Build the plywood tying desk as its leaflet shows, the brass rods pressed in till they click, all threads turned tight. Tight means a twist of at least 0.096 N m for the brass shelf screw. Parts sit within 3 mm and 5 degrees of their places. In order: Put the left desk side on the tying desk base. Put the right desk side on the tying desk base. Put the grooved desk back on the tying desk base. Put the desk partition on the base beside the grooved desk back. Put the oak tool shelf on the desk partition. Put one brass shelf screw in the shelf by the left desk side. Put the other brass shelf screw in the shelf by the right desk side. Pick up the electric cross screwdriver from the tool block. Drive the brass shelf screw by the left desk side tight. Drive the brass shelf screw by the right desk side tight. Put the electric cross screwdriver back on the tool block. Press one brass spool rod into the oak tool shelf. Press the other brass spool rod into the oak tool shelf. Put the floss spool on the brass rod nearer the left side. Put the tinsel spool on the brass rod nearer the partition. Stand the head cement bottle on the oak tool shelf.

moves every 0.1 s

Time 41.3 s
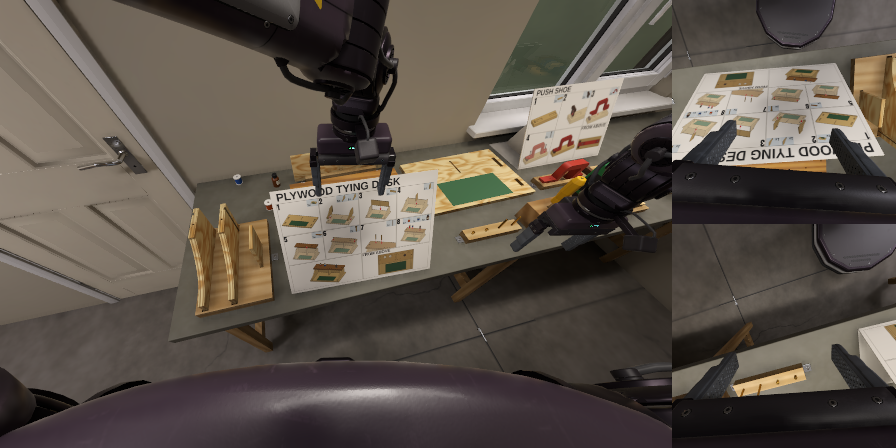C554 R615612319500600500400500497110e621519248 L505579331500600500400500497110e451484270

R499499498 L499499499
R499497498 L499497499
R499492499e500493503 L499493498e502494502
R499485499e500485503 L499486498e502486502
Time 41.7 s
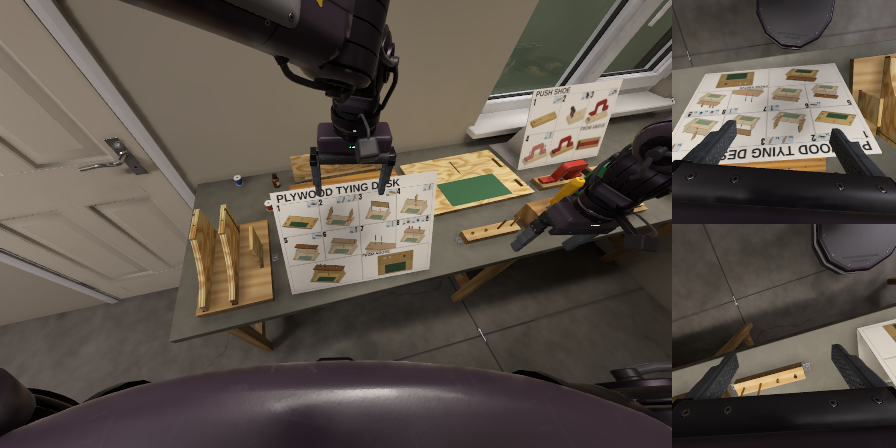C554 R615612319500600500400500497110e621520248 L505579331500600500400500497110e451485270

R499478498e500480502 L498479499e502481502
R499474498e499478501 L498475499e502480501
R499473498e499477502 L499473498e502480500
R499476498e499478502 L499477498e502481501
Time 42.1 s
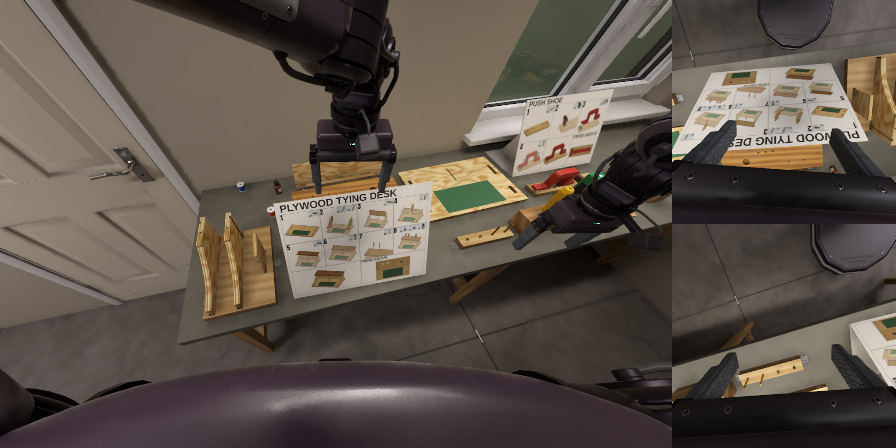C554 R615610319500600500400500497110e621519248 L505577331500600500400500497110e451485270

R499479499e500480503 L499480499e502482502
R499481499e500481503 L499480499e502482502
R499481499e500481503 L499480499e502482502
R499480498e500481502 L499481499e502482502
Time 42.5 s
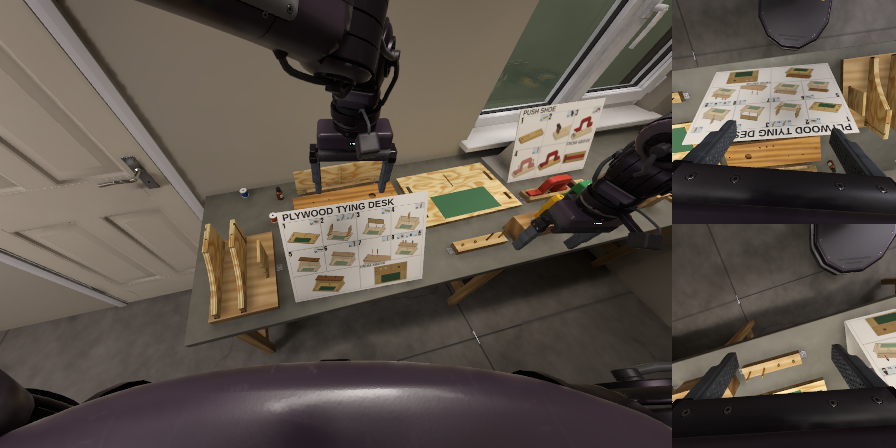C554 R615610319500600500400500497110e621519248 L505577331500600500400500497110e451485269

R499479498e500481502 L498480498e502482502
R499480498e500480503 L498480498e502482502
R499480498e500480503 L499480498e503482502
R499481498e500481503 L499482499e503482503
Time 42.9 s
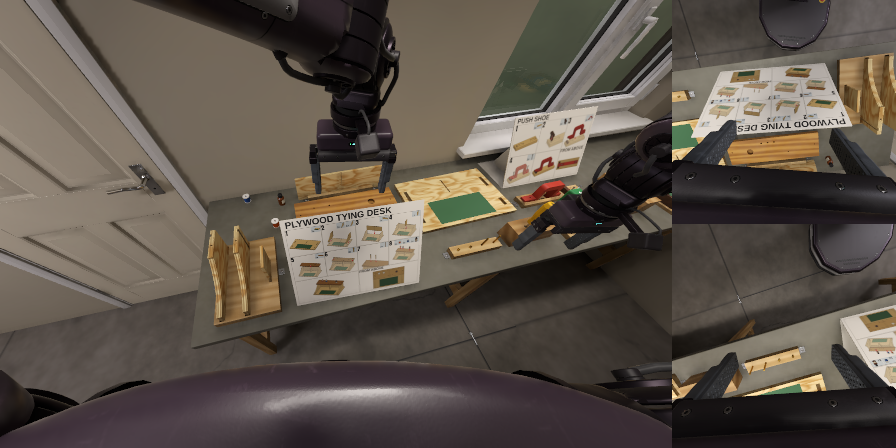C554 R615610319500600500400500497110e621519248 L505578331500600500400500497110e451485269

R499486499e501483504 L499486499e503483505
R499493499e501490504 L499493499e503491505
hold
hold
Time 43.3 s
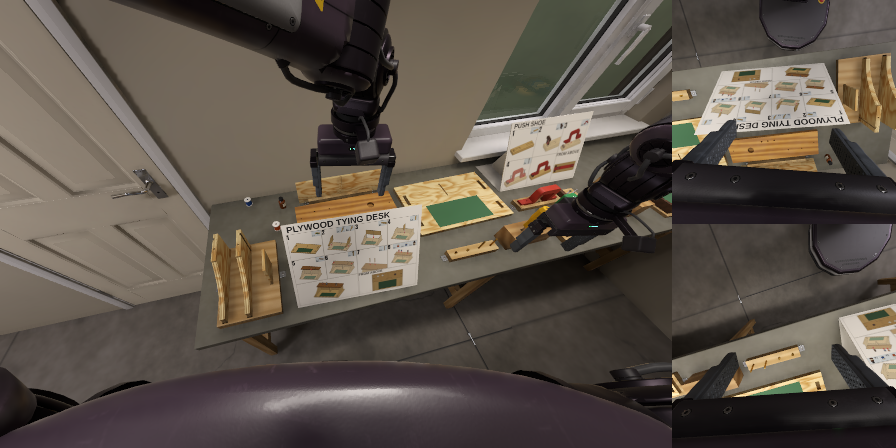C554 R615613319500600500400500497110e621519248 L505580331500600500400500497110e451484270

hold
hold
L498499498
R498498498 B502505503
B506515511
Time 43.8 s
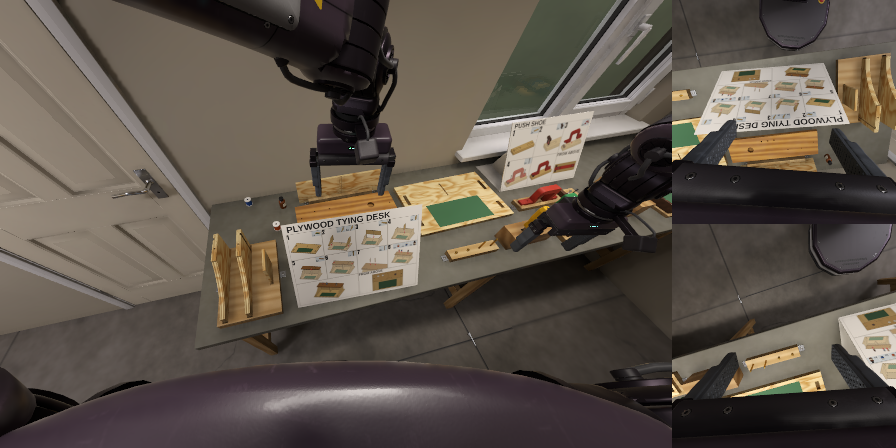C554 R615612319500600500400500497110e620519249 L504579331500600500400500497110e450484271

B512528520
R493497501 B517539529
B520548535
B521554539
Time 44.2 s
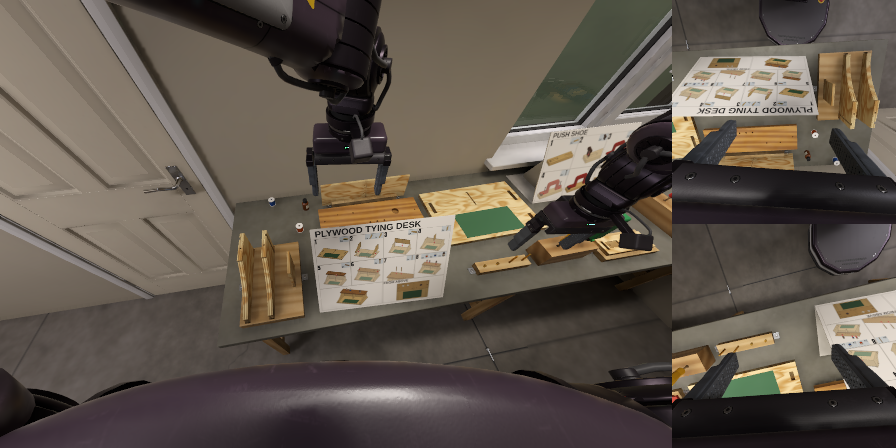C553 R613612320500600500400500497110e619518249 L503579332500600500400500497110e448484271

B521555539
B520552537
B518545533
B515536526
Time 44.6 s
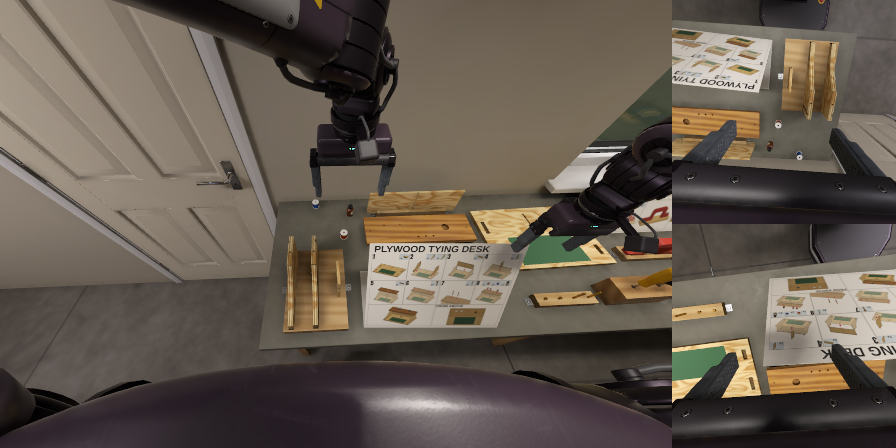C554 R616612318500600500400500497110e623519247 L505579330500600500400500497110e453484269

B510524518
B504510508
hold
hold
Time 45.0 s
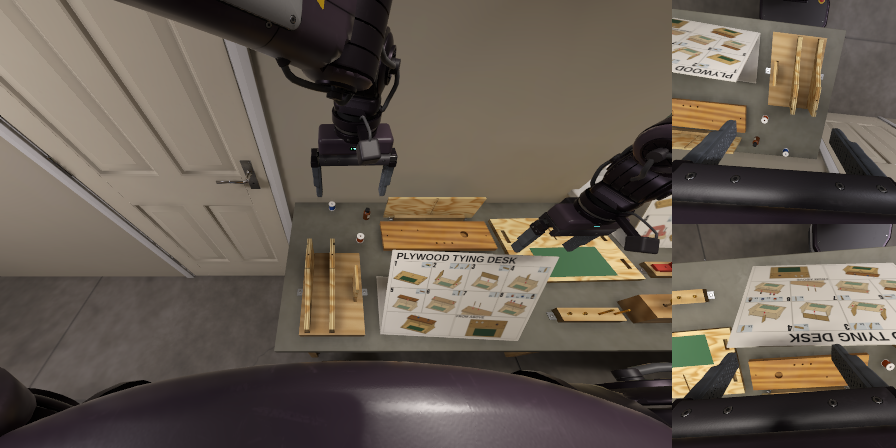C554 R617612318500600499400500497110e624519247 L506579330500600500400500497110e454484269

hold
hold
hold
hold
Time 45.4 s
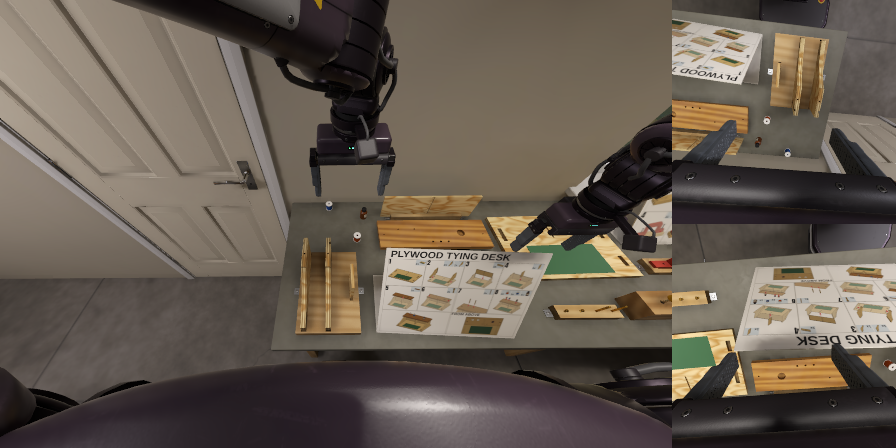C554 R615612319500600500400500497110e620519249 L504579331500600500400500497110e450484271

hold
hold
hold
hold
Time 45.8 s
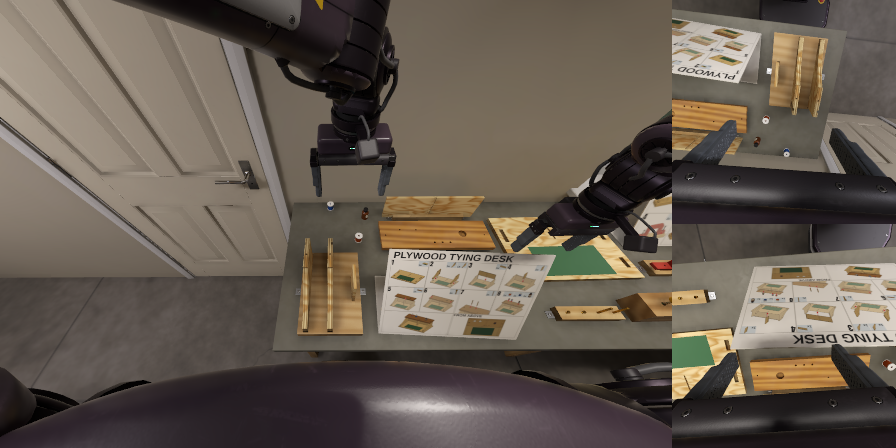C554 R616612319500600500400500497110e622519248 L505579331500600500400500497110e452484270

L498500499500499500500
L497501500500497499500
L497503501500494499500
L499506501500490499500
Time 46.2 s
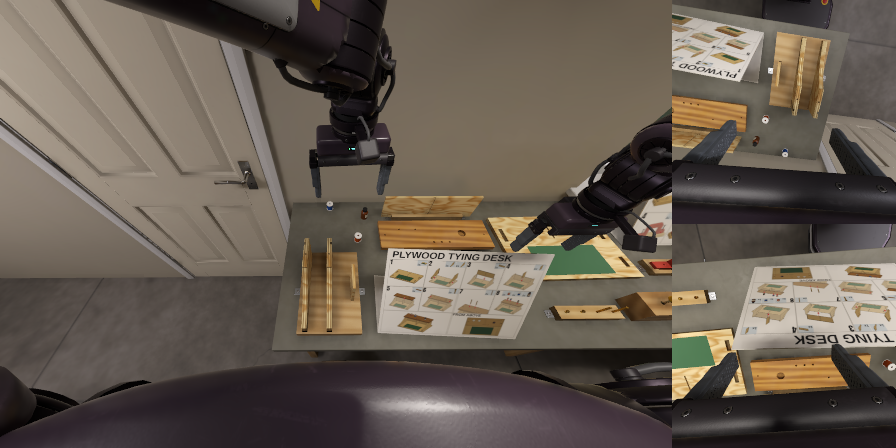C554 R615612319500600500400500497110e621519248 L504580331500600500400500492110e451485271

L501508500500485498500
L502510501500482498500
R499499498 L501512501500479498500
L501514502500475498500
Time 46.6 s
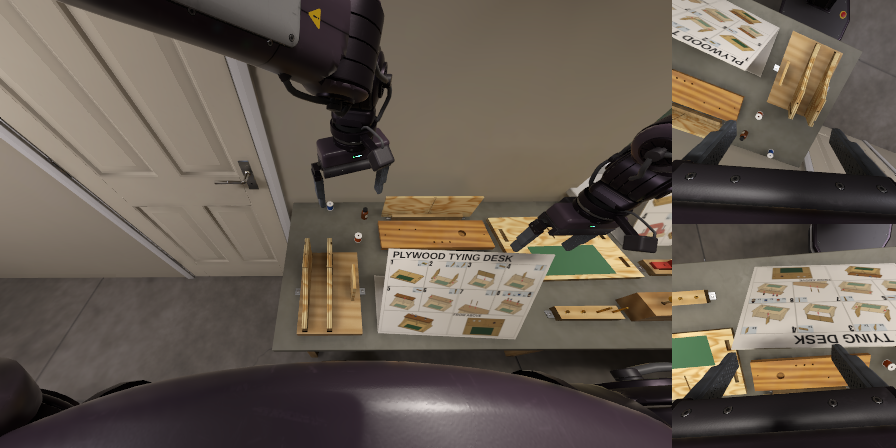C554 R615612319500600500400500497110e621519248 L505585332503600500406503466110e448487276

L500515502499472498500
L499517503498469497500
L499519503498467497500
L498520502498465498500e496515518
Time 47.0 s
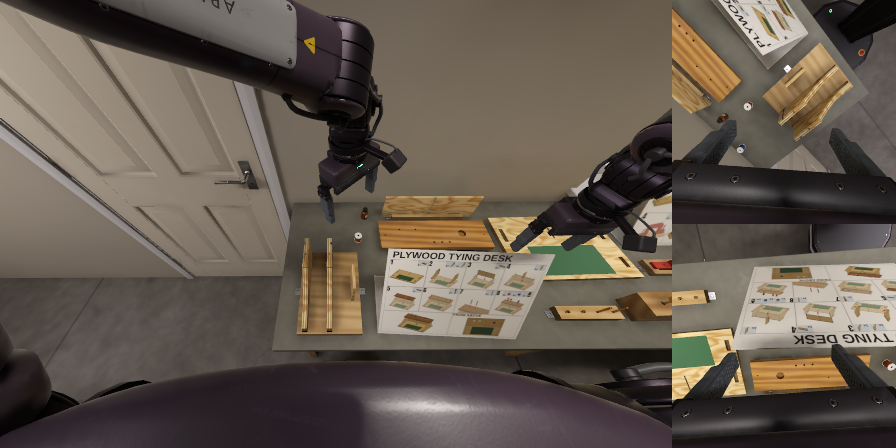C554 R615612319500600500400500497110e621519248 L506593334507600500432504427110e445493284

L498520502498463499500
L497521501498461499500
L496523501498460499500
L494523500497459499500
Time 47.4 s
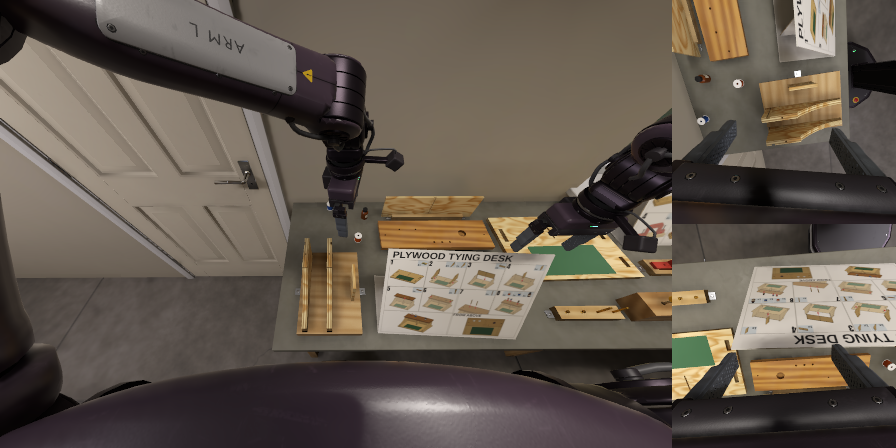C554 R615612319500600500400500497110e621519248 L505603335508600501485502401110e441500292

L492523500497459499500
L491523499497460500500
L491523498497460501500
L491522498498461501500
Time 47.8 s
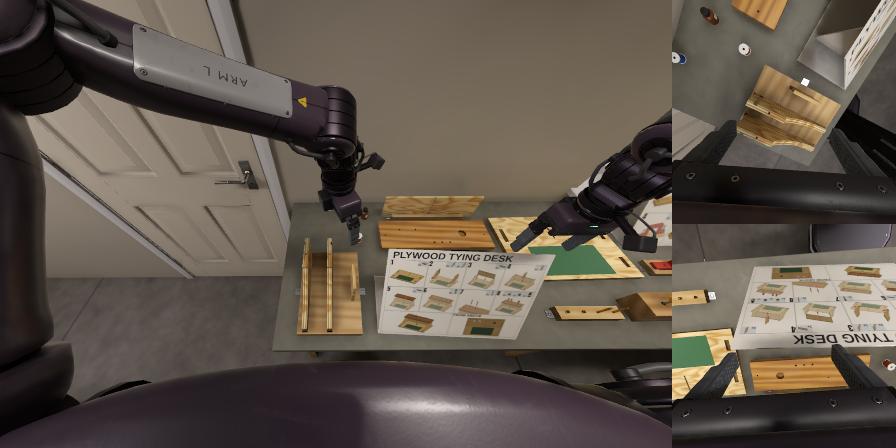C554 R615612319500600500400500497110e622519248 L502613335508600501546497411110e437510299

L489520497498463501500
L489519496498465502500e493524512
L489519496498467502500
L488518496498469502500
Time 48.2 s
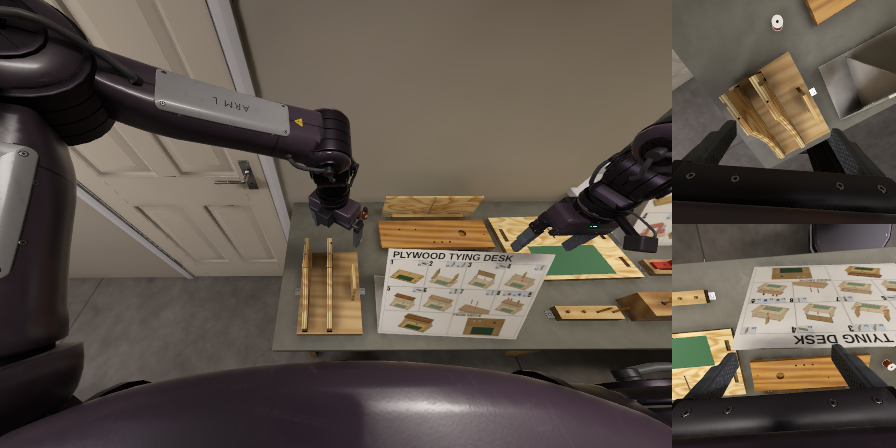C554 R615612319500600500400500497110e621519248 L498622335505600501585496448110e433519304

L489515496499472502500
L490514495499476502500e496518507
L491512495499479502500e496517506
L492509496500482502500e498513504
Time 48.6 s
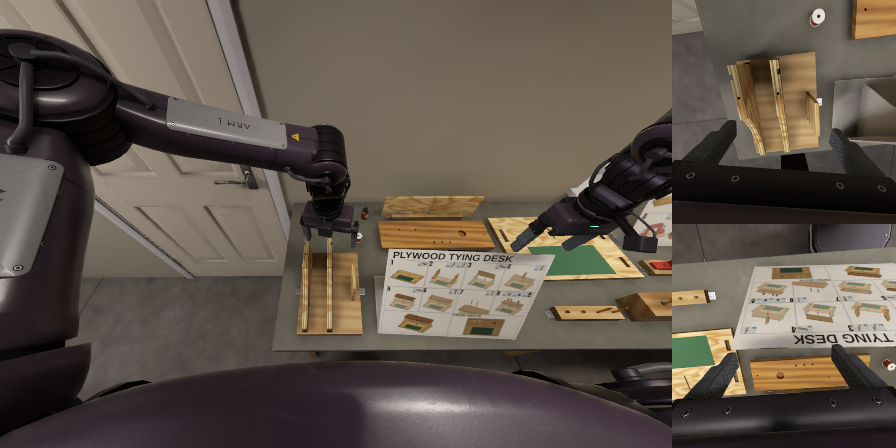C554 R615612319500600500400500497110e621519248 L494629333502600500599498485110e431527306

L493507497500486501500
L495505497500491501500
L496503497500494501500
hold
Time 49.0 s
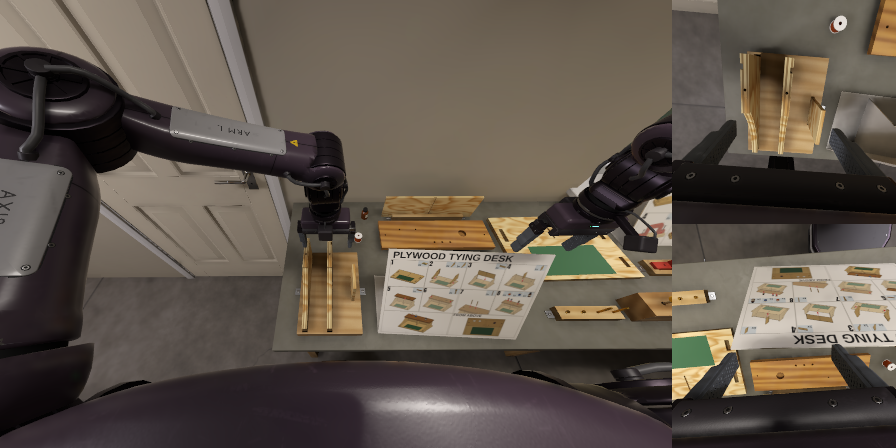C554 R615612319500600500400500497110e621519248 L492632332500600500600500501110e430529307

hold
hold
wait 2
L497499498
hold
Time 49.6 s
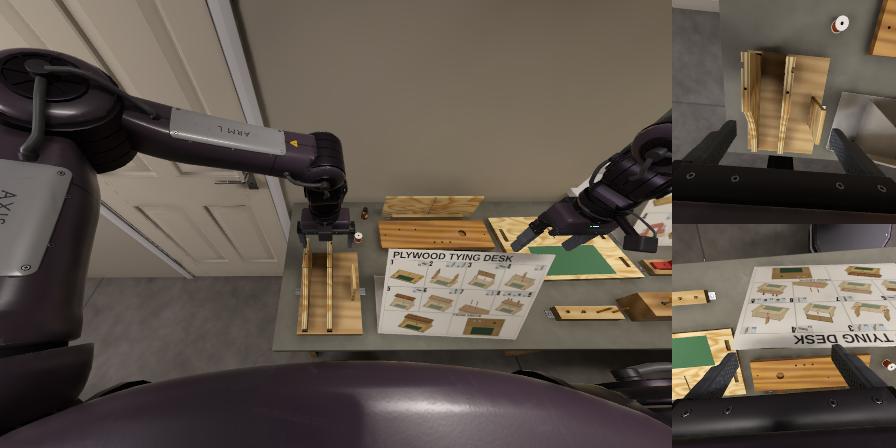C554 R615612319500600500400500497110e621519248 L491632332500600500600500501110e429529307

hold
hold
L499499499500500500460
L499499499500500500460
L499500498500500500460
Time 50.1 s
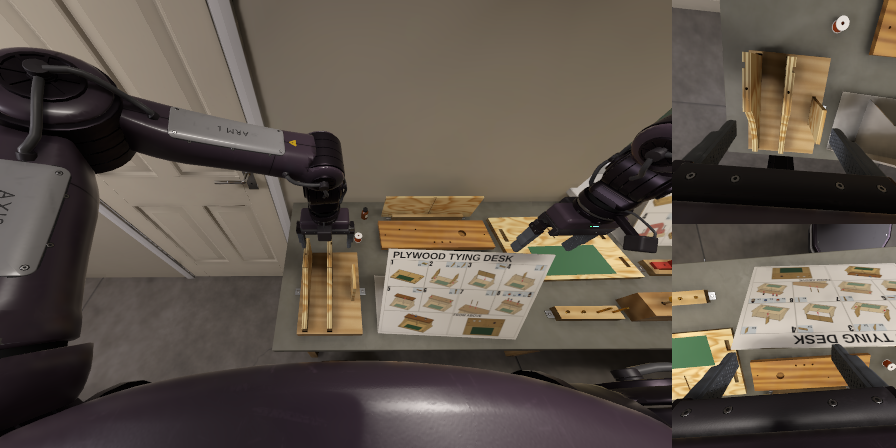C554 R615612319500600500400500497110e621519248 L491632332500600500600500501106e429529307

L499500498
L499499498500500500460
L499499499500500500466
hold
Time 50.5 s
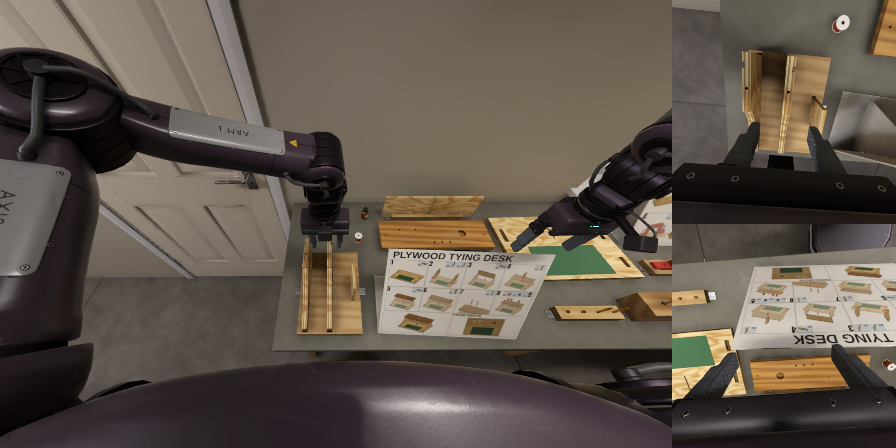C554 R615612319500600500400500497110e621519248 L491632332500600500600500501050e429529307

hold
L499506500
L500519502
L501532504500500499500
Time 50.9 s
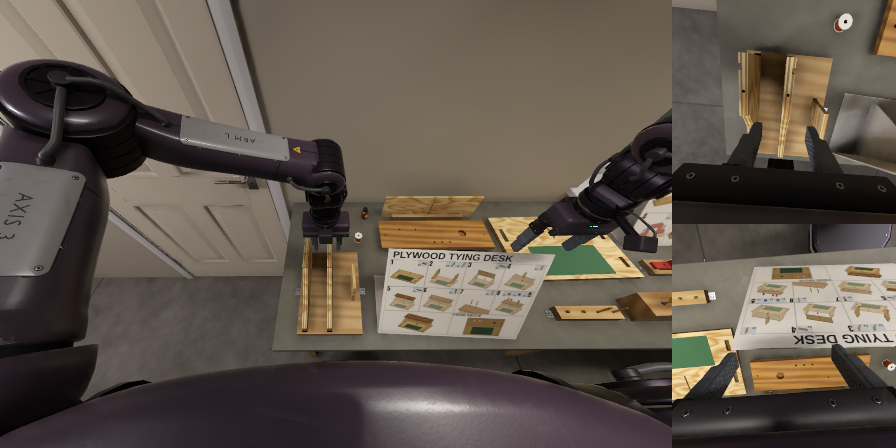C554 R615612319500600500400500497110e621519248 L492637333500600500600500501050e430532308

L501542507
L501544507
L501539504
L500533501
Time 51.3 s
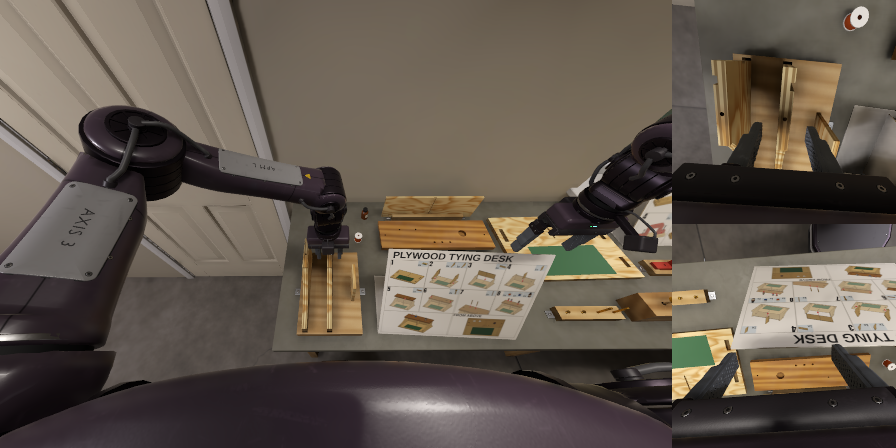C554 R615612319500600500400500497110e621519247 L492656336500600499600500501050e435543310

L499530499
L499527499
L499525499
L499518499
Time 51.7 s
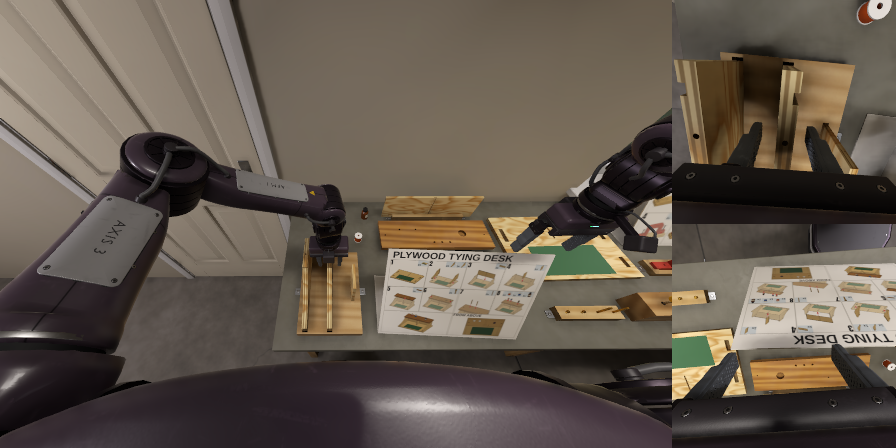C554 R615612319500600500400500497110e621519248 L492668336500600499600500501050e438552311

hold
L499500499
hold
hold
L499499499500500500460
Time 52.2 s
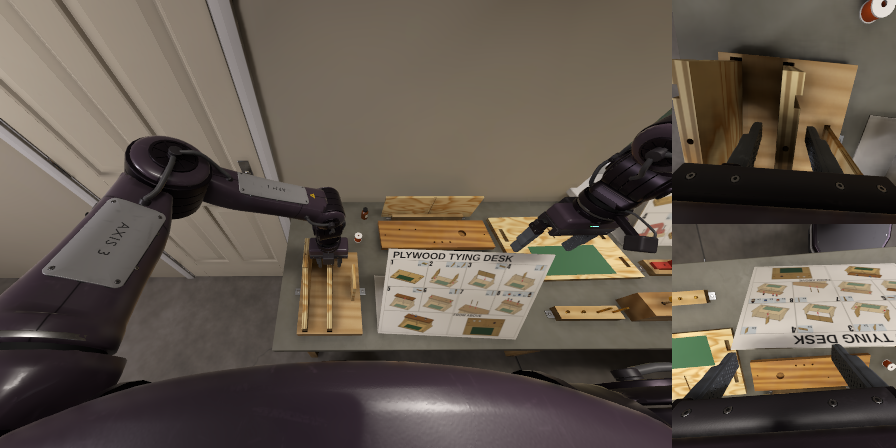C554 R615612319500600500400500497110e621519248 L492669336500600500600500501050e438553311

L499499499500500500460
L499500499500500500460
L499500499500500500460
L499499498500500500471
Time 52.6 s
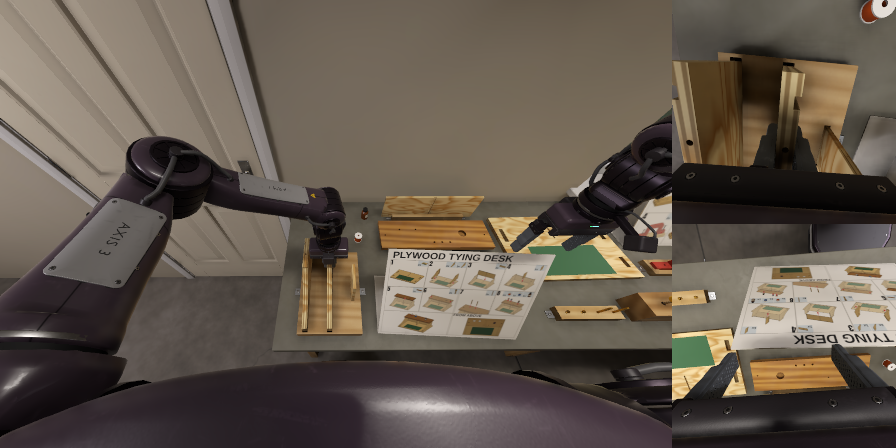C554 R615612319500600500400500497110e621519248 L492669336500600499600500501015e439554311

hold
hold
hold
hold
hold
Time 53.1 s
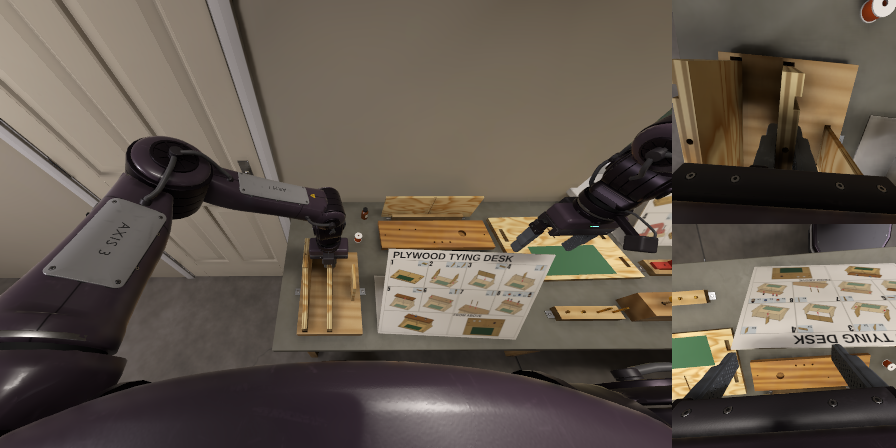C554 R615612319500600500400500497110e621519248 L492669336500600500600500501015e439554311

L499493499
L499483499e500488501
L498475500e498482500
L497472500
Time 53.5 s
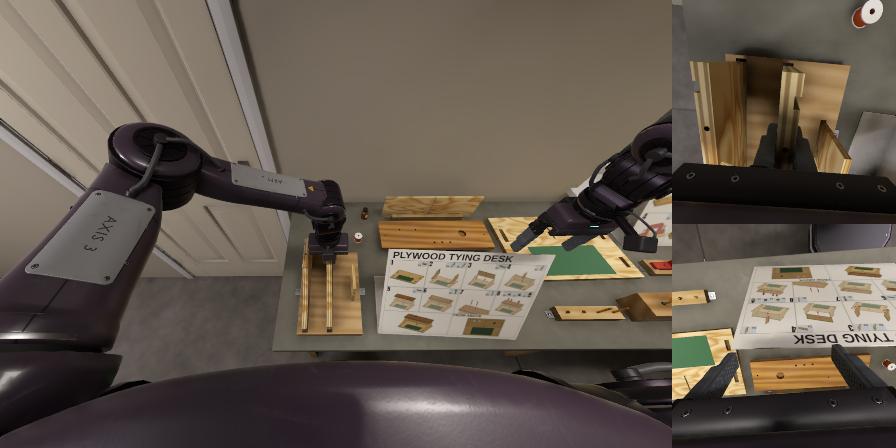C554 R615612319500600500400500497110e621519248 L492662336500600500600500501015e437549310

L493467503500500500500
L487460509
L482454513
L480452515
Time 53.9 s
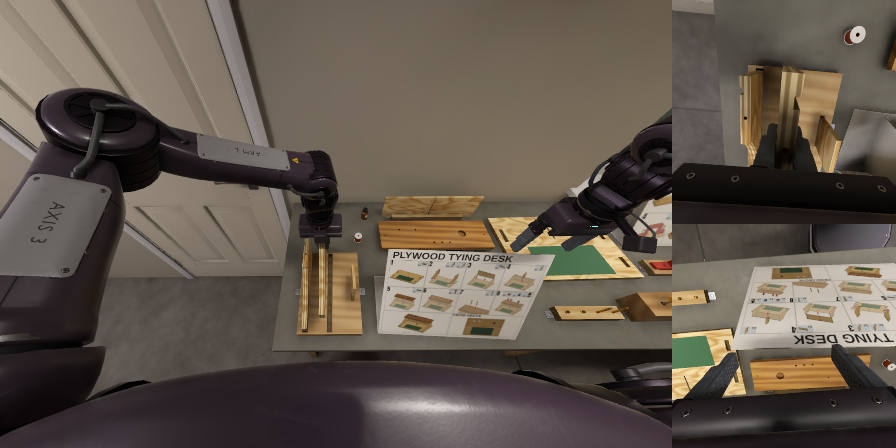C554 R615612319500600500400500497110e621519248 L487644341500600500600500501015e431538309

L475455517500499500500
L469462520
L461475522e485484492
L455490523
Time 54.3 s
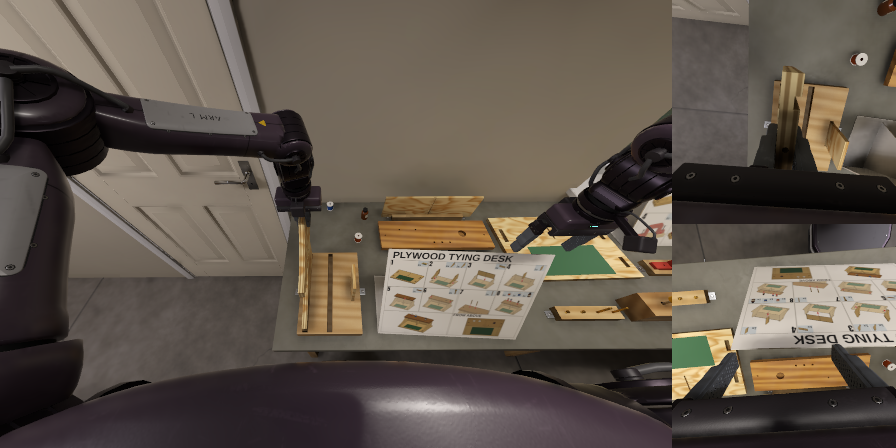C554 R615612319500600500400500497110e621519248 L472630350500600500600500502015e422529305

L452503523
L452513522500499500500e485517500
L453518521e486522501
L453519520e488524501
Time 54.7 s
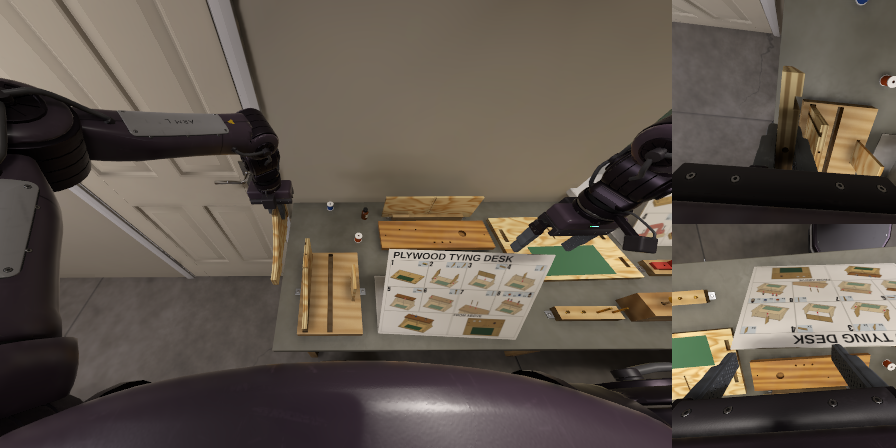C554 R616612319500600500400500497110e622519248 L452636360500600500600500503015e414534303

L458516517e492521501
L467513513e497519502
L478508508e499516502
Le502508502
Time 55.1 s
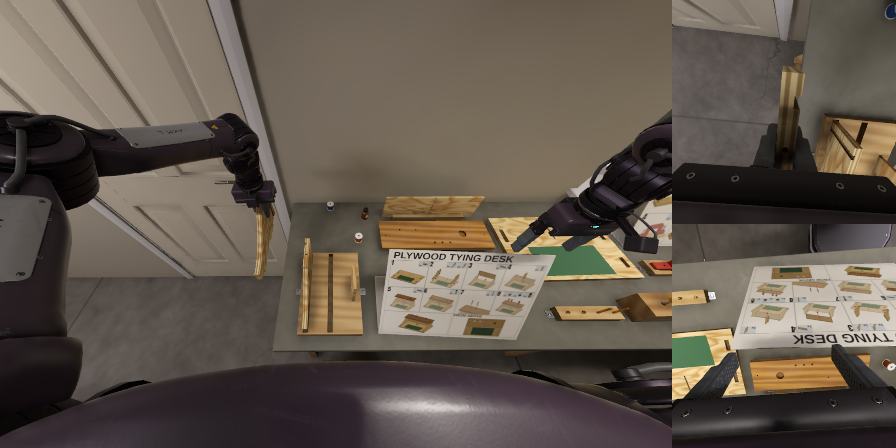C554 R616612319500600500400500497110e622519247 L439642366500600500600500503015e411541303

L498499499
hold
hold
hold
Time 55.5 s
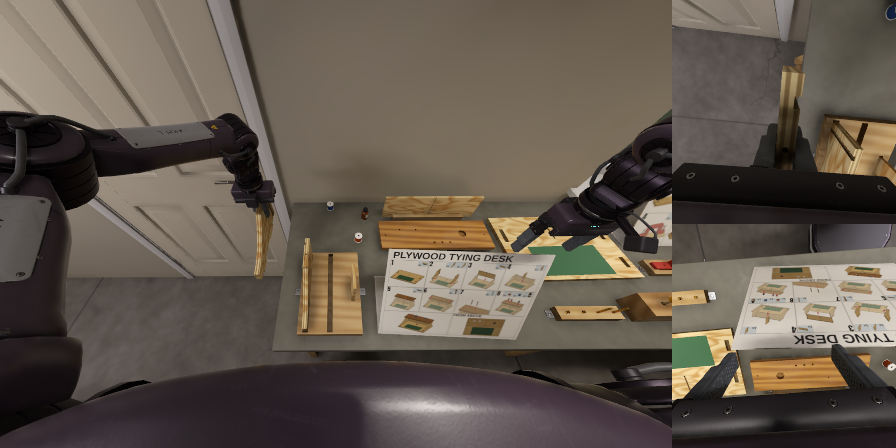C554 R616612319500600500400500497110e622519247 L439642366500600500600500503015e410541303

R499487498e494488503
R499473498e488477501
R498462498e485473498
R498456497e480469498
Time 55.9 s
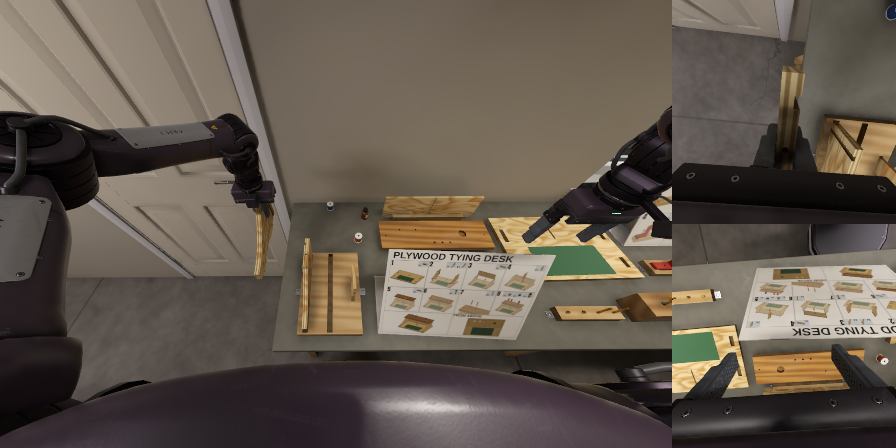C554 R616600318500600500400500497110e618511246 L439642366500600500600500503015e410541303

R499461497e481473499
R499471498
R499485499
R500495499
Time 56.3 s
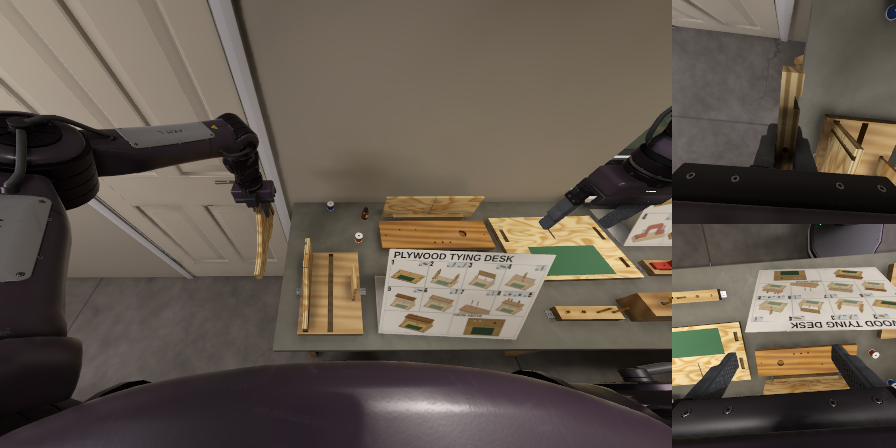C554 R616589319500600500400500497110e613503244 L439642366500600500600500503015e411541303

hold
hold
hold
hold
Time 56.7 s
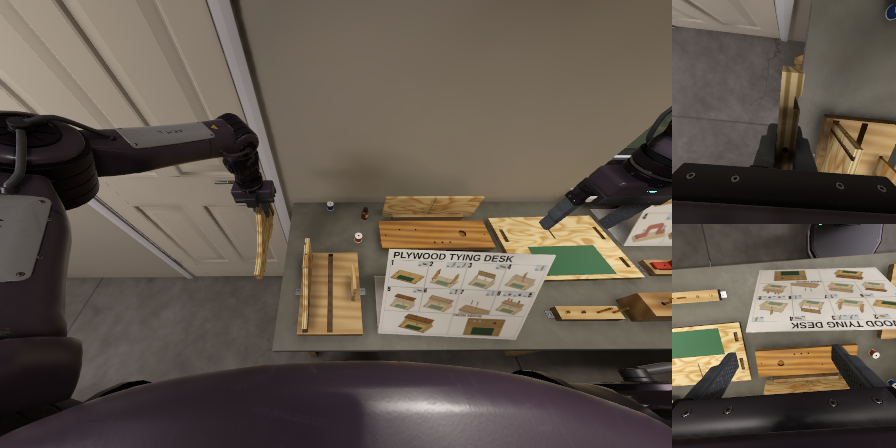C554 R616590318500600500400500497110e612503244 L439642366500600500600500503015e410541303

R498498498
R497498497
hold
hold
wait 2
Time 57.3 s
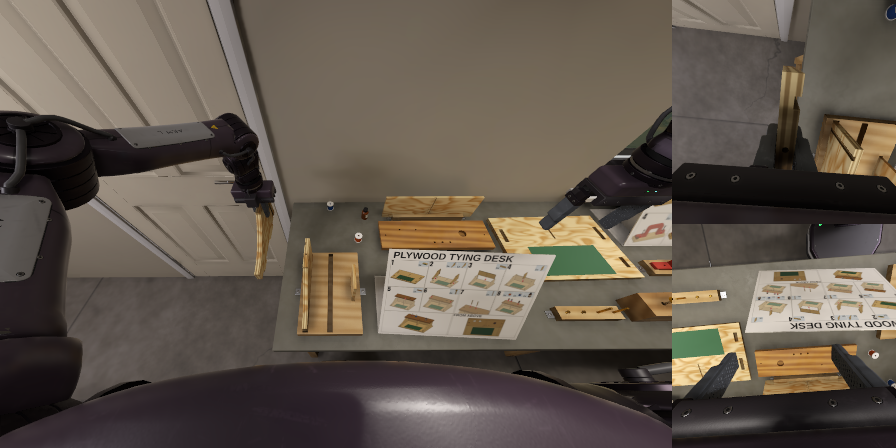C554 R615589318500600500400500497110e612503243 L439642366500600500600500503015e410541303

R499500498
R499501497501499502500
R498503497502499503500
R498504497502499504500
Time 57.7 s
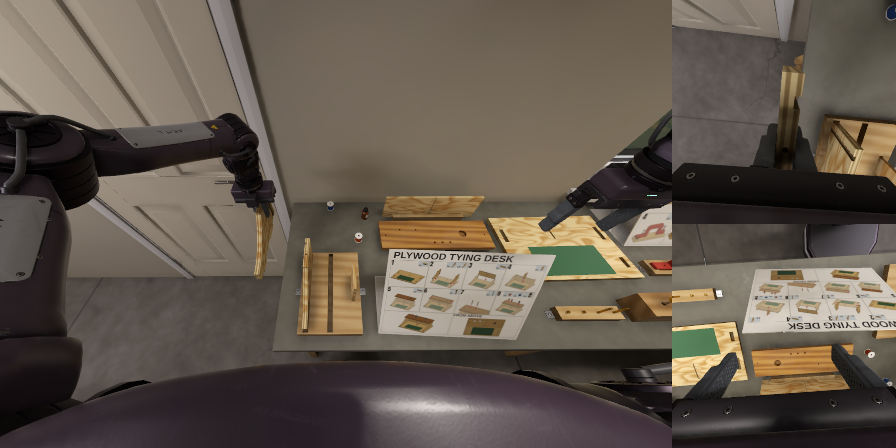C554 R615591318497600501400497496110e614504242 L439642366500600500600500503015e411541303

R498506496503498506500
R497509497504497508500e513518495
R494511498504496509500e514522495
R491513499504495510500e514524496
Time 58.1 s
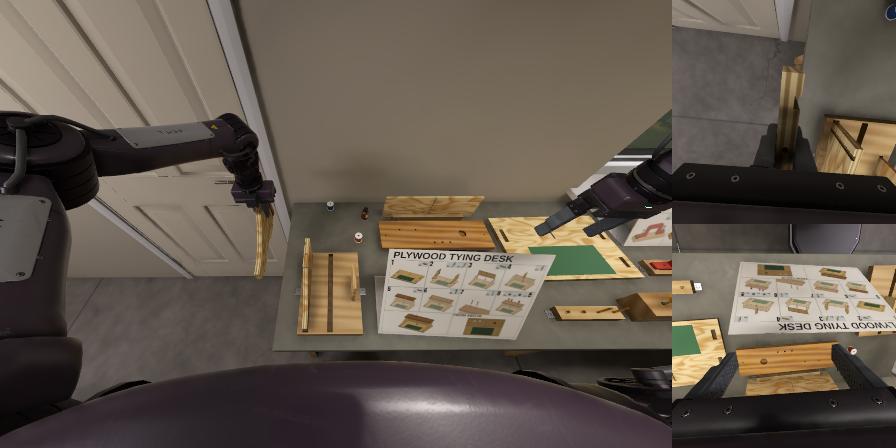C554 R613595317484598506402484491110e618511238 L439642366500600500600500503015e410541303

R487515501505494511500e514526497
R482516503507493512500e514529497
R476517505508491512500e514534499
R470517508508489513500e514539504
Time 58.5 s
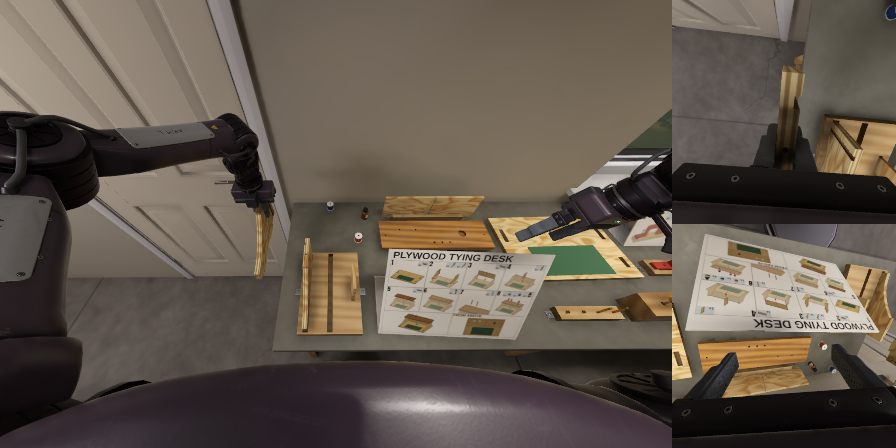C554 R605603320464593513408468476110e625524236 L439642366500600500600500503015e410541303

R464517511509488514500e512542508
R457515514510486514500e510544512
R449512516511483514500e507545519
R441508518512481513500e504544526
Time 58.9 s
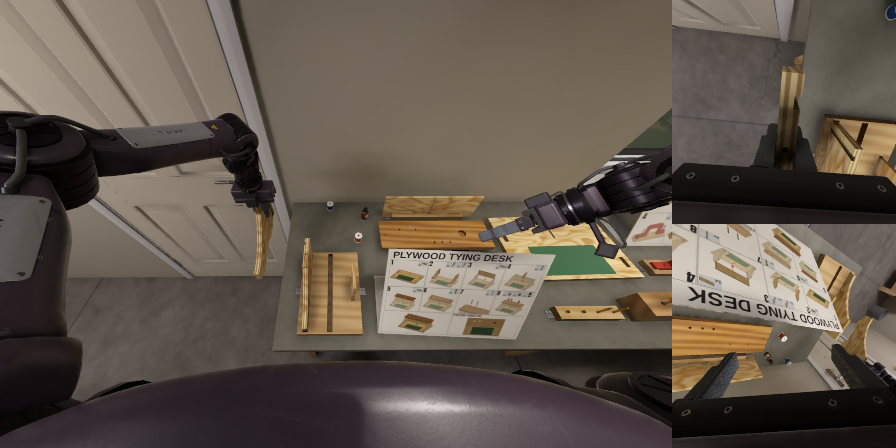C554 R585609327442580514426455450110e629542240 L439642366500600500600500503015e410541303

R435503519513479513500e501542531
R429497517514477512500e495539537
R425491515515476511500e491533543
R422488511516475510500e487526547
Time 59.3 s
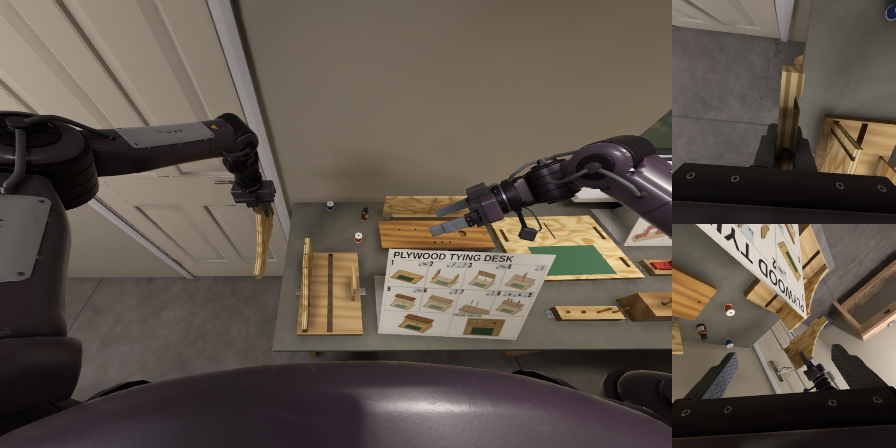C554 R553608335425566506458459419110e627558255 L439642366500600500600500503015e410541303

R421484507517473508500e481520550
R420480501518472506500e477511552
R422479495519471505500e473502553
R425479489520471503500e469495553
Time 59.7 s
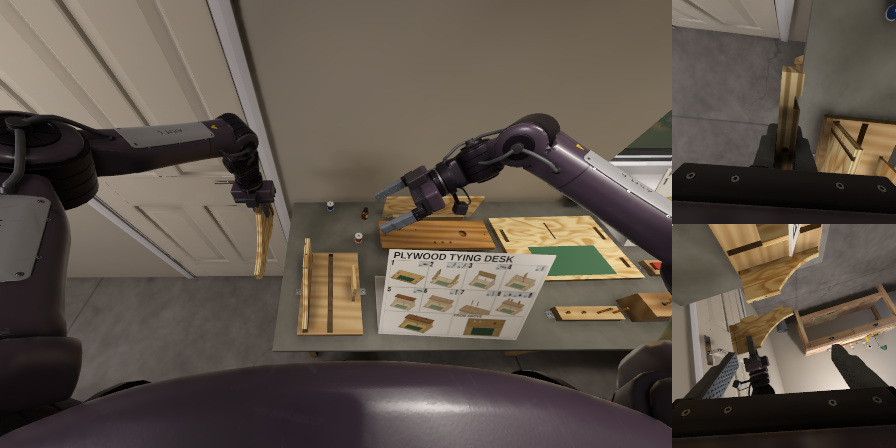C554 R519600335420559488502483402110e618563276 L439642366500600500600500503015e410541303

R430480483520471501500e466487550
R436483477519471499500e463479547
R444487475519471497500e460472543 L499498498
R452492474520472495500e459467536
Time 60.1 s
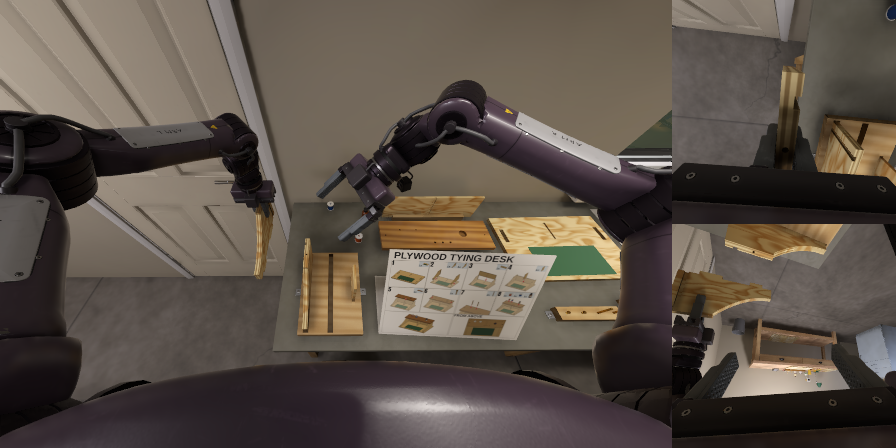C554 R492594325431567473546511412110e603554296 L439642366500600500600500503015e411541303

R460497474519473494500e458464529
R468501475519474492500e458462523
R477505478518475491500e458460516
R484508481517477490500e459460510
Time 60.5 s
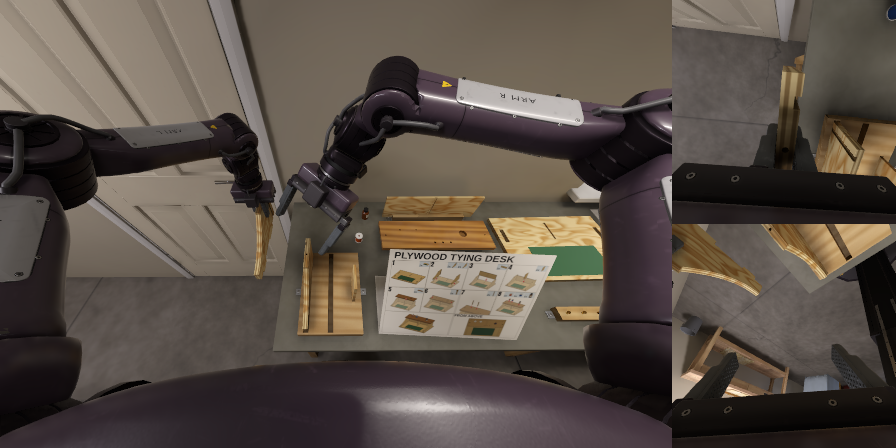C554 R479595316453583470578524442110e585537306 L439642366500600500600500503015e411541303

R490509486516479490500e461461504
R496510490516480490500e463465500
R500510494515482489500e465468497
R504510498513484489500e466470494
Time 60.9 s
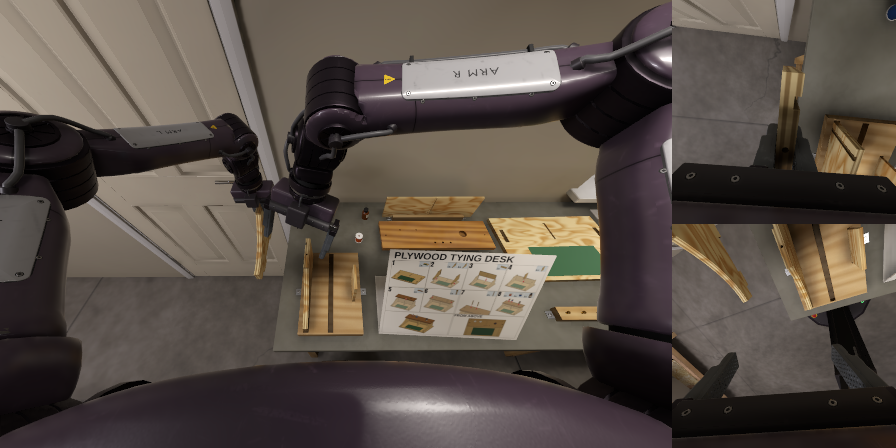C554 R477600312475595481594519473110e569521306 L439642366500600500600500503015e411541303

R506509501512487490500e470473491
R508507503511488490500e473477490
R509505504509490491500e476481490
R509503505508492492500e480484491
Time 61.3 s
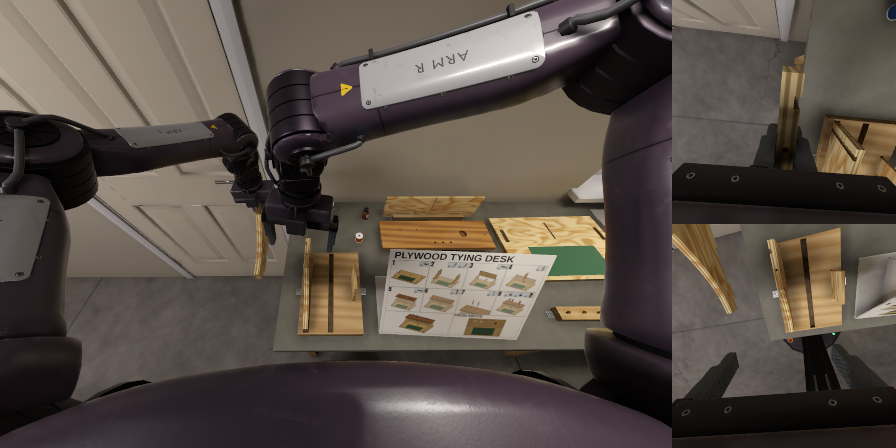C554 R480603315492599493599508492110e557510302 L439642366500600500600500503015e411541303

R508502505507493493500e483488492
R507502504505494495500e486491494
R506501502503496496500e490494496
R504500501502498498500e493497497
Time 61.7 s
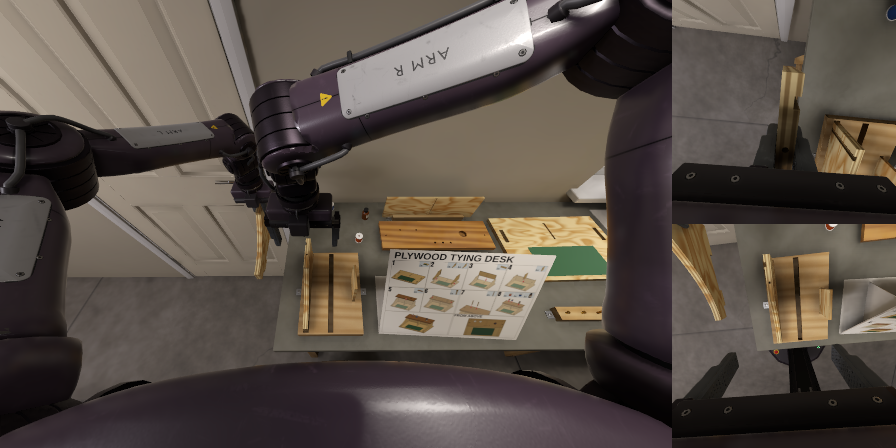C554 R482604317500600499600500500110e551505298 L439642366500600500600500503015e411541303

Re496500499
R502499498501500500500
hold
hold
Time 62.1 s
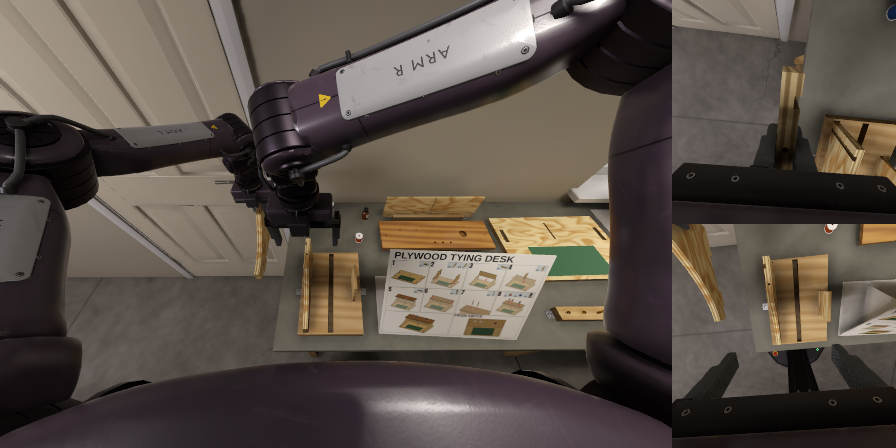C554 R483604317500600500600500501110e551505298 L439642366500600500600500503015e411541303

hold
hold
R502500499
R503500499
R504500499
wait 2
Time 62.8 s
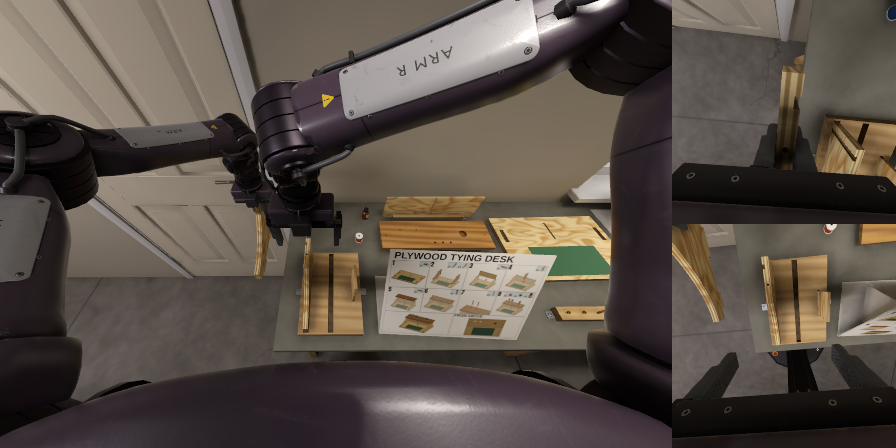C554 R483604317500600500600500501110e552505298 L439642366500600500600500503015e411541303

hold
R499509502500500500460
R497521507500500500460
R496532511500500500460
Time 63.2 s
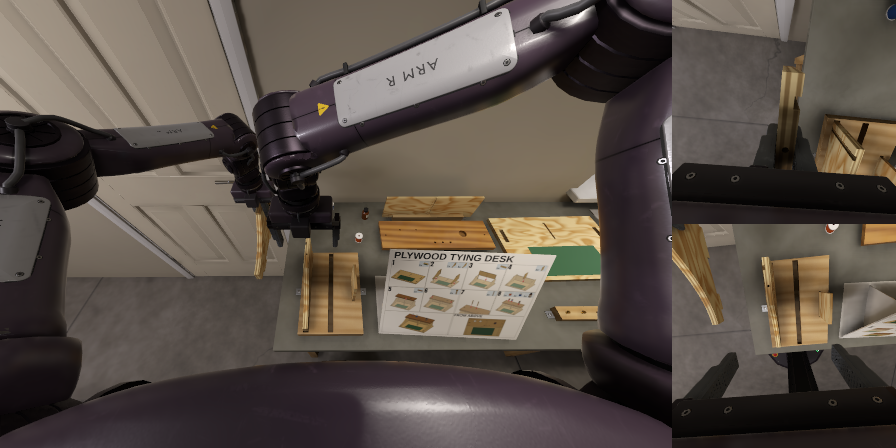C554 R482609319500600500600500501110e549507300 L439642366500600500600500503015e411541303

R495538514
R494541515500500500460
R494542515501500500463
R495541514
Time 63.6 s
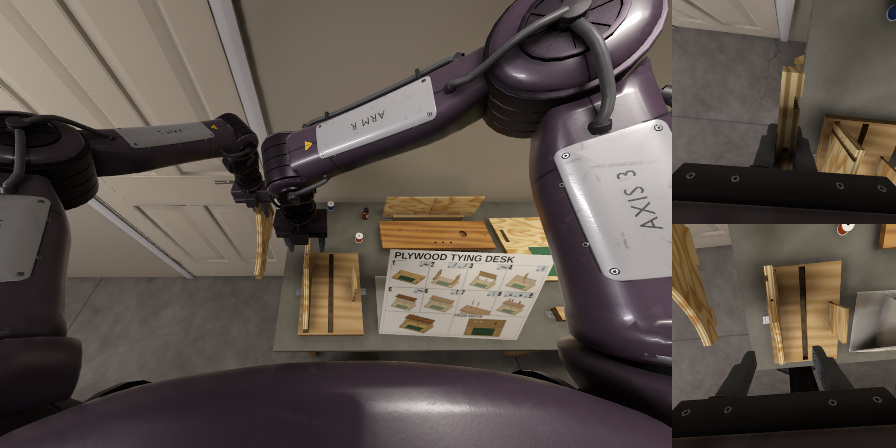C554 R479627326501600499600499501058e542519305 L439642366500600500600500503015e411541303

R495541515
R494541515e488543511
R494539514e492549511
R496532511e494542507
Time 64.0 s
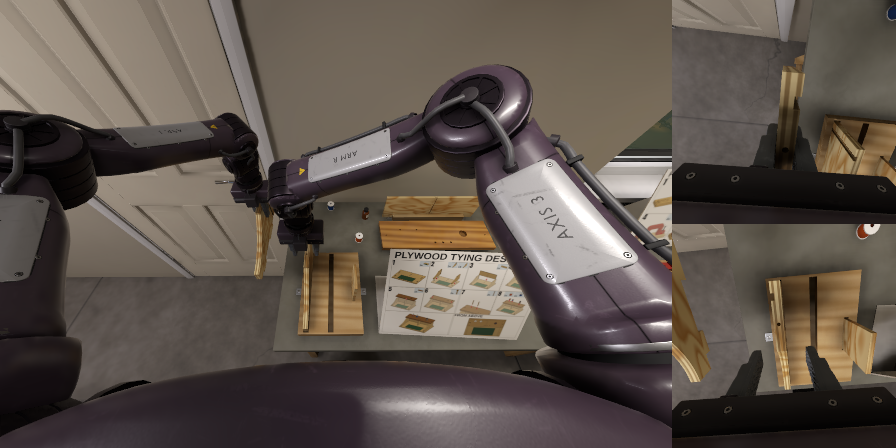C554 R476645333501600500600500501050e536536310 L440642366500600500600500503015e411541303

R498523508e495530503
R500512503e496517501
Re498507500
hold
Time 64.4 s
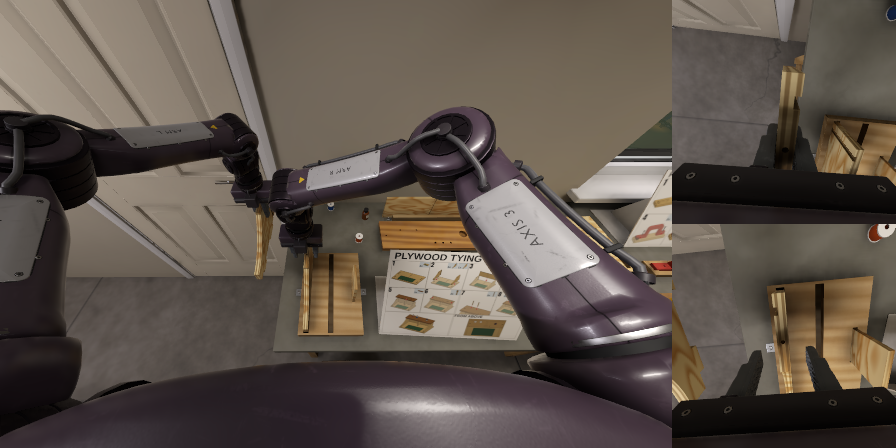C554 R475652335500600500600500501050e535544310 L440642366500600500600500503015e411541302

hold
hold
hold
hold
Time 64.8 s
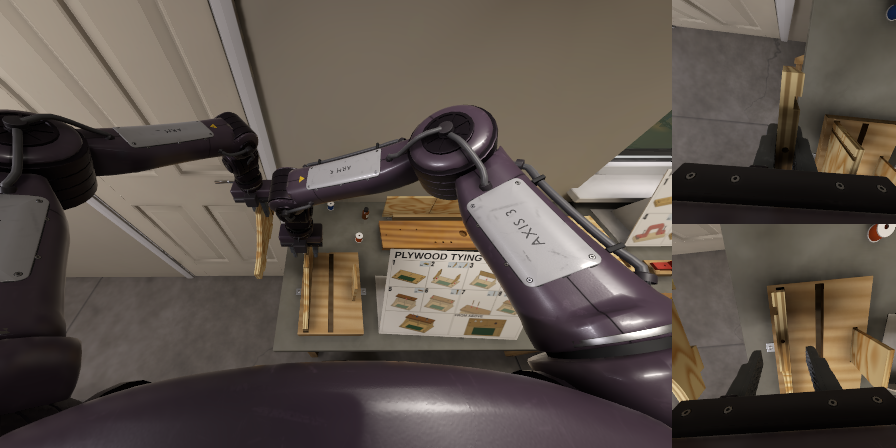C554 R475652335500600500600500501050e536544310 L440641366500600500600500503015e411541303

R502499499
hold
hold
hold
R501510499e498514501
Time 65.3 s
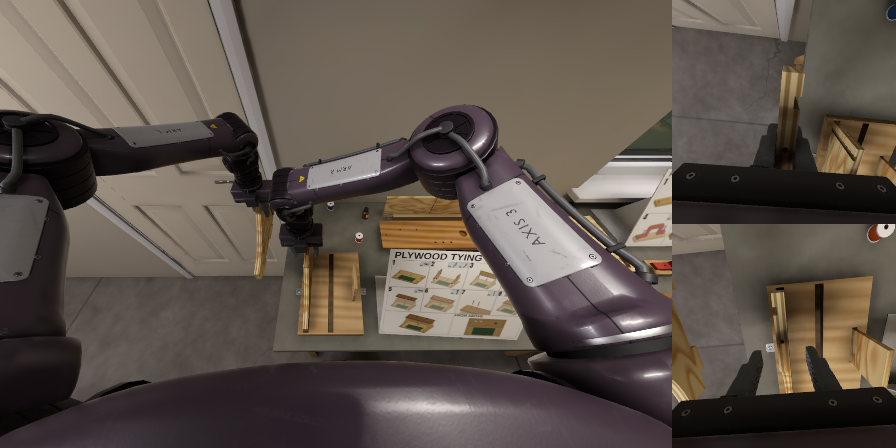C554 R475652335500600500600500501050e536544310 L440641366500600500600500503015e411541303

R501521499e497526501
R501527498e494527499
R500527498500500501500e496528498
R500525497e495527498
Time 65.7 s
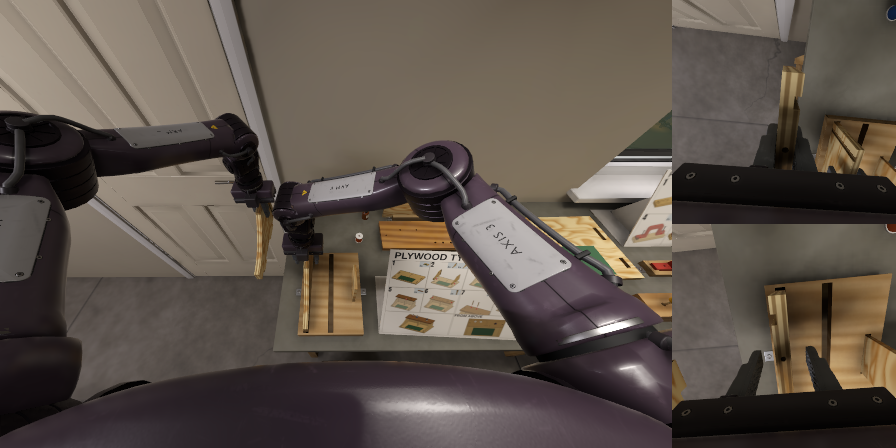C554 R475664335500600500600500501050e535555310 L440642366500600500600500503015e411541303

R502522497e494520497
R501512498
R501503499
R502500499500500500500
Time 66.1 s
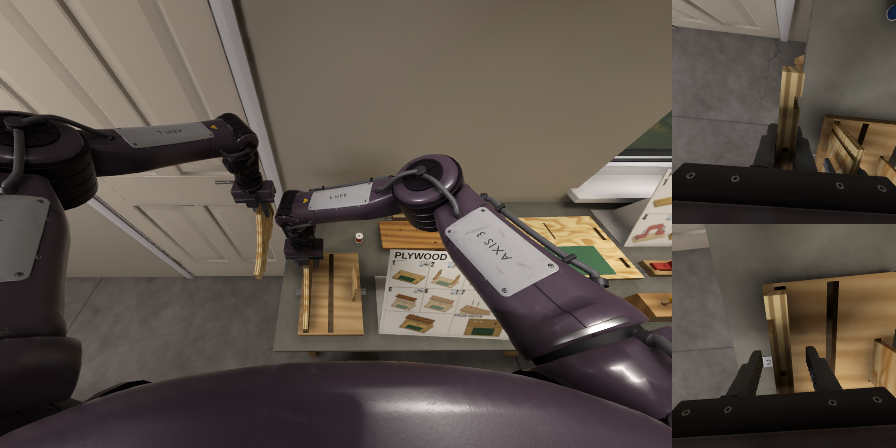C554 R475669335500600500600500501050e534560309 L440642366500600500600500503015e411541303

R502499499
R501499499500500500460
R501499499500500500460
R502499498500500500460
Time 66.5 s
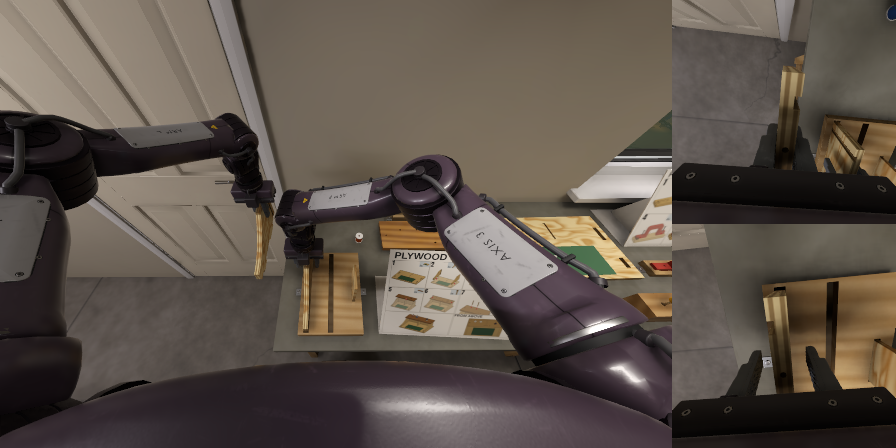C554 R475670335500600499600500501043e533560309 L440642366500600500600500503015e411541303

hold
R501498499500500500464
R501499499
hold
hold
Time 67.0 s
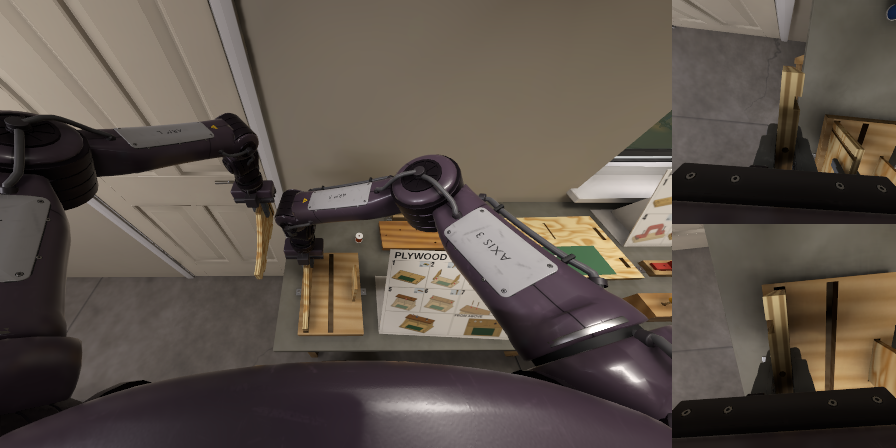C554 R475669335500600499600500501015e533560309 L440642366500600500600500503015e411541303

R501497498 L502496498
R501488498 L506487494
R502478499 L510476489500499500500
R504473499 L514465485
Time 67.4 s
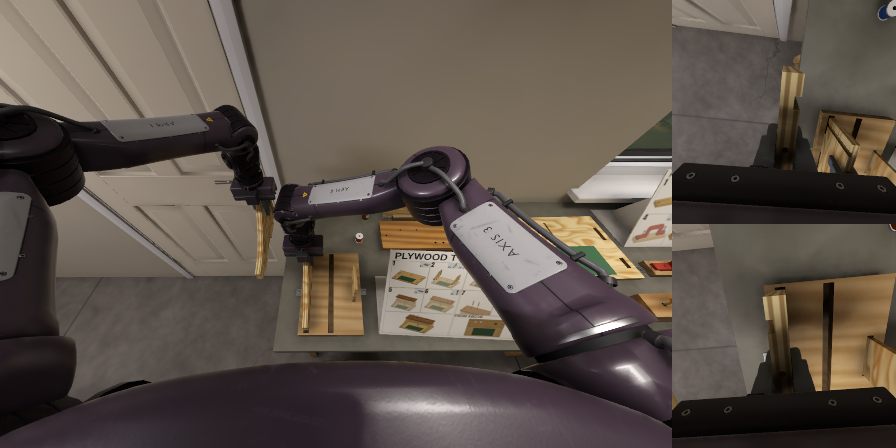C554 R475664335500600500600500501015e535557310 L442635363500600500600500504015e410538301

R507470500 L517458482
R516466503 L519454481
R525461507 L519454481e504473494
R530458509500499500500 L519455482499499500500e507468492
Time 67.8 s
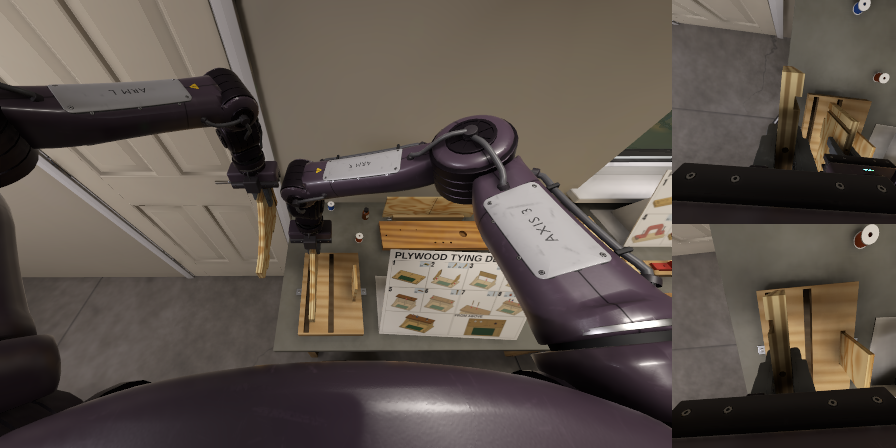C554 R483648338500600500600500501015e544547312 L450616356500600501600500504015e408528297

R533457509 L519455482e510466491
R533457509 L519455481e512465489
R532457509500499500500 L517456481e513468488
R532456509 L514463484e513474489
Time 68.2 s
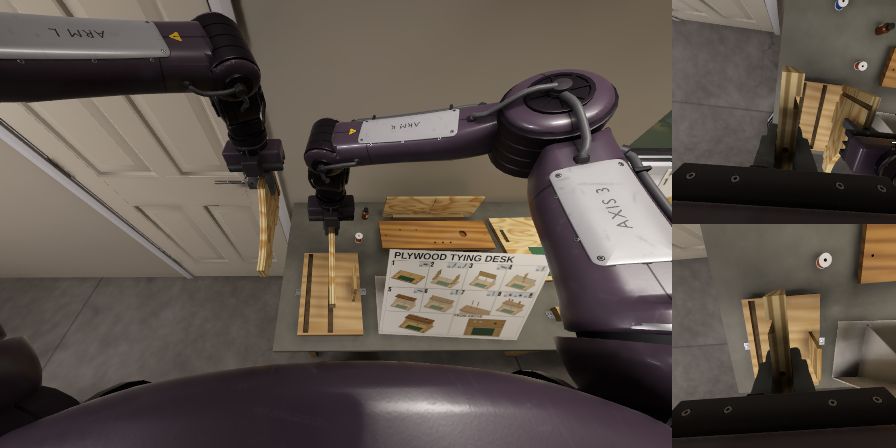C554 R497629343500600500600500503015e558535312 L457596348500600500600500504015e410512291

R532456509 L510473488e512480492
R532457510499499500500e520470488 L506486494500499500500e509489497
R534459509e518467485 L502495498
R536461507e520471484 L500499499
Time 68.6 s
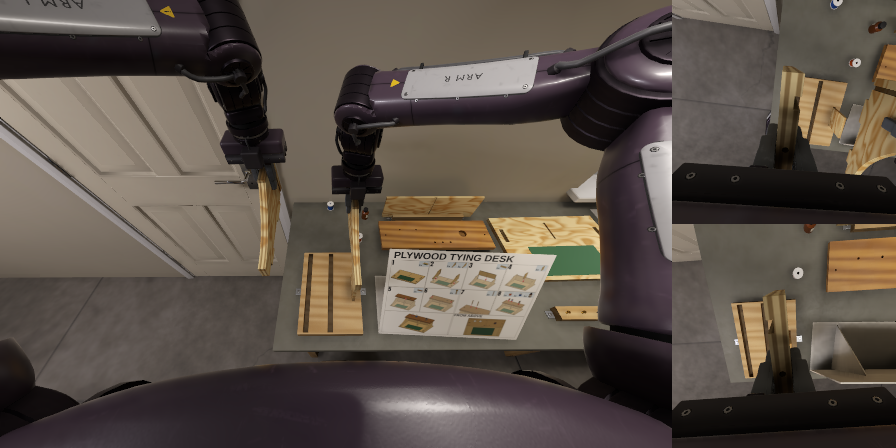C554 R511611347500600500600500504015e569521306 L459591347500600500600500505015e412506288

R539462504e520472481
R541464501500499500500e521475480
R541468498e522483481
R534482492e521492486
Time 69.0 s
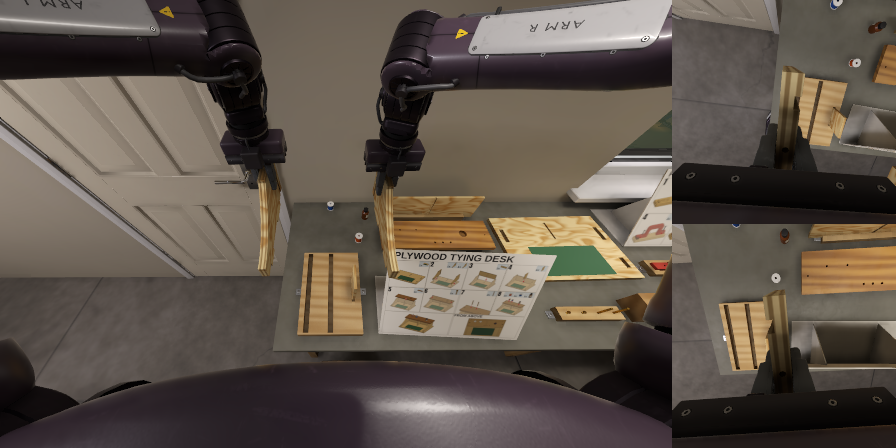C554 R529597348499600500600501505015e580511297 L459592347500600500600500505015e412506288

R524497488
R512502491
hold
R499499499
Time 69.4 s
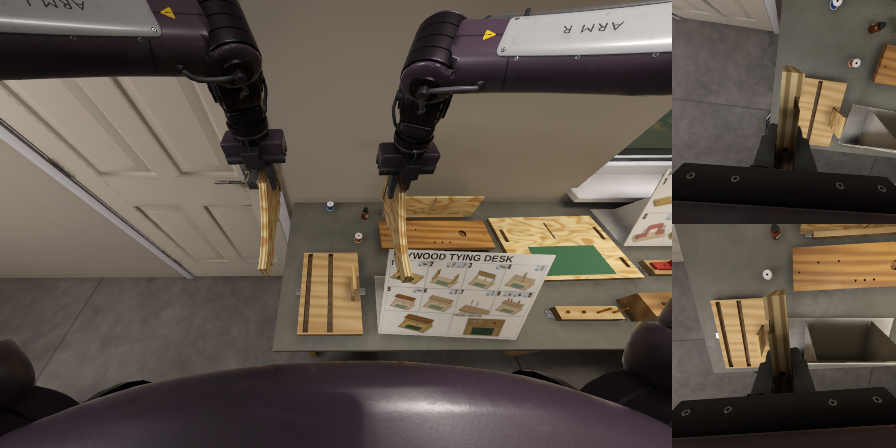C554 R533598346500600500600500505015e586511294 L459592347500600500600500505015e412507289

hold
hold
hold
R500498497 L502498497
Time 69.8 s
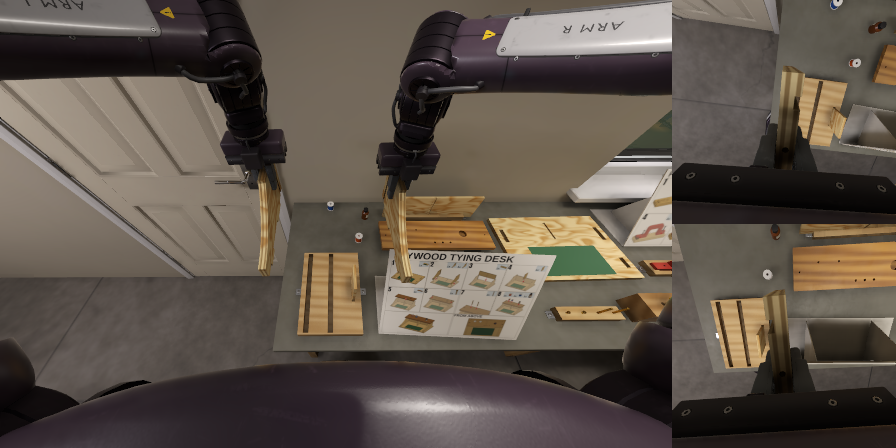C554 R533597345500600500600500505015e586511294 L459592347500600500600500505015e412507288

R500498497 L502498497
hold
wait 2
B500498500
B501493500
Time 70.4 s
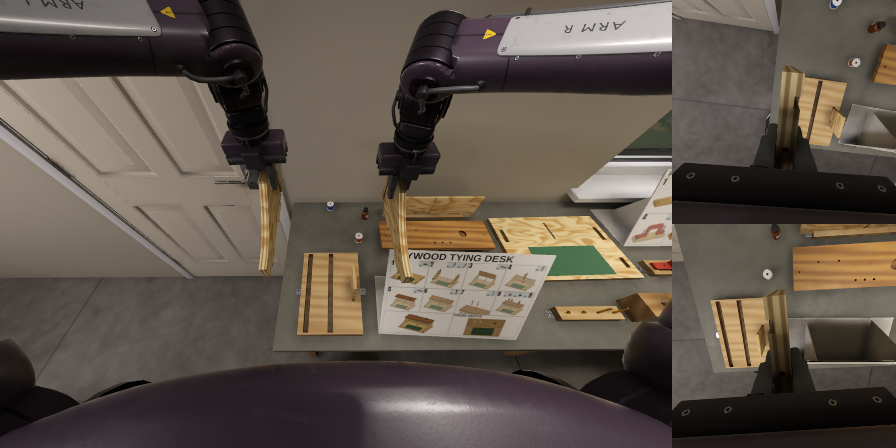C554 R533597345500600500600500505015e586511294 L459592346500600500600500505015e412507288

B502488500
R503499498 B503483500
B503477500
B504472500
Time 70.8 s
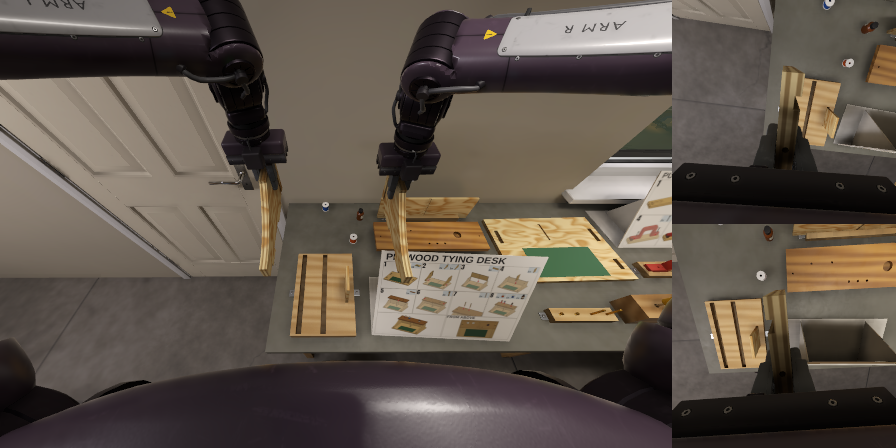C554 R534597345500600500600500505015e587511294 L460592347501600500600499505015e413507289

B505468499
B506464499
B506460500
B506455500
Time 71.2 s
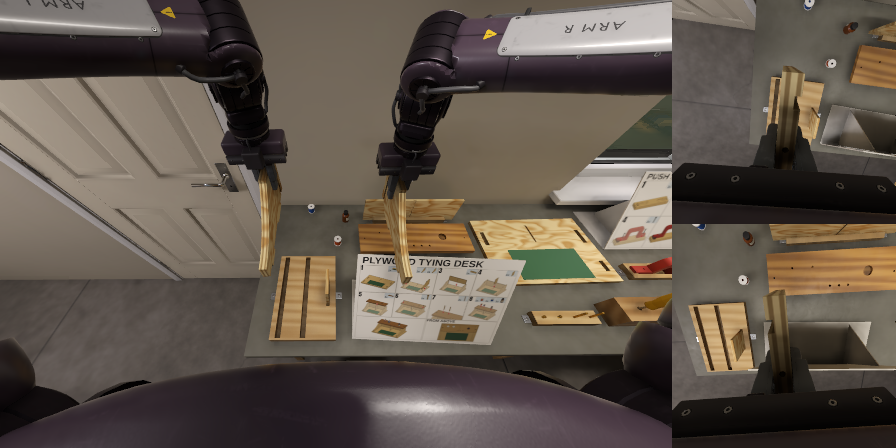C554 R533597345500600500600500505015e587511294 L460592347500600500600500505015e413507289

B507452499
B508449499
B508446499
B508442499
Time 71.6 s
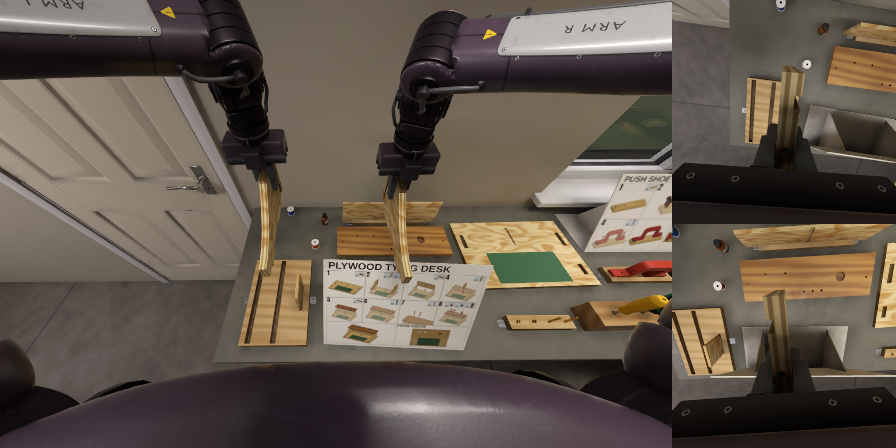C554 R533597345500600500600500505015e587511294 L460592347500600500600500505015e413507289

B509441500
B509440500
B509438499
B509436499
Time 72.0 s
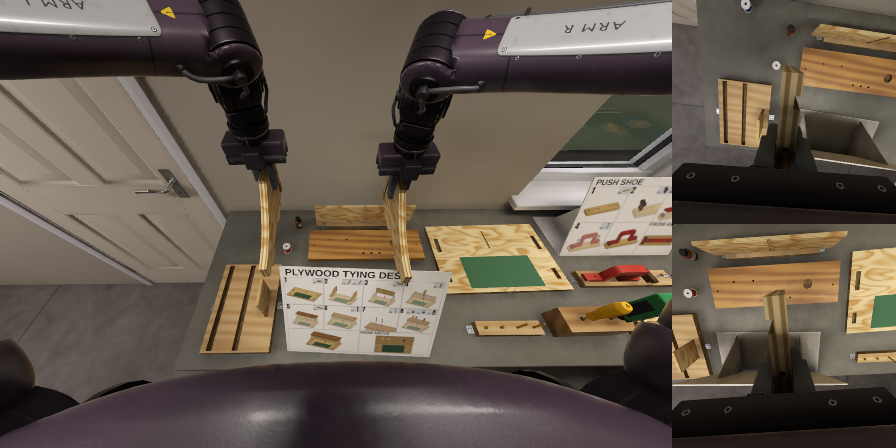C554 R533597345500600500600500505015e586511294 L459592346500600500600500505015e412507288

B510436499
B509437499
B509437499
B509438499
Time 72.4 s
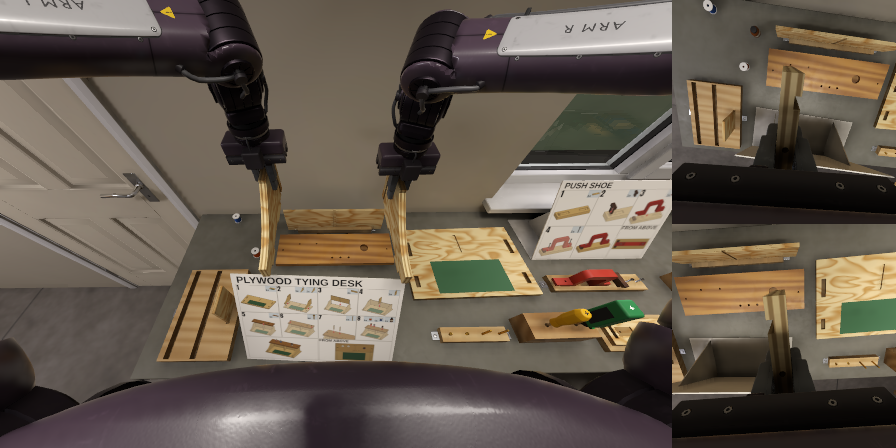C554 R533597345500600500600500505015e586511294 L459592346500600500600500505015e412507288

B509439499
B509440500
B509442500
B508444499
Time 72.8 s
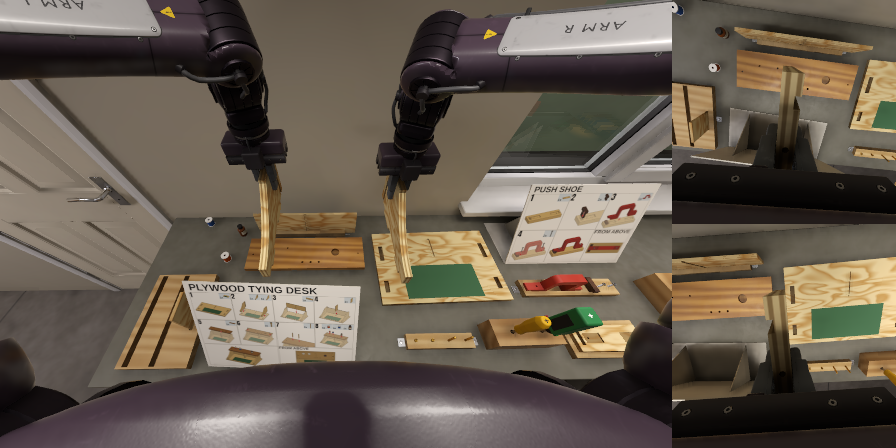C554 R533597345500600500600500505015e586511294 L459592346500600500600500505015e412507288

B508448499
B507451499
B507454499
B506458500
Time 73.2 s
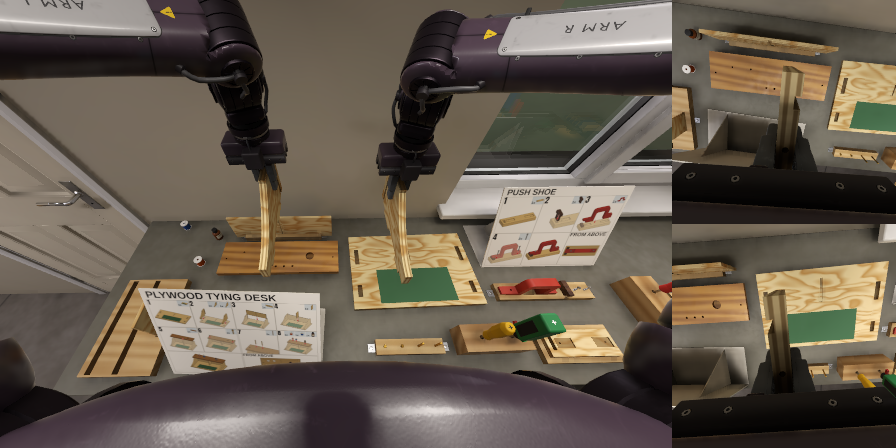C554 R533597345499600500600501505015e586511294 L459592346500600500600500505015e411507288

B506463500
L498499498 B505467500
B504471500
B503476500
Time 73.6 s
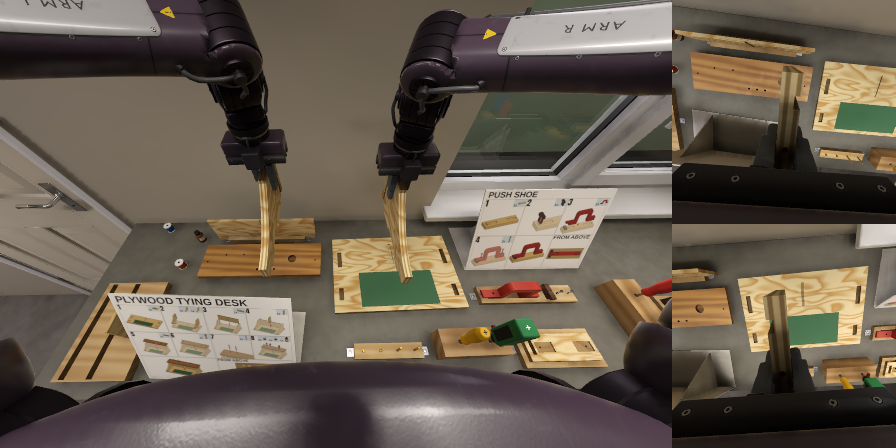C554 R533597345500600500600501505015e585511294 L459592346500600500600500505015e411507288

B503481499
B502486499
B501491500
hold
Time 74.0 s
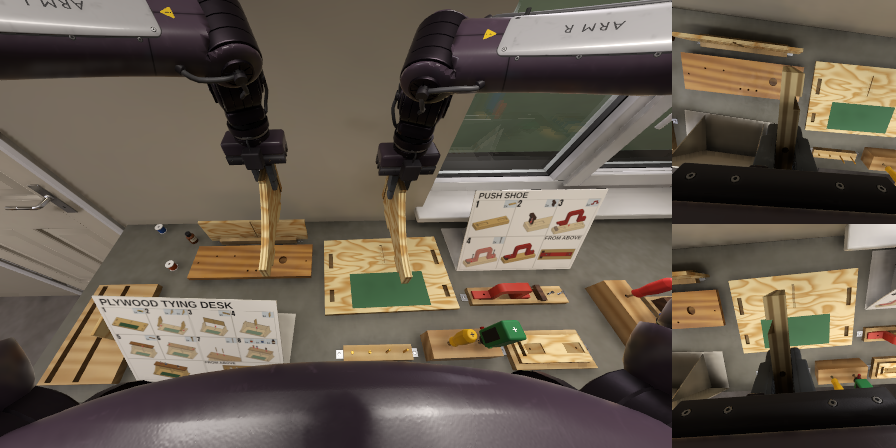C554 R533597345499600500600501505015e585511294 L459592346500600500600500505015e411507288

hold
hold
hold
hold
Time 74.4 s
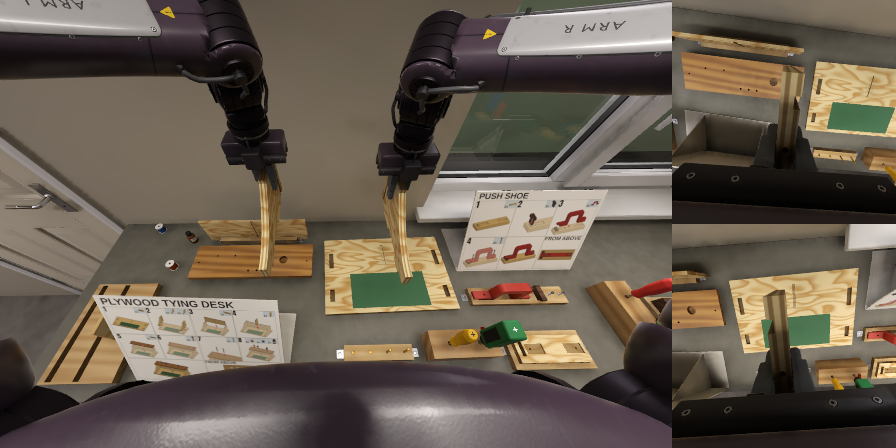C554 R533597345500600500600500505015e587511294 L460592346500600500600499505015e413507289

hold
L512507500
L522517501
L532525502
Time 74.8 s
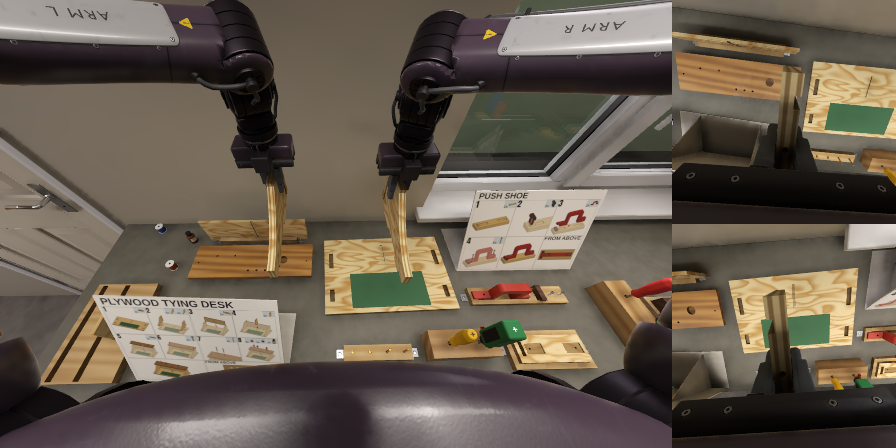C554 R533597345500600500600500505015e586511294 L464596347500600500600500505015e415508292

L538530503
L540534503
L538536503
L534538502
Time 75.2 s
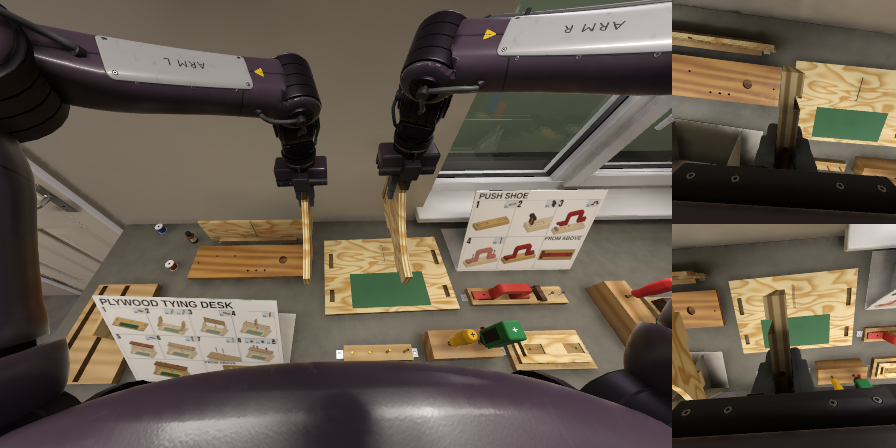C554 R533597345500600500600500505015e586511294 L481611349500600500600500505015e427517301

L529541501
L523544501e528528514
L518547501e525528511
L511550500
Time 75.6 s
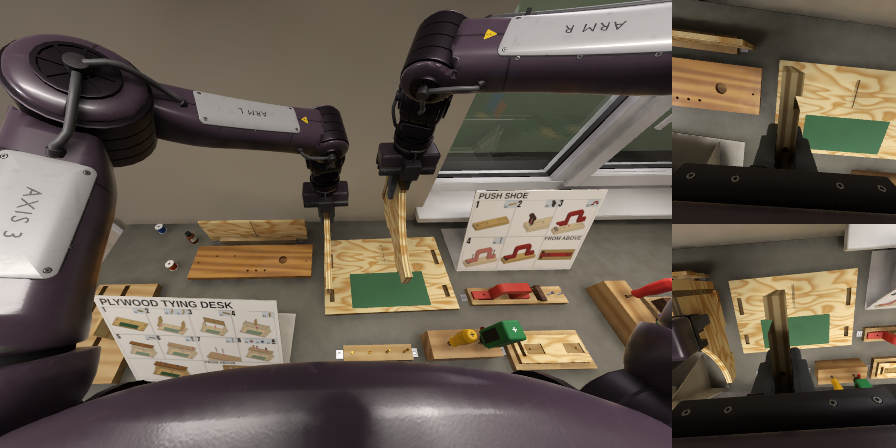C554 R533597345500600500600500505015e586511294 L492631351500600500600500505015e439529307

L506551500
L501551499
L499549498
L498541498e507537503
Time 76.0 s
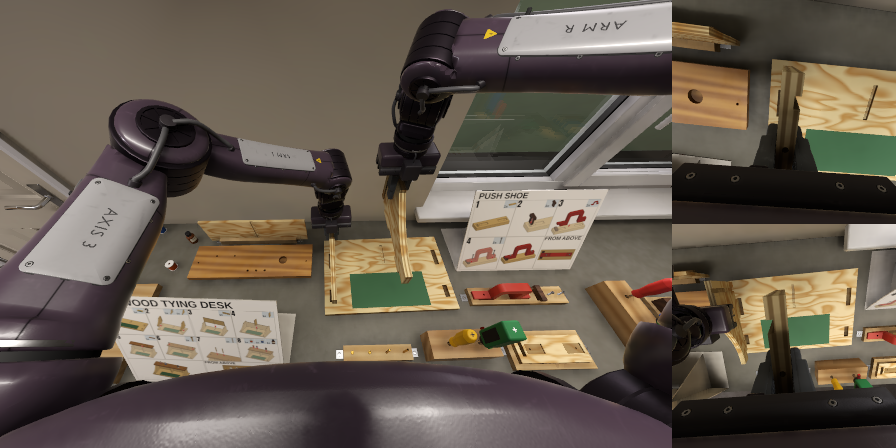C554 R533597345500600500600500505015e586511293 L494654351500600500600500505015e445544310

L497530499
L497515499
L499503498
hold
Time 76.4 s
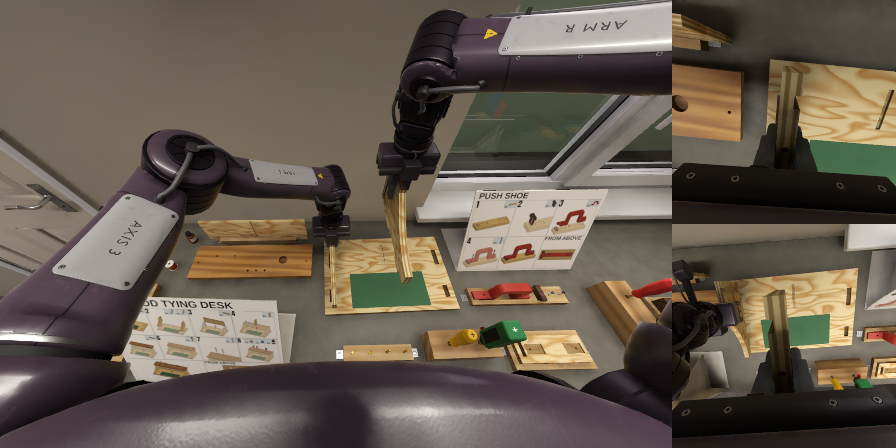C554 R533597345500600500600500505015e586510293 L494663351500600500600500505015e446551310

hold
hold
hold
L498499499
L497499500
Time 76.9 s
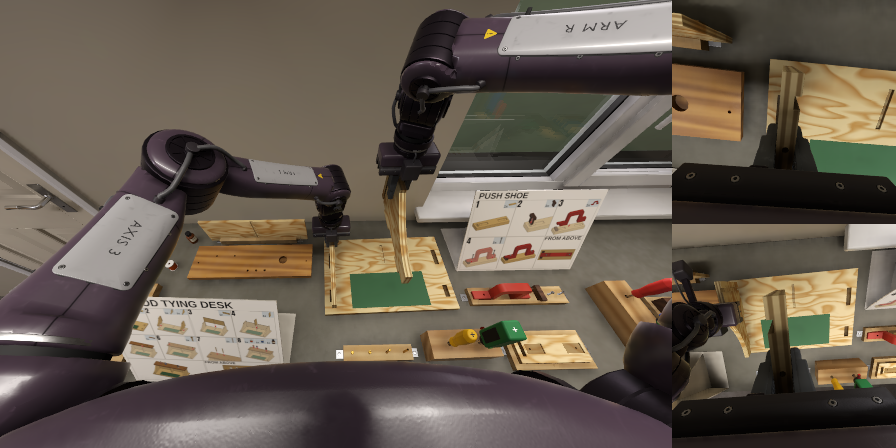C554 R533597345500600500600500505015e586511294 L494663351500600500600500505015e446551310

hold
hold
hold
L497502497500501500500
L495506496
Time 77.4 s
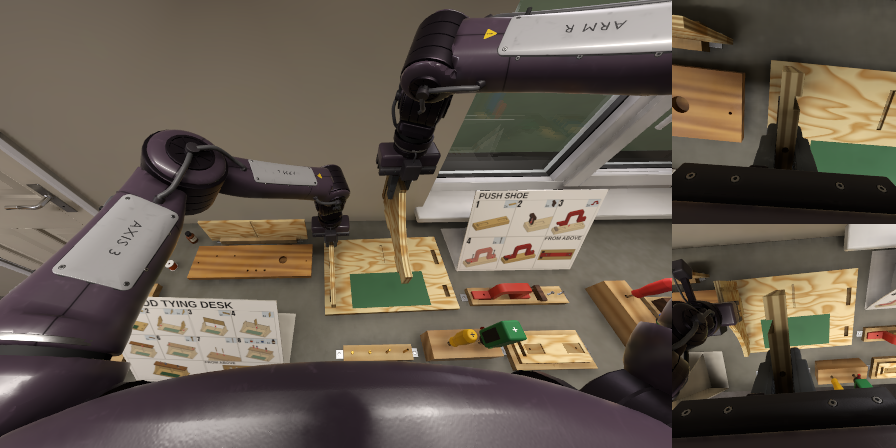C554 R533597345500600500600500505015e586511294 L493663351500600500600500505015e445551310

Le499509500
L498500498
hold
hold
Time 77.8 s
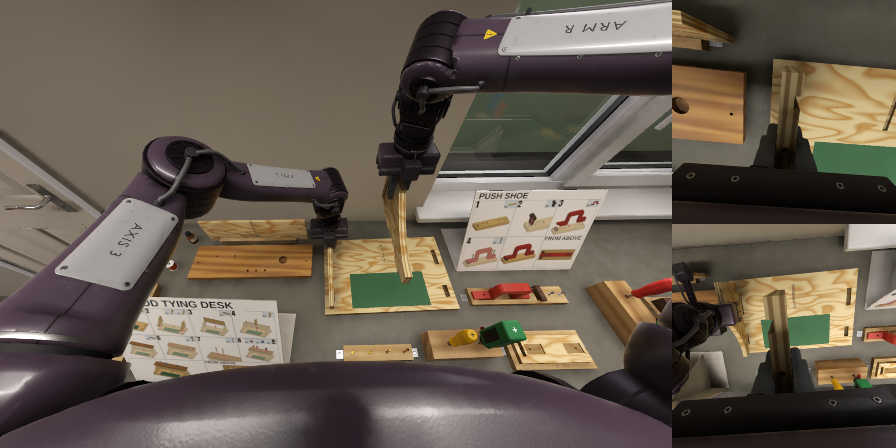C554 R533597345500600500600500505015e586511294 L493665351500600500600500504015e444553310

hold
hold
hold
L500498498
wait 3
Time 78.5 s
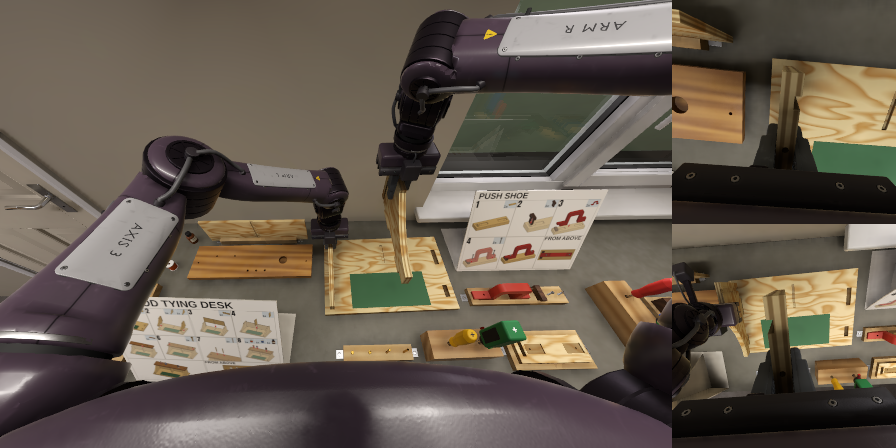C554 R533597345500600500600500505015e586511294 L493665351500600500600500504015e444553310

L499502499
L499505499
L499506499
L498506499
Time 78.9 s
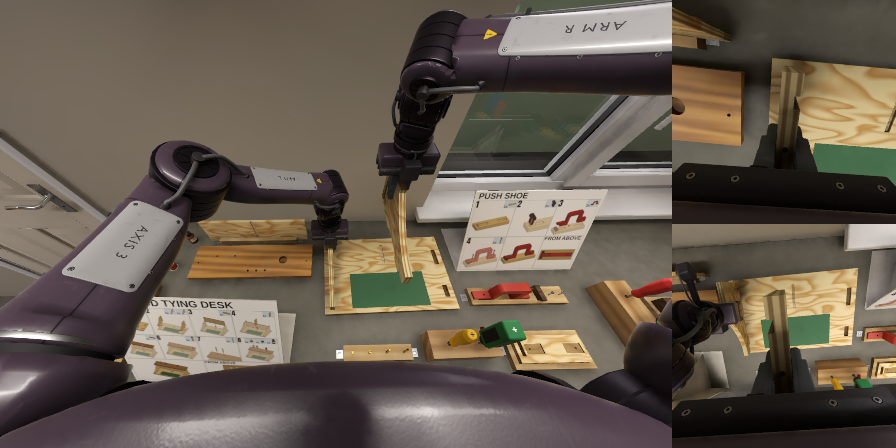C554 R533597345500600500600500505015e586511294 L493668351500600500600500505015e445555310

L499507499
L499505499
L499502499
hold
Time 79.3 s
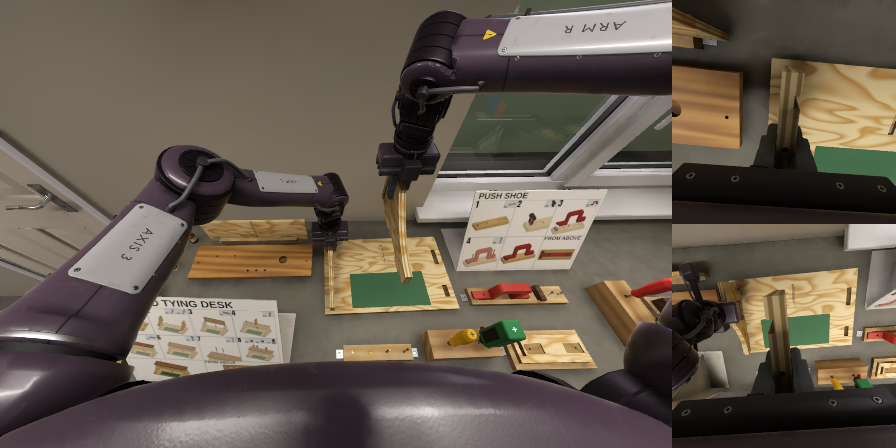C554 R533597345500600500600500505015e586511294 L493669351500600500600500505015e446557310

hold
hold
L499502499501500500525
hold
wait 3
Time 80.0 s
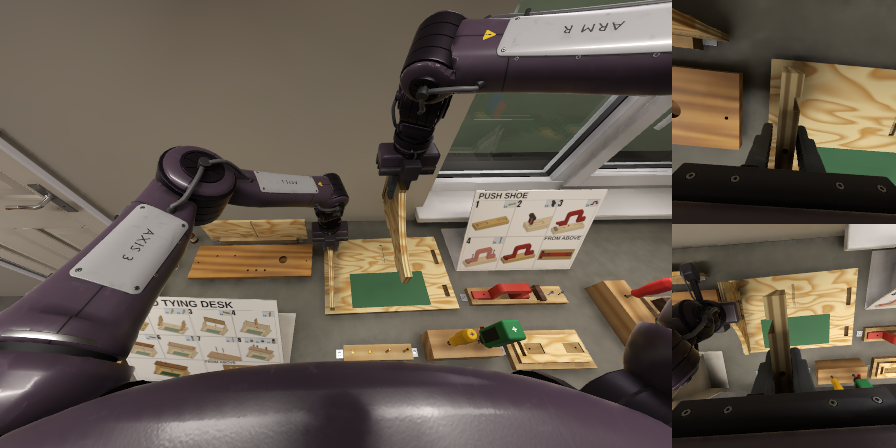C554 R533597345500600500600500505015e586511294 L493670351500600500600500505034e446557310

hold
hold
hold
R504504499 L499493498
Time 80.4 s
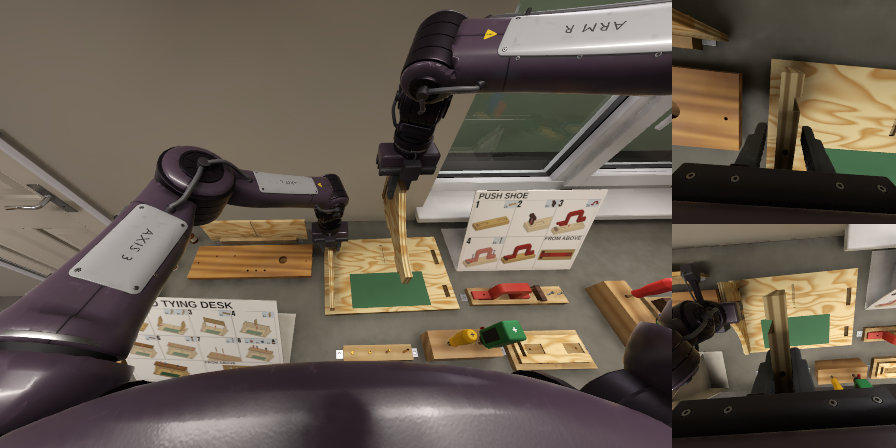C554 R533597345500600500600500505015e586511294 L493670351500600500600500505040e446557310

R513515501 L499484499
R523527502 L499478499
R531535504 L499477498
R535539504 L499483498
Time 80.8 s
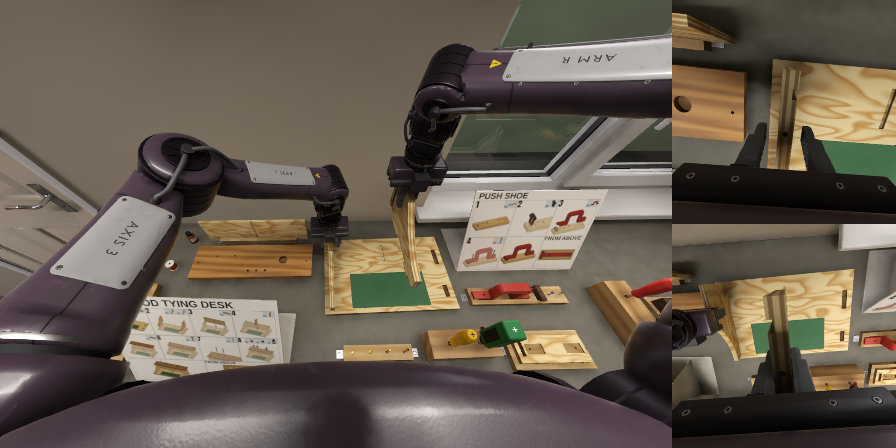C554 R543609347500600500600500505015e592516294 L493662351500600501600500505040e444552310

R535539504 L499492498
R535539504e516530503
R534539505e517534502
R534539505e515535501
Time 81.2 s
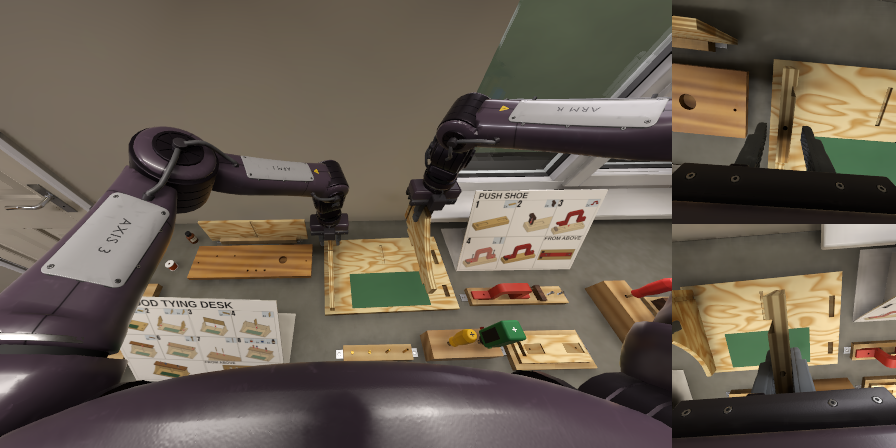C554 R558627350499600500600501505015e600528294 L493660351500600501600500505040e443550310

R535539505e512532500
R535539504e509531500
R534539504e505527501
R534539504e502524502
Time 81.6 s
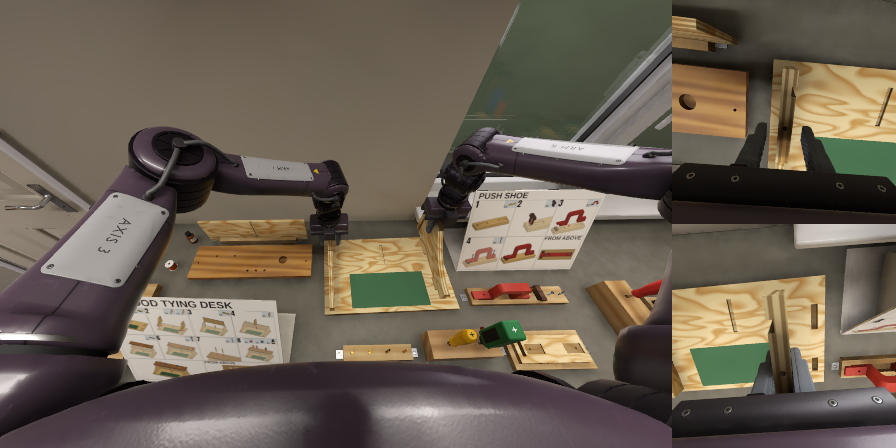C554 R574645352499600499600501505015e605542293 L493660351500600501600500505040e442550310

R534539504
R531534504e498525504
R525527503
R515517501
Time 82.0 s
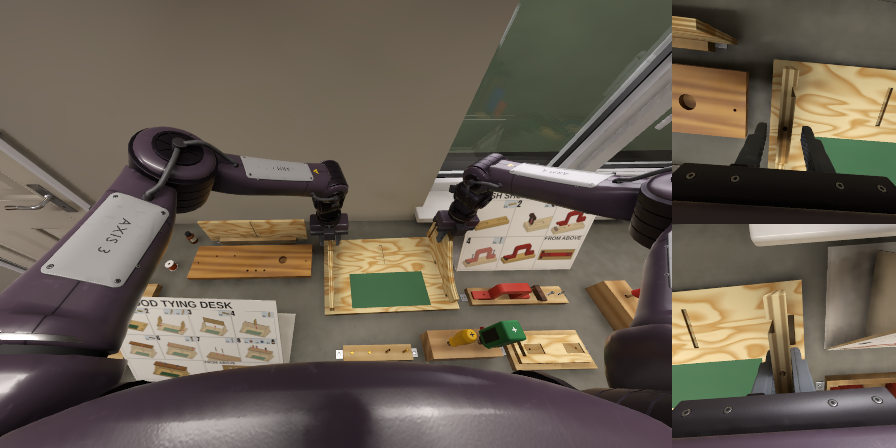C554 R588662354499600499600501505015e605551293 L492660351500600500600500505040e442550310

R505506500
hold
hold
hold
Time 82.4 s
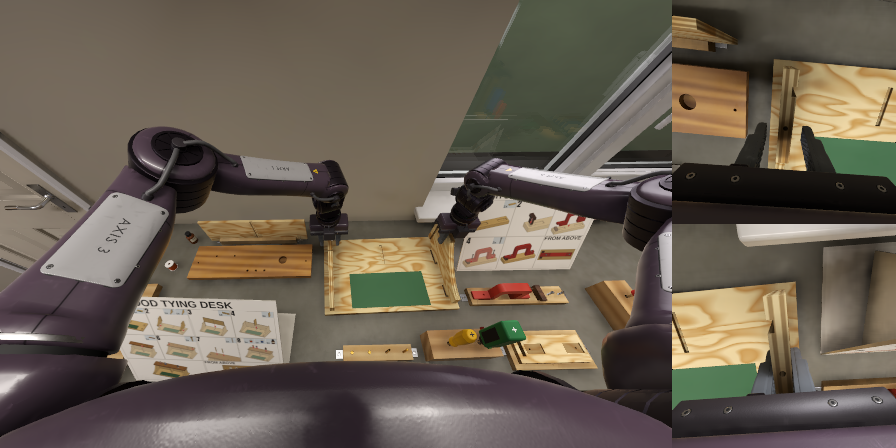C554 R590664355500600500600500505015e605553293 L492660351500600501600500505040e442550310

hold
hold
R498498499
hold
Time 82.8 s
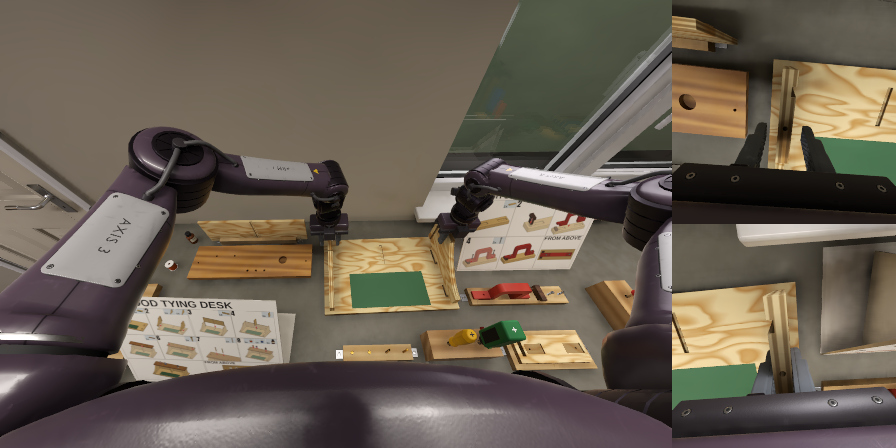C554 R590664355500600500600501505015e605553293 L492660351500600500600500505040e442550310

hold
hold
R499501498
R500504498501500499500
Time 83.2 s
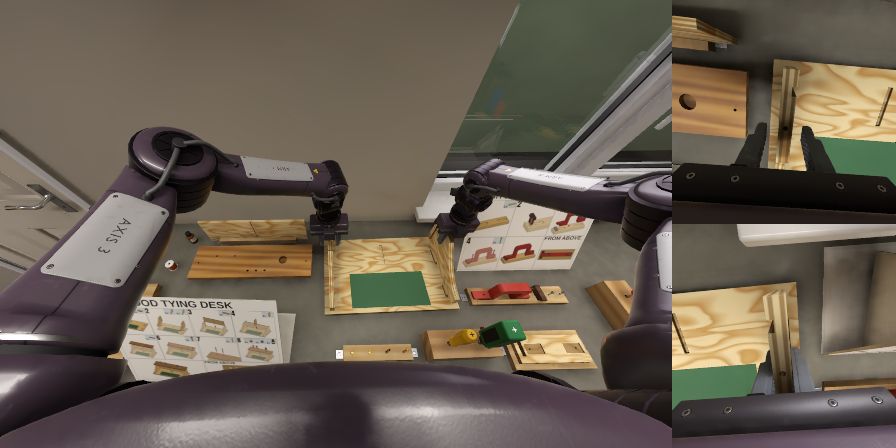C554 R590664355500600500600500505015e605553294 L492660351500600500600500505040e442550310

R500503498 L499499499
hold
hold
R500501498
R500504498
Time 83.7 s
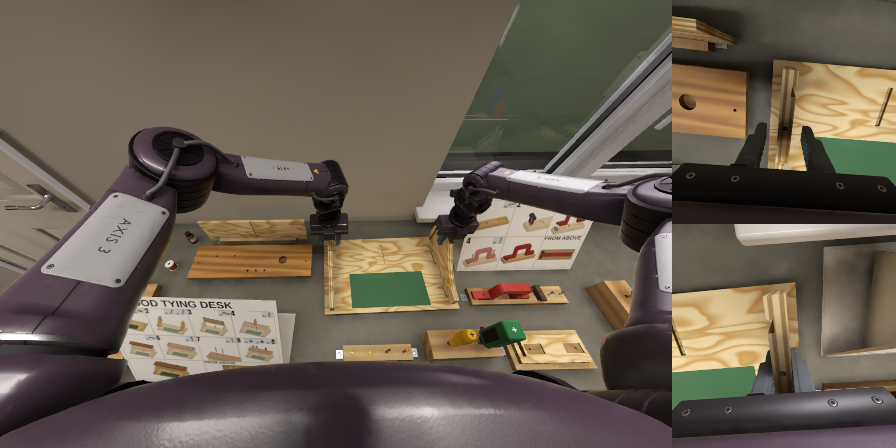C554 R590666355500600501600500505015e605554294 L492660351500600500600500505040e442550310

R499505499
R499505499
R499506499
R499505499
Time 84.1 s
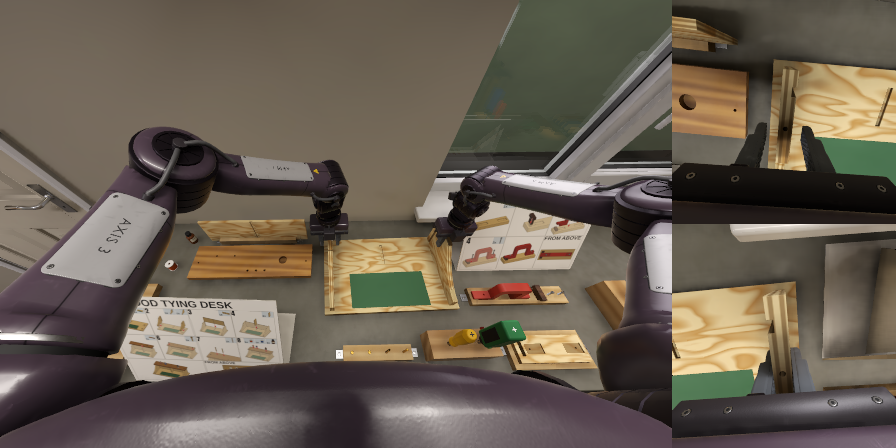C554 R590669355500600500600500505015e603556294 L492660351500600500600500505040e442550310

hold
hold
hold
R499501498501501500525
hold
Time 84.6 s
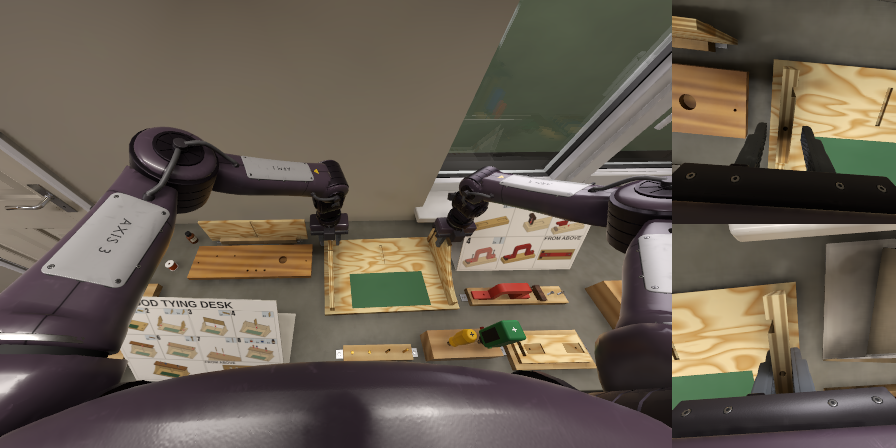C554 R590669355500600500600500504015e603556295 L493660351500600501600500505040e443550310

hold
hold
hold
hold
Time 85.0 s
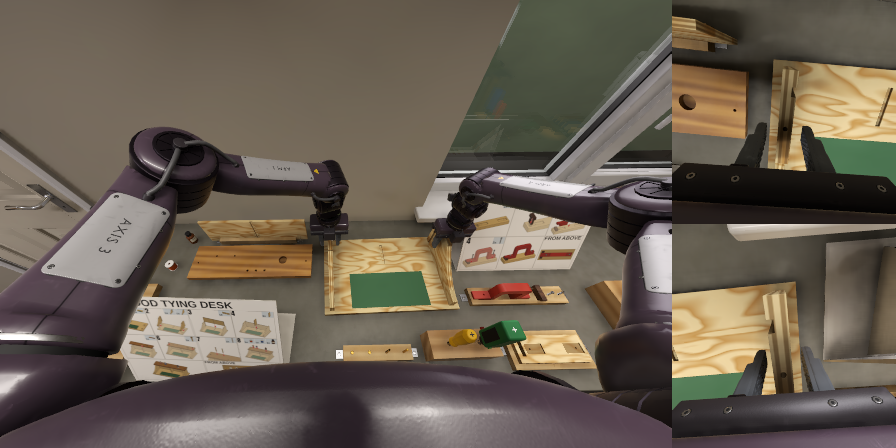C554 R590670355500600500600500504040e603556295 L493660351500600500600500505040e442550310

R499491498500500500500 L499497498500498499500
R499478498 L499494498500493499500
R499471499500503500500 L498490499500488500500
R499472499500508500500 L498488498500485500500
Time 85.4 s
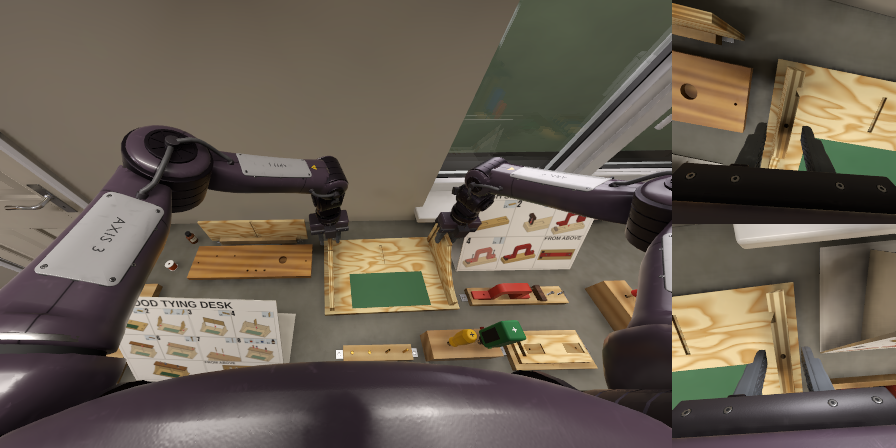C554 R590661355500600500600500500040e605552293 L493657351501600500598499518040e441550310

R500477498500513500500 L499487498500483500500
R499482499500517500500 L498487498500482500500
R499485499500518500500 L497489497500482500500
R499486499500518500500 L496491495500482500500
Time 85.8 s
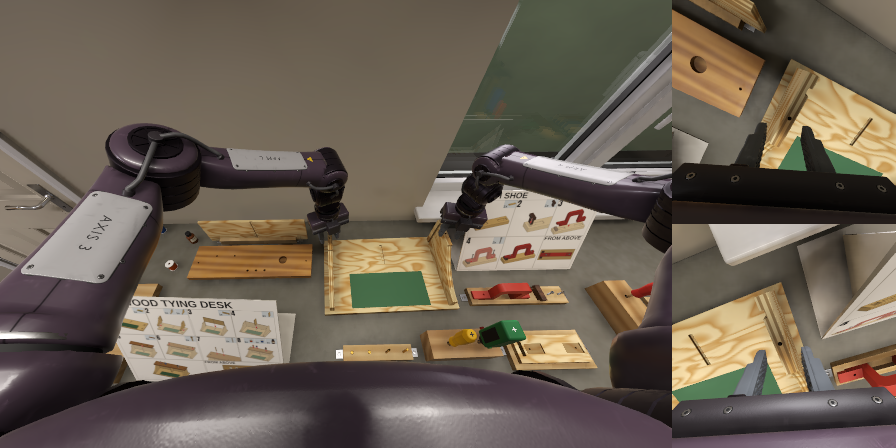C554 R590654355500600501597500475040e608550291 L492652350500600501590499544040e438549310

R498487498500518500500 L494493494500482500500
R496489497499518500500 L493495493500482500500
R493491497499518500500 L492497491499482500500
R490496496500518500500 L490500489499482500500
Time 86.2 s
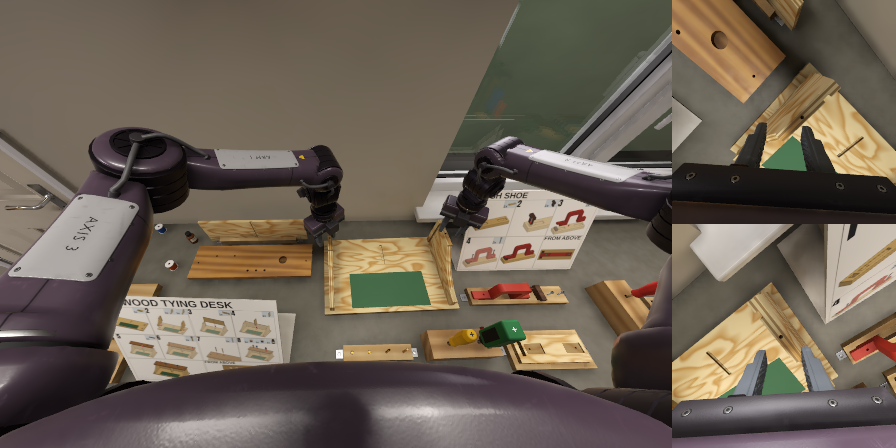C554 R588650355500600500586500449040e609550290 L489650348500600500574500567040e433550310

R487500495500518500500 L489502488500482500500
R484502495500518500500e495503506 L488503488500483500500
R482503494500518500500e494501506 L488504487500483500500
R483504494500518500500e495506506 L488505487500482500500
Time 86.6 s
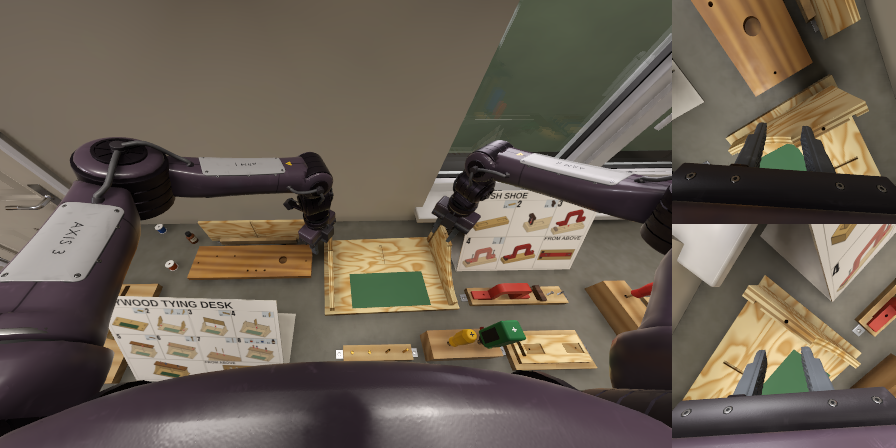C554 R582651353500600500569500427040e608550290 L485652342500600500553500585040e426552309

R483504494500518500500e495506504 L488505488500482500500
R484504494500518500500 L490505489500482500500
R485504494500518500500 L491506491500482500500
R486505495500518500500 L493506493500482500500
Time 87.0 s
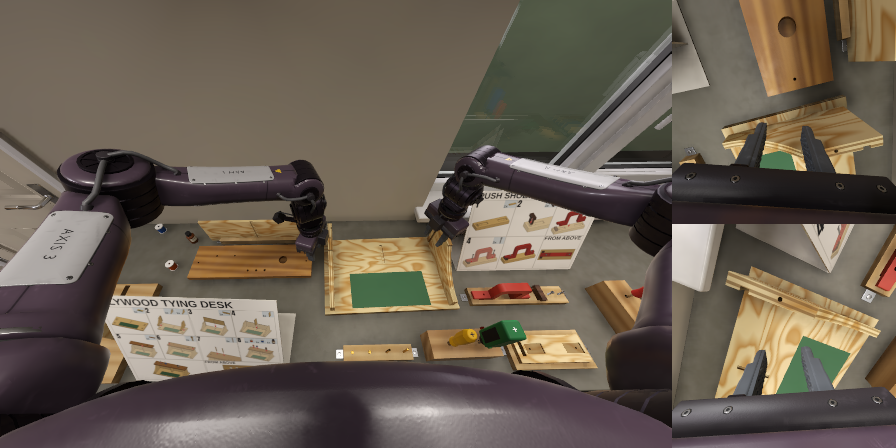C554 R575653351500600500546500411040e608553291 L481655339500600501527499596040e421556307

R488506496500518500500 L495507494500482500500
R490507496500518500500 L496508495500482500500
R493507497500518500500 L497508496500484500500
R495507497500518500500 L498506498500488500500
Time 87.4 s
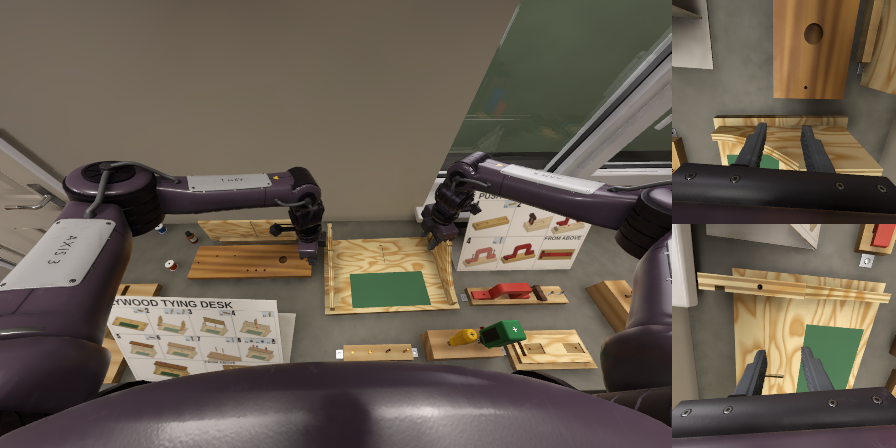C554 R572657350500600499519500402040e607556292 L480658337500600500502500600040e419560306

R496506498500516500500 L499504499500492499500
R498506499500513500500
R499504499501509500500
hold
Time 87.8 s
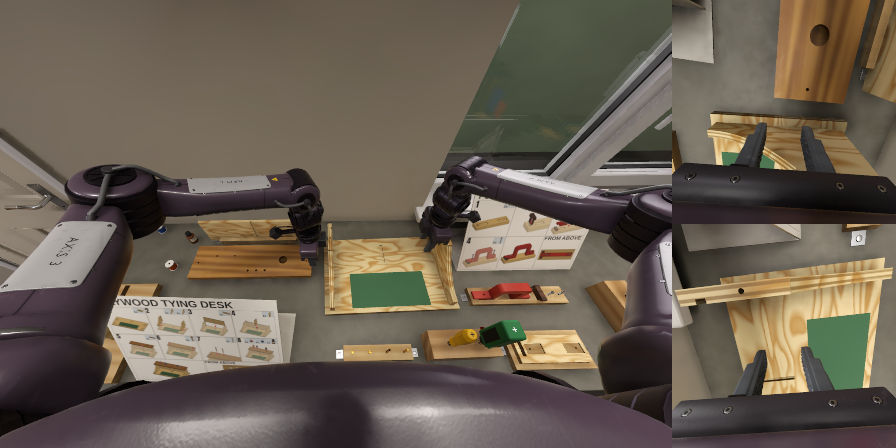C554 R571660350500600500502500400040e606558292 L480659337501600500497500600040e419561306

hold
hold
B501503500
B502512500
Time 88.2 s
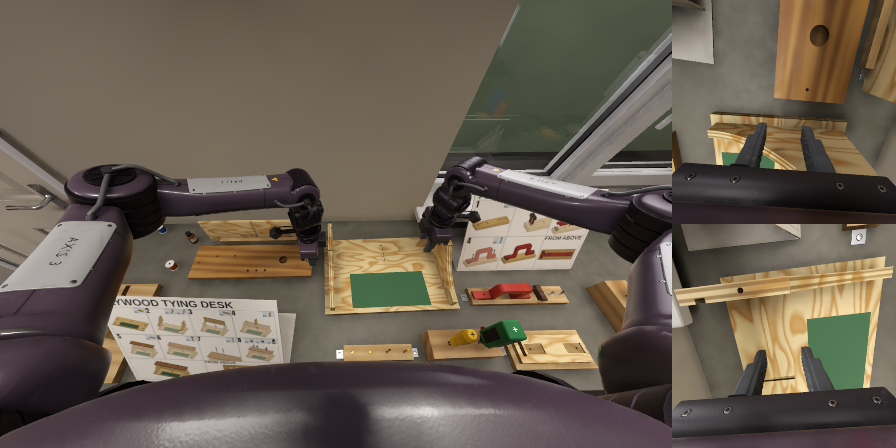C554 R571660350499600500502500400040e606558292 L479659337500600500497500600040e418561306

B505524500
B508536499
B510545499
B511553499
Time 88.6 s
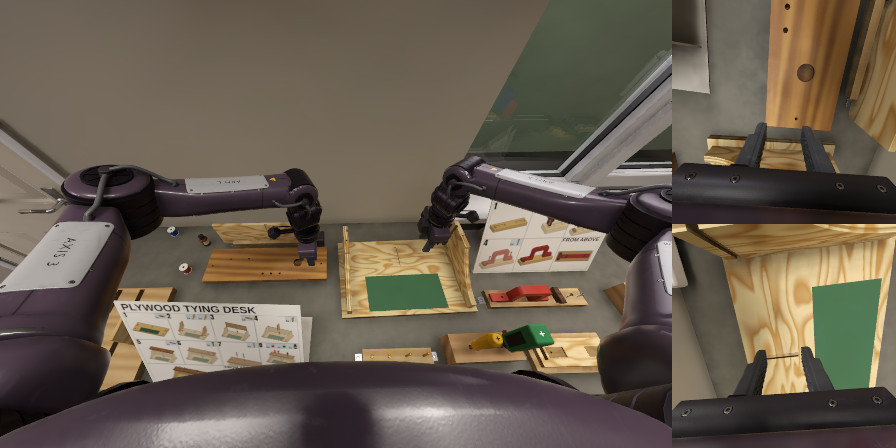C554 R570659350500600500502500400040e608558292 L478659338501600500497500600040e420561305

L498499498500500500500 B512558499
B513560499
B513558499
L502499499 B512554499
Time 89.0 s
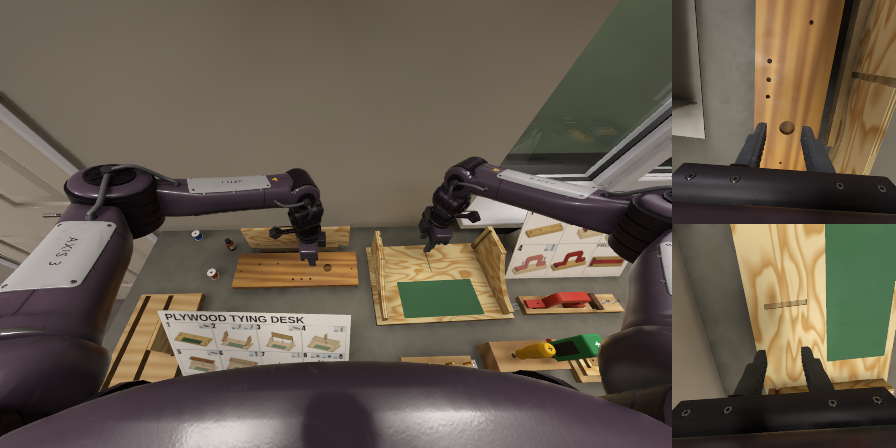C554 R572659350500600500502500400040e610558291 L480659337501600500497500600040e422561305

B511547499
B509539500
B506529500
B503518500
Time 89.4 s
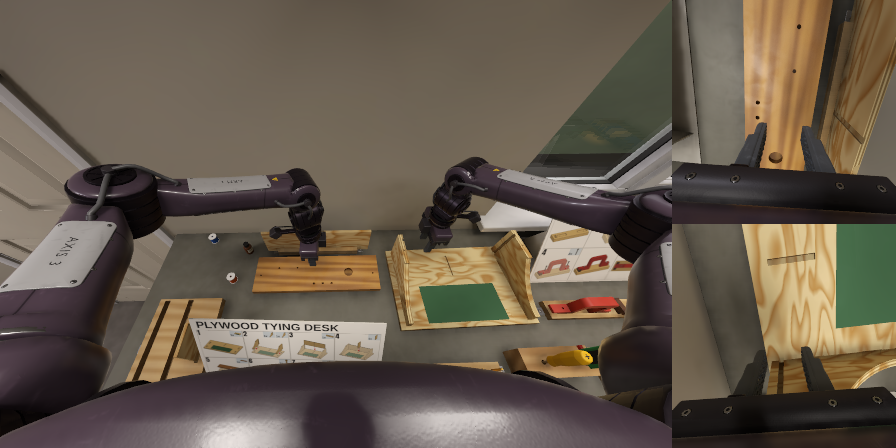C554 R572659349500600500502500400040e609558291 L480659337501600500497500600040e422561305

hold
hold
hold
hold
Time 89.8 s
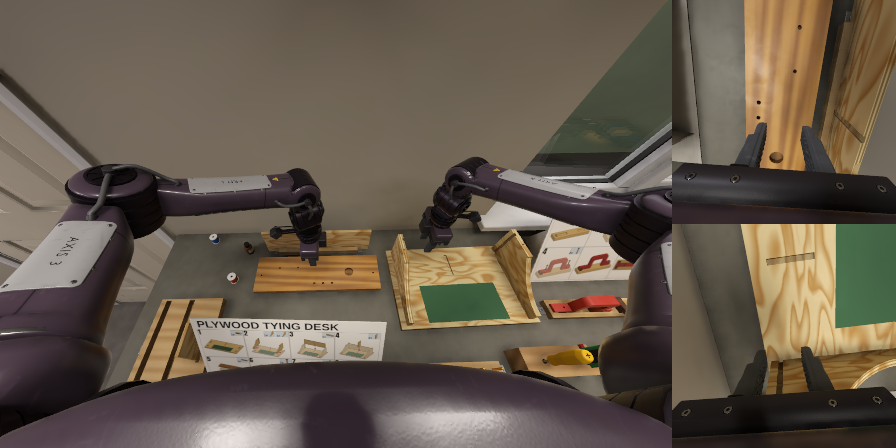C554 R571660350499600500502500400040e605558292 L479659337500600500497500600040e418561306

hold
hold
hold
hold
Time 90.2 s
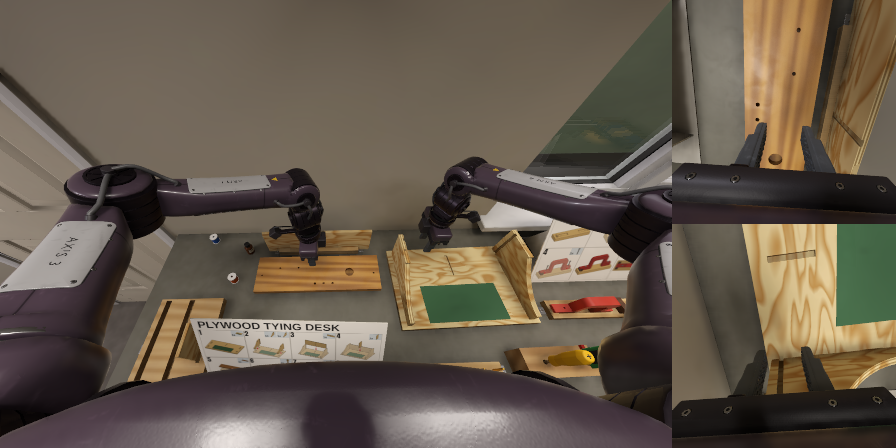C554 R571659350500600500502500400040e607558292 L480659337501600500497500600040e419561306

hold
hold
R489490499 L495490502
R476480499 L487483507
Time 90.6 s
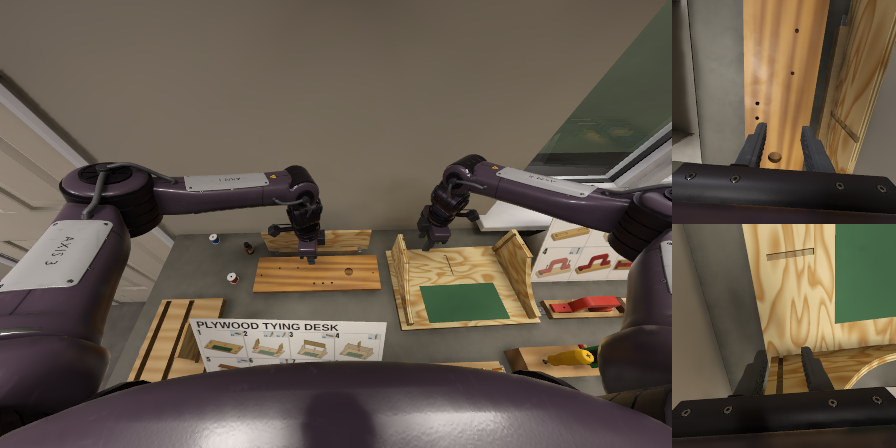C554 R568657350499600500502500400040e605558292 L478656338500600501497499600040e417560306

R462475501 L474487516
R454475503 L464495524
R450480507e471493523 L460499528
R449489509e462489528 L460501528
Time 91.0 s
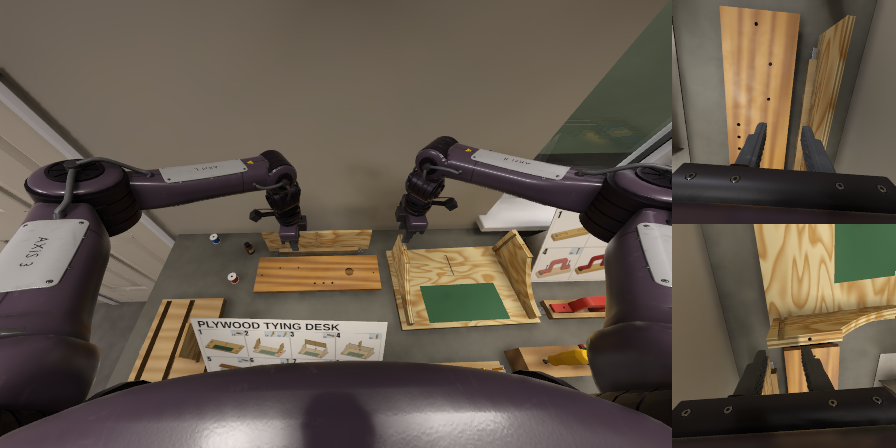C554 R549648352500600500502500400040e598555299 L464655349501600500497500600040e412557304

R449498513e455488527 L461500528
R450504516e450497526 L462499526
R452510517e448507521 L469499522
R455514516e447512517 L477500515
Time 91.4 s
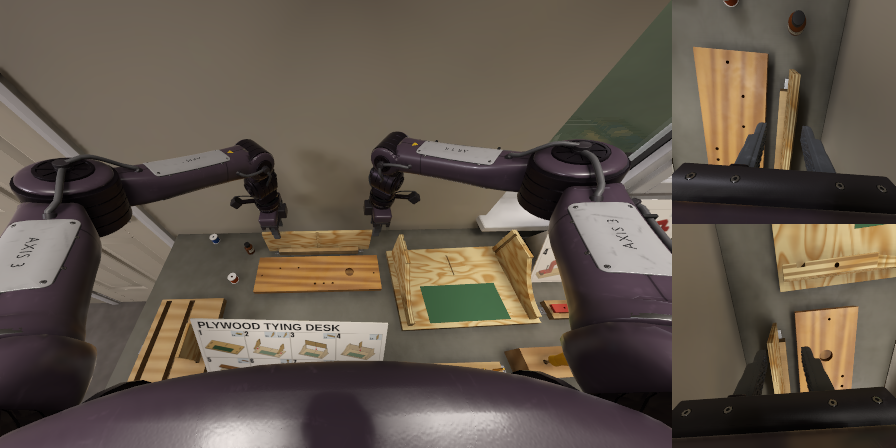C554 R527651360500600500502500400040e579553309 L449655360501600500497500600040e410556303

R463513514 L489499507
R472509509
R486504504
R497501500
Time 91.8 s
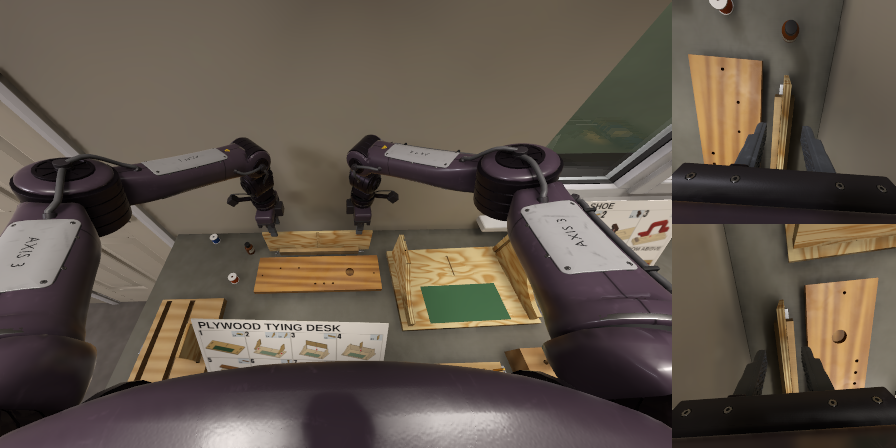C554 R517655363500600500502500400040e564557312 L447655361501600500497500600040e411556303

L501499498
hold
hold
hold
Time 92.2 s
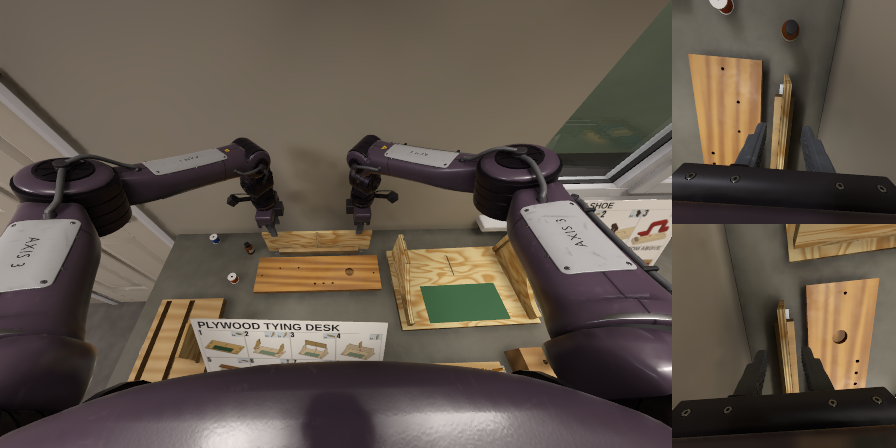C554 R517655364500600500502500400040e564557312 L447655361500600500497500600040e410556303

R502499498
L502500498
R502499499
hold
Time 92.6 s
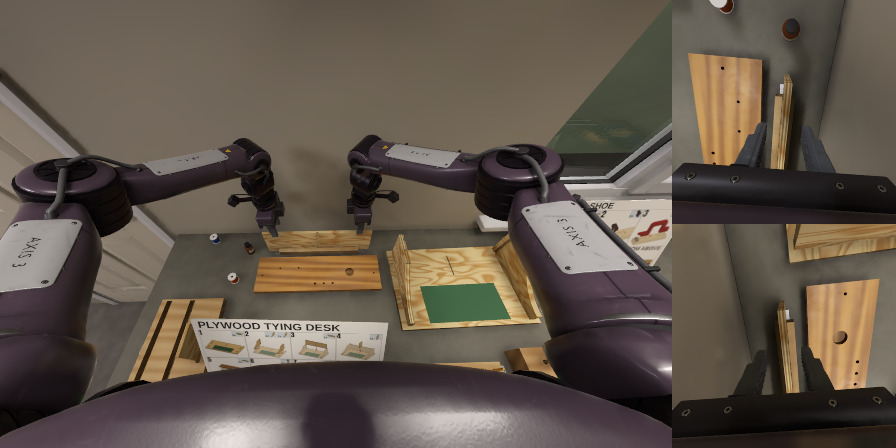C554 R517655364500600500502500400040e564557312 L447655361500600500497500600040e411556303

hold
hold
R499511497 L499510499
R498523496500499500500 L498521500
R499529497 L499527500
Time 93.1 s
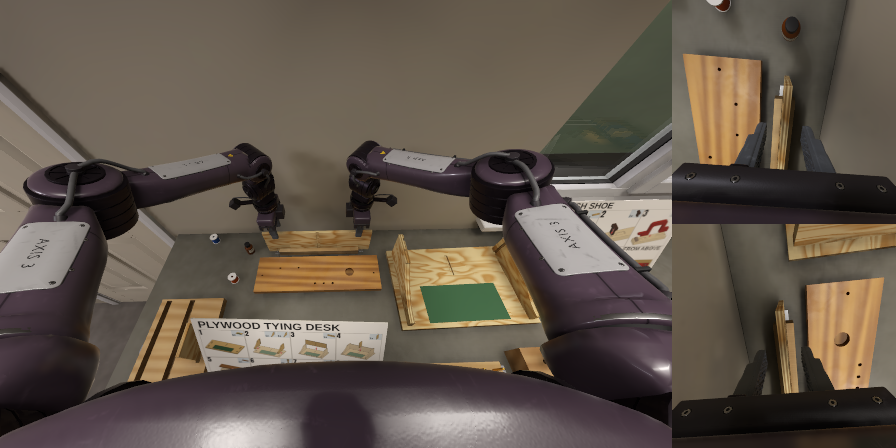C554 R517660363500600500503500400040e562560312 L447660362501600500497500600040e412559303

R500529499 L500528499
R501528498 L501527498
R501524498 L500523498
R501513498 L501512498
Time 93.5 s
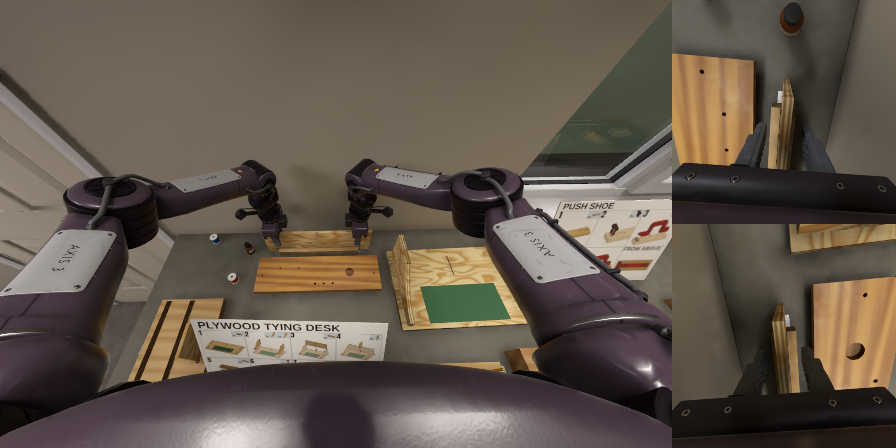C554 R516672363500600500503500400040e558567311 L447672362500600500497500600040e416566303

hold
hold
L500499498
R501499498500500500460 L500499498500499501460
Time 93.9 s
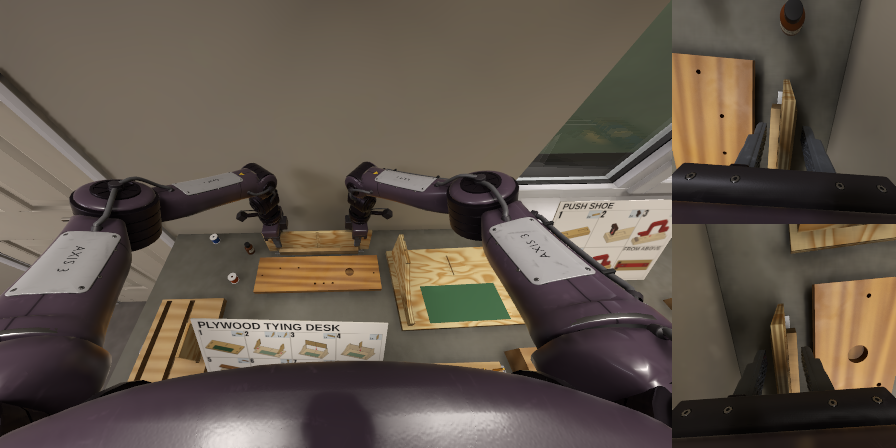C554 R516673363500600500503500400040e557568311 L447673362501600500497500600040e416566304

hold
L500499499500500500500
hold
L501499498
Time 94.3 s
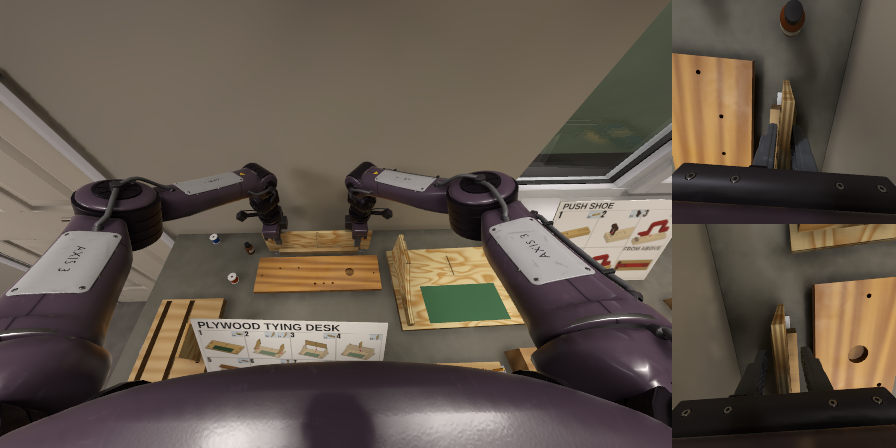C554 R516673363500600500503500400031e557568311 L446673362500600500497500600009e417566304

hold
hold
hold
R501498498 L501497499
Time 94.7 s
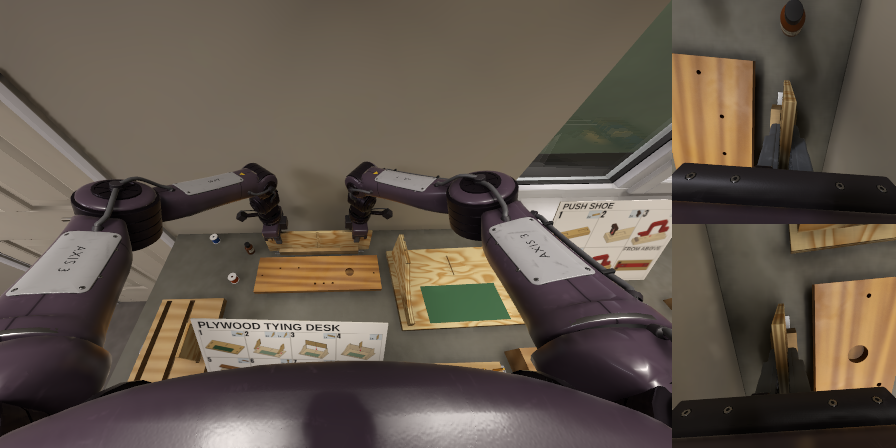C554 R517673363500600500503500400009e557568311 L447673362500600500497500600009e417566304

R501490498 L501489498
R501480498 L500479498
R500472498 L500472498e497485503
R501468498 L501467498e496482501
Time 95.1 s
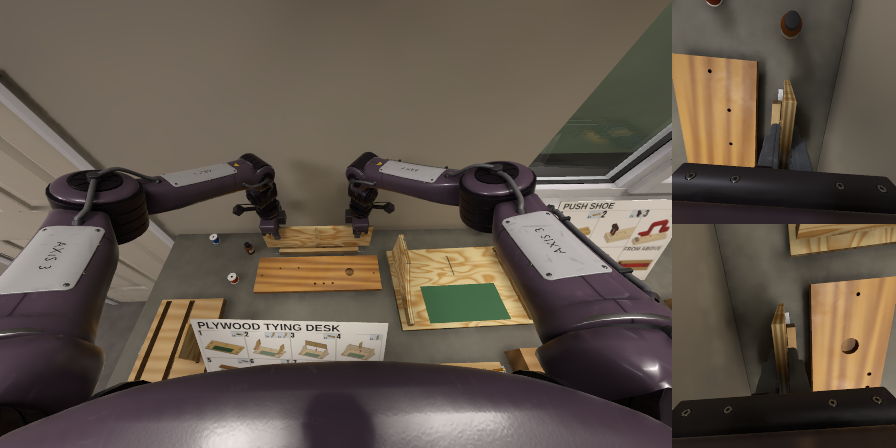C554 R516664363500600500503500400009e560564311 L447664361500600500497500600009e414562303

R501460499 L501460498e495481501
R503454499e506473502 L503453498e495477500
R511453498500499499500e510468501 L511452496500499500500e501473502
R522457496e518468498 L522457494e511468505
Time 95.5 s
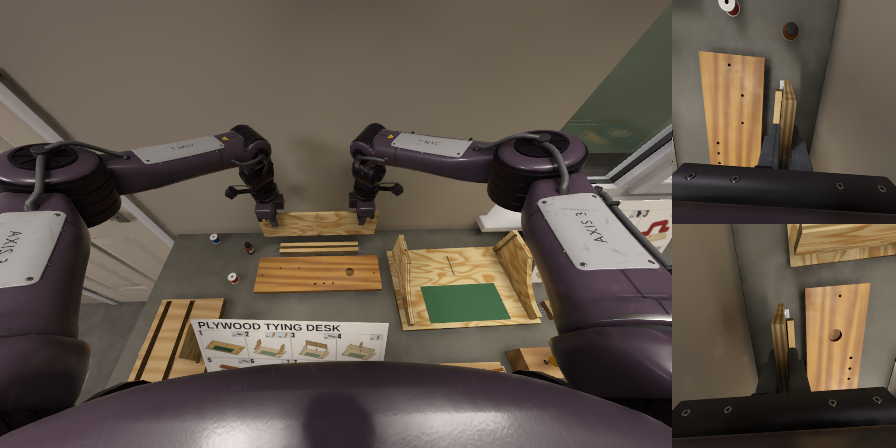C554 R520645363500600501504501400009e567552312 L450645361500600501496499600009e411551303

R535469492e526477494 L534469491499499500500e518474507
R545481491499499500500e531482491 L544479490e525488509
R550488491e531483488 L549487489e528495510
R550490491500499499500e531487486 L549489490500499500500e531491509
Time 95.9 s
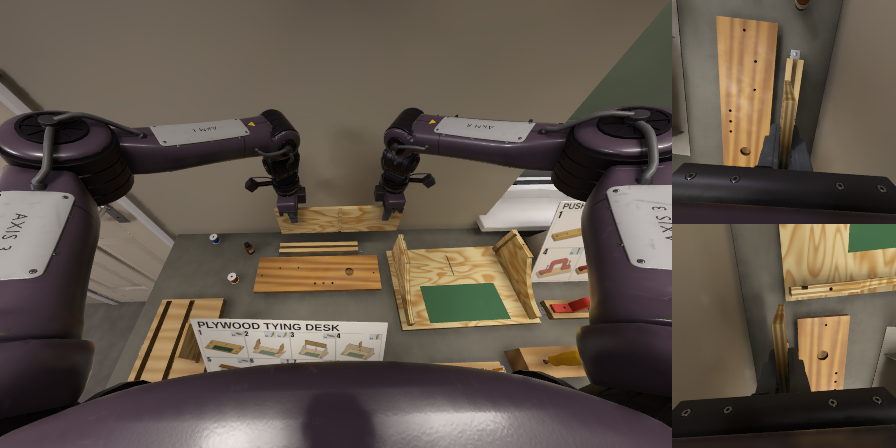C554 R538637360499600500505500400009e582542308 L468636357500600500495500600009e418543306

R548491490e530492485 L547491489e533493508
R548491489500499499500 L546490488500499499500e535495507
R547491489 L546490488e537492505
R546491490 L544491489e537493503
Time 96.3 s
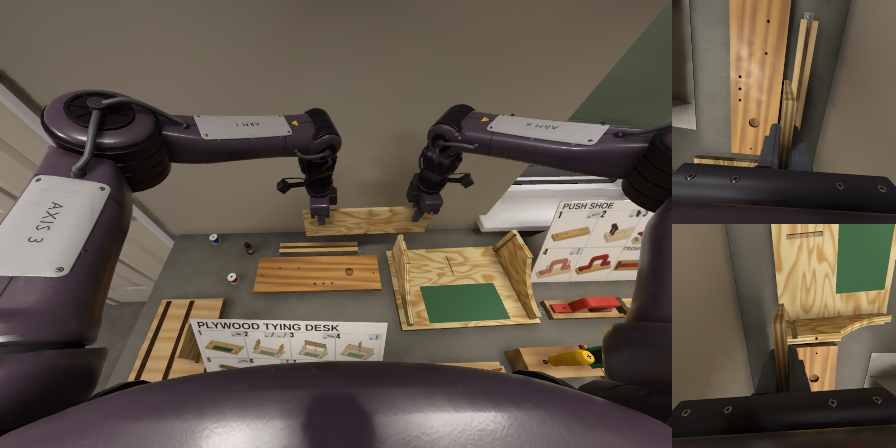C554 R559633357499600500506500400009e597539299 L490633353499600500494500600009e433539309

R538493492 L537492492500499499500
R527494494 L526494494
R513496496 L512496496
hold
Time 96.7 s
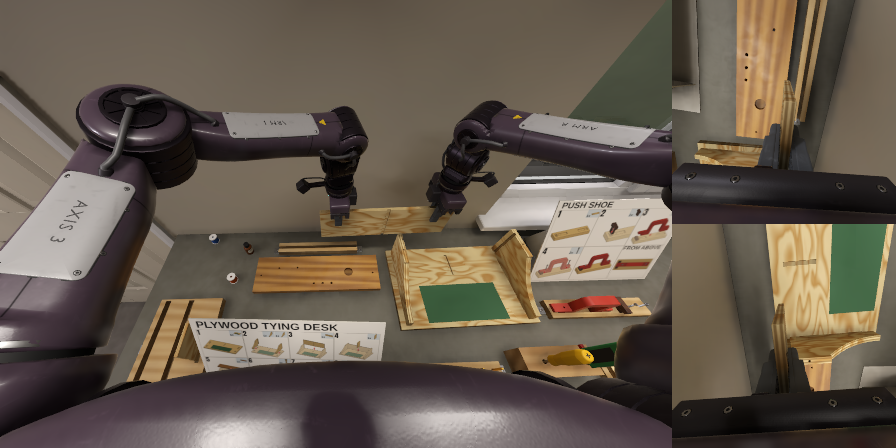C554 R569631355499600500506500400009e603538293 L499631351499600500494500600009e441538309

hold
hold
hold
R502500498 B500495500
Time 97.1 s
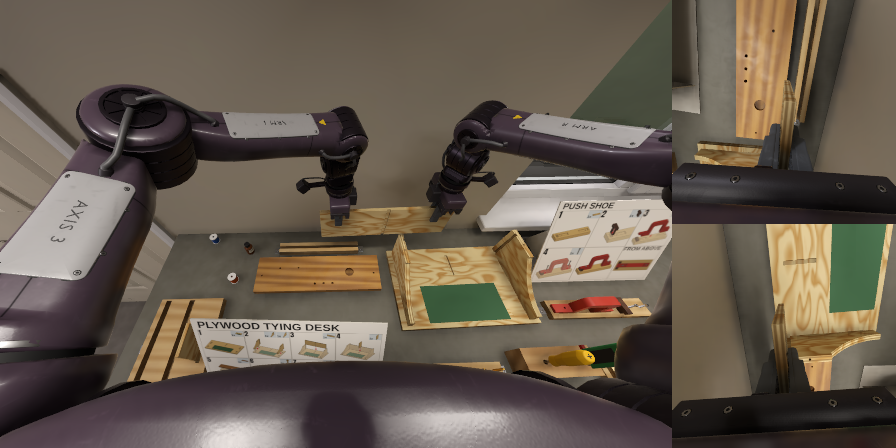C554 R569631355499600500506500400009e604537293 L500631351500600500494500600009e442538309

B500487500
B500478500
B500470499
B500462499
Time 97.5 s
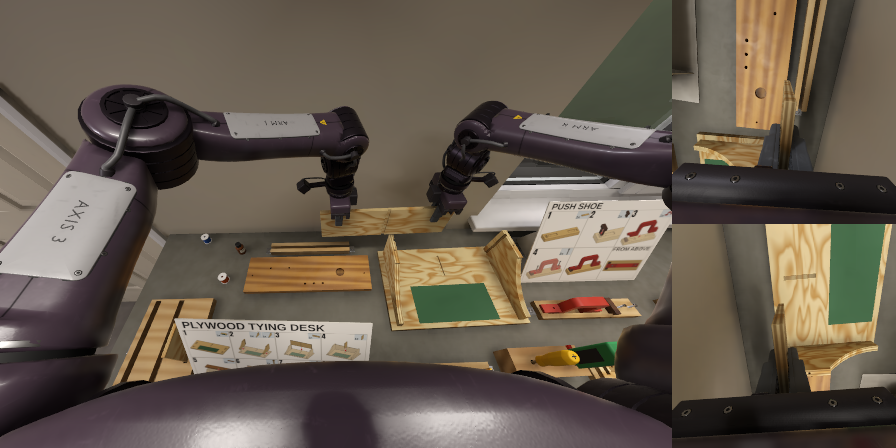C554 R570631355500600500506500400009e603538293 L500631351500600500494500600009e442538309

B499456499
B499452500
B500449500
B500447499
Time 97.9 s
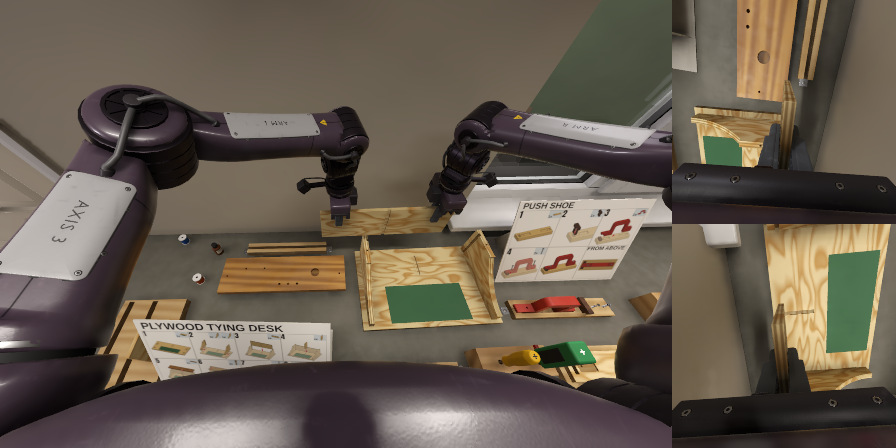C554 R569631355499600500506500400009e601538293 L500631351499600500494500600009e439538309

B500447499
B500450499
B499452499
B499457499
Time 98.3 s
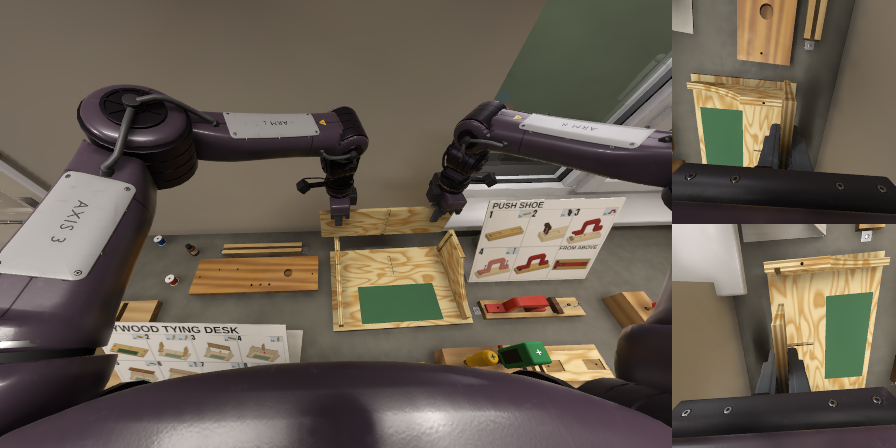C554 R569632355499600500506500400009e600538293 L499631351499600500494500600009e439538309

B500463500
B500470500
B500477500
B500486499
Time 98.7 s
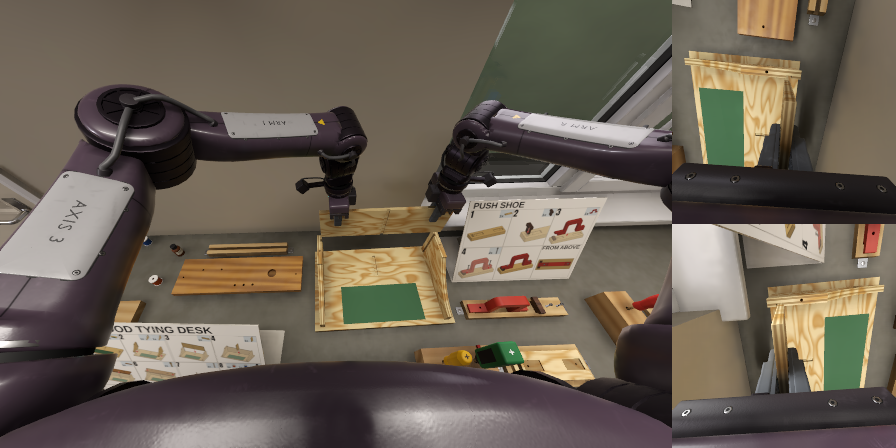C554 R568631355499600500506500400009e601537293 L498631351499600500494500600009e440538309

hold
hold
hold
hold
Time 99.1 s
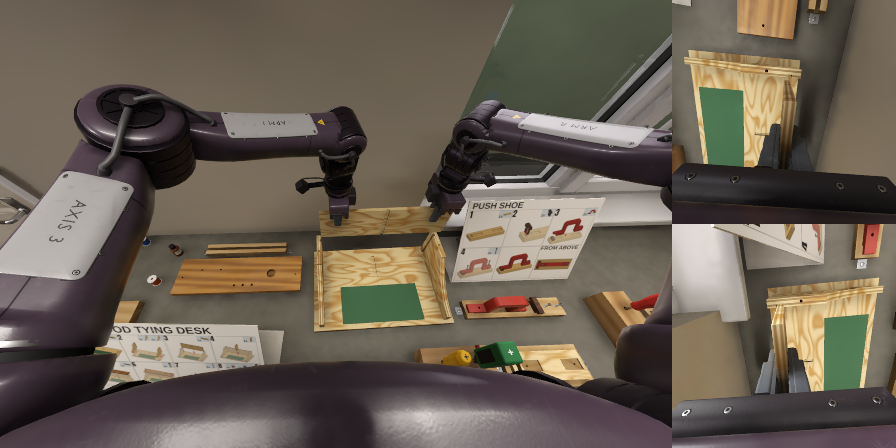C554 R569631355499600500506500400009e604538293 L499631351500600500494500600009e442538309

hold
hold
hold
hold
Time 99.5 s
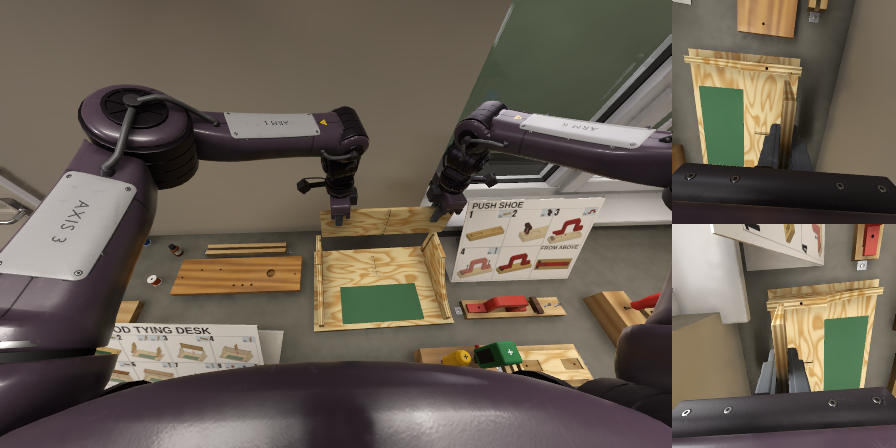C554 R569632355499600500506500400009e603538293 L499631351499600500494500600009e442538309

hold
R497499499500500500500 L497499498500500500500
R497504500 L497504499
R497508502 L497509501
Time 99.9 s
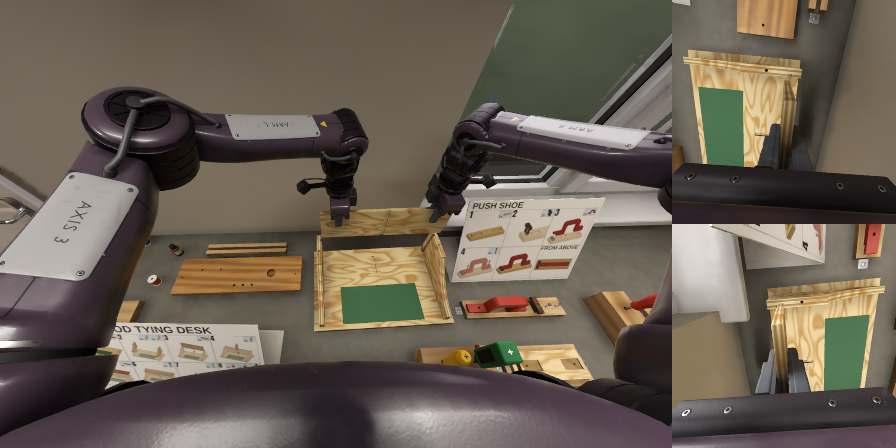C554 R569633355499600500506500400009e603538294 L499632351499600500494500600009e443538309

R496510503 L496510502
R495508503 L495509501500499500500
R496504501 L497505499
R498500499501500500500
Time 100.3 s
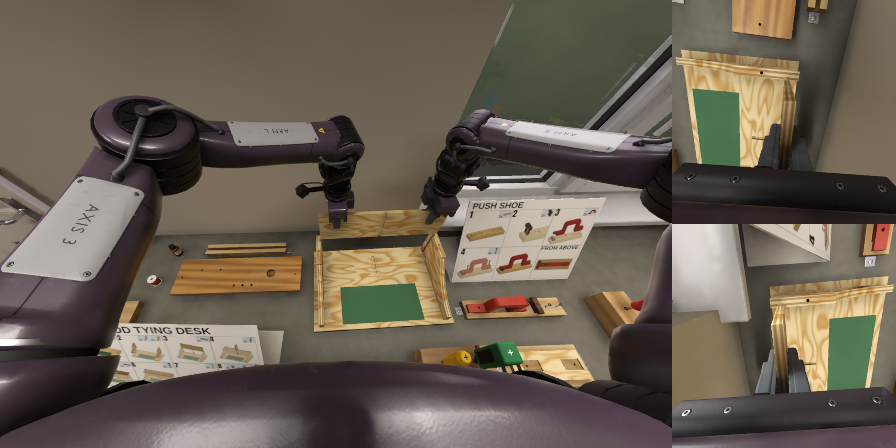C554 R568637357499600499507500400009e601540295 L498636352499600500493500600009e442541309

hold
L499498498
hold
hold
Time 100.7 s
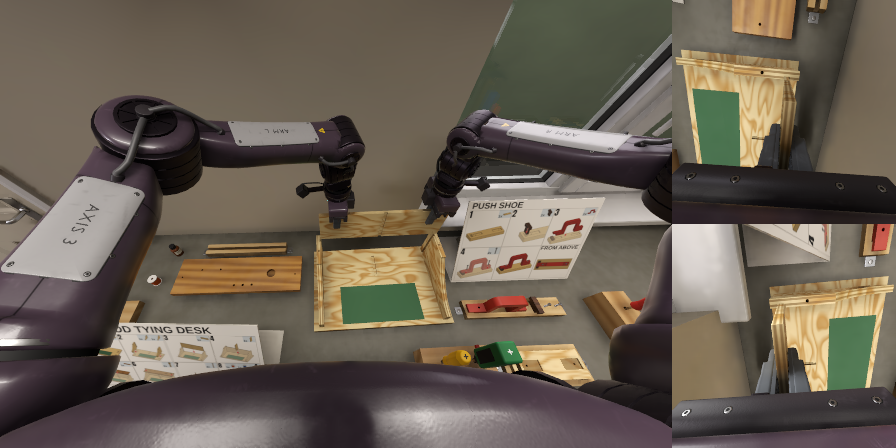C554 R568636357499600500507500400009e602540295 L498636352499600500493500600009e442541310

R497498499
L497499499
hold
hold
hold
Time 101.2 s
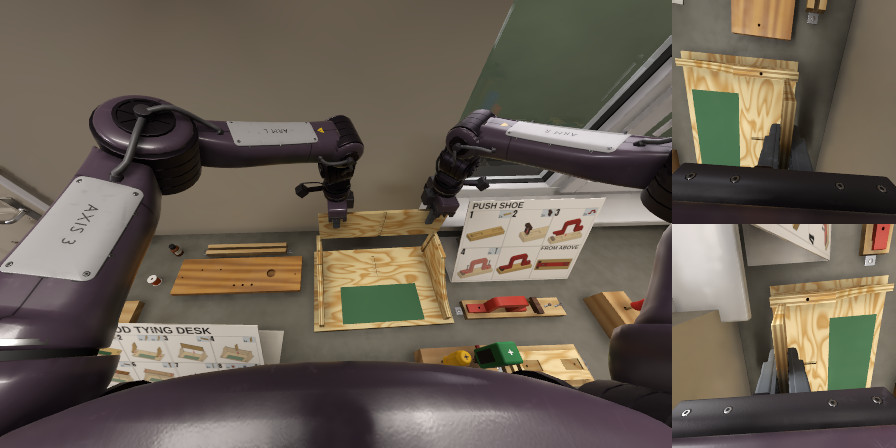C554 R567636357499600500506500400009e602540295 L498636352499600500493500600009e442541310

R498500497501500499500 L498504497500499499500
R497502497501500497500 L497508496500499497500
R497503497 L497509497
R498503498 L498506498
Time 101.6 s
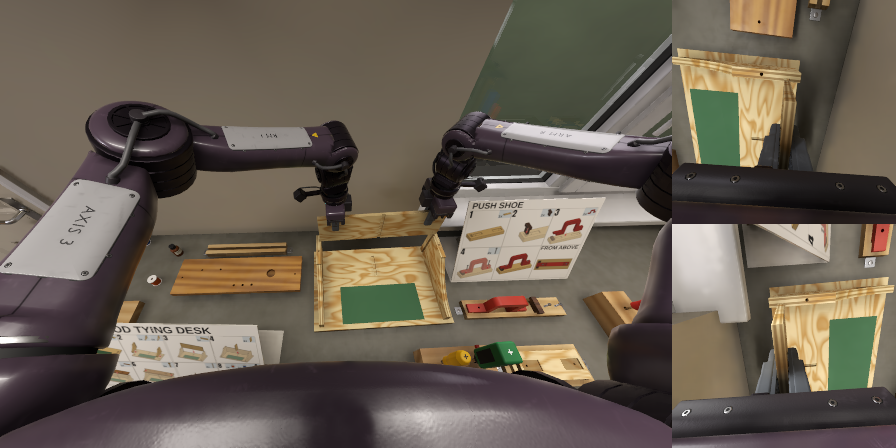C554 R567638356502600500506500400009e601540296 L497639352502600500493500600009e440542310

R497502498 L497503498
R496501498 L496500498
R497502498501500501500 L497500498500499501500
R499504499500500502500 L499500498
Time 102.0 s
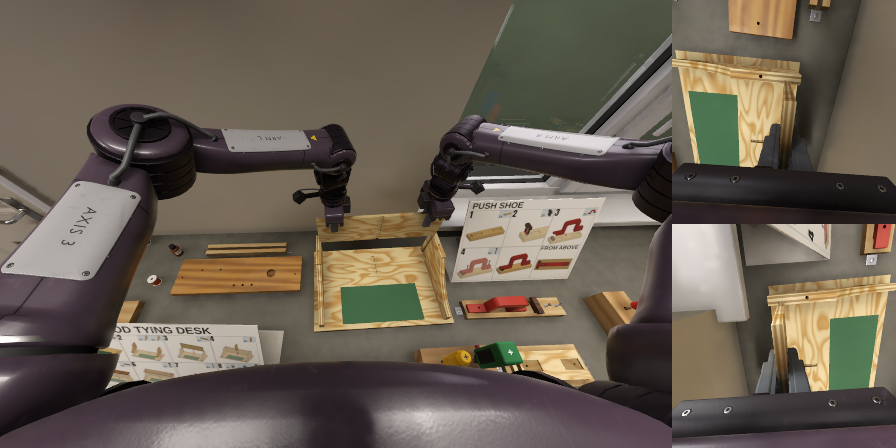C554 R566639356501600500506500400009e601541296 L496640352501600500493500600009e439543310

R500504499 L501501498499499501500
R501502499 L501501499
L500500499
R499499498
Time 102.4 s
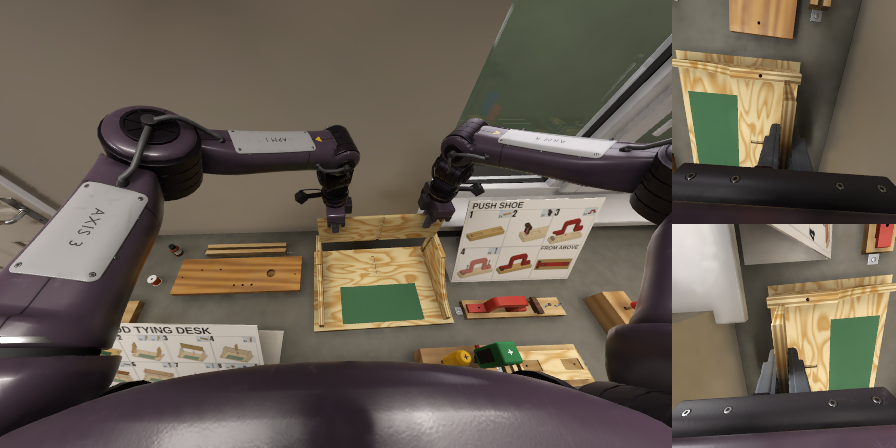C554 R567641356500600499506499400009e600542296 L497641352500600500493500600009e441544310

hold
R499499498501500500500
hold
R499498499
hold
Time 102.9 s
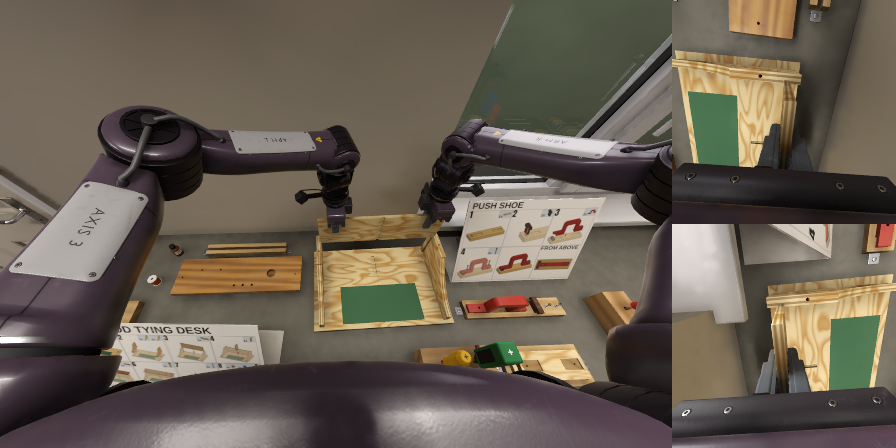C554 R567641356500600500506500400009e601542296 L497641352500600500493500600009e441544310

L499499498
hold
L499498498
R499498498
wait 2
R498507499 L499508498
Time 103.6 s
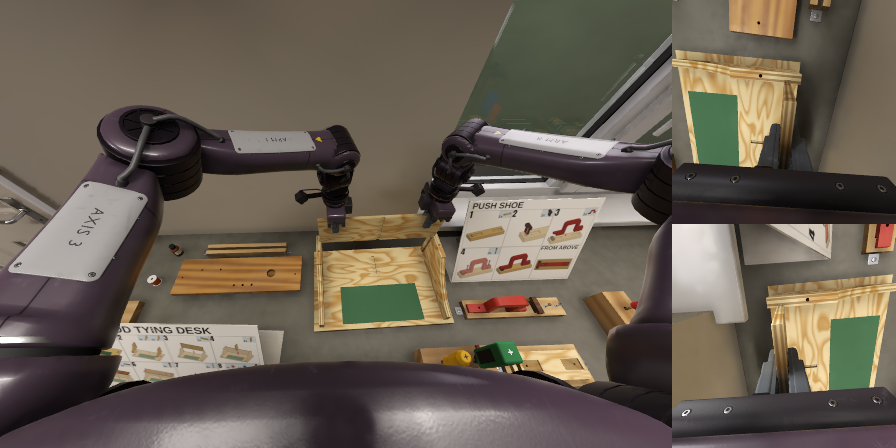C554 R567641356500600500506500400009e601542296 L497641352500600500493500600009e441543310

R498518499501500500500 L499518499
R498528499 L499529499500500500500
R498535499 L499535499
R498537499e489517510 L499537498
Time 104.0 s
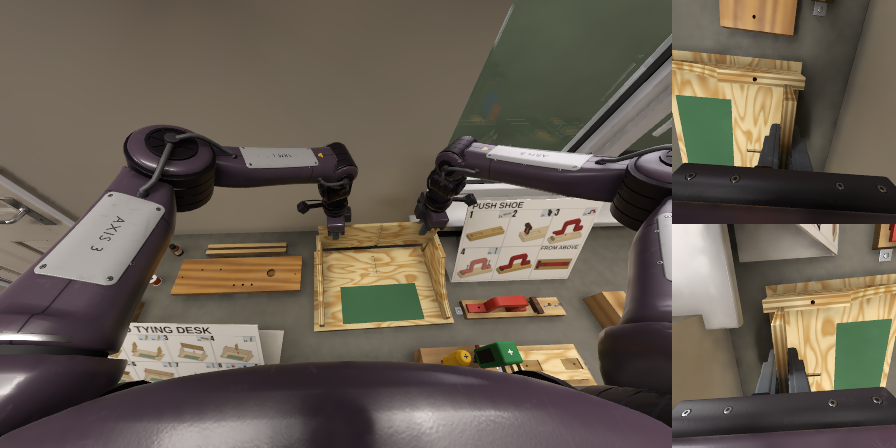C554 R567653356500600500506500400009e599548298 L497653352500600500494500600009e443551310

R498535499 L500535498
R498530499 L499531498
R497525499 L499525498
R497519499 L499518498
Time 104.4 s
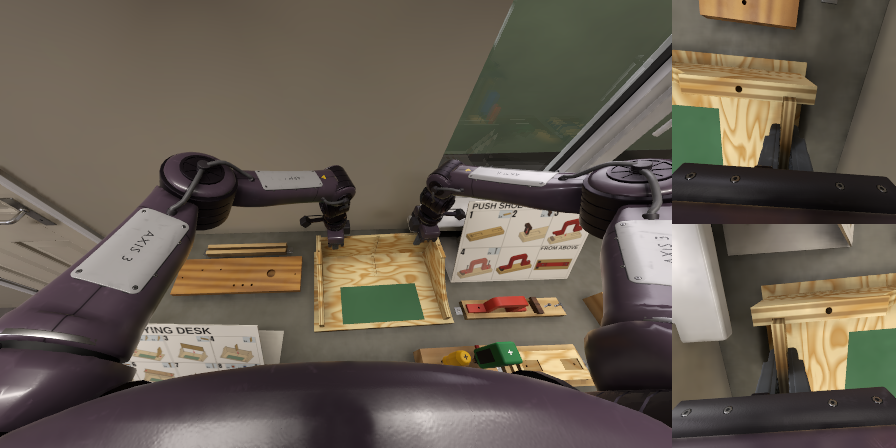C554 R567667356500600500506500400009e595555301 L497667352500600500494500600009e447560309

R498513499 L500512498
R498505499 L500506498
hold
hold
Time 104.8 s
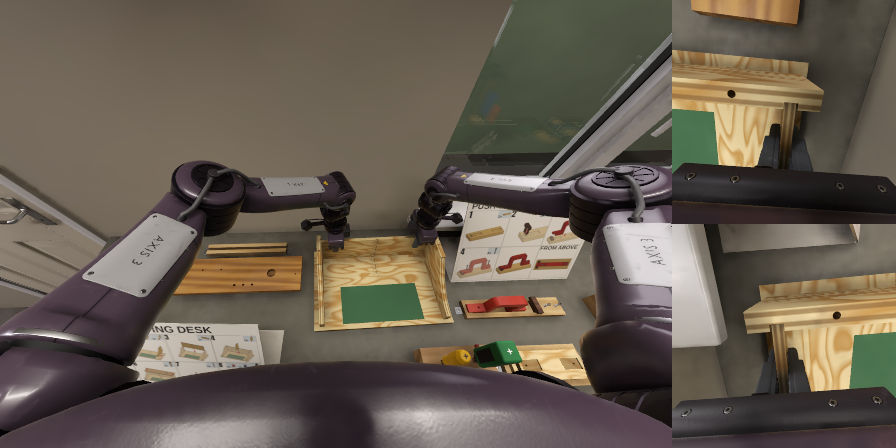C554 R567670357500600501506501400009e594557302 L497670353500600501494499600009e449563310

hold
R497502499500500500531 L500502499500500500516
hold
hold
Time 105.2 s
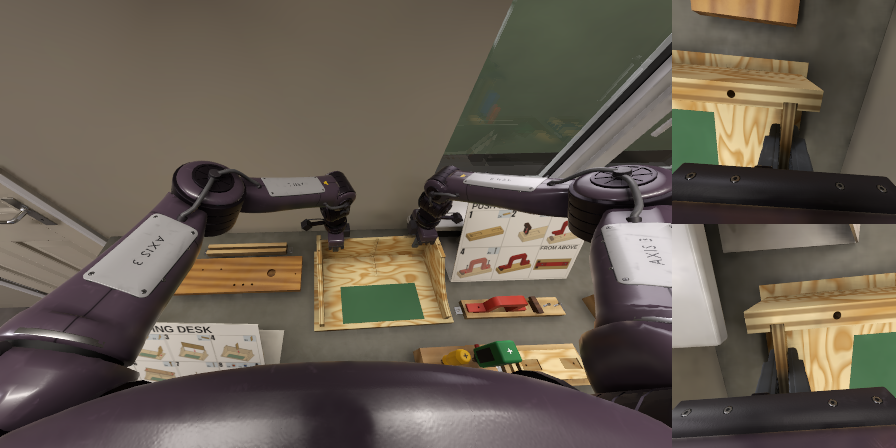C554 R567670357500600500506500400009e594557302 L497670353500600500494500600009e449563310

hold
R500500499
hold
hold
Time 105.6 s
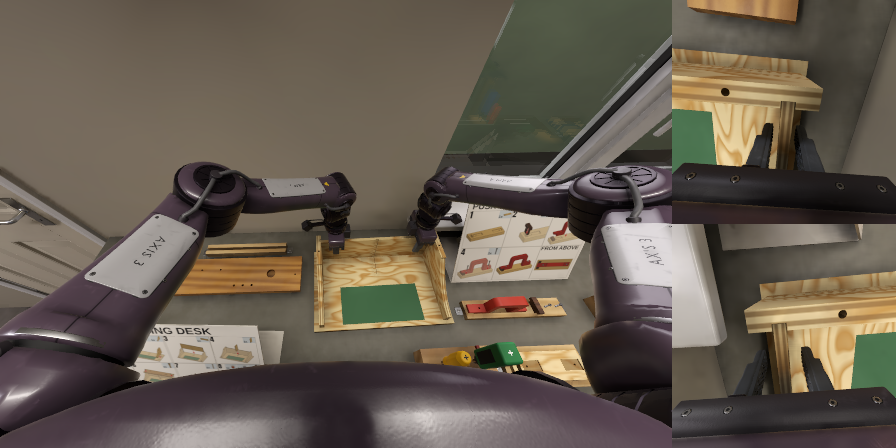C554 R566671356500600500506500400040e594557301 L497671352500600500494500600025e449563308

L498498497
R499491499 L498491498e502494501
R499477499 L498479499e499485503
R499468499500496500500 L499467499500503500500
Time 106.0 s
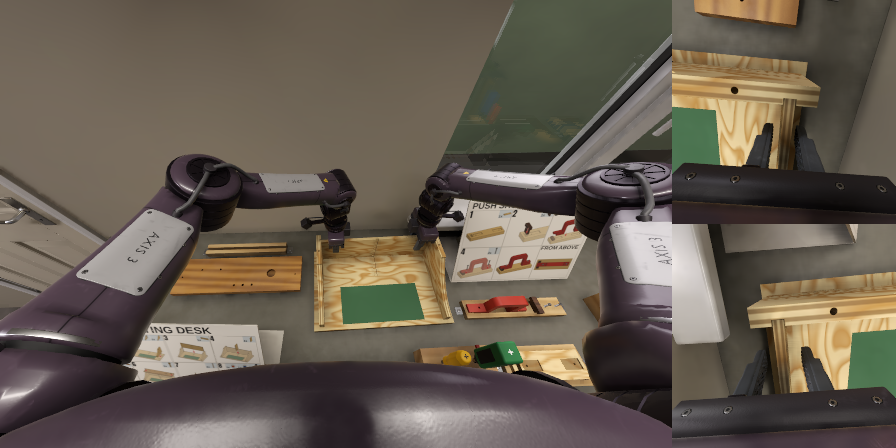C554 R566666356500600500506500400040e596555300 L497666352500600501494499600025e448559309

R498465498500490500500 L499460497500509500500
R493468495500485500500 L494463497500514500500
R486475493500483500500 L486473496500517500500
R481480492500482500500e493485504 L476485494499518500500
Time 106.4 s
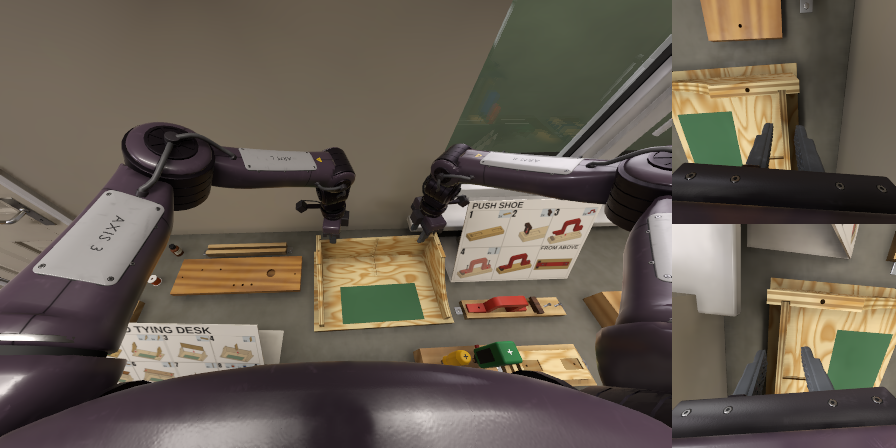C554 R563653355499600501526501404040e598547299 L495652352500600501513499599025e441548310

R478480492500481500500 L466496493499518500500
R478480491500481499500 L460502493500518500500
R478481490500481500500 L459504492500519500500
R478480490500481500500 L460503491500519500500e473490494
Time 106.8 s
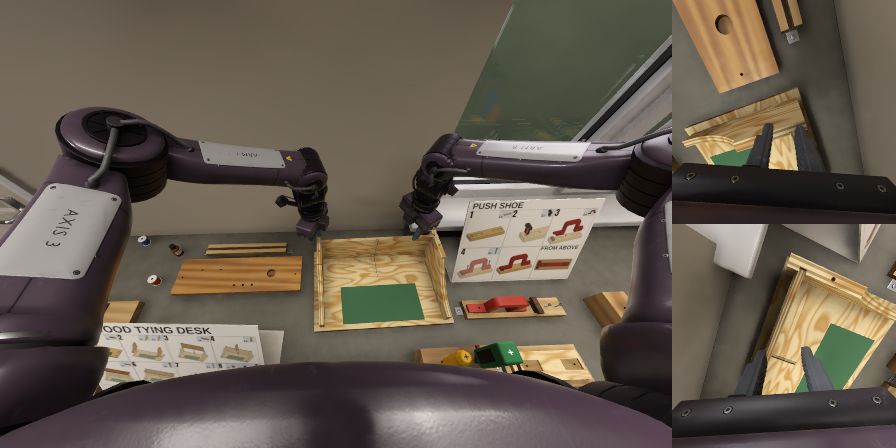C554 R555645351499600501553501415040e597541299 L479652349500600500540500592025e428543309

R479480490500481500500 L461503491500518500500e471497493
R479481491500481500500 L461503491500518500500e470501492
R478481492500481500500 L460505491500518500500e473499491
R478481491500481500500 L460504492500518500500e471503489
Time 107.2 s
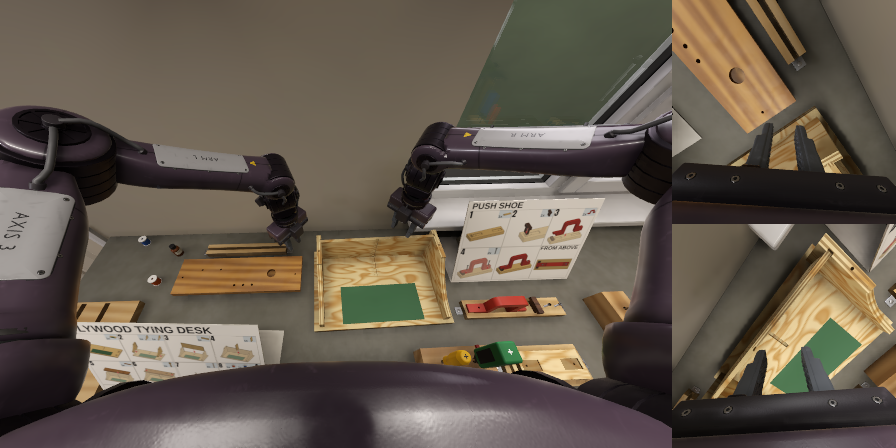C554 R545637348499600501576501435040e594535300 L462653345500600500564500577025e415541305

R479481491500482500500 L460504492500518500500e469510487
R479481490500481500500 L460504492500519500500e471509486
R479481490500481500500 L460504491500519500500e473508485
R479480491500481500500 L461503492500518500500e475506484
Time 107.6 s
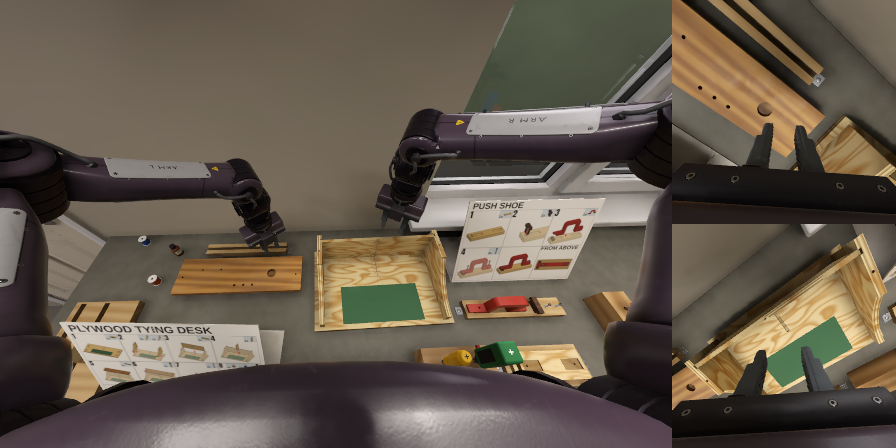C554 R536628344499600501591501459040e591529301 L444656342500600500583500555025e401544297

R479481491500481500500 L461504492500518500500e476507483
R480481491500482500500 L461503492500519501500e478507483
R480480491500482500500 L461503492500519501500e480507483
R482483491500483500500 L462504491500518500500e481507482
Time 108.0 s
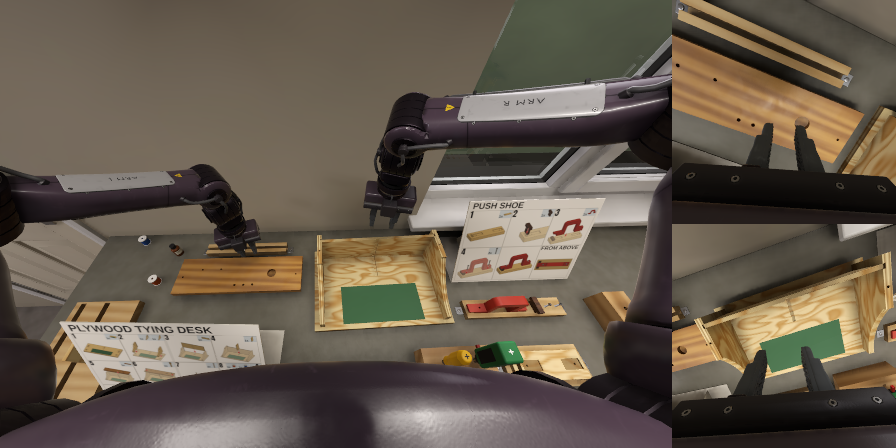C554 R527620341499600501599501487040e586524301 L427657339500600500596500529025e390546289

R485486493500486501500 L462503492500518500500e481508481
R491491494499491501500 L466503493500517500500e485507484
R497496497500496500500 L473502494500513500500
R501499499 L483501496500508501500
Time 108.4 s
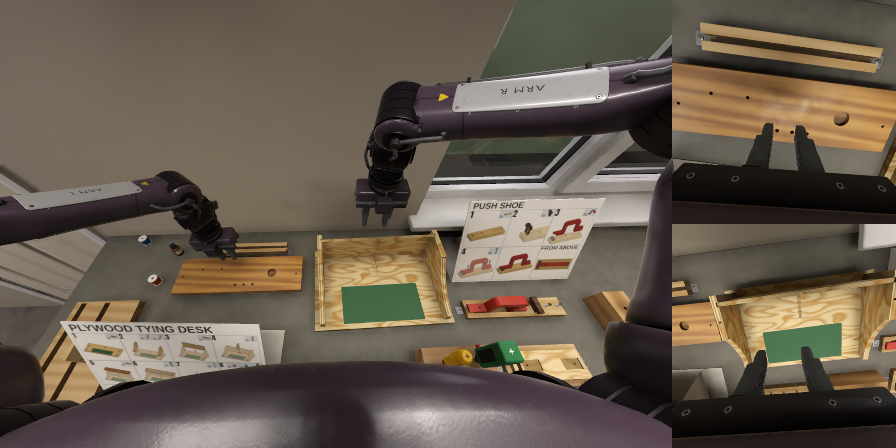C554 R523615339499600500600501502040e584521302 L412659336501600500600499505025e383549281

L494500499501504501500
hold
L502498499500500500500
L501498498
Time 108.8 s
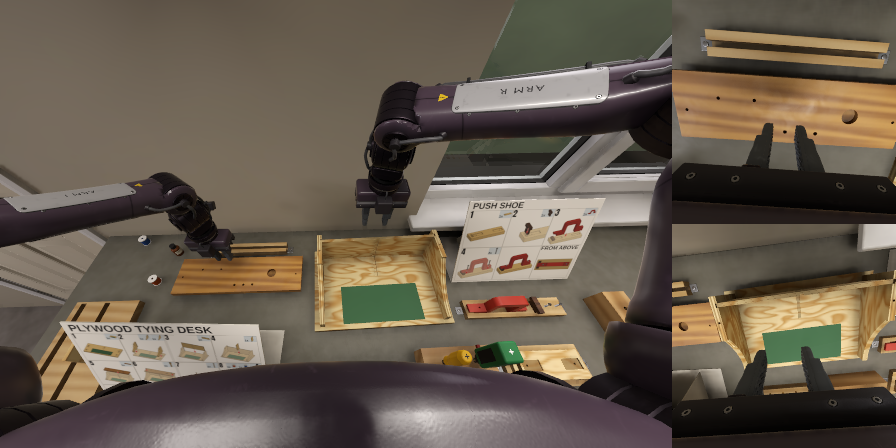C554 R523616339499600500600501502040e583521301 L410659336500600500600500502025e382548280

hold
hold
hold
R503500499 L503499499
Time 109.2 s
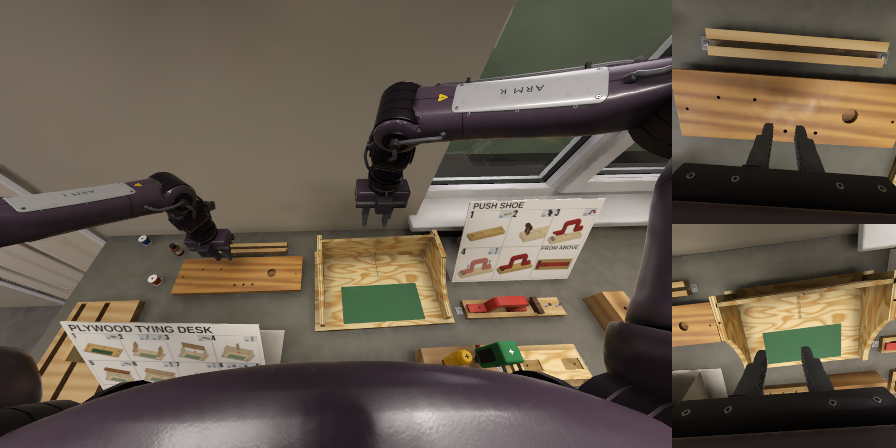C554 R523616339499600500600501502040e584521302 L410659336500600500600500502025e382548280

R503501499
L502499499
hold
R501499498
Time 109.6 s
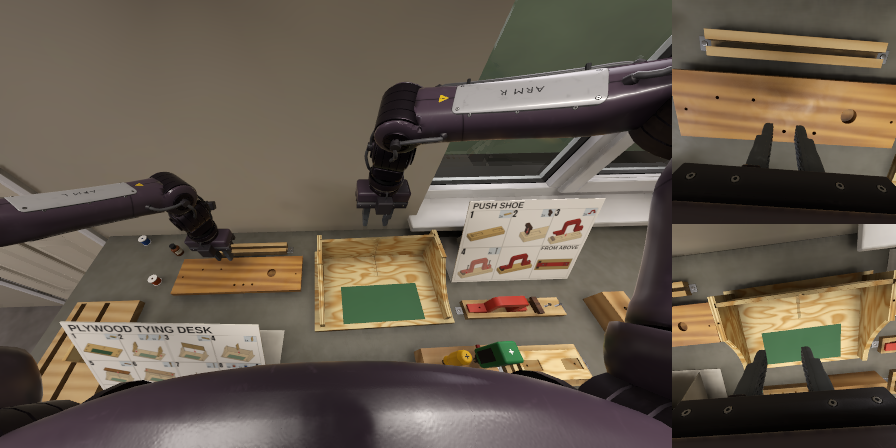C554 R523616339499600500600501502040e584521301 L411659336500600500600500502025e382548280

hold
B499502500
B498507500
B496512500
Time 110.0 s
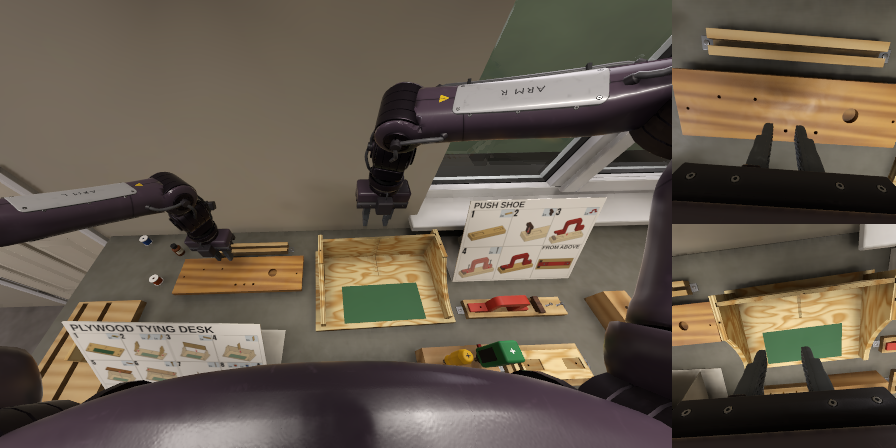C554 R523616339499600500600501502040e583521301 L410659336500600500600500502025e382548280

B495518499
B493523500
B492528500
B490533500
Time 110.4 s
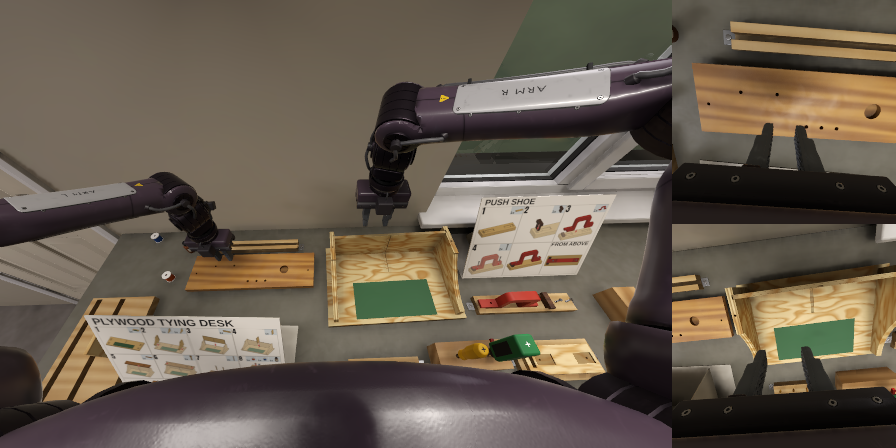C554 R523616339499600500600501502040e585521302 L410659336500600500600500502025e383548280

B489538499
B487542499
B486546500
B485549500
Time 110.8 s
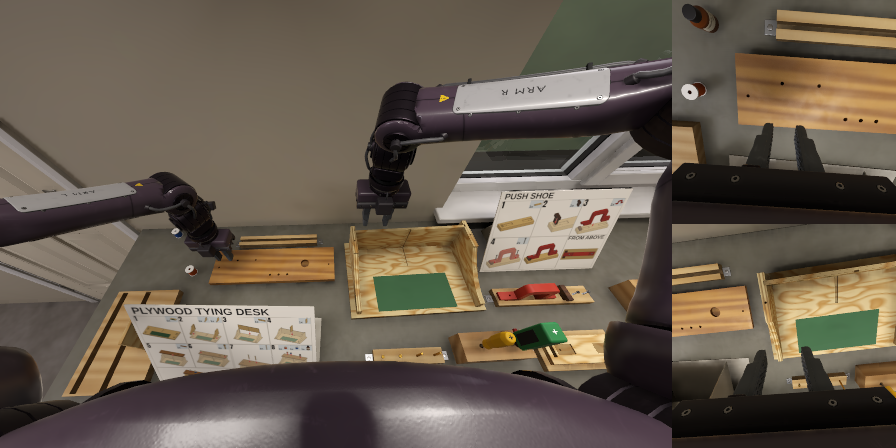C554 R523616339499600500600501502040e586521302 L410659336500600500600500502025e384548281

B484552499
B483554499
B483557500
B483559500
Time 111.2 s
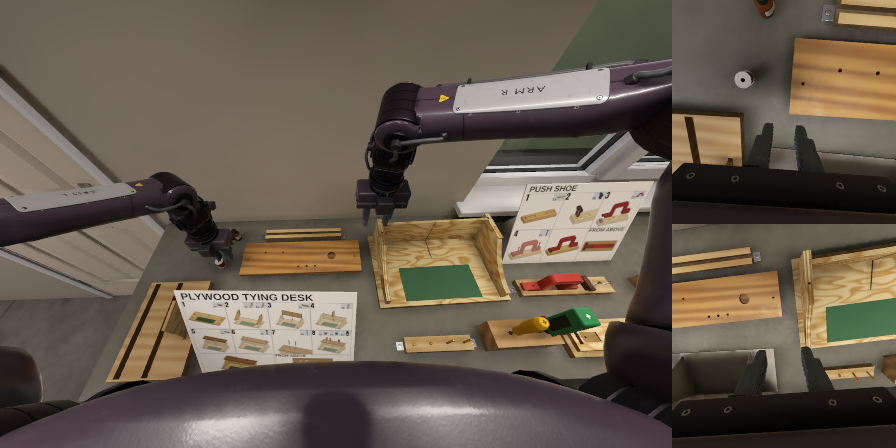C554 R523616339499600500600501502040e587521303 L410659336500600500600500502025e385548281

B482560499
B481560499
B482560500
R502499498 B482560500
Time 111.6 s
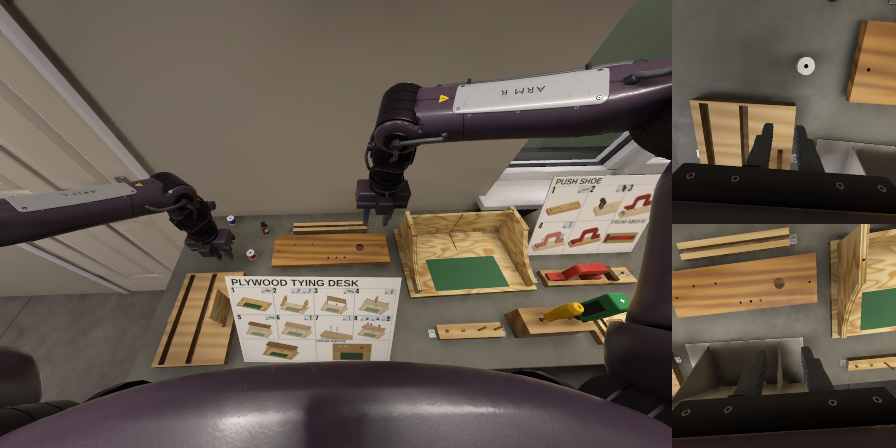C554 R523616339499600500600501502040e587521303 L411659336500600500600500502025e386549281

B482559499
B482558499
B483556499
B484554500
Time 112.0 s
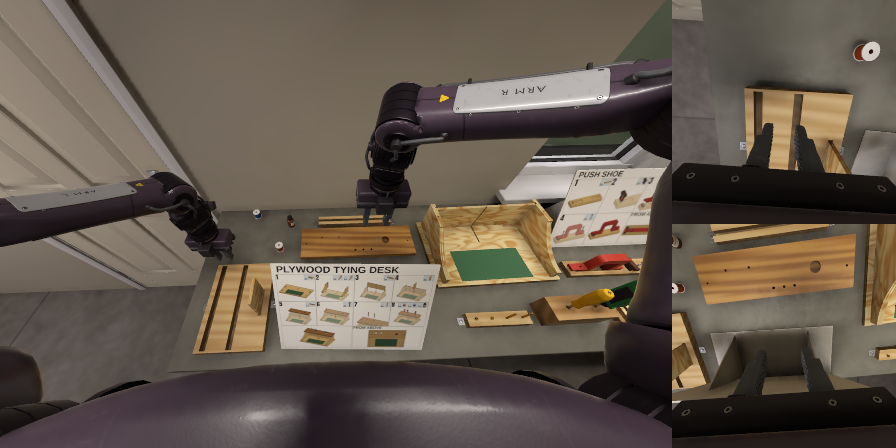C554 R523616339499600500600501502040e587521303 L411659336500600500600500502025e385548281

B485551500
B486548500
B487544499
L502499499 B488540499
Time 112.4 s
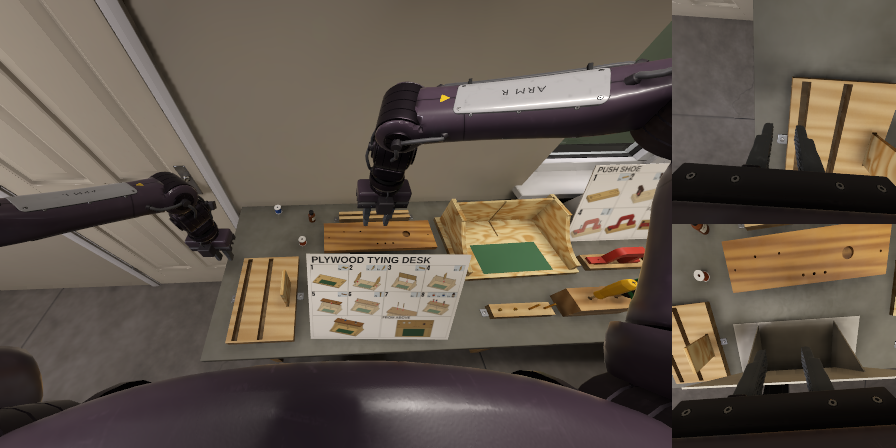C554 R524616339499600500600501502040e587521302 L411659336500600500600500502025e385548281

B489536500
B490531500
B492526500
B494521500
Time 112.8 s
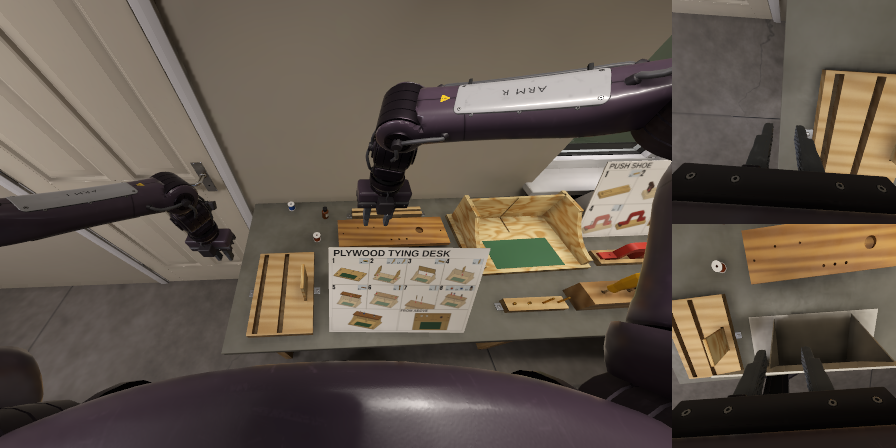C554 R524616339499600500600501502040e586521302 L411659336500600500600500502025e384549281

B495516500
B497511499
hold
hold
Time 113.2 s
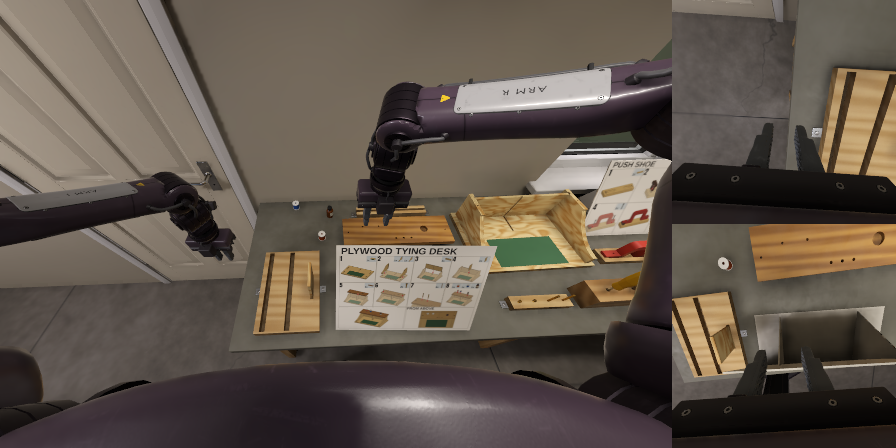C554 R524616339499600500600501502040e585521302 L411659336500600500600500502025e383549281

hold
hold
hold
hold
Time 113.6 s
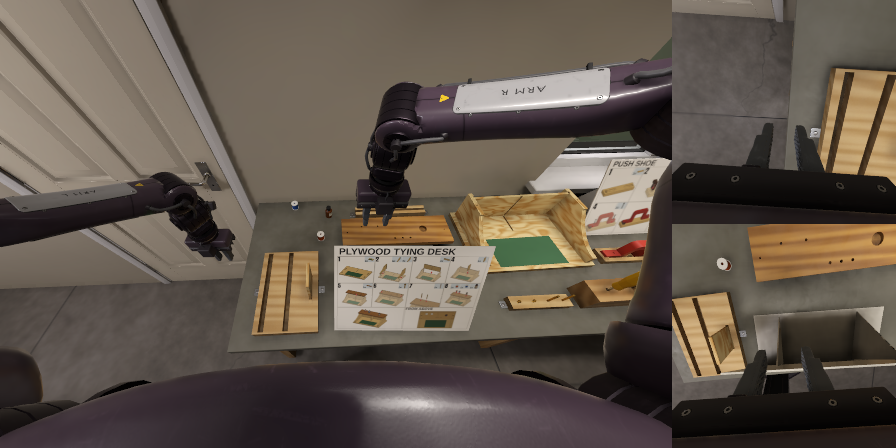C554 R523616339499600500600501502040e584521301 L410659336500600500600500502025e382548280

hold
hold
hold
hold
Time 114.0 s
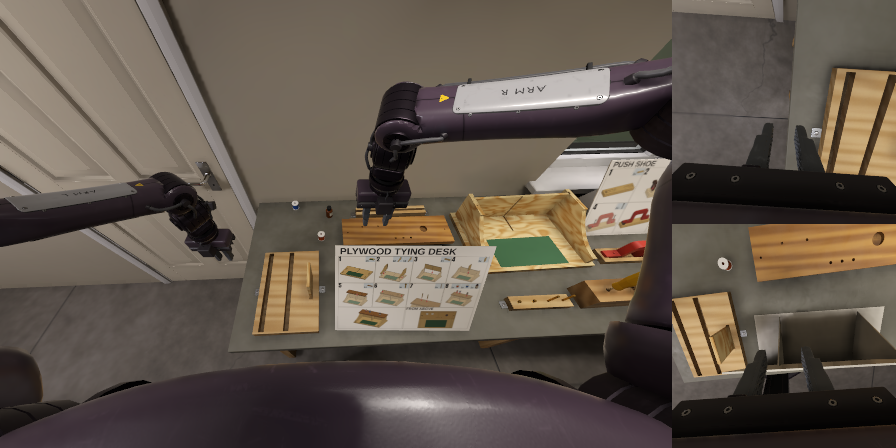C554 R523616339499600500600501502040e584521301 L411659336500600500600500502025e382548280

R488501494 L501499499500500500475
R473503488
R461504483
R453505480
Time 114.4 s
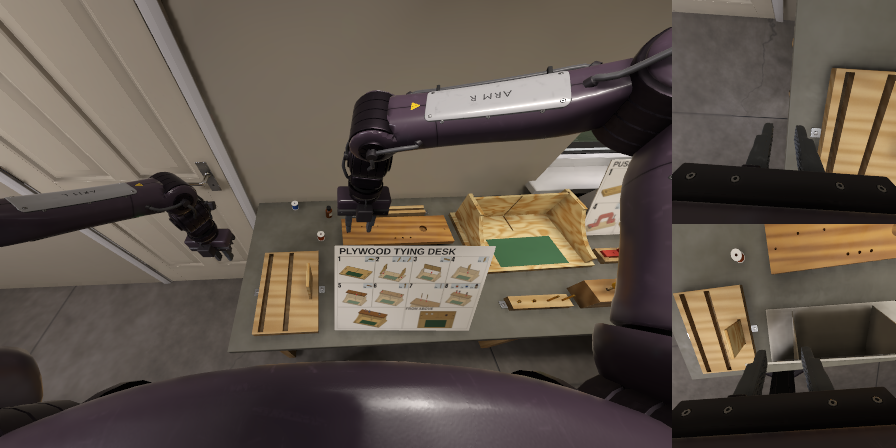C554 R510618334499600500600501502040e577522305 L410659336500600500600500502019e382549280

R450506479500499500500
R451507480e457505510
R454513481e457508508
R458521482
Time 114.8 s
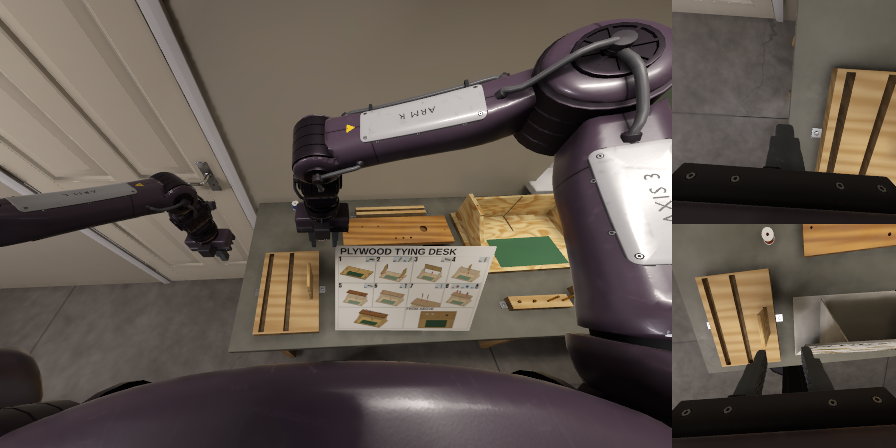C554 R488623326499600500600501503040e559525309 L411659336500600500600500502000e383549280

R467532485
R477542490
R489550495501499501500
R497551498
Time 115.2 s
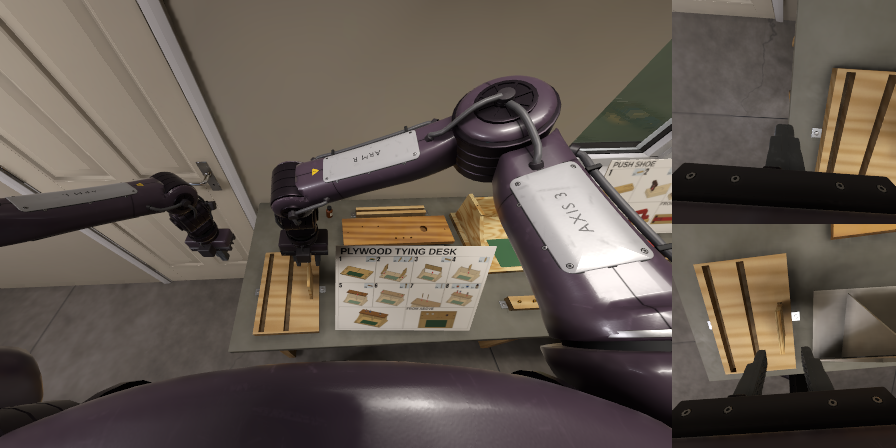C554 R479642322499600500600501504040e546536312 L411659336500600500600500502000e383549280

R501543499
R502531499
R502516498
R502505499500500500500
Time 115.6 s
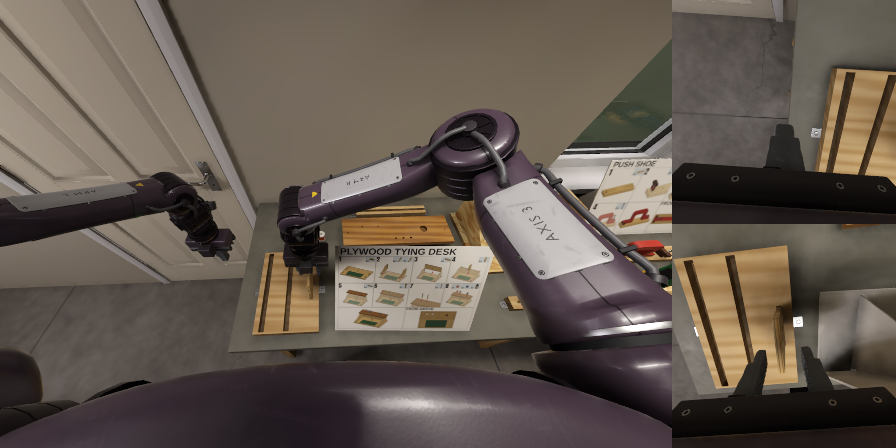C554 R479654322499600501600501504040e543545312 L411659336500600500600500502000e383549280

hold
hold
R498509499500499500500
R495519500500499499500e483512497
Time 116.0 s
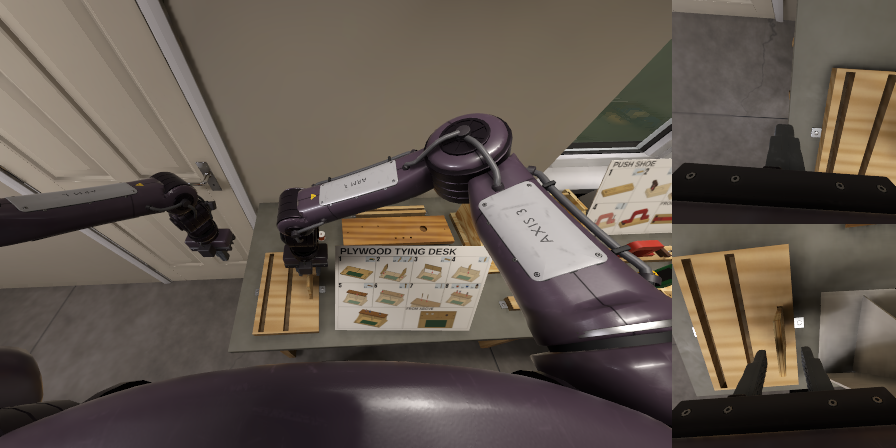C554 R478657322499600500600501504040e542547312 L411659336500600500600500502000e382548280

R496525499e483516498
R499527499e488518498
R501527499e492518497
R502523499e495522498
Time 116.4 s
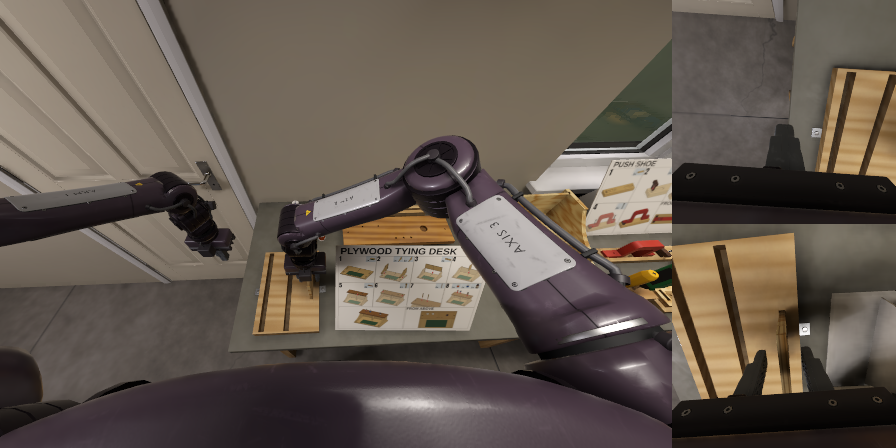C554 R478669322500600500600500505040e537554311 L411659336500600500600500502000e383549280

R502513499
hold
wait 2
R501499499500500500460
hold
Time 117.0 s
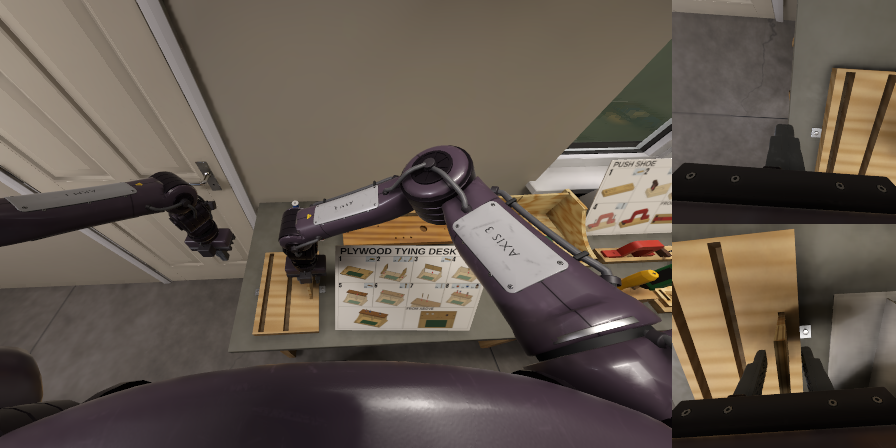C554 R478671322500600500600500505040e537557311 L411659336500600500600500502000e383548280

hold
hold
hold
hold
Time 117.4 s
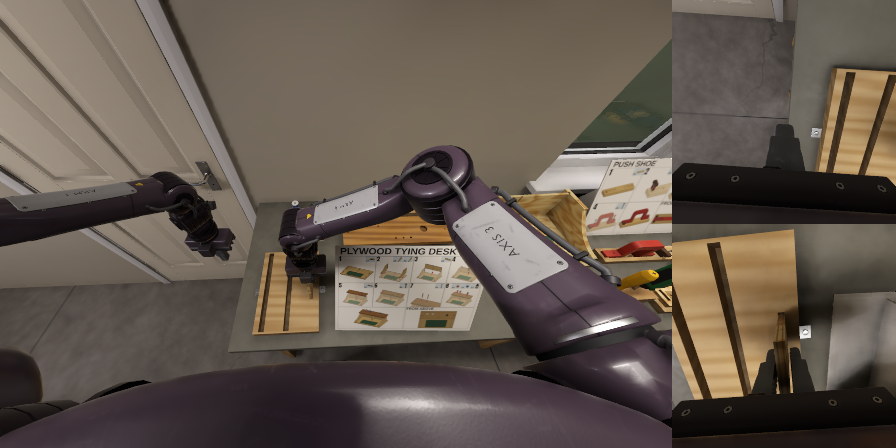C554 R478671322500600500600500505009e537557311 L411659336500600500600500502000e383548280

hold
hold
R501497499
R501489499
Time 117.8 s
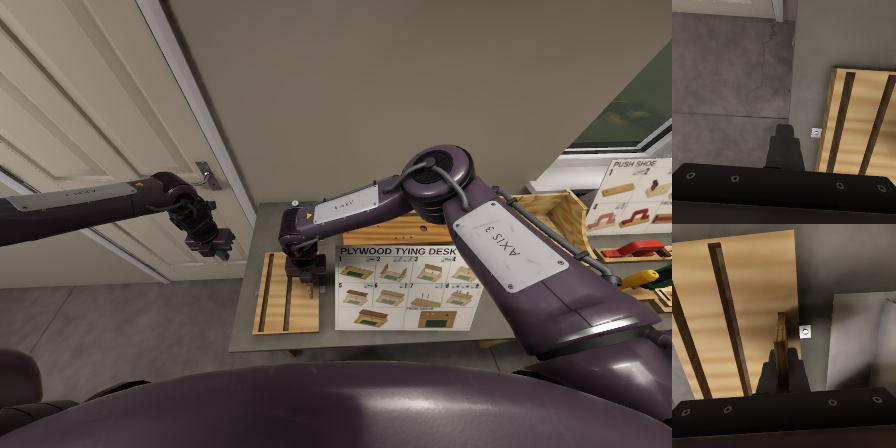C554 R478670322500600500600500505008e537557311 L411659336500600500600500502000e383548280

R501479499
R501471499
R502465498
R503457499
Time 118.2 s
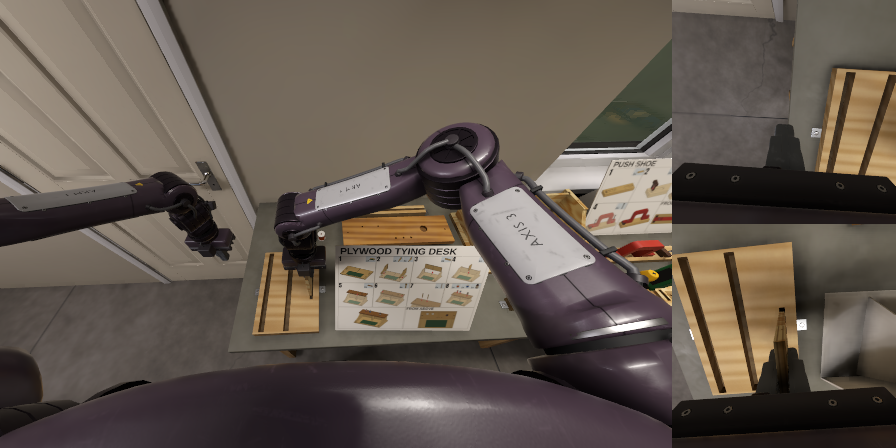C554 R478657322500600500600500505008e540550312 L411659336500600500600500502000e383548280

R504450500
R508448501
R511448502
R513448503e517469496
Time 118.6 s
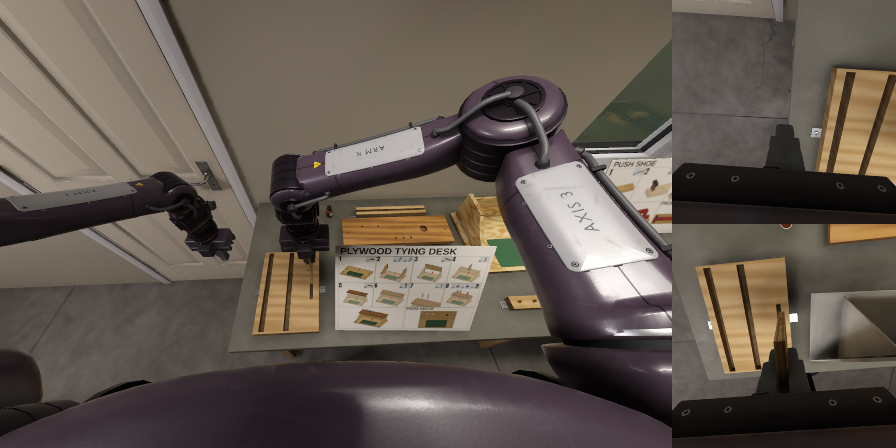C554 R481634324500600500600500505008e548536312 L411659336500600500600500502000e383548280

R515449503e517469494
R516450503e516470492
R517450504e514464487
R521452506e517463484
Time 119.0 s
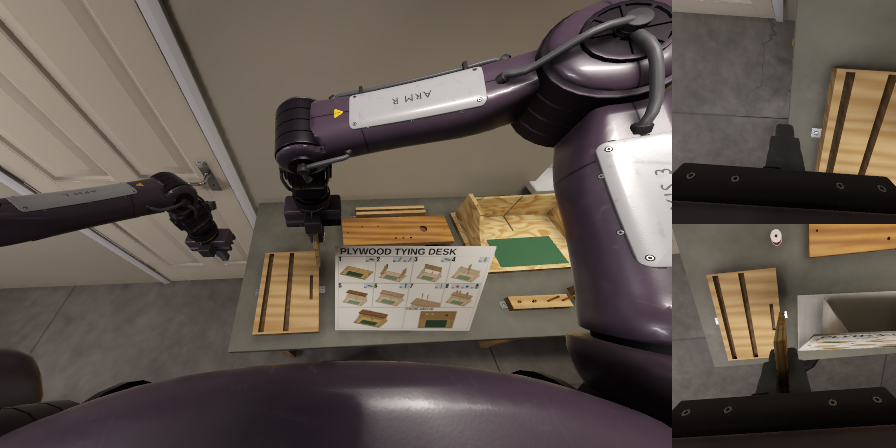C554 R488612326500600501600500505008e556521308 L411659336500600500600500502000e383548280

R528456507e520464481
R536464509e526472482
R544473511e531483485
R549484512e533492488
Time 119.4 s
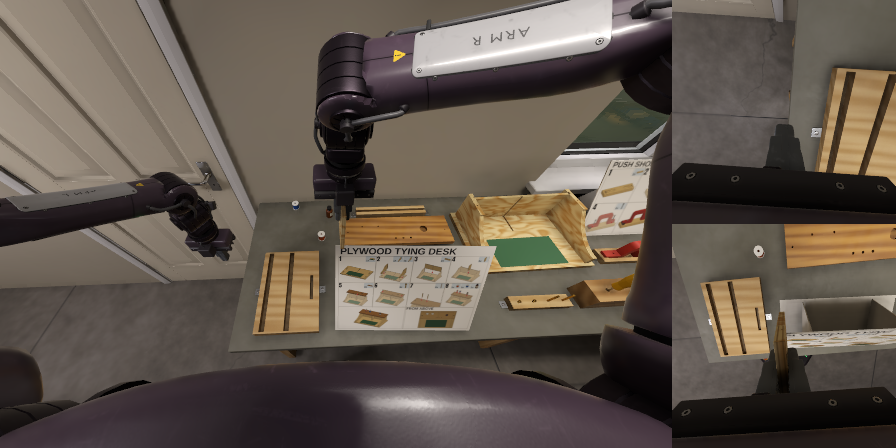C554 R504598331500600500600500505008e569509300 L411659336500600500600500502000e383549280

R551493513500499500500e532498489
R551500513e531502490 L501499499
R549504512e528504490
R541505510
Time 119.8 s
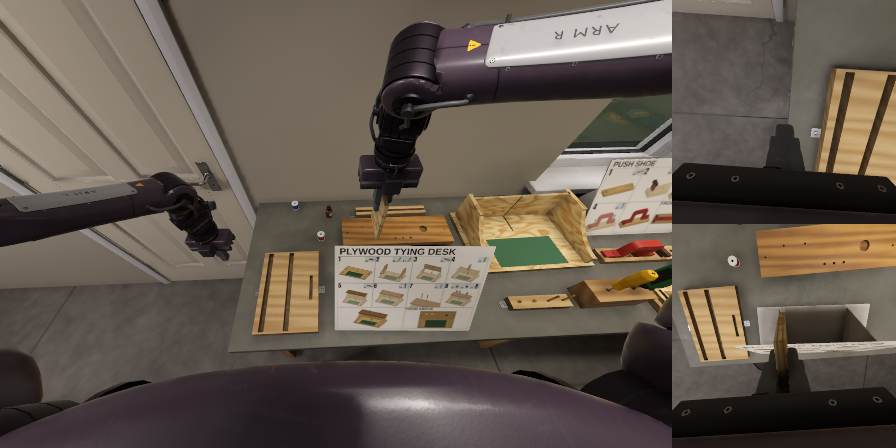C554 R525598337499600500600501506008e584509294 L411659336500600500600500502000e382548280

R531503507
R517501503
hold
R500499499
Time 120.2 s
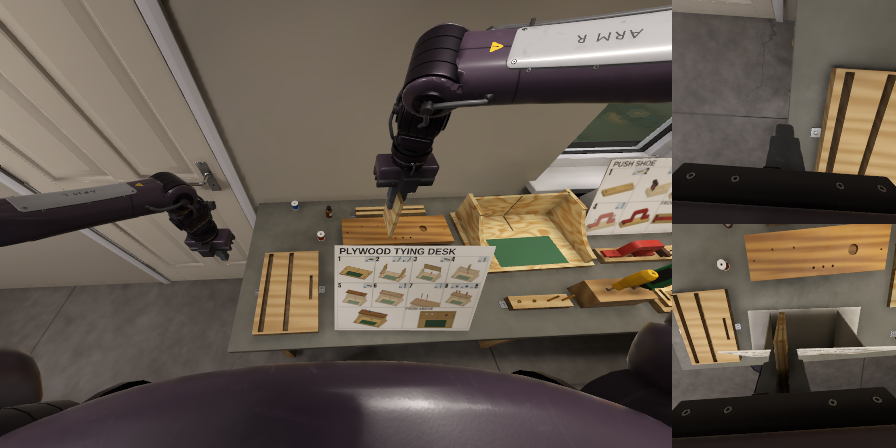C554 R531599339500600500600500506008e588510292 L410659336500600500600500502000e382549280

hold
hold
hold
B501498500
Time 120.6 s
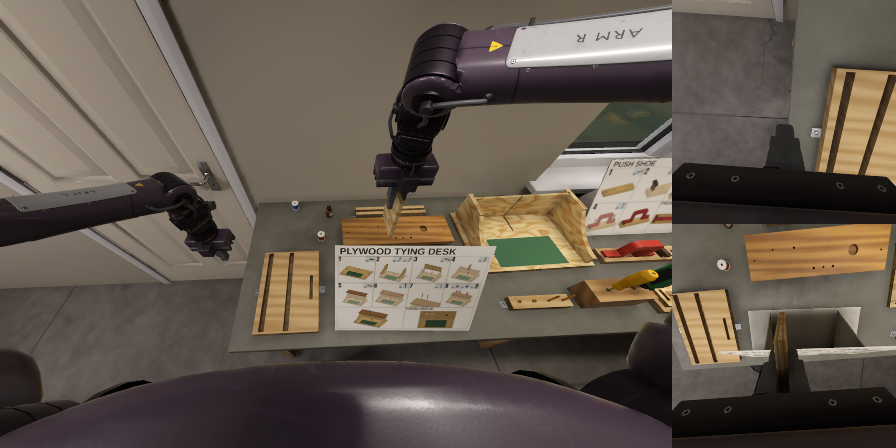C554 R531599339500600500600500506008e588510292 L411659336500600500600500502000e382549280

B503492500
B505483501
B508473501
B511465501
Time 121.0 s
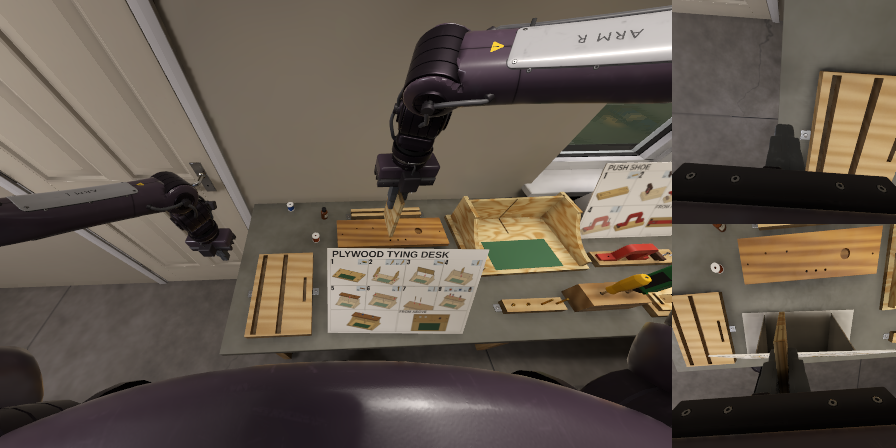C554 R533599339500600500600500506008e589510292 L412659337501600500600499502000e383549280

B514458502
B516452502
B517446502
B519442502
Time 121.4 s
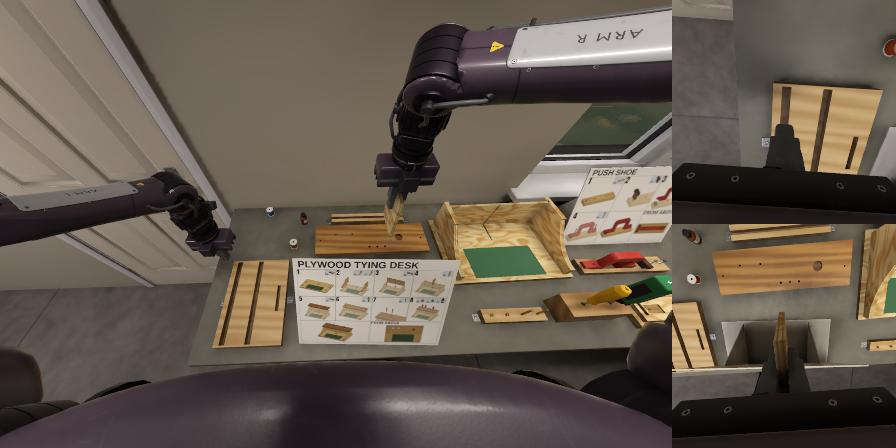C554 R532599339500600500600500505008e586510291 L411659336500600500600500502000e380548279

B520439502
B520437502
B520436503
B521437503
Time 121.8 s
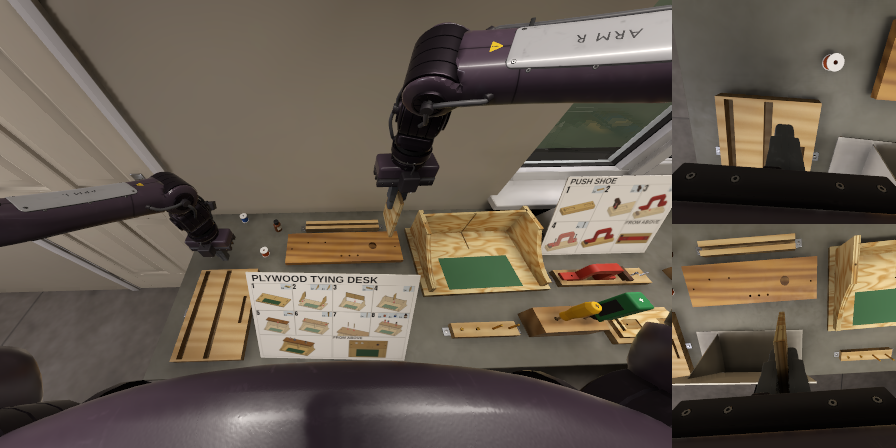C554 R531599339500600500600500506008e585510291 L411659336500600500600500502000e379549279

B520439502
B518443502
B517448502
B515453502
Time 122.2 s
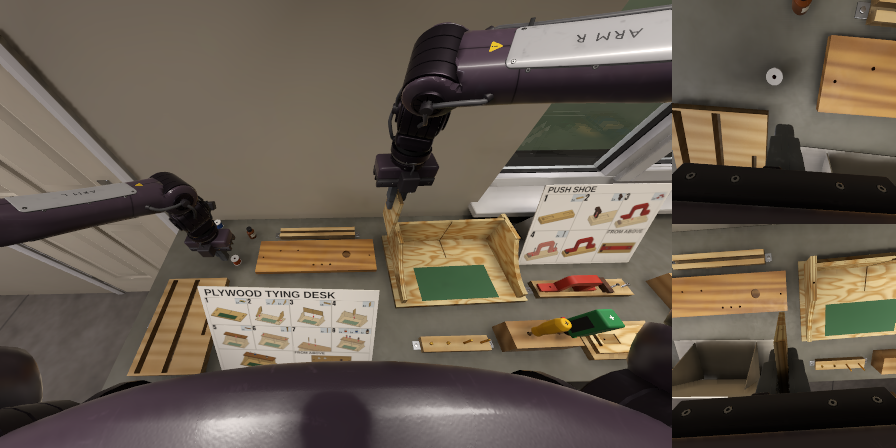C554 R531599339500600500600500506008e585510291 L410659336500600500600500502000e378548279

B513459502
B511467501
B508475501
B505484501
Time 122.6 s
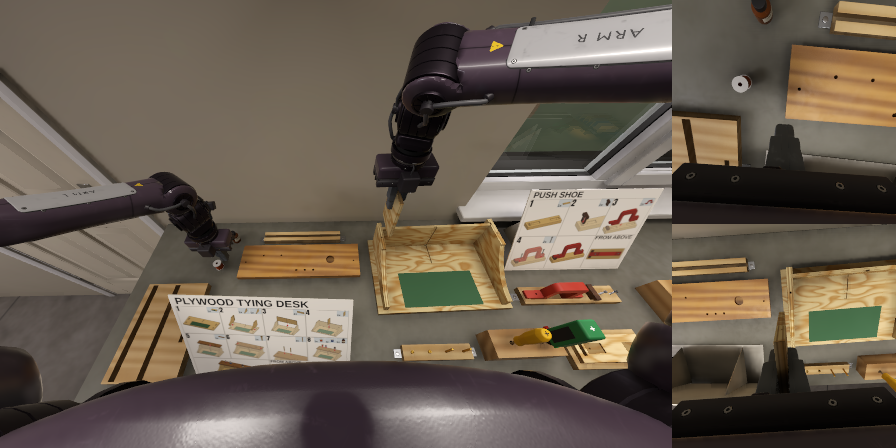C554 R531599339499600500600501506008e586510291 L410659336500600500600500502000e380548279

B502493500
hold
hold
hold
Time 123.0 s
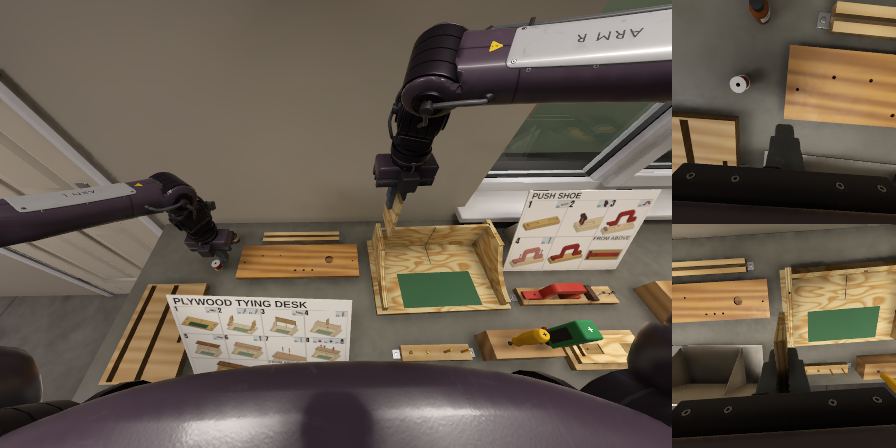C554 R531599339500600500600500506008e589510293 L411659336500600500600500502000e383548280

hold
hold
hold
hold
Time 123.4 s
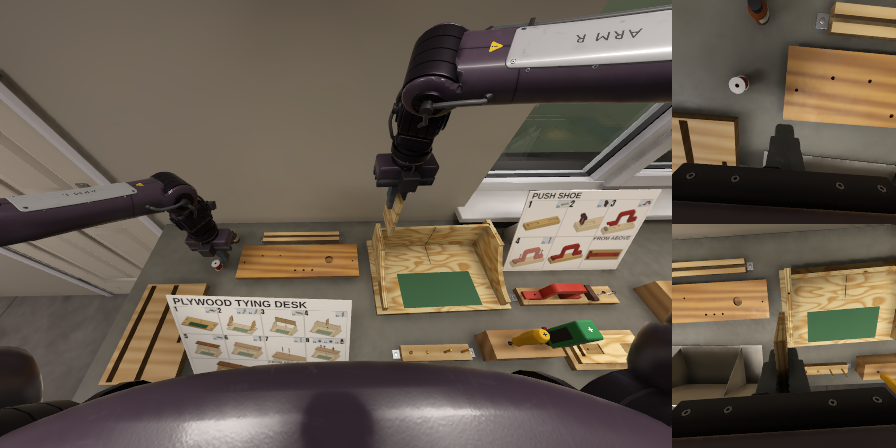C554 R531599339500600500600500506008e588510292 L411659336500600500600500502000e382549280

hold
hold
R510506501
R521514505
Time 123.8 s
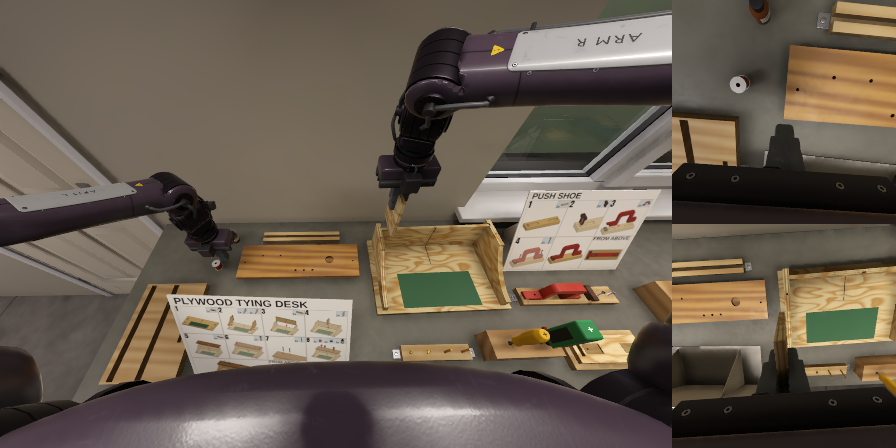C554 R534601340500600500600500506008e590511293 L411659336500600500600500502000e383549280

R532521509
R538524511
R540526511
R540526511
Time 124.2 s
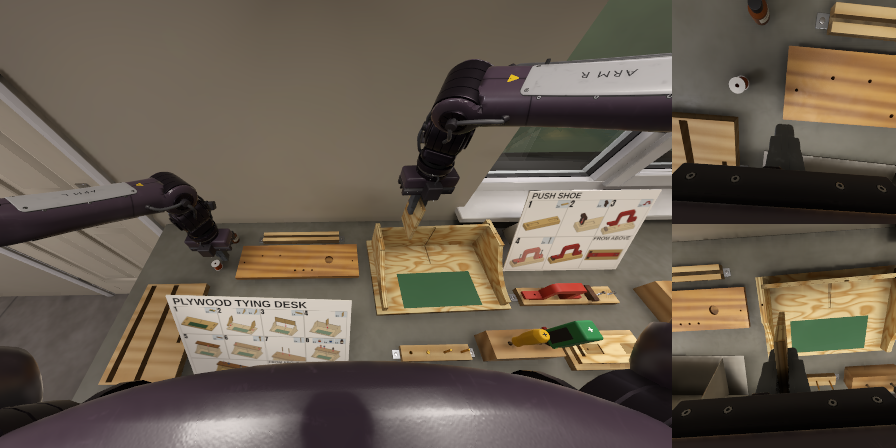C554 R550612345500600500600500506008e596516291 L410659336500600500600500502000e382549280

R539526510e514521501
R538526511e515526501
R539526511e513526501
R540526511e509521501
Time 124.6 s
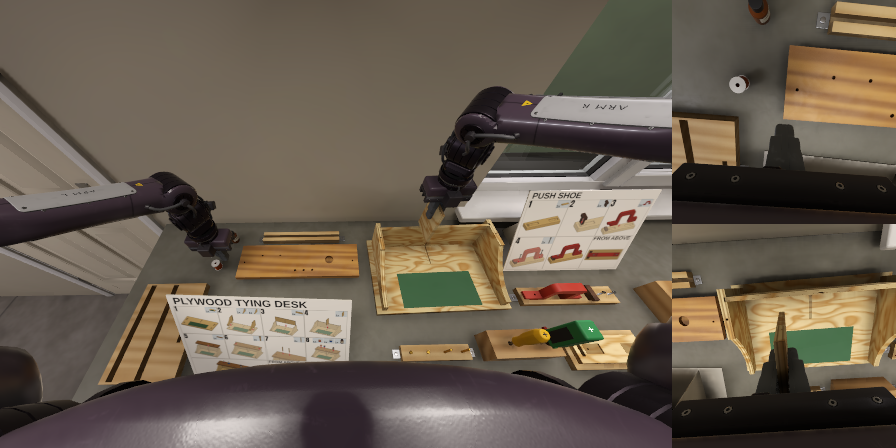C554 R567624351500600500600500506008e603526291 L410659336500600500600500502000e382548280

R539526511e508523502
R537525511e507524502
R531520508e504522503
R522514505e501514503
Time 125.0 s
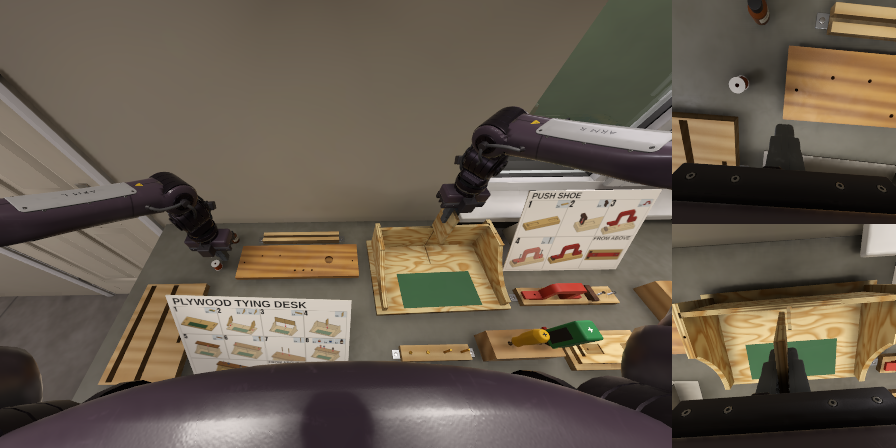C554 R582634355500600500600500506008e607536290 L410659336500600500600500502000e382549280

R511507502
hold
hold
R500499499500501500500
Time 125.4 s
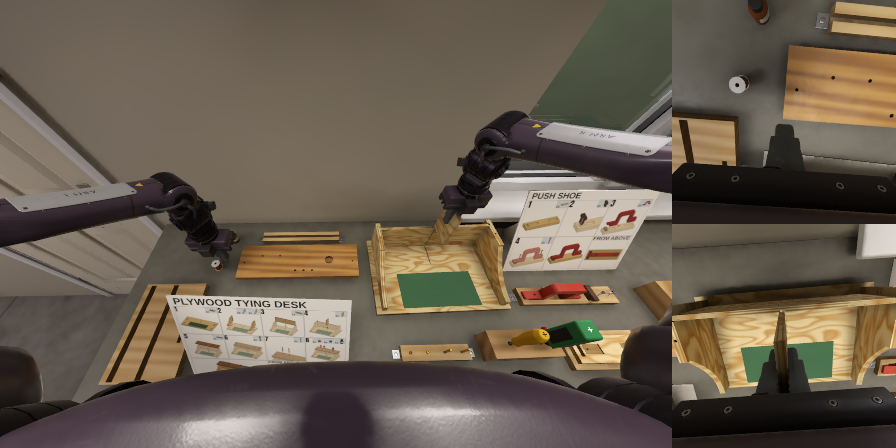C554 R583636356500600500600500505008e608538290 L410659336500600500600500502000e382549280

R500499499
R500500499
R500504499
R500508498
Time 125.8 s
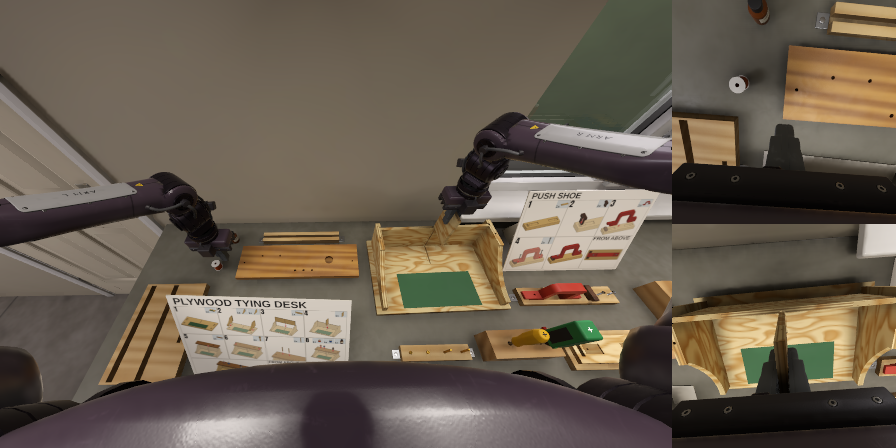C554 R583637356500600500600500505008e607538291 L410659336500600500600500502000e382549280

R500509498
R500509499
R500505499
hold
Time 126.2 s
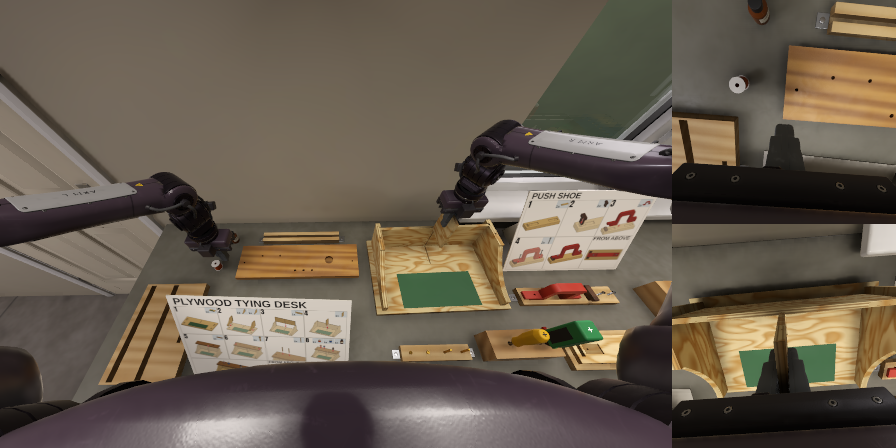C554 R584641356500600500600500505008e607540291 L410659336500600500600500502000e382549280

hold
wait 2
R499499498
hold
hold
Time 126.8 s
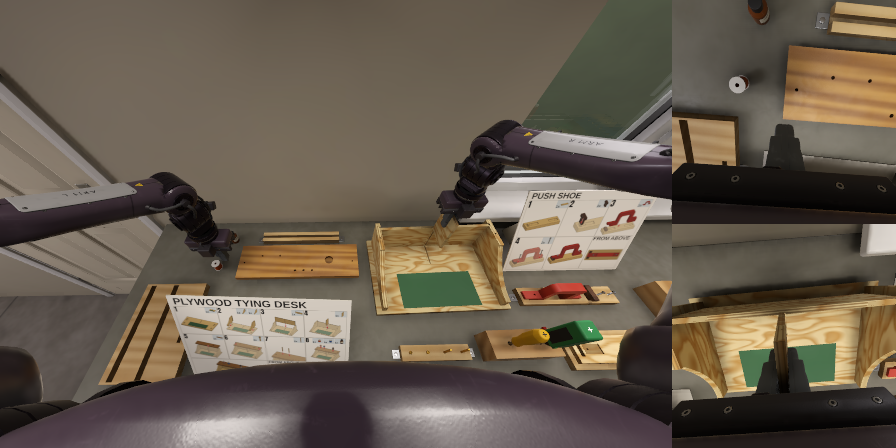C554 R583640356500600500600500505008e607540291 L410659336500600500600500502000e382549280

R499509499
R499520499e497518506
R500527499e497520506
R500529499
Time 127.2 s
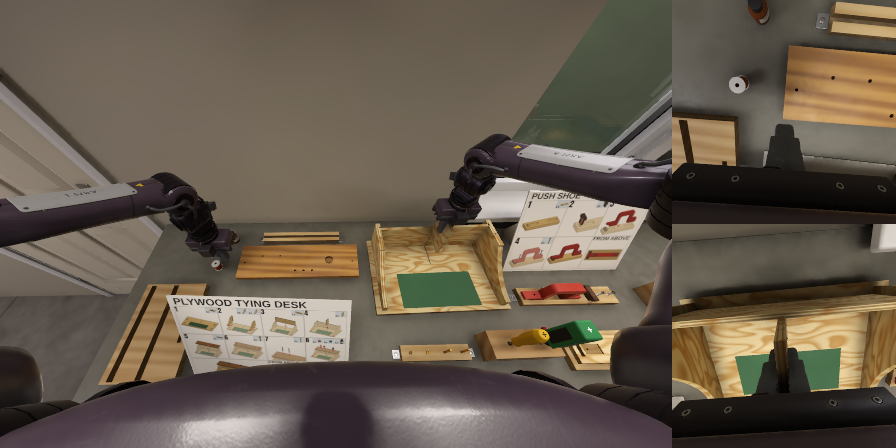C554 R583650356500600500600500505008e606545293 L410659336500600500600500502000e382548280

R500529499
R499529498
R499529498
R500527499
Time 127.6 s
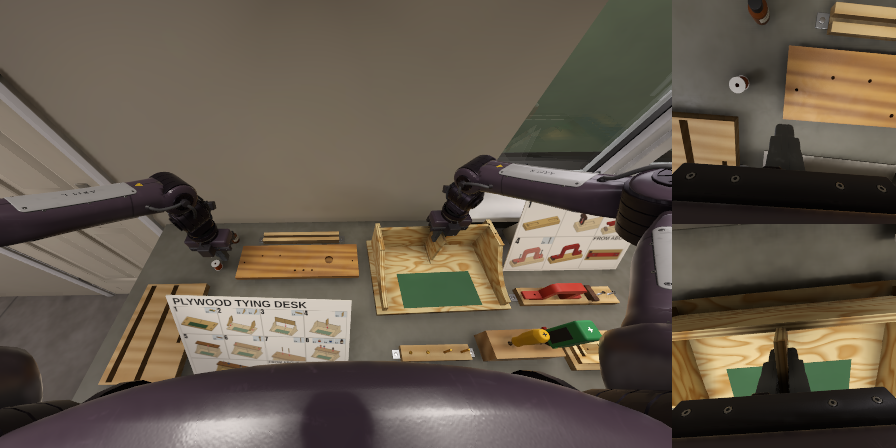C554 R583663356500600500600500505008e603552296 L410659336500600500600500502000e382548280

R500520499
R500513499
R500509498
R500508498
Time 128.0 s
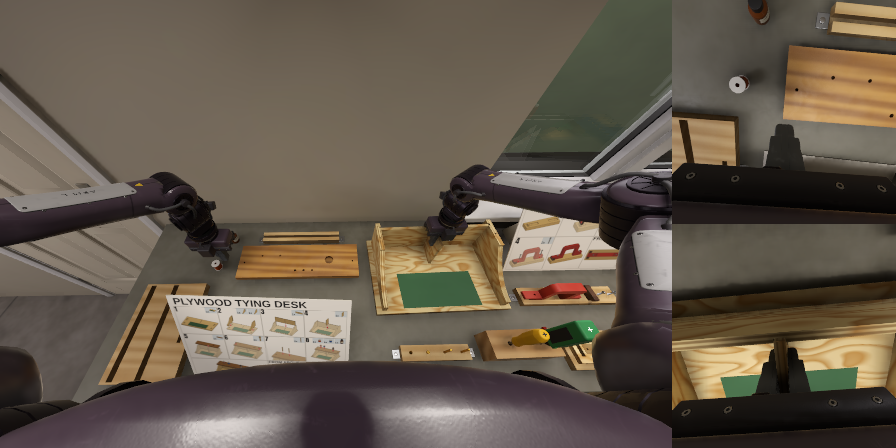C554 R583669356500600500600500505008e602556297 L411659336500600500600500502000e382549280

hold
hold
R499506499
hold
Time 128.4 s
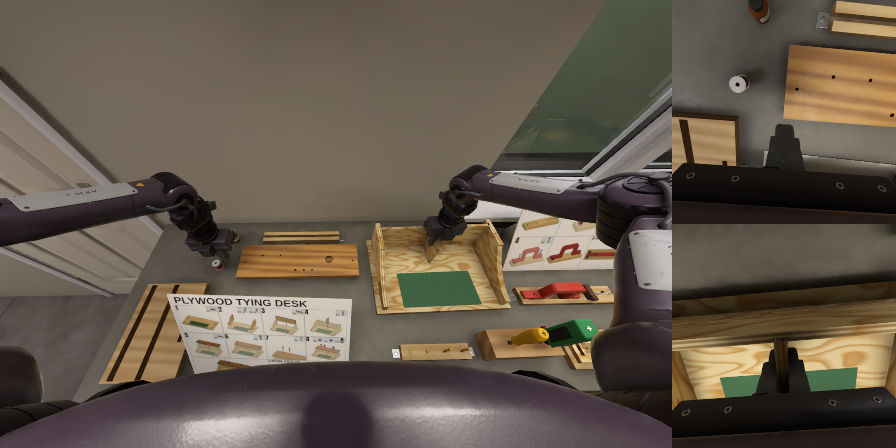C553 R584669357500600501600500505008e601556298 L411659337500600500600500502000e382549281

R499505499500501501500
R500498499
R500490499
R499481499
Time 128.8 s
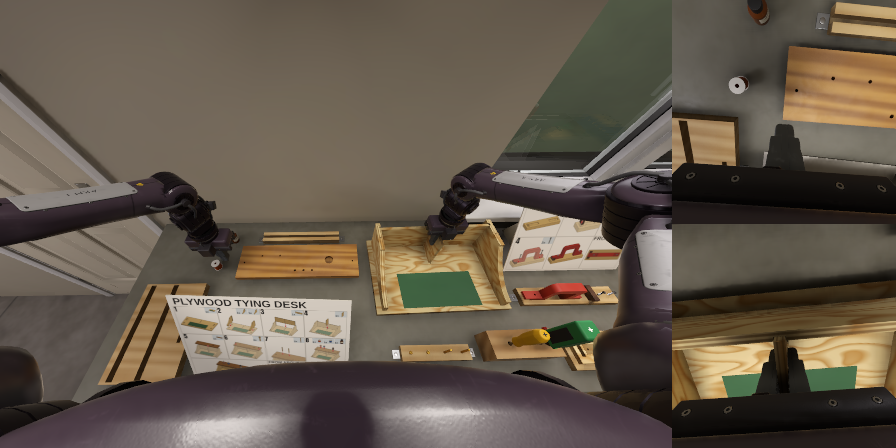C554 R583666356500600500600500504008e602555296 L410659336500600500600500502000e382549280

R499477498
R500476498
R500477498
R500478499
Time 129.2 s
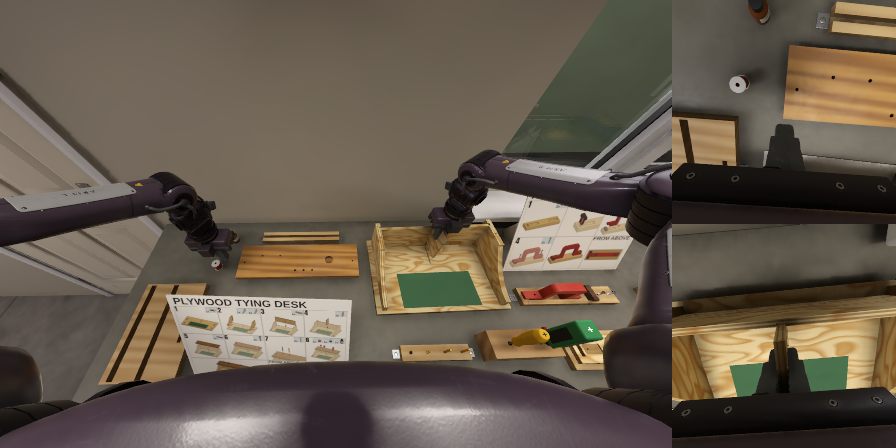C554 R583657356500600501600500504008e605550294 L410659336500600500600500502000e382548280

R500480499e499488501
R500480499e498489501 Le503500503
R500479499
R500478498
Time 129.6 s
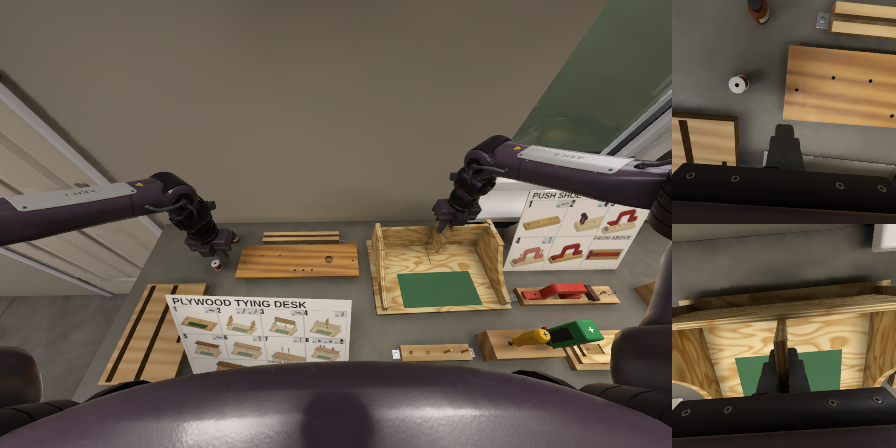C554 R583648356500600501600500504008e606545292 L410659336500600500600500502000e382548280

R500478498
R500480498
R500479499
R500480499
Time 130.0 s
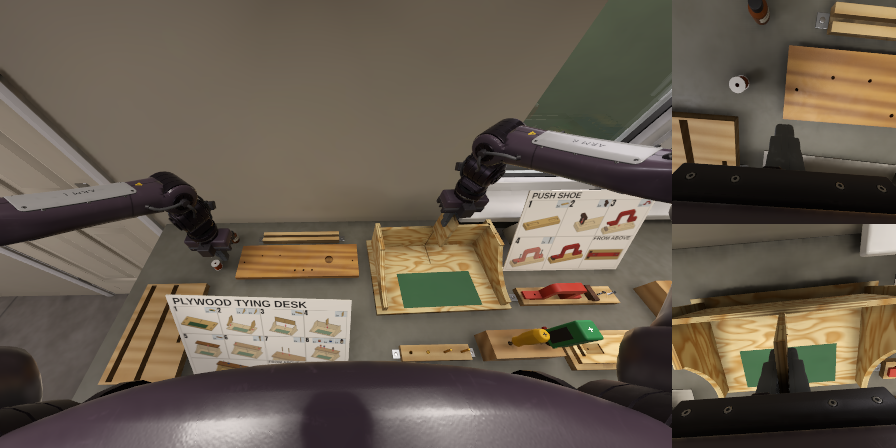C554 R583639356499600501600500504008e608541291 L410659336500600500600500502000e382548280

R500482498
R500489498
hold
R500499499
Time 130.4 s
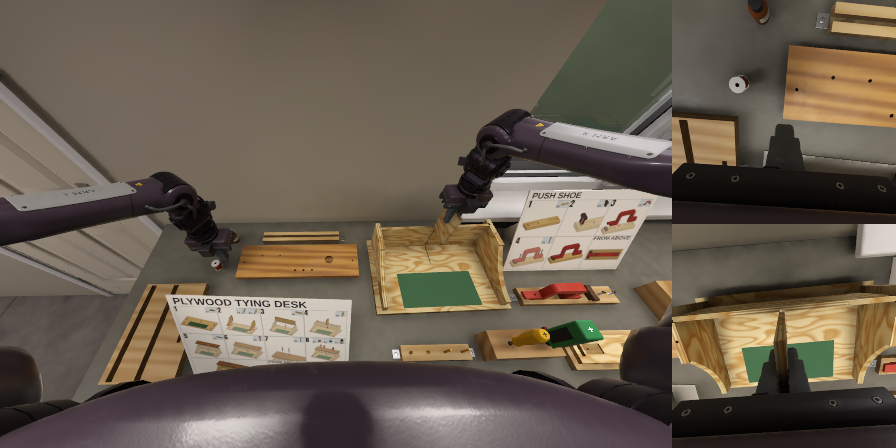C554 R583635356500600500600500504008e608540290 L410659336500600500600500502000e382548280

hold
hold
hold
R500505499
R501510499500499500500
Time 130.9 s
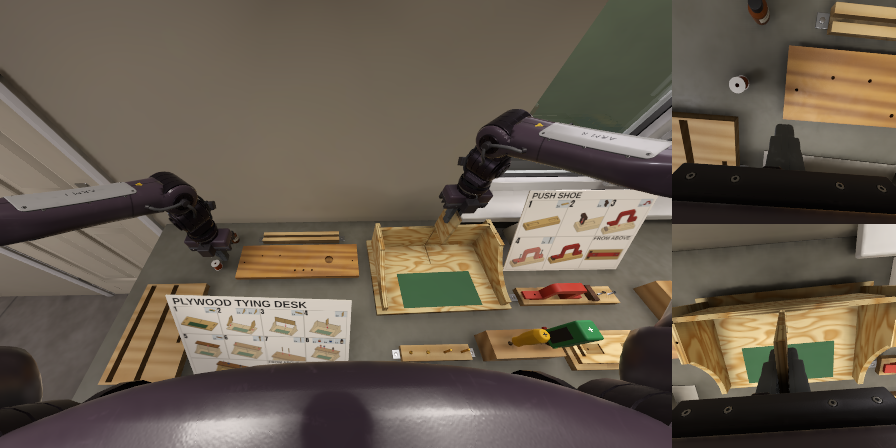C554 R583636356500600500600500504008e608540290 L410659336500600500600500502000e382548280

R501511498
R500509498
R500505499
R500501499
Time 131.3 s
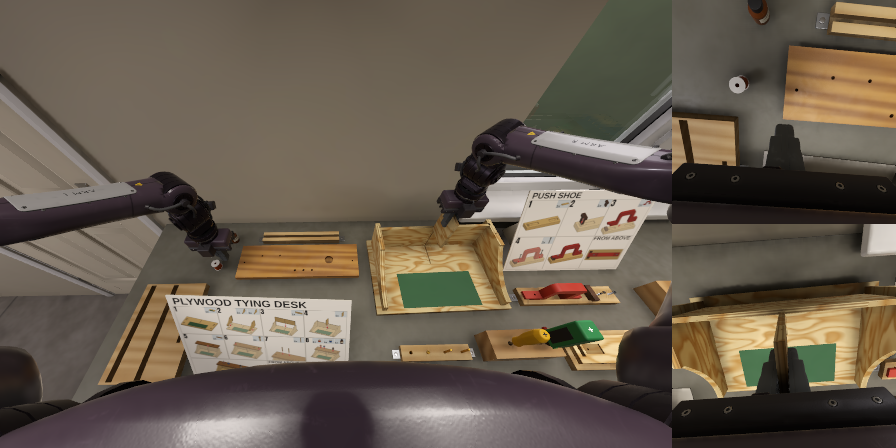C554 R583640356500600500600500505008e608542291 L410659336500600500600500502000e382548280

hold
hold
R500509498
R500521499
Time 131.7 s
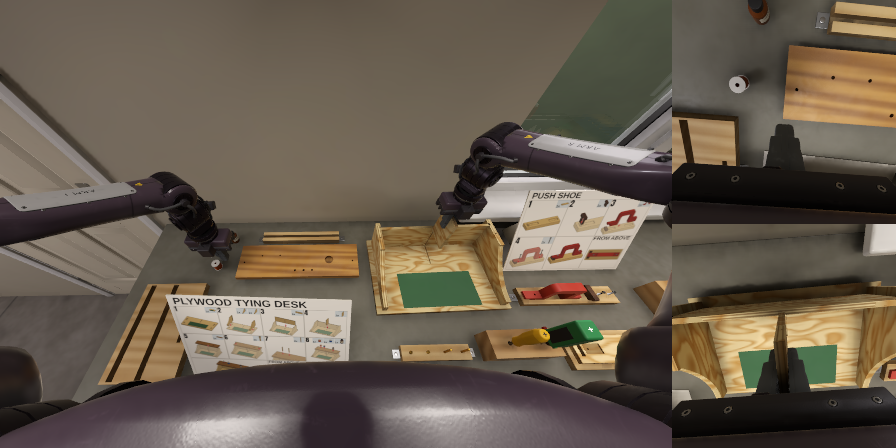C554 R583643356500600500600500505008e608543291 L410659336500600500600500502000e382548280

R500527499
R500529499
R500530499
R500529498
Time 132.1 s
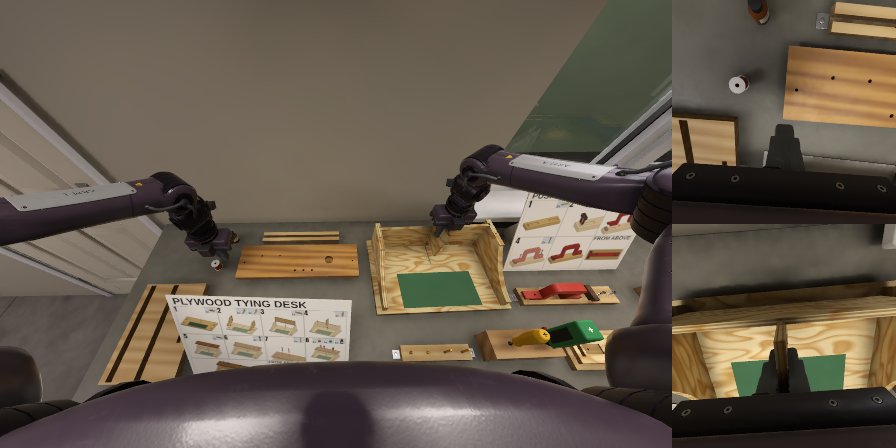C554 R583657356500600500600500505008e605549294 L410659336500600500600500502000e382548280

R500528498e490514510
R500527499e488513510
R500520499
R500513498
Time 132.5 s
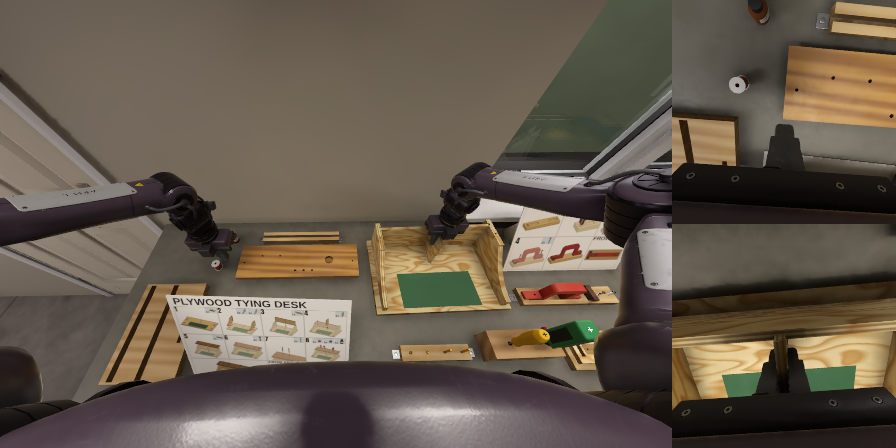C554 R583668356500600500600500505008e602554296 L410659336500600500600500502000e382548280

R500509499
R500508498
R500507499
hold
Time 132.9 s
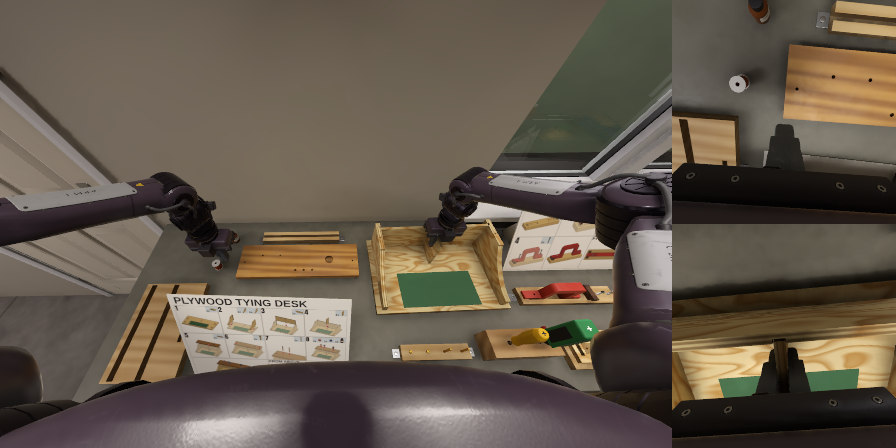C554 R584670357500600500600500505008e601556298 L411659336500600500600500502000e382548281

hold
hold
R500502499500500500540
R500502499500500500540
R500502499500500500540
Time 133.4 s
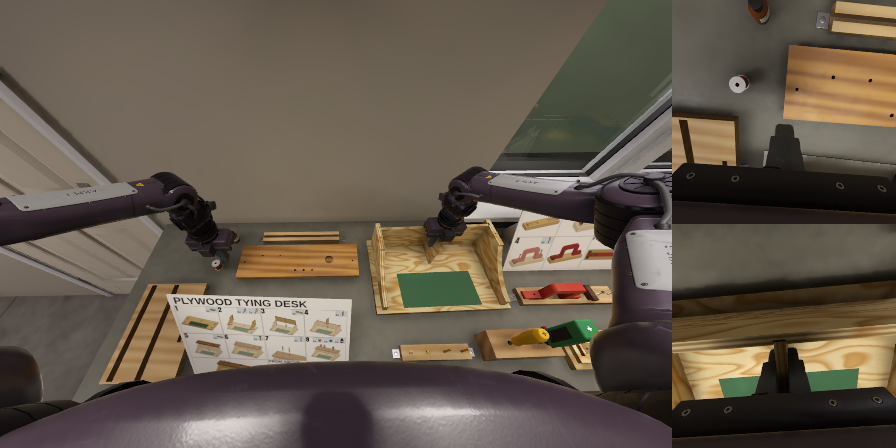C554 R584670356500600500600500505015e601556298 L411659336500600500600500502000e382548281

R500501499500500500540
R500498499501500500530
hold
hold
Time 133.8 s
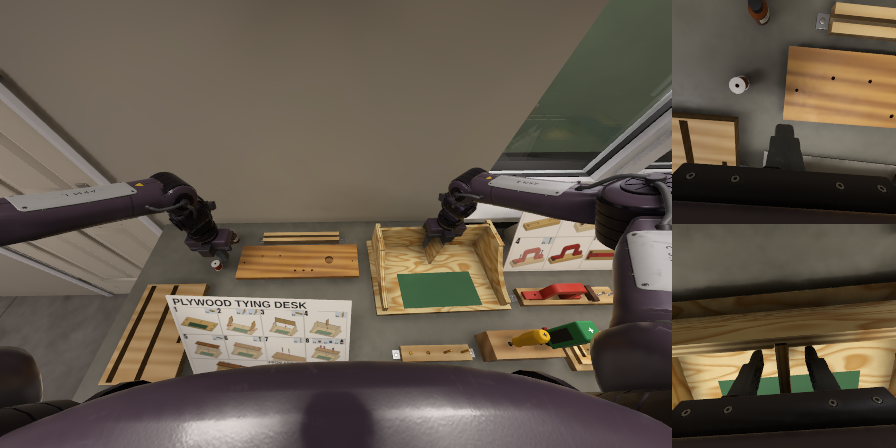C554 R583671356500600501600500505051e601556297 L410659336500600500600500502000e382548280

hold
R500497499 L500501500
R500486499 L498510505
R499472499 L496520509
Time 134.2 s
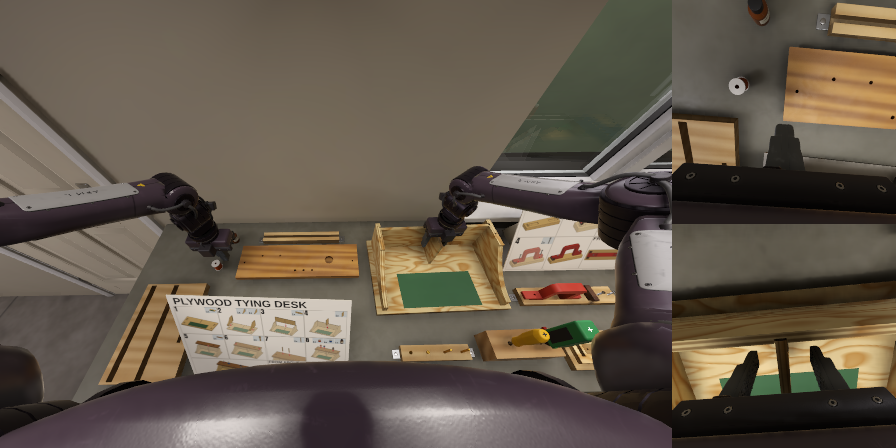C554 R583668356500600501600500505060e602555297 L410661337500600500600500502000e383549281

R492462497 L494530514
R482459494 L492535516
R468466491 L492531515
R456475489499501500500 L494523511501501500500
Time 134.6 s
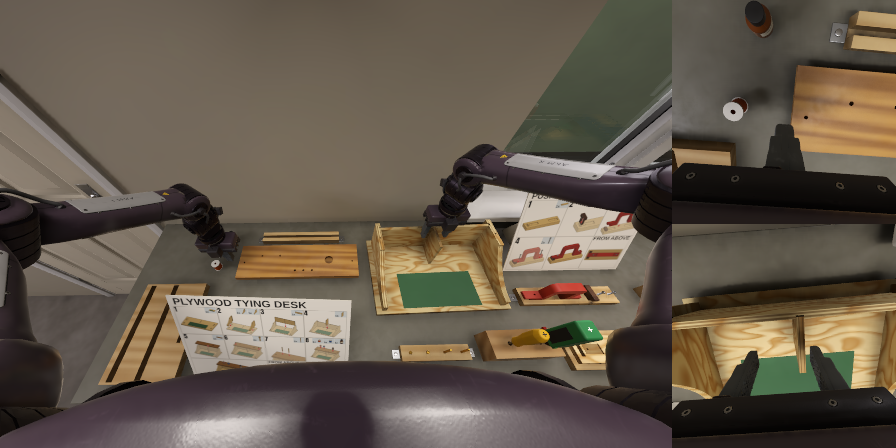C554 R575652354500600501600500505060e605547294 L407675344500600500600500502000e389557288

R450480489e484491513 L497512505
R449483489e481493515
R447489490e478498517
R447496491e471500520
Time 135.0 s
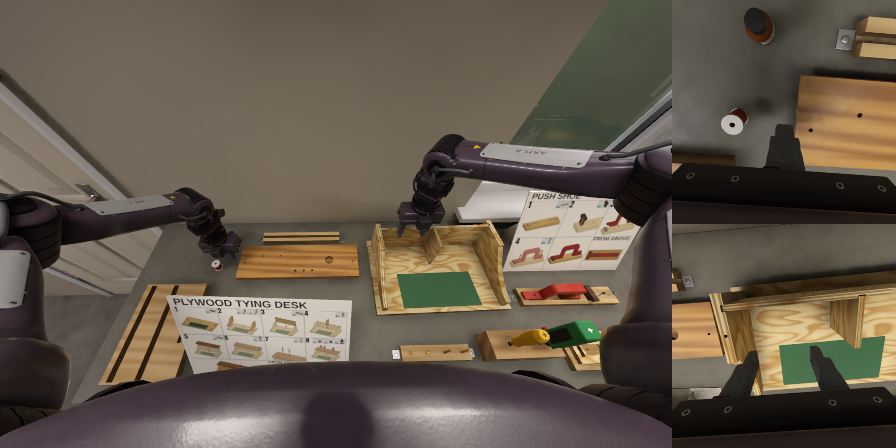C554 R553645350500600501600500504060e598545299 L406678346500600501600500501000e391559290

R448504494
R448509496
R448514497500501501500
R450517498
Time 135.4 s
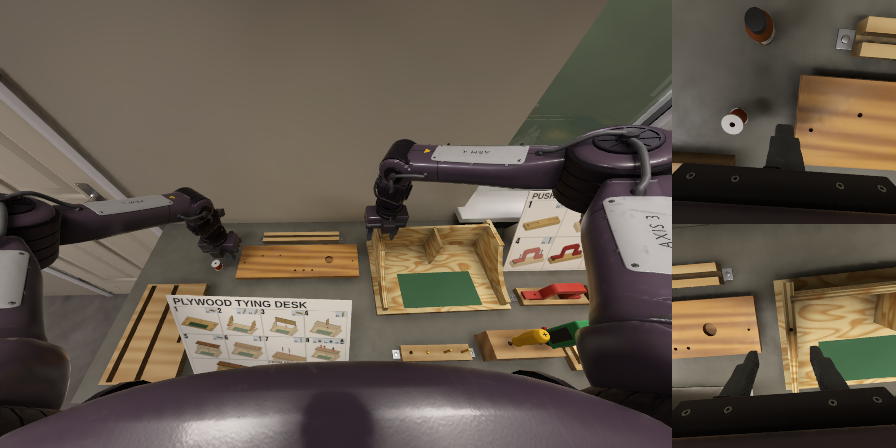C554 R530649348500600500600500503060e584548308 L406678346500600501600500501000e391559290

R452521498 L501499499
R455525498
R464535498
R475542498
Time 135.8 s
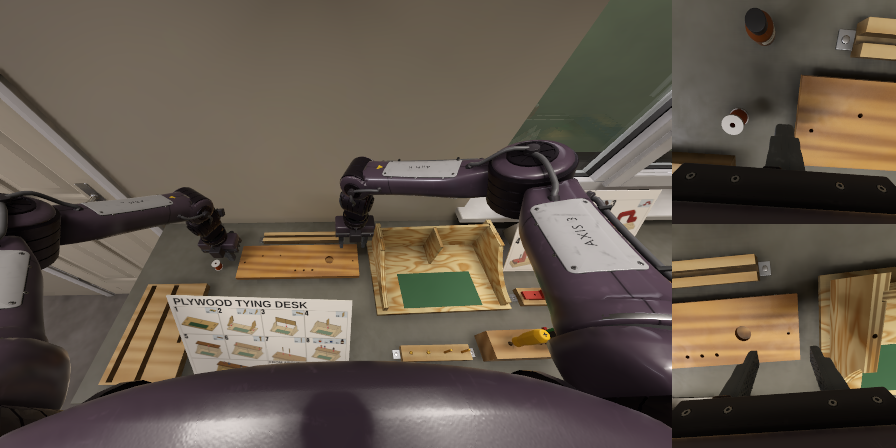C554 R510661348500600500600500503060e566557312 L407678346500600501600500501000e392559290

R488539498
R497530499501501500500
R501517499
hold
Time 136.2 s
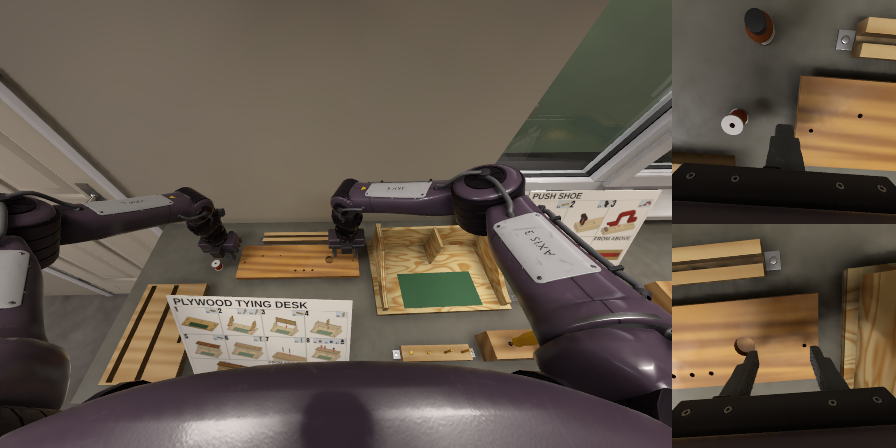C554 R506675347500600500600500502060e559566312 L407678346500600501600500501000e392559290

hold
hold
hold
hold
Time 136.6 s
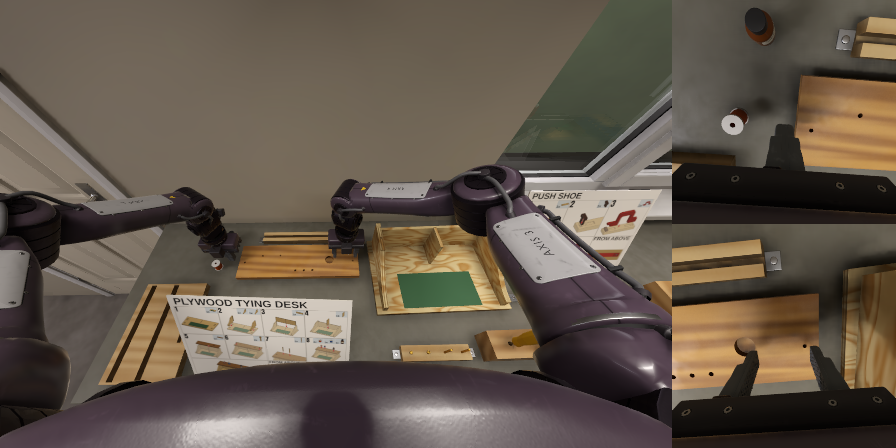C554 R506675348500600501600500502060e559566312 L407678346500600501600500501000e392559290

R503499500
hold
hold
hold
R501499499500500500540
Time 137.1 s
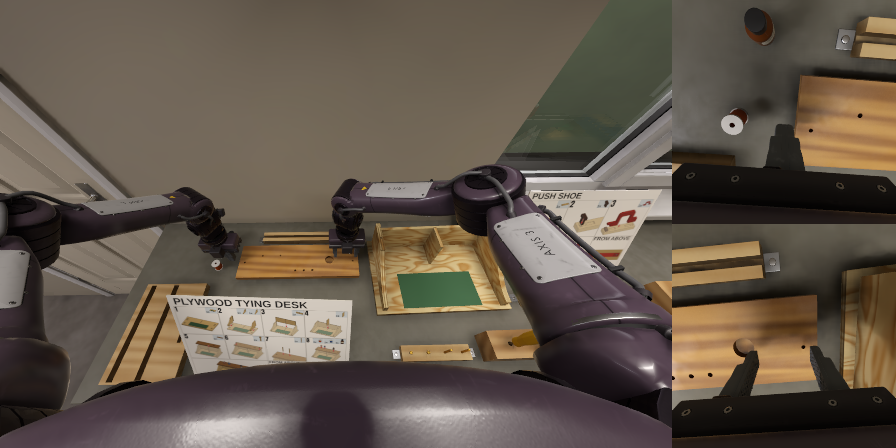C554 R506675348500600501600500502060e559566312 L407678346500600501600500501000e392559290

R501499499500500500540
R501500499500500500540
R501500498500500500540
R501499498500500500530
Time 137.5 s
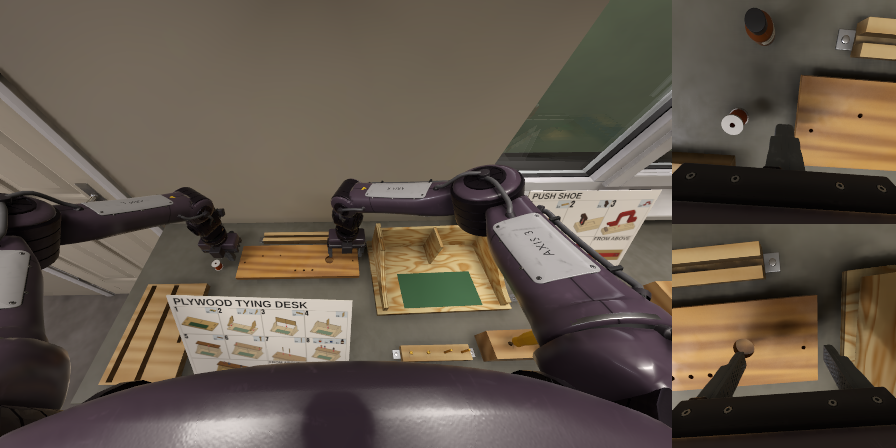C554 R506675348500600500600500502098e559566312 L407678346500600501600500501000e392559290

hold
hold
hold
R502505499 L501504498
R502515498 L500514499
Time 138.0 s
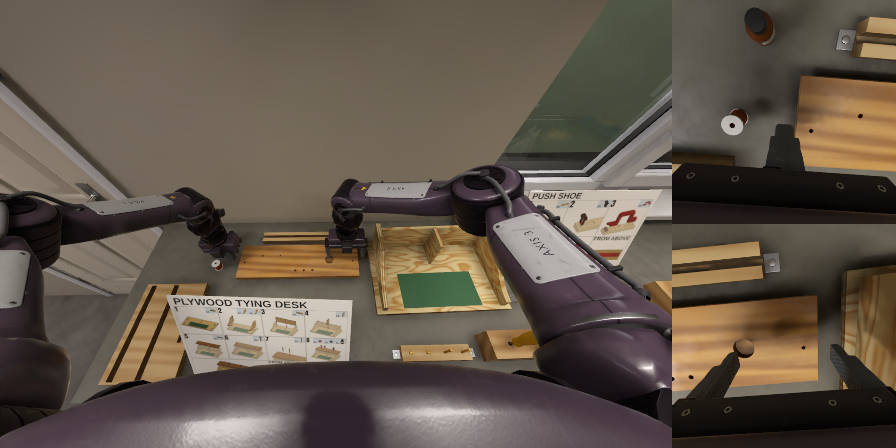C554 R507676348500600500600500502107e558566312 L406679346500600501600500501000e392560290

R501522498 L500522499499499500500
R501524499 L500523499
R502518499 L500516499
R501507498500500501500 L501506499
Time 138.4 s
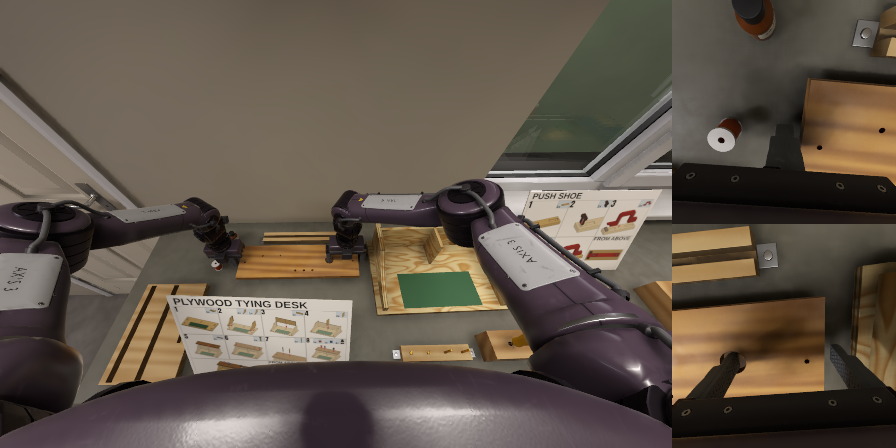C554 R507685348500600500600500502107e555572310 L406688346500600499600500502000e396566292

R501500498
hold
hold
R501499499500500500460
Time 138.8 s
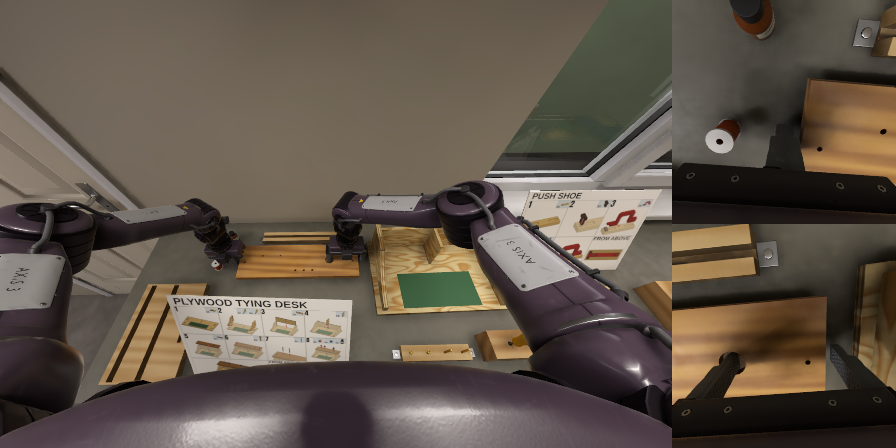C554 R507686348500600500600500502107e555572310 L406689346500600500600500502000e396566292

R501499499500500500460
R501499499500500500460
L501499498
R501499498500500500460
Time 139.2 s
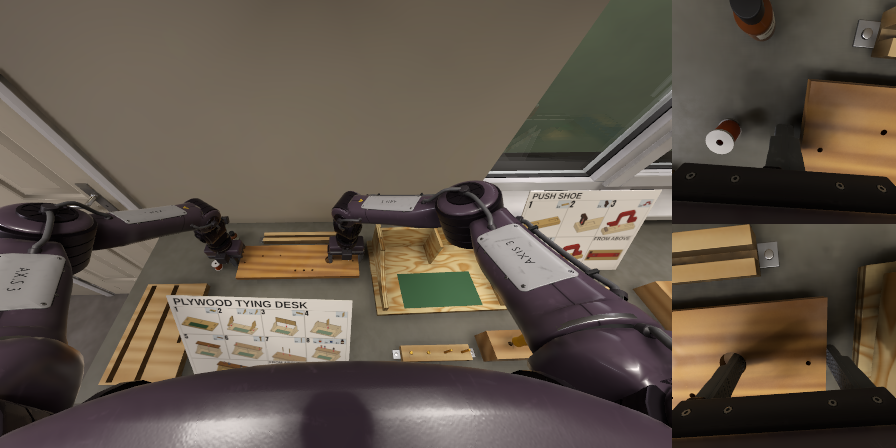C554 R507686348500600500600500502093e555572310 L406689346500600500600500502000e396566292

R501499499500500500490
R500499499500500500490 L503499499
R499499499500500500490 L507499499
R497499499 L509499499
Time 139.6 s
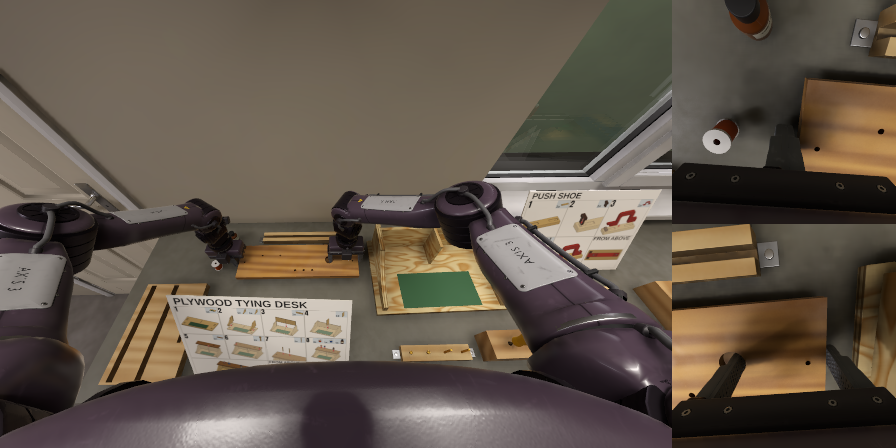C554 R506686348500600500600500503093e554573310 L407689346500600500600500502000e396566292

R497499498 L509499499
R497494498 L507494499
R497486498 L507486499
R497472500e502482505 L507472500
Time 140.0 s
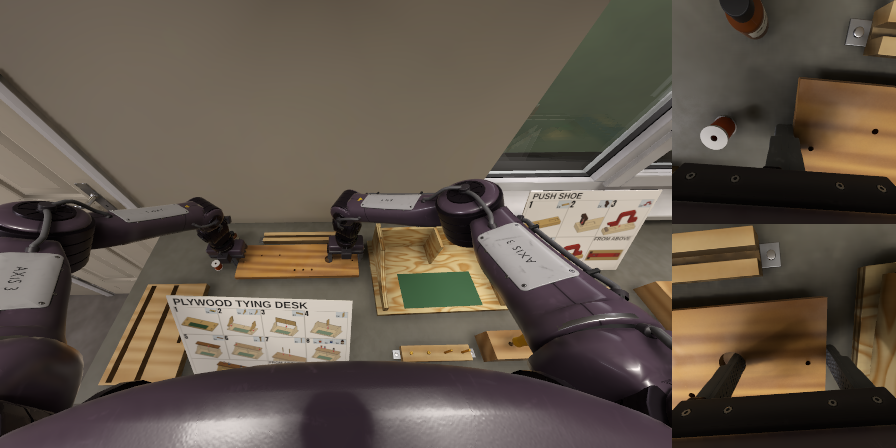C554 R506684348500600499600500503093e555571310 L408687345499600499600501502000e396565292

R498459500 L507458499500499499500
R500450500501499500500 L510448499
R505446501 L514444500e492470494
R514448501 L524447500500500499500
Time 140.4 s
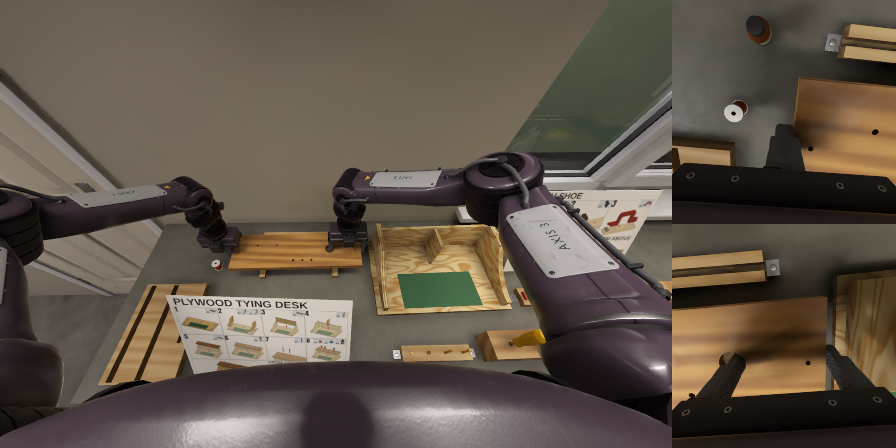C554 R508664349500600500600500504093e563558312 L410667345499600500600501504000e390553288

R526453502500499500500 L535453500500499499500
R535460502 L545459500
R540464502499499501500 L550462501
R543468502 L553467500500499498500
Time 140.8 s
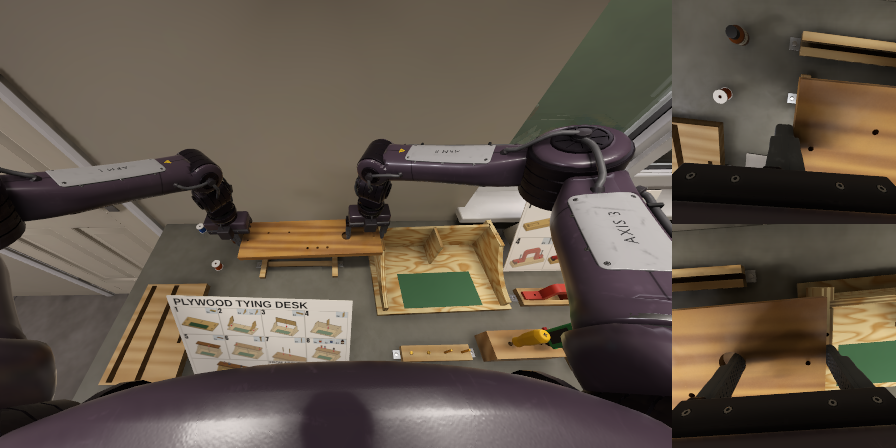C554 R523647350500600500600500505093e579548309 L425650345499600499600501505000e391546290

R545472501500499500500 L555472500e521490517
R541479501 L551479500e525492519
R534488501 L544487500501500499500
R522494501500499500500 L531494500
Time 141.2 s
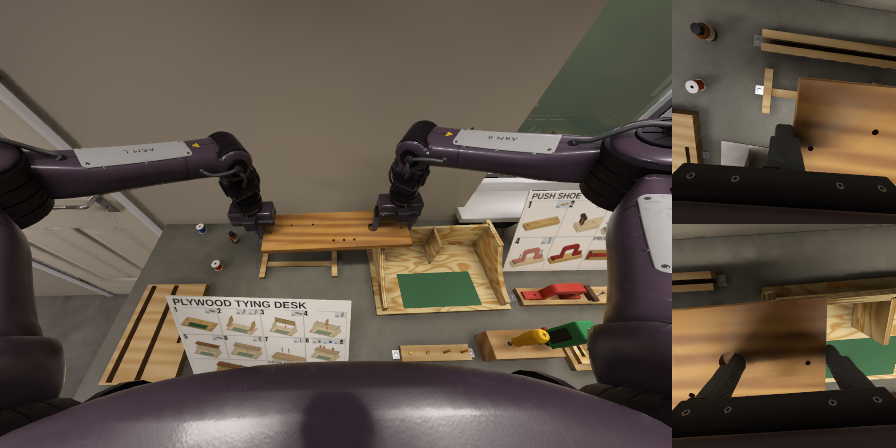C554 R542639352500600500600500506093e591543303 L444642346498600499600502507000e399543296

L516497500
R497497499
L504497499
hold
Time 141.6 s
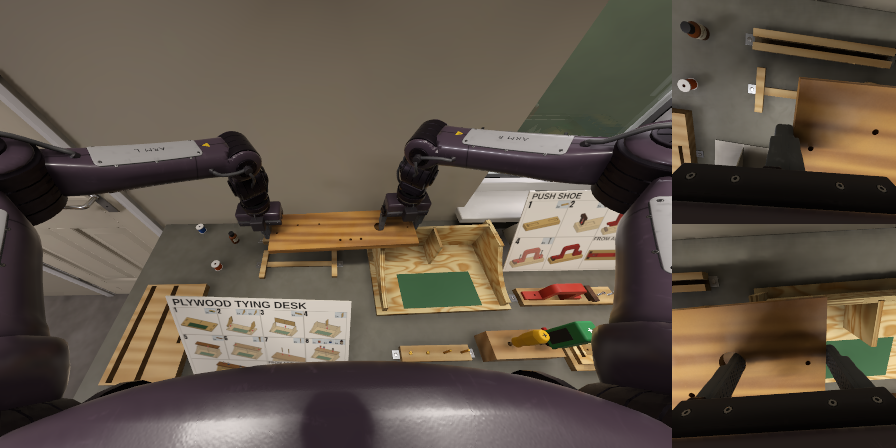C554 R545639352500600500600500507093e593542302 L447642346498600499600502507000e401543297

B499497500
B497490500
B495479499
R499498497500500501500 B492468499
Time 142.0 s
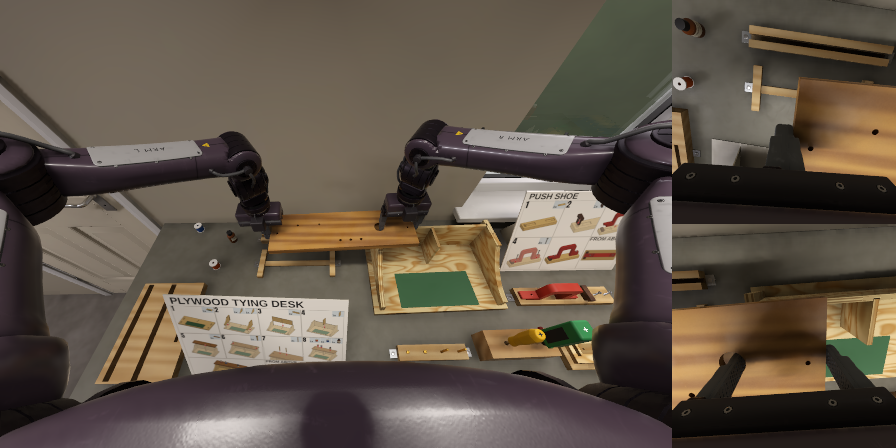C554 R546639352501600500600499507093e596542301 L448643345499600499600501507000e403543297

L511495499 B490459499
B488452499
B486447499
B486444499
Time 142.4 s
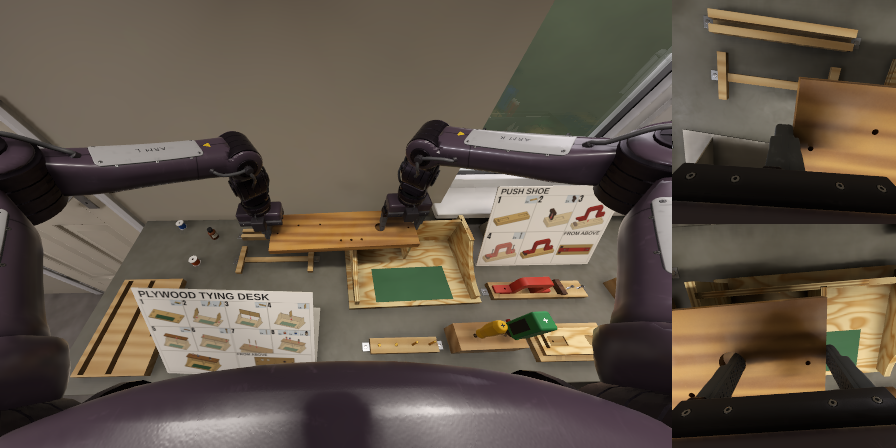C554 R545639352500600500600500506093e594543301 L447642345498600499600502506000e401543297

B486444499
B486446499
B487450499
B489456499
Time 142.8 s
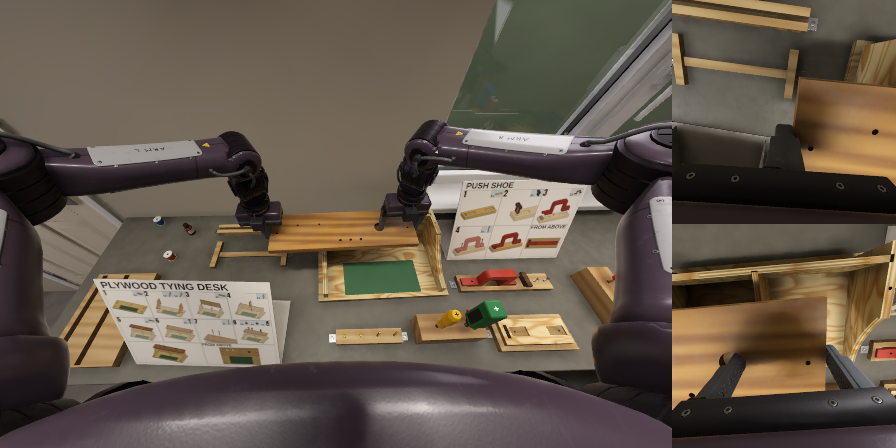C554 R545639352500600500600500506093e593543302 L447642346498600499600502507000e400543297

B491464499
B493473500
B496483500
hold
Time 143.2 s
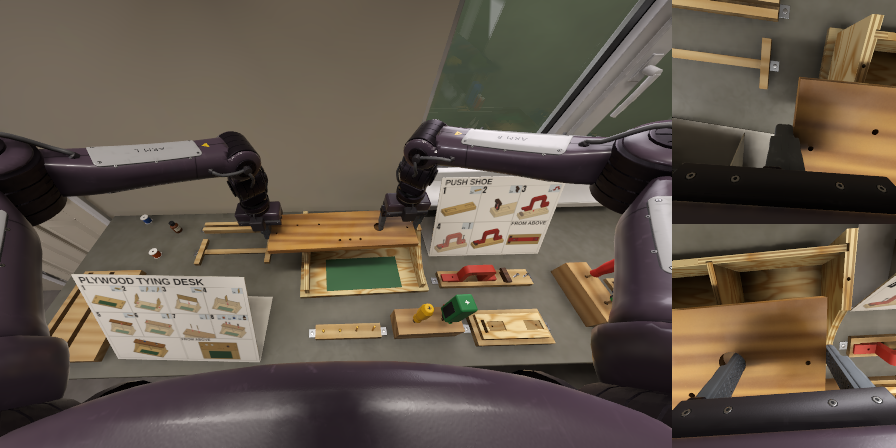C554 R544639352500600500600500506093e591543303 L446642346498600499600502507000e398543297

hold
hold
hold
hold
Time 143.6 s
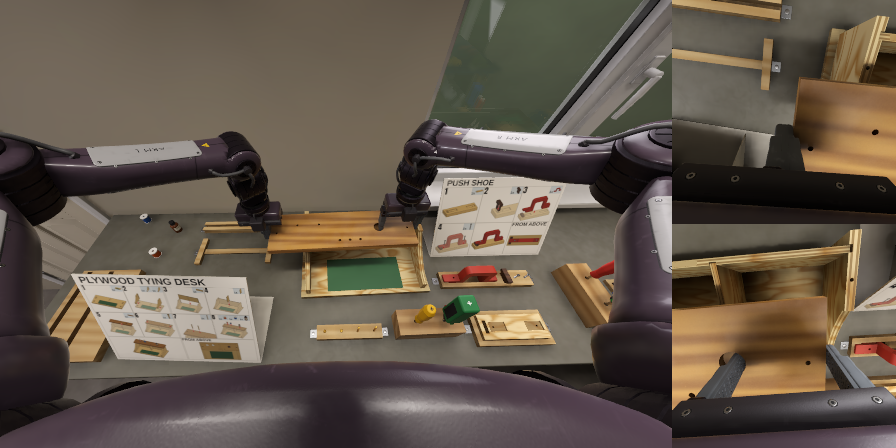C554 R545639352500600500600500506093e594543302 L447643346499600499600501507000e402543297

hold
R498497498
hold
hold
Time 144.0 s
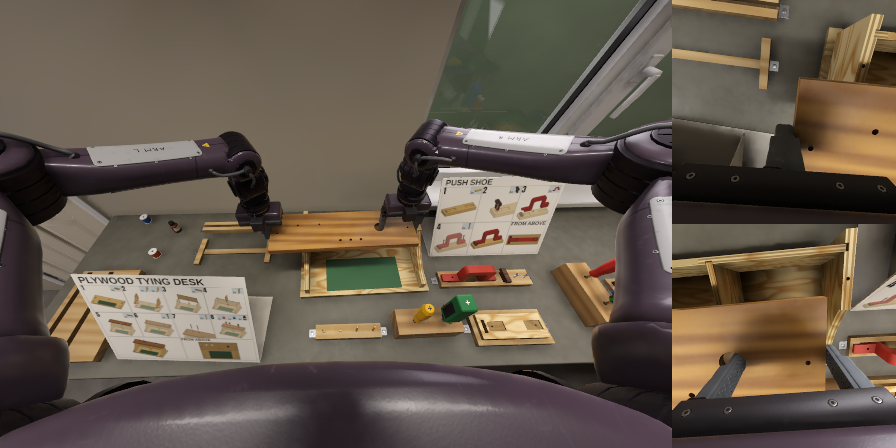C554 R545639352500600500600500506093e593543302 L447642346498600499600502507000e400543297

hold
R504504508 L513503509
R515511518 L524510518
R524517527 L534517527
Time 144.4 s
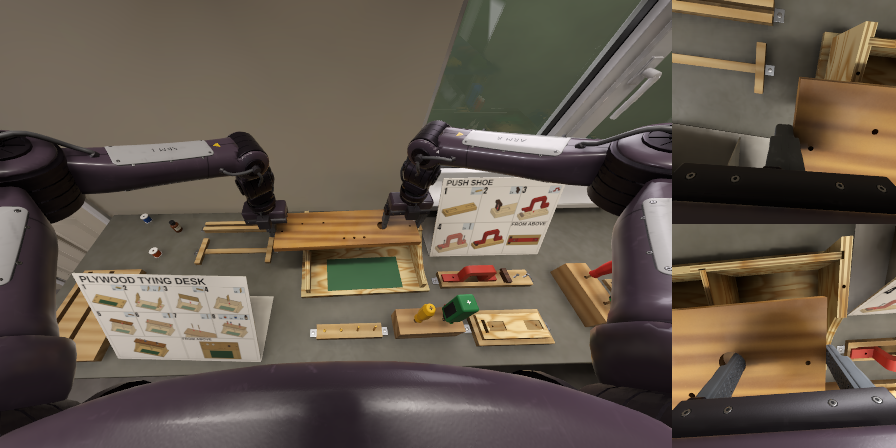C554 R549642356500600500600500506093e593544303 L451645350499600499600501507000e406545301

R528520532 L538520532501500499500
R525518529 L535518528
R517512521501499500500 L527513520501500498500
R505503510 L515505508
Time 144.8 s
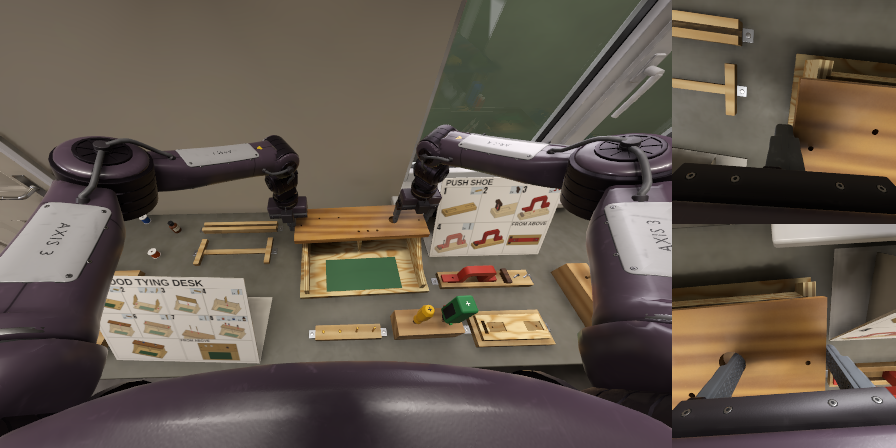C554 R560651368500600499600500507093e587549304 L462654361498600499600502507000e422552307

L506498500
R493496497
L504496499
R496498500 L506497502
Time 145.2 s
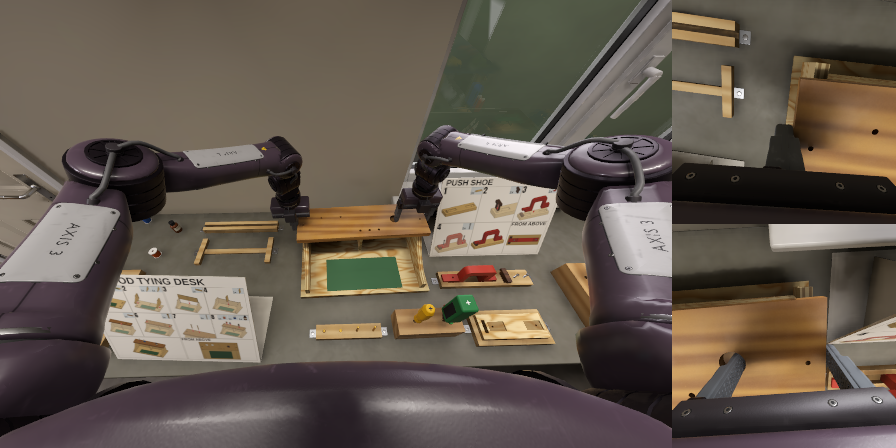C554 R562651369500600500600500507093e588549306 L464654362499600499600501507000e424553308

R496499507499501500500 L506500510499501498500
R495500512498501500500 L505501517
R494501512 L504502515499501498500
R493501508499500500500 L503502509499501498500
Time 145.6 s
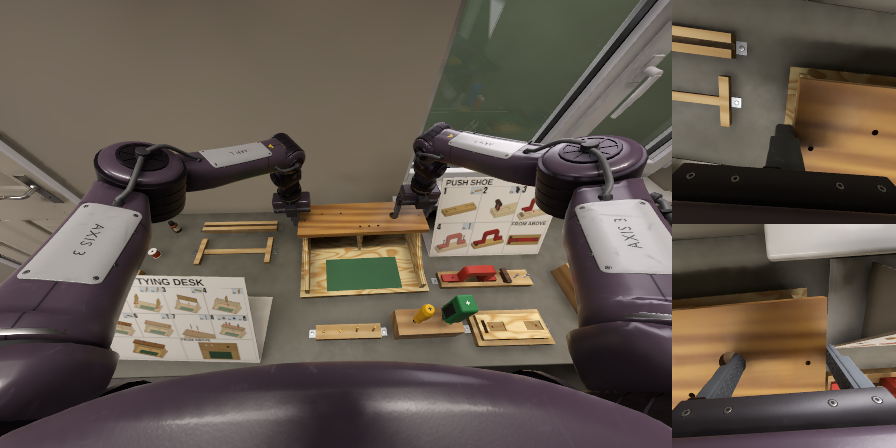C554 R561652373501600498600499506093e580552308 L463656368499600497600501507000e431555309

R493499503 L504501502
R494498498 L504501498
R496498496500500500500 L506501497
R497499497 L507500497
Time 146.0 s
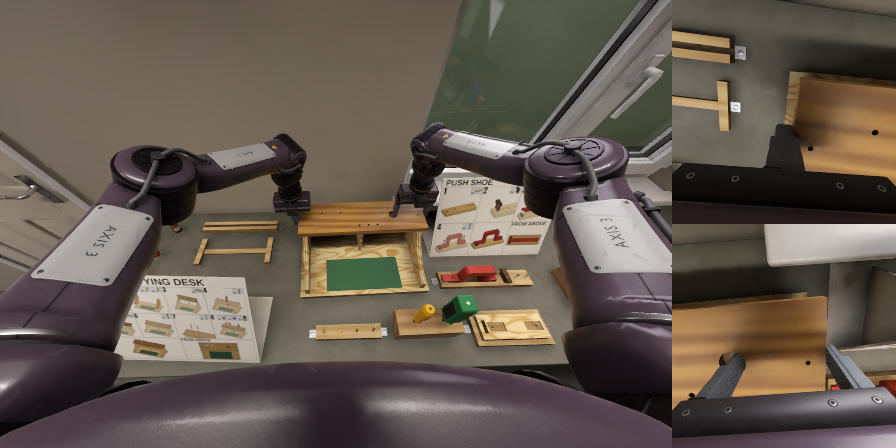C554 R562653375502600498600499506093e578552309 L464657370500600497600500506000e434556309

R498500498 L507500497
R497500498 L507500498
R496500498500500501500
R496501497
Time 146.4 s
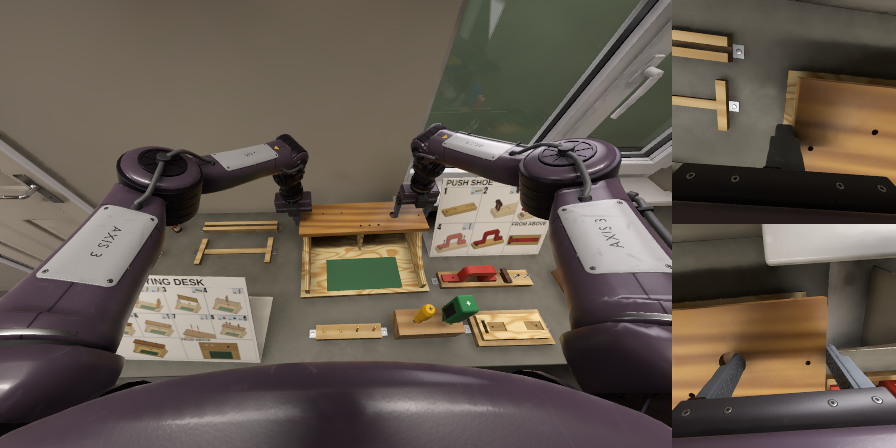C554 R563654375501600497600499506093e578553309 L465658369500600496600501506000e435557309

R494500498 L504498498
R493500498 L503499497
R492500497500500501500 L502499497
R492500497 L501499497
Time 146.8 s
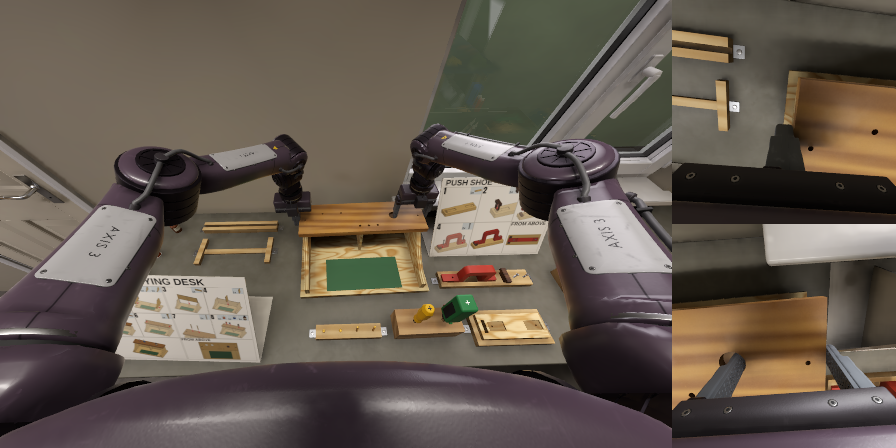C554 R562654375501600497600499506093e577553310 L464658370500600497600501506000e434557309

R491500497 L501499497500501499500
R491500497500500501500
R494500496 L504499496
R496499495 L506499495
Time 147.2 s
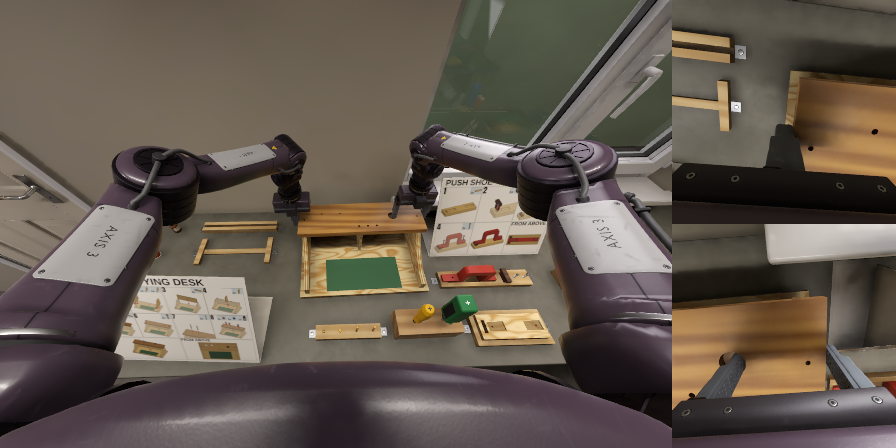C554 R561655374500600496600500506093e577554309 L463657369499600497600501506000e433557309

R496498494 L506499494501500499500
R495498494502499500500 L506499494502500499500
R495499497503499500500 L505500495
R495500498503499500500 L505501497502501499500
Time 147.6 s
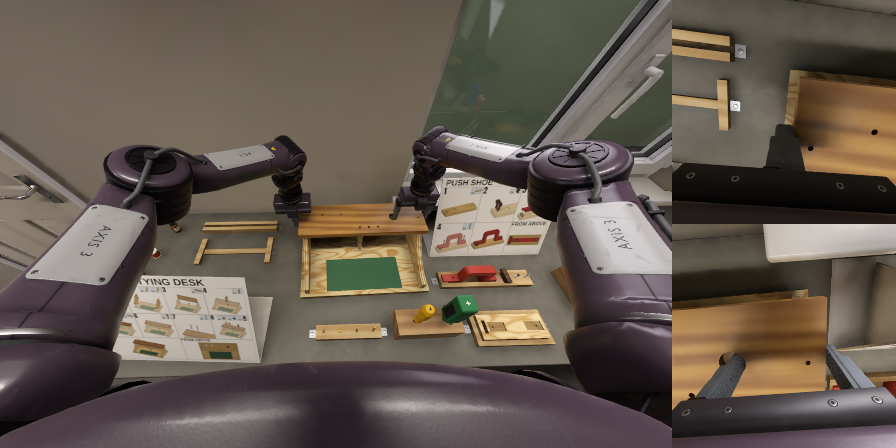C554 R562655373500600498600500505093e580553308 L464657368499600499600501507000e432556309

R495501499 L505503498
R494501499 L504504498
R494502499
hold
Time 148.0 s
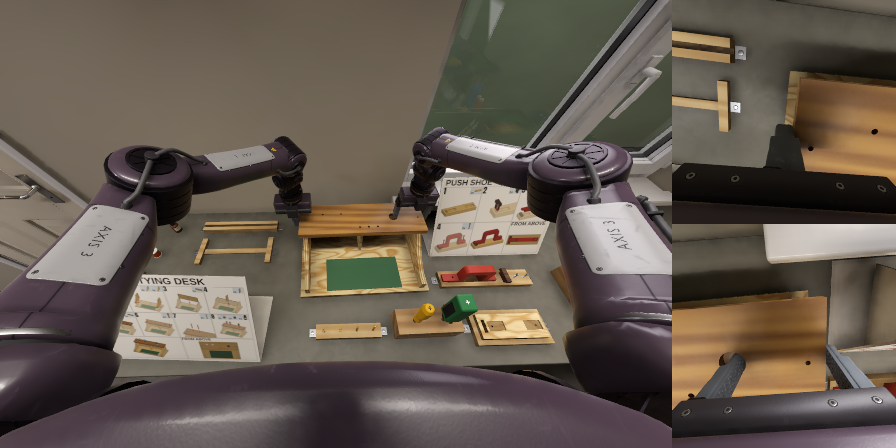C554 R562655374500600499600500505093e580554309 L464658369499600500600501506000e432556310

hold
R495495499 L505498497
R495489499 L505492497500500498500
R495486499 L505488497
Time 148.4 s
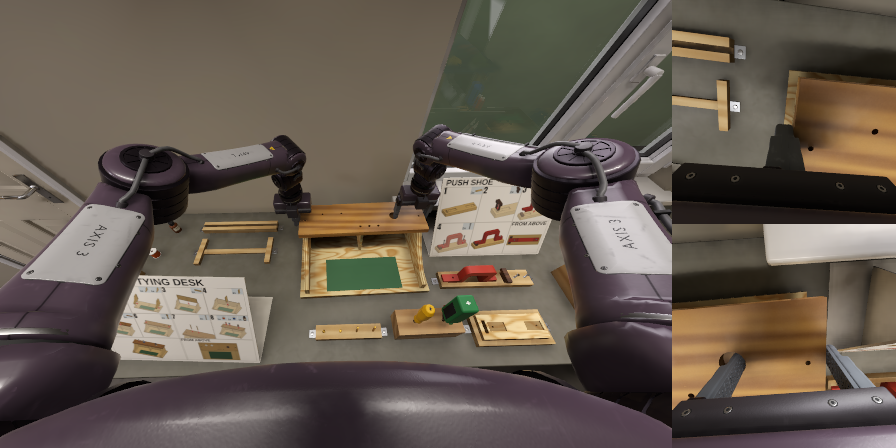C554 R562653374501600499600499506093e581552307 L464656368499600500600501507000e431556308

R494487496 L504487495
R494491489 L504491489
R495495484 L505495484
R496497485501500501500 L505497485
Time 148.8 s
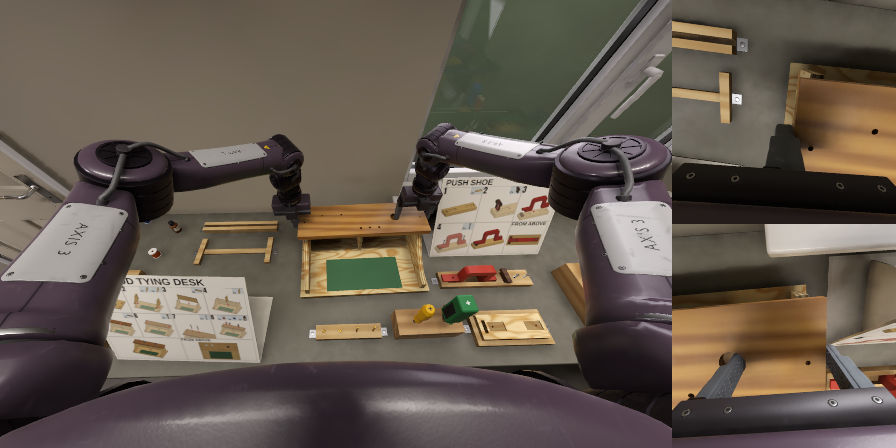C554 R562651370501600499600499506093e585550306 L464655364499600500600501506000e426553308

R496498490 L505497490
R495498495 L505497495
hold
hold
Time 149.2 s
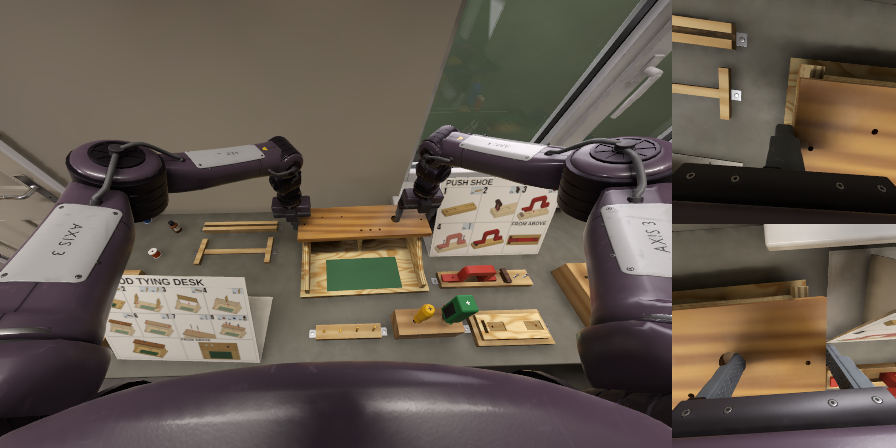C554 R562651368501600500600499506093e588550305 L464655363499600500600501507000e424553308

R493498507 L503499507
R492499514 L502500515
R492500514500500500500 L502502514
R493501510 L503503509
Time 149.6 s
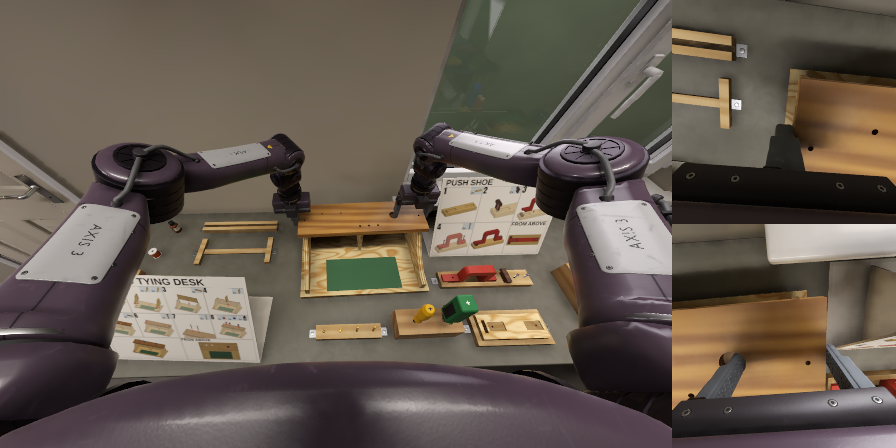C554 R561652374501600499600499506093e582551307 L463656368499600499600501507000e430555308

R494500504 L504502504500501498500
R494499499500500500500 L504501499
R495498497 L505500497
R497498496 L507500497500500498500
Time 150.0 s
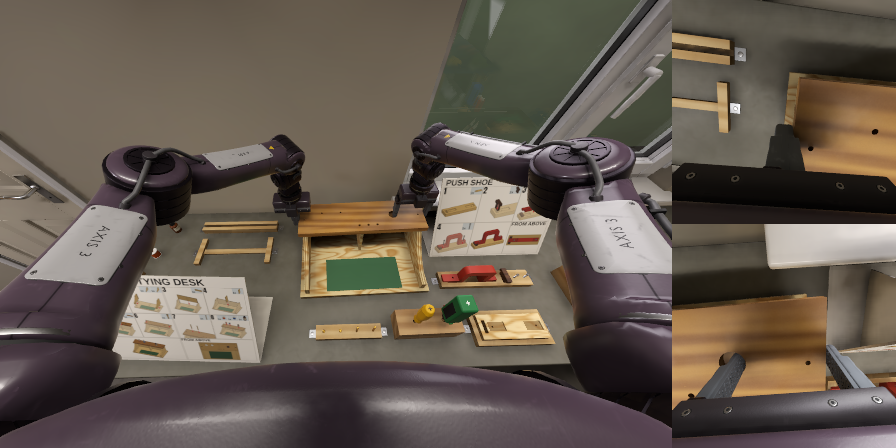C554 R562653375502600500600498506093e580552309 L464657370500600499600500506000e431556309

R498499497 L508500498
R498501498 L508500498
R497502498 L506500498500501500500
R495501498500500502500
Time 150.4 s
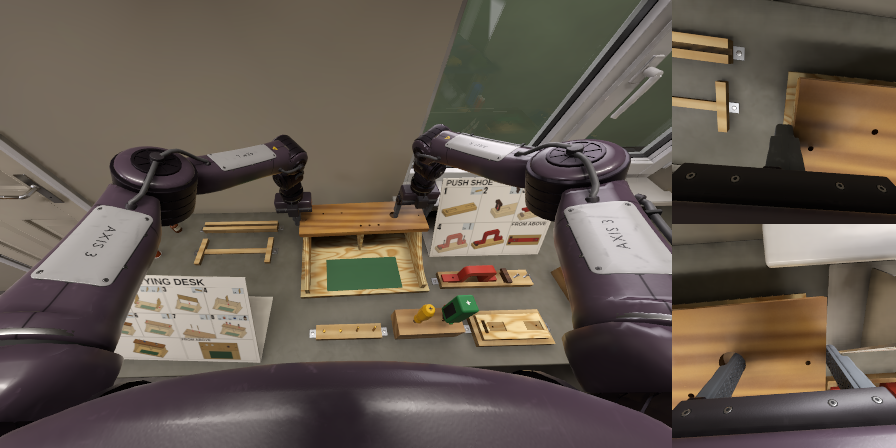C554 R563654375501600499600499506093e579553309 L465658369499600499600501506000e433557309

R494500498 L504499498
R493500498 L503499498
R492500498 L502499498
R491500498 L501499498
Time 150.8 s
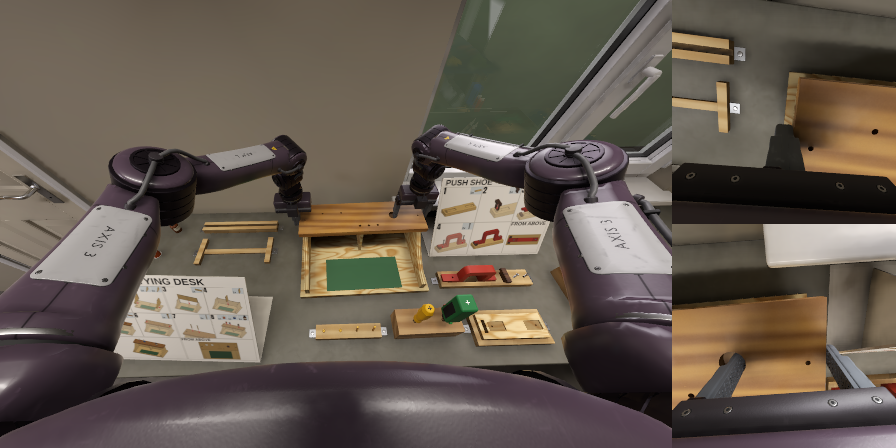C554 R562654375501600499600499506093e579553309 L464658370499600499600501506000e433557309

R491500498 L501499498
R491500497 L501499497
R494498497 L504499496
R496498495 L506499495
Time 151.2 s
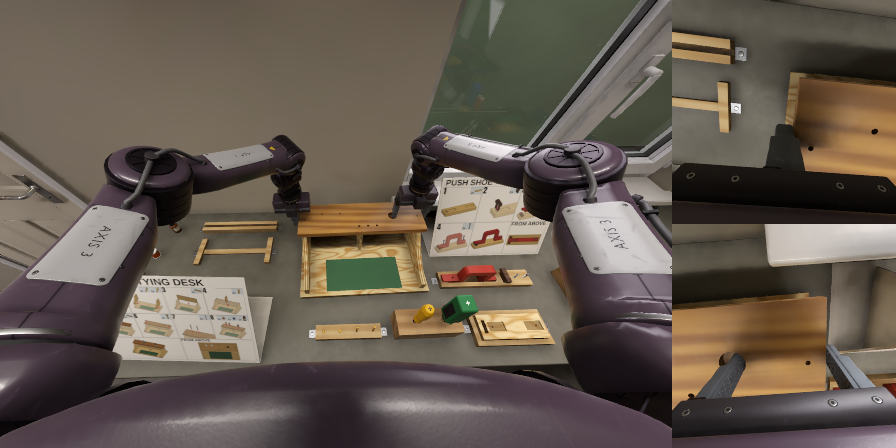C554 R561655374500600498600500506093e579554308 L463657369499600499600501506000e432556309

R496498494 L506499494501500499500
R496498494502499501500 L506499493
R495499497503499501500 L505500496502501499500
R494500499 L504501499
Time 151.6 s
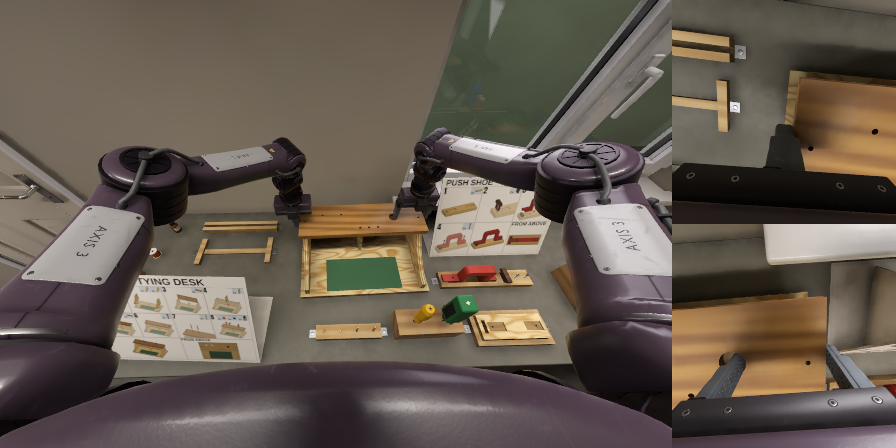C554 R562655374500600501600500506093e582553308 L464658368499600501600501506000e430556309

R494500499501500501500 L504500499
R494500500 L504501499501500498500
hold
hold
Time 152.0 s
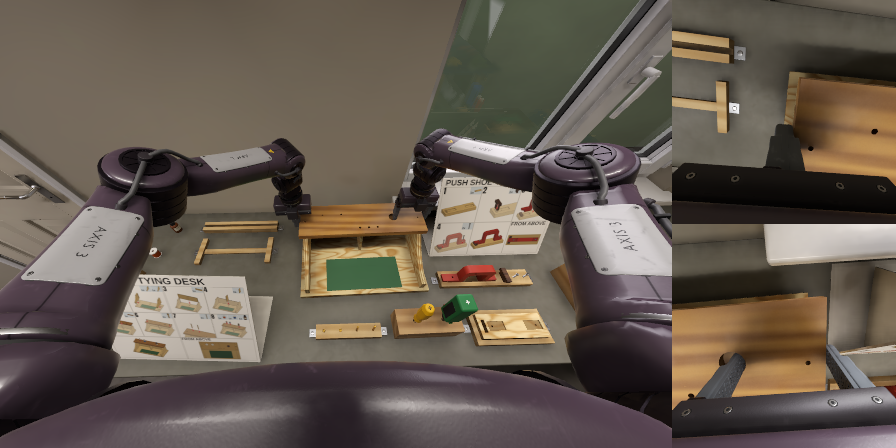C554 R562655375500600501600500506093e582554308 L464658369499600502600501507000e430557309

R497499499501500500514 L502500499
R498498499 L500499499
L498498499
R499497499 L496498499
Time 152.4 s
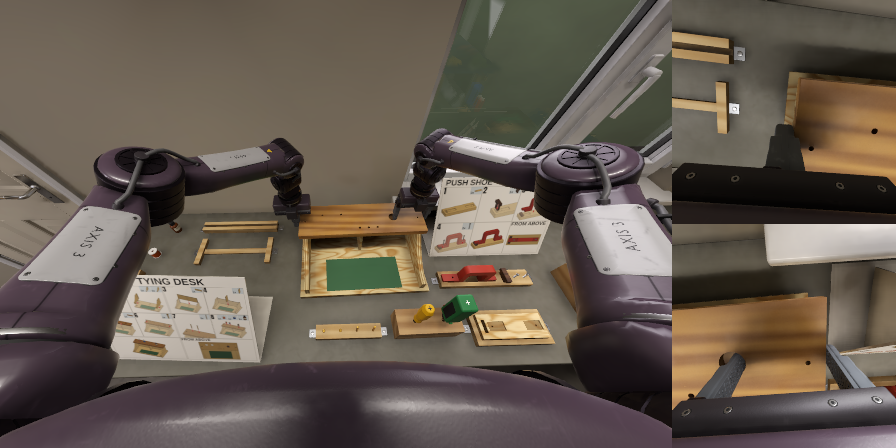C554 R562655374500600502600500506100e582553308 L464658369500600502600500506000e429556309

R499496499 L495497498500500500500
R500494498500500500500 L494494497
R500485498 L496485498
R499478498 L498478498
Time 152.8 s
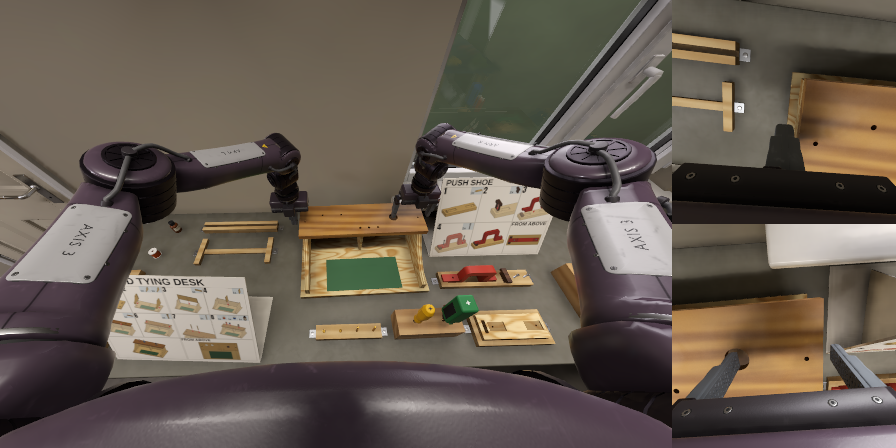C554 R562651374500600502600500506107e583552307 L462654369500600502600500506000e427554308

R499484497 L500484497
R500494497 L499494498
hold
hold
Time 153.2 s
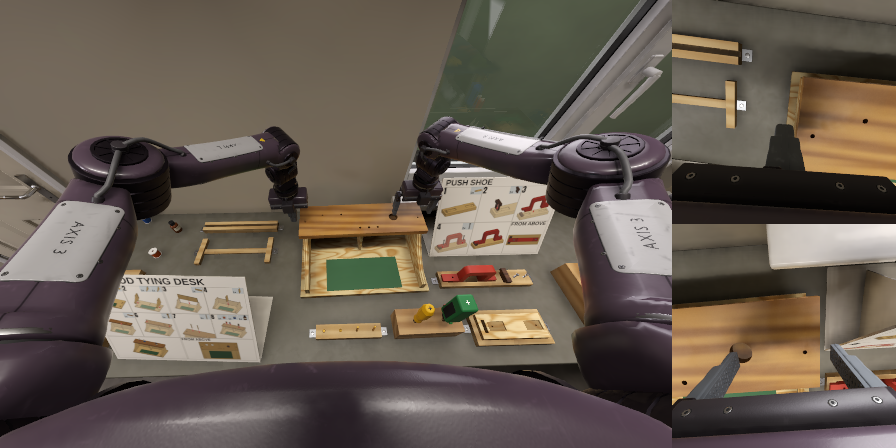C554 R562648374500600502600500506107e584549307 L462651369500600502600500506000e426552308

hold
hold
R499498497 L499499497
R498498496 L498499496
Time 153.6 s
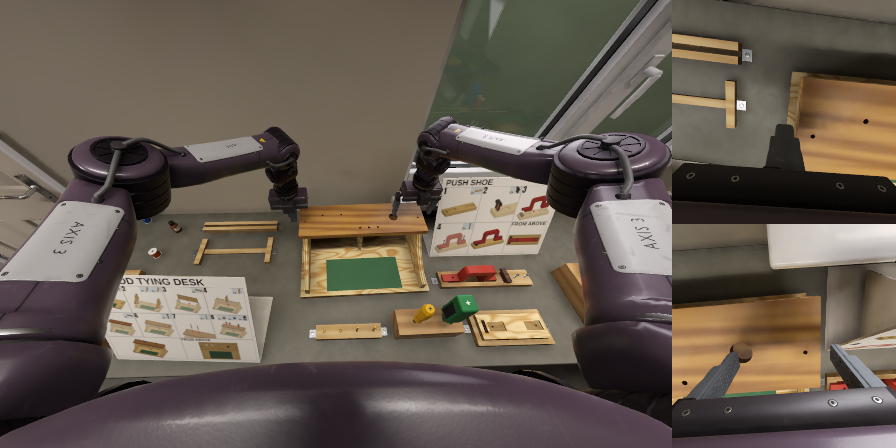C554 R562648374500600502600500506107e584549307 L462651368500600502600500506000e426552308

hold
hold
R499499499
hold
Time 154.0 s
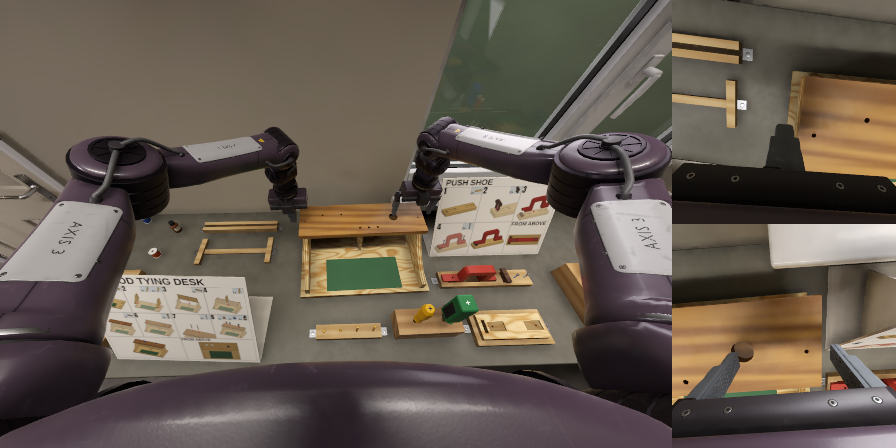C554 R561648374500600502600500506107e584549307 L462651368500600502600500506000e425552308

R500499498500500500460 L501498495500498500530
R500499498500500500460 L507495488500494500500
R499499497500500500460 L513491481500490500500
R499499497 L518489474500485500500e497494500
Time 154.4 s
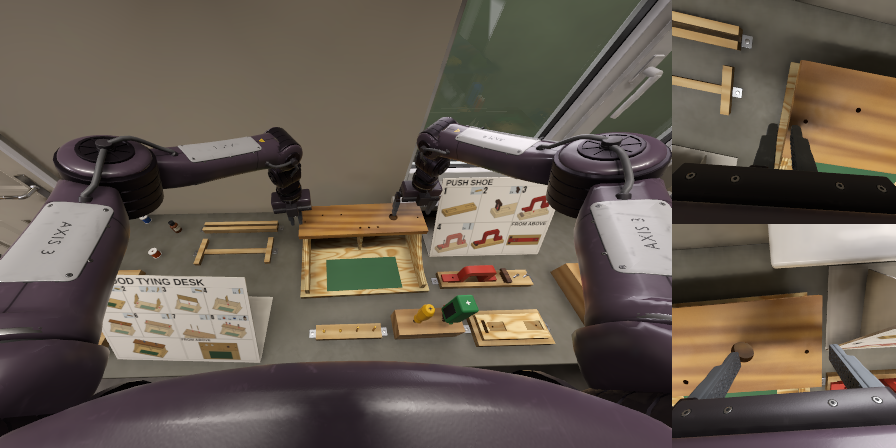C554 R561648374500600501600500506097e584549307 L466649363500600502598500518022e423551308

R500498498500500500460 L521489470500483500500e497496500
R500499498500500500460 L521491469500482500500e498500500
R500499498500500500460 L519495469500482500500e500498500
R499499499501500500463 L516498468499482500500e501498500
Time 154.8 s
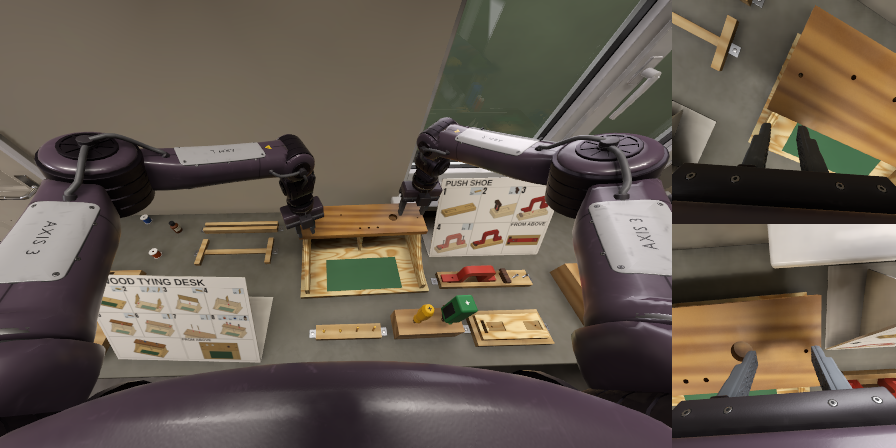C554 R561648374500600501600500506056e584550307 L475646350499600502590500544030e421550307

L514502467499482500500e500504500
R499499498500500500500 L512506466500482500500e499504499
L510510466500482500500e501502500
R499499498 L508514465499482499500e501507501
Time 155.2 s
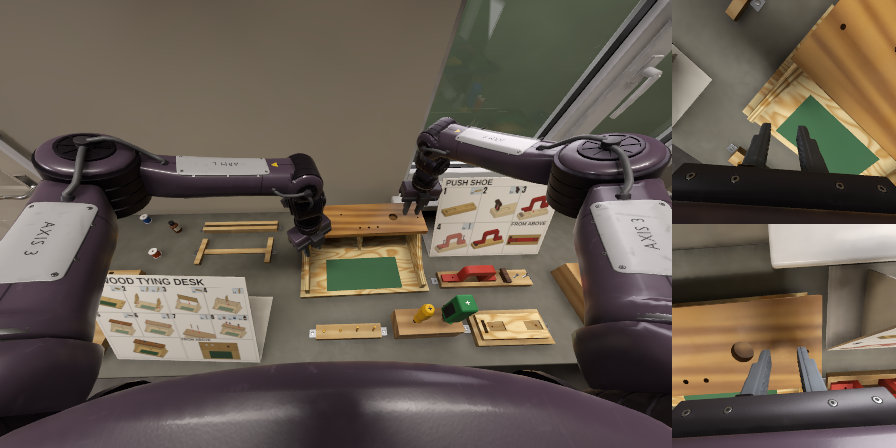C554 R561648374500600502600500506030e584549307 L481649335499600501574500567030e420550307

L507516465499482499500
L505518466500482500500
L504519465500482500500
L505519465500482500500
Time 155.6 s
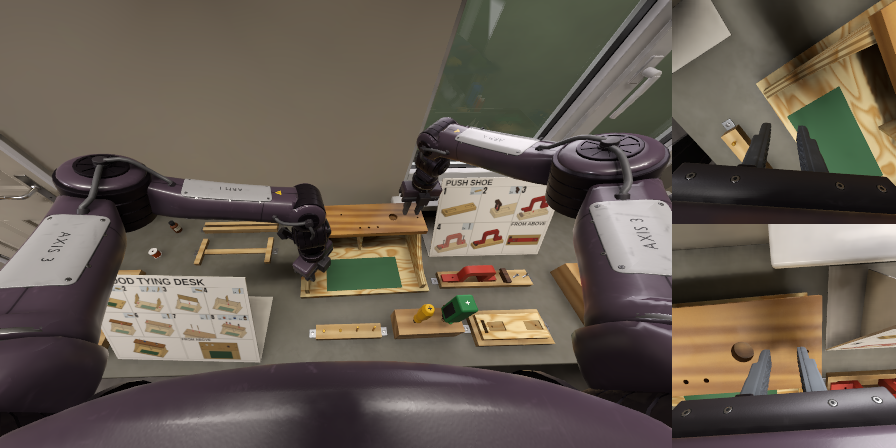C554 R561648374500600502600500506030e584550307 L483658320499600500553500585030e418557306

L505519465500482500500
L505520464500482500500
L505520465500482499500
L505519465500483499500e505519497
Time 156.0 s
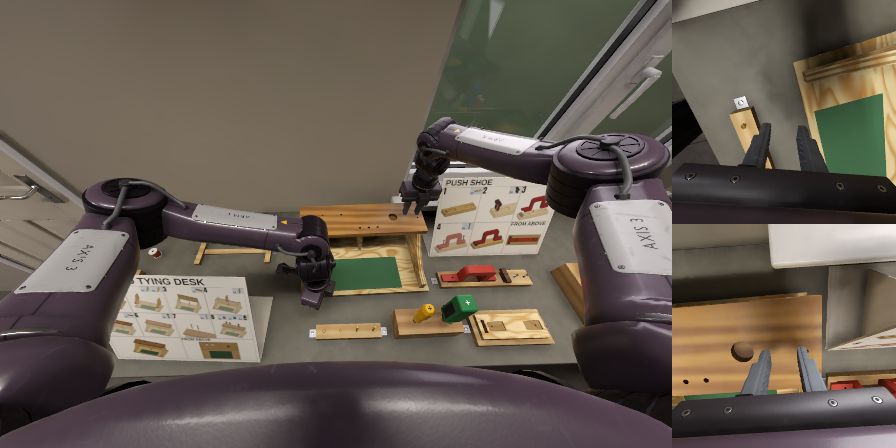C554 R561648374500600502600500506030e584550307 L486667305500600500528500596030e419567305

L505519465500483500500e507518498
L505519465500482500500
L505518467499483500500
L504514474499487500500
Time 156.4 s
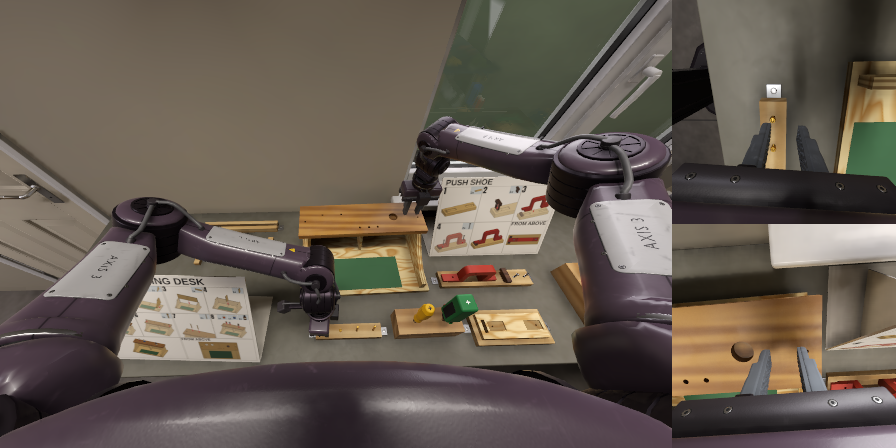C554 R561648374500600502600500506030e584549307 L489675291499600499502501600030e422575303

L502509482500491500500
L500504491
hold
hold
hold
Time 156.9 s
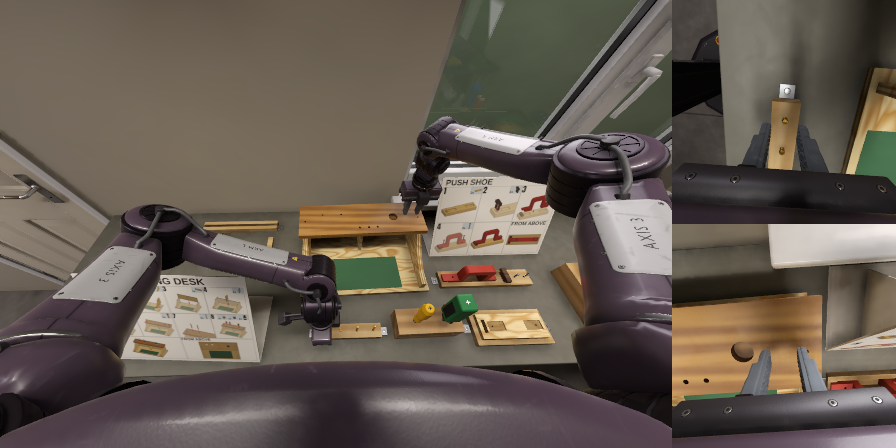C554 R561648374500600502600500506030e584549307 L489677288499600500497500600030e423578302

hold
L500500500
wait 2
L499499499
hold
L499500499
L499506499
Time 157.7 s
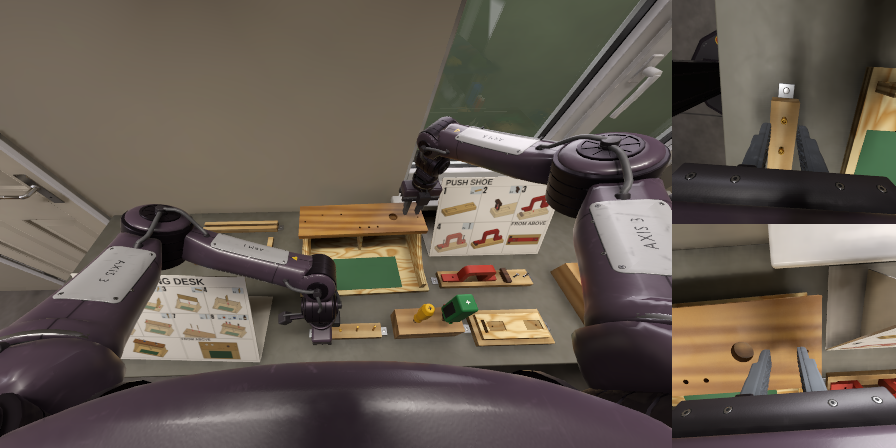C554 R561648374500600502600500506030e584549307 L489677288499600500497500600030e423578302

L498514499501499499500
L498517499
L498516499
L499511499
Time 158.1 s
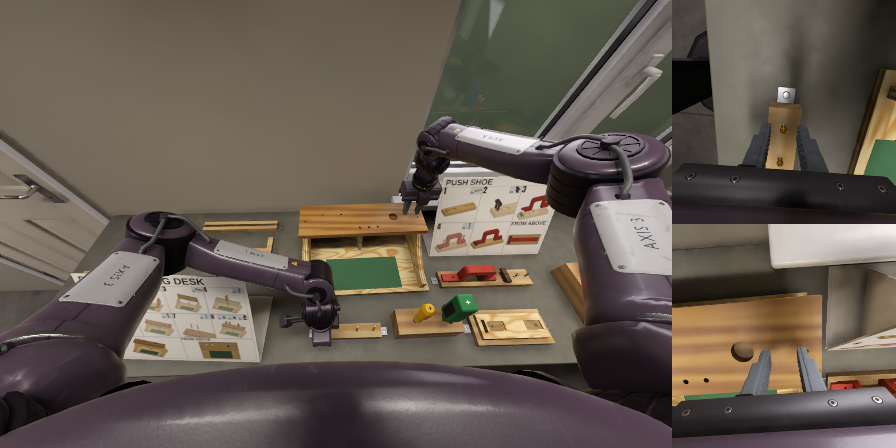C554 R561648374500600502600500506030e584549307 L489684288500600500496500600030e423582301

L499504499
hold
hold
L499499499500500500470
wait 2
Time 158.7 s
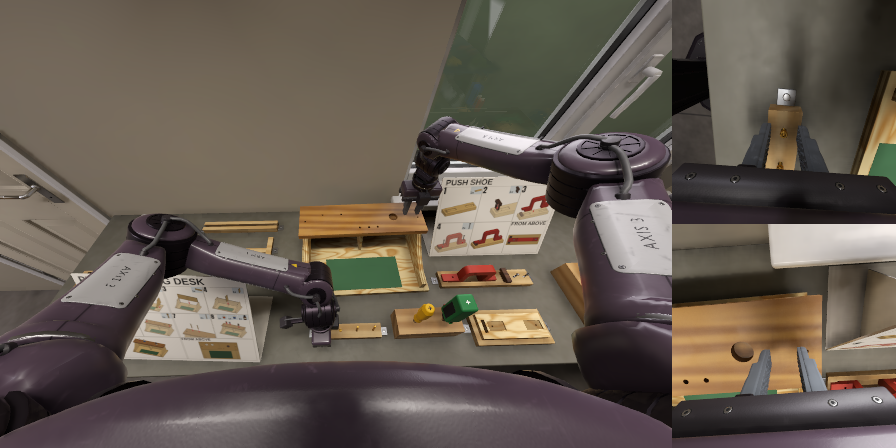C554 R561648374500600502600500506030e584549307 L489685288500600500496500600030e423582301

hold
hold
hold
hold
hold
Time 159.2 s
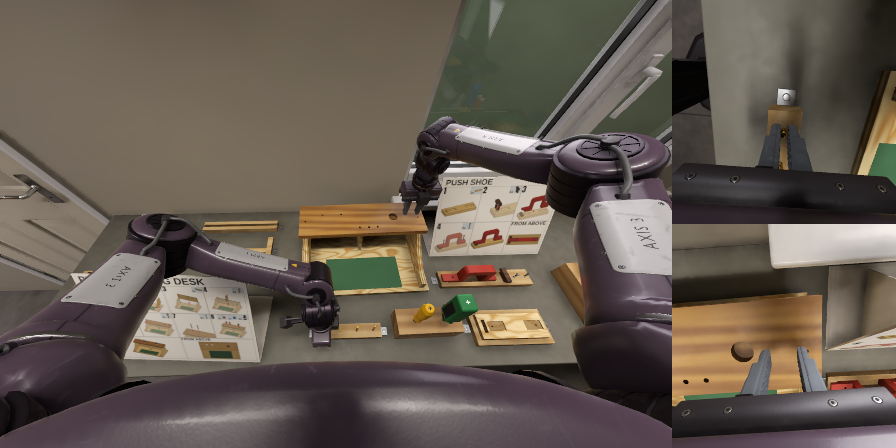C554 R561648374500600502600500506030e584549307 L489685288500600500496500600008e423582301

R498498494500502500500 L500496499
R494496484500506500500e508495497 L500488499
R490493474500511500500 L499481500
R485491464500515500500 L497478502
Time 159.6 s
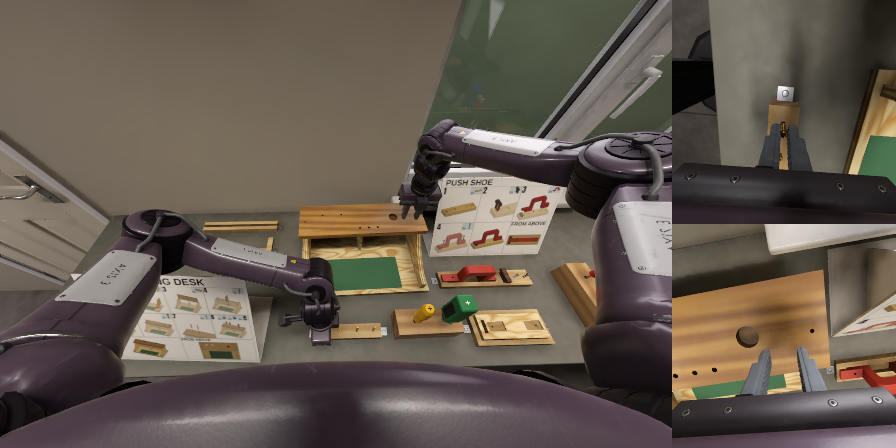C554 R558646366500600502600500494030e589548305 L489679289500600500496500600008e422580301

R482492459500518500500 L495476507e494484505
R480495459500519500500 L491474517e489479505
R477498461499518500500 L487473527e484477503
R475502462499518500500 L483473533e482476501
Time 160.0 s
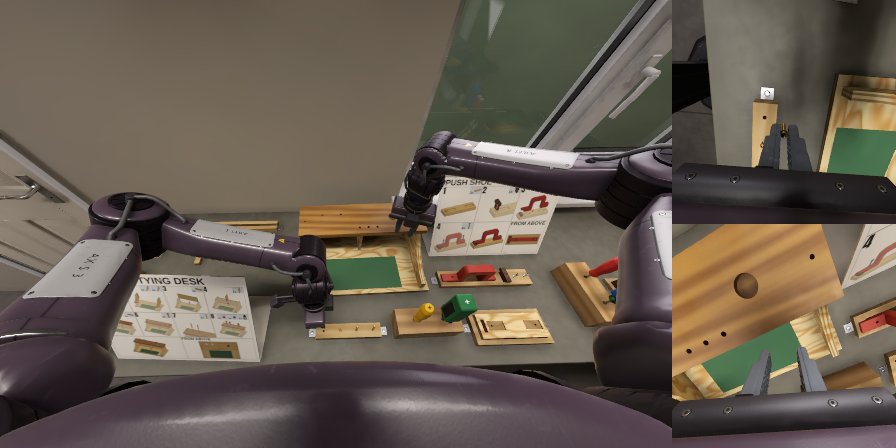C554 R549645349500600502594500466030e597548300 L484667298500600500496500600008e417572303

R473505463499519500500 L481475535
R472507463499519500500 L481480537
R470509464500518500500 L480485539
R469511465500518500500 L478492540
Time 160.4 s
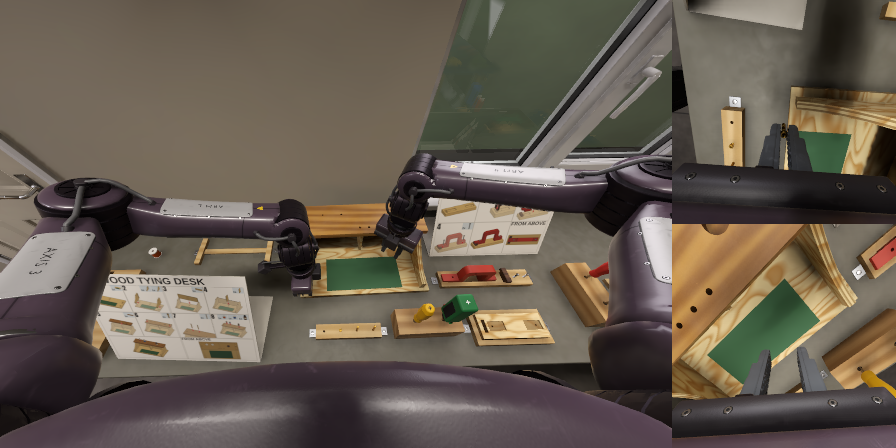C554 R537649333501600501581500441030e597552300 L476660315500600500496500600008e410564302

R469513466499519501500 L480496537
R468514466499519501500e482513510 L483498530
R469514466500518500500 L488500519500500501500
R471515466500518500500 L494500508
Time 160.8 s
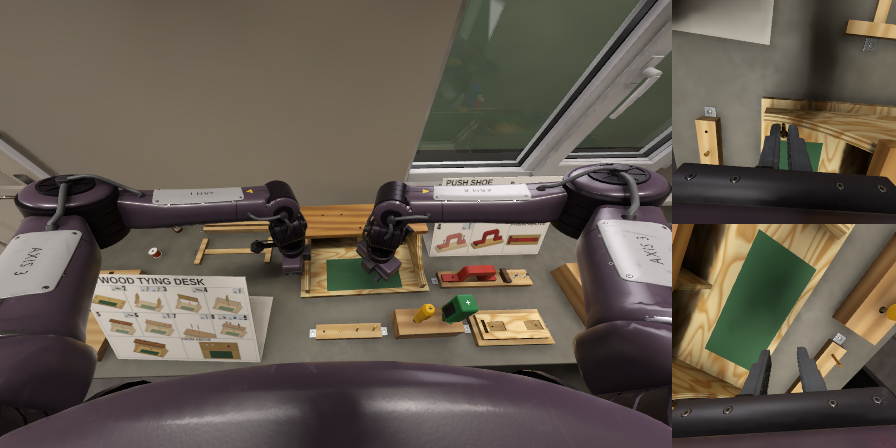C554 R523655319500600501561500421030e591558304 L470659327500600499496500600008e407561301

R472517465500519501500
R474518466500519500500
R476519467500518500500
R477521468500518500500
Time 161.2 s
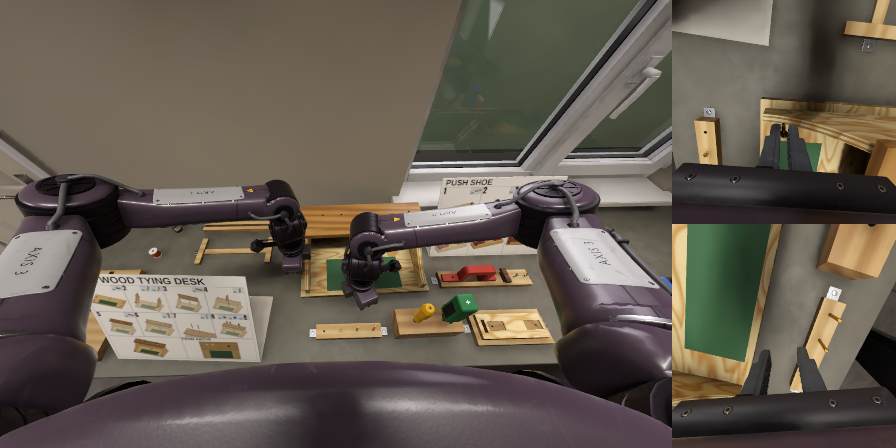C554 R512664304500600501536501407030e581568307 L470659327499600500496500600008e407561301

R478523468500519501500
R480525468500519501500
R483524471500517500500e480522498
R487520476500514500500
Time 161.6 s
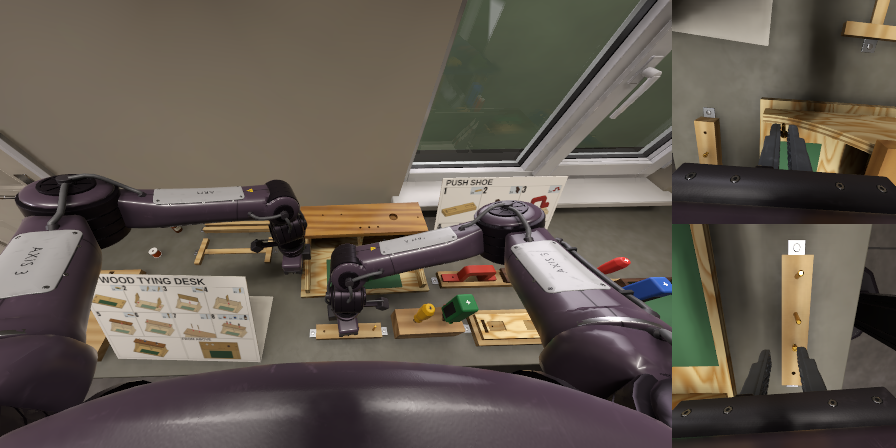C554 R504674291500600500510500401030e572579306 L470659327499600500496500600008e408561301

R491514483500510500500
R496506491
hold
hold
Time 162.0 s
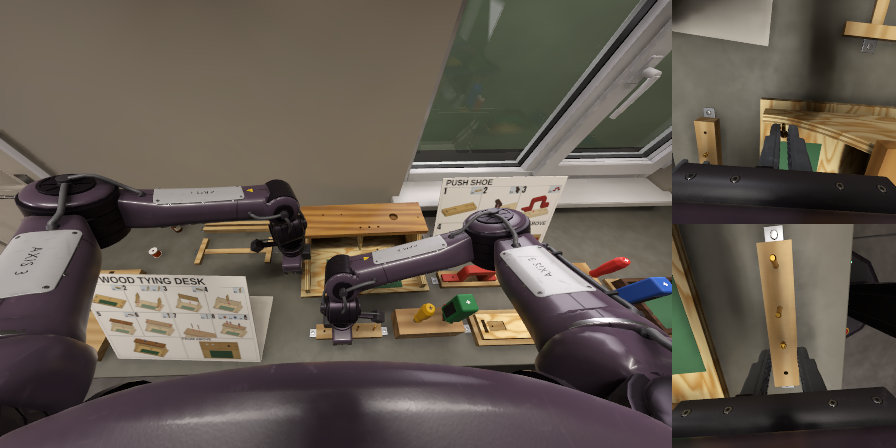C554 R502677288500600500504500400030e569583305 L470659327500600500496500600008e408561301

hold
hold
R501499500 L501499498
R501500501 L502499498
R501500500
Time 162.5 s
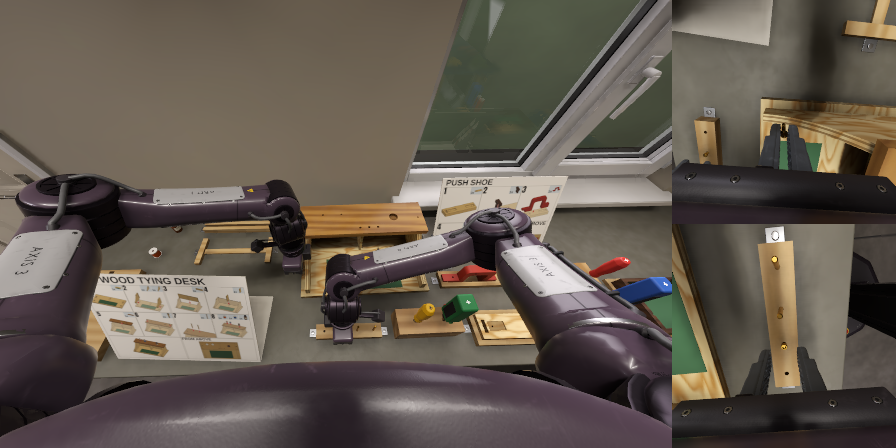C554 R502677289500600500504500400030e569582305 L470659327500600500496500600008e408561301

hold
hold
R500507499
R500515499500501501500
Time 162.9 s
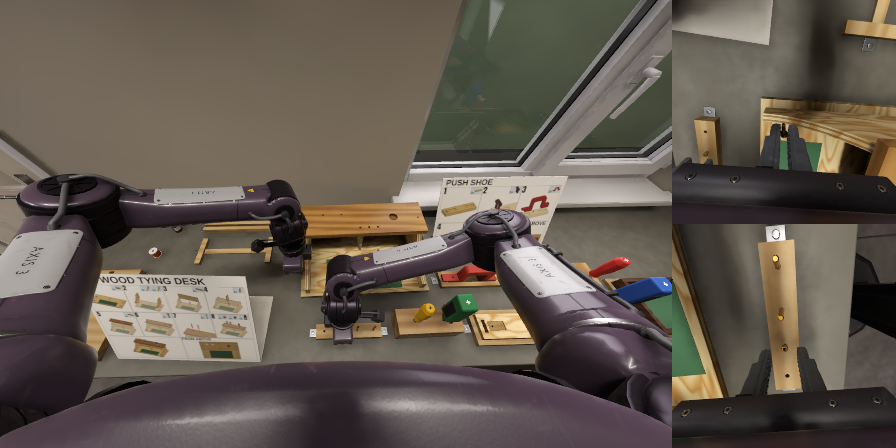C554 R502679289500600500504500400030e569583305 L470659327499600500496500600008e408561301

R500518498
R500516499
R500509499500500500500
hold
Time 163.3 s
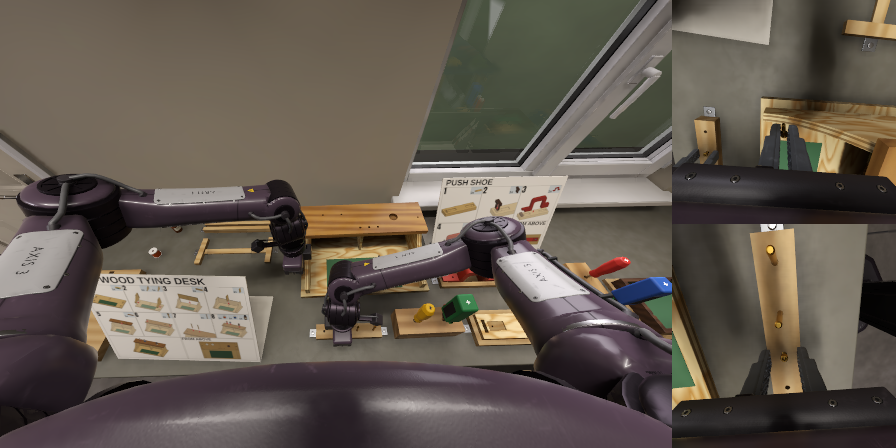C554 R502685289500600500503500400030e569586303 L470659327499600500496500600008e408561301

hold
R501499499500500500470
hold
hold
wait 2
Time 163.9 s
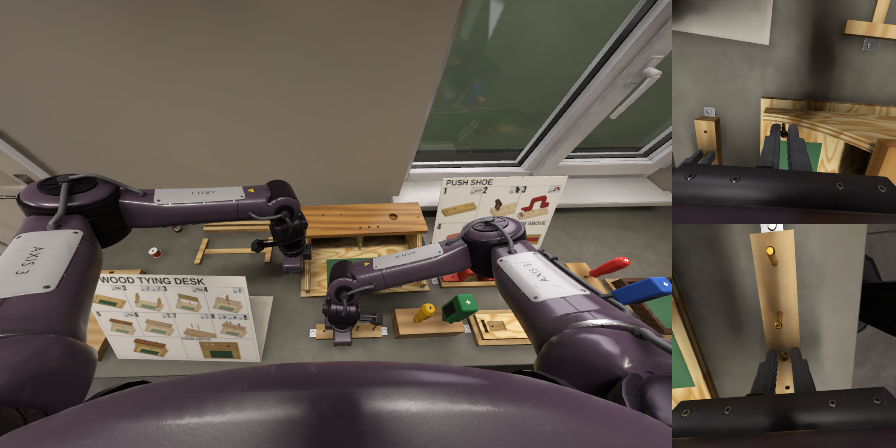C554 R502685289500600500503500400009e569586303 L470659327499600500496500600008e408561301

hold
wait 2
R500499499 L500498499
R500493499 L499489502
R500487499 L496478508
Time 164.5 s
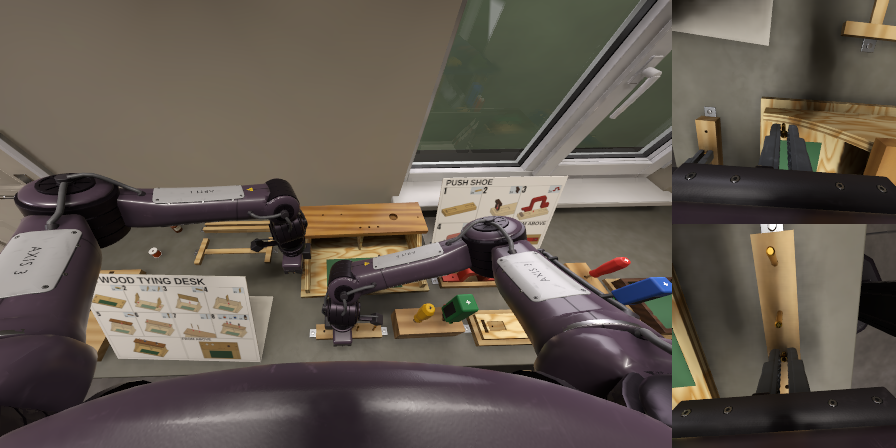C554 R502684289500600500503500400008e569586303 L470657327499600500496500600008e407560301

R500486499 L489474520e496482500
R500487499 L483475530e500476502
R501492499 L484476538e507470505
L489479541e515472508
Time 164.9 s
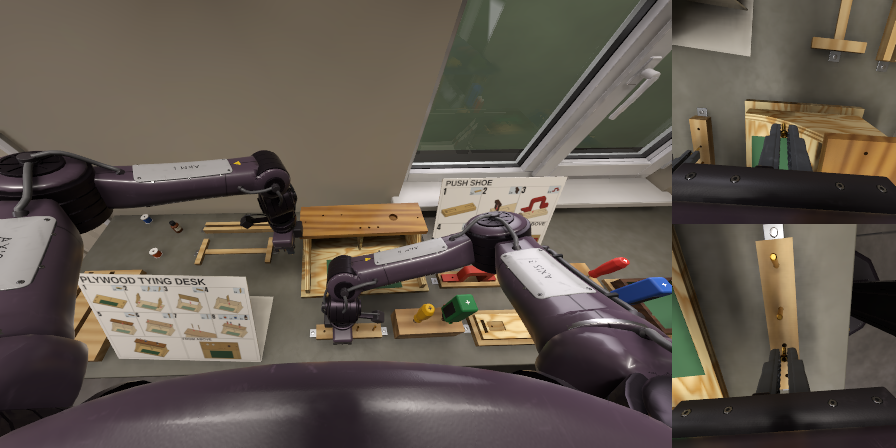C554 R502679289500600500503500400008e570584304 L464647340500600500496500600008e408550302

L500483543e524483511
L511486544
L519492543
L523497539
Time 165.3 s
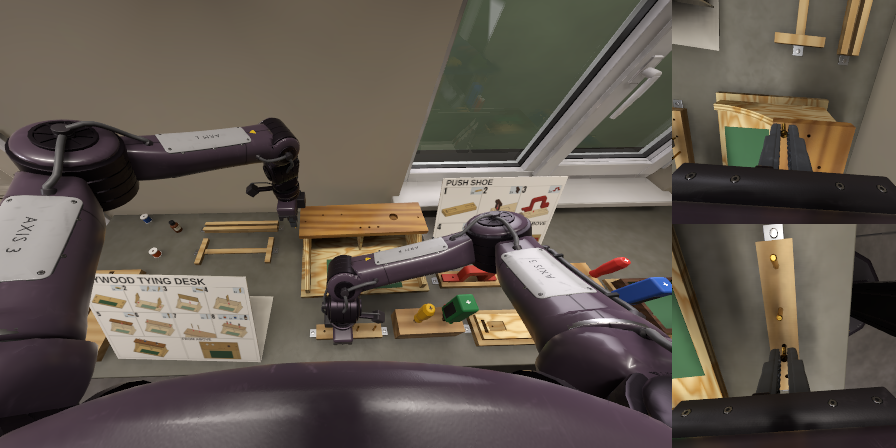C554 R502679289500600500503500400008e570584304 L466641360500600499496501600008e422546307

L517507526
L509514513
L503511504
hold
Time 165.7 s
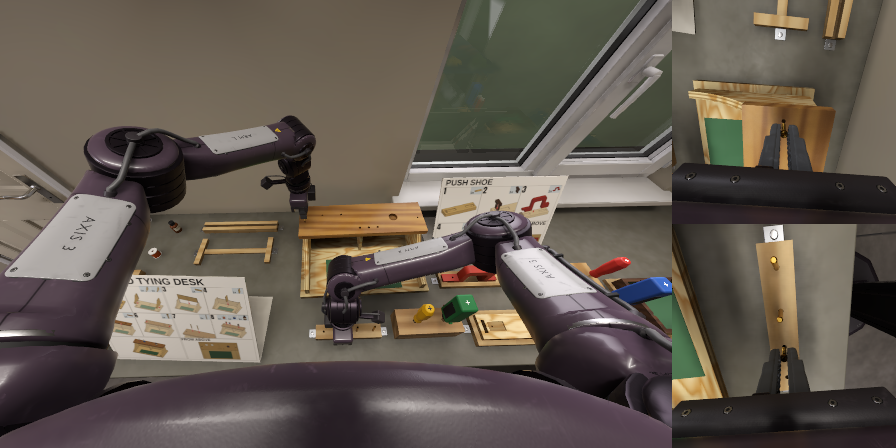C554 R502679288500600500503500400008e569584304 L471645368499600500496500600008e433550310

L499500497
hold
L500500498
L501504498
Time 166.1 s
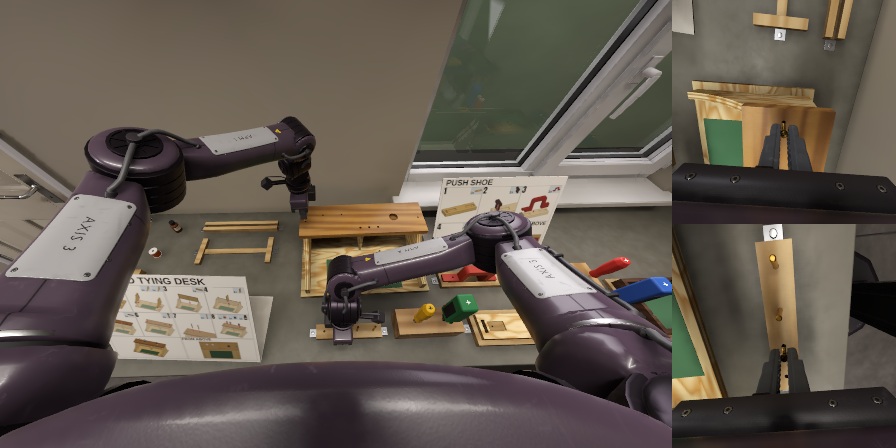C554 R502679288500600500503500400008e570584304 L471645368499600500496500600008e433550310

L501508497
L500509498
L499508499
L499507498
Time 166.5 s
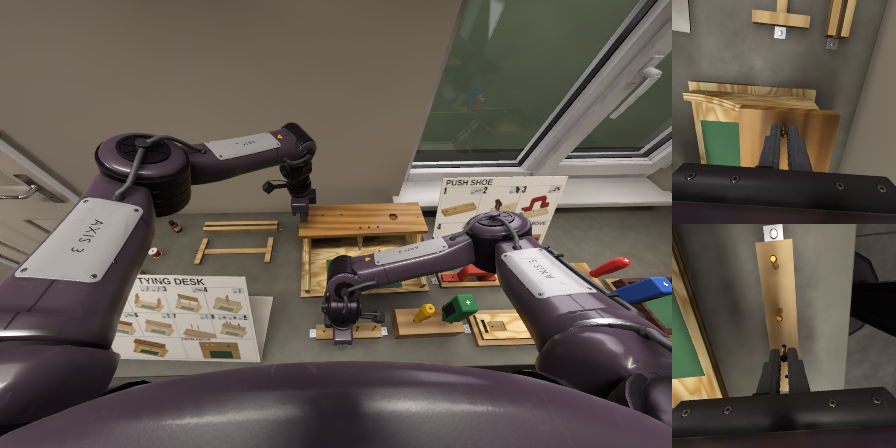C554 R502679288500600500503500400008e570584304 L471649368499600500496500600008e434552310

L500507498
L500504498
hold
hold
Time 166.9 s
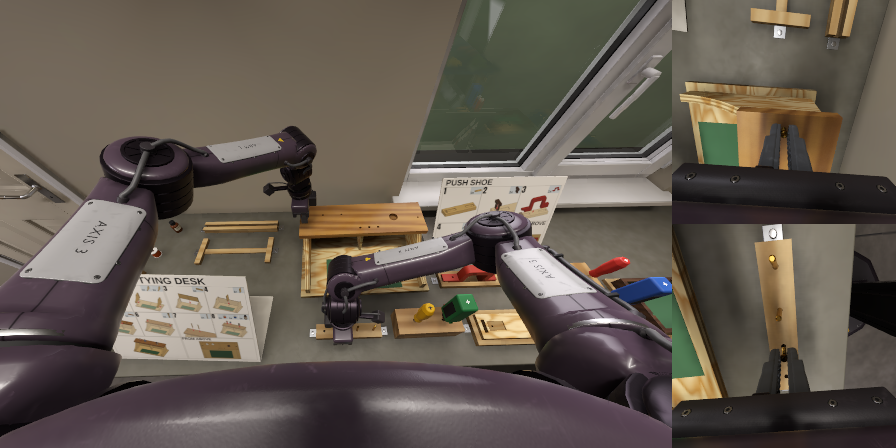C554 R502679289500600500503500400008e570584304 L471651368499600500496500600008e434553310

L500502498499500500522
hold
hold
hold
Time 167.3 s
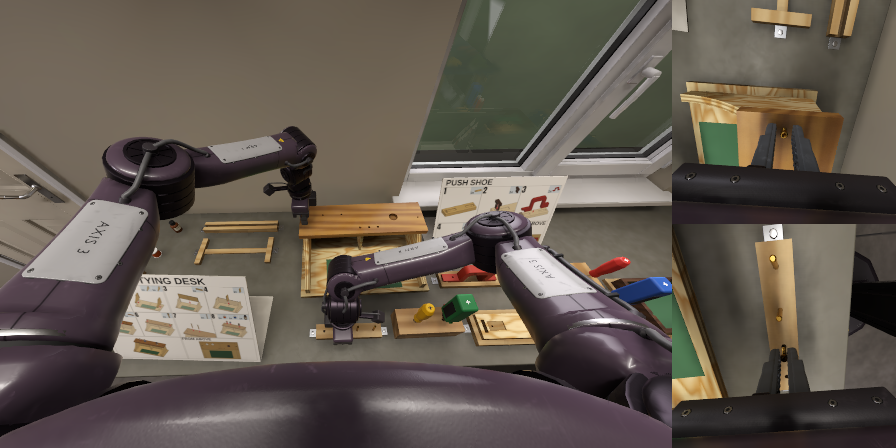C554 R502679289500600500503500400008e570584304 L471651368499600499496501600025e434554310

hold
hold
R501498500
R505490508 L499495498
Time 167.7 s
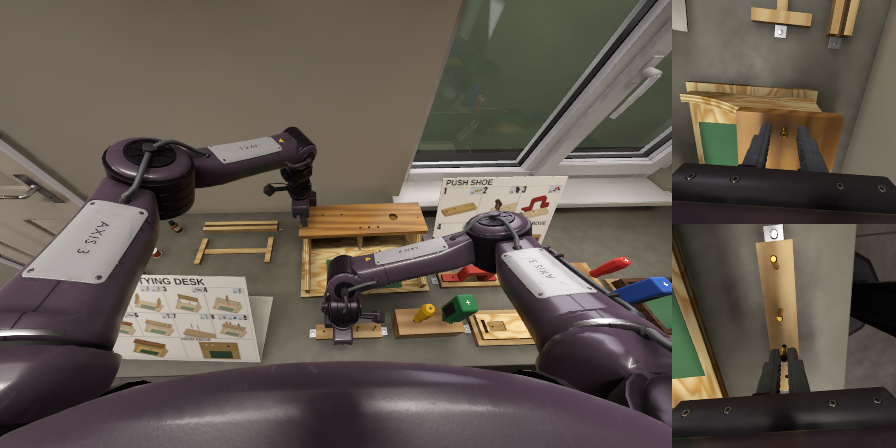C554 R502678289500600500503500400008e570583304 L472651368500600499496501600030e434554310

R510481517 L500492498
R516474526 L500494499
R521470532e521466507
R524470535e521460506
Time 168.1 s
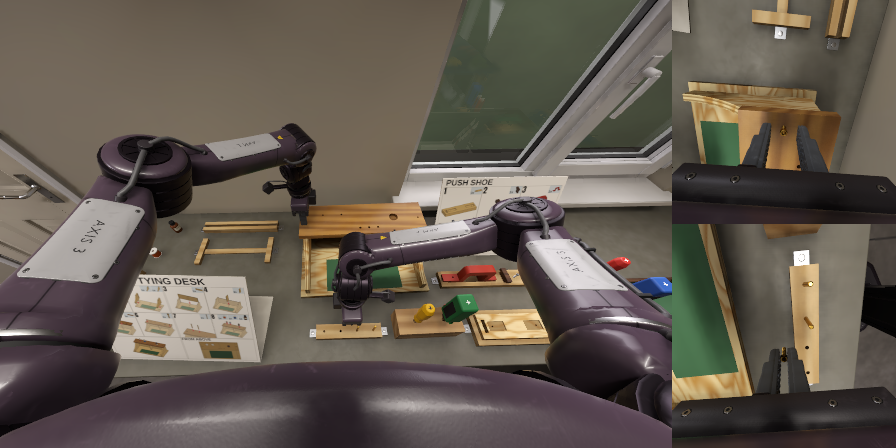C554 R509668300499600500503500400008e578573306 L471649368499600499496501600030e434552310

R526471536e524467500
R528474535e526475495
R530476535e524478493
R531478536
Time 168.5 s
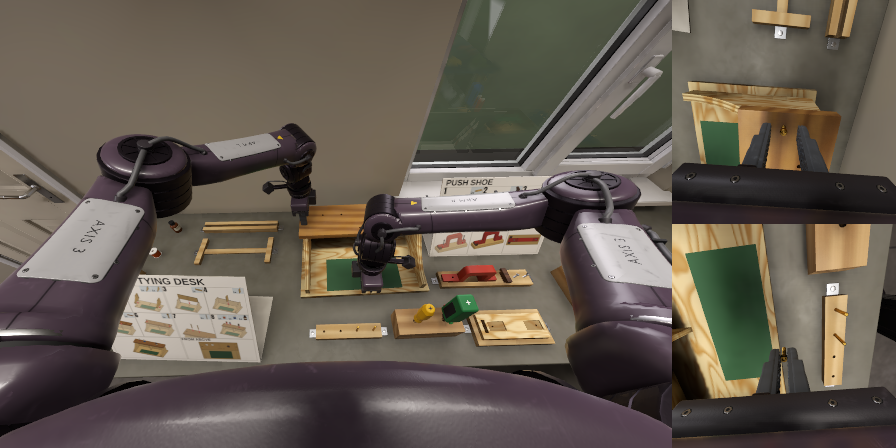C554 R521656316499600500503500400008e589561304 L471649368499600499496501600030e434552310

R533481536
R534483535
R534484536
R534484536
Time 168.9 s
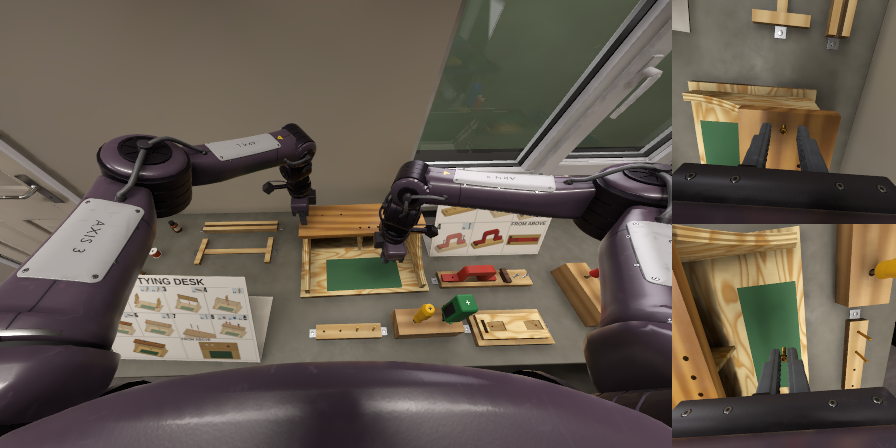C554 R536649333499600500503500400008e597555300 L471649368499600499496501600030e433552310

R535484535e506484497
R535486536e501481500
R534489536e497487502
R535492537501499499500
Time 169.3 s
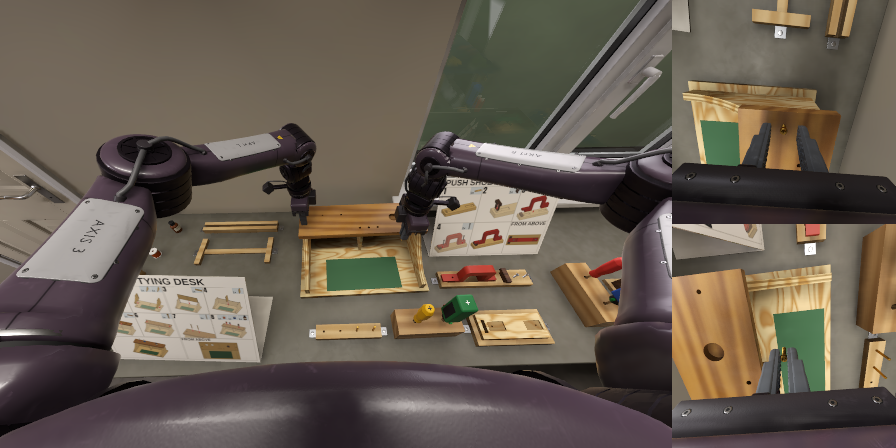C554 R551643349499600500503500400008e599548299 L471649368499600499496501600030e433552310

R535495537
R535497537
R532500536
R519505531
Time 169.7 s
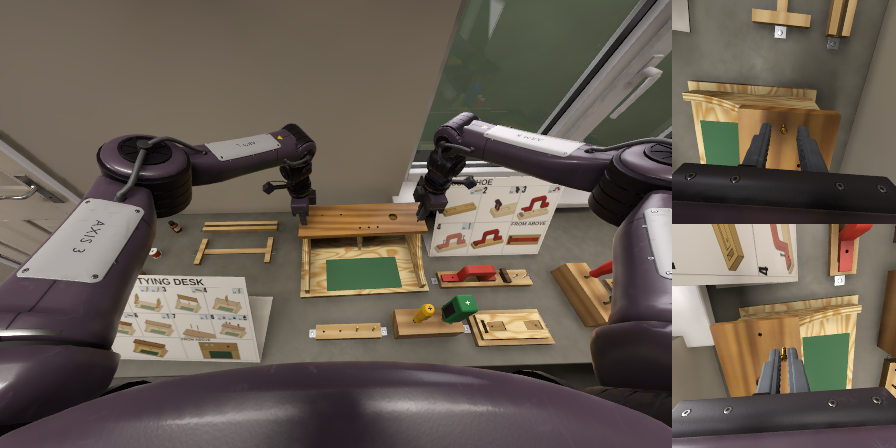C554 R567642366500600500504500400008e594548301 L471649368499600499496501600030e433552310

R505509524
R498506512
R498501502
hold
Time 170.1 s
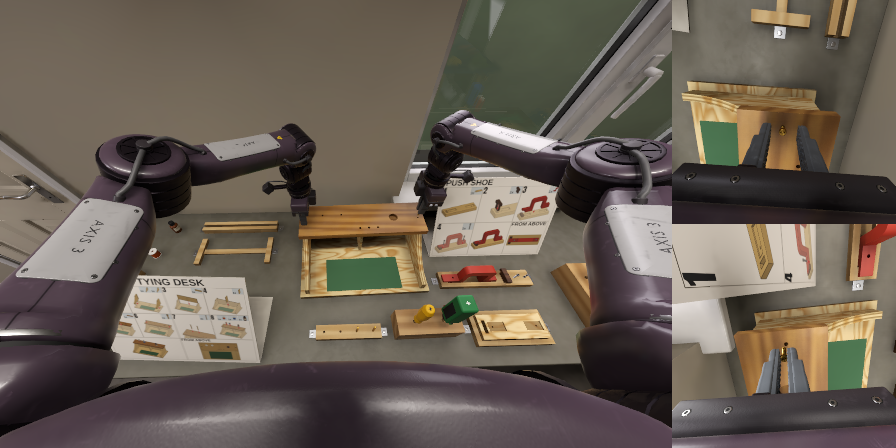C554 R569645373500600500504500400008e588550305 L471649367499600499496501600030e433552309

R500499497
hold
hold
R498500498 L498500498
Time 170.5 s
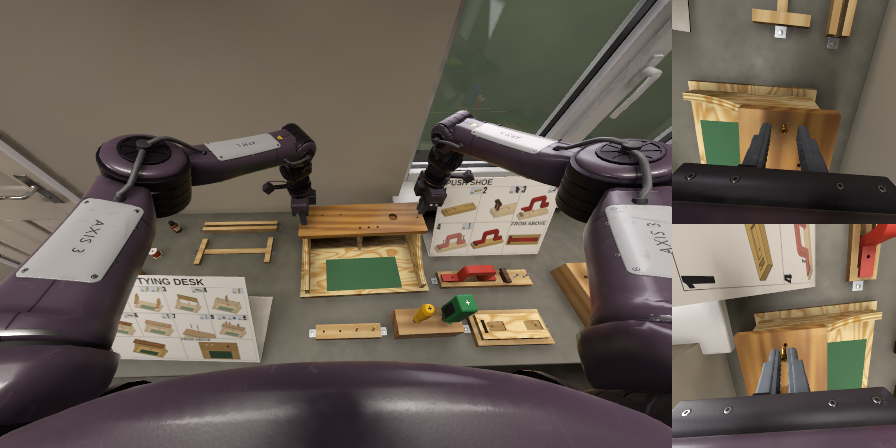C554 R568645374500600500504500400008e588550305 L471649368499600499496501600030e433552310

R497499497 L497500498
hold
hold
L499499497
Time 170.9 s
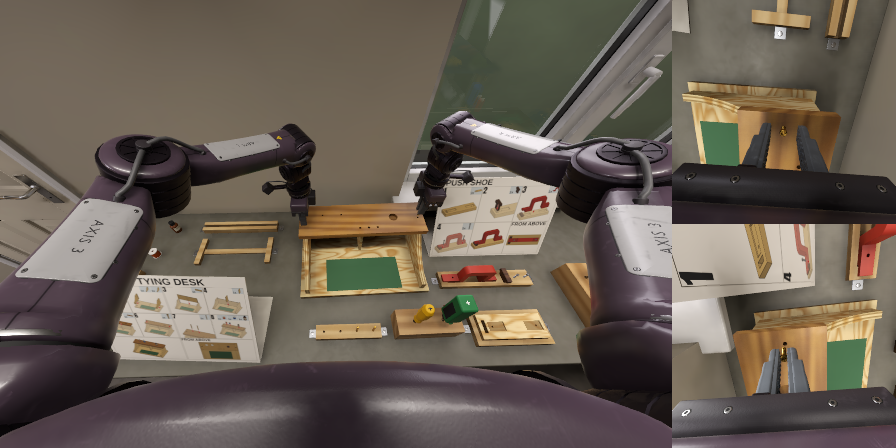C554 R568645373500600500504500400008e588550305 L471649368499600499496501600030e433552309

hold
R499502498
R500506497
R501508497
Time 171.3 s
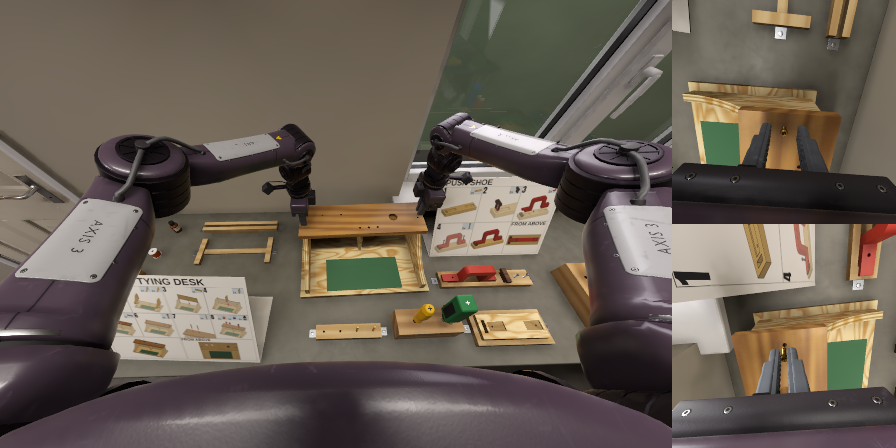C554 R568646373500600500504500400008e588551305 L471649367499600499496501600030e433552309

R501508498
R500508498
R499508497
R499506498
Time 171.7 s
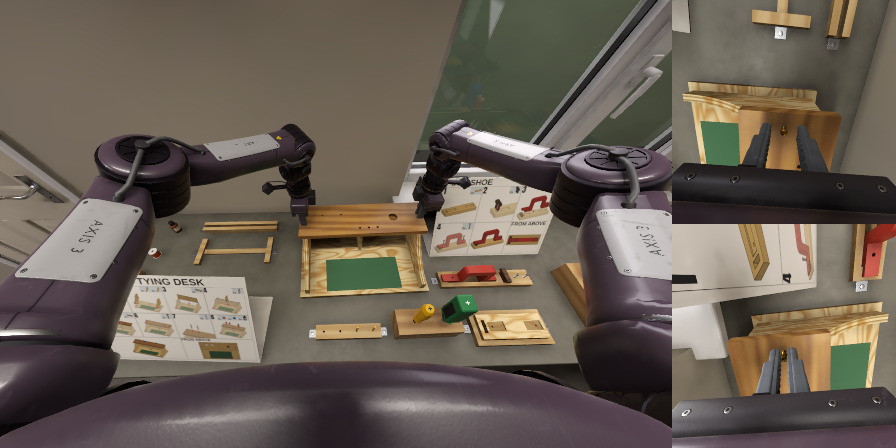C554 R569651373500600500504500400008e588553305 L471649367499600499496501600030e433552309

hold
R499501498
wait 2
R499501498500500500540
R499501498500500500540
R499501498500500500540
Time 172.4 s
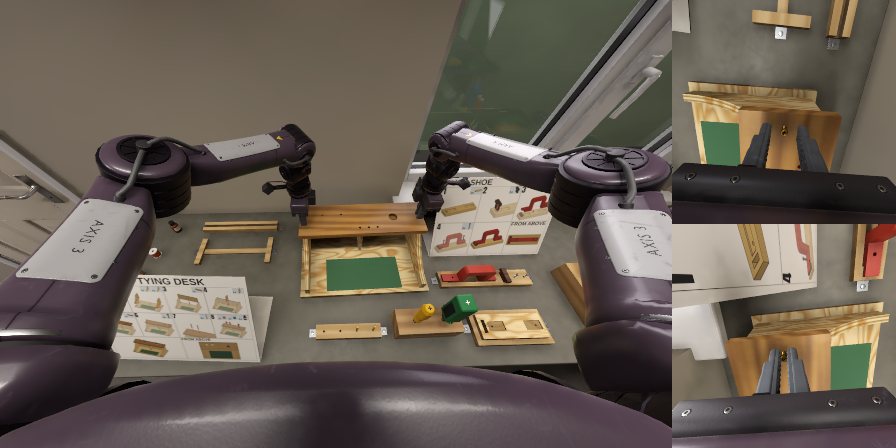C554 R569651373500600500504500400008e587553306 L471649368499600499496501600030e433552310

R499501498500500500540
R499501498500500500540
R499500498500500500540
R499499498500500500538
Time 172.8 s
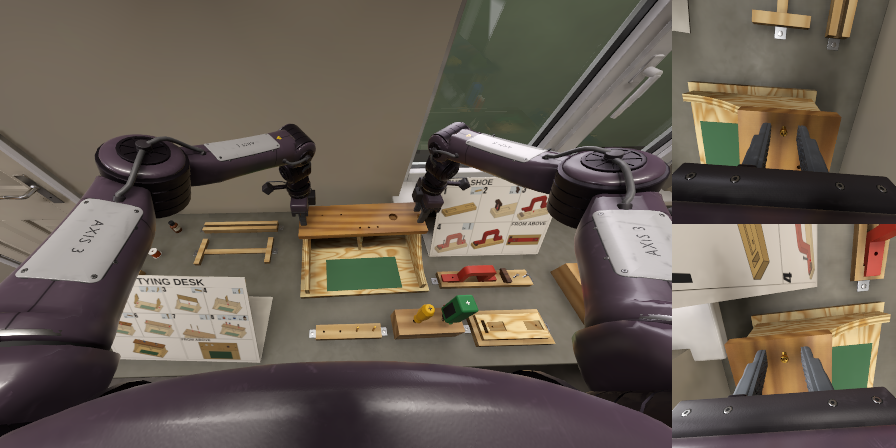C554 R569651373500600500504500400047e587554305 L471650367499600499496501600030e433552309

R499498497
hold
hold
R500493498 L500494495
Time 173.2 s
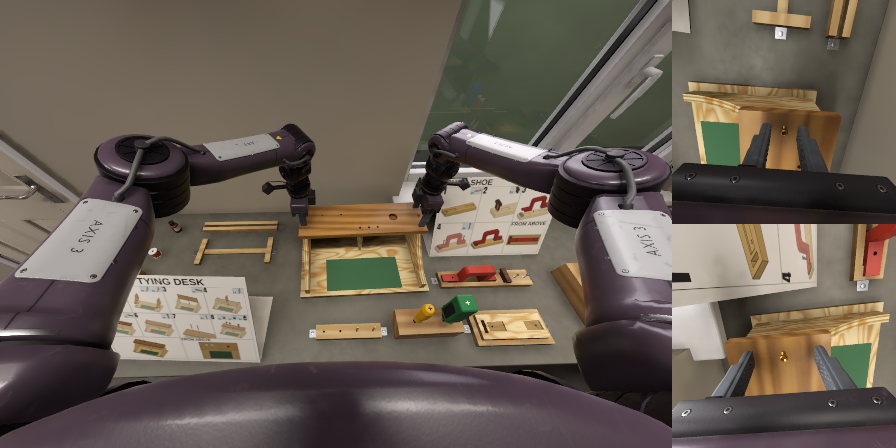C554 R569651373500600500504500400070e587554305 L471649368499600499496501600030e433552310

R500484497 L502484490
R501478488 L506481479
R503478474500499500500e522486487 L512487463e484490498
R505484468e526487484 L518497454
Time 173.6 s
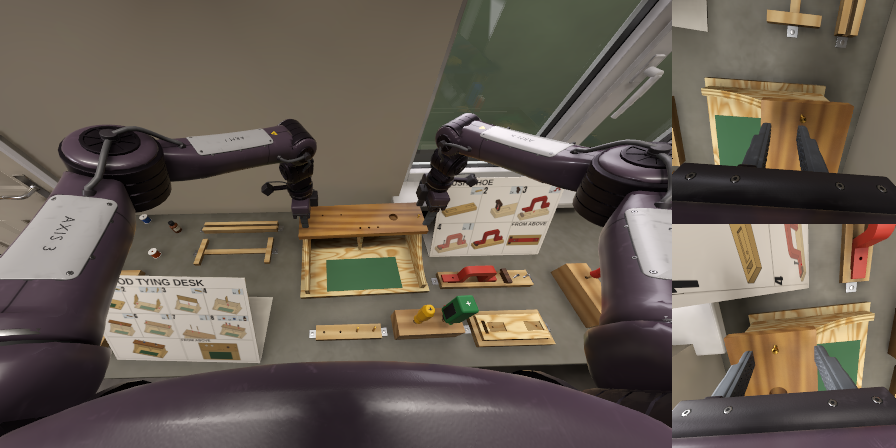C554 R570644367500600500504500400070e595548301 L475643358500600499496500600030e426548308

R503492470500499500500 L521507454500501500500
R501498480 L522519461
L522530470
L519533477
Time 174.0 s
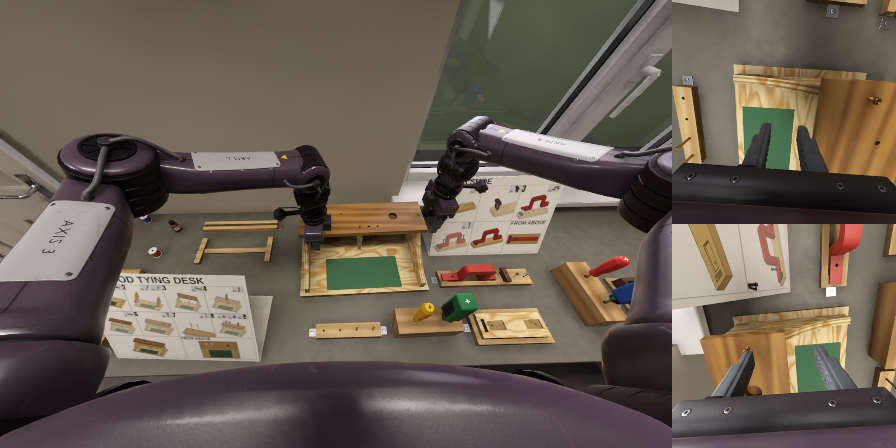C554 R571641360500600501505501400070e601546297 L484650343499600500497500600030e425552309

R498500500 L514527484
L509516489
L504506493
hold
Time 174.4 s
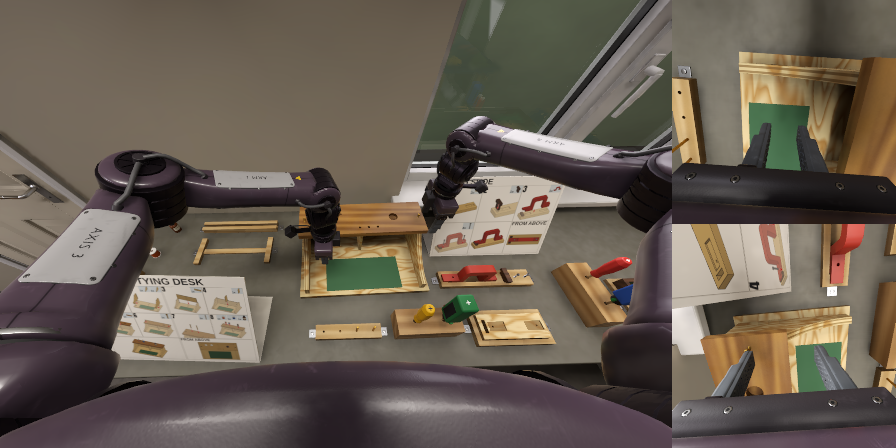C554 R570641360500600500505500400070e601546296 L489659337499600499497501600030e429558309

hold
hold
hold
L499499499
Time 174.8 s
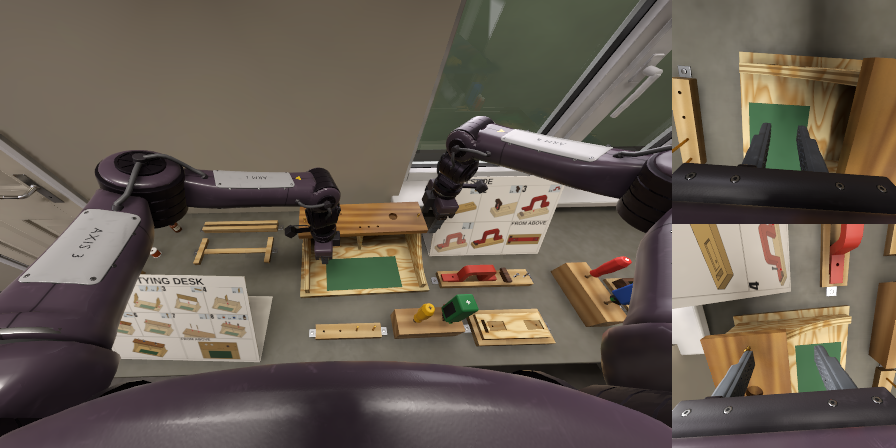C554 R571641360500600500505500400070e601546297 L489659337499600499497501600030e429558309

L499499499
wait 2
L499499499
hold
B499499500
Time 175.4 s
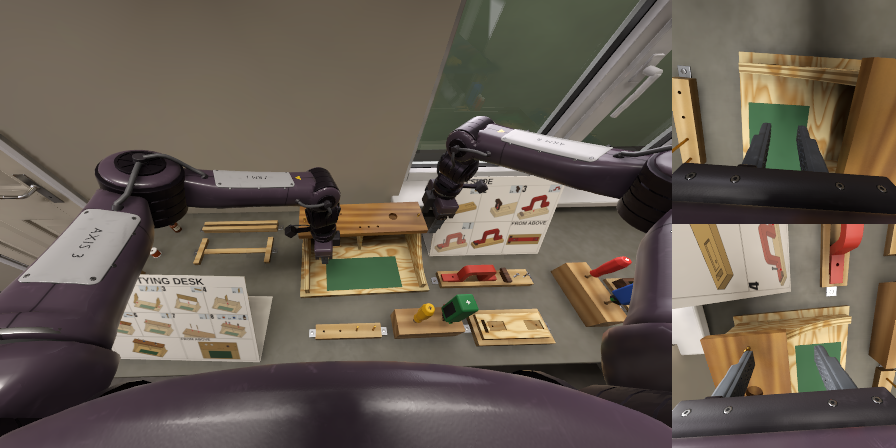C554 R571641360500600500505500400070e601546297 L489659338499600499497501600030e429557309

B492495500
B480488500
B467480501
L502496493501500500500 B459475501
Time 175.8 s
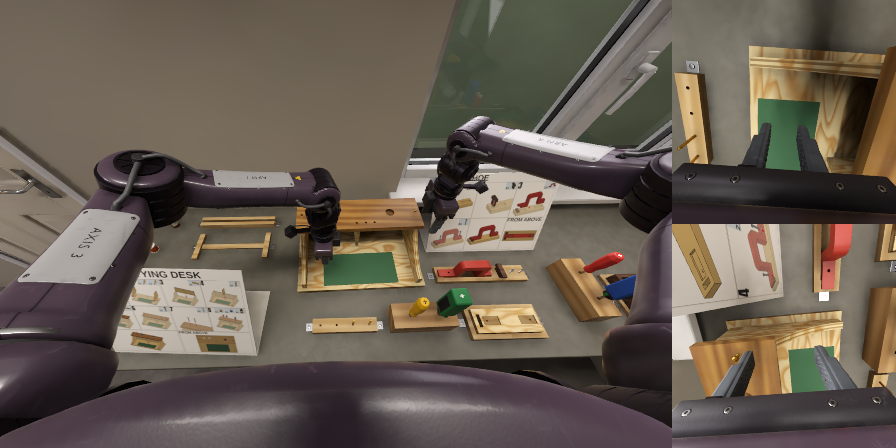C554 R571642358500600500505500400070e604546293 L490659336500600499497501600030e431557306

B455473501
B458475501
R498501502 B467480501
B480488500
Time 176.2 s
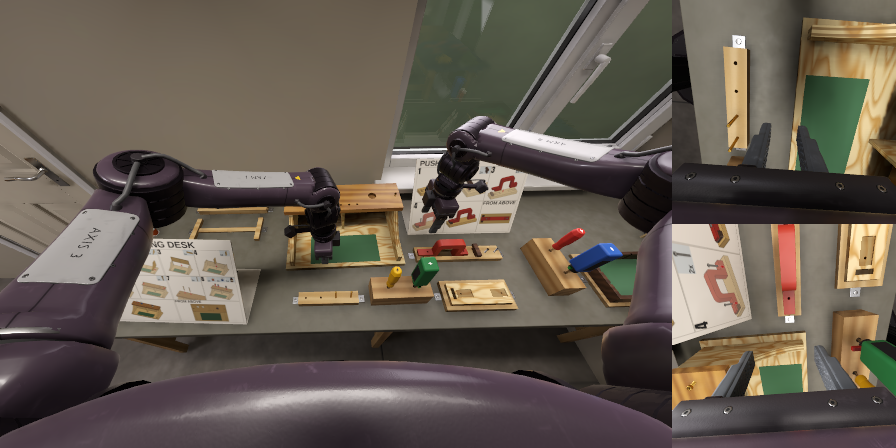C553 R570641361499600501505501400070e599546300 L488658339499600500497500600030e427558312

hold
hold
hold
hold
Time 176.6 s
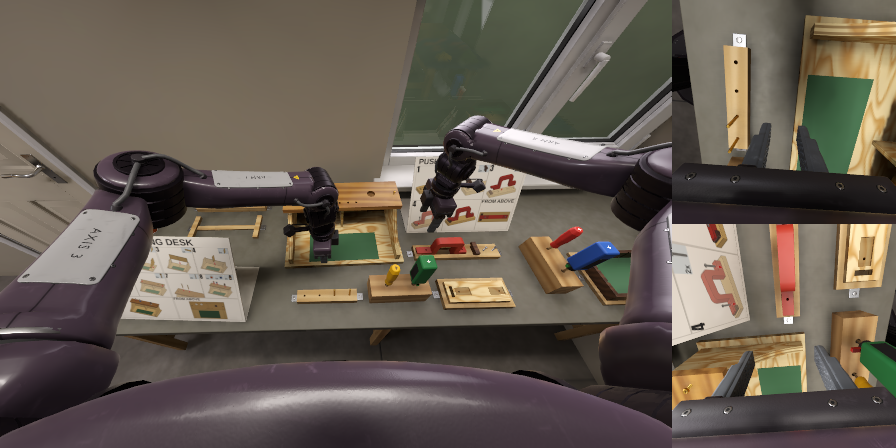C554 R570642360500600500505500400070e601546296 L489659338500600499497501600030e429558308

hold
hold
hold
hold
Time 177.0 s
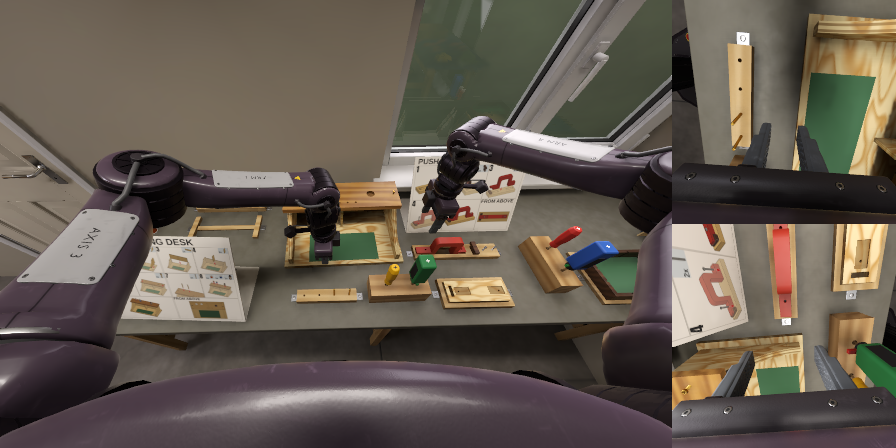C554 R570641360500600501505501400070e601546297 L489658338500600500497500600030e428557310

hold
hold
R500488491
R501476481e510486490
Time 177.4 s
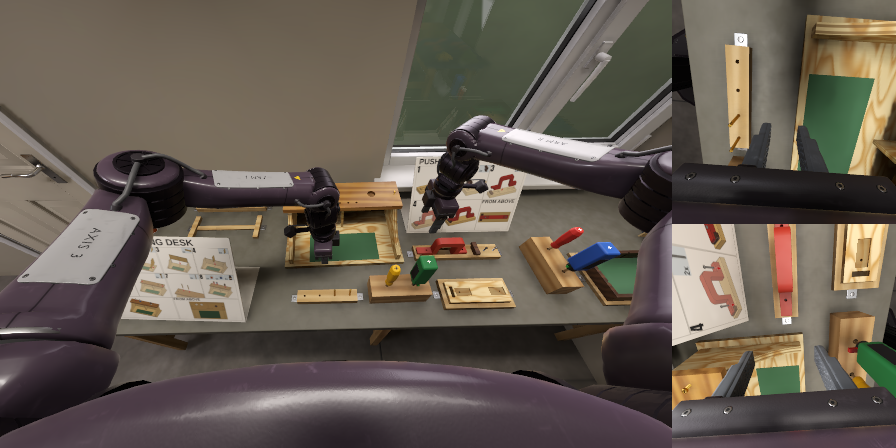C554 R571640358500600500505500400070e603545295 L489659337500600499497501600030e429557308

R499470471e513478485
R495470462e515477481
R489478456e516487480
R484490454e515497482
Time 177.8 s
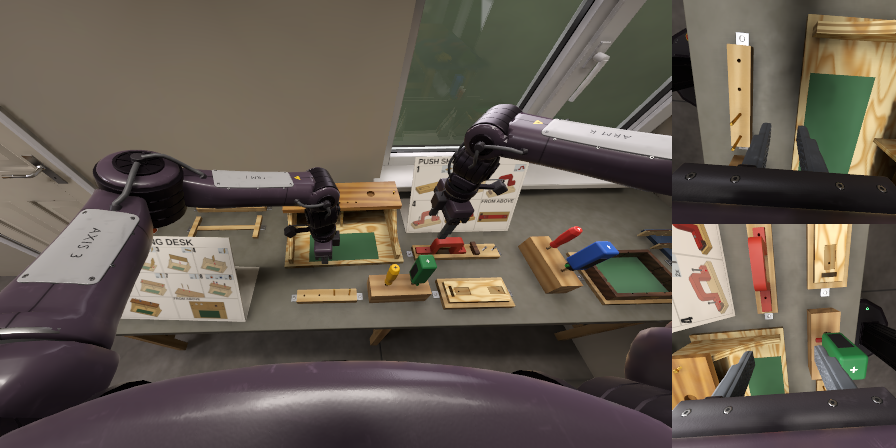C554 R568628344500600501505501400070e610537286 L489658338500600500497500600030e428557309

R481501454e512503486
R480507456e509504490
R483508462e504504495
R486506471
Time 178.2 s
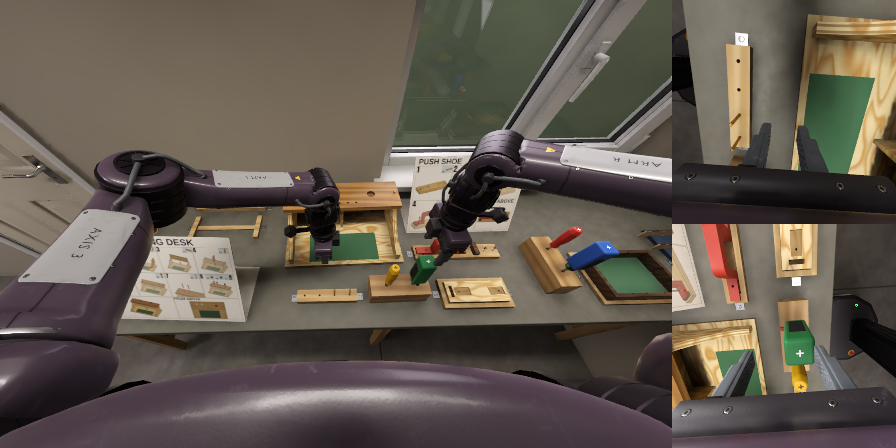C554 R561630325500600501505501400070e615539281 L489659338500600500497500600030e429558309

R492503485
R497500495
hold
hold
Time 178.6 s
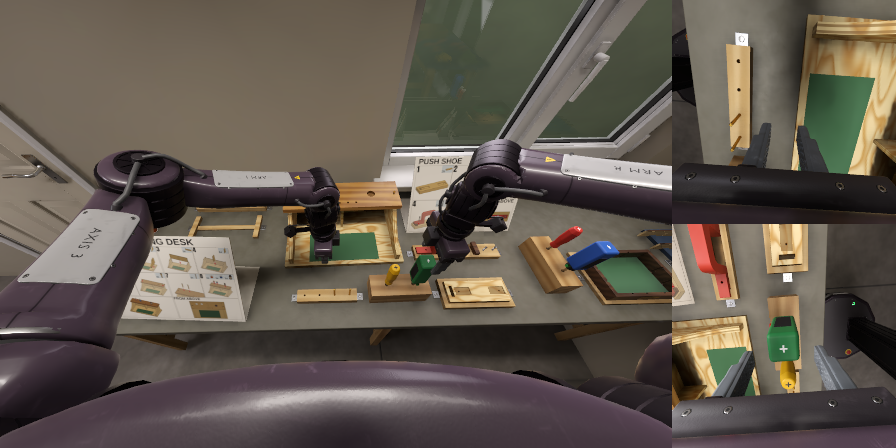C554 R559631322500600500505500400070e616539280 L489659338500600500497500600030e429558309

hold
hold
R499509498
R499519499
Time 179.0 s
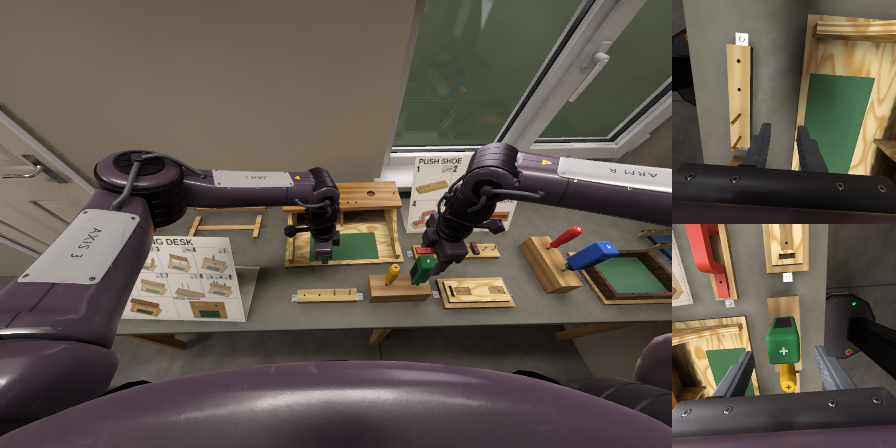C554 R559634322500600500505500400070e616540281 L489659338500600500497500600030e429557309

R499524499
R499525499
R500526498
R500526498
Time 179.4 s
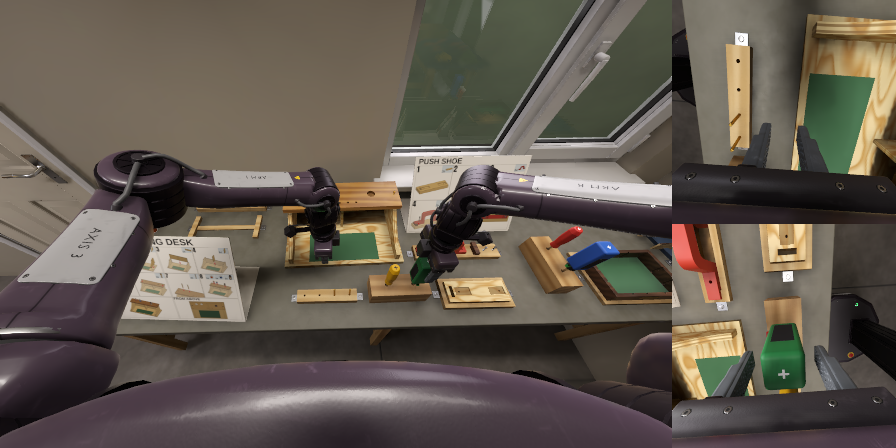C554 R560646322500600500505500400070e614544283 L489659338500600500497500600030e429557309

R499523499e495507508
R499520499e493506509
R499511499500501500500e495504506
hold
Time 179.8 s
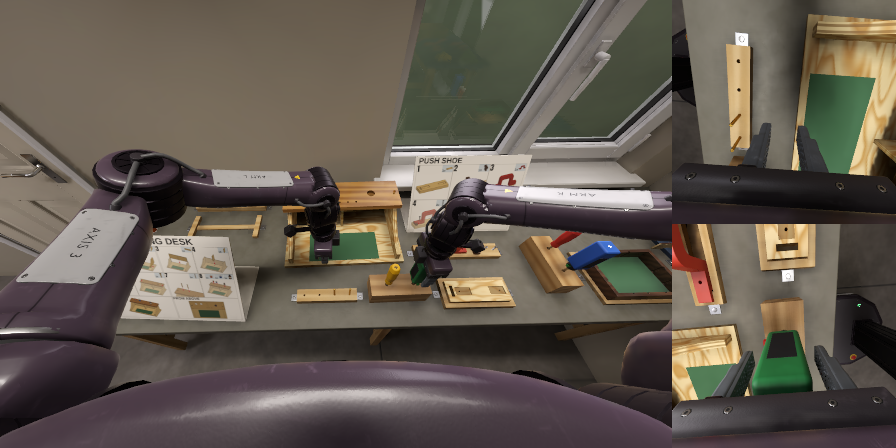C554 R560652322500600500504500400070e613546285 L489658338500600500497500600030e429557309

R499498499
hold
R499499498500500500460
R499499498500500500460
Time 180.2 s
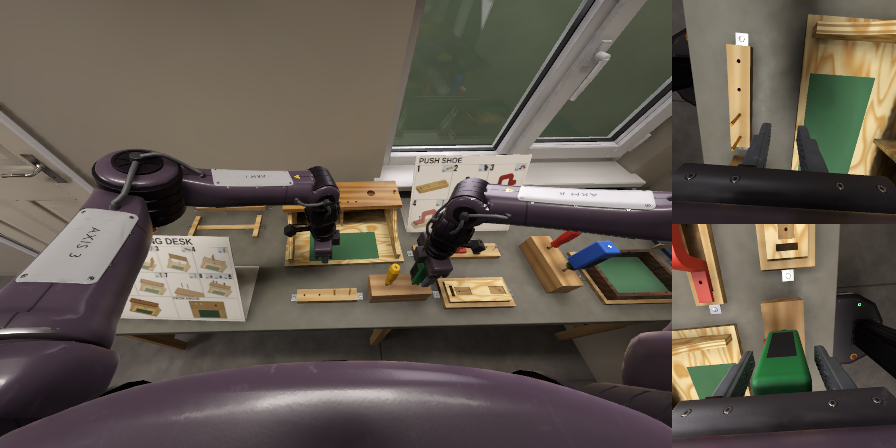C554 R560652322500600500504500400070e613546285 L489658338500600500497500600030e429557309

R499499499500500500460
R499499499500500500460
R499499499500500500460
R499499499501500499490
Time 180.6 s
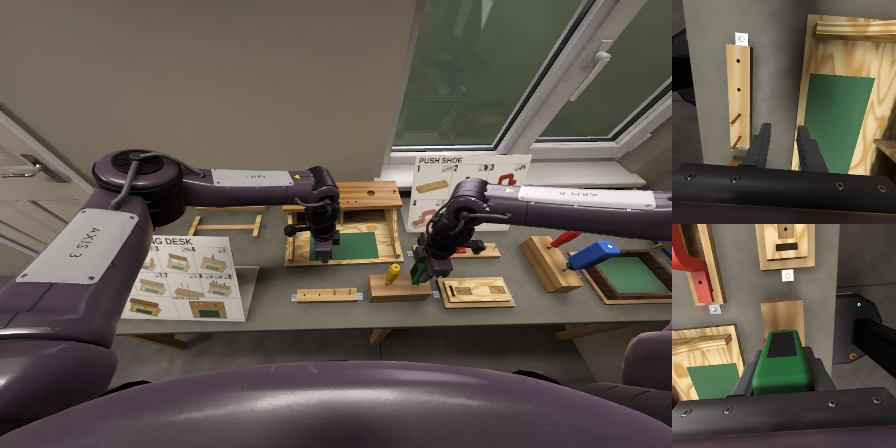C554 R560652322500600500504500400042e613546285 L489658338500600500497500600030e429557309

R499498499501500499490 L498498499
R499489499500500500490 L488494501
R499478499 L477490504
R499473499 L466485505
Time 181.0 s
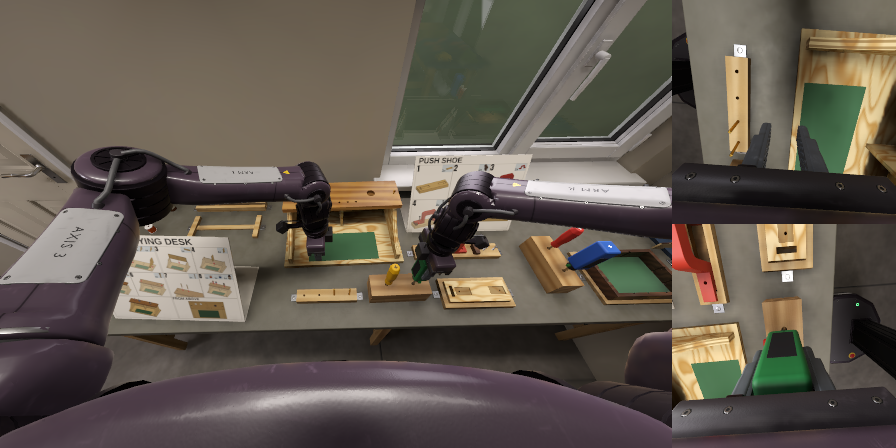C554 R559646321500600499505500400042e613545284 L482655339500600500497500600030e424555308

R499472499 L458482506e472485493
R498471499 L455480508
R498471500 L455480508
R497473506 L456481509
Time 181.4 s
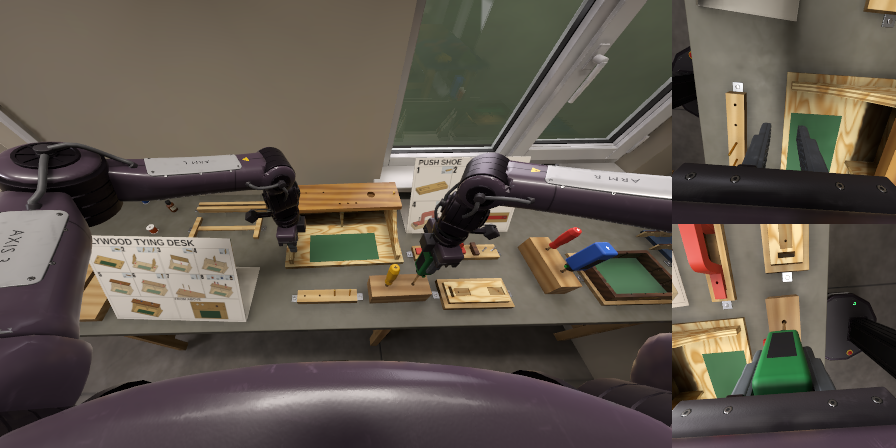C554 R560636322500600500504500400042e615541282 L463648343500600500497500600030e410551304

R495475516 L458481509
R490480531 L465484507
R484482542e472483528 L474489504
R476482540501499500500e465480530 L486495502e496495497
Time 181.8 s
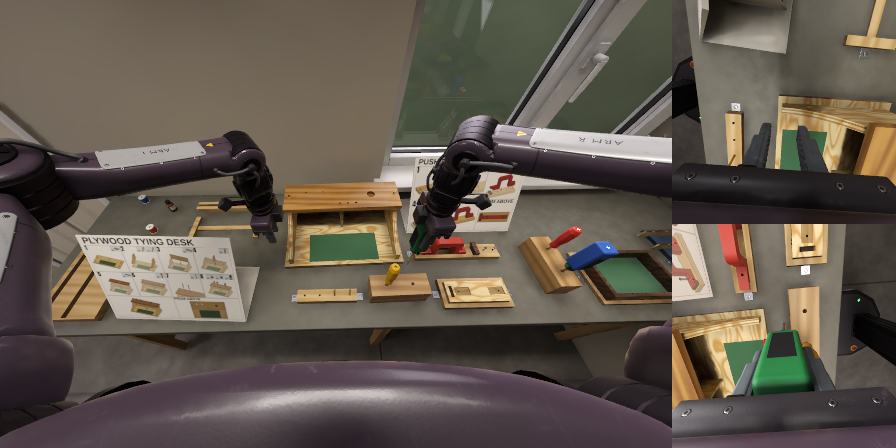C554 R554627337500600500505500400042e608535289 L450642346500600499497501600030e401546298

R468480531e465484527 L494498500
R460481507e468484521 L499498498
R456483484e474482513
R455485471e479487510
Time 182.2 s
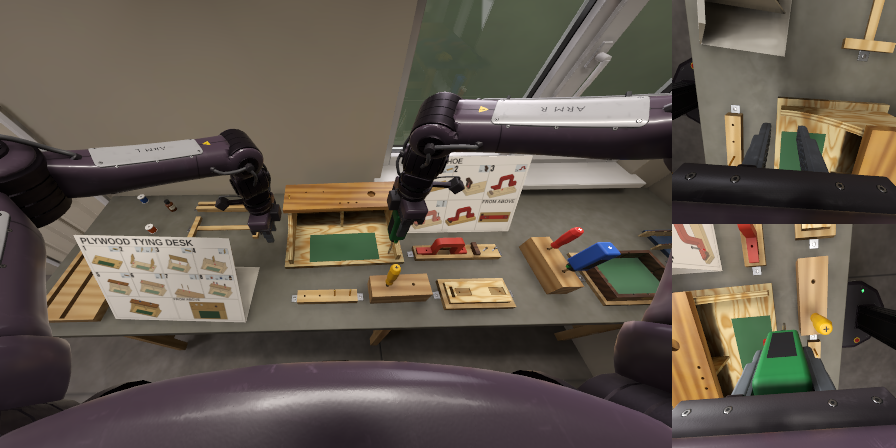C554 R537620337500600501505501400042e596527296 L450641346500600499497501600030e400545297

R457487468e478492511
R465490474e478487508
R475493481e481487505
R487496490e489494503
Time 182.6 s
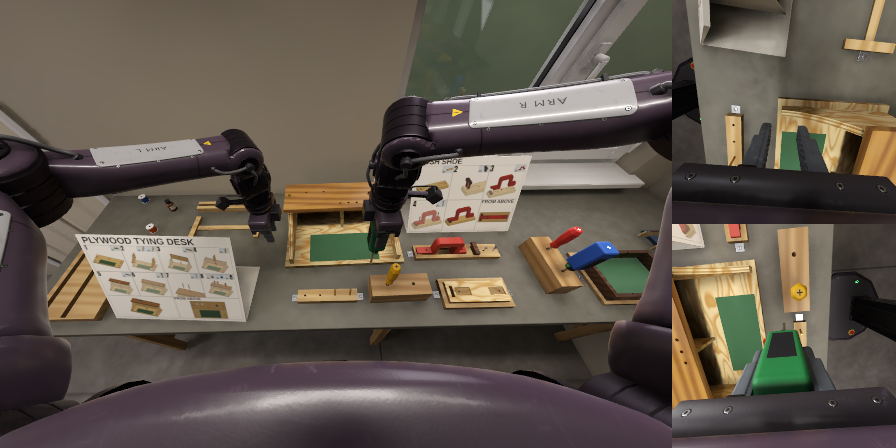C554 R523616328500600501505501400042e588522300 L450641346500600500497500600030e401545298

Re495500502
R501498498
hold
hold
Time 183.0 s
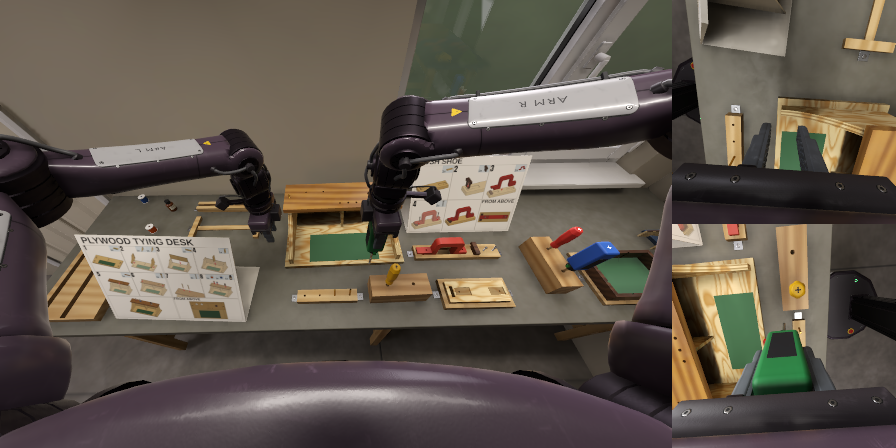C554 R522616328500600500505500400042e587522300 L450641346500600500497500600030e401545298

hold
L500499498
R501499499 L501499498
hold
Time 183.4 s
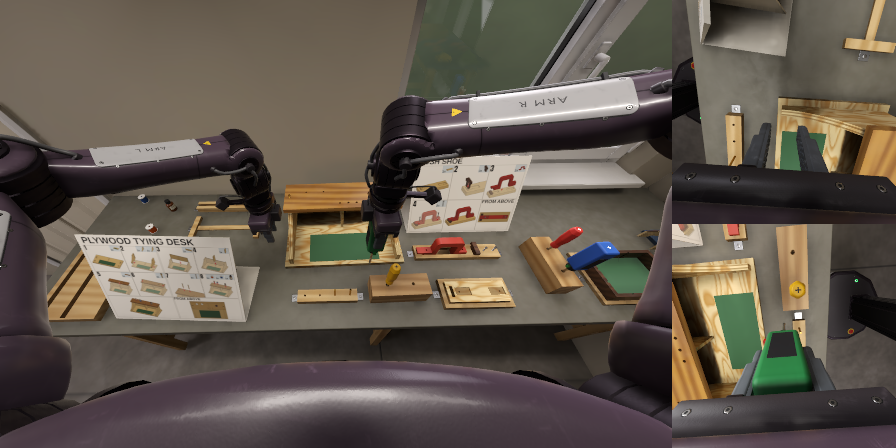C554 R523616328500600500505500400042e587522300 L450641346500600500497500600030e401545298

hold
hold
hold
B502501500
B507505500
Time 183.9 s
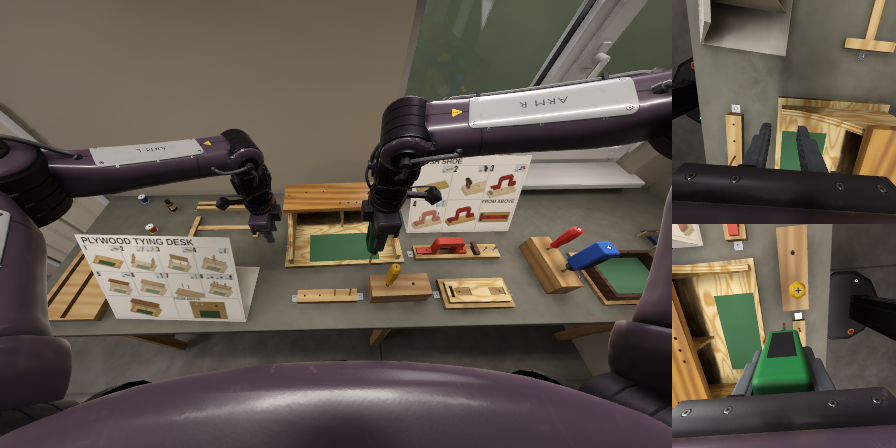C554 R523616328500600501505501400042e587522300 L450641346500600500497500600030e401545298

R500498500 B516511500
B524517500
B531522500
B536525500
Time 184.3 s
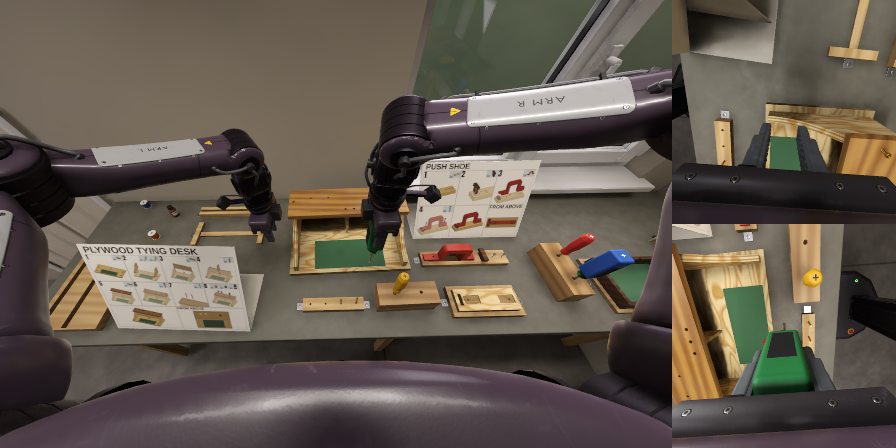C553 R522616329500600501505501400042e586522301 L449641347500600500497500600030e400545299

B540527500
B541528500
B541528499
B538526499
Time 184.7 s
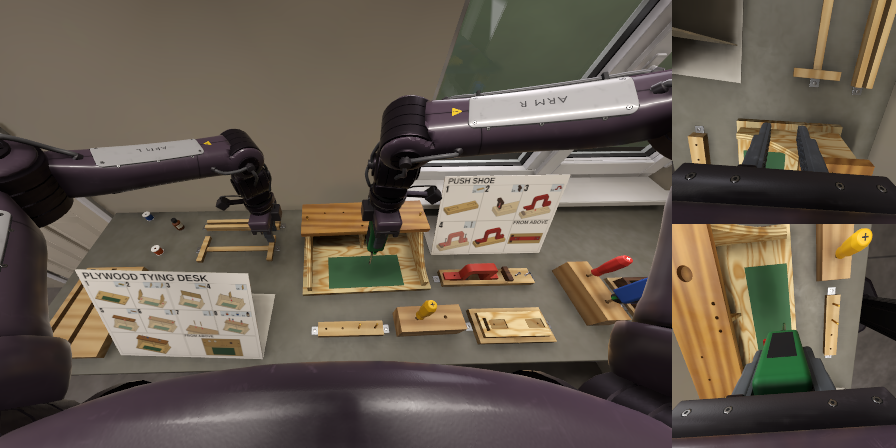C554 R523616328500600500505500400042e588522299 L450641346500600499497501600030e401545297

B534524500
B529521501
B523516500
B515510500
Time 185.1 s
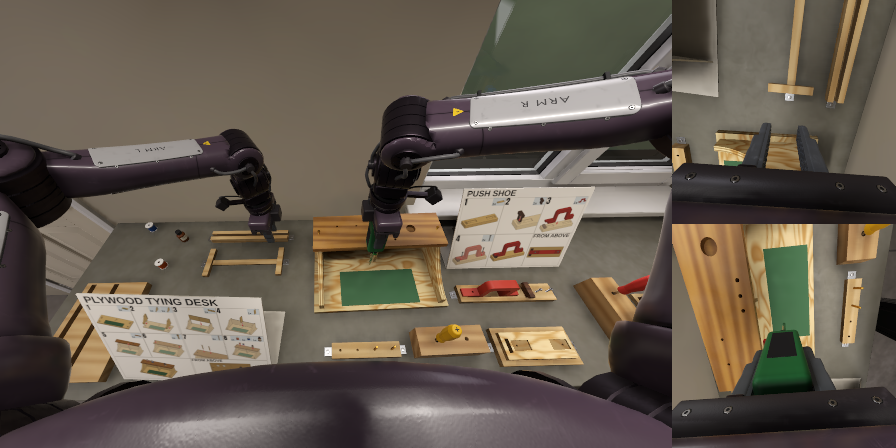C554 R523616327500600500505500400042e589521298 L450641345500600499497501600030e402545296

B507504500
hold
hold
hold
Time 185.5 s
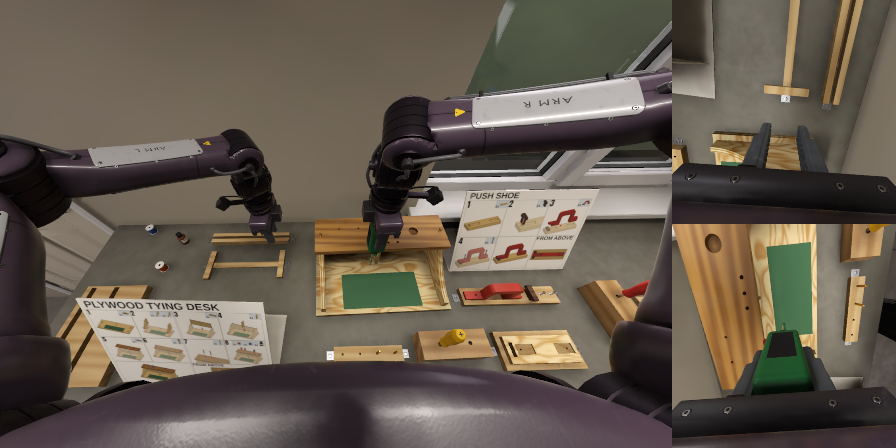C554 R523616327500600501505501400042e588521299 L450641345500600500497500600030e400545297

hold
hold
R489493501 L498501491
R480486501 L499500479
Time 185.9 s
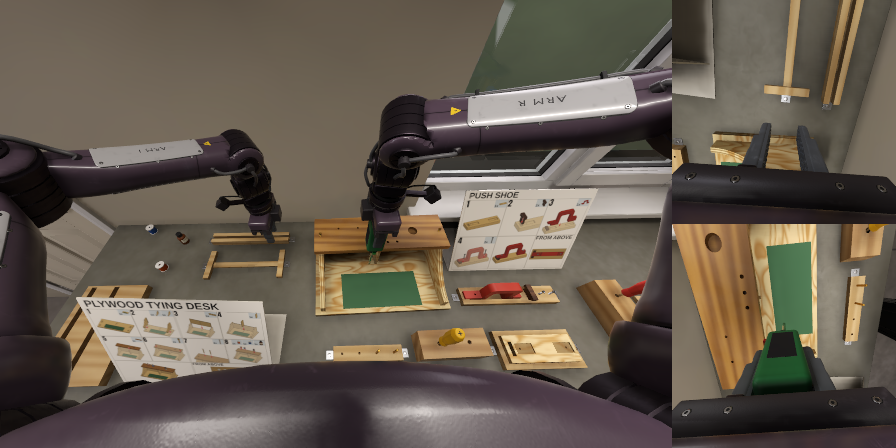C554 R521615328500600500505500400042e586521300 L450641344500600499497501600030e400545297

R470481505 L499499475
R463481510e461483507 L499500477
R462485519e455484506 L499500486
R464489527e456494508
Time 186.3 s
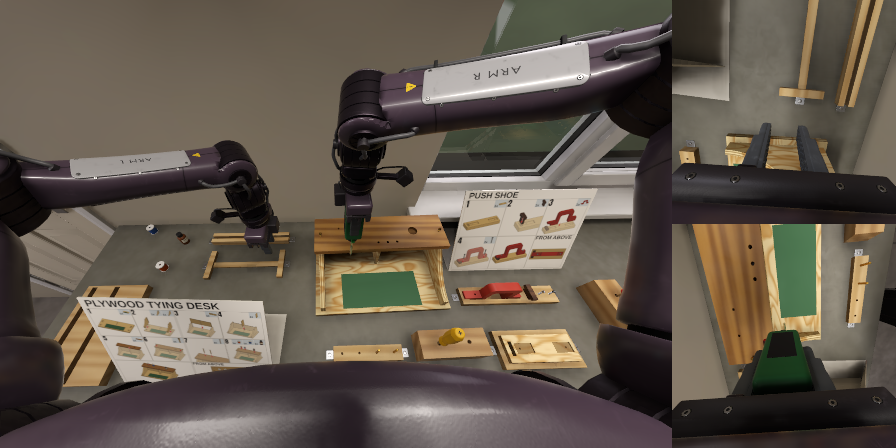C554 R506608334500600500505500400042e571515304 L450641336500600500497500600030e396545294

R466492531e456501508 L500500500
R468493532
R468493530
R470495527
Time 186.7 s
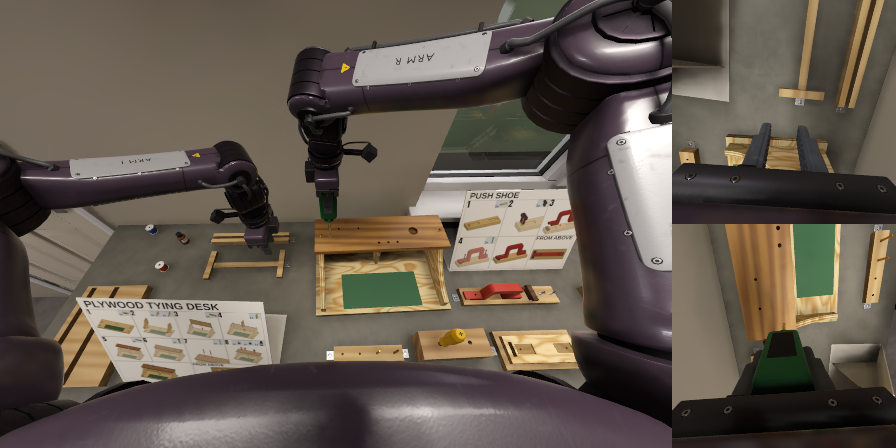C554 R491606347500600500505500400042e551517305 L450642336500600499497501600030e396545293

R479504518
R490512509
R499509503
R503502500
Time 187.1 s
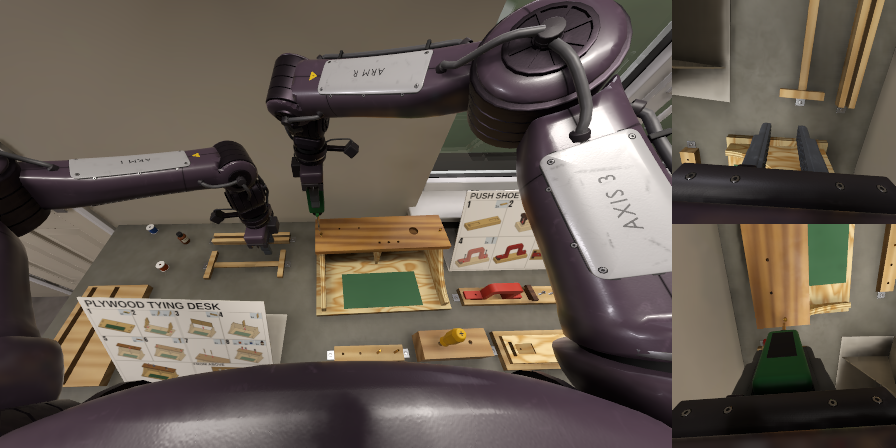C554 R485609354500600500505500400042e543521306 L450642336500600500497500600030e397545294

hold
hold
hold
hold
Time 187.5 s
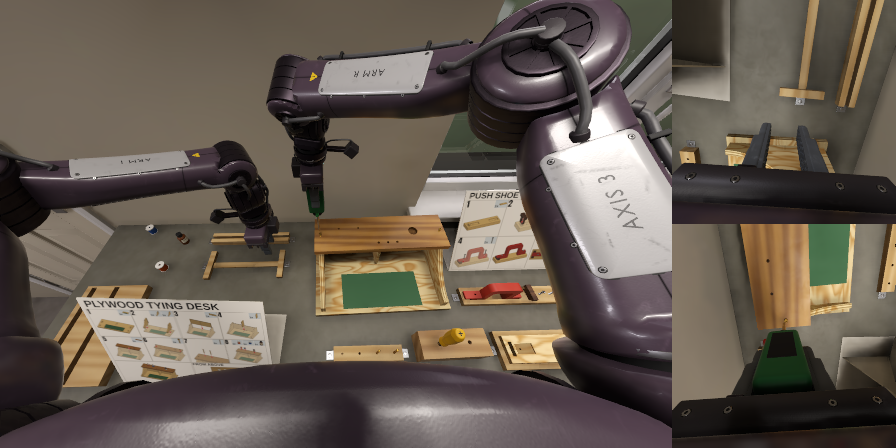C554 R485609354500600501505501400042e542521306 L450642336500600500497500600030e396545294

hold
hold
R503498498
hold
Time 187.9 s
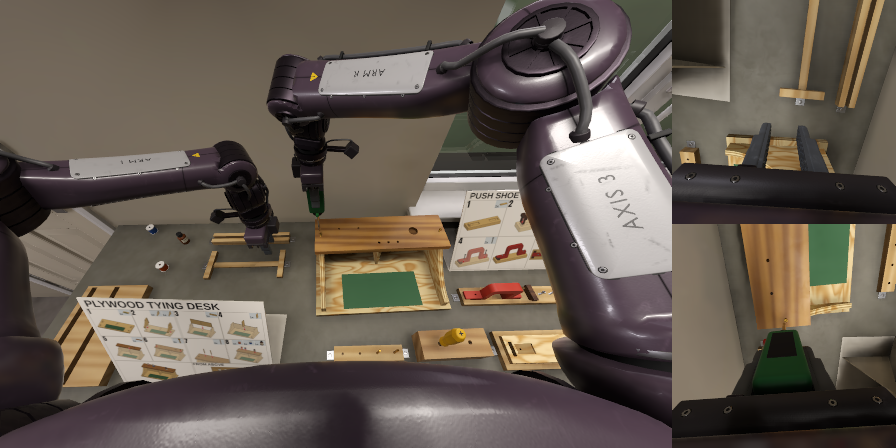C554 R485609354500600500505500400042e543521306 L450642336500600500497500600030e396545294

hold
hold
R502500495
R503502494
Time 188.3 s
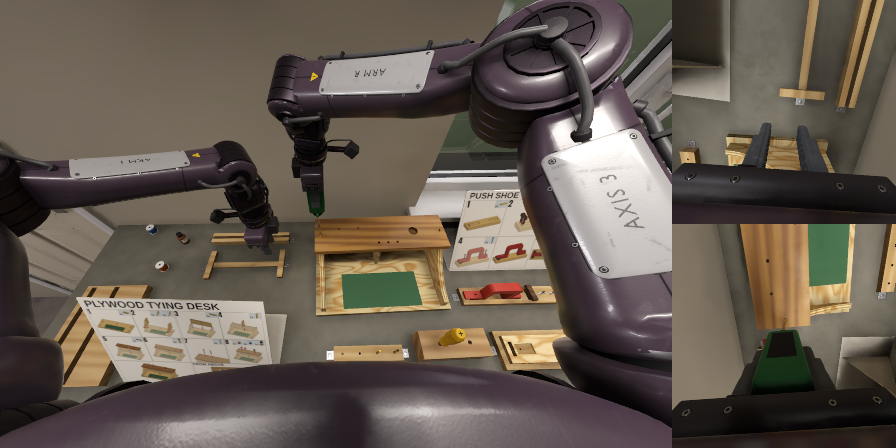C554 R485609353500600501505501400042e543521306 L450642336500600500497500600030e396545294

R503501495
hold
R502498498
hold
hold
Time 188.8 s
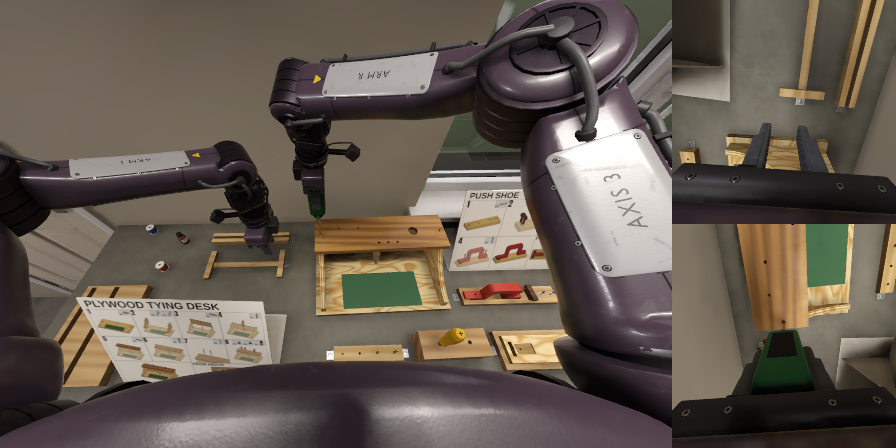C554 R485610352500600500505500400042e544521306 L450642336500600500497500600030e396545294

hold
hold
R503498498
hold
hold
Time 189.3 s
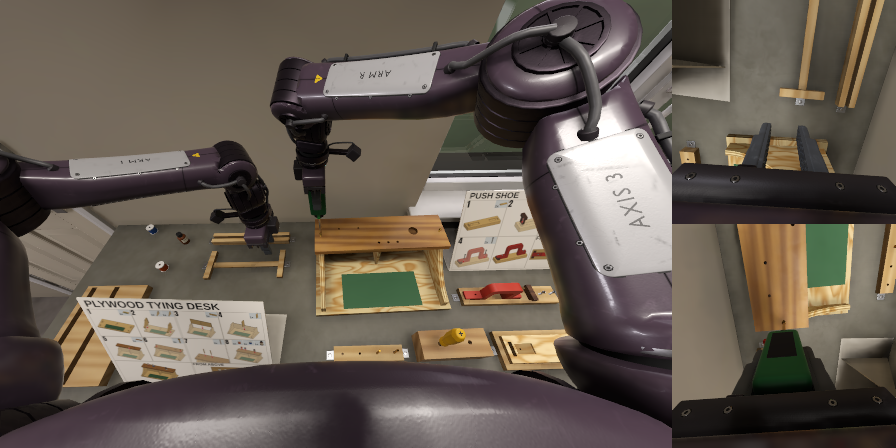C554 R486610352500600501505501400042e544521307 L450642336500600500497500600030e396545294

hold
R500502499
R500506499
R501505499
R502502499
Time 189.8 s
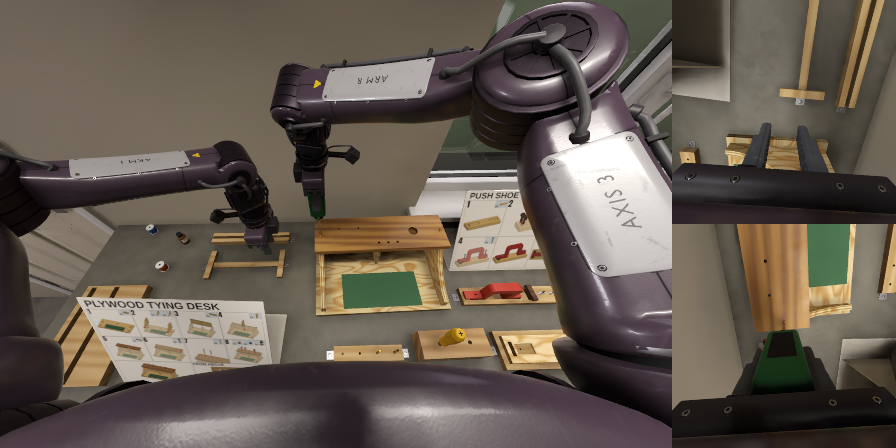C554 R485612353500600501505501400042e544522307 L450642336500600500497500600030e396545294

R502502498
R502504498
hold
R501505498
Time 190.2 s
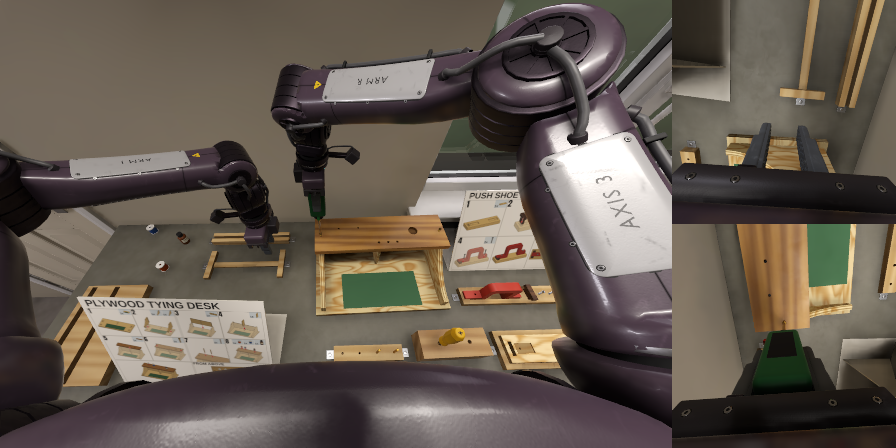C554 R485612353500600501505501400042e544523308 L450642336500600500497500600030e396545294

hold
hold
R502505499
hold
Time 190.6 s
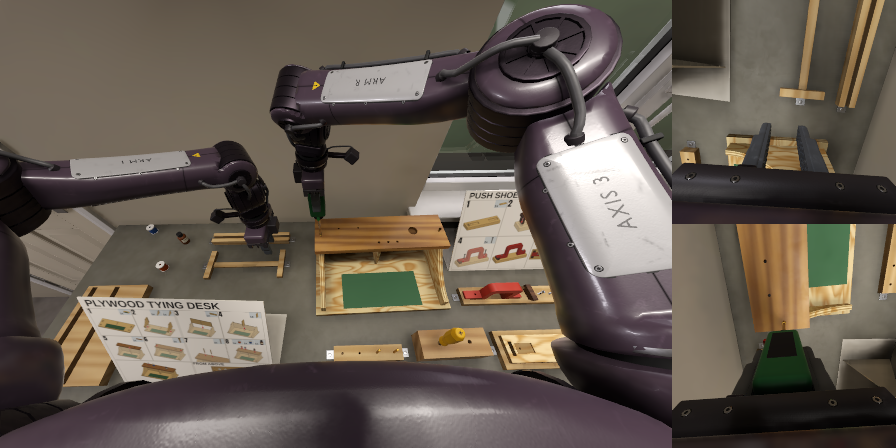C554 R485612353500600500505500400042e543523308 L450642336500600500497500600030e396545294

R502505498
hold
hold
hold
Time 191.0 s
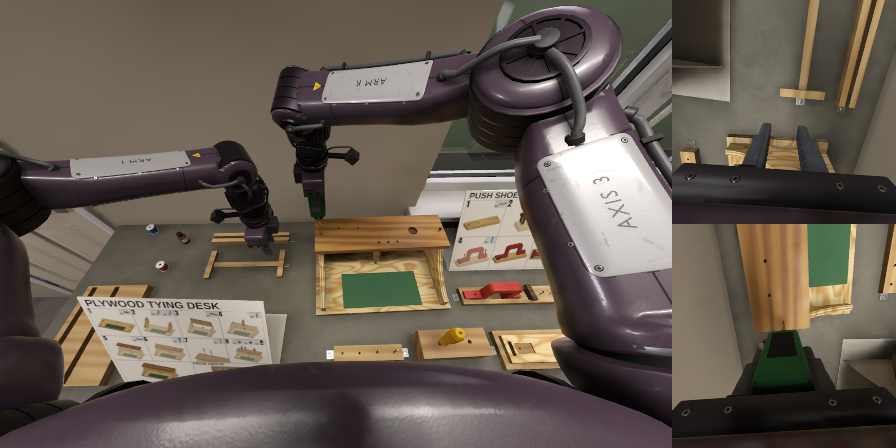C554 R485613353500600501505501400042e543523308 L450642336500600500497500600030e396545294

hold
hold
hold
R502504498
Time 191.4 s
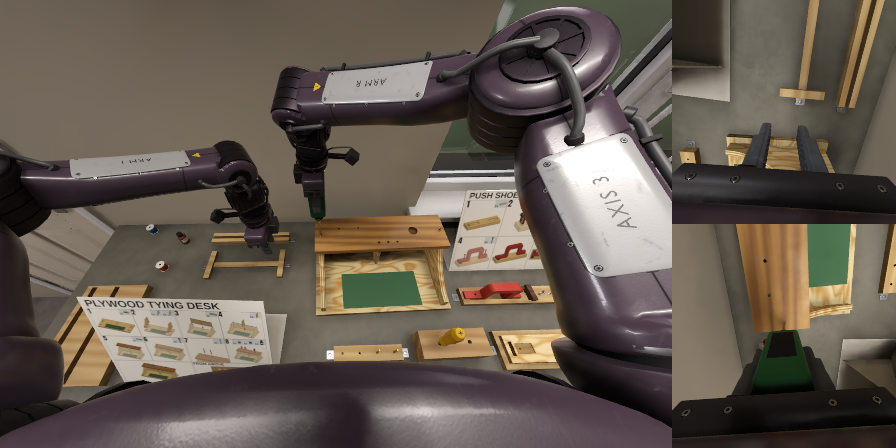C554 R485613353500600501505501400042e543523308 L450642336500600500497500600030e396545294

hold
hold
hold
R501504498
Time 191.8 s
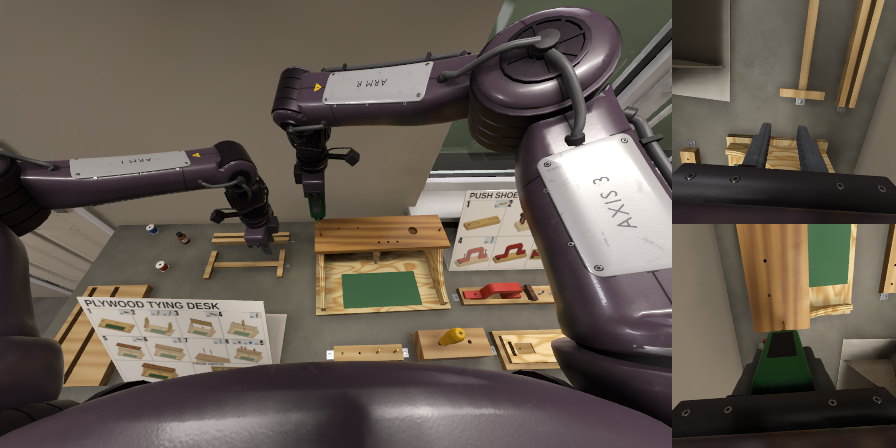C554 R485613353500600501505501400042e544523308 L450642336500600500497500600030e396545294

hold
R502504498
hold
R502504499
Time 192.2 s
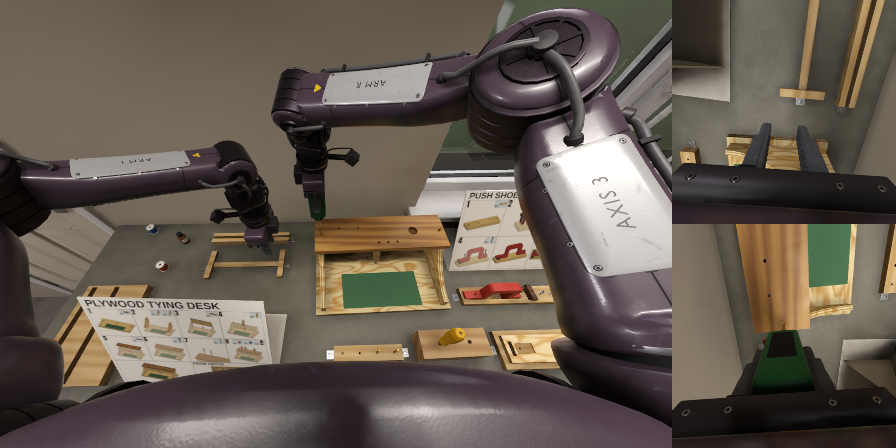C554 R485614353500600501505501400042e544523308 L450642336500600500497500600030e396545294

hold
hold
R502504498
hold
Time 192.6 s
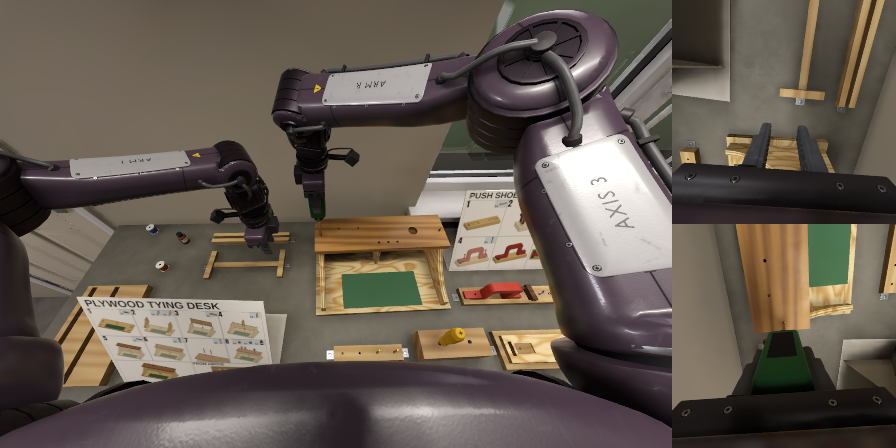C554 R485614353500600501505501400042e543523308 L450642336500600500497500600030e396545294

R502504498
hold
R501504498
hold
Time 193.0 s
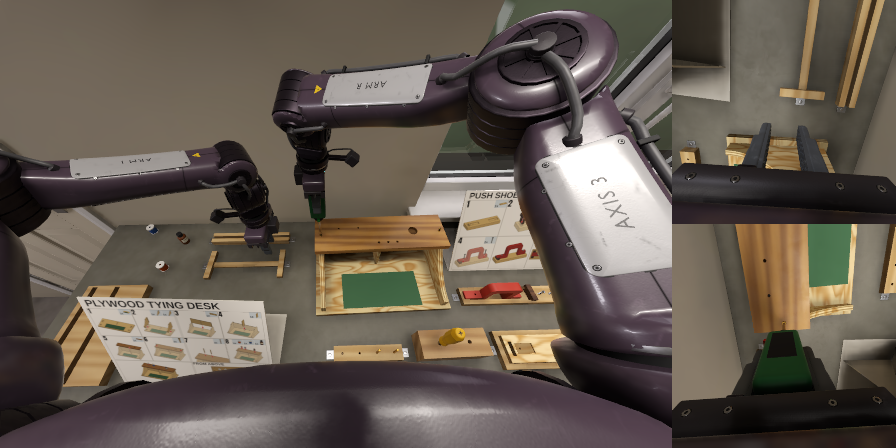C554 R485614353500600501505501400042e543524308 L450642336500600500497500600030e396545294

hold
R502504499
hold
R502504498
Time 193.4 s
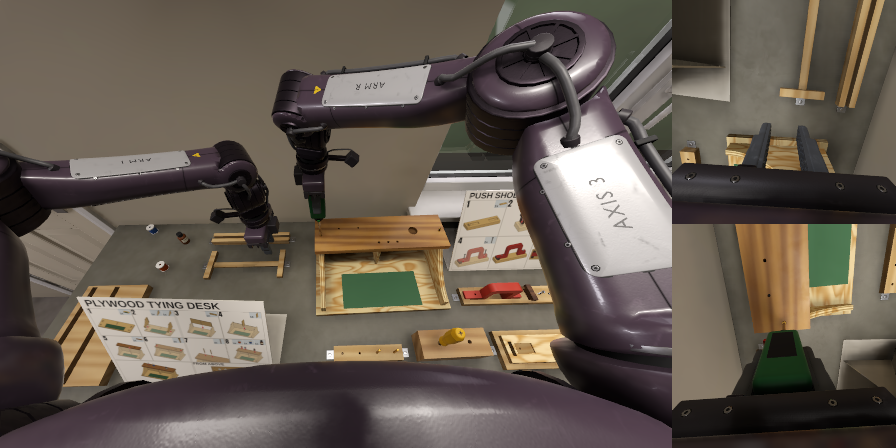C554 R485614353500600501505501400042e543524308 L450642336500600500497500600030e396545294

R502504498
hold
hold
R501504499
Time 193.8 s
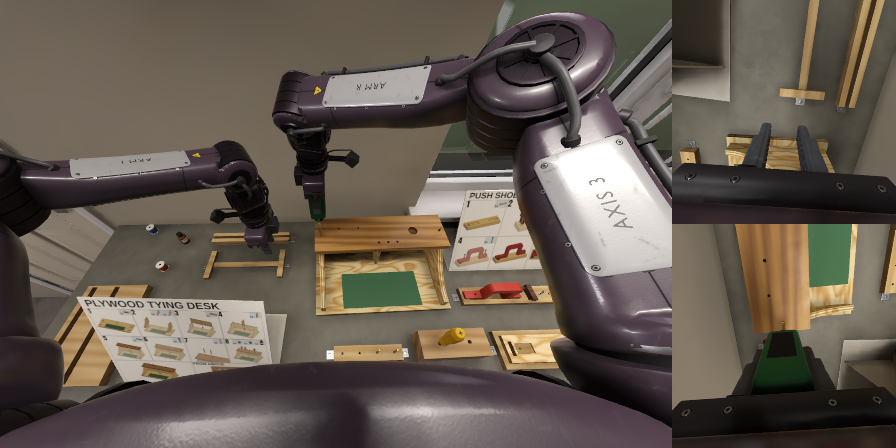C554 R485615353500600501505501400042e543524308 L450642336500600500497500600030e396545294

hold
R502504498
R502504498
hold
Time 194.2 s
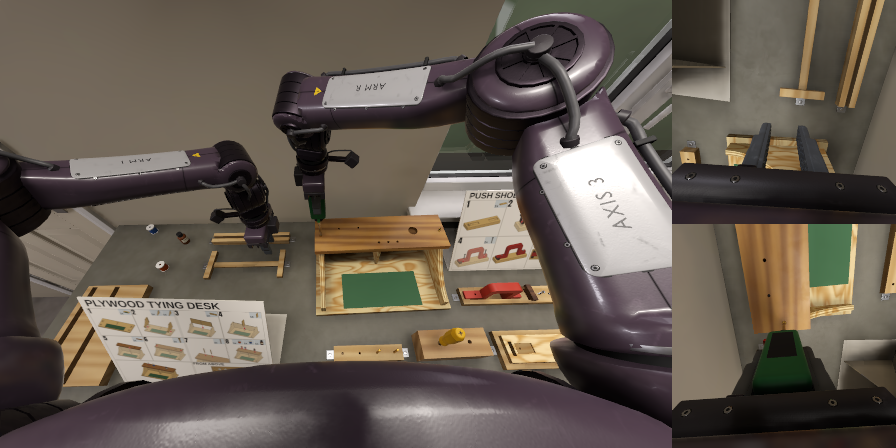C554 R485615353500600501505501400042e543524308 L450642336500600500497500600030e396545294

R502504499
hold
R502505498
hold
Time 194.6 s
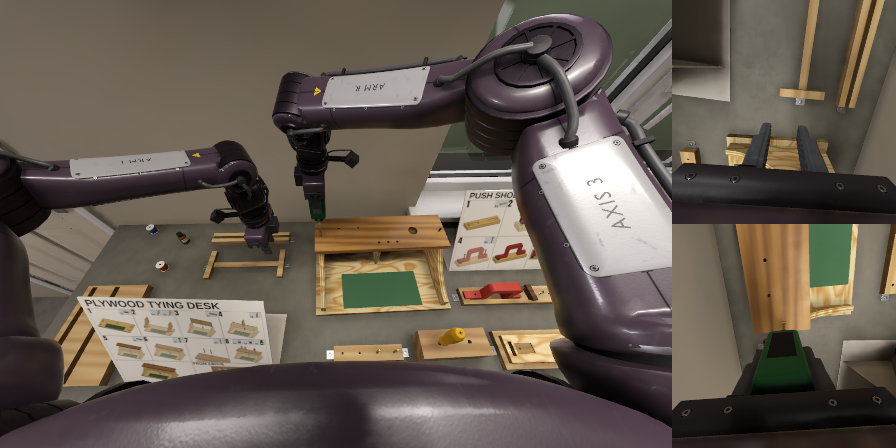C554 R485615353500600501506501400042e543524308 L450642336500600500497500600030e396545294

R502506498
hold
hold
hold
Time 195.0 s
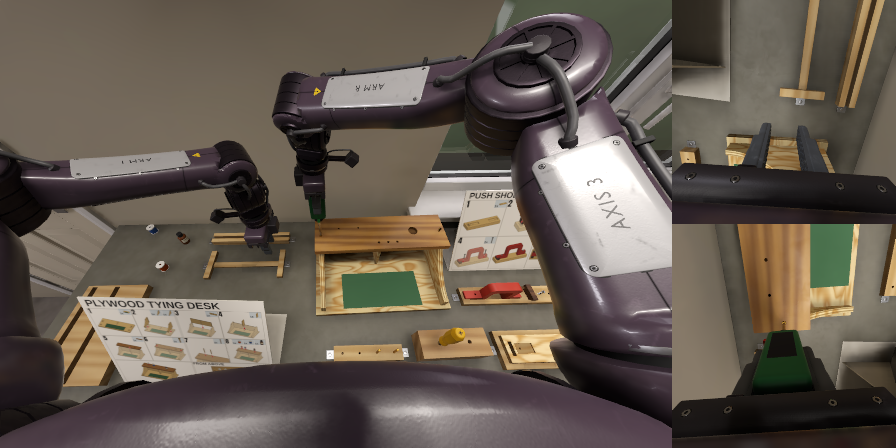C554 R485615353500600500508500400042e543524308 L450642336500600500497500600030e396545294

hold
hold
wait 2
R502503499500500500500
R502501499500498500500
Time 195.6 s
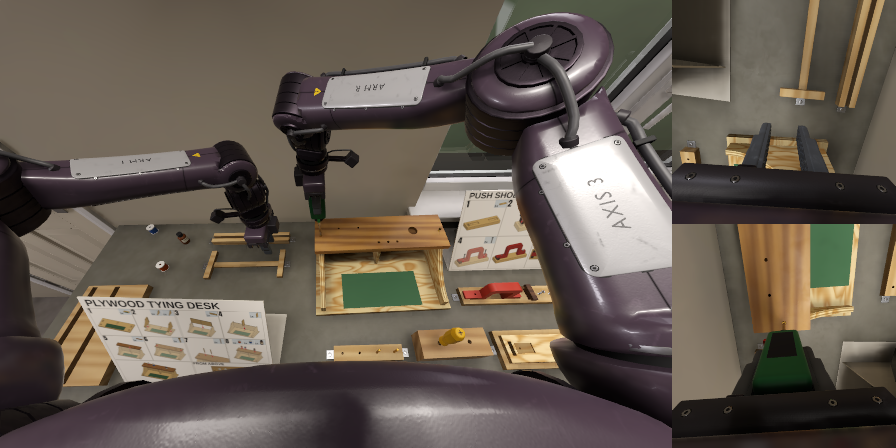C554 R485615353500600501508501400042e543524308 L450642337500600500497500600030e396545294

R502500499500498500500
R502499498500498500500
R502498498
R502497498
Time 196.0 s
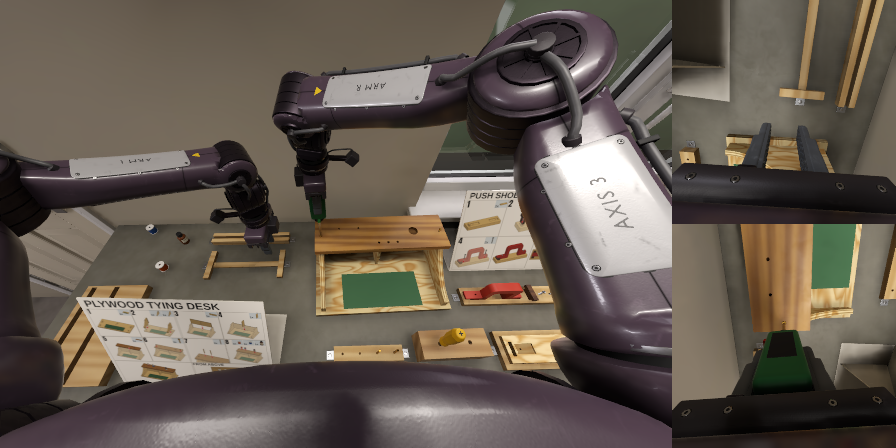C554 R485615353500600500511500401042e544523307 L450642336500600499497501600030e396545294

R502495498
R501494498
R501495498
R501496498
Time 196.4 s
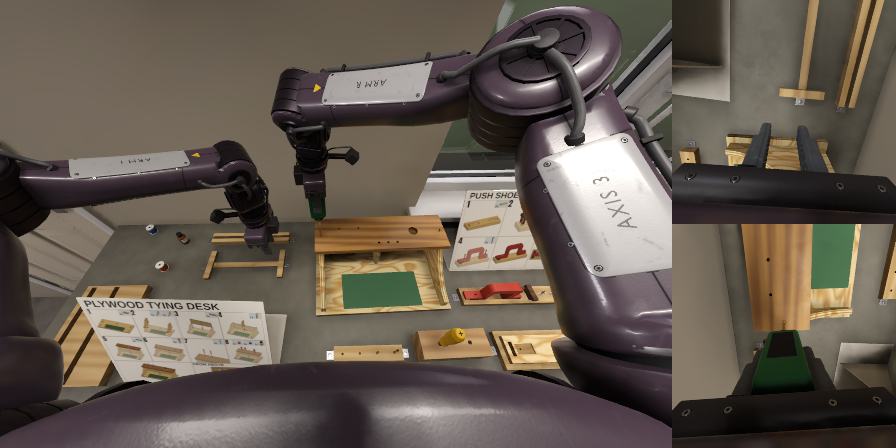C554 R485613353500600500511500401042e543523307 L450641336500600500497500600030e396545294

hold
R502498498
R502498498
hold
R503498498
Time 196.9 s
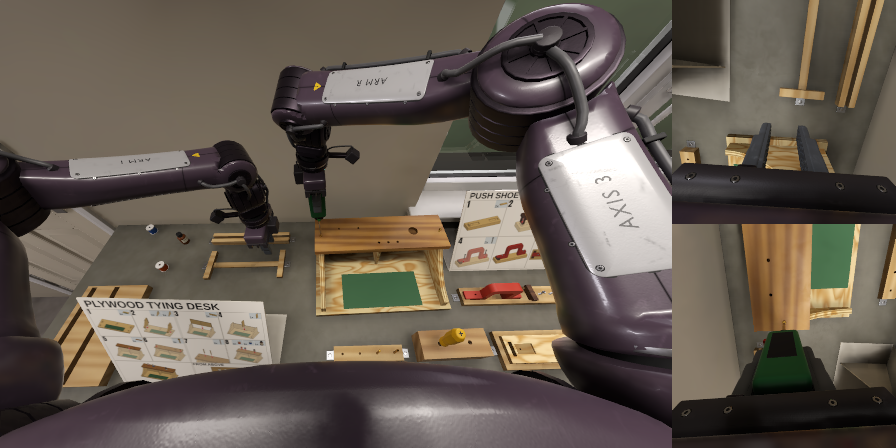C554 R485613353500600500511500401042e544522307 L450642336500600500497500600030e396545294

R513494497e508495499
R525488496e520489498
R538483495e532487496
R546481494e538486494
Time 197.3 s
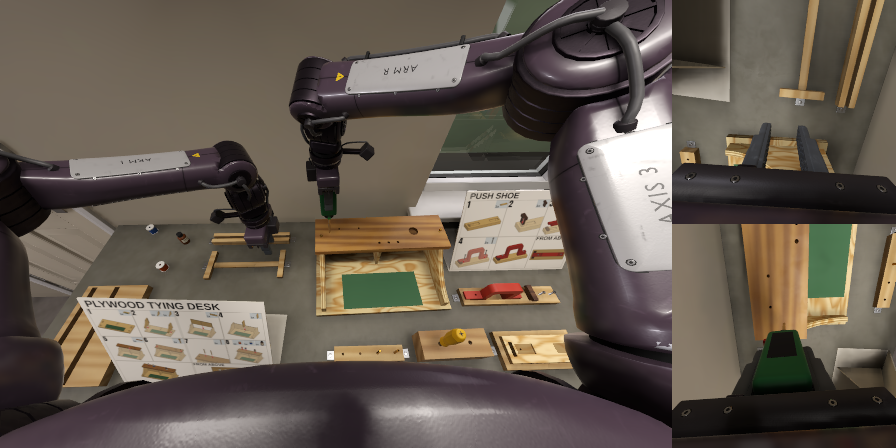C554 R495609352500600501511501401042e554518306 L450642336500600500497500600030e396545294

R548480494500501500500e538487491
R548480495e536488489
R548482495e535490487
R549484496500501500500e534492486
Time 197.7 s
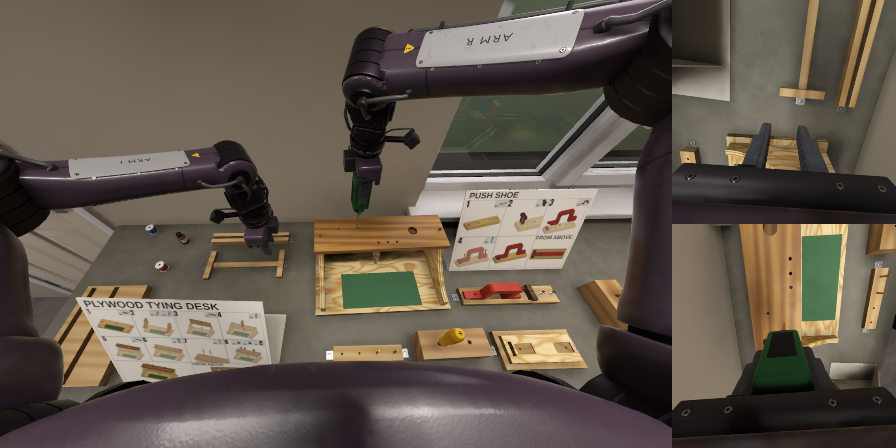C554 R516601350500600501510501400042e571512301 L449641336500600500497500600030e395545294

R550489498e532495486
R551493500e529498487
R551497501500501500500e526501488
R551501503e523503489
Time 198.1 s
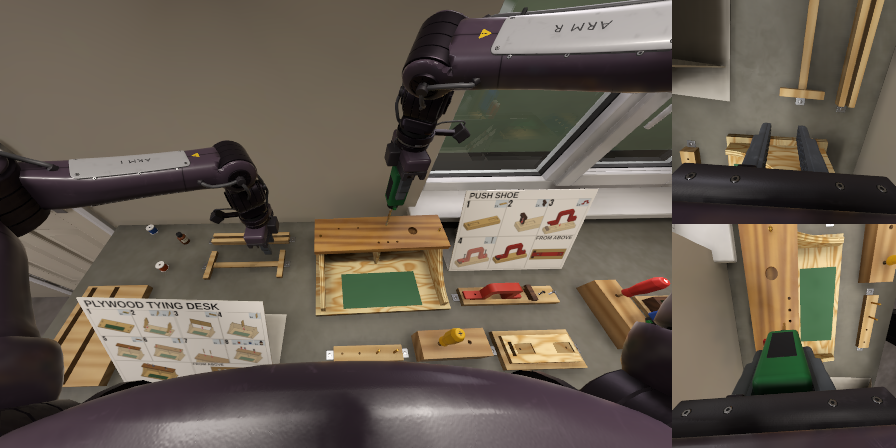C554 R538598351499600501508501400042e586511294 L449642336500600500497500600030e395545294

R550506505500501500500
R548509506
R548511506500501499500
R548512507500501499500
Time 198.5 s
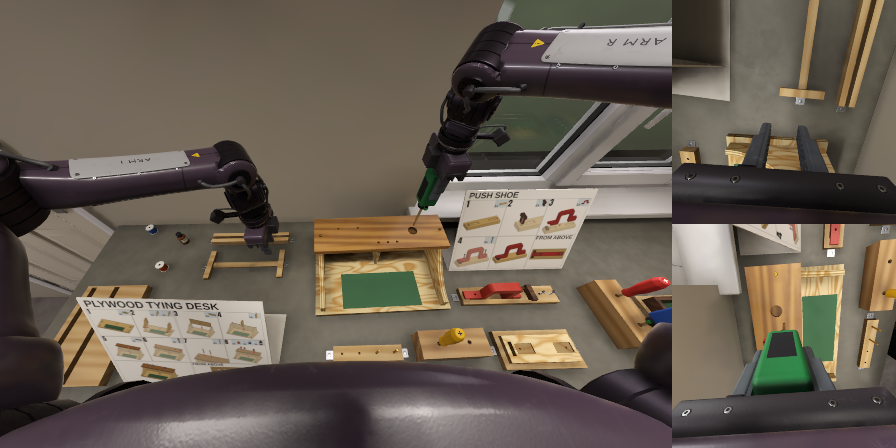C554 R560602354499600501507501400042e596514289 L449641336500600500497500600030e395545294

R547513507
R545512506500501500500
R538510505
R527507503
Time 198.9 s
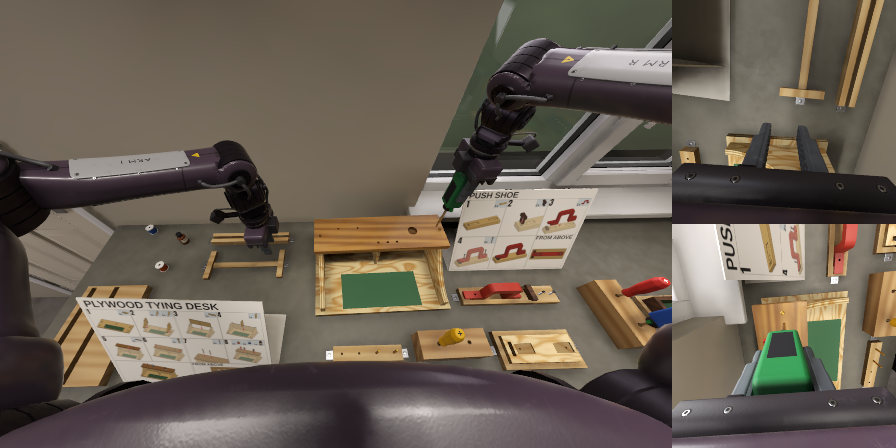C554 R579608357499600500506500400042e601519287 L449641336500600500497500600030e395545294

R513502501
R503498499
hold
R498498498
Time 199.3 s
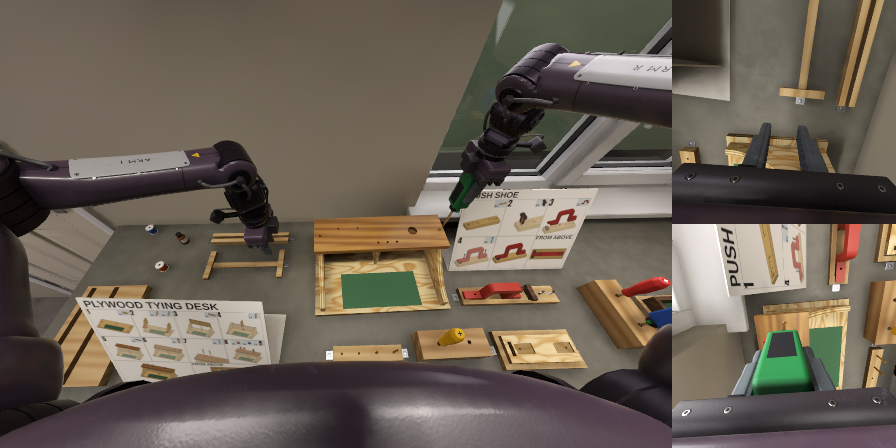C554 R583609358500600500506500400042e602519287 L449641336500600500497500600030e395545294

hold
hold
R498498499
R497498499
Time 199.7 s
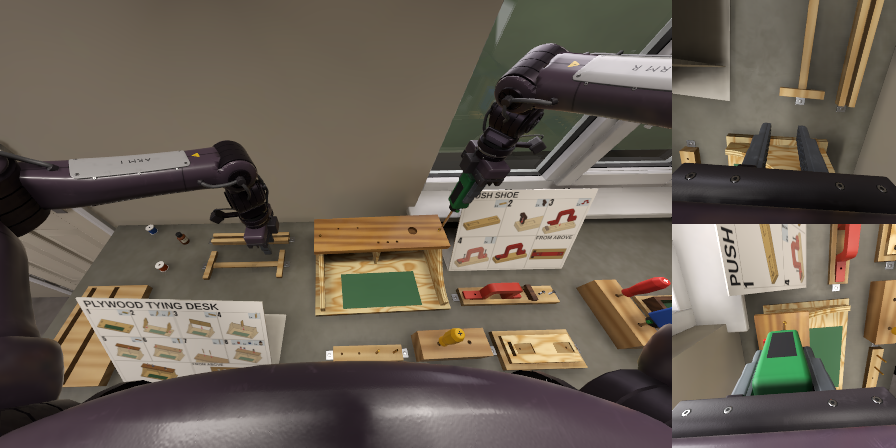C554 R583610358500600500506500400042e602519287 L449641336500600500497500600030e395545294

hold
R498498498
hold
hold
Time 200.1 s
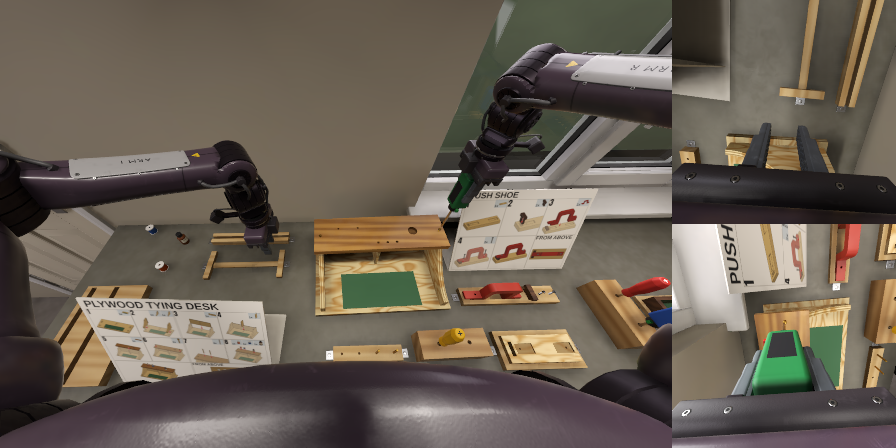C554 R582610358500600500506500400042e602519287 L449641336500600500497500600030e395545294

R499502497
R499506496
R499505497
R499502498
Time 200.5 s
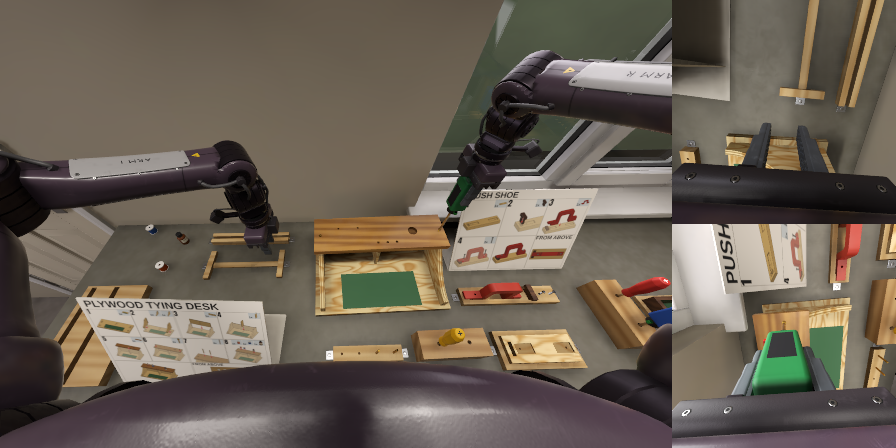C554 R582612358499600500506501400042e603520287 L449641336500600500497500600030e395545294

R499502498e499507505
R499504498e500510506
Re500509505
R500505499
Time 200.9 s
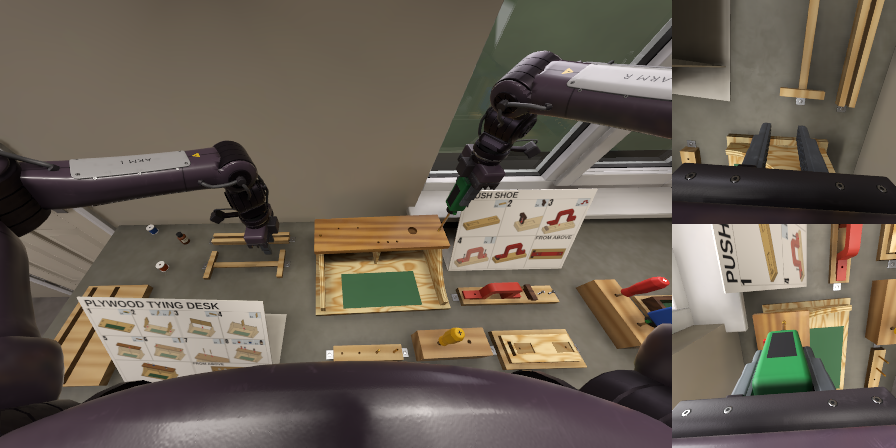C554 R582612358500600501506501400042e604523289 L449642336500600500497500600030e395545294

hold
R500505498
R500505498
R500505498
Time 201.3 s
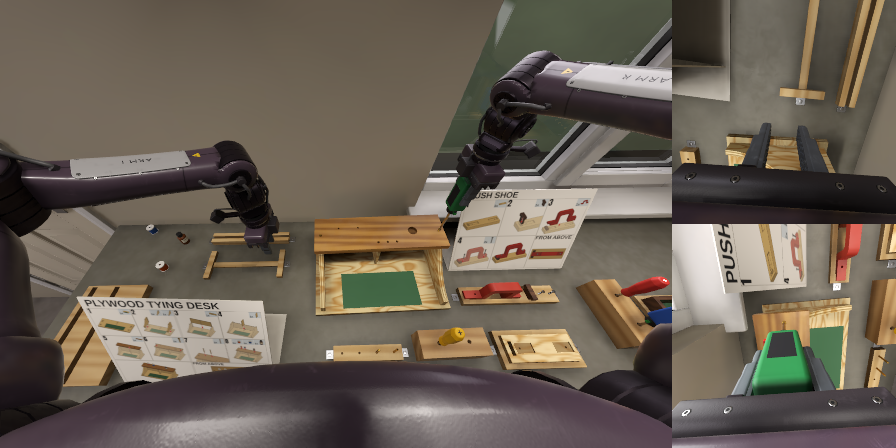C554 R582612359500600500506500400042e604523289 L449642337500600500497500600030e396545294

R500505498
R500505498
hold
hold
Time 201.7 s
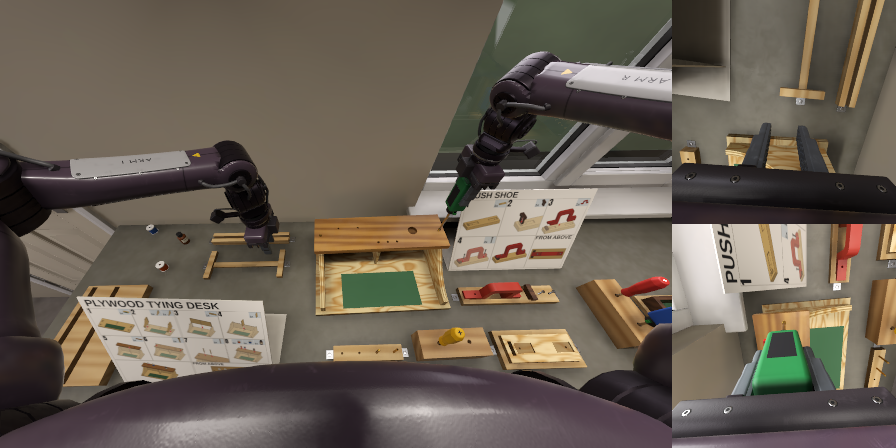C554 R582612359500600500506500400042e604523289 L449642337500600500497500600030e395546294

hold
hold
hold
R500504498
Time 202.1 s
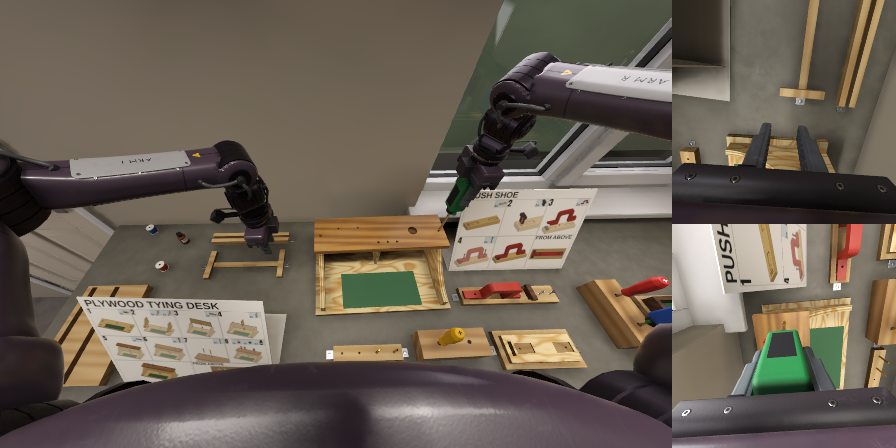C554 R582613358500600500506500400042e604523289 L449642336500600500497500600030e395545294

hold
R500504498
hold
hold
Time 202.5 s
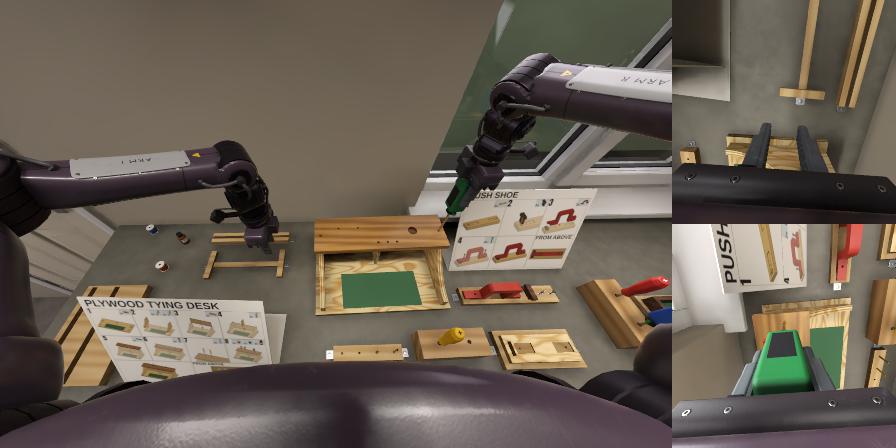C554 R582613358500600500506500400042e604523289 L449641337500600500497500600030e395545294

R500504498
hold
R500504498
hold
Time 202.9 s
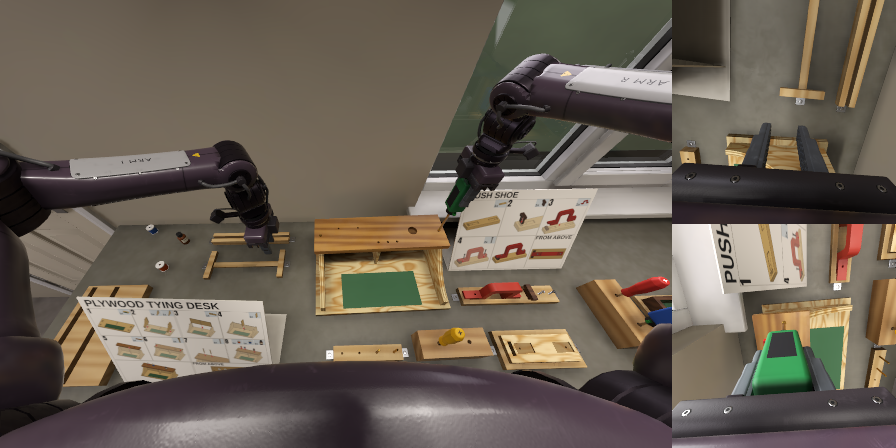C554 R582613358500600500506500400042e604524289 L449641336500600500497500600030e395545294

R500504498
hold
R500504498
hold
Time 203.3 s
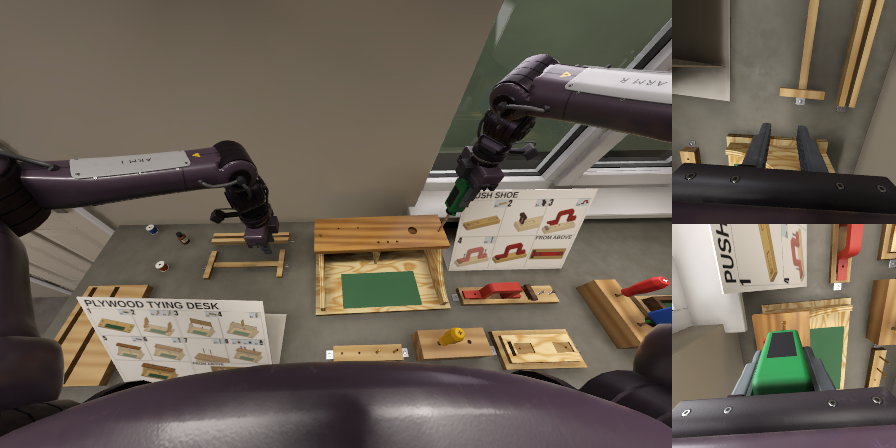C554 R582613358500600500506500400042e604524289 L449641336500600500497500600030e395545294

R500504498
hold
R500505498
hold
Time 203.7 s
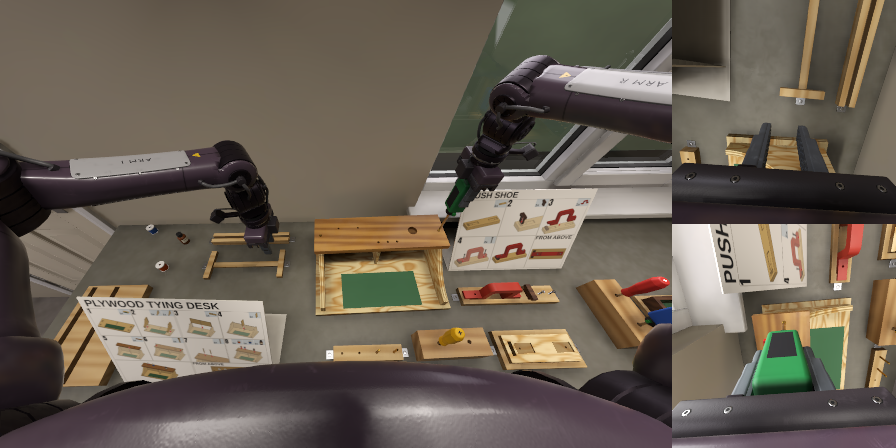C554 R582614358500600500506500400042e604524289 L449641337500600500497500600030e395545294

hold
hold
R500505498
hold
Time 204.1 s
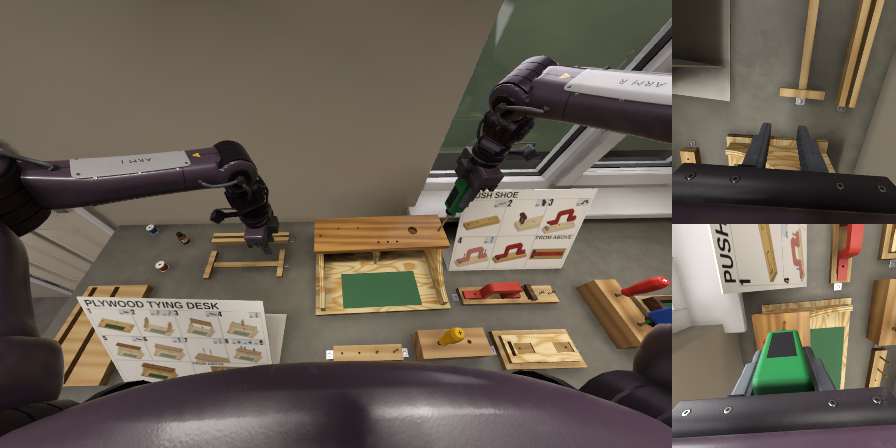C554 R582614358500600500506500400042e604524289 L449642337500600500497500600030e395545294

hold
R500505498
hold
hold
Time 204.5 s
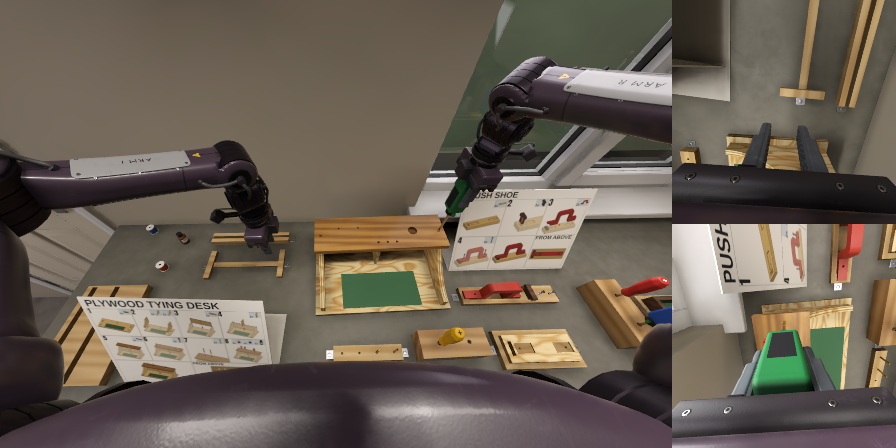C554 R582614358500600501506501400042e604524289 L449641337500600500497500600030e395545294

R500505498
hold
R500505498
hold
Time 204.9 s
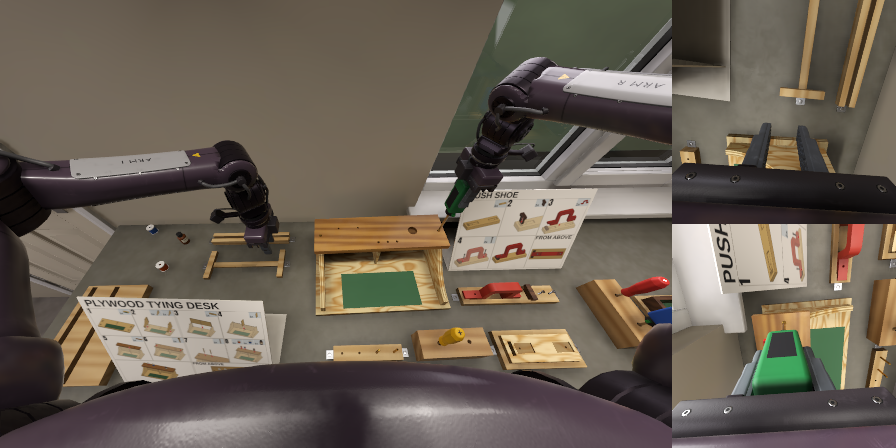C554 R582614358500600500506501400042e604524289 L449641337500600500497500600030e395545294

R500505498
hold
hold
R500505498
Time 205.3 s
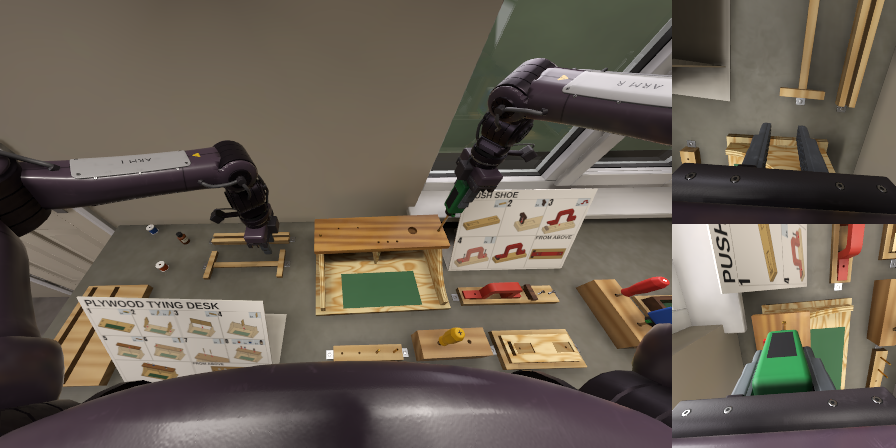C554 R582615358500600501506501400042e604524289 L449641337500600500497500600030e395545294

hold
R500505498
R500505498
hold
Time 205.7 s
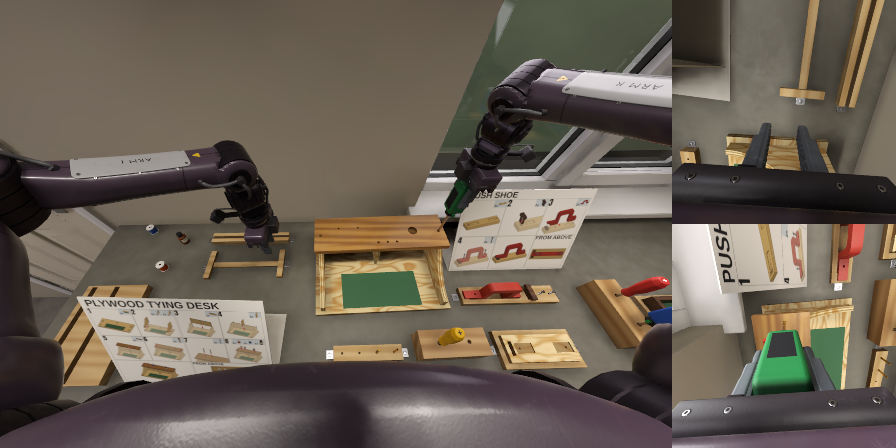C554 R582615358500600500506500400042e604524289 L449641337500600500497500600030e395545294

hold
hold
hold
hold
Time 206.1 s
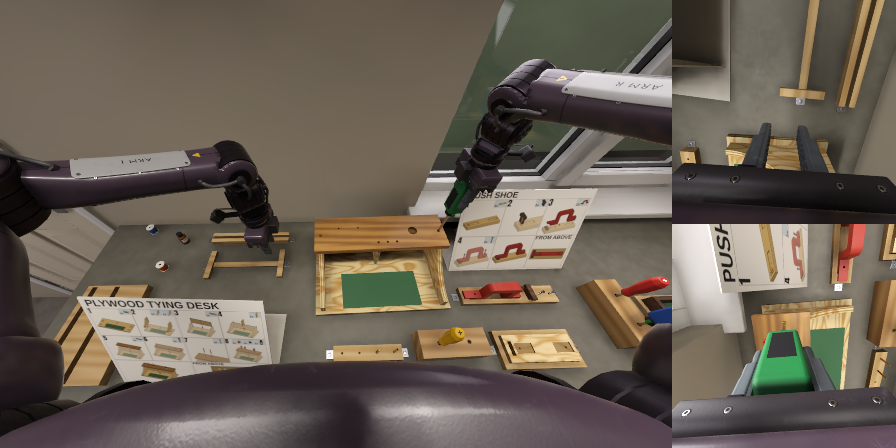C554 R582615359500600500507500400042e604524289 L449641337500600500497500600030e395545295

hold
R500502498500500500500
R500500498500499500500
R500499498501499501500
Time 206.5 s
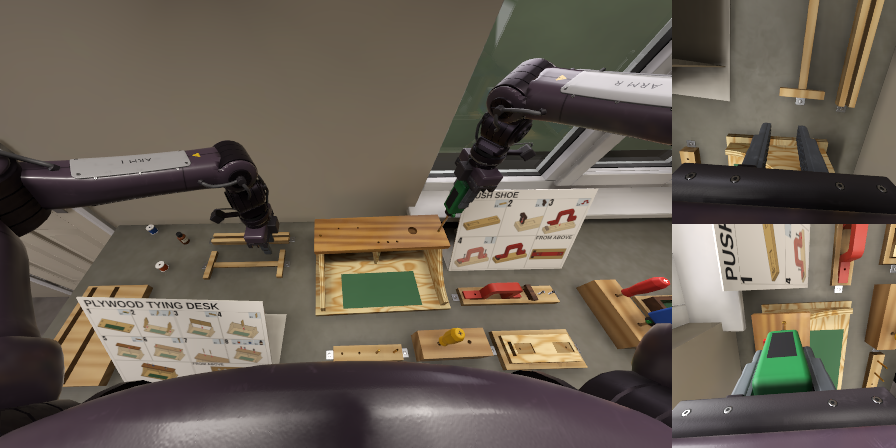C554 R582615358500600500510500401042e604524289 L449642336500600499497501600030e395545294

R500498498501499501500
R500497498
R499496498
R499494499
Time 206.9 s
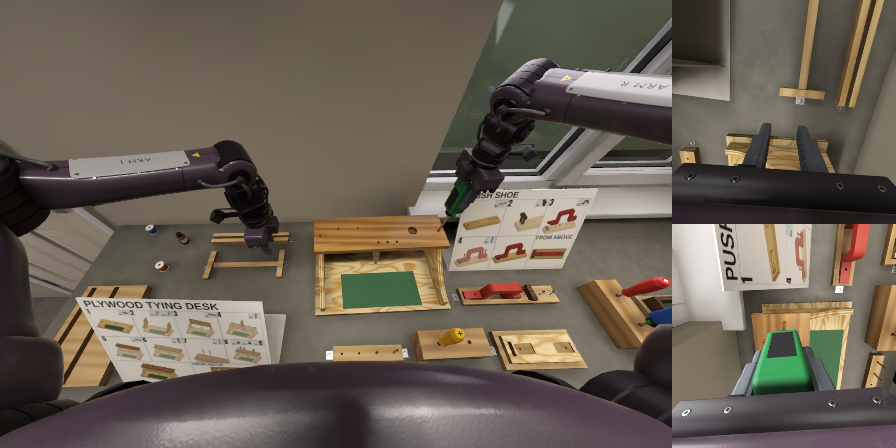C554 R582615358499600501511501401042e604524288 L449641336500600500497500600030e395545294

R499493499
R499492498
R499494497500500499500
R499497498
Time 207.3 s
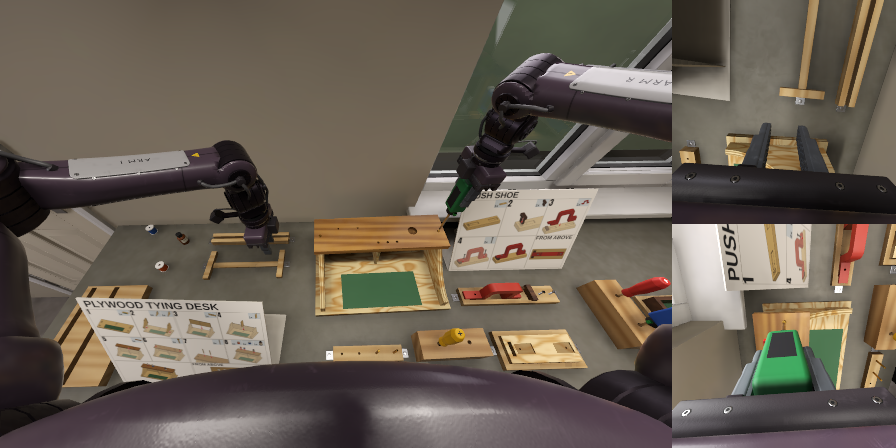C554 R582613358500600501511501401042e604523288 L449641336500600500497500600030e395545294

R499498499
hold
hold
R494495493500501500500 L510499498
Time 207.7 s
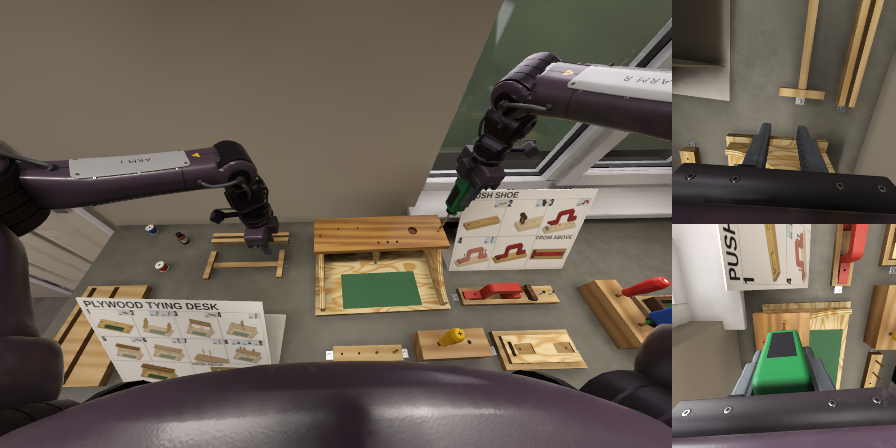C554 R582613358500600500511500401042e604523288 L449641336500600499497501600030e395545294

R487490488500502500500 L519499498
R482487485500503500500 L522499499
R479486483500504500500 L520499499e519494512
R481487484500503500500 L512499499e513494508
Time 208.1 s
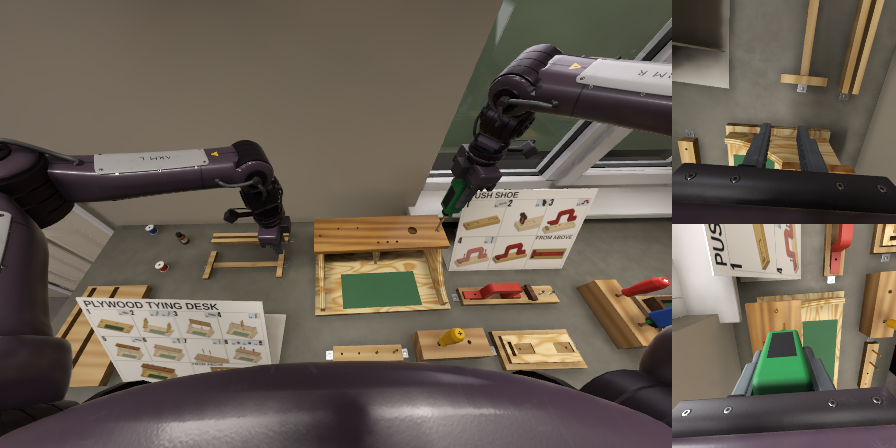C554 R575608352500600501507501400042e605522285 L458641336500600499497501600030e401545298

R485490488500502500500
R491494493
hold
hold
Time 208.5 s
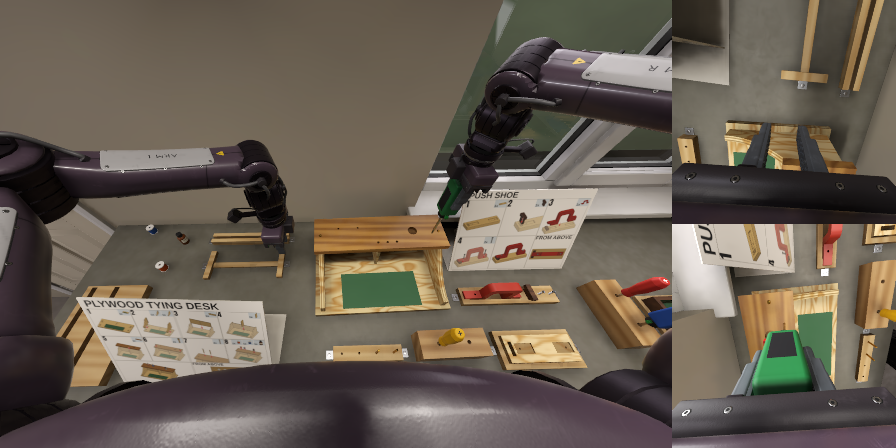C554 R571606350500600500505500400042e606521285 L459641337500600500497500600030e402544299

hold
hold
hold
R499498497
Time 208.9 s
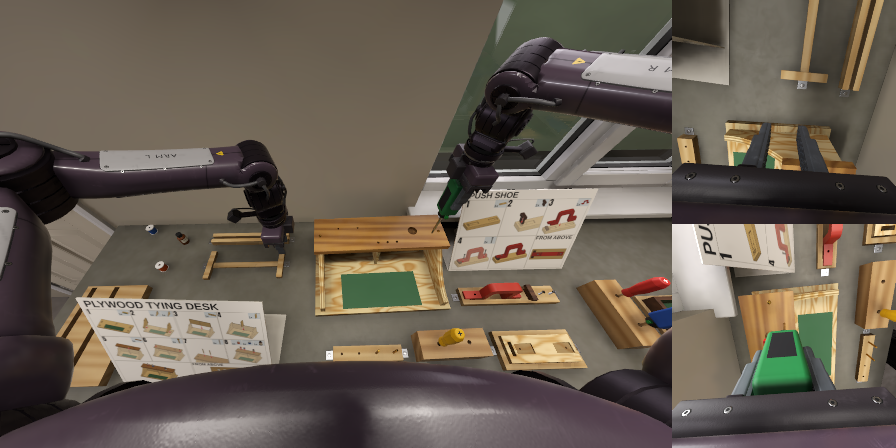C554 R571606350500600500505500400042e606521284 L459641336500600500497500600030e402544299

hold
hold
hold
B497498500
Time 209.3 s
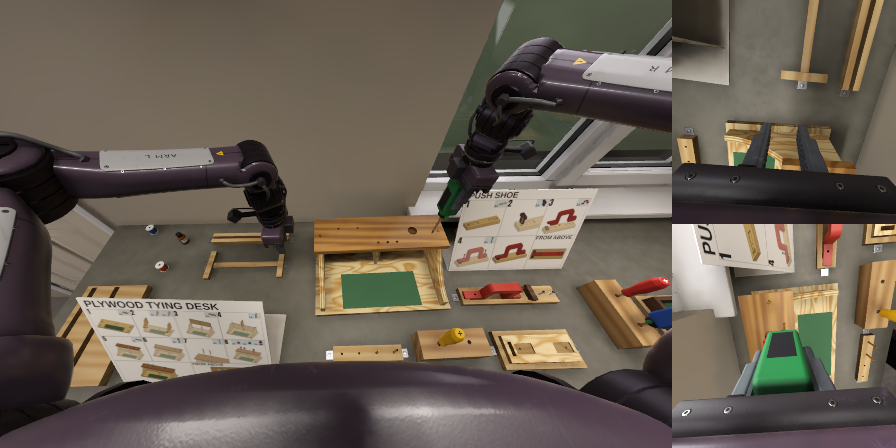C554 R571606349500600500505500400042e606521284 L459641336500600500497500600030e402544299

B488493500
B475487500
B463482501
B454477501
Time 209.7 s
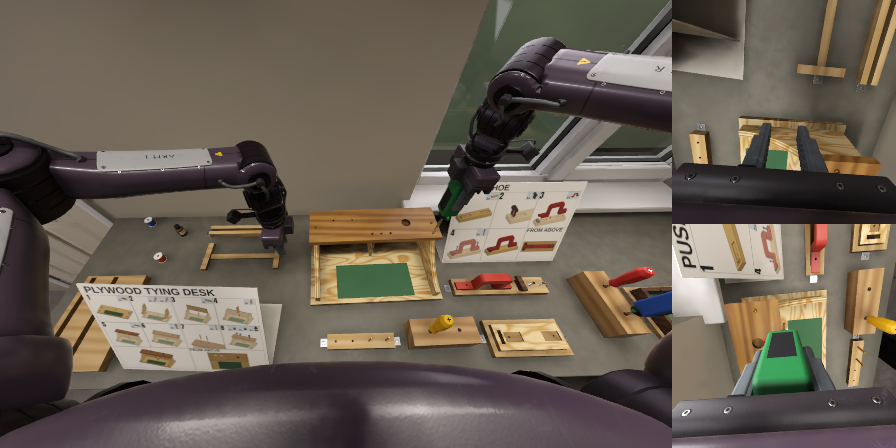C554 R572606348500600500505500400042e606521284 L460641335500600499497501600030e401544298

R503496493 B449474501
B448474501
B451475501
B458478501
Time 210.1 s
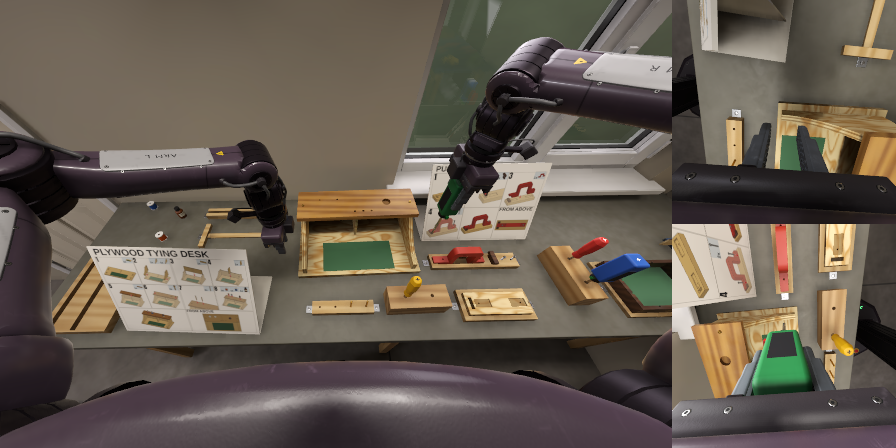C553 R571606350500600501505501400042e604521289 L459641337500600500497500600030e400544303

B467483501
B478489501
B491495500
hold
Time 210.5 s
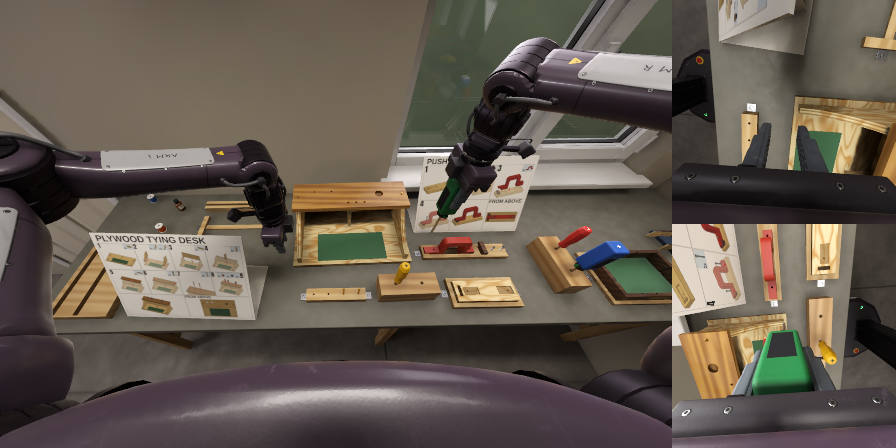C553 R571606351500600501505501400042e604521287 L459641338500600500497500600030e401545301

hold
hold
hold
hold
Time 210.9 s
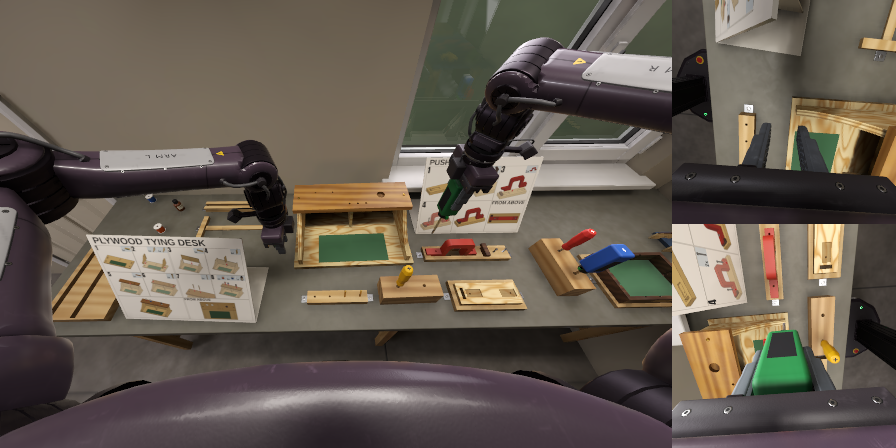C554 R572606349500600500505500400042e606521284 L459641336500600499497501600030e403544298

hold
hold
hold
hold
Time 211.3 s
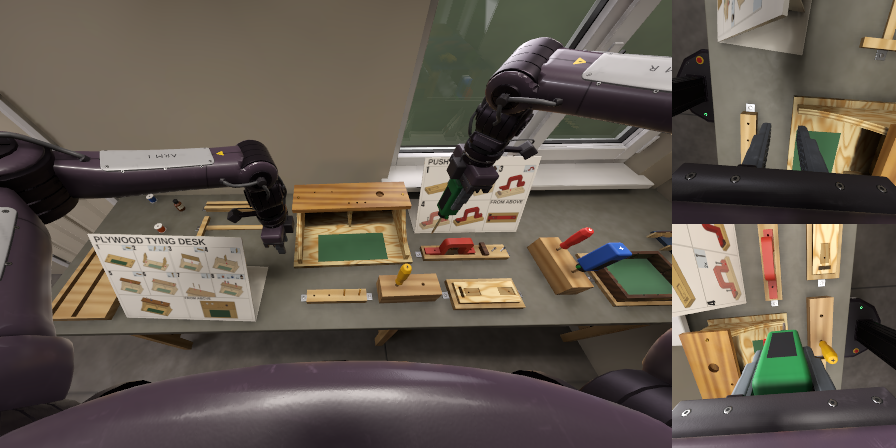C554 R571606350500600500505500400042e606521285 L459641337500600500497500600030e402544299

R497506492
R496513482
R496521473
R495526468
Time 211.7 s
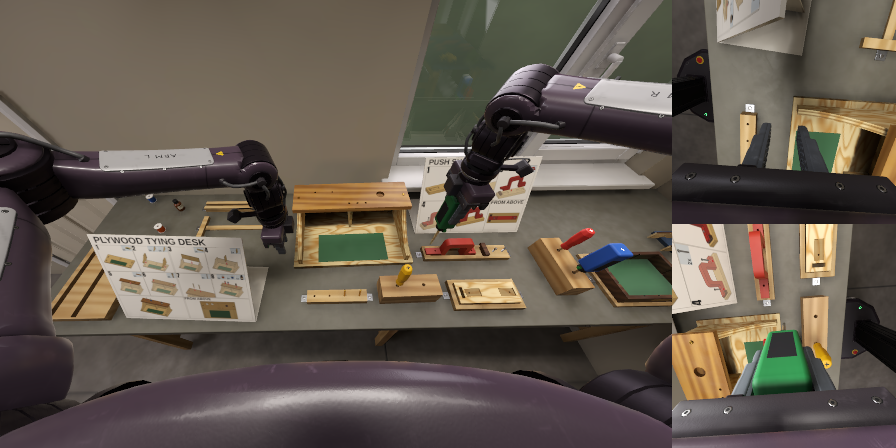C554 R570614341500600501505501400042e610524282 L459641336500600500497500600030e402544299

R494529467
R493529468
R493529468e508510494
R493528469e508514495
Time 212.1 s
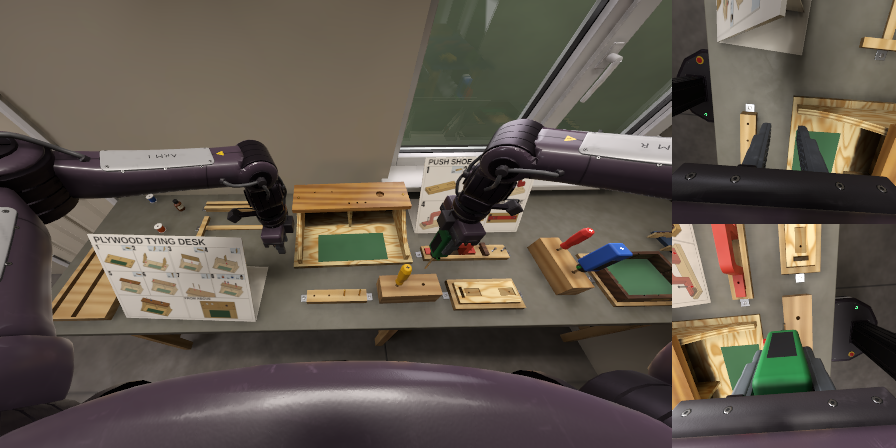C554 R568628328500600501505501400042e615530278 L459641337500600500497500600030e402544299

R494522474e507518497
R496515480
R498506489
hold
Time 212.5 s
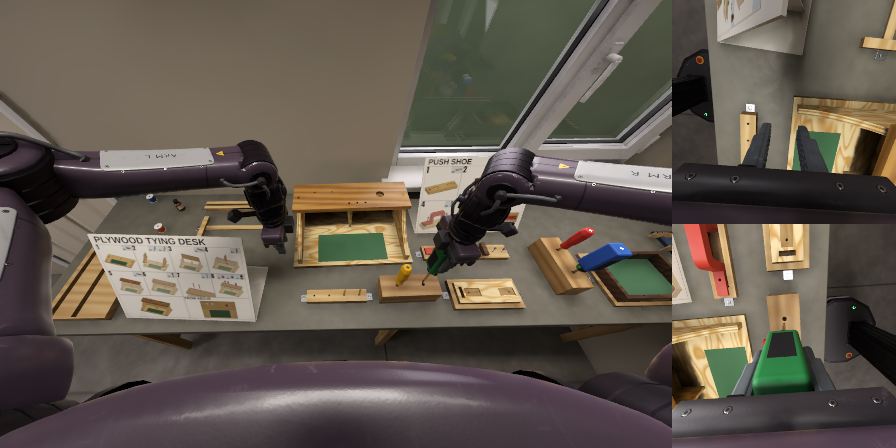C554 R566634321500600501505501400042e618536276 L459641337500600500497500600030e402544299

hold
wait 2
R499498499
hold
R499499499
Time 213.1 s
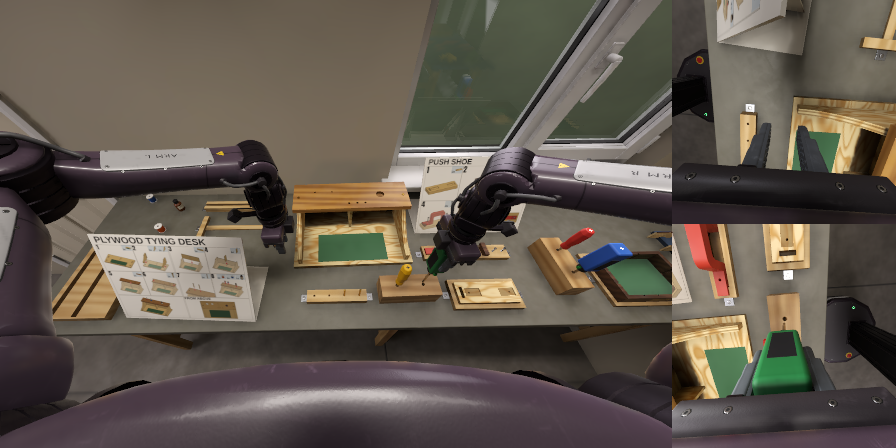C554 R566634321500600500505500400042e618536276 L459641337500600500497500600030e402544299

hold
R499498499
hold
R500498499
R503502498
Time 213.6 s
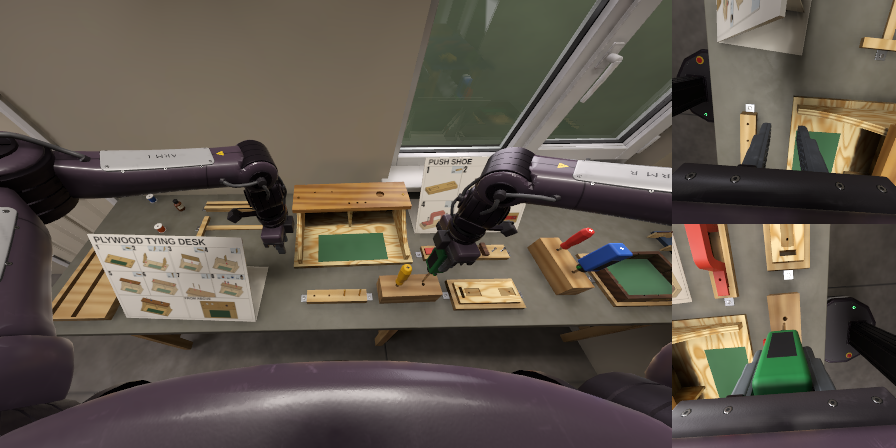C554 R566634322500600500505500400042e618536276 L459641337500600500497500600030e402544299

R505507497500501500500
R504509497
R501510498e499508504
R499513498e499512505
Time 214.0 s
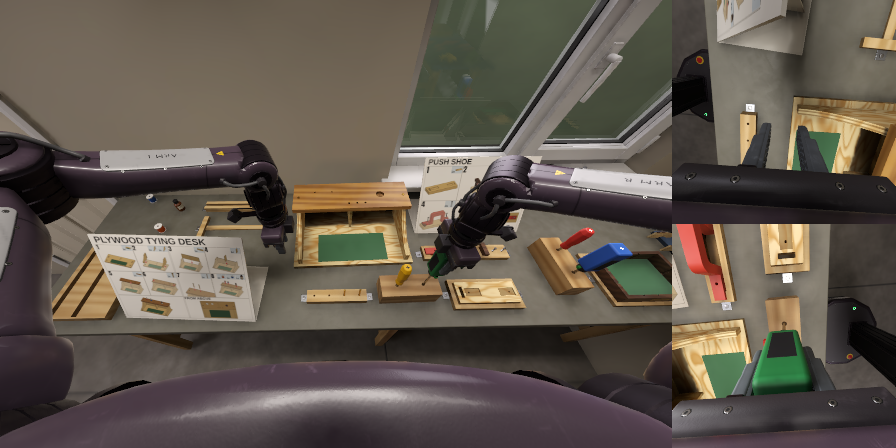C554 R568639321500600500504500400042e618538276 L459641337500600500497500600030e402544299

R498516499e499515506
R499520499e498515507
R499523498e497517507
R499520499e498516505
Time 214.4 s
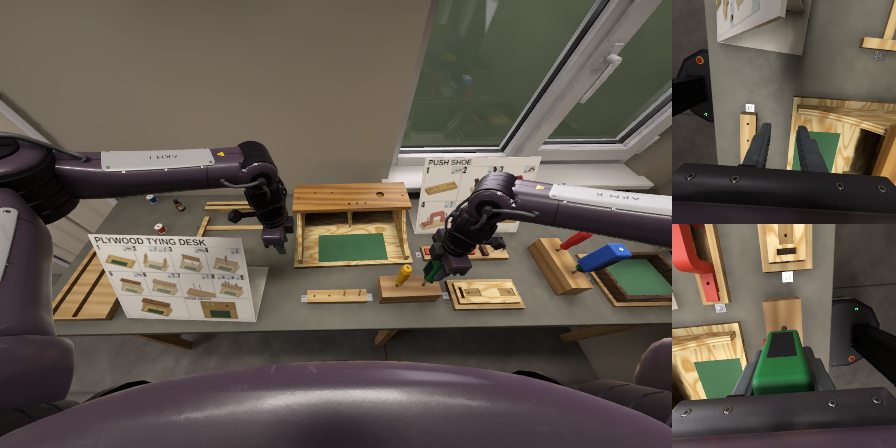C554 R568648321500600500504500400042e618545278 L459641337500600500497500600030e402544299

R499514499
R499506499
hold
hold
R499499499500500500516
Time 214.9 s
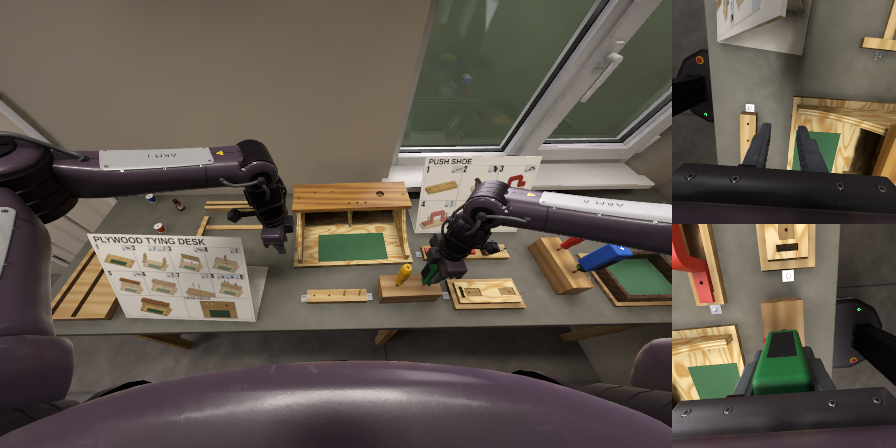C554 R568652321500600500504500400042e618548278 L459641337500600500497500600030e402544299

hold
hold
hold
hold
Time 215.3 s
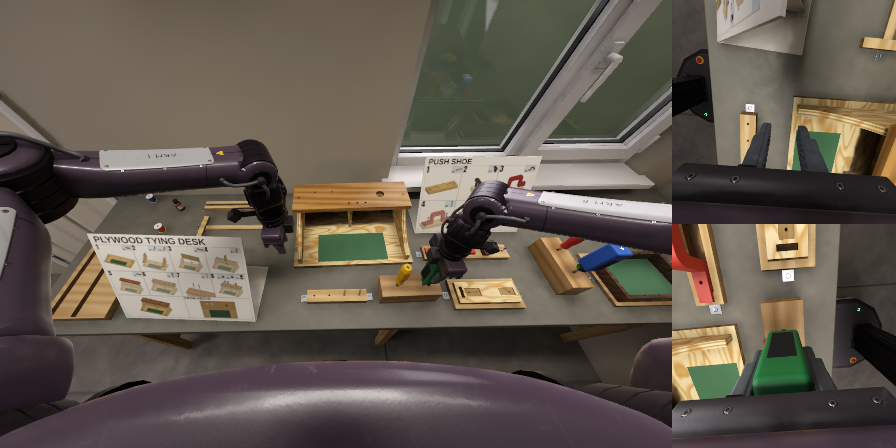C554 R568652321500600500504500400050e618548279 L459641337500600500497500600030e402544299

hold
R500498498 L501500498
R500491498 L509505494
R499483499 L519511490
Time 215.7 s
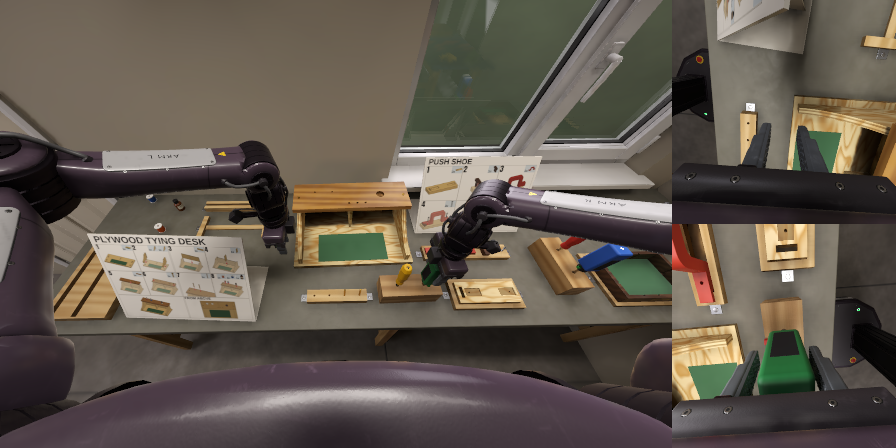C554 R568651321500600500504500400058e618547278 L461642336500600500497500600030e403545300

R499475499 L530517485
R500471498 L537521481
R500474498 L539523480
R499481499 L539523481e532516512
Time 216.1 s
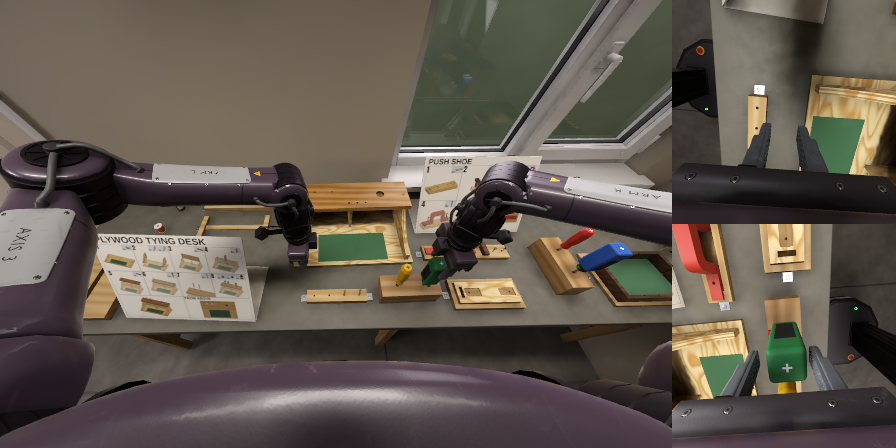C554 R568640321500600500504500400058e620544275 L476651329500600499497501600030e414552305

R499490499 L539523481e536516511
R499496499 L539523481
L539523480
L537521481
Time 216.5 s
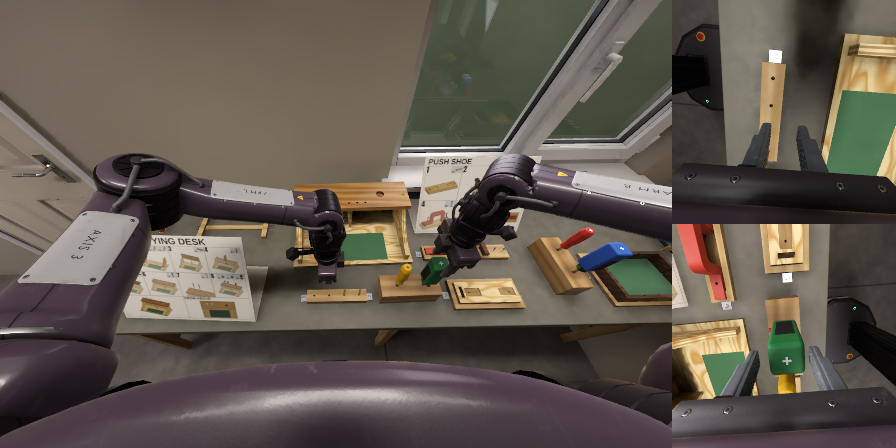C554 R568637321500600500504500400058e620544274 L494662321500600499497501600030e429560309

L530517484
L522513488
L511507493
hold
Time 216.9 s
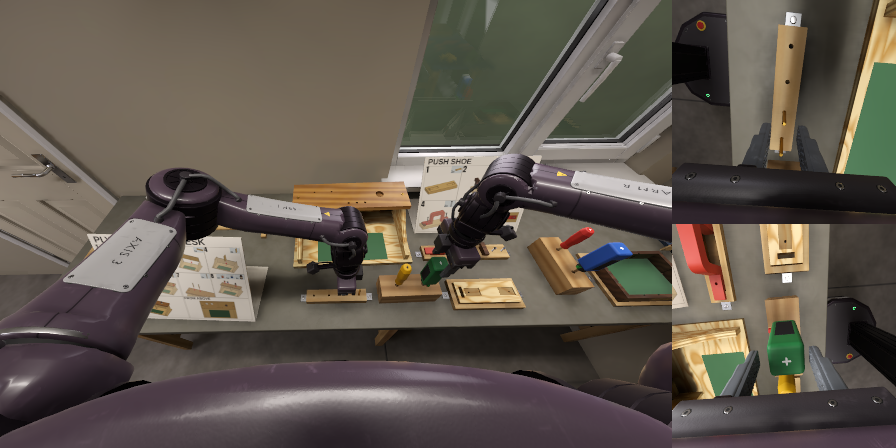C554 R568637321500600500504500400058e619544275 L504668316499600500497500600030e439565309

hold
hold
hold
hold
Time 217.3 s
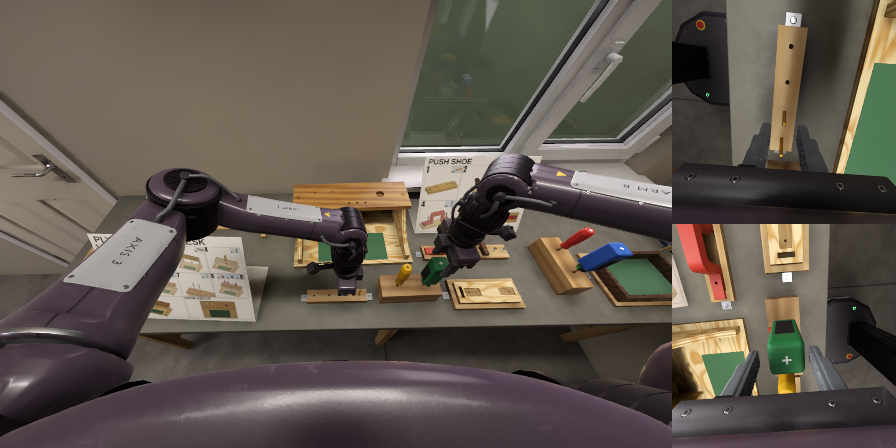C554 R568637321500600500504500400058e620544275 L504668316500600500497500600030e439565309

L500510499
L500522499500501500500
L499526499e508512497
L499523500e507510497
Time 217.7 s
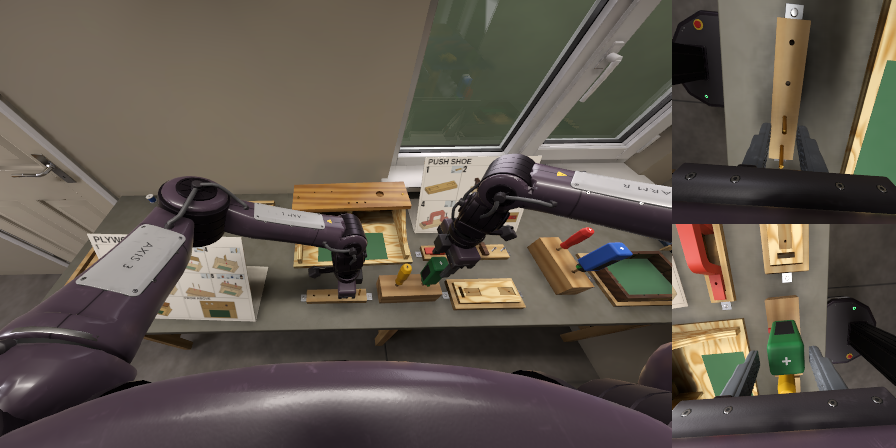C554 R568637321500600500504500400058e619544275 L505676316500600499498501600030e441569308

L499513499501500499500e504506498
Le500503499
hold
hold
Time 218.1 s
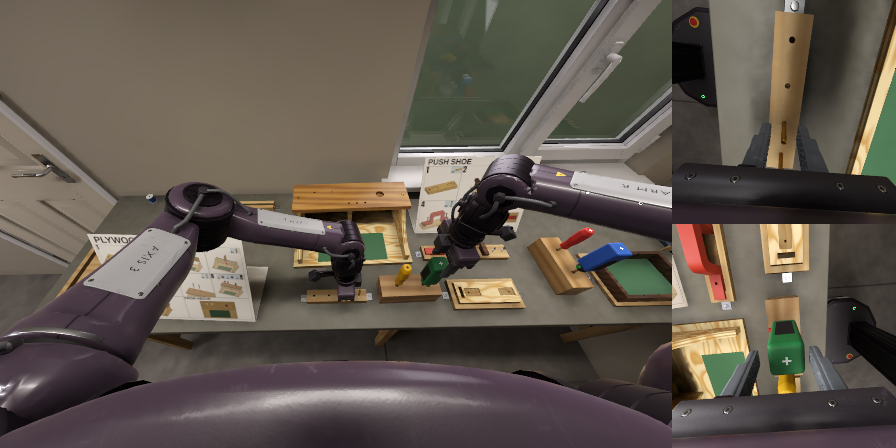C554 R568638321500600500504500400058e620544275 L505680316500600500498500600030e442571308

hold
hold
L499499500
hold
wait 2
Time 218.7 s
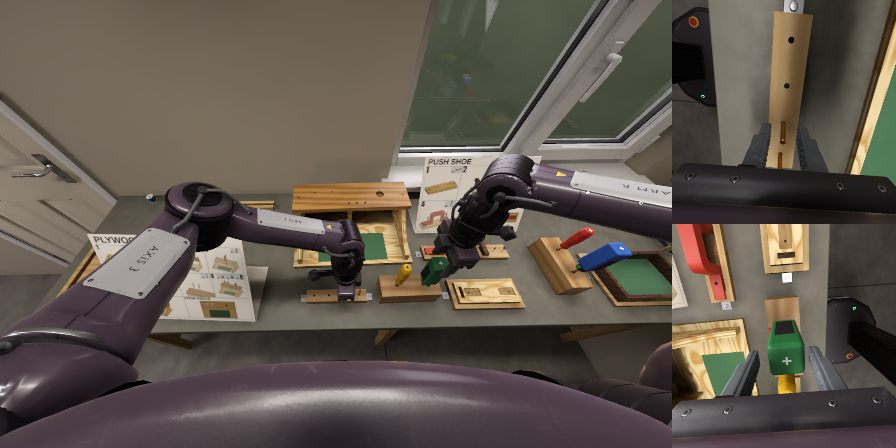C554 R568638321500600500504500400058e620544275 L505680316500600500498500600030e442571308

R499499499501500500472 L499500499500500500470
hold
hold
hold
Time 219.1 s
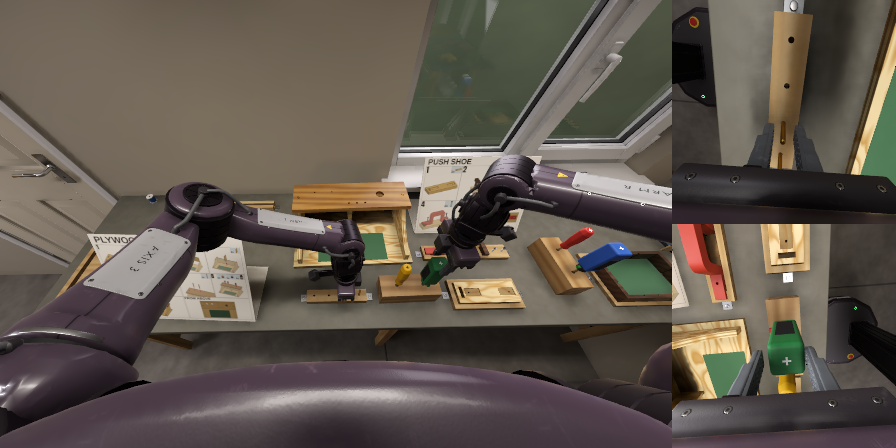C554 R568638321500600501504501400042e620544274 L505680317500600500498500600016e442571308

hold
hold
hold
hold
R494495501500498500500 L499493499
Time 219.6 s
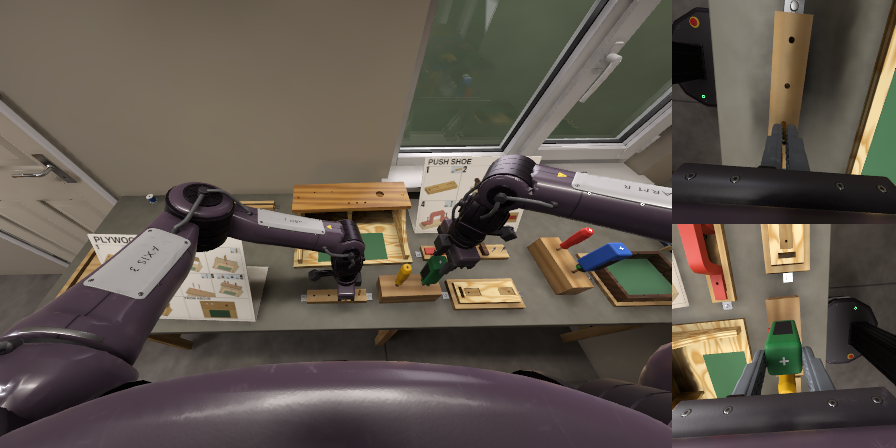C554 R568637321500600501504501400041e620544274 L504679316500600500498500600004e442571308

R486488505500495500500 L499483499
R474480511500491500500 L495477502
R464475515501488501500e479480526 L490476506
R456480515501486502500e473476529 L479477514500500500500
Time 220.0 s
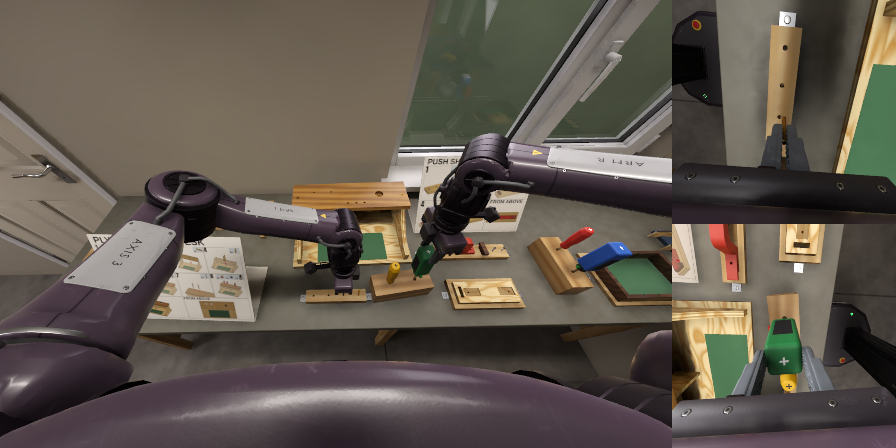C554 R557630326502600500519500402042e612538284 L501670319500600500498500600004e437566309

R451493511501485503500e471485529 L468480523
R451509505500485503500e471499529 L461481529
R452526498499487504500 L460482531
R455545491497488504500 L464484529
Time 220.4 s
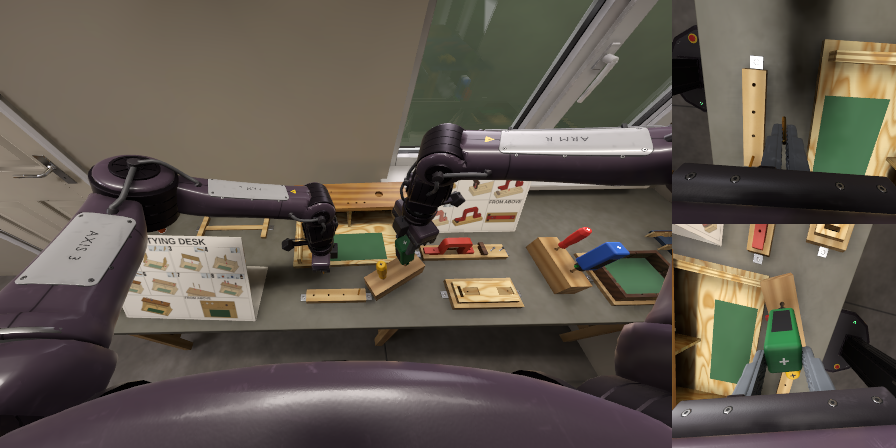C553 R544628331504600504535502406041e600533296 L486662332500600500498500600004e426559310

R501502503500501500500 L510506492 B500500500
hold
hold
hold
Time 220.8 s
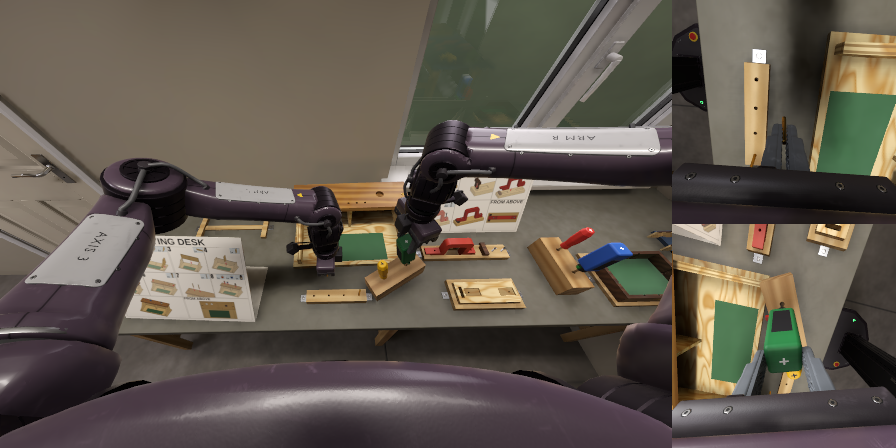C554 R544628331503600502534501406041e601533294 L491664328500600500498500600004e427560308

hold
hold
hold
hold
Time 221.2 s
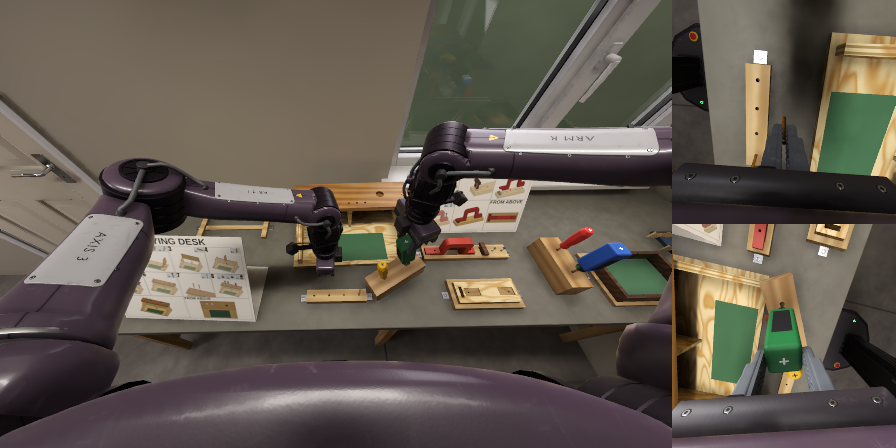C554 R544628331504600503534501406041e602533294 L491664328500600500498500600004e428560309

R501502498501502499500
R502501496501504499500
R503501494500505499500
R503501493500505498500e496495502
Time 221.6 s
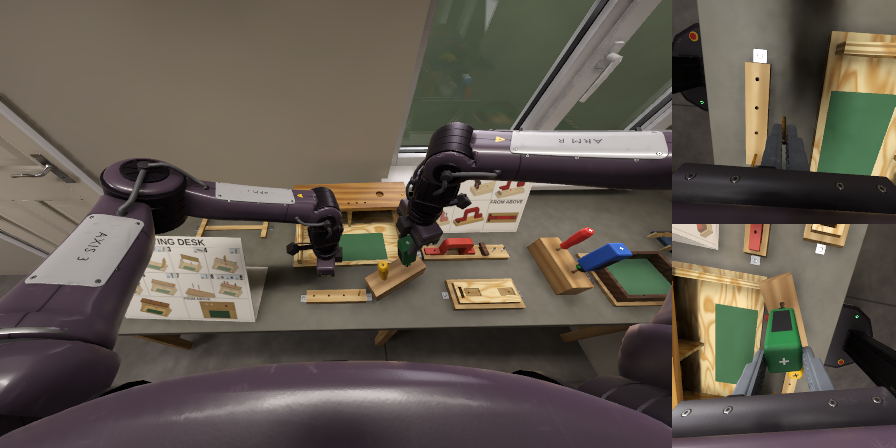C554 R545628330502600503528502404041e603534293 L491664328500600500498500600004e428561308

R503501493500505498500e495492502
R503501494500505498500e495494502
R505501494499505498500
R506502494499505499500
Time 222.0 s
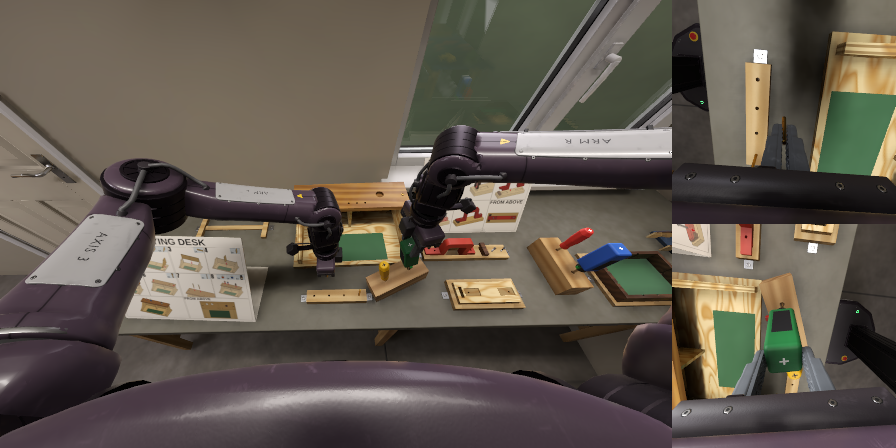C554 R547628328502600502521502402041e604531292 L491664328500600500498500600004e428561308

R508502495499505499500
R508502496499505500500
R508502496498505500500
R508502496499505500500
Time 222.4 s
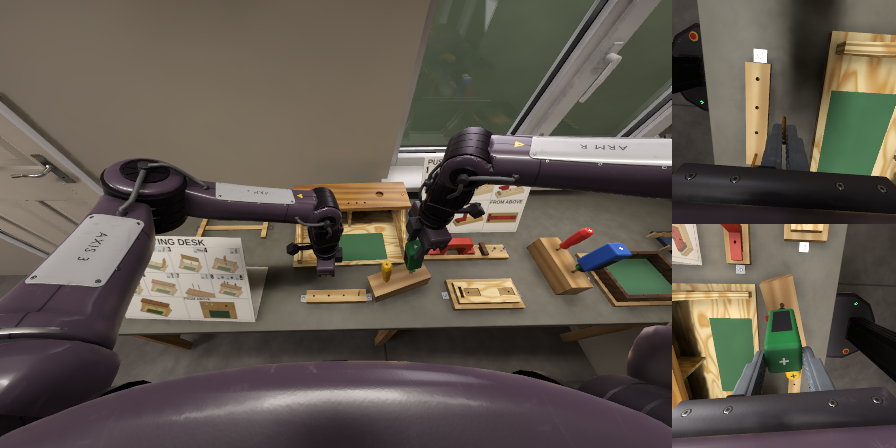C554 R550629327498600500514500401042e607533288 L491664328500600500498500600004e428561308

R508502497499505500500
R507501496499504500500
R507501496500504500500
R507501496500504500500
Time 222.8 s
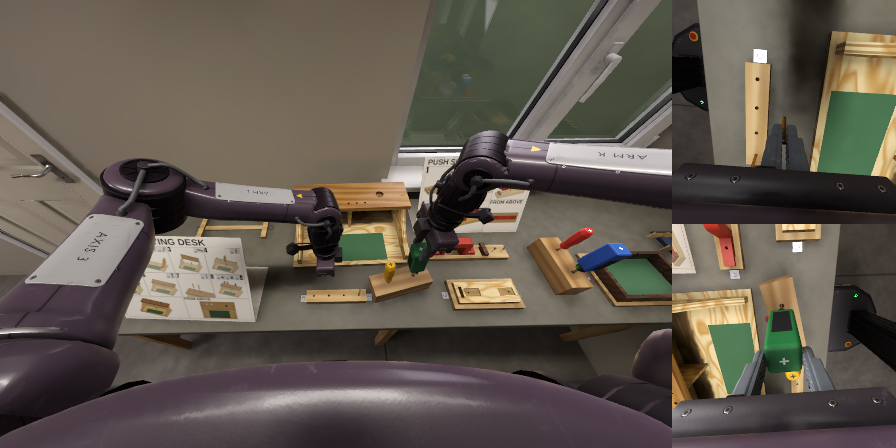C554 R554630326494600500507500400041e612535284 L491664328500600500498500600004e428561308

R507501496499504500500
R508501495499504500500
R508501495499505500500
R508501496500505500500
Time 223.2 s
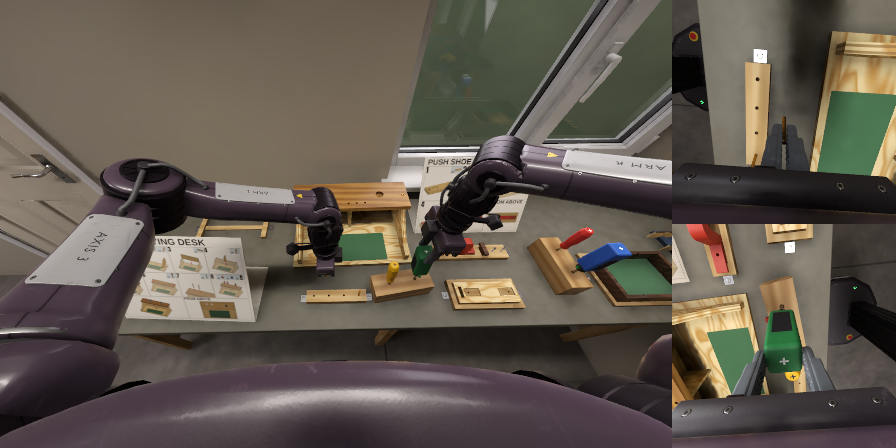C554 R557631325490600499500499400042e615537280 L491664328500600500498500600004e428561308

R507500495500504500500
R507500495499504500500
R507500495499504500500
R508499495500505500500
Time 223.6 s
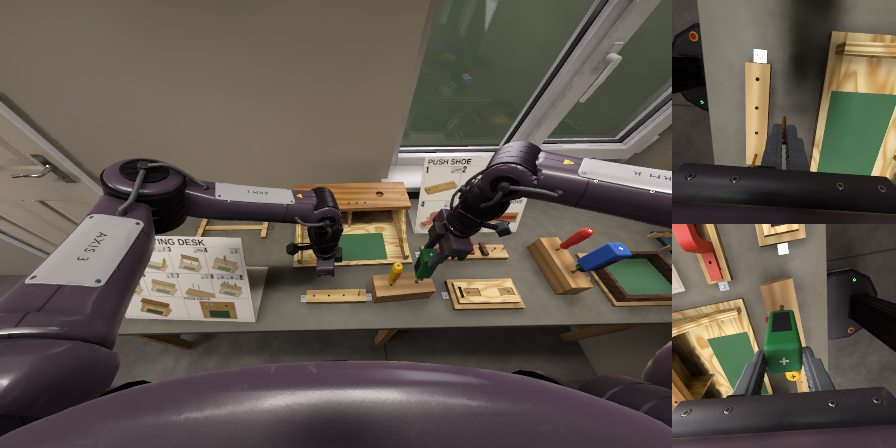C554 R560633323486599499494498400041e619540275 L491664328500600500498500600004e428561308

R508499494500505500500
R507500495500504499500
R505500496499502499500
hold
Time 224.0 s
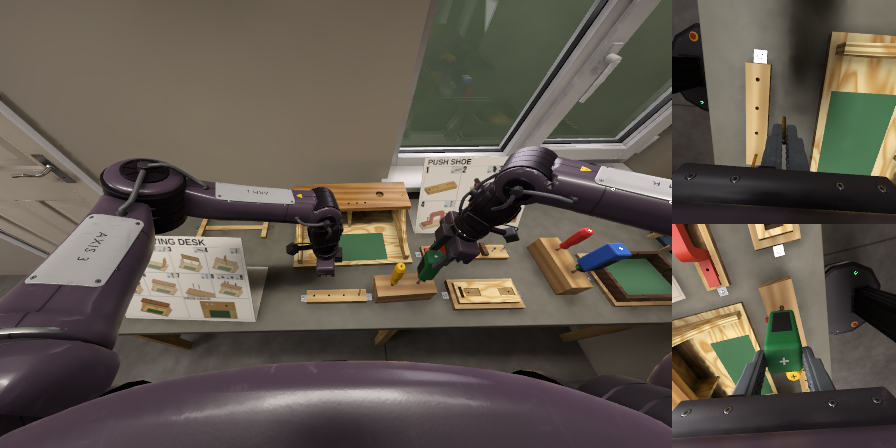C554 R563633323484599500489498401041e622541270 L491664328500600500498500600004e428561309

hold
hold
hold
R501500497499498498500
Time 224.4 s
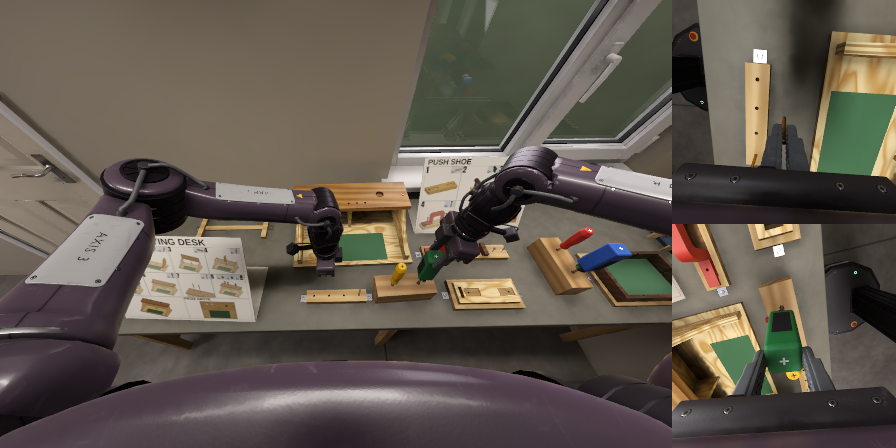C554 R563633322484599500490498401041e622541270 L491664328500600500498500600004e428561308

R501500497500496498500
R501501497500496499500
R501501497499496499500
R501500498500495499500 L499499499
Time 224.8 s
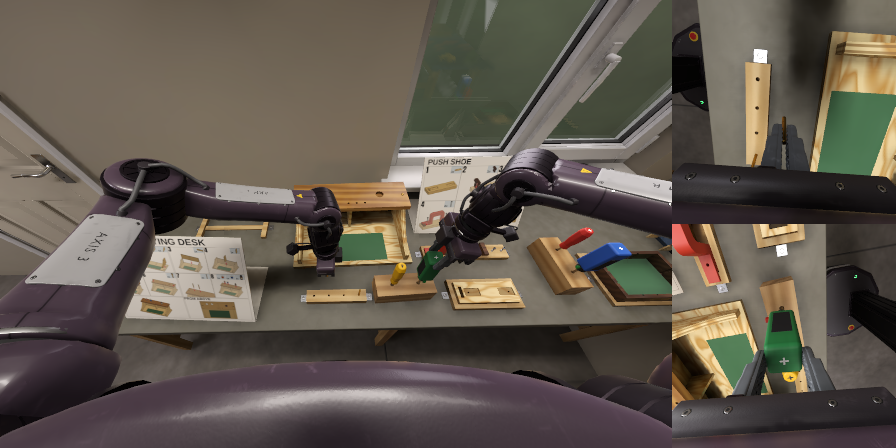C554 R563634322483599499496499400041e622542270 L491664328500600500498500600004e428561309

R501500498500495500500
R501500498500496500500
R500500498500496500500
R500502498500496500500
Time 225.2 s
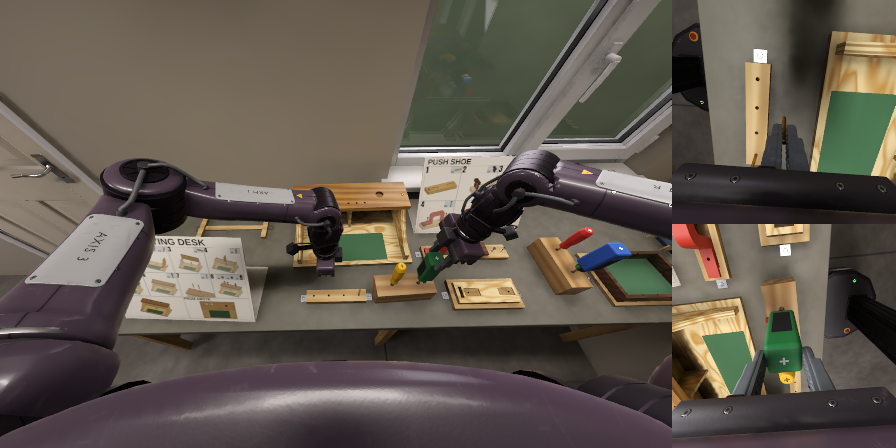C554 R564634322481598499503499400041e622542269 L491664328500600500498500600004e428561309

R499504498
R499506498
R499506498
R499503498
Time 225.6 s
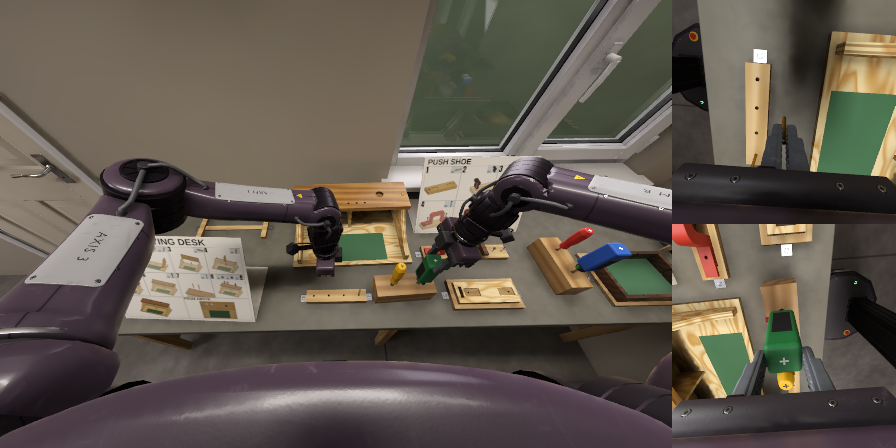C554 R564638322482598499504499400041e622543270 L491664328500600500498500600004e428561308

R499500499
hold
hold
R499499498500499500521
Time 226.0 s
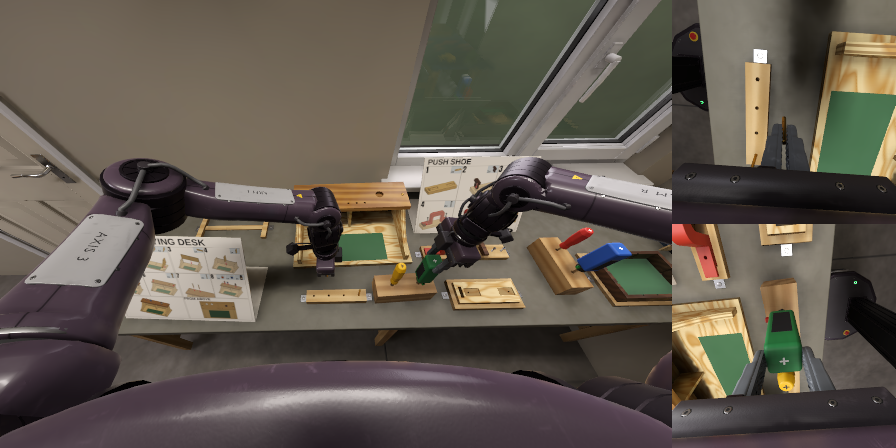C554 R564638322482598498504499400041e622543270 L491664328500600500498500600004e428561309

hold
hold
hold
hold
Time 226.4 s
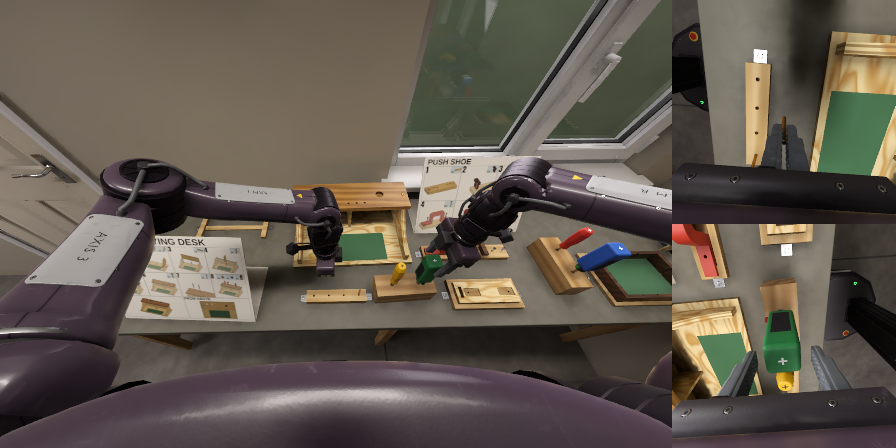C554 R564638322481598498505499400062e622543270 L491664328500600500498500600004e428561309

hold
R499497499 L498499500
R499486499 L493496504
R496476498 L486493509
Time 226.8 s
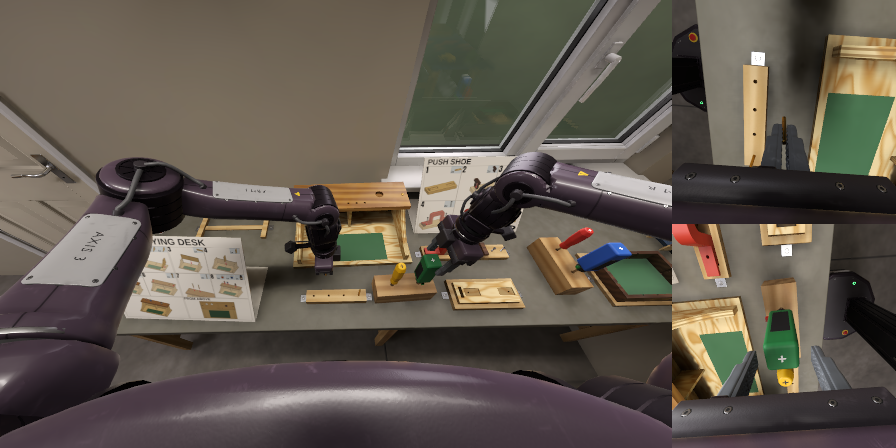C554 R563634322481598498505499400062e622543270 L489663329500600500498500600004e427560308

R483478496501496499500 L480491514
R468488494501490497500 L476490517
R458501494501487496500e477488537 L479491515e491490498
R453512494501486496500e471491543 L484493511
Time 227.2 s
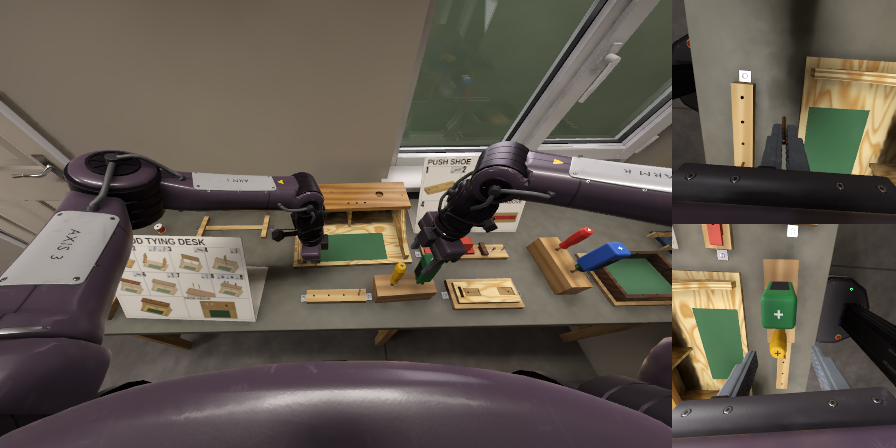C554 R550631320486599497520500402062e617539278 L480660336500600500498500600004e421557308

R452517493501486497500e464498545 L491496506
R453519493501485497500e462501543
R455521493502484497500e456504541
R458525493502484497500e454508537
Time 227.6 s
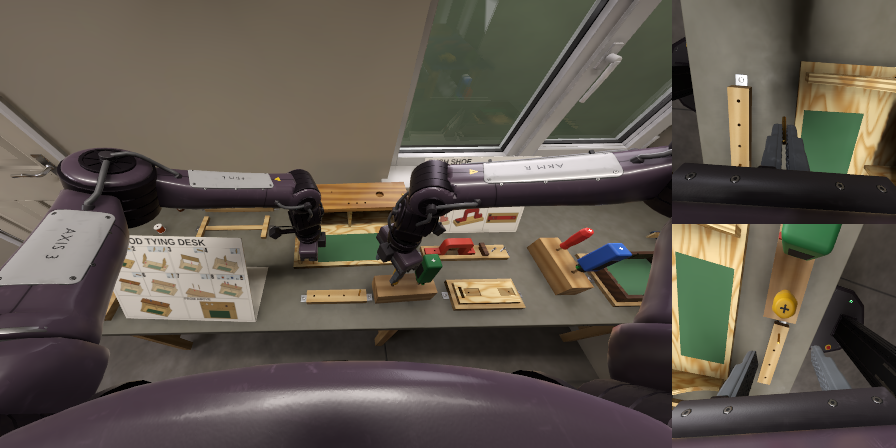C554 R529641317492600496542500409062e600538297 L479659337500600500498500600004e421555307

R464531494502484496500
R470537495502483496500 L499499499
R479542497503483497500
R487545498503484498500
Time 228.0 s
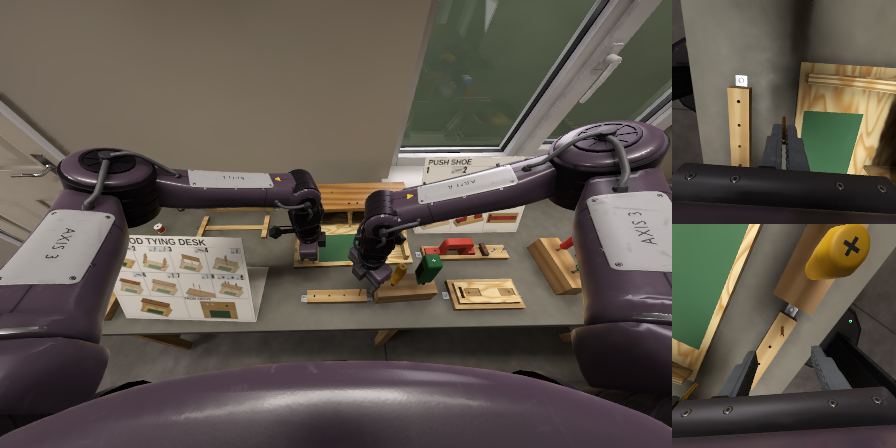C554 R518659316499600498564500423062e582546308 L480659337500600500498500600004e421555307

R494539498502487498500
R499529499502491498500e484515505
R501515499e490505503
R501504499501499500500e496500501
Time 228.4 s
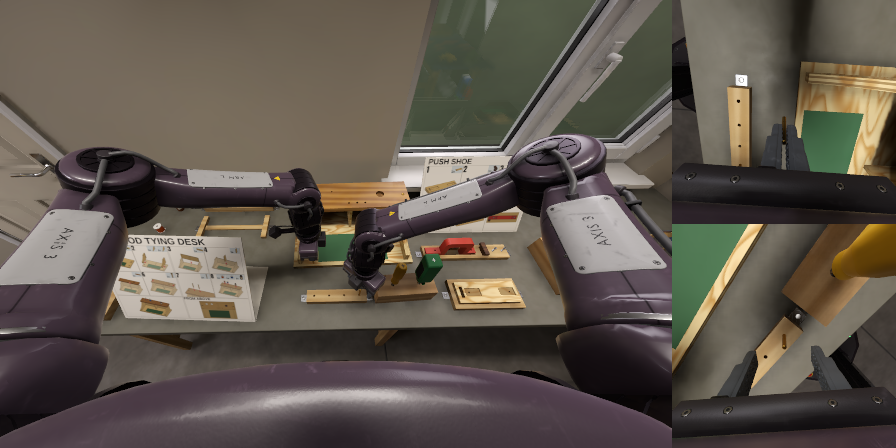C554 R517669316501600500572499431062e574552311 L479658337500600500498500600004e421555307

hold
hold
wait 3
L500499499
R500499499
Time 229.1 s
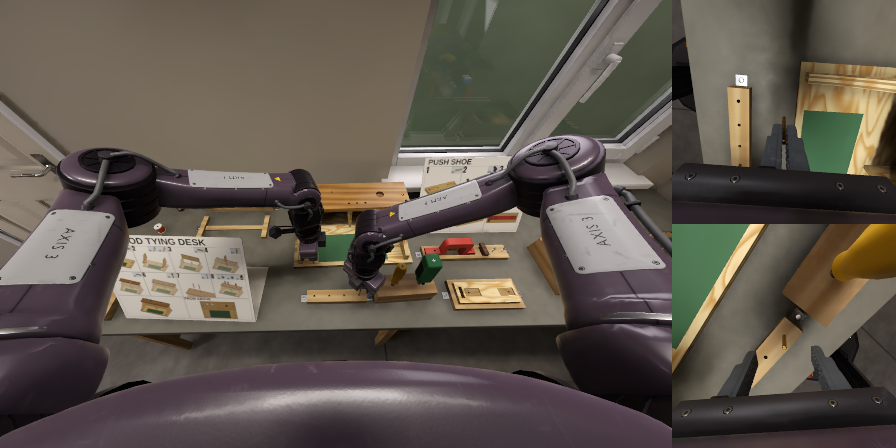C554 R517669316501600501572500431062e574553311 L479659337500600500498500600004e421555307

hold
hold
R500499499500500500468
hold
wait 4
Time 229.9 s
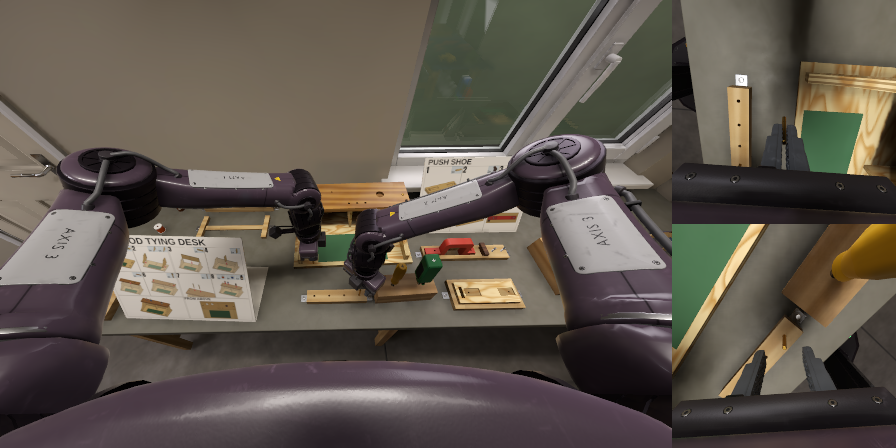C554 R517669316501600500572500431035e574553311 L480659337500600500498500600004e421555307

hold
hold
R500505499e502509499
R501516500e503519498
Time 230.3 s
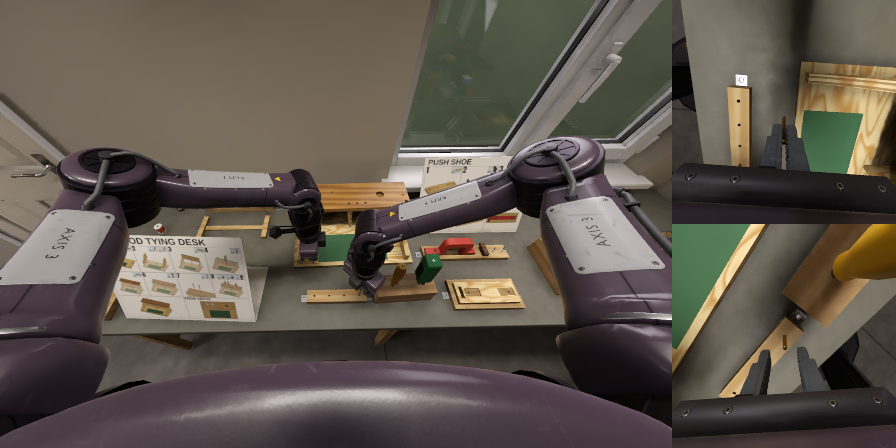C554 R517670316501600501572500431030e575554311 L480659337500600500498500600004e421555307

R502523499e501522498
R502523499500500501500
R500517500
R500508499
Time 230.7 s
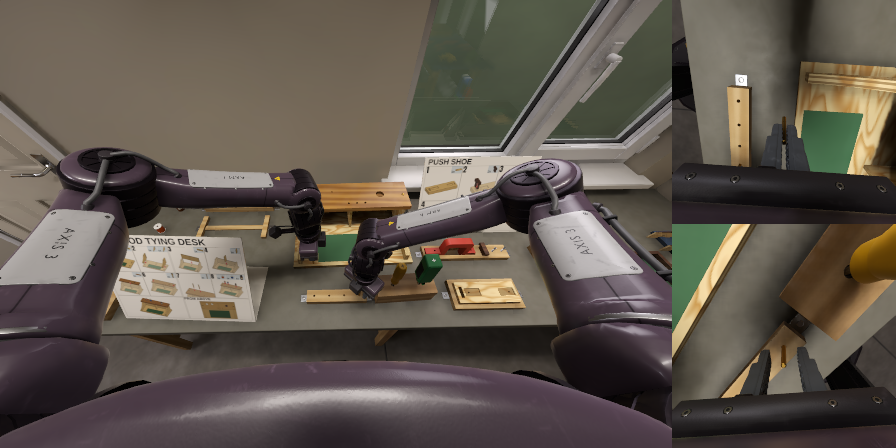C554 R518679316500600500572500431030e574562310 L479659337500600500498500600004e421555307

hold
hold
hold
R500499499500500500469
hold
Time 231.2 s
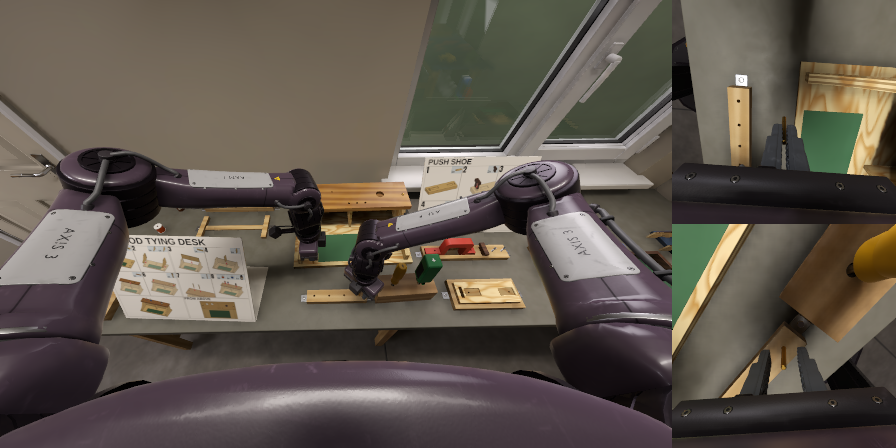C554 R518680316500600500572500431030e574562310 L479659337500600500498500600004e421555307

hold
hold
R500499499
hold
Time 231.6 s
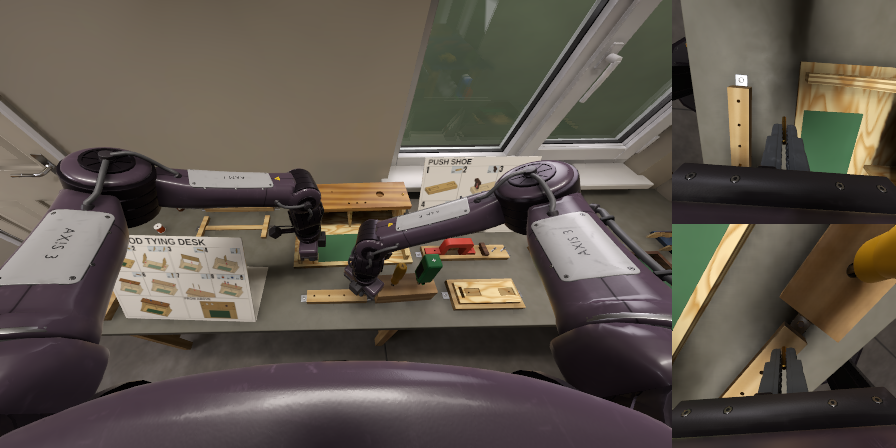C554 R518680316500600500572500431005e574562310 L479659337500600500498500600004e421555307

hold
hold
R500495499 L501494503
R500487499 L503486511
R500481499 L506477521
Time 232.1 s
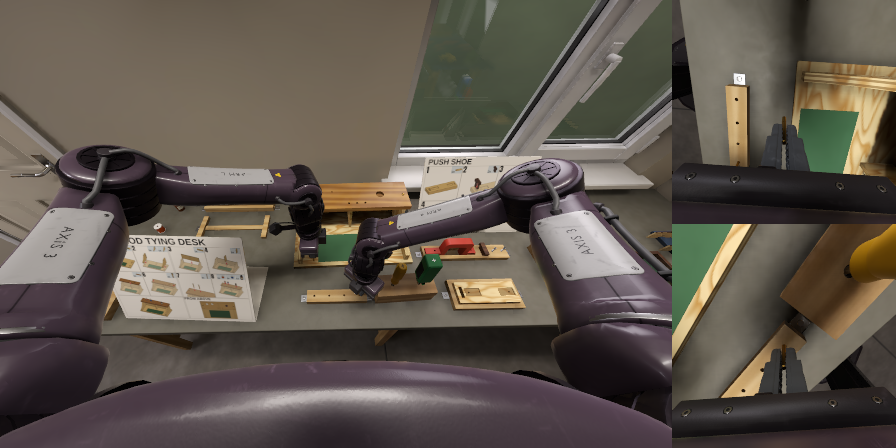C554 R518677316500600500572500431004e575561310 L480656340500600500498500600004e422554308

R500478499 L509470528
R500475499 L509465531500499500500
R500471499 L509464532
R500471499500500499500 L508468528e524481503
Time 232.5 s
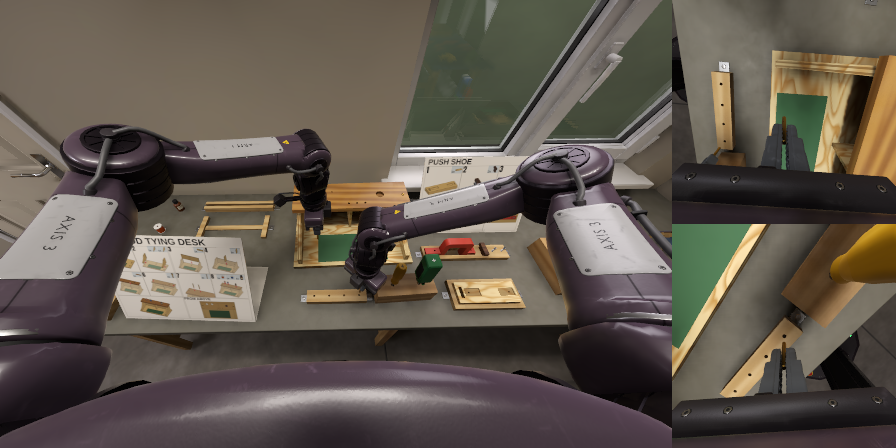C554 R518666316500600500572500431004e578555309 L484642353500600500497500600004e430547309

R500474498 L506475521e525482502
R499481498 L504483514e519488501
Le509495500
hold
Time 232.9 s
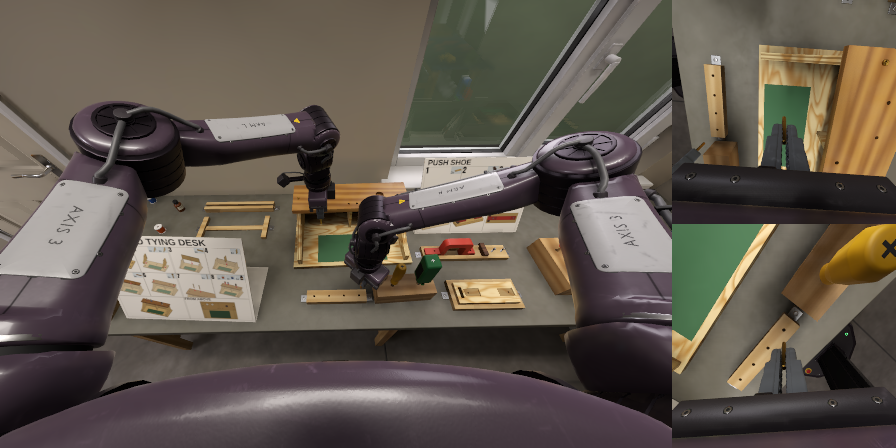C554 R517659316501600500572500431004e579550309 L486635360500600500497500600004e436542310

hold
R499499499 L499499499
hold
hold
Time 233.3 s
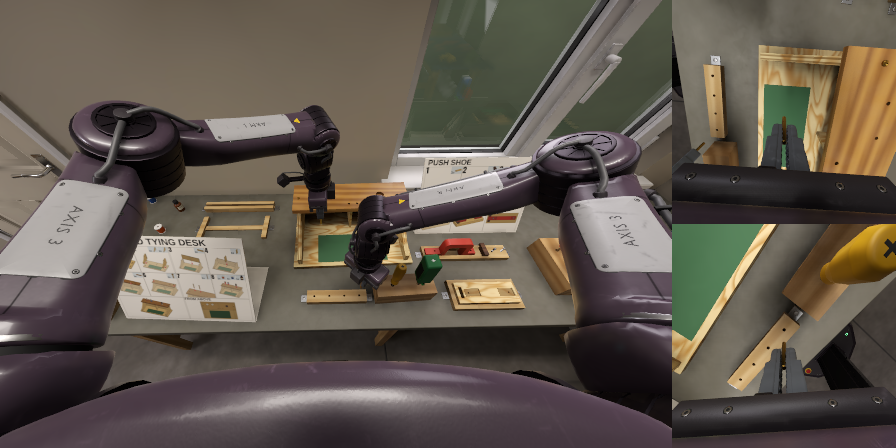C554 R517659316501600500572500431004e579550309 L486635360500600500497500600004e436542310

B502501500
B508502500
B516503499
L498501501 B524505499
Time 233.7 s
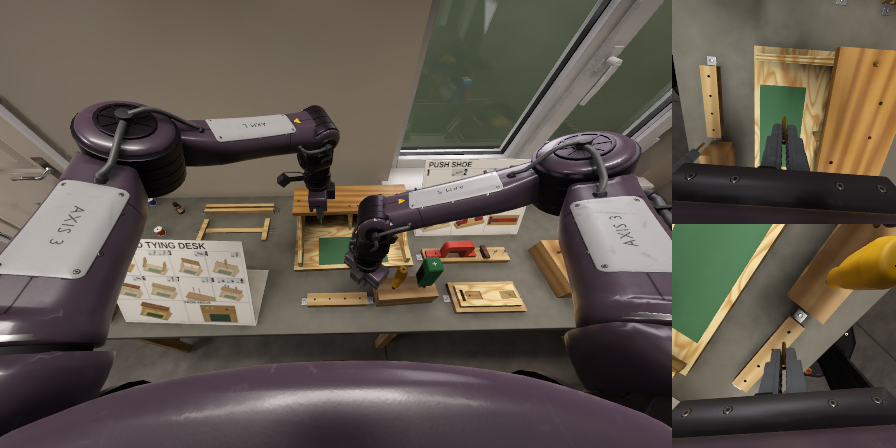C553 R517659317501600501572500431004e579551310 L486635361500600500497500600004e436542310

B530507499
B535508499
B539509499
B541509499
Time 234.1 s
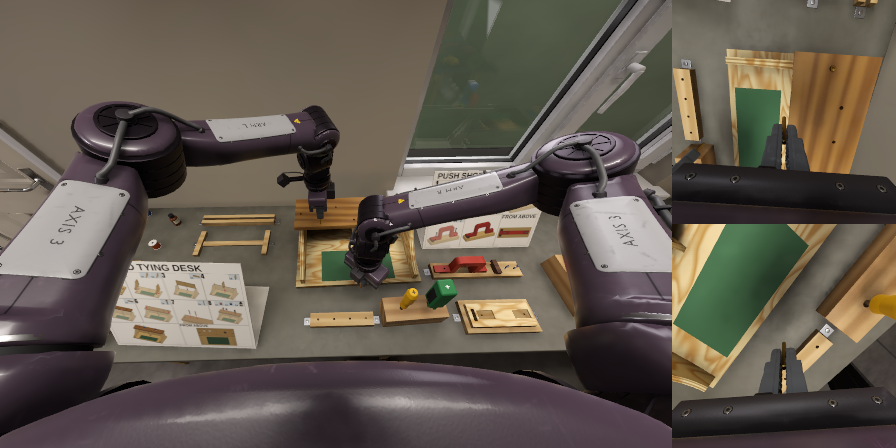C554 R517659316501600500572500431004e580550307 L486635361500600500497500600004e437542307

B540509499
B537508499
B534508499
B529507500
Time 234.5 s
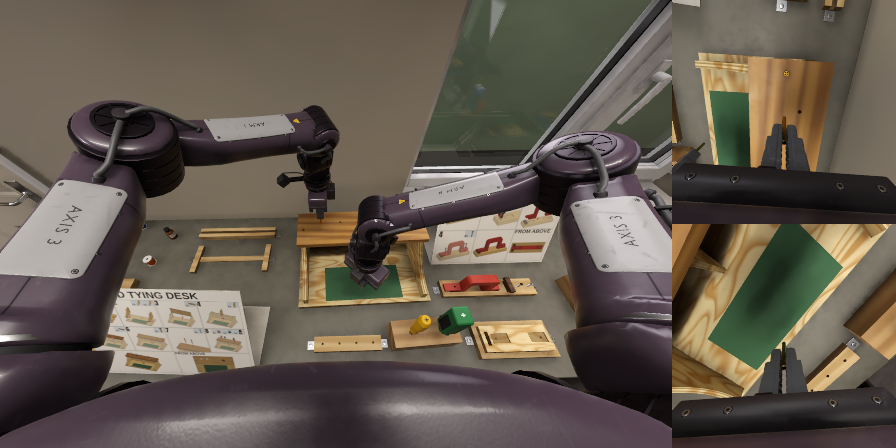C554 R517659316501600500572500431004e580550307 L486635360500600500497500600004e436542307

B523505500
B515503500
B507501499
hold
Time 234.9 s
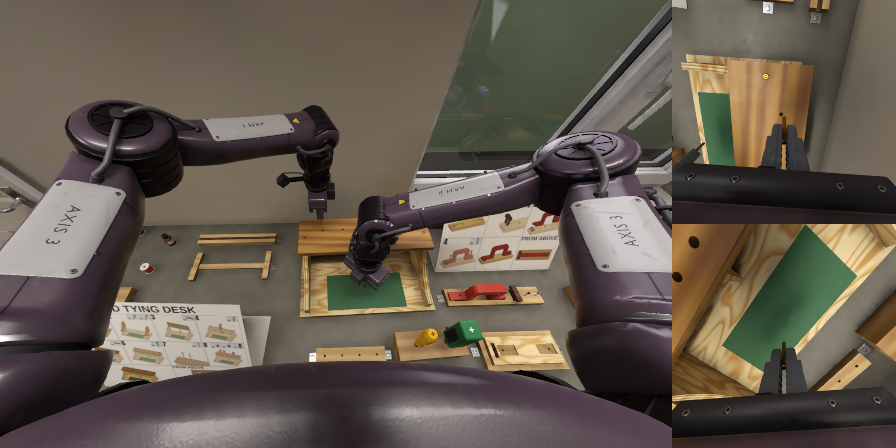C554 R518659315501600500572499431004e580550308 L486635359500600500497500600004e436542308

hold
hold
hold
hold
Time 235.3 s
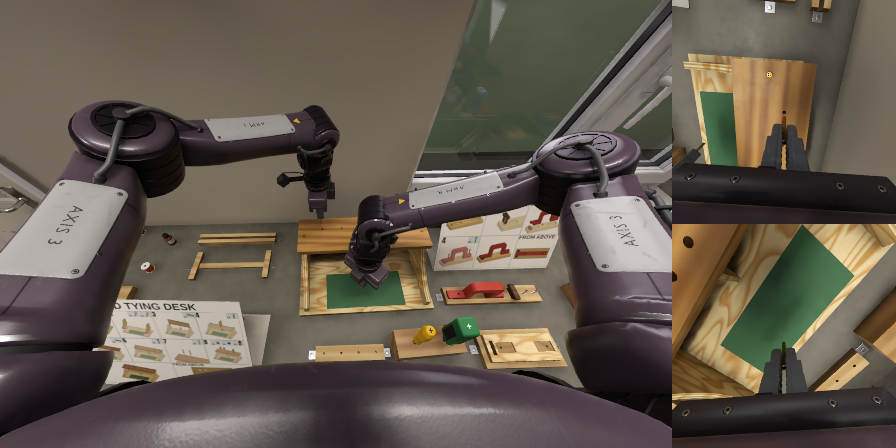C554 R517659317501600500572500431004e579550310 L486635361500600500497500600004e436542310

hold
hold
hold
L501508496
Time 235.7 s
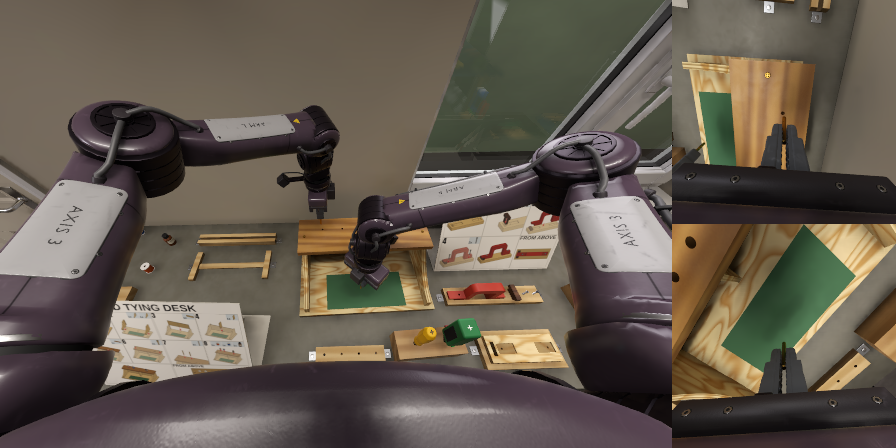C554 R517659316501600500572500431004e579550309 L486635360500600500497500600004e436542310

L503516496500499500500
L502513497
hold
hold
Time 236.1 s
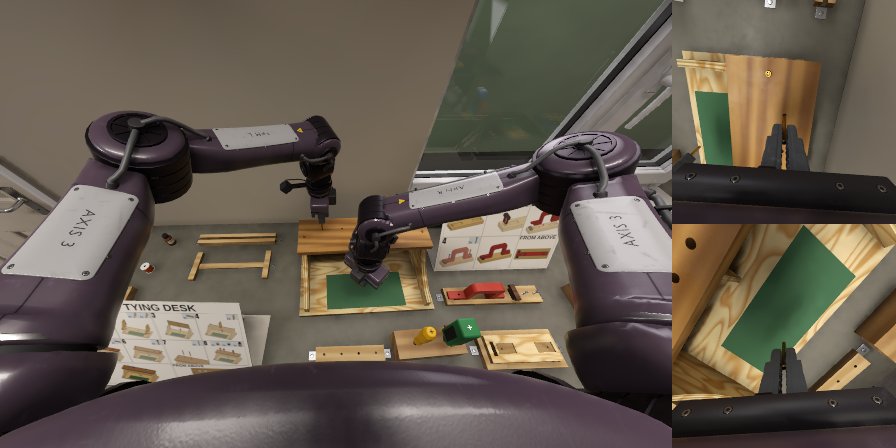C554 R517659316501600500572500431004e579550309 L487640360500600500496500600004e437545310

hold
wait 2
L499499498
hold
hold
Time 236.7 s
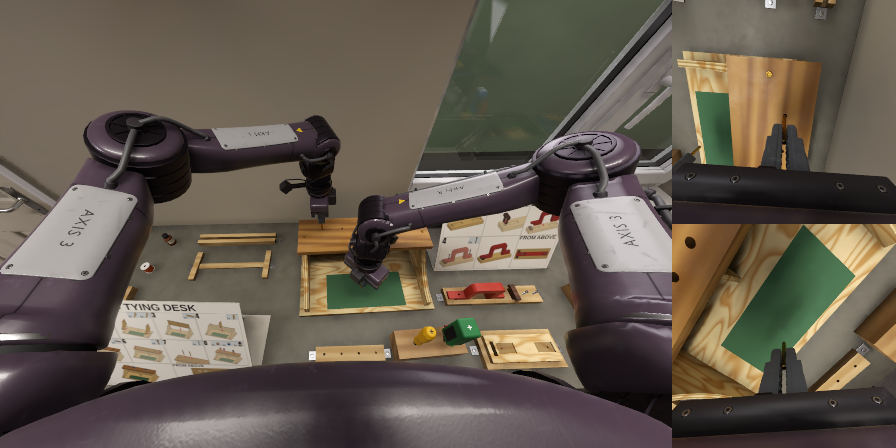C554 R517659316501600500572500431004e579550309 L487640360500600500496500600004e437545310

L500504498
L500508499
L500509499
L500507499
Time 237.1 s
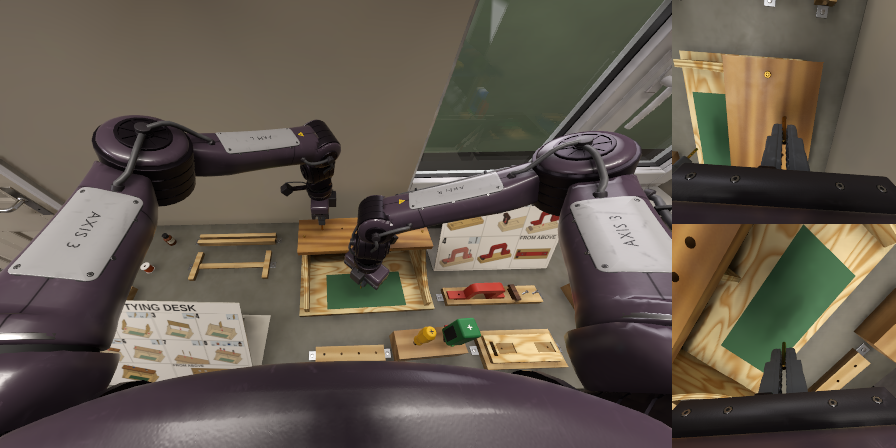C554 R517659316501600500572500431004e579550309 L487643360500600500496500600004e438547310

L499508498
L499508498
L499507498
L499508498
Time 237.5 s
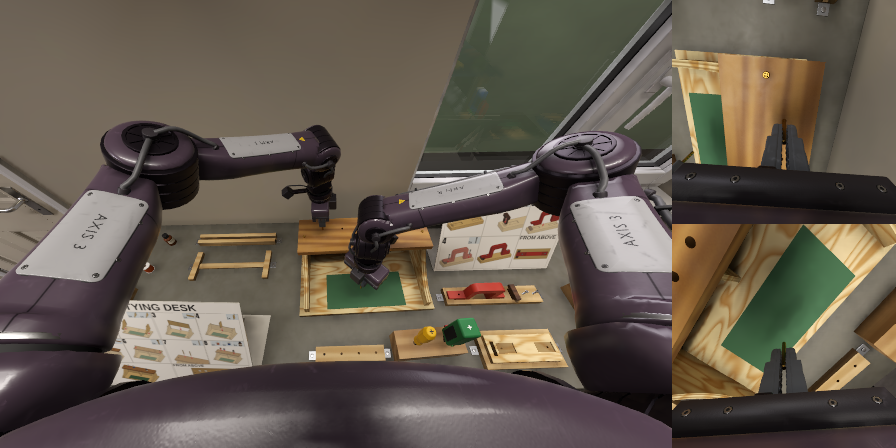C554 R517659316501600500572500431004e579550310 L487645360500600500496500600004e438548311

L499509498
hold
hold
L499502498
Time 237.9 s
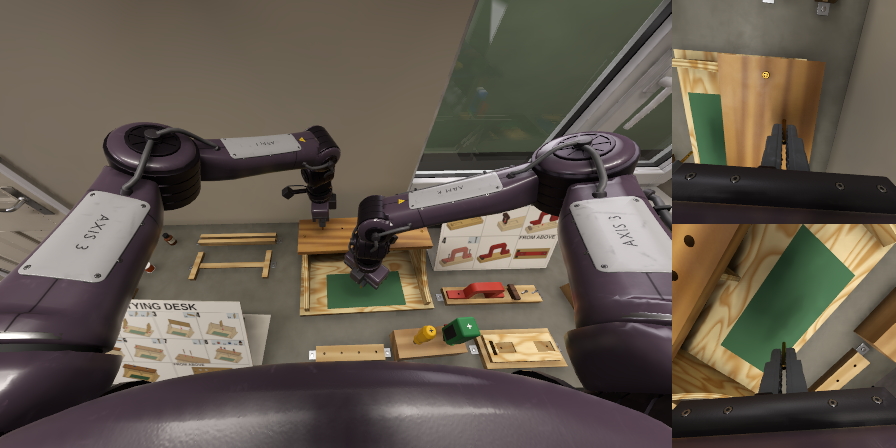C554 R518659317501600500572500431004e579551310 L487646361500600500496500600004e439549311

L499498498
L499496498
hold
hold
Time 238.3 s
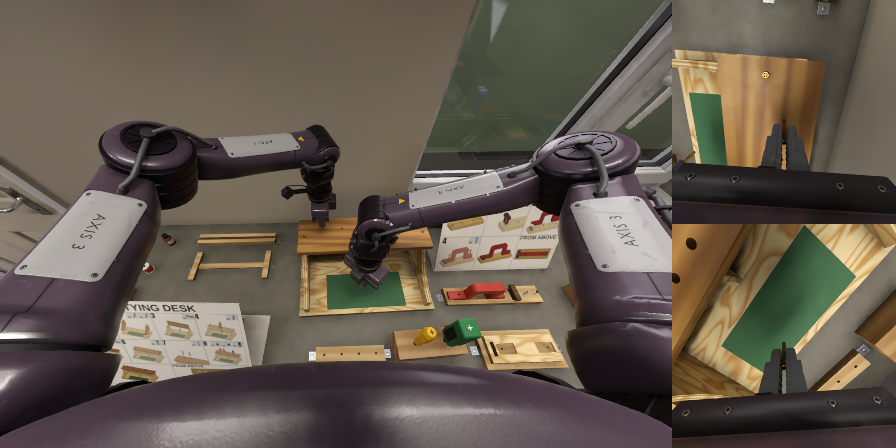C554 R517659316501600500572500431004e579550309 L487645360501600500496500600004e438548310

L499496498500500500540
L499496498500500500540
L499497498500500501540
L499497498500500501540
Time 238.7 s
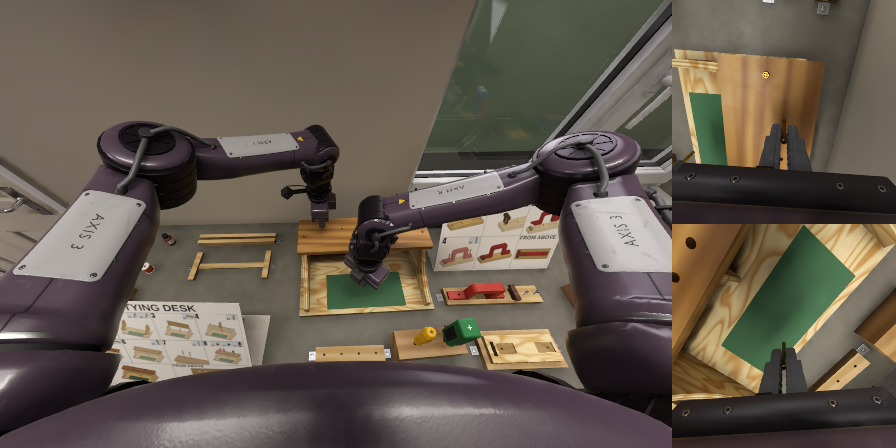C554 R517659316501600500572500431004e579550309 L487645360500600500496500600014e438548310

L500498497500500500536
hold
hold
hold
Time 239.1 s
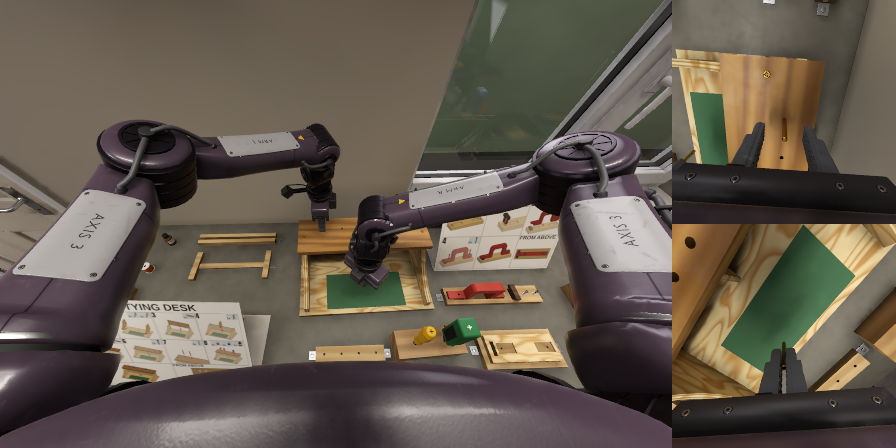C554 R517659316501600500572500431004e579550309 L487645360501600500496500600044e438548310

L499500498
L499500498
hold
hold
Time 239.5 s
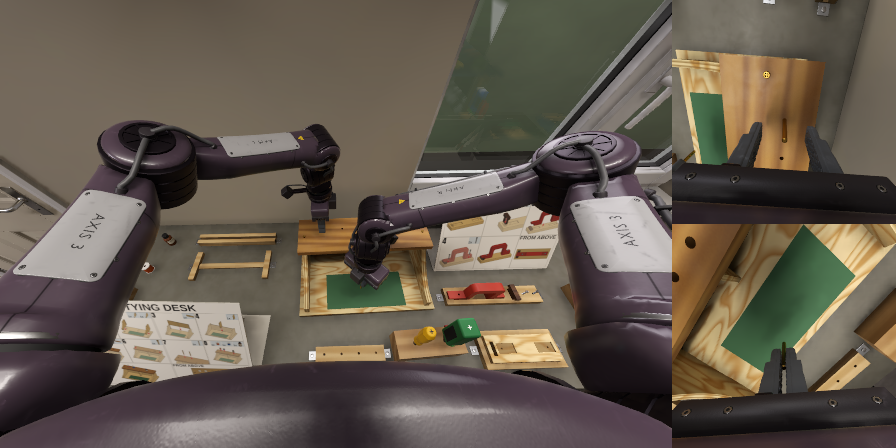C554 R517659316501600500572500431004e579550309 L487645360500600500496500600050e438548310

L499497499
L499485499
R499498501 L497474499500502501500
R498489508 L488480500501508503500
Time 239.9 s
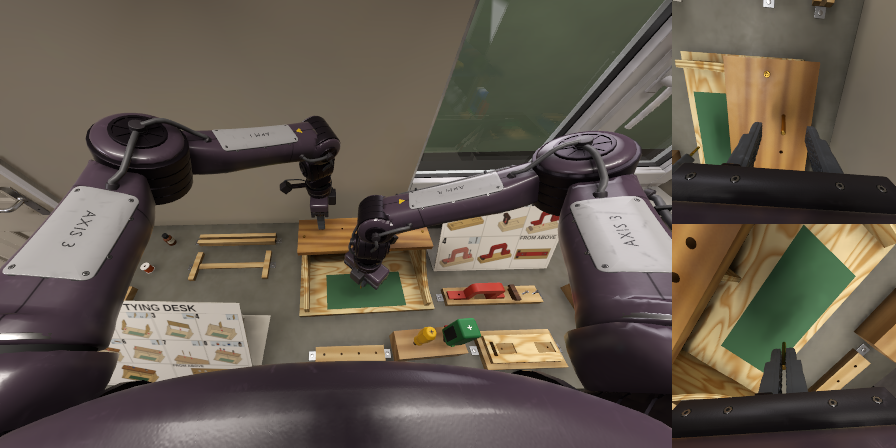C554 R517659316501600500572500431004e579550309 L486639360500600500497500600050e437545310

R496478517 L478492503502514505500
R495469527 L474500505502517506500
R493463533 L474503506502518507500e501492499
R493461535 L474504505503518507500
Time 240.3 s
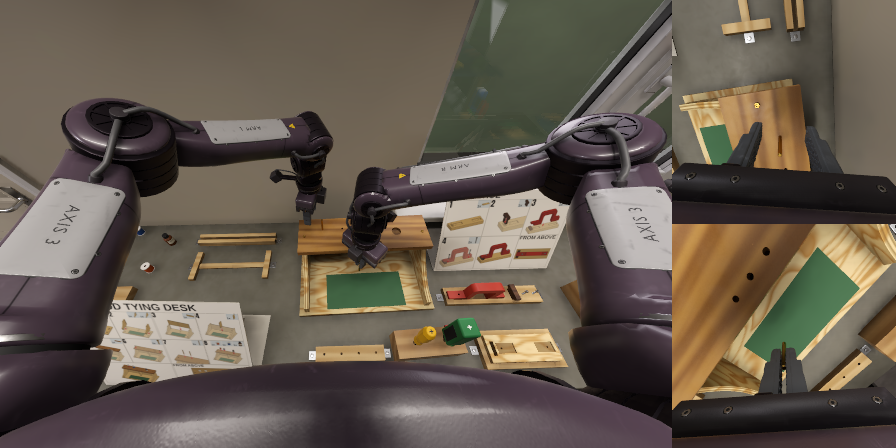C554 R515646328500600500572500431004e578543309 L476638363491600504522498598050e435540309

R492462535 L475503505503517507500
R490467538 L474504505502517506500
R487476542 L475504505502517506500
R482495543e460500508 L475506504503517506500
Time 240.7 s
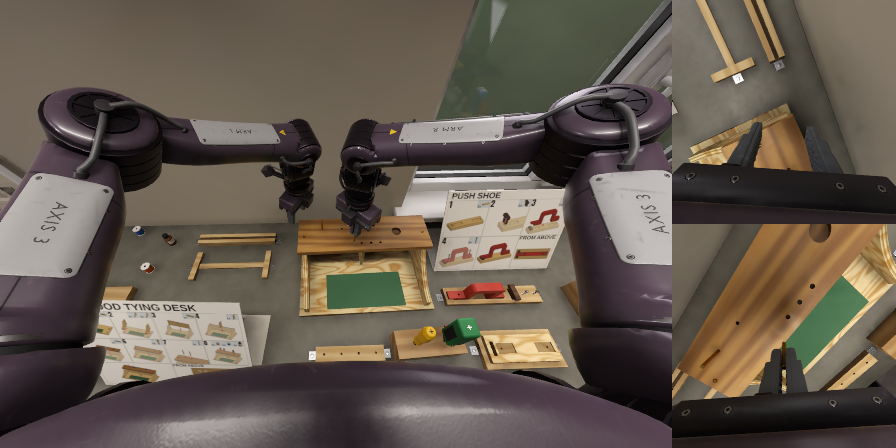C554 R511633345501600500572499431004e570537311 L465640365484598511547498588050e431538309

R480511542 L474508504504517506500
R482519532501499500500 L473511504504517506500e486504498
R487519520 L474513503504518505500e480513498
R494512509 L475516501505518505500e474518496
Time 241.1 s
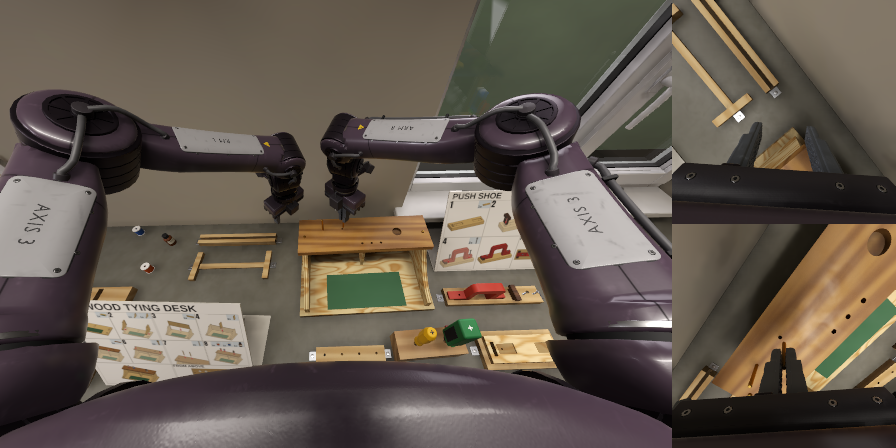C554 R504639360501600500573499432004e555542312 L454645367480596521569499572050e424539307

L475518500505517505500e473520494
L478520500506517504500e474523494
L481521501506517504500e477520492
L486521503506517503500e480519493
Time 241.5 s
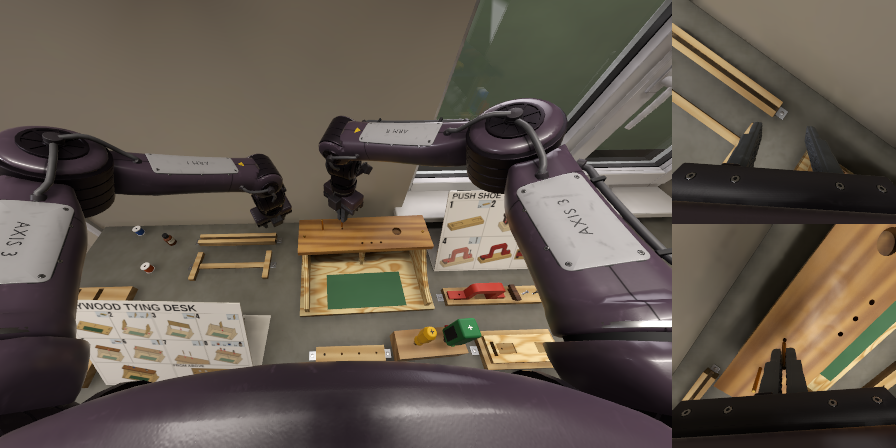C554 R503640361501600500573500432004e554543313 L444654369480592534586499551050e412547304

L491521505506517503500e482522492
L498520507507517503500e487522493
L505520508507518502500e493520495
L510519509507518502500e498519497
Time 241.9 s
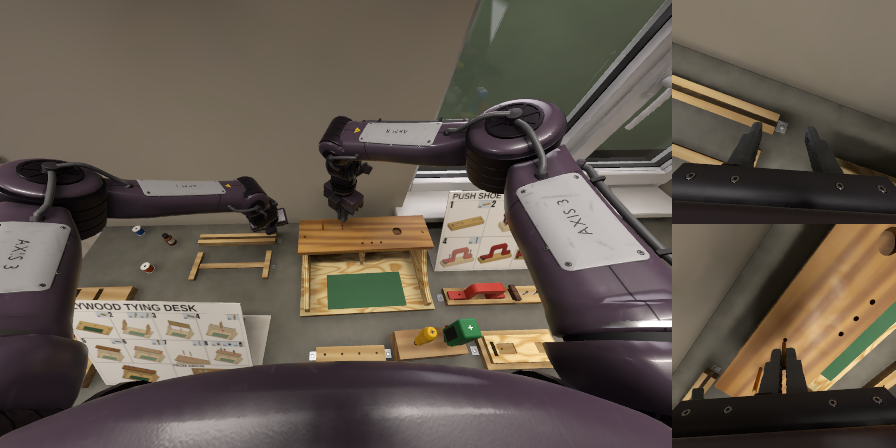C554 R503640361501600500573500432004e554543313 L442664372488587547596499527050e405556300

L513519508507517502500e502518499
L513515507506514501500e504516500
L511511506504511500500e501515498
L507505503502506500500
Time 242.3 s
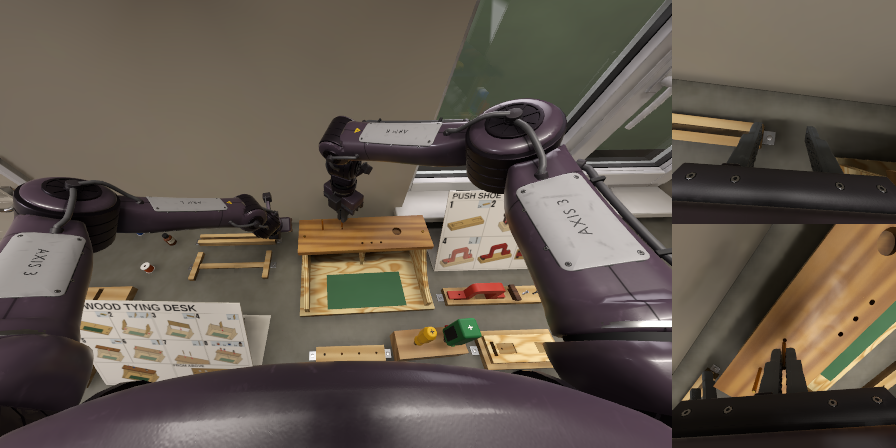C554 R503640361501600500573500432004e554543313 L447671376497583556600500505050e405562299

L503501500501502500500
hold
hold
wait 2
R502500498
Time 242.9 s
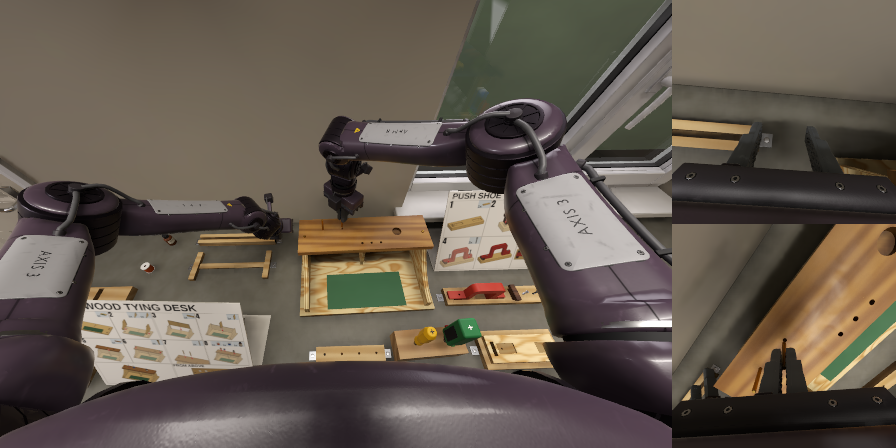C554 R503640361501600500573500432004e554543313 L447672376498583556600500504050e405563299

R502500497 L502499499
hold
R502499498
hold
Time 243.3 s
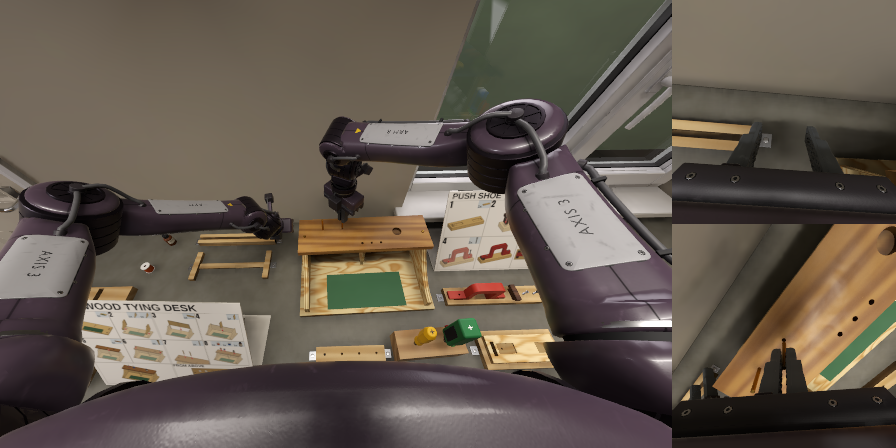C554 R503640361501600500573500432004e554543313 L448672376498583556600500504050e405563299

hold
R501503499
R502508499
R502509499
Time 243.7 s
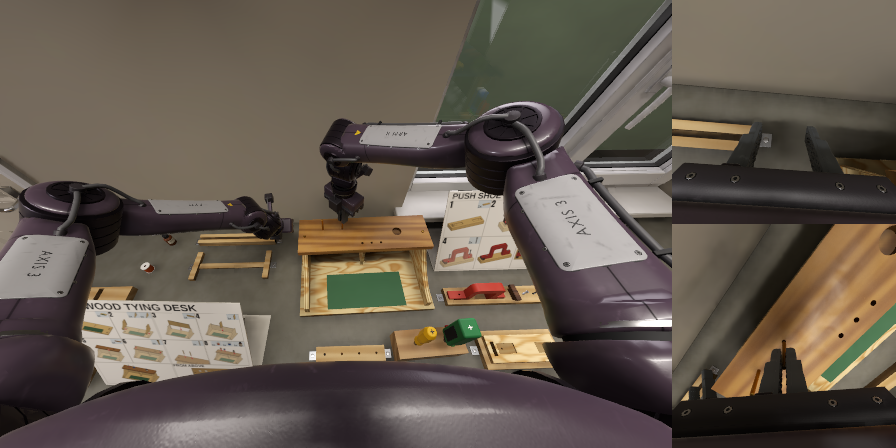C554 R504642361501600500573500432004e554544313 L448672376498583556600500504050e405563299

R501508499
R501508498
R501508498
R501507498
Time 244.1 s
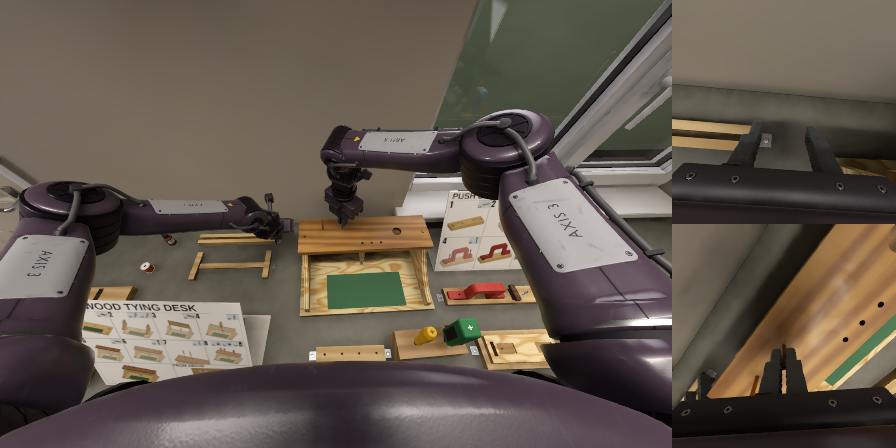C554 R503645361501600500573500432004e553546313 L448672376498583556600500504050e405563299

R501510498
hold
hold
R502504498
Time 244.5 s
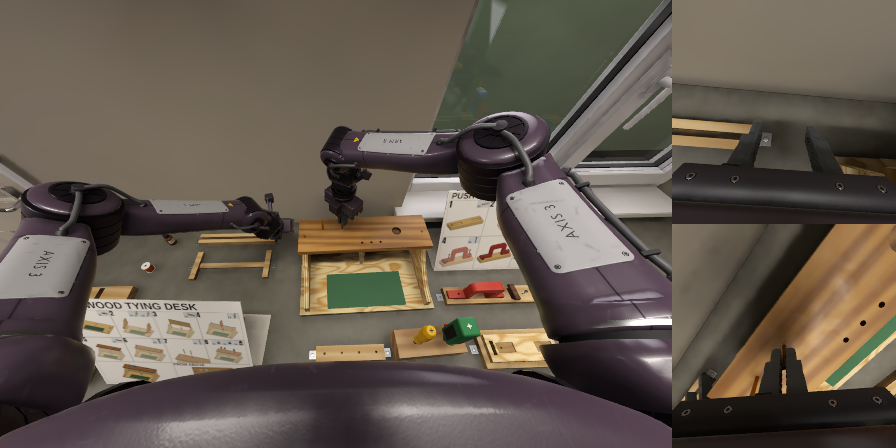C554 R503646362500600501573500432004e553547314 L448672377498582557600500504050e405563300

R502499498
R501498498
hold
hold
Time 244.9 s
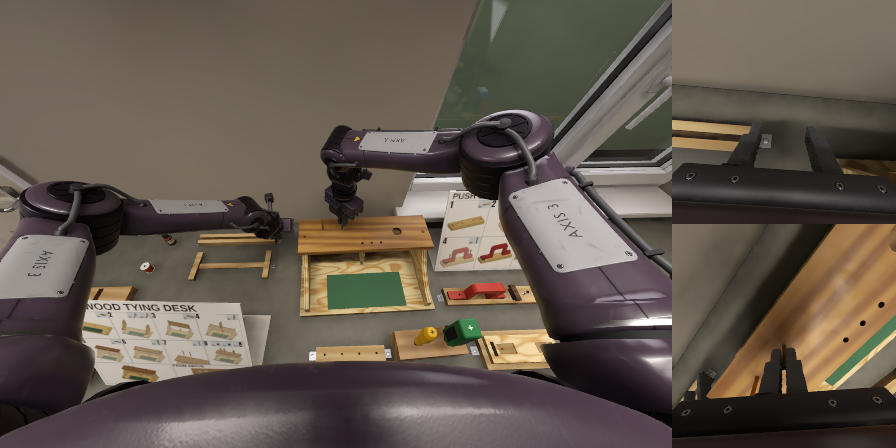C554 R504646361501600500573500432004e553546313 L448672376498583556600500504050e405563299

hold
R501498498500500500540
R501498498500500500540
R501498498500500500540
R501498498500500500540
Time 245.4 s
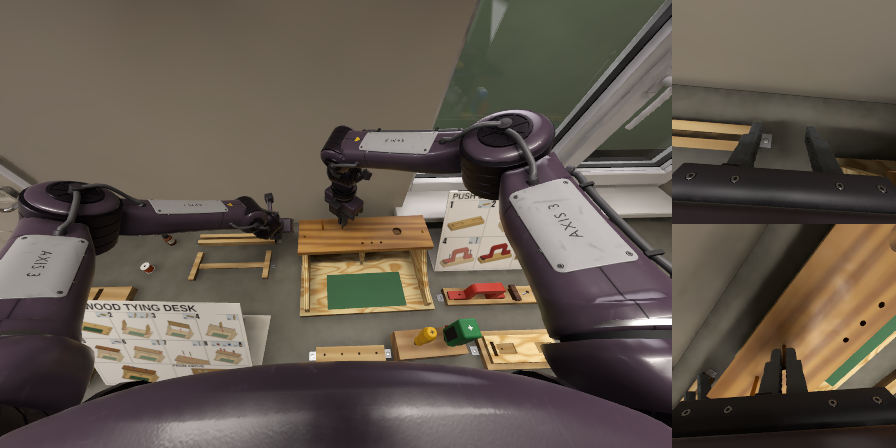C554 R503646361500600500573500432009e554546313 L448672376498583556600500504050e405563299

R501498498500500500540
R502499498500500500527
hold
hold
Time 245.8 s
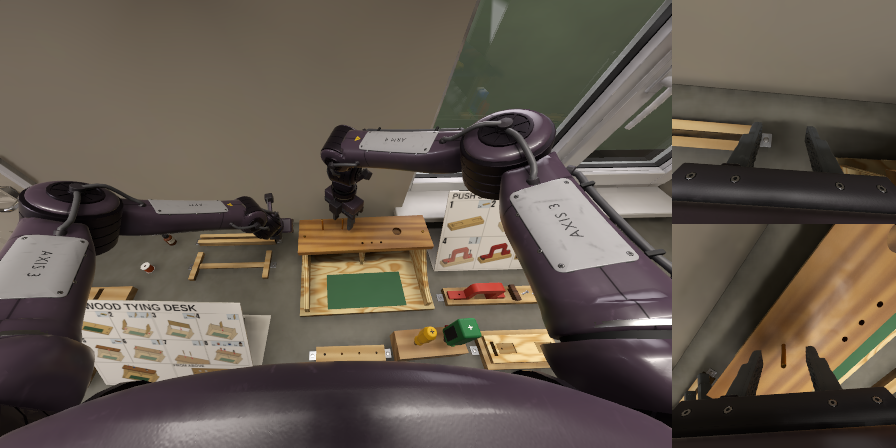C554 R504645361501600500573500432050e554546313 L448672376498583556600500504050e405563299

R501497499 L500498498
R501486498 L494494493
R500475496500498500500 L487489487
R496478487500492500500 L480484481
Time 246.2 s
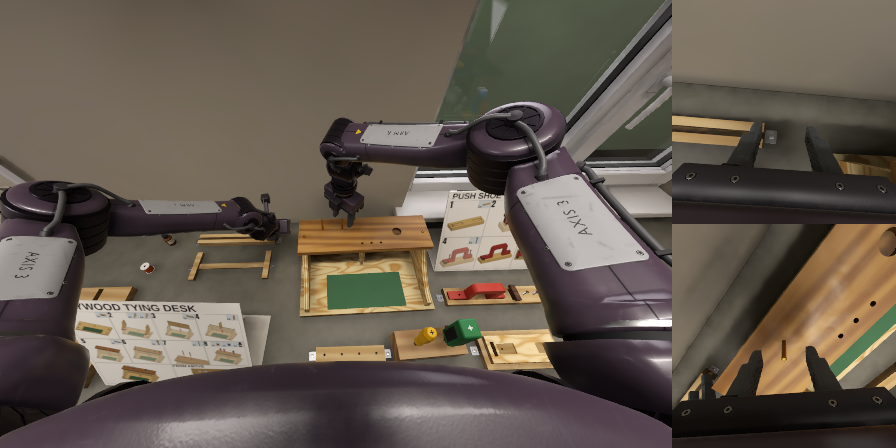C554 R503640360500600500574500433050e555542312 L445670373498583556600500504050e401561296

R491487479500486500500 L475480477e468493477
R490494476500483500500 L473479476e466495472
R489498476500482500500 L473480477e472491474
R490500477500482500500 L479483482e480489480
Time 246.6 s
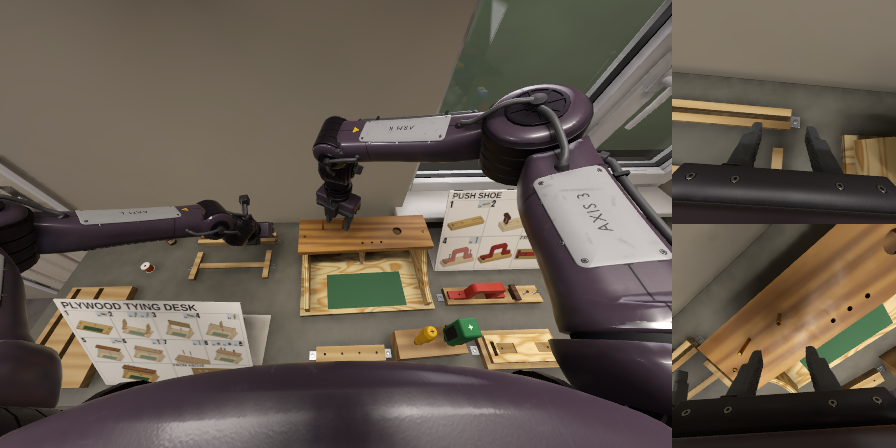C554 R499636351501600501588500453050e557538313 L433661364498582557600500504050e387556285

R491501477500482500500 L486489486e487492486
R491501477500482500500 L494494492
R491501477499482500500
R492504480499482500500
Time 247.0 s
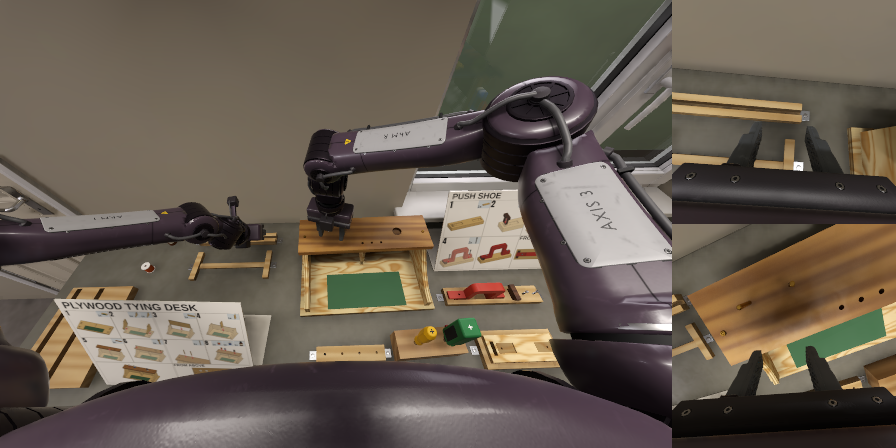C554 R494637342501600500598499479050e555537312 L429658360498582557600500504050e383554281

R494508484500483500500e491500500
R497511490500486500500e492501500
R499511495500489500500
R501506498500494500500 L501499499500501500500
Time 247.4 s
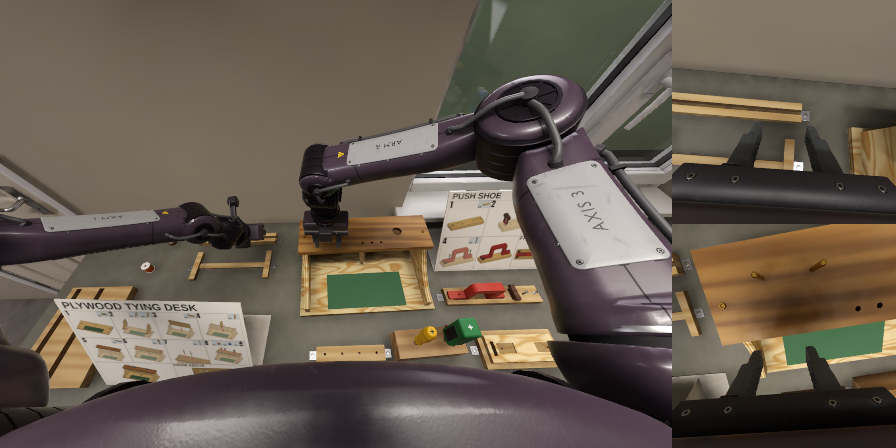C554 R492641337501600500600499501050e553537312 L429658360498583556600500504050e383554281

hold
R502499499500500501500
hold
hold
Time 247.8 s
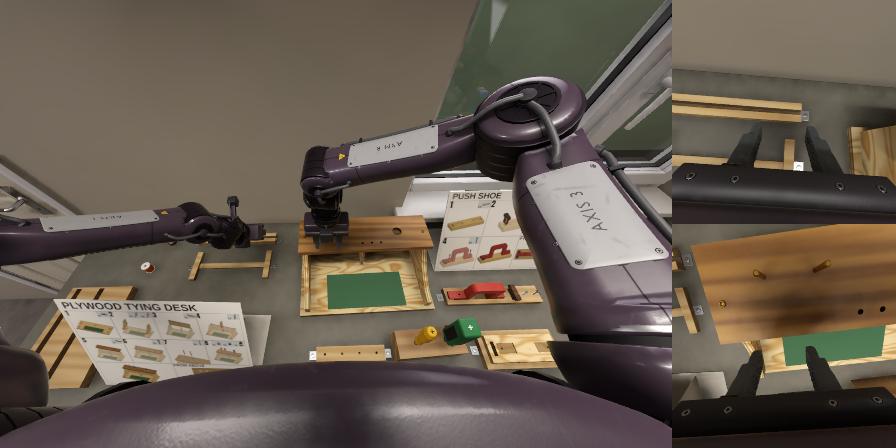C554 R492642337501600500600499503050e553537312 L429658360499583556600500503050e383554281

hold
B500503500
B501507500
B501512500
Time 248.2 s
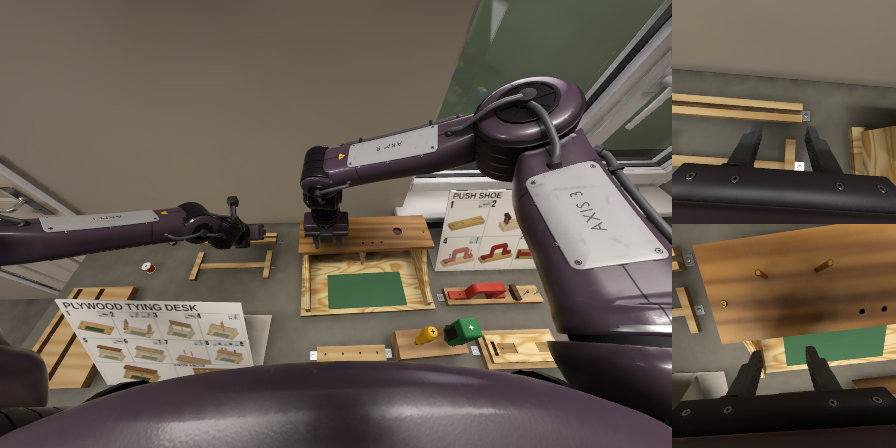C554 R492642337500600500600500503050e552537312 L429658360499583556600500503050e382554281

B501518500
B502523500
B503528500
B503532500
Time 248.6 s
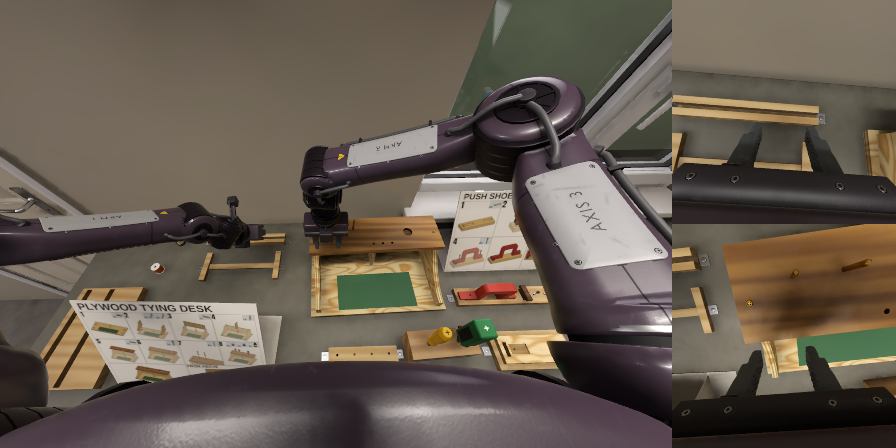C554 R492642337500600500600500503050e552537313 L429658360499583556600500503050e382554281

B503536499
B503540499
B503544500
B504547500
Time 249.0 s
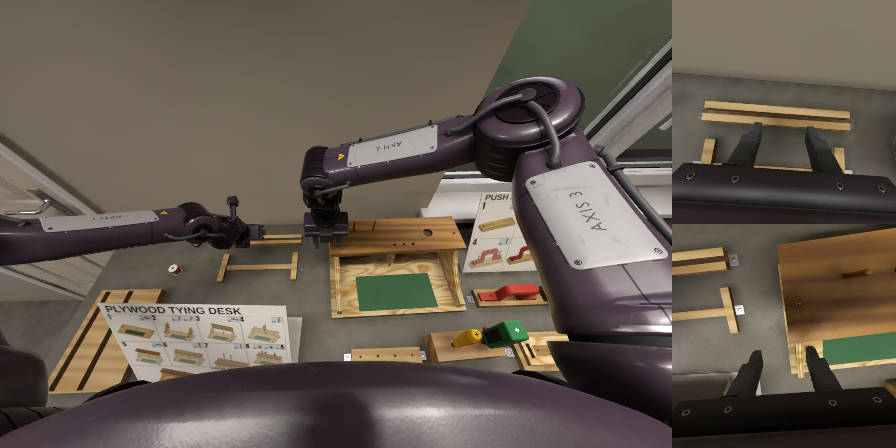C554 R492642337500600500600500503050e552537312 L429658360499583556600500503050e382554280

B504549500
B504552499
B504555499
B505557499
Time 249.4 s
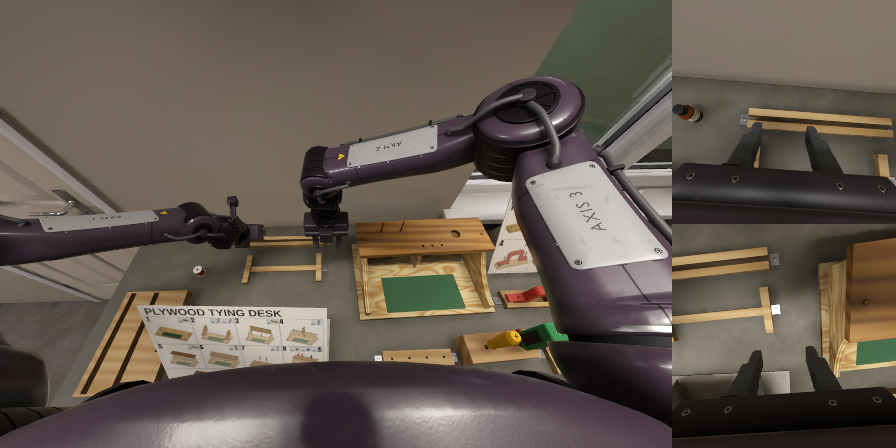C554 R492642337500600500600500502050e553537312 L429658360499583556600500503050e382554280

B505557500
B505558500
B505559500
B505559499
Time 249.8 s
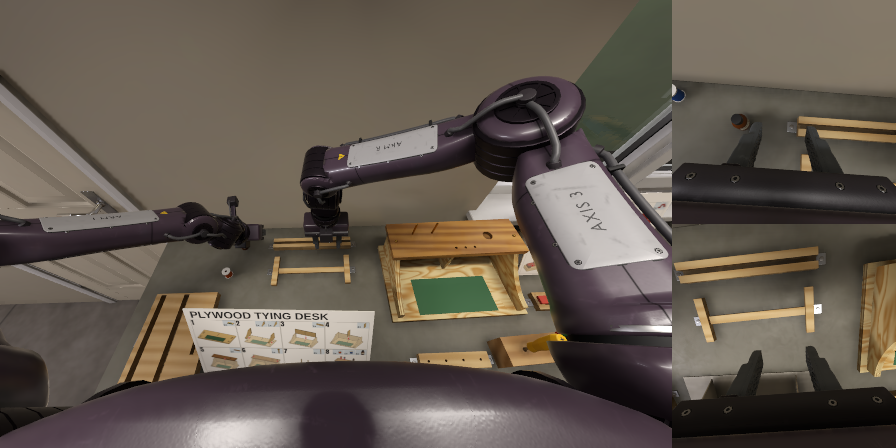C554 R492642337501600500600499503050e553537312 L429658360499583556600500503050e383554281

B505558499
B505557500
B504556500
B504554499
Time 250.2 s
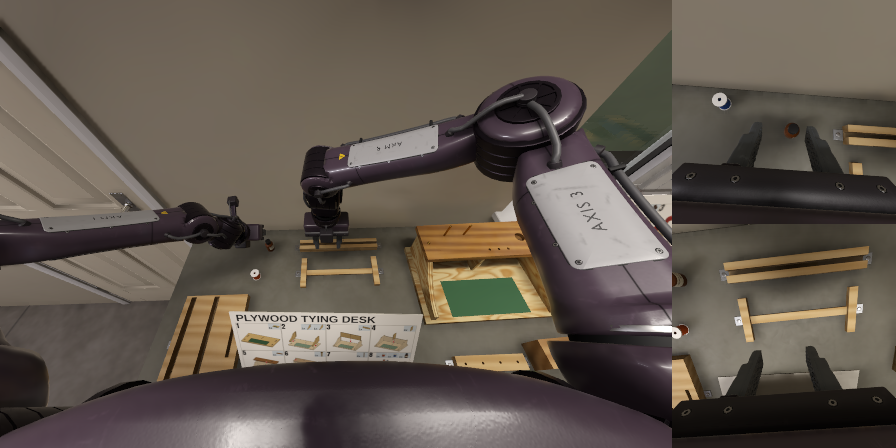C554 R492642337501600500600499502050e554537312 L429658360499583556600500503050e383554280

B504552499
B504549500
B504546500
B504543500
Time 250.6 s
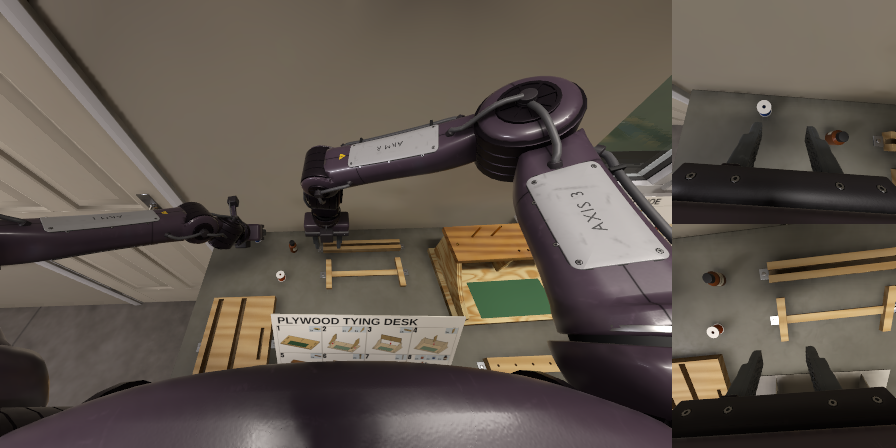C554 R493642337501600500600499502050e554537312 L430658360499583556600500503050e384554281

B503539499
B503535499
B503531500
B502526500
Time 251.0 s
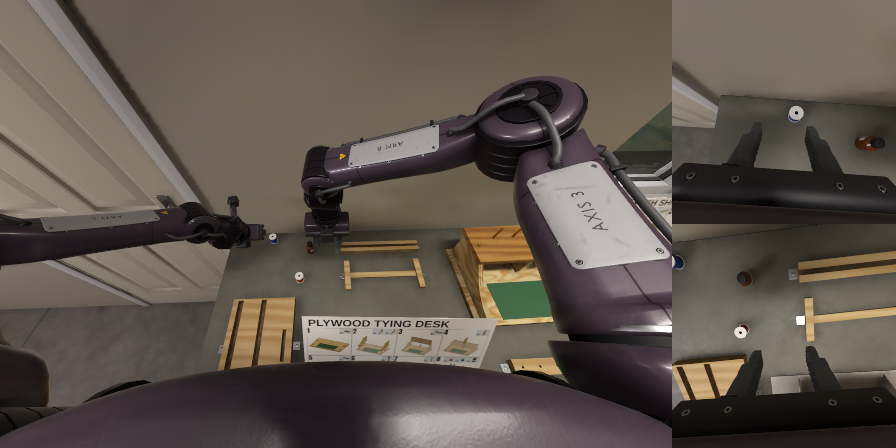C554 R493642337501600500600499502050e554537312 L430658360499583556600500503050e384554281

B501521500
B501516500
B501511500
B501506500
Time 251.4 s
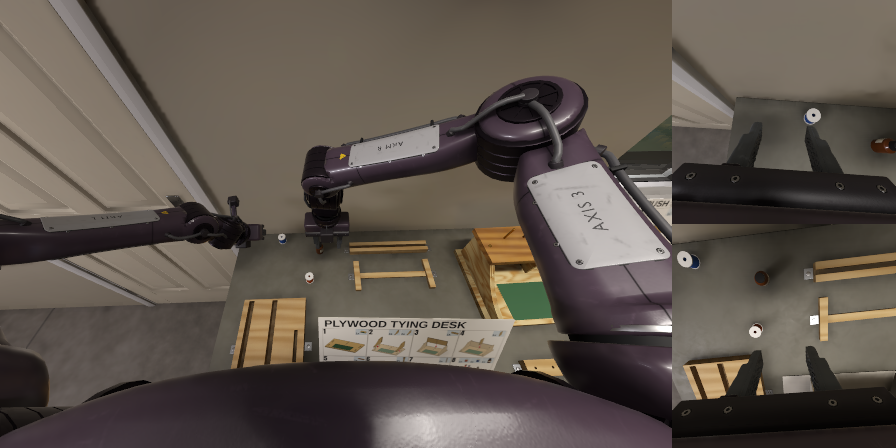C554 R493642337501600500600499502050e555537312 L430658360499583556600500503050e384554281

hold
hold
hold
hold
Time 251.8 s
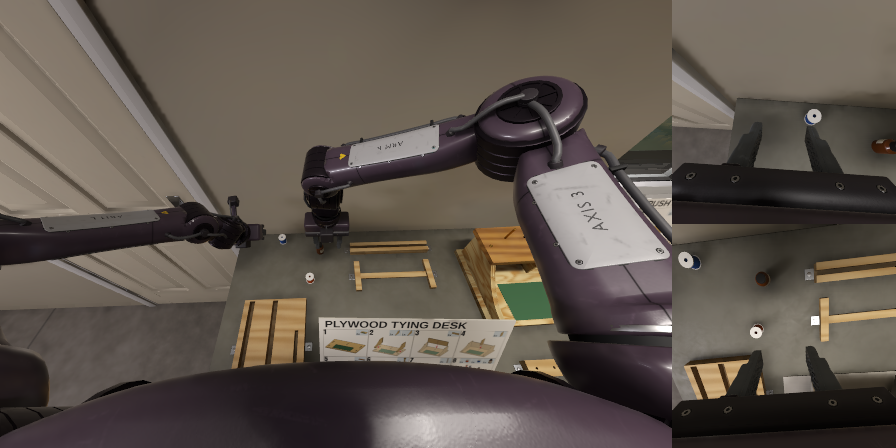C554 R492642337500600500600500502050e553537312 L429658360499583556600500503050e383554281

hold
hold
hold
hold
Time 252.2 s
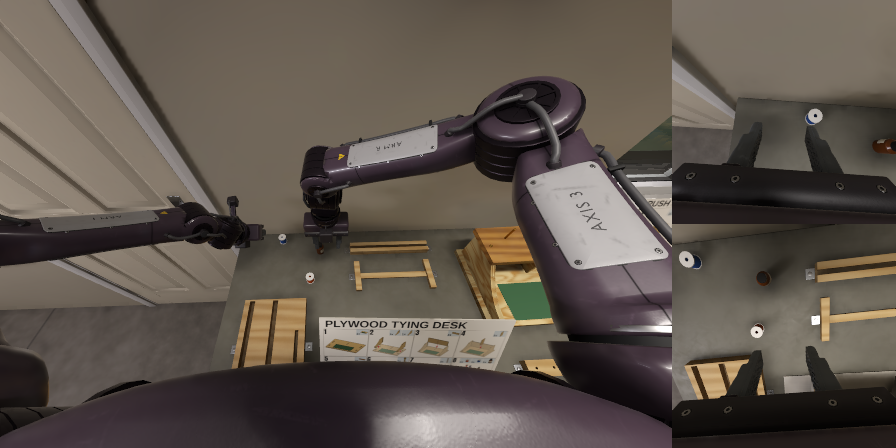C554 R492642337501600500600499503050e553537312 L429658360499583556600500503050e383554281

hold
R497509497
R492521495
R488532494500499500500
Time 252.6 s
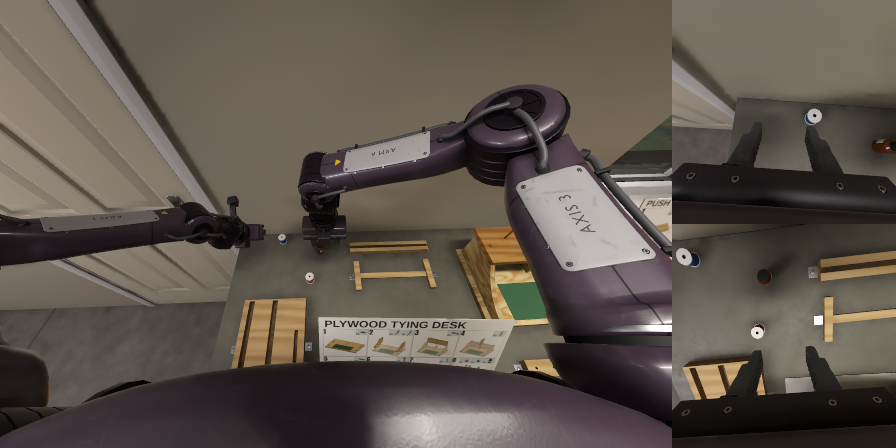C554 R490647337501600500600499502050e550540313 L429658360499583556600500503050e383554281

R485538493
R485541492
R485541493
R485541492501499500500
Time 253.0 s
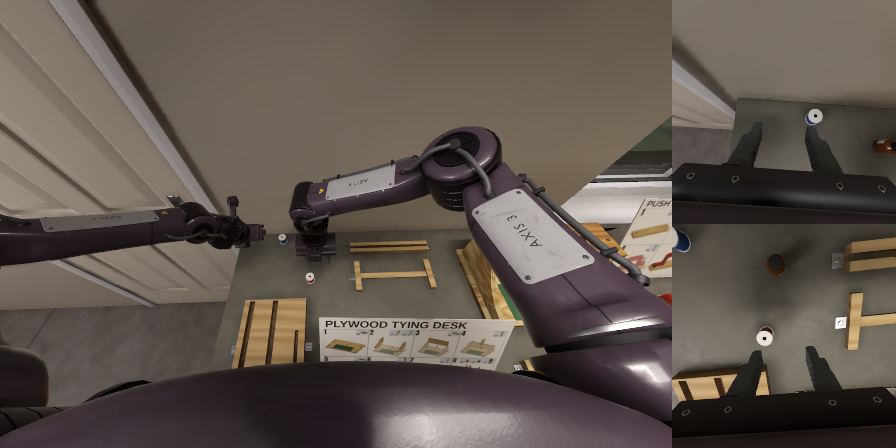C554 R484665334501600499600499503050e541553312 L429658360499583556600500503050e383554281

R485539492e478537491
R488532494e486536490
R492523495e490528491
R497512497500499501500
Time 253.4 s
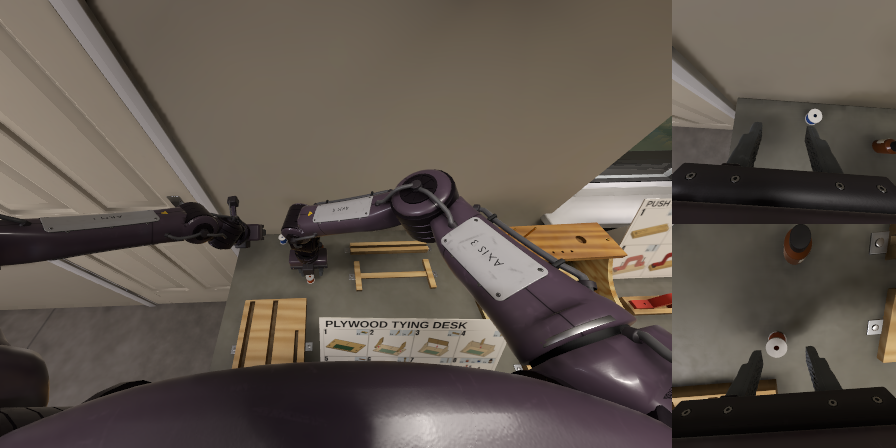C554 R478679332501600500600499504050e534567309 L429658360499583556600500503050e383554281

hold
hold
hold
R497508499501501500500e493513494
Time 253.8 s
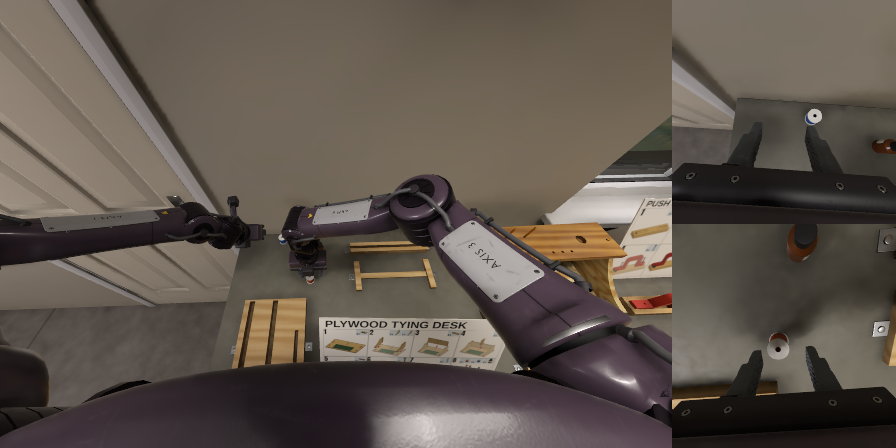C554 R477680331500600500600500505050e534568308 L429658360499583556600500503050e383554281

R494519499e487523489
R497523498e486523488
R500521500e489520489
R501512500
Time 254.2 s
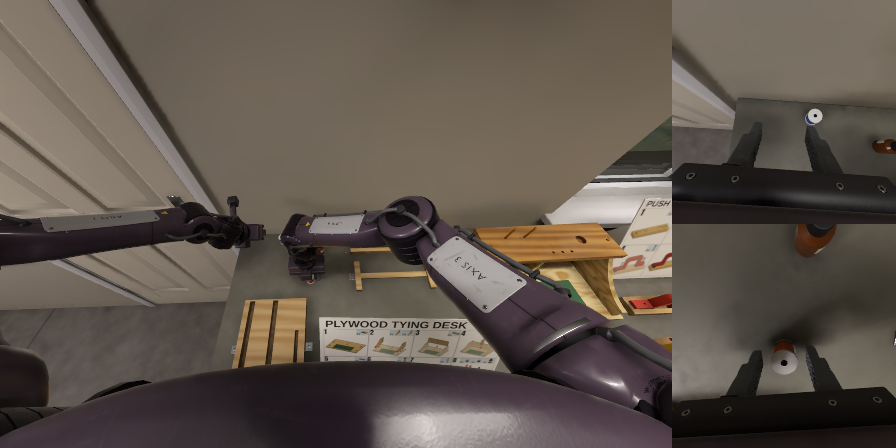C554 R476690332500600500600500504050e530577304 L429658360499583556600500503050e383554281

R502503498
hold
R502499499
R501499499500500500460
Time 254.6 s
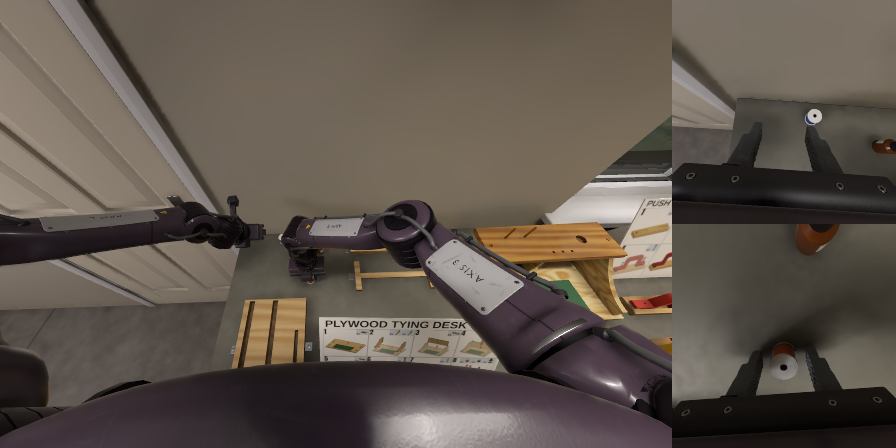C554 R476690332500600501600500504050e530578304 L429658360499583556600500503050e383554281

R501499498500500500460
R501499498500500500460
R502499499500500500460
R502499499500500500467
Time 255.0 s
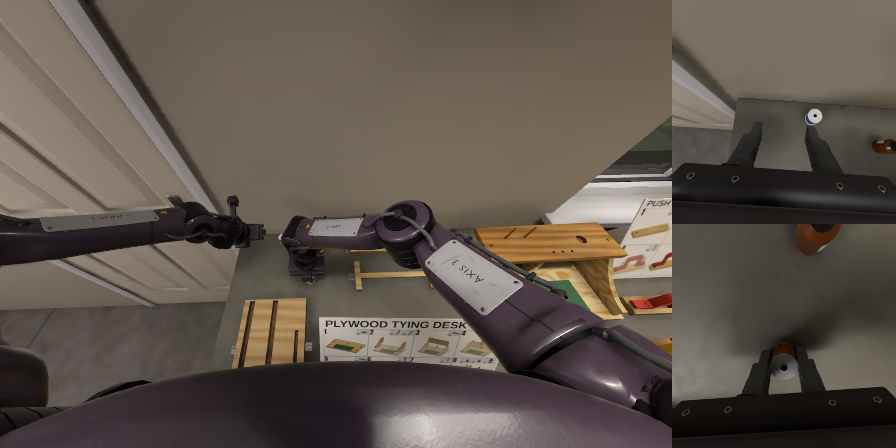C554 R476691332500600500600500504028e530578304 L429658360499583556600500503050e383554281

hold
R502497499 L502500500
R503489499 L507506503
R507480500 L514513508
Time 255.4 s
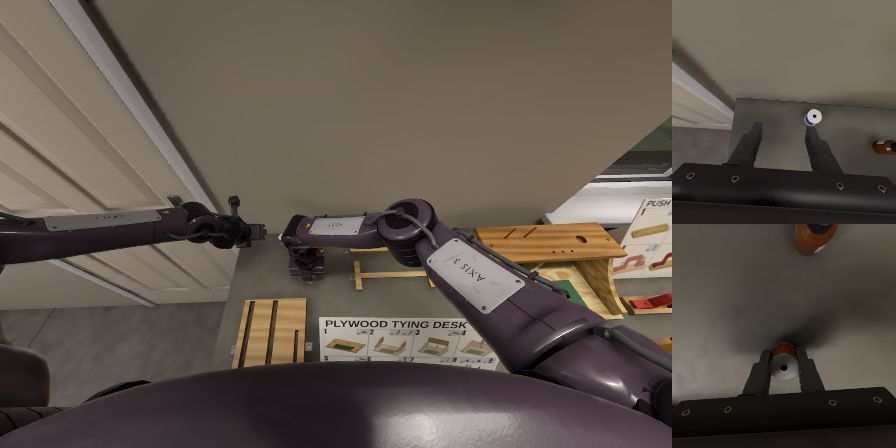C554 R476689332501600501600499504027e531576305 L430659361499583556600500503050e384555282

R519475501 L520521514500499500500
R534474503 L525526518
R544474505 L528528519500499500500
R548474505 L526527518
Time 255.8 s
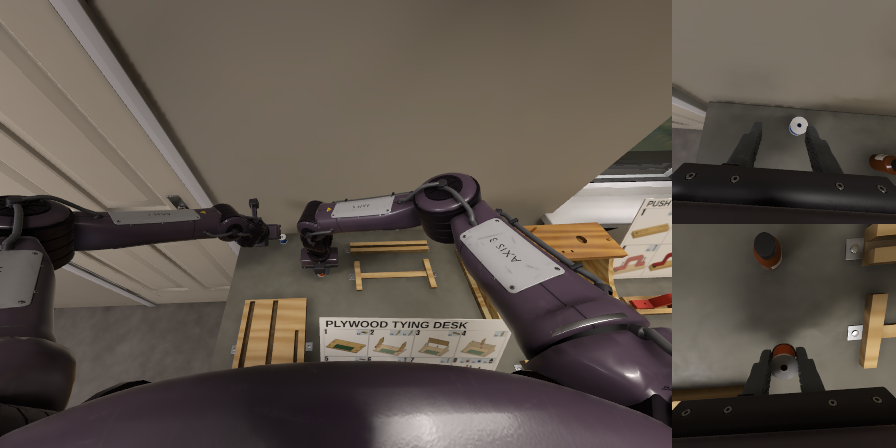C554 R489678334500600501600500504027e548567311 L440671369498583556600500504050e396563292

R548473504 L521521513501499500500
R547473504 L515514509501499500500
R547474505 L507507503
R546475505
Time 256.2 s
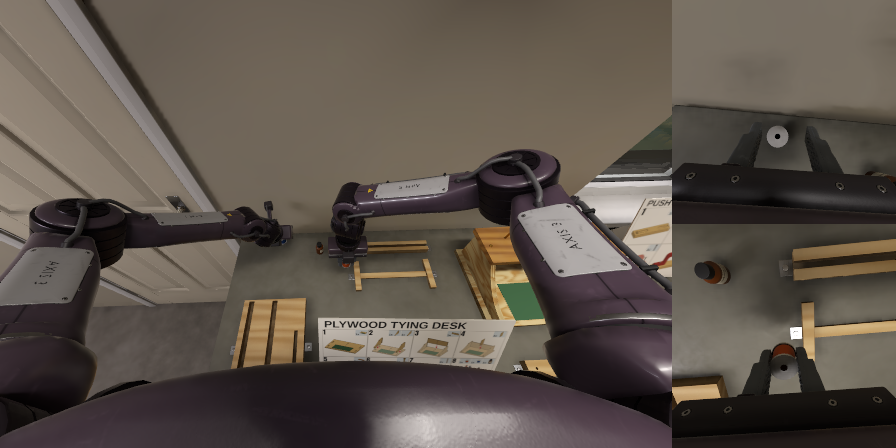C554 R509666336500600501600500504027e568558312 L446678373497583556600500505050e404569297

R539479504e531482494 L500499499
R530484503e521485495 Le505499503
R517491501
hold
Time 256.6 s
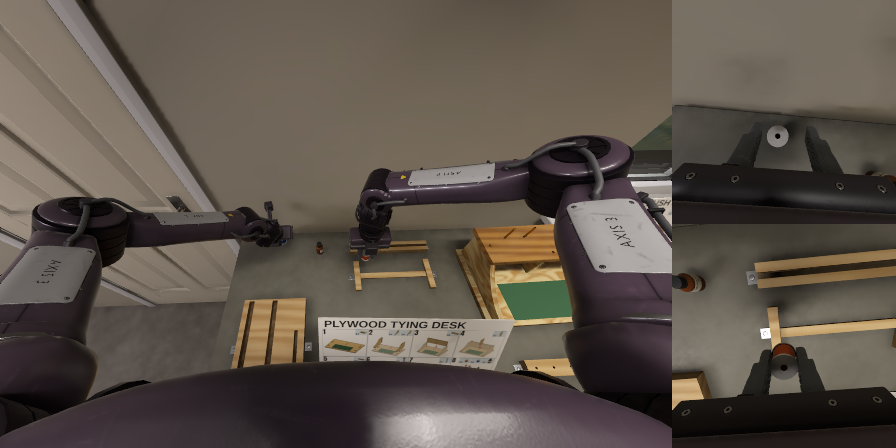C554 R522659338500600500600500504027e579552309 L446678374497582557600500505050e404569297

hold
hold
hold
hold
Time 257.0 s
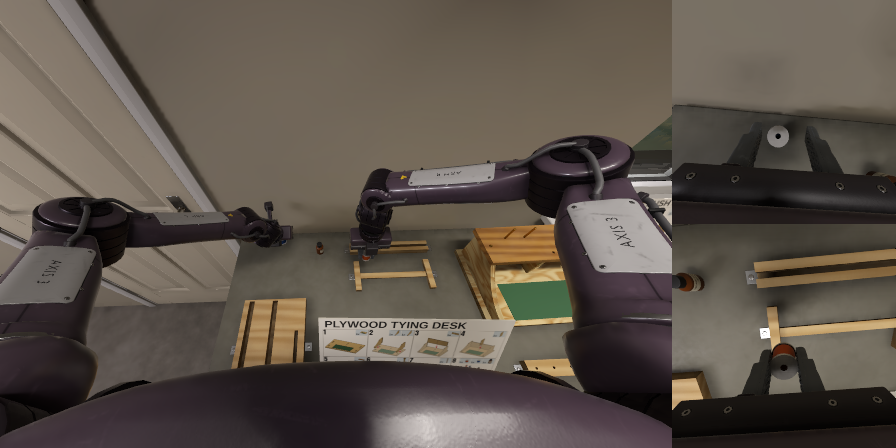C554 R522659338501600500600499504027e579552309 L446678374497583556600500505050e404569297

hold
R500499499
hold
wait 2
L497509500
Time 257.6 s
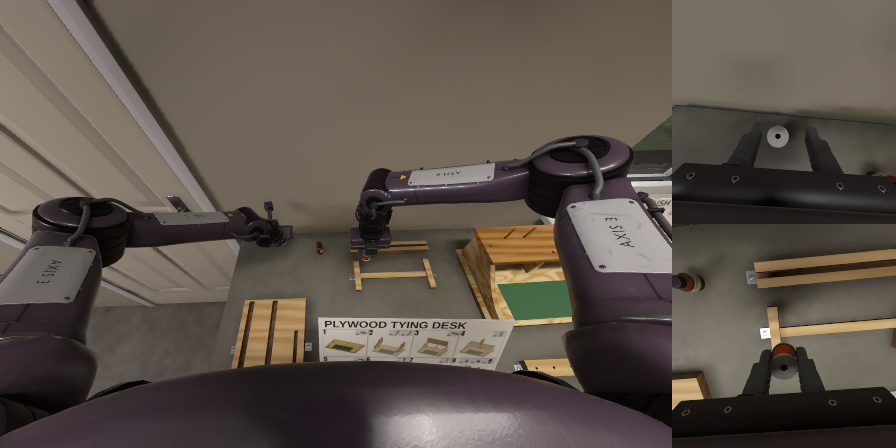C554 R522659338500600500600500504027e579552309 L446678374497582556600500505050e404569297

L494520501
L496524500
L499522499
L500513498
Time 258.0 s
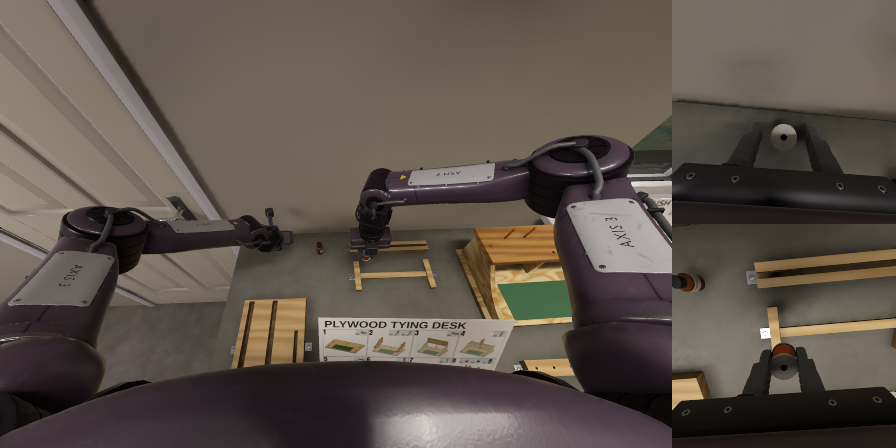C554 R522659338500600500600500504027e579552309 L445688374497583556600500505050e408575297

hold
hold
hold
hold
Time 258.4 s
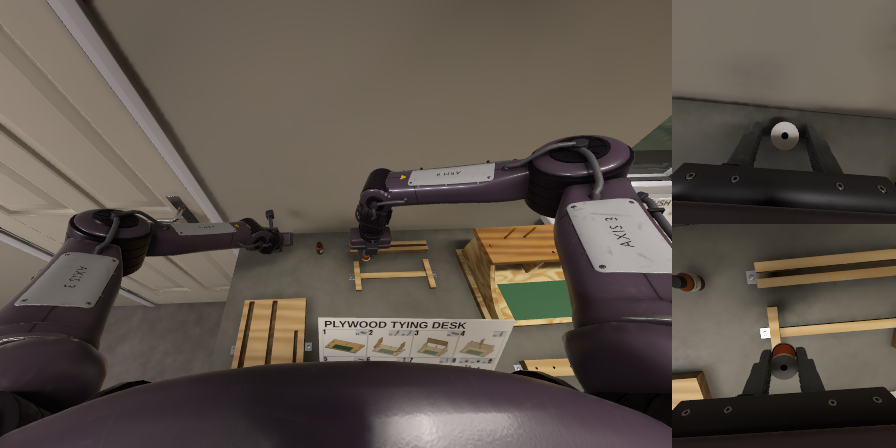C554 R522659338500600500600500504027e579552309 L444689374497582556600500505050e408576297

L500499500
hold
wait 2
L500499499500500500460
L500499499500500500460
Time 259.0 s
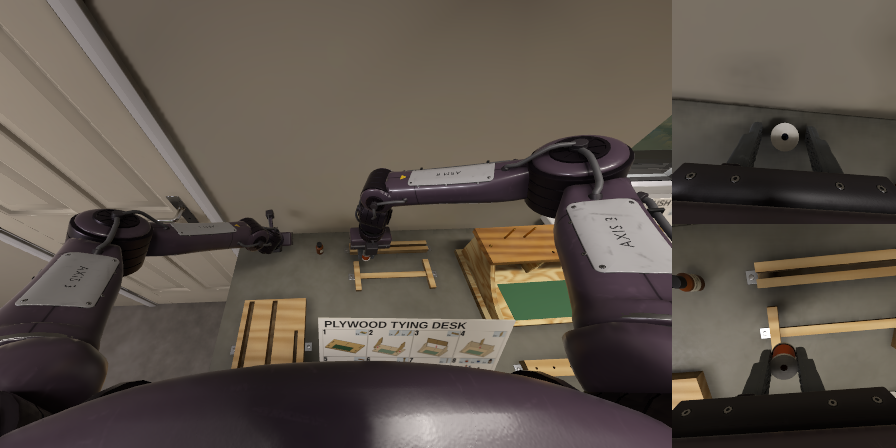C554 R522659338500600500600500504027e579552309 L444689374497583556600500505050e408576297

L500499499500500500460
hold
L500499498500500501460
L500499498500500501472
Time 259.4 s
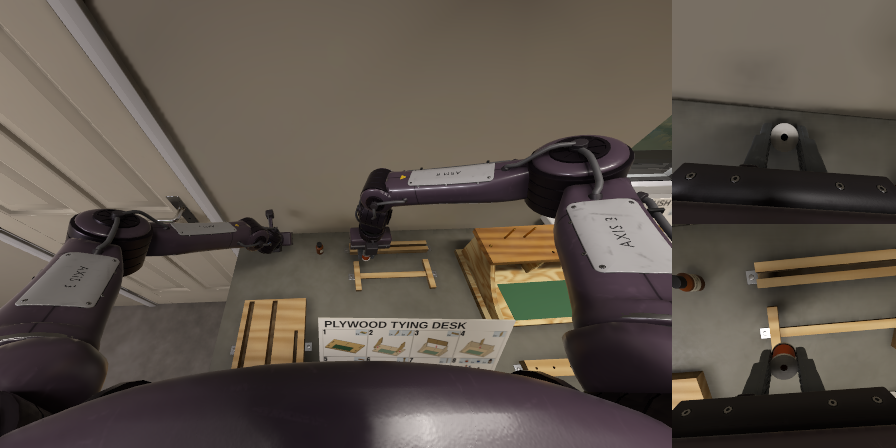C554 R522659338500600500600500504027e579552309 L444689374497583556600500505028e409576297

hold
hold
R508497500 L500496499
R521494502 L501490499
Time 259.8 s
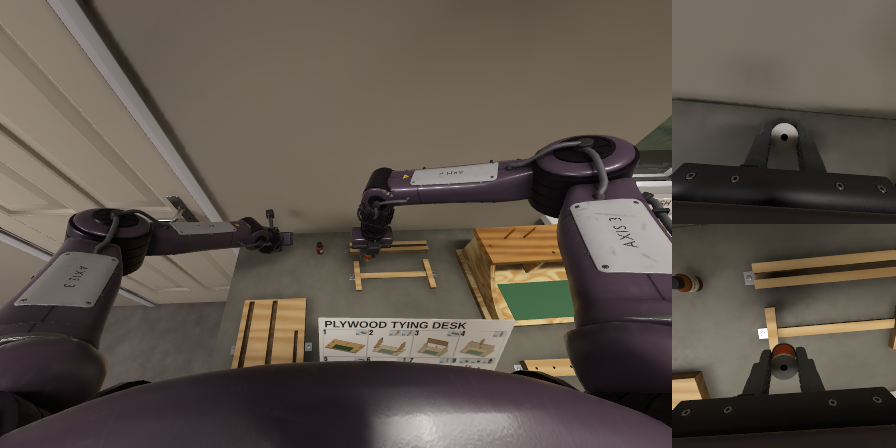C554 R525659339501600500600499504027e580551309 L444688374497583556600500505027e409575297

R534491503 L501489499
R545488503 L501493499
R552487504
R553487505
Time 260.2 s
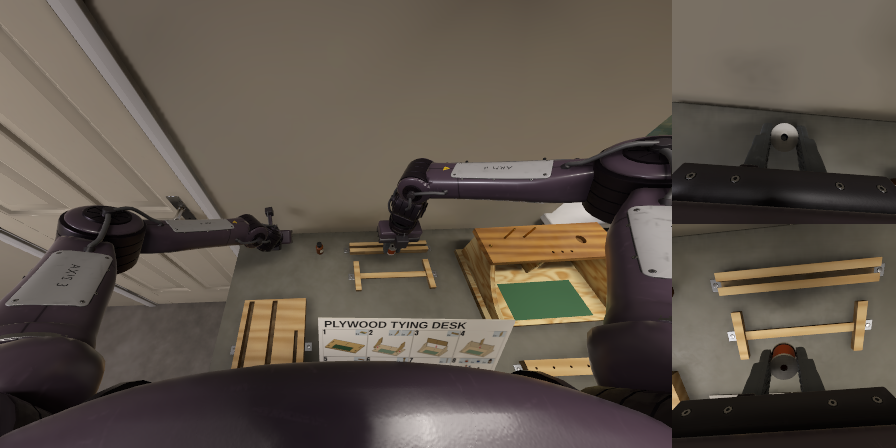C554 R544654341500600500600500504027e593547303 L444686374497583556600500505027e407574297

R552487505
R551486505e523488481
R551486505
R551486506
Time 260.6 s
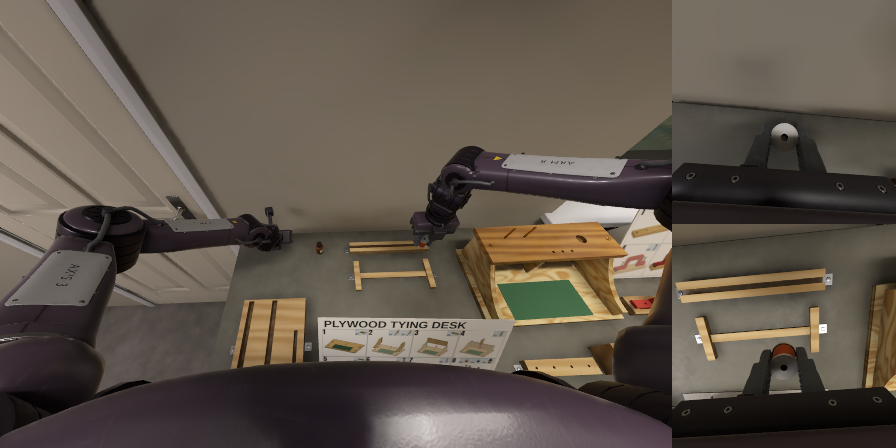C554 R567647344500600500600500504027e606543293 L444686374497583556600500505027e407574297

R551486505
R552486505
R551487505
R551487505
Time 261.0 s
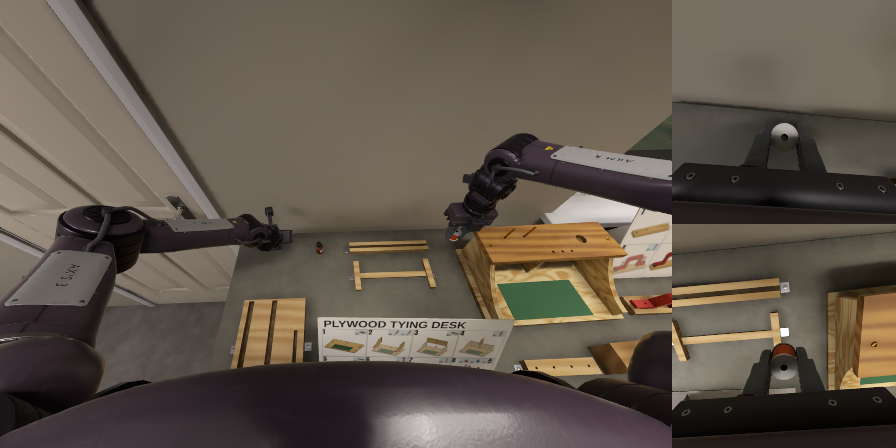C554 R590642347500600500600500504027e613541284 L444686375497583556600501505027e406574297

R551486505
R550485505
R550486504
R550486505
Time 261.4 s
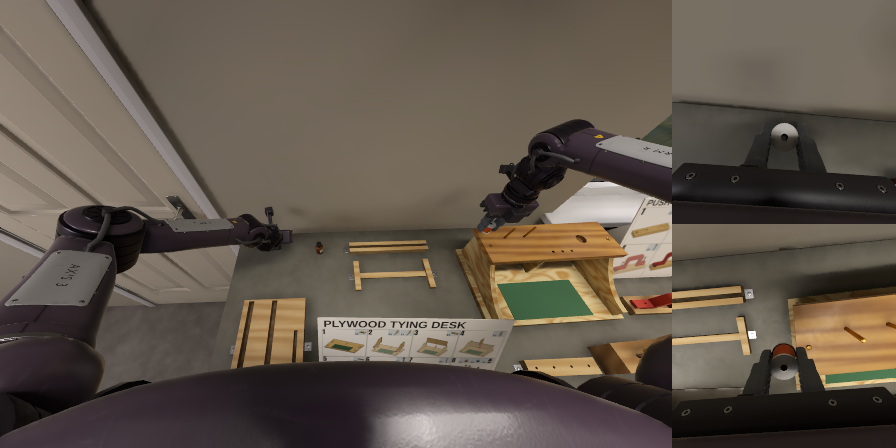C554 R613636350500600500600500504027e616540280 L444686375497583556600501505027e406574297

R551486505
R550486505
R542493503
R527506502
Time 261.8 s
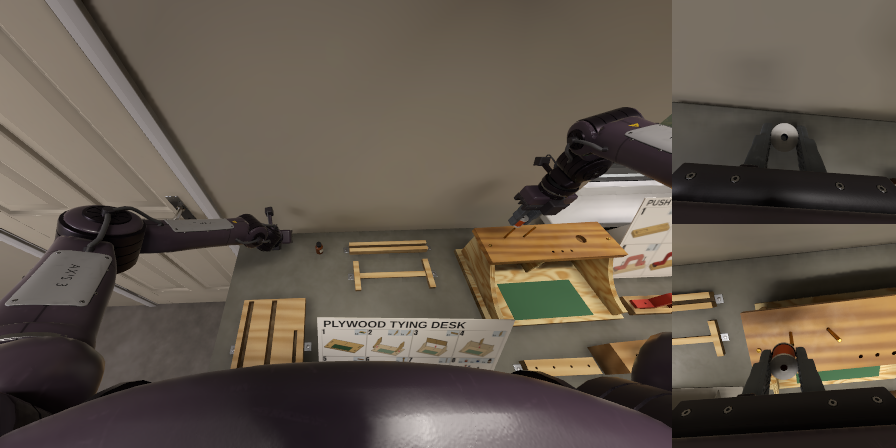C554 R633633352500600500600500504027e614540282 L444686375497583556600501505027e406574297

R514510501500499499500
R504505499
hold
hold
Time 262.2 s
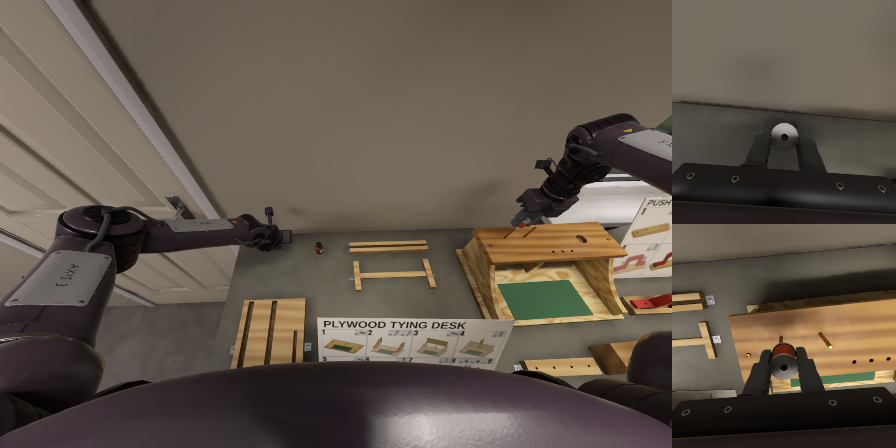C554 R636635353501600500600499505027e613542284 L444686374497583556600501505027e406574297

hold
hold
hold
R497499498 L499500499
L498500499
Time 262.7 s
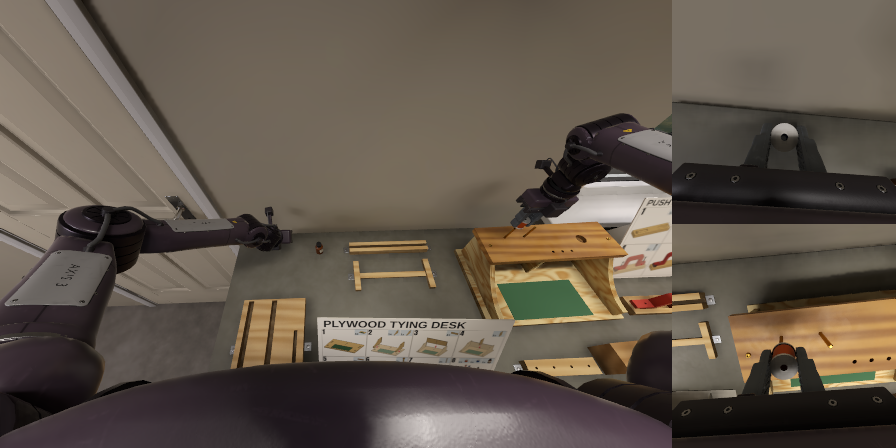C554 R635635353500600500600500505027e613542284 L444686374497583556600501505027e406574297

hold
hold
hold
R497504497
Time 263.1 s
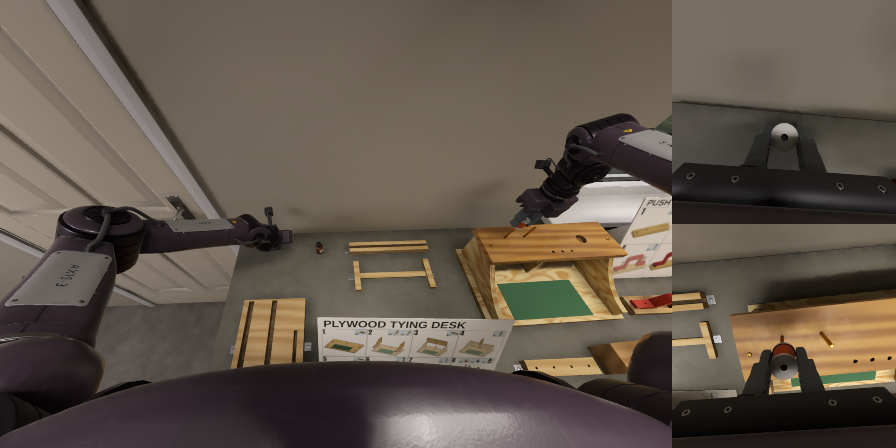C554 R635636353500600500600500505027e613542284 L444686375497583556600501505027e406574297

R496508496
R497510496
R498509498e496511506
R499511499
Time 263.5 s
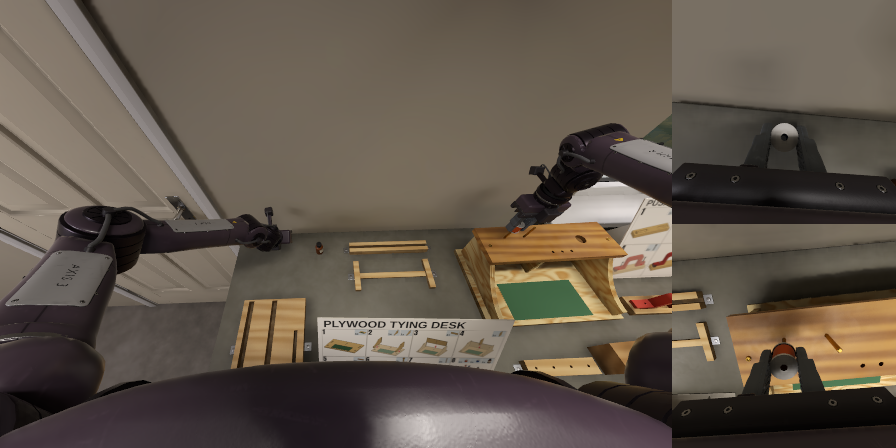C554 R634641352500600500600500505027e614545284 L444686375497583556600501505027e406574297

R499515498
R498519499
R498520498
R499516498
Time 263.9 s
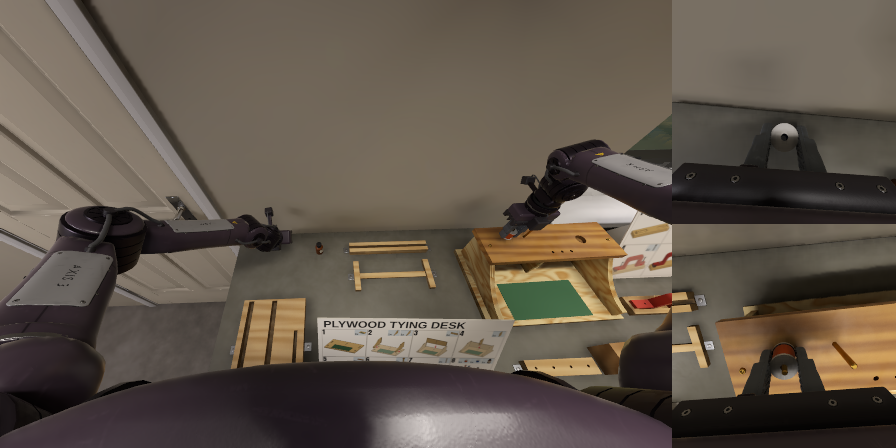C554 R634650352500600500600500505027e613549285 L444686374497583556600501505027e406574297

R499510499e495513507
R498505498
hold
hold
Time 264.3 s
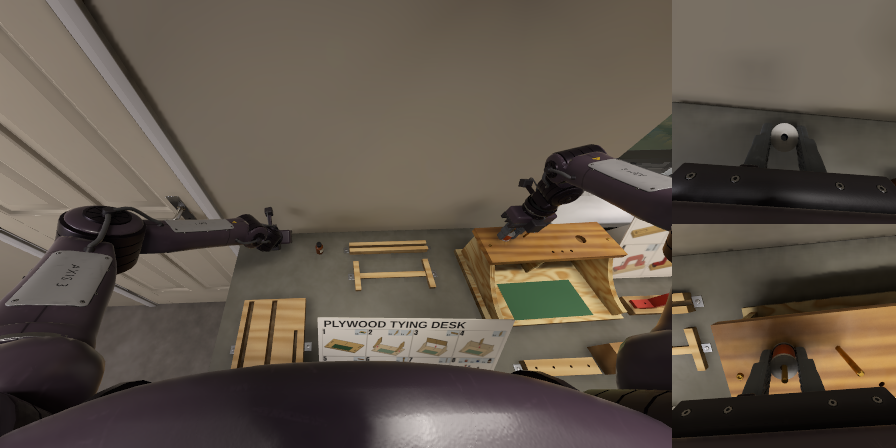C554 R635651352500600500600500505027e613552286 L444686375497583556600501505027e406574297

R499500498
R499500498500500500523
hold
hold
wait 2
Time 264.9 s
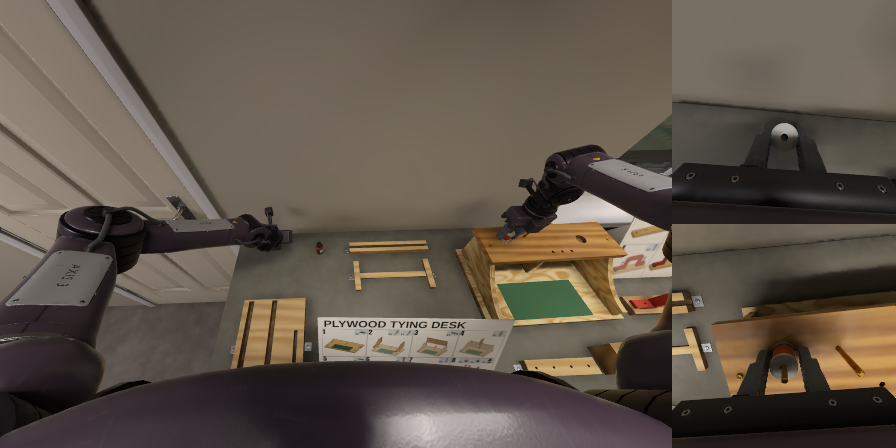C554 R635652352500600500600500505042e613552286 L444686375497583556600501505027e407574297

hold
R498496498 L499498498
R498485498 L497489493
R497472499 L495479488
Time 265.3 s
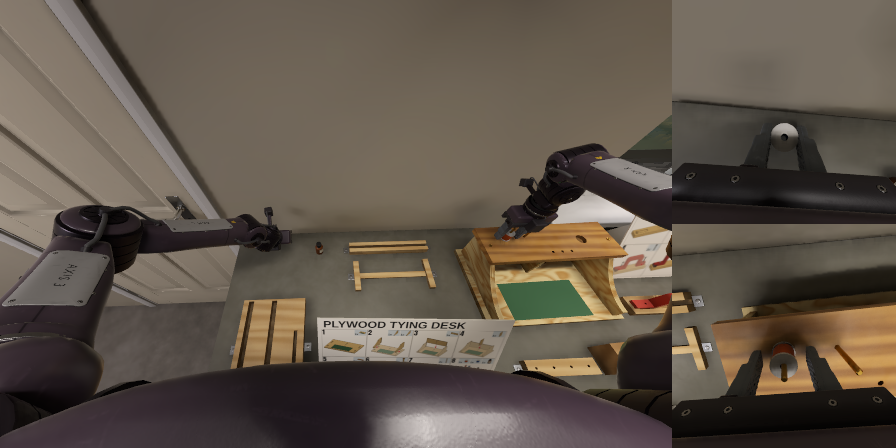C554 R634650352500600500600500505050e613551285 L443684373497583556600501505027e404572296

R492461498503500500500 L494469483
R484459498505500500500 L494462480500500499500
R469475497505500500500 L493458479e476474488
R454494497505500500500 L493460479e480475488
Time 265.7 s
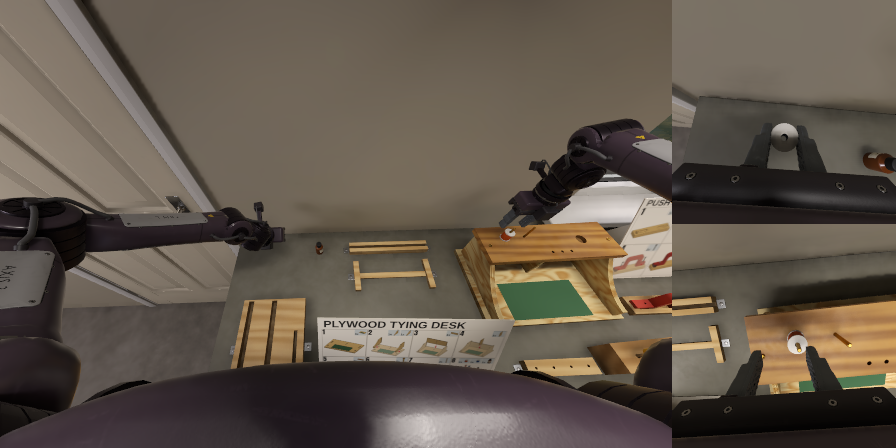C554 R627635352500600507600499505050e619545276 L441669366497582557600500505027e393562292

R448503499505500500500 L494469484
R447504500505500501500 L496478489
R447504499505500501500 L497488494
R447504498505500501500
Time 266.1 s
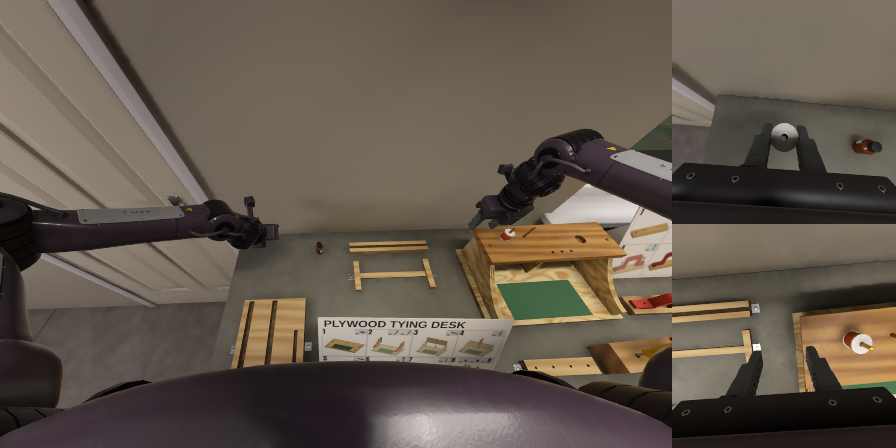C554 R604637352500599514600499505050e621546273 L440659361497583556600500505027e388556287

R448503498505500501500 L499499499
R448503498505500500500e492499514
R447503498505500500500e490497517
R447503499505500501500
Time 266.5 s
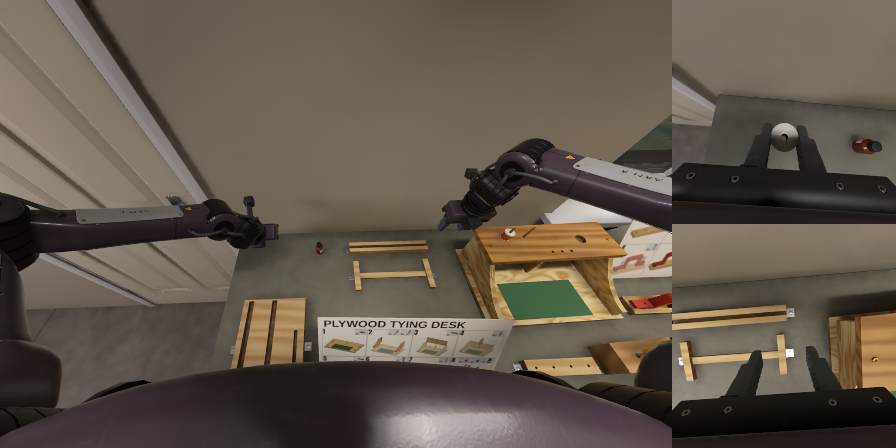C554 R581639352500598522600499505050e619546277 L440658361497583556600500505027e388556287

R448505499505500501500
R448507499505500500500
R449508500505500500500
R449510502505500501500
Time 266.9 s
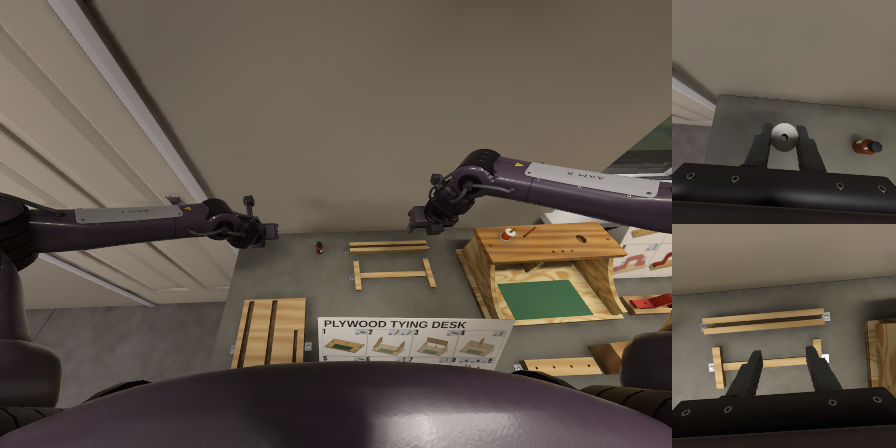C554 R559642352500596529600499504050e612548287 L440658361497583556600500505027e388556287

R450512503505499501500
R451514503506499500500e468507529
R452515504506500500500
R452517505506500500500
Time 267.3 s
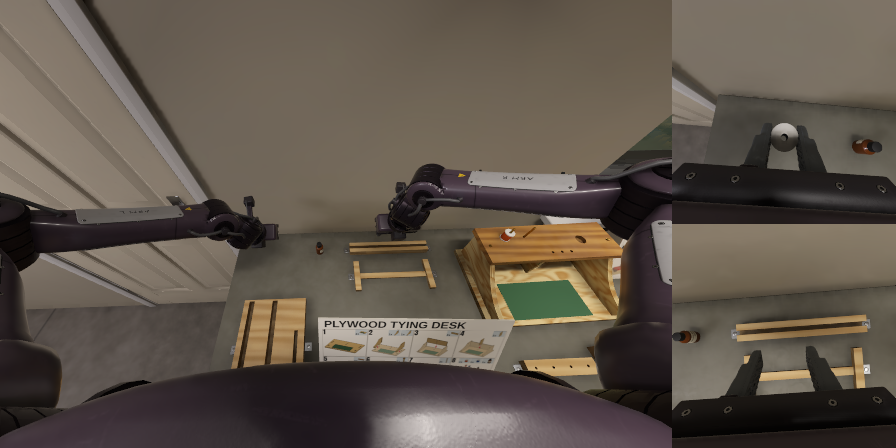C554 R537649354499593537600499505050e599552299 L440659361497583556600500505027e388556287

R453519507506500501500
R454519507506500501500
R454519506506500500500
R454519506506500500500
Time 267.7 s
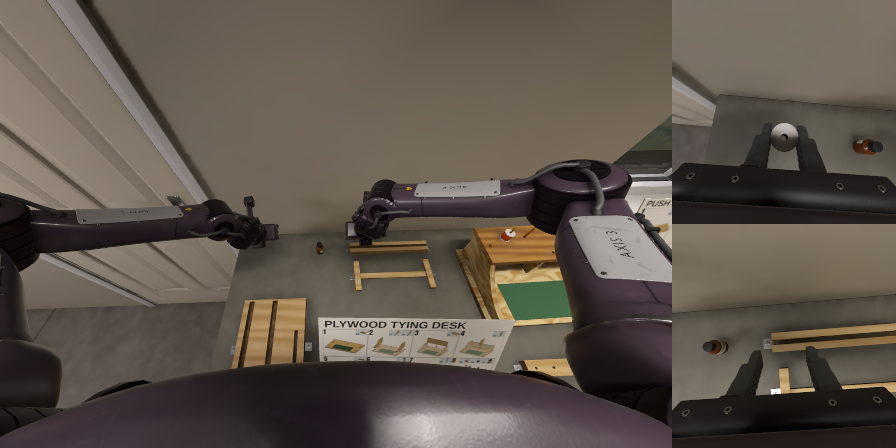C554 R516658357499590544600499505050e581560308 L440659360497583556600500505027e388556287

R454519507506500501500e454517511
R454519507506500501500
R454519506506500500500
R457518506506500500500
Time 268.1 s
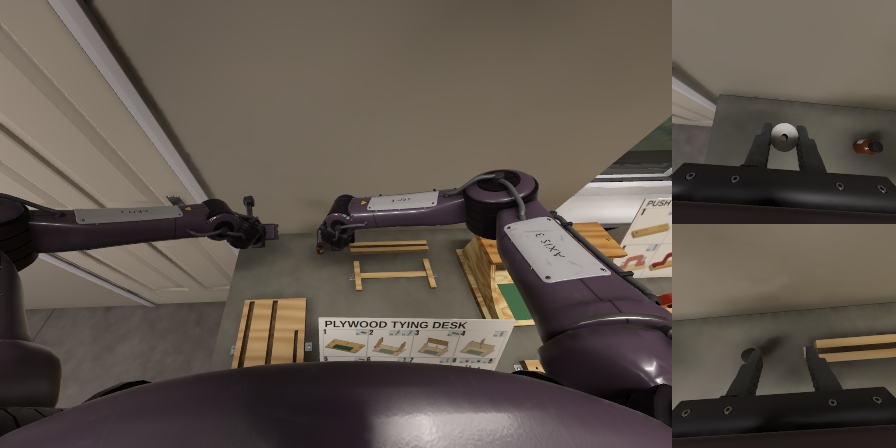C554 R495667360499585552600499504050e561568311 L440658360497583556600500505027e388556287

R464515505505499501500
R474511504504499501500
R488505502
hold
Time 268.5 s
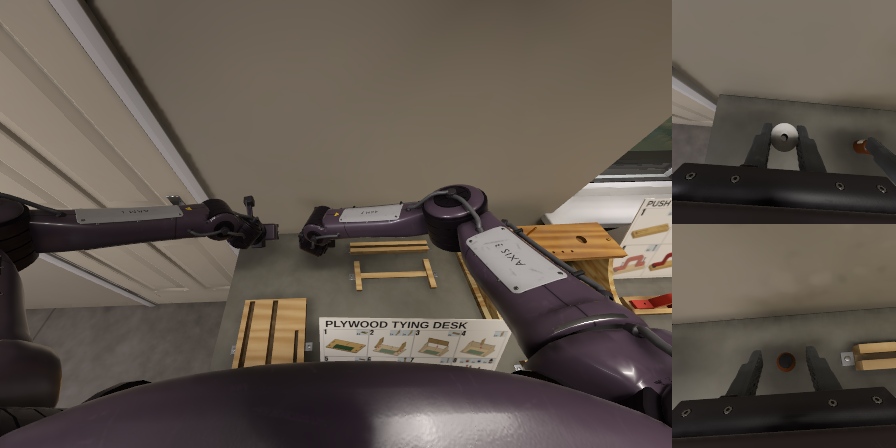C554 R483672362498583556600500505050e549574309 L440658360497583556600500505027e389556287

hold
hold
hold
hold
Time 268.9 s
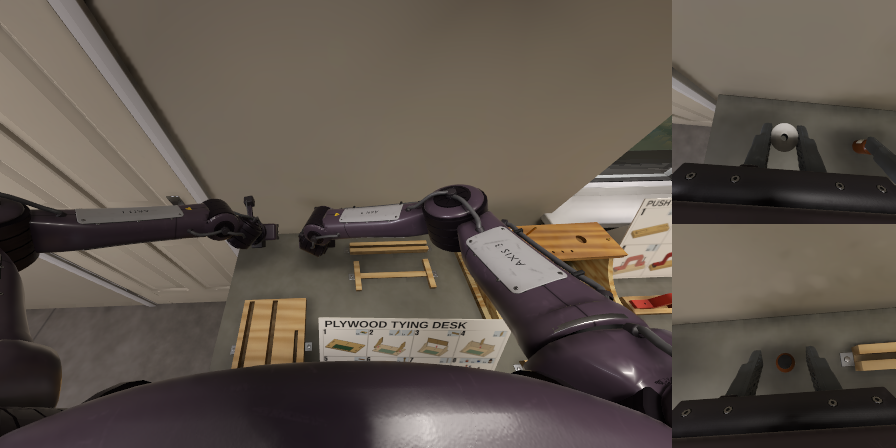C554 R483672362497582557600500505050e549574309 L440658360497583556600500505027e388556287

R502499499 L501499498
R503499499
hold
hold
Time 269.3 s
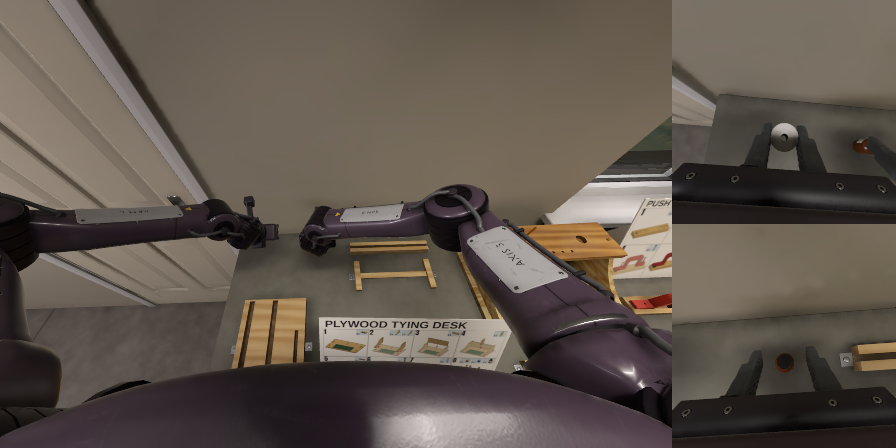C554 R483672363497582557600500505050e550574310 L440658360497583556600500505027e388556287

hold
R501499499
R501503499
R501511499
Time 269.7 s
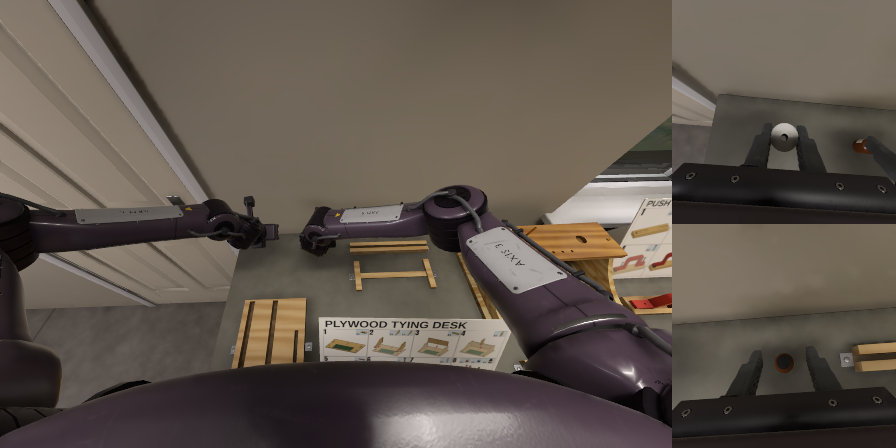C554 R483673363497582557600500505050e549574309 L440658360497583556600500505027e388556287

R500519499500501500500
R500522499
R500522499
R500521499
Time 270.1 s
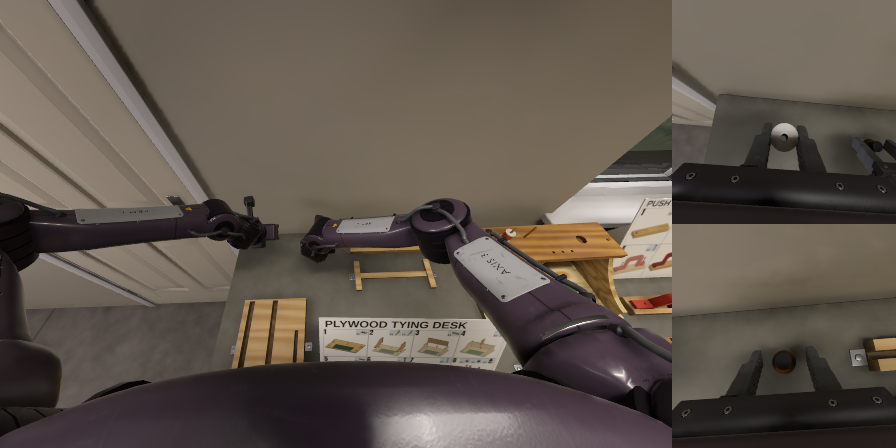C554 R483683363498583556600500504050e545579307 L440658360497583556600500505027e389556287

R501515499
R501506499
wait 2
R501499498500500500460
R501499499500500500460
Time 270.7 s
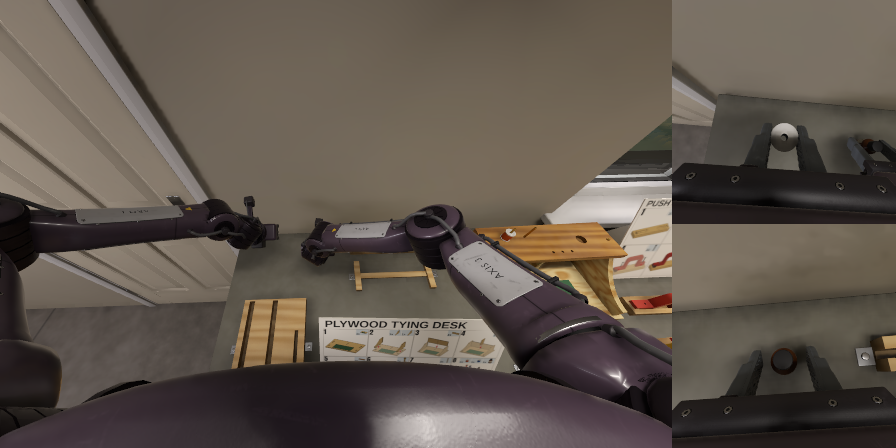C554 R483686363498582556600499504050e543582305 L440658360497583556600500505027e388556287

R501499499500500500460
hold
R501499498500500501460
R501499498500500501469
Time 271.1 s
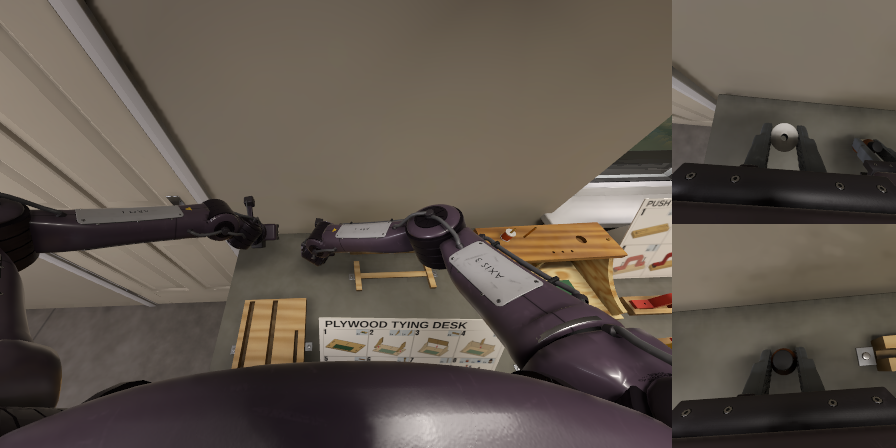C554 R483686363498583556600500504027e544582306 L440658360497583556600500505027e389556287

R502498499 L502498498
R503490499 L510498490
R505480499 L519498482500501500500
R514474499 L523498478500502501500
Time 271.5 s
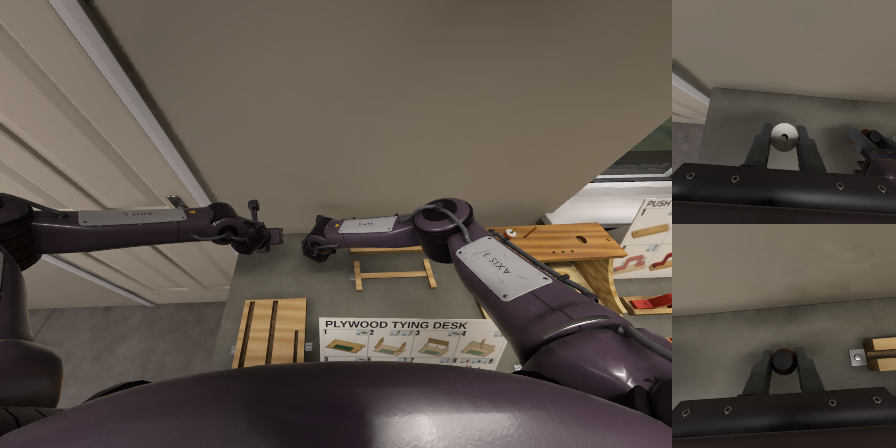C554 R484681363497583556600500504027e547579307 L446658355498583556600500504027e389557287

R527472499 L522498479
R537471500500501500500e534475509 L514499486500501500500
R542470500e538474506 L506500494
R543470499
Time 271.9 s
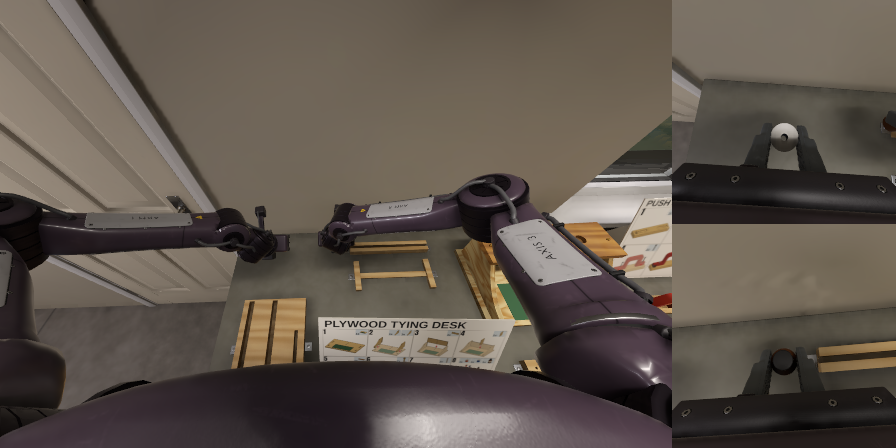C554 R500668363498582556600500504027e562569311 L450658351499583556600500503027e390558288

R543470499
R544470500
R544470499
R544469499
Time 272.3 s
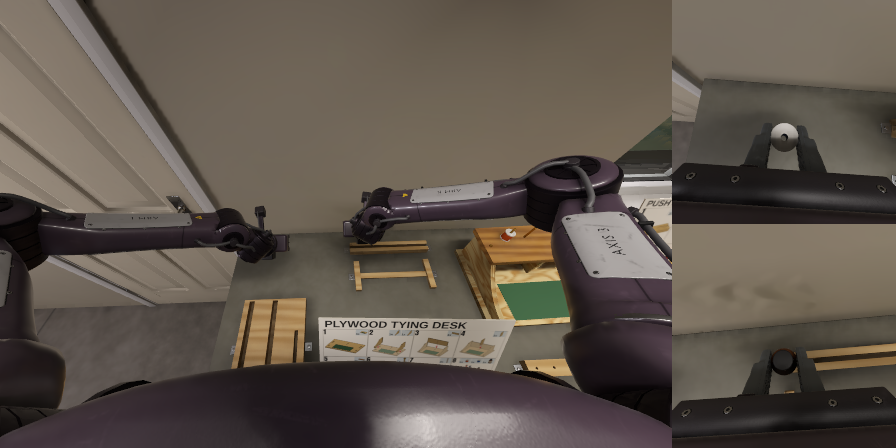C554 R519655363498582557600500504027e582558308 L450658351499583556600500503027e390558288

R544470499
R544470499
R543470499500501499500e533480479 L500499499
R543470499e531481476
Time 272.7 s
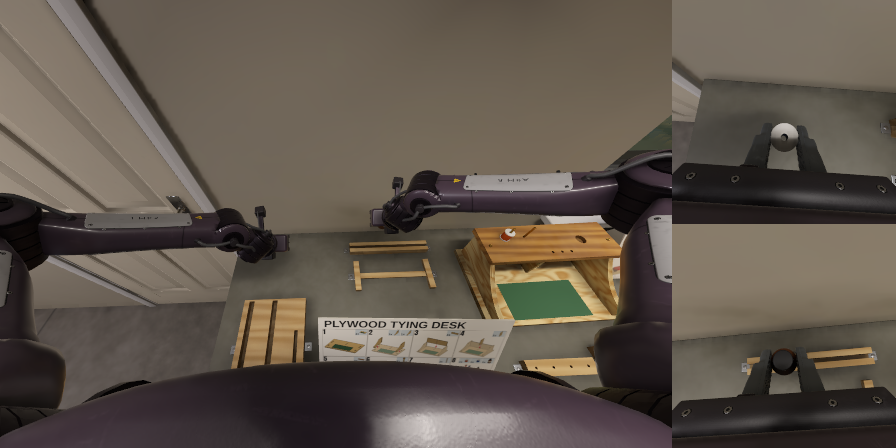C554 R538642363499582557600500503027e599549299 L450658351499583556600500503027e389558288

R543470499e531484473
R543470499e530487469
R541471499e526491470
R535475499e520494474
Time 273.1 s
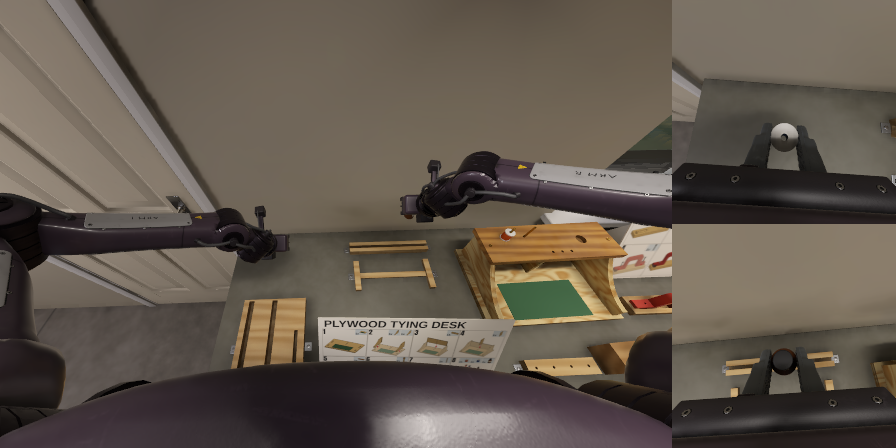C554 R556629363499582557600500503027e613543285 L450658351499583556600500503027e389558288

R526481499e513495481
R514489500
hold
hold
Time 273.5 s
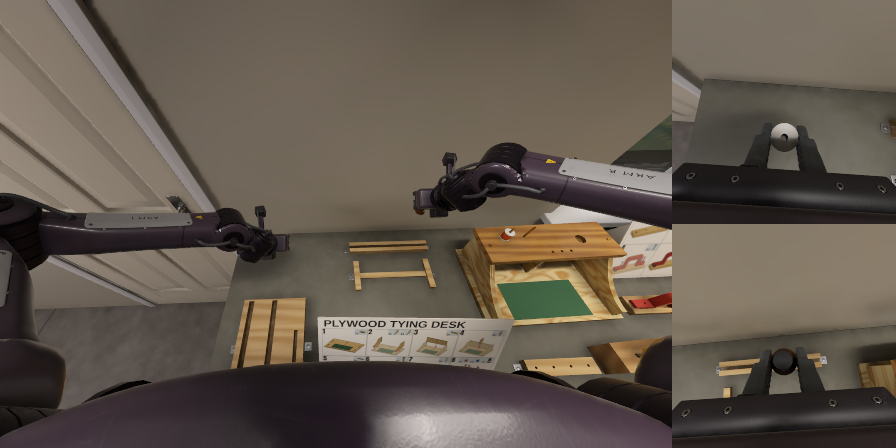C554 R561625364499583556600500503027e617542279 L450658351499583556600500503027e389558289

hold
R500499498
hold
B500499500
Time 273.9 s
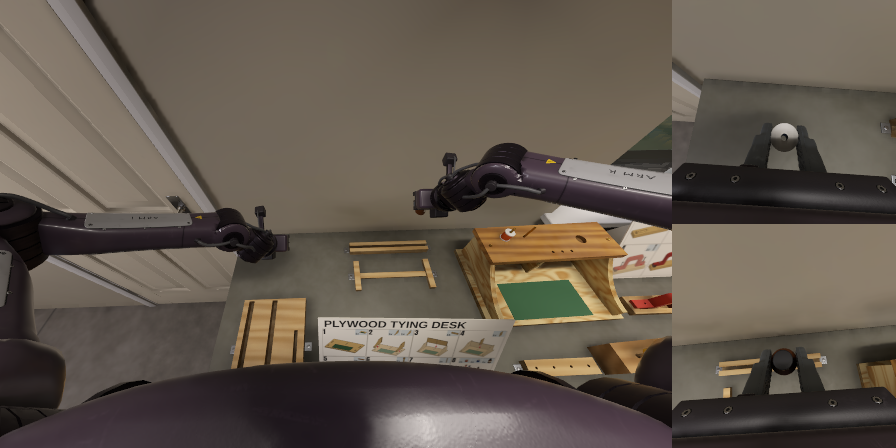C554 R561625363499583556600499503027e617542279 L450658351499583556600500503027e389558288

B500495500
B499489500
B498482501
B498475501
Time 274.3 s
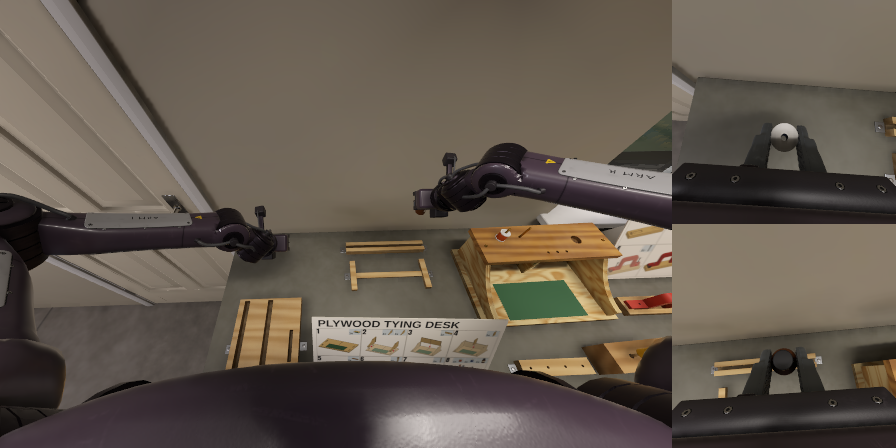C554 R562625363499583556600499503027e617542279 L450658351499583556600499503027e389558288

B497469501
B496465501
B496460501
B496455501
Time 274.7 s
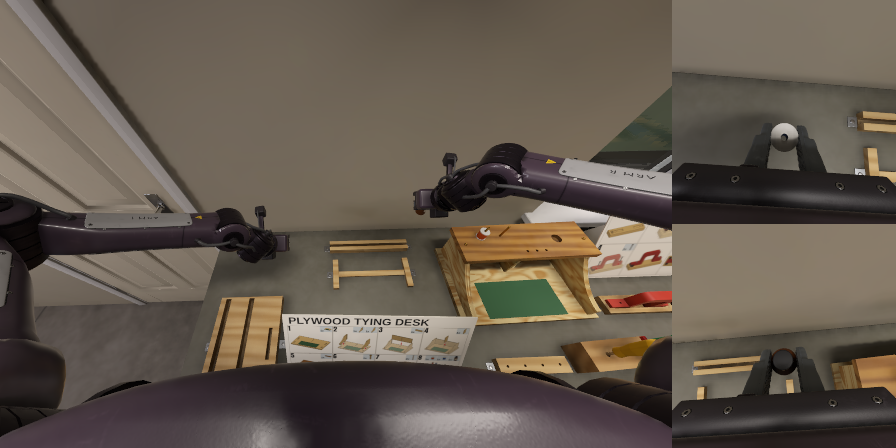C554 R562625363499583556600499503027e615542279 L450658351499583556600500503027e387558289

B496451501
B496447502
B495444502
B494442502
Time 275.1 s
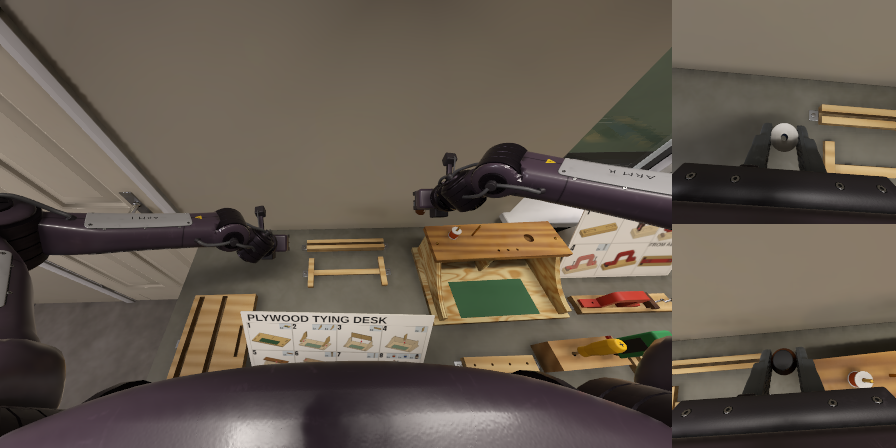C554 R562625363499583556600499503027e614542279 L450658351499583556600500503027e386558288

B494439501
B495438501
B495438502
B494438502
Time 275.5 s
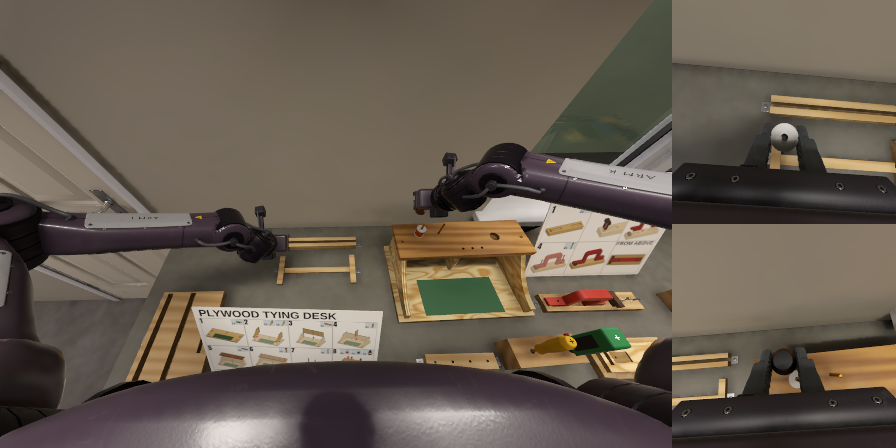C554 R561625364499583556600500503027e614542279 L449658351499583556600500503027e386558289

B494438502
B494439502
B495441502
B495444501
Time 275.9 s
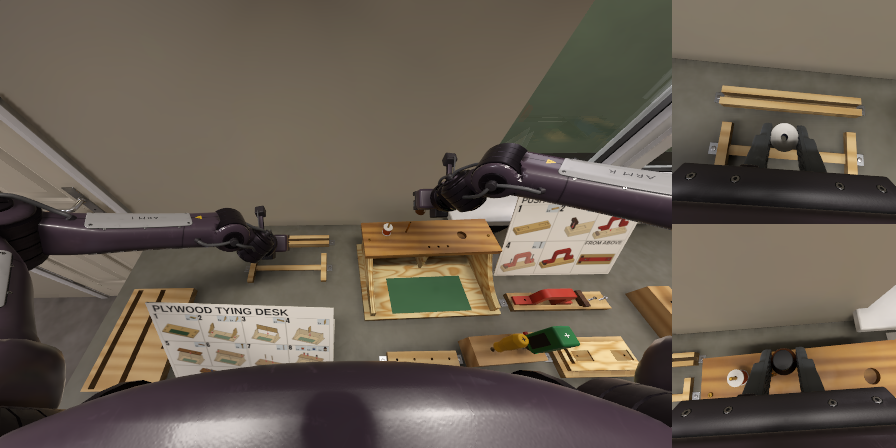C554 R561625364499582557600500503027e614542279 L449658351498583556600500503027e386558289

B495447501
B496451502
B496455502
B496460501
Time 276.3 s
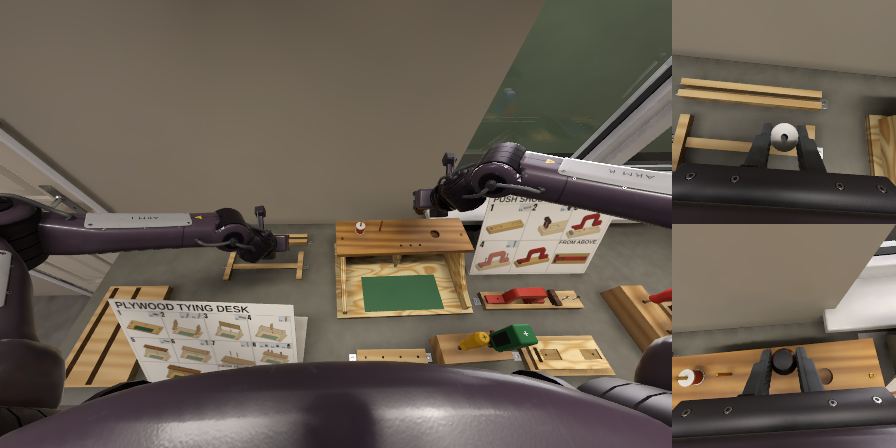C554 R561625363499583556600500503027e614542279 L449658351498583556600500503027e386558288

B497465501
B498470501
B498476500
B498482500
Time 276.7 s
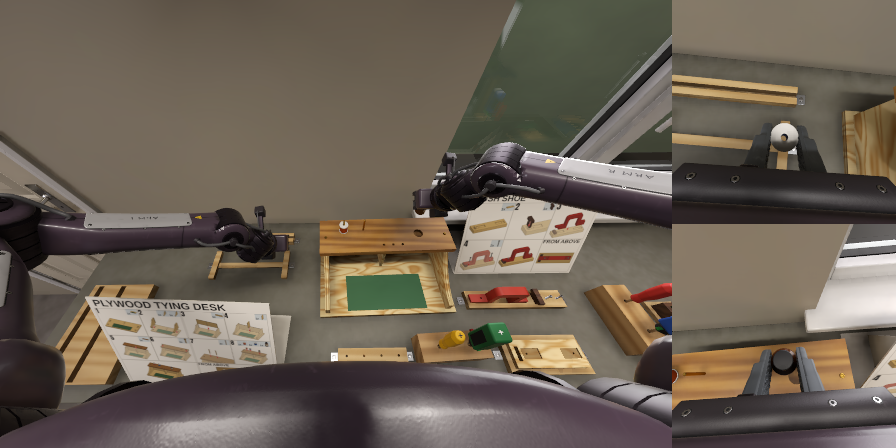C554 R561625364499583556600500503027e615542279 L449658351498583556600500503027e387558288

B499488500
B499494501
hold
hold
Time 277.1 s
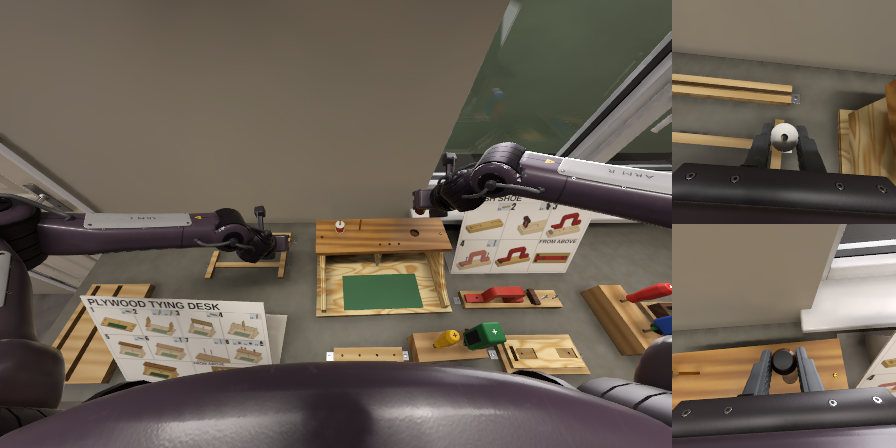C554 R561625363499583556600499503027e617542279 L449658351499583556600500503027e389558288

hold
hold
hold
L511492499
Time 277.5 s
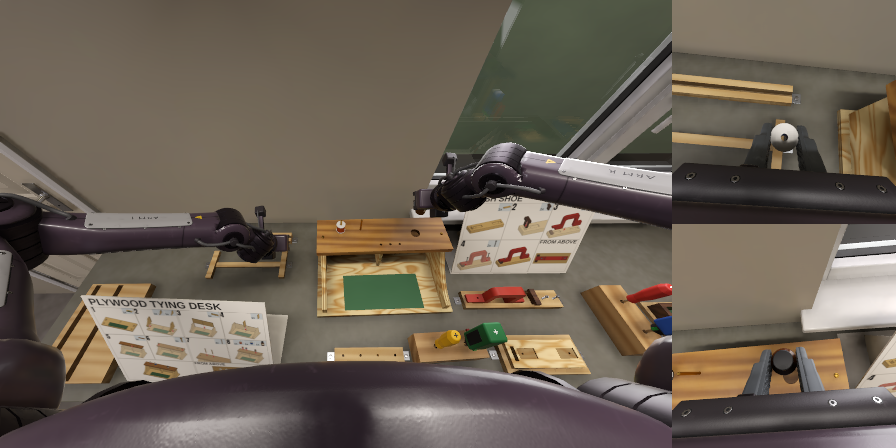C554 R562625363499583556600499503027e617542279 L450658351498583556600500503027e389558288

L521484499
L530477499
L537472499
L541470499
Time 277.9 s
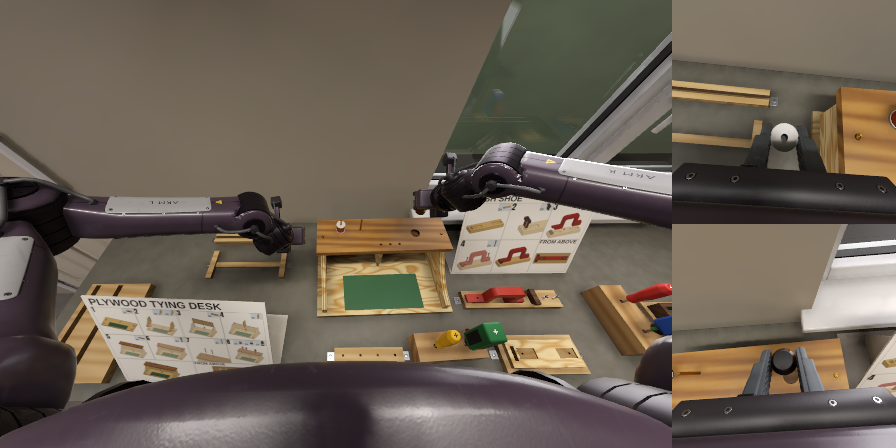C554 R562625363499583556600499503027e617542279 L464647351499583556600500502027e396557295

L541470500e533493524
L540470500e536491522
L540471499e537492520
L541474500500501500500e539492517
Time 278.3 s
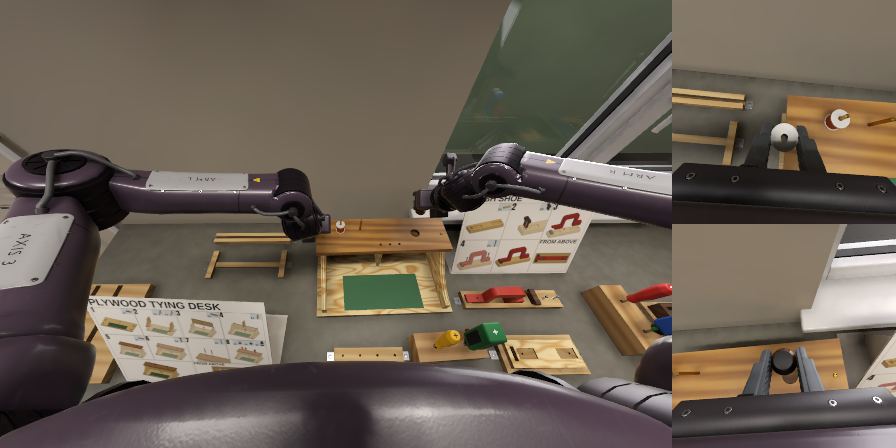C554 R561625363499583556600499503027e617541279 L483634352499583556600500502027e411553304

Re498500503 L543477503e543485516
L545483506e548484514
L546491509e549490510
L545504512
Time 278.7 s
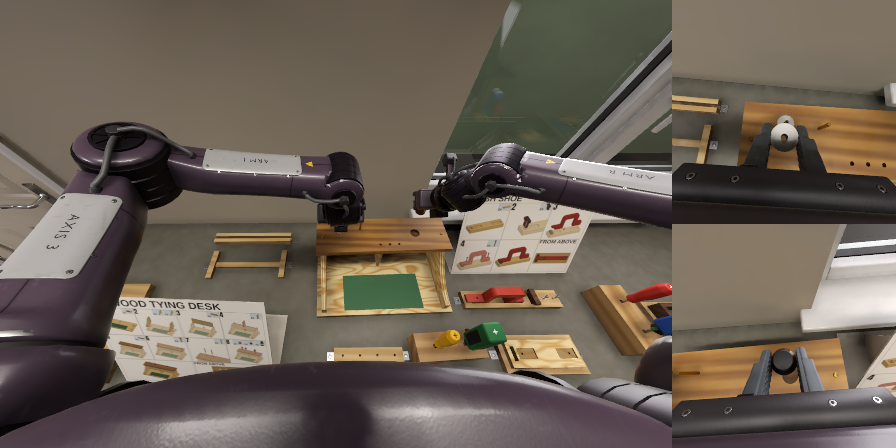C554 R561625363499583556600499503027e617542279 L503629356499583556600500502027e431548310

L542509515
L532511513
L521511510
L509506505
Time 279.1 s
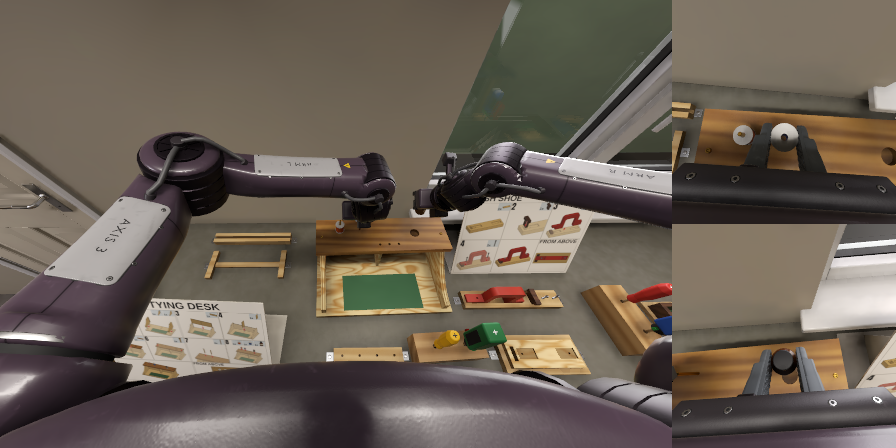C554 R561625363499583556600500503027e616542279 L516634361499583556600500502027e446552310

L501501500
L498499499
hold
hold
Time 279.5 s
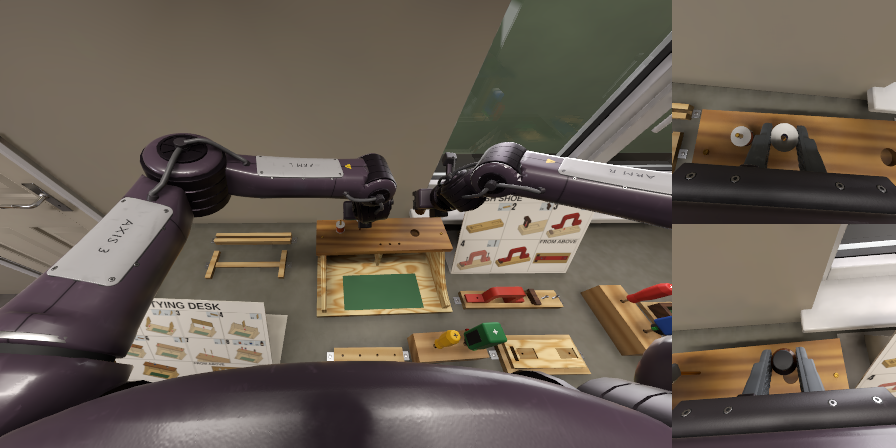C554 R561625363499582557600499503027e617542279 L516634362499583556600500502027e447552310

hold
hold
hold
hold
L500503500
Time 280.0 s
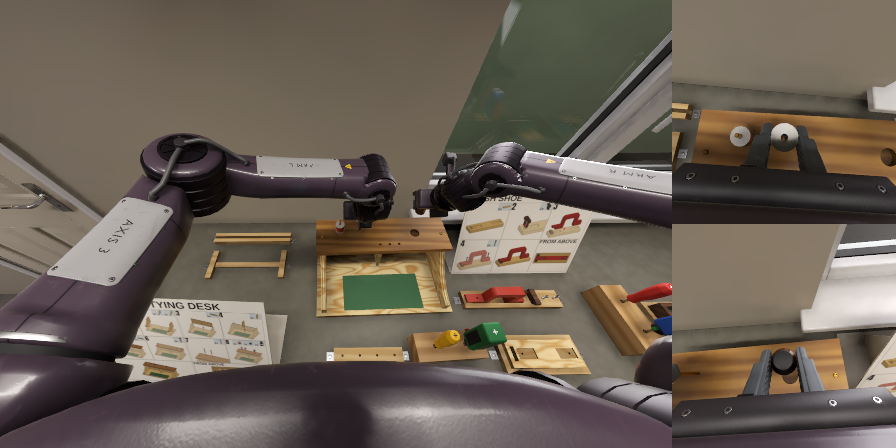C554 R561625363499583556600500503027e617542279 L516634361499583556600500502027e447552310

L502508501
L502510500
L500510498
L499515498
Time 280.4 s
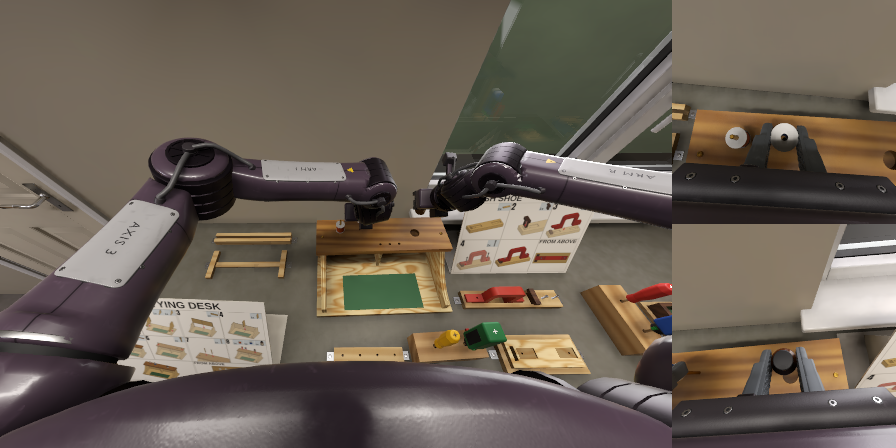C554 R561625364499582557600500503027e617542280 L517637363499582557600500502027e449554311

L499523498
L499533498
L499542498
L498540499
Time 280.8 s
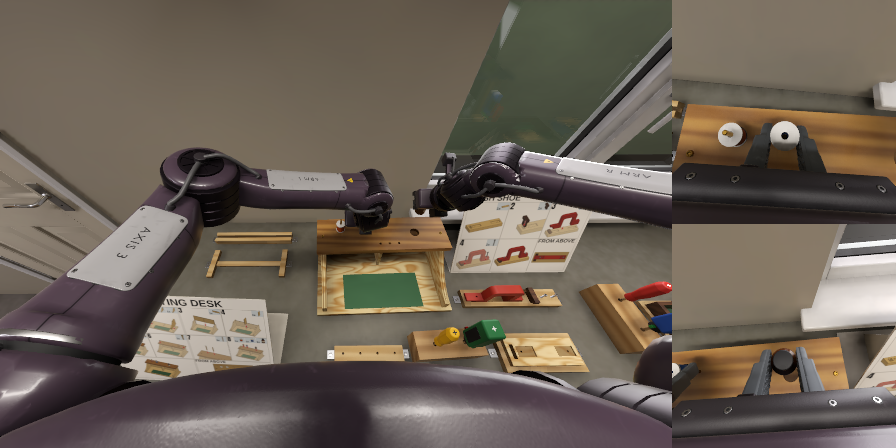C553 R562625365499583556600499503027e617542281 L518646363499582557600500502027e451559311

L499515500
L497503497
hold
hold
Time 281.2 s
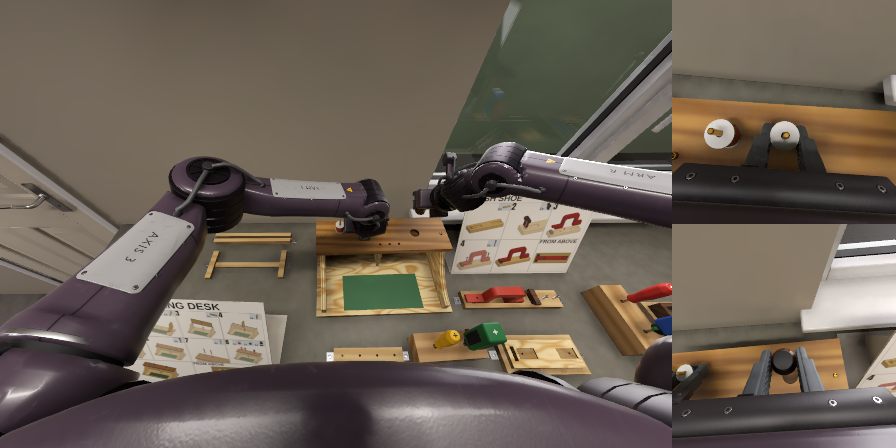C554 R561625363499582557600499503027e617542279 L517650362499583556600500502027e450560310

hold
L499500499500500500518
hold
hold
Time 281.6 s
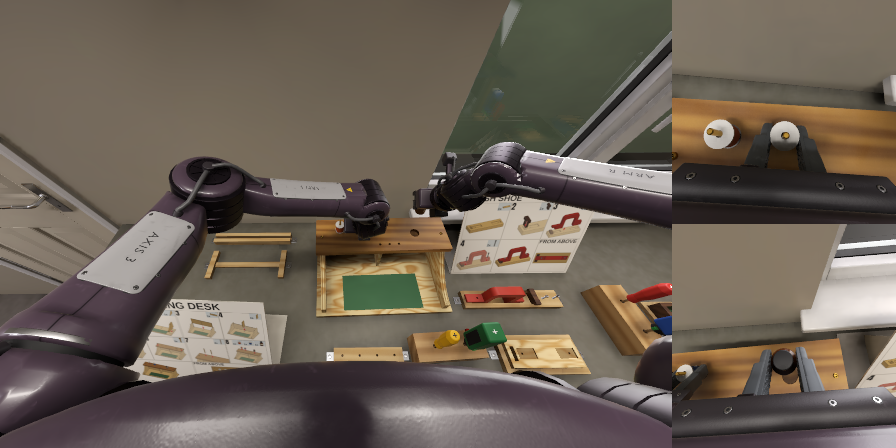C554 R561625363499583556600500503027e616542279 L517650362499583556600500502027e450561309

hold
hold
hold
R499501498 L499498498
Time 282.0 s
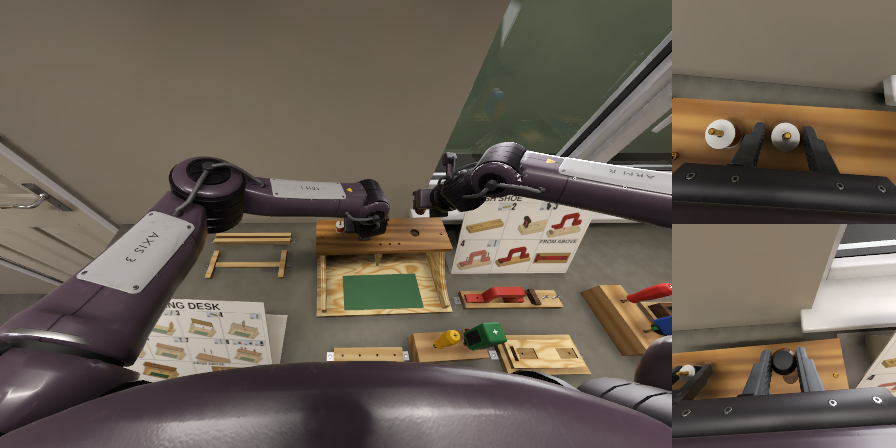C554 R561625363499583556600499503027e617542279 L517650362499583556600500502045e450561309

R500509496 L499493499
R501520494 L499488499
R501530493500501500500 L499486499
R502536491 L499486499
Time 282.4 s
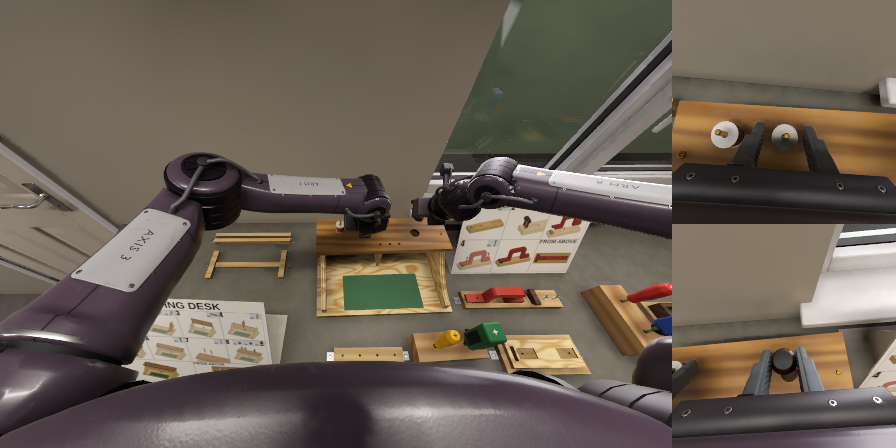C554 R562634362499583556600499502027e617545280 L517646362499583556600500502045e450559310

R501532491501501500500 L499491499
R501523493e497505505
R500511496e498502505
hold
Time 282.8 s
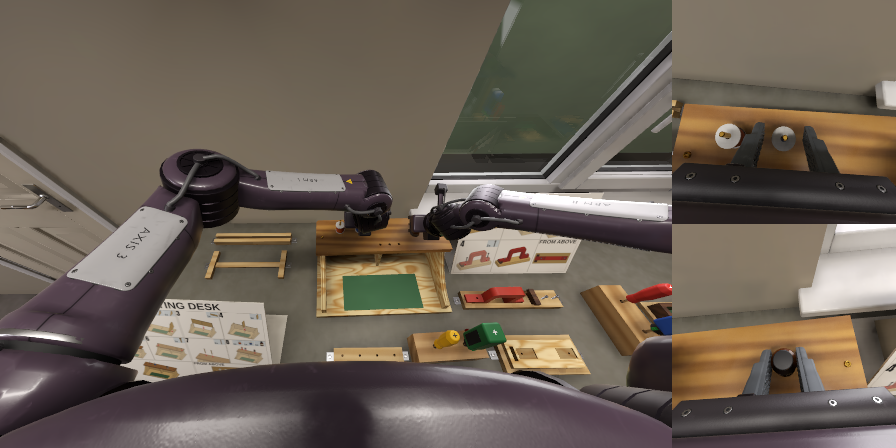C554 R562645359500582557600499501027e616548280 L517644362499583556600500502045e449558310

hold
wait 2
R499499499
R497499499
hold
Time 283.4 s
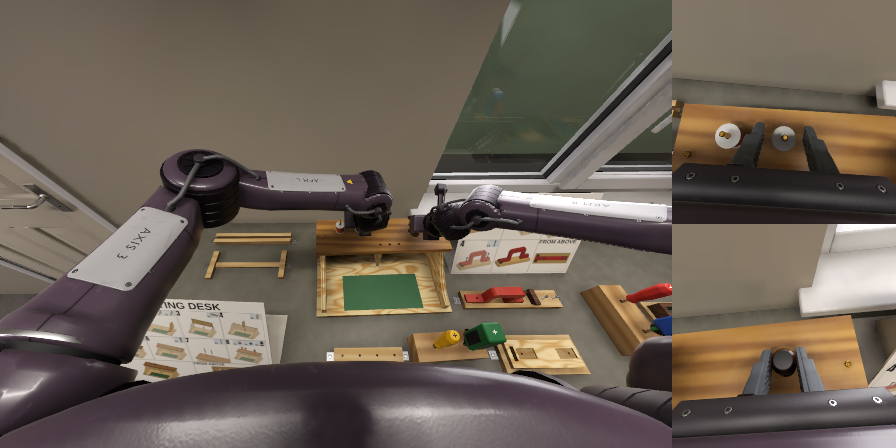C554 R562645359500582557600499501027e616548281 L517645362499583556600500502045e449558310

hold
hold
R500502497
R500506495
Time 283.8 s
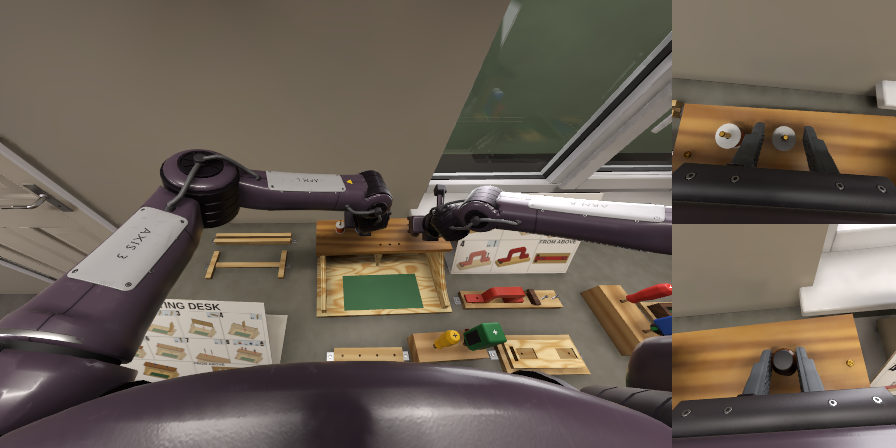C554 R562646359500582557600499501027e616549281 L517645362499583556600500502045e449558310

R500508496
R500508498
R499507499e500508502
R499506499e499510500
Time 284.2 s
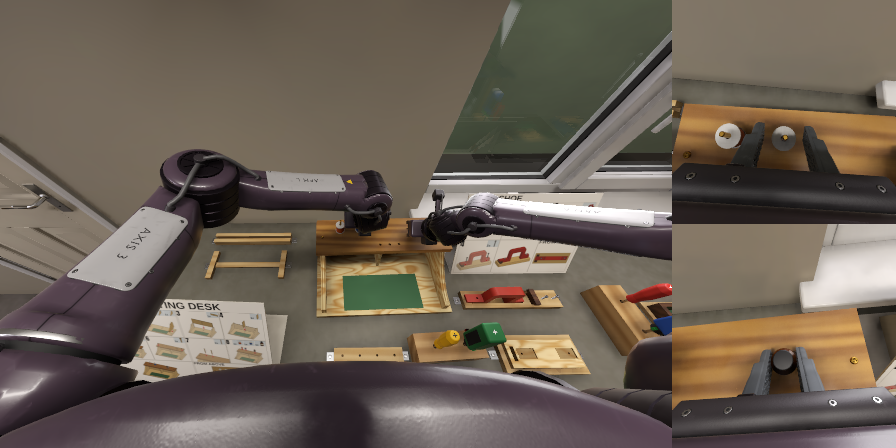C554 R562650358500582557600499501027e616551281 L517645362499583556600500502045e449558310

R499504498
R499500498500500500500
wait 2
R499500499500500500518
hold
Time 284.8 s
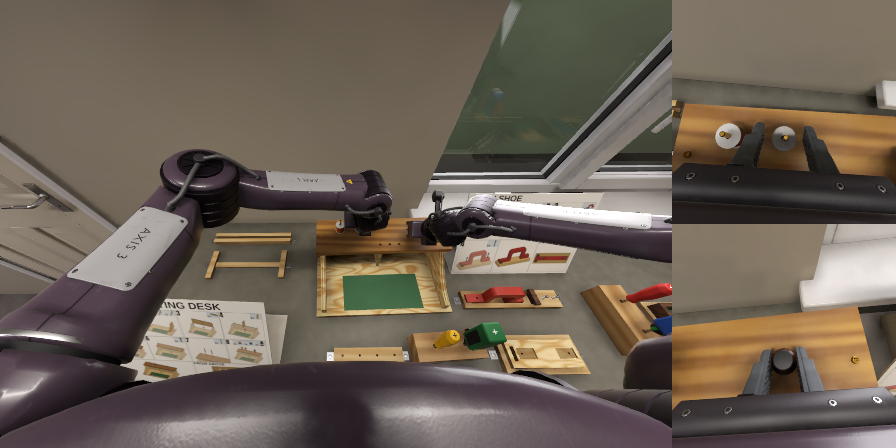C554 R562650358500582557600500501027e616552281 L517644362499583556600500502045e449558310

hold
hold
hold
hold
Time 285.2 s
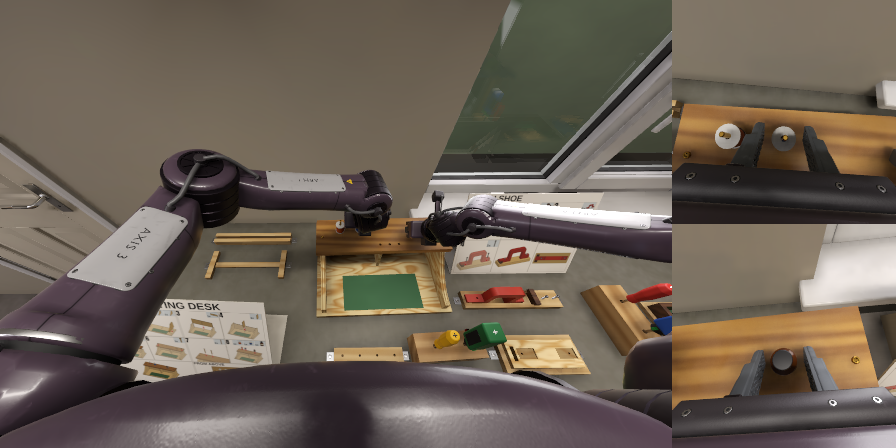C554 R562651358500582557600500501045e616552281 L517644362499583556600500502045e449558310

R499493498 L498493497
R499483498 L498483494
R498471499 L499474487
R498461498 L499469476
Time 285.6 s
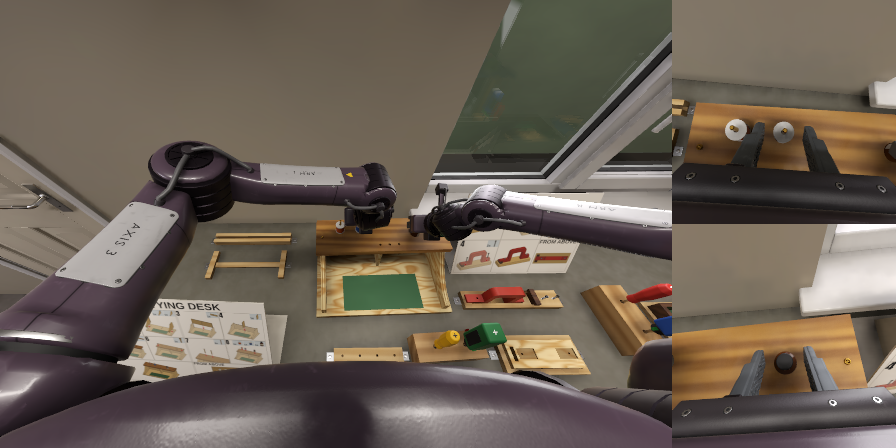C554 R562642358500582557600500501045e617550278 L517636358500583556600500501045e448555310

R499460490 L499471472e500482501
R499468476 L499477475e505477500
R499478470 L499486483e505482499
R500486474 L499494493e503495500
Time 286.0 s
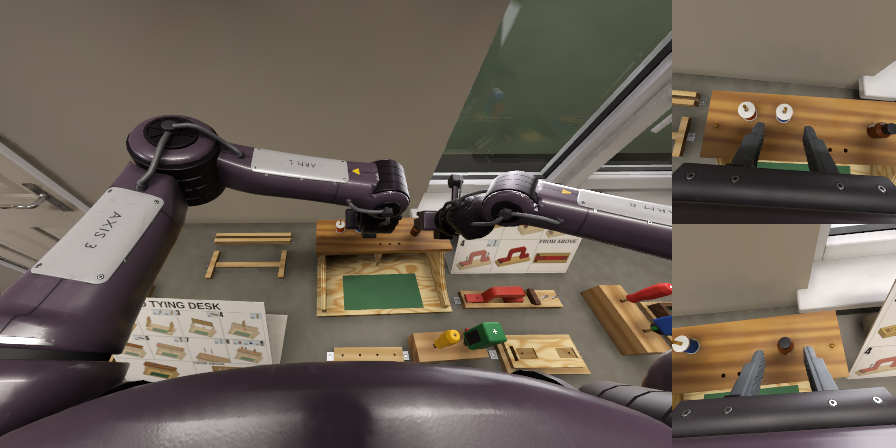C554 R562629349500582557600500501045e622547271 L517628350500582557600500501045e448546311

R500492483 L499499498e502500500
R498497493
hold
hold
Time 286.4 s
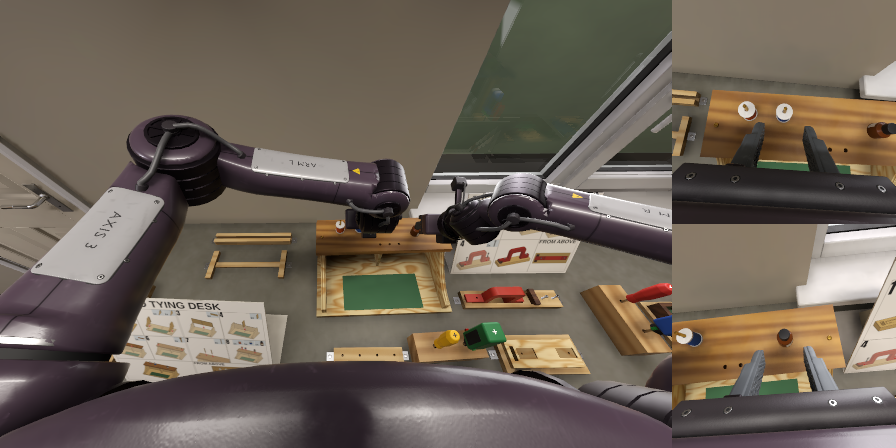C554 R562628346500582557600500501045e623547268 L517628350499583556600500502045e448546310

R499499498
hold
hold
R499499498 L499498498
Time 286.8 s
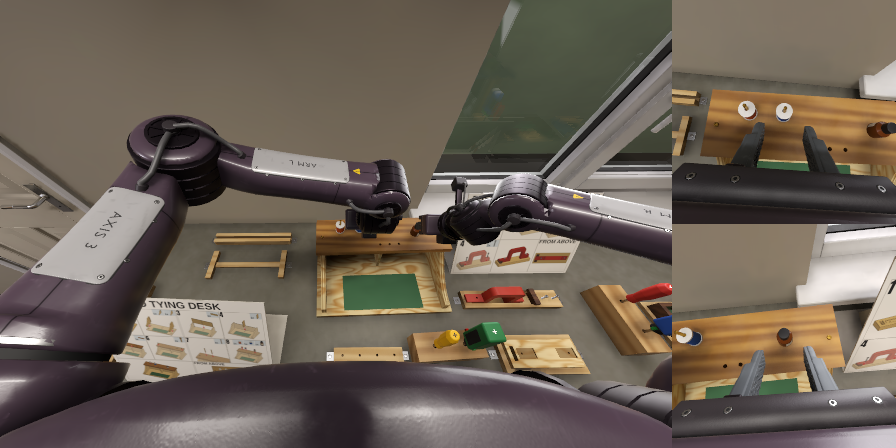C554 R562628346500582557600500501045e623547268 L517628350499583556600500502045e448546310

R499499498 L499499498
hold
hold
hold
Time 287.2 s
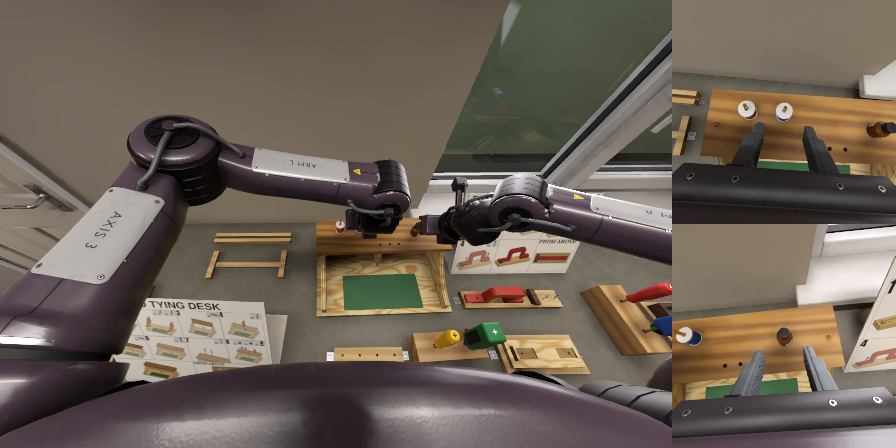C554 R562628346500582557600500501045e623547267 L517628349499583556600500502045e448546310

hold
hold
hold
hold
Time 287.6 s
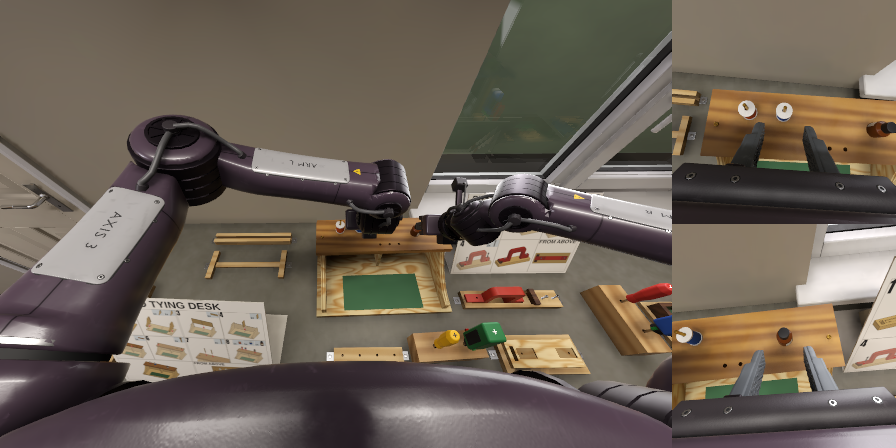C554 R562628346500582557600500501045e623547267 L517628349499583556600500502045e448546310

done
